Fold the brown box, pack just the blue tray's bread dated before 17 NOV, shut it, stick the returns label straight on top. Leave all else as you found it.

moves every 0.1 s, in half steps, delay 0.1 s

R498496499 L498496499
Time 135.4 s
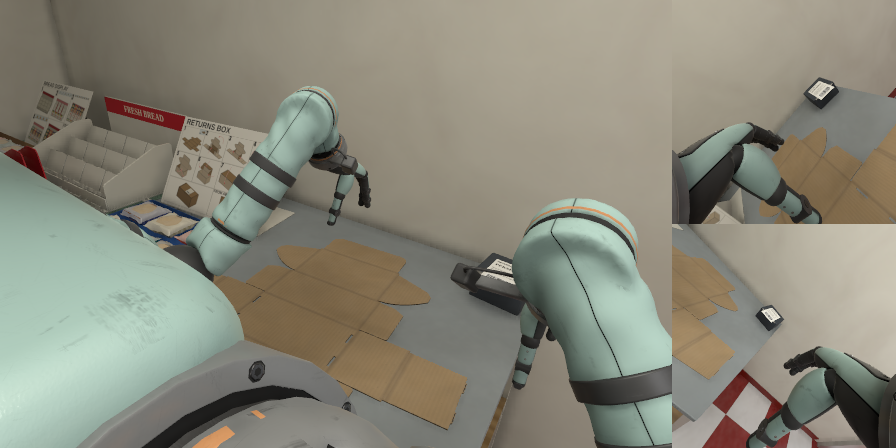C528 R560584336500600500562500579080t513490603i518589604m503590605e562585260 L511579414500600500438500421081t513510603i518411604m503410605e450585368

B501504502
B502515506
B503529512
B504542518
R483494511 B505551522
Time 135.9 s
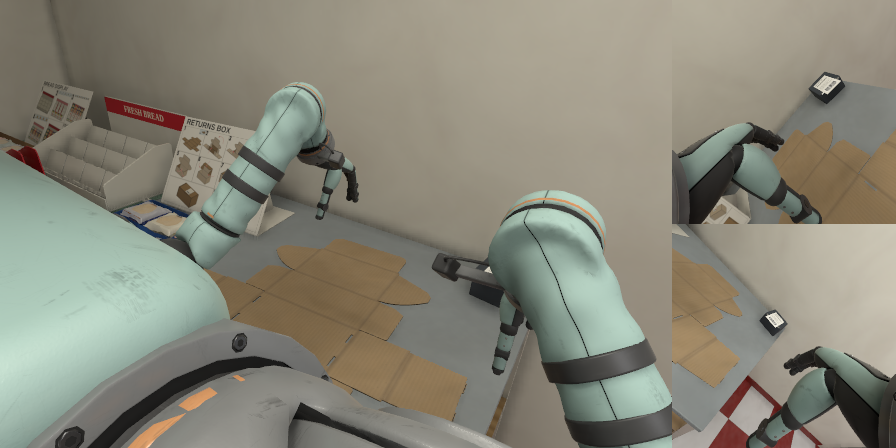C528 R552584347499600501559500581080t513490603i518589604m503590605e554584273 L499578423499600500441500419081t513510603i518411604m503410605e438585376

L486500507 B506557524
B507558524
B506555523
B505548521
B504538516
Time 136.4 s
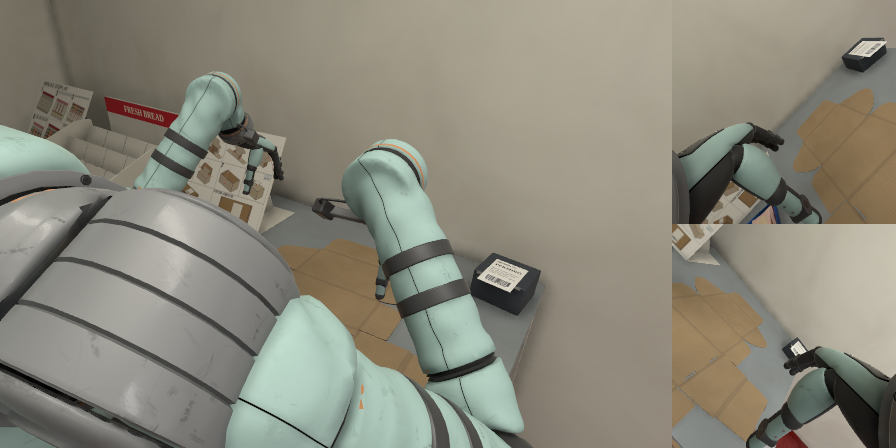C528 R524584375500600500552500585080t513490603i518589604m503590605e537584296 L466579446500600499447499415081t513510603i518411604m503410605e414585392

B503524510
B501510504
hold
hold
hold
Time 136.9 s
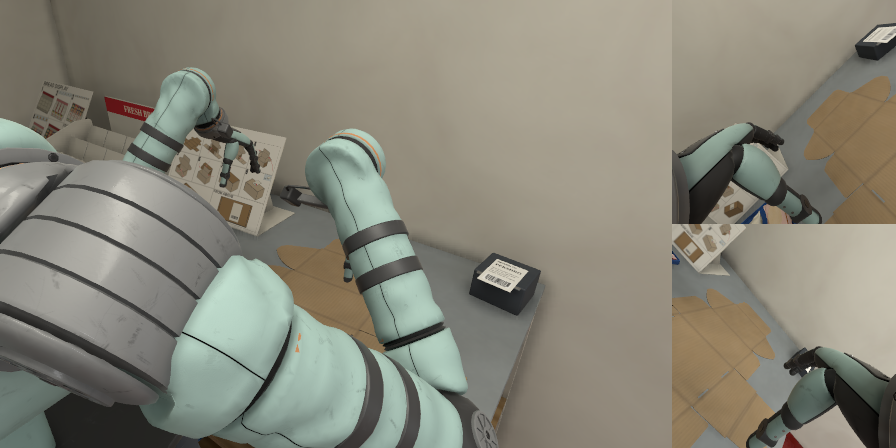C528 R516584382500600500550500586080t513490603i518589604m503590605e528585306 L456579452500600500450500414081t513510603i518411604m503410605e403584398

hold
hold
hold
hold
L501496496
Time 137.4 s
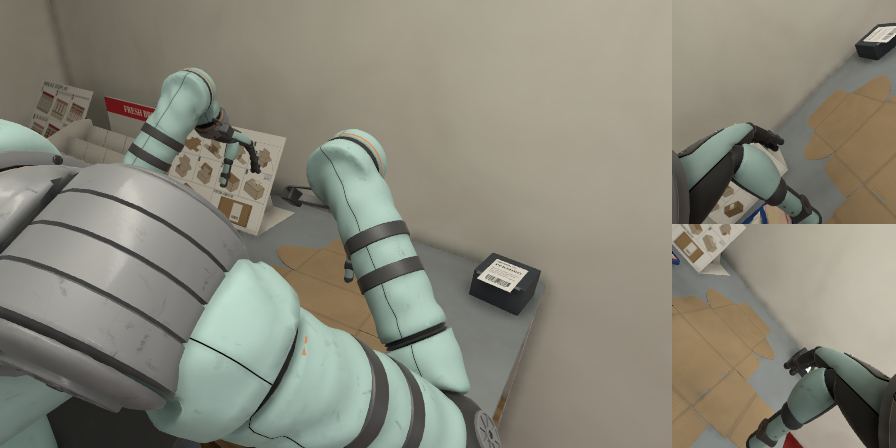C528 R516584382500600500550500587080t513490603i518589604m503590605e528584307 L456579452500600500450500414081t513510603i518411604m503410605e402585398

hold
hold
Li499500500m500506500
Li498500500m500528495
Li496500500m501547477
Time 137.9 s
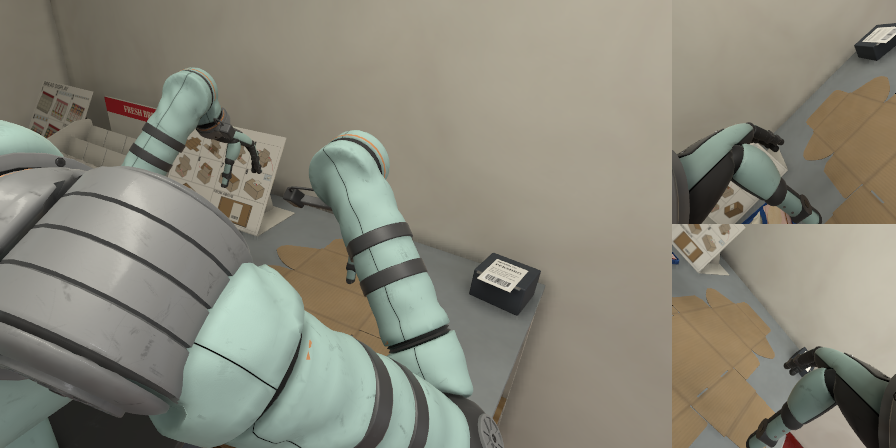C528 R516584382500600500550500586080t513490603i518589604m503590605e528584307 L456579452500600500450500414081t513510603i517411604m503420605e403585398

Li496500500m501544463
Lm503525466
hold
Lm500502493
Lm500500495
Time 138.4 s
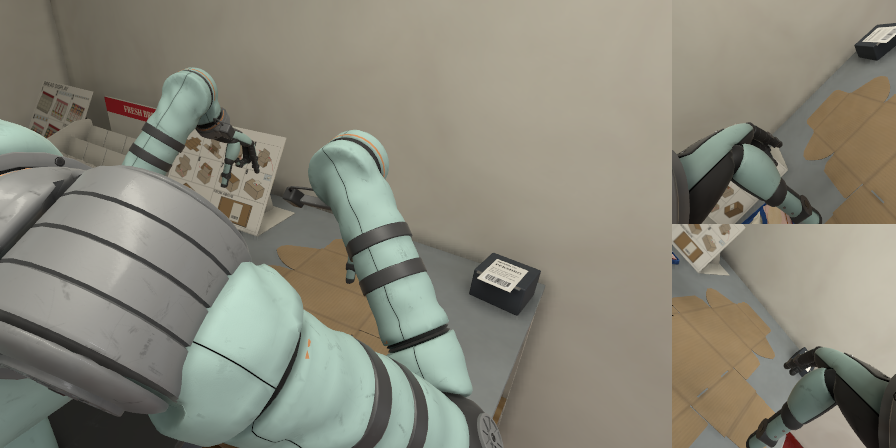C528 R516584382500600500550500586080t513490603i518589604m503590605e528584307 L456579452500600500450500414060t513511603i513412604m505463566e403585398

hold
Ri499500500m500494500
Ri497500500m500472495
Ri496500500m501453477
Ri496500500m502456463
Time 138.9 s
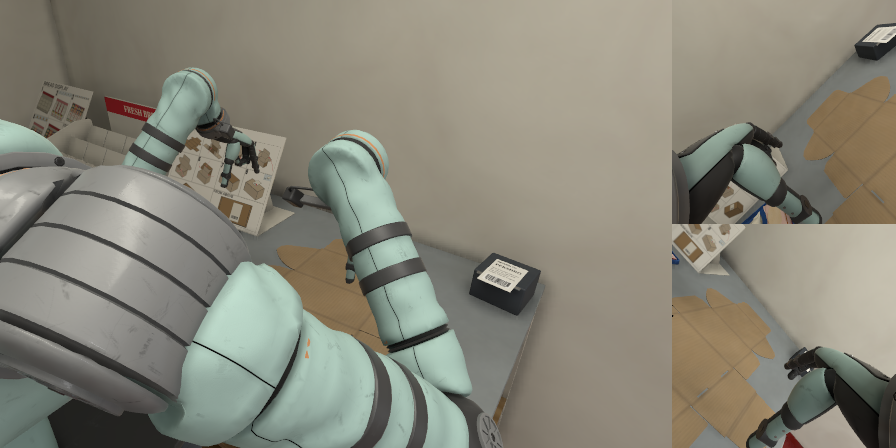C528 R516584382500600500550500586078t513490603i516589604m503572603e528584307 L456579452500600500450500414060t513511603i513412604m505463562e403585398

Rm503475466
hold
Rm500498493
Rm500500495
hold
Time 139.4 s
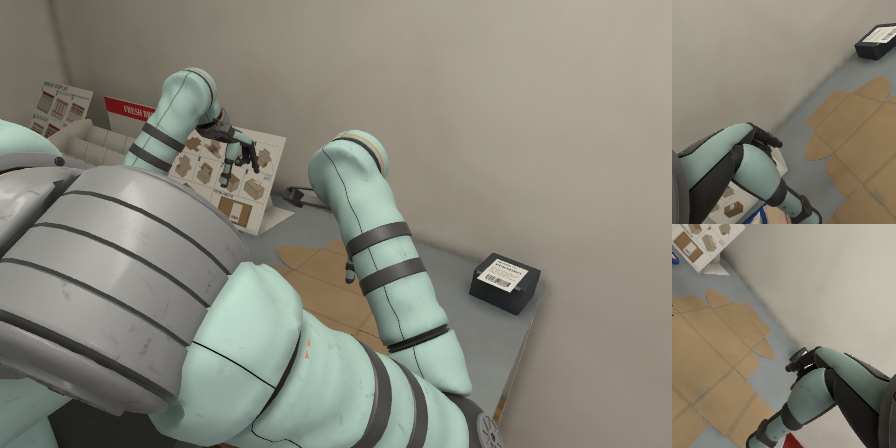C528 R516584382500600500550500586060t513489603i513588604m505536566e528584307 L456579452500600500450500414060t513511603i513412604m505463562e403585398

L500496497502508501500
L502498494506526502500e475498518
L505502488509550505500e449496533
L502510478514574509500e426492542
L495522465512594510500e404484550
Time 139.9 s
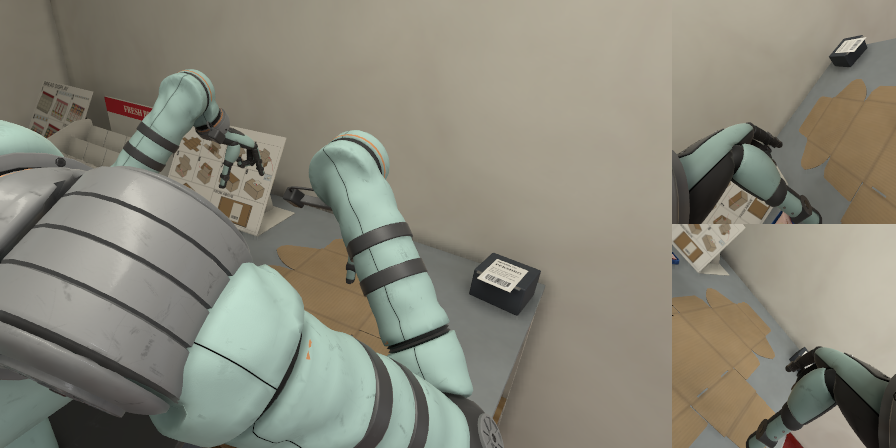C528 R516584382500600500550500586060t513489603i513588604m505537562e528584307 L458580449496600508422502437060t513511603i513412604m505463562e393584404

L481536448508606512500e387474551
L461548434501608508500e376464545
L442554426492602504500e373454537
L428550424483588499500e379446526
L424540432477570494500e393444515
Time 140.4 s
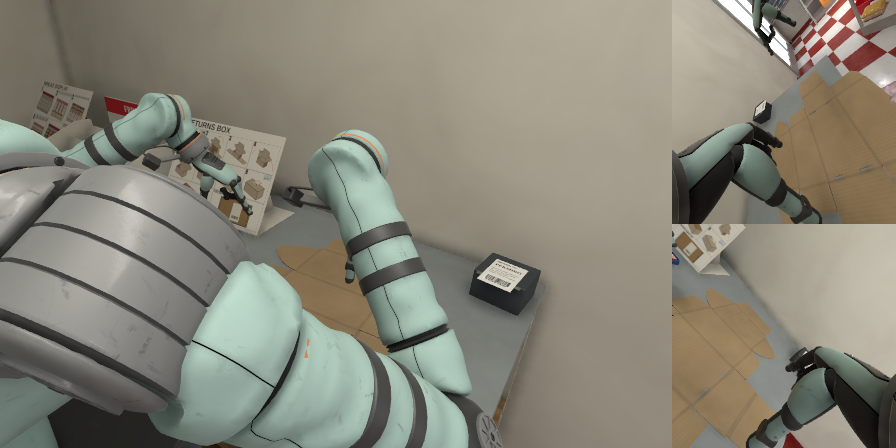C528 R516584382500600500550500587060t513489603i513588604m505537562e528585307 L449592434499599513402497518060t513511603i513412604m505463562e366577414

L431528445475550492500e414446506
L444518461478532492500e436456501
L465508476485516493500e460470501
L485502487491506498500
hold
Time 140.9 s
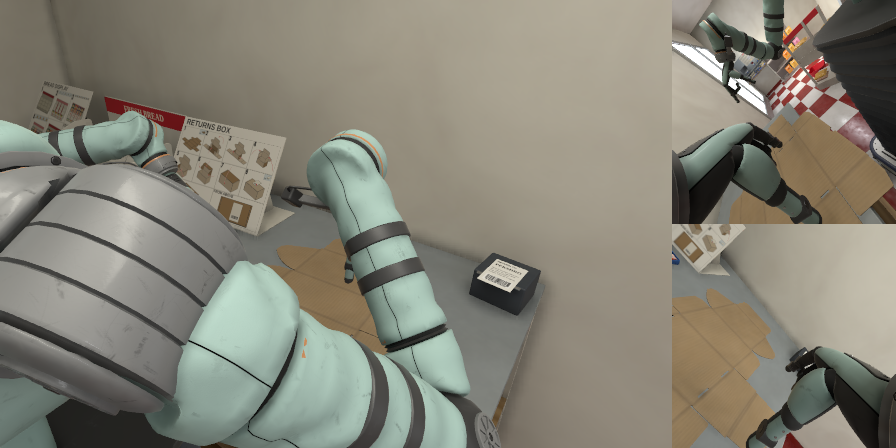C528 R516584382500600500550500586060t513489603i513588604m505537562e528585307 L435598423508600497414508550060t513511603i513412604m505463562e345564415

hold
hold
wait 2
L497496497
L497494497
hold
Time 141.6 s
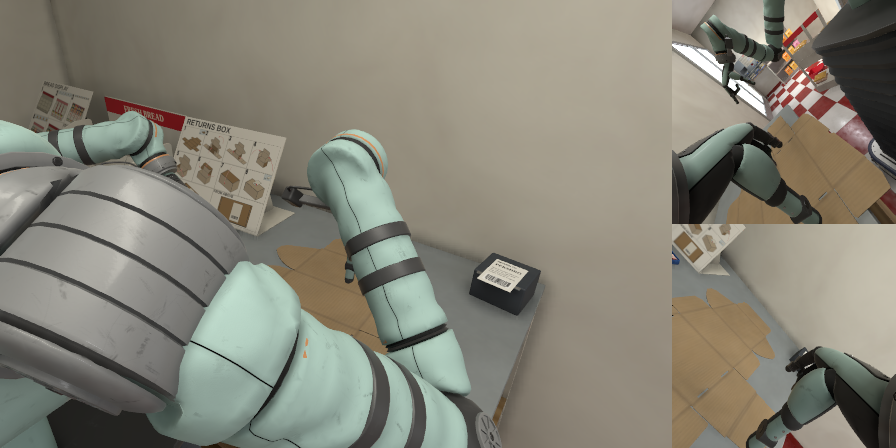C528 R516584382500600500550500586060t513489603i513588604m505537562e528585307 L434598423507600495414509550060t513511603i513412604m505463562e344564415

hold
L500498497
R497498497500498500500
R494504498494488501500
R488514495487474500500e508492496
R482522493483458499500e516486493
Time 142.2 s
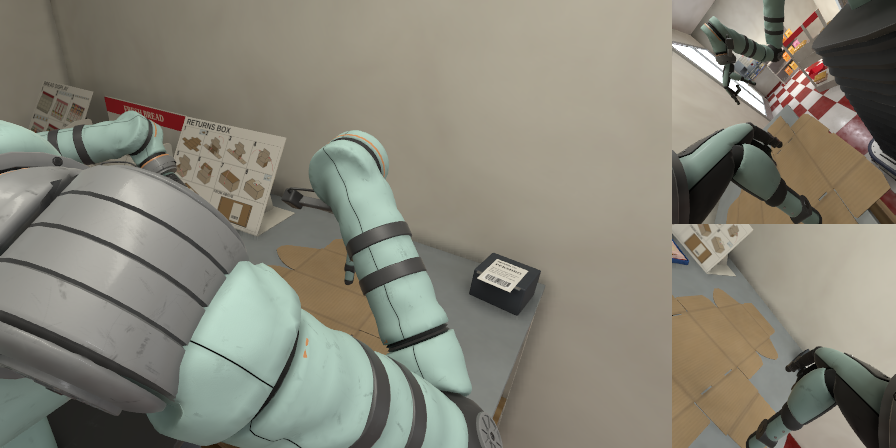C528 R515585382500600497544503590060t513489603i513588604m505537562e529584307 L434598422507600495414509550060t513511603i513412604m505463562e344564415

R478528492479444500500e520482491
R476532488476432504500e522478490
R476532485478424508500e524474486
R479530482485420511500e526470485
R481524482492418516500e525470482
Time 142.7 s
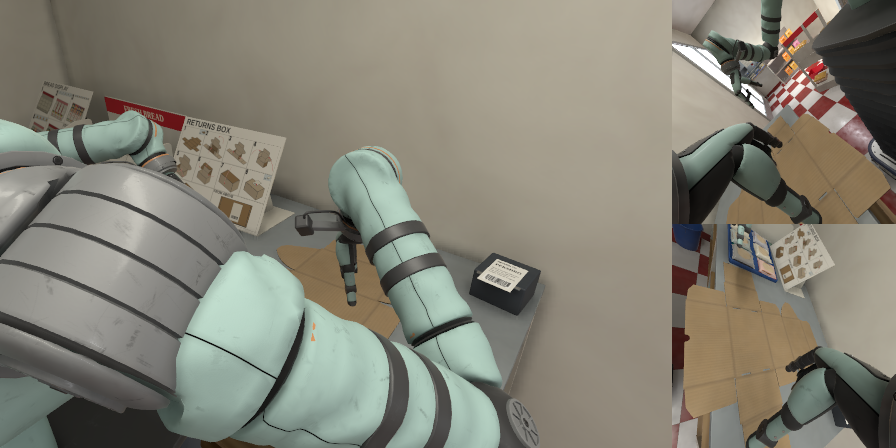C528 R509595378506597478478523595060t513489603i513588604m505537562e536577303 L434598422507600495414509550060t513511603i513412604m505463562e344564415

R486518486499422520500e525468482
R492512491509430520500e525466482
R498506496516440521500e523468482
R503500500522452521500e520470483
R507496504524462518500e516472484
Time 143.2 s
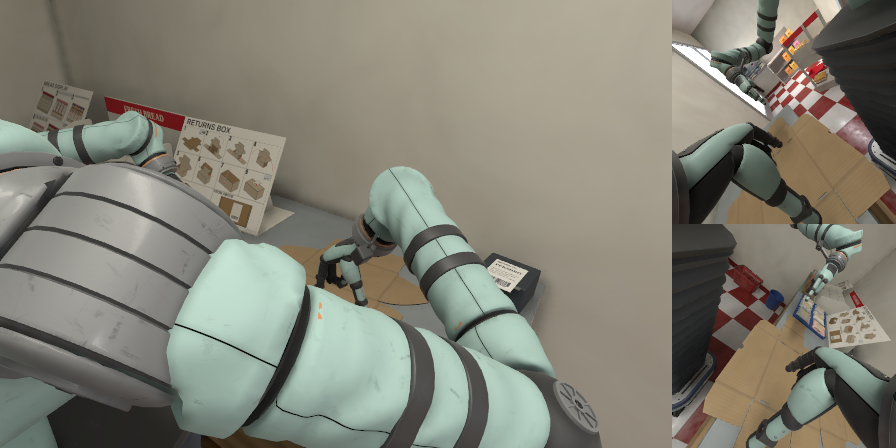C528 R507599377500600490424506564060t513489603i513588604m505537562e542568299 L435598422507600495414509550060t513511603i513412604m505463562e344564415

R510494506523472514500e512478489
R510494506518480510500e509482492
R507494504513488506500e507490495
R503496503e503496497
R500498500
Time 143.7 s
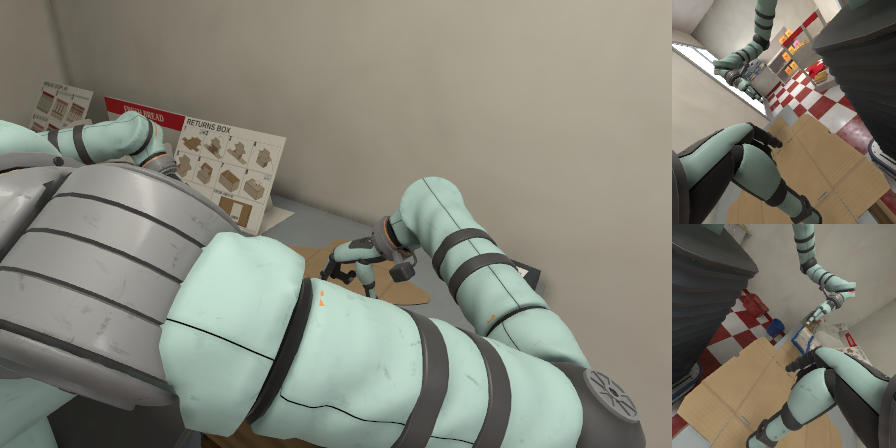C528 R509598379492600504414491550060t513489603i513588604m505537562e544564296 L435598422507600495414509550060t513511603i513412604m505463562e344564415

hold
hold
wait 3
R497494497
hold
hold
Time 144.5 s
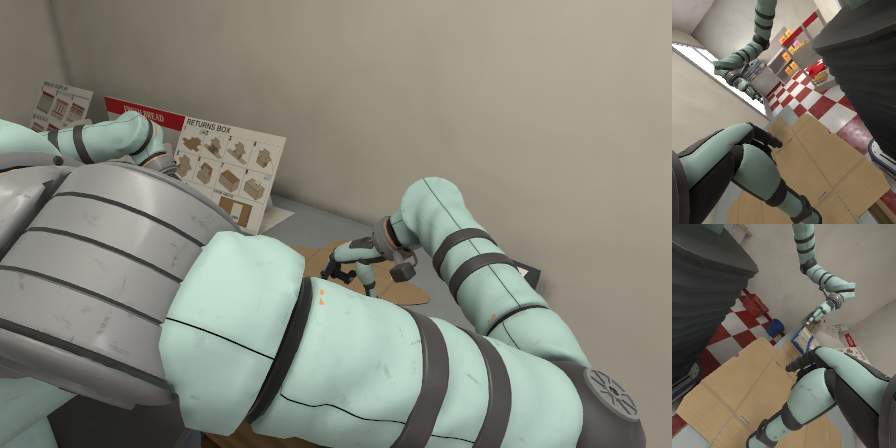C528 R509598379492600504414492551060t513489603i513588604m505537562e544564296 L435598422507600495414509550060t513511603i513412604m505463562e344564415

hold
R500514497t500505501i500495501 L498514499t500495501i500505501
R500534497t500509500i500490496 L498534499501500498500t500491500i500510496
R500548497503500500500t500511496i500488492 L498550499t500489496i500512492
R498554499t500513489i500491488 L498554499t500487489i500509488
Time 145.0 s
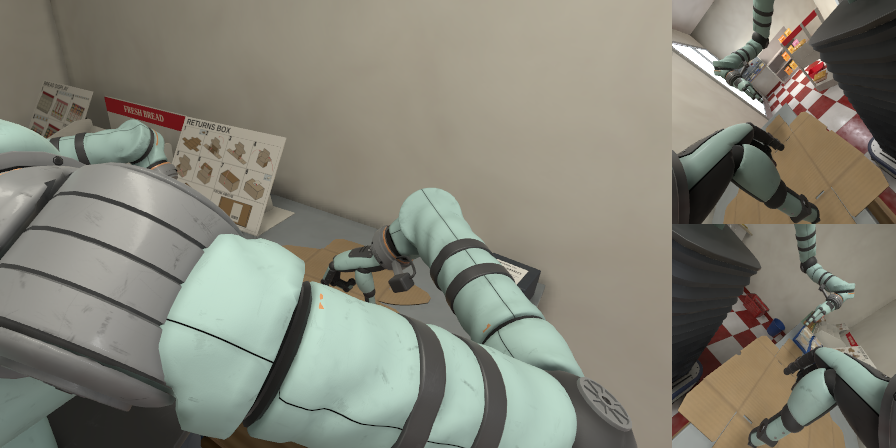C528 R509605379492600505414491550045t513498603i513576603m505537562e542568295 L434605423508600496414509550046t513502603i513424603m505463562e344567413

R498536499t500512487i500491488 L500536497t500488487i500509488
R498514499t500510490i500497494 L500512497t500489490i499503494
Rt500504495i500496497 L498500499t500496495i500504497
Rt500503498i500497499 Lt500497498i500503499
Rt500504499i501494498m500500499 Li501504499
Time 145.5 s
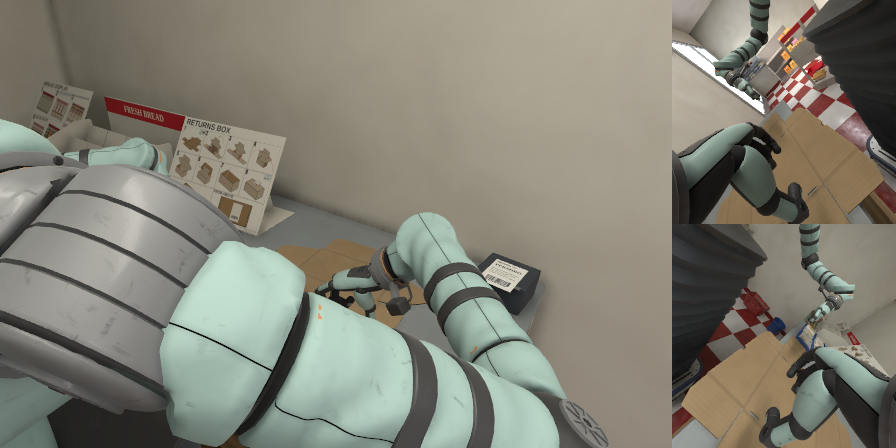C528 R509610379492600505414491550029t513511591i513568592m505537562e541571295 L434610422508600496414509550029t513488591i513432592m505463562e345570412

R500498497t500501500i500498500m500499500 Lt500492499i501509498m500500498
Rt500505499i500496499m500500499 Lt500498500i500502500m500501500
Rt500499500i500501501m500500501 Lt500501500i500498500
Rt500499500 Li499496501m500500501
Lt500502500
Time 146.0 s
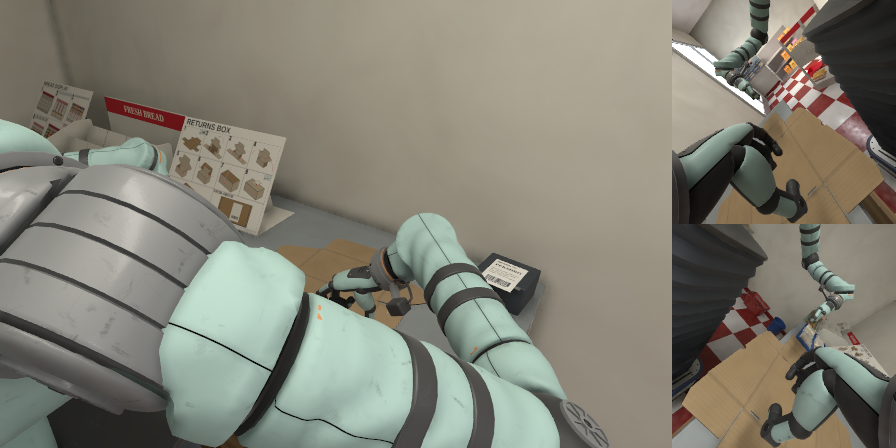C528 R509610379493600505414491550023t513514590i513564591m505537562e541571295 L434610423508600496414509550024t513486590i513436591m505464562e345570412

hold
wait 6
R498500499 L500502497
R498510499e506506502 L500512497e501508506
R498526499e510516503 L498526499e498518512
R498540499e512530505 L498538499e498530512
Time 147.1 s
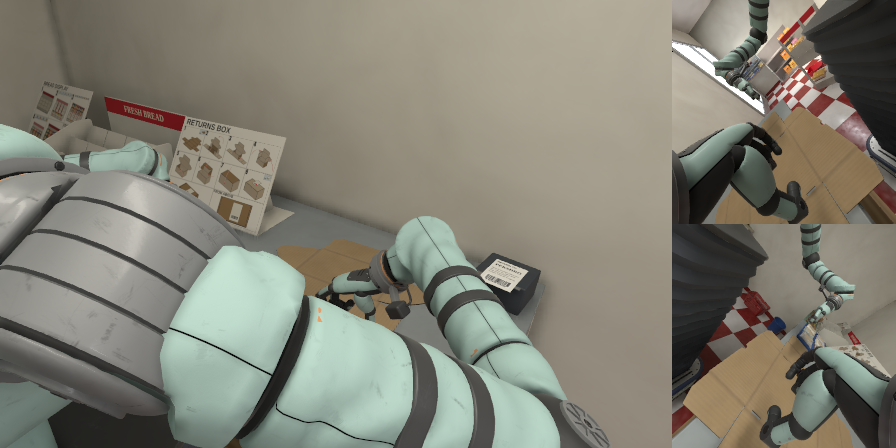C528 R509612379493600505414491550025t513513590i513565592m505537563e541571295 L435613422508600496414509550026t513487590i513434591m505463562e345571412

R498546499e510536503 L498546499e498536509
R500548497499500502500e507538504 L498548499e499540507
R500540497e507536504 L498542499e501536508
R498536499e507534504 L498536499e499534510
R498536499e509534505 L498534499e499534510
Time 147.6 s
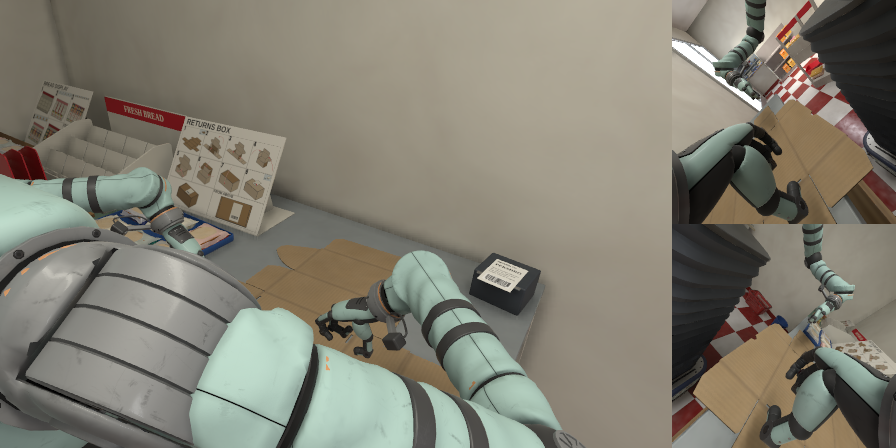C528 R509626379492600504414491550025t513513590i513565592m505537563e544581295 L435626423508600496414509550026t513487590i513434591m505463562e344580414

R498538499e507536504 L500538497e499538510
R498536499e509536502 L498538499e499536510
R500536497e510534503 L498536499e499536510
R500536497e510534503 L500536497e501536511
R498534499e510534503 L498536499e500534513
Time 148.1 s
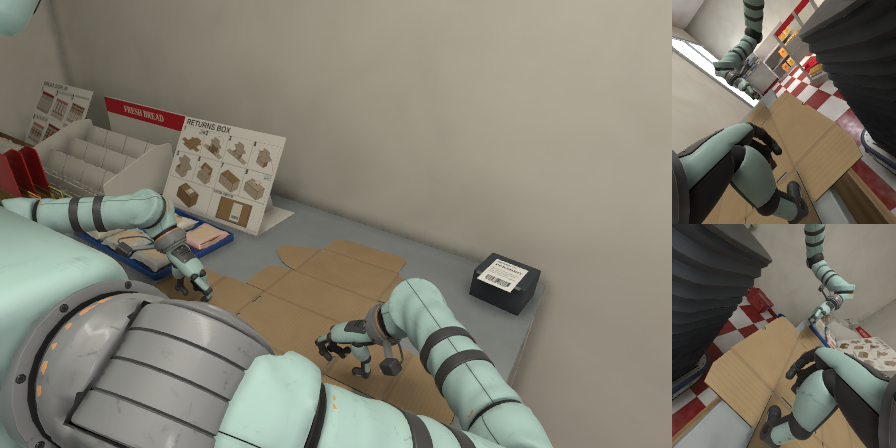C528 R509638379492600504414491550025t513513590i513565592m505537563e547592296 L435638422508600496414509550026t513487590i513434591m505463562e343592417

R498530499e512530505 L498530499e498530514
R498518499e513522503 L500516497e498522514
R500504500501500498500e509508502 Le499508510
R498496499
hold
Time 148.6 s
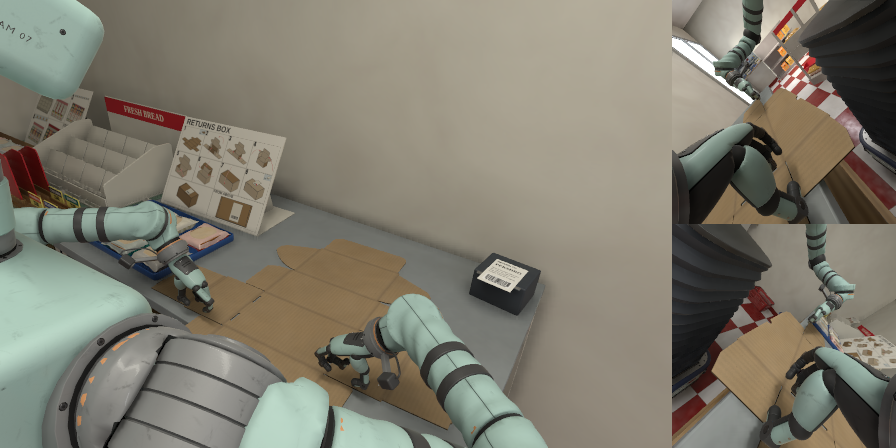C528 R509642379493600505414491550025t513513590i513565592m505537563e549596296 L435642423508600496414509550026t513487590i513434591m505463562e342596420

hold
L498500499
hold
R501506498 L501504498
R501512498 L503512497
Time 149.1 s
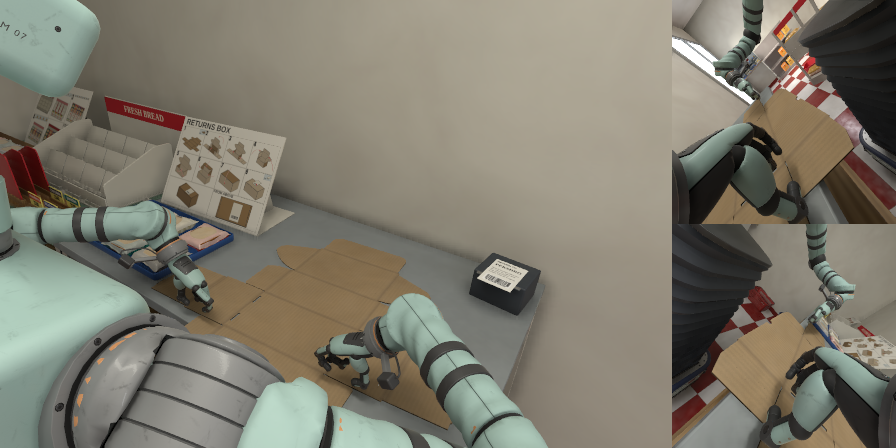C528 R509643379493600505414491550025t513513590i513565592m505537563e549596296 L435643422508600496414509550026t513487590i513434591m505463562e342596420

R501520498499500502500 L503522497
R504528498 L504528498
R501528498 L503526497
R498522499 L500522497
R498516499 L498516499
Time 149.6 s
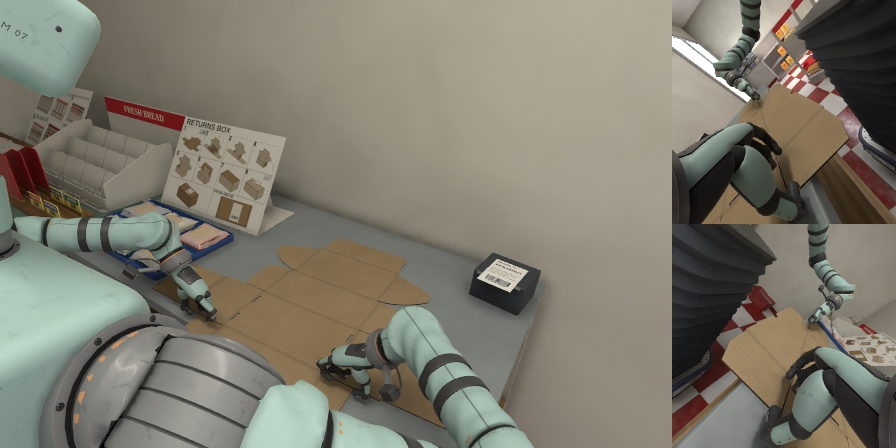C528 R510649379492600504414491550025t513513590i513565592m505537563e548600296 L436649422508600496414509550026t513487590i513434591m505463562e344600419

R498512499 L498512499
R498508499 L498508499
R500504497 L498504499
Rt501500500
hold
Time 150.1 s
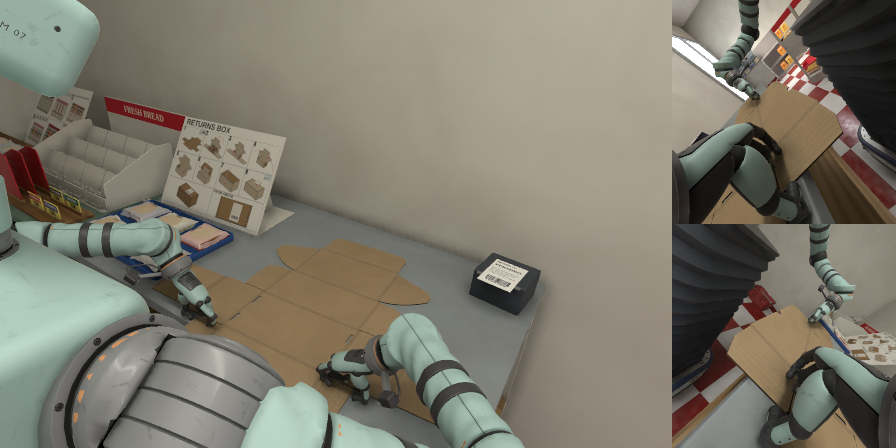C528 R510652379492600504414491550025t513513590i513565591m505537563e547601297 L435652422508600496414509550025t513487590i513434591m505463562e344602418

hold
R497502500 L503500497
R496502502 L505500497
R492502504t502500501 L507500495
R489502504i500501500 L508500494
R489500504502500501500i499501500 L508500494
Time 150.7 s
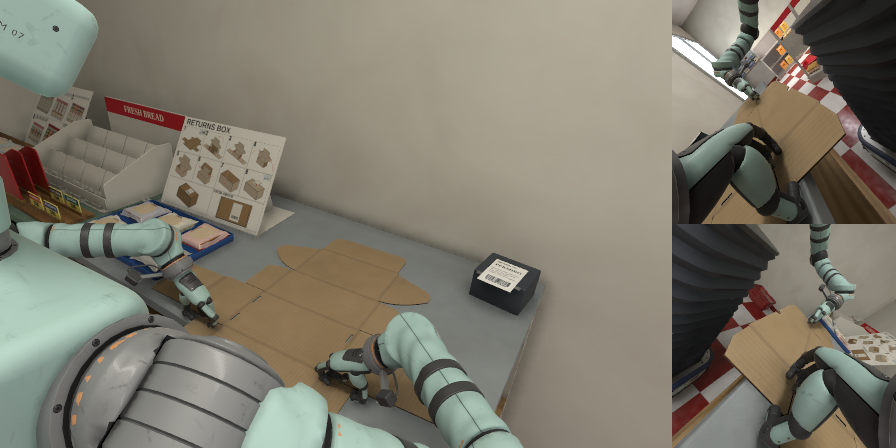C528 R509652379492600504414491550025t514513590i514565591m505537563e547602297 L436652422507600496414508550026t513487590i513434591m505463562e345602418

R492498504502500504500t500500501 L508498494497500497500
R493494502505500509500t500501500 L505492494492500491500t500499500
R494488501508500515500t499502500 L504486495490500484500
R496480499510500519500t499503499 L503480497491500482500
R494474501511500517500 L502474494491502482500t500496499
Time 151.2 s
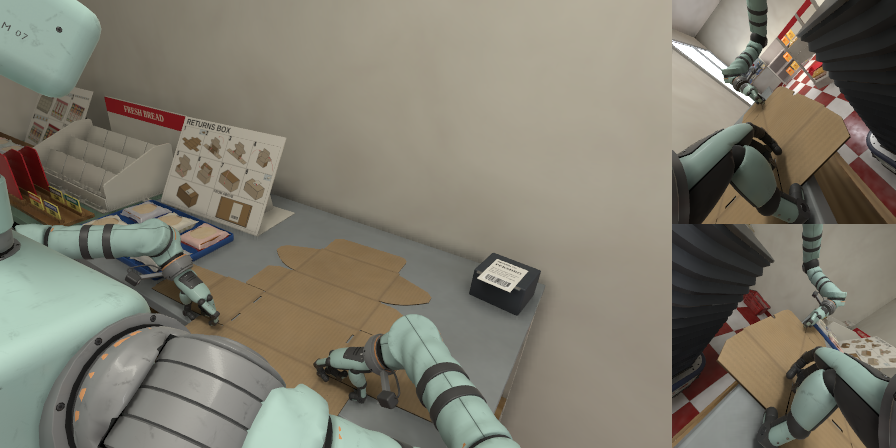C528 R508650380485599508415483550029t515510592i513566591m505537563e546603296 L438650421515599491415517549029t514490592i513434591m505463562e344603417

R492474501508500512500t498505498 L506472492492502488500
R487472503 L509474492495500493500t499495498
R489474504502500504500t499506497 L508474494t499494498
R493478502t500507497 L504478495t499493497
R504490495t500507497 L494492501t500493497
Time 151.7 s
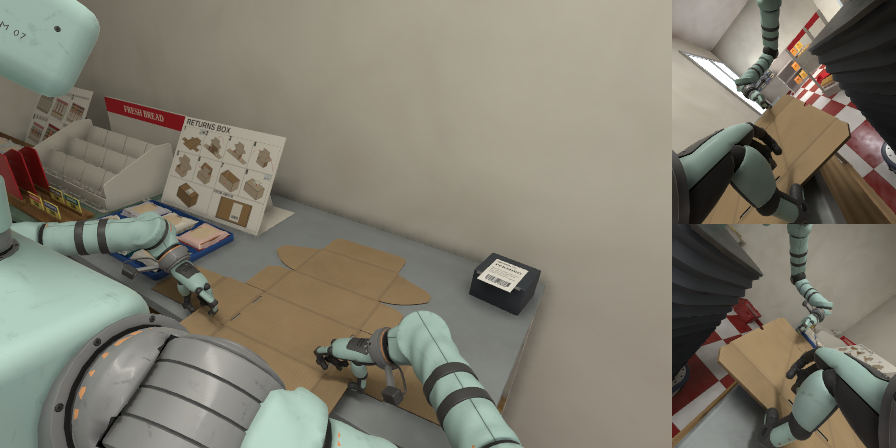C528 R507643380478597513417474549026t514512591i513566591m505537563e547602294 L438643421522597487417525549027t514489591i513434591m505463562e342602417

R513506490500500500500 L484506507500500500500
R513524490498500499500t499500500 L482522509t499499500
R509534492t500497501 L488532505502500501500t499502501
R501528496 L497528497t499503501
R493516502500500497500t500498501 L505518494
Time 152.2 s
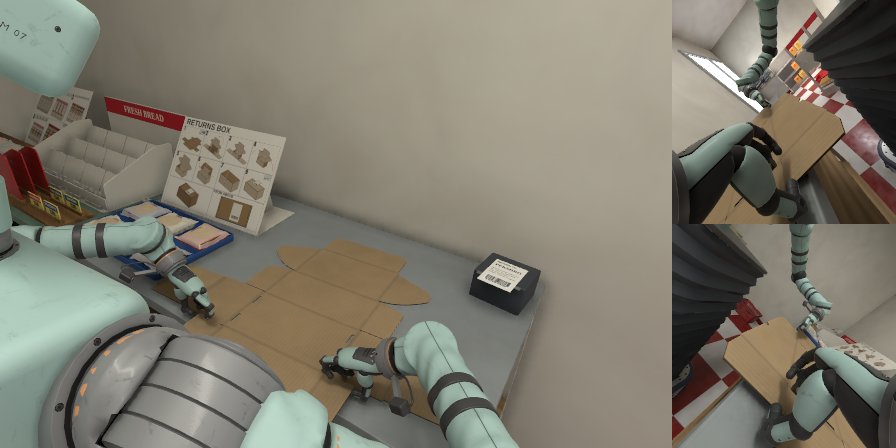C528 R510649379478597512417475549024t514514590i513566591m505537563e546603293 L435649422521597488416525549024t513485590i513434591m505463562e341604415

R486506507 L512508492
R482498509 L516498490
R480488509 L517488489t501500500
R480480509 L516480487t502500500
R480472509 L517472486
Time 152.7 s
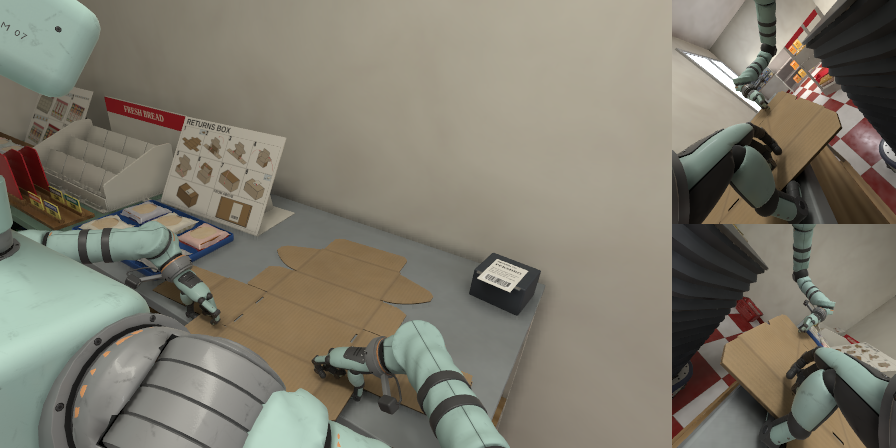C528 R506650381479597512416476549026t514513590i513566591m505537563e545605295 L439650420521597488416524549026t514487590i513434591m505463562e344606415

R480466509 L519468487
R477468512 L523468485
R472474515t499501500 L528472482t500499500
R467478517 L529478480
R465484517 L531484479
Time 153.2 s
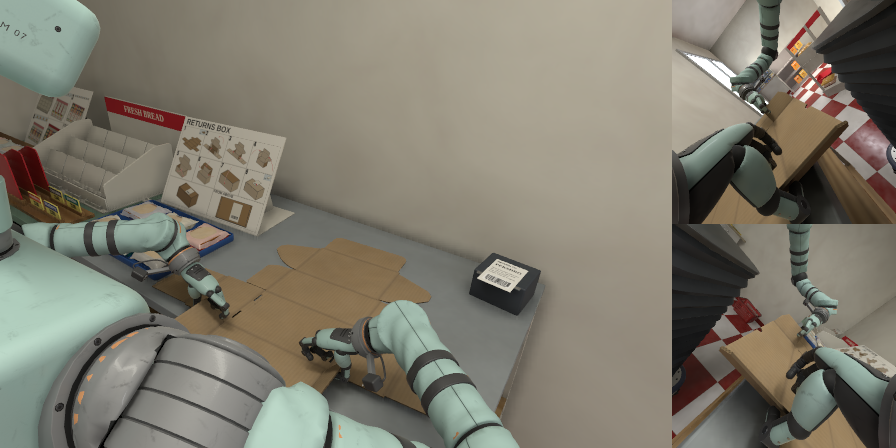C528 R499642385479597512416476549026t513512591i513566591m505537563e546603300 L447642416521597488416524549027t515488591i513434591m505463562e348604419

R466490519 L532490477t498498500
R466496519 L534496479
R465502517t500502499 L531504479t498498500
R466510516 L529510480500500500500t498498499
R470518514 L527518481
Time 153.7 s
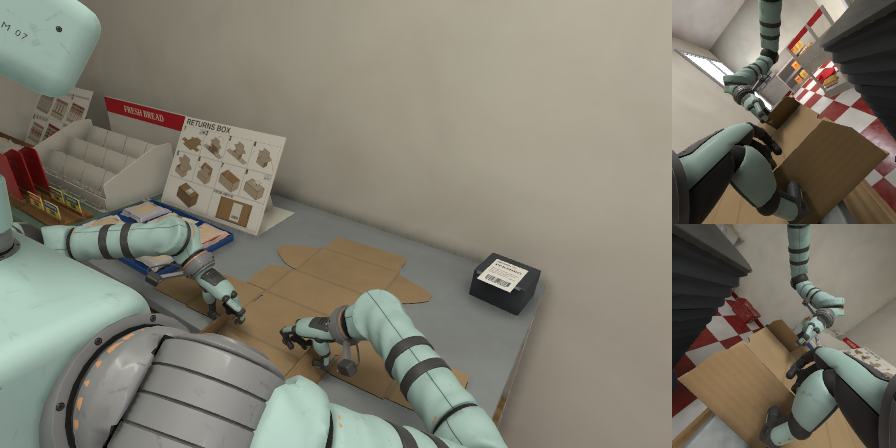C528 R491642390479597512416476549026t513513591i513566591m505537563e544605306 L455642411521597488416524549026t513488591i513434591m505463562e355606420

R474522512500500500500 L524522484502500501500
R481524510498500496500 L519524487505500504500
R486524507496500492500 L513524490505500507500
R489518504496500492500 L508518494505500507500t501500500
R493510502497500495500 L504510495503500505500
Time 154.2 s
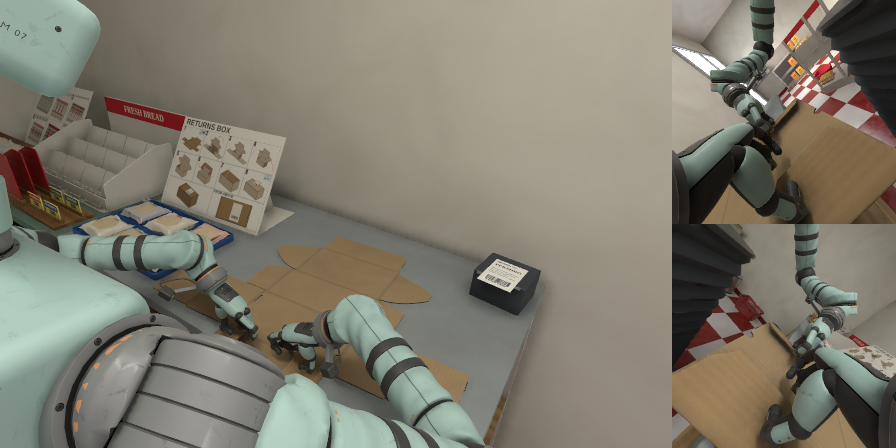C528 R485649393483598510415480549024t513514590i513566591m505537563e541609312 L460649408517598490416520550025t512486590i513434591m505463562e361610420

Rt500499500
R498500499498500499500 L498500499
R501494498t501499501 L497494500502500501500t502501501
R504484495500500497500 L493486502502500504500
R511468491497500495500t501499501 L486470504503500505500
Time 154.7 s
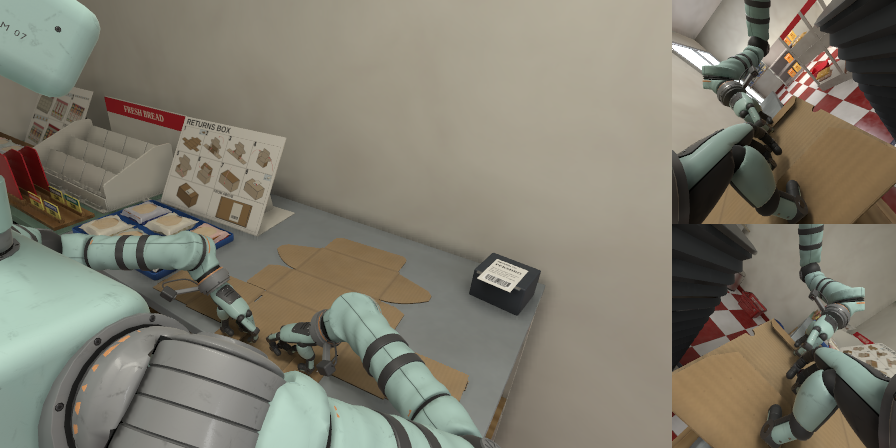C528 R485649393485599508415483550025t513514590i513566591m505537563e541609313 L460649408514599492415516550025t513486590i513434591m505463562e363609421

R520458485495500493500 L480458509503500505500
R527458481 L470458514502500504500t500501500
R535464477 L462462520
R543464476 L460462526
R549458481 L459460533502500501500t499500500
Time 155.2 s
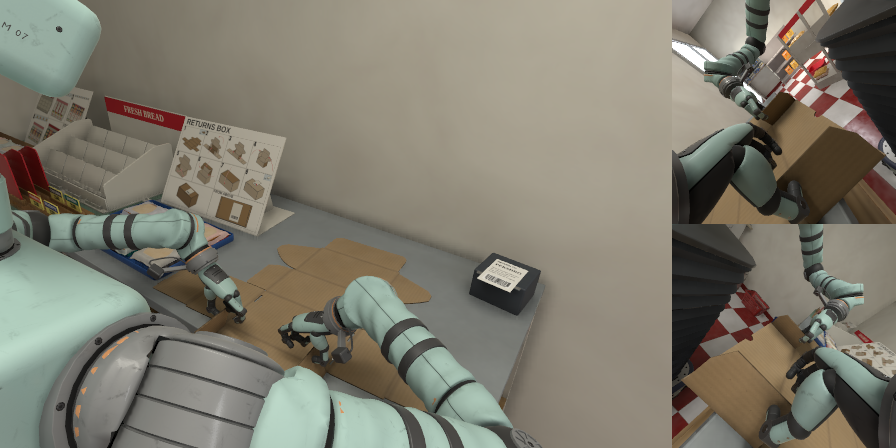C528 R493639389489599506414487550026t514513591i513566591m505537563e546601310 L452639412511599494414513550026t514487591i513434591m505463562e358601424

R557458503498500499500t499500500 L473458551
R565462528 L492460572
R570474553498500499500 L512474588500500503500
R573488569500500497500 L526488597
R576498571500500497500 L532498599
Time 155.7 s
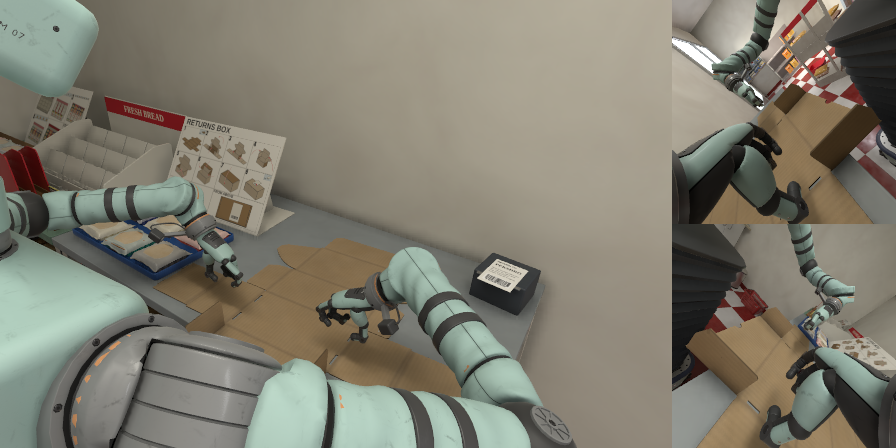C528 R511630396489599505414488550026t513513591i513566591m505537563e550592311 L450630431509599494414511550026t513487591i513434591m505463562e356593428

R580502567500500497500 L532504599502500501500
R583510556 L527514596503500503500
R585520545501500496500 L522526589
R574538533 L516546568504498501500
R556554523 L511560543
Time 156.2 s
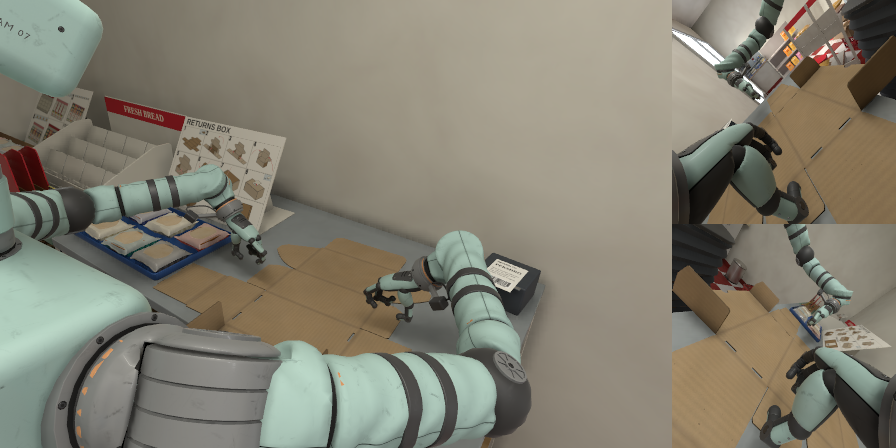C528 R534634412490599505414489549026t513513591i513566591m505537563e546591328 L457635458508599494414511551026t513487591i513434591m505463562e375592431

R531552510498502496500 L505550519
R509540502 L500530503
R498522499 L498512496
L498502496
L498498499502500501500
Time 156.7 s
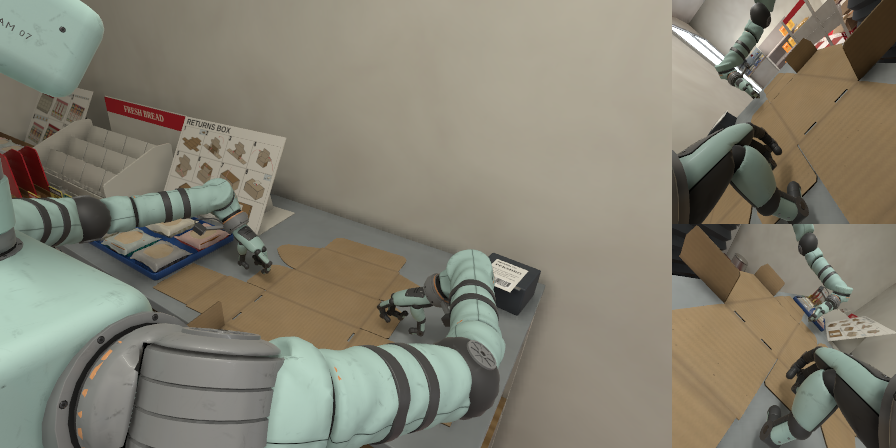C528 R540645415491600504414490550026t513513591i513566591m505537563e541594335 L459645462508600495414509550026t513487591i513434591m505463562e383595430

hold
L500498497
R498498499
R499500502 L500502500
R501504506501498498500 L502506501
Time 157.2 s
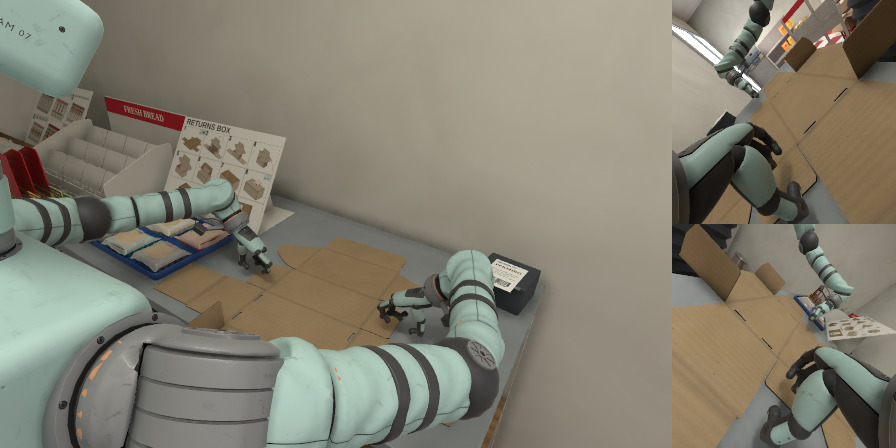C528 R540645415492600504414491550026t513513591i513566591m505537563e541594336 L459645462507600495414509550026t513487591i513434591m505463562e383595430

R502512507 L504514501500498500500
R502518507 L503520503
R500520503 L500520500
R498516499 L498516499
R497512497 L497512497
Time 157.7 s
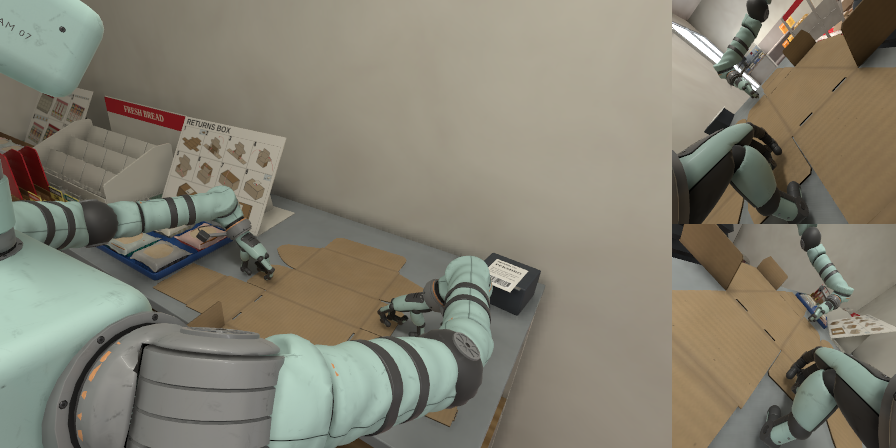C528 R541650417492600504414491549026t513513591i513566591m505537563e537595340 L460651463508600495414509550026t513487591i513434591m505463562e386597429

R497510497 L498508496
R498506496 L500504497
R498506496 L500504497
Rt501500500
hold
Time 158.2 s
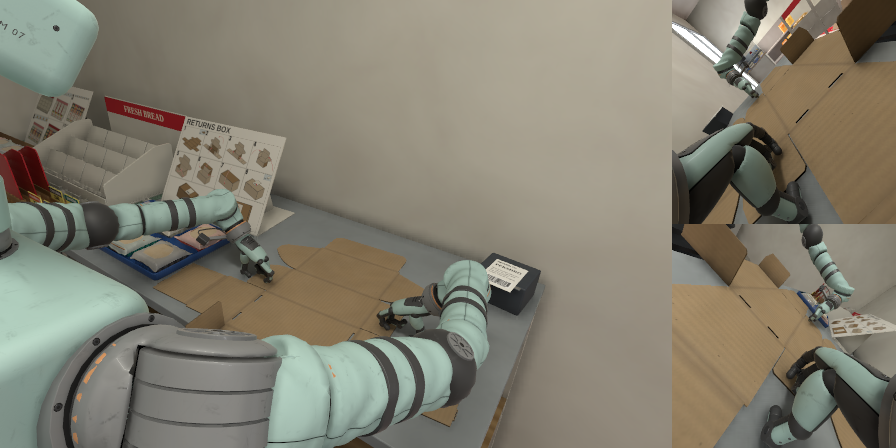C528 R540652417492600505414491549025t512513590i513566591m505537563e536596341 L459652463507600496414509550026t513487590i513434591m505463562e388598428

Ri500499500 Lt501500500
Rt502499501
hold
L504504495
L509504492
Rt502499501 L515504489
L520502485
L524502484
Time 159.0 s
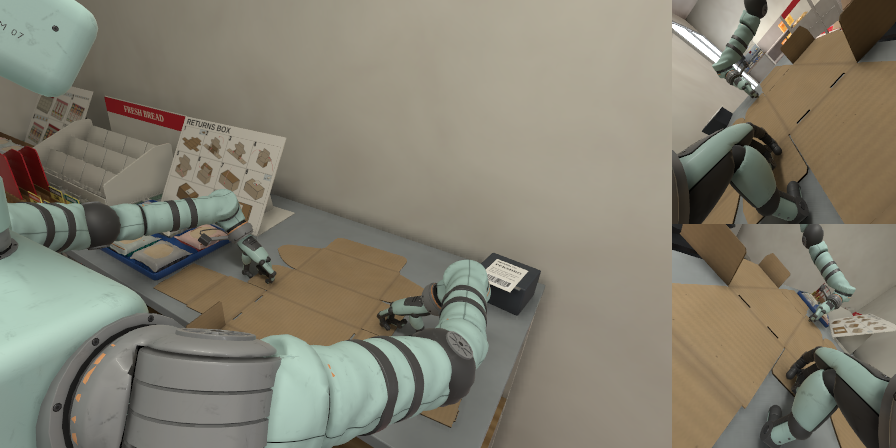C528 R541652417493600505413491549025t513513590i513565591m505537563e536596341 L462652462507600496414508550026t513487590i513434591m505463562e389598428

R496504499 L524502484
R493504499t502499501 L521502484
R490504502t502499501 L517502486
R487504503i500501500 L512502489
R487504503500500503500 L509502492
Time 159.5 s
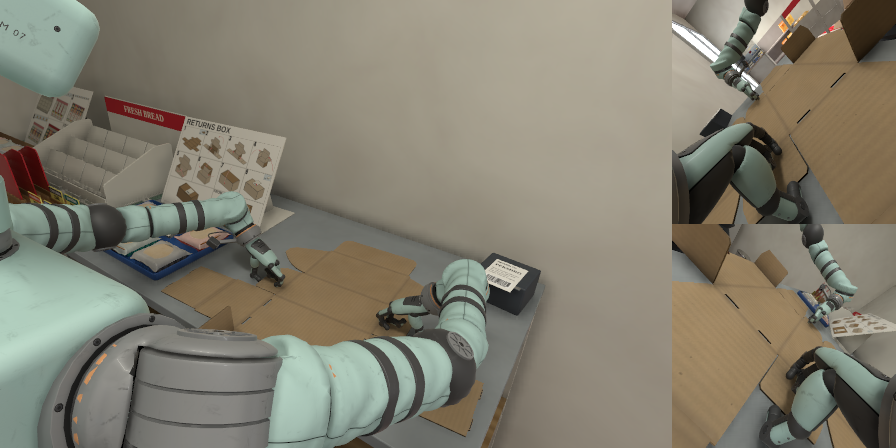C528 R540652417493600504414492550025t514513590i513565591m505537563e536596341 L467652458507600496414508550026t513487590i513434591m505463562e392598427

R490500502502500507500 L507498495497500495500
R492494501507500511500 L504492495493500489500t500499500
R493488499510500516500 L504484495490500484500t500498500
R493480499512500520500 L504478495488500480500t500497500
R490474499510498516500t500503499 L504472493491500482500
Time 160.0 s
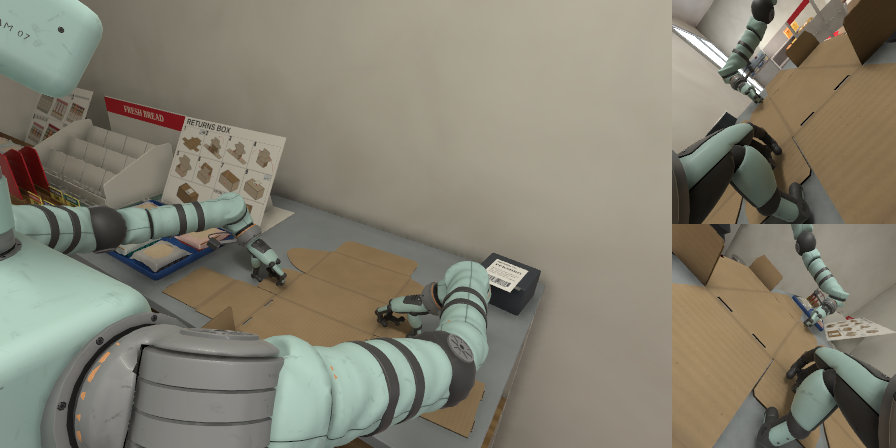C528 R539651418486599508414484549028t515510592i513566591m505537563e536597341 L468651458513599492414516549028t514489591i513434591m505463562e391599427

R487470500507498511500t499504498 L505470491495500488500t499495499
R486468501t498506497 L506468490t499494498
R487472503 L508472491t499493497
R496482499t498507497 L500482497t500492497
R505494494t498507497 L490494502
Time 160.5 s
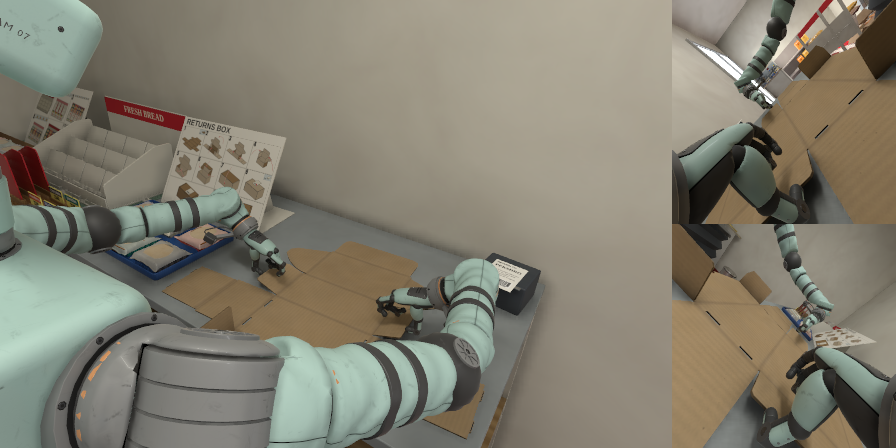C528 R538644418478597512416475548027t515511591i513566591m505537563e537596339 L469644458522597488416525548027t514489591i513434591m505463562e388599427

R512512492500500500500 L485512506500500500500
R511526491498500499500 L485528506500500503500
R505530491t500498501 L490530502t499501501
R497524497t500497502 L498524496t499503501
R487512503t500496502 L506514492t500504501
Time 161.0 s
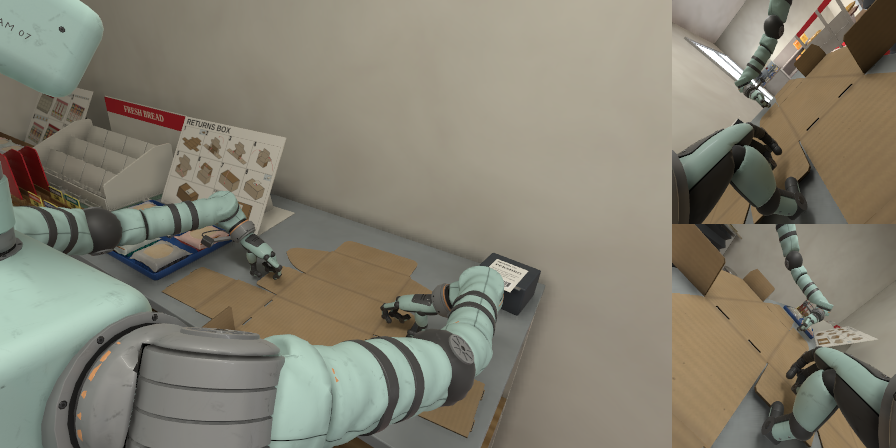C528 R540650417478597512416475548023t513516589i513566591m505537563e535597343 L466650459521597487416525548022t513484590i513434591m505463562e390601426

R482502506t500498501 L515504489
R479494506 L517492486
R477488509 L518486484
R479476506 L517476489
R478466508 L519466487
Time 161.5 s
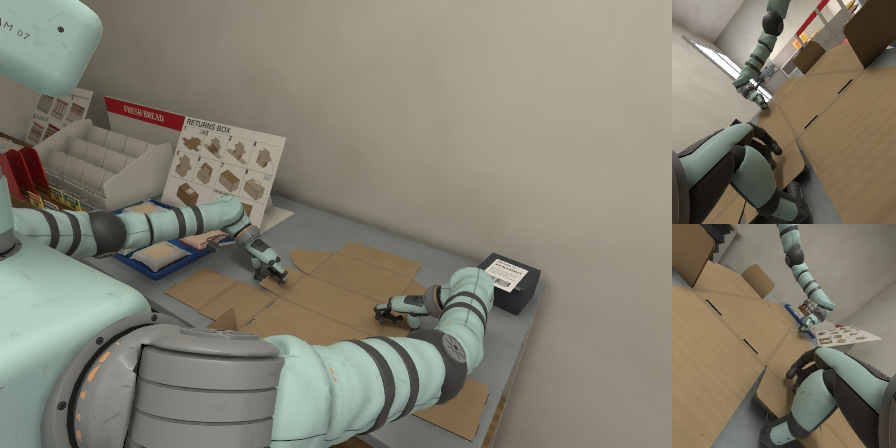C528 R537650419478597512416475548026t513513591i513566591m505537563e534598343 L470650457521597487416524548026t514488590i513434591m505463562e391601426

R474464509 L518466484
R470468511 L524468481e512484505
R467474514e499490507 L528474479t500499500
R466480516t500501499 L529480480
R465486517 L534486479t500498500
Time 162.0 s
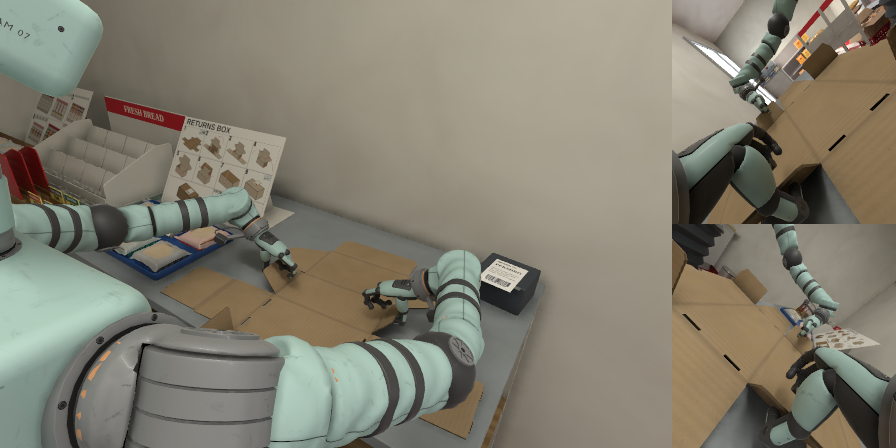C528 R529642423478597512416475548026t513512591i513566591m505537563e536596341 L477642453521597488416524548027t514488591i513434591m505463562e393598427

R463492519 L532492477
R463500519t501501499 L532500477
R466506516 L531508479
R467514514 L529514480
R471520513501500498500 L525520482t499497499
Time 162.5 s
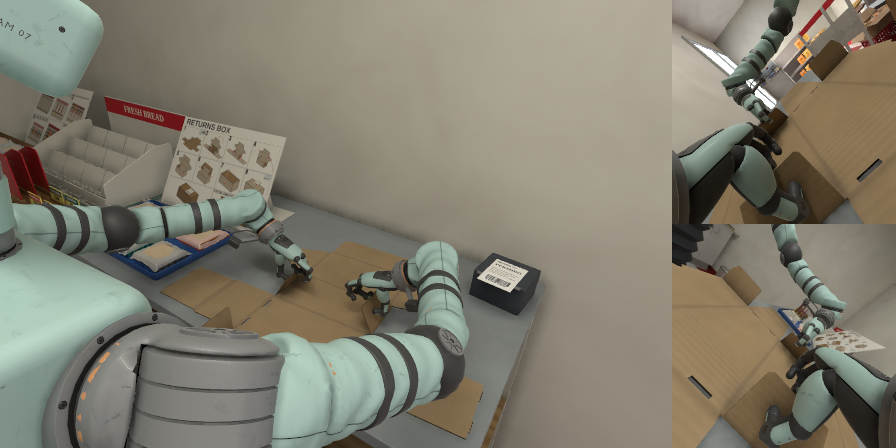C528 R520643428478597512416475548026t514513590i513566591m505537563e532598345 L486643448521597487416524548027t514488591i513434591m505463562e401598424

R475524511498500496500 L518524484503500503500
R481526507496500492500t500501500 L513526487505500507500
R487520503496500492500 L509520492506500508500
R493512499496500492500 L504512495505500507500
R496504499
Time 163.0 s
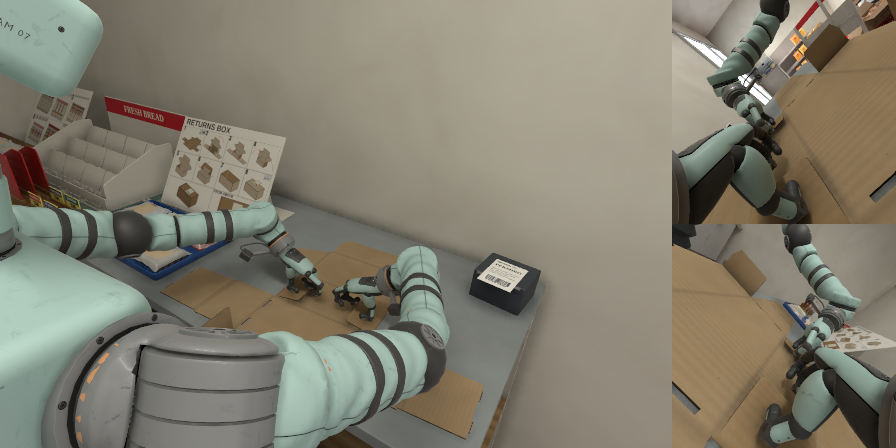C528 R516649431482598510415480548025t514514590i513566591m505537563e529599348 L491649445517598490415520549024t513486590i513434591m505463562e406599422

L498502496502500501500t500501500
R498498499t501499500 L498498499502500501500
R501490496498500499500 L494490501500500503500t501501501
R508474491497502495500 L486472504502500504500t502501501
R516458487495502493500t500499501 L479458506503500505500
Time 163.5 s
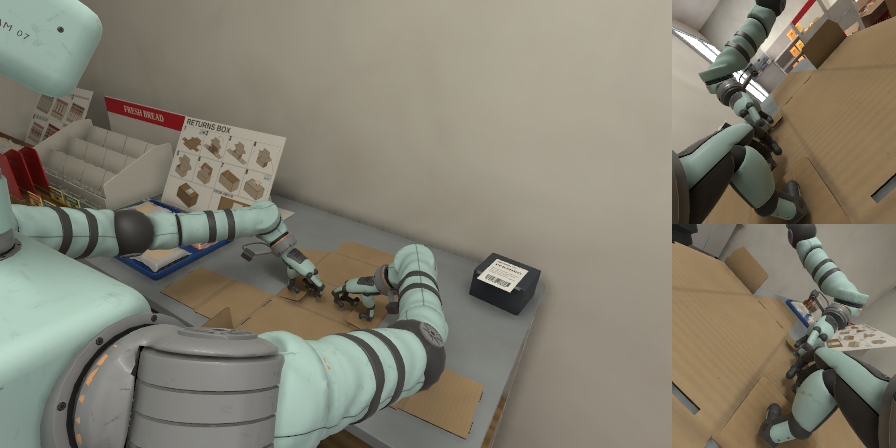C528 R516649431485599508414483548025t515514590i513566591m505537563e529598348 L491649445514599492415516549025t513486590i513434591m505463562e406598422

R527454481498500496500 L470456511503500505500
R533458476 L461458519t500501500
R542462472t499500500 L454460524
R547462469498500499500 L448460525
R554458457t499500500e532472472 L434458526t499500500e446480520
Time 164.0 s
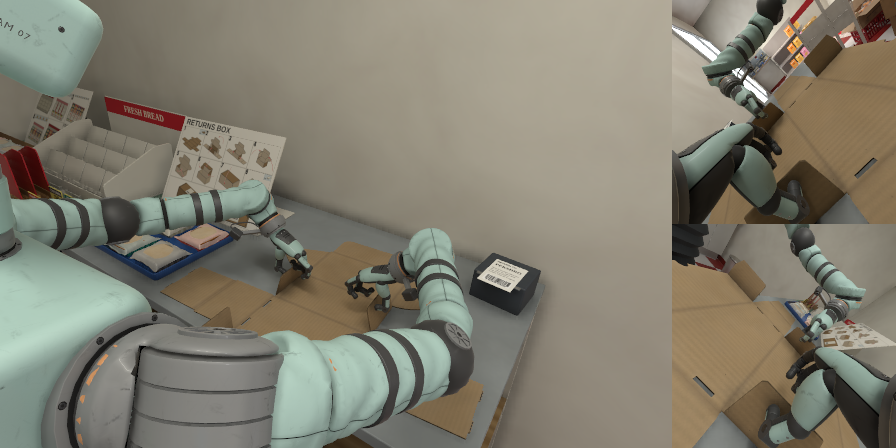C528 R524639426489599507414487549026t514513591i513566591m505537563e536594342 L482638450511599494414512550026t514487590i513434591m505463562e397594428

R560456443 L420458524
R565468429 L404470521500500503500
R567486420498498499500 L395484519
R569494417 L392494520
R572496417 L392498520
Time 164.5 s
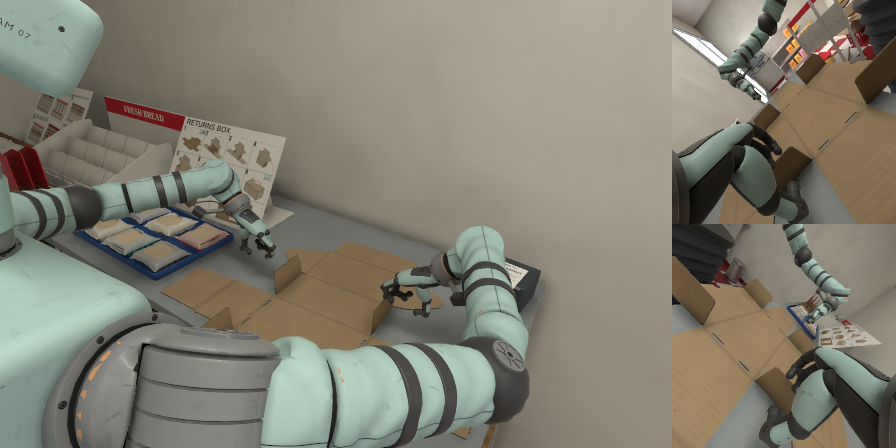C528 R542631410490599506414488549026t514513591i513566591m505537563e546589328 L459630457510599495414511549026t513487590i513434591m505463562e376590432

R571500416498500499500 L392498520
R567502413 L391500518500502503500
R559506411 L393508507
R548516412497500497500 L399518496500500503500
R529538425 L418540489e444504477
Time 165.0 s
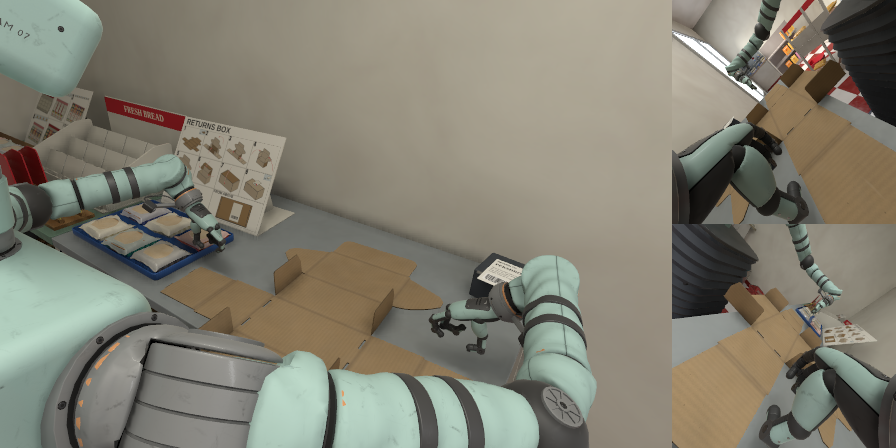C528 R561631386491599506414489549026t514513591i513566591m505537563e552587311 L430631461509600495414510550026t513487590i513434591m505463562e354589428

R513558443 L442558483
R503556469 L469556487
R499542489 L491542495
R498522496 L498524499
hold
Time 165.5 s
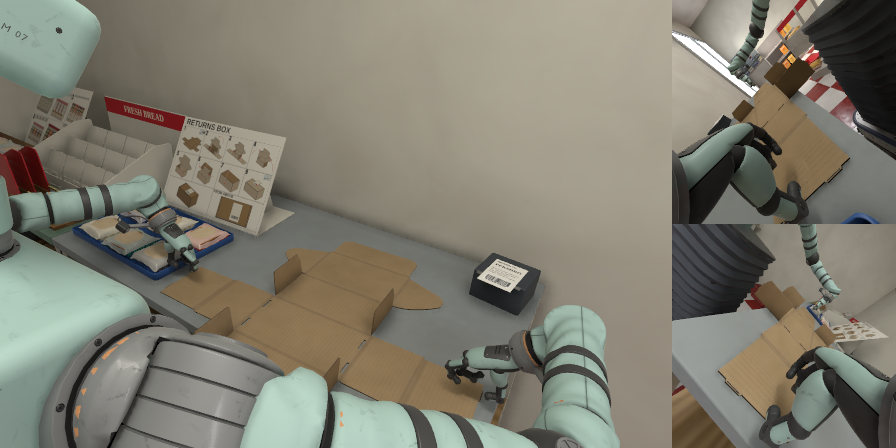C528 R565644374492600505414490549026t514513591i513566591m505537563e551592303 L417644459508600495414509550026t513487590i513434591m505463562e345593423

R497498497 L497496497502500501500
hold
L500498497
R497500497e500494503 L500504497
R495504493 L498510496
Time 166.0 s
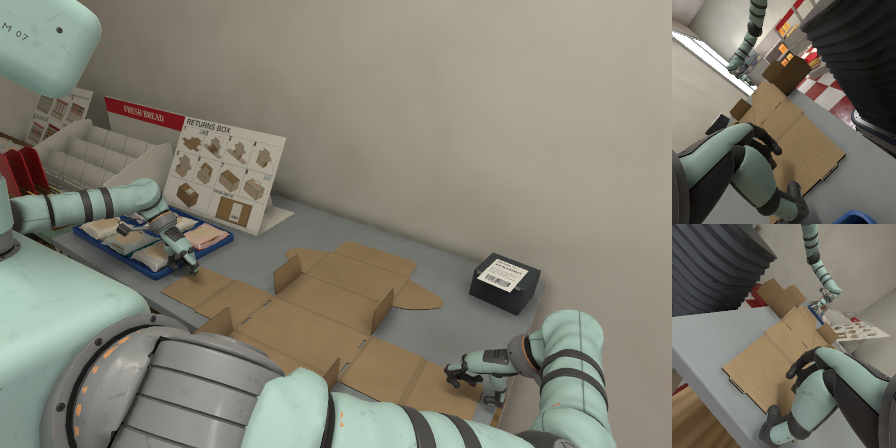C528 R565645374492600505413491549026t514513591i513566591m505537563e551593303 L417645459507600496414509550026t513487590i513434591m505463562e345593423

R492510491500502500500 L498516496500502500500
R491518489 L498520496
R494520492 L500520497
R497518497 L498516499
R498516499 L498512499
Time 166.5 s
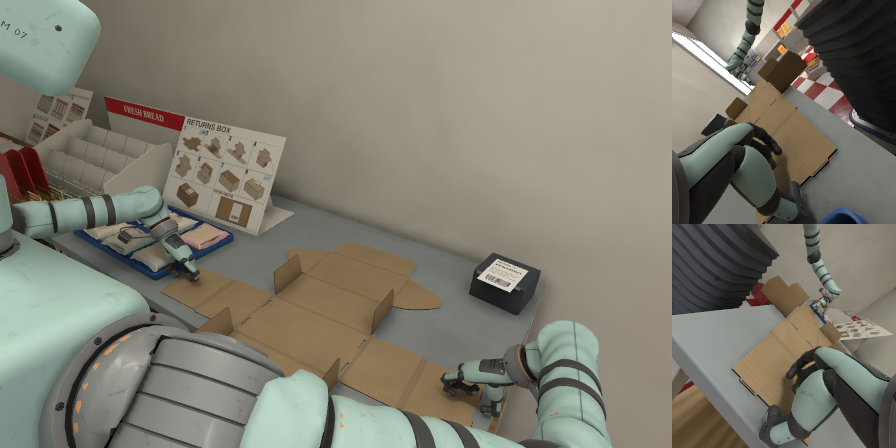C528 R564650372492600504414491550026t514513591i513566591m505537563e550594301 L417650458507600496414509551026t513487590i513434591m505463562e346596422

R498510499 L500508497
R498506499 L500504497
R498506499 L498504499
hold
hold
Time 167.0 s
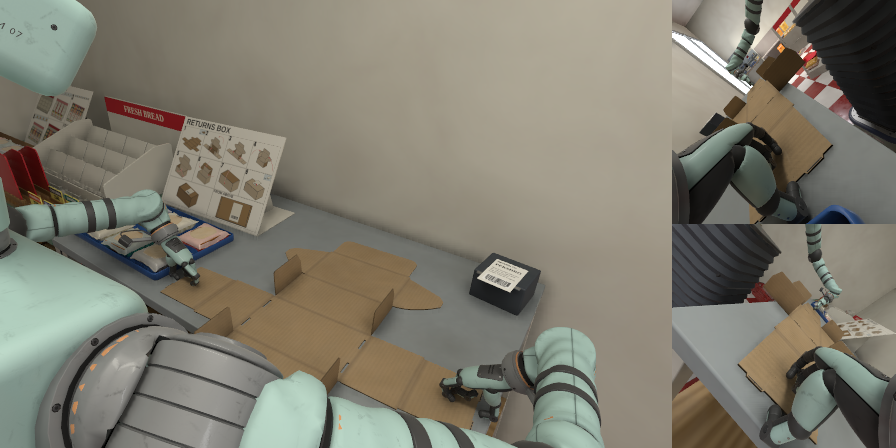C528 R564652372492600505414491550025t513513590i513566591m505537563e550595302 L416652458507600496414508551026t513487590i513434591m505463562e347597422

R497506500 L501504498
R494504501 L503502497
R492504504 L507502495
R491502505 L508502494t501500500
R490502502 L505500494498500499500
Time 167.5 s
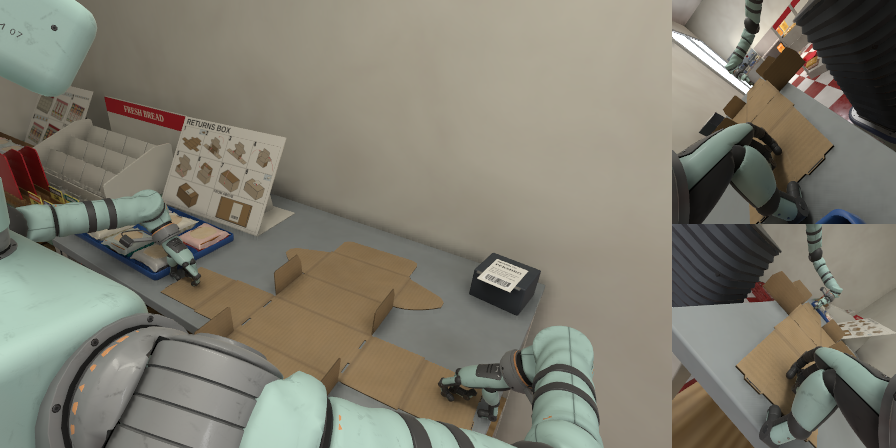C528 R563652372493600504414492550026t513513590i513566591m505537563e550595302 L417652458507600496414508550026t513487590i513434591m505463562e347597422

R494500501502500504500 L504498495497500495500
R494496501507500511500 L503494497493500489500
R494490501508500515500 L501488496492500485500
R494482501510500516500 L501482496492500485500t500499500
R494476501510500516500 L502476494492500485500t500498500
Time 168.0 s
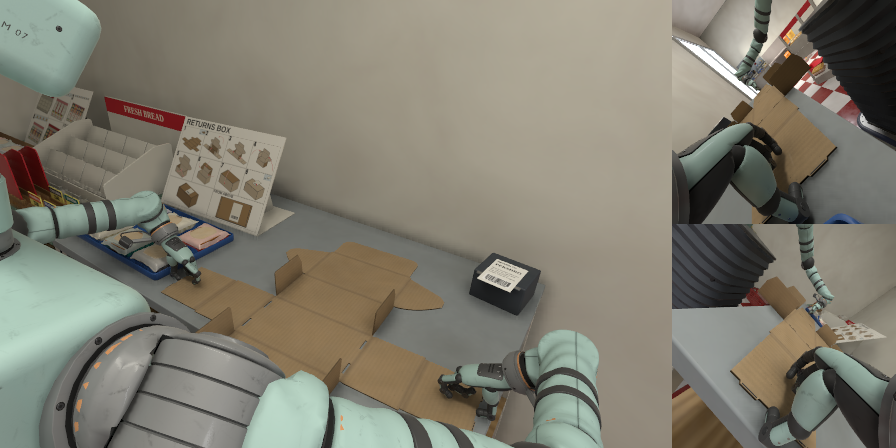C528 R562651373485599508415483550027t514511591i513566591m505537563e549596302 L418651457515598491415517550027t514489591i513434591m505463562e347598421

R492470501507500514500t499503499e495508506 L505468494493500486500
R489462504504500508500e499504502 L508464494t500496499
R484458507t499505498 L512460489t499495498
R481458510 L517456486497500497500t499494498
R476458514t500507497 L523456485t500493497
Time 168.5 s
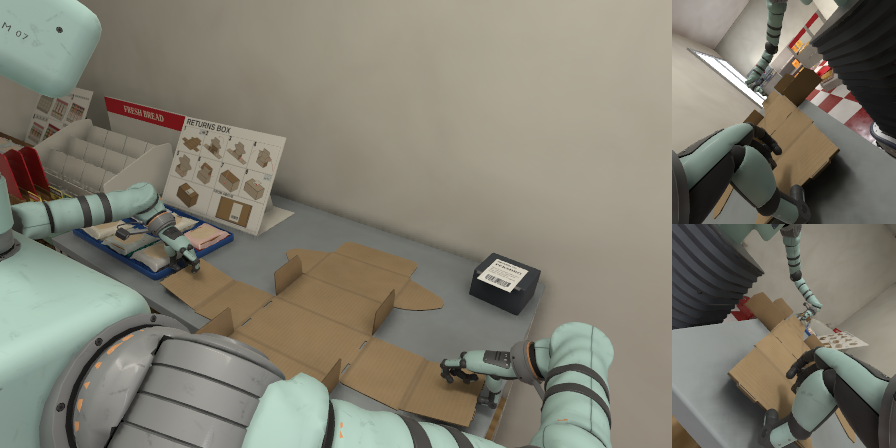C528 R561642374478597512417475549029t514509592i513566591m505537563e550595301 L419642456521597488416525549030t514491592i513434591m505463562e345597421

R472460515 L527460483500502500500t500492497
R470464517500498500500t500507497 L528464482
R474468515 L524468484500500500500t499494498
R491478505 L508480494
R508490494502500504500 L488492505497500497500t500497499
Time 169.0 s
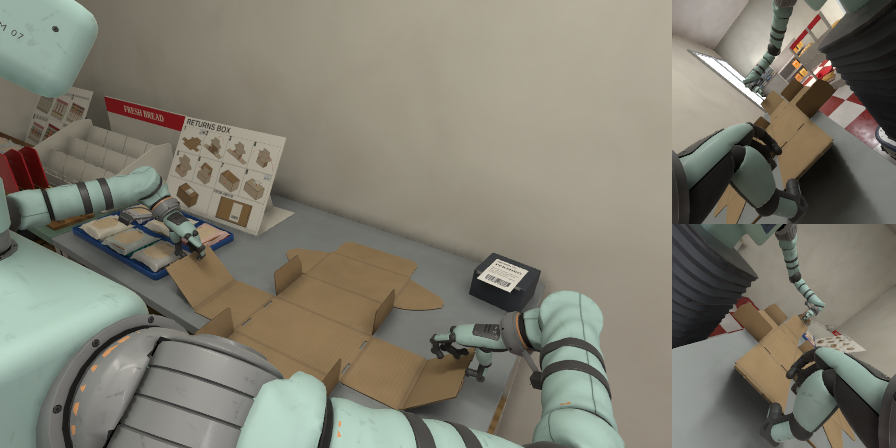C528 R556632376479597512416476549022t514516589i513566591m505537563e551591299 L424631453521597488416524549022t514483589i513434591m505463562e344592423

R523512485t500501500 L473514514t500499500
R531538479502500501500t500500501 L465538517t500501500
R528556479t501499501 L469556516t500502501
R521564484t500498501 L477564512t500503501
R511558491t499497501e484536526 L486558504500500500500t499503501
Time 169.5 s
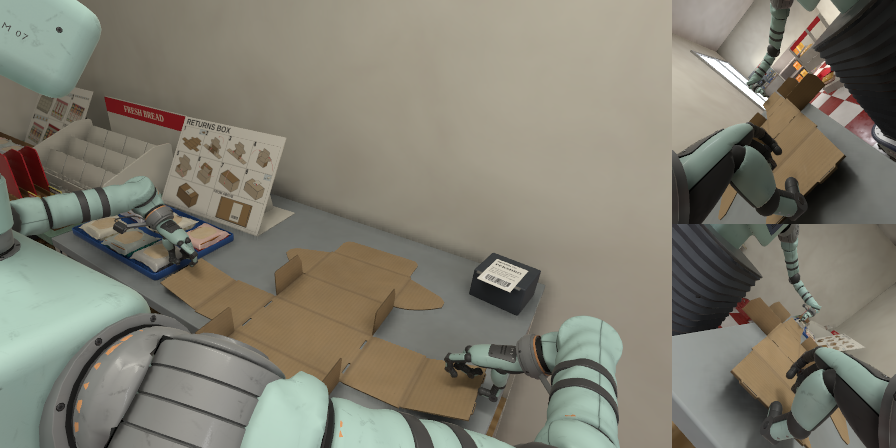C528 R562641373477596513417474548022t514516589i513566591m505537563e550594301 L418641457522597487417526549023t514484589i513434591m505463562e344595422

R501546496 L496544499
R490528502 L505528494t500502501
R482512509 L515512489
R478496510 L519496487
R478484510 L520484485
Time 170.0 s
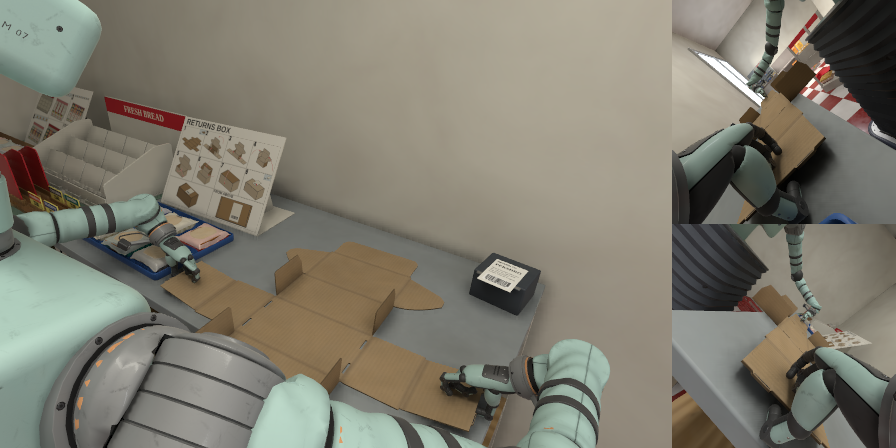C528 R560650374477597513417474549025t513513590i513566591m505537563e547600304 L420650456522597487417526549026t513487591i513434591m505463562e347601420

R484470507 L513470490
R490460502 L506462492e495480509
R494466501 L504466495
R496476499 L501476498
R498486499 L498486499
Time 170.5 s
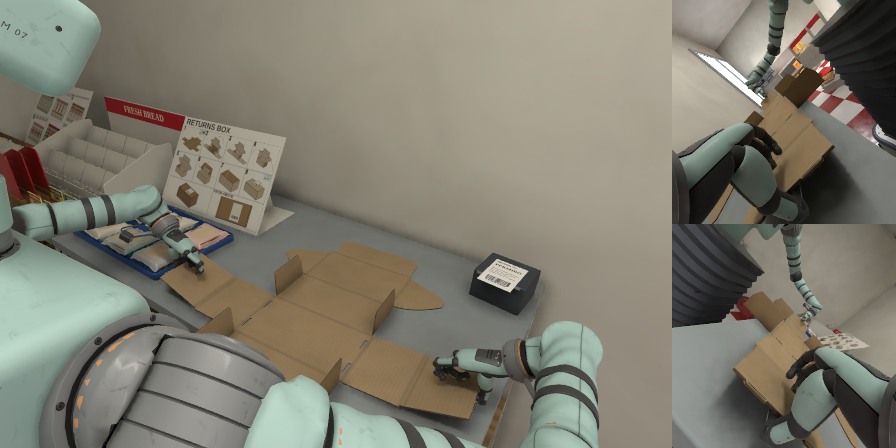C528 R558643375478597513416474549025t513513590i513566591m505537563e548598302 L422643455522597487417525549026t513487591i513434591m505463562e346597421

hold
hold
R492484504 L505486494
R484468507 L515470489
R475450511 L527452481
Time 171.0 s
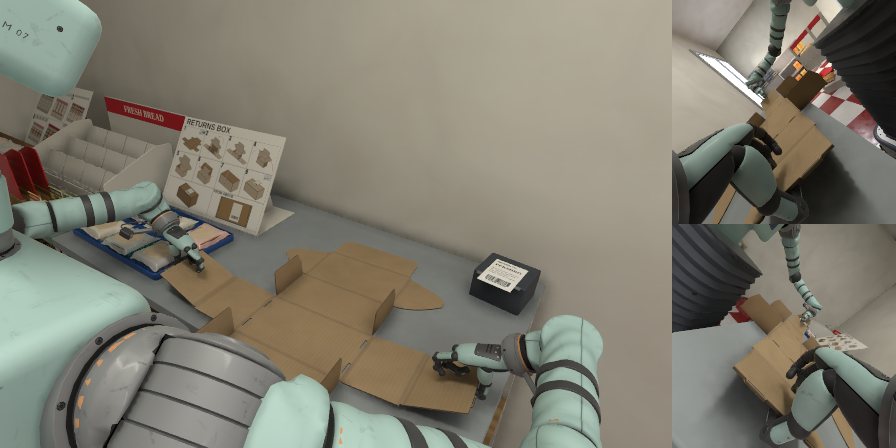C528 R557639376478597513416474549025t513513590i513566591m505537563e549597301 L424639454522597487417526549026t513487591i513434591m505463562e345596422

R467434517 L536438475
R458428522 L542430472t500499500
R453430526 L546430470
R448432527 L548432470
R446436530 L550436469
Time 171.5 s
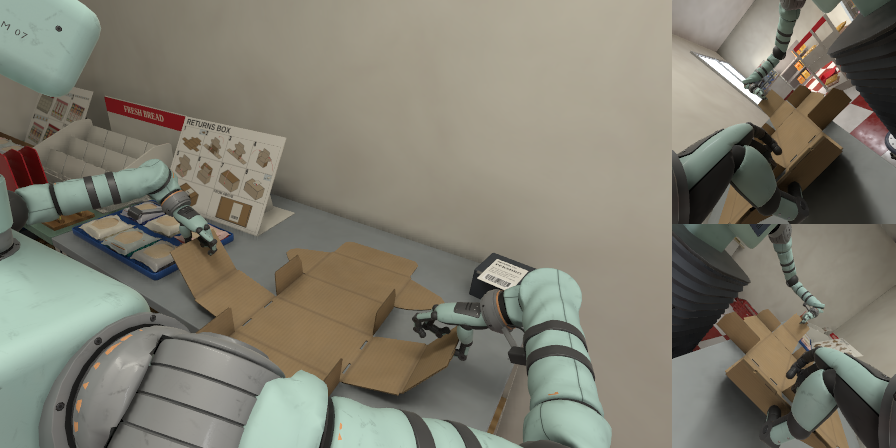C528 R545621383478597513416475549025t513513590i513566591m505537563e551590300 L436622447522597487416525549026t514487591i513434591m505463562e348589426

R442442532 L555440465t499499499
R438446534 L559444463
R436452536 L562452460
R432460537 L563460459t500499500
R431470539 L566470459t501499500
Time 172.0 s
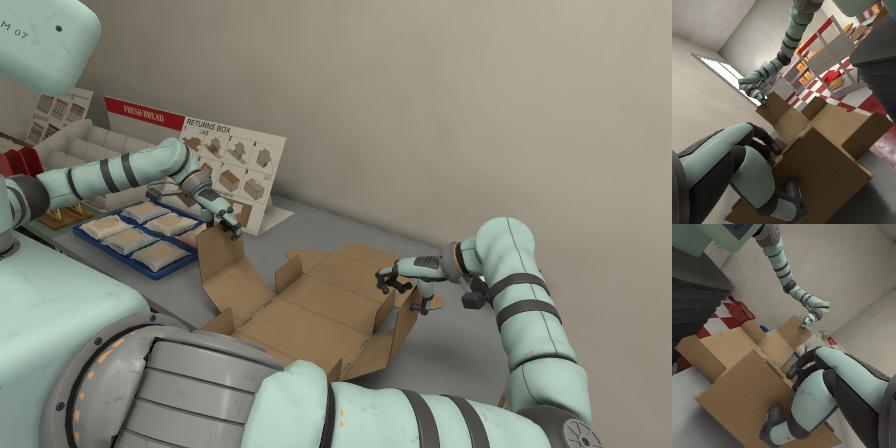C528 R528608393478597512416475549025t513513590i513566591m505537563e552587308 L452608437521597487416525549026t513487590i513434591m505463562e358585431

R436476536 L563476462
R463478519m500499499 L539478475
R494472501m500498499 L509474492m500502499
R520458485m500498499 L481460507m500502499
R531446479 L465448517
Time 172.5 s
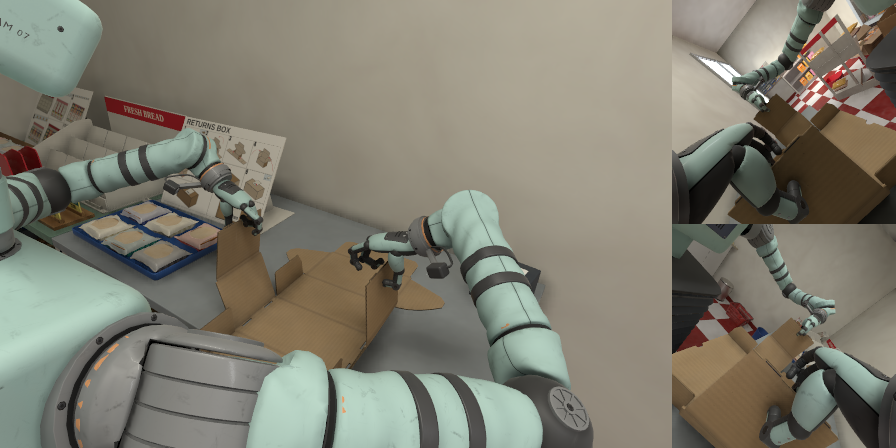C528 R521602397478597512416475549026t513513590i513566591m505537563e552586313 L460602432521597487416525549025t514487590i513434591m505463563e365583433

R523450482502500501500 L470452514
R511466491 L484464507
R504482495 L493480502
Rm500501500 Lt499501500
hold
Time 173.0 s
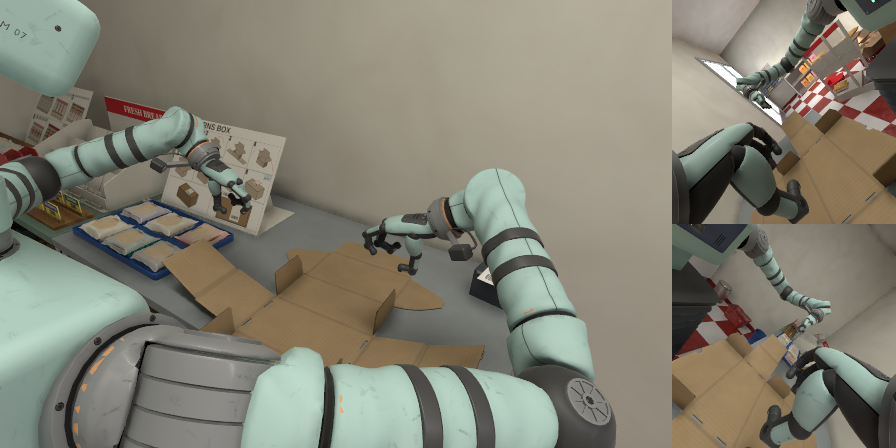C528 R526593394477596513417474549025t513513590i513566591m505536562e554580311 L455593435522597487417526549025t514486590i513434591m505463562e361577433

L498496499
hold
Lt502502503i500497504m500500503
Lt503506509i501490511m499498517
Lt500514513i502482512m499481535
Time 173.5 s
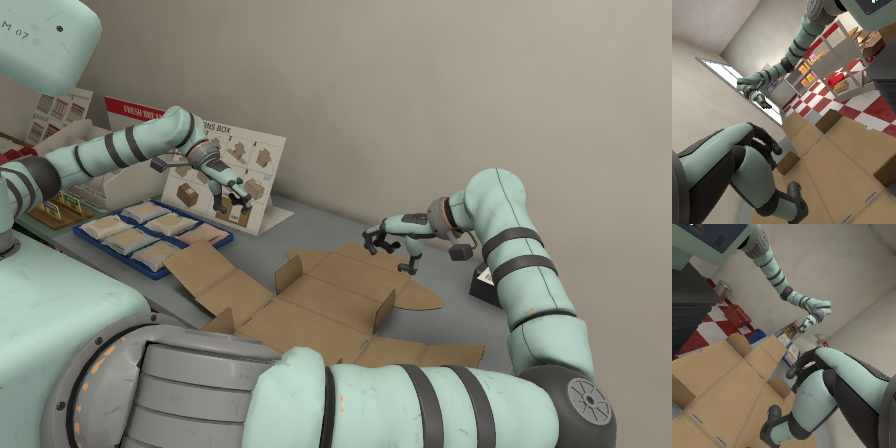C528 R526593394477596513417474548025t513513590i513566591m505537562e554580311 L455593435522597487417526549028t514488592i513432594m505464564e361577433

Lt499520510i503481508m499454538
Li504488503m499454526
Lt499510500i502496500m499466509
Li502499500m500483500
Lt499502500m500492499
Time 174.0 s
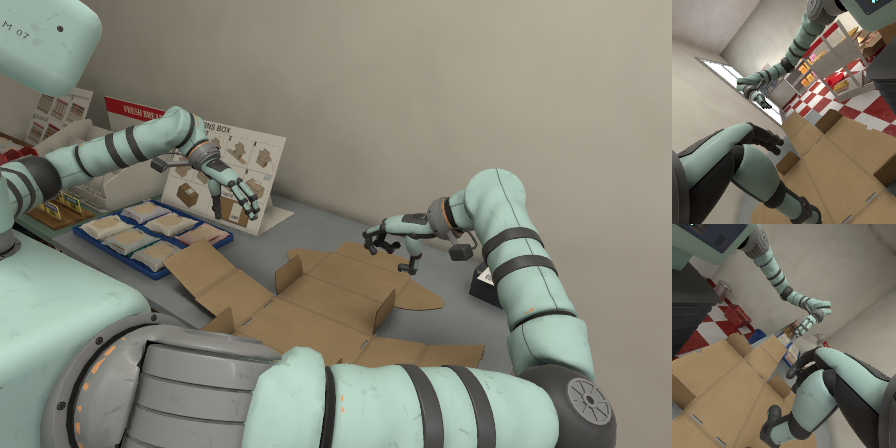C528 R526593394477596513417474548025t513513590i513566591m505537562e554580311 L456593435522597487417526549081t513509603i517412604m503416606e361577433

hold
hold
Rt501498503i500502504m500500503
Rt502493510i500510511m499503519
Rt501484513i502518513m498522537
Rt500480510i503519508m498544538
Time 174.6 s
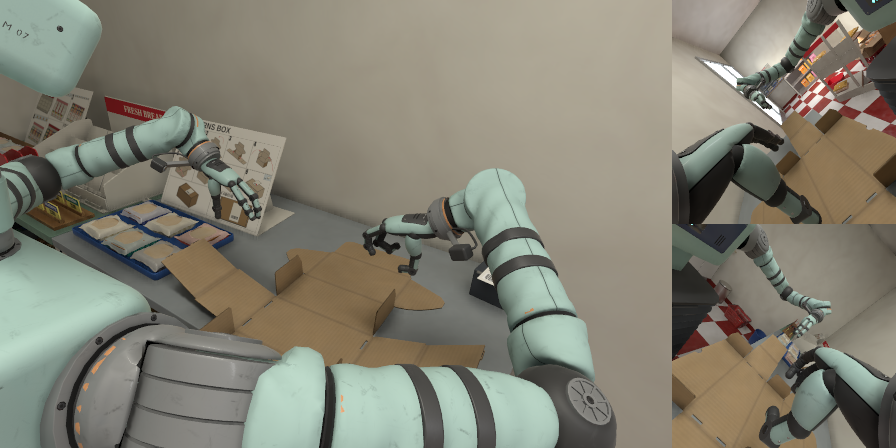C528 R526593394477596513417474548033t514509597i513573599m505537574e554580311 L456593435522597487417526549081t512510603i518410604m503410605e361577433

Rt501484504i505512502m499545524
Rt499491500
Rm500517500
hold
R497498500t499501500i500501500m500503499 L495498496t500498501i500503501m500503500
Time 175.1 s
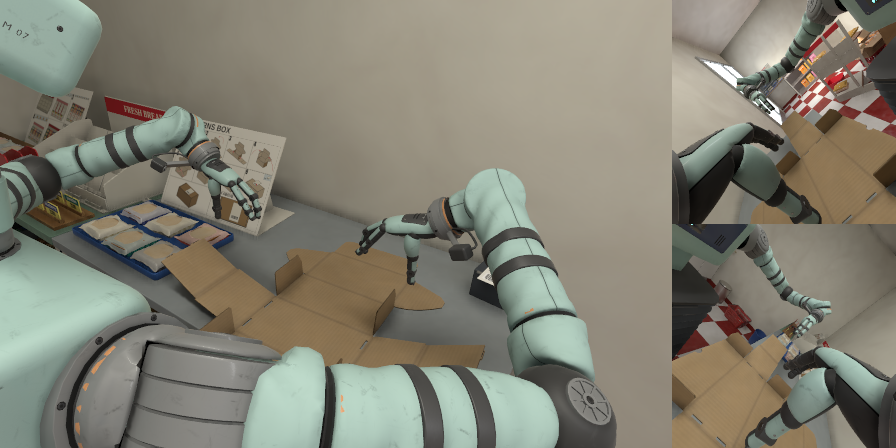C528 R526593394477596513417474548080t514490604i518587605m503587606e554580311 L456593435522597487417526549081t512510603i518410604m503410605e361577433

R485502508498500499500i500501500 L490504484502500501500t500492501i500508501m500508500e488496498
R466508519498500496500 L480510468502500504500t500489501i500511501m500512500
R442518535498500493500 L462520445505500507500t500489501i500513500m500512500
R423526548496500492500 L449530426507500511500t500491500i500511500m500512500
R414532553495500491500 L449540418505500512500t500494499i500512500m500512500
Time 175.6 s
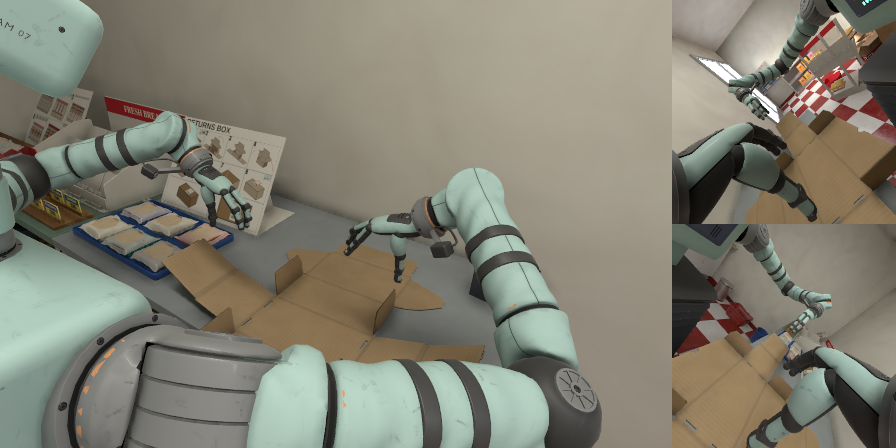C528 R519596399480597511416477549080t513491604i518587605m503588605e552581316 L451596428519598489416522549066t512501605i518422605m503422605e355576432

R417540553495500491500 L454550417505502512500t500497498i500512500m500512500
R426554548495500491500 L470564423507502514500t500493499i500510500m500511500
R435570540496502492500 L488576433507500514500t500489500i500505500m500505500
R452584530496502492500 L506584445505500512500t500492500i500501500m500501500
R465594520496500489500 L517584457505502512500t501493500i500506499m500503499
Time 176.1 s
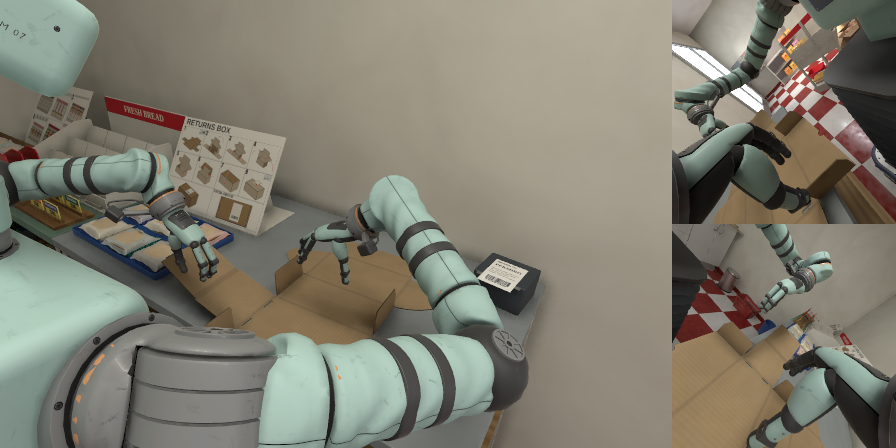C528 R497612413489599505414488550080t513491604i518587605m503588605e543590335 L442615407506600497414507550037t512488604i518438605m504438605e349581429

R474600512496500489500 L518566469505502509500t500499500i500501500m500502500
R481598507496500492500 L514544480505500507500t500499500m500501500
R487574503498500493500 L506522490t501488498i500506499m500504499
R493546499499502494500 Lt500498500i500499500m500499500
R496522499 Lt500493499i500503499m500502500
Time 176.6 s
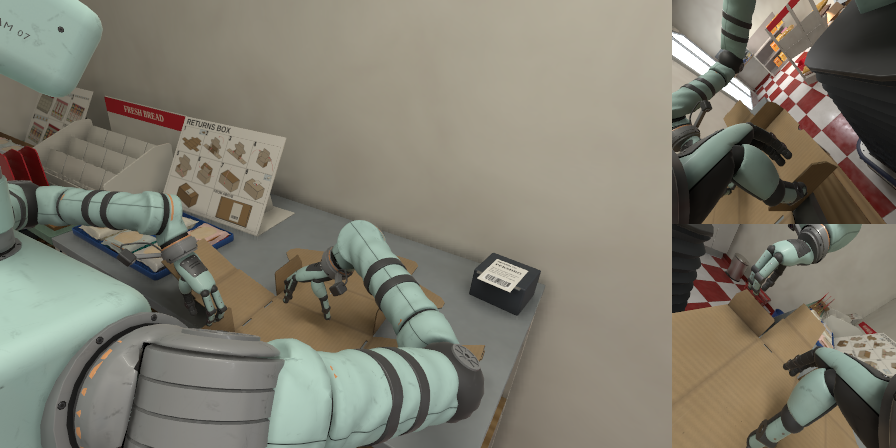C528 R492635416496600501413496550080t513491604i518587605m503588605e537599337 L445629401499600500414500551030t513483604i518441605m504440605e355588429

Lt499503501i500496501m500498501
hold
hold
Lt500502500i500499500
R500498497
R500506497 L500502497
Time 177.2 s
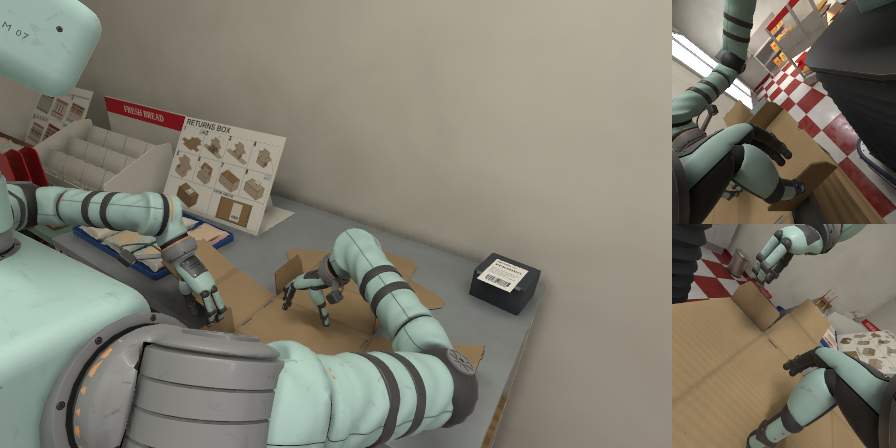C528 R492638416497600501414497550080t513491604i518587605m503588605e536600337 L445629401500600500414500551030t512482605i518440606m504440605e355588429

R501514498 L503510497t500496500i500504500m500503500
R501526498 L503522497t500495500i500506500m500505500
R501538498500498500500 L501532498t500495500m500506500
R501536498 L501534498t500495500i500506500m500506500
R500528497 L500528497t500496500i500506500m500506500
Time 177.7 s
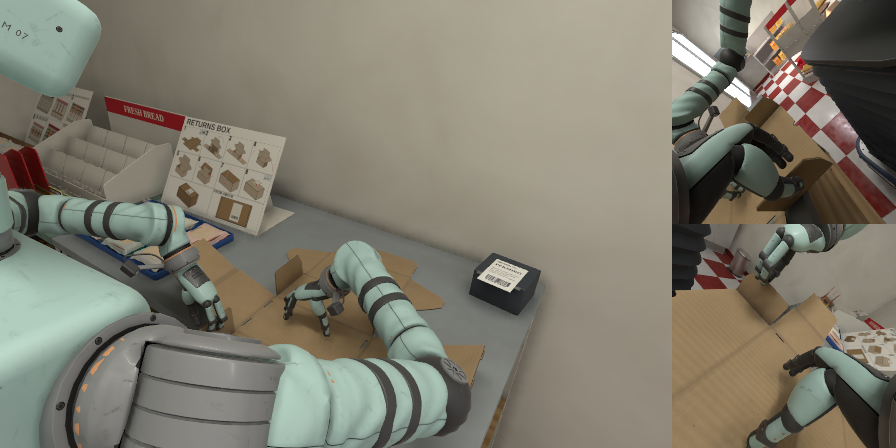C528 R492646417497600501413497550080t513491604i518587605m503588605e535603337 L446635401499600500414500551020t513477604i518445606m504445606e355592428

R500520497 L500518497t500496500i500506500m500506500
R498514496 L498510499t500496500i500506500m500506500
R500516497 L498504499t500496500i500506500m500506500
R501518498 Lt500495500i500506500m500506500
Rm501501501 Lt500495500i500506499m500506499
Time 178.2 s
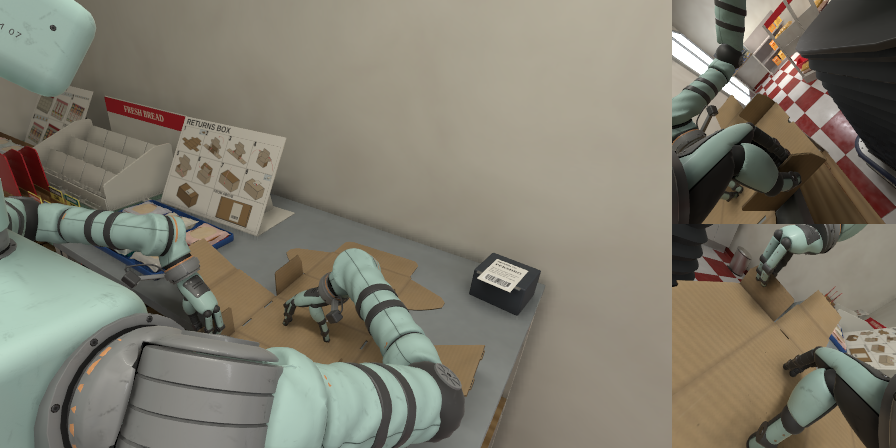C528 R492649417497600502413497550080t512489603i518587605m503587604e533605337 L445639401500600500414500551005t513471605i518454606m504454606e355595426

Rt500503501 Lt500495500i500504499
Rt500503501m501502502 Lt500495498i500505498
Rt500504501 Lt502482493i499512495m500505497
R501518496 Lt503472486i498519491m501509495
Rt500504501 L502496501t504470483i497520489m501510494
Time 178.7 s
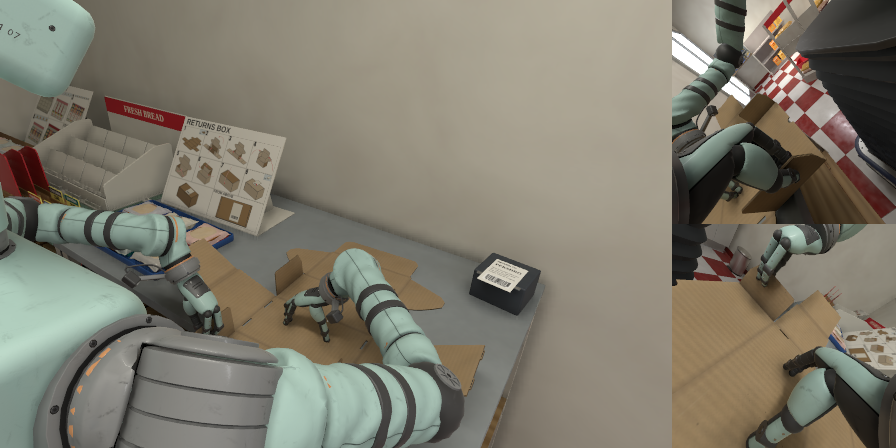C528 R492649417497600502413496550080t513490603i518587605m503587605e533605337 L445639401500600500414500551000t513468604i519458605m503457605e355595426

Rm501502501 L505490504t504470483i496521489m501511494
L506484508
Rt500505501 L513472519t504471484
Rm501503501 L523464532
L529464540
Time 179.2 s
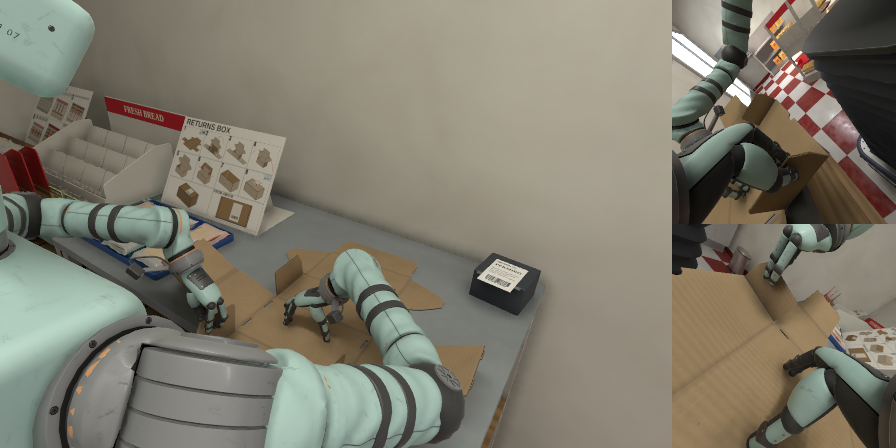C528 R492649417497600502414496550080t512490603i518587605m503588605e533606336 L448634404500600500414500551000t513468604i518458605m501458605e358592428

Rt501505501 L534468547
L536476554
Rm501498501 L536484554
Rm501496501 L536494554
Rm502495501 L536504551t502477489i498514493m503510494
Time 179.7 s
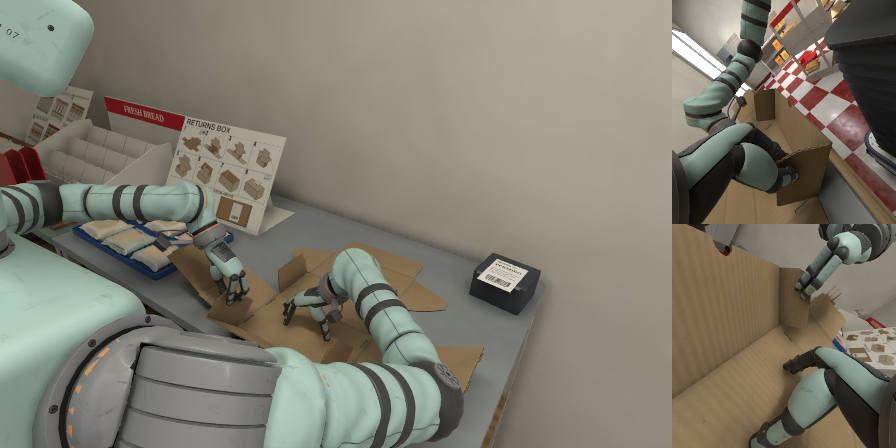C528 R492649417498600502413497550080t511491603i518587605m503593605e533605337 L457629417499600499414500551000t513468604i518460605m501457606e366588432

Rt504505500m502494501 L525510539t501491497i499505498m501503498
Rm502493502 L513508522t501500500i500499500m500500499
Rm502492502 L500498500t500501500m500499500
Rt504505501m502491502 L492482488504498498500t500501500i500498500m500498500
Rt504506502m502489502 L494452495507500495500t500501499i500498500m500498500
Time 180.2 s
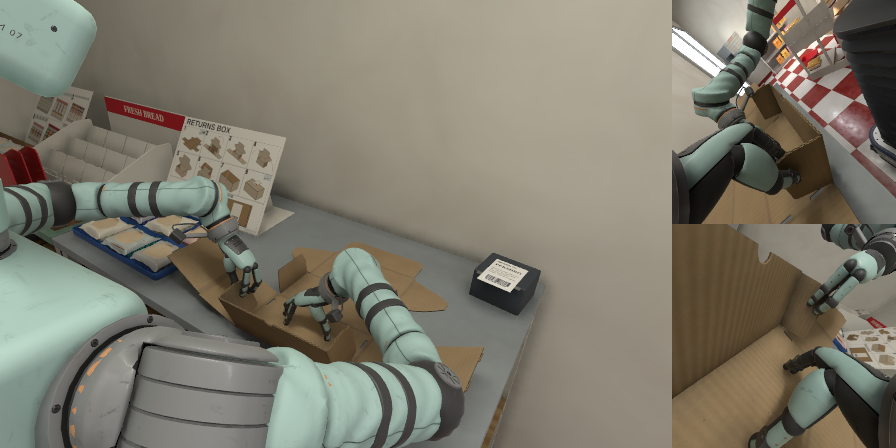C528 R492649417498600502413497550080t511490602i518587605m503593605e533605337 L459629421499600500414500551002t513471605i518458605m501456606e369588432

Rt505506502 L502432510509500495500t500504499i500492500m500493499
Rm502488502 L519438537511500493500t500510500i500487500m500488499
Rm502488502 L536456564512500492500t500511500i500486500m500488499
Rm502487502 L547478581512500492500t500506500m501492500
L552494588514500493500m502496500
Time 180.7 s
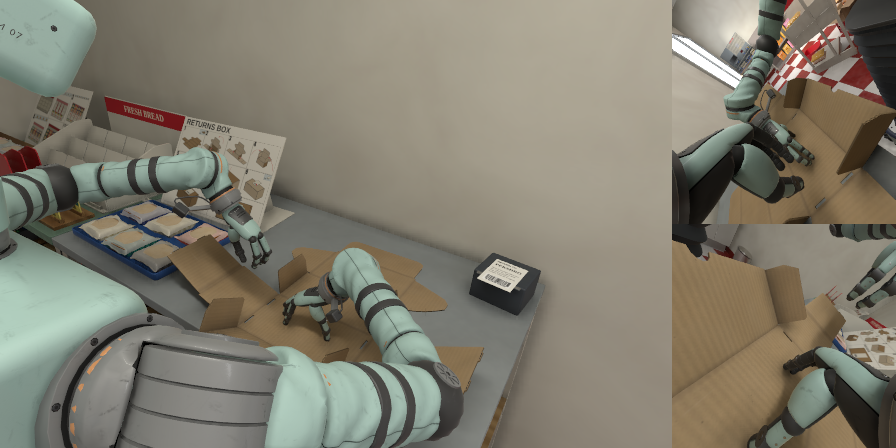C528 R492649417498600502413497550080t512489602i518587605m504591605e533605337 L464615432506599509414500551023t513480604i518445605m501443605e370581434

Rm501486502 L553502589514500493500
Rt505506501m501485501 L553508589514500493500m502500500
L550522584515498492500
Rt506506501m501485501 L543540573515498492500
L530566551515500492500
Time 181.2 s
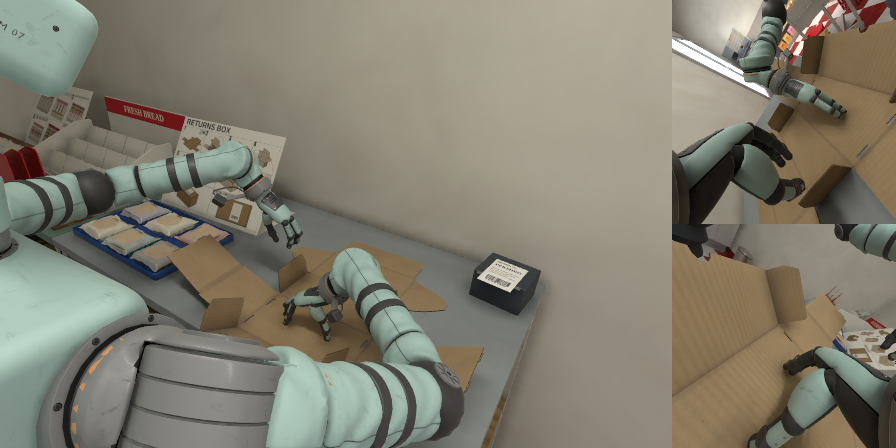C528 R492649417498600502413497550080t512490602i518587605m504588604e533605337 L478619456512597520414500551026t513480604i518442605m503441605e386583434

Rm500487502 L518584528515500492500t499499500i500502500m500502500
L507580511512498495500t499496500i500504500m500504500
L502564501508498496500i500504500m500504500
Rm500488503 L501538498505500497500i500505500m500504500
L500518500t500497500i500505500m500504500
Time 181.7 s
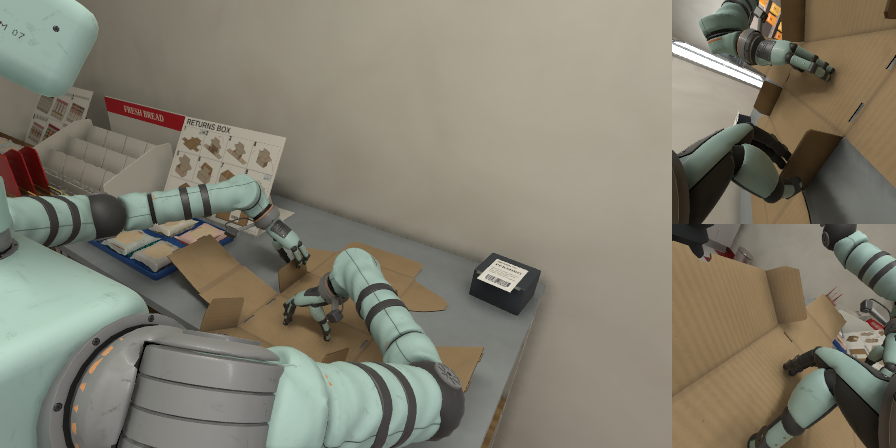C528 R492649417497600502413497549080t512490602i518587605m504587605e533605337 L481638462517594529414500551019t512477604i518445605m504445605e392593429

Rt507505501 Li500505500m500504500
Rm500489502 Lt500497500i500505500m500504500
Lt500497500i500505500m500504500
Li500505500m500504500
Rm500490502 Lt500497500i500505500m500505500
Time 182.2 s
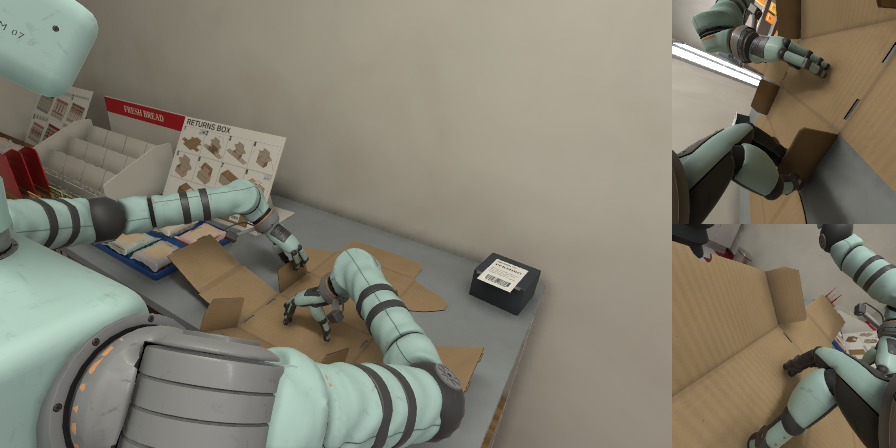C528 R492648417497600503413496549080t512490602i518587605m504587606e533605337 L482639462518594529414500551009t513474604i518453605m504451605e392595429

Lt500497501i500505500m500505500
Lt500497500m500505500
Rm499490501 Lt500496500
Rm499491501 Lt500497500m500501500
Lt501488496i499509496m500503498
Rt507505501 Lt503477490i498517492m500507496
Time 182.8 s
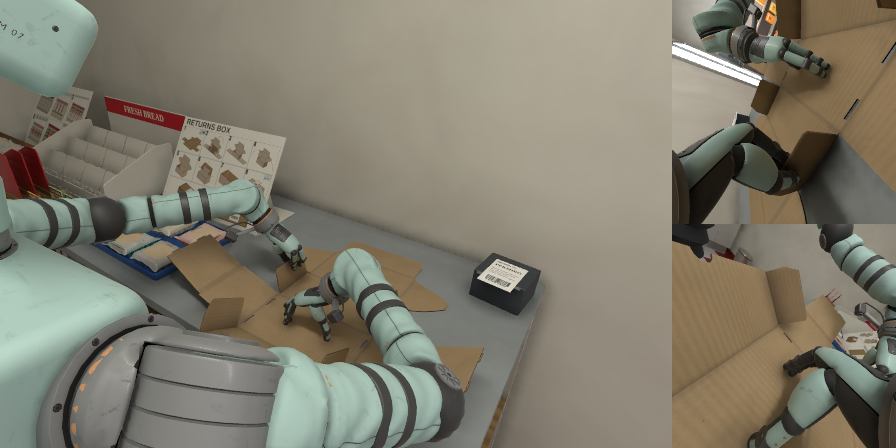C528 R492649417497600502413496549080t512490602i518587605m504587605e533605337 L481639462518594529414500551001t513471605i518457606m504457605e392595429

Lt504470484i497522488m501510494
hold
Rm499492501 Lt504471484
Rt508505501
L500498500i497522488
Rm499492502
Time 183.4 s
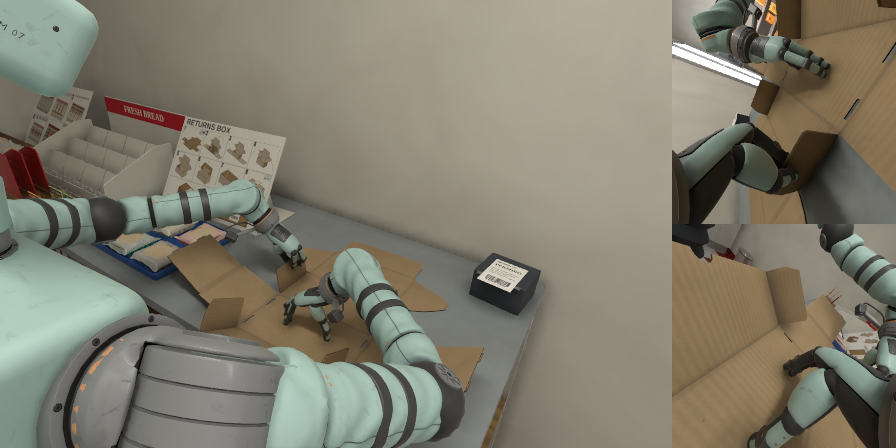C528 R492649417497600502413497549080t512490602i518587605m504587605e533605337 L482639462518594529414500551000t513468604i518458605m503458604e392595429

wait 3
Rm499493502
hold
hold
L500492500503502500500
Rm499493501 L498482496504504498500
L493470489507506495500
Rt509505501 L488462480509506495500
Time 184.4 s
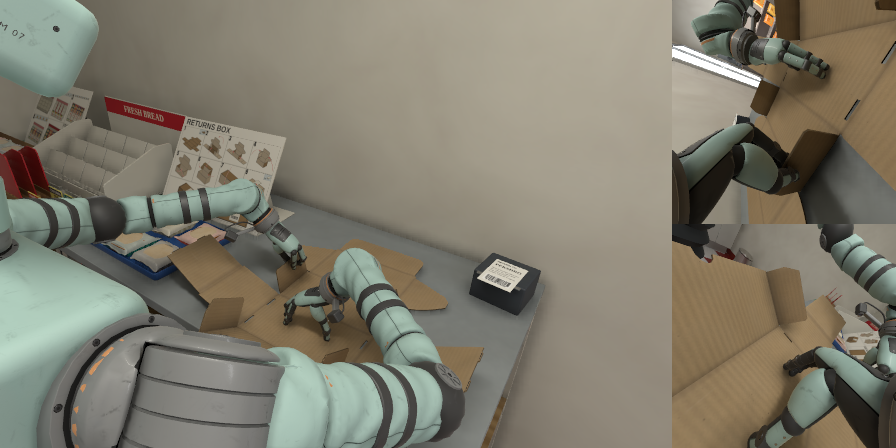C528 R492649417497600502413496549080t512490602i518587605m503587605e533605337 L481637461519593531415500553000t514468604i518458605m503458604e389595429

L480462471511502493500
L474464463511500493500
Rt508505501m499494502 L472470456509500492500t502471485
Rm498494502 L469470450508500494500
Rm497494502 L470478449508500494500
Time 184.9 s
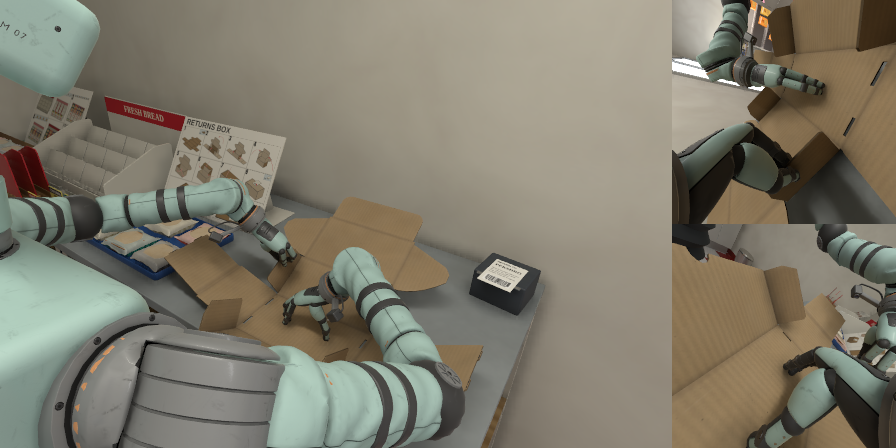C528 R492648417497600502413497548080t514491603i518587605m505587605e533605337 L476632454525589539416500554000t514468604i518459605m503459604e378595430

L471490450508502494500
L475500455507502495500
Rt503503501m496493502 L478504461507500495500
Rt500503501m496494501 L484508469505500497500t501470484m501507497
Rt499503501 L489514475
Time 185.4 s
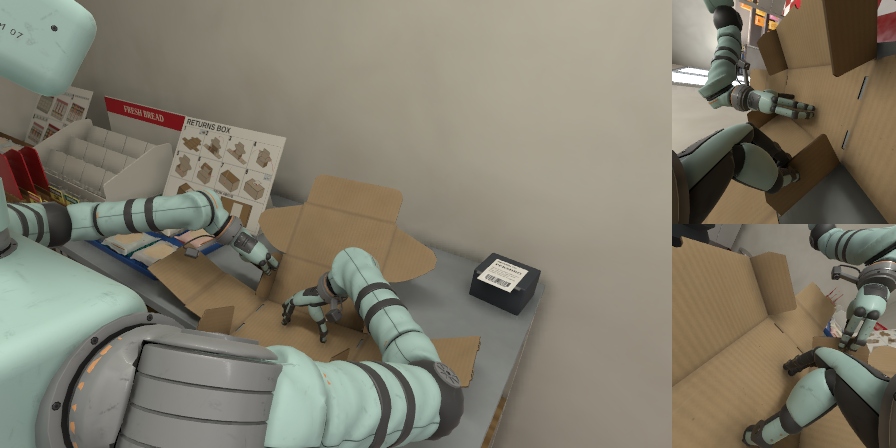C528 R491648417497600502413497549080t519492603i518587605m505587606e533605337 L469631443531583547416501554000t513469604i518459605m503460603e365598427

Rt499503501m496494501 L494516482500502500500
Rt498503500 L498516490
Rt498503500
Rt497503500m497495501 L501514498
hold
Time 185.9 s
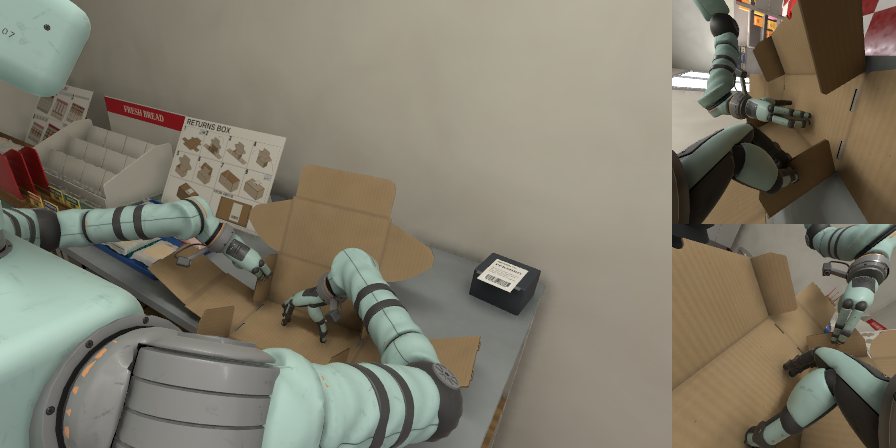C528 R491648416497600502413497549080t517492603i518587605m503587605e533605337 L467632439533581549416501554000t512468604i518459605m506459604e363600426

Rt496503501
Rt496503500 L501514498497500503500t504470484
Rt495503500m498494501
Rm498495501
Rt494504500
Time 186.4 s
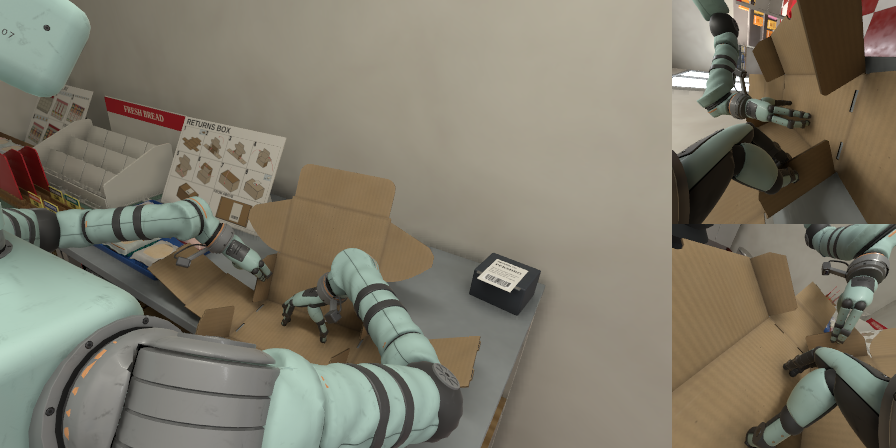C528 R491648416497600502413497550080t516493603i518587605m503588605e533605337 L467632439532581549416501554000t512468604i518459605m506459604e363600426

Rm499495501
Rt493503500
Rt493503500m499494501 L502514501
Rt492503500
hold
Rt491504500 Lt505470484
hold
Rt490504500m499494502
Rm500494502
hold
Rt489504500
hold
Rt489504499
Rt489504499
Rm500494501 Lt506470483
Rt490504500
hold
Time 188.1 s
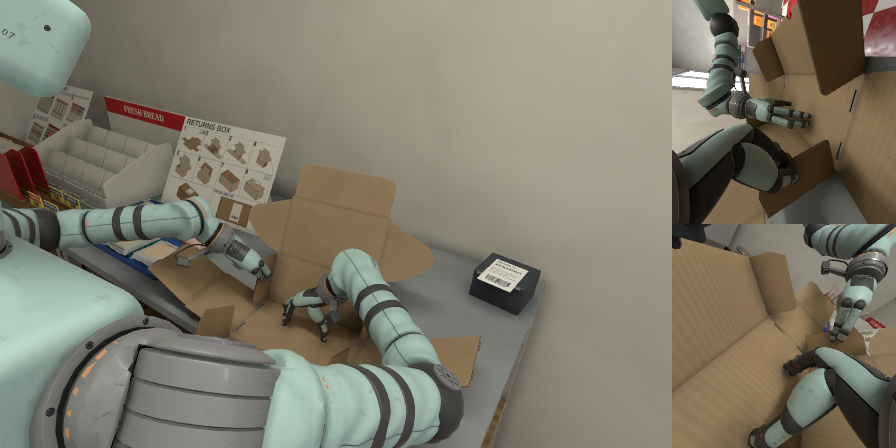C528 R491648416497600502414497550080t513493602i518587605m503588605e533605337 L467632439532581549416501554000t513468604i518459605m506459604e363600426

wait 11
Lm498508495
hold
Rm500494501
hold
hold
hold
hold
hold
Lt507470483m498508496
hold
Rm501494502
hold
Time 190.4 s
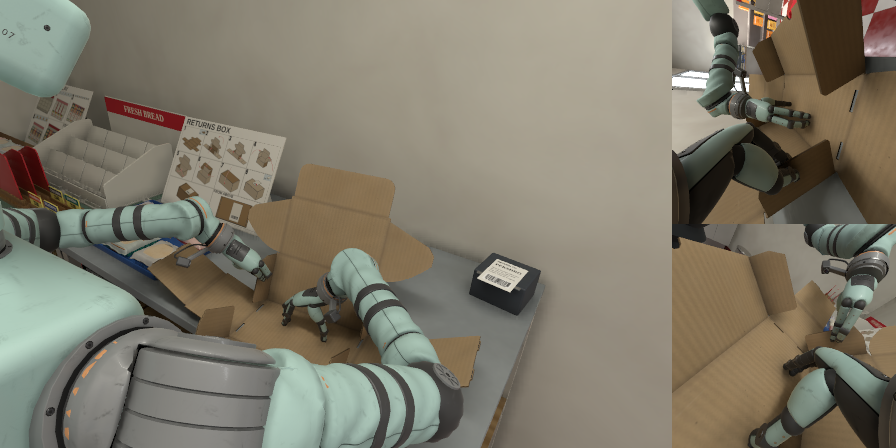C528 R491648416498600501414497551080t513493603i518587605m504588605e533605337 L467632439532581549416501554000t514468604i518459605m507459603e363600426

hold
hold
hold
Rm500494501
hold
Rt491504499
hold
Rt492504500
hold
Rm500493501
Rt493504500
hold
hold
Rt494504500
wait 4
R506520499t495504500m499494502 L502514501497498503500
R506522499 L501512498497496503500
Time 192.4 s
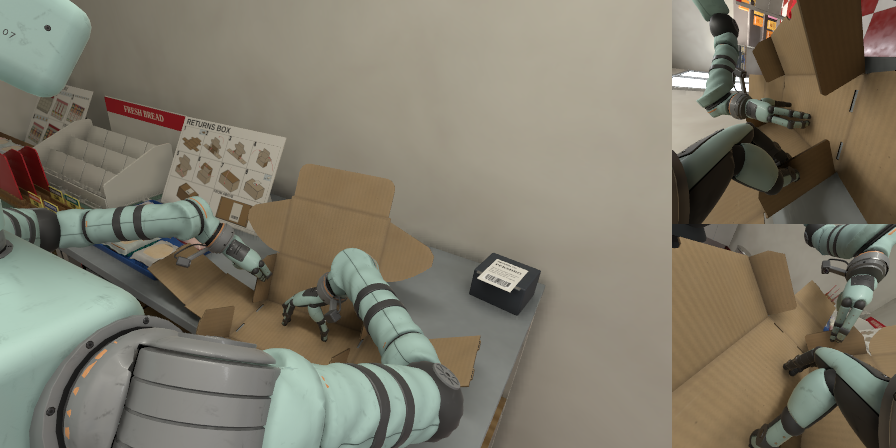C528 R491648416498600501414497550080t512493603i518587605m504588605e533605337 L467632439532581549416501554000t514468604i518459605m507459604e363600426

L499512494497490503500
R506524499 L496512492497484503500
Rt495503500 L492512488497486503500
L489512485499488502500
Rt496503500 L487514484t507469483m498510495
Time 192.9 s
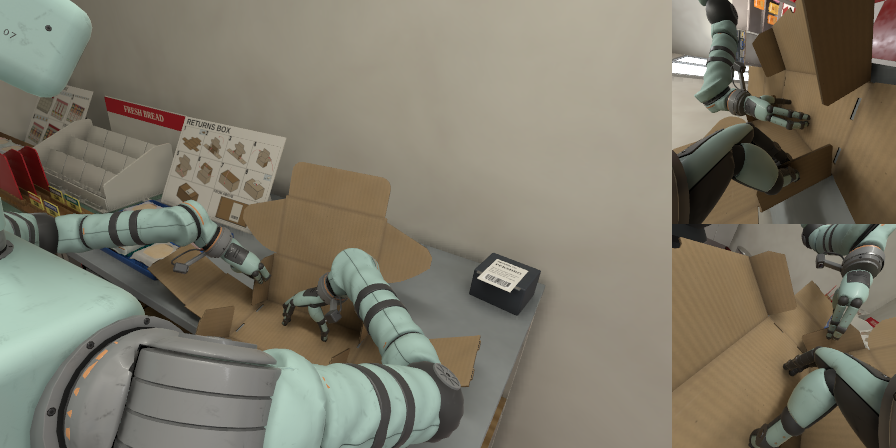C528 R491648416498600502414497550080t512493603i518587605m504588605e533605337 L465632437527581552411500545000t513468604i518459605m507459604e362602425

Rm499493501 L487516484
L487516484i497520489m498508496
L489516485m500503500
L491514489m501500501
L494512492
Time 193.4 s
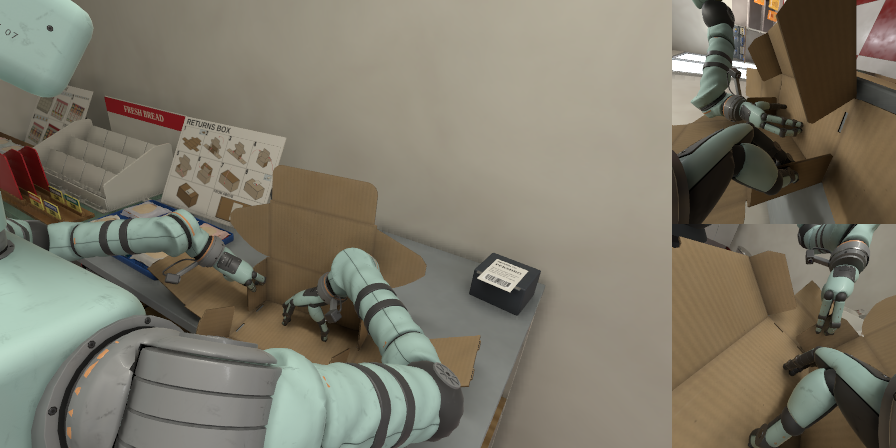C528 R491648417498600501413497550080t513493603i518587605m504588605e533605337 L462635433526581553410500544000t512468604i518459605m502457605e359606422

Lt508470483m501504498
Rm498494502 Lt507471484m501507497
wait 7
Rt496504501m497494502
hold
hold
hold
Lm501508496
Rm497495501
hold
Rt497504500
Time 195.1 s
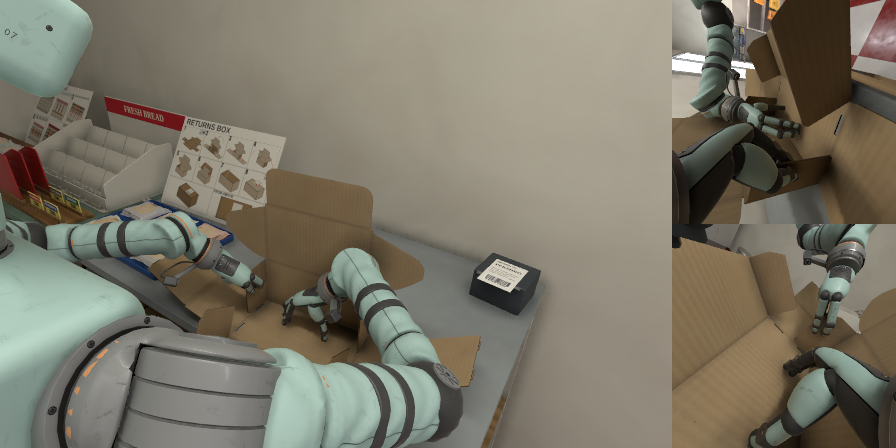C528 R491648416497600502413497550080t513493603i518587605m503587605e533605337 L462636432526581553410501543000t512467604i518458605m502456606e358606421

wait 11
Rm497495501
hold
hold
Lt507472485m502508496
hold
hold
Lm502509495
Rt498503501
hold
Li496522488m500511494
Rm498496502
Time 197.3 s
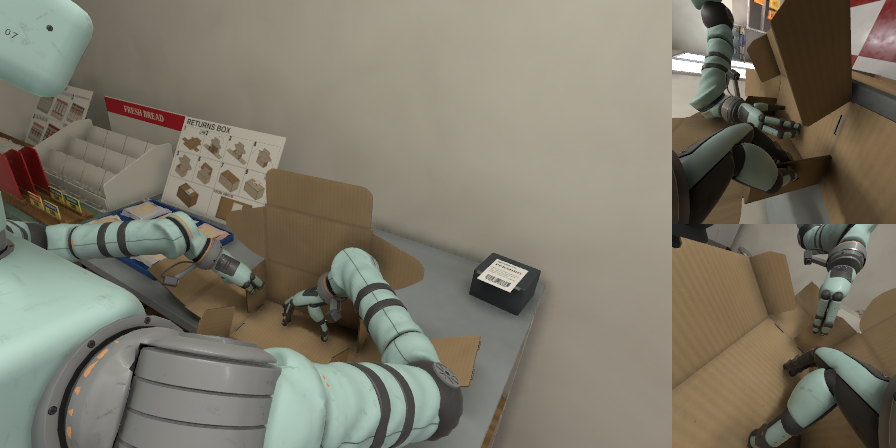C528 R491649417498600501413497549080t513493603i518587605m503587605e533605337 L462636432526581553410501543000t513467604i518458605m504456605e358606422

hold
Li496521488m497514492
hold
Lm498513493
Li496520489m500510494
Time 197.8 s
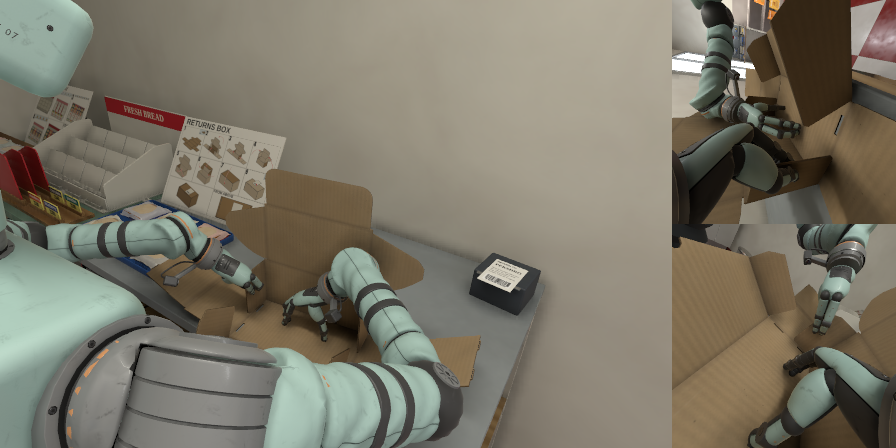C528 R491648417498600502413497550080t513493603i518587605m503587605e533605337 L462636432526581552410501543000t512468604i518459605m504457605e359606422

hold
Lt508471484m501508495
Lm503507497
Rm498497502
Lm502508496
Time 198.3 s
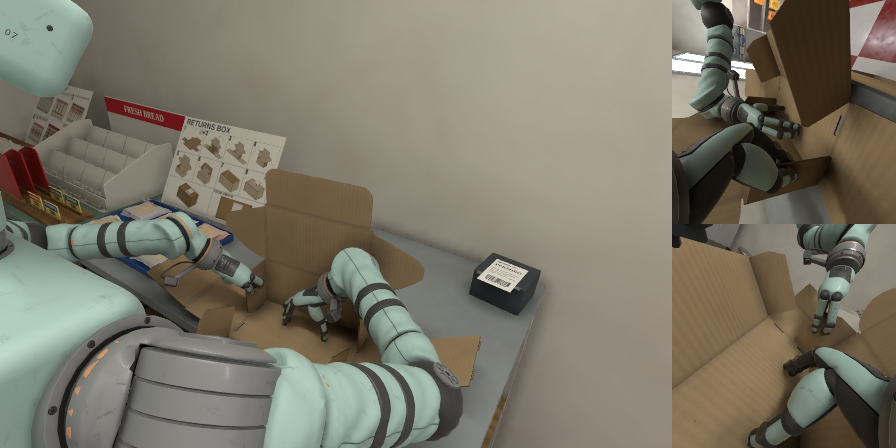C528 R491648417498600502413497550080t513493603i518587605m503587605e533605337 L462636432526581552410501543000t512468604i518459605m502457605e358606422

Lm501510494
Rt497503500m498497501
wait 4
R504508495t499511502i500496500m499495500
R501486493t499516502i500490500m500490500
R493448489500498500500t500516501i500490500m501488500
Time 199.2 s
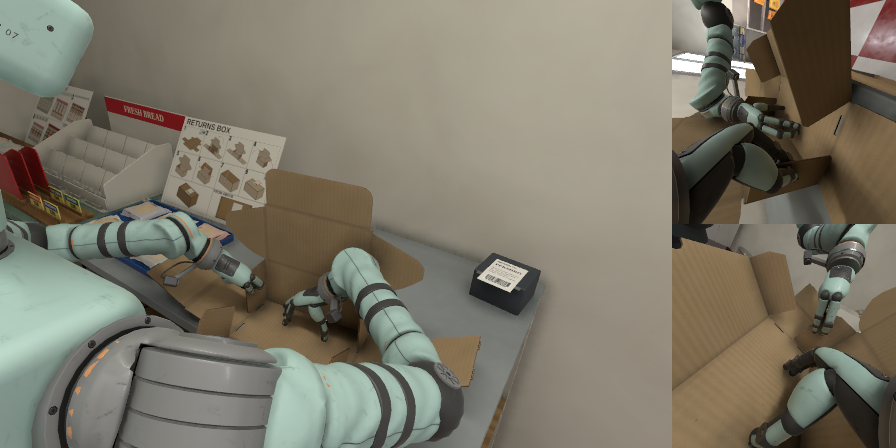C528 R492648416498600501413498550076t512496604i518584606m502586605e534605336 L462636432526581552410501543000t513467604i519459605m503457605e358606422

R484412484i500493499m501489500
R473406473500498500500t501500500i500492499m500489500
R462416461500496500500t500501500i500496500m500495500
R448440446i500495500m500496500
R436468433497496500500t500505500i500497500 L498504499497500503500
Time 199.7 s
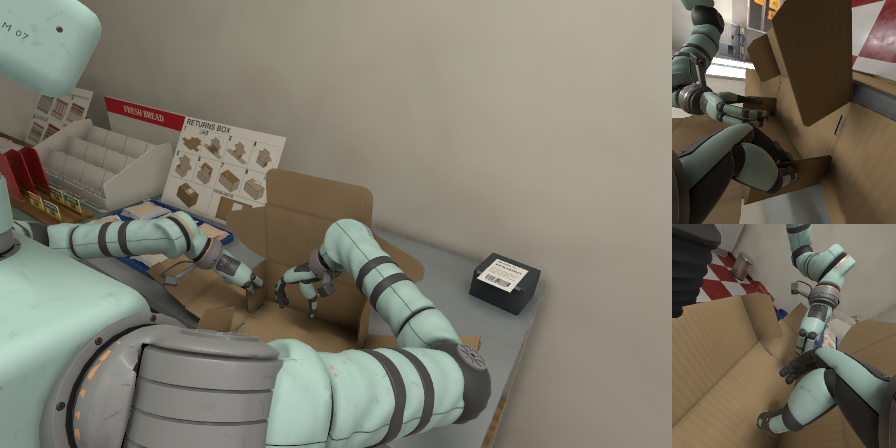C528 R486629411498600502412498548050t513508605i518571605m503571605e540596336 L462636432526581552410500543000t513468604i519459605m503457605e358606422

R429488425497496500500t501517498i500488499m500493499 L498504499495500503500
R426500423t500502500i500498500m500498500 L500502500492500504500
R425506422497496500500t500496500i500501500m500501500e494522492 L500502500489498507500
R425510422i500505500m500502500 L500502500489498507500
R429520425500496500500 L498504499493500505500
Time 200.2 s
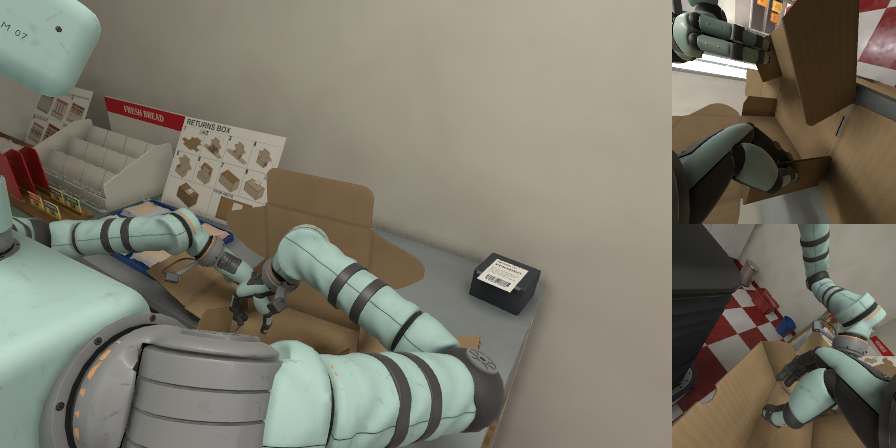C528 R468626391499600501411499546039t513515604i518566605m503567605e541597333 L462635432524584548410501543000t513468604i519459605m503457605e359604423

R436532433499496502500i500501500 L498504499496500505500
R455550454497496500500
R477560478
R496542502500498500500
R509516520e493512499
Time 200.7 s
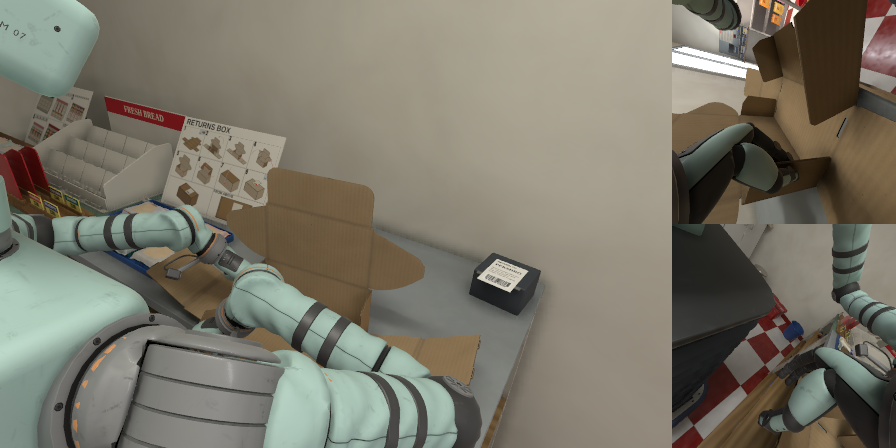C528 R454638377500600500410500543045t513510605i518569605m503568605e536607330 L462635432522586546410500543000t513468604i519459605m503457605e360603424

R514488530e498492512
R514468533
R517462535m499501500
R519466537
R521470541 Lt507472485i496521488m501510495
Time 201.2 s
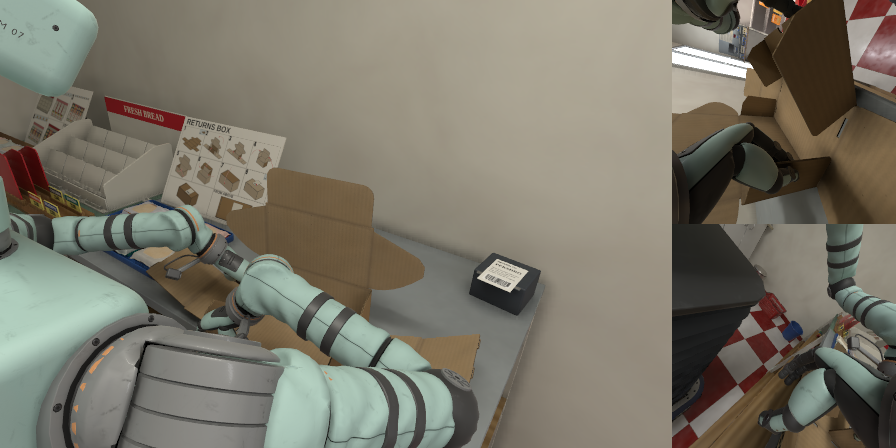C528 R457635384499600500409499542045t513510605i518569605m505568605e536604333 L462635432522586546410500543000t513468604i519459605m503457605e360603424

R521476544m498500501
R522480545
R522482545
R521488544m498499500 L497506497501500498500
R519492537 L498506496505500497500
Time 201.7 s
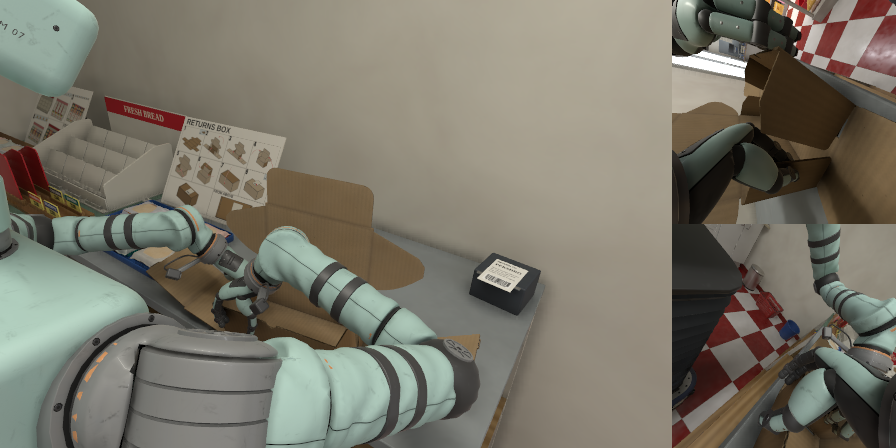C528 R462628396499600500409499542046t513510605i518569605m504570606e537597339 L462635432522586546410500543000t513468604i518459605m504457605e360603424

R512496523 L499506494512500495500
R505498509 L502506494518500494500
R503498503m499499499 L502506494516500493500
L501506496512500495500
hold
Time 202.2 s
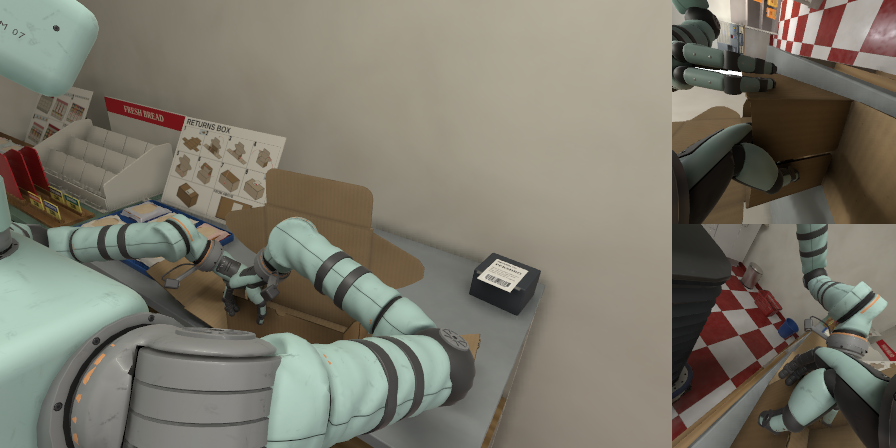C528 R465628402500600500409499542046t513510605i518569605m503569605e536596341 L463635432527578556410501543000t513468604i518459605m504458605e358607420

L501504498
hold
hold
Rm500499500 L498504499502500501500
L498506499503500500500
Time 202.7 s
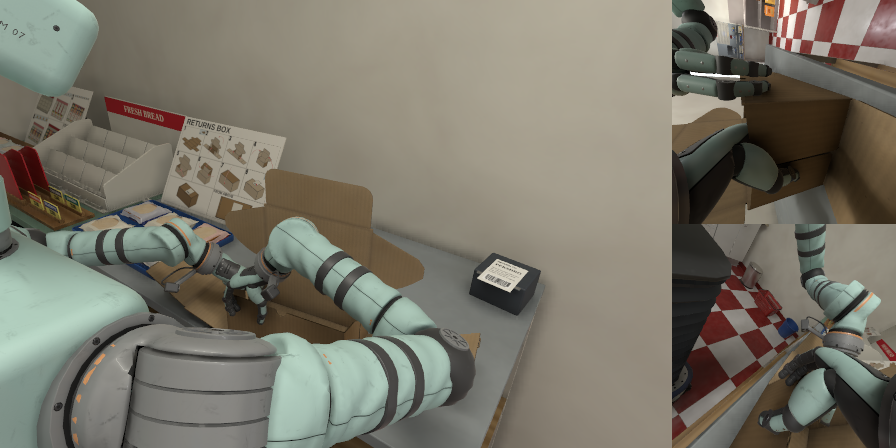C528 R465628402500600500409500542045t513510605i518569605m503568605e536596341 L463636432528576558410501543000t514468604i518459605m504458605e358609420

Rm500500501 L501506498506498499500
L501506498507498498500
L501506498507500498500
R500498500 L500506500504500498500
hold
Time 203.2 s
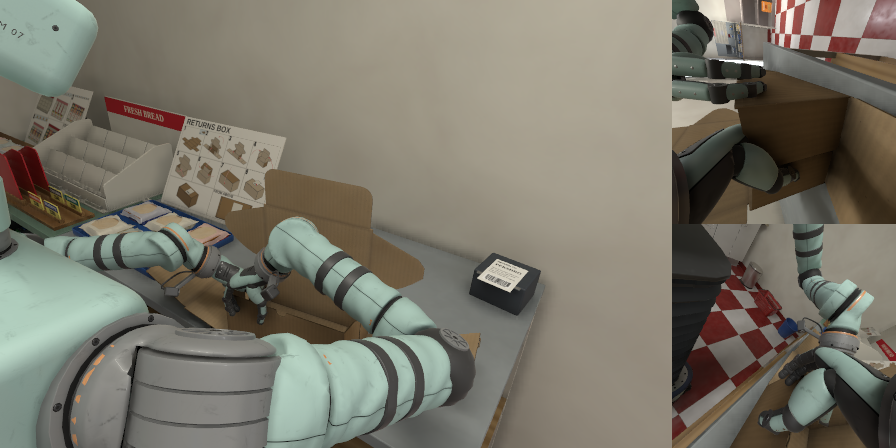C528 R465628402500600500409500542046t513510605i518569605m503569606e536596341 L463636431530572563409500543000t514468604i518459605m504458605e358611418

hold
L498508499503500500500
L498508499506500499500
Rm500500499 L498508499508500499500t506472485m500510494
L498508499510500498500
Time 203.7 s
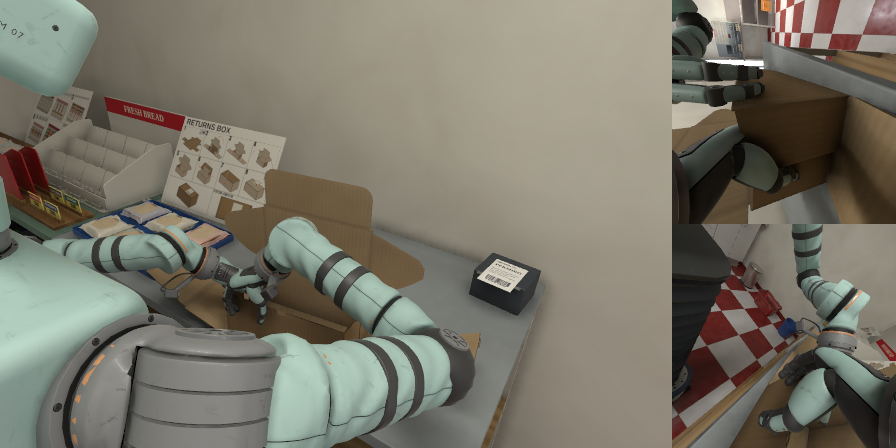C528 R465628402500600500409500542046t513510605i518569605m503569606e536596341 L463636431530571564409501542000t514468604i518459605m504458605e357612417

L498508499508500496500
L500510497508500496500
hold
Lt503471484
hold
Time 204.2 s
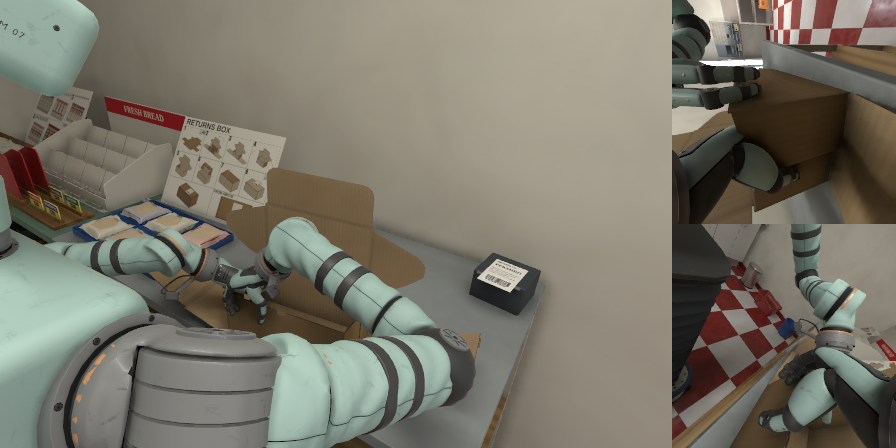C528 R465628402500600500409500542045t513510605i518569605m504568605e536596341 L463635432531568566409501542000t514468604i518459605m503458605e357613416

hold
R507486488m499500501
R521476475e519492480
R544466463e533484460
R565460453
R584464453
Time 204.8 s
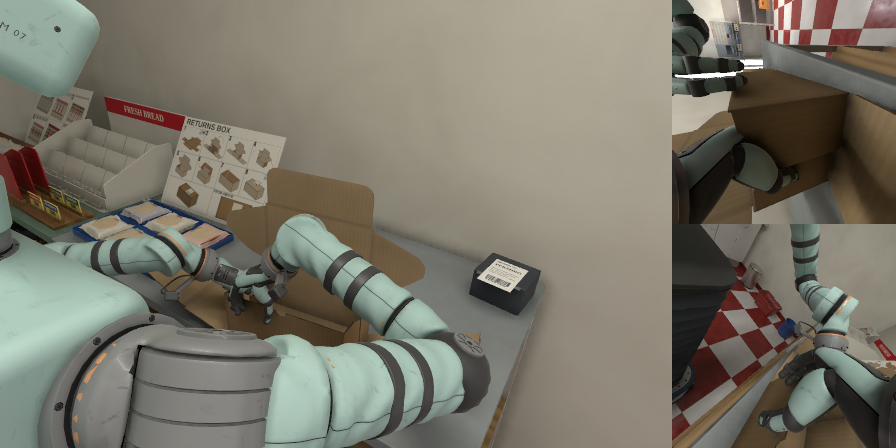C528 R470623397500600501410499543046t513510605i518569605m503569606e540594336 L463635432531568566409501542000t513468604i518459605m503458605e357613416

R593470458
R597474461
R599476463499502502500
R600476464502506504500
R600476464505510507500e515482413
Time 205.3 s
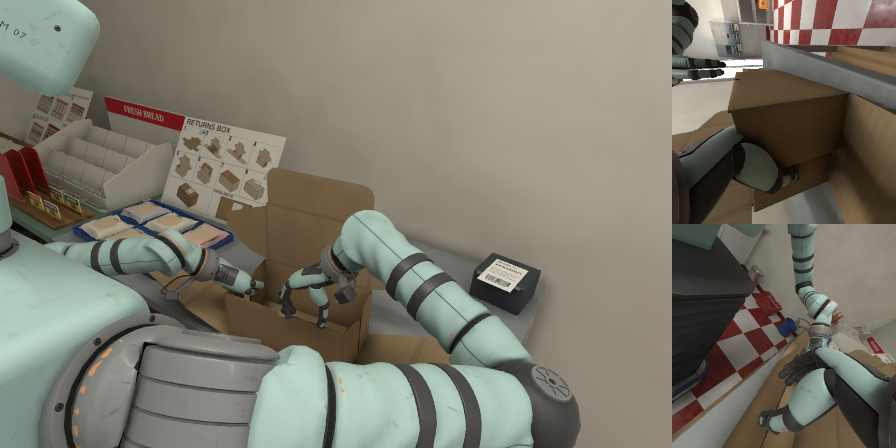C528 R496615386499600501410499543045t513510605i518569605m503569606e552584315 L463635431531568566409501542000t513468604i518459605m503458605e357613416

R600478464507512511500
R603478464508514512500
R602480465509516511500
R602484468509516511500
R604490472508516512500
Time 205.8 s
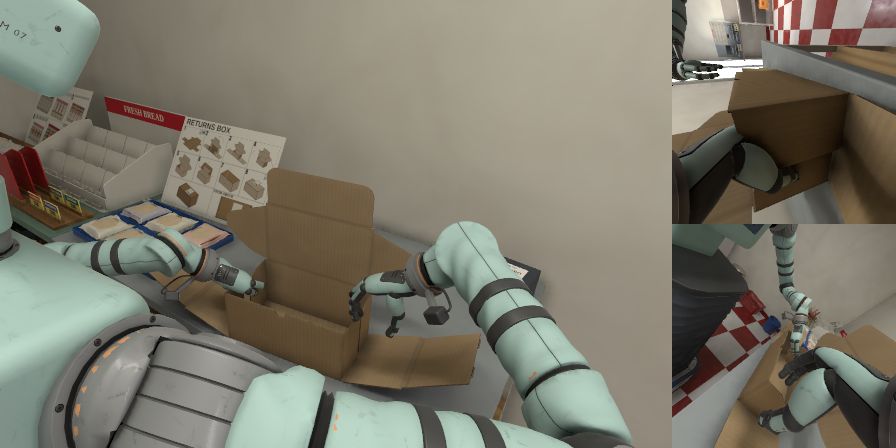C528 R524610377490599510416486553045t513510605i518569605m503569606e554579291 L464635431531568566409501542000t513468604i518459605m503458605e357613416

R606496476508516512500
R606504479509518511500
R605510484509518511500
R604516488509516511500e497534513 L496510499
R604524491509516511500e496554533
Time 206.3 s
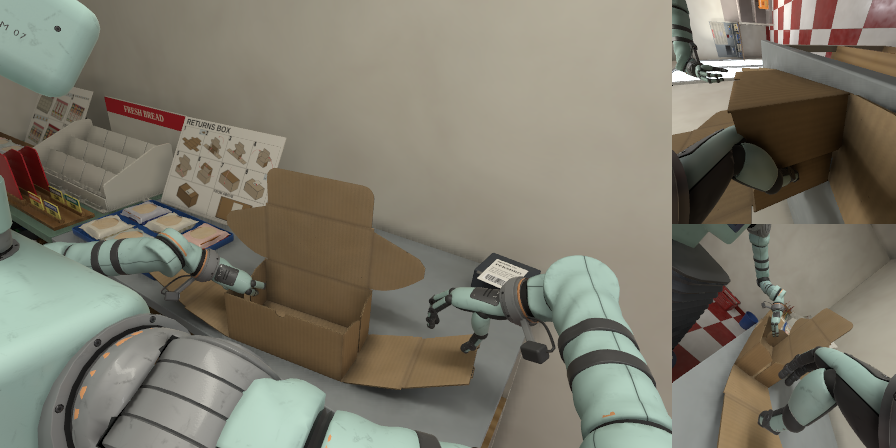C528 R555610371480595522429470564045t513510605i518569605m503569606e552581284 L464635431531568566409501542000t513468604i518459605m503458605e357613416

R594540490509518511500e489568538
R577556492509518511500e484572544
R546576492509516511500e478572536
R517586496508516509500
R498572496505512507500
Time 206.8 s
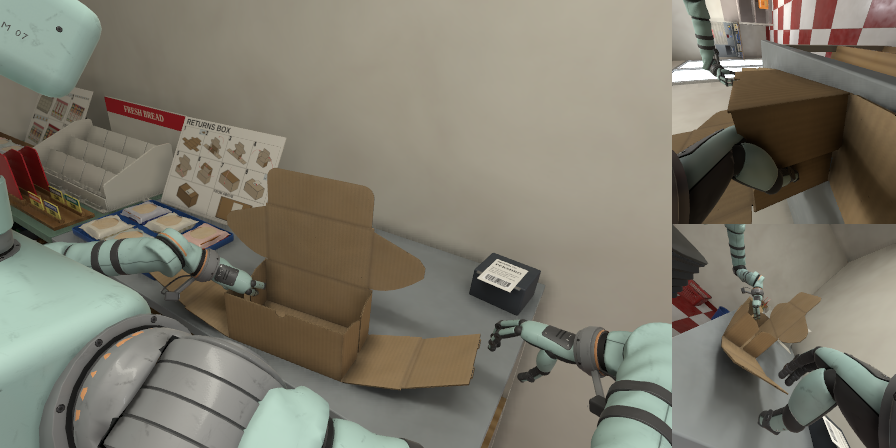C528 R575623369474590534442457570045t513510605i518569605m503569606e549596292 L464635431531568566409501542000t513468604i518459605m503458605e357613416

R491548498503508505500
R493522499
R496504499
R496498499
hold
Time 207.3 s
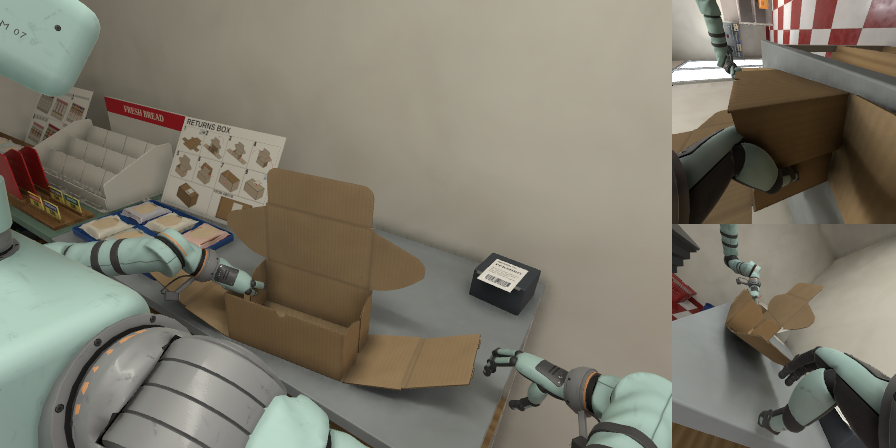C528 R575635369472588538449453572045t513510605i518569605m503569606e545603291 L464635431531568566409501542000t513468604i518459605m503458605e357613416

Lt504473486i497520489m502509495
R489498504503502500500 Lt503476489i497518491m502507496
R475498508506502502500 Lt503479490i498516492m500507496
R460492514508500506500 Lt502480492i498515493
R448484522511498509500 Lt502482492i498514493m499506496
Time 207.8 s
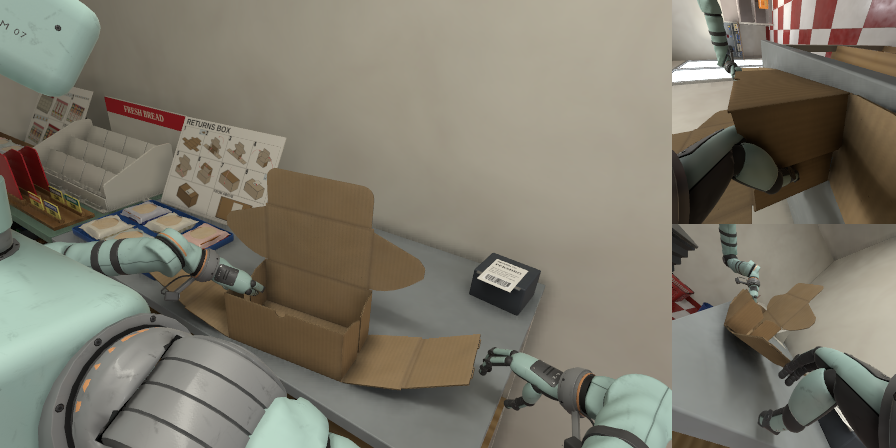C528 R572635370472587540450451571045t513510605i518569605m503569606e544605290 L464635431531568566409501542000t513468604i518458605m505458605e357613416

R441478527515496510500 Lt503482493i499514494m501505497
R439478530515494510500 Lt503483493i499513494m501505497
R437484531512490510500 Li498513494
R436488533511486509500 Li500512495
R438482534509484508500 Lt503483493i500510496m500504498
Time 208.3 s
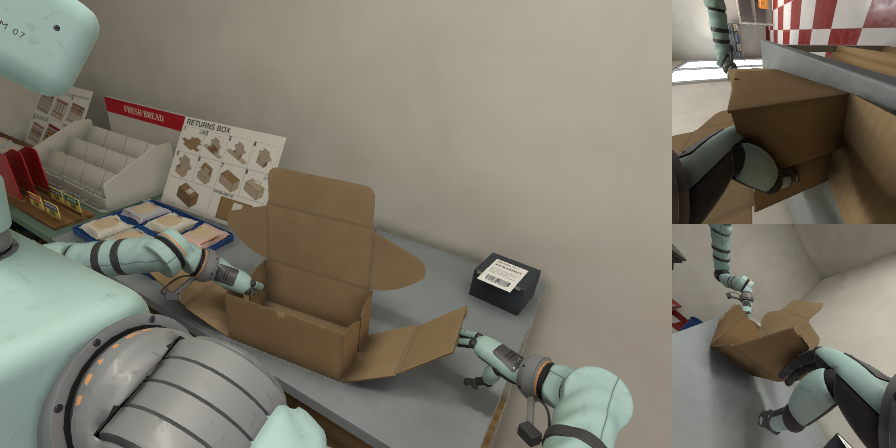C528 R557630377462579548451439563045t513510605i518568605m503568606e540611289 L463635431531568566409501542000t512470604i516460605m504458605e357613416

R441474534508482506500 Li499509496m500503498
R442468532506482505500
R442466532506482505500m501500499
R442466532505480507500 Li496508497
R439470532503480505500
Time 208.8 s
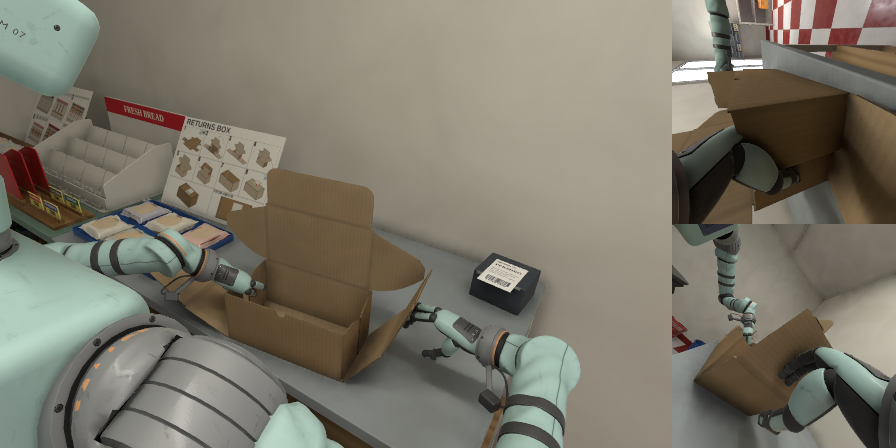C528 R540624386450574546446432550045t513510605i518568605m503568605e538614296 L463635431531568566409501542000t513470604i521460605m504459604e357613416

R438474534503480503500m500501500
R438480534502480501500 Li499511495
R438488534500480500500
R442496532498480496500i500501500
R454506527495484488500
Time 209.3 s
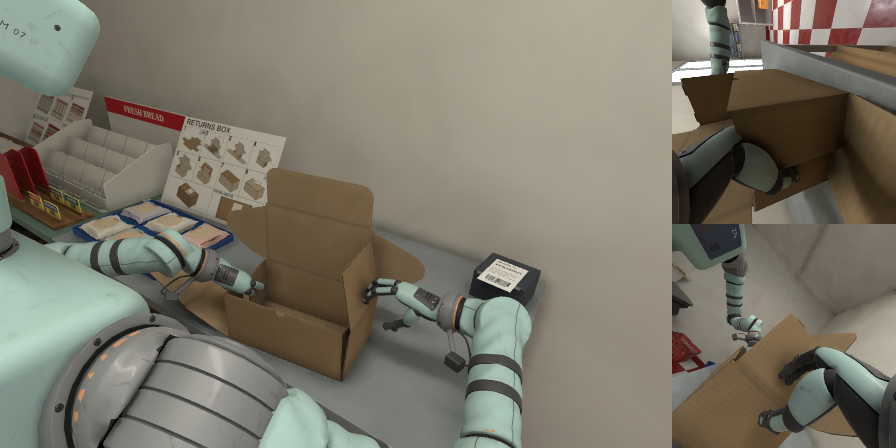C528 R524619396440571536439430538045t513510605i518568605m504569605e538614307 L463635431531568566409501542000t513469604i521459605m504458605e357613416

R465514520491488482500i500503500 Lt502483494i495508496m500503499
R474516512492492485500
R485512506495496488500
R493506502i500500501m500501501 Li497510495
Ri500499500
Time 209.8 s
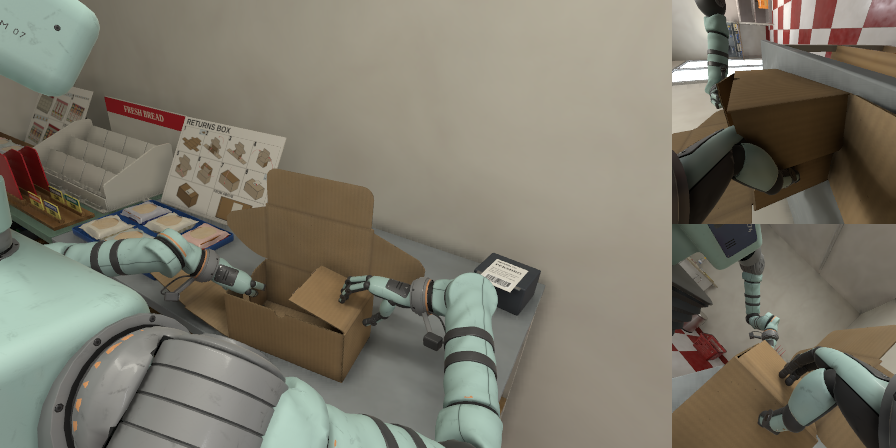C528 R516622400446580526428440534046t513510605i518570605m503568604e538612315 L463635431531568566409501542000t513469604i519458605m504458605e357613416

hold
R497498500
R497498500498500499500 Lt504480492i496512495m500505498
R496502502497500495500 Lt505474487i495516492m500507496
R494508501495500491500m500500501 Li496517492
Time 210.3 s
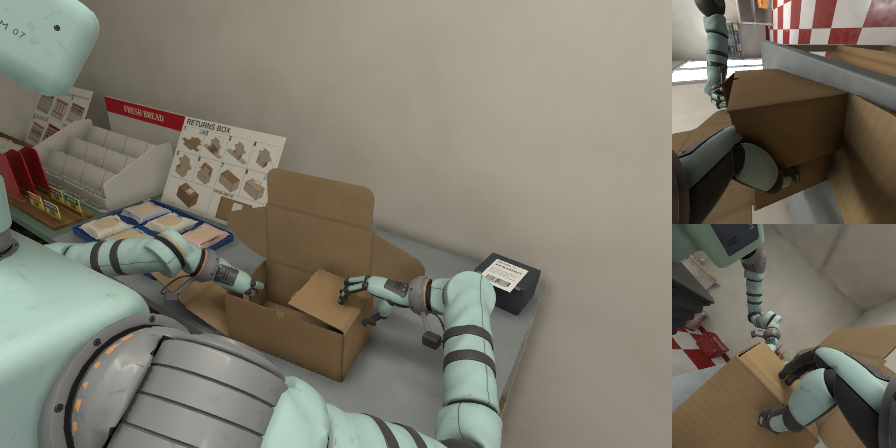C528 R515622400447581525427441535046t513510605i518568605m504569605e538612315 L463635431531568567409500542000t513469604i520458605m503458605e357613416

R492514501491500482500 Lt505474487i496518491
R490520502488500477500
R492522501489500475500
R492522501491500477500t500503500 Lt505474487
R493522502490500478500t500505500
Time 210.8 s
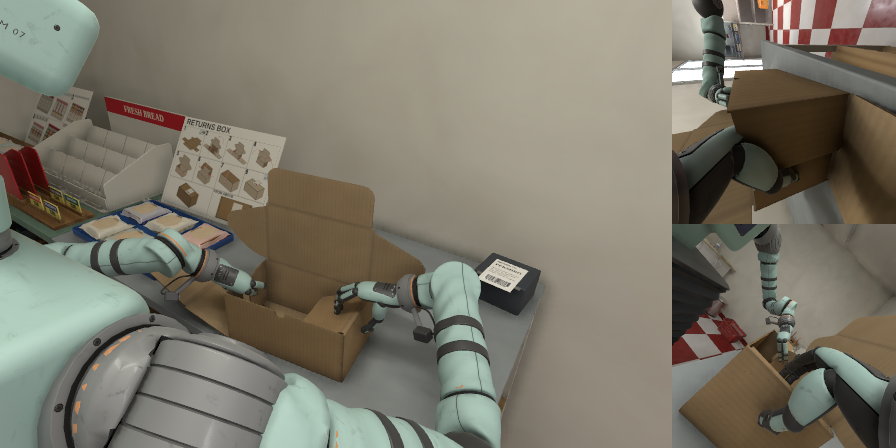C528 R514629400464592517417461539046t513510605i518569605m503569606e539610316 L463635431531568566409500542000t513468604i518459605m502458605e357613416

R496522502490500478500m500500499
R499518502488500477500t500505500
R499514502488500474500t500502499i500497500m500498499
R500514500487500471500t500505499i500495500m500496500
R500512500488500474500i500494500m500496500
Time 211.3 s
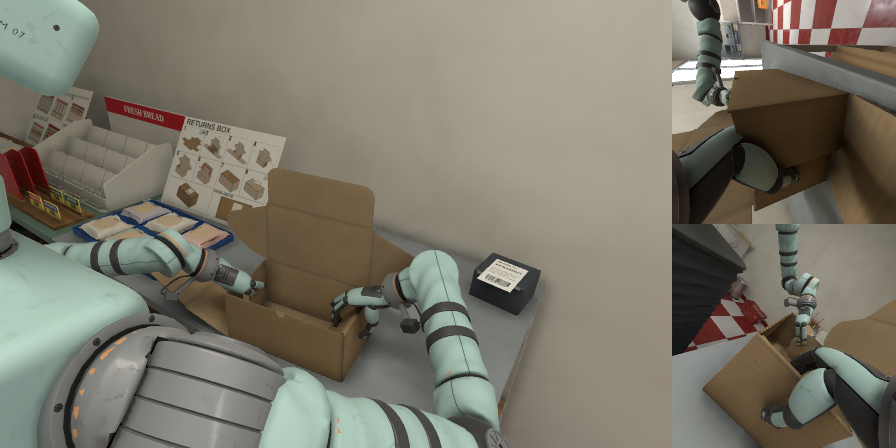C528 R514634401484598508411482542040t513516604i518569605m503569605e541607318 L463635431531568566409500542000t513468604i518459605m502458605e357613416

R500510500491500480500t500504500i500495500m500496500
R501506498493500486500t500504500i500495500m500496500
R501502498498500496500t500505500i500494500m500496500
R503500497502500504500t500506499i500493500m500496500
R503500497504500508500t500507498i500493499m500495499
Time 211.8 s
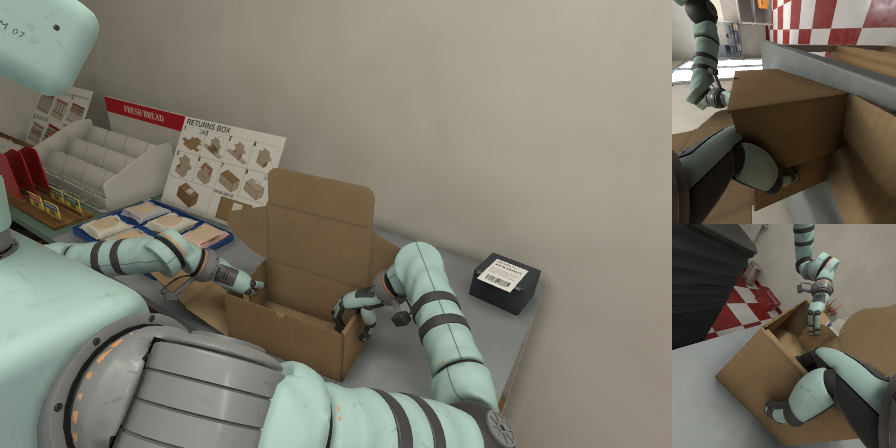C528 R515636400496600502410496543027t513522604i518562605m504563605e542604321 L463635431531568566409500542000t513468604i518459605m502458605e357613416

R504498498505500509500t501508498i500492498m500495499
R504496498505500509500t501508498i500492498m500495499
R503496497504500508500t500508498i500492498
R503498497504500508500t500509498i499491498m500495499
R505498497505500509500t500510498i499490498m500494499
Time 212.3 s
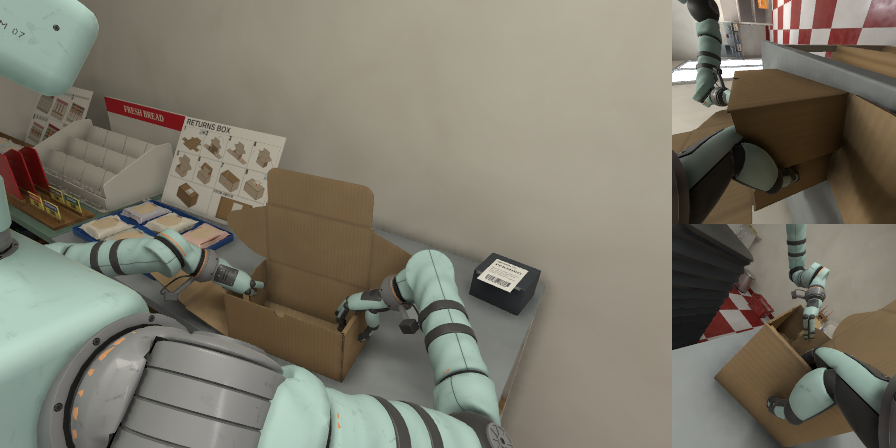C528 R516636400488599505410487542020t513527603i518560605m503560605e541606319 L463635431531568566409501542000t513468604i518459605m502458605e357613416

R505496497505502509500t501510497i499488497
R505496497504502508500t501510497i500487497m500492498
R505496497503500505500t501511496i500486496m500491497
R504498498503500505500t501511496i500485496
R504498498t501512496i499484496m500490497
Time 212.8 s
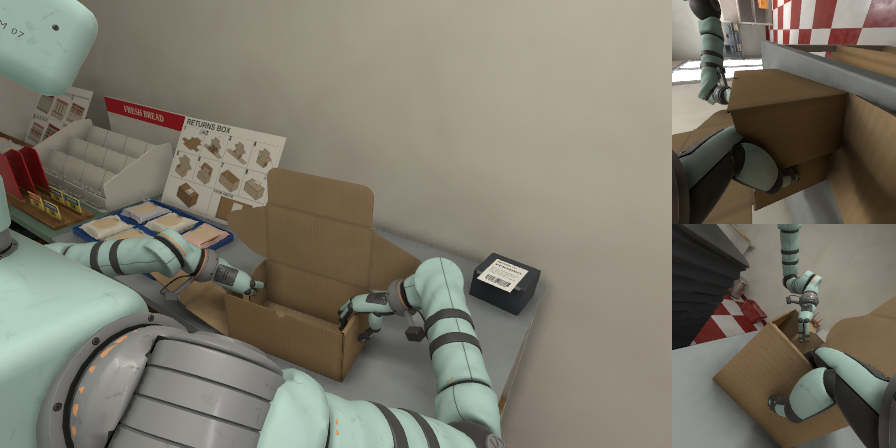C528 R517636400481598509412478542018t513529603i518560605m503561605e541608317 L463635431531568566409500542000t513468604i518459605m502458605e357613416

Rt501513495
Rt501514495i499483495
Rt502515494
Rt502515494i500484495m501491497
Rt502516493m501491496
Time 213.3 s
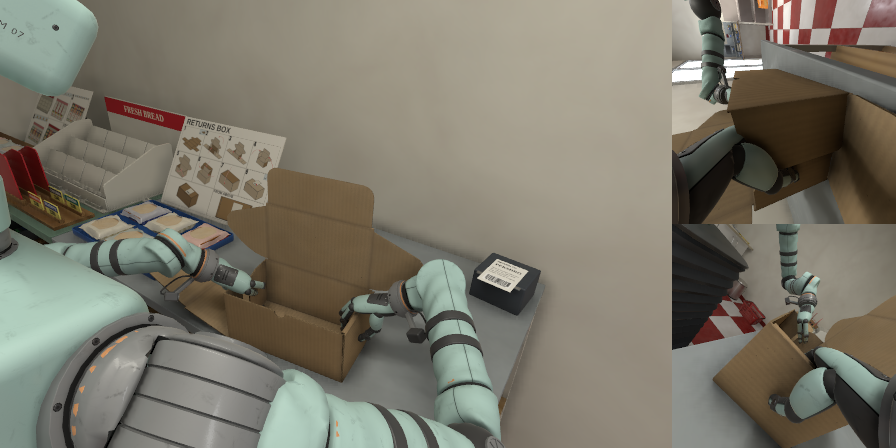C528 R517636400479597510412477542015t513530602i518558605m503558605e540608317 L463635431531568566409500542000t513468604i518459605m502458605e357613416

hold
hold
hold
Lt504474487
Rt501514494
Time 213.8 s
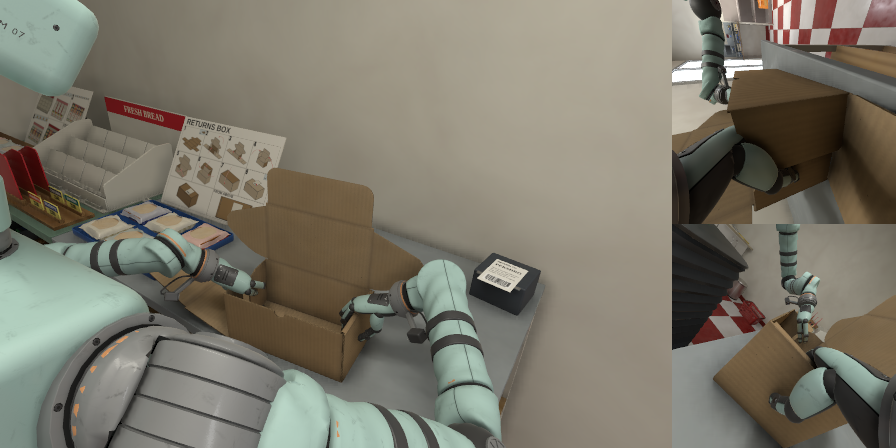C528 R517636400479597510412477542012t513531602i518556605m504557604e540608317 L463635431531568566409501542000t513468604i518459605m502458605e357613416

Rt501507498i499493498m500497499
R498496499t500499500i500501500m500501500
R497494500500500497500
R493494502498498496500t500499500i500502500m500502500
R490494502498498496500t500498500i500502500m500502500
R490494502498500496500t500498500i500503500m500504500
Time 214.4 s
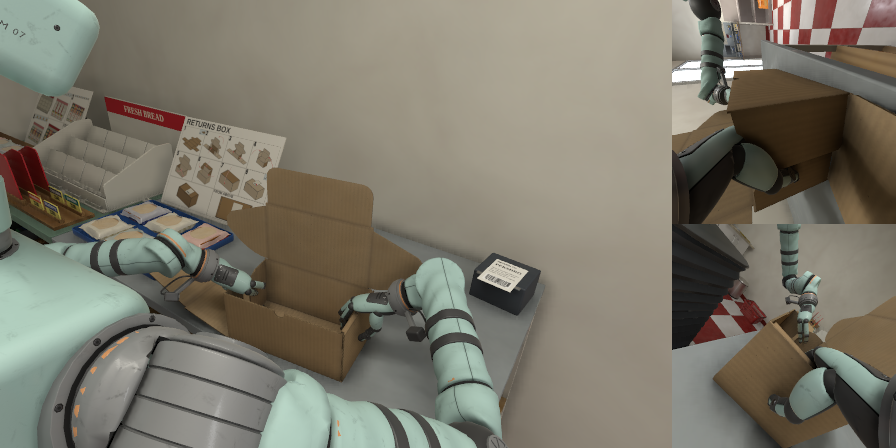C528 R517636400481598509412479542016t513529603i518558605m504558604e541607317 L463635431531568566409501542000t512468604i518459605m502458605e357613416

R492496504498500496500t500498499i500502500m500502500
R492496504m500499500
R494496501498500499500
Rt500503499
R497498500498500496500t501504499
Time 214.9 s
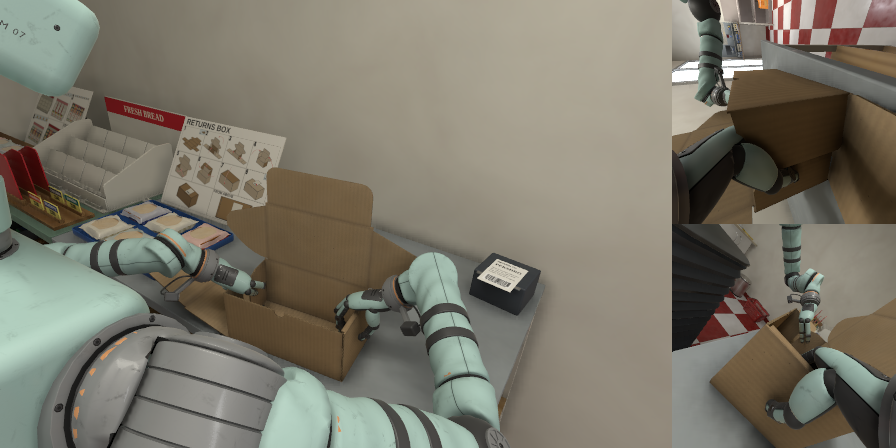C528 R515636400484598507411482542024t513523603i518560605m504560604e541607318 L463635431531568566409501542000t512468604i518459605m502458605e357613416

R497498500498500493500t501504499
R497498500495500491500t501505499
R496500502495500488500
R496500502495500488500t501505499
R494498501495500488500t500502500m500501501
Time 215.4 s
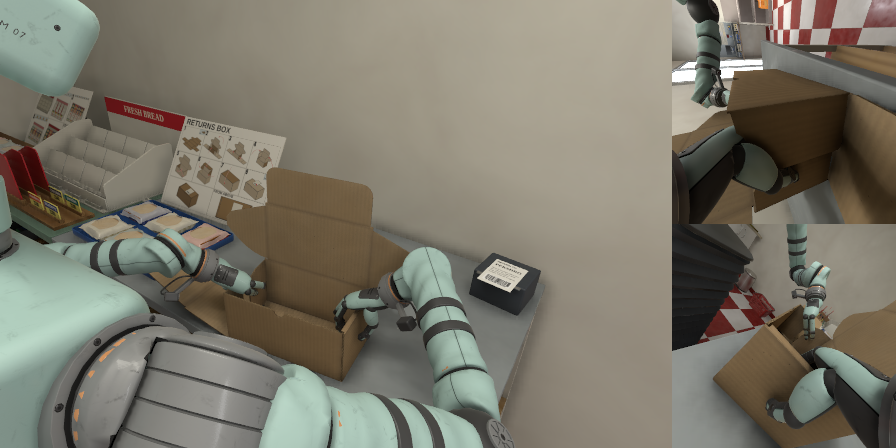C528 R515636400491600504410490543023t513524602i518560605m504559604e542605320 L463635431531568566409501542000t512468604i518459605m502458605e357613416

R494500501495500491500t499495502i500496500m500497501
Rt499494502
R498498499502500501500t500497501i500501500m499500500
R503498497503500505500t501509498i499496499m500498499
R505496497504500508500t502520494i499490497m500495497
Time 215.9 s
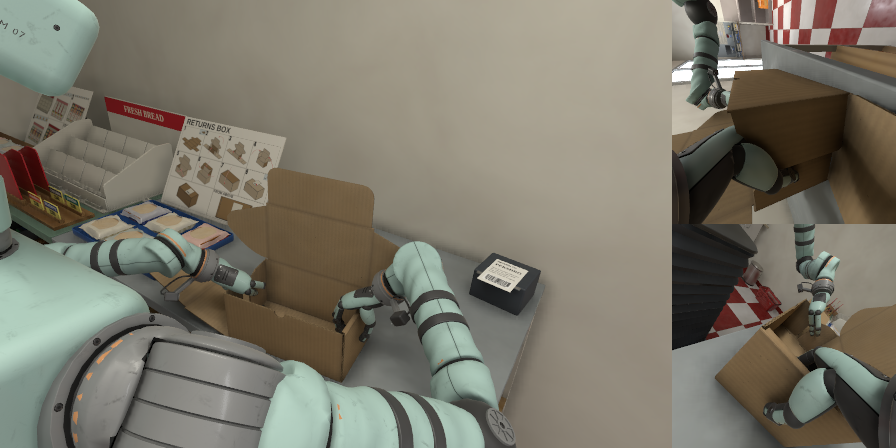C528 R515637400497600501410496543026t513519604i518558605m504558605e542604321 L463635431531568566409501542000t512468604i518459605m502458605e357613416

R504496498505500509500t502525491i499484495m500492497
R501498498505500509500t502520493
R501498498504500508500t502519493i500486496m500493498
R501496498504500508500t502519493m500493498
R501496498504500508500t502519493i499487496m500493498
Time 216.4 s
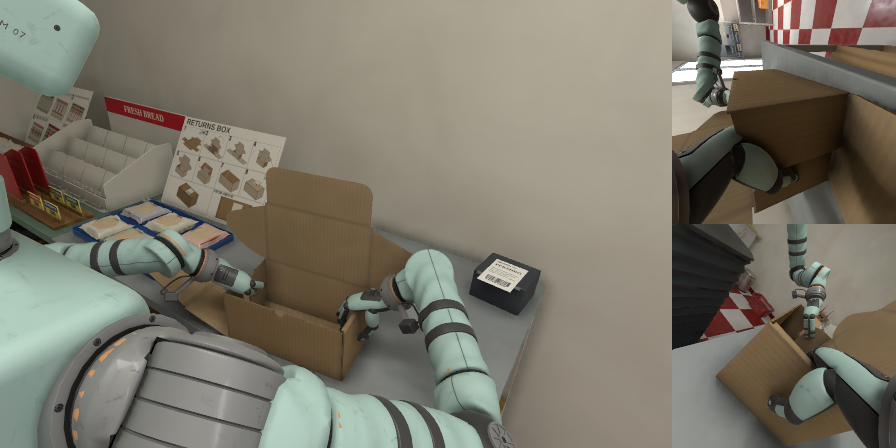C528 R516636400488599506410486542011t513530602i518553604m503554604e541606318 L463635431532568566409501542000t512468604i518459605m502458605e357613416

R500498497504500508500t502519492i499487495m500493498
R500498497504500508500t502519492i499488495
R500498497504500508500i500488496m501494499
R500498500503500505500
R500496500
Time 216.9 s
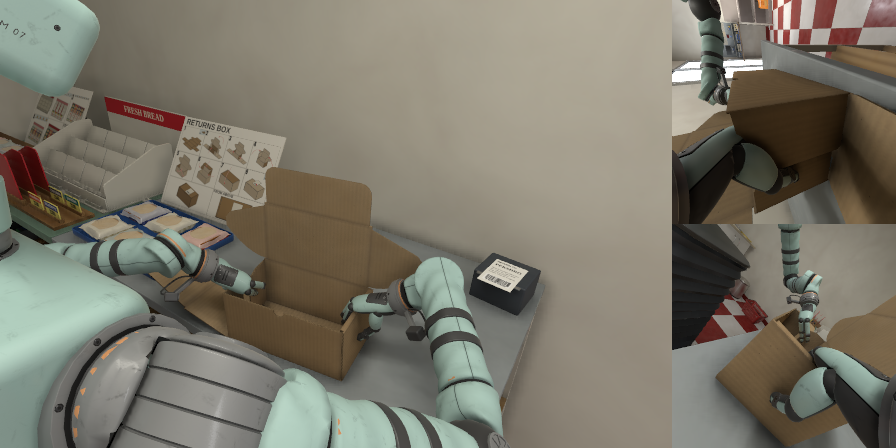C528 R517637399481598509412479542004t513533602i518550603m503550603e541607317 L463635431532568567409501542000t512468604i518459605m502458605e357613416

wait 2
R498496499t501513495i499492497m500496498
R496496499t500504499i500498499m500499500
R493494502500500500500t500499500i500501500m500501500
R489494504498500499500t500499500i500502500m500502500
R488494505498498496500t500499499i500502500m500503500
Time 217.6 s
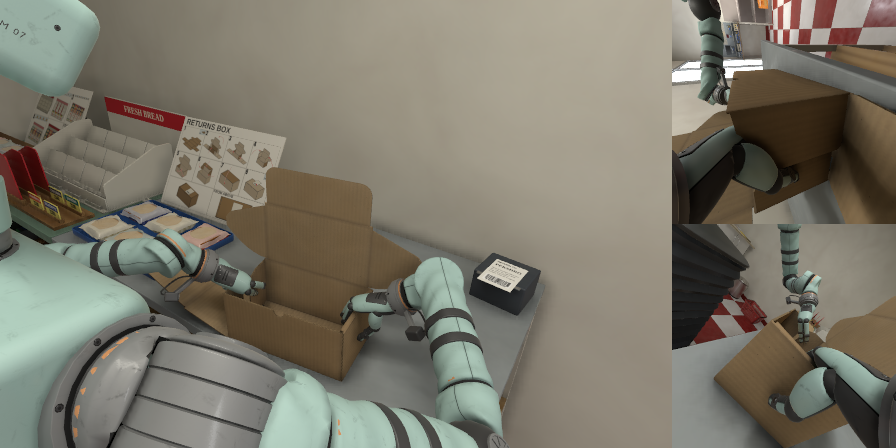C528 R516636400481598509412479542008t513530603i518550604m504550604e541607317 L463635431531568567409501542000t512468604i518459605m502458605e357613416

R488494505498498496500t500500499i500503500m500503500
R489496504t500496500i500507501m500507501
R490496502498500499500t500493500i500508501m500508500
Rt500492501i500507501m500507501
R497498500500500497500t500493500
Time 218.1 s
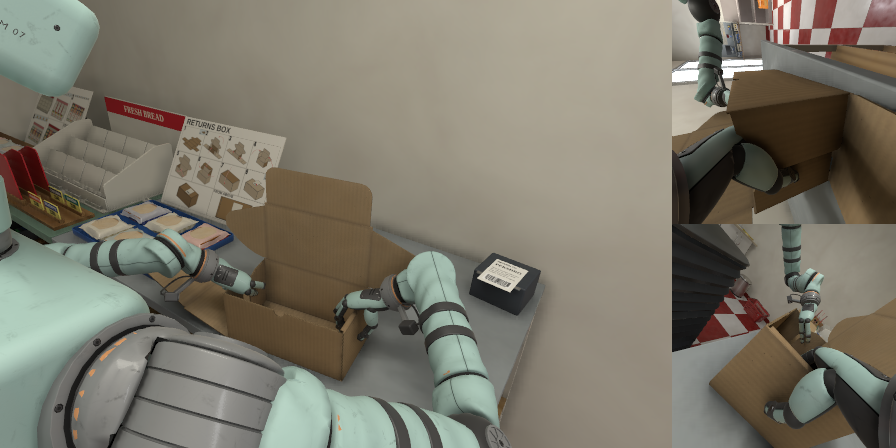C528 R514635401484598507411482542028t513519604i518559605m504560605e541606319 L463635431531568567409501542000t512468604i518459605m502458605e357613416

R497498500498500496500i500503500
R497498500496500492500t500499500
R497500500496500489500t500501501
R497500500495500488500t500502501
R497500500493500486500
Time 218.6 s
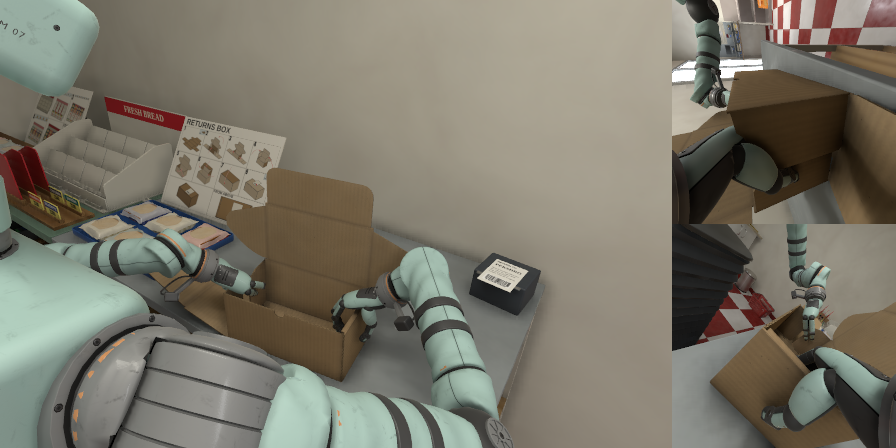C528 R514636401491599505410489542033t513516604i518562605m504561605e541605320 L463635431531568567409500542000t512468604i518459605m502458605e357613416

R497500500495500488500t500503500i499498500m500497500
Rt500506500i499496501m500495500
R498498499m500495500
R500498497500500503500t500505500i500495500m500495500
R503498497502500507500t500500499i500493500m500495500
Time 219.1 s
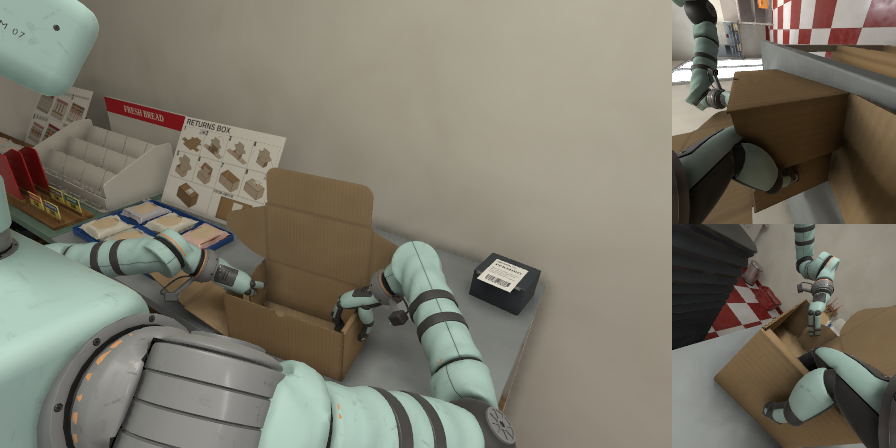C528 R514636401497600502410496543024t513520605i517558606m504556605e542603321 L463635431531568567409500542000t512468604i518459605m502458605e357613416

R503498497505500509500t500499500i500493500m500495500
R501498498505500509500i500494500m500494500
R501498498504500508500t500499500i500493499m500494499
R503498497504500508500i500493500m500494500
R504496498504500508500i500494500m500495500
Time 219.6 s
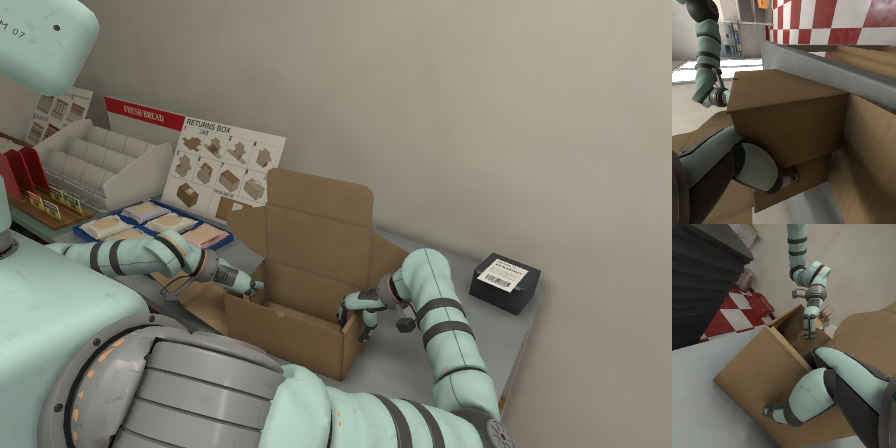C528 R515636400488599505410487542015t512520605i517548605m504548605e542605319 L463635431531568567409500542000t512468604i518459605m502458605e357613416

R503496497504500508500i500494500m500495500
R501498498504500508500t501505499i500497498m500499499
R504498498504500508500t501513497i499492496m500497497
R503498497503500505500t502522493i499487493m500495496
R503498497502500504500t502524491i499483492m500492496
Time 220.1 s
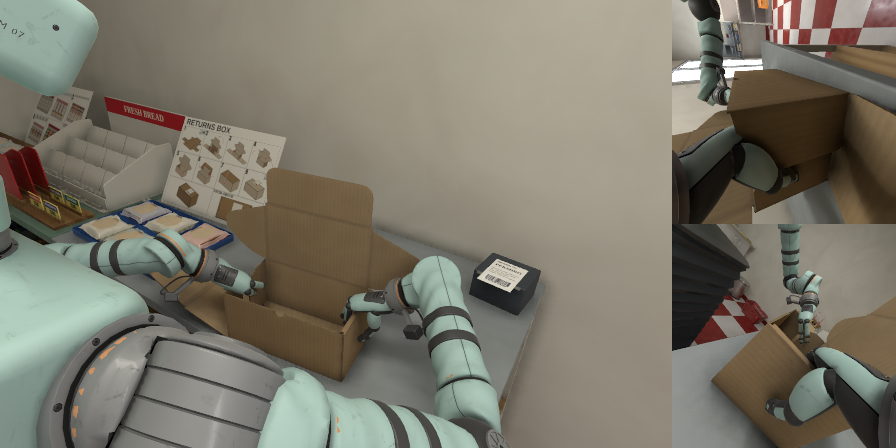C528 R516636400481598509412479542006t513526603i517544605m504545605e541607318 L463635431531568567409501542000t512468604i518459605m502458605e357613416

Ri499483491m500492496
Ri498482491m500491496
hold
hold
Rm502491495
hold
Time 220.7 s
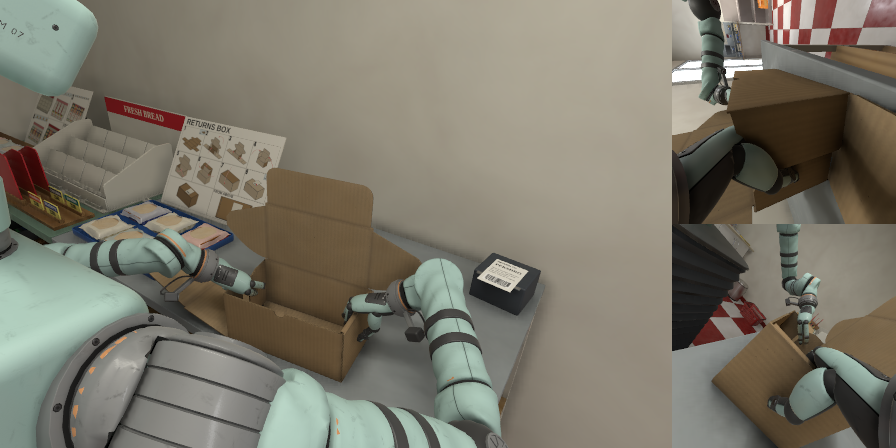C528 R516636400479597509412477541004t513528603i517544605m502545605e541607317 L463635431531568567409501542000t512468604i518459605m502458605e357613416

hold
R500500500498500496500
R500502500498500490500
R501506498493500484500 Lt503474487m502506497
R501512498490500478500
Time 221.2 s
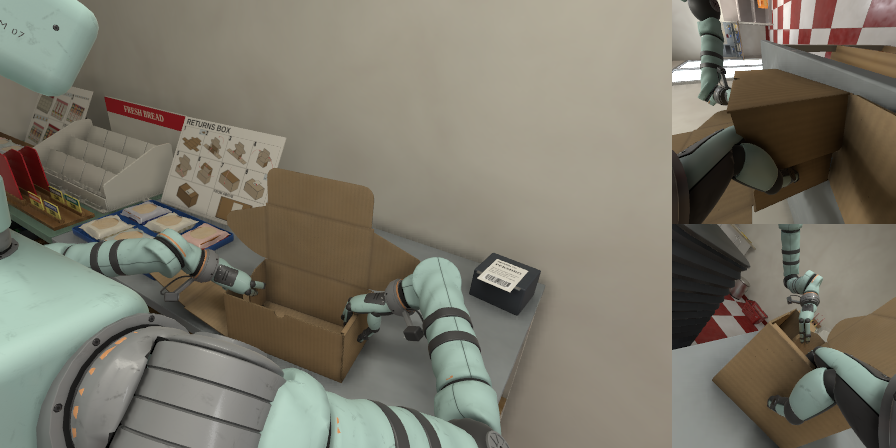C528 R516637400484598508411482542003t513528603i518544605m504545605e541606318 L463635431531568567409500542000t512468604i518459605m502458605e357613416

R501518498490500478500
R503522500490500481500
R504530498493500486500
R505534497496500492500
R505538497497500495500t502521491m500493497
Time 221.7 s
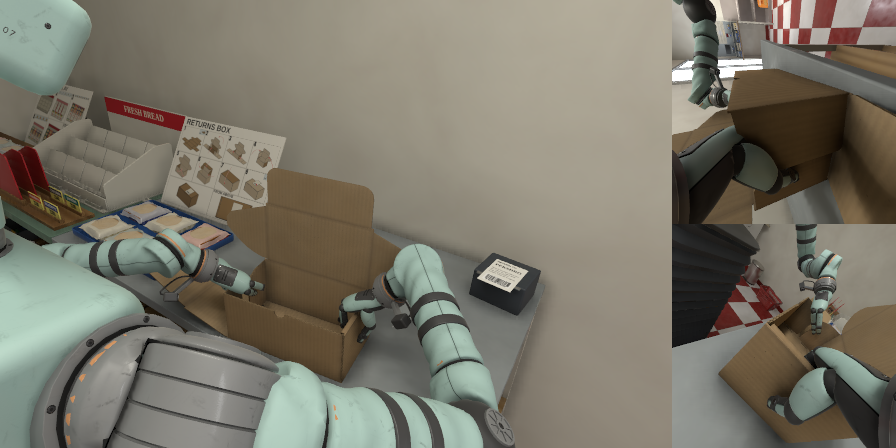C528 R516638400499600501410498543003t513528603i517543605m504544603e542603321 L463635431531568567409500542000t512468604i518459605m504458605e357613416

R507540495
R507532495
hold
hold
L501492498500500500500
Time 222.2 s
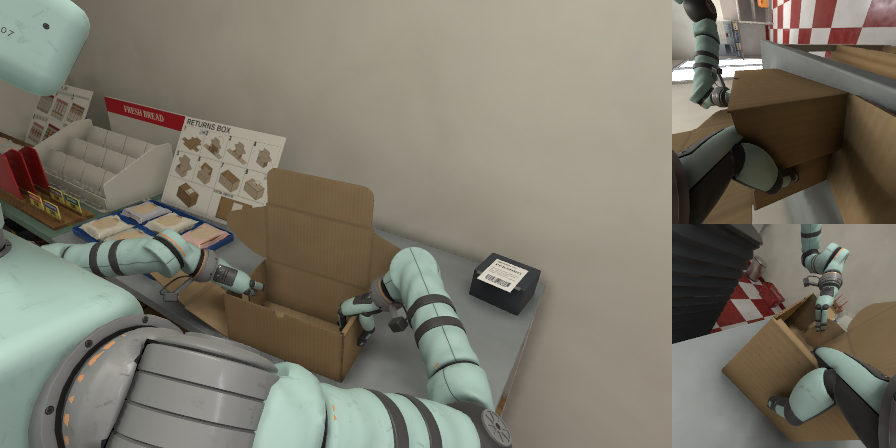C528 R515640400501600501410500543003t513528603i517543605m504544603e542604321 L463635431531568567409500542000t512468604i518459605m504458605e358613416

hold
hold
hold
L503492497500500500500
hold
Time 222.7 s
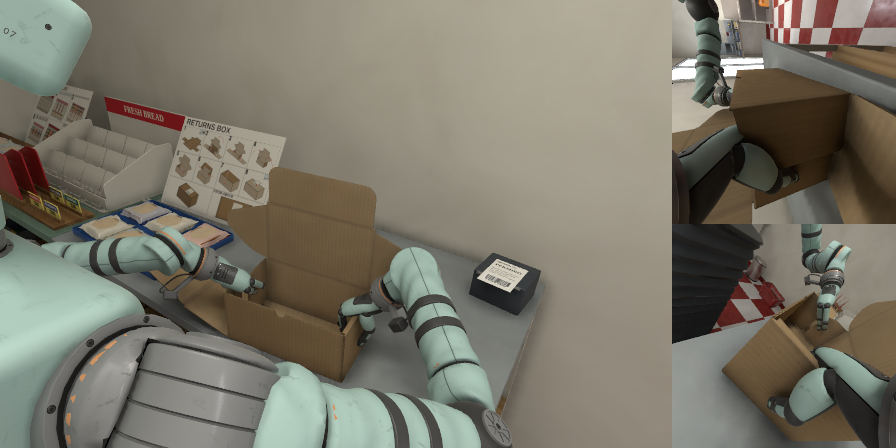C528 R516640400501600501410500543003t513527603i517543605m504544603e542604321 L463634431530569566409501541000t512468604i518459605m504457605e358613416

L501496498
R505526497
hold
R505526497497500497500 L502506501t502486495i499509496m500504498
R504526495495500496500 Lt500499500i500499500m500501500
R503524497495500493500 L500508500503502500500t500501500m500499500
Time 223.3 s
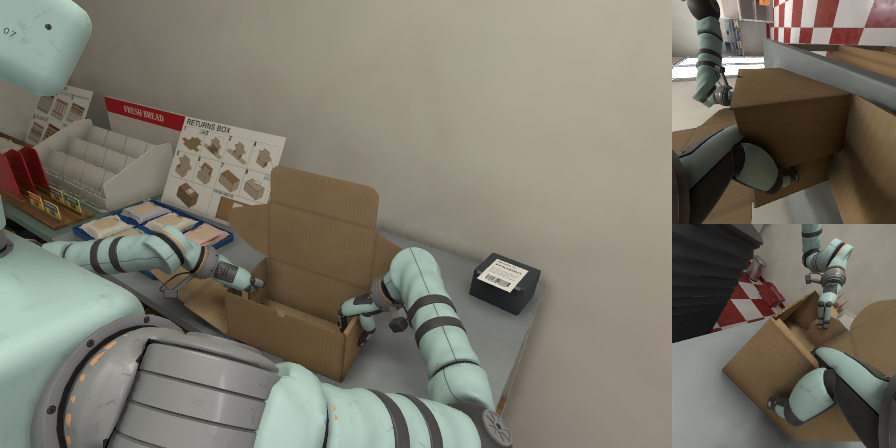C528 R516640400501600500410501543003t513527603i517543605m504544603e542604321 L463634431530569566409501541000t512468604i518459605m504457605e358613416

R503522497494500492500 L500514500506502499500t500501500i499499501m500498500
R501522496493500489500 L498498493503502497500t500501499i500499500m500497499
R501520496493500489500 L494462482493500496500t500502499i500498500m500497500
R501518496493500489500 L486428476485496493500t500508500i501488500m500491500
R500516497493500489500 L477406478478494492500t500515500i500479499m500486500
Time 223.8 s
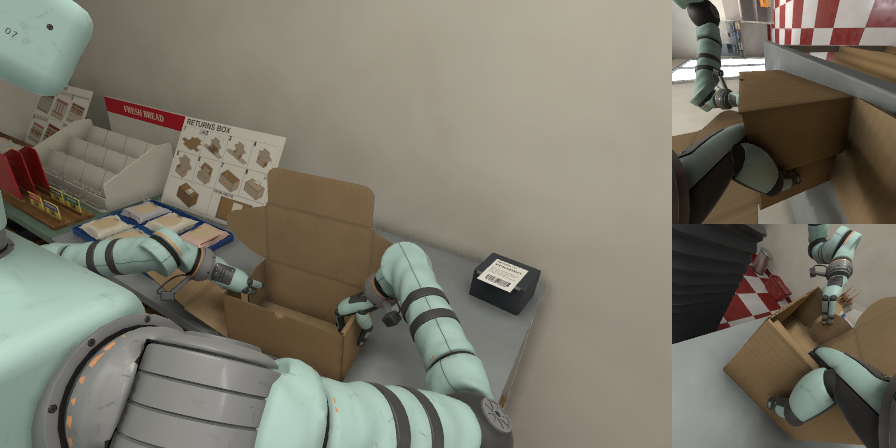C528 R515640400508600496410509543003t513527603i517543605m504544603e542602323 L462632429532569566409502541003t513472604i518458605m504454605e357612416

R498516496 L458410491475492492500t500518500i499479499m500483500
R498516496495500491500 L437426510475492492500t500515500i499482499m500484500
L417450527472492493500t500507500i499490500
L406472541471492491500t500502500i500496500e389432470
L401488547474492491500i500499500m500498500
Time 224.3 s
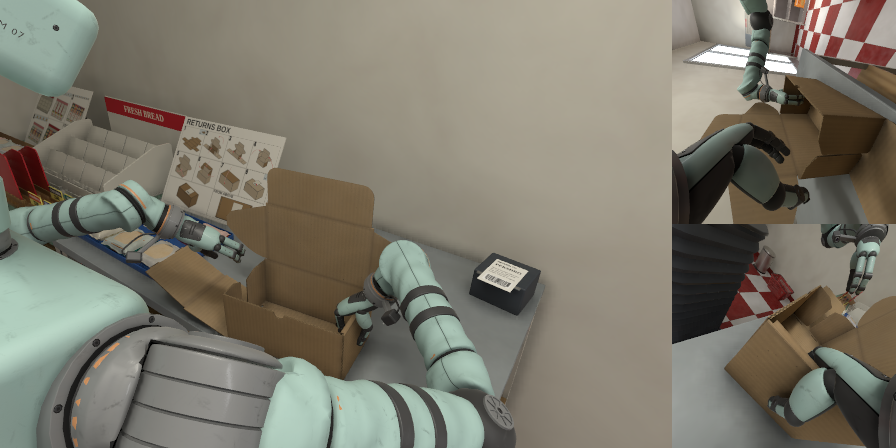C528 R515640400510599496410511542003t513528602i517544605m504544603e542602323 L446611430534580549407520531046t512491604i518432605m504433605e336594417

L401494550474492491500t500499500
L400496552474492491500e418420445
L401498553474492491500e435444443
L401500553474490491500e454482446
L400502554474490491500e464518446
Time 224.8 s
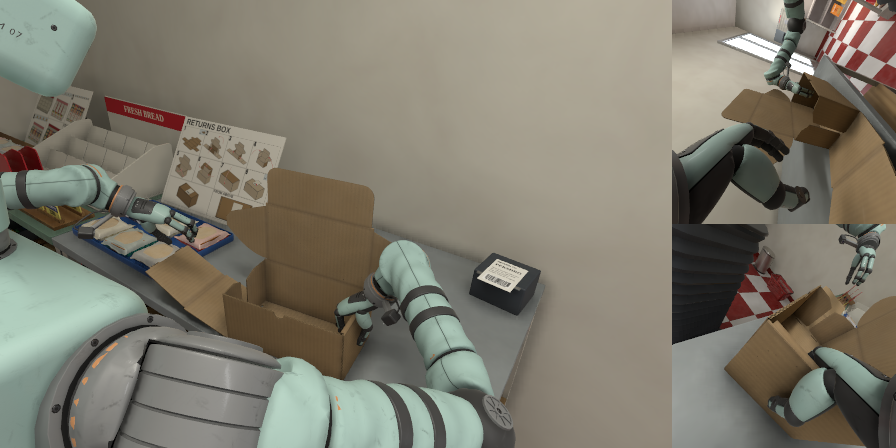C528 R515640400510599496410510542003t513528602i517544605m504544603e542602323 L419610442538587531408534518046t513490604i518431605m504432605e315578402

L408516548474492491500
L422540537472492493500
L445566522474490494500
L472588508475490492500
L491586498477492494500
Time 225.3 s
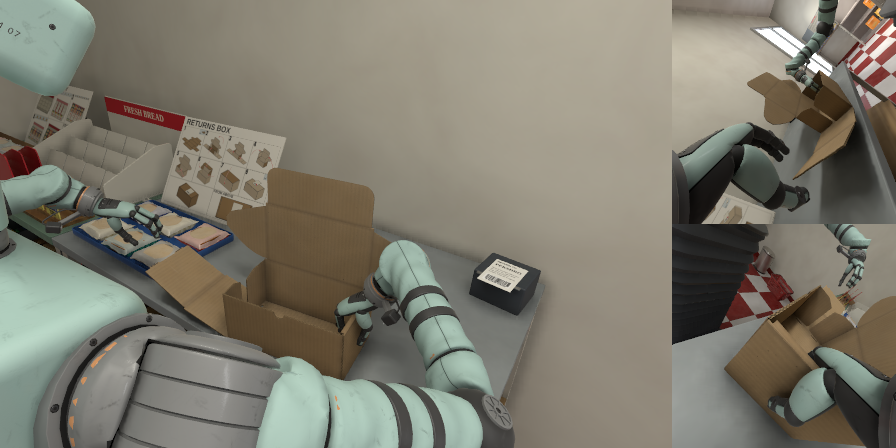C528 R515640400510599496410510542003t513528602i517544605m504544603e542602323 L400618451544589513410544503046t513490604i518431605m504432605e312588394

L501562493484496497500
L502534494491498498500
L501514498
hold
hold
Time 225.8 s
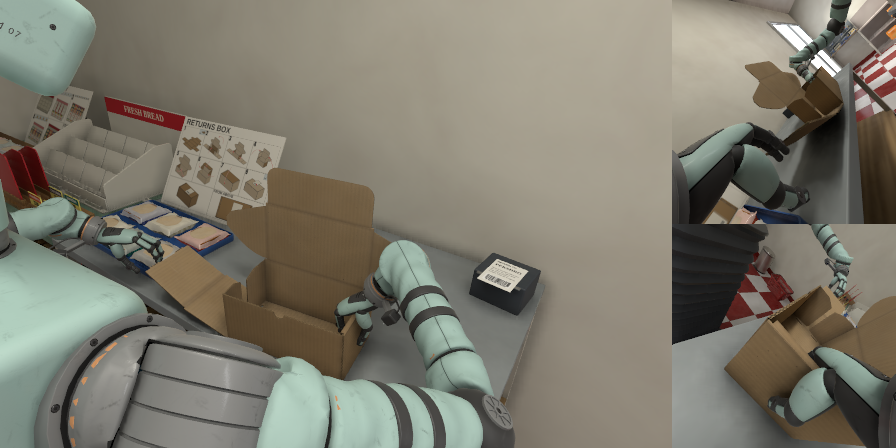C528 R515640400510599496410510542003t513528602i517544605m504544603e542602323 L399633450547588503412547493046t513490604i518431605m504432605e315598392

hold
Rt503519494i499485493m500494498 L507502498
Rt502517495i499486494 L515508494501500496500
Rt502515495i499487494m500495498 L529504490502500491500
Rt502514496m501495499 L540498486501502490500e513520503
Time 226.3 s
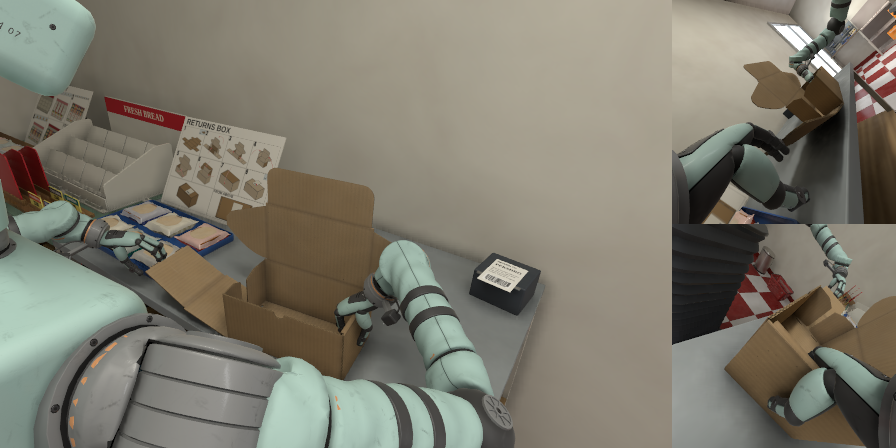C528 R515640400510599496410510542004t512527603i517544605m503544604e542602323 L402635449549587504413549493046t513490604i518431605m504432605e316599392

Ri500488495 L547488482500504487500e513518506
Rt502513496 L552480478500504484500
L556482477500506484500
Ri501488495m500495498 L557486475502508486500
Rt502512497 L556488474500512487500
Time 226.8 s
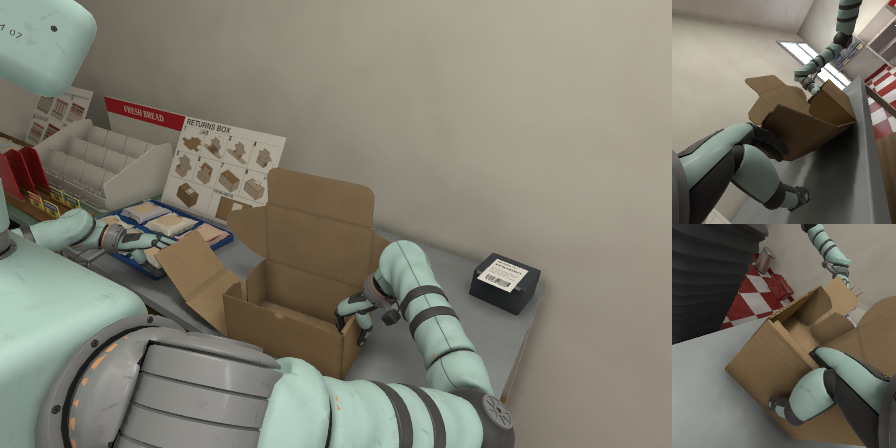C528 R515640400510599495410511542004t512528603i516544605m504545604e542602324 L416631444560580502420560497046t513490604i518432605m504432605e320606393

L555486475501514490500
L552480478501514493500
L548476480499514494500
L536480485499510494500
L522486492500506497500
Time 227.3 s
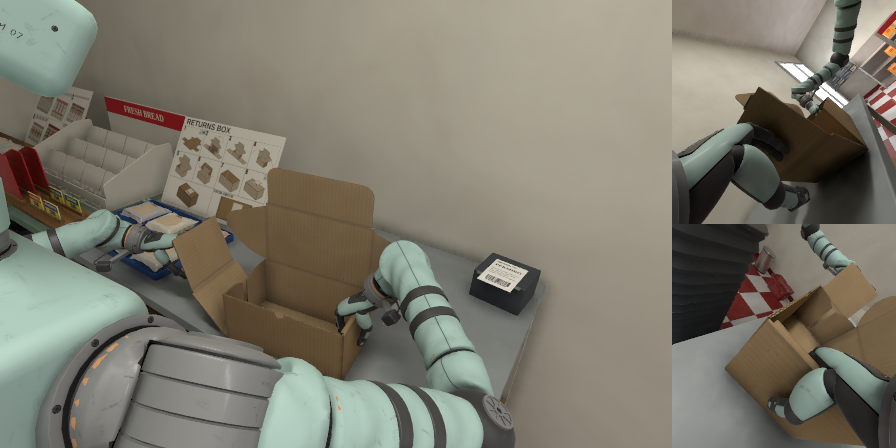C528 R515640400510599496410511542004t512527603i517544605m503545604e542602323 L431626437566575494425566507046t513490604i518432605m504432605e328611398

L508492496
L501496498m500499500
hold
hold
L508494496498504499500
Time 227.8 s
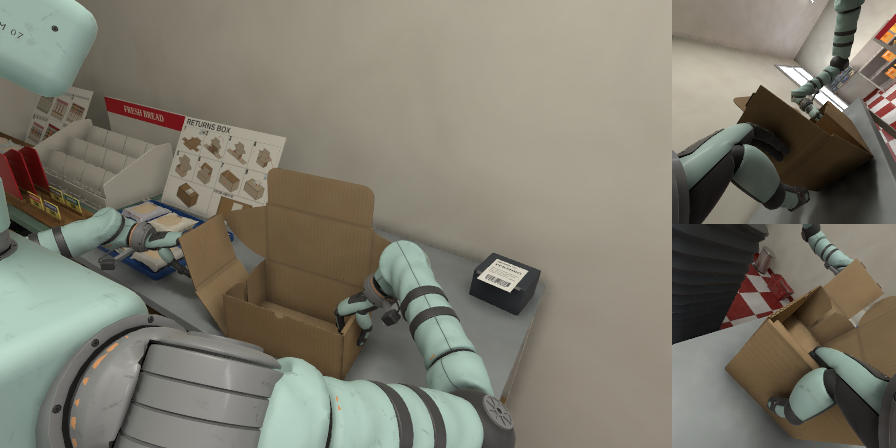C528 R515640400510599496410511542004t512527603i517544605m503545604e542602323 L433625437566575493426567508046t513490604i518432605m504432605e330611399

L516490493500506497500
L532482487501510496500e520498522
L545476483499514494500
L554476480498516496500
L556478477500516497500
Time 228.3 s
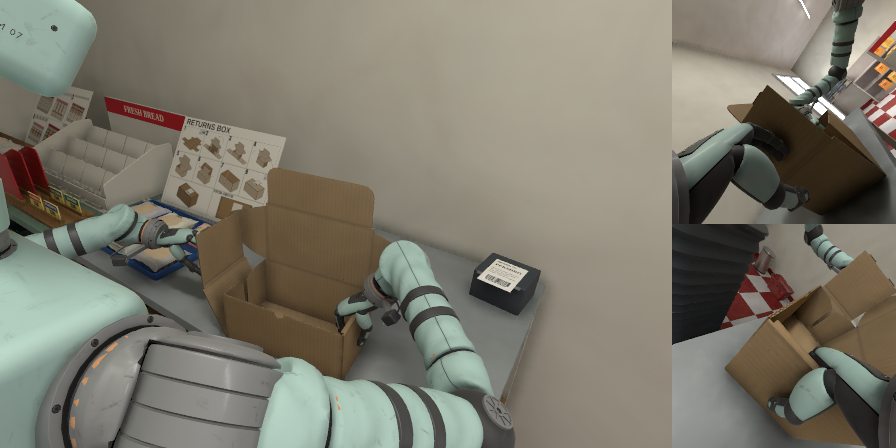C528 R515640400510599496410511542004t512527603i517544605m503545604e542602323 L443621433568572485430569516046t513490604i518432605m504431605e337612406

L557482475500518497500
L559486476498518499500
L555494478500518503500i500498500
L549504481504518508500
L538512485507514514500
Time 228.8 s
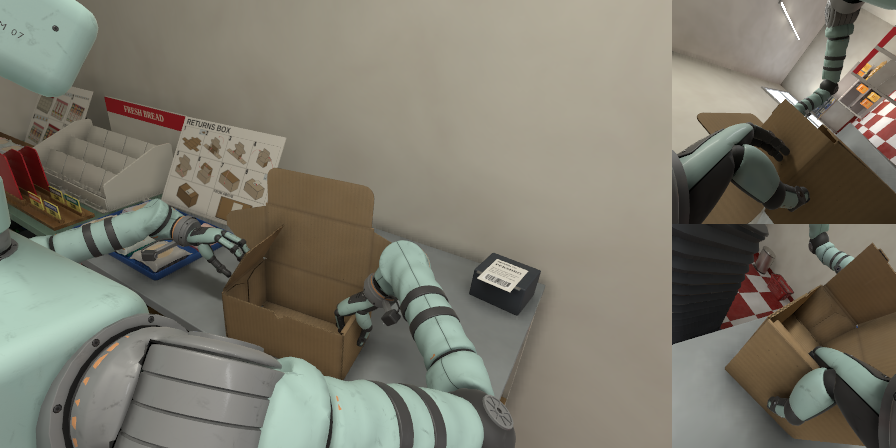C528 R515640400510599496410511542004t512527603i517544605m503545604e542602323 L458619426563573474432568528046t513490604i518433605m504431605e352612414

L527516489507508516500
L516514493507506514500
L511510496505504509500i500501500
hold
hold
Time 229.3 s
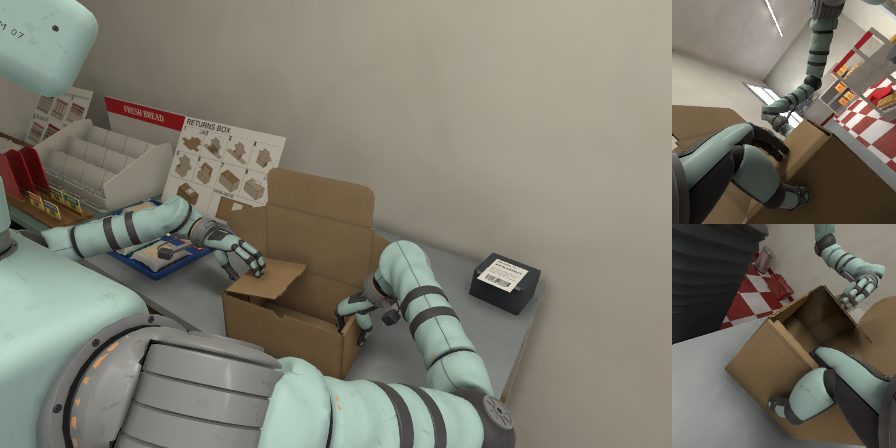C528 R515640400510599496410511542004t512527603i517544605m503545604e542602323 L462622425554581475427559535047t513490604i518431605m504431605e357609419

hold
Rt502519493i499484493m501493497 L501504498502500507500
Rt503521492i499482492m501492497 L501508498505500512500
Ri499482491 L504516498509500518500
Rt503521491 L505520497510500522500
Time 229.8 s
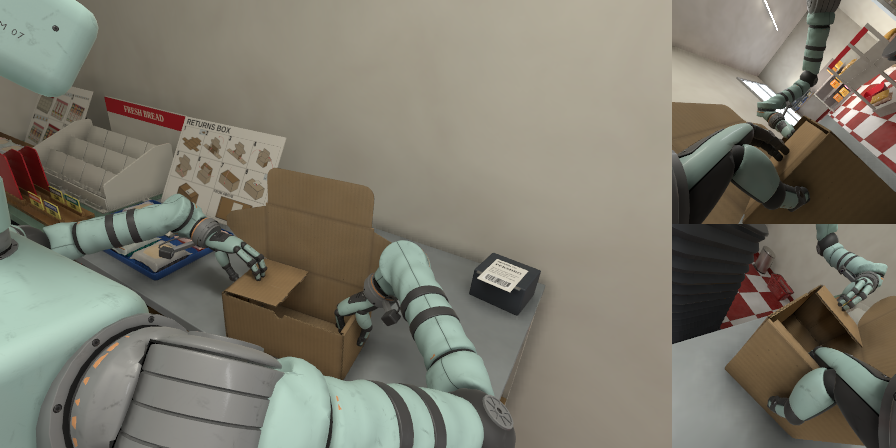C528 R515640400510599496410511542004t513528603i518544606m505545604e542602323 L462624425549584477424554536047t513490604i518431605m504431605e357607420

Rm499492496 L505522497512500523500m500501501
L504524498510500522500t500495500i500503500m500501500
L504524498510500522500t501492500i500505500m500502500
L504522498512500523500i500505500
L503518500511500525500t500493500i500504500m500502500
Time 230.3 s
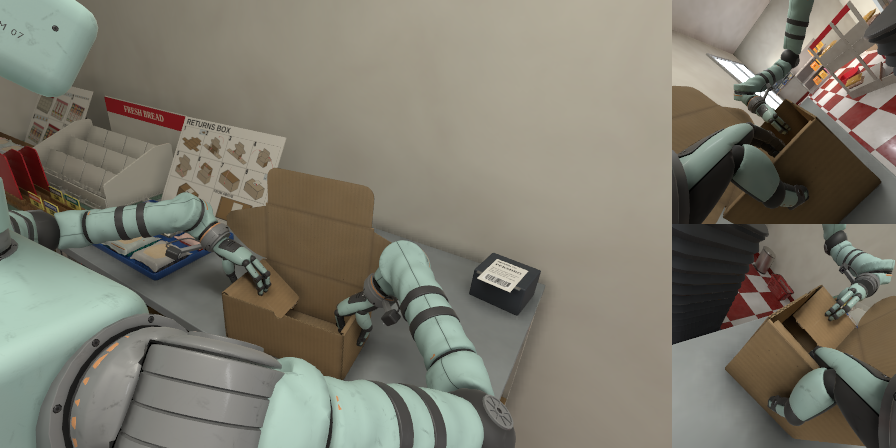C528 R515640400510599496410511542003t512528603i517544605m502545604e542602323 L463631424527595487414530541042t513487604i518434605m504432605e362600426

L502516501512500526500
L502516501512500526500t500492499i500505499m500503499
L500516500512500526500t500491498i500507499m500504499
L499512502510500519500t500490498i500507499m500504499
L497508503507500514500t500490499i500506500m500504500
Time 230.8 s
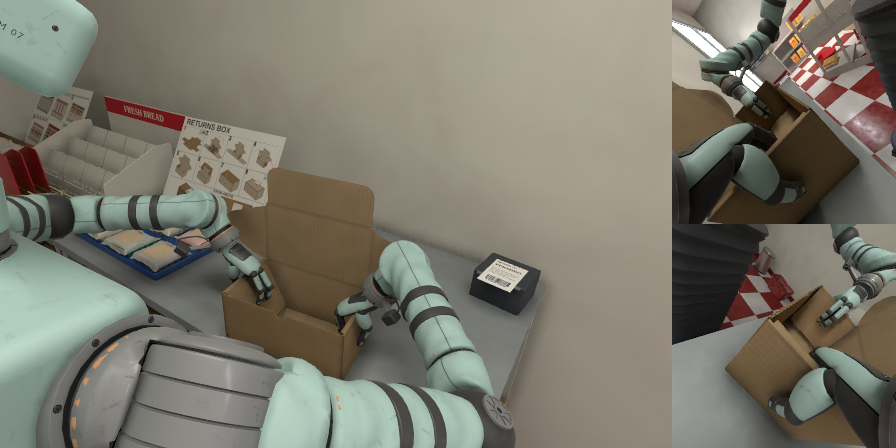C528 R515640400510599496410511542003t512528603i517544605m502545604e542602323 L462636425505600498410505543031t513481604i518440604m504436604e368593430

L497506503502500504500t500490499i500505500m500504500
L497502500497500495500t500489498i500506499m500504500
L497500500495500491500t500488497i500507498m500504499
L496500502495500491500t501487497i500508498m500504499
L497498500495500491500t501487496i500508498m500504499
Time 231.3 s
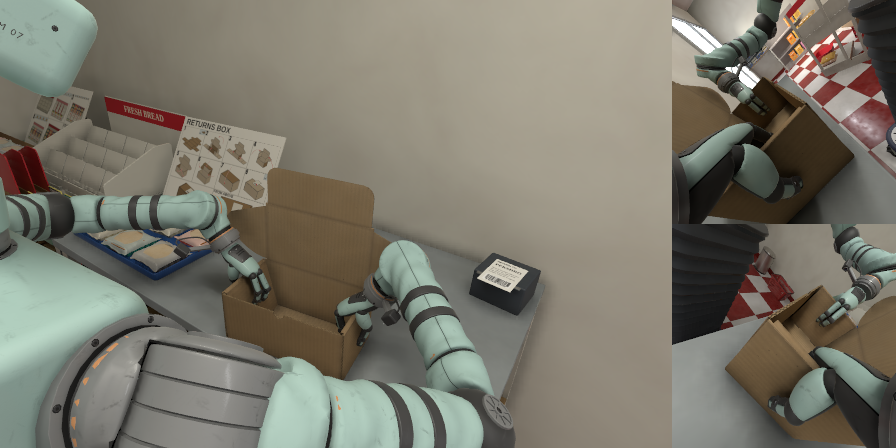C528 R515640400510599496410511542003t512528603i517544605m502545604e542602323 L461636426506600497410507543022t513477603i518443604m504442604e367594430

L497498500496500489500t501486496i499509498
L496500502496500489500t501485496i499511497m500504499
L496500502495500491500t501485496i499512497m500505499
L496498502495500491500t501484495i500513496
L497498500495500491500t501483495i500514496m500506499
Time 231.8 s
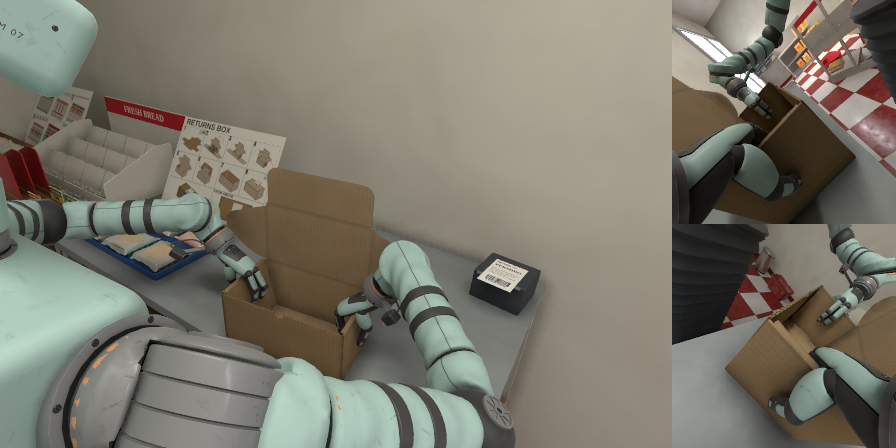C528 R515640400510599496410511542003t512528603i517544605m502545604e542602323 L461636426516599493411517542019t513474603i518443605m504442604e363597427

L497498500496500492500t502483494i499516495m500508498
L497500500498500493500t502482494m500508497
L497500500498502496500t502481493i499517494
hold
L500498500498500499500t502480493i500518494m501508497
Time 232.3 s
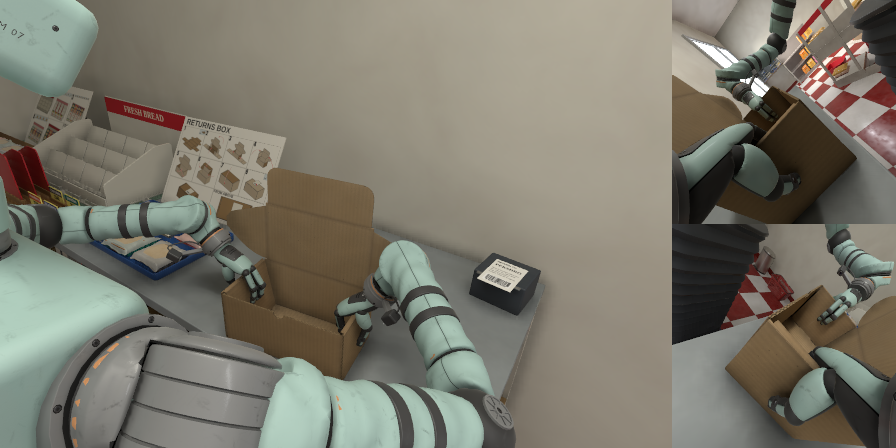C528 R515640400510599496410511542004t512528603i517544605m502545604e542602323 L460636426520598491412522542016t513473603i518445605m503444604e361599426

L500498500
hold
Li499514495m500505498
hold
hold
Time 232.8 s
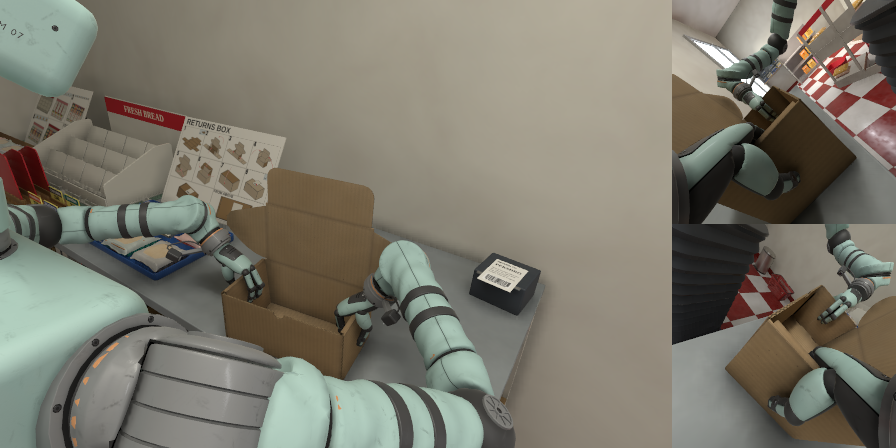C528 R515640400510599496410511542003t512528603i517544605m502545604e542602323 L460636426520597490412522542011t513471603i518449604m504448603e361599426

hold
hold
hold
L503498497500500500500t501490496i499506497m500502499
Lt500499500i500501500m500501500
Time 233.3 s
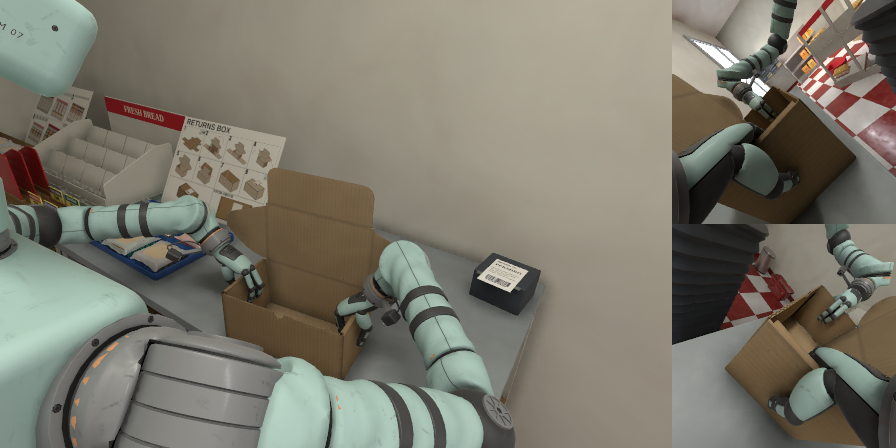C528 R515640400510599496410511542003t512528603i517544605m502545604e542602323 L460636426520598490412522542010t513471603i518449604m504448603e361599426

L505496497500500503500t500501500i500499500m500499500
L508496496502500504500t500501500i500498500m500498500
L508496496502502504500t500501500i500497500m500497500
L508496496502502504500t500500499i500496500m500496500
L505498497503500503500t500505500i500494501m500494501
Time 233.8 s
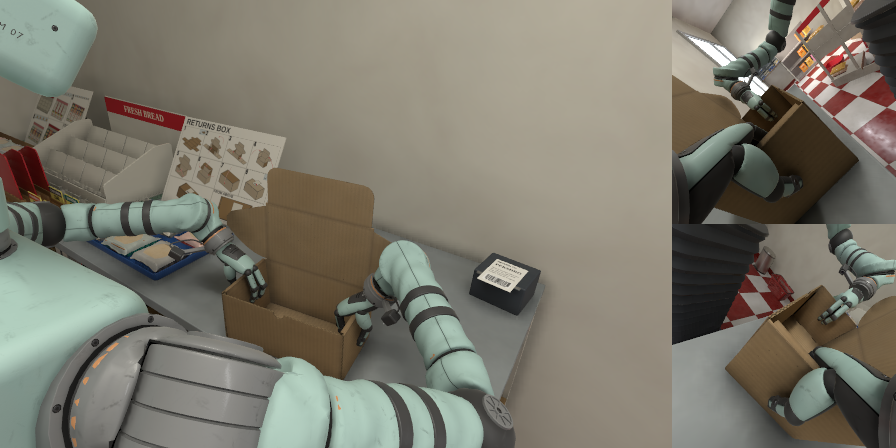C528 R515640400510599496410511542003t512528603i517544605m502545604e542602323 L461636426517598491412519543019t513477604i518447604m504446603e363598427

L505498497t500505500i500494501
Lt500505501i500495501m500496502
L500498500500500503500t500503500i500497500m500497501
L500500500502500504500t500502500i500498500
L500500500504500508500t500499500
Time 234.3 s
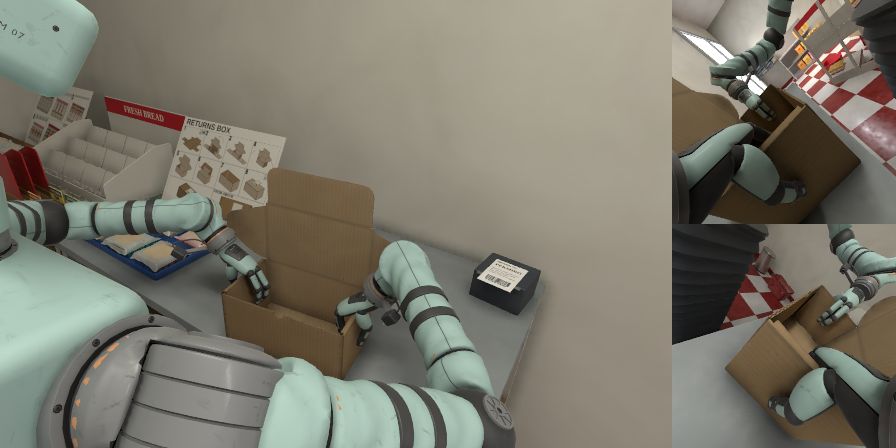C528 R515640400510599496410511542003t512528603i517544605m502545604e542602323 L462636425515599493411516543032t513484604i518440605m504439605e364597428

L501500498505500512500
L501500498507500514500
L501500498505500512500
L500500500505500509500t500497500i500502500m500502500
L500500500503500505500t500495500i500504500m500504500
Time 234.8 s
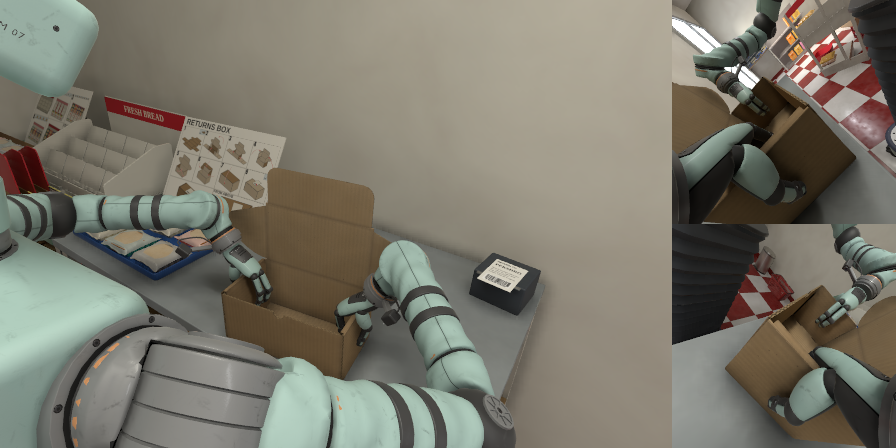C528 R515640400510599496410511542003t512528603i517544605m502545604e542602323 L462636425504600498410505543032t513483604i518439605m504438605e368593430

L497500500t500495500i500504500m500504500
L496498502498500496500t500501500i500504500m500504500
L496498502496500492500i500504500m500504500
L496498502496500492500i500504500m500504500
L495498503496500492500i500504500m500504500
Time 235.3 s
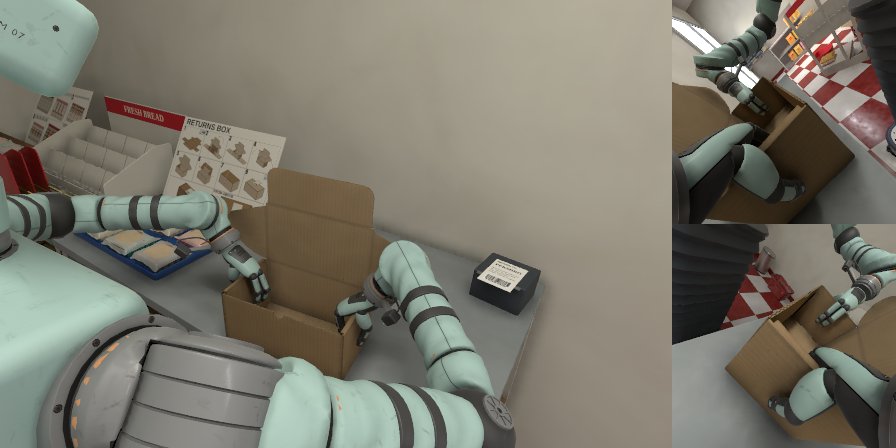C528 R515640400510599496410511542003t512528603i517544605m502545604e542602323 L462636425506600497410507543025t513482605i518445605m504444605e367594430

L495498503496500492500i500504500m500504500
L496498502496500492500i500504500m500505500
L494498501495500491500i500505500m500505500
L494498501495500491500i500505500m500505500
L496498502496500492500i500505500m500505500
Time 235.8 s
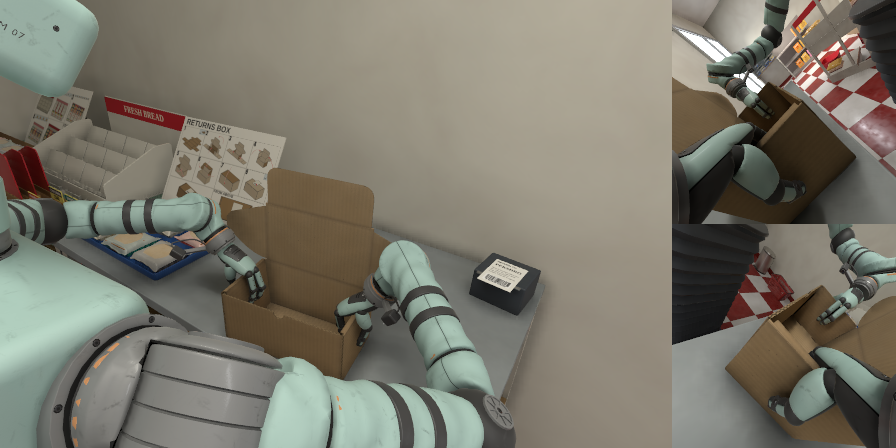C528 R515640400510599496410511542004t512528603i517544605m502545604e542602323 L461636426514599493411516543020t513483605i518451605m504451605e364596428

L495500503496500492500t500495499i500502499m500501499
L495500503495500493500t501486498i499507497m500503498
Lt502478494i499513494m500506496
L496498502500500497500t502476491i499517492m500509495
hold
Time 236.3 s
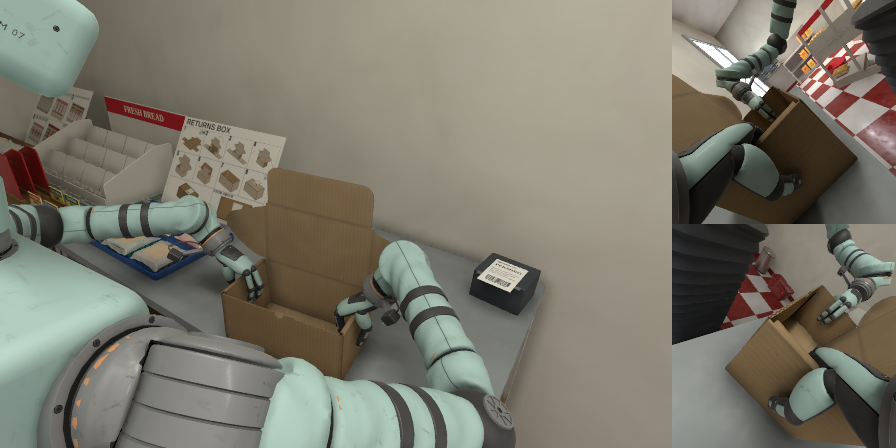C528 R515640400510599496410511542004t512528603i517544605m502545604e542602323 L461636426520598490412522542010t513474603i518452605m504451605e362599426

Lt502479492i497515493m500509497
Lm500506498
hold
Lm501507497
L500498500
L500500500502500504500
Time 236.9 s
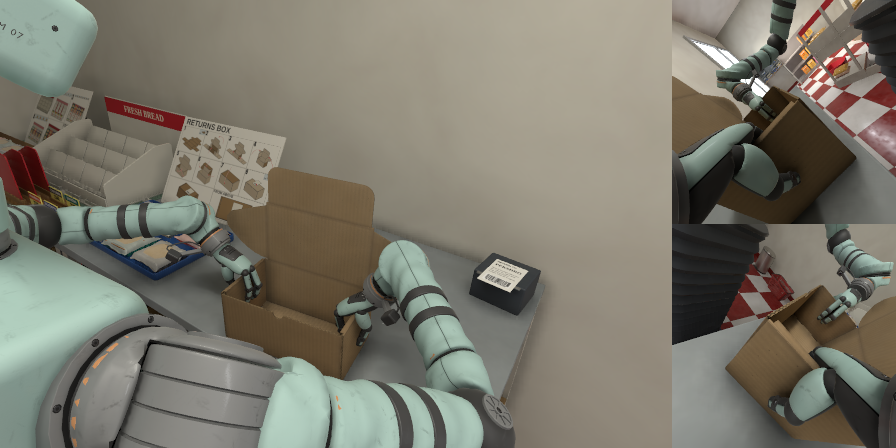C528 R515640400510599496410511542004t512528603i517544605m502545604e542602323 L460636426520597491412523542004t513472603i518456604m503455604e361599426

L502502501504500508500
L502508501507500516500
L500514500510500522500
L500520500510500522500
L499524502509500520500
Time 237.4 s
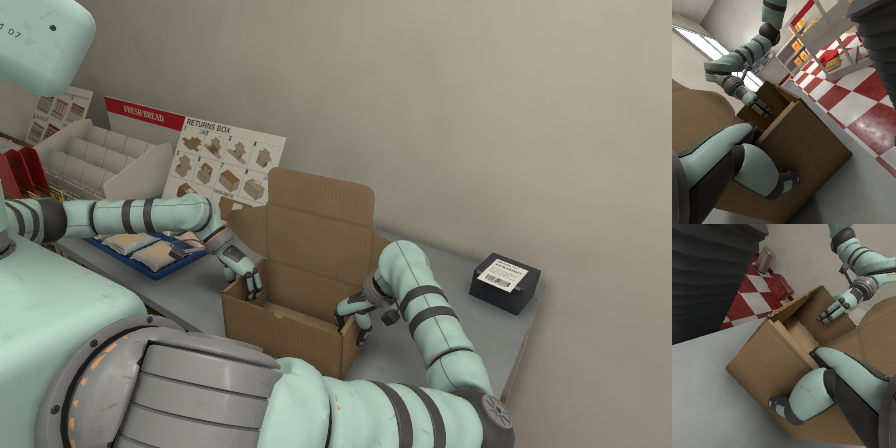C528 R515640400510599495410511542004t512528603i517544605m502545604e542602324 L460637426510599496410511543004t513472603i518456604m504455604e365595428

L497530503506500515500
L496536502504500508500
L495538503501500506500
L495534503
L495530503500500503500
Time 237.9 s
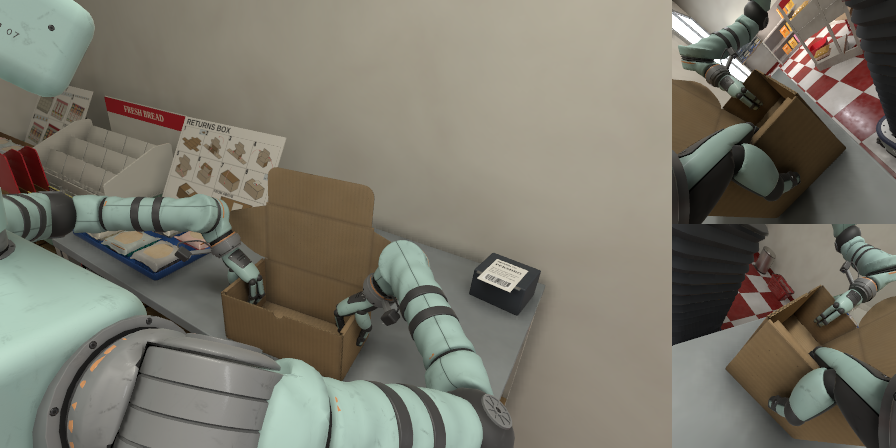C528 R515640400510599495410511542004t512528603i517544605m502545604e542602324 L460640426500600501410499543004t513472603i517456604m504456604e369593430

hold
hold
R500512497t502516495i500486494m501494498 L495526503t502484494i499511495m500505498
R500510497t501506498i500495498m501498499 L495522503t501495499i500504499m500502500
R500504500t500499500i500501500m500501500 L493514502t500501500i500499500m500499500
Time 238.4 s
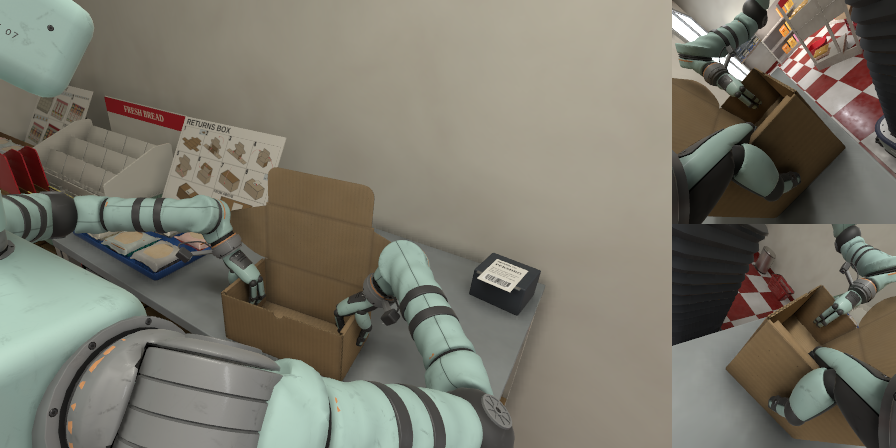C528 R515640400510599495410511542004t512528603i517545606m503545604e542602324 L460640426499600501410499543004t513473603i517456604m504456604e369593430

R498496499t500499500 L493506502t500501500i501499500m500499500
R498484499t500498500i499501500m499501500 L493496502t500502500i500498500m500498500
R498470499t500499500i500499499m500499499 L494480501t500499500i500501500m500501500
R500446497t500496500i499501499m500502499 L496448499t500503500i500498500m500498500
R499422494500500500500t500490501i500511499m500511500 L496420499t500509501i500488500m500488500
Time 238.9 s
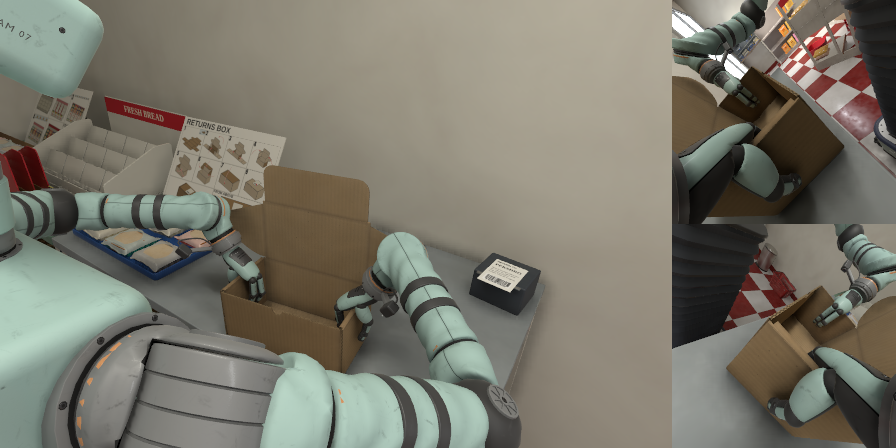C528 R516636400513599494410514542009t512526603i517549606m502548605e543599324 L460637427498600501410498543009t513474603i517453605m504453605e368592431

R507408488502500507500t501488502i500513499m500513500 L491406498t500515501i500479499m500480499
R516408477504500511500t501492501i501510499m501509500 L484404500t500518501i500476500m500477500
R535432459505500512500t501499501i501503500m501502501 L464416509502498501500t500519500i500480500m499480500
R549458445507500514500t500504501 L441436518505496504500t500520500i500483501m499482501
R545480449505502512500i501498501 L420462524506496505500t500518499i500485500m500483501
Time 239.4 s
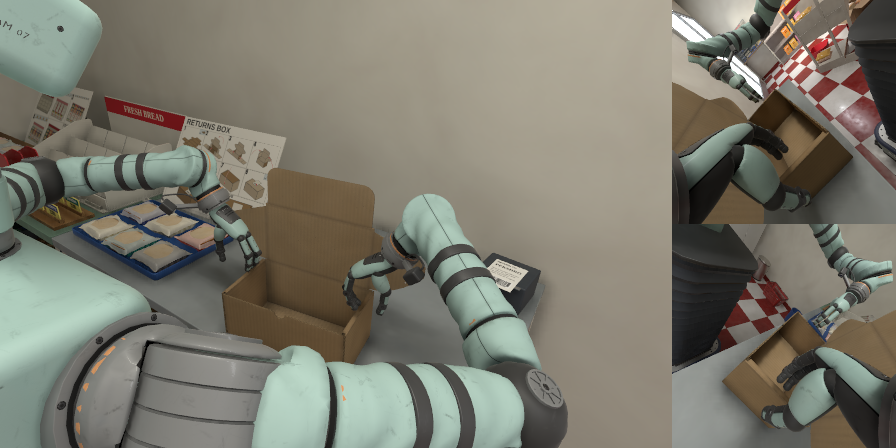C528 R523614392504600499410504542030t513517604i517560605m503559605e551587315 L452612429498600503409497542063t513499605i518423605m504424605e361575433

R533496460502502510500t500503500e505506460 L406484528509494505500i500489499m500487500
R518500479501500506500 L401496532510494506500i500493499
R505500494 L398500532510494506500
L398502535510494506500
L403502539509492508500
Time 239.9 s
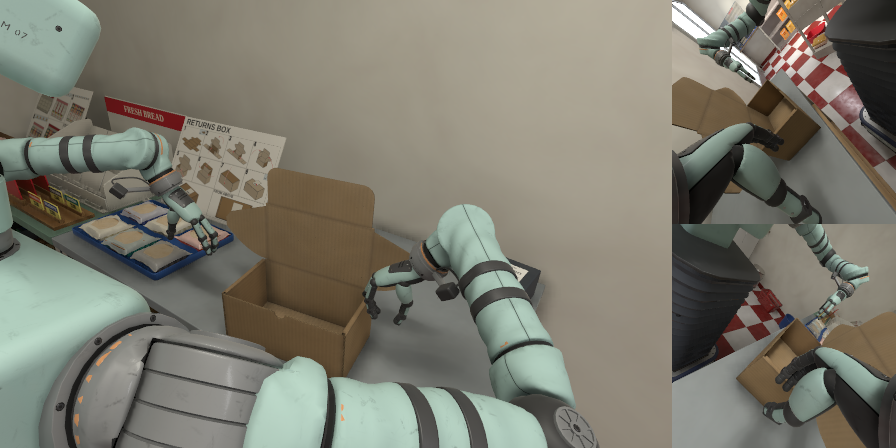C528 R527614387499600500410499543026t513520605i518559606m503559606e552587309 L428610437494599512407490536081t513510603i518411604m504411605e342568427

L411504548509492508500
L420508561510494506500
L434512573512494507500
L446514583512492507500e497498497
L453516591512492507500
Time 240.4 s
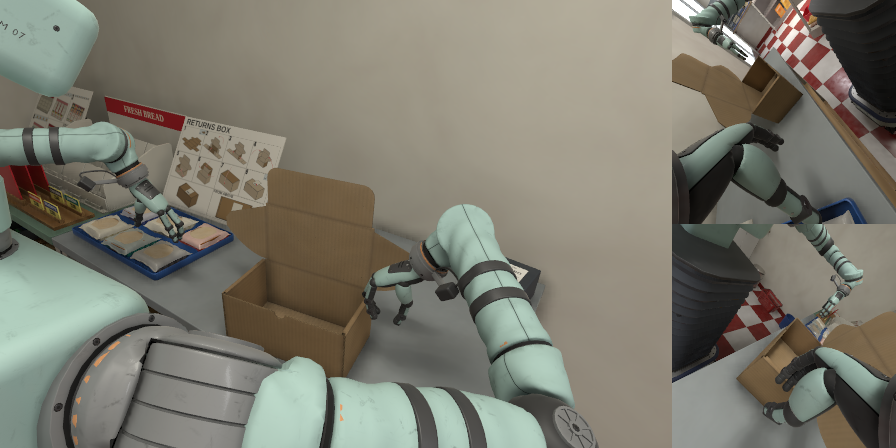C528 R527614387499600500410500543026t513520605i518558606m503559606e552587309 L405613456487597522406481528081t513510603i518411604m504411605e328561418

R500498497 L457518592512494507500
L458516590513492506500
L458516590513492506500
L460516592513494506500
L460516592513494506500
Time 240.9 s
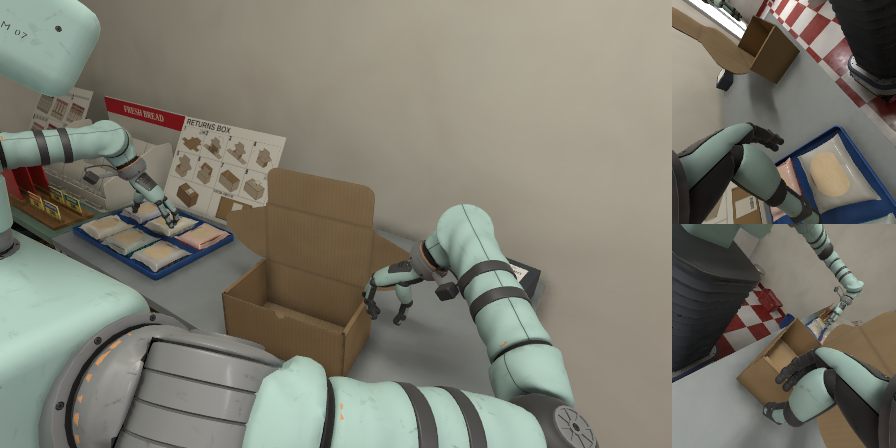C528 R527614387500600500410500543026t513520605i518558606m503559606e552587309 L394617480481594529406474520081t513510603i518411604m504411605e331565420

L461516590513492506500
L462516586513492506500
L472510565512494505500
L482506540509496505500
L493500518
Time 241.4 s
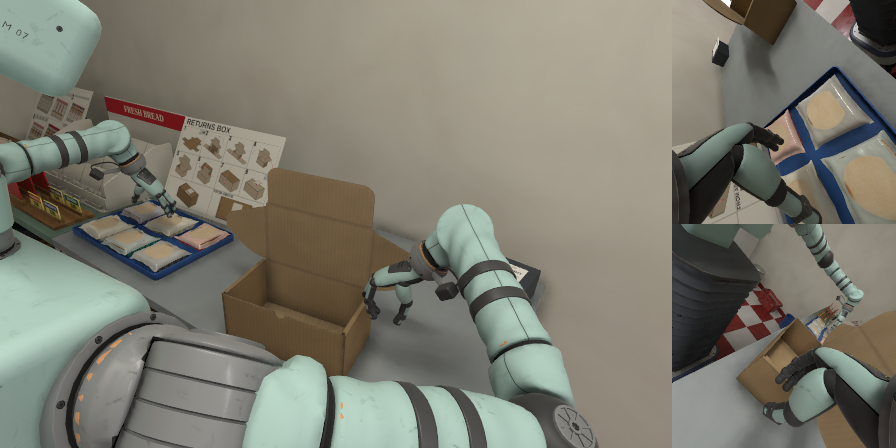C528 R527614387500600500410500543026t513520605i518558606m503559606e552587309 L384621502475590536406469512081t513510603i518411604m504411605e341572426

L499498504
hold
hold
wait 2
L501496496
hold
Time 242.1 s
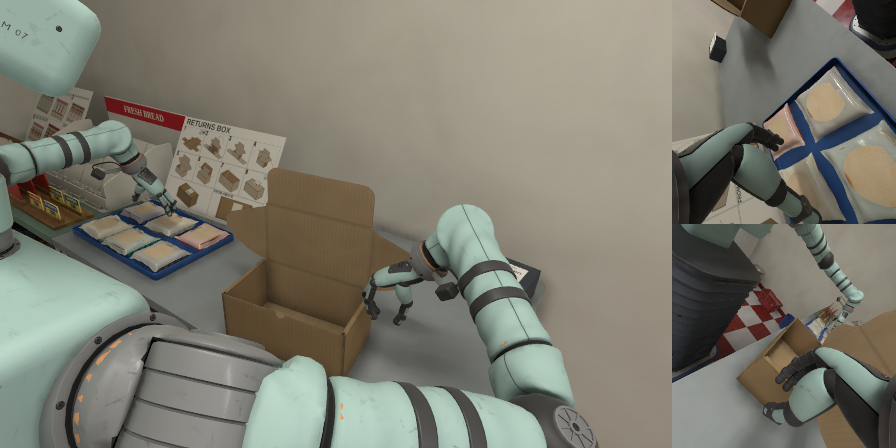C528 R527614387500600500410500543026t513520605i518558606m503559606e552587309 L384622504474589537406468511081t513510603i518411604m504411605e342572427

hold
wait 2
R503498497 B500501500
R505498494 B501503500
R505498491 B501505499
R506498492 B501506499
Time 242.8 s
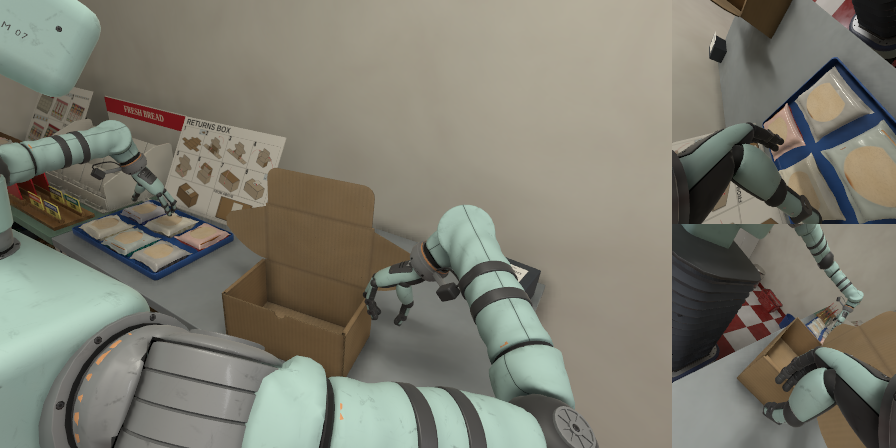C528 R528614387499600500410499543026t513520605i518558606m503559606e552587309 L384622504474589537406468511081t513510603i518411604m504411605e342572427

R508496491 B501507499
R509496489 B502508499
R512498486500498500500 B502509499
R514498486 B502511499
R516496484 B502512498
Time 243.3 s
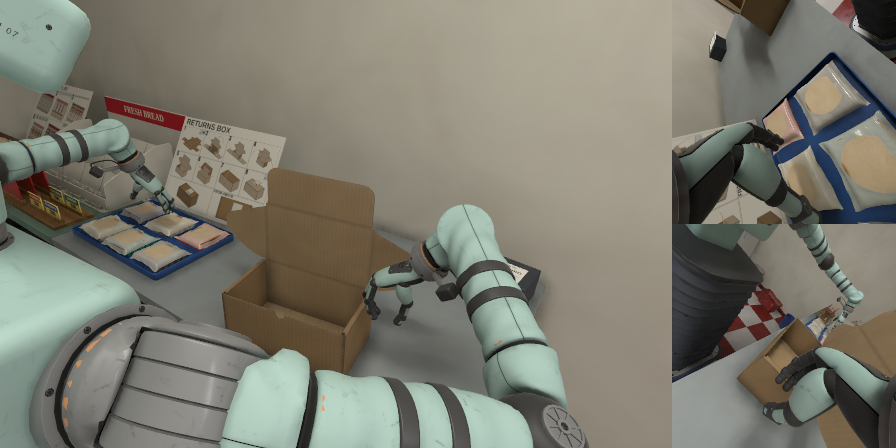C528 R527614387499600500409499543026t513520605i518558606m503559606e548586309 L381622507474589537406468512081t513510603i518411604m504411605e338572431

R516496484 B503513498
R517498483 B503514498
R521498481 B503514498
R521498481 B503515498
R522498480500498500500 B503516498
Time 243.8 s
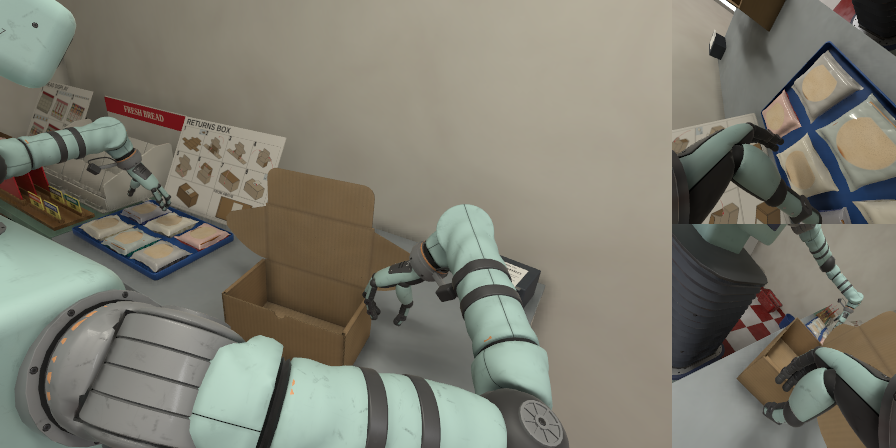C528 R527614387499600500410499543026t513520605i518558606m503559606e544585308 L377622512474589538406468512081t513510603i518411604m504411605e335572436

R519496480 B503516498
R519496480 B503516498
R522498480 B503516498
R522498480 B504516498
R522498480500498500500 B504516498
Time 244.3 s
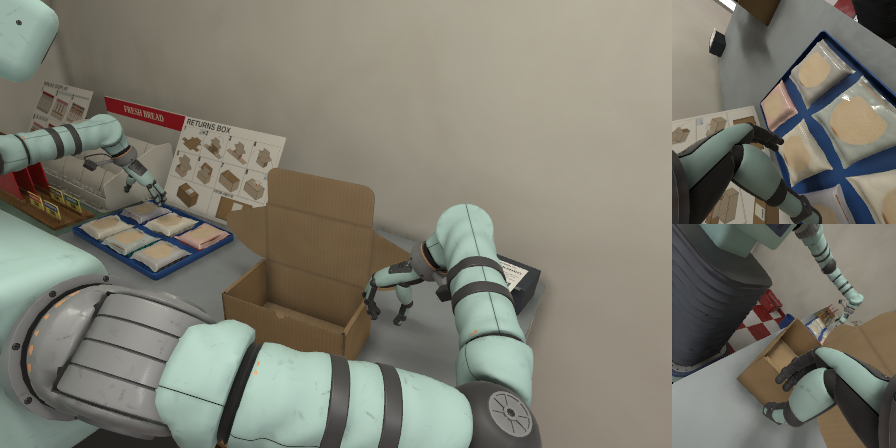C528 R527614387499600500410499543026t513520605i518558606m503559606e537583309 L372622518475589538406468513081t513510603i518411604m504411605e329572442

R521498481 B503515498
R519498480 B503515498
R518496479 B503514498
R518496481 B502514498
R518498484 B502513498
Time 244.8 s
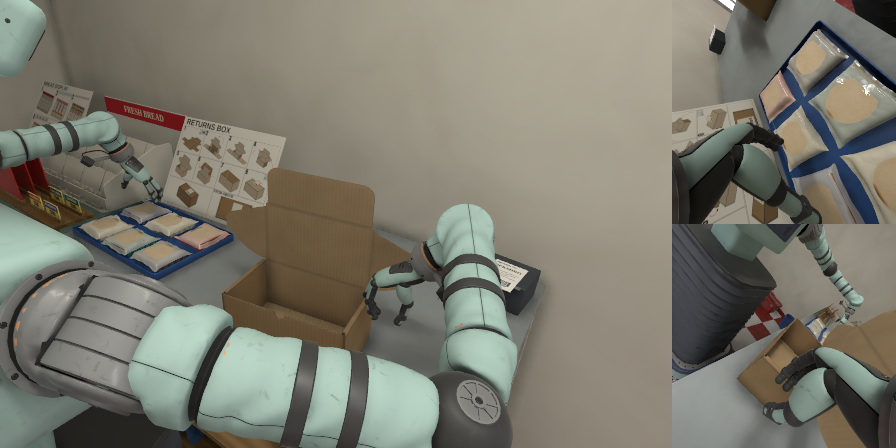C528 R527614387499600500410499543026t513520605i518558606m503559606e531582310 L367622524475589538406468514081t513510603i518411604m504411605e323572449

R516498484500498500500 B503512499
R514498486 B503511499
R513498487 B502510499
R510498488 B501508499
R509496489 B501507499
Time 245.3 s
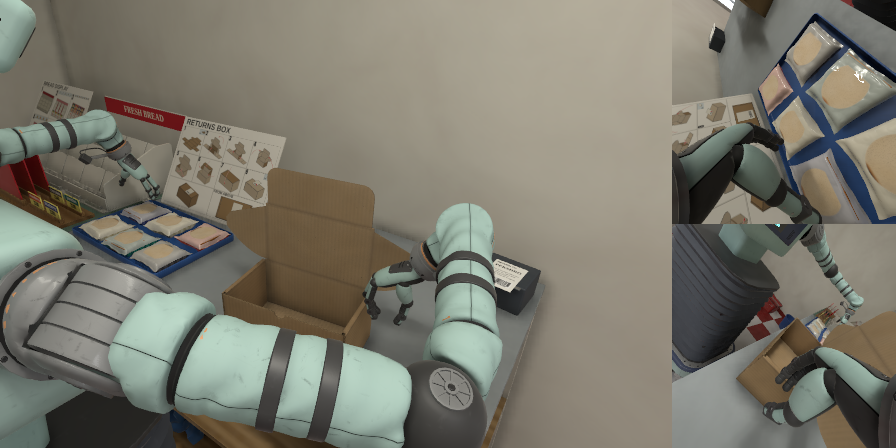C528 R527614387499600500410499543026t513520605i518558606m503559606e525580312 L363622530475589538406468514081t513510603i518411604m504411605e319572454

R509496489 B501506499
R506498492 B501504499
R504500495 B501503499
hold
hold
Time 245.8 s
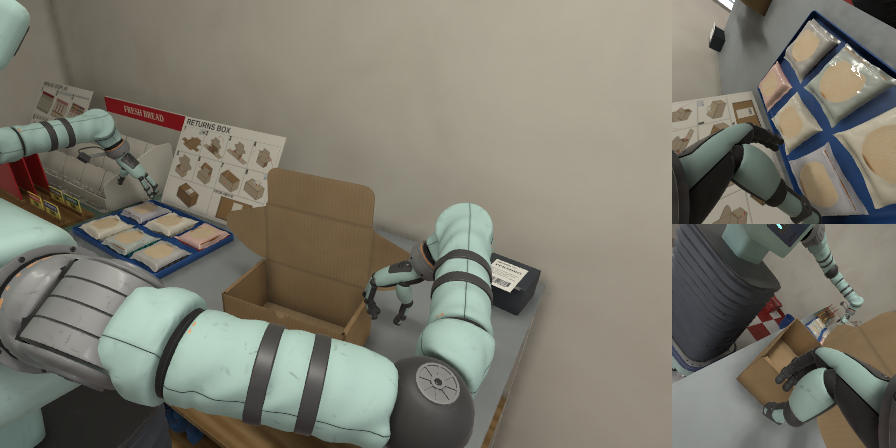C528 R527614387499600500410499543026t513520605i518558606m503559606e524580313 L362622531475589538406468515081t513510603i518411604m504411605e317572456

hold
hold
L499496502500494497500
L498498506498488496500
L498498512496480492500
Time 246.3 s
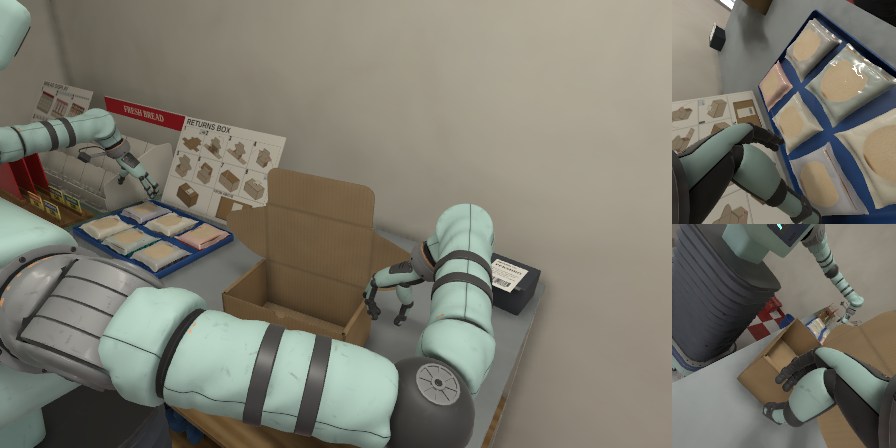C528 R527614387499600500410499543026t513520605i518558606m503559606e524580313 L362622531475589538406468513081t513510603i518411604m504411605e317572456

L497496516495472488500
L495494519493466486500
L496496520496466486500
L496498520496466486500
L495498519495466488500
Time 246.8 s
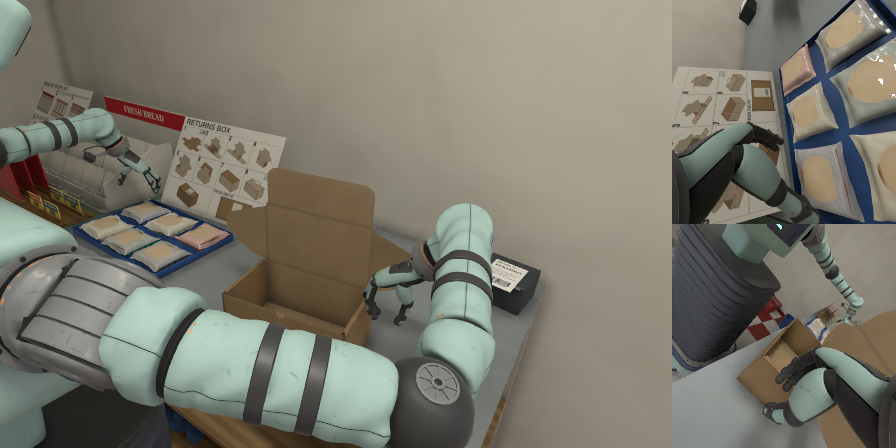C528 R527614387499600500410499543026t513520605i518558606m503559606e524580313 L361622536477594526403479489081t513510603i518411604m504411605e320573457

L495500519495466488500
L496502517496466486500
L496506515496466486500
L495510512494466485500
L496514507494466485500
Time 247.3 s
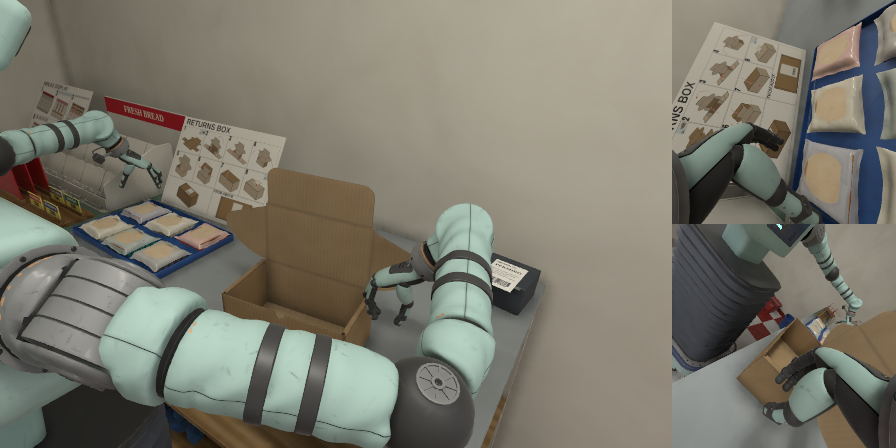C528 R527614387499600500410499543026t513520605i518558606m503559606e524580313 L360623541482597514410489458081t513510603i518411604m504411605e323575458

L497516503496466486500
L497516500495466488500
L497516500495466488500
L497516500496468486500
L497516497496470486500
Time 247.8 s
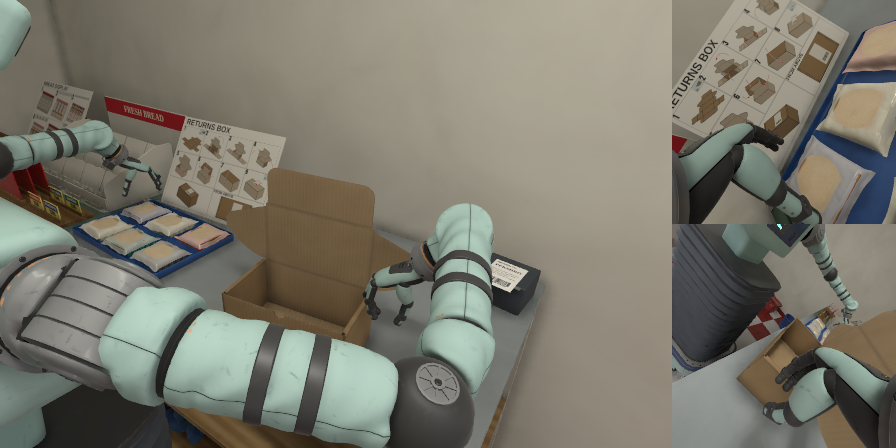C528 R527614387499600500410499543026t513520605i518558606m503559606e524580313 L360629543493600503429498429081t513510603i518411604m504411605e321577457

L497514497495478491500
L498510499498486493500
L500504497500492497500
hold
hold
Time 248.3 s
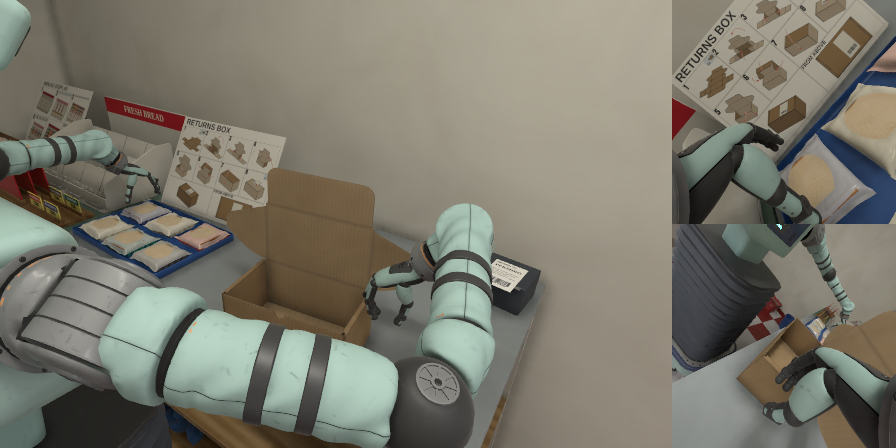C528 R527614387499600500410499543026t513520605i518558606m503559606e524580313 L360632543500600500441500419081t513510603i518411604m504411605e320578457

hold
hold
L498506499
L498518499500502500500
L498528499
L498536499
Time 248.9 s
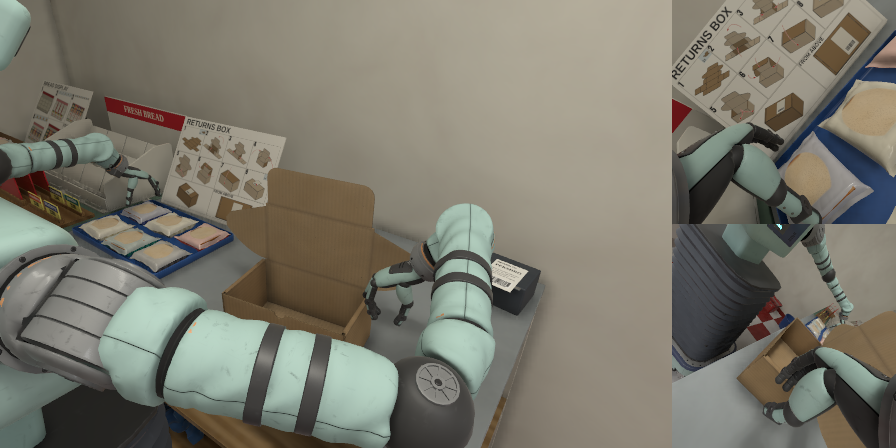C528 R527614387499600500410499543026t513520605i518558606m503559606e524580313 L360636543500600500441500420081t513510603i518411604m504411605e321579457

L500536497
L500530497
L500524497
L500522497
L500518497
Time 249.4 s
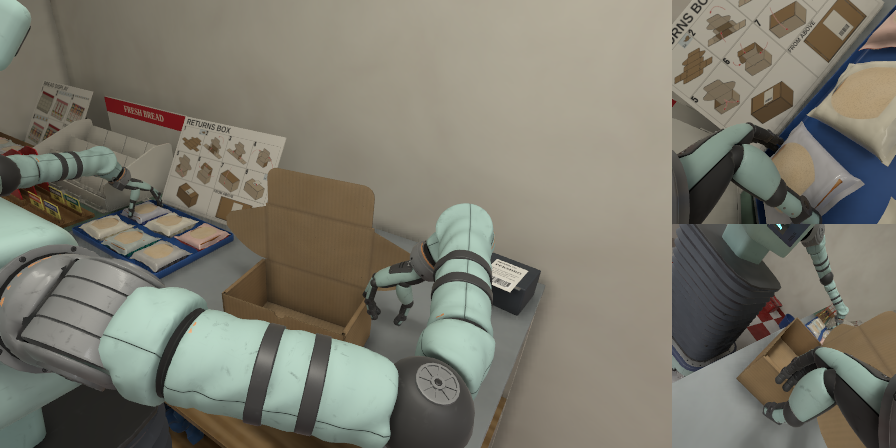C528 R527614387499600500410499543026t513520605i518558606m503559606e524580313 L360645543500600500441500420081t513511603i518410604m504410605e324585457

L498512499
hold
hold
L500502497
Lt500498501i500501501
Lt500496502i500507502m500504501
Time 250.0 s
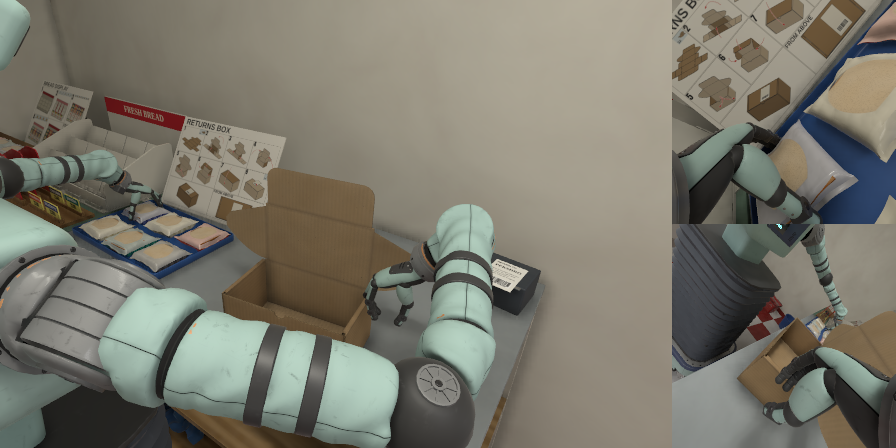C528 R528614387499600500410499543026t513520605i518558606m503559606e524580313 L360647543500600500441500420081t513512603i518410604m504410605e325586457

Lt500490502i500513502m500509501
Lt500487502i500513501m500513501
Lt500486501m500512500
Lt500493501i501510500m500511500
Lt500500501i501512500m500511500
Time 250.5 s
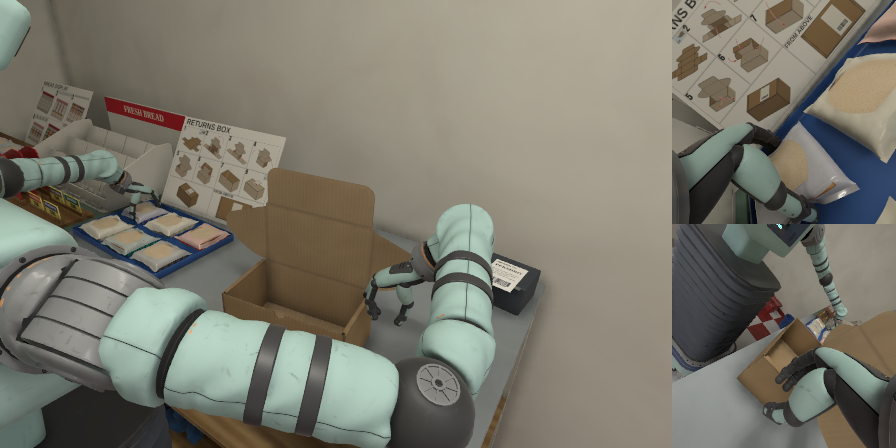C528 R528614387499600500410499543026t513520605i518558606m503559606e524580313 L360647543500600500441500420072t513505604i517421605m504419606e325586457

Li501512500m499512500
Li500499500m499512500
Lt501492501i499500500m499499499
Lt501485502i500504500m500500499
Lt501480502i500510500m500502499
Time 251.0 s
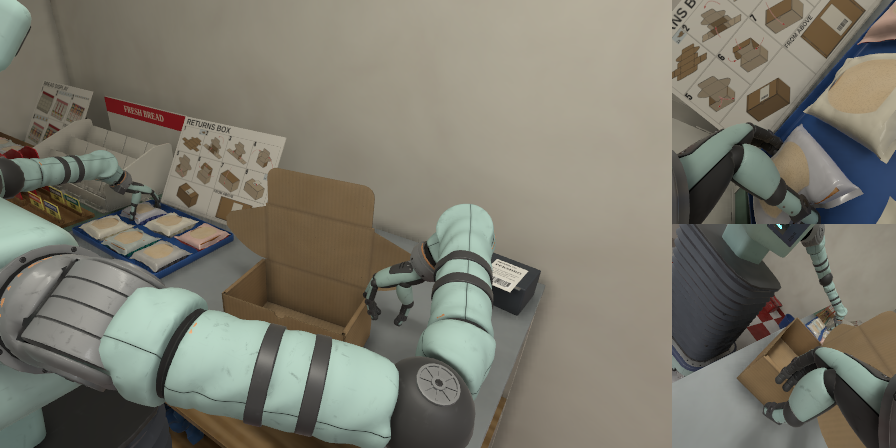C528 R528614387499600500410499543026t513520605i518558606m503559606e524580313 L360647543500600500441500420070t512509604i517425605m503428606e325586457

hold
Lt500484501i500509500m500505500
Lm500505500
Lt500488500i500508499m500505500
Lt500488500i500508499m500505500
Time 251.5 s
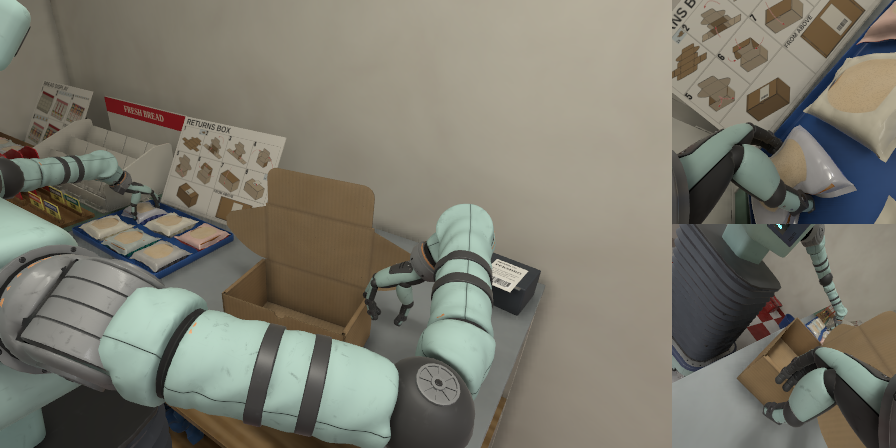C528 R528614387499600500410499543026t513520605i518558606m503559606e524580313 L360647543500600500441500420056t513497605i517430606m504427605e325586457

Lm500506500
Lt501488499i500508499m500506499
Lm499506499
Lt501488499i501509499m499506499
Lt500488499i501510499m499508500
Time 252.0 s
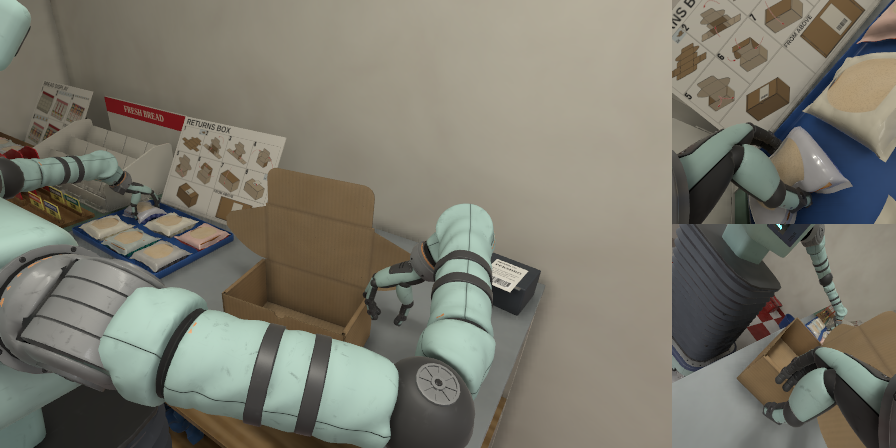C528 R528614387499600500410499543026t513520605i518558606m503559606e524580313 L360647543500600500441500420049t513492605i517433605m504430605e325586457

Lt500488499i500511499m500508500
Lt500488499i500510499m500508500
Lt501487499i500510499m500508499
Lt501487498i500510499m500507499
Lt501487498m500507499
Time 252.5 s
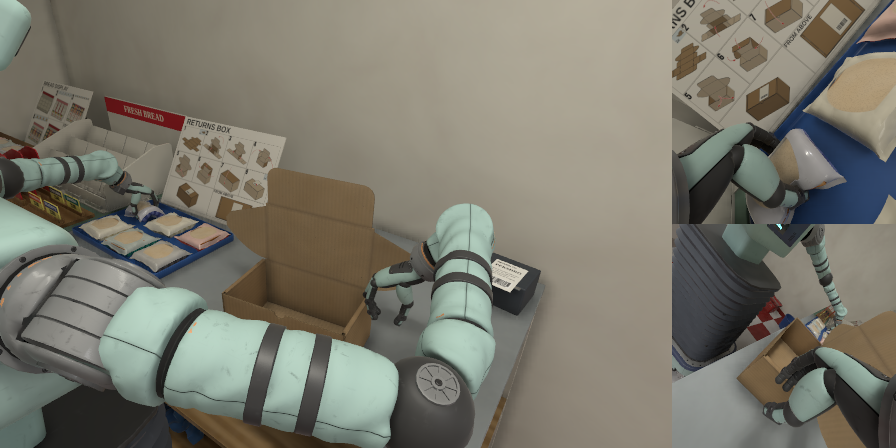C528 R527614387499600500410499543026t513520605i518558606m503559606e524580313 L360647543500600500441500420039t513488605i517438605m504435605e325586457

Lt500490499
Lt500494499
L500496497t500496500i500504500m500504500
L500488497t500498500e502490504
L500478497t500498500i501503500
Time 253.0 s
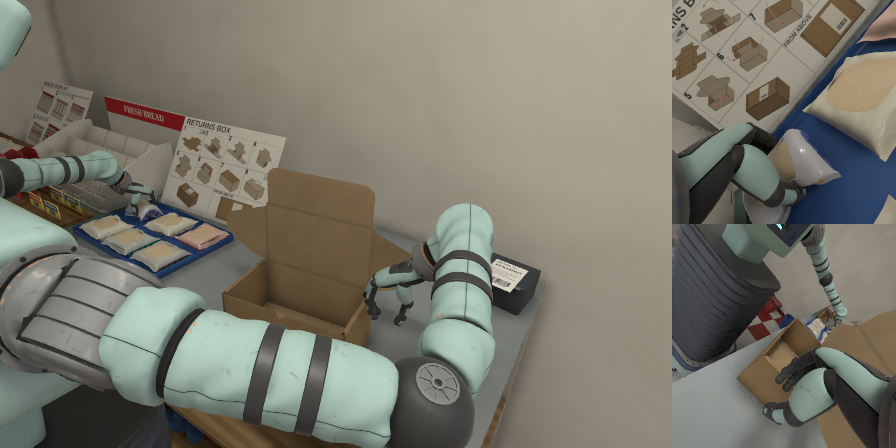C528 R527614387499600500410499543026t513520605i518558606m503559606e524580313 L360647543500600500441500420034t513486604i517441605m504439605e325585457

L498466499
L497454497t501496500i501503499m499503500
L498440496
L500430497t501495500
L500438497
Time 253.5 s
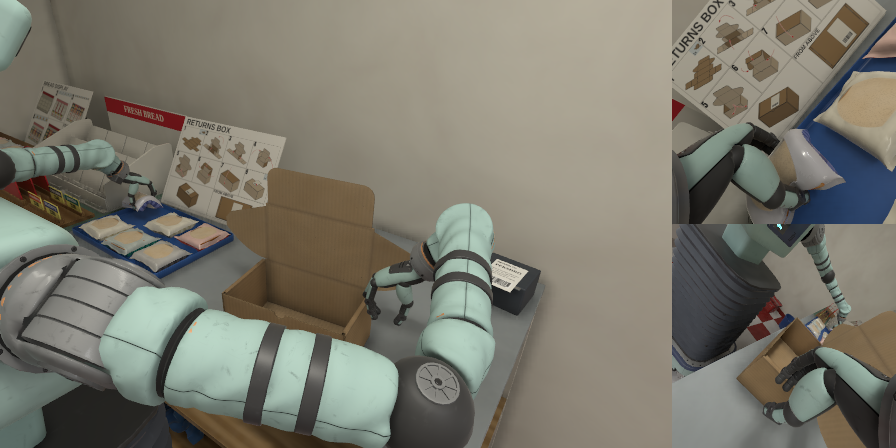C528 R527614387499600500410499543026t513520605i518558606m503559606e524580313 L360636543500600500441500420040t513491605i518440606m503439606e321578457

L500454497m500503499
L500474497t500494500
Li500503500
hold
L500496497t500492499i500505499m500504499
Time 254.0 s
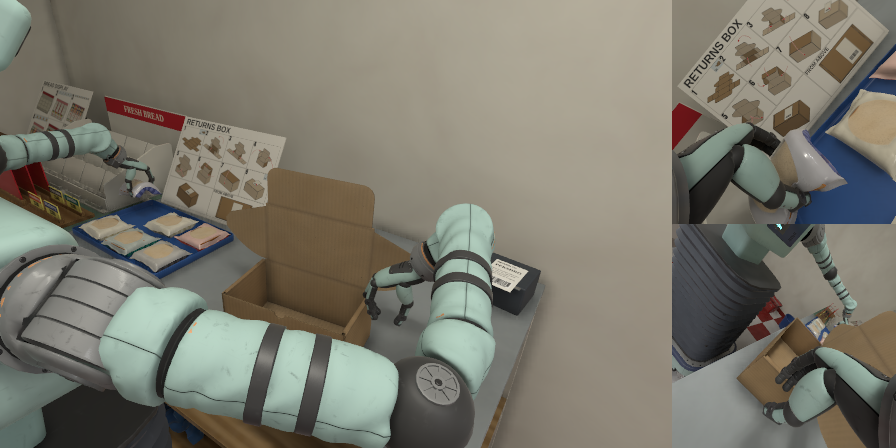C528 R527614387499600500410499543026t513520605i518558606m503559606e524580313 L360628543500600500441500420041t513492605i518439606m503438606e319576457

Lt501487499i500508499m500505499
Lt501486499i500509499m500506499
Lt500488500i500507499m500505499
Lt500492500i500505499
Lt500495499i500503499m500503499
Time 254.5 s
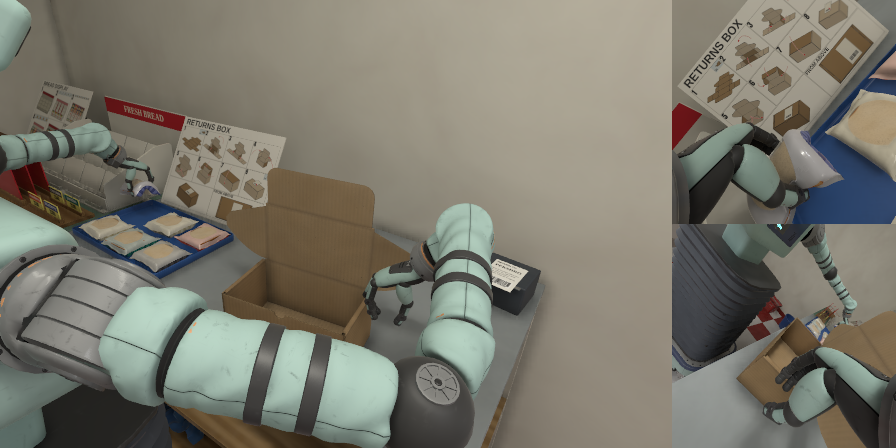C528 R527614387499600500410499543026t513520605i518558606m503559606e524580313 L360628543500600500441500420034t513488605i518442606m504440606e319576457

Lt500495499
Lt500495499
Lt500495500m500502499
Li500503499
hold
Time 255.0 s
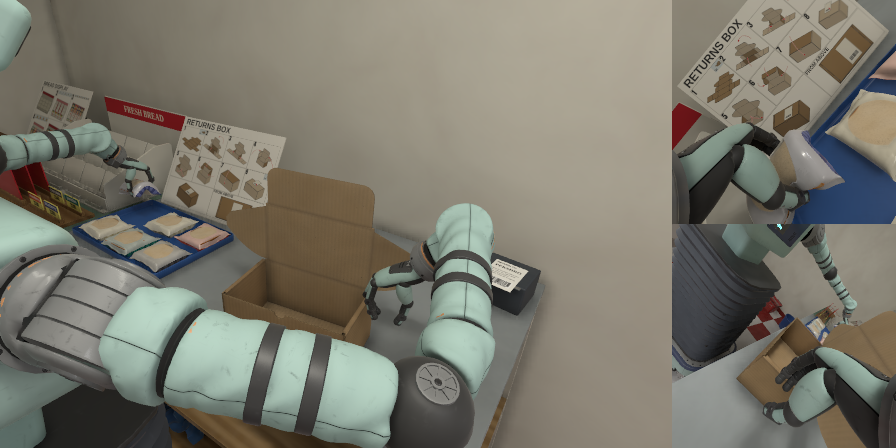C528 R527614387499600500410499543026t513520605i518558606m503559606e524580313 L360628543500600500441500420038t512491604i518441606m504440606e319576457

L506490487500504500500
L513482472500508500500t501493500
L527470449500514500500i500504500
L540458427500522500500
L548456415498524499500e464464483
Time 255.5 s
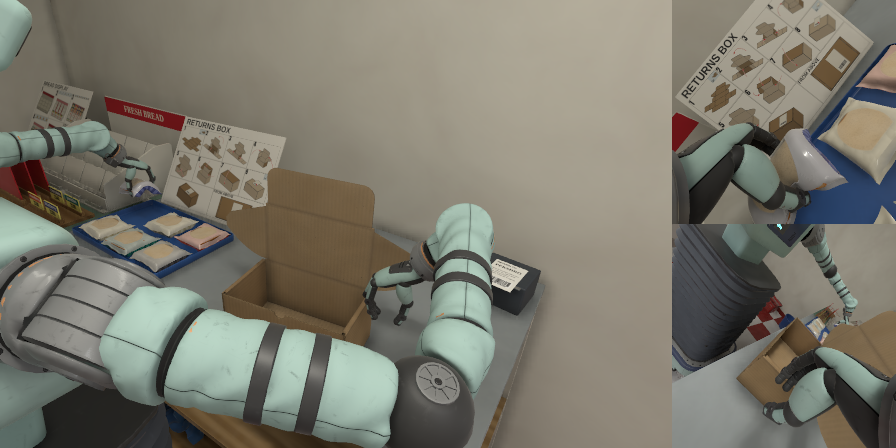C528 R527614387499600500410499543026t513520605i518558606m503559606e524580313 L363625537500600500436500423041t512492605i518440606m504439606e315573455

L552460410498526499500e470464483
L553468409498526499500t500493500
L554474407498526499500
L553482406498526499500
L553486406497526500500
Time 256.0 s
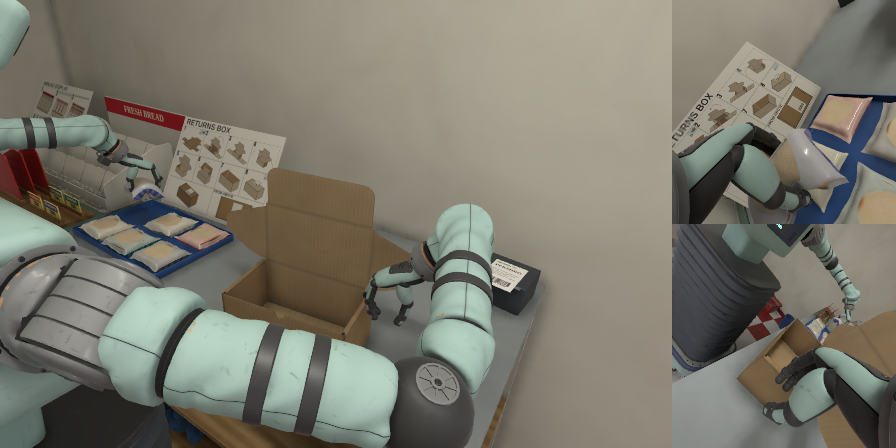C528 R527614387499600500410499543026t513520605i518558606m503559606e524580313 L378616513500600501420501440041t512493605i518439606m504439606e306564449

L554488404497528500500
L555488403498528499500t500492500
L554490404498526499500
L555490406497526497500t500491500
L555490406498526499500
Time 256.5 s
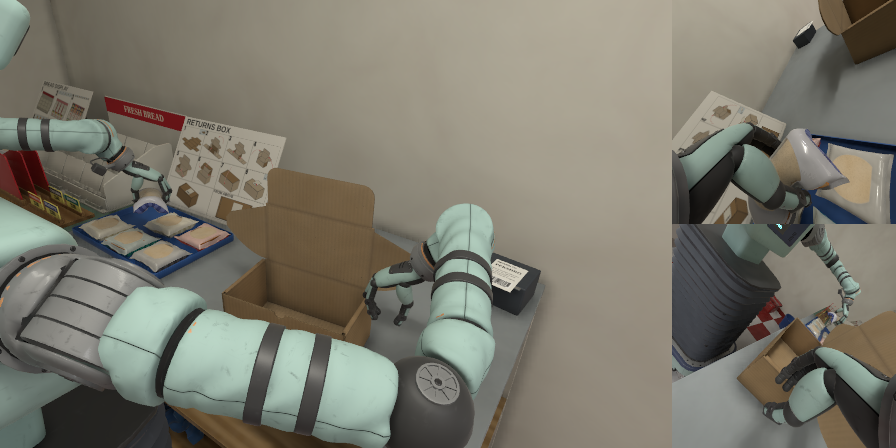C528 R527614387499600500410499543026t513520605i518558606m503559606e524580313 L393613488500600501408500462041t512493605i518439606m504439606e304562449

L554488404497526500500
L554488404497526500500
L555488406498526499500t501493499
L555490406498526499500
L553490406498526499500
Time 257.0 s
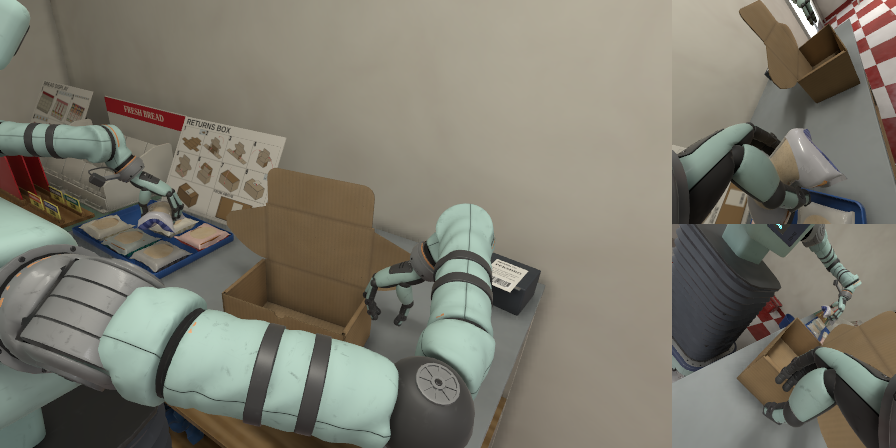C528 R528614387499600500410499543026t513520605i518558606m503559606e524580313 L408611462500600501401500485040t512492605i518439606m504439606e312565454

L556490408500526500500t500493500
L559490411500526500500
L568488419498526499500
L577488429498526499500
L586490441498526499500
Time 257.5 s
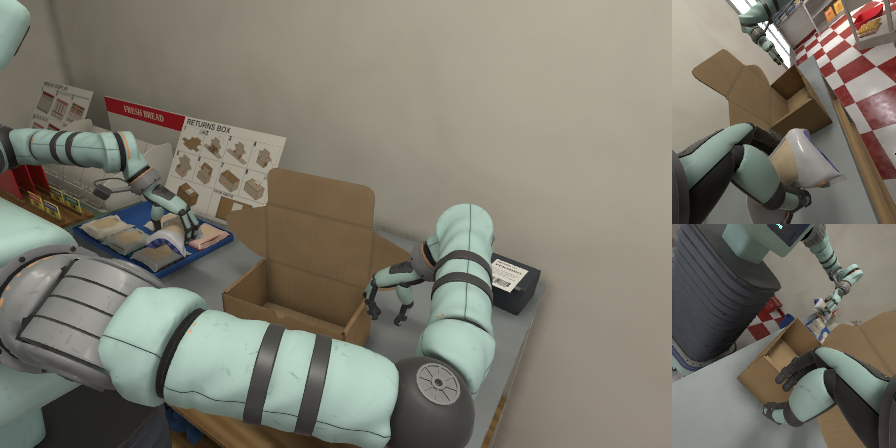C528 R528614387499600500410499543026t513520605i518558606m503559606e524580313 L425609438500600501401500510041t512493604i518439606m504439606e332571462

L592490452498526499500
L596490460498526499500
L597490461500524497500
L599490463500522497500
L598488464501518498500
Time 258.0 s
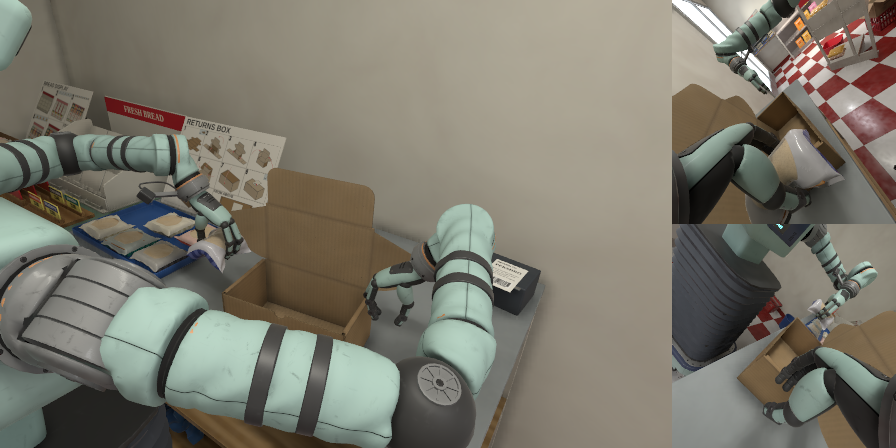C528 R528614387499600500410499543026t513520605i518558606m503559606e524580313 L451608424499600500406499534041t512493604i518439606m504439606e364574463

L598488464501510498500
L598490464501504496500
L599490466
L599492466
L592506468
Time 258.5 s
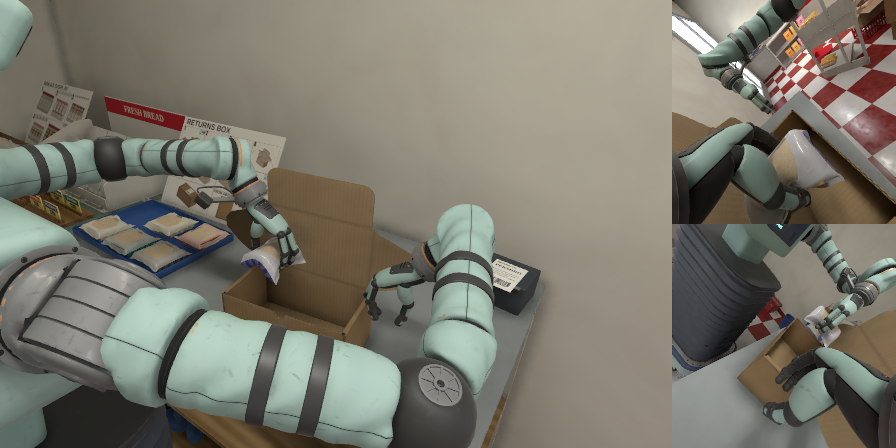C528 R528614387499600500410499543026t513520605i518558606m503559606e524580313 L482606413499600500410499543041t512493604i518439606m504439606e397571448

L584524471
L562552482
L539578491
L517594498
L503600505
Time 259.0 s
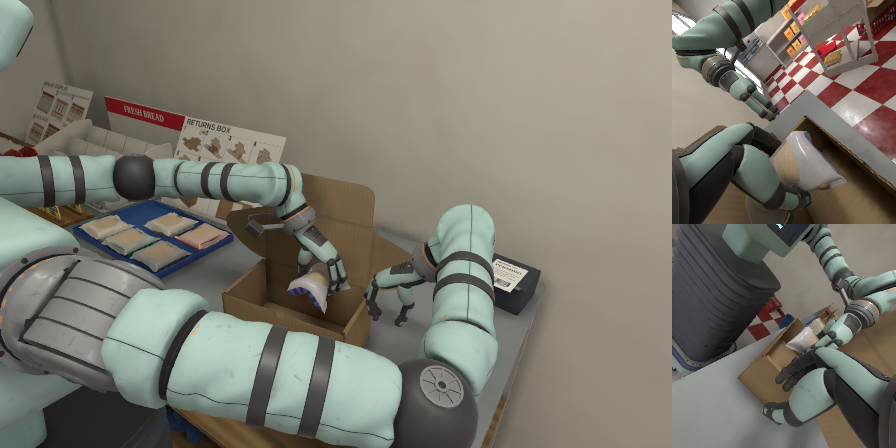C528 R528614387499600500410499543026t513520605i518558606m503559606e524580313 L500620407499600500410499543041t512493604i518439606m504439606e409580435

L498596506
L497584503e501542477
L497564500e506520484
L496544502i500504499e506506490
L497526500t500497501i500498501m500498501e506500492
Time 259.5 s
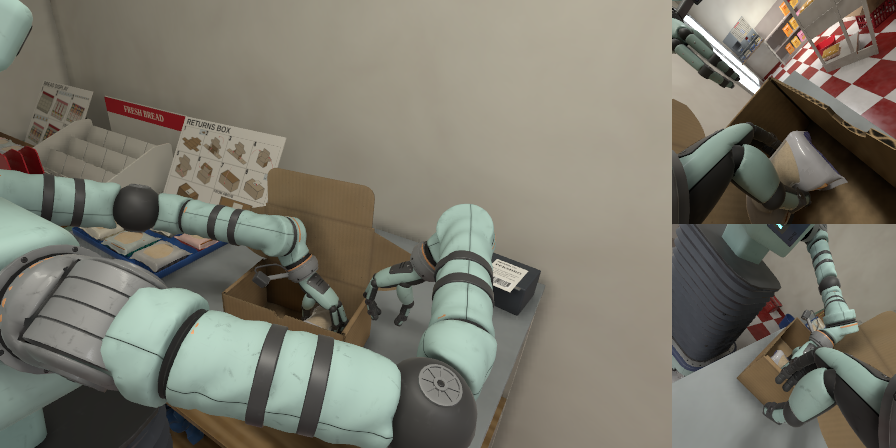C528 R528614387499600500410499543026t513520605i518558606m503559606e524580313 L501642408500600500410500543041t512493604i518439606m504439606e409589431

L497512500t500508501i500485501m500485501e505498494
L497502500t500515499i500477499m500476500e504498495
Lt501513498i500478497m500477498
L496496499t501508498i500483496m500483497
Li500489496m499489497
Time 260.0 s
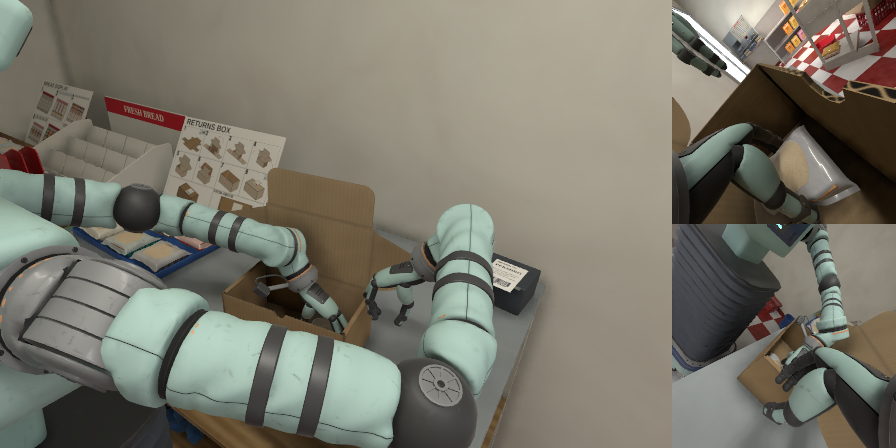C528 R528614387499600500410499543026t513520605i518558606m503559606e524580313 L501646408500600500410500543081t513510603i518413605m504413606e409588430

Li500498499m500496499
Lt500499500i500502500m500502500
Lt500498501m500504501
hold
hold
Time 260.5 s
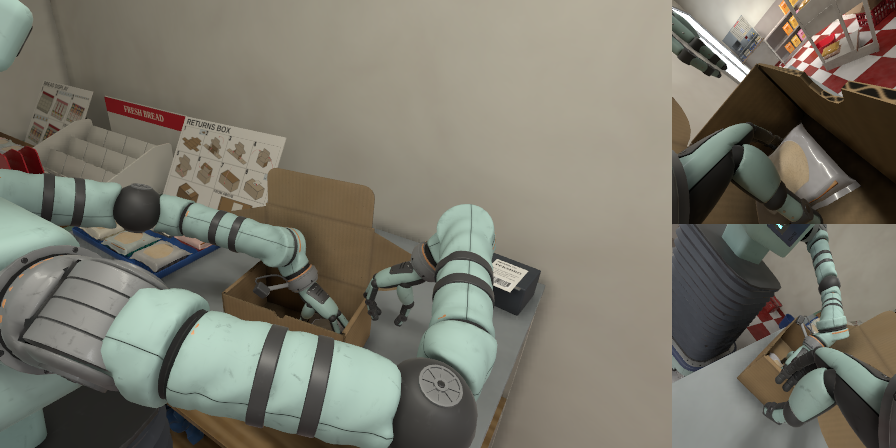C528 R528614387499600500410499543026t513520605i518558606m503559606e524580313 L501646408500600500410500543081t513512603i518412605m504409604e409588430

hold
Li500497499
hold
Lt500499501i500497499
hold
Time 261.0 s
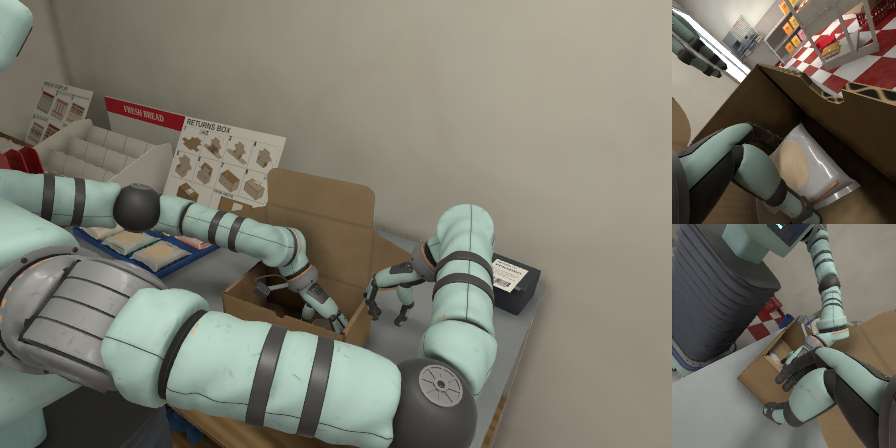C528 R528614387499600500410499543026t513520605i518558606m503559606e524580313 L501646408500600501410500543081t513511603i518410604m503410605e409588430

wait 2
Lt500499500i500501500
R496496499 L494496501
hold
L494498501t499499500
Li500501501
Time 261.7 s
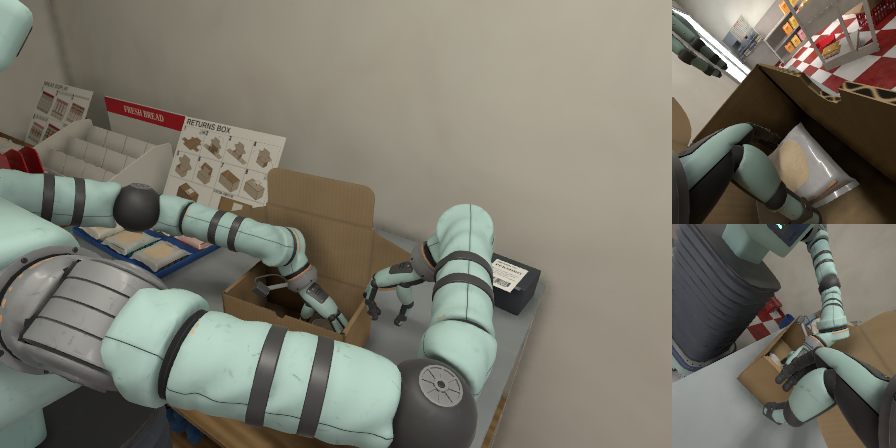C528 R528614387499600500410499543026t513520605i518558606m503559606e524580313 L500646408500600501410500543081t513510603i518410604m503410605e409588431

hold
L496496499i500502501
Lt500501500
L496488499m500501501
L496472499i500502501
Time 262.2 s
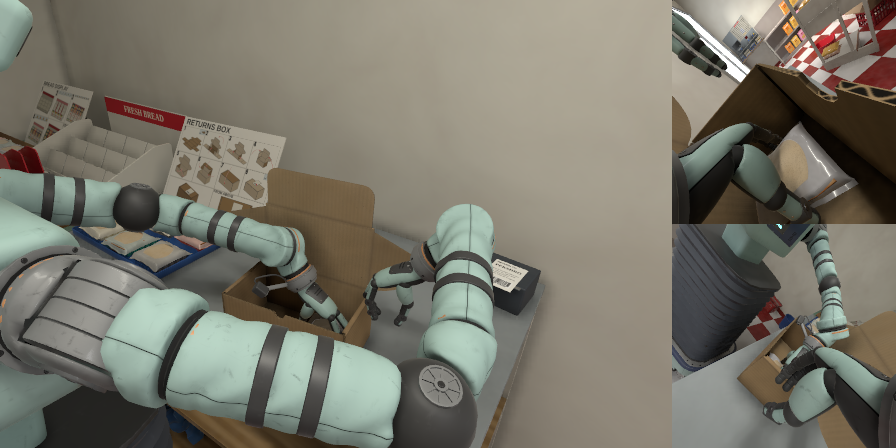C528 R528614387499600500410499543026t513520605i518558606m503559606e524580313 L500646408500600501410500543081t512510603i518410604m503410605e409588431

L497446500m500501500
L496420499i500499500
L496402499
L493394499
L483400504e494440523
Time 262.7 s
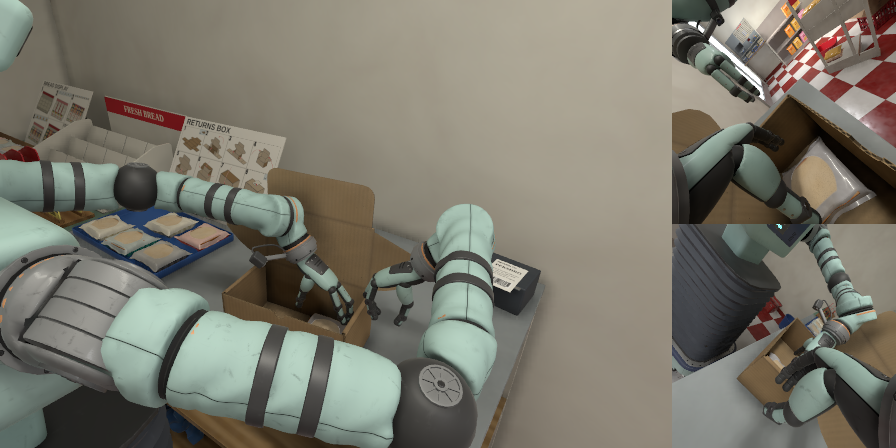C528 R528614387499600500410499543026t513520605i518558606m503559606e524580313 L500624408500600501410500543081t512511603i518412605m503411605e408576437

L467410509499498502500
L443430518499492502500
L420458527499484502500
L405480533499476502500
L399494533499474502500
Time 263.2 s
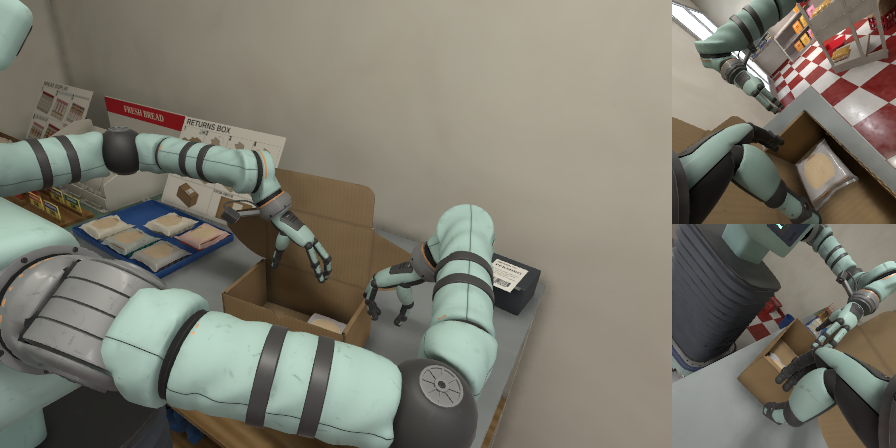C528 R528614387499600500410499543026t513520605i518558606m503559606e524580313 L486609413500600501406500534081t512511603i518412605m503411605e399566448

L398502532499472502500
L398504532499472502500
L398504535499472502500
L398504535499472502500
L396504533500472503500
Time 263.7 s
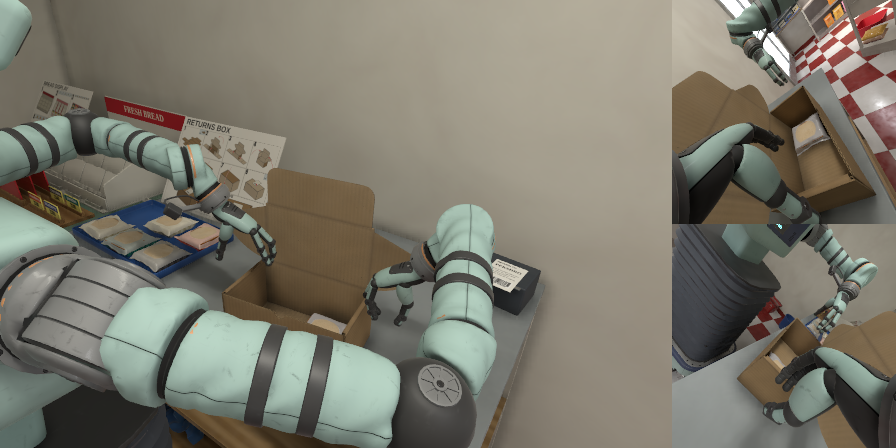C528 R528614387499600500410499543026t513520605i518558606m503559606e524580312 L456610423502600500400502506081t512511603i518412605m503411605e368561462

L398504535500472503500
L400504536497472503500
L401504540497472503500
L412508552500472503500
L425510568500472503500
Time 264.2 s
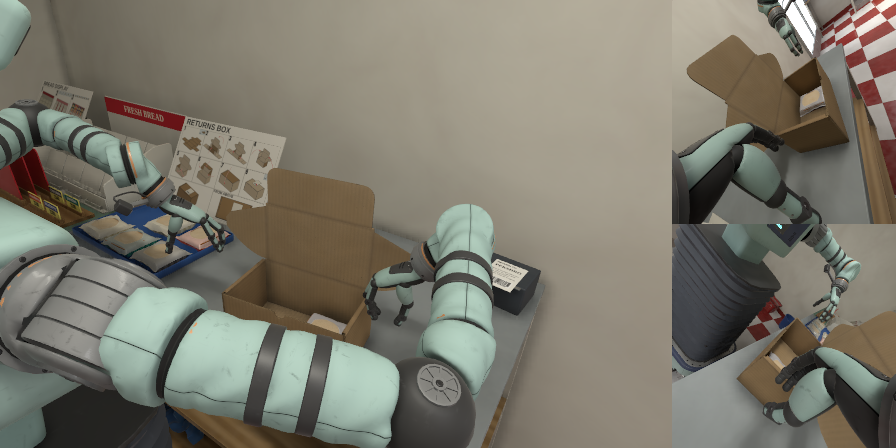C528 R527614387499600500410499543026t513520605i518558606m503559606e524580312 L433611433501600500402501482081t512511603i518412605m503411605e346558464

L442512582500472503500
L460512592500472503500
L473512598500472500500
L482514600500472500500
L483514601502472501500
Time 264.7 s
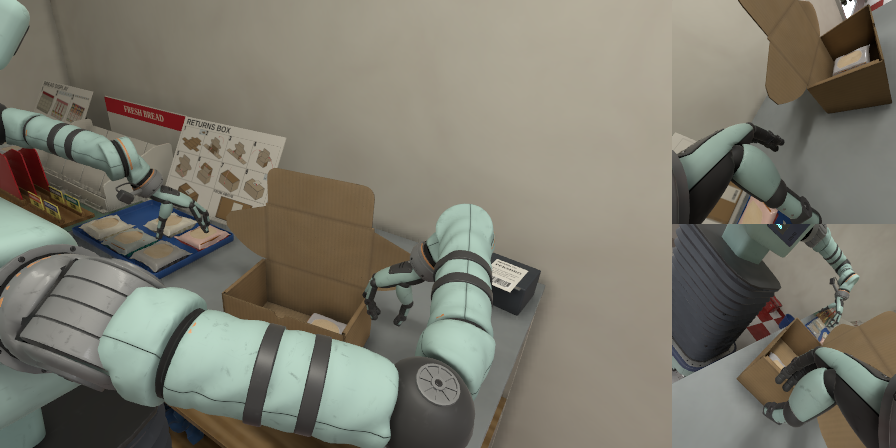C528 R527614387499600500410499543026t513520605i518558606m503559606e524580313 L421614457500600499410500456081t512511603i518412605m503411605e328557460

L483512601503472500500
L483512601503470500500
L483512601500470500500
L483514601500472500500
L483518598503472500500
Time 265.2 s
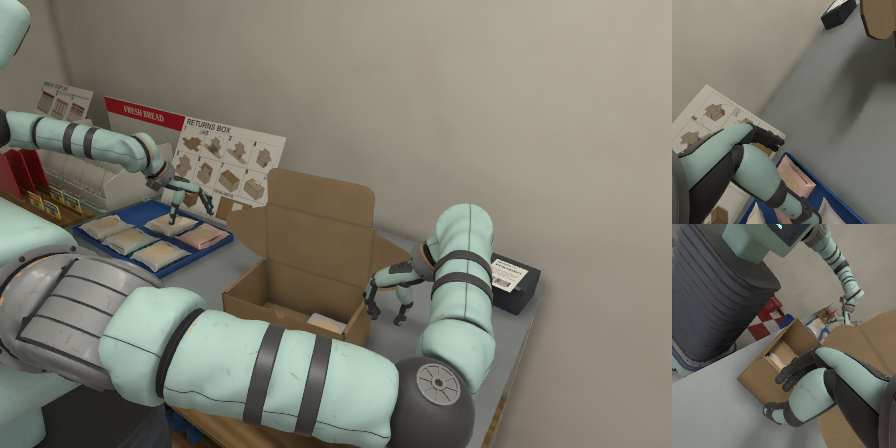C528 R527614387499600500410499543026t513520605i518558606m503559606e524580313 L416619488500600499427499432081t512511603i518412605m503411605e326560460

L485530589503474500500
L488546573503476500500
L491550548503482500500
L496544523503490500500e519522505
L499528507
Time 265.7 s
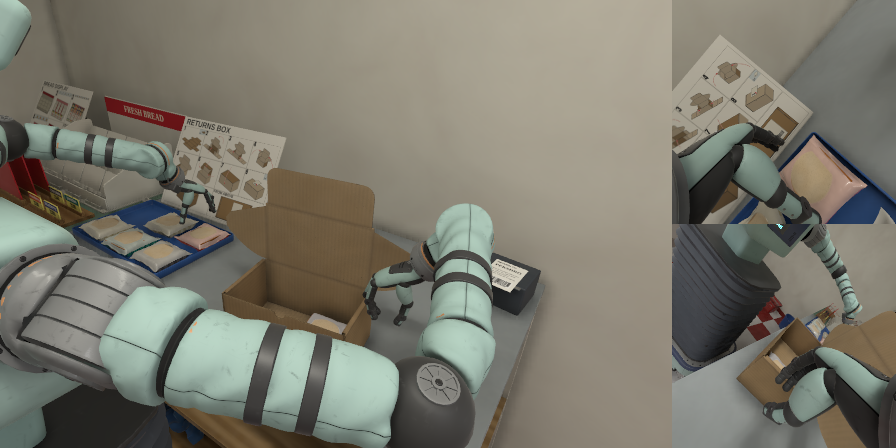C528 R527614387499600500410499543026t513520605i518558606m503559606e524580312 L413631506500600500441500419081t512511603i518412605m503411605e331567462

L498510499
hold
hold
L498498499
hold
hold
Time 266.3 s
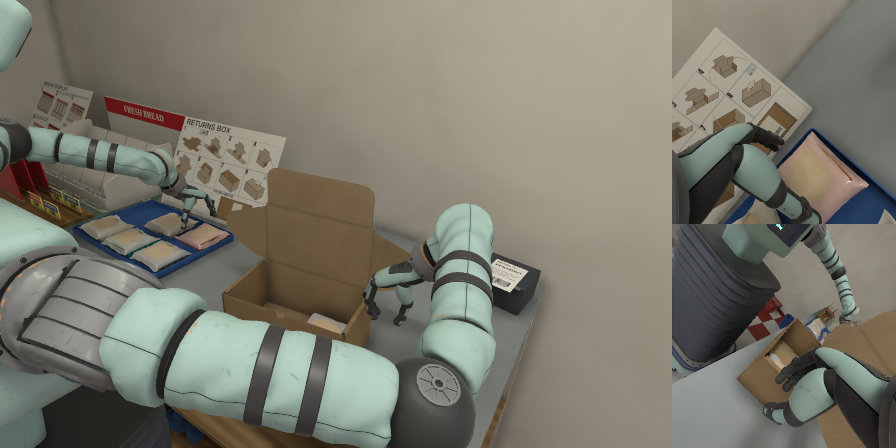C528 R527614387499600500410499543026t513520605i518558606m503559606e524580312 L413632506500600500441500419081t512511603i518412605m503411605e332567462

hold
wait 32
L497506500
L496516502
L493528502500498500500
L495536503
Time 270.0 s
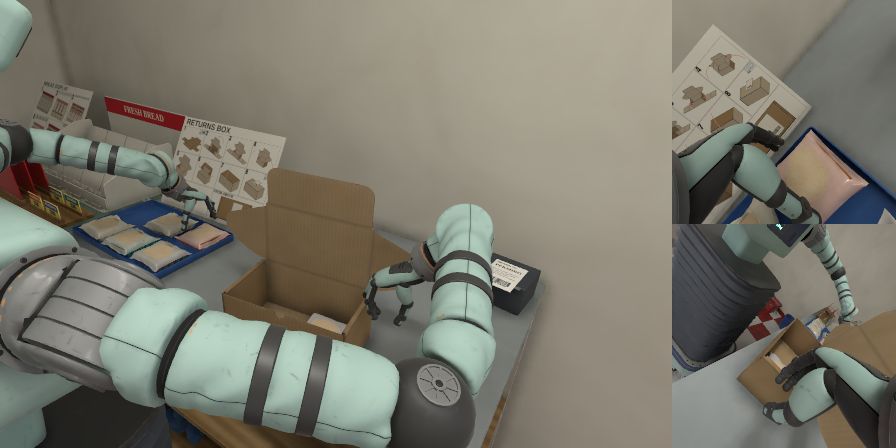C528 R527614387499600500410499543026t513520605i518558606m503559606e524580312 L413634506500600500441500419081t512511603i518412605m503411605e332569462

L497536500
L498532499
L498526499
L497524497
L497520497
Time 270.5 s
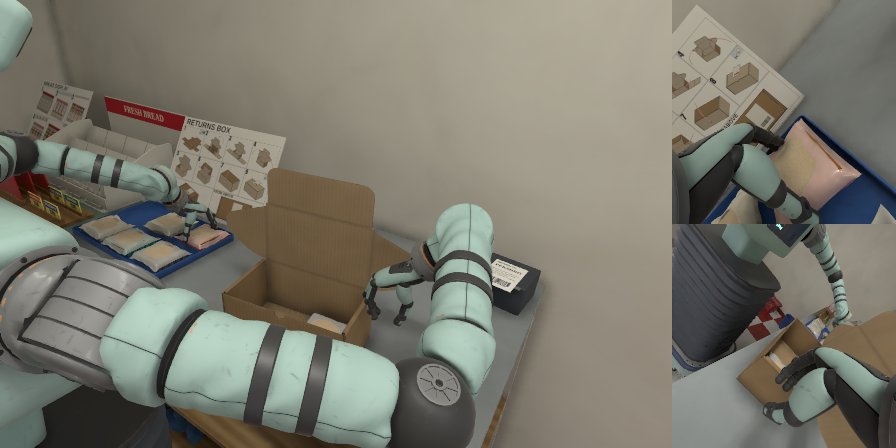C528 R527614387499600500410499543026t513520605i518558606m503559606e524580312 L413644507500600500442500419081t512511603i518411604m503410605e333574462

L497516497m500501501
hold
hold
Lm499503501
hold
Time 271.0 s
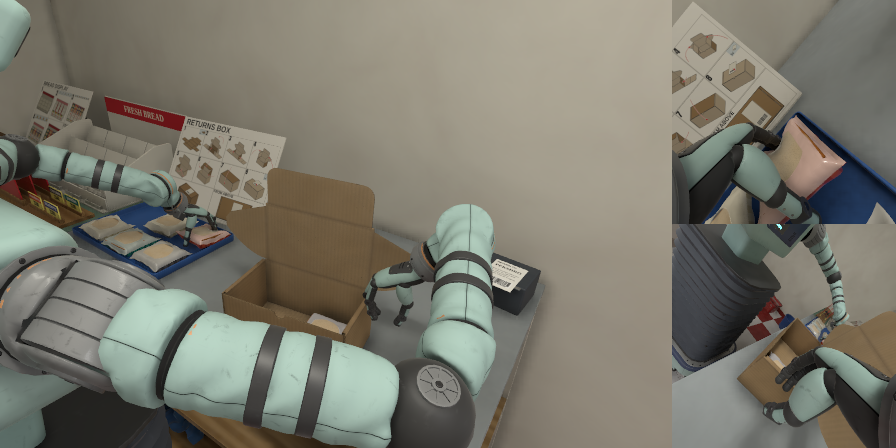C528 R527614387499600500410499543026t513520605i518558606m503559606e524580313 L413646507501600502442502419081t512511603i517410604m504408605e334576462

Li501501500m499504501
Lt500493501i501503501m500506501
Lt500487502i501509502m500510501
Lt500484501i501513501m500514501
Lt500487500m500514500
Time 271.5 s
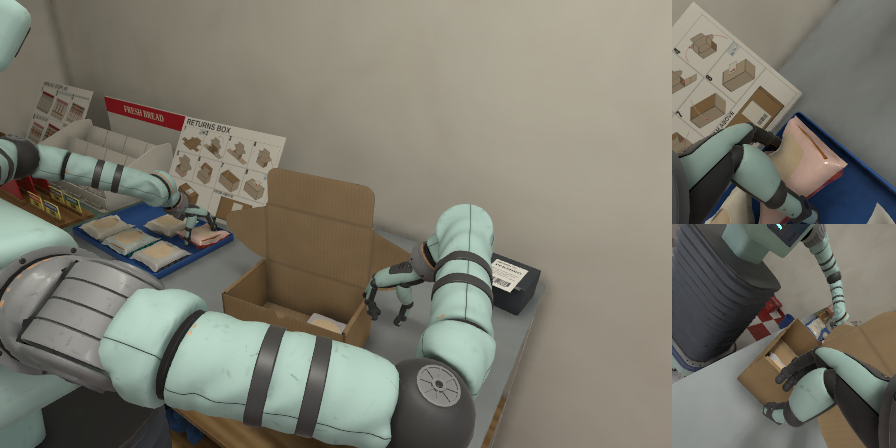C528 R527614387499600500410499543026t513520605i518558606m503559606e524580313 L413646507501600502442502419080t513505604i517414605m504411605e334576462

L497506497t500489500m500504501
R497496500 Lt500492500i501499500
Lt500493500i501505501m499506501
Lt501488500i501510502m499510501
Lt501486499i501514501m499512500
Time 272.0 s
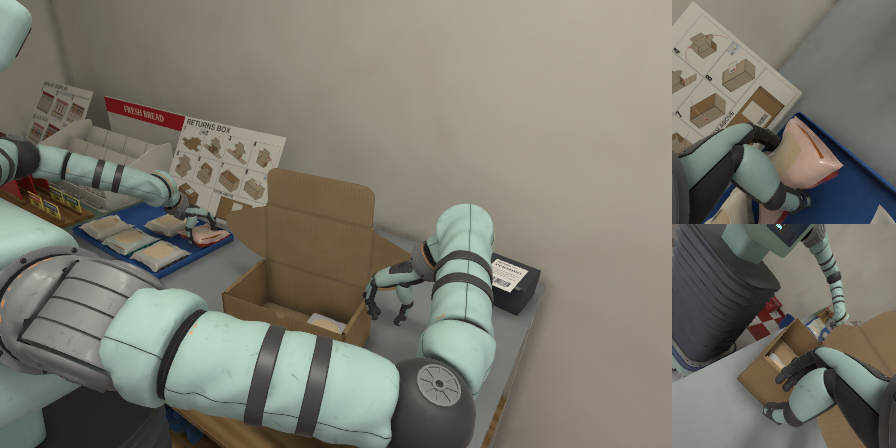C528 R527614387499600500410499543026t513520605i518558606m503559606e524580313 L413646507501600502442502419066t513494604i517416605m504414605e334576462

hold
Lt500489499i501511501m500510501
Lt500489498i501512500m500511500
Lt500490499
hold
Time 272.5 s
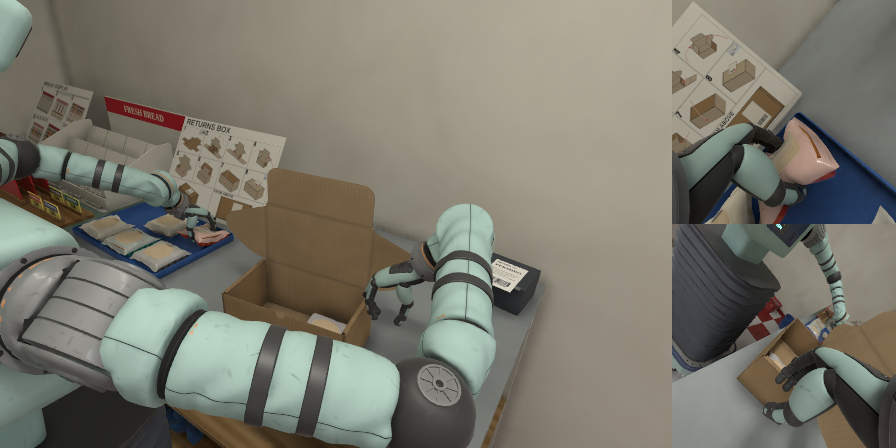C528 R527614387499600500410499543026t513520605i518558606m503559606e524580313 L413646507501600502442502419051t513485604i517423606m504419605e334576462

Lt500491499i500511500m499510500
hold
hold
Lt501492498i501511499m499510500
hold
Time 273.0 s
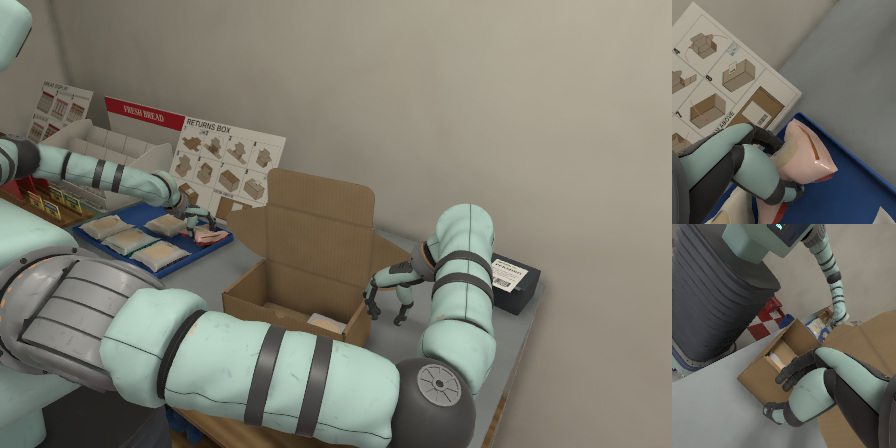C528 R527614387499600500410499543026t513520605i518558606m503559606e524580313 L413646507501600502442502419045t513482604i516426605m504423604e334576462

Lt501492499i501511500
Lt501492499m500509500
Li501510500
hold
hold
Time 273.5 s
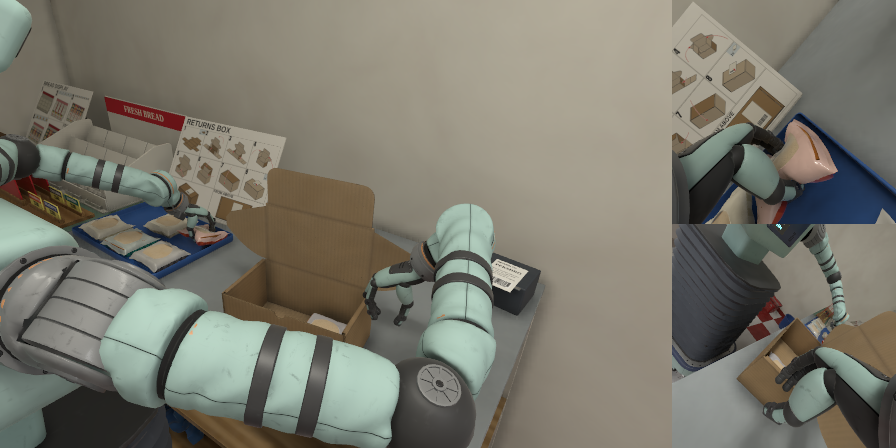C528 R527614387499600500410499543026t513520605i518558606m503559606e524580313 L413646507501600502442502419041t513480604i517428605m504425605e334576462

L495504496t500492499
L495498496m499509500
L497488495
L497474495t500491498i501510499
L495460496i501510499m499508499
L497442497t500491498i500509499m499508499
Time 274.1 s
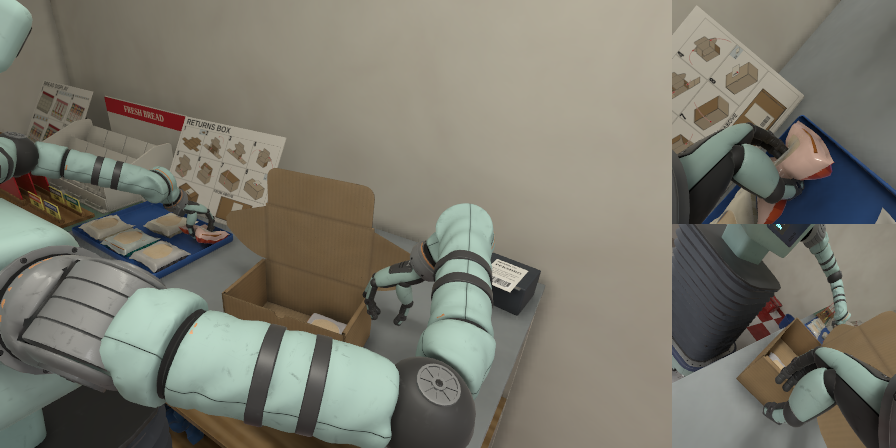C528 R527614387499600500410499543026t513520605i518558606m503559606e524580313 L413643507500600501442501419036t513478604i517432605m504428605e333574462

L498430499
L498438499t500496499i500503500
L498454499t500499500i500502500
L498474499t500501501i500501500
Lt500502501i500501500
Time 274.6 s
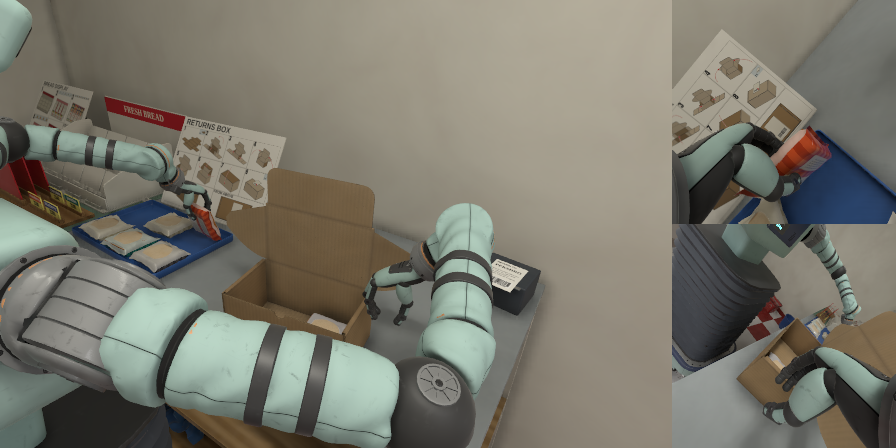C528 R527614387499600500410499543026t513520605i518558606m503559606e524580313 L413629506500600501442500419025t513474603i517437605m503436604e331566462

L498496499m500500501
Lt500501500
Li500499500
Lt500501500
hold
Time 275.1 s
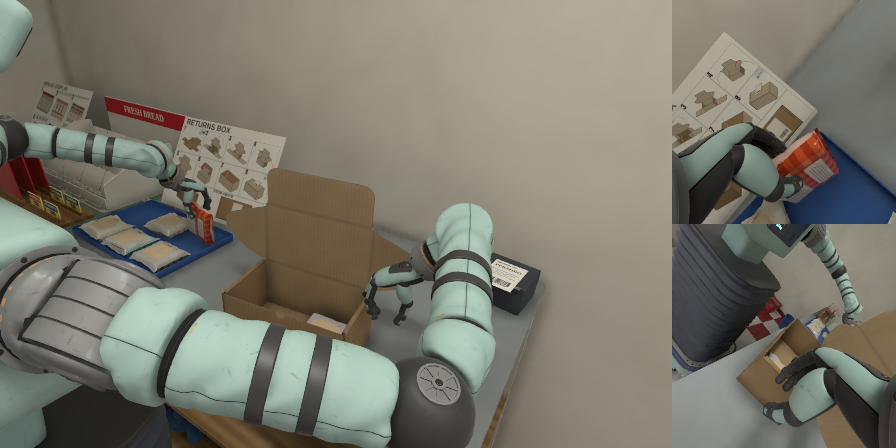C528 R527614387499600500410499543026t513520605i518558606m503559606e524580313 L413628506500600500442500419028t513477604i517437605m503436605e331566462

R500498497 L500498500t500508501m500501500
Lt500509501i500499501m500499500
L500498497
Li500499500
hold
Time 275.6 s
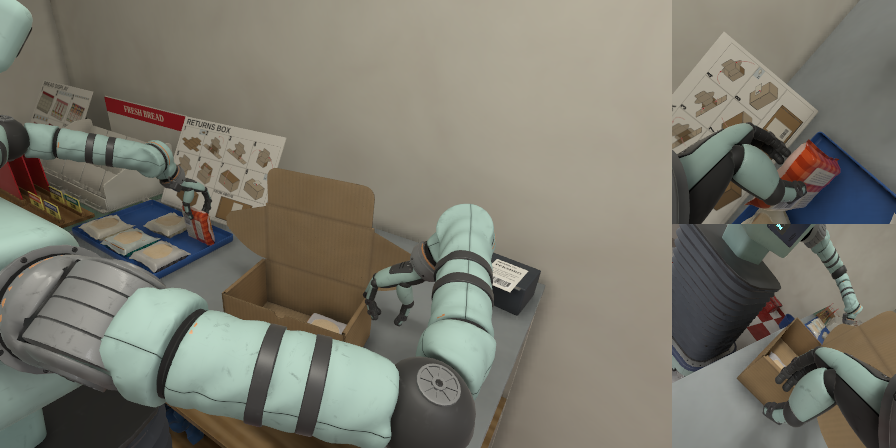C528 R528614387499600500410499543026t513520605i518558606m503559606e524580312 L413628507500600500442500419036t513484605i517436606m503435605e331566462

hold
R497496500
L499498502
R497498500
L498498499
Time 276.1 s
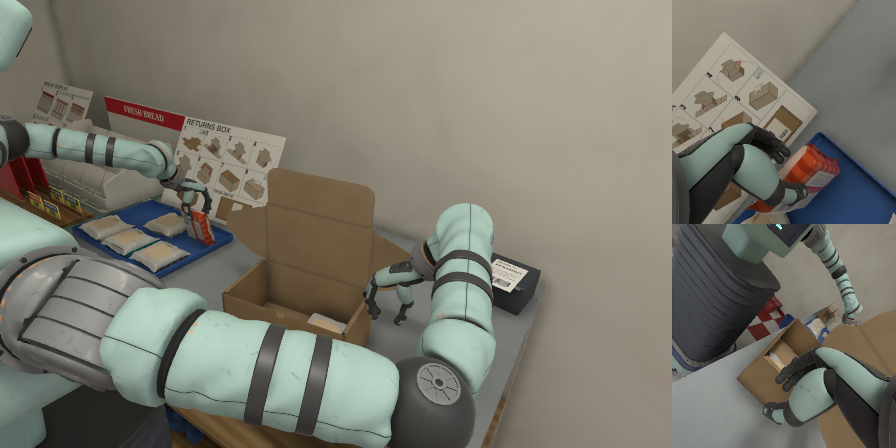C528 R528614387499600500410499543026t513520605i518558606m503559606e524580313 L413628507500600500442500419038t513486605i518435605m503435605e331566462

hold
hold
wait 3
Lt500505500i500496500m500496500
L497498500501500498500t500508500i500492500m500492500
L495500503504500495500
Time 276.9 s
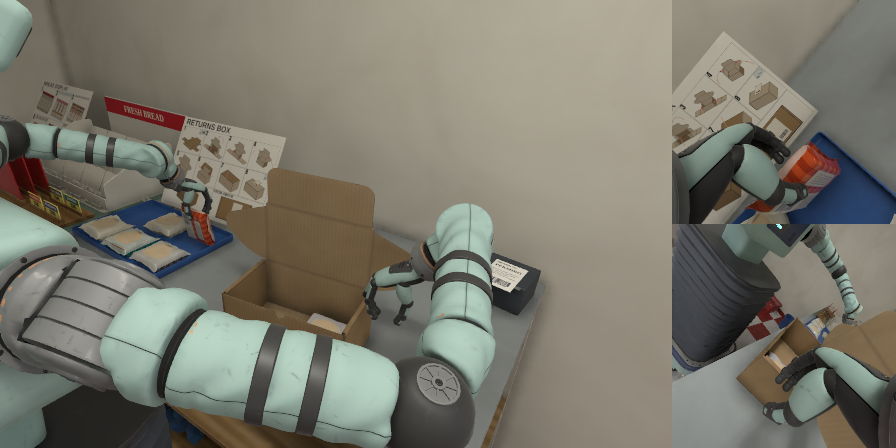C528 R527614387499600500410499543026t513520605i518558606m503559606e524580313 L413628507500600500442500419040t513486605i518435605m503434605e331566462

L492500504505500497500
L493502502505498497500
L495506503504498495500
L496514502505500497500
L497522500505500497500
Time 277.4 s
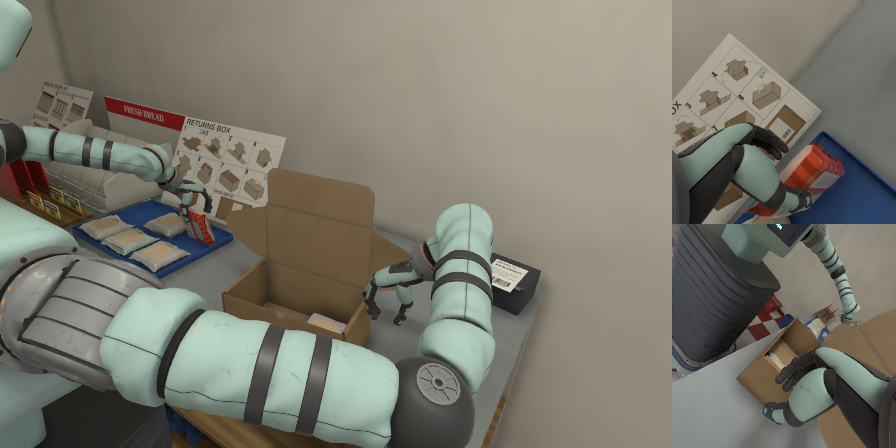C528 R527614387499600500410499543026t513520605i518558606m503559606e524580313 L412629508503600504442505419054t513493605i518428605m503427605e329567461

L500524500505500497500
L500522500t500498500i500503500m500503500
L498516499503500497500t500492500i500509500m500508500
L498506499t500489500i500512500m500512500
L498500499t500489500i500512500m500512500
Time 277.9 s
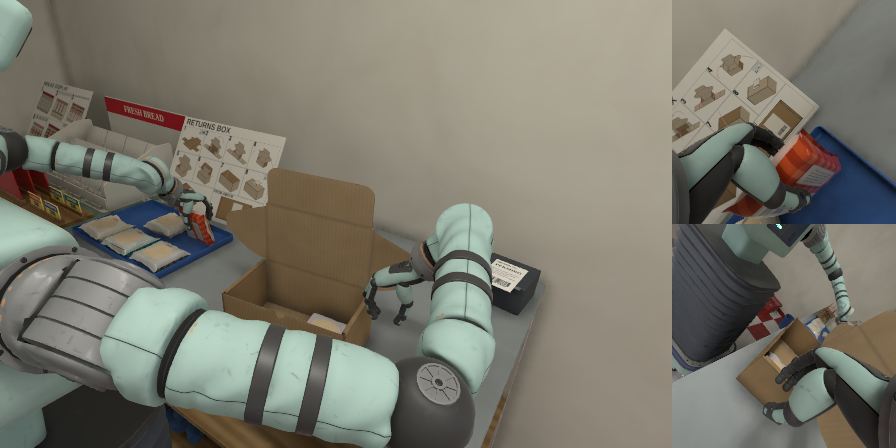C528 R527614387499600500410499543026t513520605i518558606m503559606e524580313 L412636509506600508442510419049t513491605i518431605m503430605e329572461

Lt500490500i500505500
Lt500496500i500505500m500506500
Lt500496500i500504500
Lt500497499i500503499
Lt501490498i500506499m500504499
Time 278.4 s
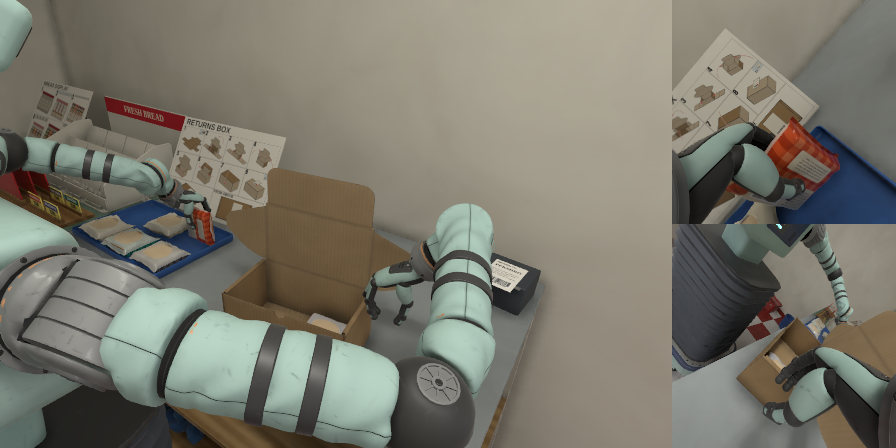C528 R527614387499600500410499543026t513520605i518558606m503559606e524580313 L412636509506599508442510419025t513480605i518443605m503443606e329572461

Lt501485496i500509498m501506498
Li500509498
L498494499
L498490499t501494498i500504499
L498478499t500497500i500502500m500502500
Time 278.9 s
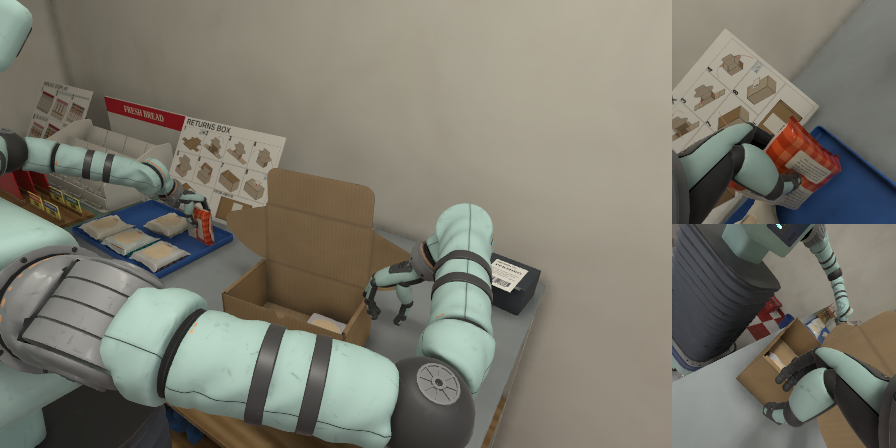C528 R527614387499600500410499543026t513520605i518558606m503559606e524580313 L412636509506599508442510419013t513473603i518447605m504447605e329572461

L497464497t500499500i500501500m500501500
L497446495t500499500
L495434491
L494440492t500498500
L495454493i500502500
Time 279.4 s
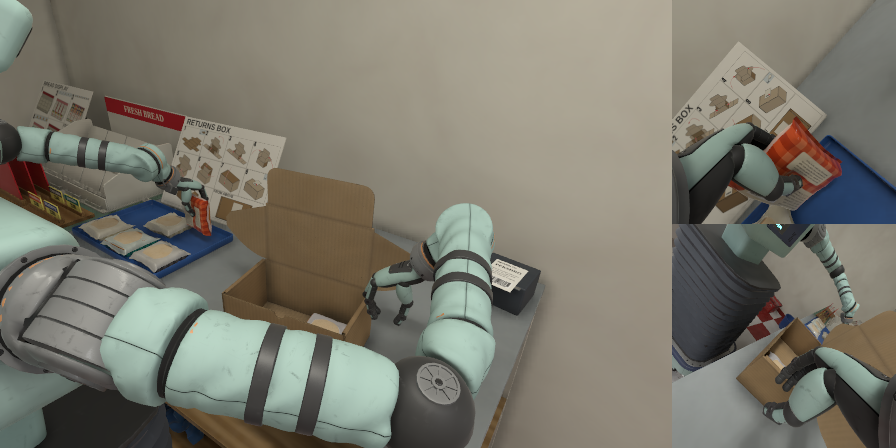C528 R527614387499600500410499543026t513520605i518558606m503559606e524580313 L412625508506599508443511419018t512476604i518446605m504446605e327566460

L498476496t501498500i500501500
L498490499
hold
hold
Lt500497499
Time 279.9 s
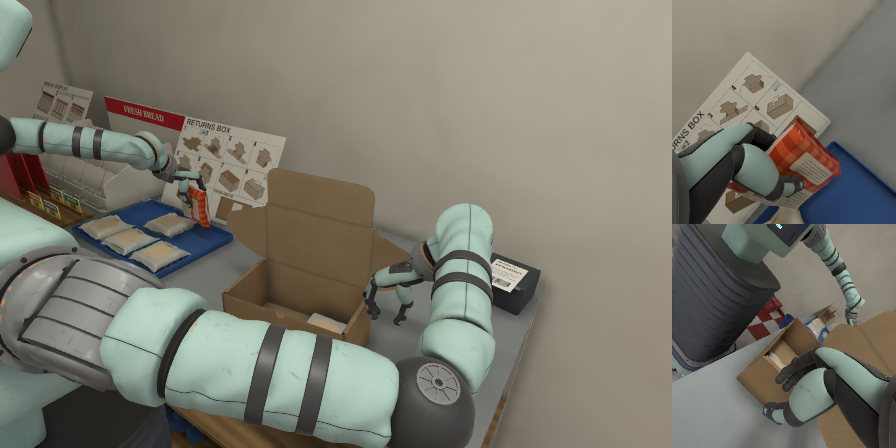C528 R527614387499600500410499543026t513520605i518558606m503559606e524580313 L411619507506599508442510419020t513478605i518445606m504446605e326563460

L498496496t500495499i500503499
L499486489500506503500t500491498i499505499m500503499
L502470478499512504500t501486497i499508498m500505499
L508452460498522506500t501485495i499509497m500506498
L512440442497530510500i500509497
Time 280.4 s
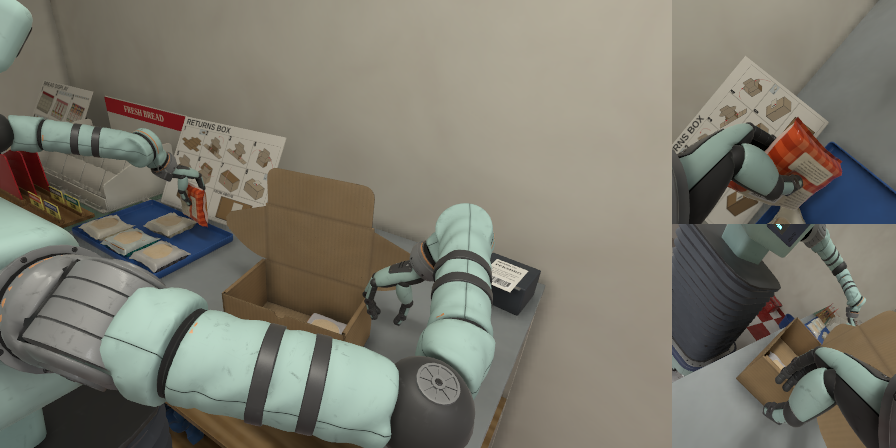C528 R527614387499600500410499543026t513520605i518558606m503559606e524580313 L412616505505600508439509421015t513475604i517447605m504447605e325562460

L515442429497534513500t501491497i500506498m500504499
L515452419497534513500t501493498i500505499
L516466412495534512500e508470499
L516478406495536512500t501494499i500505499e510476501
L516486403495536512500t500495499i500504499m500502499
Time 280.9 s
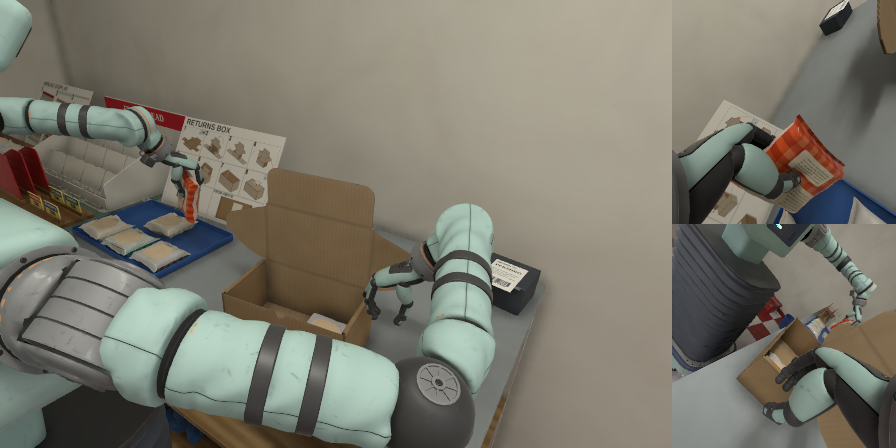C528 R527614387499600500410499543026t513520605i518558606m503559606e524580313 L416603483495600506416499446011t513472604i518449605m504449605e325552459

L516490403494536513500t500496499i500503499
L517492402494536513500t500496499i500502499
L517492402495536512500t500497500m500502500
L517492402495534512500i500502500
L518492403495534512500t500497500i500502500
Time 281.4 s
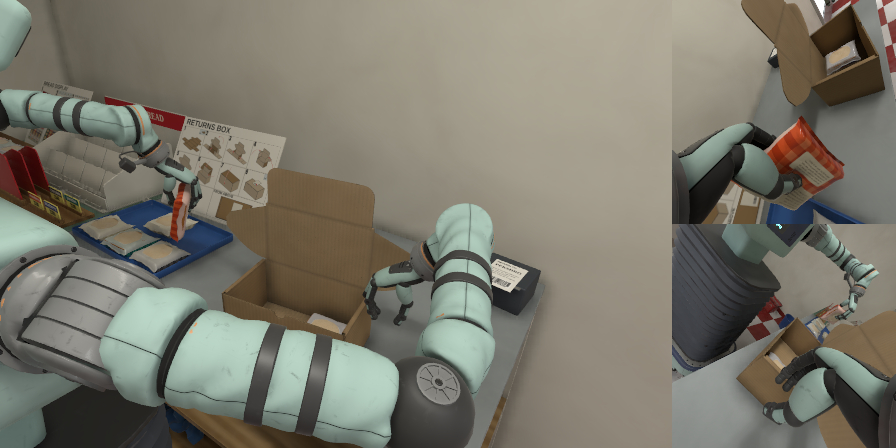C528 R527614387499600500410499543026t513520605i518558606m503559606e524580313 L421601457485599506403487477015t512476605i518448605m504448606e333549461

L526492407495536512500
L538492411494536513500t501495499
L554494426496536515500
L570496441497534513500
L581496456497534510500t500495499
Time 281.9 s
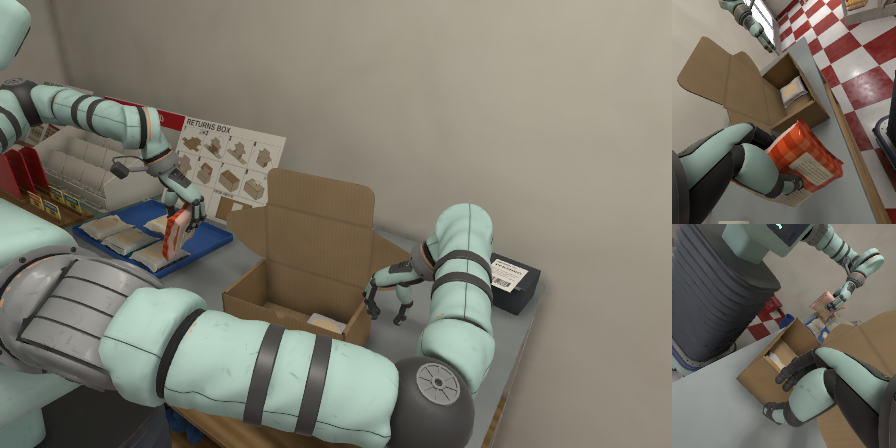C528 R527614387499600500410499543026t513520605i518558606m503559606e524580313 L430600436476597509403476508016t513476605i518448606m504448606e350547463

L588496464495534509500
L589496468495532509500
L592498470498528506500t500496499
L595502470500518503500
L592508470500508500500
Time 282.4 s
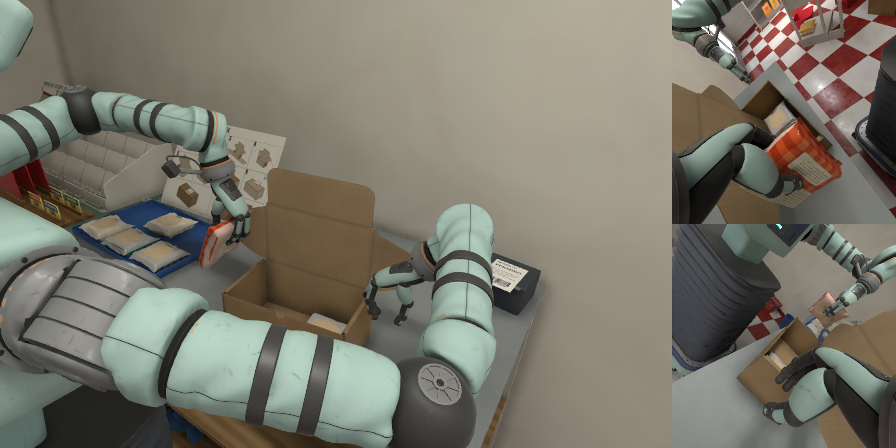C528 R528614387499600500410499543026t513520605i518558606m503559606e524580313 L455600426469594513413466537016t513476605i518448606m504448606e381550457

L580530476
L563554484
L535578495
L512592502501500498500
L498588506503500500500
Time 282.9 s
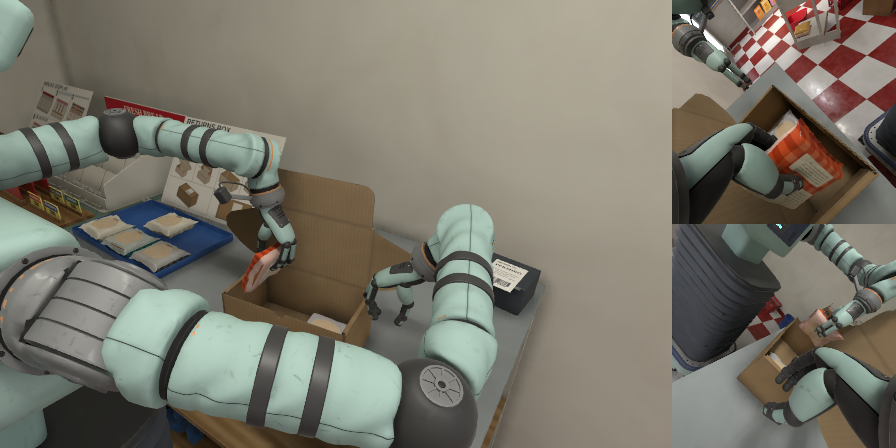C528 R528614387499600500410499543026t513520605i518558606m503559606e524580313 L475612420468594514415465540016t513477605i518448606m504448606e400559447

L493576505503500503500
L493558502505500507500
L493544502507500511500
L494536501507500511500
L494530501505500509500
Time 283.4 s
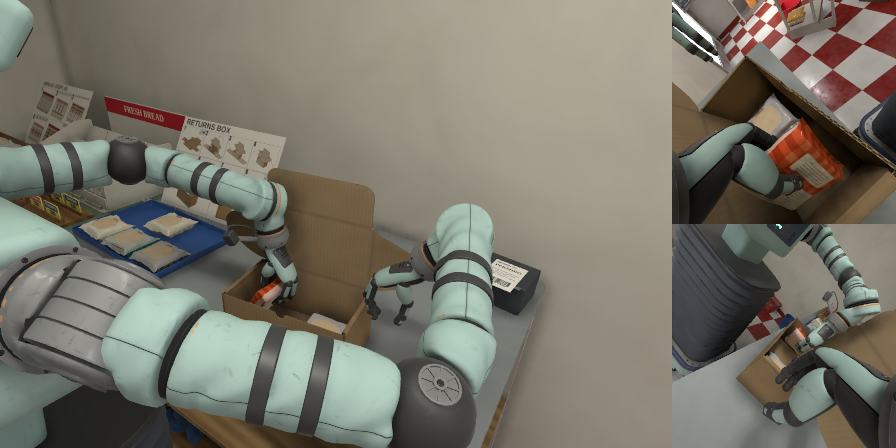C528 R528614387499600500410499543026t513520605i518558606m503559606e524580313 L474632421463591517418459540016t513477605i518448606m504448606e402570444

L496518502505500507500t500502500i500495501m499495500
L496508502t500514500i500483501m499483501
Lt500522499i500476499m500476499
Lt500520499i500480499m500482499
Lm500488499
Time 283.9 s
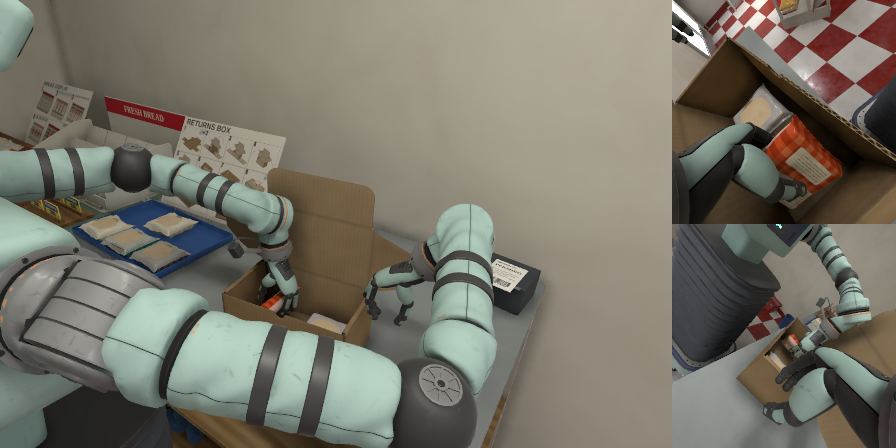C528 R528614387499600500410499543026t513520605i518558606m503559606e524580313 L473637422458588520420453538041t512487605i518433607m503434607e405572441

hold
L500496497
L501496496
L504496495
L507494495
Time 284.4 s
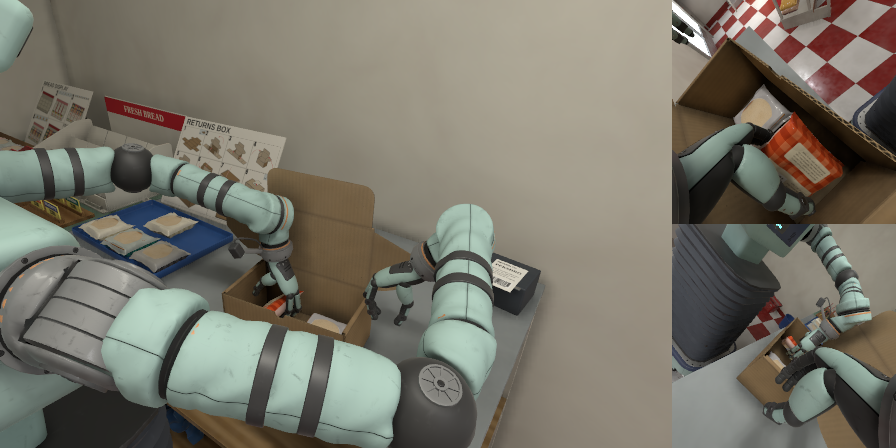C528 R528614387499600500410499543026t513520605i518558606m503559606e524580313 L474637421458588520420453538066t512500604i518422606m503422606e406572441

L508494494
L508496494
L508494494
L511492493
L515492492500500497500
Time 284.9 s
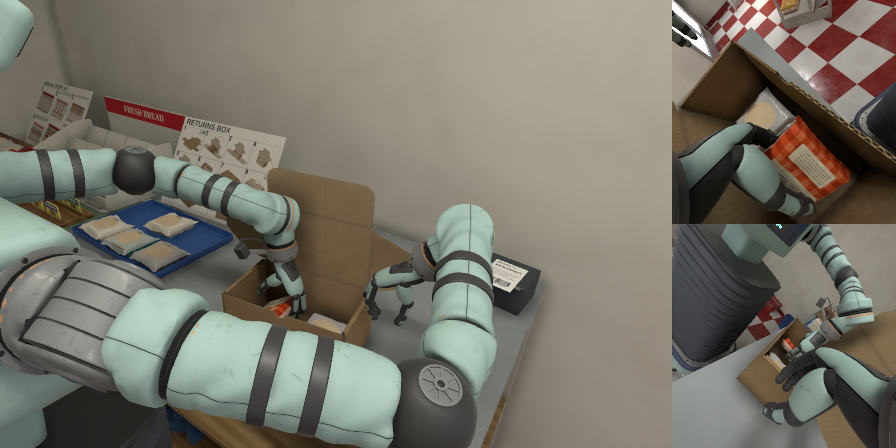C528 R528614387499600500410499543026t513520605i518558606m503559606e524580313 L477636420458588520420453538066t512500604i518422606m503422606e408572438

L517492489498500496500
L519490487497500495500
L517490489
L517490489499500494500
L519490490498500493500
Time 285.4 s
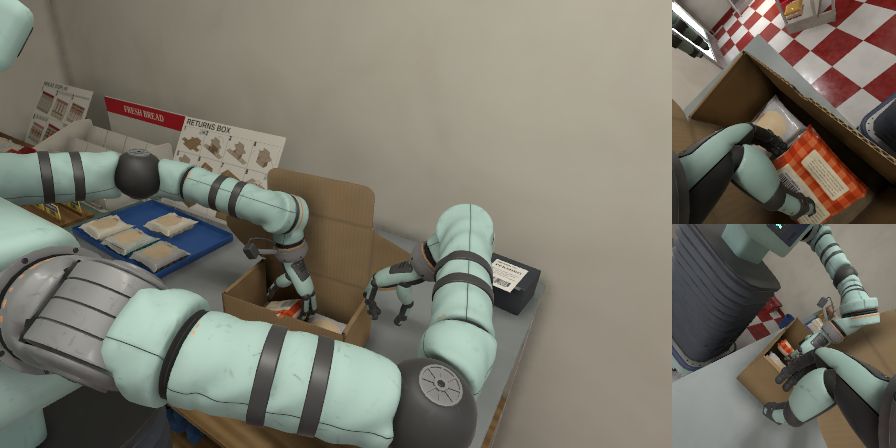C528 R528614387499600500410499543026t513520605i518558606m503559606e524580313 L483635417460590519419456539066t512500604i518422606m503422606e412573433

L519488490496500492500
L516488490496500492500
L512492492
L507494495498500496500
L501494496
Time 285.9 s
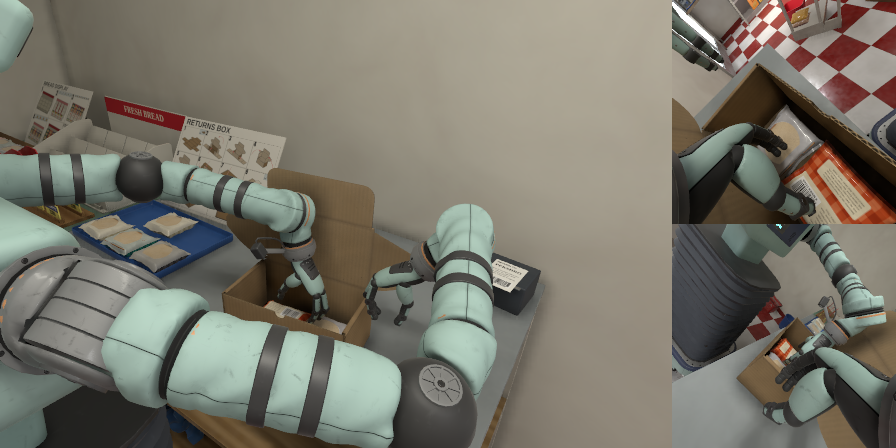C528 R528614387499600500410499543026t513520605i518558606m503559606e524580313 L488633414465592516417462540066t512500604i518422606m503422606e413573431

hold
hold
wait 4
L494496501
hold
hold
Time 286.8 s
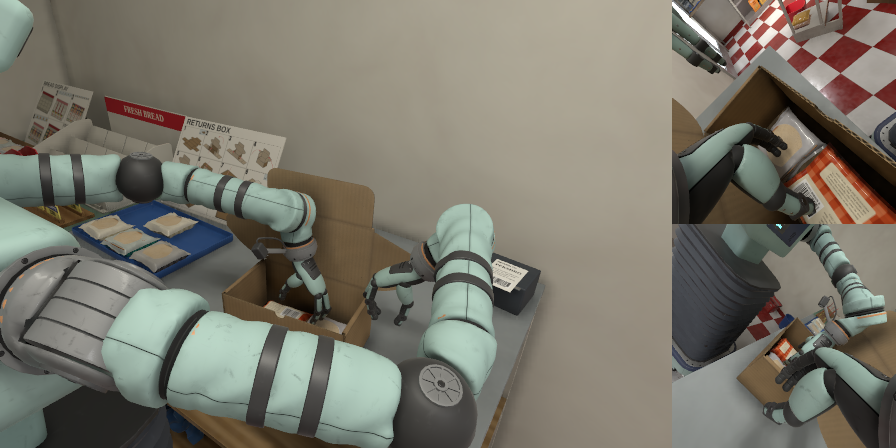C528 R528614387499600500410499543026t513520605i518558606m503559606e524580313 L489633414466593516416463540066t512500604i518422606m503422606e413573431

hold
L497480497t500506500i500494500m500494500
L497460497t500510499i499491499m500489499
L496434499i500491499
L490412502i500495499
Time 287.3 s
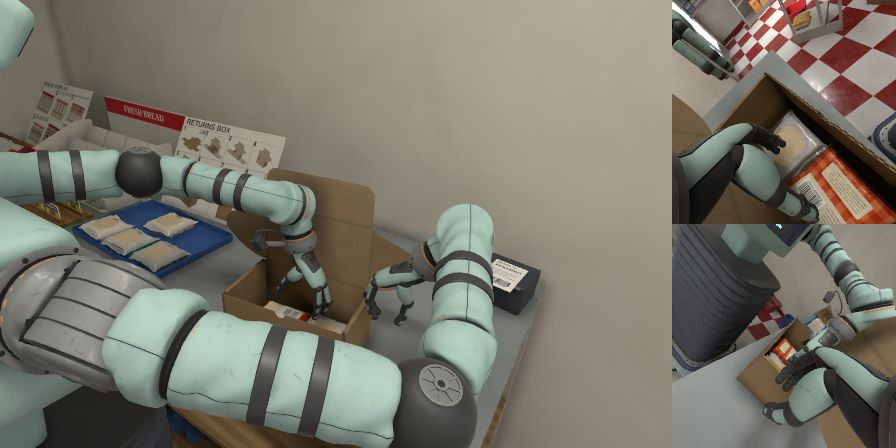C528 R528614387499600500410499543026t513520605i518558606m503559606e524580313 L489627414466593516416463540080t512507604i518415605m503414605e413571432

L479406506500496500500e485440521
L461416512501494498500
L436440520501488496500
L414466528501480496500
L403488531501474496500
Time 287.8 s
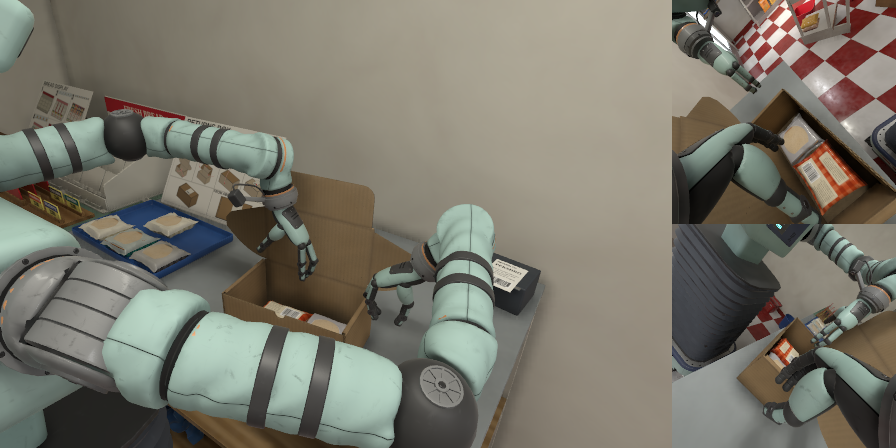C528 R528614387499600500410499543026t513520605i518558606m503559606e524580313 L478607418468594515413465533081t512510603i518411604m503411605e405556442

L398500532499472494500
L396504531499470494500
L398506532502470494500
L398506532502470494500
L398508532501470496500
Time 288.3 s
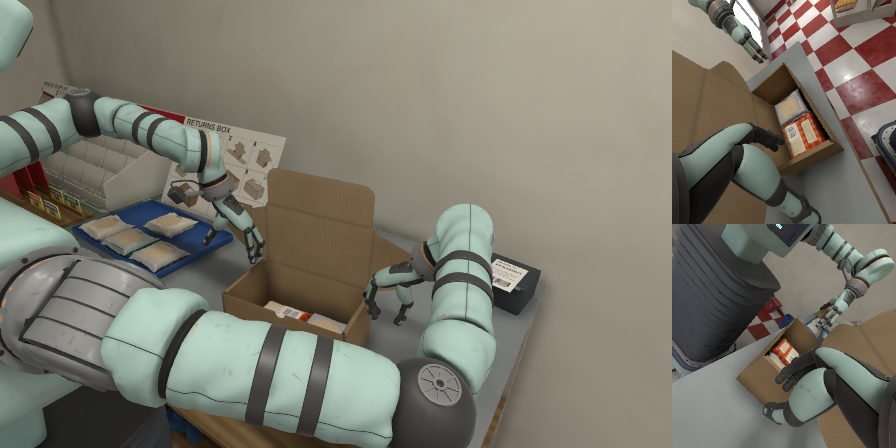C528 R528614387499600500410499543026t513520605i518558606m503559606e524580313 L452608426472596509404472508081t512510603i518411604m503411605e379550458

L398506535499472494500
L398506537501472493500
L403508544502470494500
L410508552502470494500
L416508563502470494500
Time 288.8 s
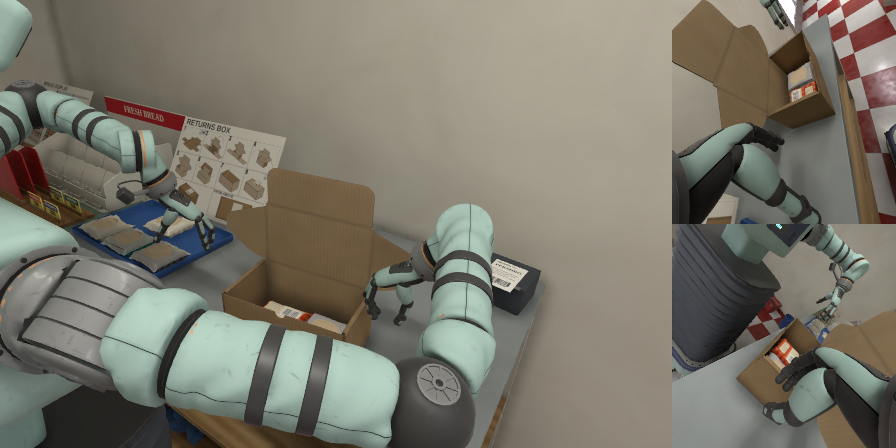C528 R527614387499600500410499543026t513520605i518558606m503559606e524580313 L425610437478598503404479481081t512510603i518411604m503411605e349549463

L421506570502470494500
L426506573502472494500
L427506577502472494500
L427508577502472494500
L429506576504470493500
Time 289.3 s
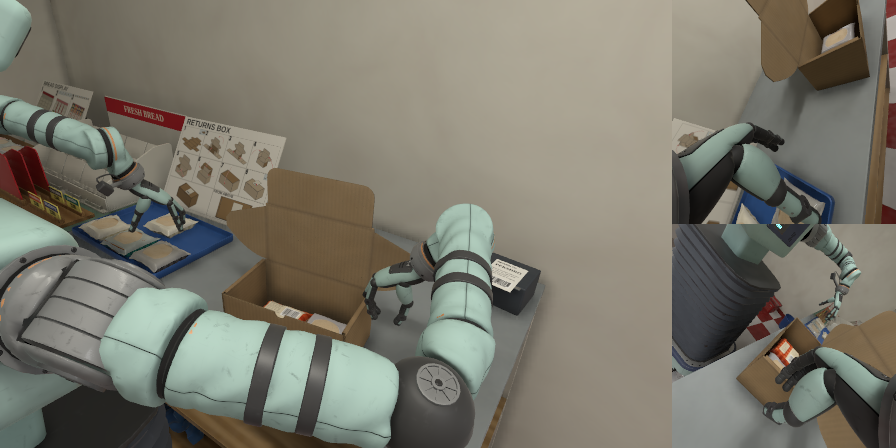C528 R527614387499600500410499543026t513520605i518558606m503559606e524580313 L405612457485599500412486455081t512510603i518411604m503411605e321549457

L432506576502470491500
L432506576502472491500
L429506576504472493500
L429506576504470493500
L430506574504470493500
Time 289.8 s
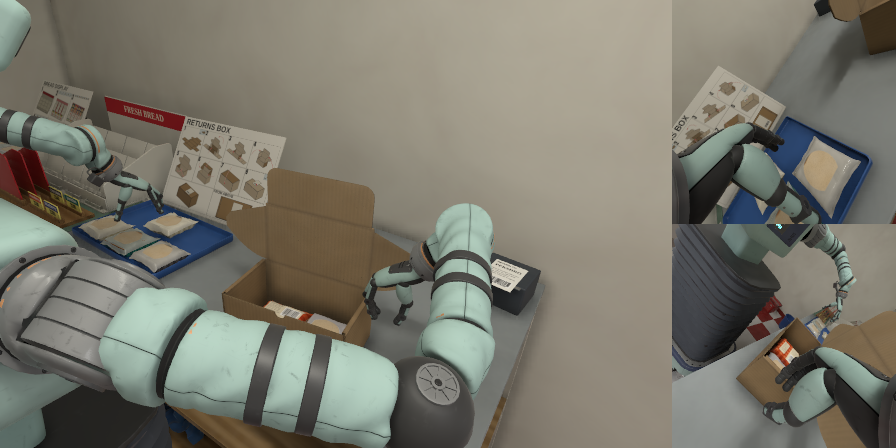C528 R527614387499600500410499543026t513520605i518558606m503559606e524580313 L384615481494600498429495430081t512510603i518411604m503411605e302548444

L432508576504472493500
L437516570502474494500
L446526559502478494500
L462530539503486497500
L479526519503494500500
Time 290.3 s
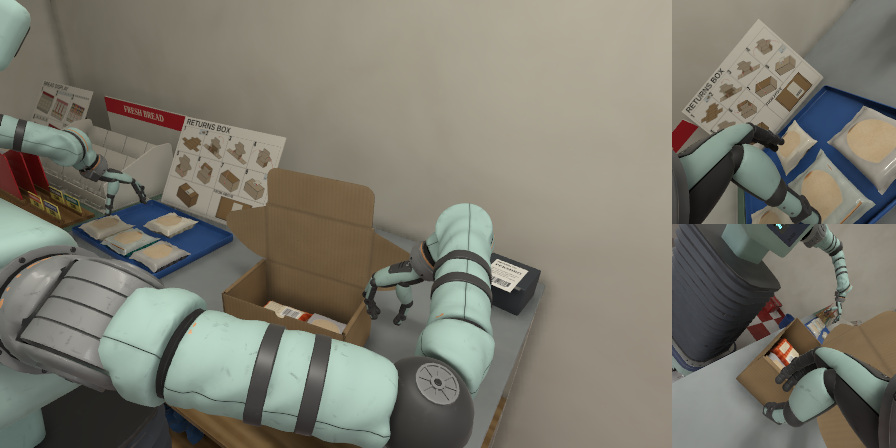C528 R527614387499600500410499543026t513520605i518558606m503559606e524580313 L369620497500600499444499417081t512510603i518411604m503411605e298548441

L492514506
hold
hold
L500496497
hold
hold
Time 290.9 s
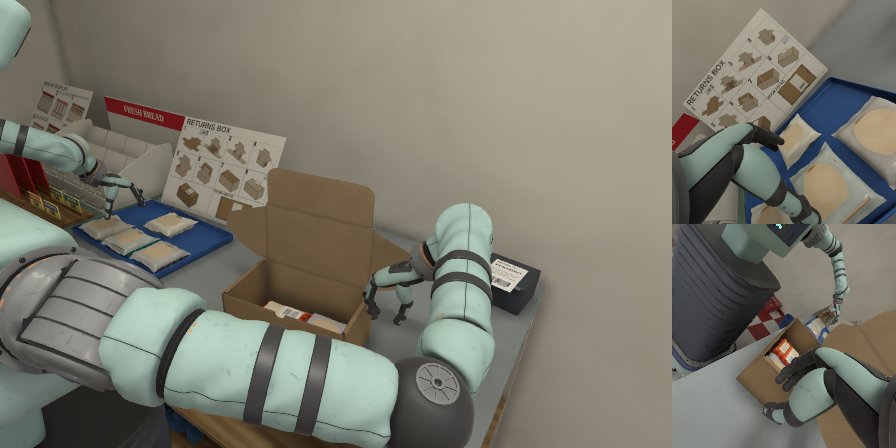C528 R527614387499600500410499543026t513520605i518558606m503559606e524580313 L368623499500600500446500416081t512510603i518411604m503411605e299549441

L501496498
L503496497
hold
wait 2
L498508499
L498522499
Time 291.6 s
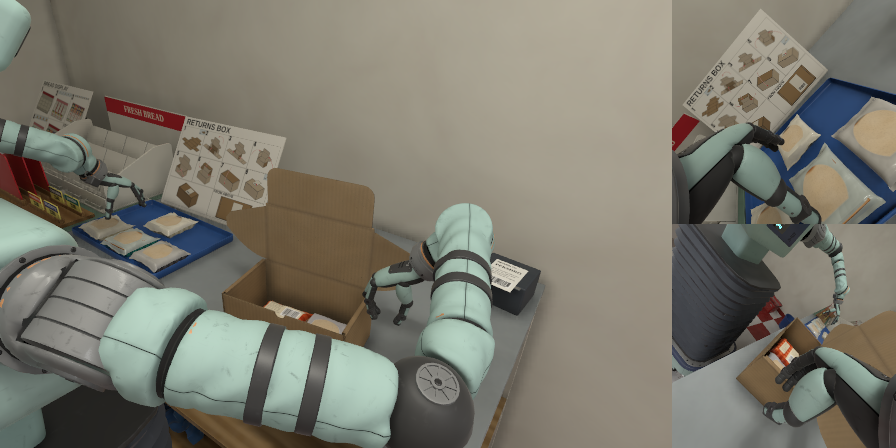C528 R527614387499600500410499543026t513520605i518558606m503559606e524580313 L368623499500600500446500416081t512510603i518411604m503411605e299550442

L498538499
L497552497
L497558497e517522520
L498554499
L500544497
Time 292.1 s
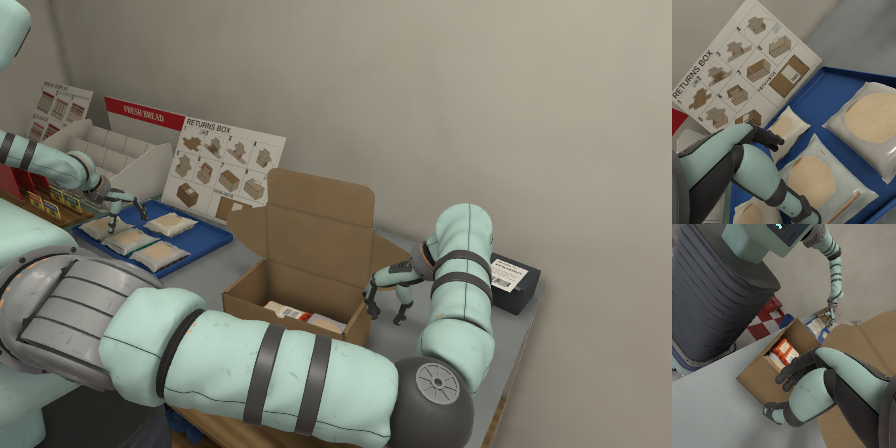C528 R527614387499600500410499543026t513520605i518558606m503559606e524580313 L368636499500600500445500416081t512510603i518411604m503411605e302555446

L498536496
L498530499
L498526499
L498520499t501500500
L500514497
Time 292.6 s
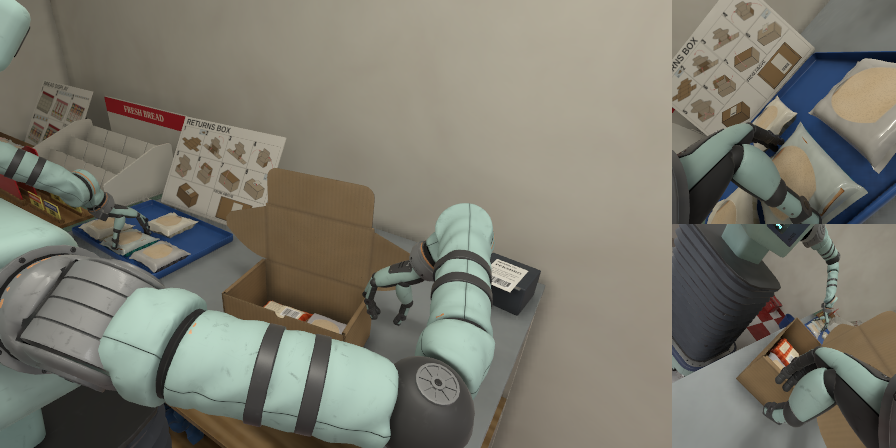C528 R527614387499600500410499543026t513520605i518558606m503559606e524580313 L368645499500600500446500416081t512511603i518411604m503411605e303559447

L498508499m500500501
Lt501497501
Lm500500501
Lt500495502
hold
Lt500494502i499500500
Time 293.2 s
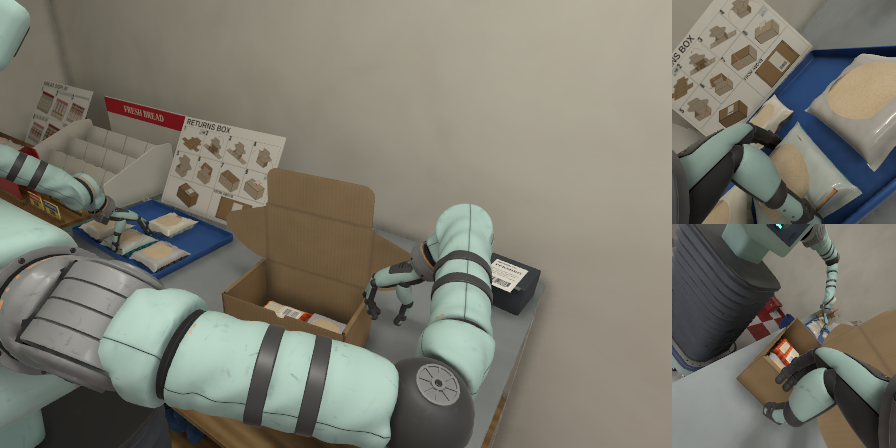C528 R527614387499600500410499543026t513520605i518558606m503559606e524580313 L368647498500600500446500416081t513513602i518411604m503410606e304560448

Lt500493502i499502501m500502500
Lt499490502i500508501m500508500
Lt499487502i500512501m500512500
Lt499483502i500513501m500511500
Lt499496501i500513500m500512500
Li500513501m500512500
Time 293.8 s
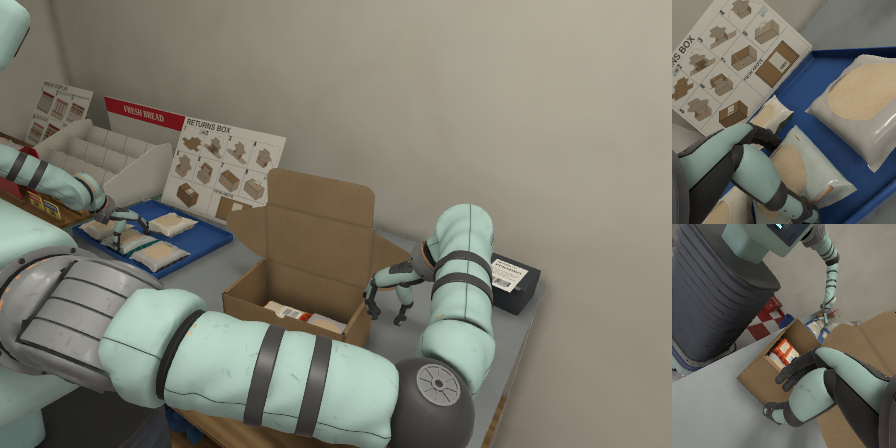C528 R527614387499600500410499543026t513520605i518558606m503559606e524580313 L368647498500600500445500416074t514506604i518419605m504419605e304560448

Li500513500m500512500
Li500499500m500512500
Lt499489502i500502500m499500500
Lt500482502i500506500m500500499
Lt500478502i500511500m500502499
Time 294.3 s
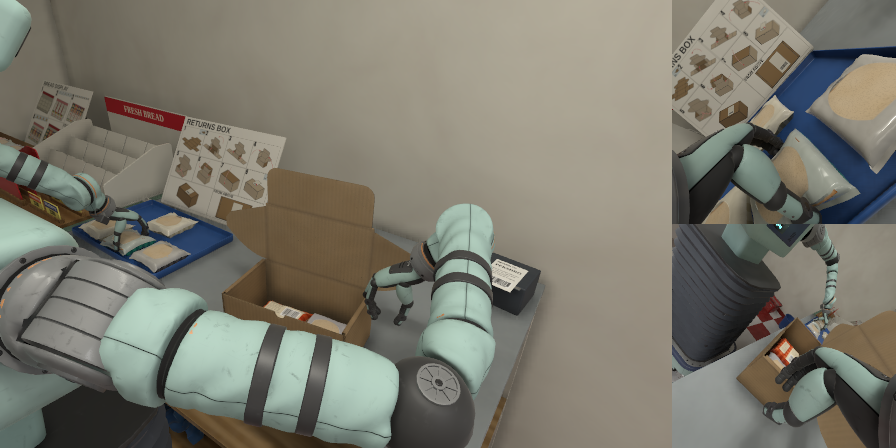C528 R527614387499600500410499543026t513520605i518558606m503559606e524580313 L368647499500600500445500416069t513509603i517426605m504428606e304560448

hold
Lt500484501i500510500m500505500
Lt500486500i500509499m500505500
Li500509499m500505500
Lt500488499i500509499m499505499
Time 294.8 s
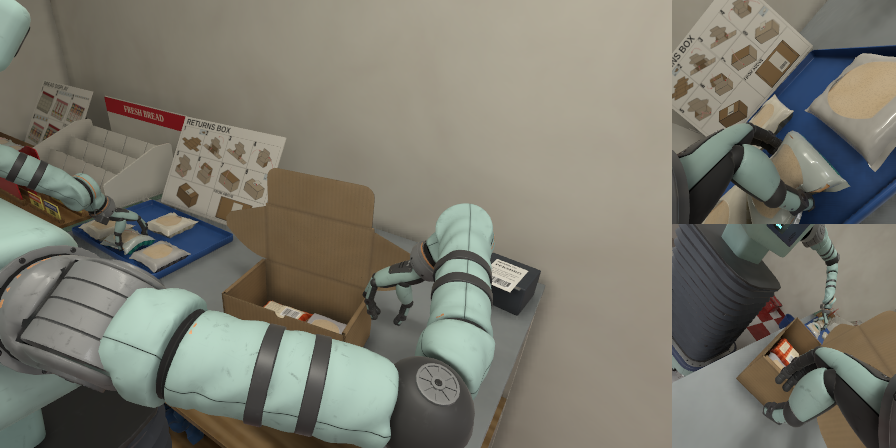C528 R527614387499600500410499543026t513520605i518558606m503559606e524580313 L368647499500600500446500416055t514496605i517431605m504428605e304560448

Lt500488499i500509499m499506499
Lt500488499i500510499m499507499
Lt500488499i500510499m500507500
Lt500487499i500510499m500507500
Lt500487499i500510499m500507500
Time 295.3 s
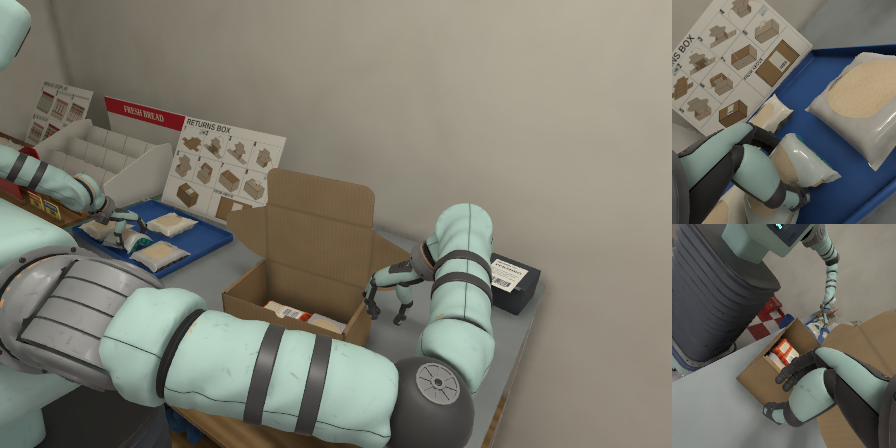C528 R527614387499600500410499543026t513520605i518558606m503559606e524580313 L368647499500600500446500416044t514491605i517436605m504433604e303560448

Lt500487499i500510499m500507500
Lt500488498i500510498m500507499
Lt500491499i500508499
Lt500494499i500506499
Lt499497500i501503500m500504500
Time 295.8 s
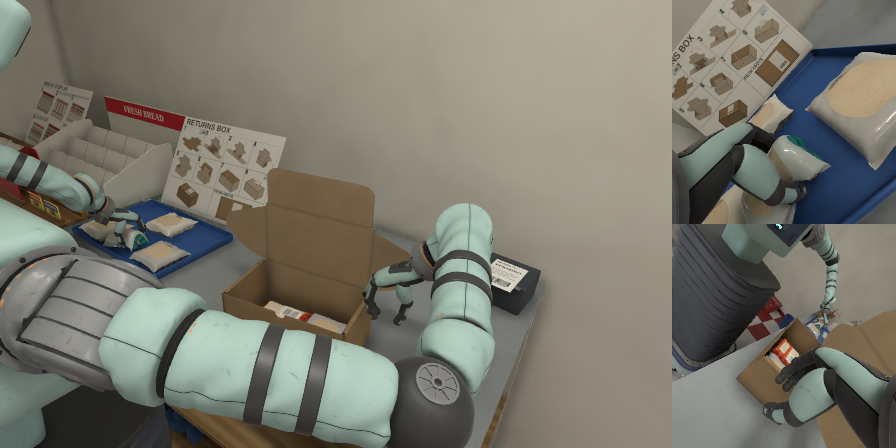C528 R527614387499600500410499543026t513520605i518558606m503559606e524580313 L368647499500600500446500416031t514484604i517443605m504439604e303560448

Lt499498500
L498490499t499498500i500502500
L498480499t500497500i500502500
L500468497t500496500m500503500
L500458497t500496500
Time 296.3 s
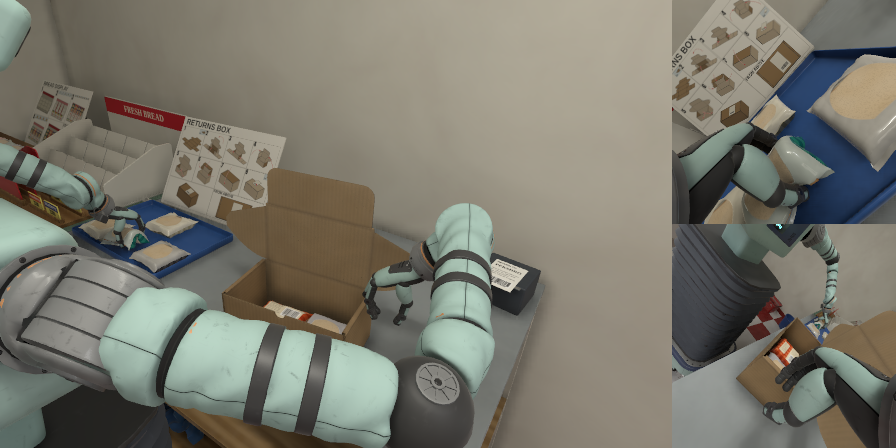C528 R527614387499600500410499543026t513520605i518558606m503559606e524580313 L368645499500600500446500416037t513489605i518441605m504439605e303558447

L498442499
L500430497i500503499
L500438497
L498454499t500494499m500503499
L500474500i500503500
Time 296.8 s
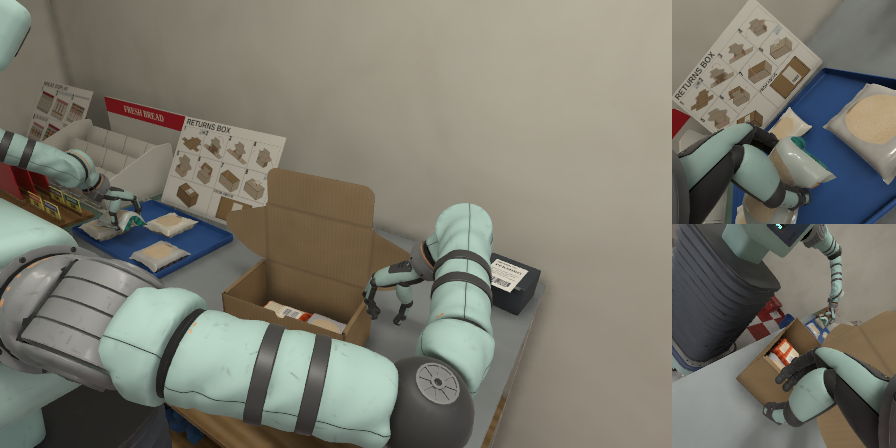C528 R527614387499600500410499543026t513520605i518558606m503559606e524580313 L368631498500600500446500416039t513491605i518441605m504439606e300552444

hold
Lt500494500
L498496499
hold
hold
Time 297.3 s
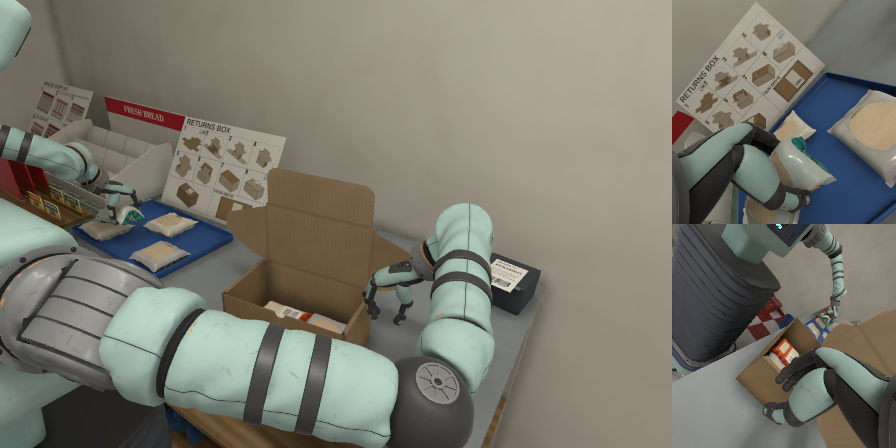C528 R527614387499600500410499543026t513520605i518558606m503559606e524580313 L368628499500600500446500416041t513493605i518440606m504438606e300551443

hold
hold
Lt500492500
B497495502
B492484505
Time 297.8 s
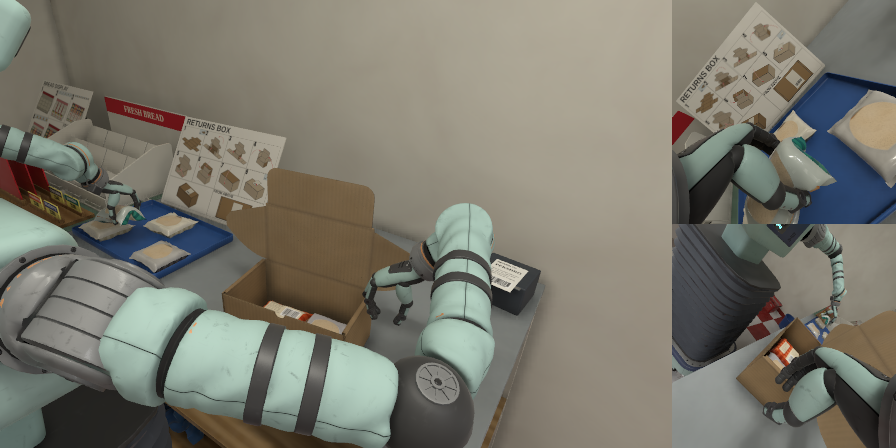C528 R527614387499600500410499543026t513520605i518558606m503559606e524580313 L368628499500600500446500416041t513493605i518440606m504438606e300551443

B486473509
B481463512
Lt500493500 B477455514
B474449516
B472446518
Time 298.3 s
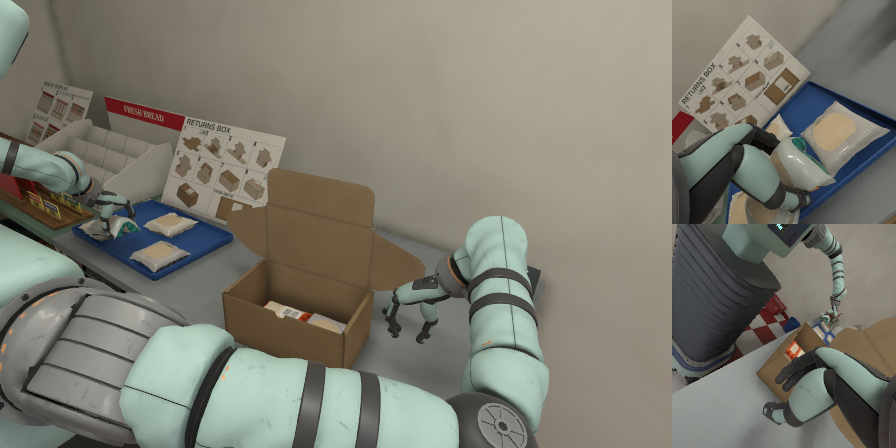C528 R536614374499600500408499539026t513520605i518558606m503559606e534580302 L372628479500600500449500414041t513493605i518440606m504438606e305550424

B472445518
Lt500491500i500504499 B474448517
Li500505499m500504499 B476453515
B480461512
B485471510
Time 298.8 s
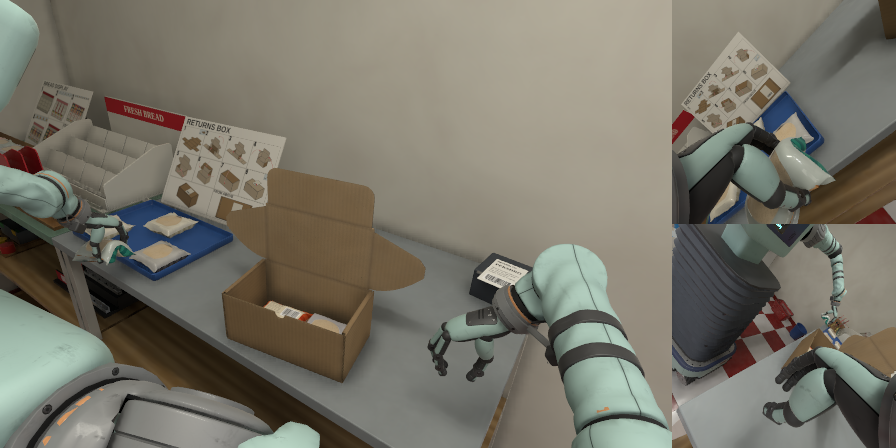C528 R551614356499600500406499533026t513520605i518558606m503559606e553580284 L381628450499600500455500411040t513492605i518441606m504438606e317551391

Li500503499 B491482506
Lt500493499 B496492502
Lt500494499
Li500503500
Lt500494500
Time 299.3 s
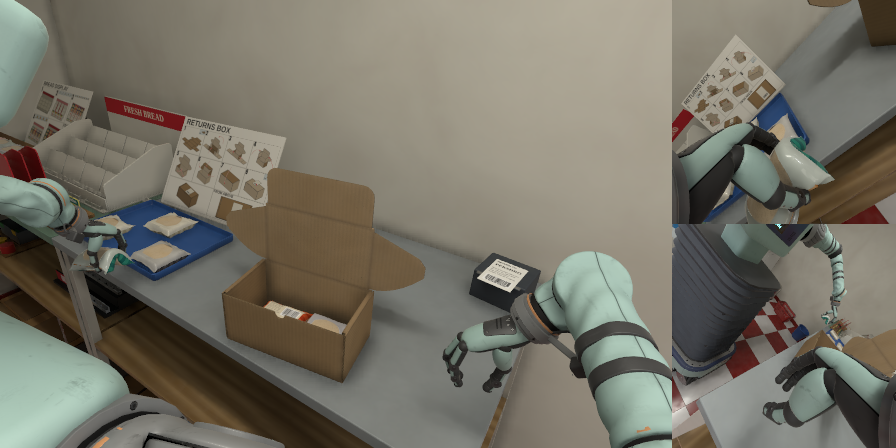C528 R554614353499600500405499532026t513520605i518558606m503559606e560580279 L382628445500600500456500410040t513492604i518440605m504438606e322551381

hold
hold
hold
Lt500493500
hold
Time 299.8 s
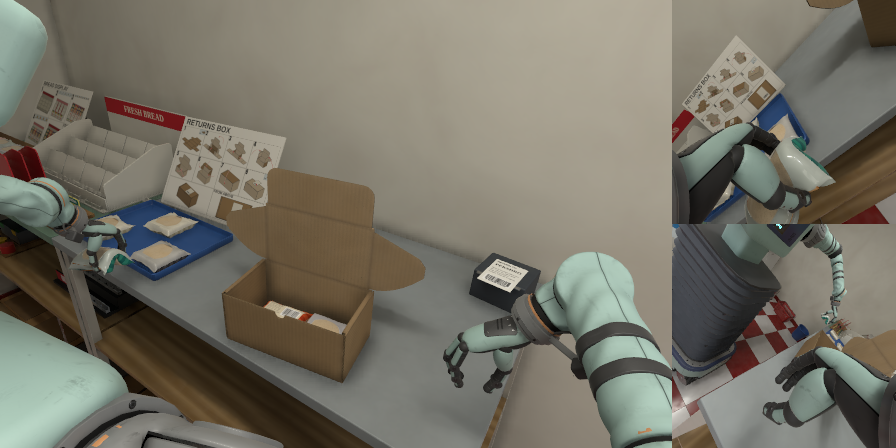C528 R554614353499600500405499532026t513520605i518558606m503559606e560580279 L383628444500600500456500410041t513493605i518440606m504438606e321551381

hold
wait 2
Lt500492500
hold
hold
L508486496500506500500
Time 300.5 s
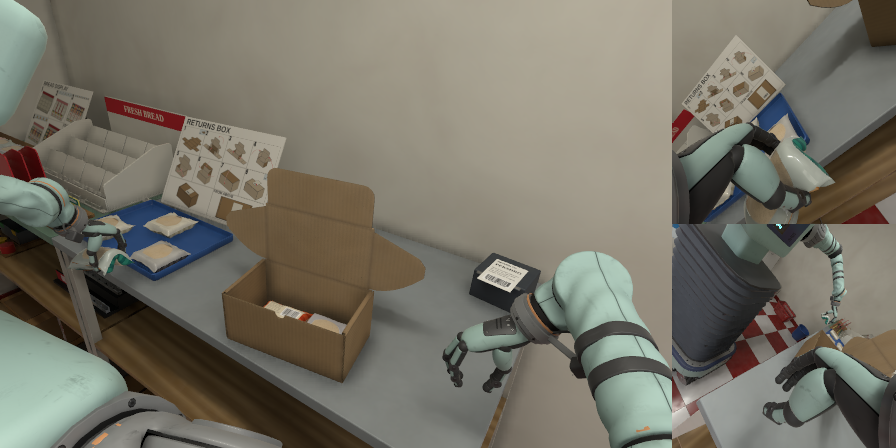C528 R554614353499600500405499532026t513520605i518558606m503559606e560580279 L382628444500600500456500410041t513492605i518440606m504438606e321551381

L518472494500514500500
L532458490500524500500
L546448486500532500500
L558452483500536500500t500494499
L567460483500538500500
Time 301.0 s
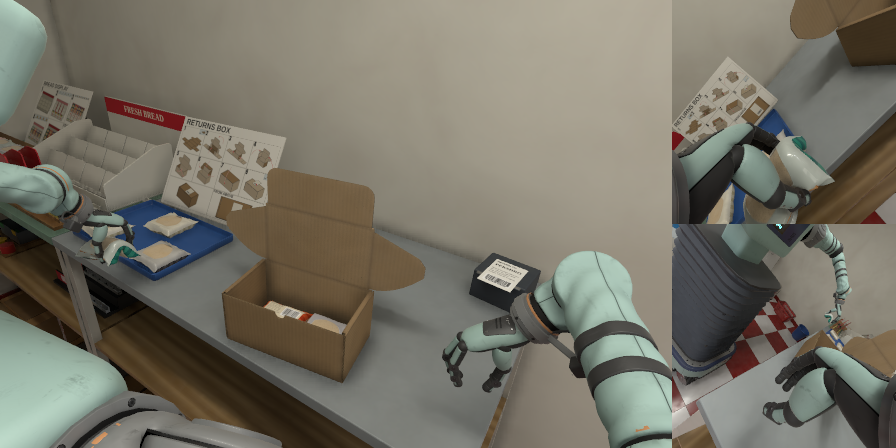C528 R554614353499600500405499532026t513520605i518558606m503559606e560580279 L389620443499600500442500419040t513492605i518440606m504438606e322549381

L572468482500538500500t500494500
L576474480498538499500
L576480480498538499500
L576480480501538498500
L576482478501538498500t500491500i500504499
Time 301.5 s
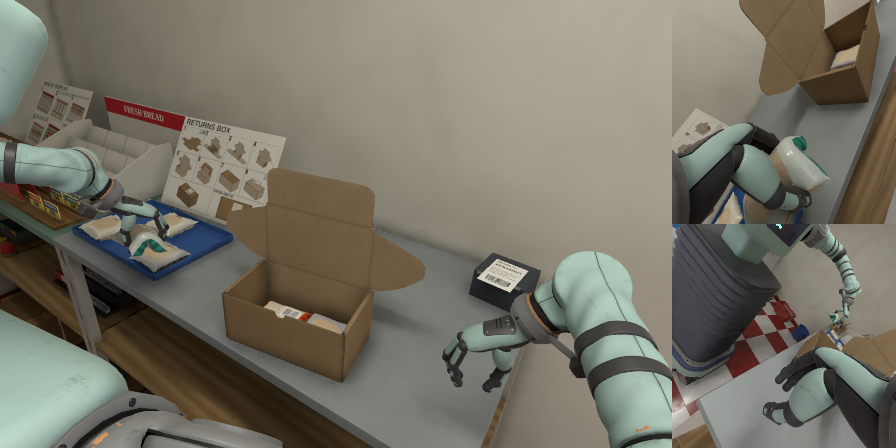C528 R554614353499600500405499532026t513520605i518558606m503559606e560580279 L410612438499600500416499445042t513493605i518440606m504438606e329550389

L576484478498538499500t500490500i500505499
L576484478498538499500e556506539
L576486475500538500500e560506537
L574488473501536498500t500493499
L576490472501536498500i500503499
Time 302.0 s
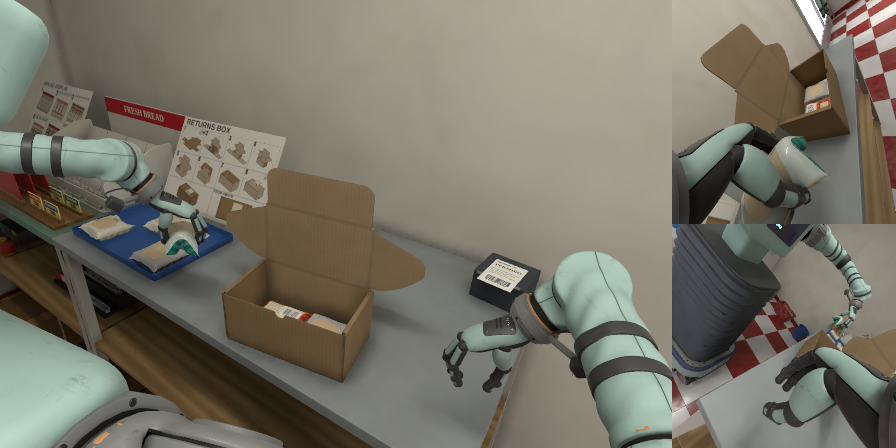C528 R554614353499600500405499532026t513520605i518558606m503559606e560580279 L431609432499600500402499479038t513491605i518441606m504438606e343553399

L576490472500538500500t500494499
L574490473500538500500t500495500
L574490473501538498500i500503500
L576490472500536497500
L576492472498536499500i500503500
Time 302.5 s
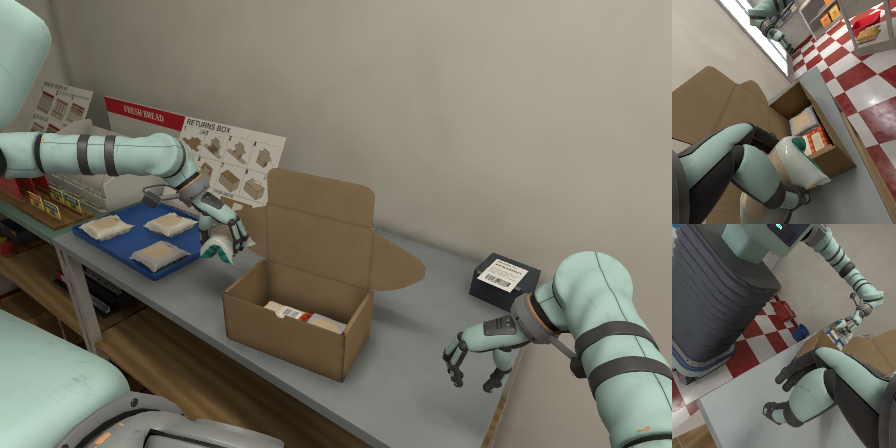C528 R554614353499600500405499532026t513520605i518558606m503559606e560580279 L455607425500600500402500519040t513492605i518440606m504438606e366559408

L576492472501534498500t500494500
L582492470501526498500
L585498470501516498500e593504497
L580518470501508498500
L567544476
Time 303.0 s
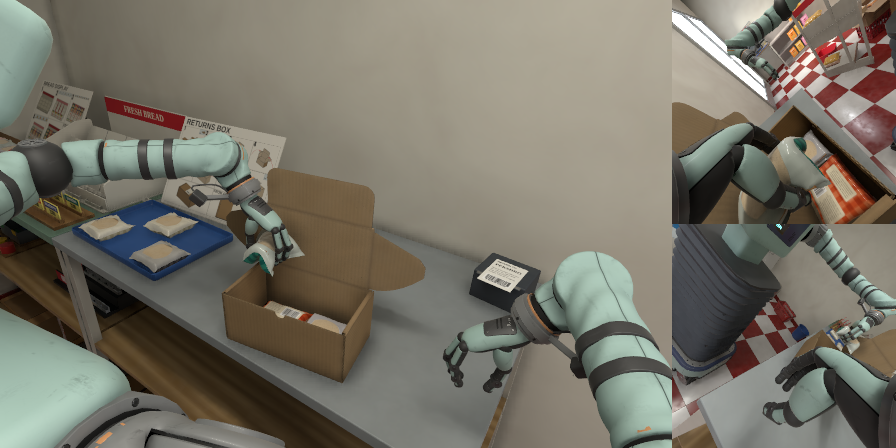C528 R554614353499600500405499532026t513520605i518558606m503559606e560580279 L476606418500600499409500542040t513492605i518440606m504438606e386561409

L543572486
L519590495
L506592499
L499584502
L497564500e512536489
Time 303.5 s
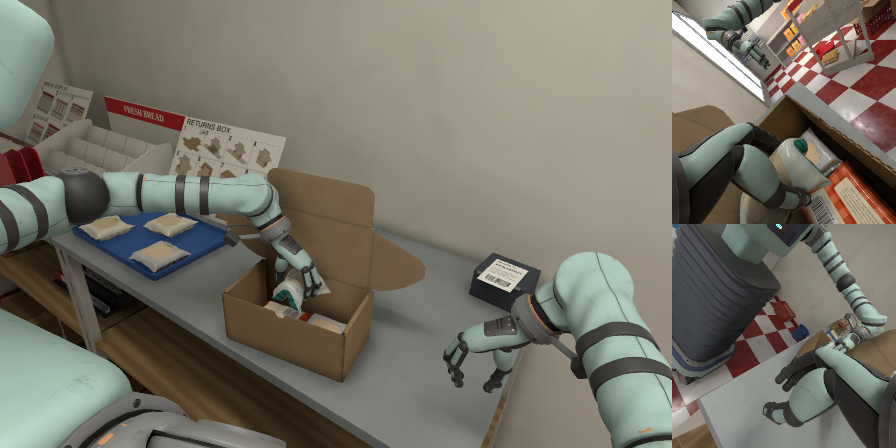C528 R554614353499600500405499532026t513520605i518558606m503559606e560580279 L487626415500600499410500543040t513492605i518440606m504438606e398574406

L497544500t500494500i500502500m499503500e509522492
L496526499t500500501i500495501m499496501
L496514499t500510501i500482501m500482501
L497504500t500516498i500474498m500477499
Lt499513497i500478496m500479497
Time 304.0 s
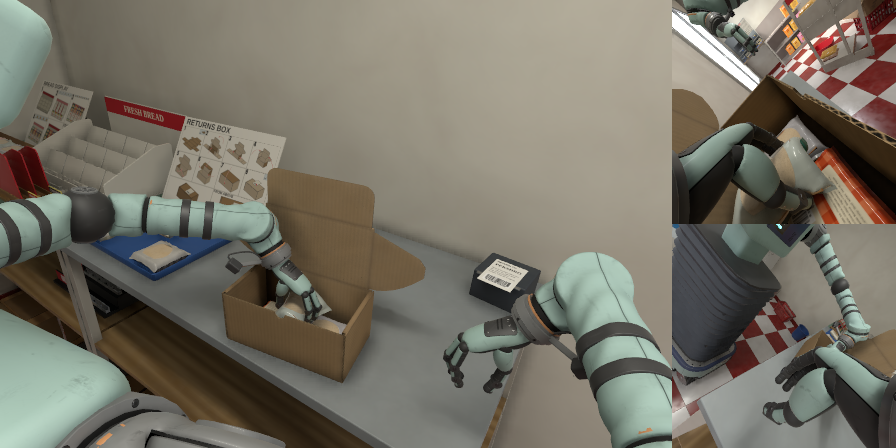C528 R554614353499600500405499532026t513520605i518558606m503559606e560580279 L487638415500600500410500543056t513499605i518432607m503430608e399580404

Lt499507498i500484496m500485497
Lt499504499i500494499m500490498
Lt499502499i500500501m500498499
Lt500499500m500503500
Lt500498501m500504501
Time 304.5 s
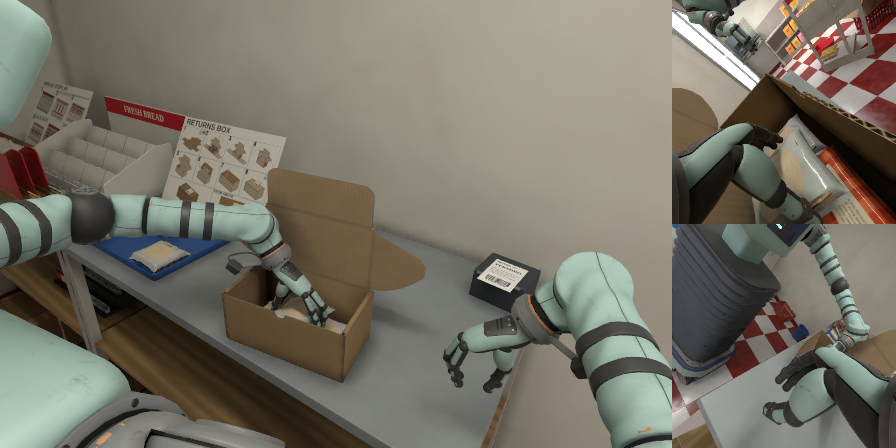C528 R554614353499600500405499532026t513520605i518558606m503559606e560580279 L487639415500600500410500543081t513513602i518409603m503406604e399580404

Lt500497501
Lt500498501
hold
hold
hold
hold
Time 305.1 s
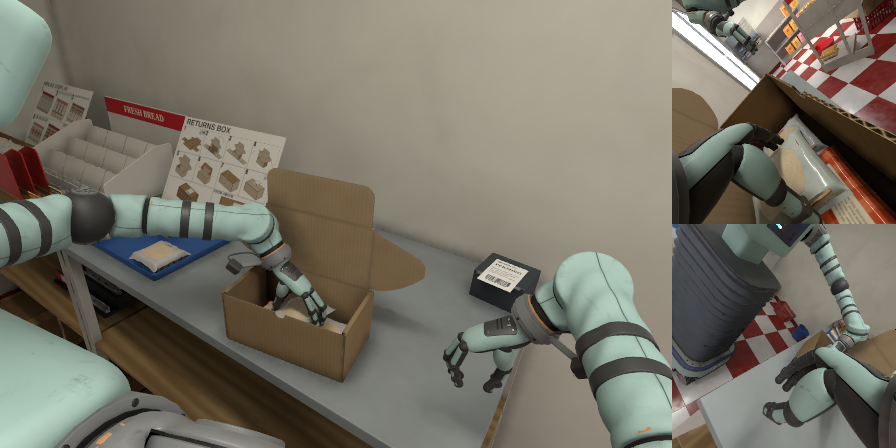C528 R554614353499600500405499532026t513520605i518558606m503559606e560580279 L487639415500600500410500543081t513511603i518411604m503410605e399580404

Lt500499500
hold
L494496498
Lt500499500
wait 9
Lt500500499
hold
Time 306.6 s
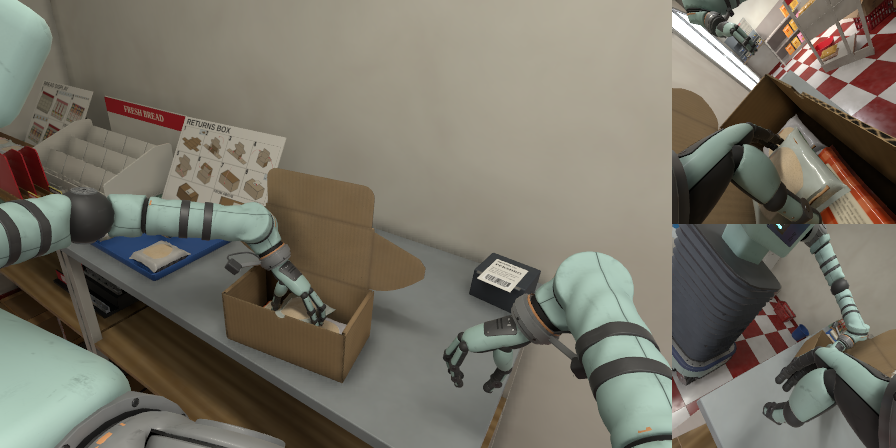C528 R554614353499600500405499532026t513520605i518558606m503559606e560580279 L487639415500600500410500543081t513510603i518411604m503410605e399580404

Lt500499499
Lt500499501
Lt500500501
hold
hold
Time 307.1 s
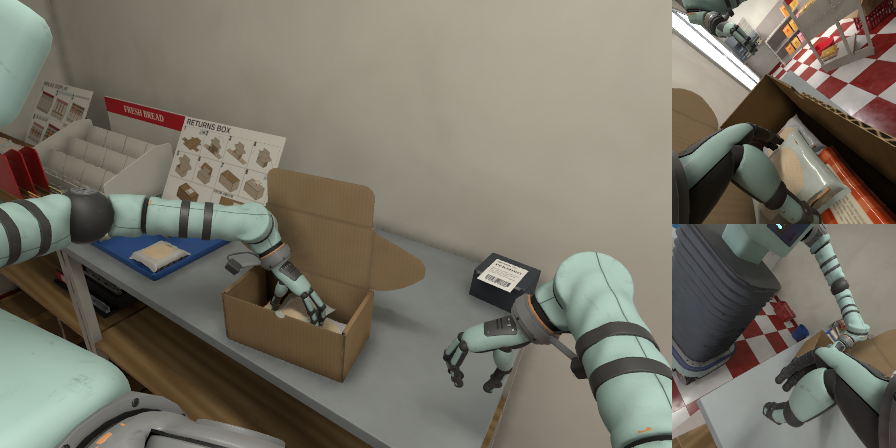C528 R554614353499600500405499532026t513520605i518558606m503559606e560580279 L487639415500600500410500543081t513510603i518411604m503410605e399580404

hold
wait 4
L498480499
L498458499
L496428499
L493404499
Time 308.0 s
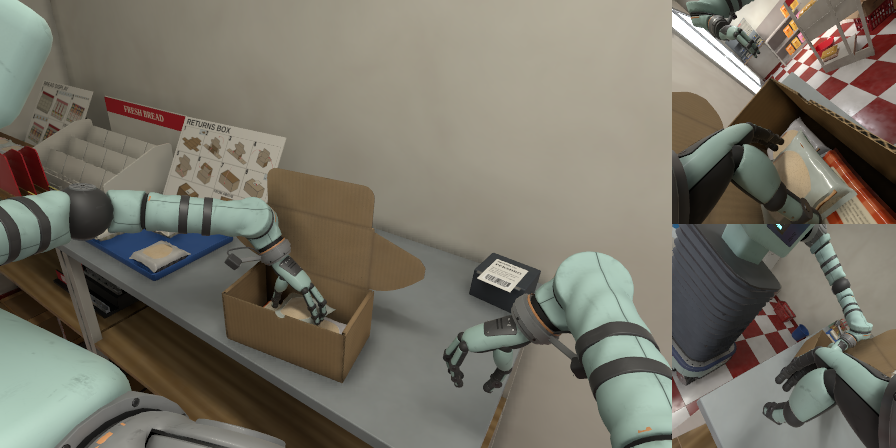C528 R554614353499600500405499532026t513520605i518558606m503559606e560580279 L487634415500600500410500543081t513510603i518411604m503410605e398578405

L487394503
R496494499 L476396506e482440509
R491488508502506501500 L453410513500504500500
R483476520503514500500 L430426522503508500500
R472460534504522501500 L412442528505514497500
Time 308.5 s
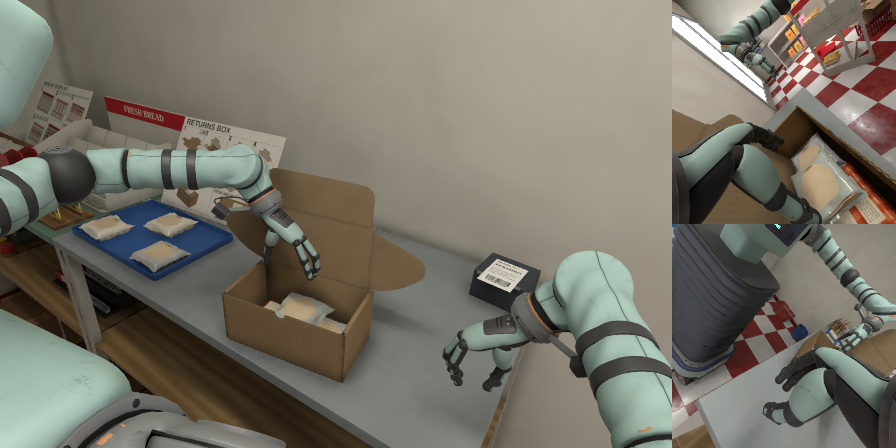C528 R554614354498600500406498534026t513520605i518558606m503559606e560580279 L482608417500600501410500544081t513510603i518411604m503410605e391563408

R463446545506532502500 L402454530507518495500
R459442552507536504500 L399462533507520495500
R458440553509536502500 L399462533507520495500e431486495
R459438552509538502500 L401462532507520495500e432486490
R459438552510538503500 L402462530507522495500e439488488
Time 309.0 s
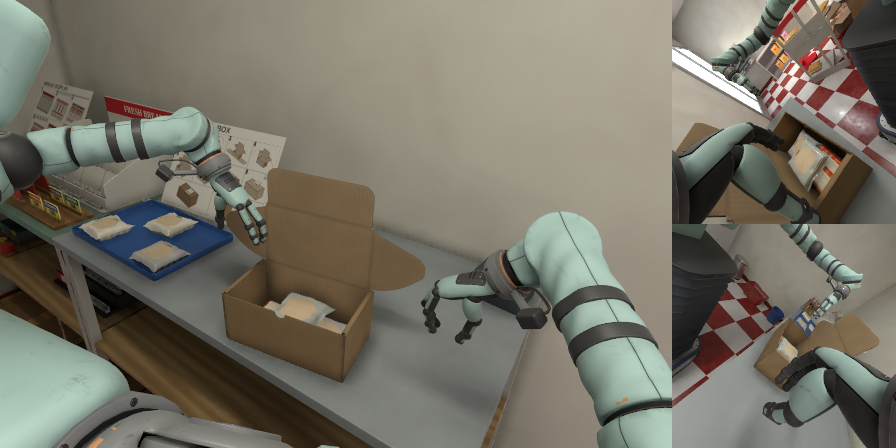C528 R544599368498600506422495562026t513520605i518558606m503559606e560576284 L454594426507599508419501559081t513510603i518411604m503410605e366557408

R458440553509538505500 L405464530507520495500
R459438555507538504500 L413466529505518497500
R459438555509538502500 L436478520504512498500
R458440553510536503500 L464488512503508500500
R458440553510536503500 L483494504
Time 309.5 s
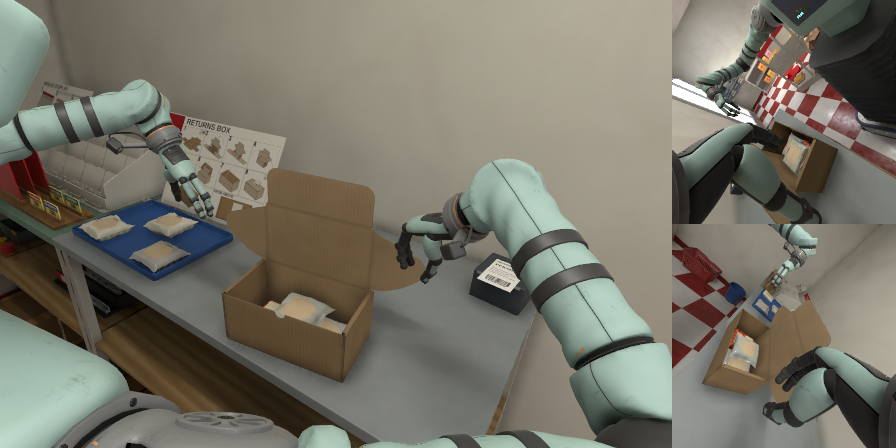C528 R533583383499599514449487585026t513520605i518558606m503559606e560569294 L433587433513598512429500570081t513510603i518411604m503410605e355555405

R461438553509538502500
R458438553509538502500
R457440555509538502500
R457442555509538502500
R454446558510538503500
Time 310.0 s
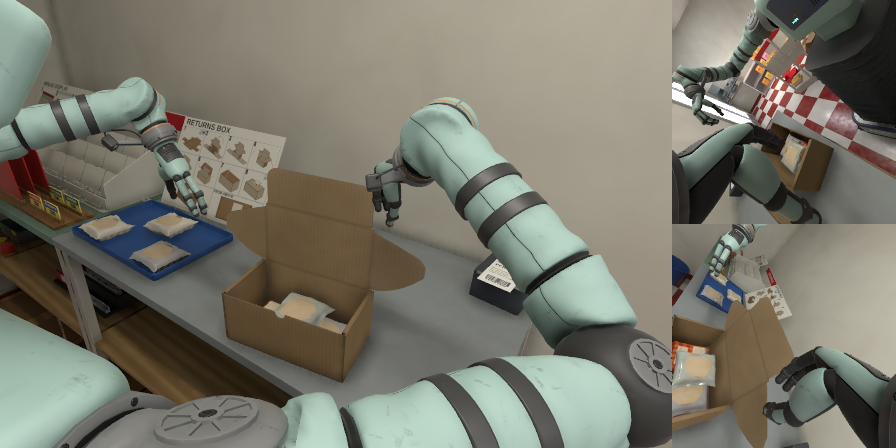C528 R522567399502598520481481596026t513520605i518558606m503559606e555559311 L432586434512599512430500571081t513510603i518411604m503410605e355555405

R452458561510538503500
R449468564509538502500
R446476567509538502500 L500496497
R445486566509538502500
R449502561510538501500e436494574
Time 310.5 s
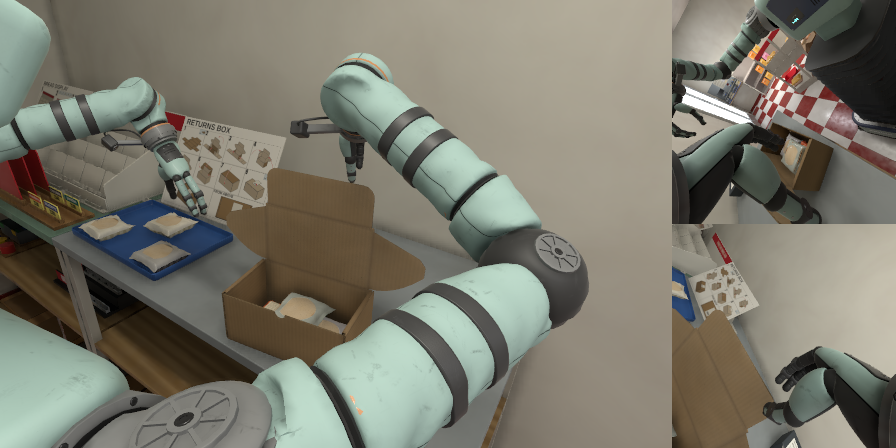C528 R510559415507597525513474596026t513520605i518558606m503559606e545551327 L432586434512599512430500571081t513510603i518411604m503410605e355555405

R456514552508536499500
R470522532507526501500
R486522514506518499500
R496514502503510500500
hold
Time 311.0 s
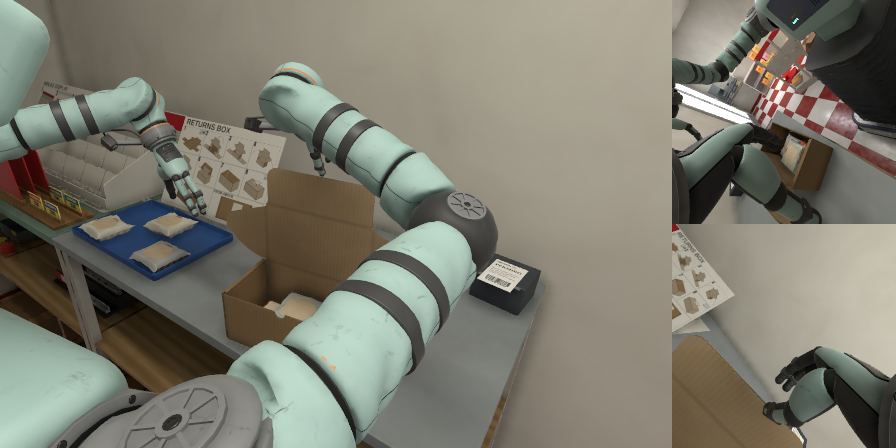C528 R500563428513595528539469587026t513520605i518558606m503559606e532550341 L432586434512599512430500571081t513510603i518411604m503410605e355555405

hold
hold
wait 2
L503498497
R503498497 L504498495
hold
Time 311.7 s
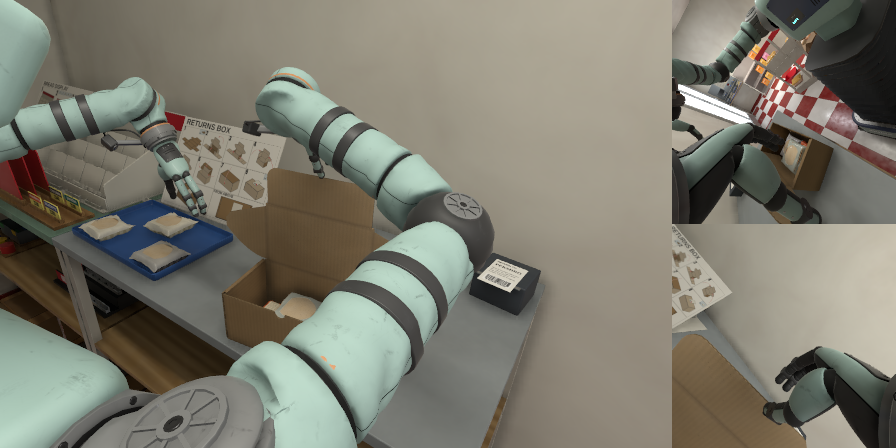C528 R500563428514595528541469586026t513520605i518558606m503559606e532551341 L432586434512599512430500571081t513510603i518411604m503410605e355555405

hold
R501496496
hold
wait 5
R500504497
R498516496503498500500
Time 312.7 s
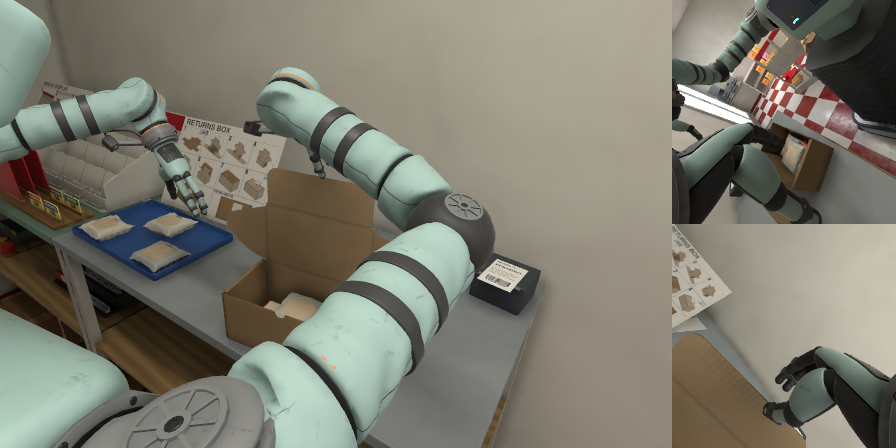C528 R500564428514595528541469586026t513520605i518558606m503559606e532551341 L432586434512599512430500571081t513510603i518411604m503410605e355555405

R500532497504498498500
R503544500504500498500
R503552503507500498500
R503552503508500496500
R503540500512500495500
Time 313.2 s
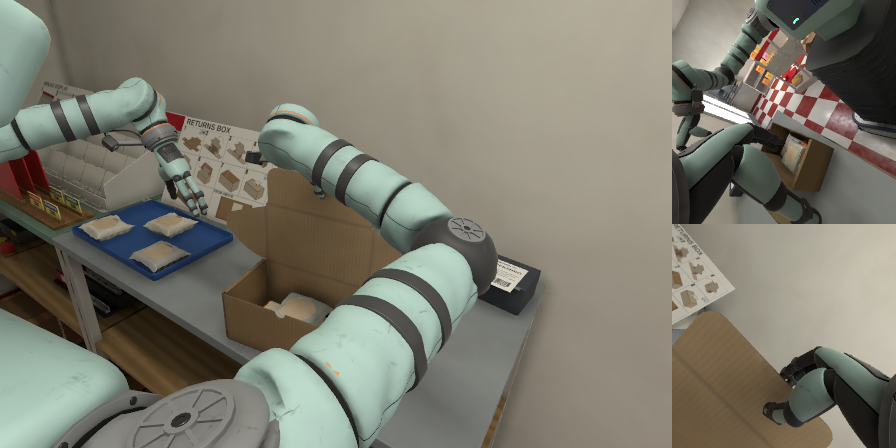C528 R500575429515593532539464585026t513520605i518558606m503559606e534557340 L432586434512599512430500571081t513510603i518411604m503410605e355555405

R501528496518500491500
R499512492526500488500
R496500489533500486500
R496498486534500484500
R494498485535500483500e508526491
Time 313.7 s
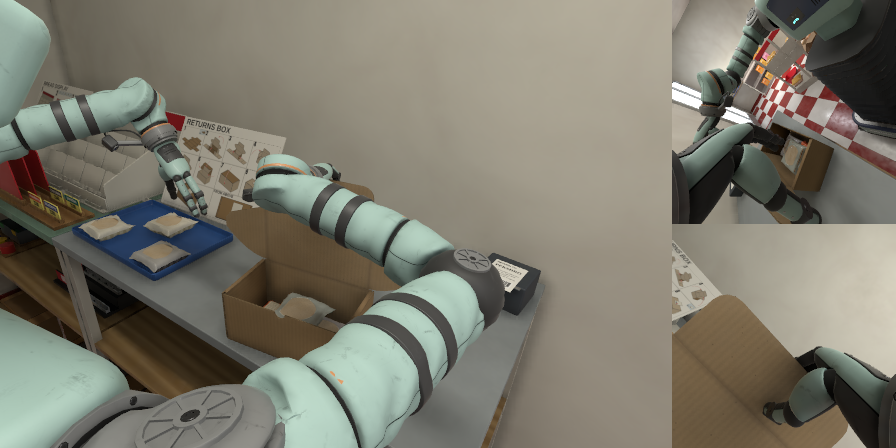C528 R500580428525580555533439572026t513520604i518558606m503559606e538568338 L432586434512599512430500571081t513510603i518411604m503410605e355555405

R493500484535500483500e505526491
R493502484534500484500e504530493
R494504485534500484500e501532493
R494506485535500483500t500502500e499534494
R494508485537500484500i499498499e498532496
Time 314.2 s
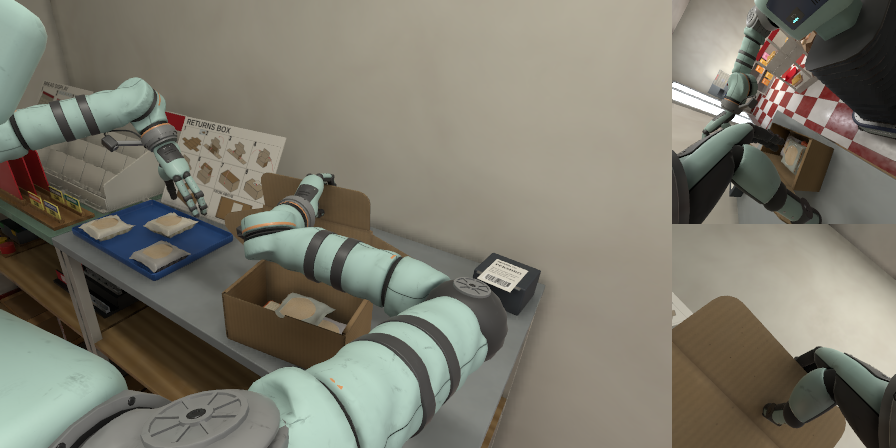C528 R499580425535556575523417551028t513518605i518560606m503559606e539574336 L432586434512598512430500571081t513510603i518411604m503410605e355555405

R496510486537500484500
R498512490535500483500t500503500
R498514490535500483500i500496500
R498516490531500484500
R499518492526500488500t501498500i500499500m500504500e489522501
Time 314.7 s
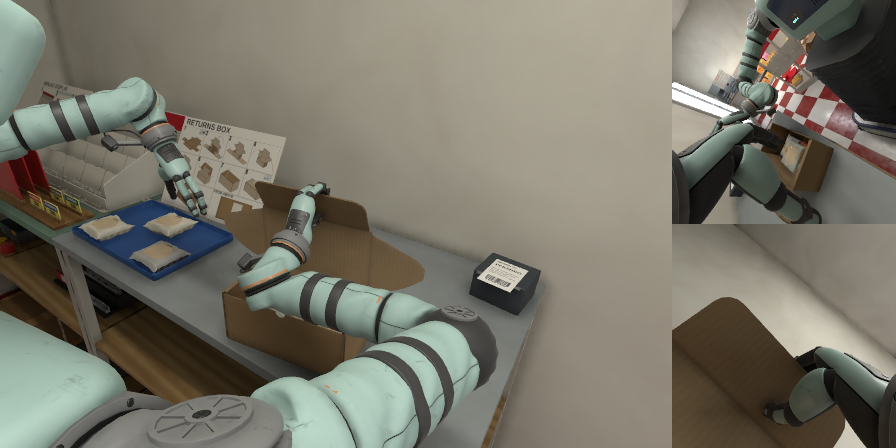C528 R497581422541523588510403521027t512520605i517562605m503559606e538582334 L432586434512598512430500571081t513510603i518411604m503410605e355555405

R498524490t501496500i500500499m501505500e492518501
R497530487505500497500t501495500e494520498
R497536487505502497500t500496500i500498500m500502500e493526496
R497536487509502495500t500497500i500498501m500502500
R498538490511500493500t500496500i500500501m500503500
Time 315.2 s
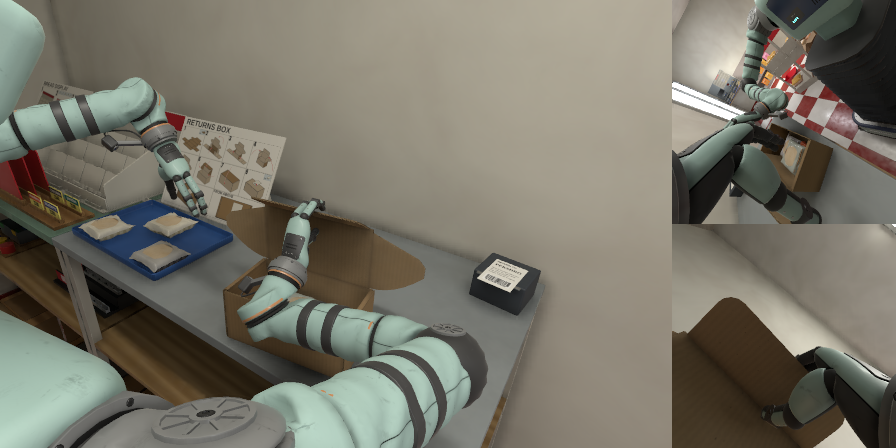C528 R496587419541511590505401510036t513516605i518565605m504563606e536588334 L432586434512598512430500571081t513510603i518411604m503410605e355555405

R499536492511500493500t500497500
R499536494t500494500i500504500m500506500
R501534496i500505500
R501526496495502503500m500503499
R499514494486502507500
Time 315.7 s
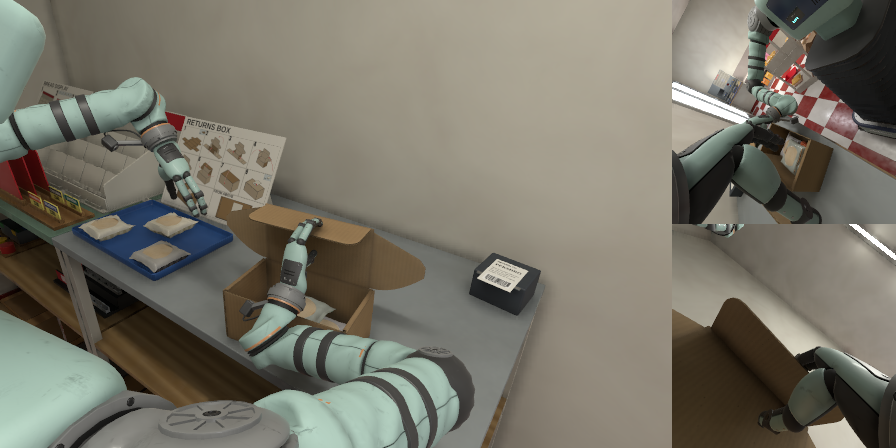C528 R495597417542506591502400505052t513509605i518574605m504574606e533597332 L432586434512598512430500571081t513510603i518411604m503410605e355555405

R498502490475500511500m500497499e513486497
R497492487467500514500i500495500m500495499e518476497
R496486486463502516500i500494500m500494500e517480496
R496484486463502516500i500493500m500494500e512484495
R497488487465500517500m500494500e510488498
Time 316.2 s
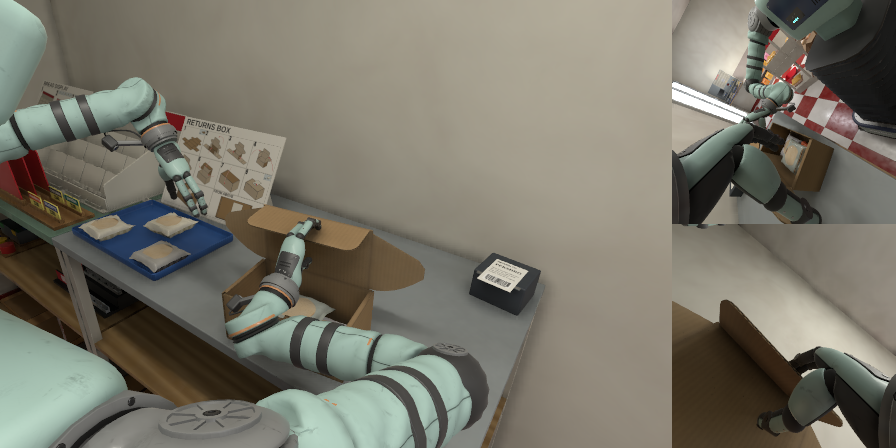C528 R493596414540532586514405529052t513508605i518573605m504573605e536593331 L432586434512599512430500571081t513510603i518411604m503410605e355555405

R497490487465500517500i500494500e507490498
R496494489463500516500m500495500e503494500
R496494489463500516500e500492503
R496496489463500516500e498494506
R498496490463500516500e495496509
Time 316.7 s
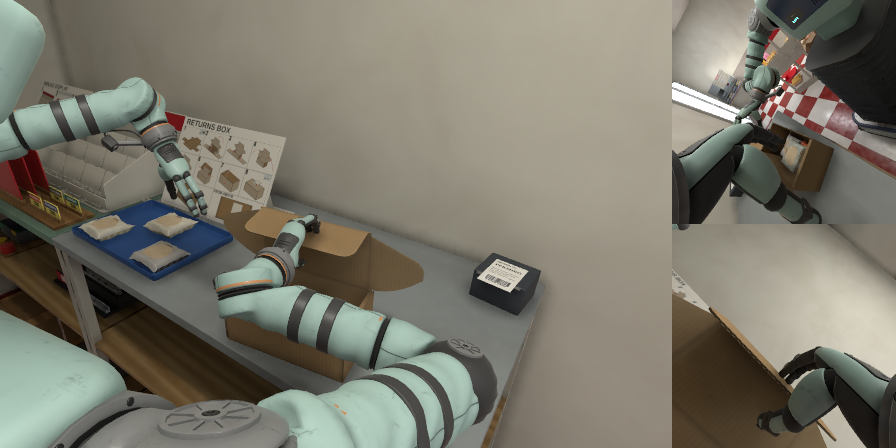C528 R492595410532564570527423558049t513508605i518569605m504571605e538591330 L432586434512598512430500571081t513510603i518411604m503410605e355555405

R498490490467502514500e494496510
R496482489471502513500i500499500
R494464485481500510500
R492448478491500505500m499497500
R491436477i500501500e490484518
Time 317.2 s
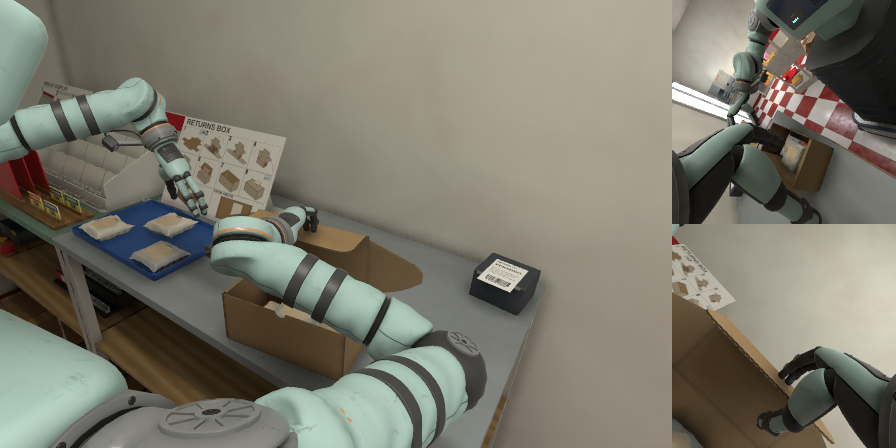C528 R490588406524582553535442574047t513508605i518568605m503568605e535590334 L432587434512599512430500571081t513510603i518411604m503410605e355555405

R490434478m499499500
R493448484i500502500m500500499
R497466487m500502500
R498480493m501503500
hold
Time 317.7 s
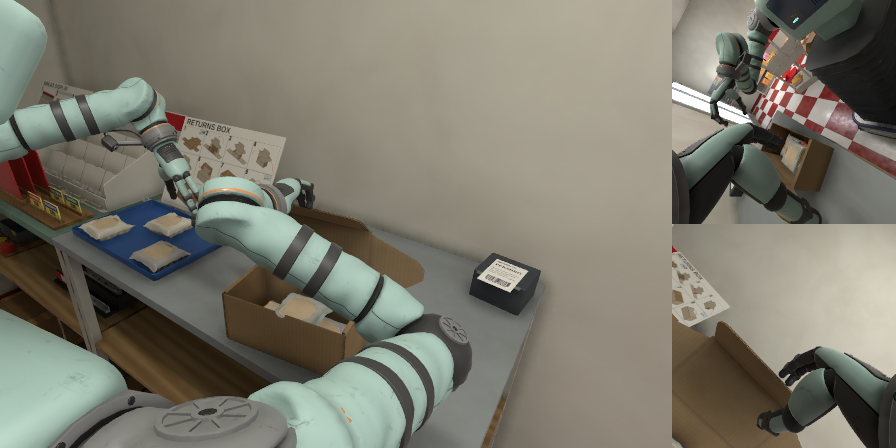C528 R488577403524582552535443574048t513508605i518570605m503569605e532587337 L432586434512599512430500571081t513510603i518411604m503410605e355555405

hold
R501498496
hold
R501496496500498500500t500502500i500498500m500498500
R505496497500494497500t500504500i500497500m500499500
R511496496497490495500t501515498i500490499m500495499
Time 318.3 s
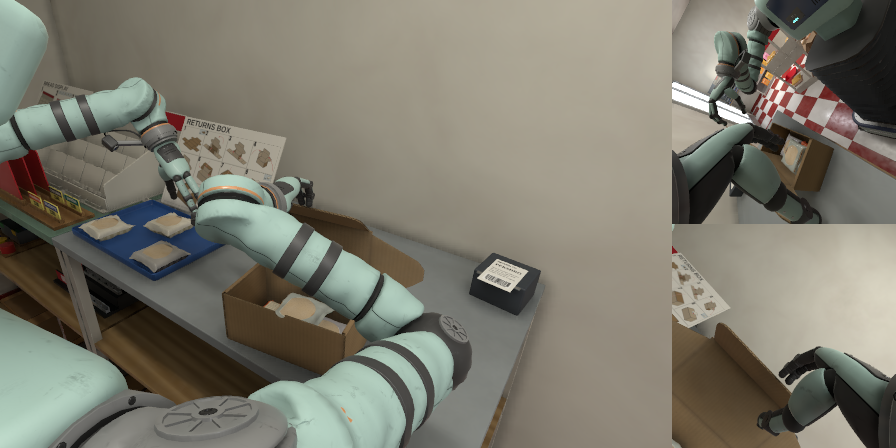C528 R489576403524582552534442575047t513509605i518569605m504570605e532587338 L432586434512599512430500571081t513510603i518411604m503410605e355555405

R521494494495482491500t500502500i500498500m500499500
R529492493493472486500t500498500i500501500m500499500
R535492493493468484500e562460442
R536492494493468484500
R536490494494466485500
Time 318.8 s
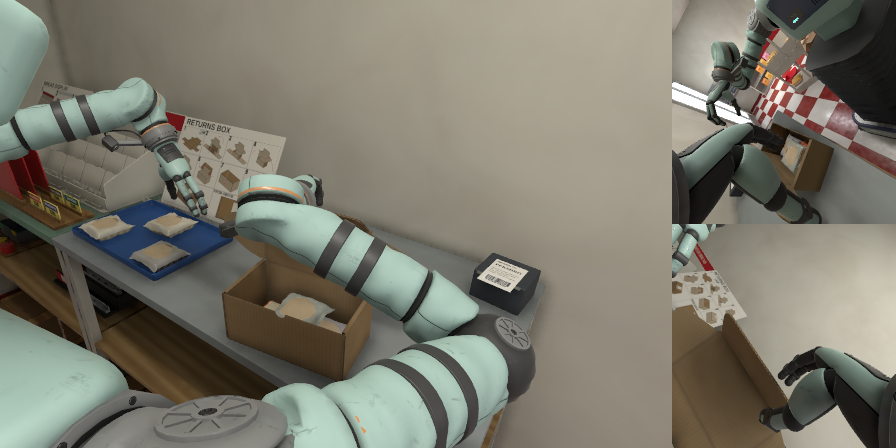C528 R496576402522582553506445583042t513512605i518567605m504567605e547578325 L432586434512599512430500571081t513510603i518411604m503410605e355555405

R536490494493466484500
R534492494493466484500
R534492494493468484500
R535492495493468484500
R535492495493466484500
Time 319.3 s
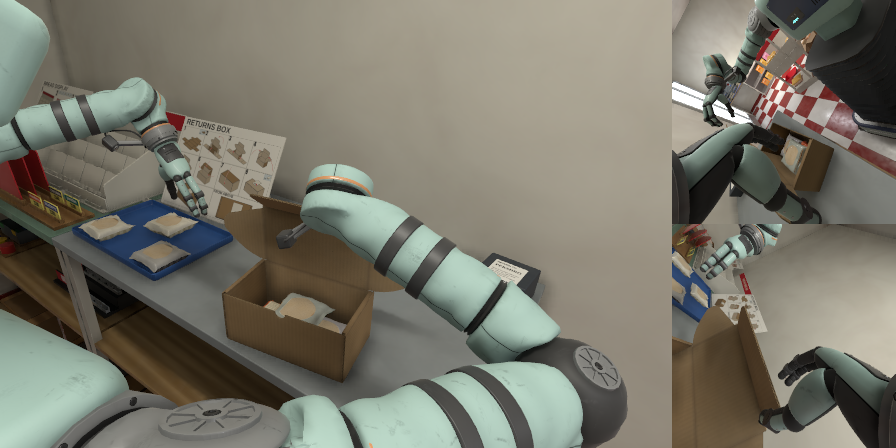C528 R505574401519582554474452584043t513512604i518567605m504567605e555573312 L432586434512599512430500571081t513510603i518411604m503410605e355555405

R534492494493466484500
R534492494493468484500
R535492495493468484500
R534492497493468484500
R534490497493468484500
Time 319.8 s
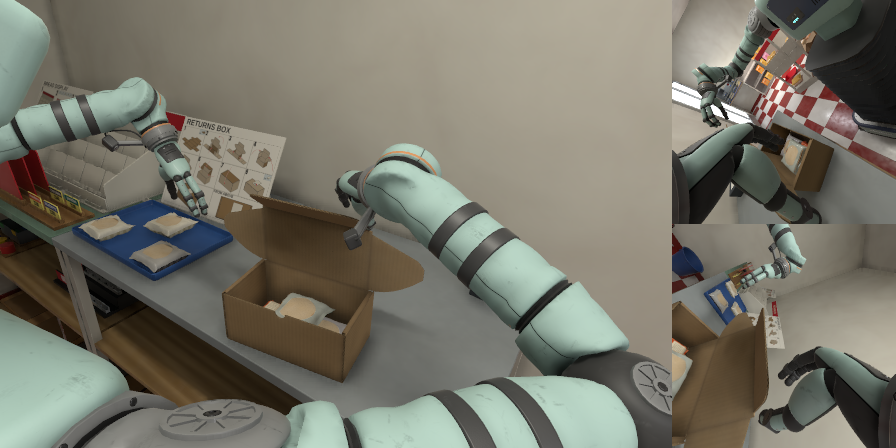C528 R516573401515583553440465572043t513511604i518567605m504567605e559565301 L432586434512599512430500571081t513510603i518411604m503410605e355555405

R532490496493466484500
R534492494494466482500
R534494494494468482500
R534496497493468484500
R533496499493468484500
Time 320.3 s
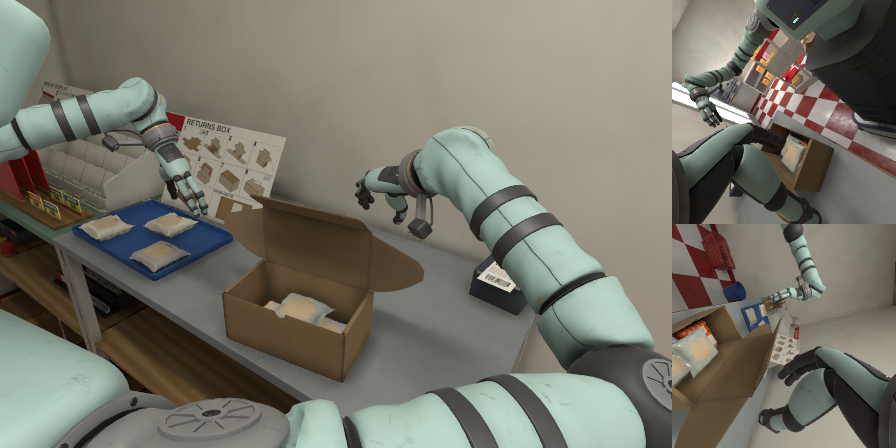C528 R525571400512584552416480550043t513511604i518567605m504567605e558564302 L433586434512599512430500571081t513510603i518411604m503410605e355555405

R531498500491468482500 L500498500
R533500501493468481500 L504498501503502500500t500493501i500505501m500503500
R531506503494468482500 L516500508507510498500t500487501i500512501m500508500
R529510503493468484500 L529504519514516496500t500483501i500515501m500512500
R526514506491468482500 L541508526519522495500t500486501i500512500m500512500
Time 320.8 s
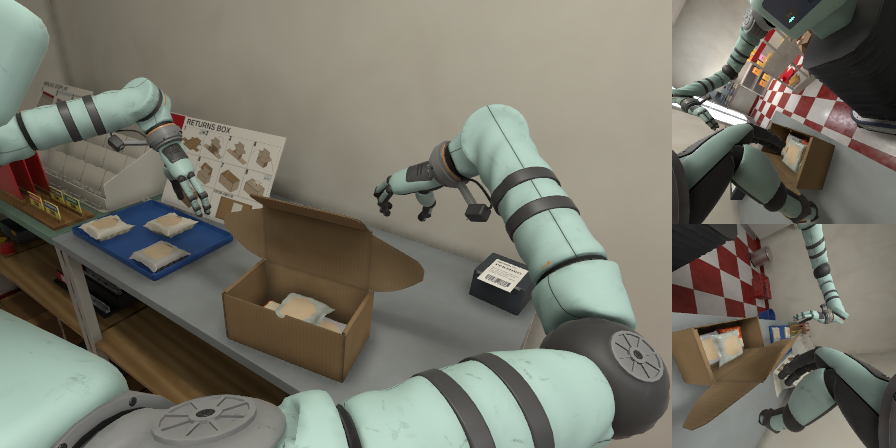C528 R534573401509586550402498522043t513511604i518567605m504567605e556563310 L436587436515598517435497576067t513499604i518422605m503417605e360556406

R521518510493468481500 L550508531524526496500t500493500i500510500m500512500
R515522510493468481500 L553510534525528495500t500495500i500505500m500511500
R511524512494470482500 L551510532525528495500t500497500i500504500m500505500
R505526512493470484500 L547508528524526496500t500499500i500501500
R503526513491468482500 L539506525521522497500t500492500i500505500m500501500
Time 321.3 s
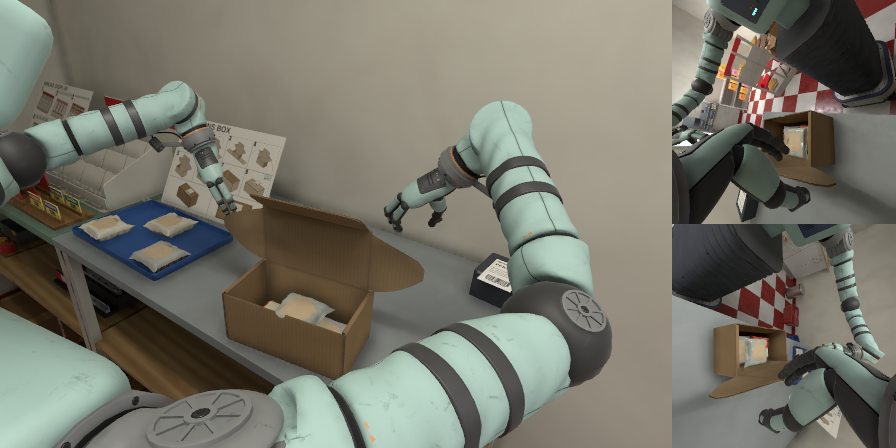C528 R538579404509588547401513494043t513511604i518567605m504567605e552562319 L449590445523592530454483587047t513490604i518431605m503430605e374558409

R500532516493472484500 L524504515514514496500t500499500i500501500m500502500
R500540518496478486500 L510500506508506496500t500494500i500505500m500503500
R499536517498486490500 L502498501t500503500i500499500
R500530513
R501516506 Lt500503500i500497500
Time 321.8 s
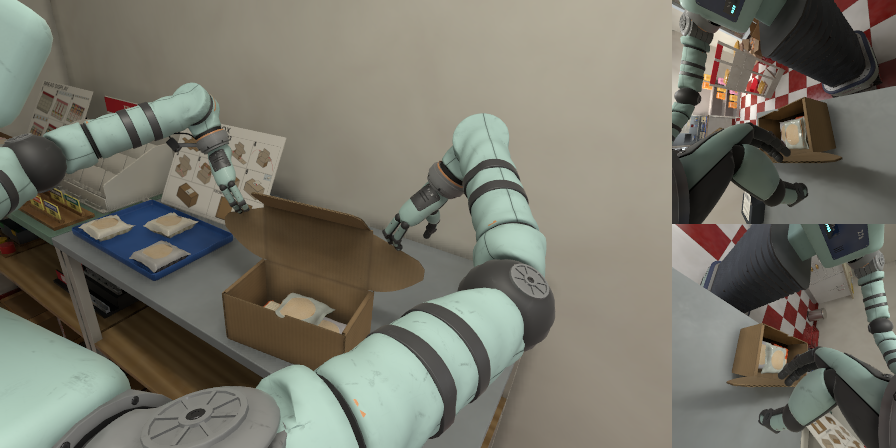C528 R539590409509589545407523472043t513511604i518567605m504567605e545563329 L454591449528589536461477589041t513487605i518435605m503433605e381560409

R500504500
hold
Lm500499500
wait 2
R497496497
L497496497
R497496497
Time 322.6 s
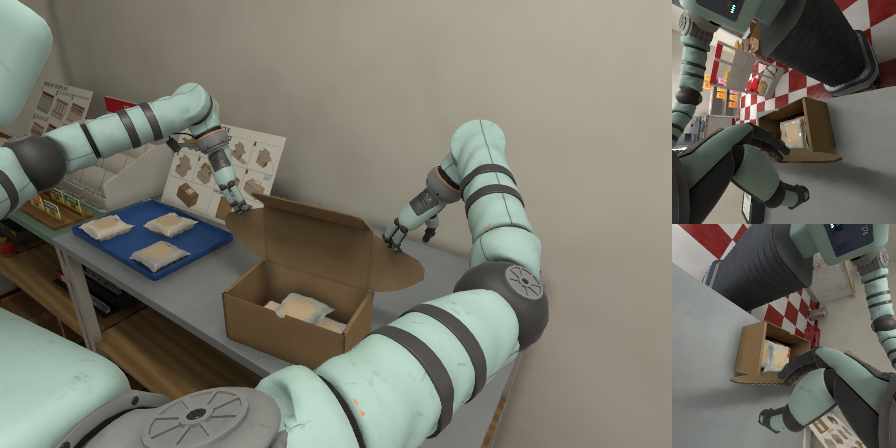C528 R539591410509589545407523473043t513511604i518567605m504567605e544564330 L454591449528589536461476589044t513489605i518432605m503432605e381560409

hold
R497496497
hold
R498498496500498500500 L498500496
R495504493 L495504493499502502500
R494514492497500500500 L492512491e502502501
R498530493495500503500 L495528491496500502500e500510500
R498546496492500504500 L497542495492500504500
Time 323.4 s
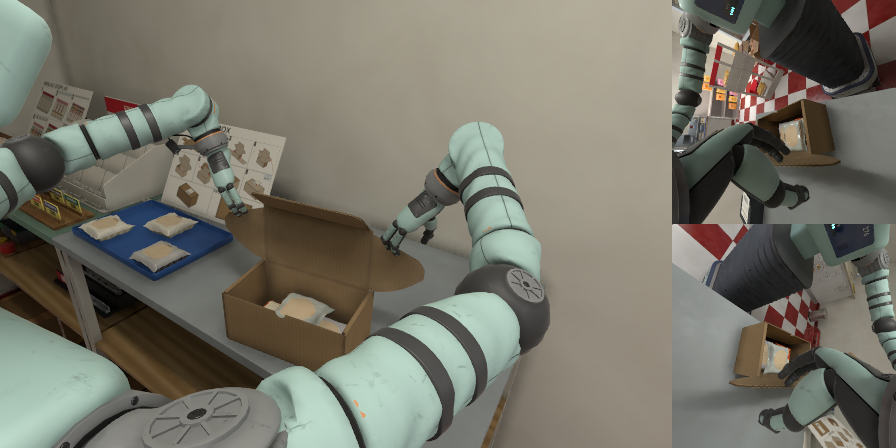C528 R538592409509589544407523472042t513511604i518567605m503565604e544565330 L454593448528589535462477590044t513489605i518432605m503432605e380560409

R500552500491500505500m500502501 L500550500491500505500
R500544500491504508500 L502542501490496502500
R498528499491512511500 L500530497486488498500
R495512496490518515500 L499514494481482497500
R495502496489522519500 L499504494478478495500e511524496
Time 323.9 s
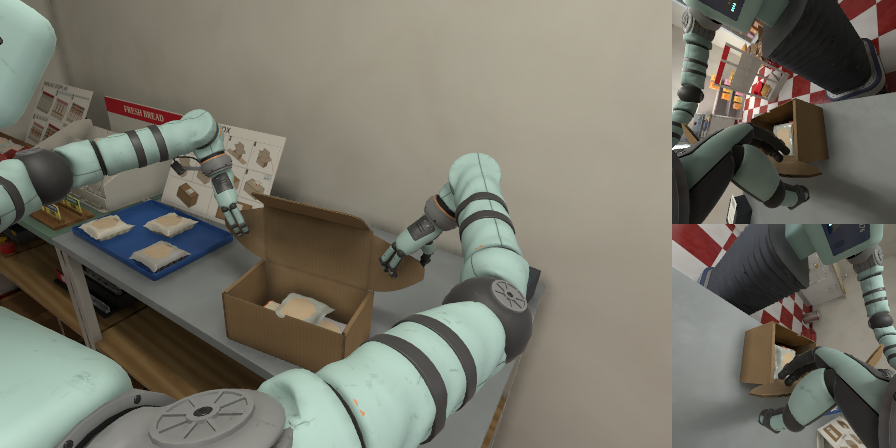C528 R539605409503593536404514474043t513511604i518567605m503568605e542570332 L454605448525593527459485590044t513489605i518432605m503432605e382566409

R496498499490526521500 L498500496477474494500
R496498499489526522500 L500498497477472494500e503528497
R495500496490526521500 L499498494480472493500
R495498493494526516500e509522486 L498500490482472493500
R493496489500528513500 L496498486486470491500
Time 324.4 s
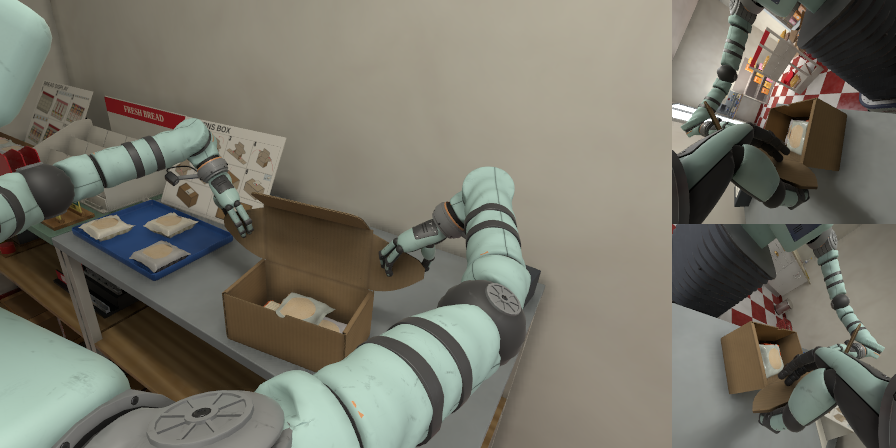C528 R537606409492596527400493497043t513511604i518567605m504568605e542572332 L454606447525596513438506578044t513489605i518432605m503432605e381572409

R490498484502530510500 L494496482492468491500
R487496481504532508500m499499500 L494496479496468492500
R487496481504532508500 L495496478496468492500m500501500
R486496483505532509500 L495496478496468492500
R486496483505532509500t501500500 L495496478496468492500
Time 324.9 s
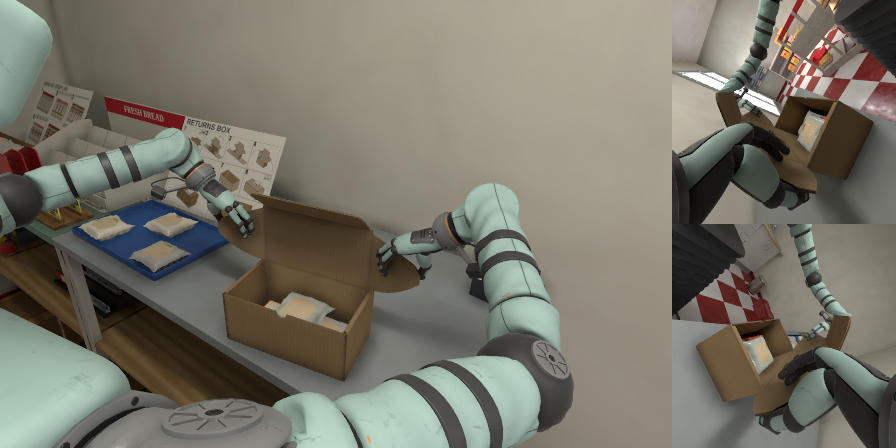C528 R535606406492595530404484525044t512511604i518567605m504568606e550580319 L453606443528595514418516555045t512489605i518432605m504432605e366576407

R487496484504528508500 L497496479496472492500
R491496489503520505500t502500500m499498499 L497496485496480492500
R492496494503512505500 L499496492498488493500
Lt502500500
R500496497502502501500t503500500 L500496497
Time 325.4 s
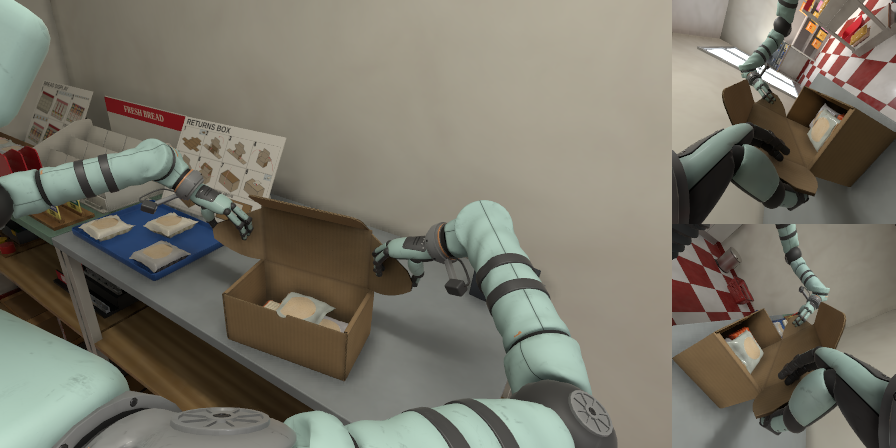C528 R532605403493594534413477545044t511511604i518567605m504568605e554583308 L453606439531593518409523535044t512489604i518432605m504432605e357578405

L500496497500500500500
hold
Rt503500500m499498499 Lt502500500m499502500
hold
Lm499502499
Rt502503500i500497500m500496500 L497498497500498500500t501497500i500503500m499504499
R495496496502508501500t501505500i500495500m500495500 L498498493500492497500t501495500i500505500m500506500
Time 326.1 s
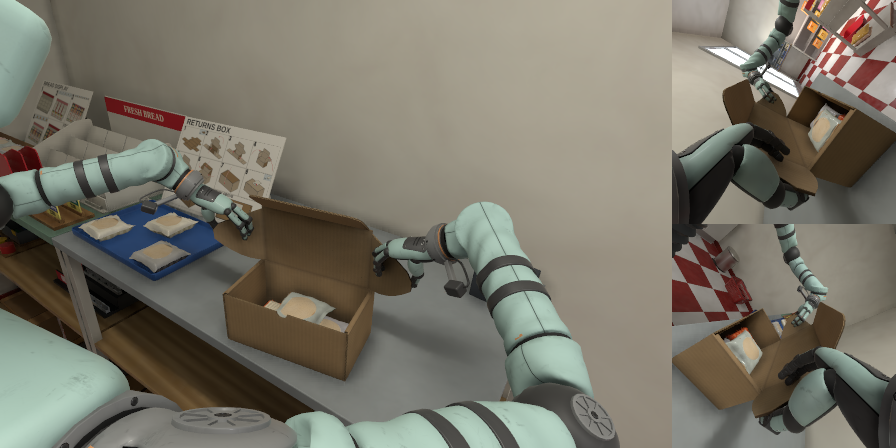C528 R532606403493594535413477545044t512511604i518567605m503568605e554583308 L453606439531594517409523535044t512489604i518432605m504432605e357577405

R491496492503514505500 L497496487501484496500i500505500m500505500
R487496487505522507500t500505500i500495500m500495500 L497496479499476492500t501495500i500505500m500505500e472490493
R484496484506528508500i500495500m500495500 L499496473498470490500i500505500m500506499
R480496483508528509500t501504500 L502496470498468490500t501496500i500505500
R479496485508526506500t501504500i500496500m499494499 L503498471499472489500t501496500i500505500m499506499
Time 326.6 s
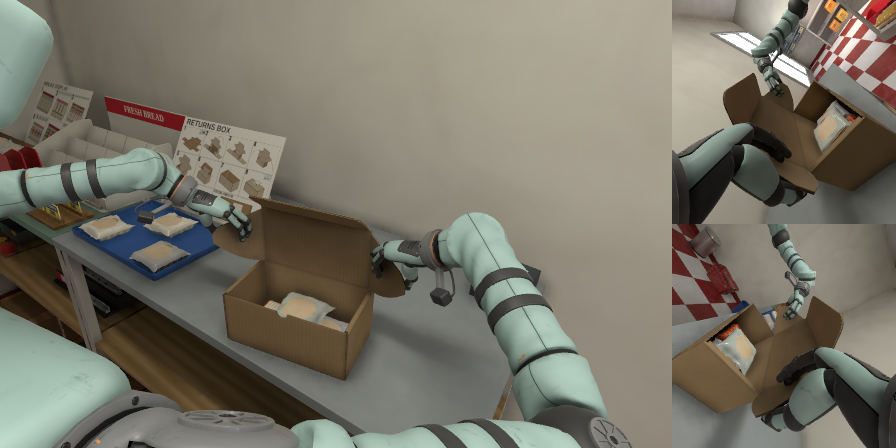C528 R530605401494592538422472556036t511515604i518560605m504567606e556584302 L453606435532592522406528520035t512485604i518439605m504434606e351575403

R479498488506522505500i500496500m499493499 L505498473501478490500t501496500i500506500m499506499
R475498489507518504500t501504500i500496500 L507496472501484493500t501495500i500506500m500506500
R475498489507510501500t502505500i500495500m500494499 L509498474504490495500t501495500i500506500m500506500
R474498491505504497500i500495500m500494499 L509498474507494498500t501494500i500506500m500506500
R474498491504502495500t501500500i500495500m500495500e501494498 L511498475507498501500t501500500i500506500m500506500
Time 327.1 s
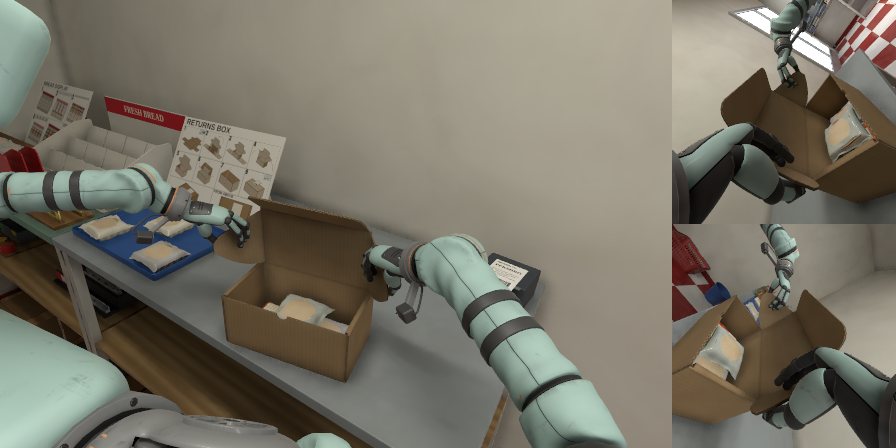C528 R523605398499589545435465567026t511518604i518553605m503559605e558585294 L455606428534589530406535502023t512481605i518448606m504443606e347575401

R474498494505500494500i500495500m500495500 L512500476507502501500i500506500m500506500
R475500495504494493500t501499500i500495500m500495500 L512500479507504504500i500506500m500506500
R475500495502490488500i500495500m500495500 L514500480510508506500i500506500m500506500
R478500498502484486500i500495500m500495500 L513500482514516509500m500506499
R477500499501478483500i500495500m500495500 L513500482514522512500m500506499
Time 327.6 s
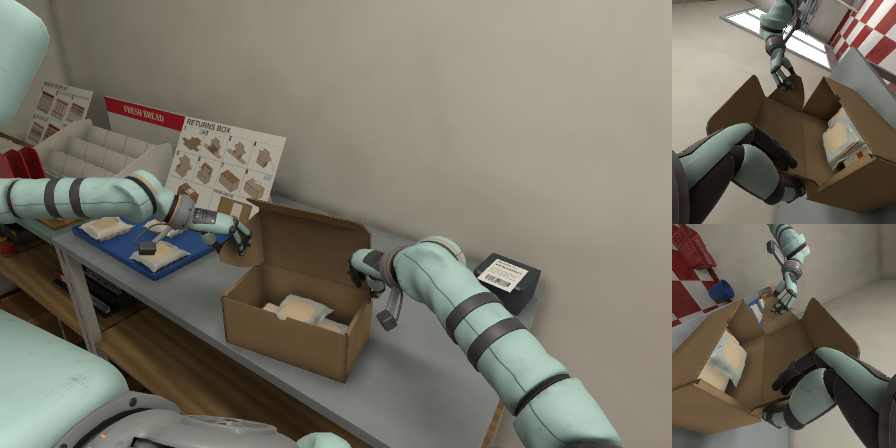C528 R517606397504588548431468564020t511516605i518547605m503552605e558584294 L458606423532588535406532507017t512483605i518456606m503451606e350576402

R475498502500478482500m500495500 L516498484512524510500m500506500
R475498505500478484500m500495500 L520498485512522510500t501490498i500504498m500501499
R474498509502480486500m500495500 L526498485511518509500t502482496i499509496m500502498
R474500509500484487500t500505500i500497499m500500499 L526498488509516508500t503476493i498512494m500503497
R483498504499490492500t501513498i499492497m500499498 L513498490508512506500t502480493
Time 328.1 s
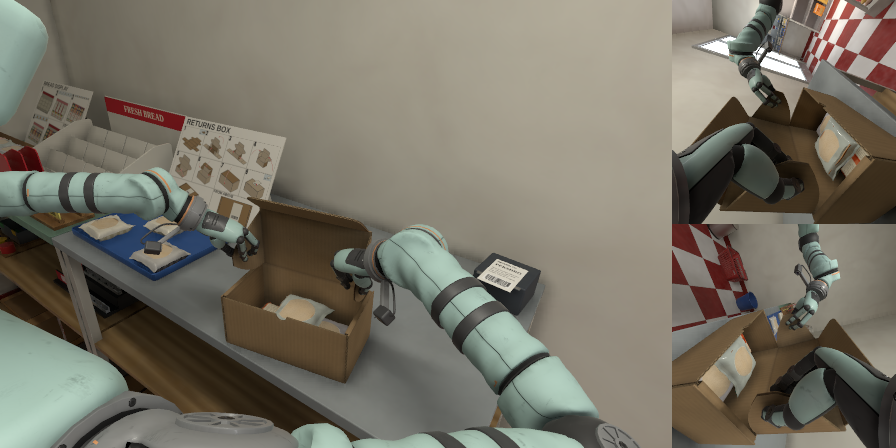C528 R511606399508586550415479548014t512516605i518542606m503545605e556583301 L464607419531586539407521529004t512477604i517465603m504457604e356573405

R494498498499494494500t502521495i498488495m500497498 L501498496505506504500t502482495m500504499
R501496496t502523493i498487494m500495498 L494496498i498511494
R504496493t501517494i498491495 L491496498t501483494i497513492m500502499
R502496494t501519494i496489494m500495499 Lt501483494i497514492
Ri497488493m500495499 Lt501480493m501504499
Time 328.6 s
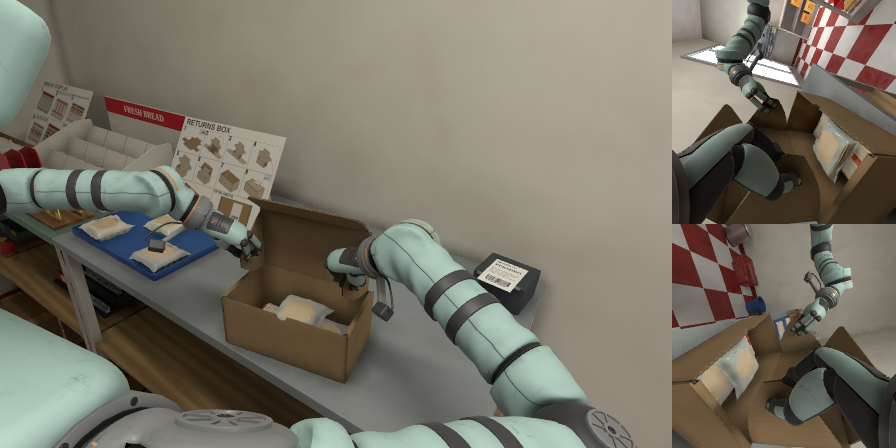C528 R510607399509586550412484544000t513526603i518536603m503540603e556583303 L465607419531586541408516535000t513474604i517463603m503461602e357572405

Rt502519494
Ri497486492m501496498
hold
Rt503524491i497484491m501495498 Lt502476491i497517490m499504498
R500496497501498498500t504533483i496478485m501491495 Lt504466483i496523484m500507495
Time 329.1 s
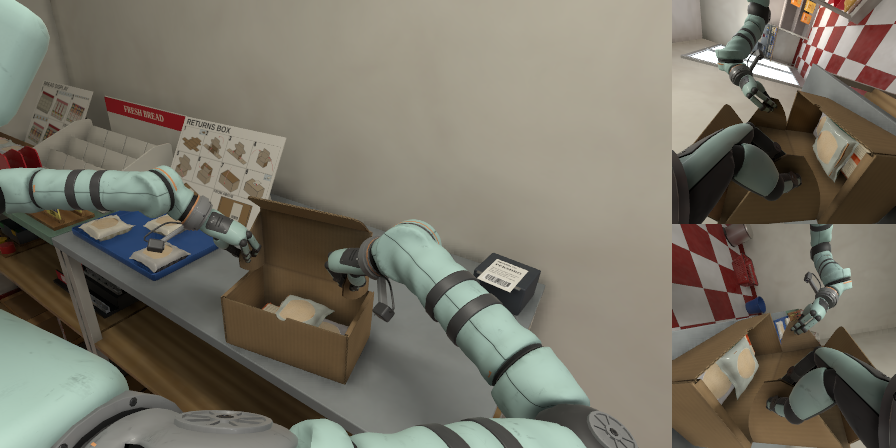C528 R510607399509586550412484544000t513527604i518537604m504538603e556583302 L465607419531586541408516535000t513474604i518464603m505462603e357572405

R501498496t505534481i495477483 L497498497503500500500t505465482i495524483m500508495
R501500493507498498500t505536481m501489494 L498502496507498498500t505464481m502509495
R499502492511498496500i496477484 L498504493509496495500
R499510489516500493500m501489493 L496510489516498493500m501509494
R496516486522502490500 L493516486522498492500
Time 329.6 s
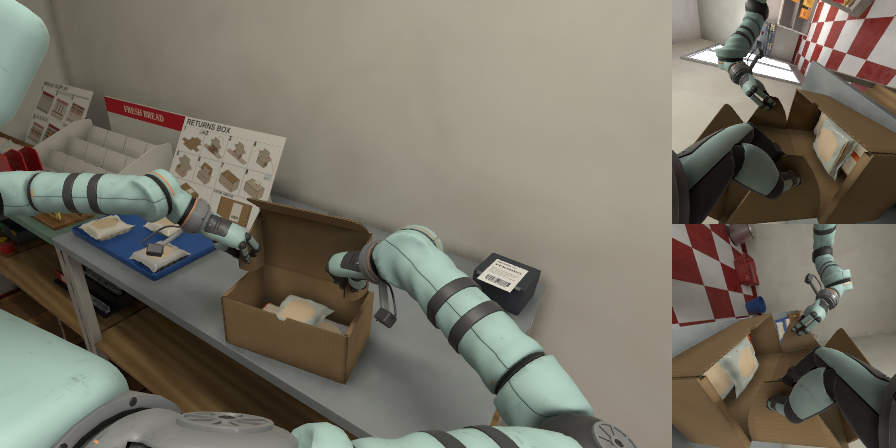C528 R511607398510584554411484542000t513527604i518536603m504537604e556584300 L464607418531583545407516534000t513473604i518464603m503463603e357574405

R493522484526502488500 L493522484526498491500
R493524484527502486500 L493524484530498489500
R497526485527502486500 L490526487530498489500
R501526483526502488500 L486524488527498489500
R507524482525502489500 L484522492526498491500
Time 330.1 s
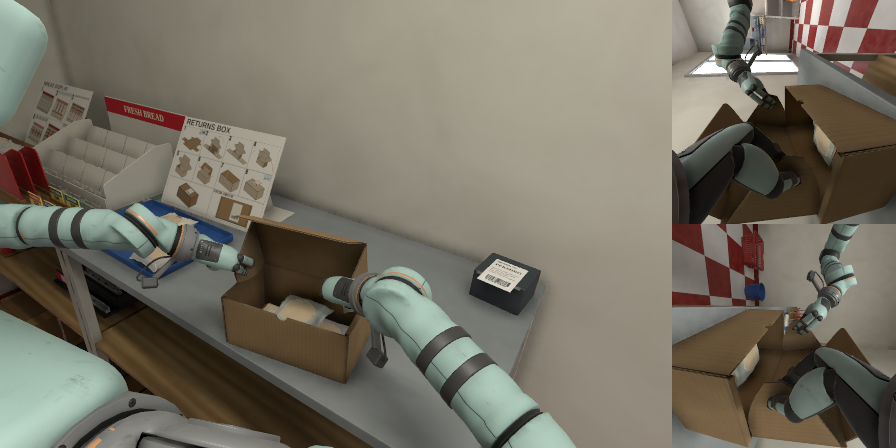C528 R510613395520567572409485540000t513528604i517536603m504538604e555594291 L463613415537567565408516537000t513473604i518464603m504462603e353587401

R510520485522502490500t504528488i497482489m500491494 L483520496522498492500
R509516486515502492500t502510497i499494497m500496498 L484514497515498494500e483528480
R508510491509502495500t501499500i500501500m500499500 L488508498511498496500m501511493e489514488
Rt501497500m500499499 Le494508492
R505504497t501498500 Lt506467482i495525482m501514491
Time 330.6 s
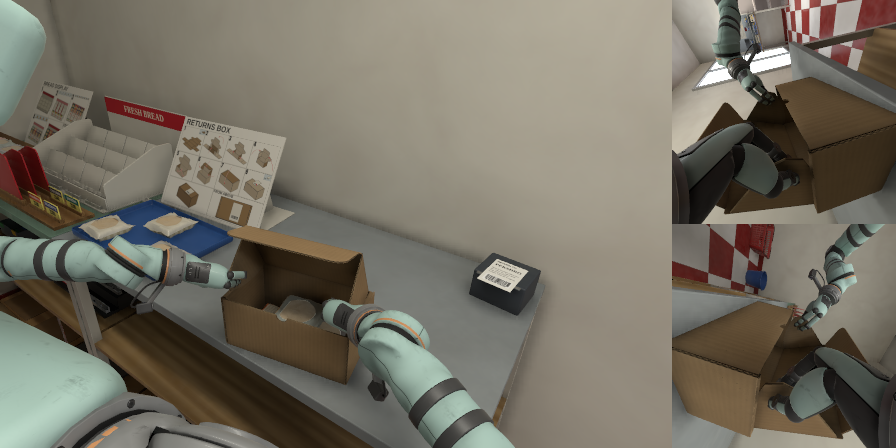C528 R512617392526551582409485538000t512529604i518540605m504542606e552602282 L459617414540552576409515538000t512471604i518463604m503460604e348597395

R504500493497500500500t500498500i499497499m500497497
R499494486493500502500t500495500i499499499m500499497 L493502502
R495486472486502504500t500491500i499512499m500510498
R491478461481502505500t500487501i500520498m500520499
R493474458478500505500t500491501i500521497m500518498
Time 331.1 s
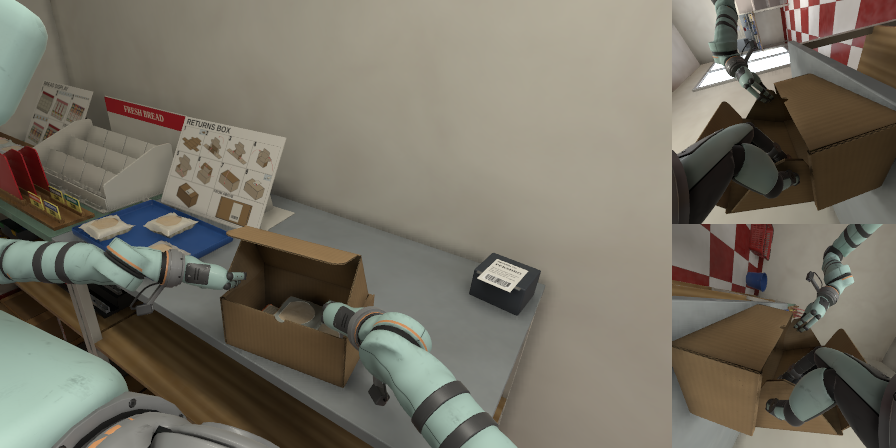C528 R512617388525556579409486539011t513523604i517546606m504548606e553600280 L459617414540551576409515538000t511471604i518463604m504461604e348598394

R501476462474500507500t500497500i500514498m500511498
R517482470468502507500t500502500i500502501m500501500
R531488479465502507500t500503500i500496502m500497501e519432505
R547488487464502509500m499493501e514438509
R561484496463502510500i500493500m500486499e511446512
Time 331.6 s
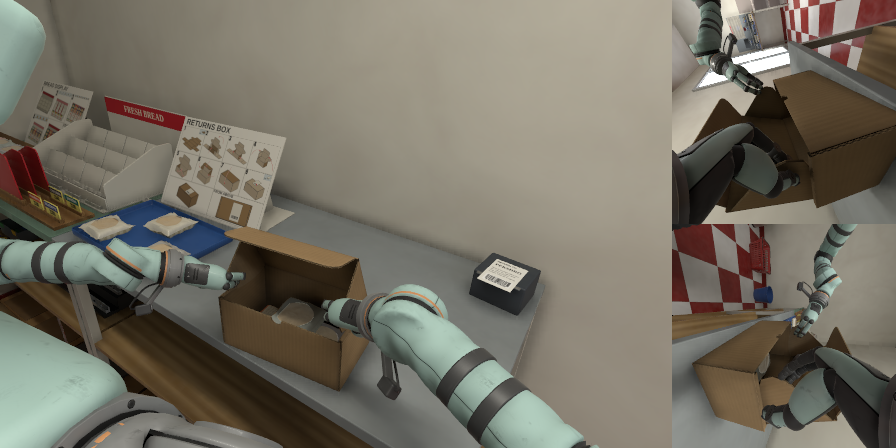C528 R514612379522575562410491543040t513517604i518566605m504572606e559583279 L459617414540551576409515538000t511472604i518464603m504461604e348598394

R570472504467504511500i500487499m500478497 Lt506466480i496523485m501512493
R567460507471510513500t500489500i500507500m500480499
R542440509480520515500t500487500i500513500m500498498
R521424510490528512500m500511500
R511416509495534512500m500509500
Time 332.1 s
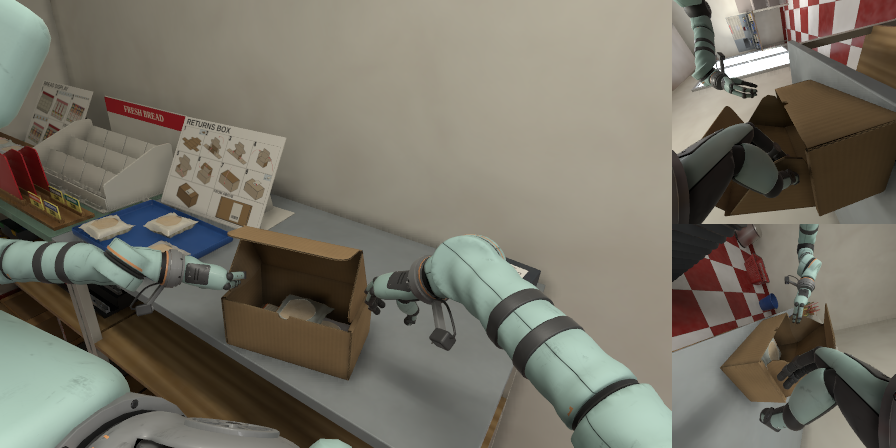C528 R529602380515592536416493554047t513508605i518570606m503566606e561569283 L459617415540551576409515538000t512470604i518462604m503460604e347598394

R508412509497536510500
R504412511497536510500
R498416514498536512500
R484426523498536512500
R467438530497536510500
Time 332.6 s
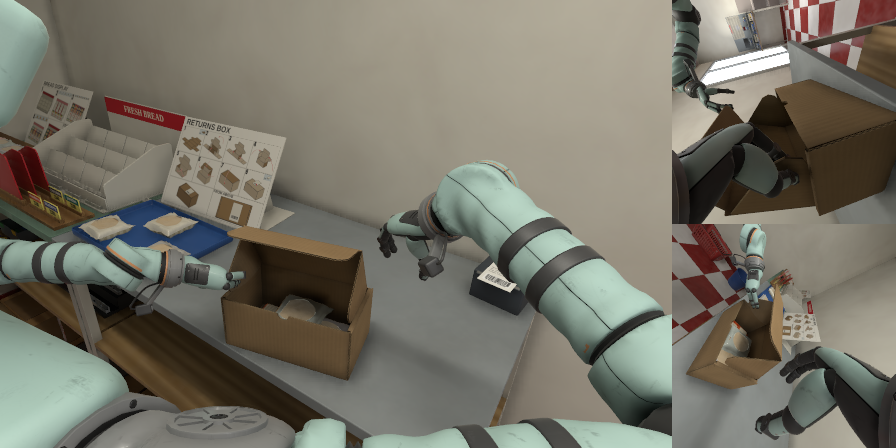C528 R531580383516595528441487579055t513505604i518573605m503573606e560557288 L459617415540551576409515538000t511470604i518462604m503460605e347598394

R449458539497536510500
R436480545499536510500
R427496546499534510500
R426502545498534512500
R426506545498536512500
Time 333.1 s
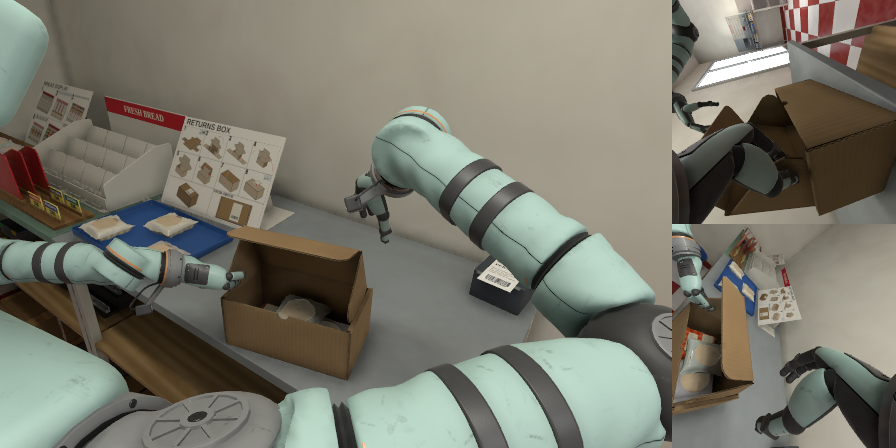C528 R518573393515597520468485594055t513505604i518573605m503573606e557553303 L459617415540551576409515538000t511470604i518462604m503460605e347598394

R426508545498536512500
R427506546498536512500
R427506546498536512500
R426508545499536510500
R427510543498536509500
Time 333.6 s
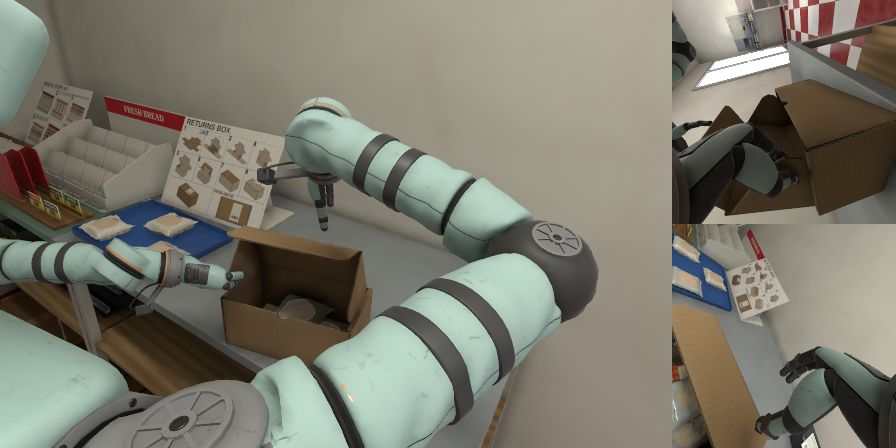C528 R498575406510599513504487599055t513505604i518573605m503573606e546549326 L459617415540551576409515538000t511470604i518462604m503460605e347598394

R432516537497534510500
R439522530498532512500
R456522515501526508500
R477518502501516506500
R491510498500508503500
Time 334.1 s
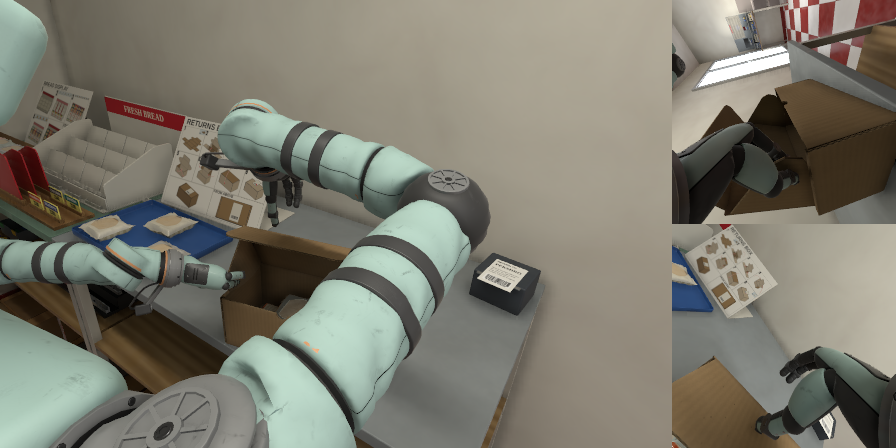C528 R481580415505600509535490593055t513505604i518573605m503573606e529545342 L459617415540551576409515538000t511470604i518462604m503460605e347598394

hold
R500498497
hold
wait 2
R503498497
R503500497
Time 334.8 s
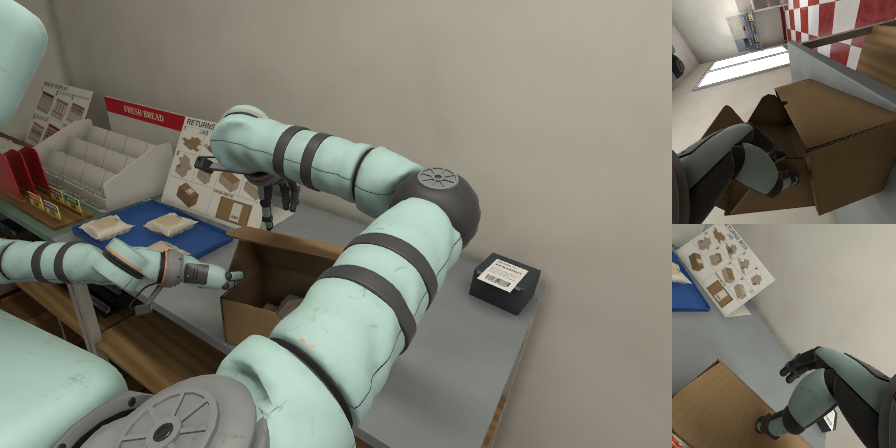C528 R480582415504600508538491592055t513505604i518573605m503573606e528545343 L459617415540551576409515538000t511470604i518462604m503460605e347598394

hold
Lt506465479
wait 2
R498500499500498500500
R496504499500494500500
R494514492500494500500
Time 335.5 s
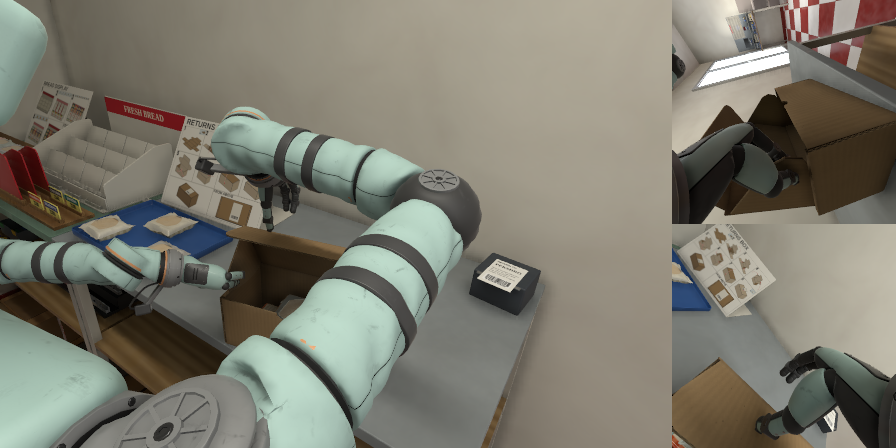C528 R480583415504600508537491592055t513505604i518573605m503573606e528546343 L459617415540551576409515538000t511470604i518462604m503460605e347598394

R493524486500496500500
R494532485
R496536489
R501538498
R504538508
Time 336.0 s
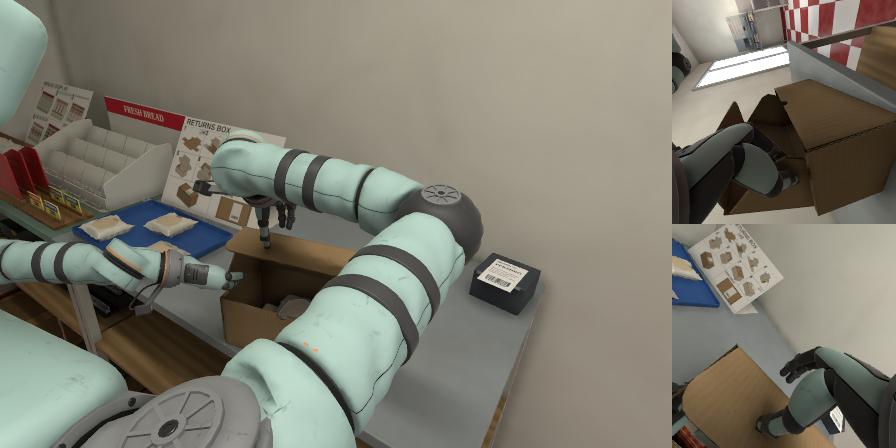C528 R478591413503600508535491593055t513506604i518573605m503573606e530550343 L459618415540551576409515538000t511470604i518462604m503460604e347598394

R507534514
R507530514503500500500t500504500i500497500m500497500
R503524505507500498500t500510500i500491500m500491500
R500518497508500496500t500505500i500498500m500499499
R499512494508500496500t500507500i500498500m500500499
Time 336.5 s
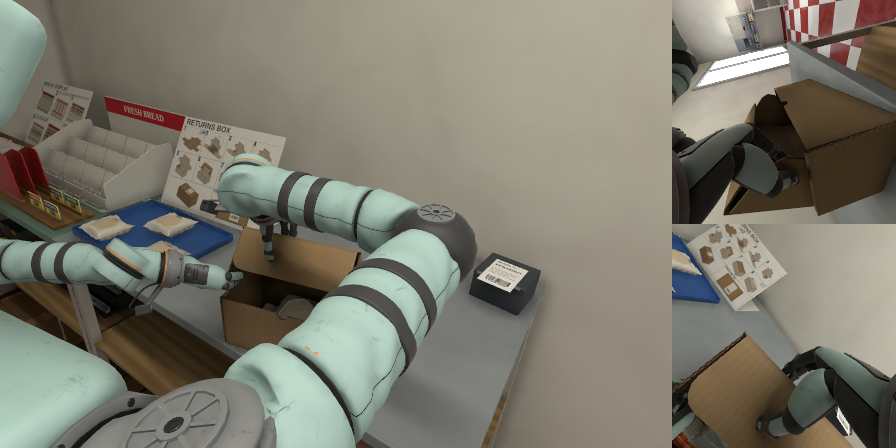C528 R479599416504599511535489593048t512508604i518568605m503568606e530556344 L459618415540552576409515538000t511471604i518462604m503460604e347598394

R500508497507500498500
R502504501507500498500
R503502503507500498500
R503500503507500498500
R503500503508500496500
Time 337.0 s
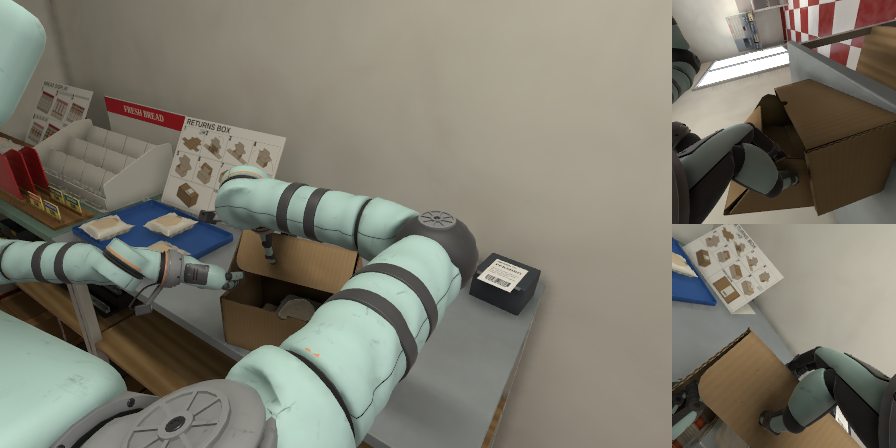C528 R479601416506598517534482592046t512511604i518568605m503570605e530558344 L459618415540552576409515538000t511471604i518462604m503460604e347598394

R503500503
R503500503504500498500
hold
hold
R500498497500500500500
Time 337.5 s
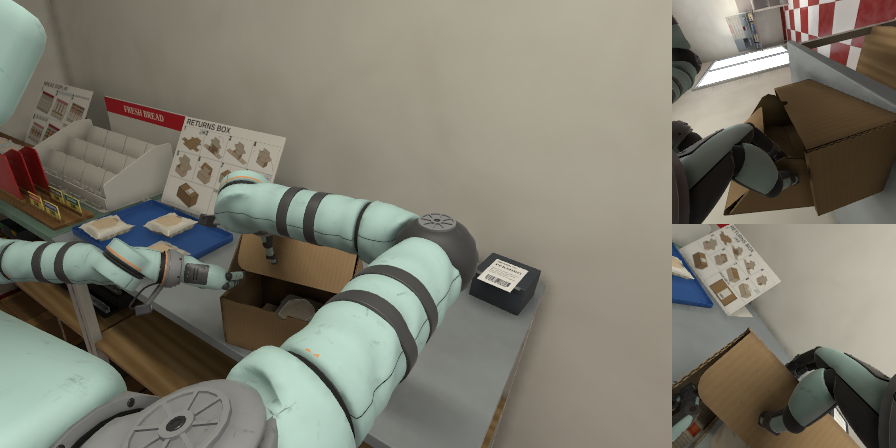C528 R480601417507598520534479592046t512510604i518568605m503570605e530558344 L459618415540552576409515538000t511471604i518462604m503460604e347598394

hold
Rt501506500i500495500m500496500
hold
Rt501506500
hold
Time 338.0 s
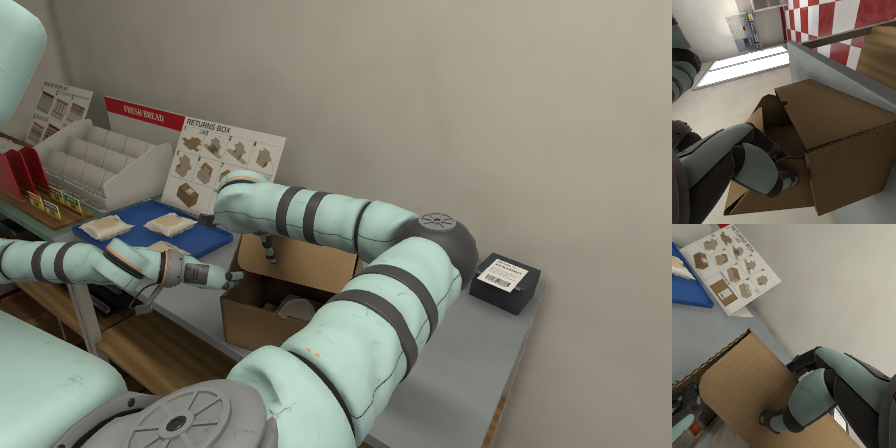C528 R479601417507598520534479592041t512512604i518565605m503567605e530558344 L459618415540552576409515538000t511471604i518462604m503460604e347598394

R502498501
R505500504503500500500 L503498500
R506500505504500498500
R505500504
R503500503503502500500 L501498498
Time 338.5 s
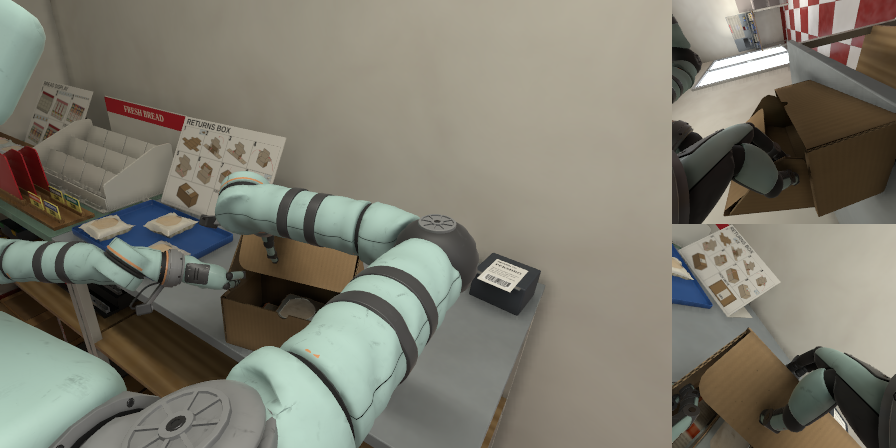C528 R480601417508597521533478592040t513512604i518564605m503566605e530559344 L459618415540552576408515538000t511471604i518462604m503460604e348598394

Lt506464478i496522485m502511494
hold
R500498500501500498500
hold
Lt504473487i497516490m501508495
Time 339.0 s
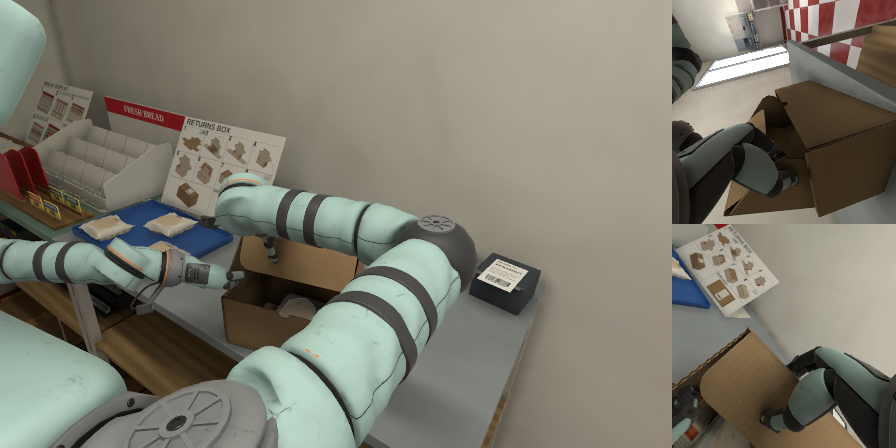C528 R480601418508597522534477591040t512512604i518564605m503566605e530559344 L459618415539551576408515537000t511471604i518462604m503460605e348598394

Lt501492498i499505498m501502499
Lt500501500i500499500m499500500
Lt500501500i500499500m497499500
Rt501507499i500497499m500497500 Lt500501499i500498500m498498500
Lt500501499i500496500m499497499
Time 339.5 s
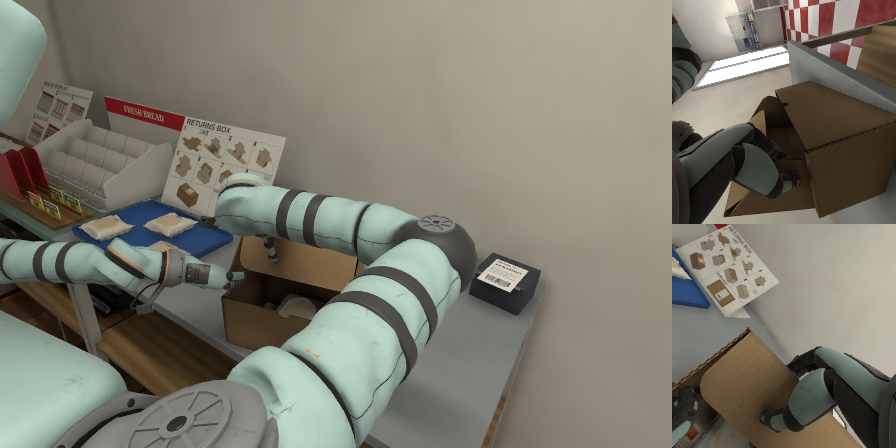C528 R480601418508597522534477591039t512513604i518564605m503566605e530559344 L459618415540552576409515538001t511474604i518462604m503459605e348598394

Lt501504499i501489500m499491500
Ri500497500 Lt501508500i501481500m500487500
R501498498 Lt501506501i500483500m501489501
Lt501502501i500490500
Lt501498501
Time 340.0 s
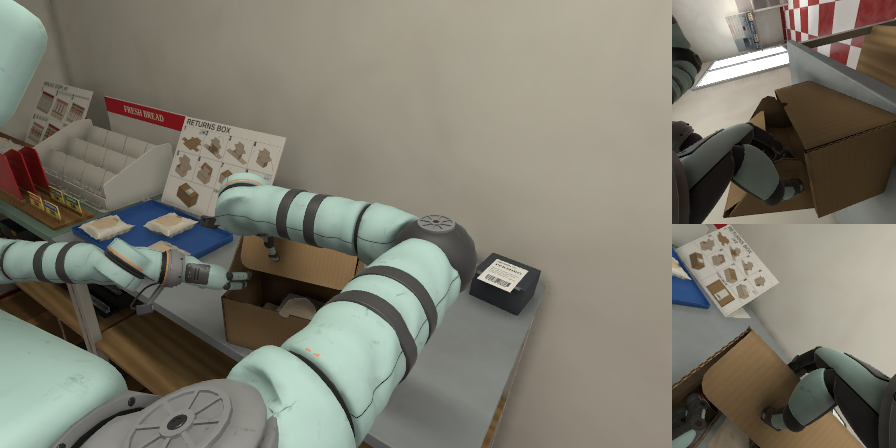C528 R480601418508597522534476591036t512515604i518564605m503564605e530559344 L459618415540552576408515538023t512481604i518444605m503445605e348598394

Lt501497500i500501500
hold
L500496497t500498500
L498494490499498502500t500503500i500496501m500495500
L492488478496498502500t500504500i500495500
L486482467493496502500
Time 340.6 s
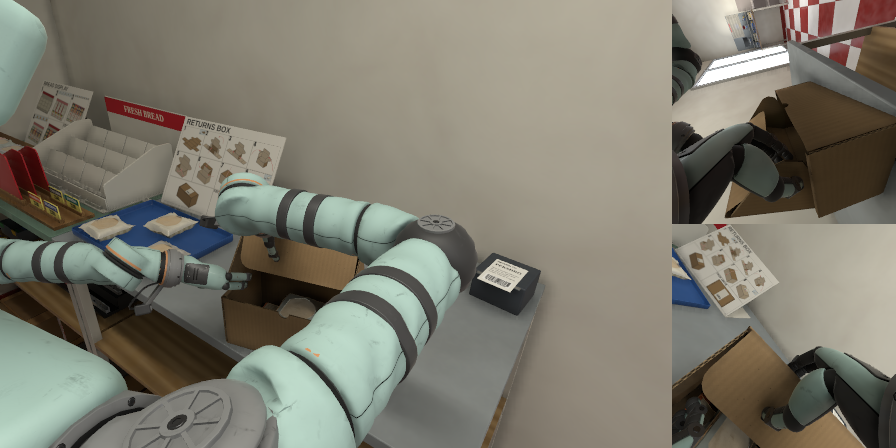C528 R480601418508597522534476591036t512515604i518564605m503564605e530559344 L458617414539552576408515537024t513479604i518443605m503443605e348598394

L478478461489496504500i500498500m500498500
L471478463483496504500t500501500
R499502494504500498500 L460480479476496506500
R499506492511498496500t500506500i500495500m500497500 L449484502472500508500
R496514486519498493500 L443484528468502510500
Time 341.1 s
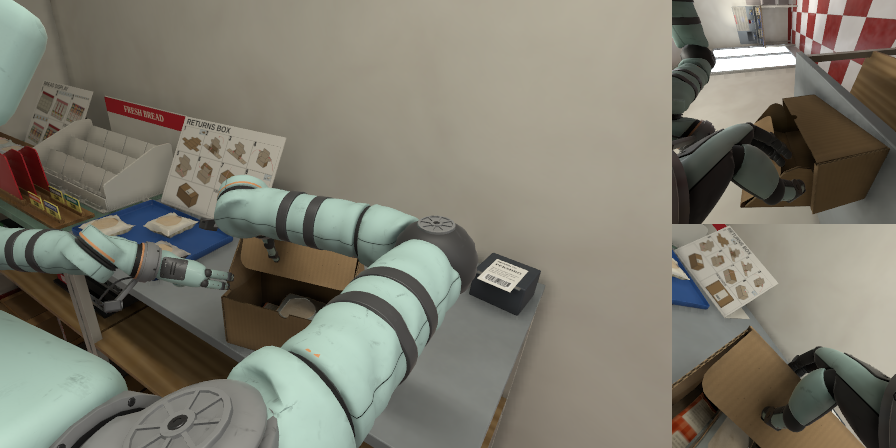C528 R480601418509597524533474591036t513515604i518564605m503565605e530559344 L450613406534565568406516531030t513482604i518440605m503440605e342592394

R494522479527498489500 L443480549466502513500t500497500i500503500m500504500
R495528475533498489500i500495499m500497499 L455476557464498512500t500495500i500505500m500505500
R493532474535500490500i500495499 L468474557464492512500i500505500m500505500
R492536475533500489500t500506499i500494499m500497499 L481476554466488513500t500496500i500505500m500505500
R494536476527500489500t500504500i500496500m500498500e493548499 L489480548468486513500t500496500i500505500m500505500
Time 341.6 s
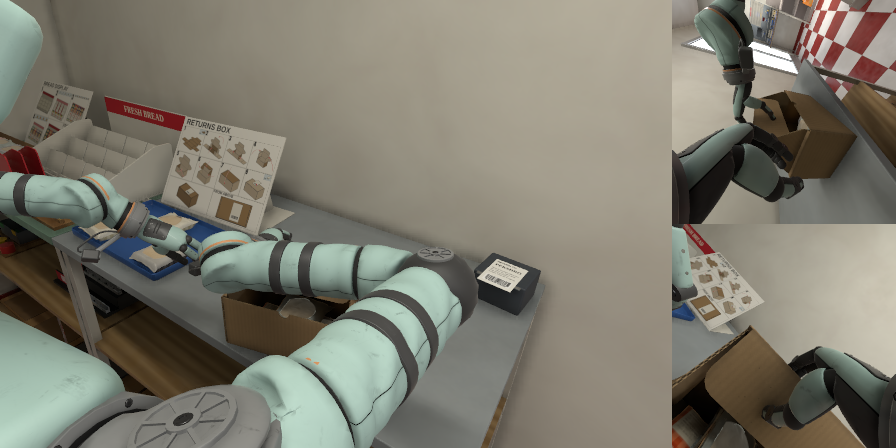C528 R478607413518585550528447580033t513517604i518562605m503563604e532568342 L437609419524587544404515524021t513477604i518444605m503444605e333566394

R494532479519500493500t500501500i500499500m500500501 L490482544467486514500i500505500m500505500
R494528482511500496500t500499500i500501500m500501500 L490482544467486514500t500496500i500505500m500505500
R497520487t500499500i500502500m500502500 L490482544467486514500t500496500i500505500m500506500
R499512492497500500500t500499500i500502500m500502500 L491482542470486514500t500496500i500506500m500506500
R499508494493500502500i500502500m500502500 L491484539471486513500t500496500i500506500m500506500
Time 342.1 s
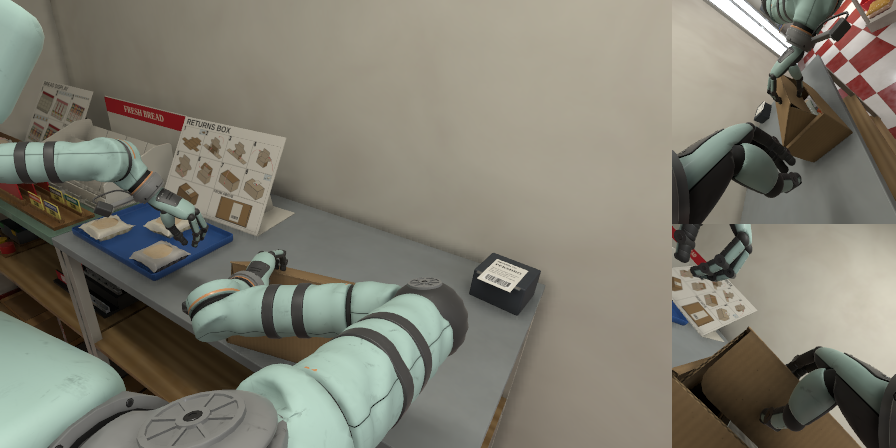C528 R477613409522577560525436572040t513513605i518565605m503565605e531578342 L433605431508598516401507507008t513472604i518452606m503452606e339561398

R499504494492500504500t500496500i500505500m500506500 L493486533475488511500t500496500i500506500m500505500
R498502493491500505500t500491499i500510500m500511500 L495490522485492508500t500496500
R499502492489500504500t500490499i500510499m500511500 L497492510493496505500t500496500
R499502492490500502500t501492499i500508499m500507500 Lt500495500
R499500492492500504500t501495500i500501500m500500501e502488501 L501496498500498500500t500496499i499504499m500502499
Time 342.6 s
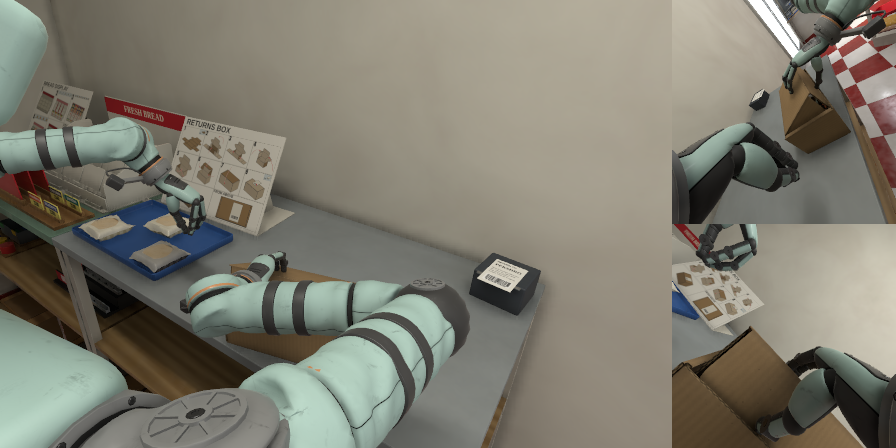C528 R476615407519582554527443578061t512503604i518577605m503577605e531578341 L431603437500600500400500499000t513467605i518457606m503458606e345560401

R498502490492500504500t500500501i500498501m500497501 Lt502484493i498512495m501506497
R498504490492500504500t500502501i500495501m500495501 L501496496500500500500t502485494i498511495m501505497
R496510489493500502500t500504501m500494500 Lt501491497i500506498m500502499
R497516487496500502500t500503500i500494501m500494500 Lt501497499i502501500m500499500
R497522487m501494499 Lt501498499i502500500
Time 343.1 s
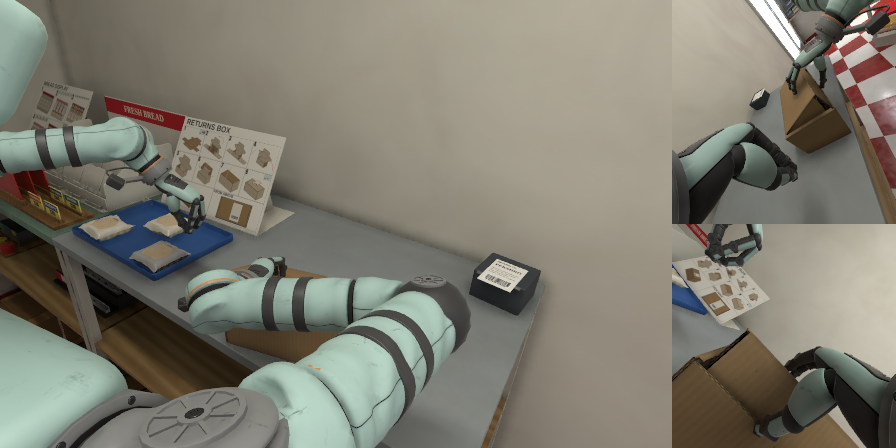C528 R476617405517586548529449581061t513503605i518577605m503577606e531577341 L431602437500600500400500499000t511466604i516460605m504460605e346560401

R497524487t500506500i500494500m500498499
R498524490t500505500i500496500 Lt501497499
R499524492t500506500i500495500m500498500 Lm500501500
R499526494t500497500i499500500m500499501e497508500
R499524494
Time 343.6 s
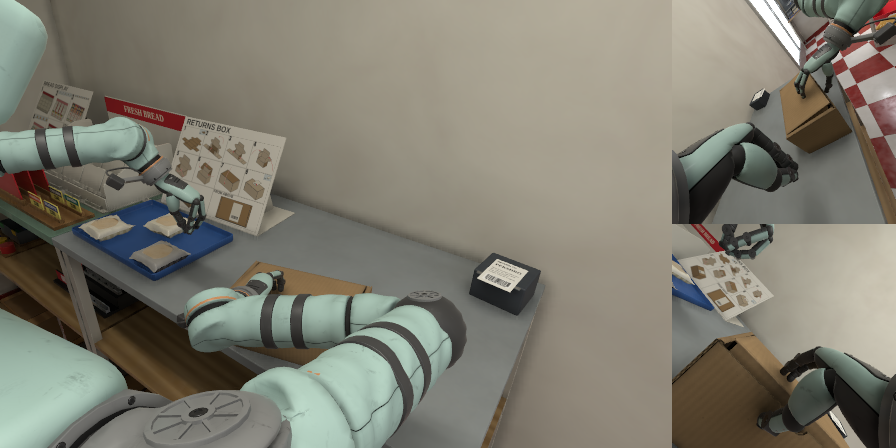C528 R475625403517586548529449581053t513509605i518574606m503575605e531582341 L431602437500600500400500499000t512467604i518460605m504459605e345560401

R499516494 Lt501497499
R501510496m500498500
hold
R503500500i501497500m500494500
R501484498 Li501499500
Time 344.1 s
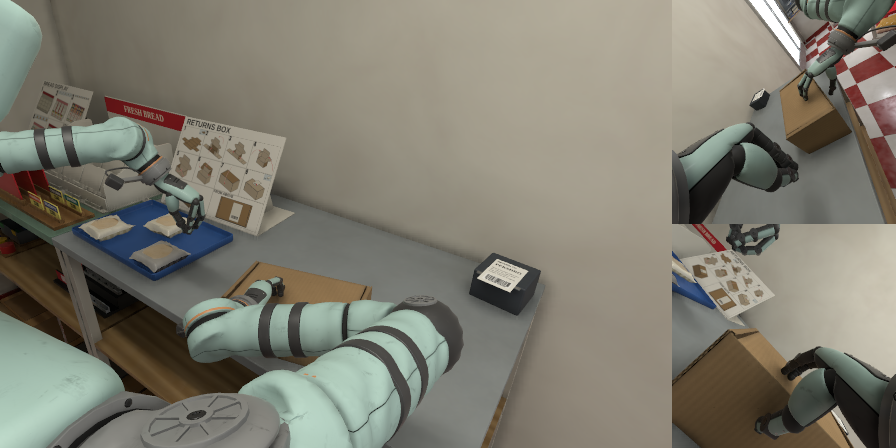C528 R475626403517586549529448581060t513505605i517577605m503578605e530584340 L431602437500600500400500499000t512467604i518460605m504460605e346560401

R501464496m500493500
R499444492i500499500m500498500e507470504
R498438490m500501500e506466505
R498450493i500501500m500502500e505474504
R499468494m500502500
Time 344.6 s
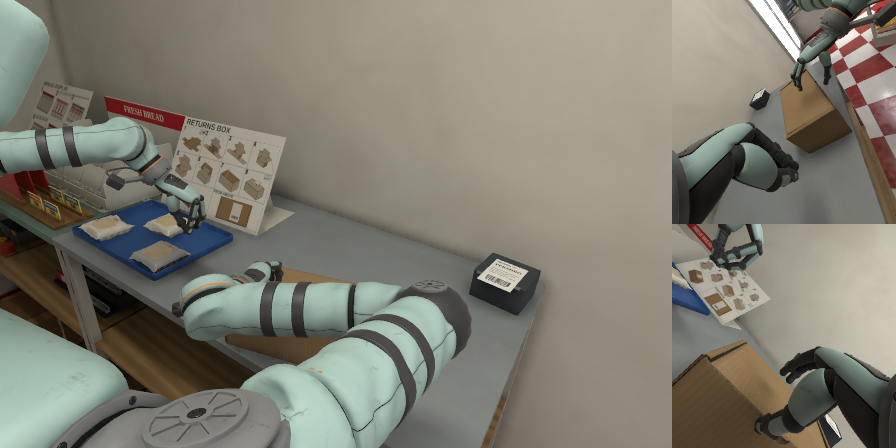C528 R475615402517586548529449581056t513504605i518574605m503573605e532579341 L431602437500600500400500499000t512467604i518460605m504460605e345560401

R500484497
hold
hold
R501496496
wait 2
L503498497
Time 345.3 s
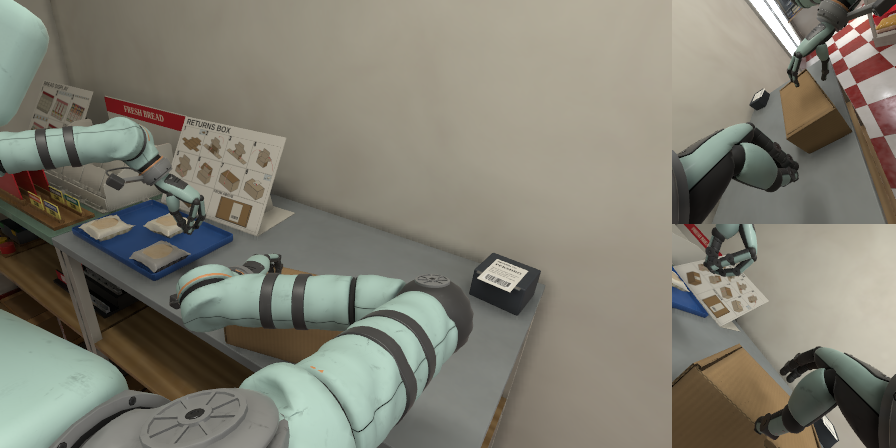C528 R474612402517586548529449581057t513504605i518575605m503574605e532577341 L431602437500600500400500499000t512467604i518460605m504460605e345560401

hold
hold
hold
B504496500
Lt500497498 B512486500
L508498499 B522476500
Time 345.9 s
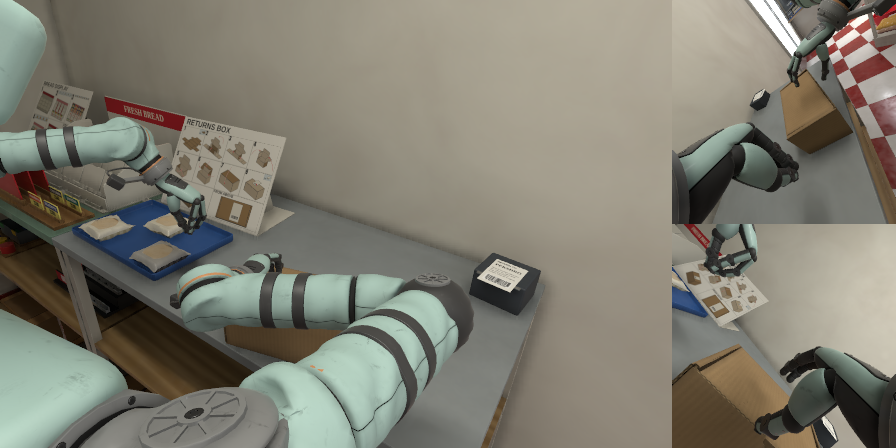C528 R475612402517586548529449581057t513504605i518575605m503574605e533577341 L432602437501600500400501499000t512467604i518460605m504460605e347560402

B528469500
B528468500
Lt500497499 B522475500
B512487500
hold
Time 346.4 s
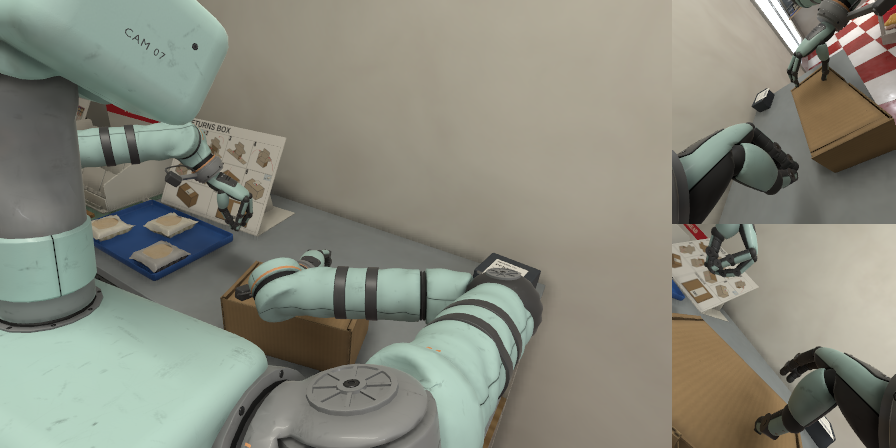C528 R498613408516587548529450581057t513504605i518575605m503574605e553577347 L455603444499600500400499499000t512467603i518460605m504460605e366560407

hold
hold
hold
R513502503499500502500
R508500499
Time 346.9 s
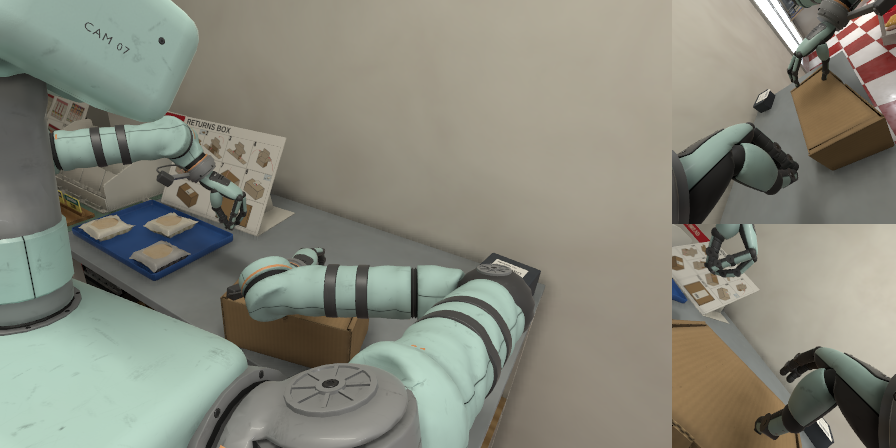C528 R495612408517586548529449581057t513504605i518575605m503574605e553577347 L452603443500600500400500499000t512467603i518460605m504460605e366560407

hold
hold
hold
hold
Rt500499500i499501500m500498500
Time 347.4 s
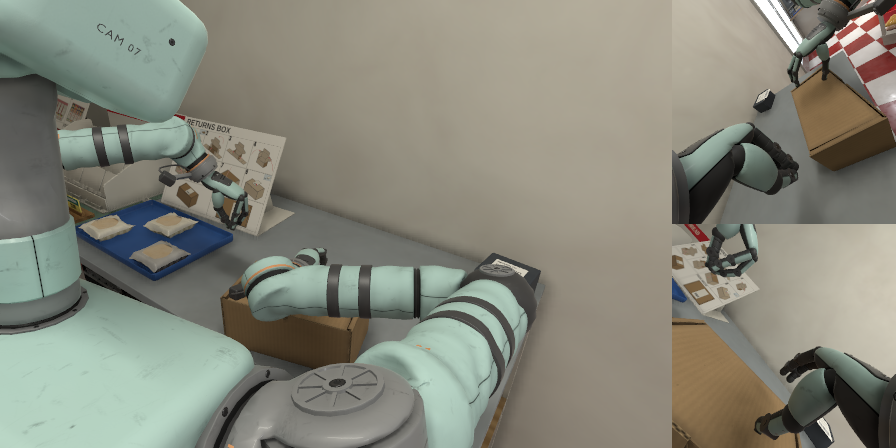C528 R495612408517586547529450582057t513504605i518575605m503574605e553577347 L452602443500600500400500499000t512467603i518460605m504460605e366560407

Rt500495500i498505500m500487495 Li500499500
Rt500490500i497510500m501471482
Rt500487499i496512499m502466464
Rt500490498i497509498m501477466
Rm501490478
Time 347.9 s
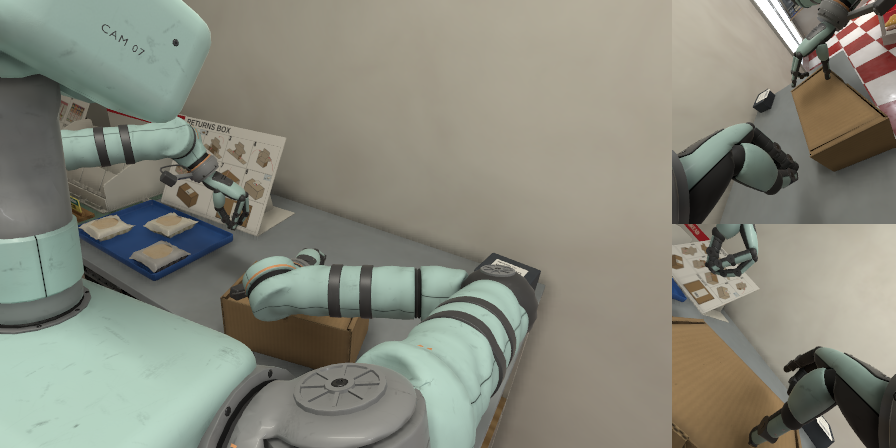C528 R495613408517586547529450582058t513493604i514587605m504541579e553577347 L452603443500600500400500499000t512467603i518460605m504460605e366560407

hold
Rm500499495
hold
Rt500503501i499499500
R511494499501502498500t500512501i499493500
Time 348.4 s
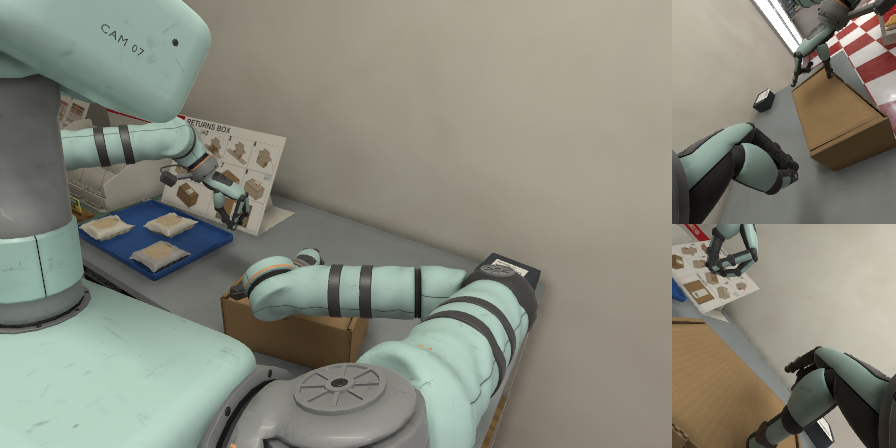C528 R495613408517586547529450582058t513490603i513586605m505536563e553577347 L452603443500600500400500499000t512467603i518460605m504460605e366560407

R524492502504502498500t500517501i500489500
R547490506507506498500
R569488511509508495500t500512500i500491499e534480471
R582486514511510493500t500513500i500488500e538474467
R585484517511510493500t500514500i500487500e537476465
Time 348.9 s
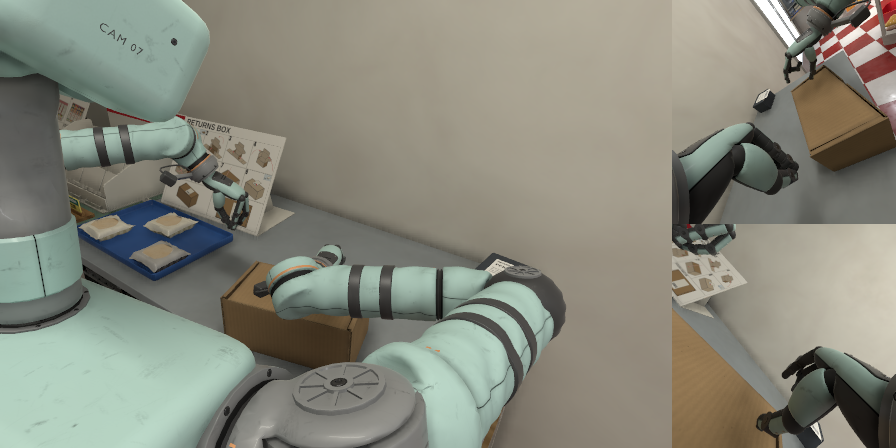C528 R507611411522583551531444577032t513509604i513571605m505536562e558574343 L452603443500600500400500499000t512467603i518460605m504460605e366560407

R585486517511510493500t500511500i500488500e534480466
R585486514512510492500t500502500i500498500e530482468
R587486515512510492500t500502499i500495499m500500499e526482469
R585488517512510495500t500501500i500497500m501500500e522486471
R585492517512512495500t500503500i500496500e516492474
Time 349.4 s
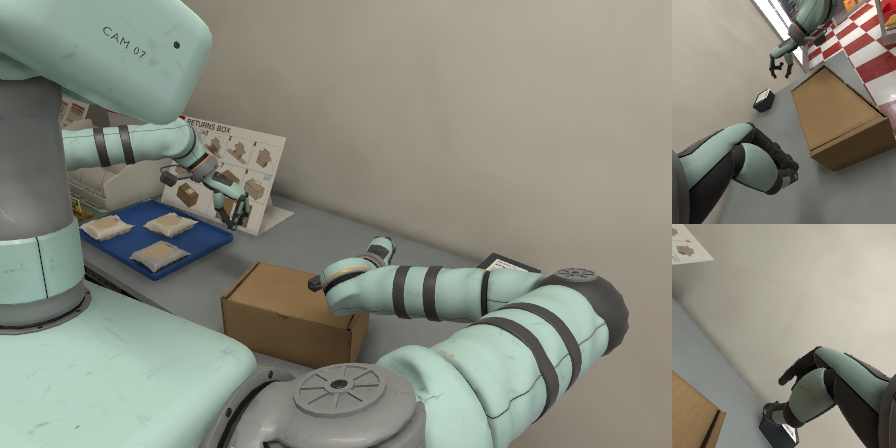C528 R532607416532576557534435568015t513520604i513559605m505536562e567568333 L452603443500600500400500499000t512467603i518460605m504460605e366560407

R585496517511512493500t500503500i500497500m500500501e512496479
R584500518512510492500i500497500m500501500e511498483
R584504518512510492500t500499500i499500500e509504486
R583508520511510493500t500501500i500499500e505508491
R583510520512510495500t500505499i500495499m500500499e501512496
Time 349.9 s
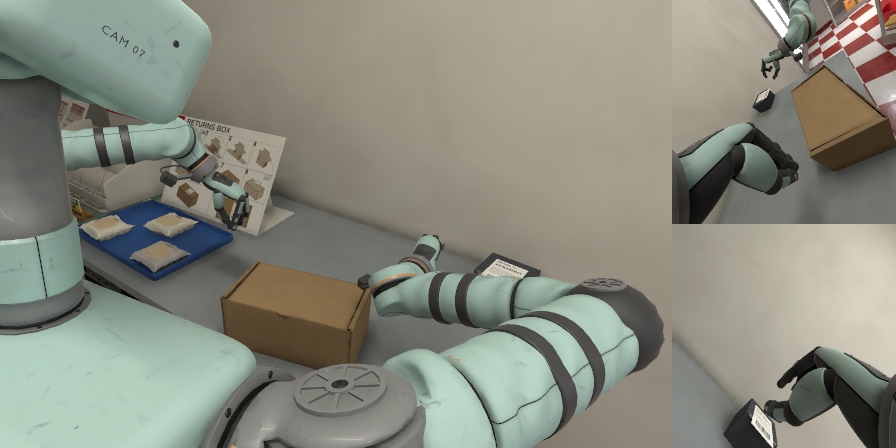C528 R555608422543567561536426556012t513522604i513556605m506537562e571567327 L452603443500600500400500499000t512467603i518460605m504460605e366560407

R584514518514510493500t500499500i500501500m500500501e499516502
R584514518512510492500t500499500i500501500e495518506
R581514521511510493500t500499501e491520511
R578514519511510493500e487522518
R564510514509508495500
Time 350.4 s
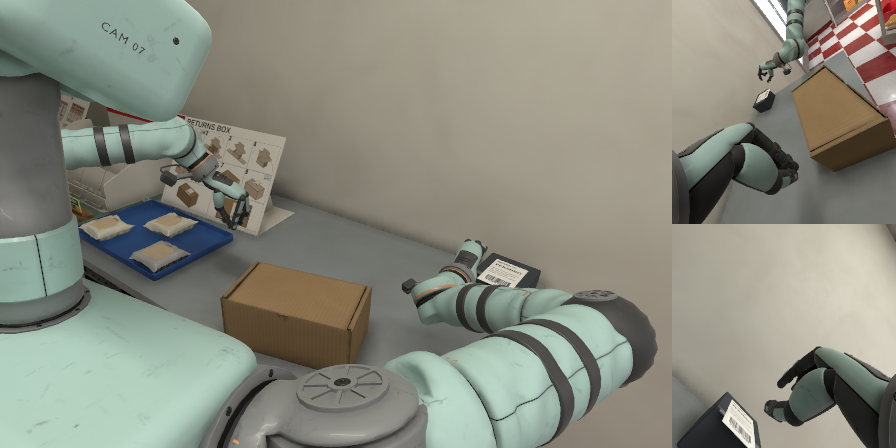C528 R581612429554556563535417543011t513523605i513556605m506537563e570572328 L452603443500600500400500499000t512467603i518460605m504460605e366560407

R544506510508506496500
R522502505504504498500
hold
hold
hold
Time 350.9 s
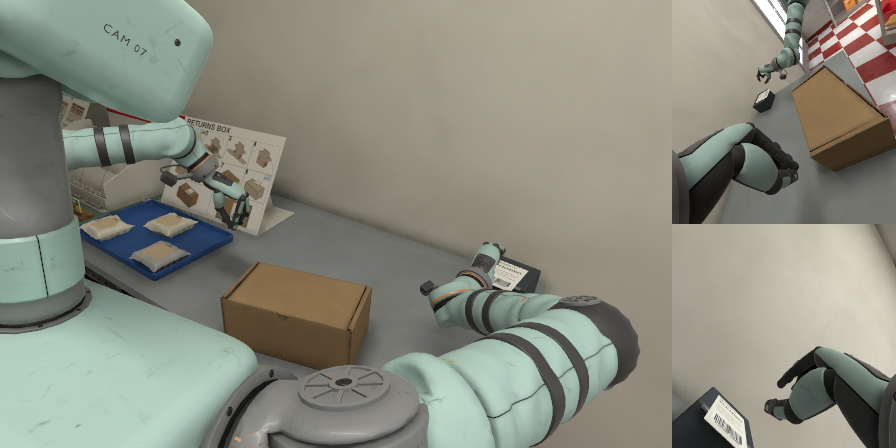C528 R588614431556553563535415540010t513523605i513556605m506537563e569574329 L452603443500600500400500499000t512467603i518460605m504460605e366560407

hold
hold
R500504497
R501512498
R502524501
R502536501 Lt501497500
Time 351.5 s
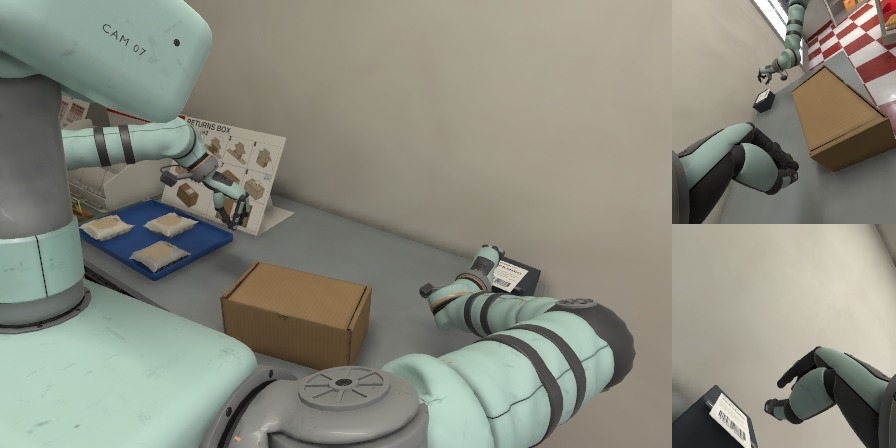C528 R588617431556553563535415540010t513523605i513556605m506537563e568577330 L452603443500600500400500499000t512467603i518460605m504460605e366560407

R502542501
R503542503e479528519
R503542503e478528520 Lt501496499
R502538501e479530516
R500528500e483524511
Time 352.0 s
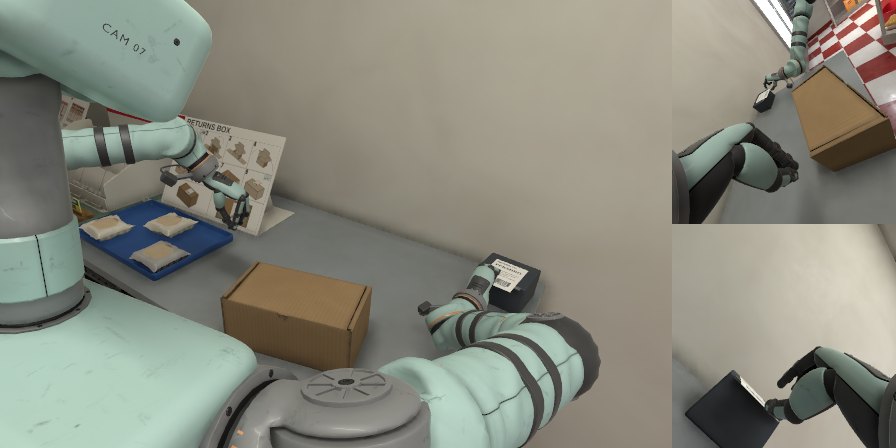C528 R589628432556553563535415540010t513523605i513556605m506537563e564583333 L452603443500600500400500499000t512467604i518459605m504460605e366560407

R501516498
R500506497
Li499501499
hold
hold
R504496501
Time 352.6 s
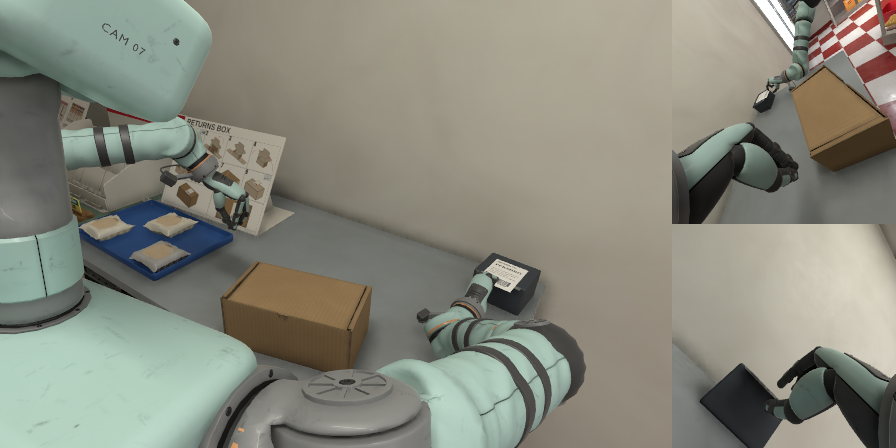C528 R589632433556553563535415540010t513523605i513556605m506537563e562586334 L452603443500600500400500499000t512467604i518460605m504460605e366560407

R509498508 Lt501497499
R514500514 Li501500500
R519498518 Li501499500
R517498520
R517496517t500504500i500498501
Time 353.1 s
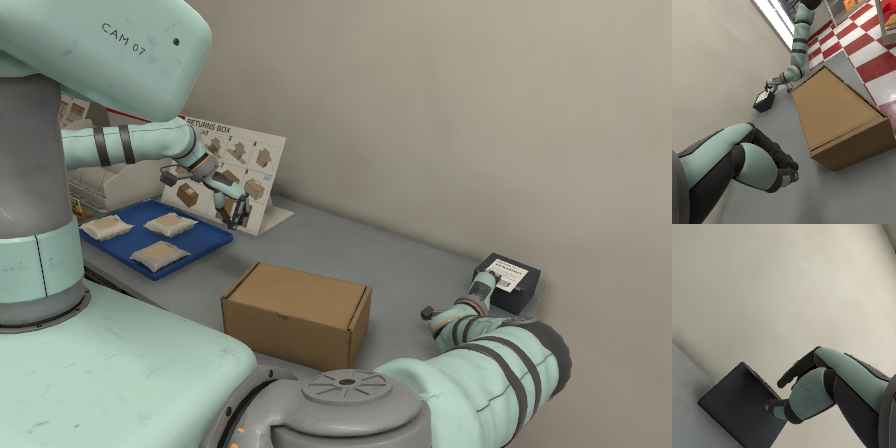C528 R593633437556553563535415540010t513523605i513556605m506537563e558588338 L452603443500600500400500499000t512467604i518460605m504460605e366560407

R511496509t500506500i500496501
R503496503t500506500i500495500 Lt500497499
R501496498t500506500i501493500
Rt500505500i501493500
Rt500505500i501494500
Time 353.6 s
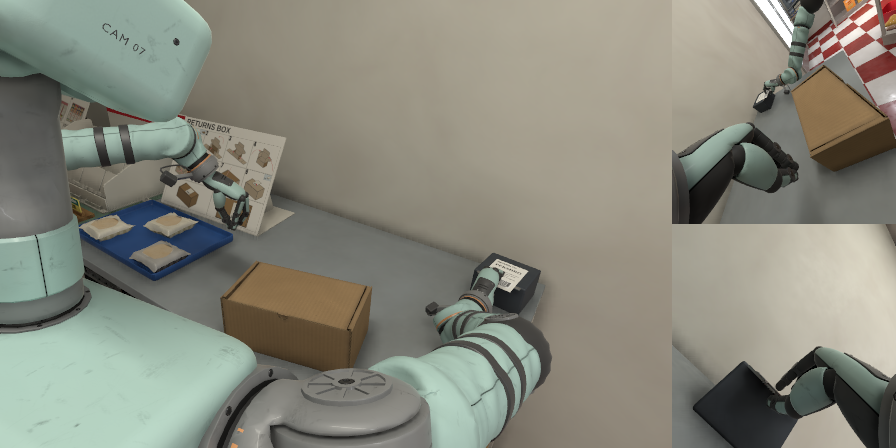C528 R595633439556553563535415540001t513530605i513550606m506537563e556589340 L452603443500600500400500499000t512467604i518460605m504460605e366560407

R500496497t499506499i500495499
Rt500503499i501494498m500500499
Rt500507497i501490496m500500497
Rt501507497i502490496
Rt501508497i502490497m500500497
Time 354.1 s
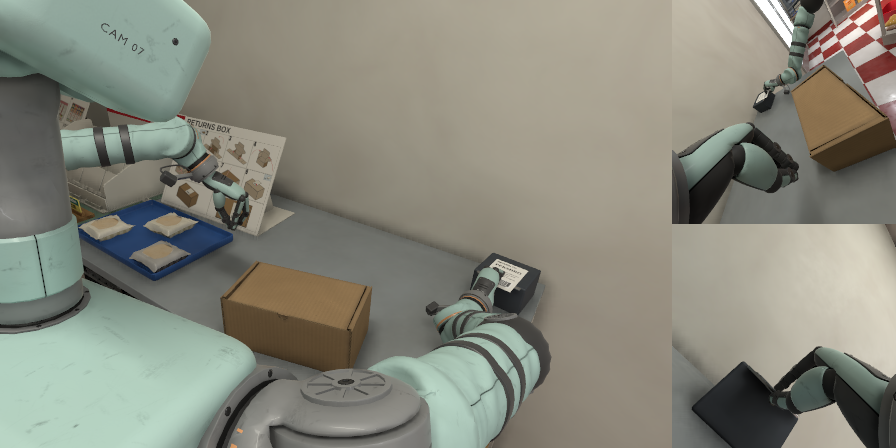C528 R595633439556553563535415540000t513534605i514547606m506537562e556589340 L452603443500600500400500499000t512467604i518460605m504460605e366560407

Rm500500497
hold
Rm500500497
hold
hold
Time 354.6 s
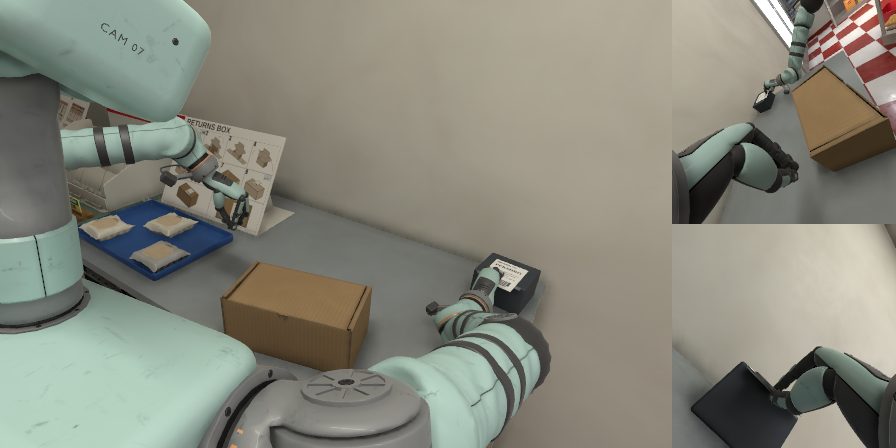C528 R595632439557553563535415539000t513535604i514546606m506537557e556589340 L452603443500600500400500499000t512467604i518460605m504460605e366560407

R501494498m500500498
R502488501
R505478504
R508472506m500500498
R509470508
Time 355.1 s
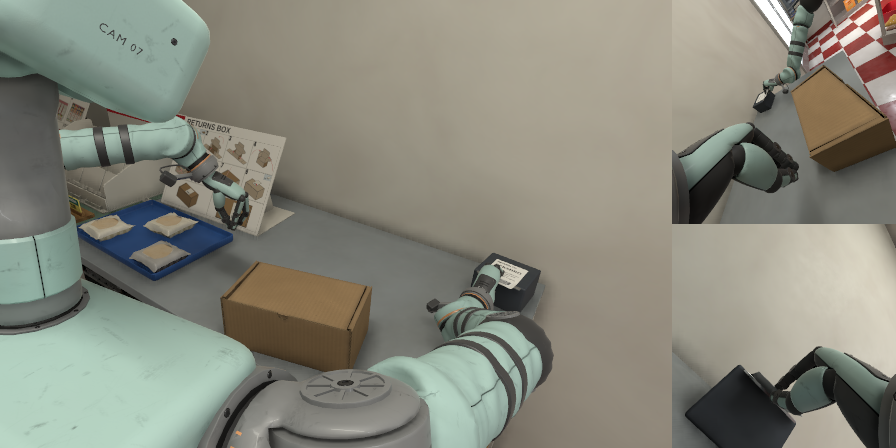C528 R595630440557553563535415539000t513535604i515545606m506537555e557588340 L452602443500600500400500499000t512467604i518460605m504460605e366560407

R509468508
R508466506e499480510
R508466506
R509466508
R511470509 Li500499500
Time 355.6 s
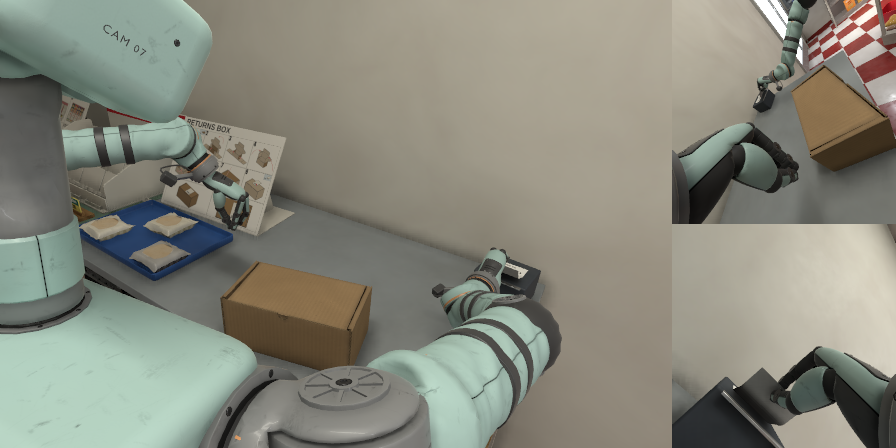C528 R598622443556553563535415540000t513536603i515544606m506537553e558582341 L452603443500600500400500499000t512467604i518460605m504460605e366560407

R511470509
R512468507
R509466508
R506462505
R504452501
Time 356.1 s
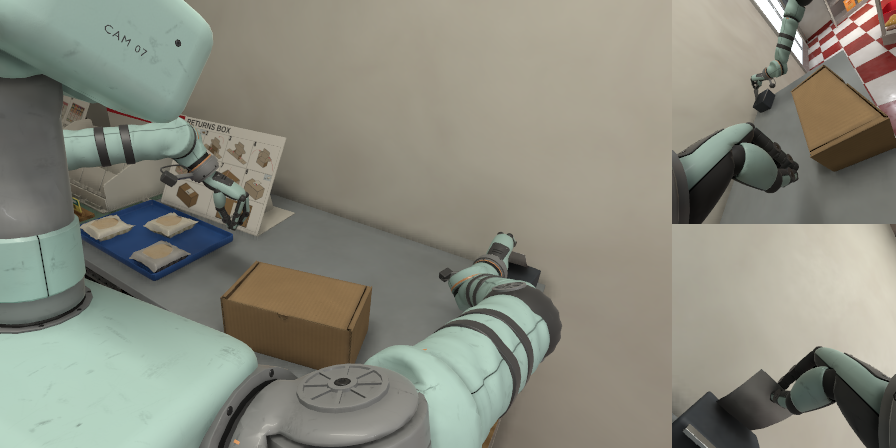C528 R601615446556553563535415540000t513536603i515544606m506537553e558579342 L452603443500600500400500499000t512467604i518460605m504460605e366560407

R501446498
R500442497e508464499
R500442497e507464501
R500454497e504474498
R498470496
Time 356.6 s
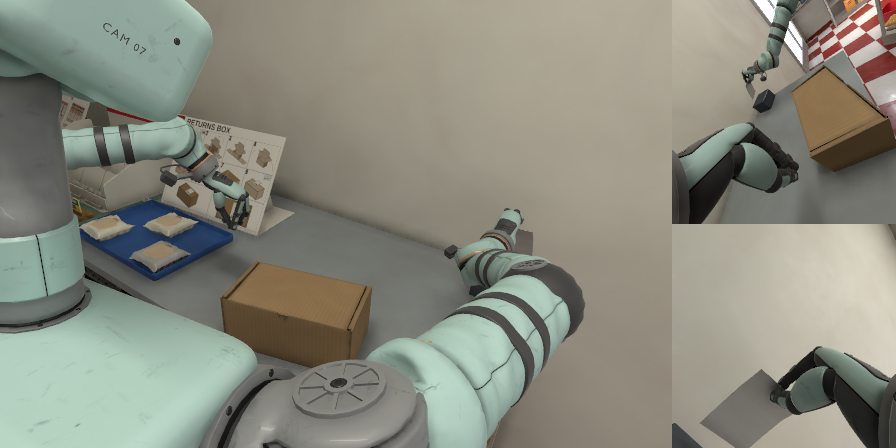C528 R602600447556553563535415540000t513536603i515544606m506537553e561568340 L452603443500600500400500499000t512467604i518460605m504460605e366560407

R498482496
hold
hold
Rt502505499i501492497m500501500
R498498496
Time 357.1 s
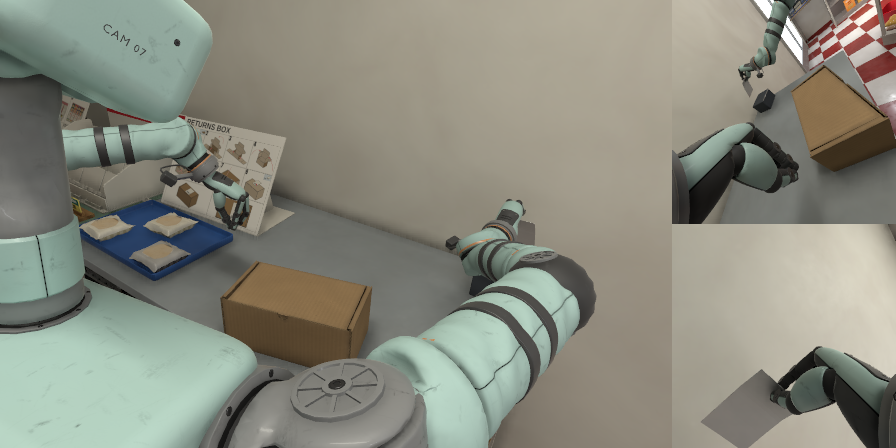C528 R601597447556553563535415540000t513536603i515544606m506537553e562567340 L452603443500600500400500499000t512467604i518460605m504460605e366560407

R484496492 L508500491500506500500
R465496486503498500500 L518504481500514500500
R440496476504496498500 L530508470500522500500
R416496469504494501500e517492480 L541510461500530500500
R405496465504492501500e514494483 L543512458500534500500
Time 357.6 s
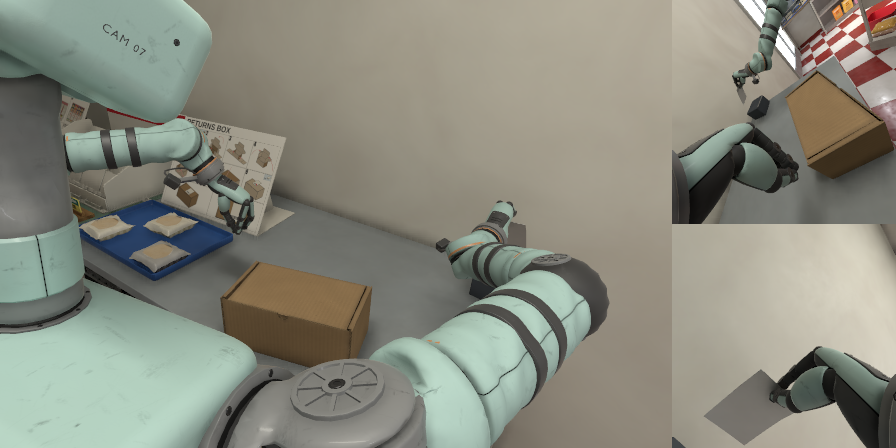C528 R591597443555552565534414539000t514536604i515544606m506538553e566565335 L457605439500600500401500512000t512467604i518460605m504460605e371562410

R400496463506492499500e510504485 L542512459500532500500
R399494465506492499500e505510491 L530508470500524500500
R399496465506492499500e501514498 L518504481500514500500
R399496465504492498500e497518503
R398498467504492498500e494522508 L501498496
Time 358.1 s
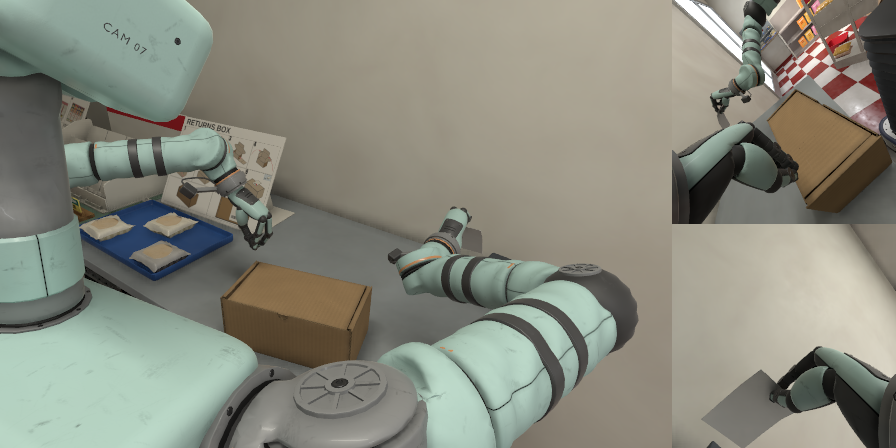C528 R564597434550549572531413537000t514536604i515544606m506538553e568568332 L466608431500600500406500533000t512467604i518460605m504460605e378565412

R398496467506492499500e490524512
R399496465506492499500e486530514
R399498465506492499500e482532519
R399498465506492499500
R399498465506492499500
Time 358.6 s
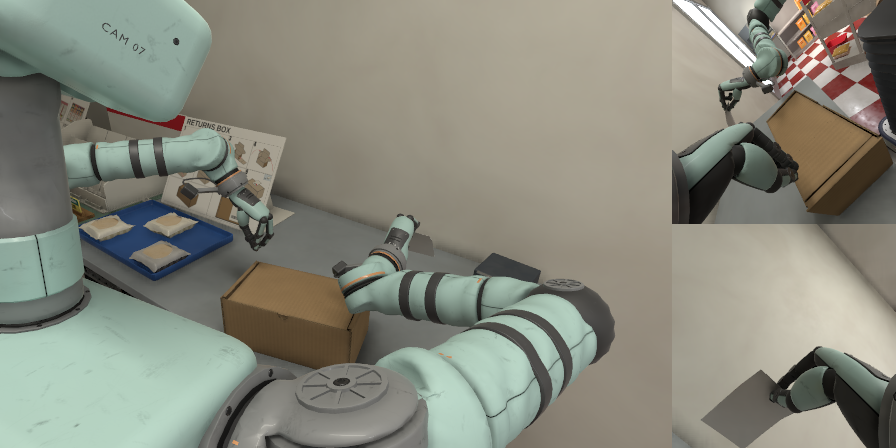C528 R539596425546545577528411536000t514536604i515544606m506538553e565573335 L466607431500600500406500533000t512467604i518460605m504460605e378565412

R399496465506492499500 Li500499500
R399496465506492499500e461544528
R399496465506490499500e454540530
R400496463506490499500e448544527
R402498465506492499500e444546526
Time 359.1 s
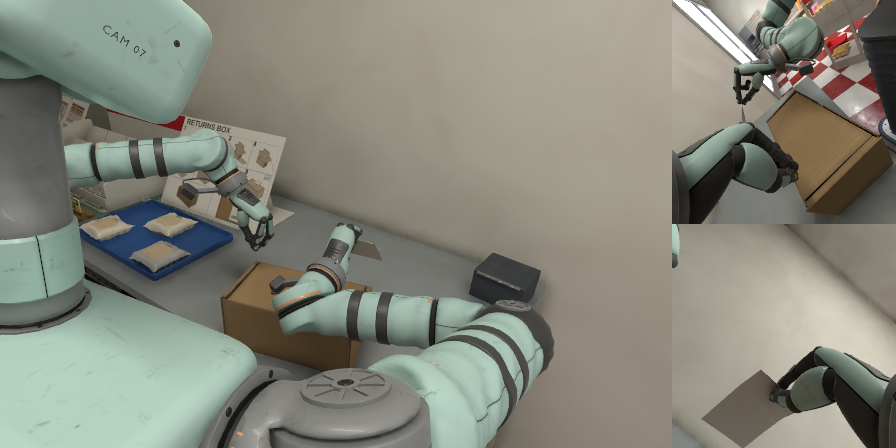C528 R511596416539542582525409534000t514536604i515544606m506538553e555587342 L466607431500600500406500533000t512467604i518460605m504460605e378565412

R408506467506492499500e441554518 L500498497
R419514472504492498500e445556509
R447518479503494500500e462538505
R472518487503496500500
R490510494503498500500
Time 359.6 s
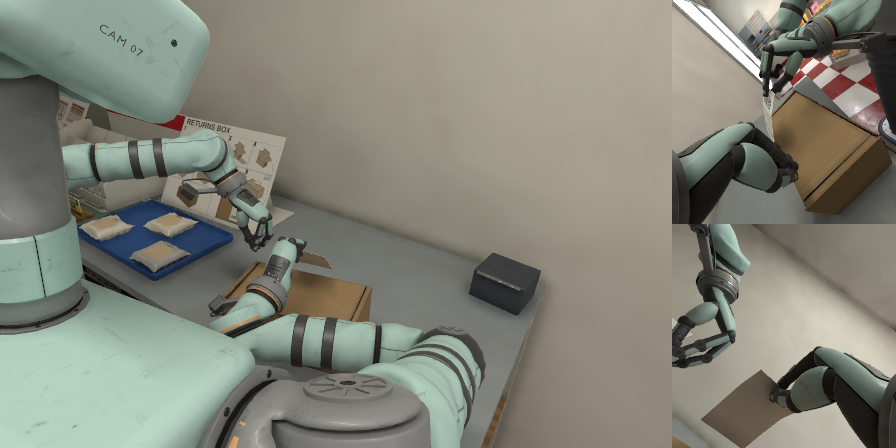C528 R488599409534538586523408532000t514536604i515544606m506538553e540601346 L466608431500600500406500533000t512467604i518460605m504460605e378566412

R498502496
hold
hold
hold
hold
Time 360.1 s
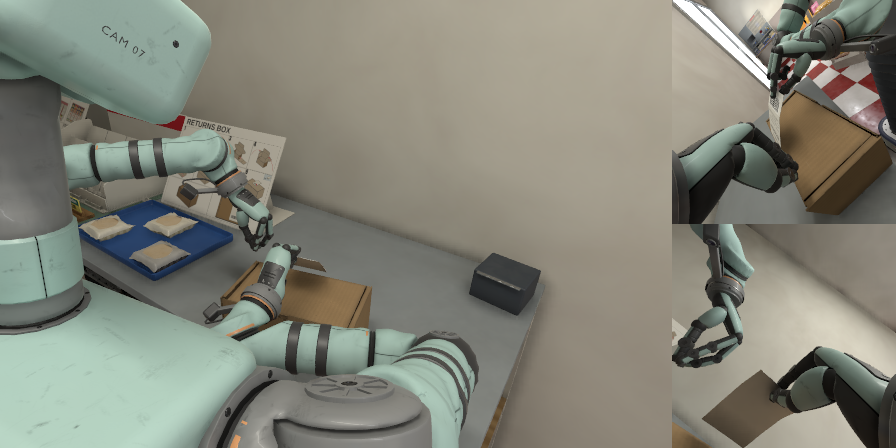C528 R487600408533537587522408531000t514536604i515544606m506538553e540602346 L466608431500600500406500533000t512467604i518460605m504460605e378565412

hold
R504498498
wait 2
R500496497
hold
R500498497
R500504497
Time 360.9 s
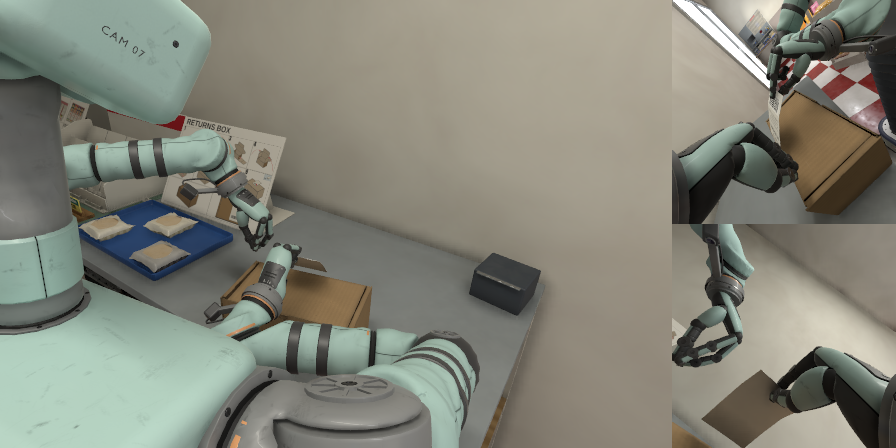C528 R487600408533537587522408531000t514536604i515544606m506538553e540602346 L466608431500600500406500533000t512467604i518460605m504460605e378565412

R498512496500502500500
R495520493498504499500
R495524491498504499500
R495524488
R494524485e493526484 L503496497
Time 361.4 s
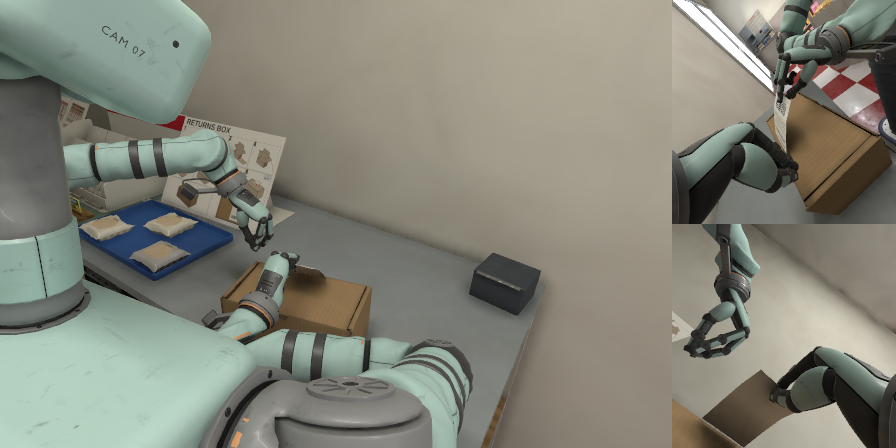C528 R486605407536538585522408532000t514536604i515544606m506538553e537606344 L466608431500600500406500533000t512467604i518460605m504460605e378565412

R496524483 L508496494
R497524482 L522498490
R496524483 L540500484
R496524486t502505498 L555500478
R497522487 L563500474
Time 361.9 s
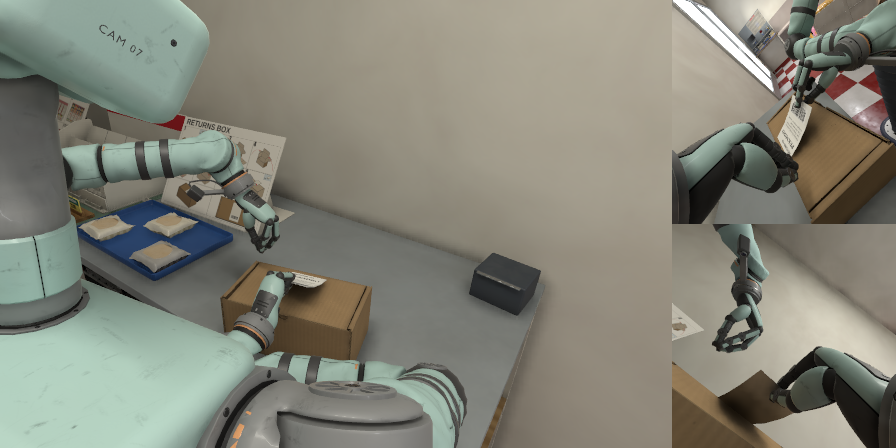C528 R484612404536538585522408532000t514536604i515544606m506538553e536611341 L470608430500600500406500533000t512467604i518460605m504460605e382566413

R499518489 L566500474
R499510492e496514489 L566502474
Re498510490 L559514476
L545530480501500498500
L527538486
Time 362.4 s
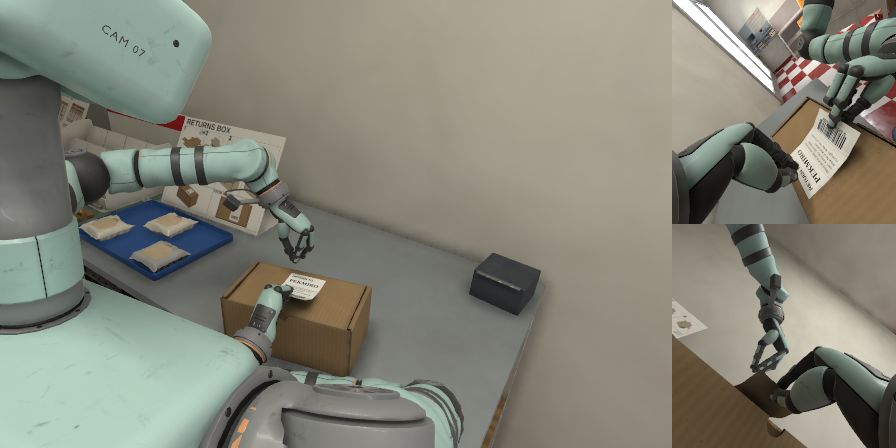C528 R484617402536538585522408532000t514536604i515544606m506538553e535615338 L488610424499600499406500533000t512467604i518459605m504460605e397568415

L511538493
L503534497
L500524497
L500514497
L500510497t501495498i500502499
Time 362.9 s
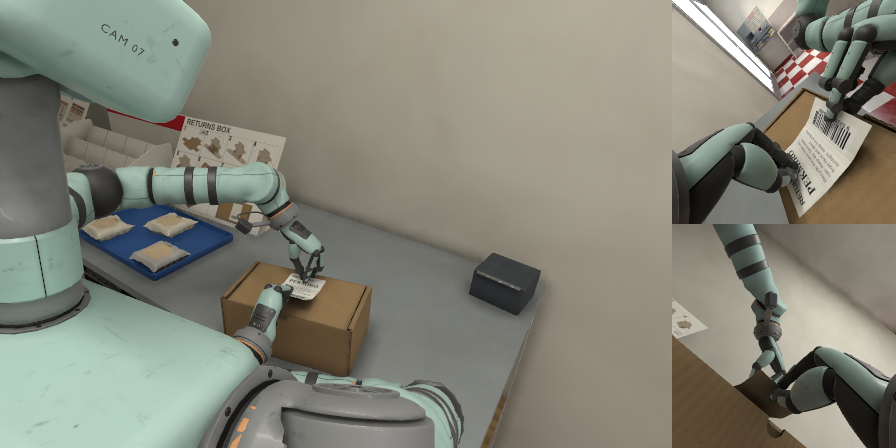C528 R484617402535538585522408532000t514536604i515544606m506538553e535615338 L492620422500600500406500533000t512467604i518459605m504460605e400574415

L500512497t501492498i499504498m500501499
Lt502492498
R501498498
hold
Lt502492498
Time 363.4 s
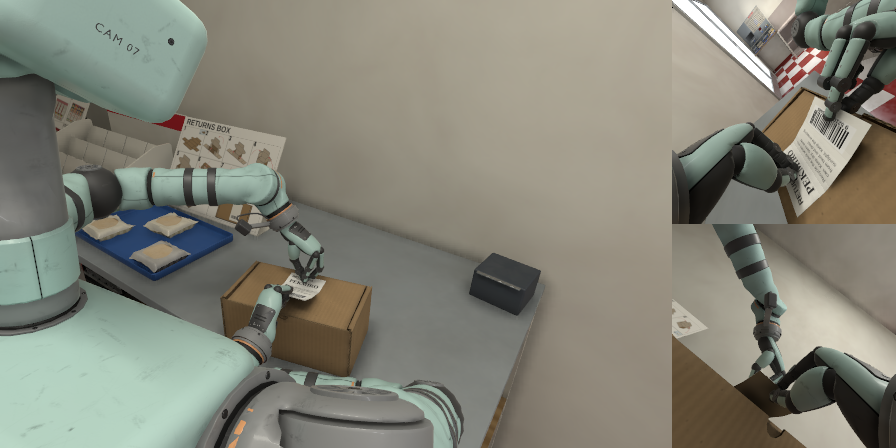C528 R484617402536538585522408532000t514535604i515544606m506538553e535615338 L491620422500600500406500533000t511466604i518461604m504460604e400574415

hold
hold
Rt501503499i500496499
Rt501500500i500499500
Rt500499500i500501500
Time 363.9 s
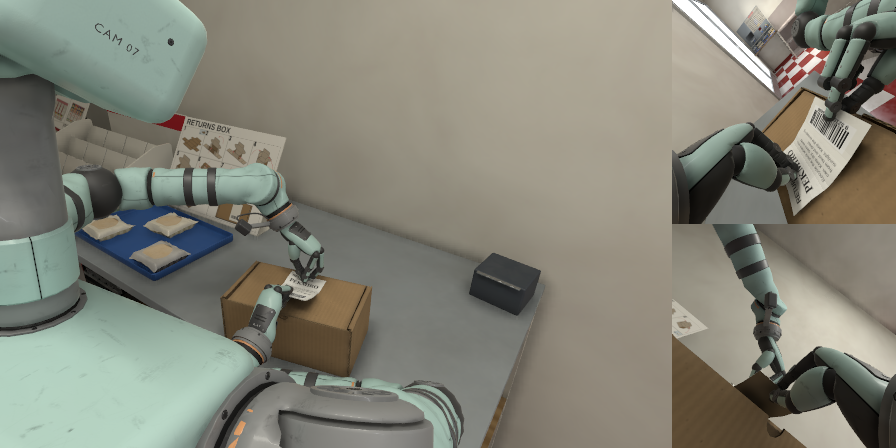C528 R484617402536538585522408532000t514535604i515544606m506538553e535615338 L491620422500600500406500533000t511466604i518461604m504459605e400574415

Rt500498500i500502500
Rt500497500i500503500
Rt500497500i500503500
Rt500492500i499507500m500499503
Rt499491500m500500505
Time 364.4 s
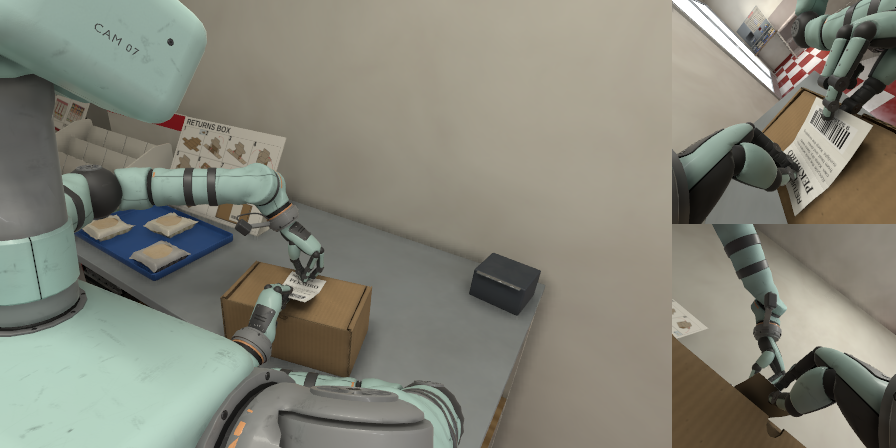C528 R484617402536538585522408532000t514532604i515547606m506538553e535615338 L491620422500600500406500533000t511466604i518461604m504459605e400574415

Rt499492500m500500505
Rt499494500i499502500m500500503
Rm500500502
Rm500500502
Rt499500500
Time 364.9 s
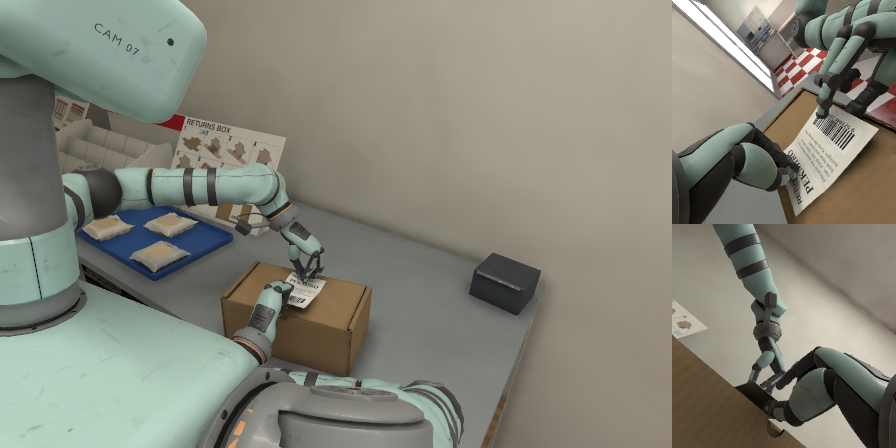C528 R484617402536538585522408532010t513522604i513553606m506538559e535615338 L491620422500600500406500533000t511466604i518461604m504459605e400574415

R500498497t500501500m500500502
R498496490t500502500
R494496479t500503500
R491494467t500504500m500500501
R490492455500500500500
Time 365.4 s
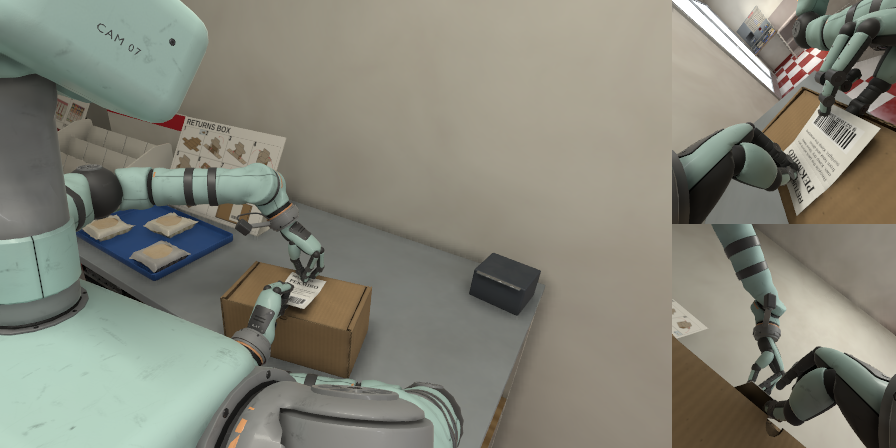C528 R483617401536538585522408532010t513522605i513553606m506538561e535616337 L492620422500600500406500533000t512465604i518460605m504459604e400574415

R504492451t499497499i499506499m500499501 L498504499i499505498
R535494459500498497500t500489500i500511500e543494476 L500492500
R566496464498496496500i500512500e576474472 L498480499
R590496464495494496500i500508500e596458460 L496470492
R600496461495494496500e604444451 L492472475
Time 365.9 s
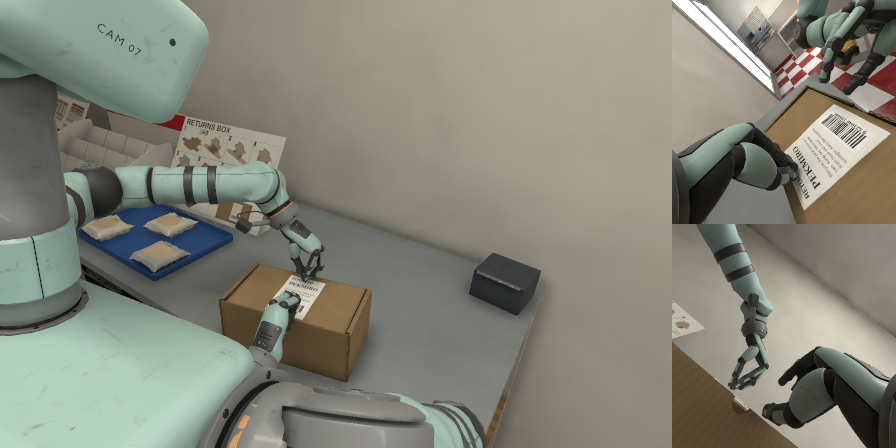C528 R490616390534538586520408533020t513516605i513562606m506537562e543616330 L492619422500600500406500533000t511465604i517460605m504459605e400573415

R603496461497496495500e599432444 L488482458e483482502
R598496464497496495500e590426442 L485496456
R588496469497496497500e575424445 L487508468
R568498478497498497500 L493518484
R539498488 L497522495t502497499i500501500m500501500
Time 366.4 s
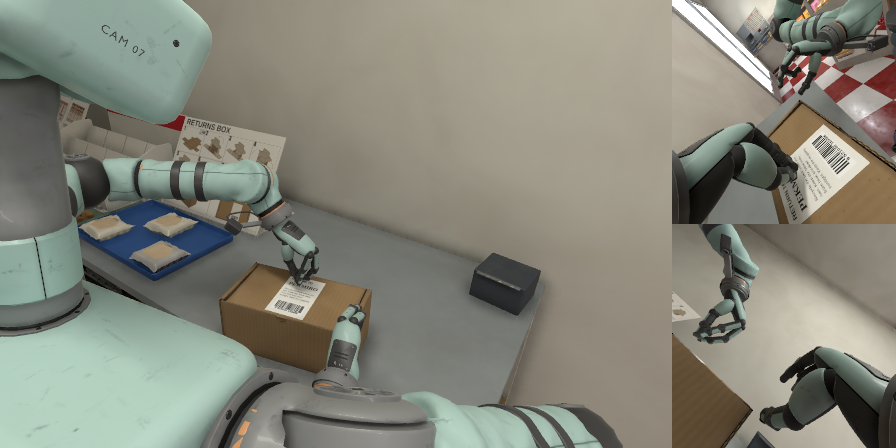C528 R516615380531540586515409538025t513513605i513566605m506537562e569598316 L489616414500600500406500533000t511465604i517460605m504459605e395570415

R515498494500500500500 L497520497
L498518499t502497499i501500500
L498512499t501497499
Lt501495499i500503499
L498500499t502493497i499504498m500501499
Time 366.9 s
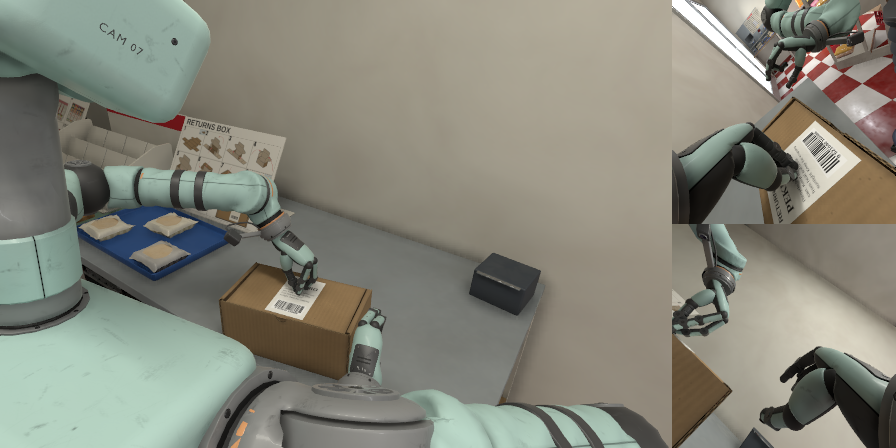C528 R522615378530541586514409538025t513513605i513566605m506537562e572593312 L489620413500600500406500533000t511465604i518459605m504460605e395572415

L498488499t502493498
L497476495t502493498
L494468485i499505498m500502499
L490474471
L485488459
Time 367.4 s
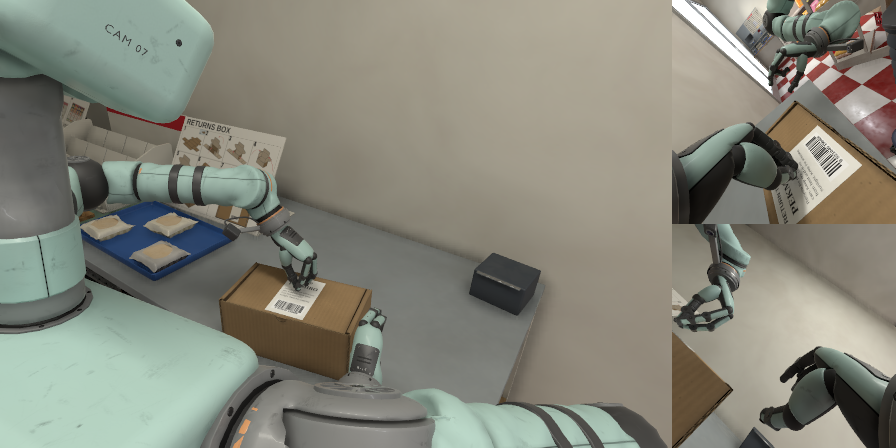C528 R522615379530541586514409538025t513513605i513566605m506537562e572593312 L488617412500600500406500533000t511464604i518459605m503459605e394570415

L484502460
L489512473
L495518488
L498522496t502498499i500502499m500501500
L500520497
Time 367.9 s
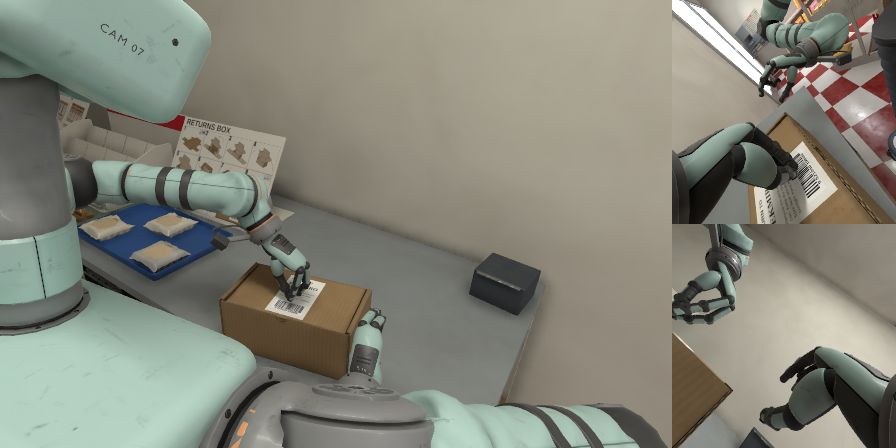C528 R522615379530541586514409538025t513513605i513566605m506537562e572593312 L485618404500600500406500533000t511464604i518459605m503459605e391570414

L500516497t501498499
L497510497t501498499
Lt501494498i499504499m500501500
Lt502493498i499505498m500501499
Li499505498
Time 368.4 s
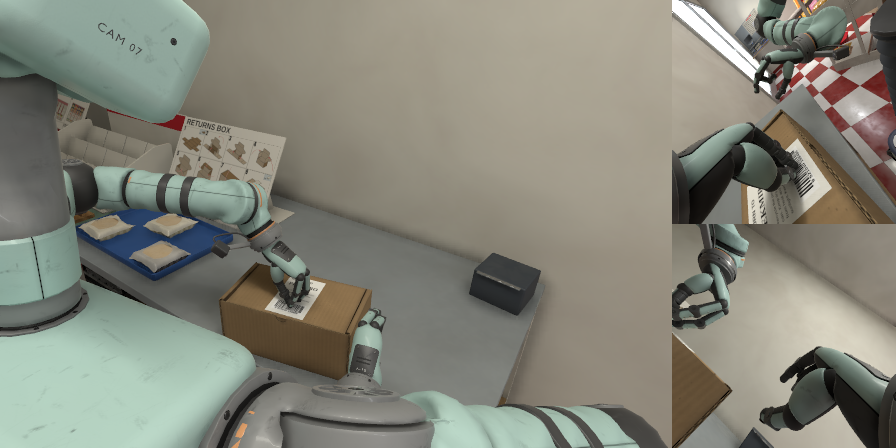C528 R522615378530541586514409538025t513513605i513566605m506537562e572593312 L486621404500600500406500533000t511465604i518459605m503460604e392572414

R500498500
L498510499
hold
R499498502
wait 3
L498506499
L500502500
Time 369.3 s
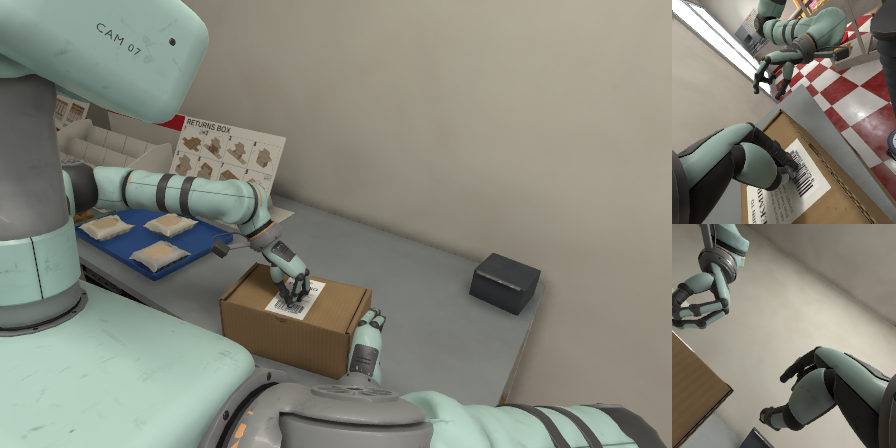C528 R522615379530541586514409538025t513513605i513566605m506537562e572594312 L485621404500600500406500533000t511464604i518459605m503459604e392572414

L505494497
L514486493
L523486488
L527496486
L519508490
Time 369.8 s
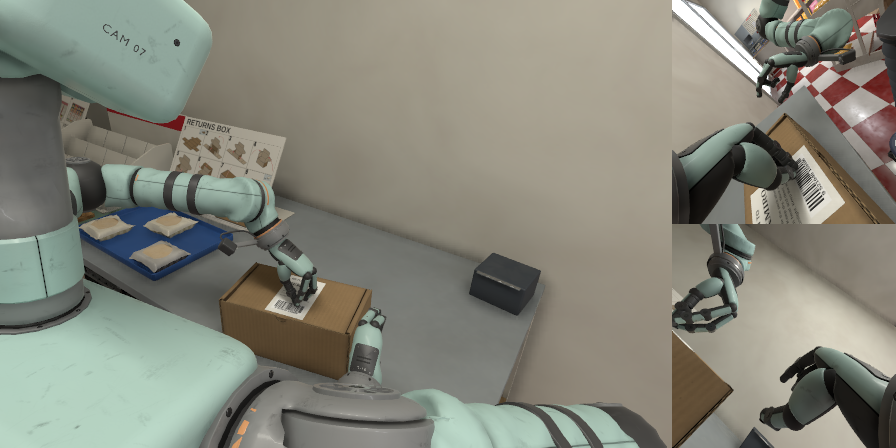C528 R522615379530541586514409538025t513513605i513566605m506537562e572594312 L490620402500600500406500533000t511464604i518459605m503459604e396571415

L507514495
L501510498
L497508500
L499502502
L501492506
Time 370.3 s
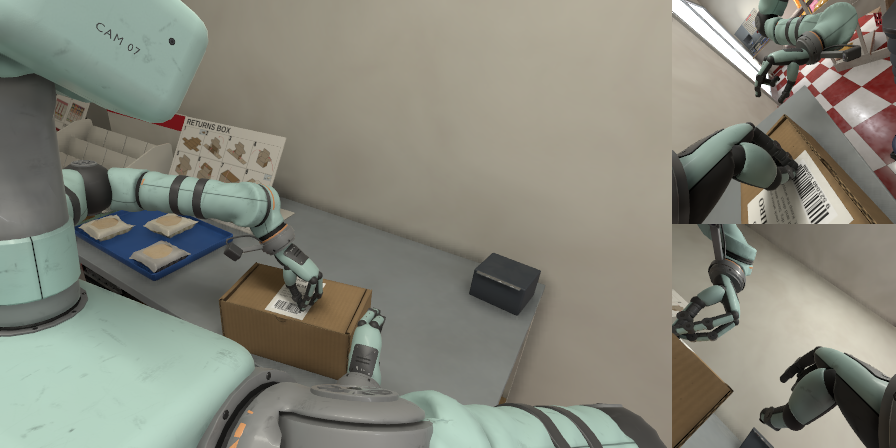C528 R521615379530541586514409538025t513513605i513566605m506537562e572593312 L491621402500600500406500533000t511464604i518459605m503459604e398572415

L505486519
L510482532
L512490536
L510502532
L506510518
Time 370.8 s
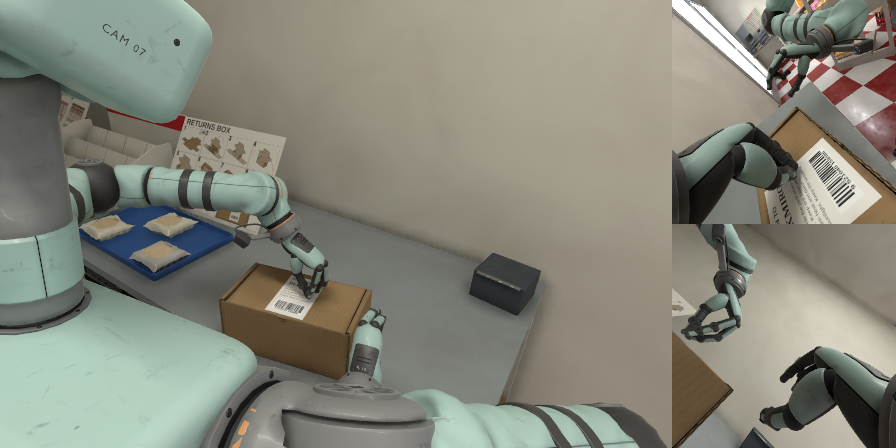C528 R522615379530541586514409538025t513513605i513566605m506537562e572594312 L494619409500600500406500533000t511464604i518459605m503459604e400571415

L502514507
L500510500
Lt502496499i499503499m501501500
L499500502t502494498i499505498m501502500
L501490506
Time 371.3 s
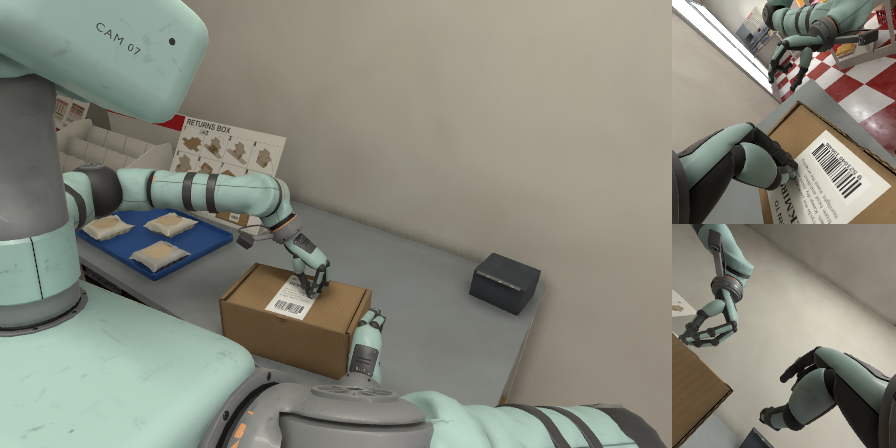C528 R521615379530541586514409538025t513513605i513566605m506537562e572594312 L495620411500600500406500533000t511464604i518458605m503459604e401573415

L506484521
L511484533m500502499
L510494535
L510504529
L506510515
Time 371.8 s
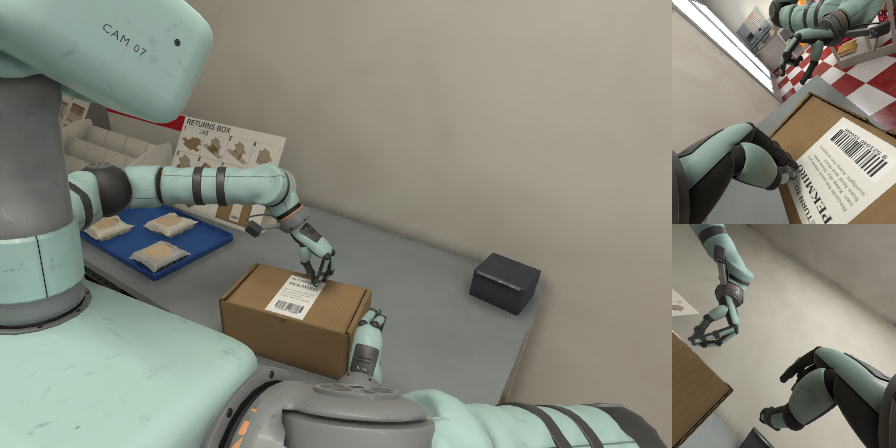C528 R522615379530541586514409538025t513513605i513566605m506537562e572594312 L497619419500600500406500534000t511464604i517458605m504459605e405573414

L501514506
hold
Lt501496499i500504499m500501500
L494498501t502494498i500506498
L489490504
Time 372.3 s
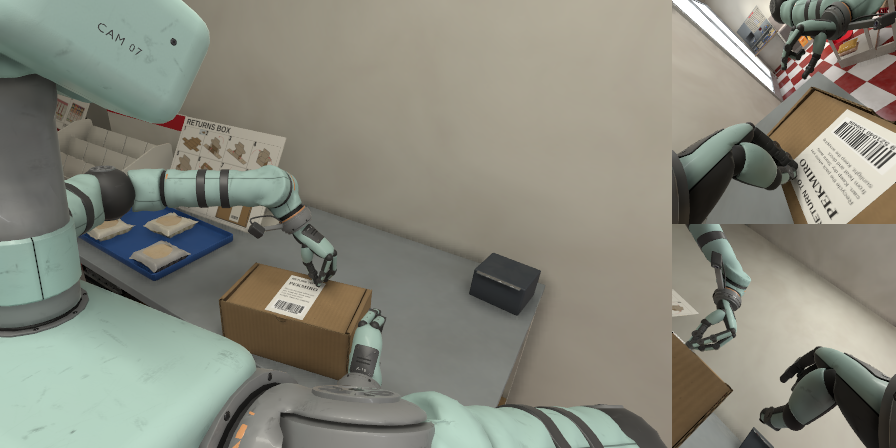C528 R522615379530541586514409538025t513513605i513566605m506537562e572594312 L498620420500600500406500533000t512464604i518458605m504459605e406574414

L472484508m500502499
L457484511t502495498i499504498m500502499
L451492511i499503499e462492502
L453502513m500501499
L470510508t502494498i499503499m500501499
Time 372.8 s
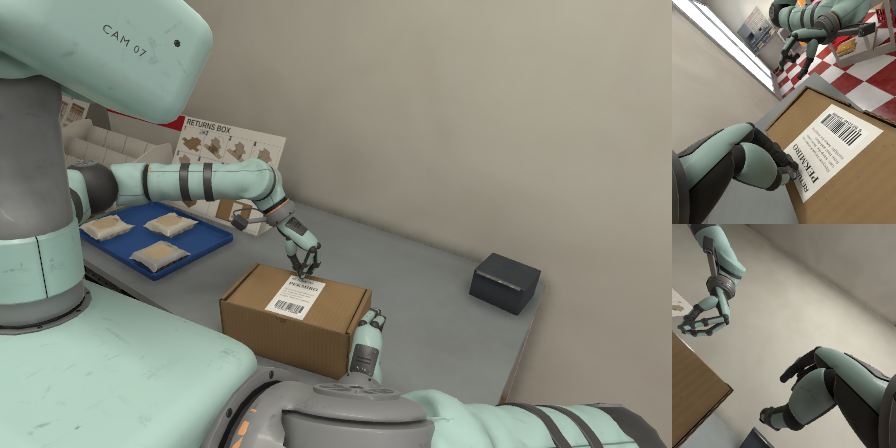C528 R522615379530541586514409538025t513513605i513566605m506537562e572594312 L487618424500600500406500533000t511465604i518459605m503459605e396572415

L487516503t502493498i499504498m500502499
L497514500t502497499i499503499m500501500
L498508499t502496499
L498502499t502493498i499505498m501501499
L497496495
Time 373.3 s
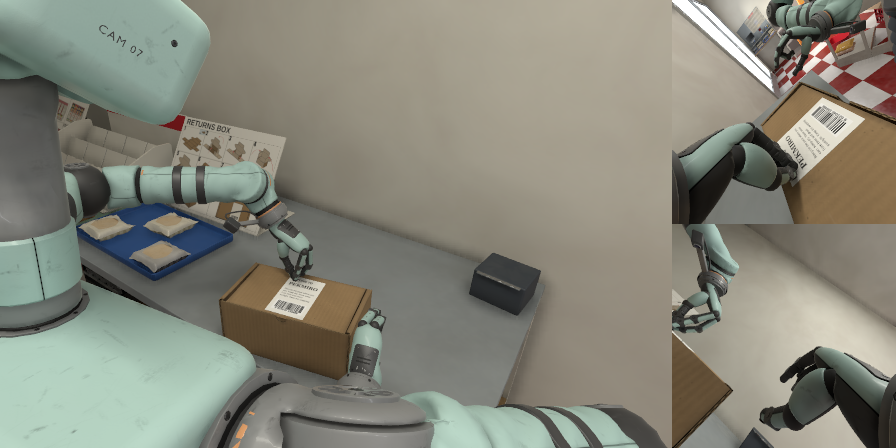C528 R522615379530541586514409538025t513513605i513566605m506537562e572594312 L486620424500600500406500533000t511464604i517459605m503460605e395573414

L493488484
L489484470
L485490459
L485502459
L489512473
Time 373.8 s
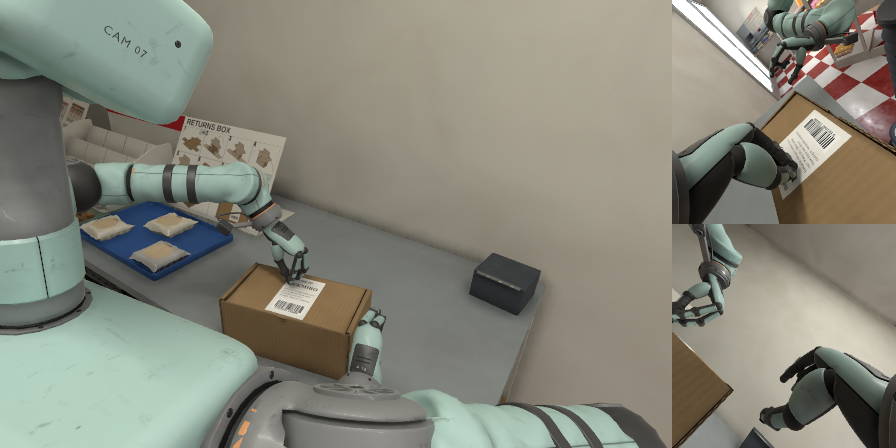C528 R522615379530541586514409538025t513513605i513566605m506537562e572594312 L483619417500600500406500533000t511464604i517458605m504459605e391572414

L495516488
L500512497
hold
L500502497
L498494493
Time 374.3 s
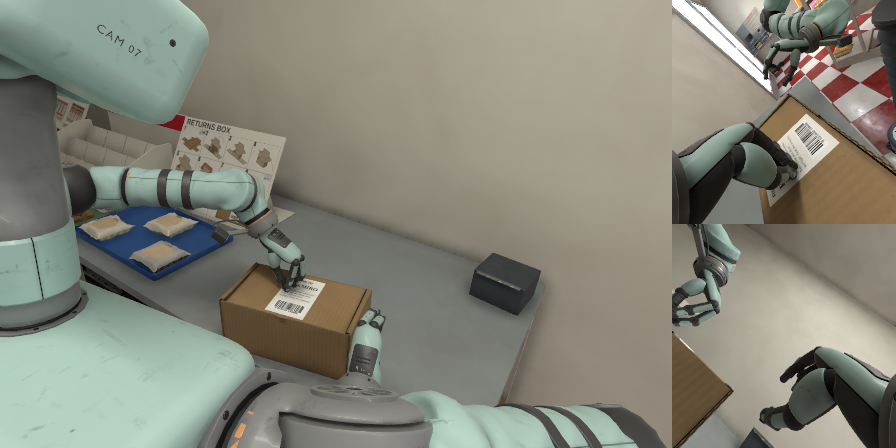C528 R521615379530541586514409538025t513513605i513566605m506537562e572594312 L483620415500600500406500533000t511464604i517458605m504459604e390572414

L493488481
L487484466
L485492459
L487502463
L491512477
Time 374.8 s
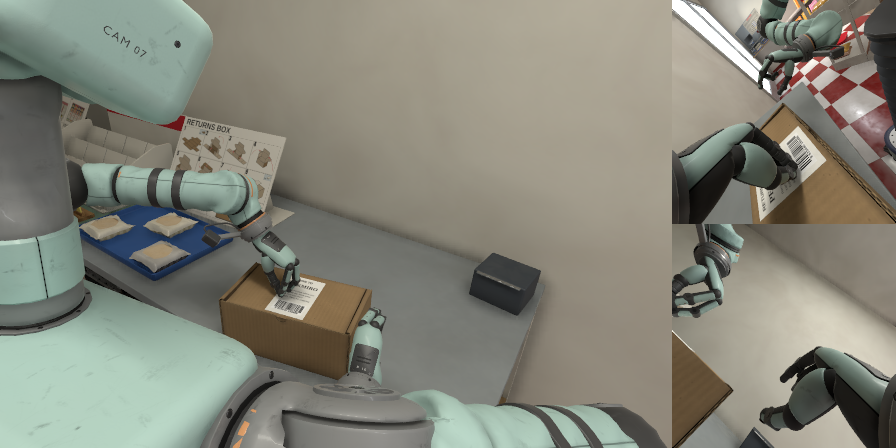C528 R522615379530541586514409538025t513513605i513566605m506537562e572594312 L480619407500600500406500533000t511464604i517458605m504459605e386571414

L496516492
L500512497
L500510497
hold
hold
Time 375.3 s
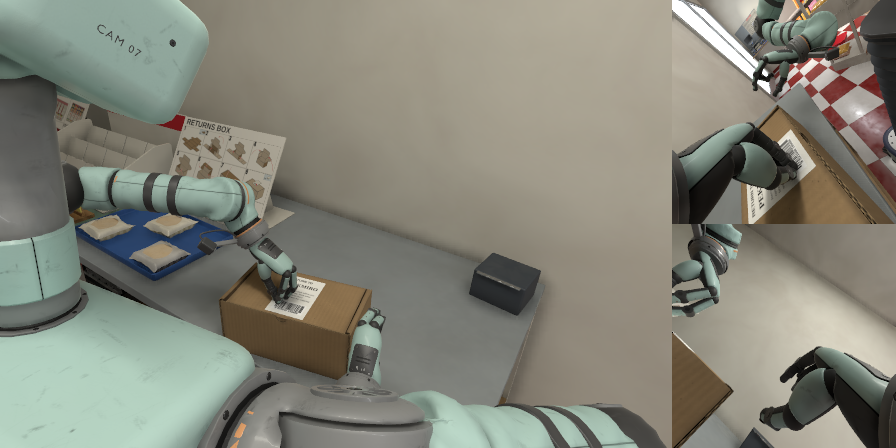C528 R521615379530541586514409538025t513513605i513566605m506537562e572594312 L479621406500600500406500533000t511464604i517458605m504459604e386572414

L498512499
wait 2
L500506497
L498498496
L496488492
L496478486
L493482481
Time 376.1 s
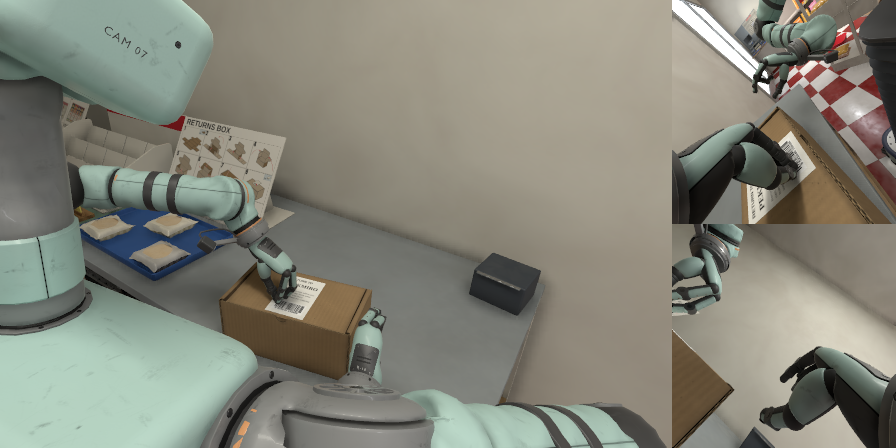C528 R522615379530541586514409538025t513513605i513566605m506537562e572594312 L479620405500600500406500533000t511464604i517458605m504459605e385571414

L491494477
L494508482
L498516493
L500516497
L498512499
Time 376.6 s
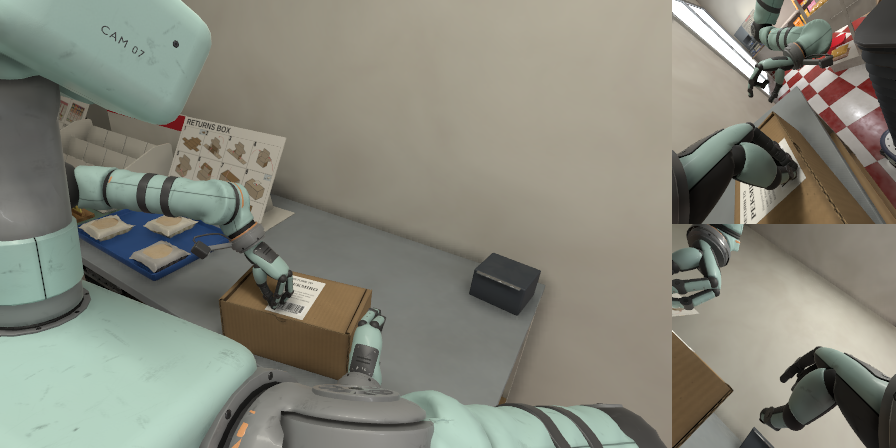C528 R522615379530541586514409538025t513513605i513566605m506537562e572594312 L478621402500600500406500533000t511464604i517458605m504459605e384571413

Lt502496499i500504499m500502500
L498504499t502494498i500506498
L501492498
L504482498m500502499
L514478493i499505498
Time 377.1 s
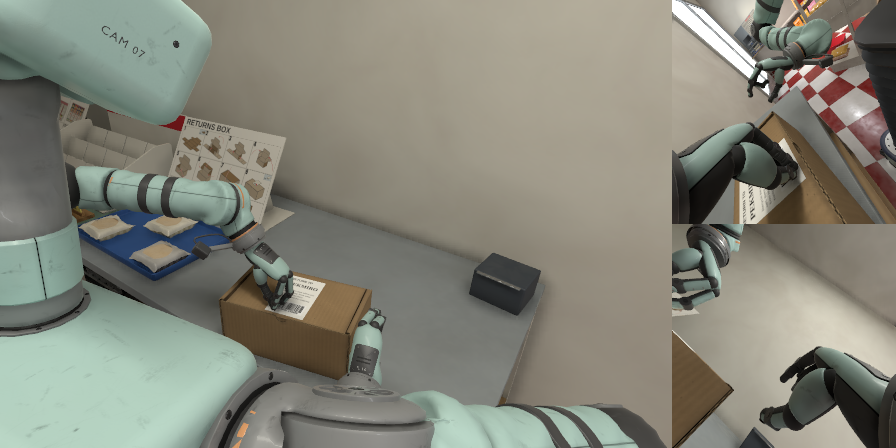C528 R522615379530541586514409538025t513513605i513566605m506537562e572594312 L479620402500600500406500533000t511464604i518459605m504459605e385571413

L523484488
L523496488
L518508491
L508514496
L501516498
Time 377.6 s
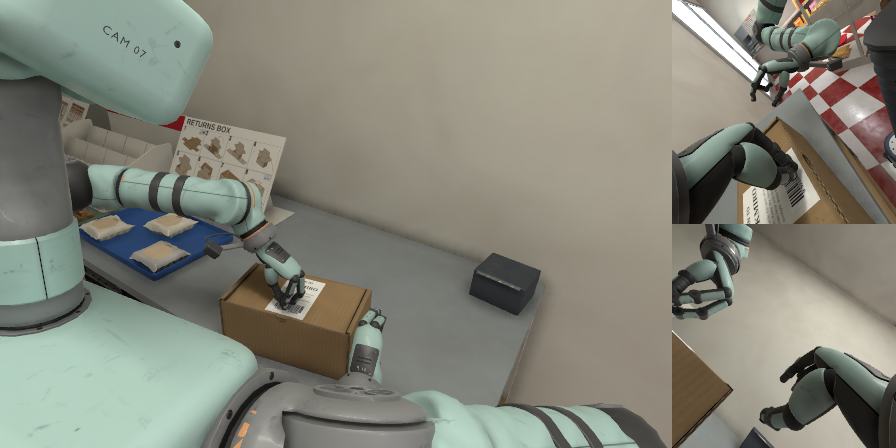C528 R522615379530541586514409538025t513513605i513566605m506537562e572594312 L484620400500600500406500533000t511465604i517460605m504459605e390571414

L498514499t502497499i500502499m500501500e503504500
L497508497t502498499i501501500
L497504497t502493498i500504499
L498496499m500502499
L503486497
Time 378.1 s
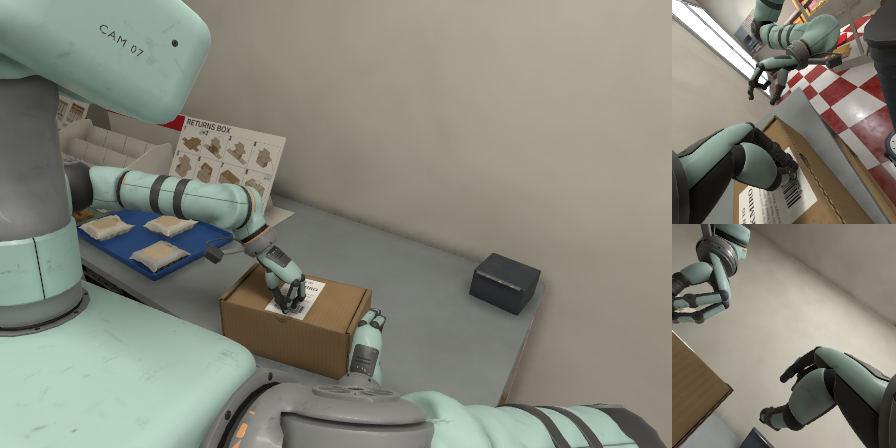C528 R522615379530541586514409538025t513513605i513566605m506537562e572594312 L484621400500600500406500533000t511465604i518459605m504459605e390571414

L509476495
L519480490i499505498
L526492488
L522504490
L511514493
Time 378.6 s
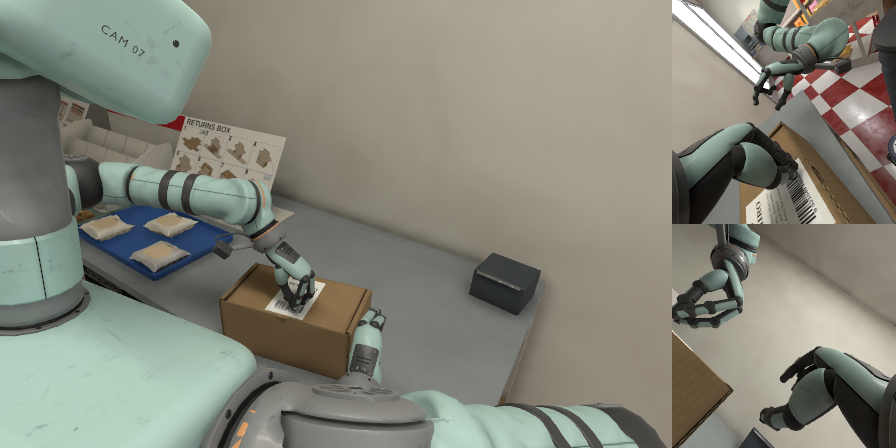C528 R522615379530541586514409538025t513513605i513566605m506537562e572594312 L489619398500600500406500533000t511464604i518459605m504459605e395570415

L503518497
L498516499
L498510499t502498499i500502499m500501500
L498510499t502494498i499505498m500502499
hold
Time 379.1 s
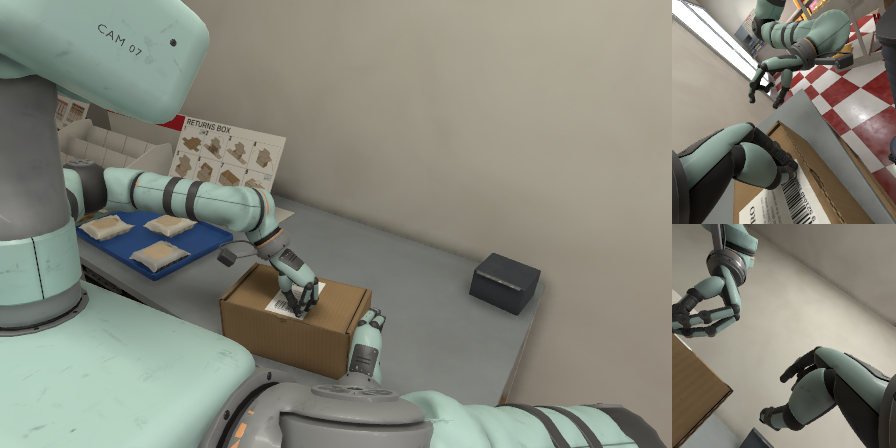C528 R521615379530541586514409538025t513513605i513566605m506537562e572594312 L490621398500600500406500533000t511464604i518459605m504459605e396572415

L498510499
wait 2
R510496498t500495500i500505500 L498494499500498500500t502497499i500502499m500499500
R523494498497500500500 L496472499500496500500t502509501i501490502m500489502
R539490496494500501500 L490438499500492500500t501523501i501476501m499475501
R552486497494500501500e526440475 L476418501500488500500t501527501i501475501m500473501
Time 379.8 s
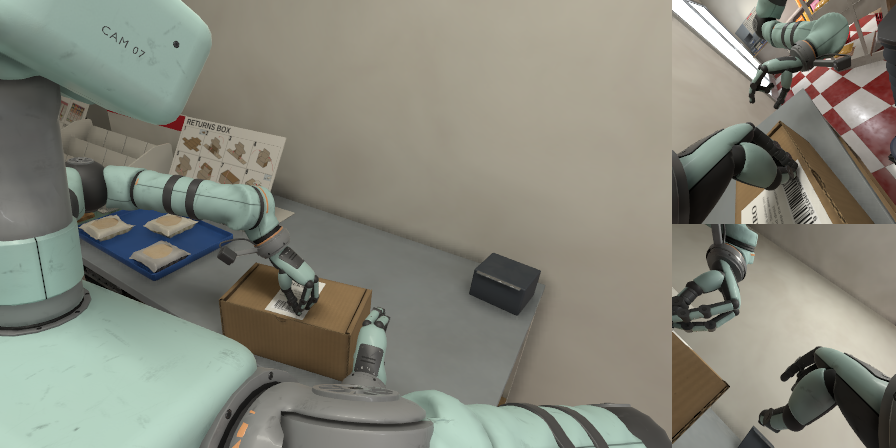C528 R525615379530542585514409540031t513510605i513570605m506537562e575589309 L489617398500600500405500531001t512467604i518454606m503454606e395567415

R557482503495500503500e523432475 L449424505500486500500i500480499m500481499
R556478511495500503500e519432477 L424444512500488500500m501491499
R554474519493500502500 L408464517500488500500i499495499
R548474524493502502500 L398480519499486502500
R537478521494502501500 L395486519499486502500
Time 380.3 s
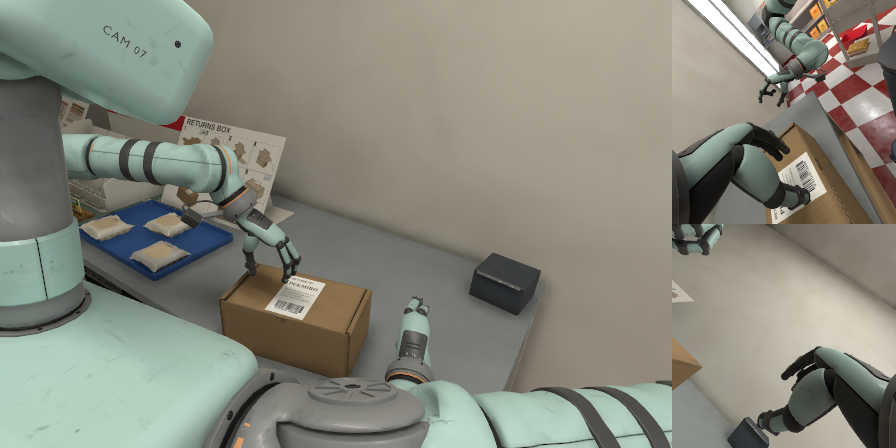C528 R540611381529547583516412544032t513509605i513570605m506537562e580574303 L474602400501600501402500520049t512491605i518430606m504430605e379558412

R527482512497500500500 L395488519499488502500
R515488504 L395488519499486502500
L397488518499486502500
L398488519499488502500
L404488519499488502500
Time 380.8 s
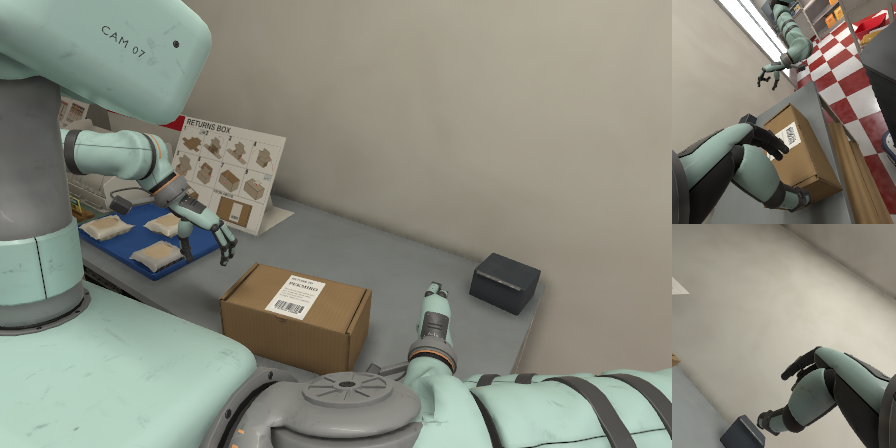C528 R546608385529549582517413547032t513509605i513570605m506537562e581567300 L446599406501600500400501507050t512492605i518429606m504430605e351551396

L426490514499490502500
L452494507500494503500
L476496504
L492498501
L498498499500500500500
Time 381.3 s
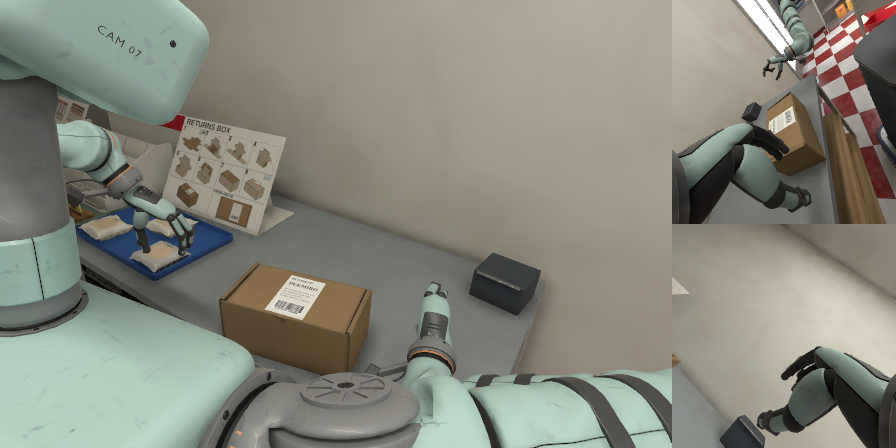C528 R546608385529549582517413547032t513509605i513570605m506537562e581567301 L429597409500600500400500499050t512492605i518429606m504430605e340544382

R498498499
hold
hold
hold
hold
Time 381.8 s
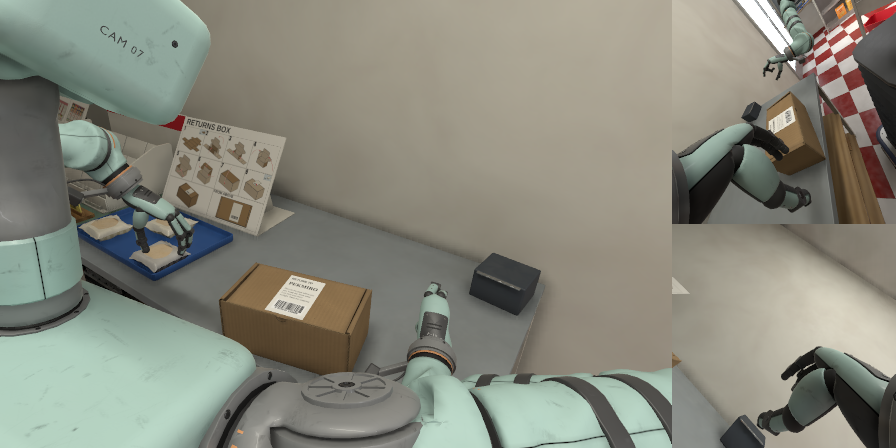C528 R546608385529549582517413547032t513509605i513570605m506537562e581567301 L429597409500600500400500499050t512492605i518429606m504430605e340544381

R500496497
hold
hold
R500498497
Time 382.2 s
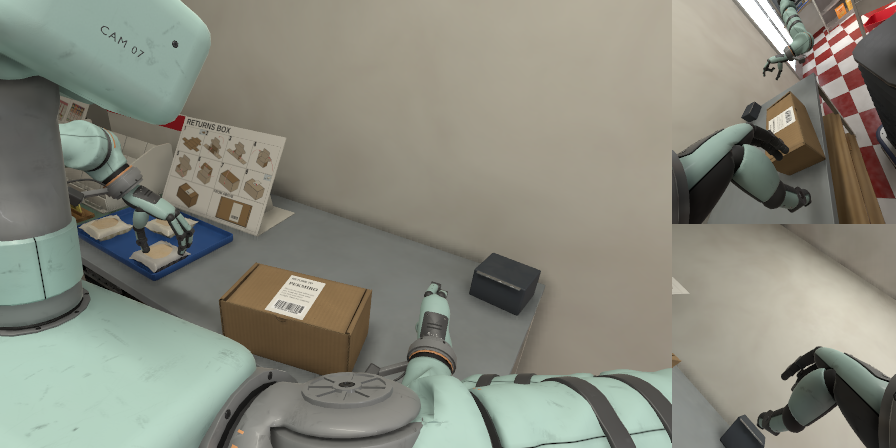C528 R546608385529549582517413547032t513509605i513570605m506537562e581567301 L429597409500600500400500499050t512492605i518429606m504430605e340544381

hold
hold
hold
hold
hold
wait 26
done
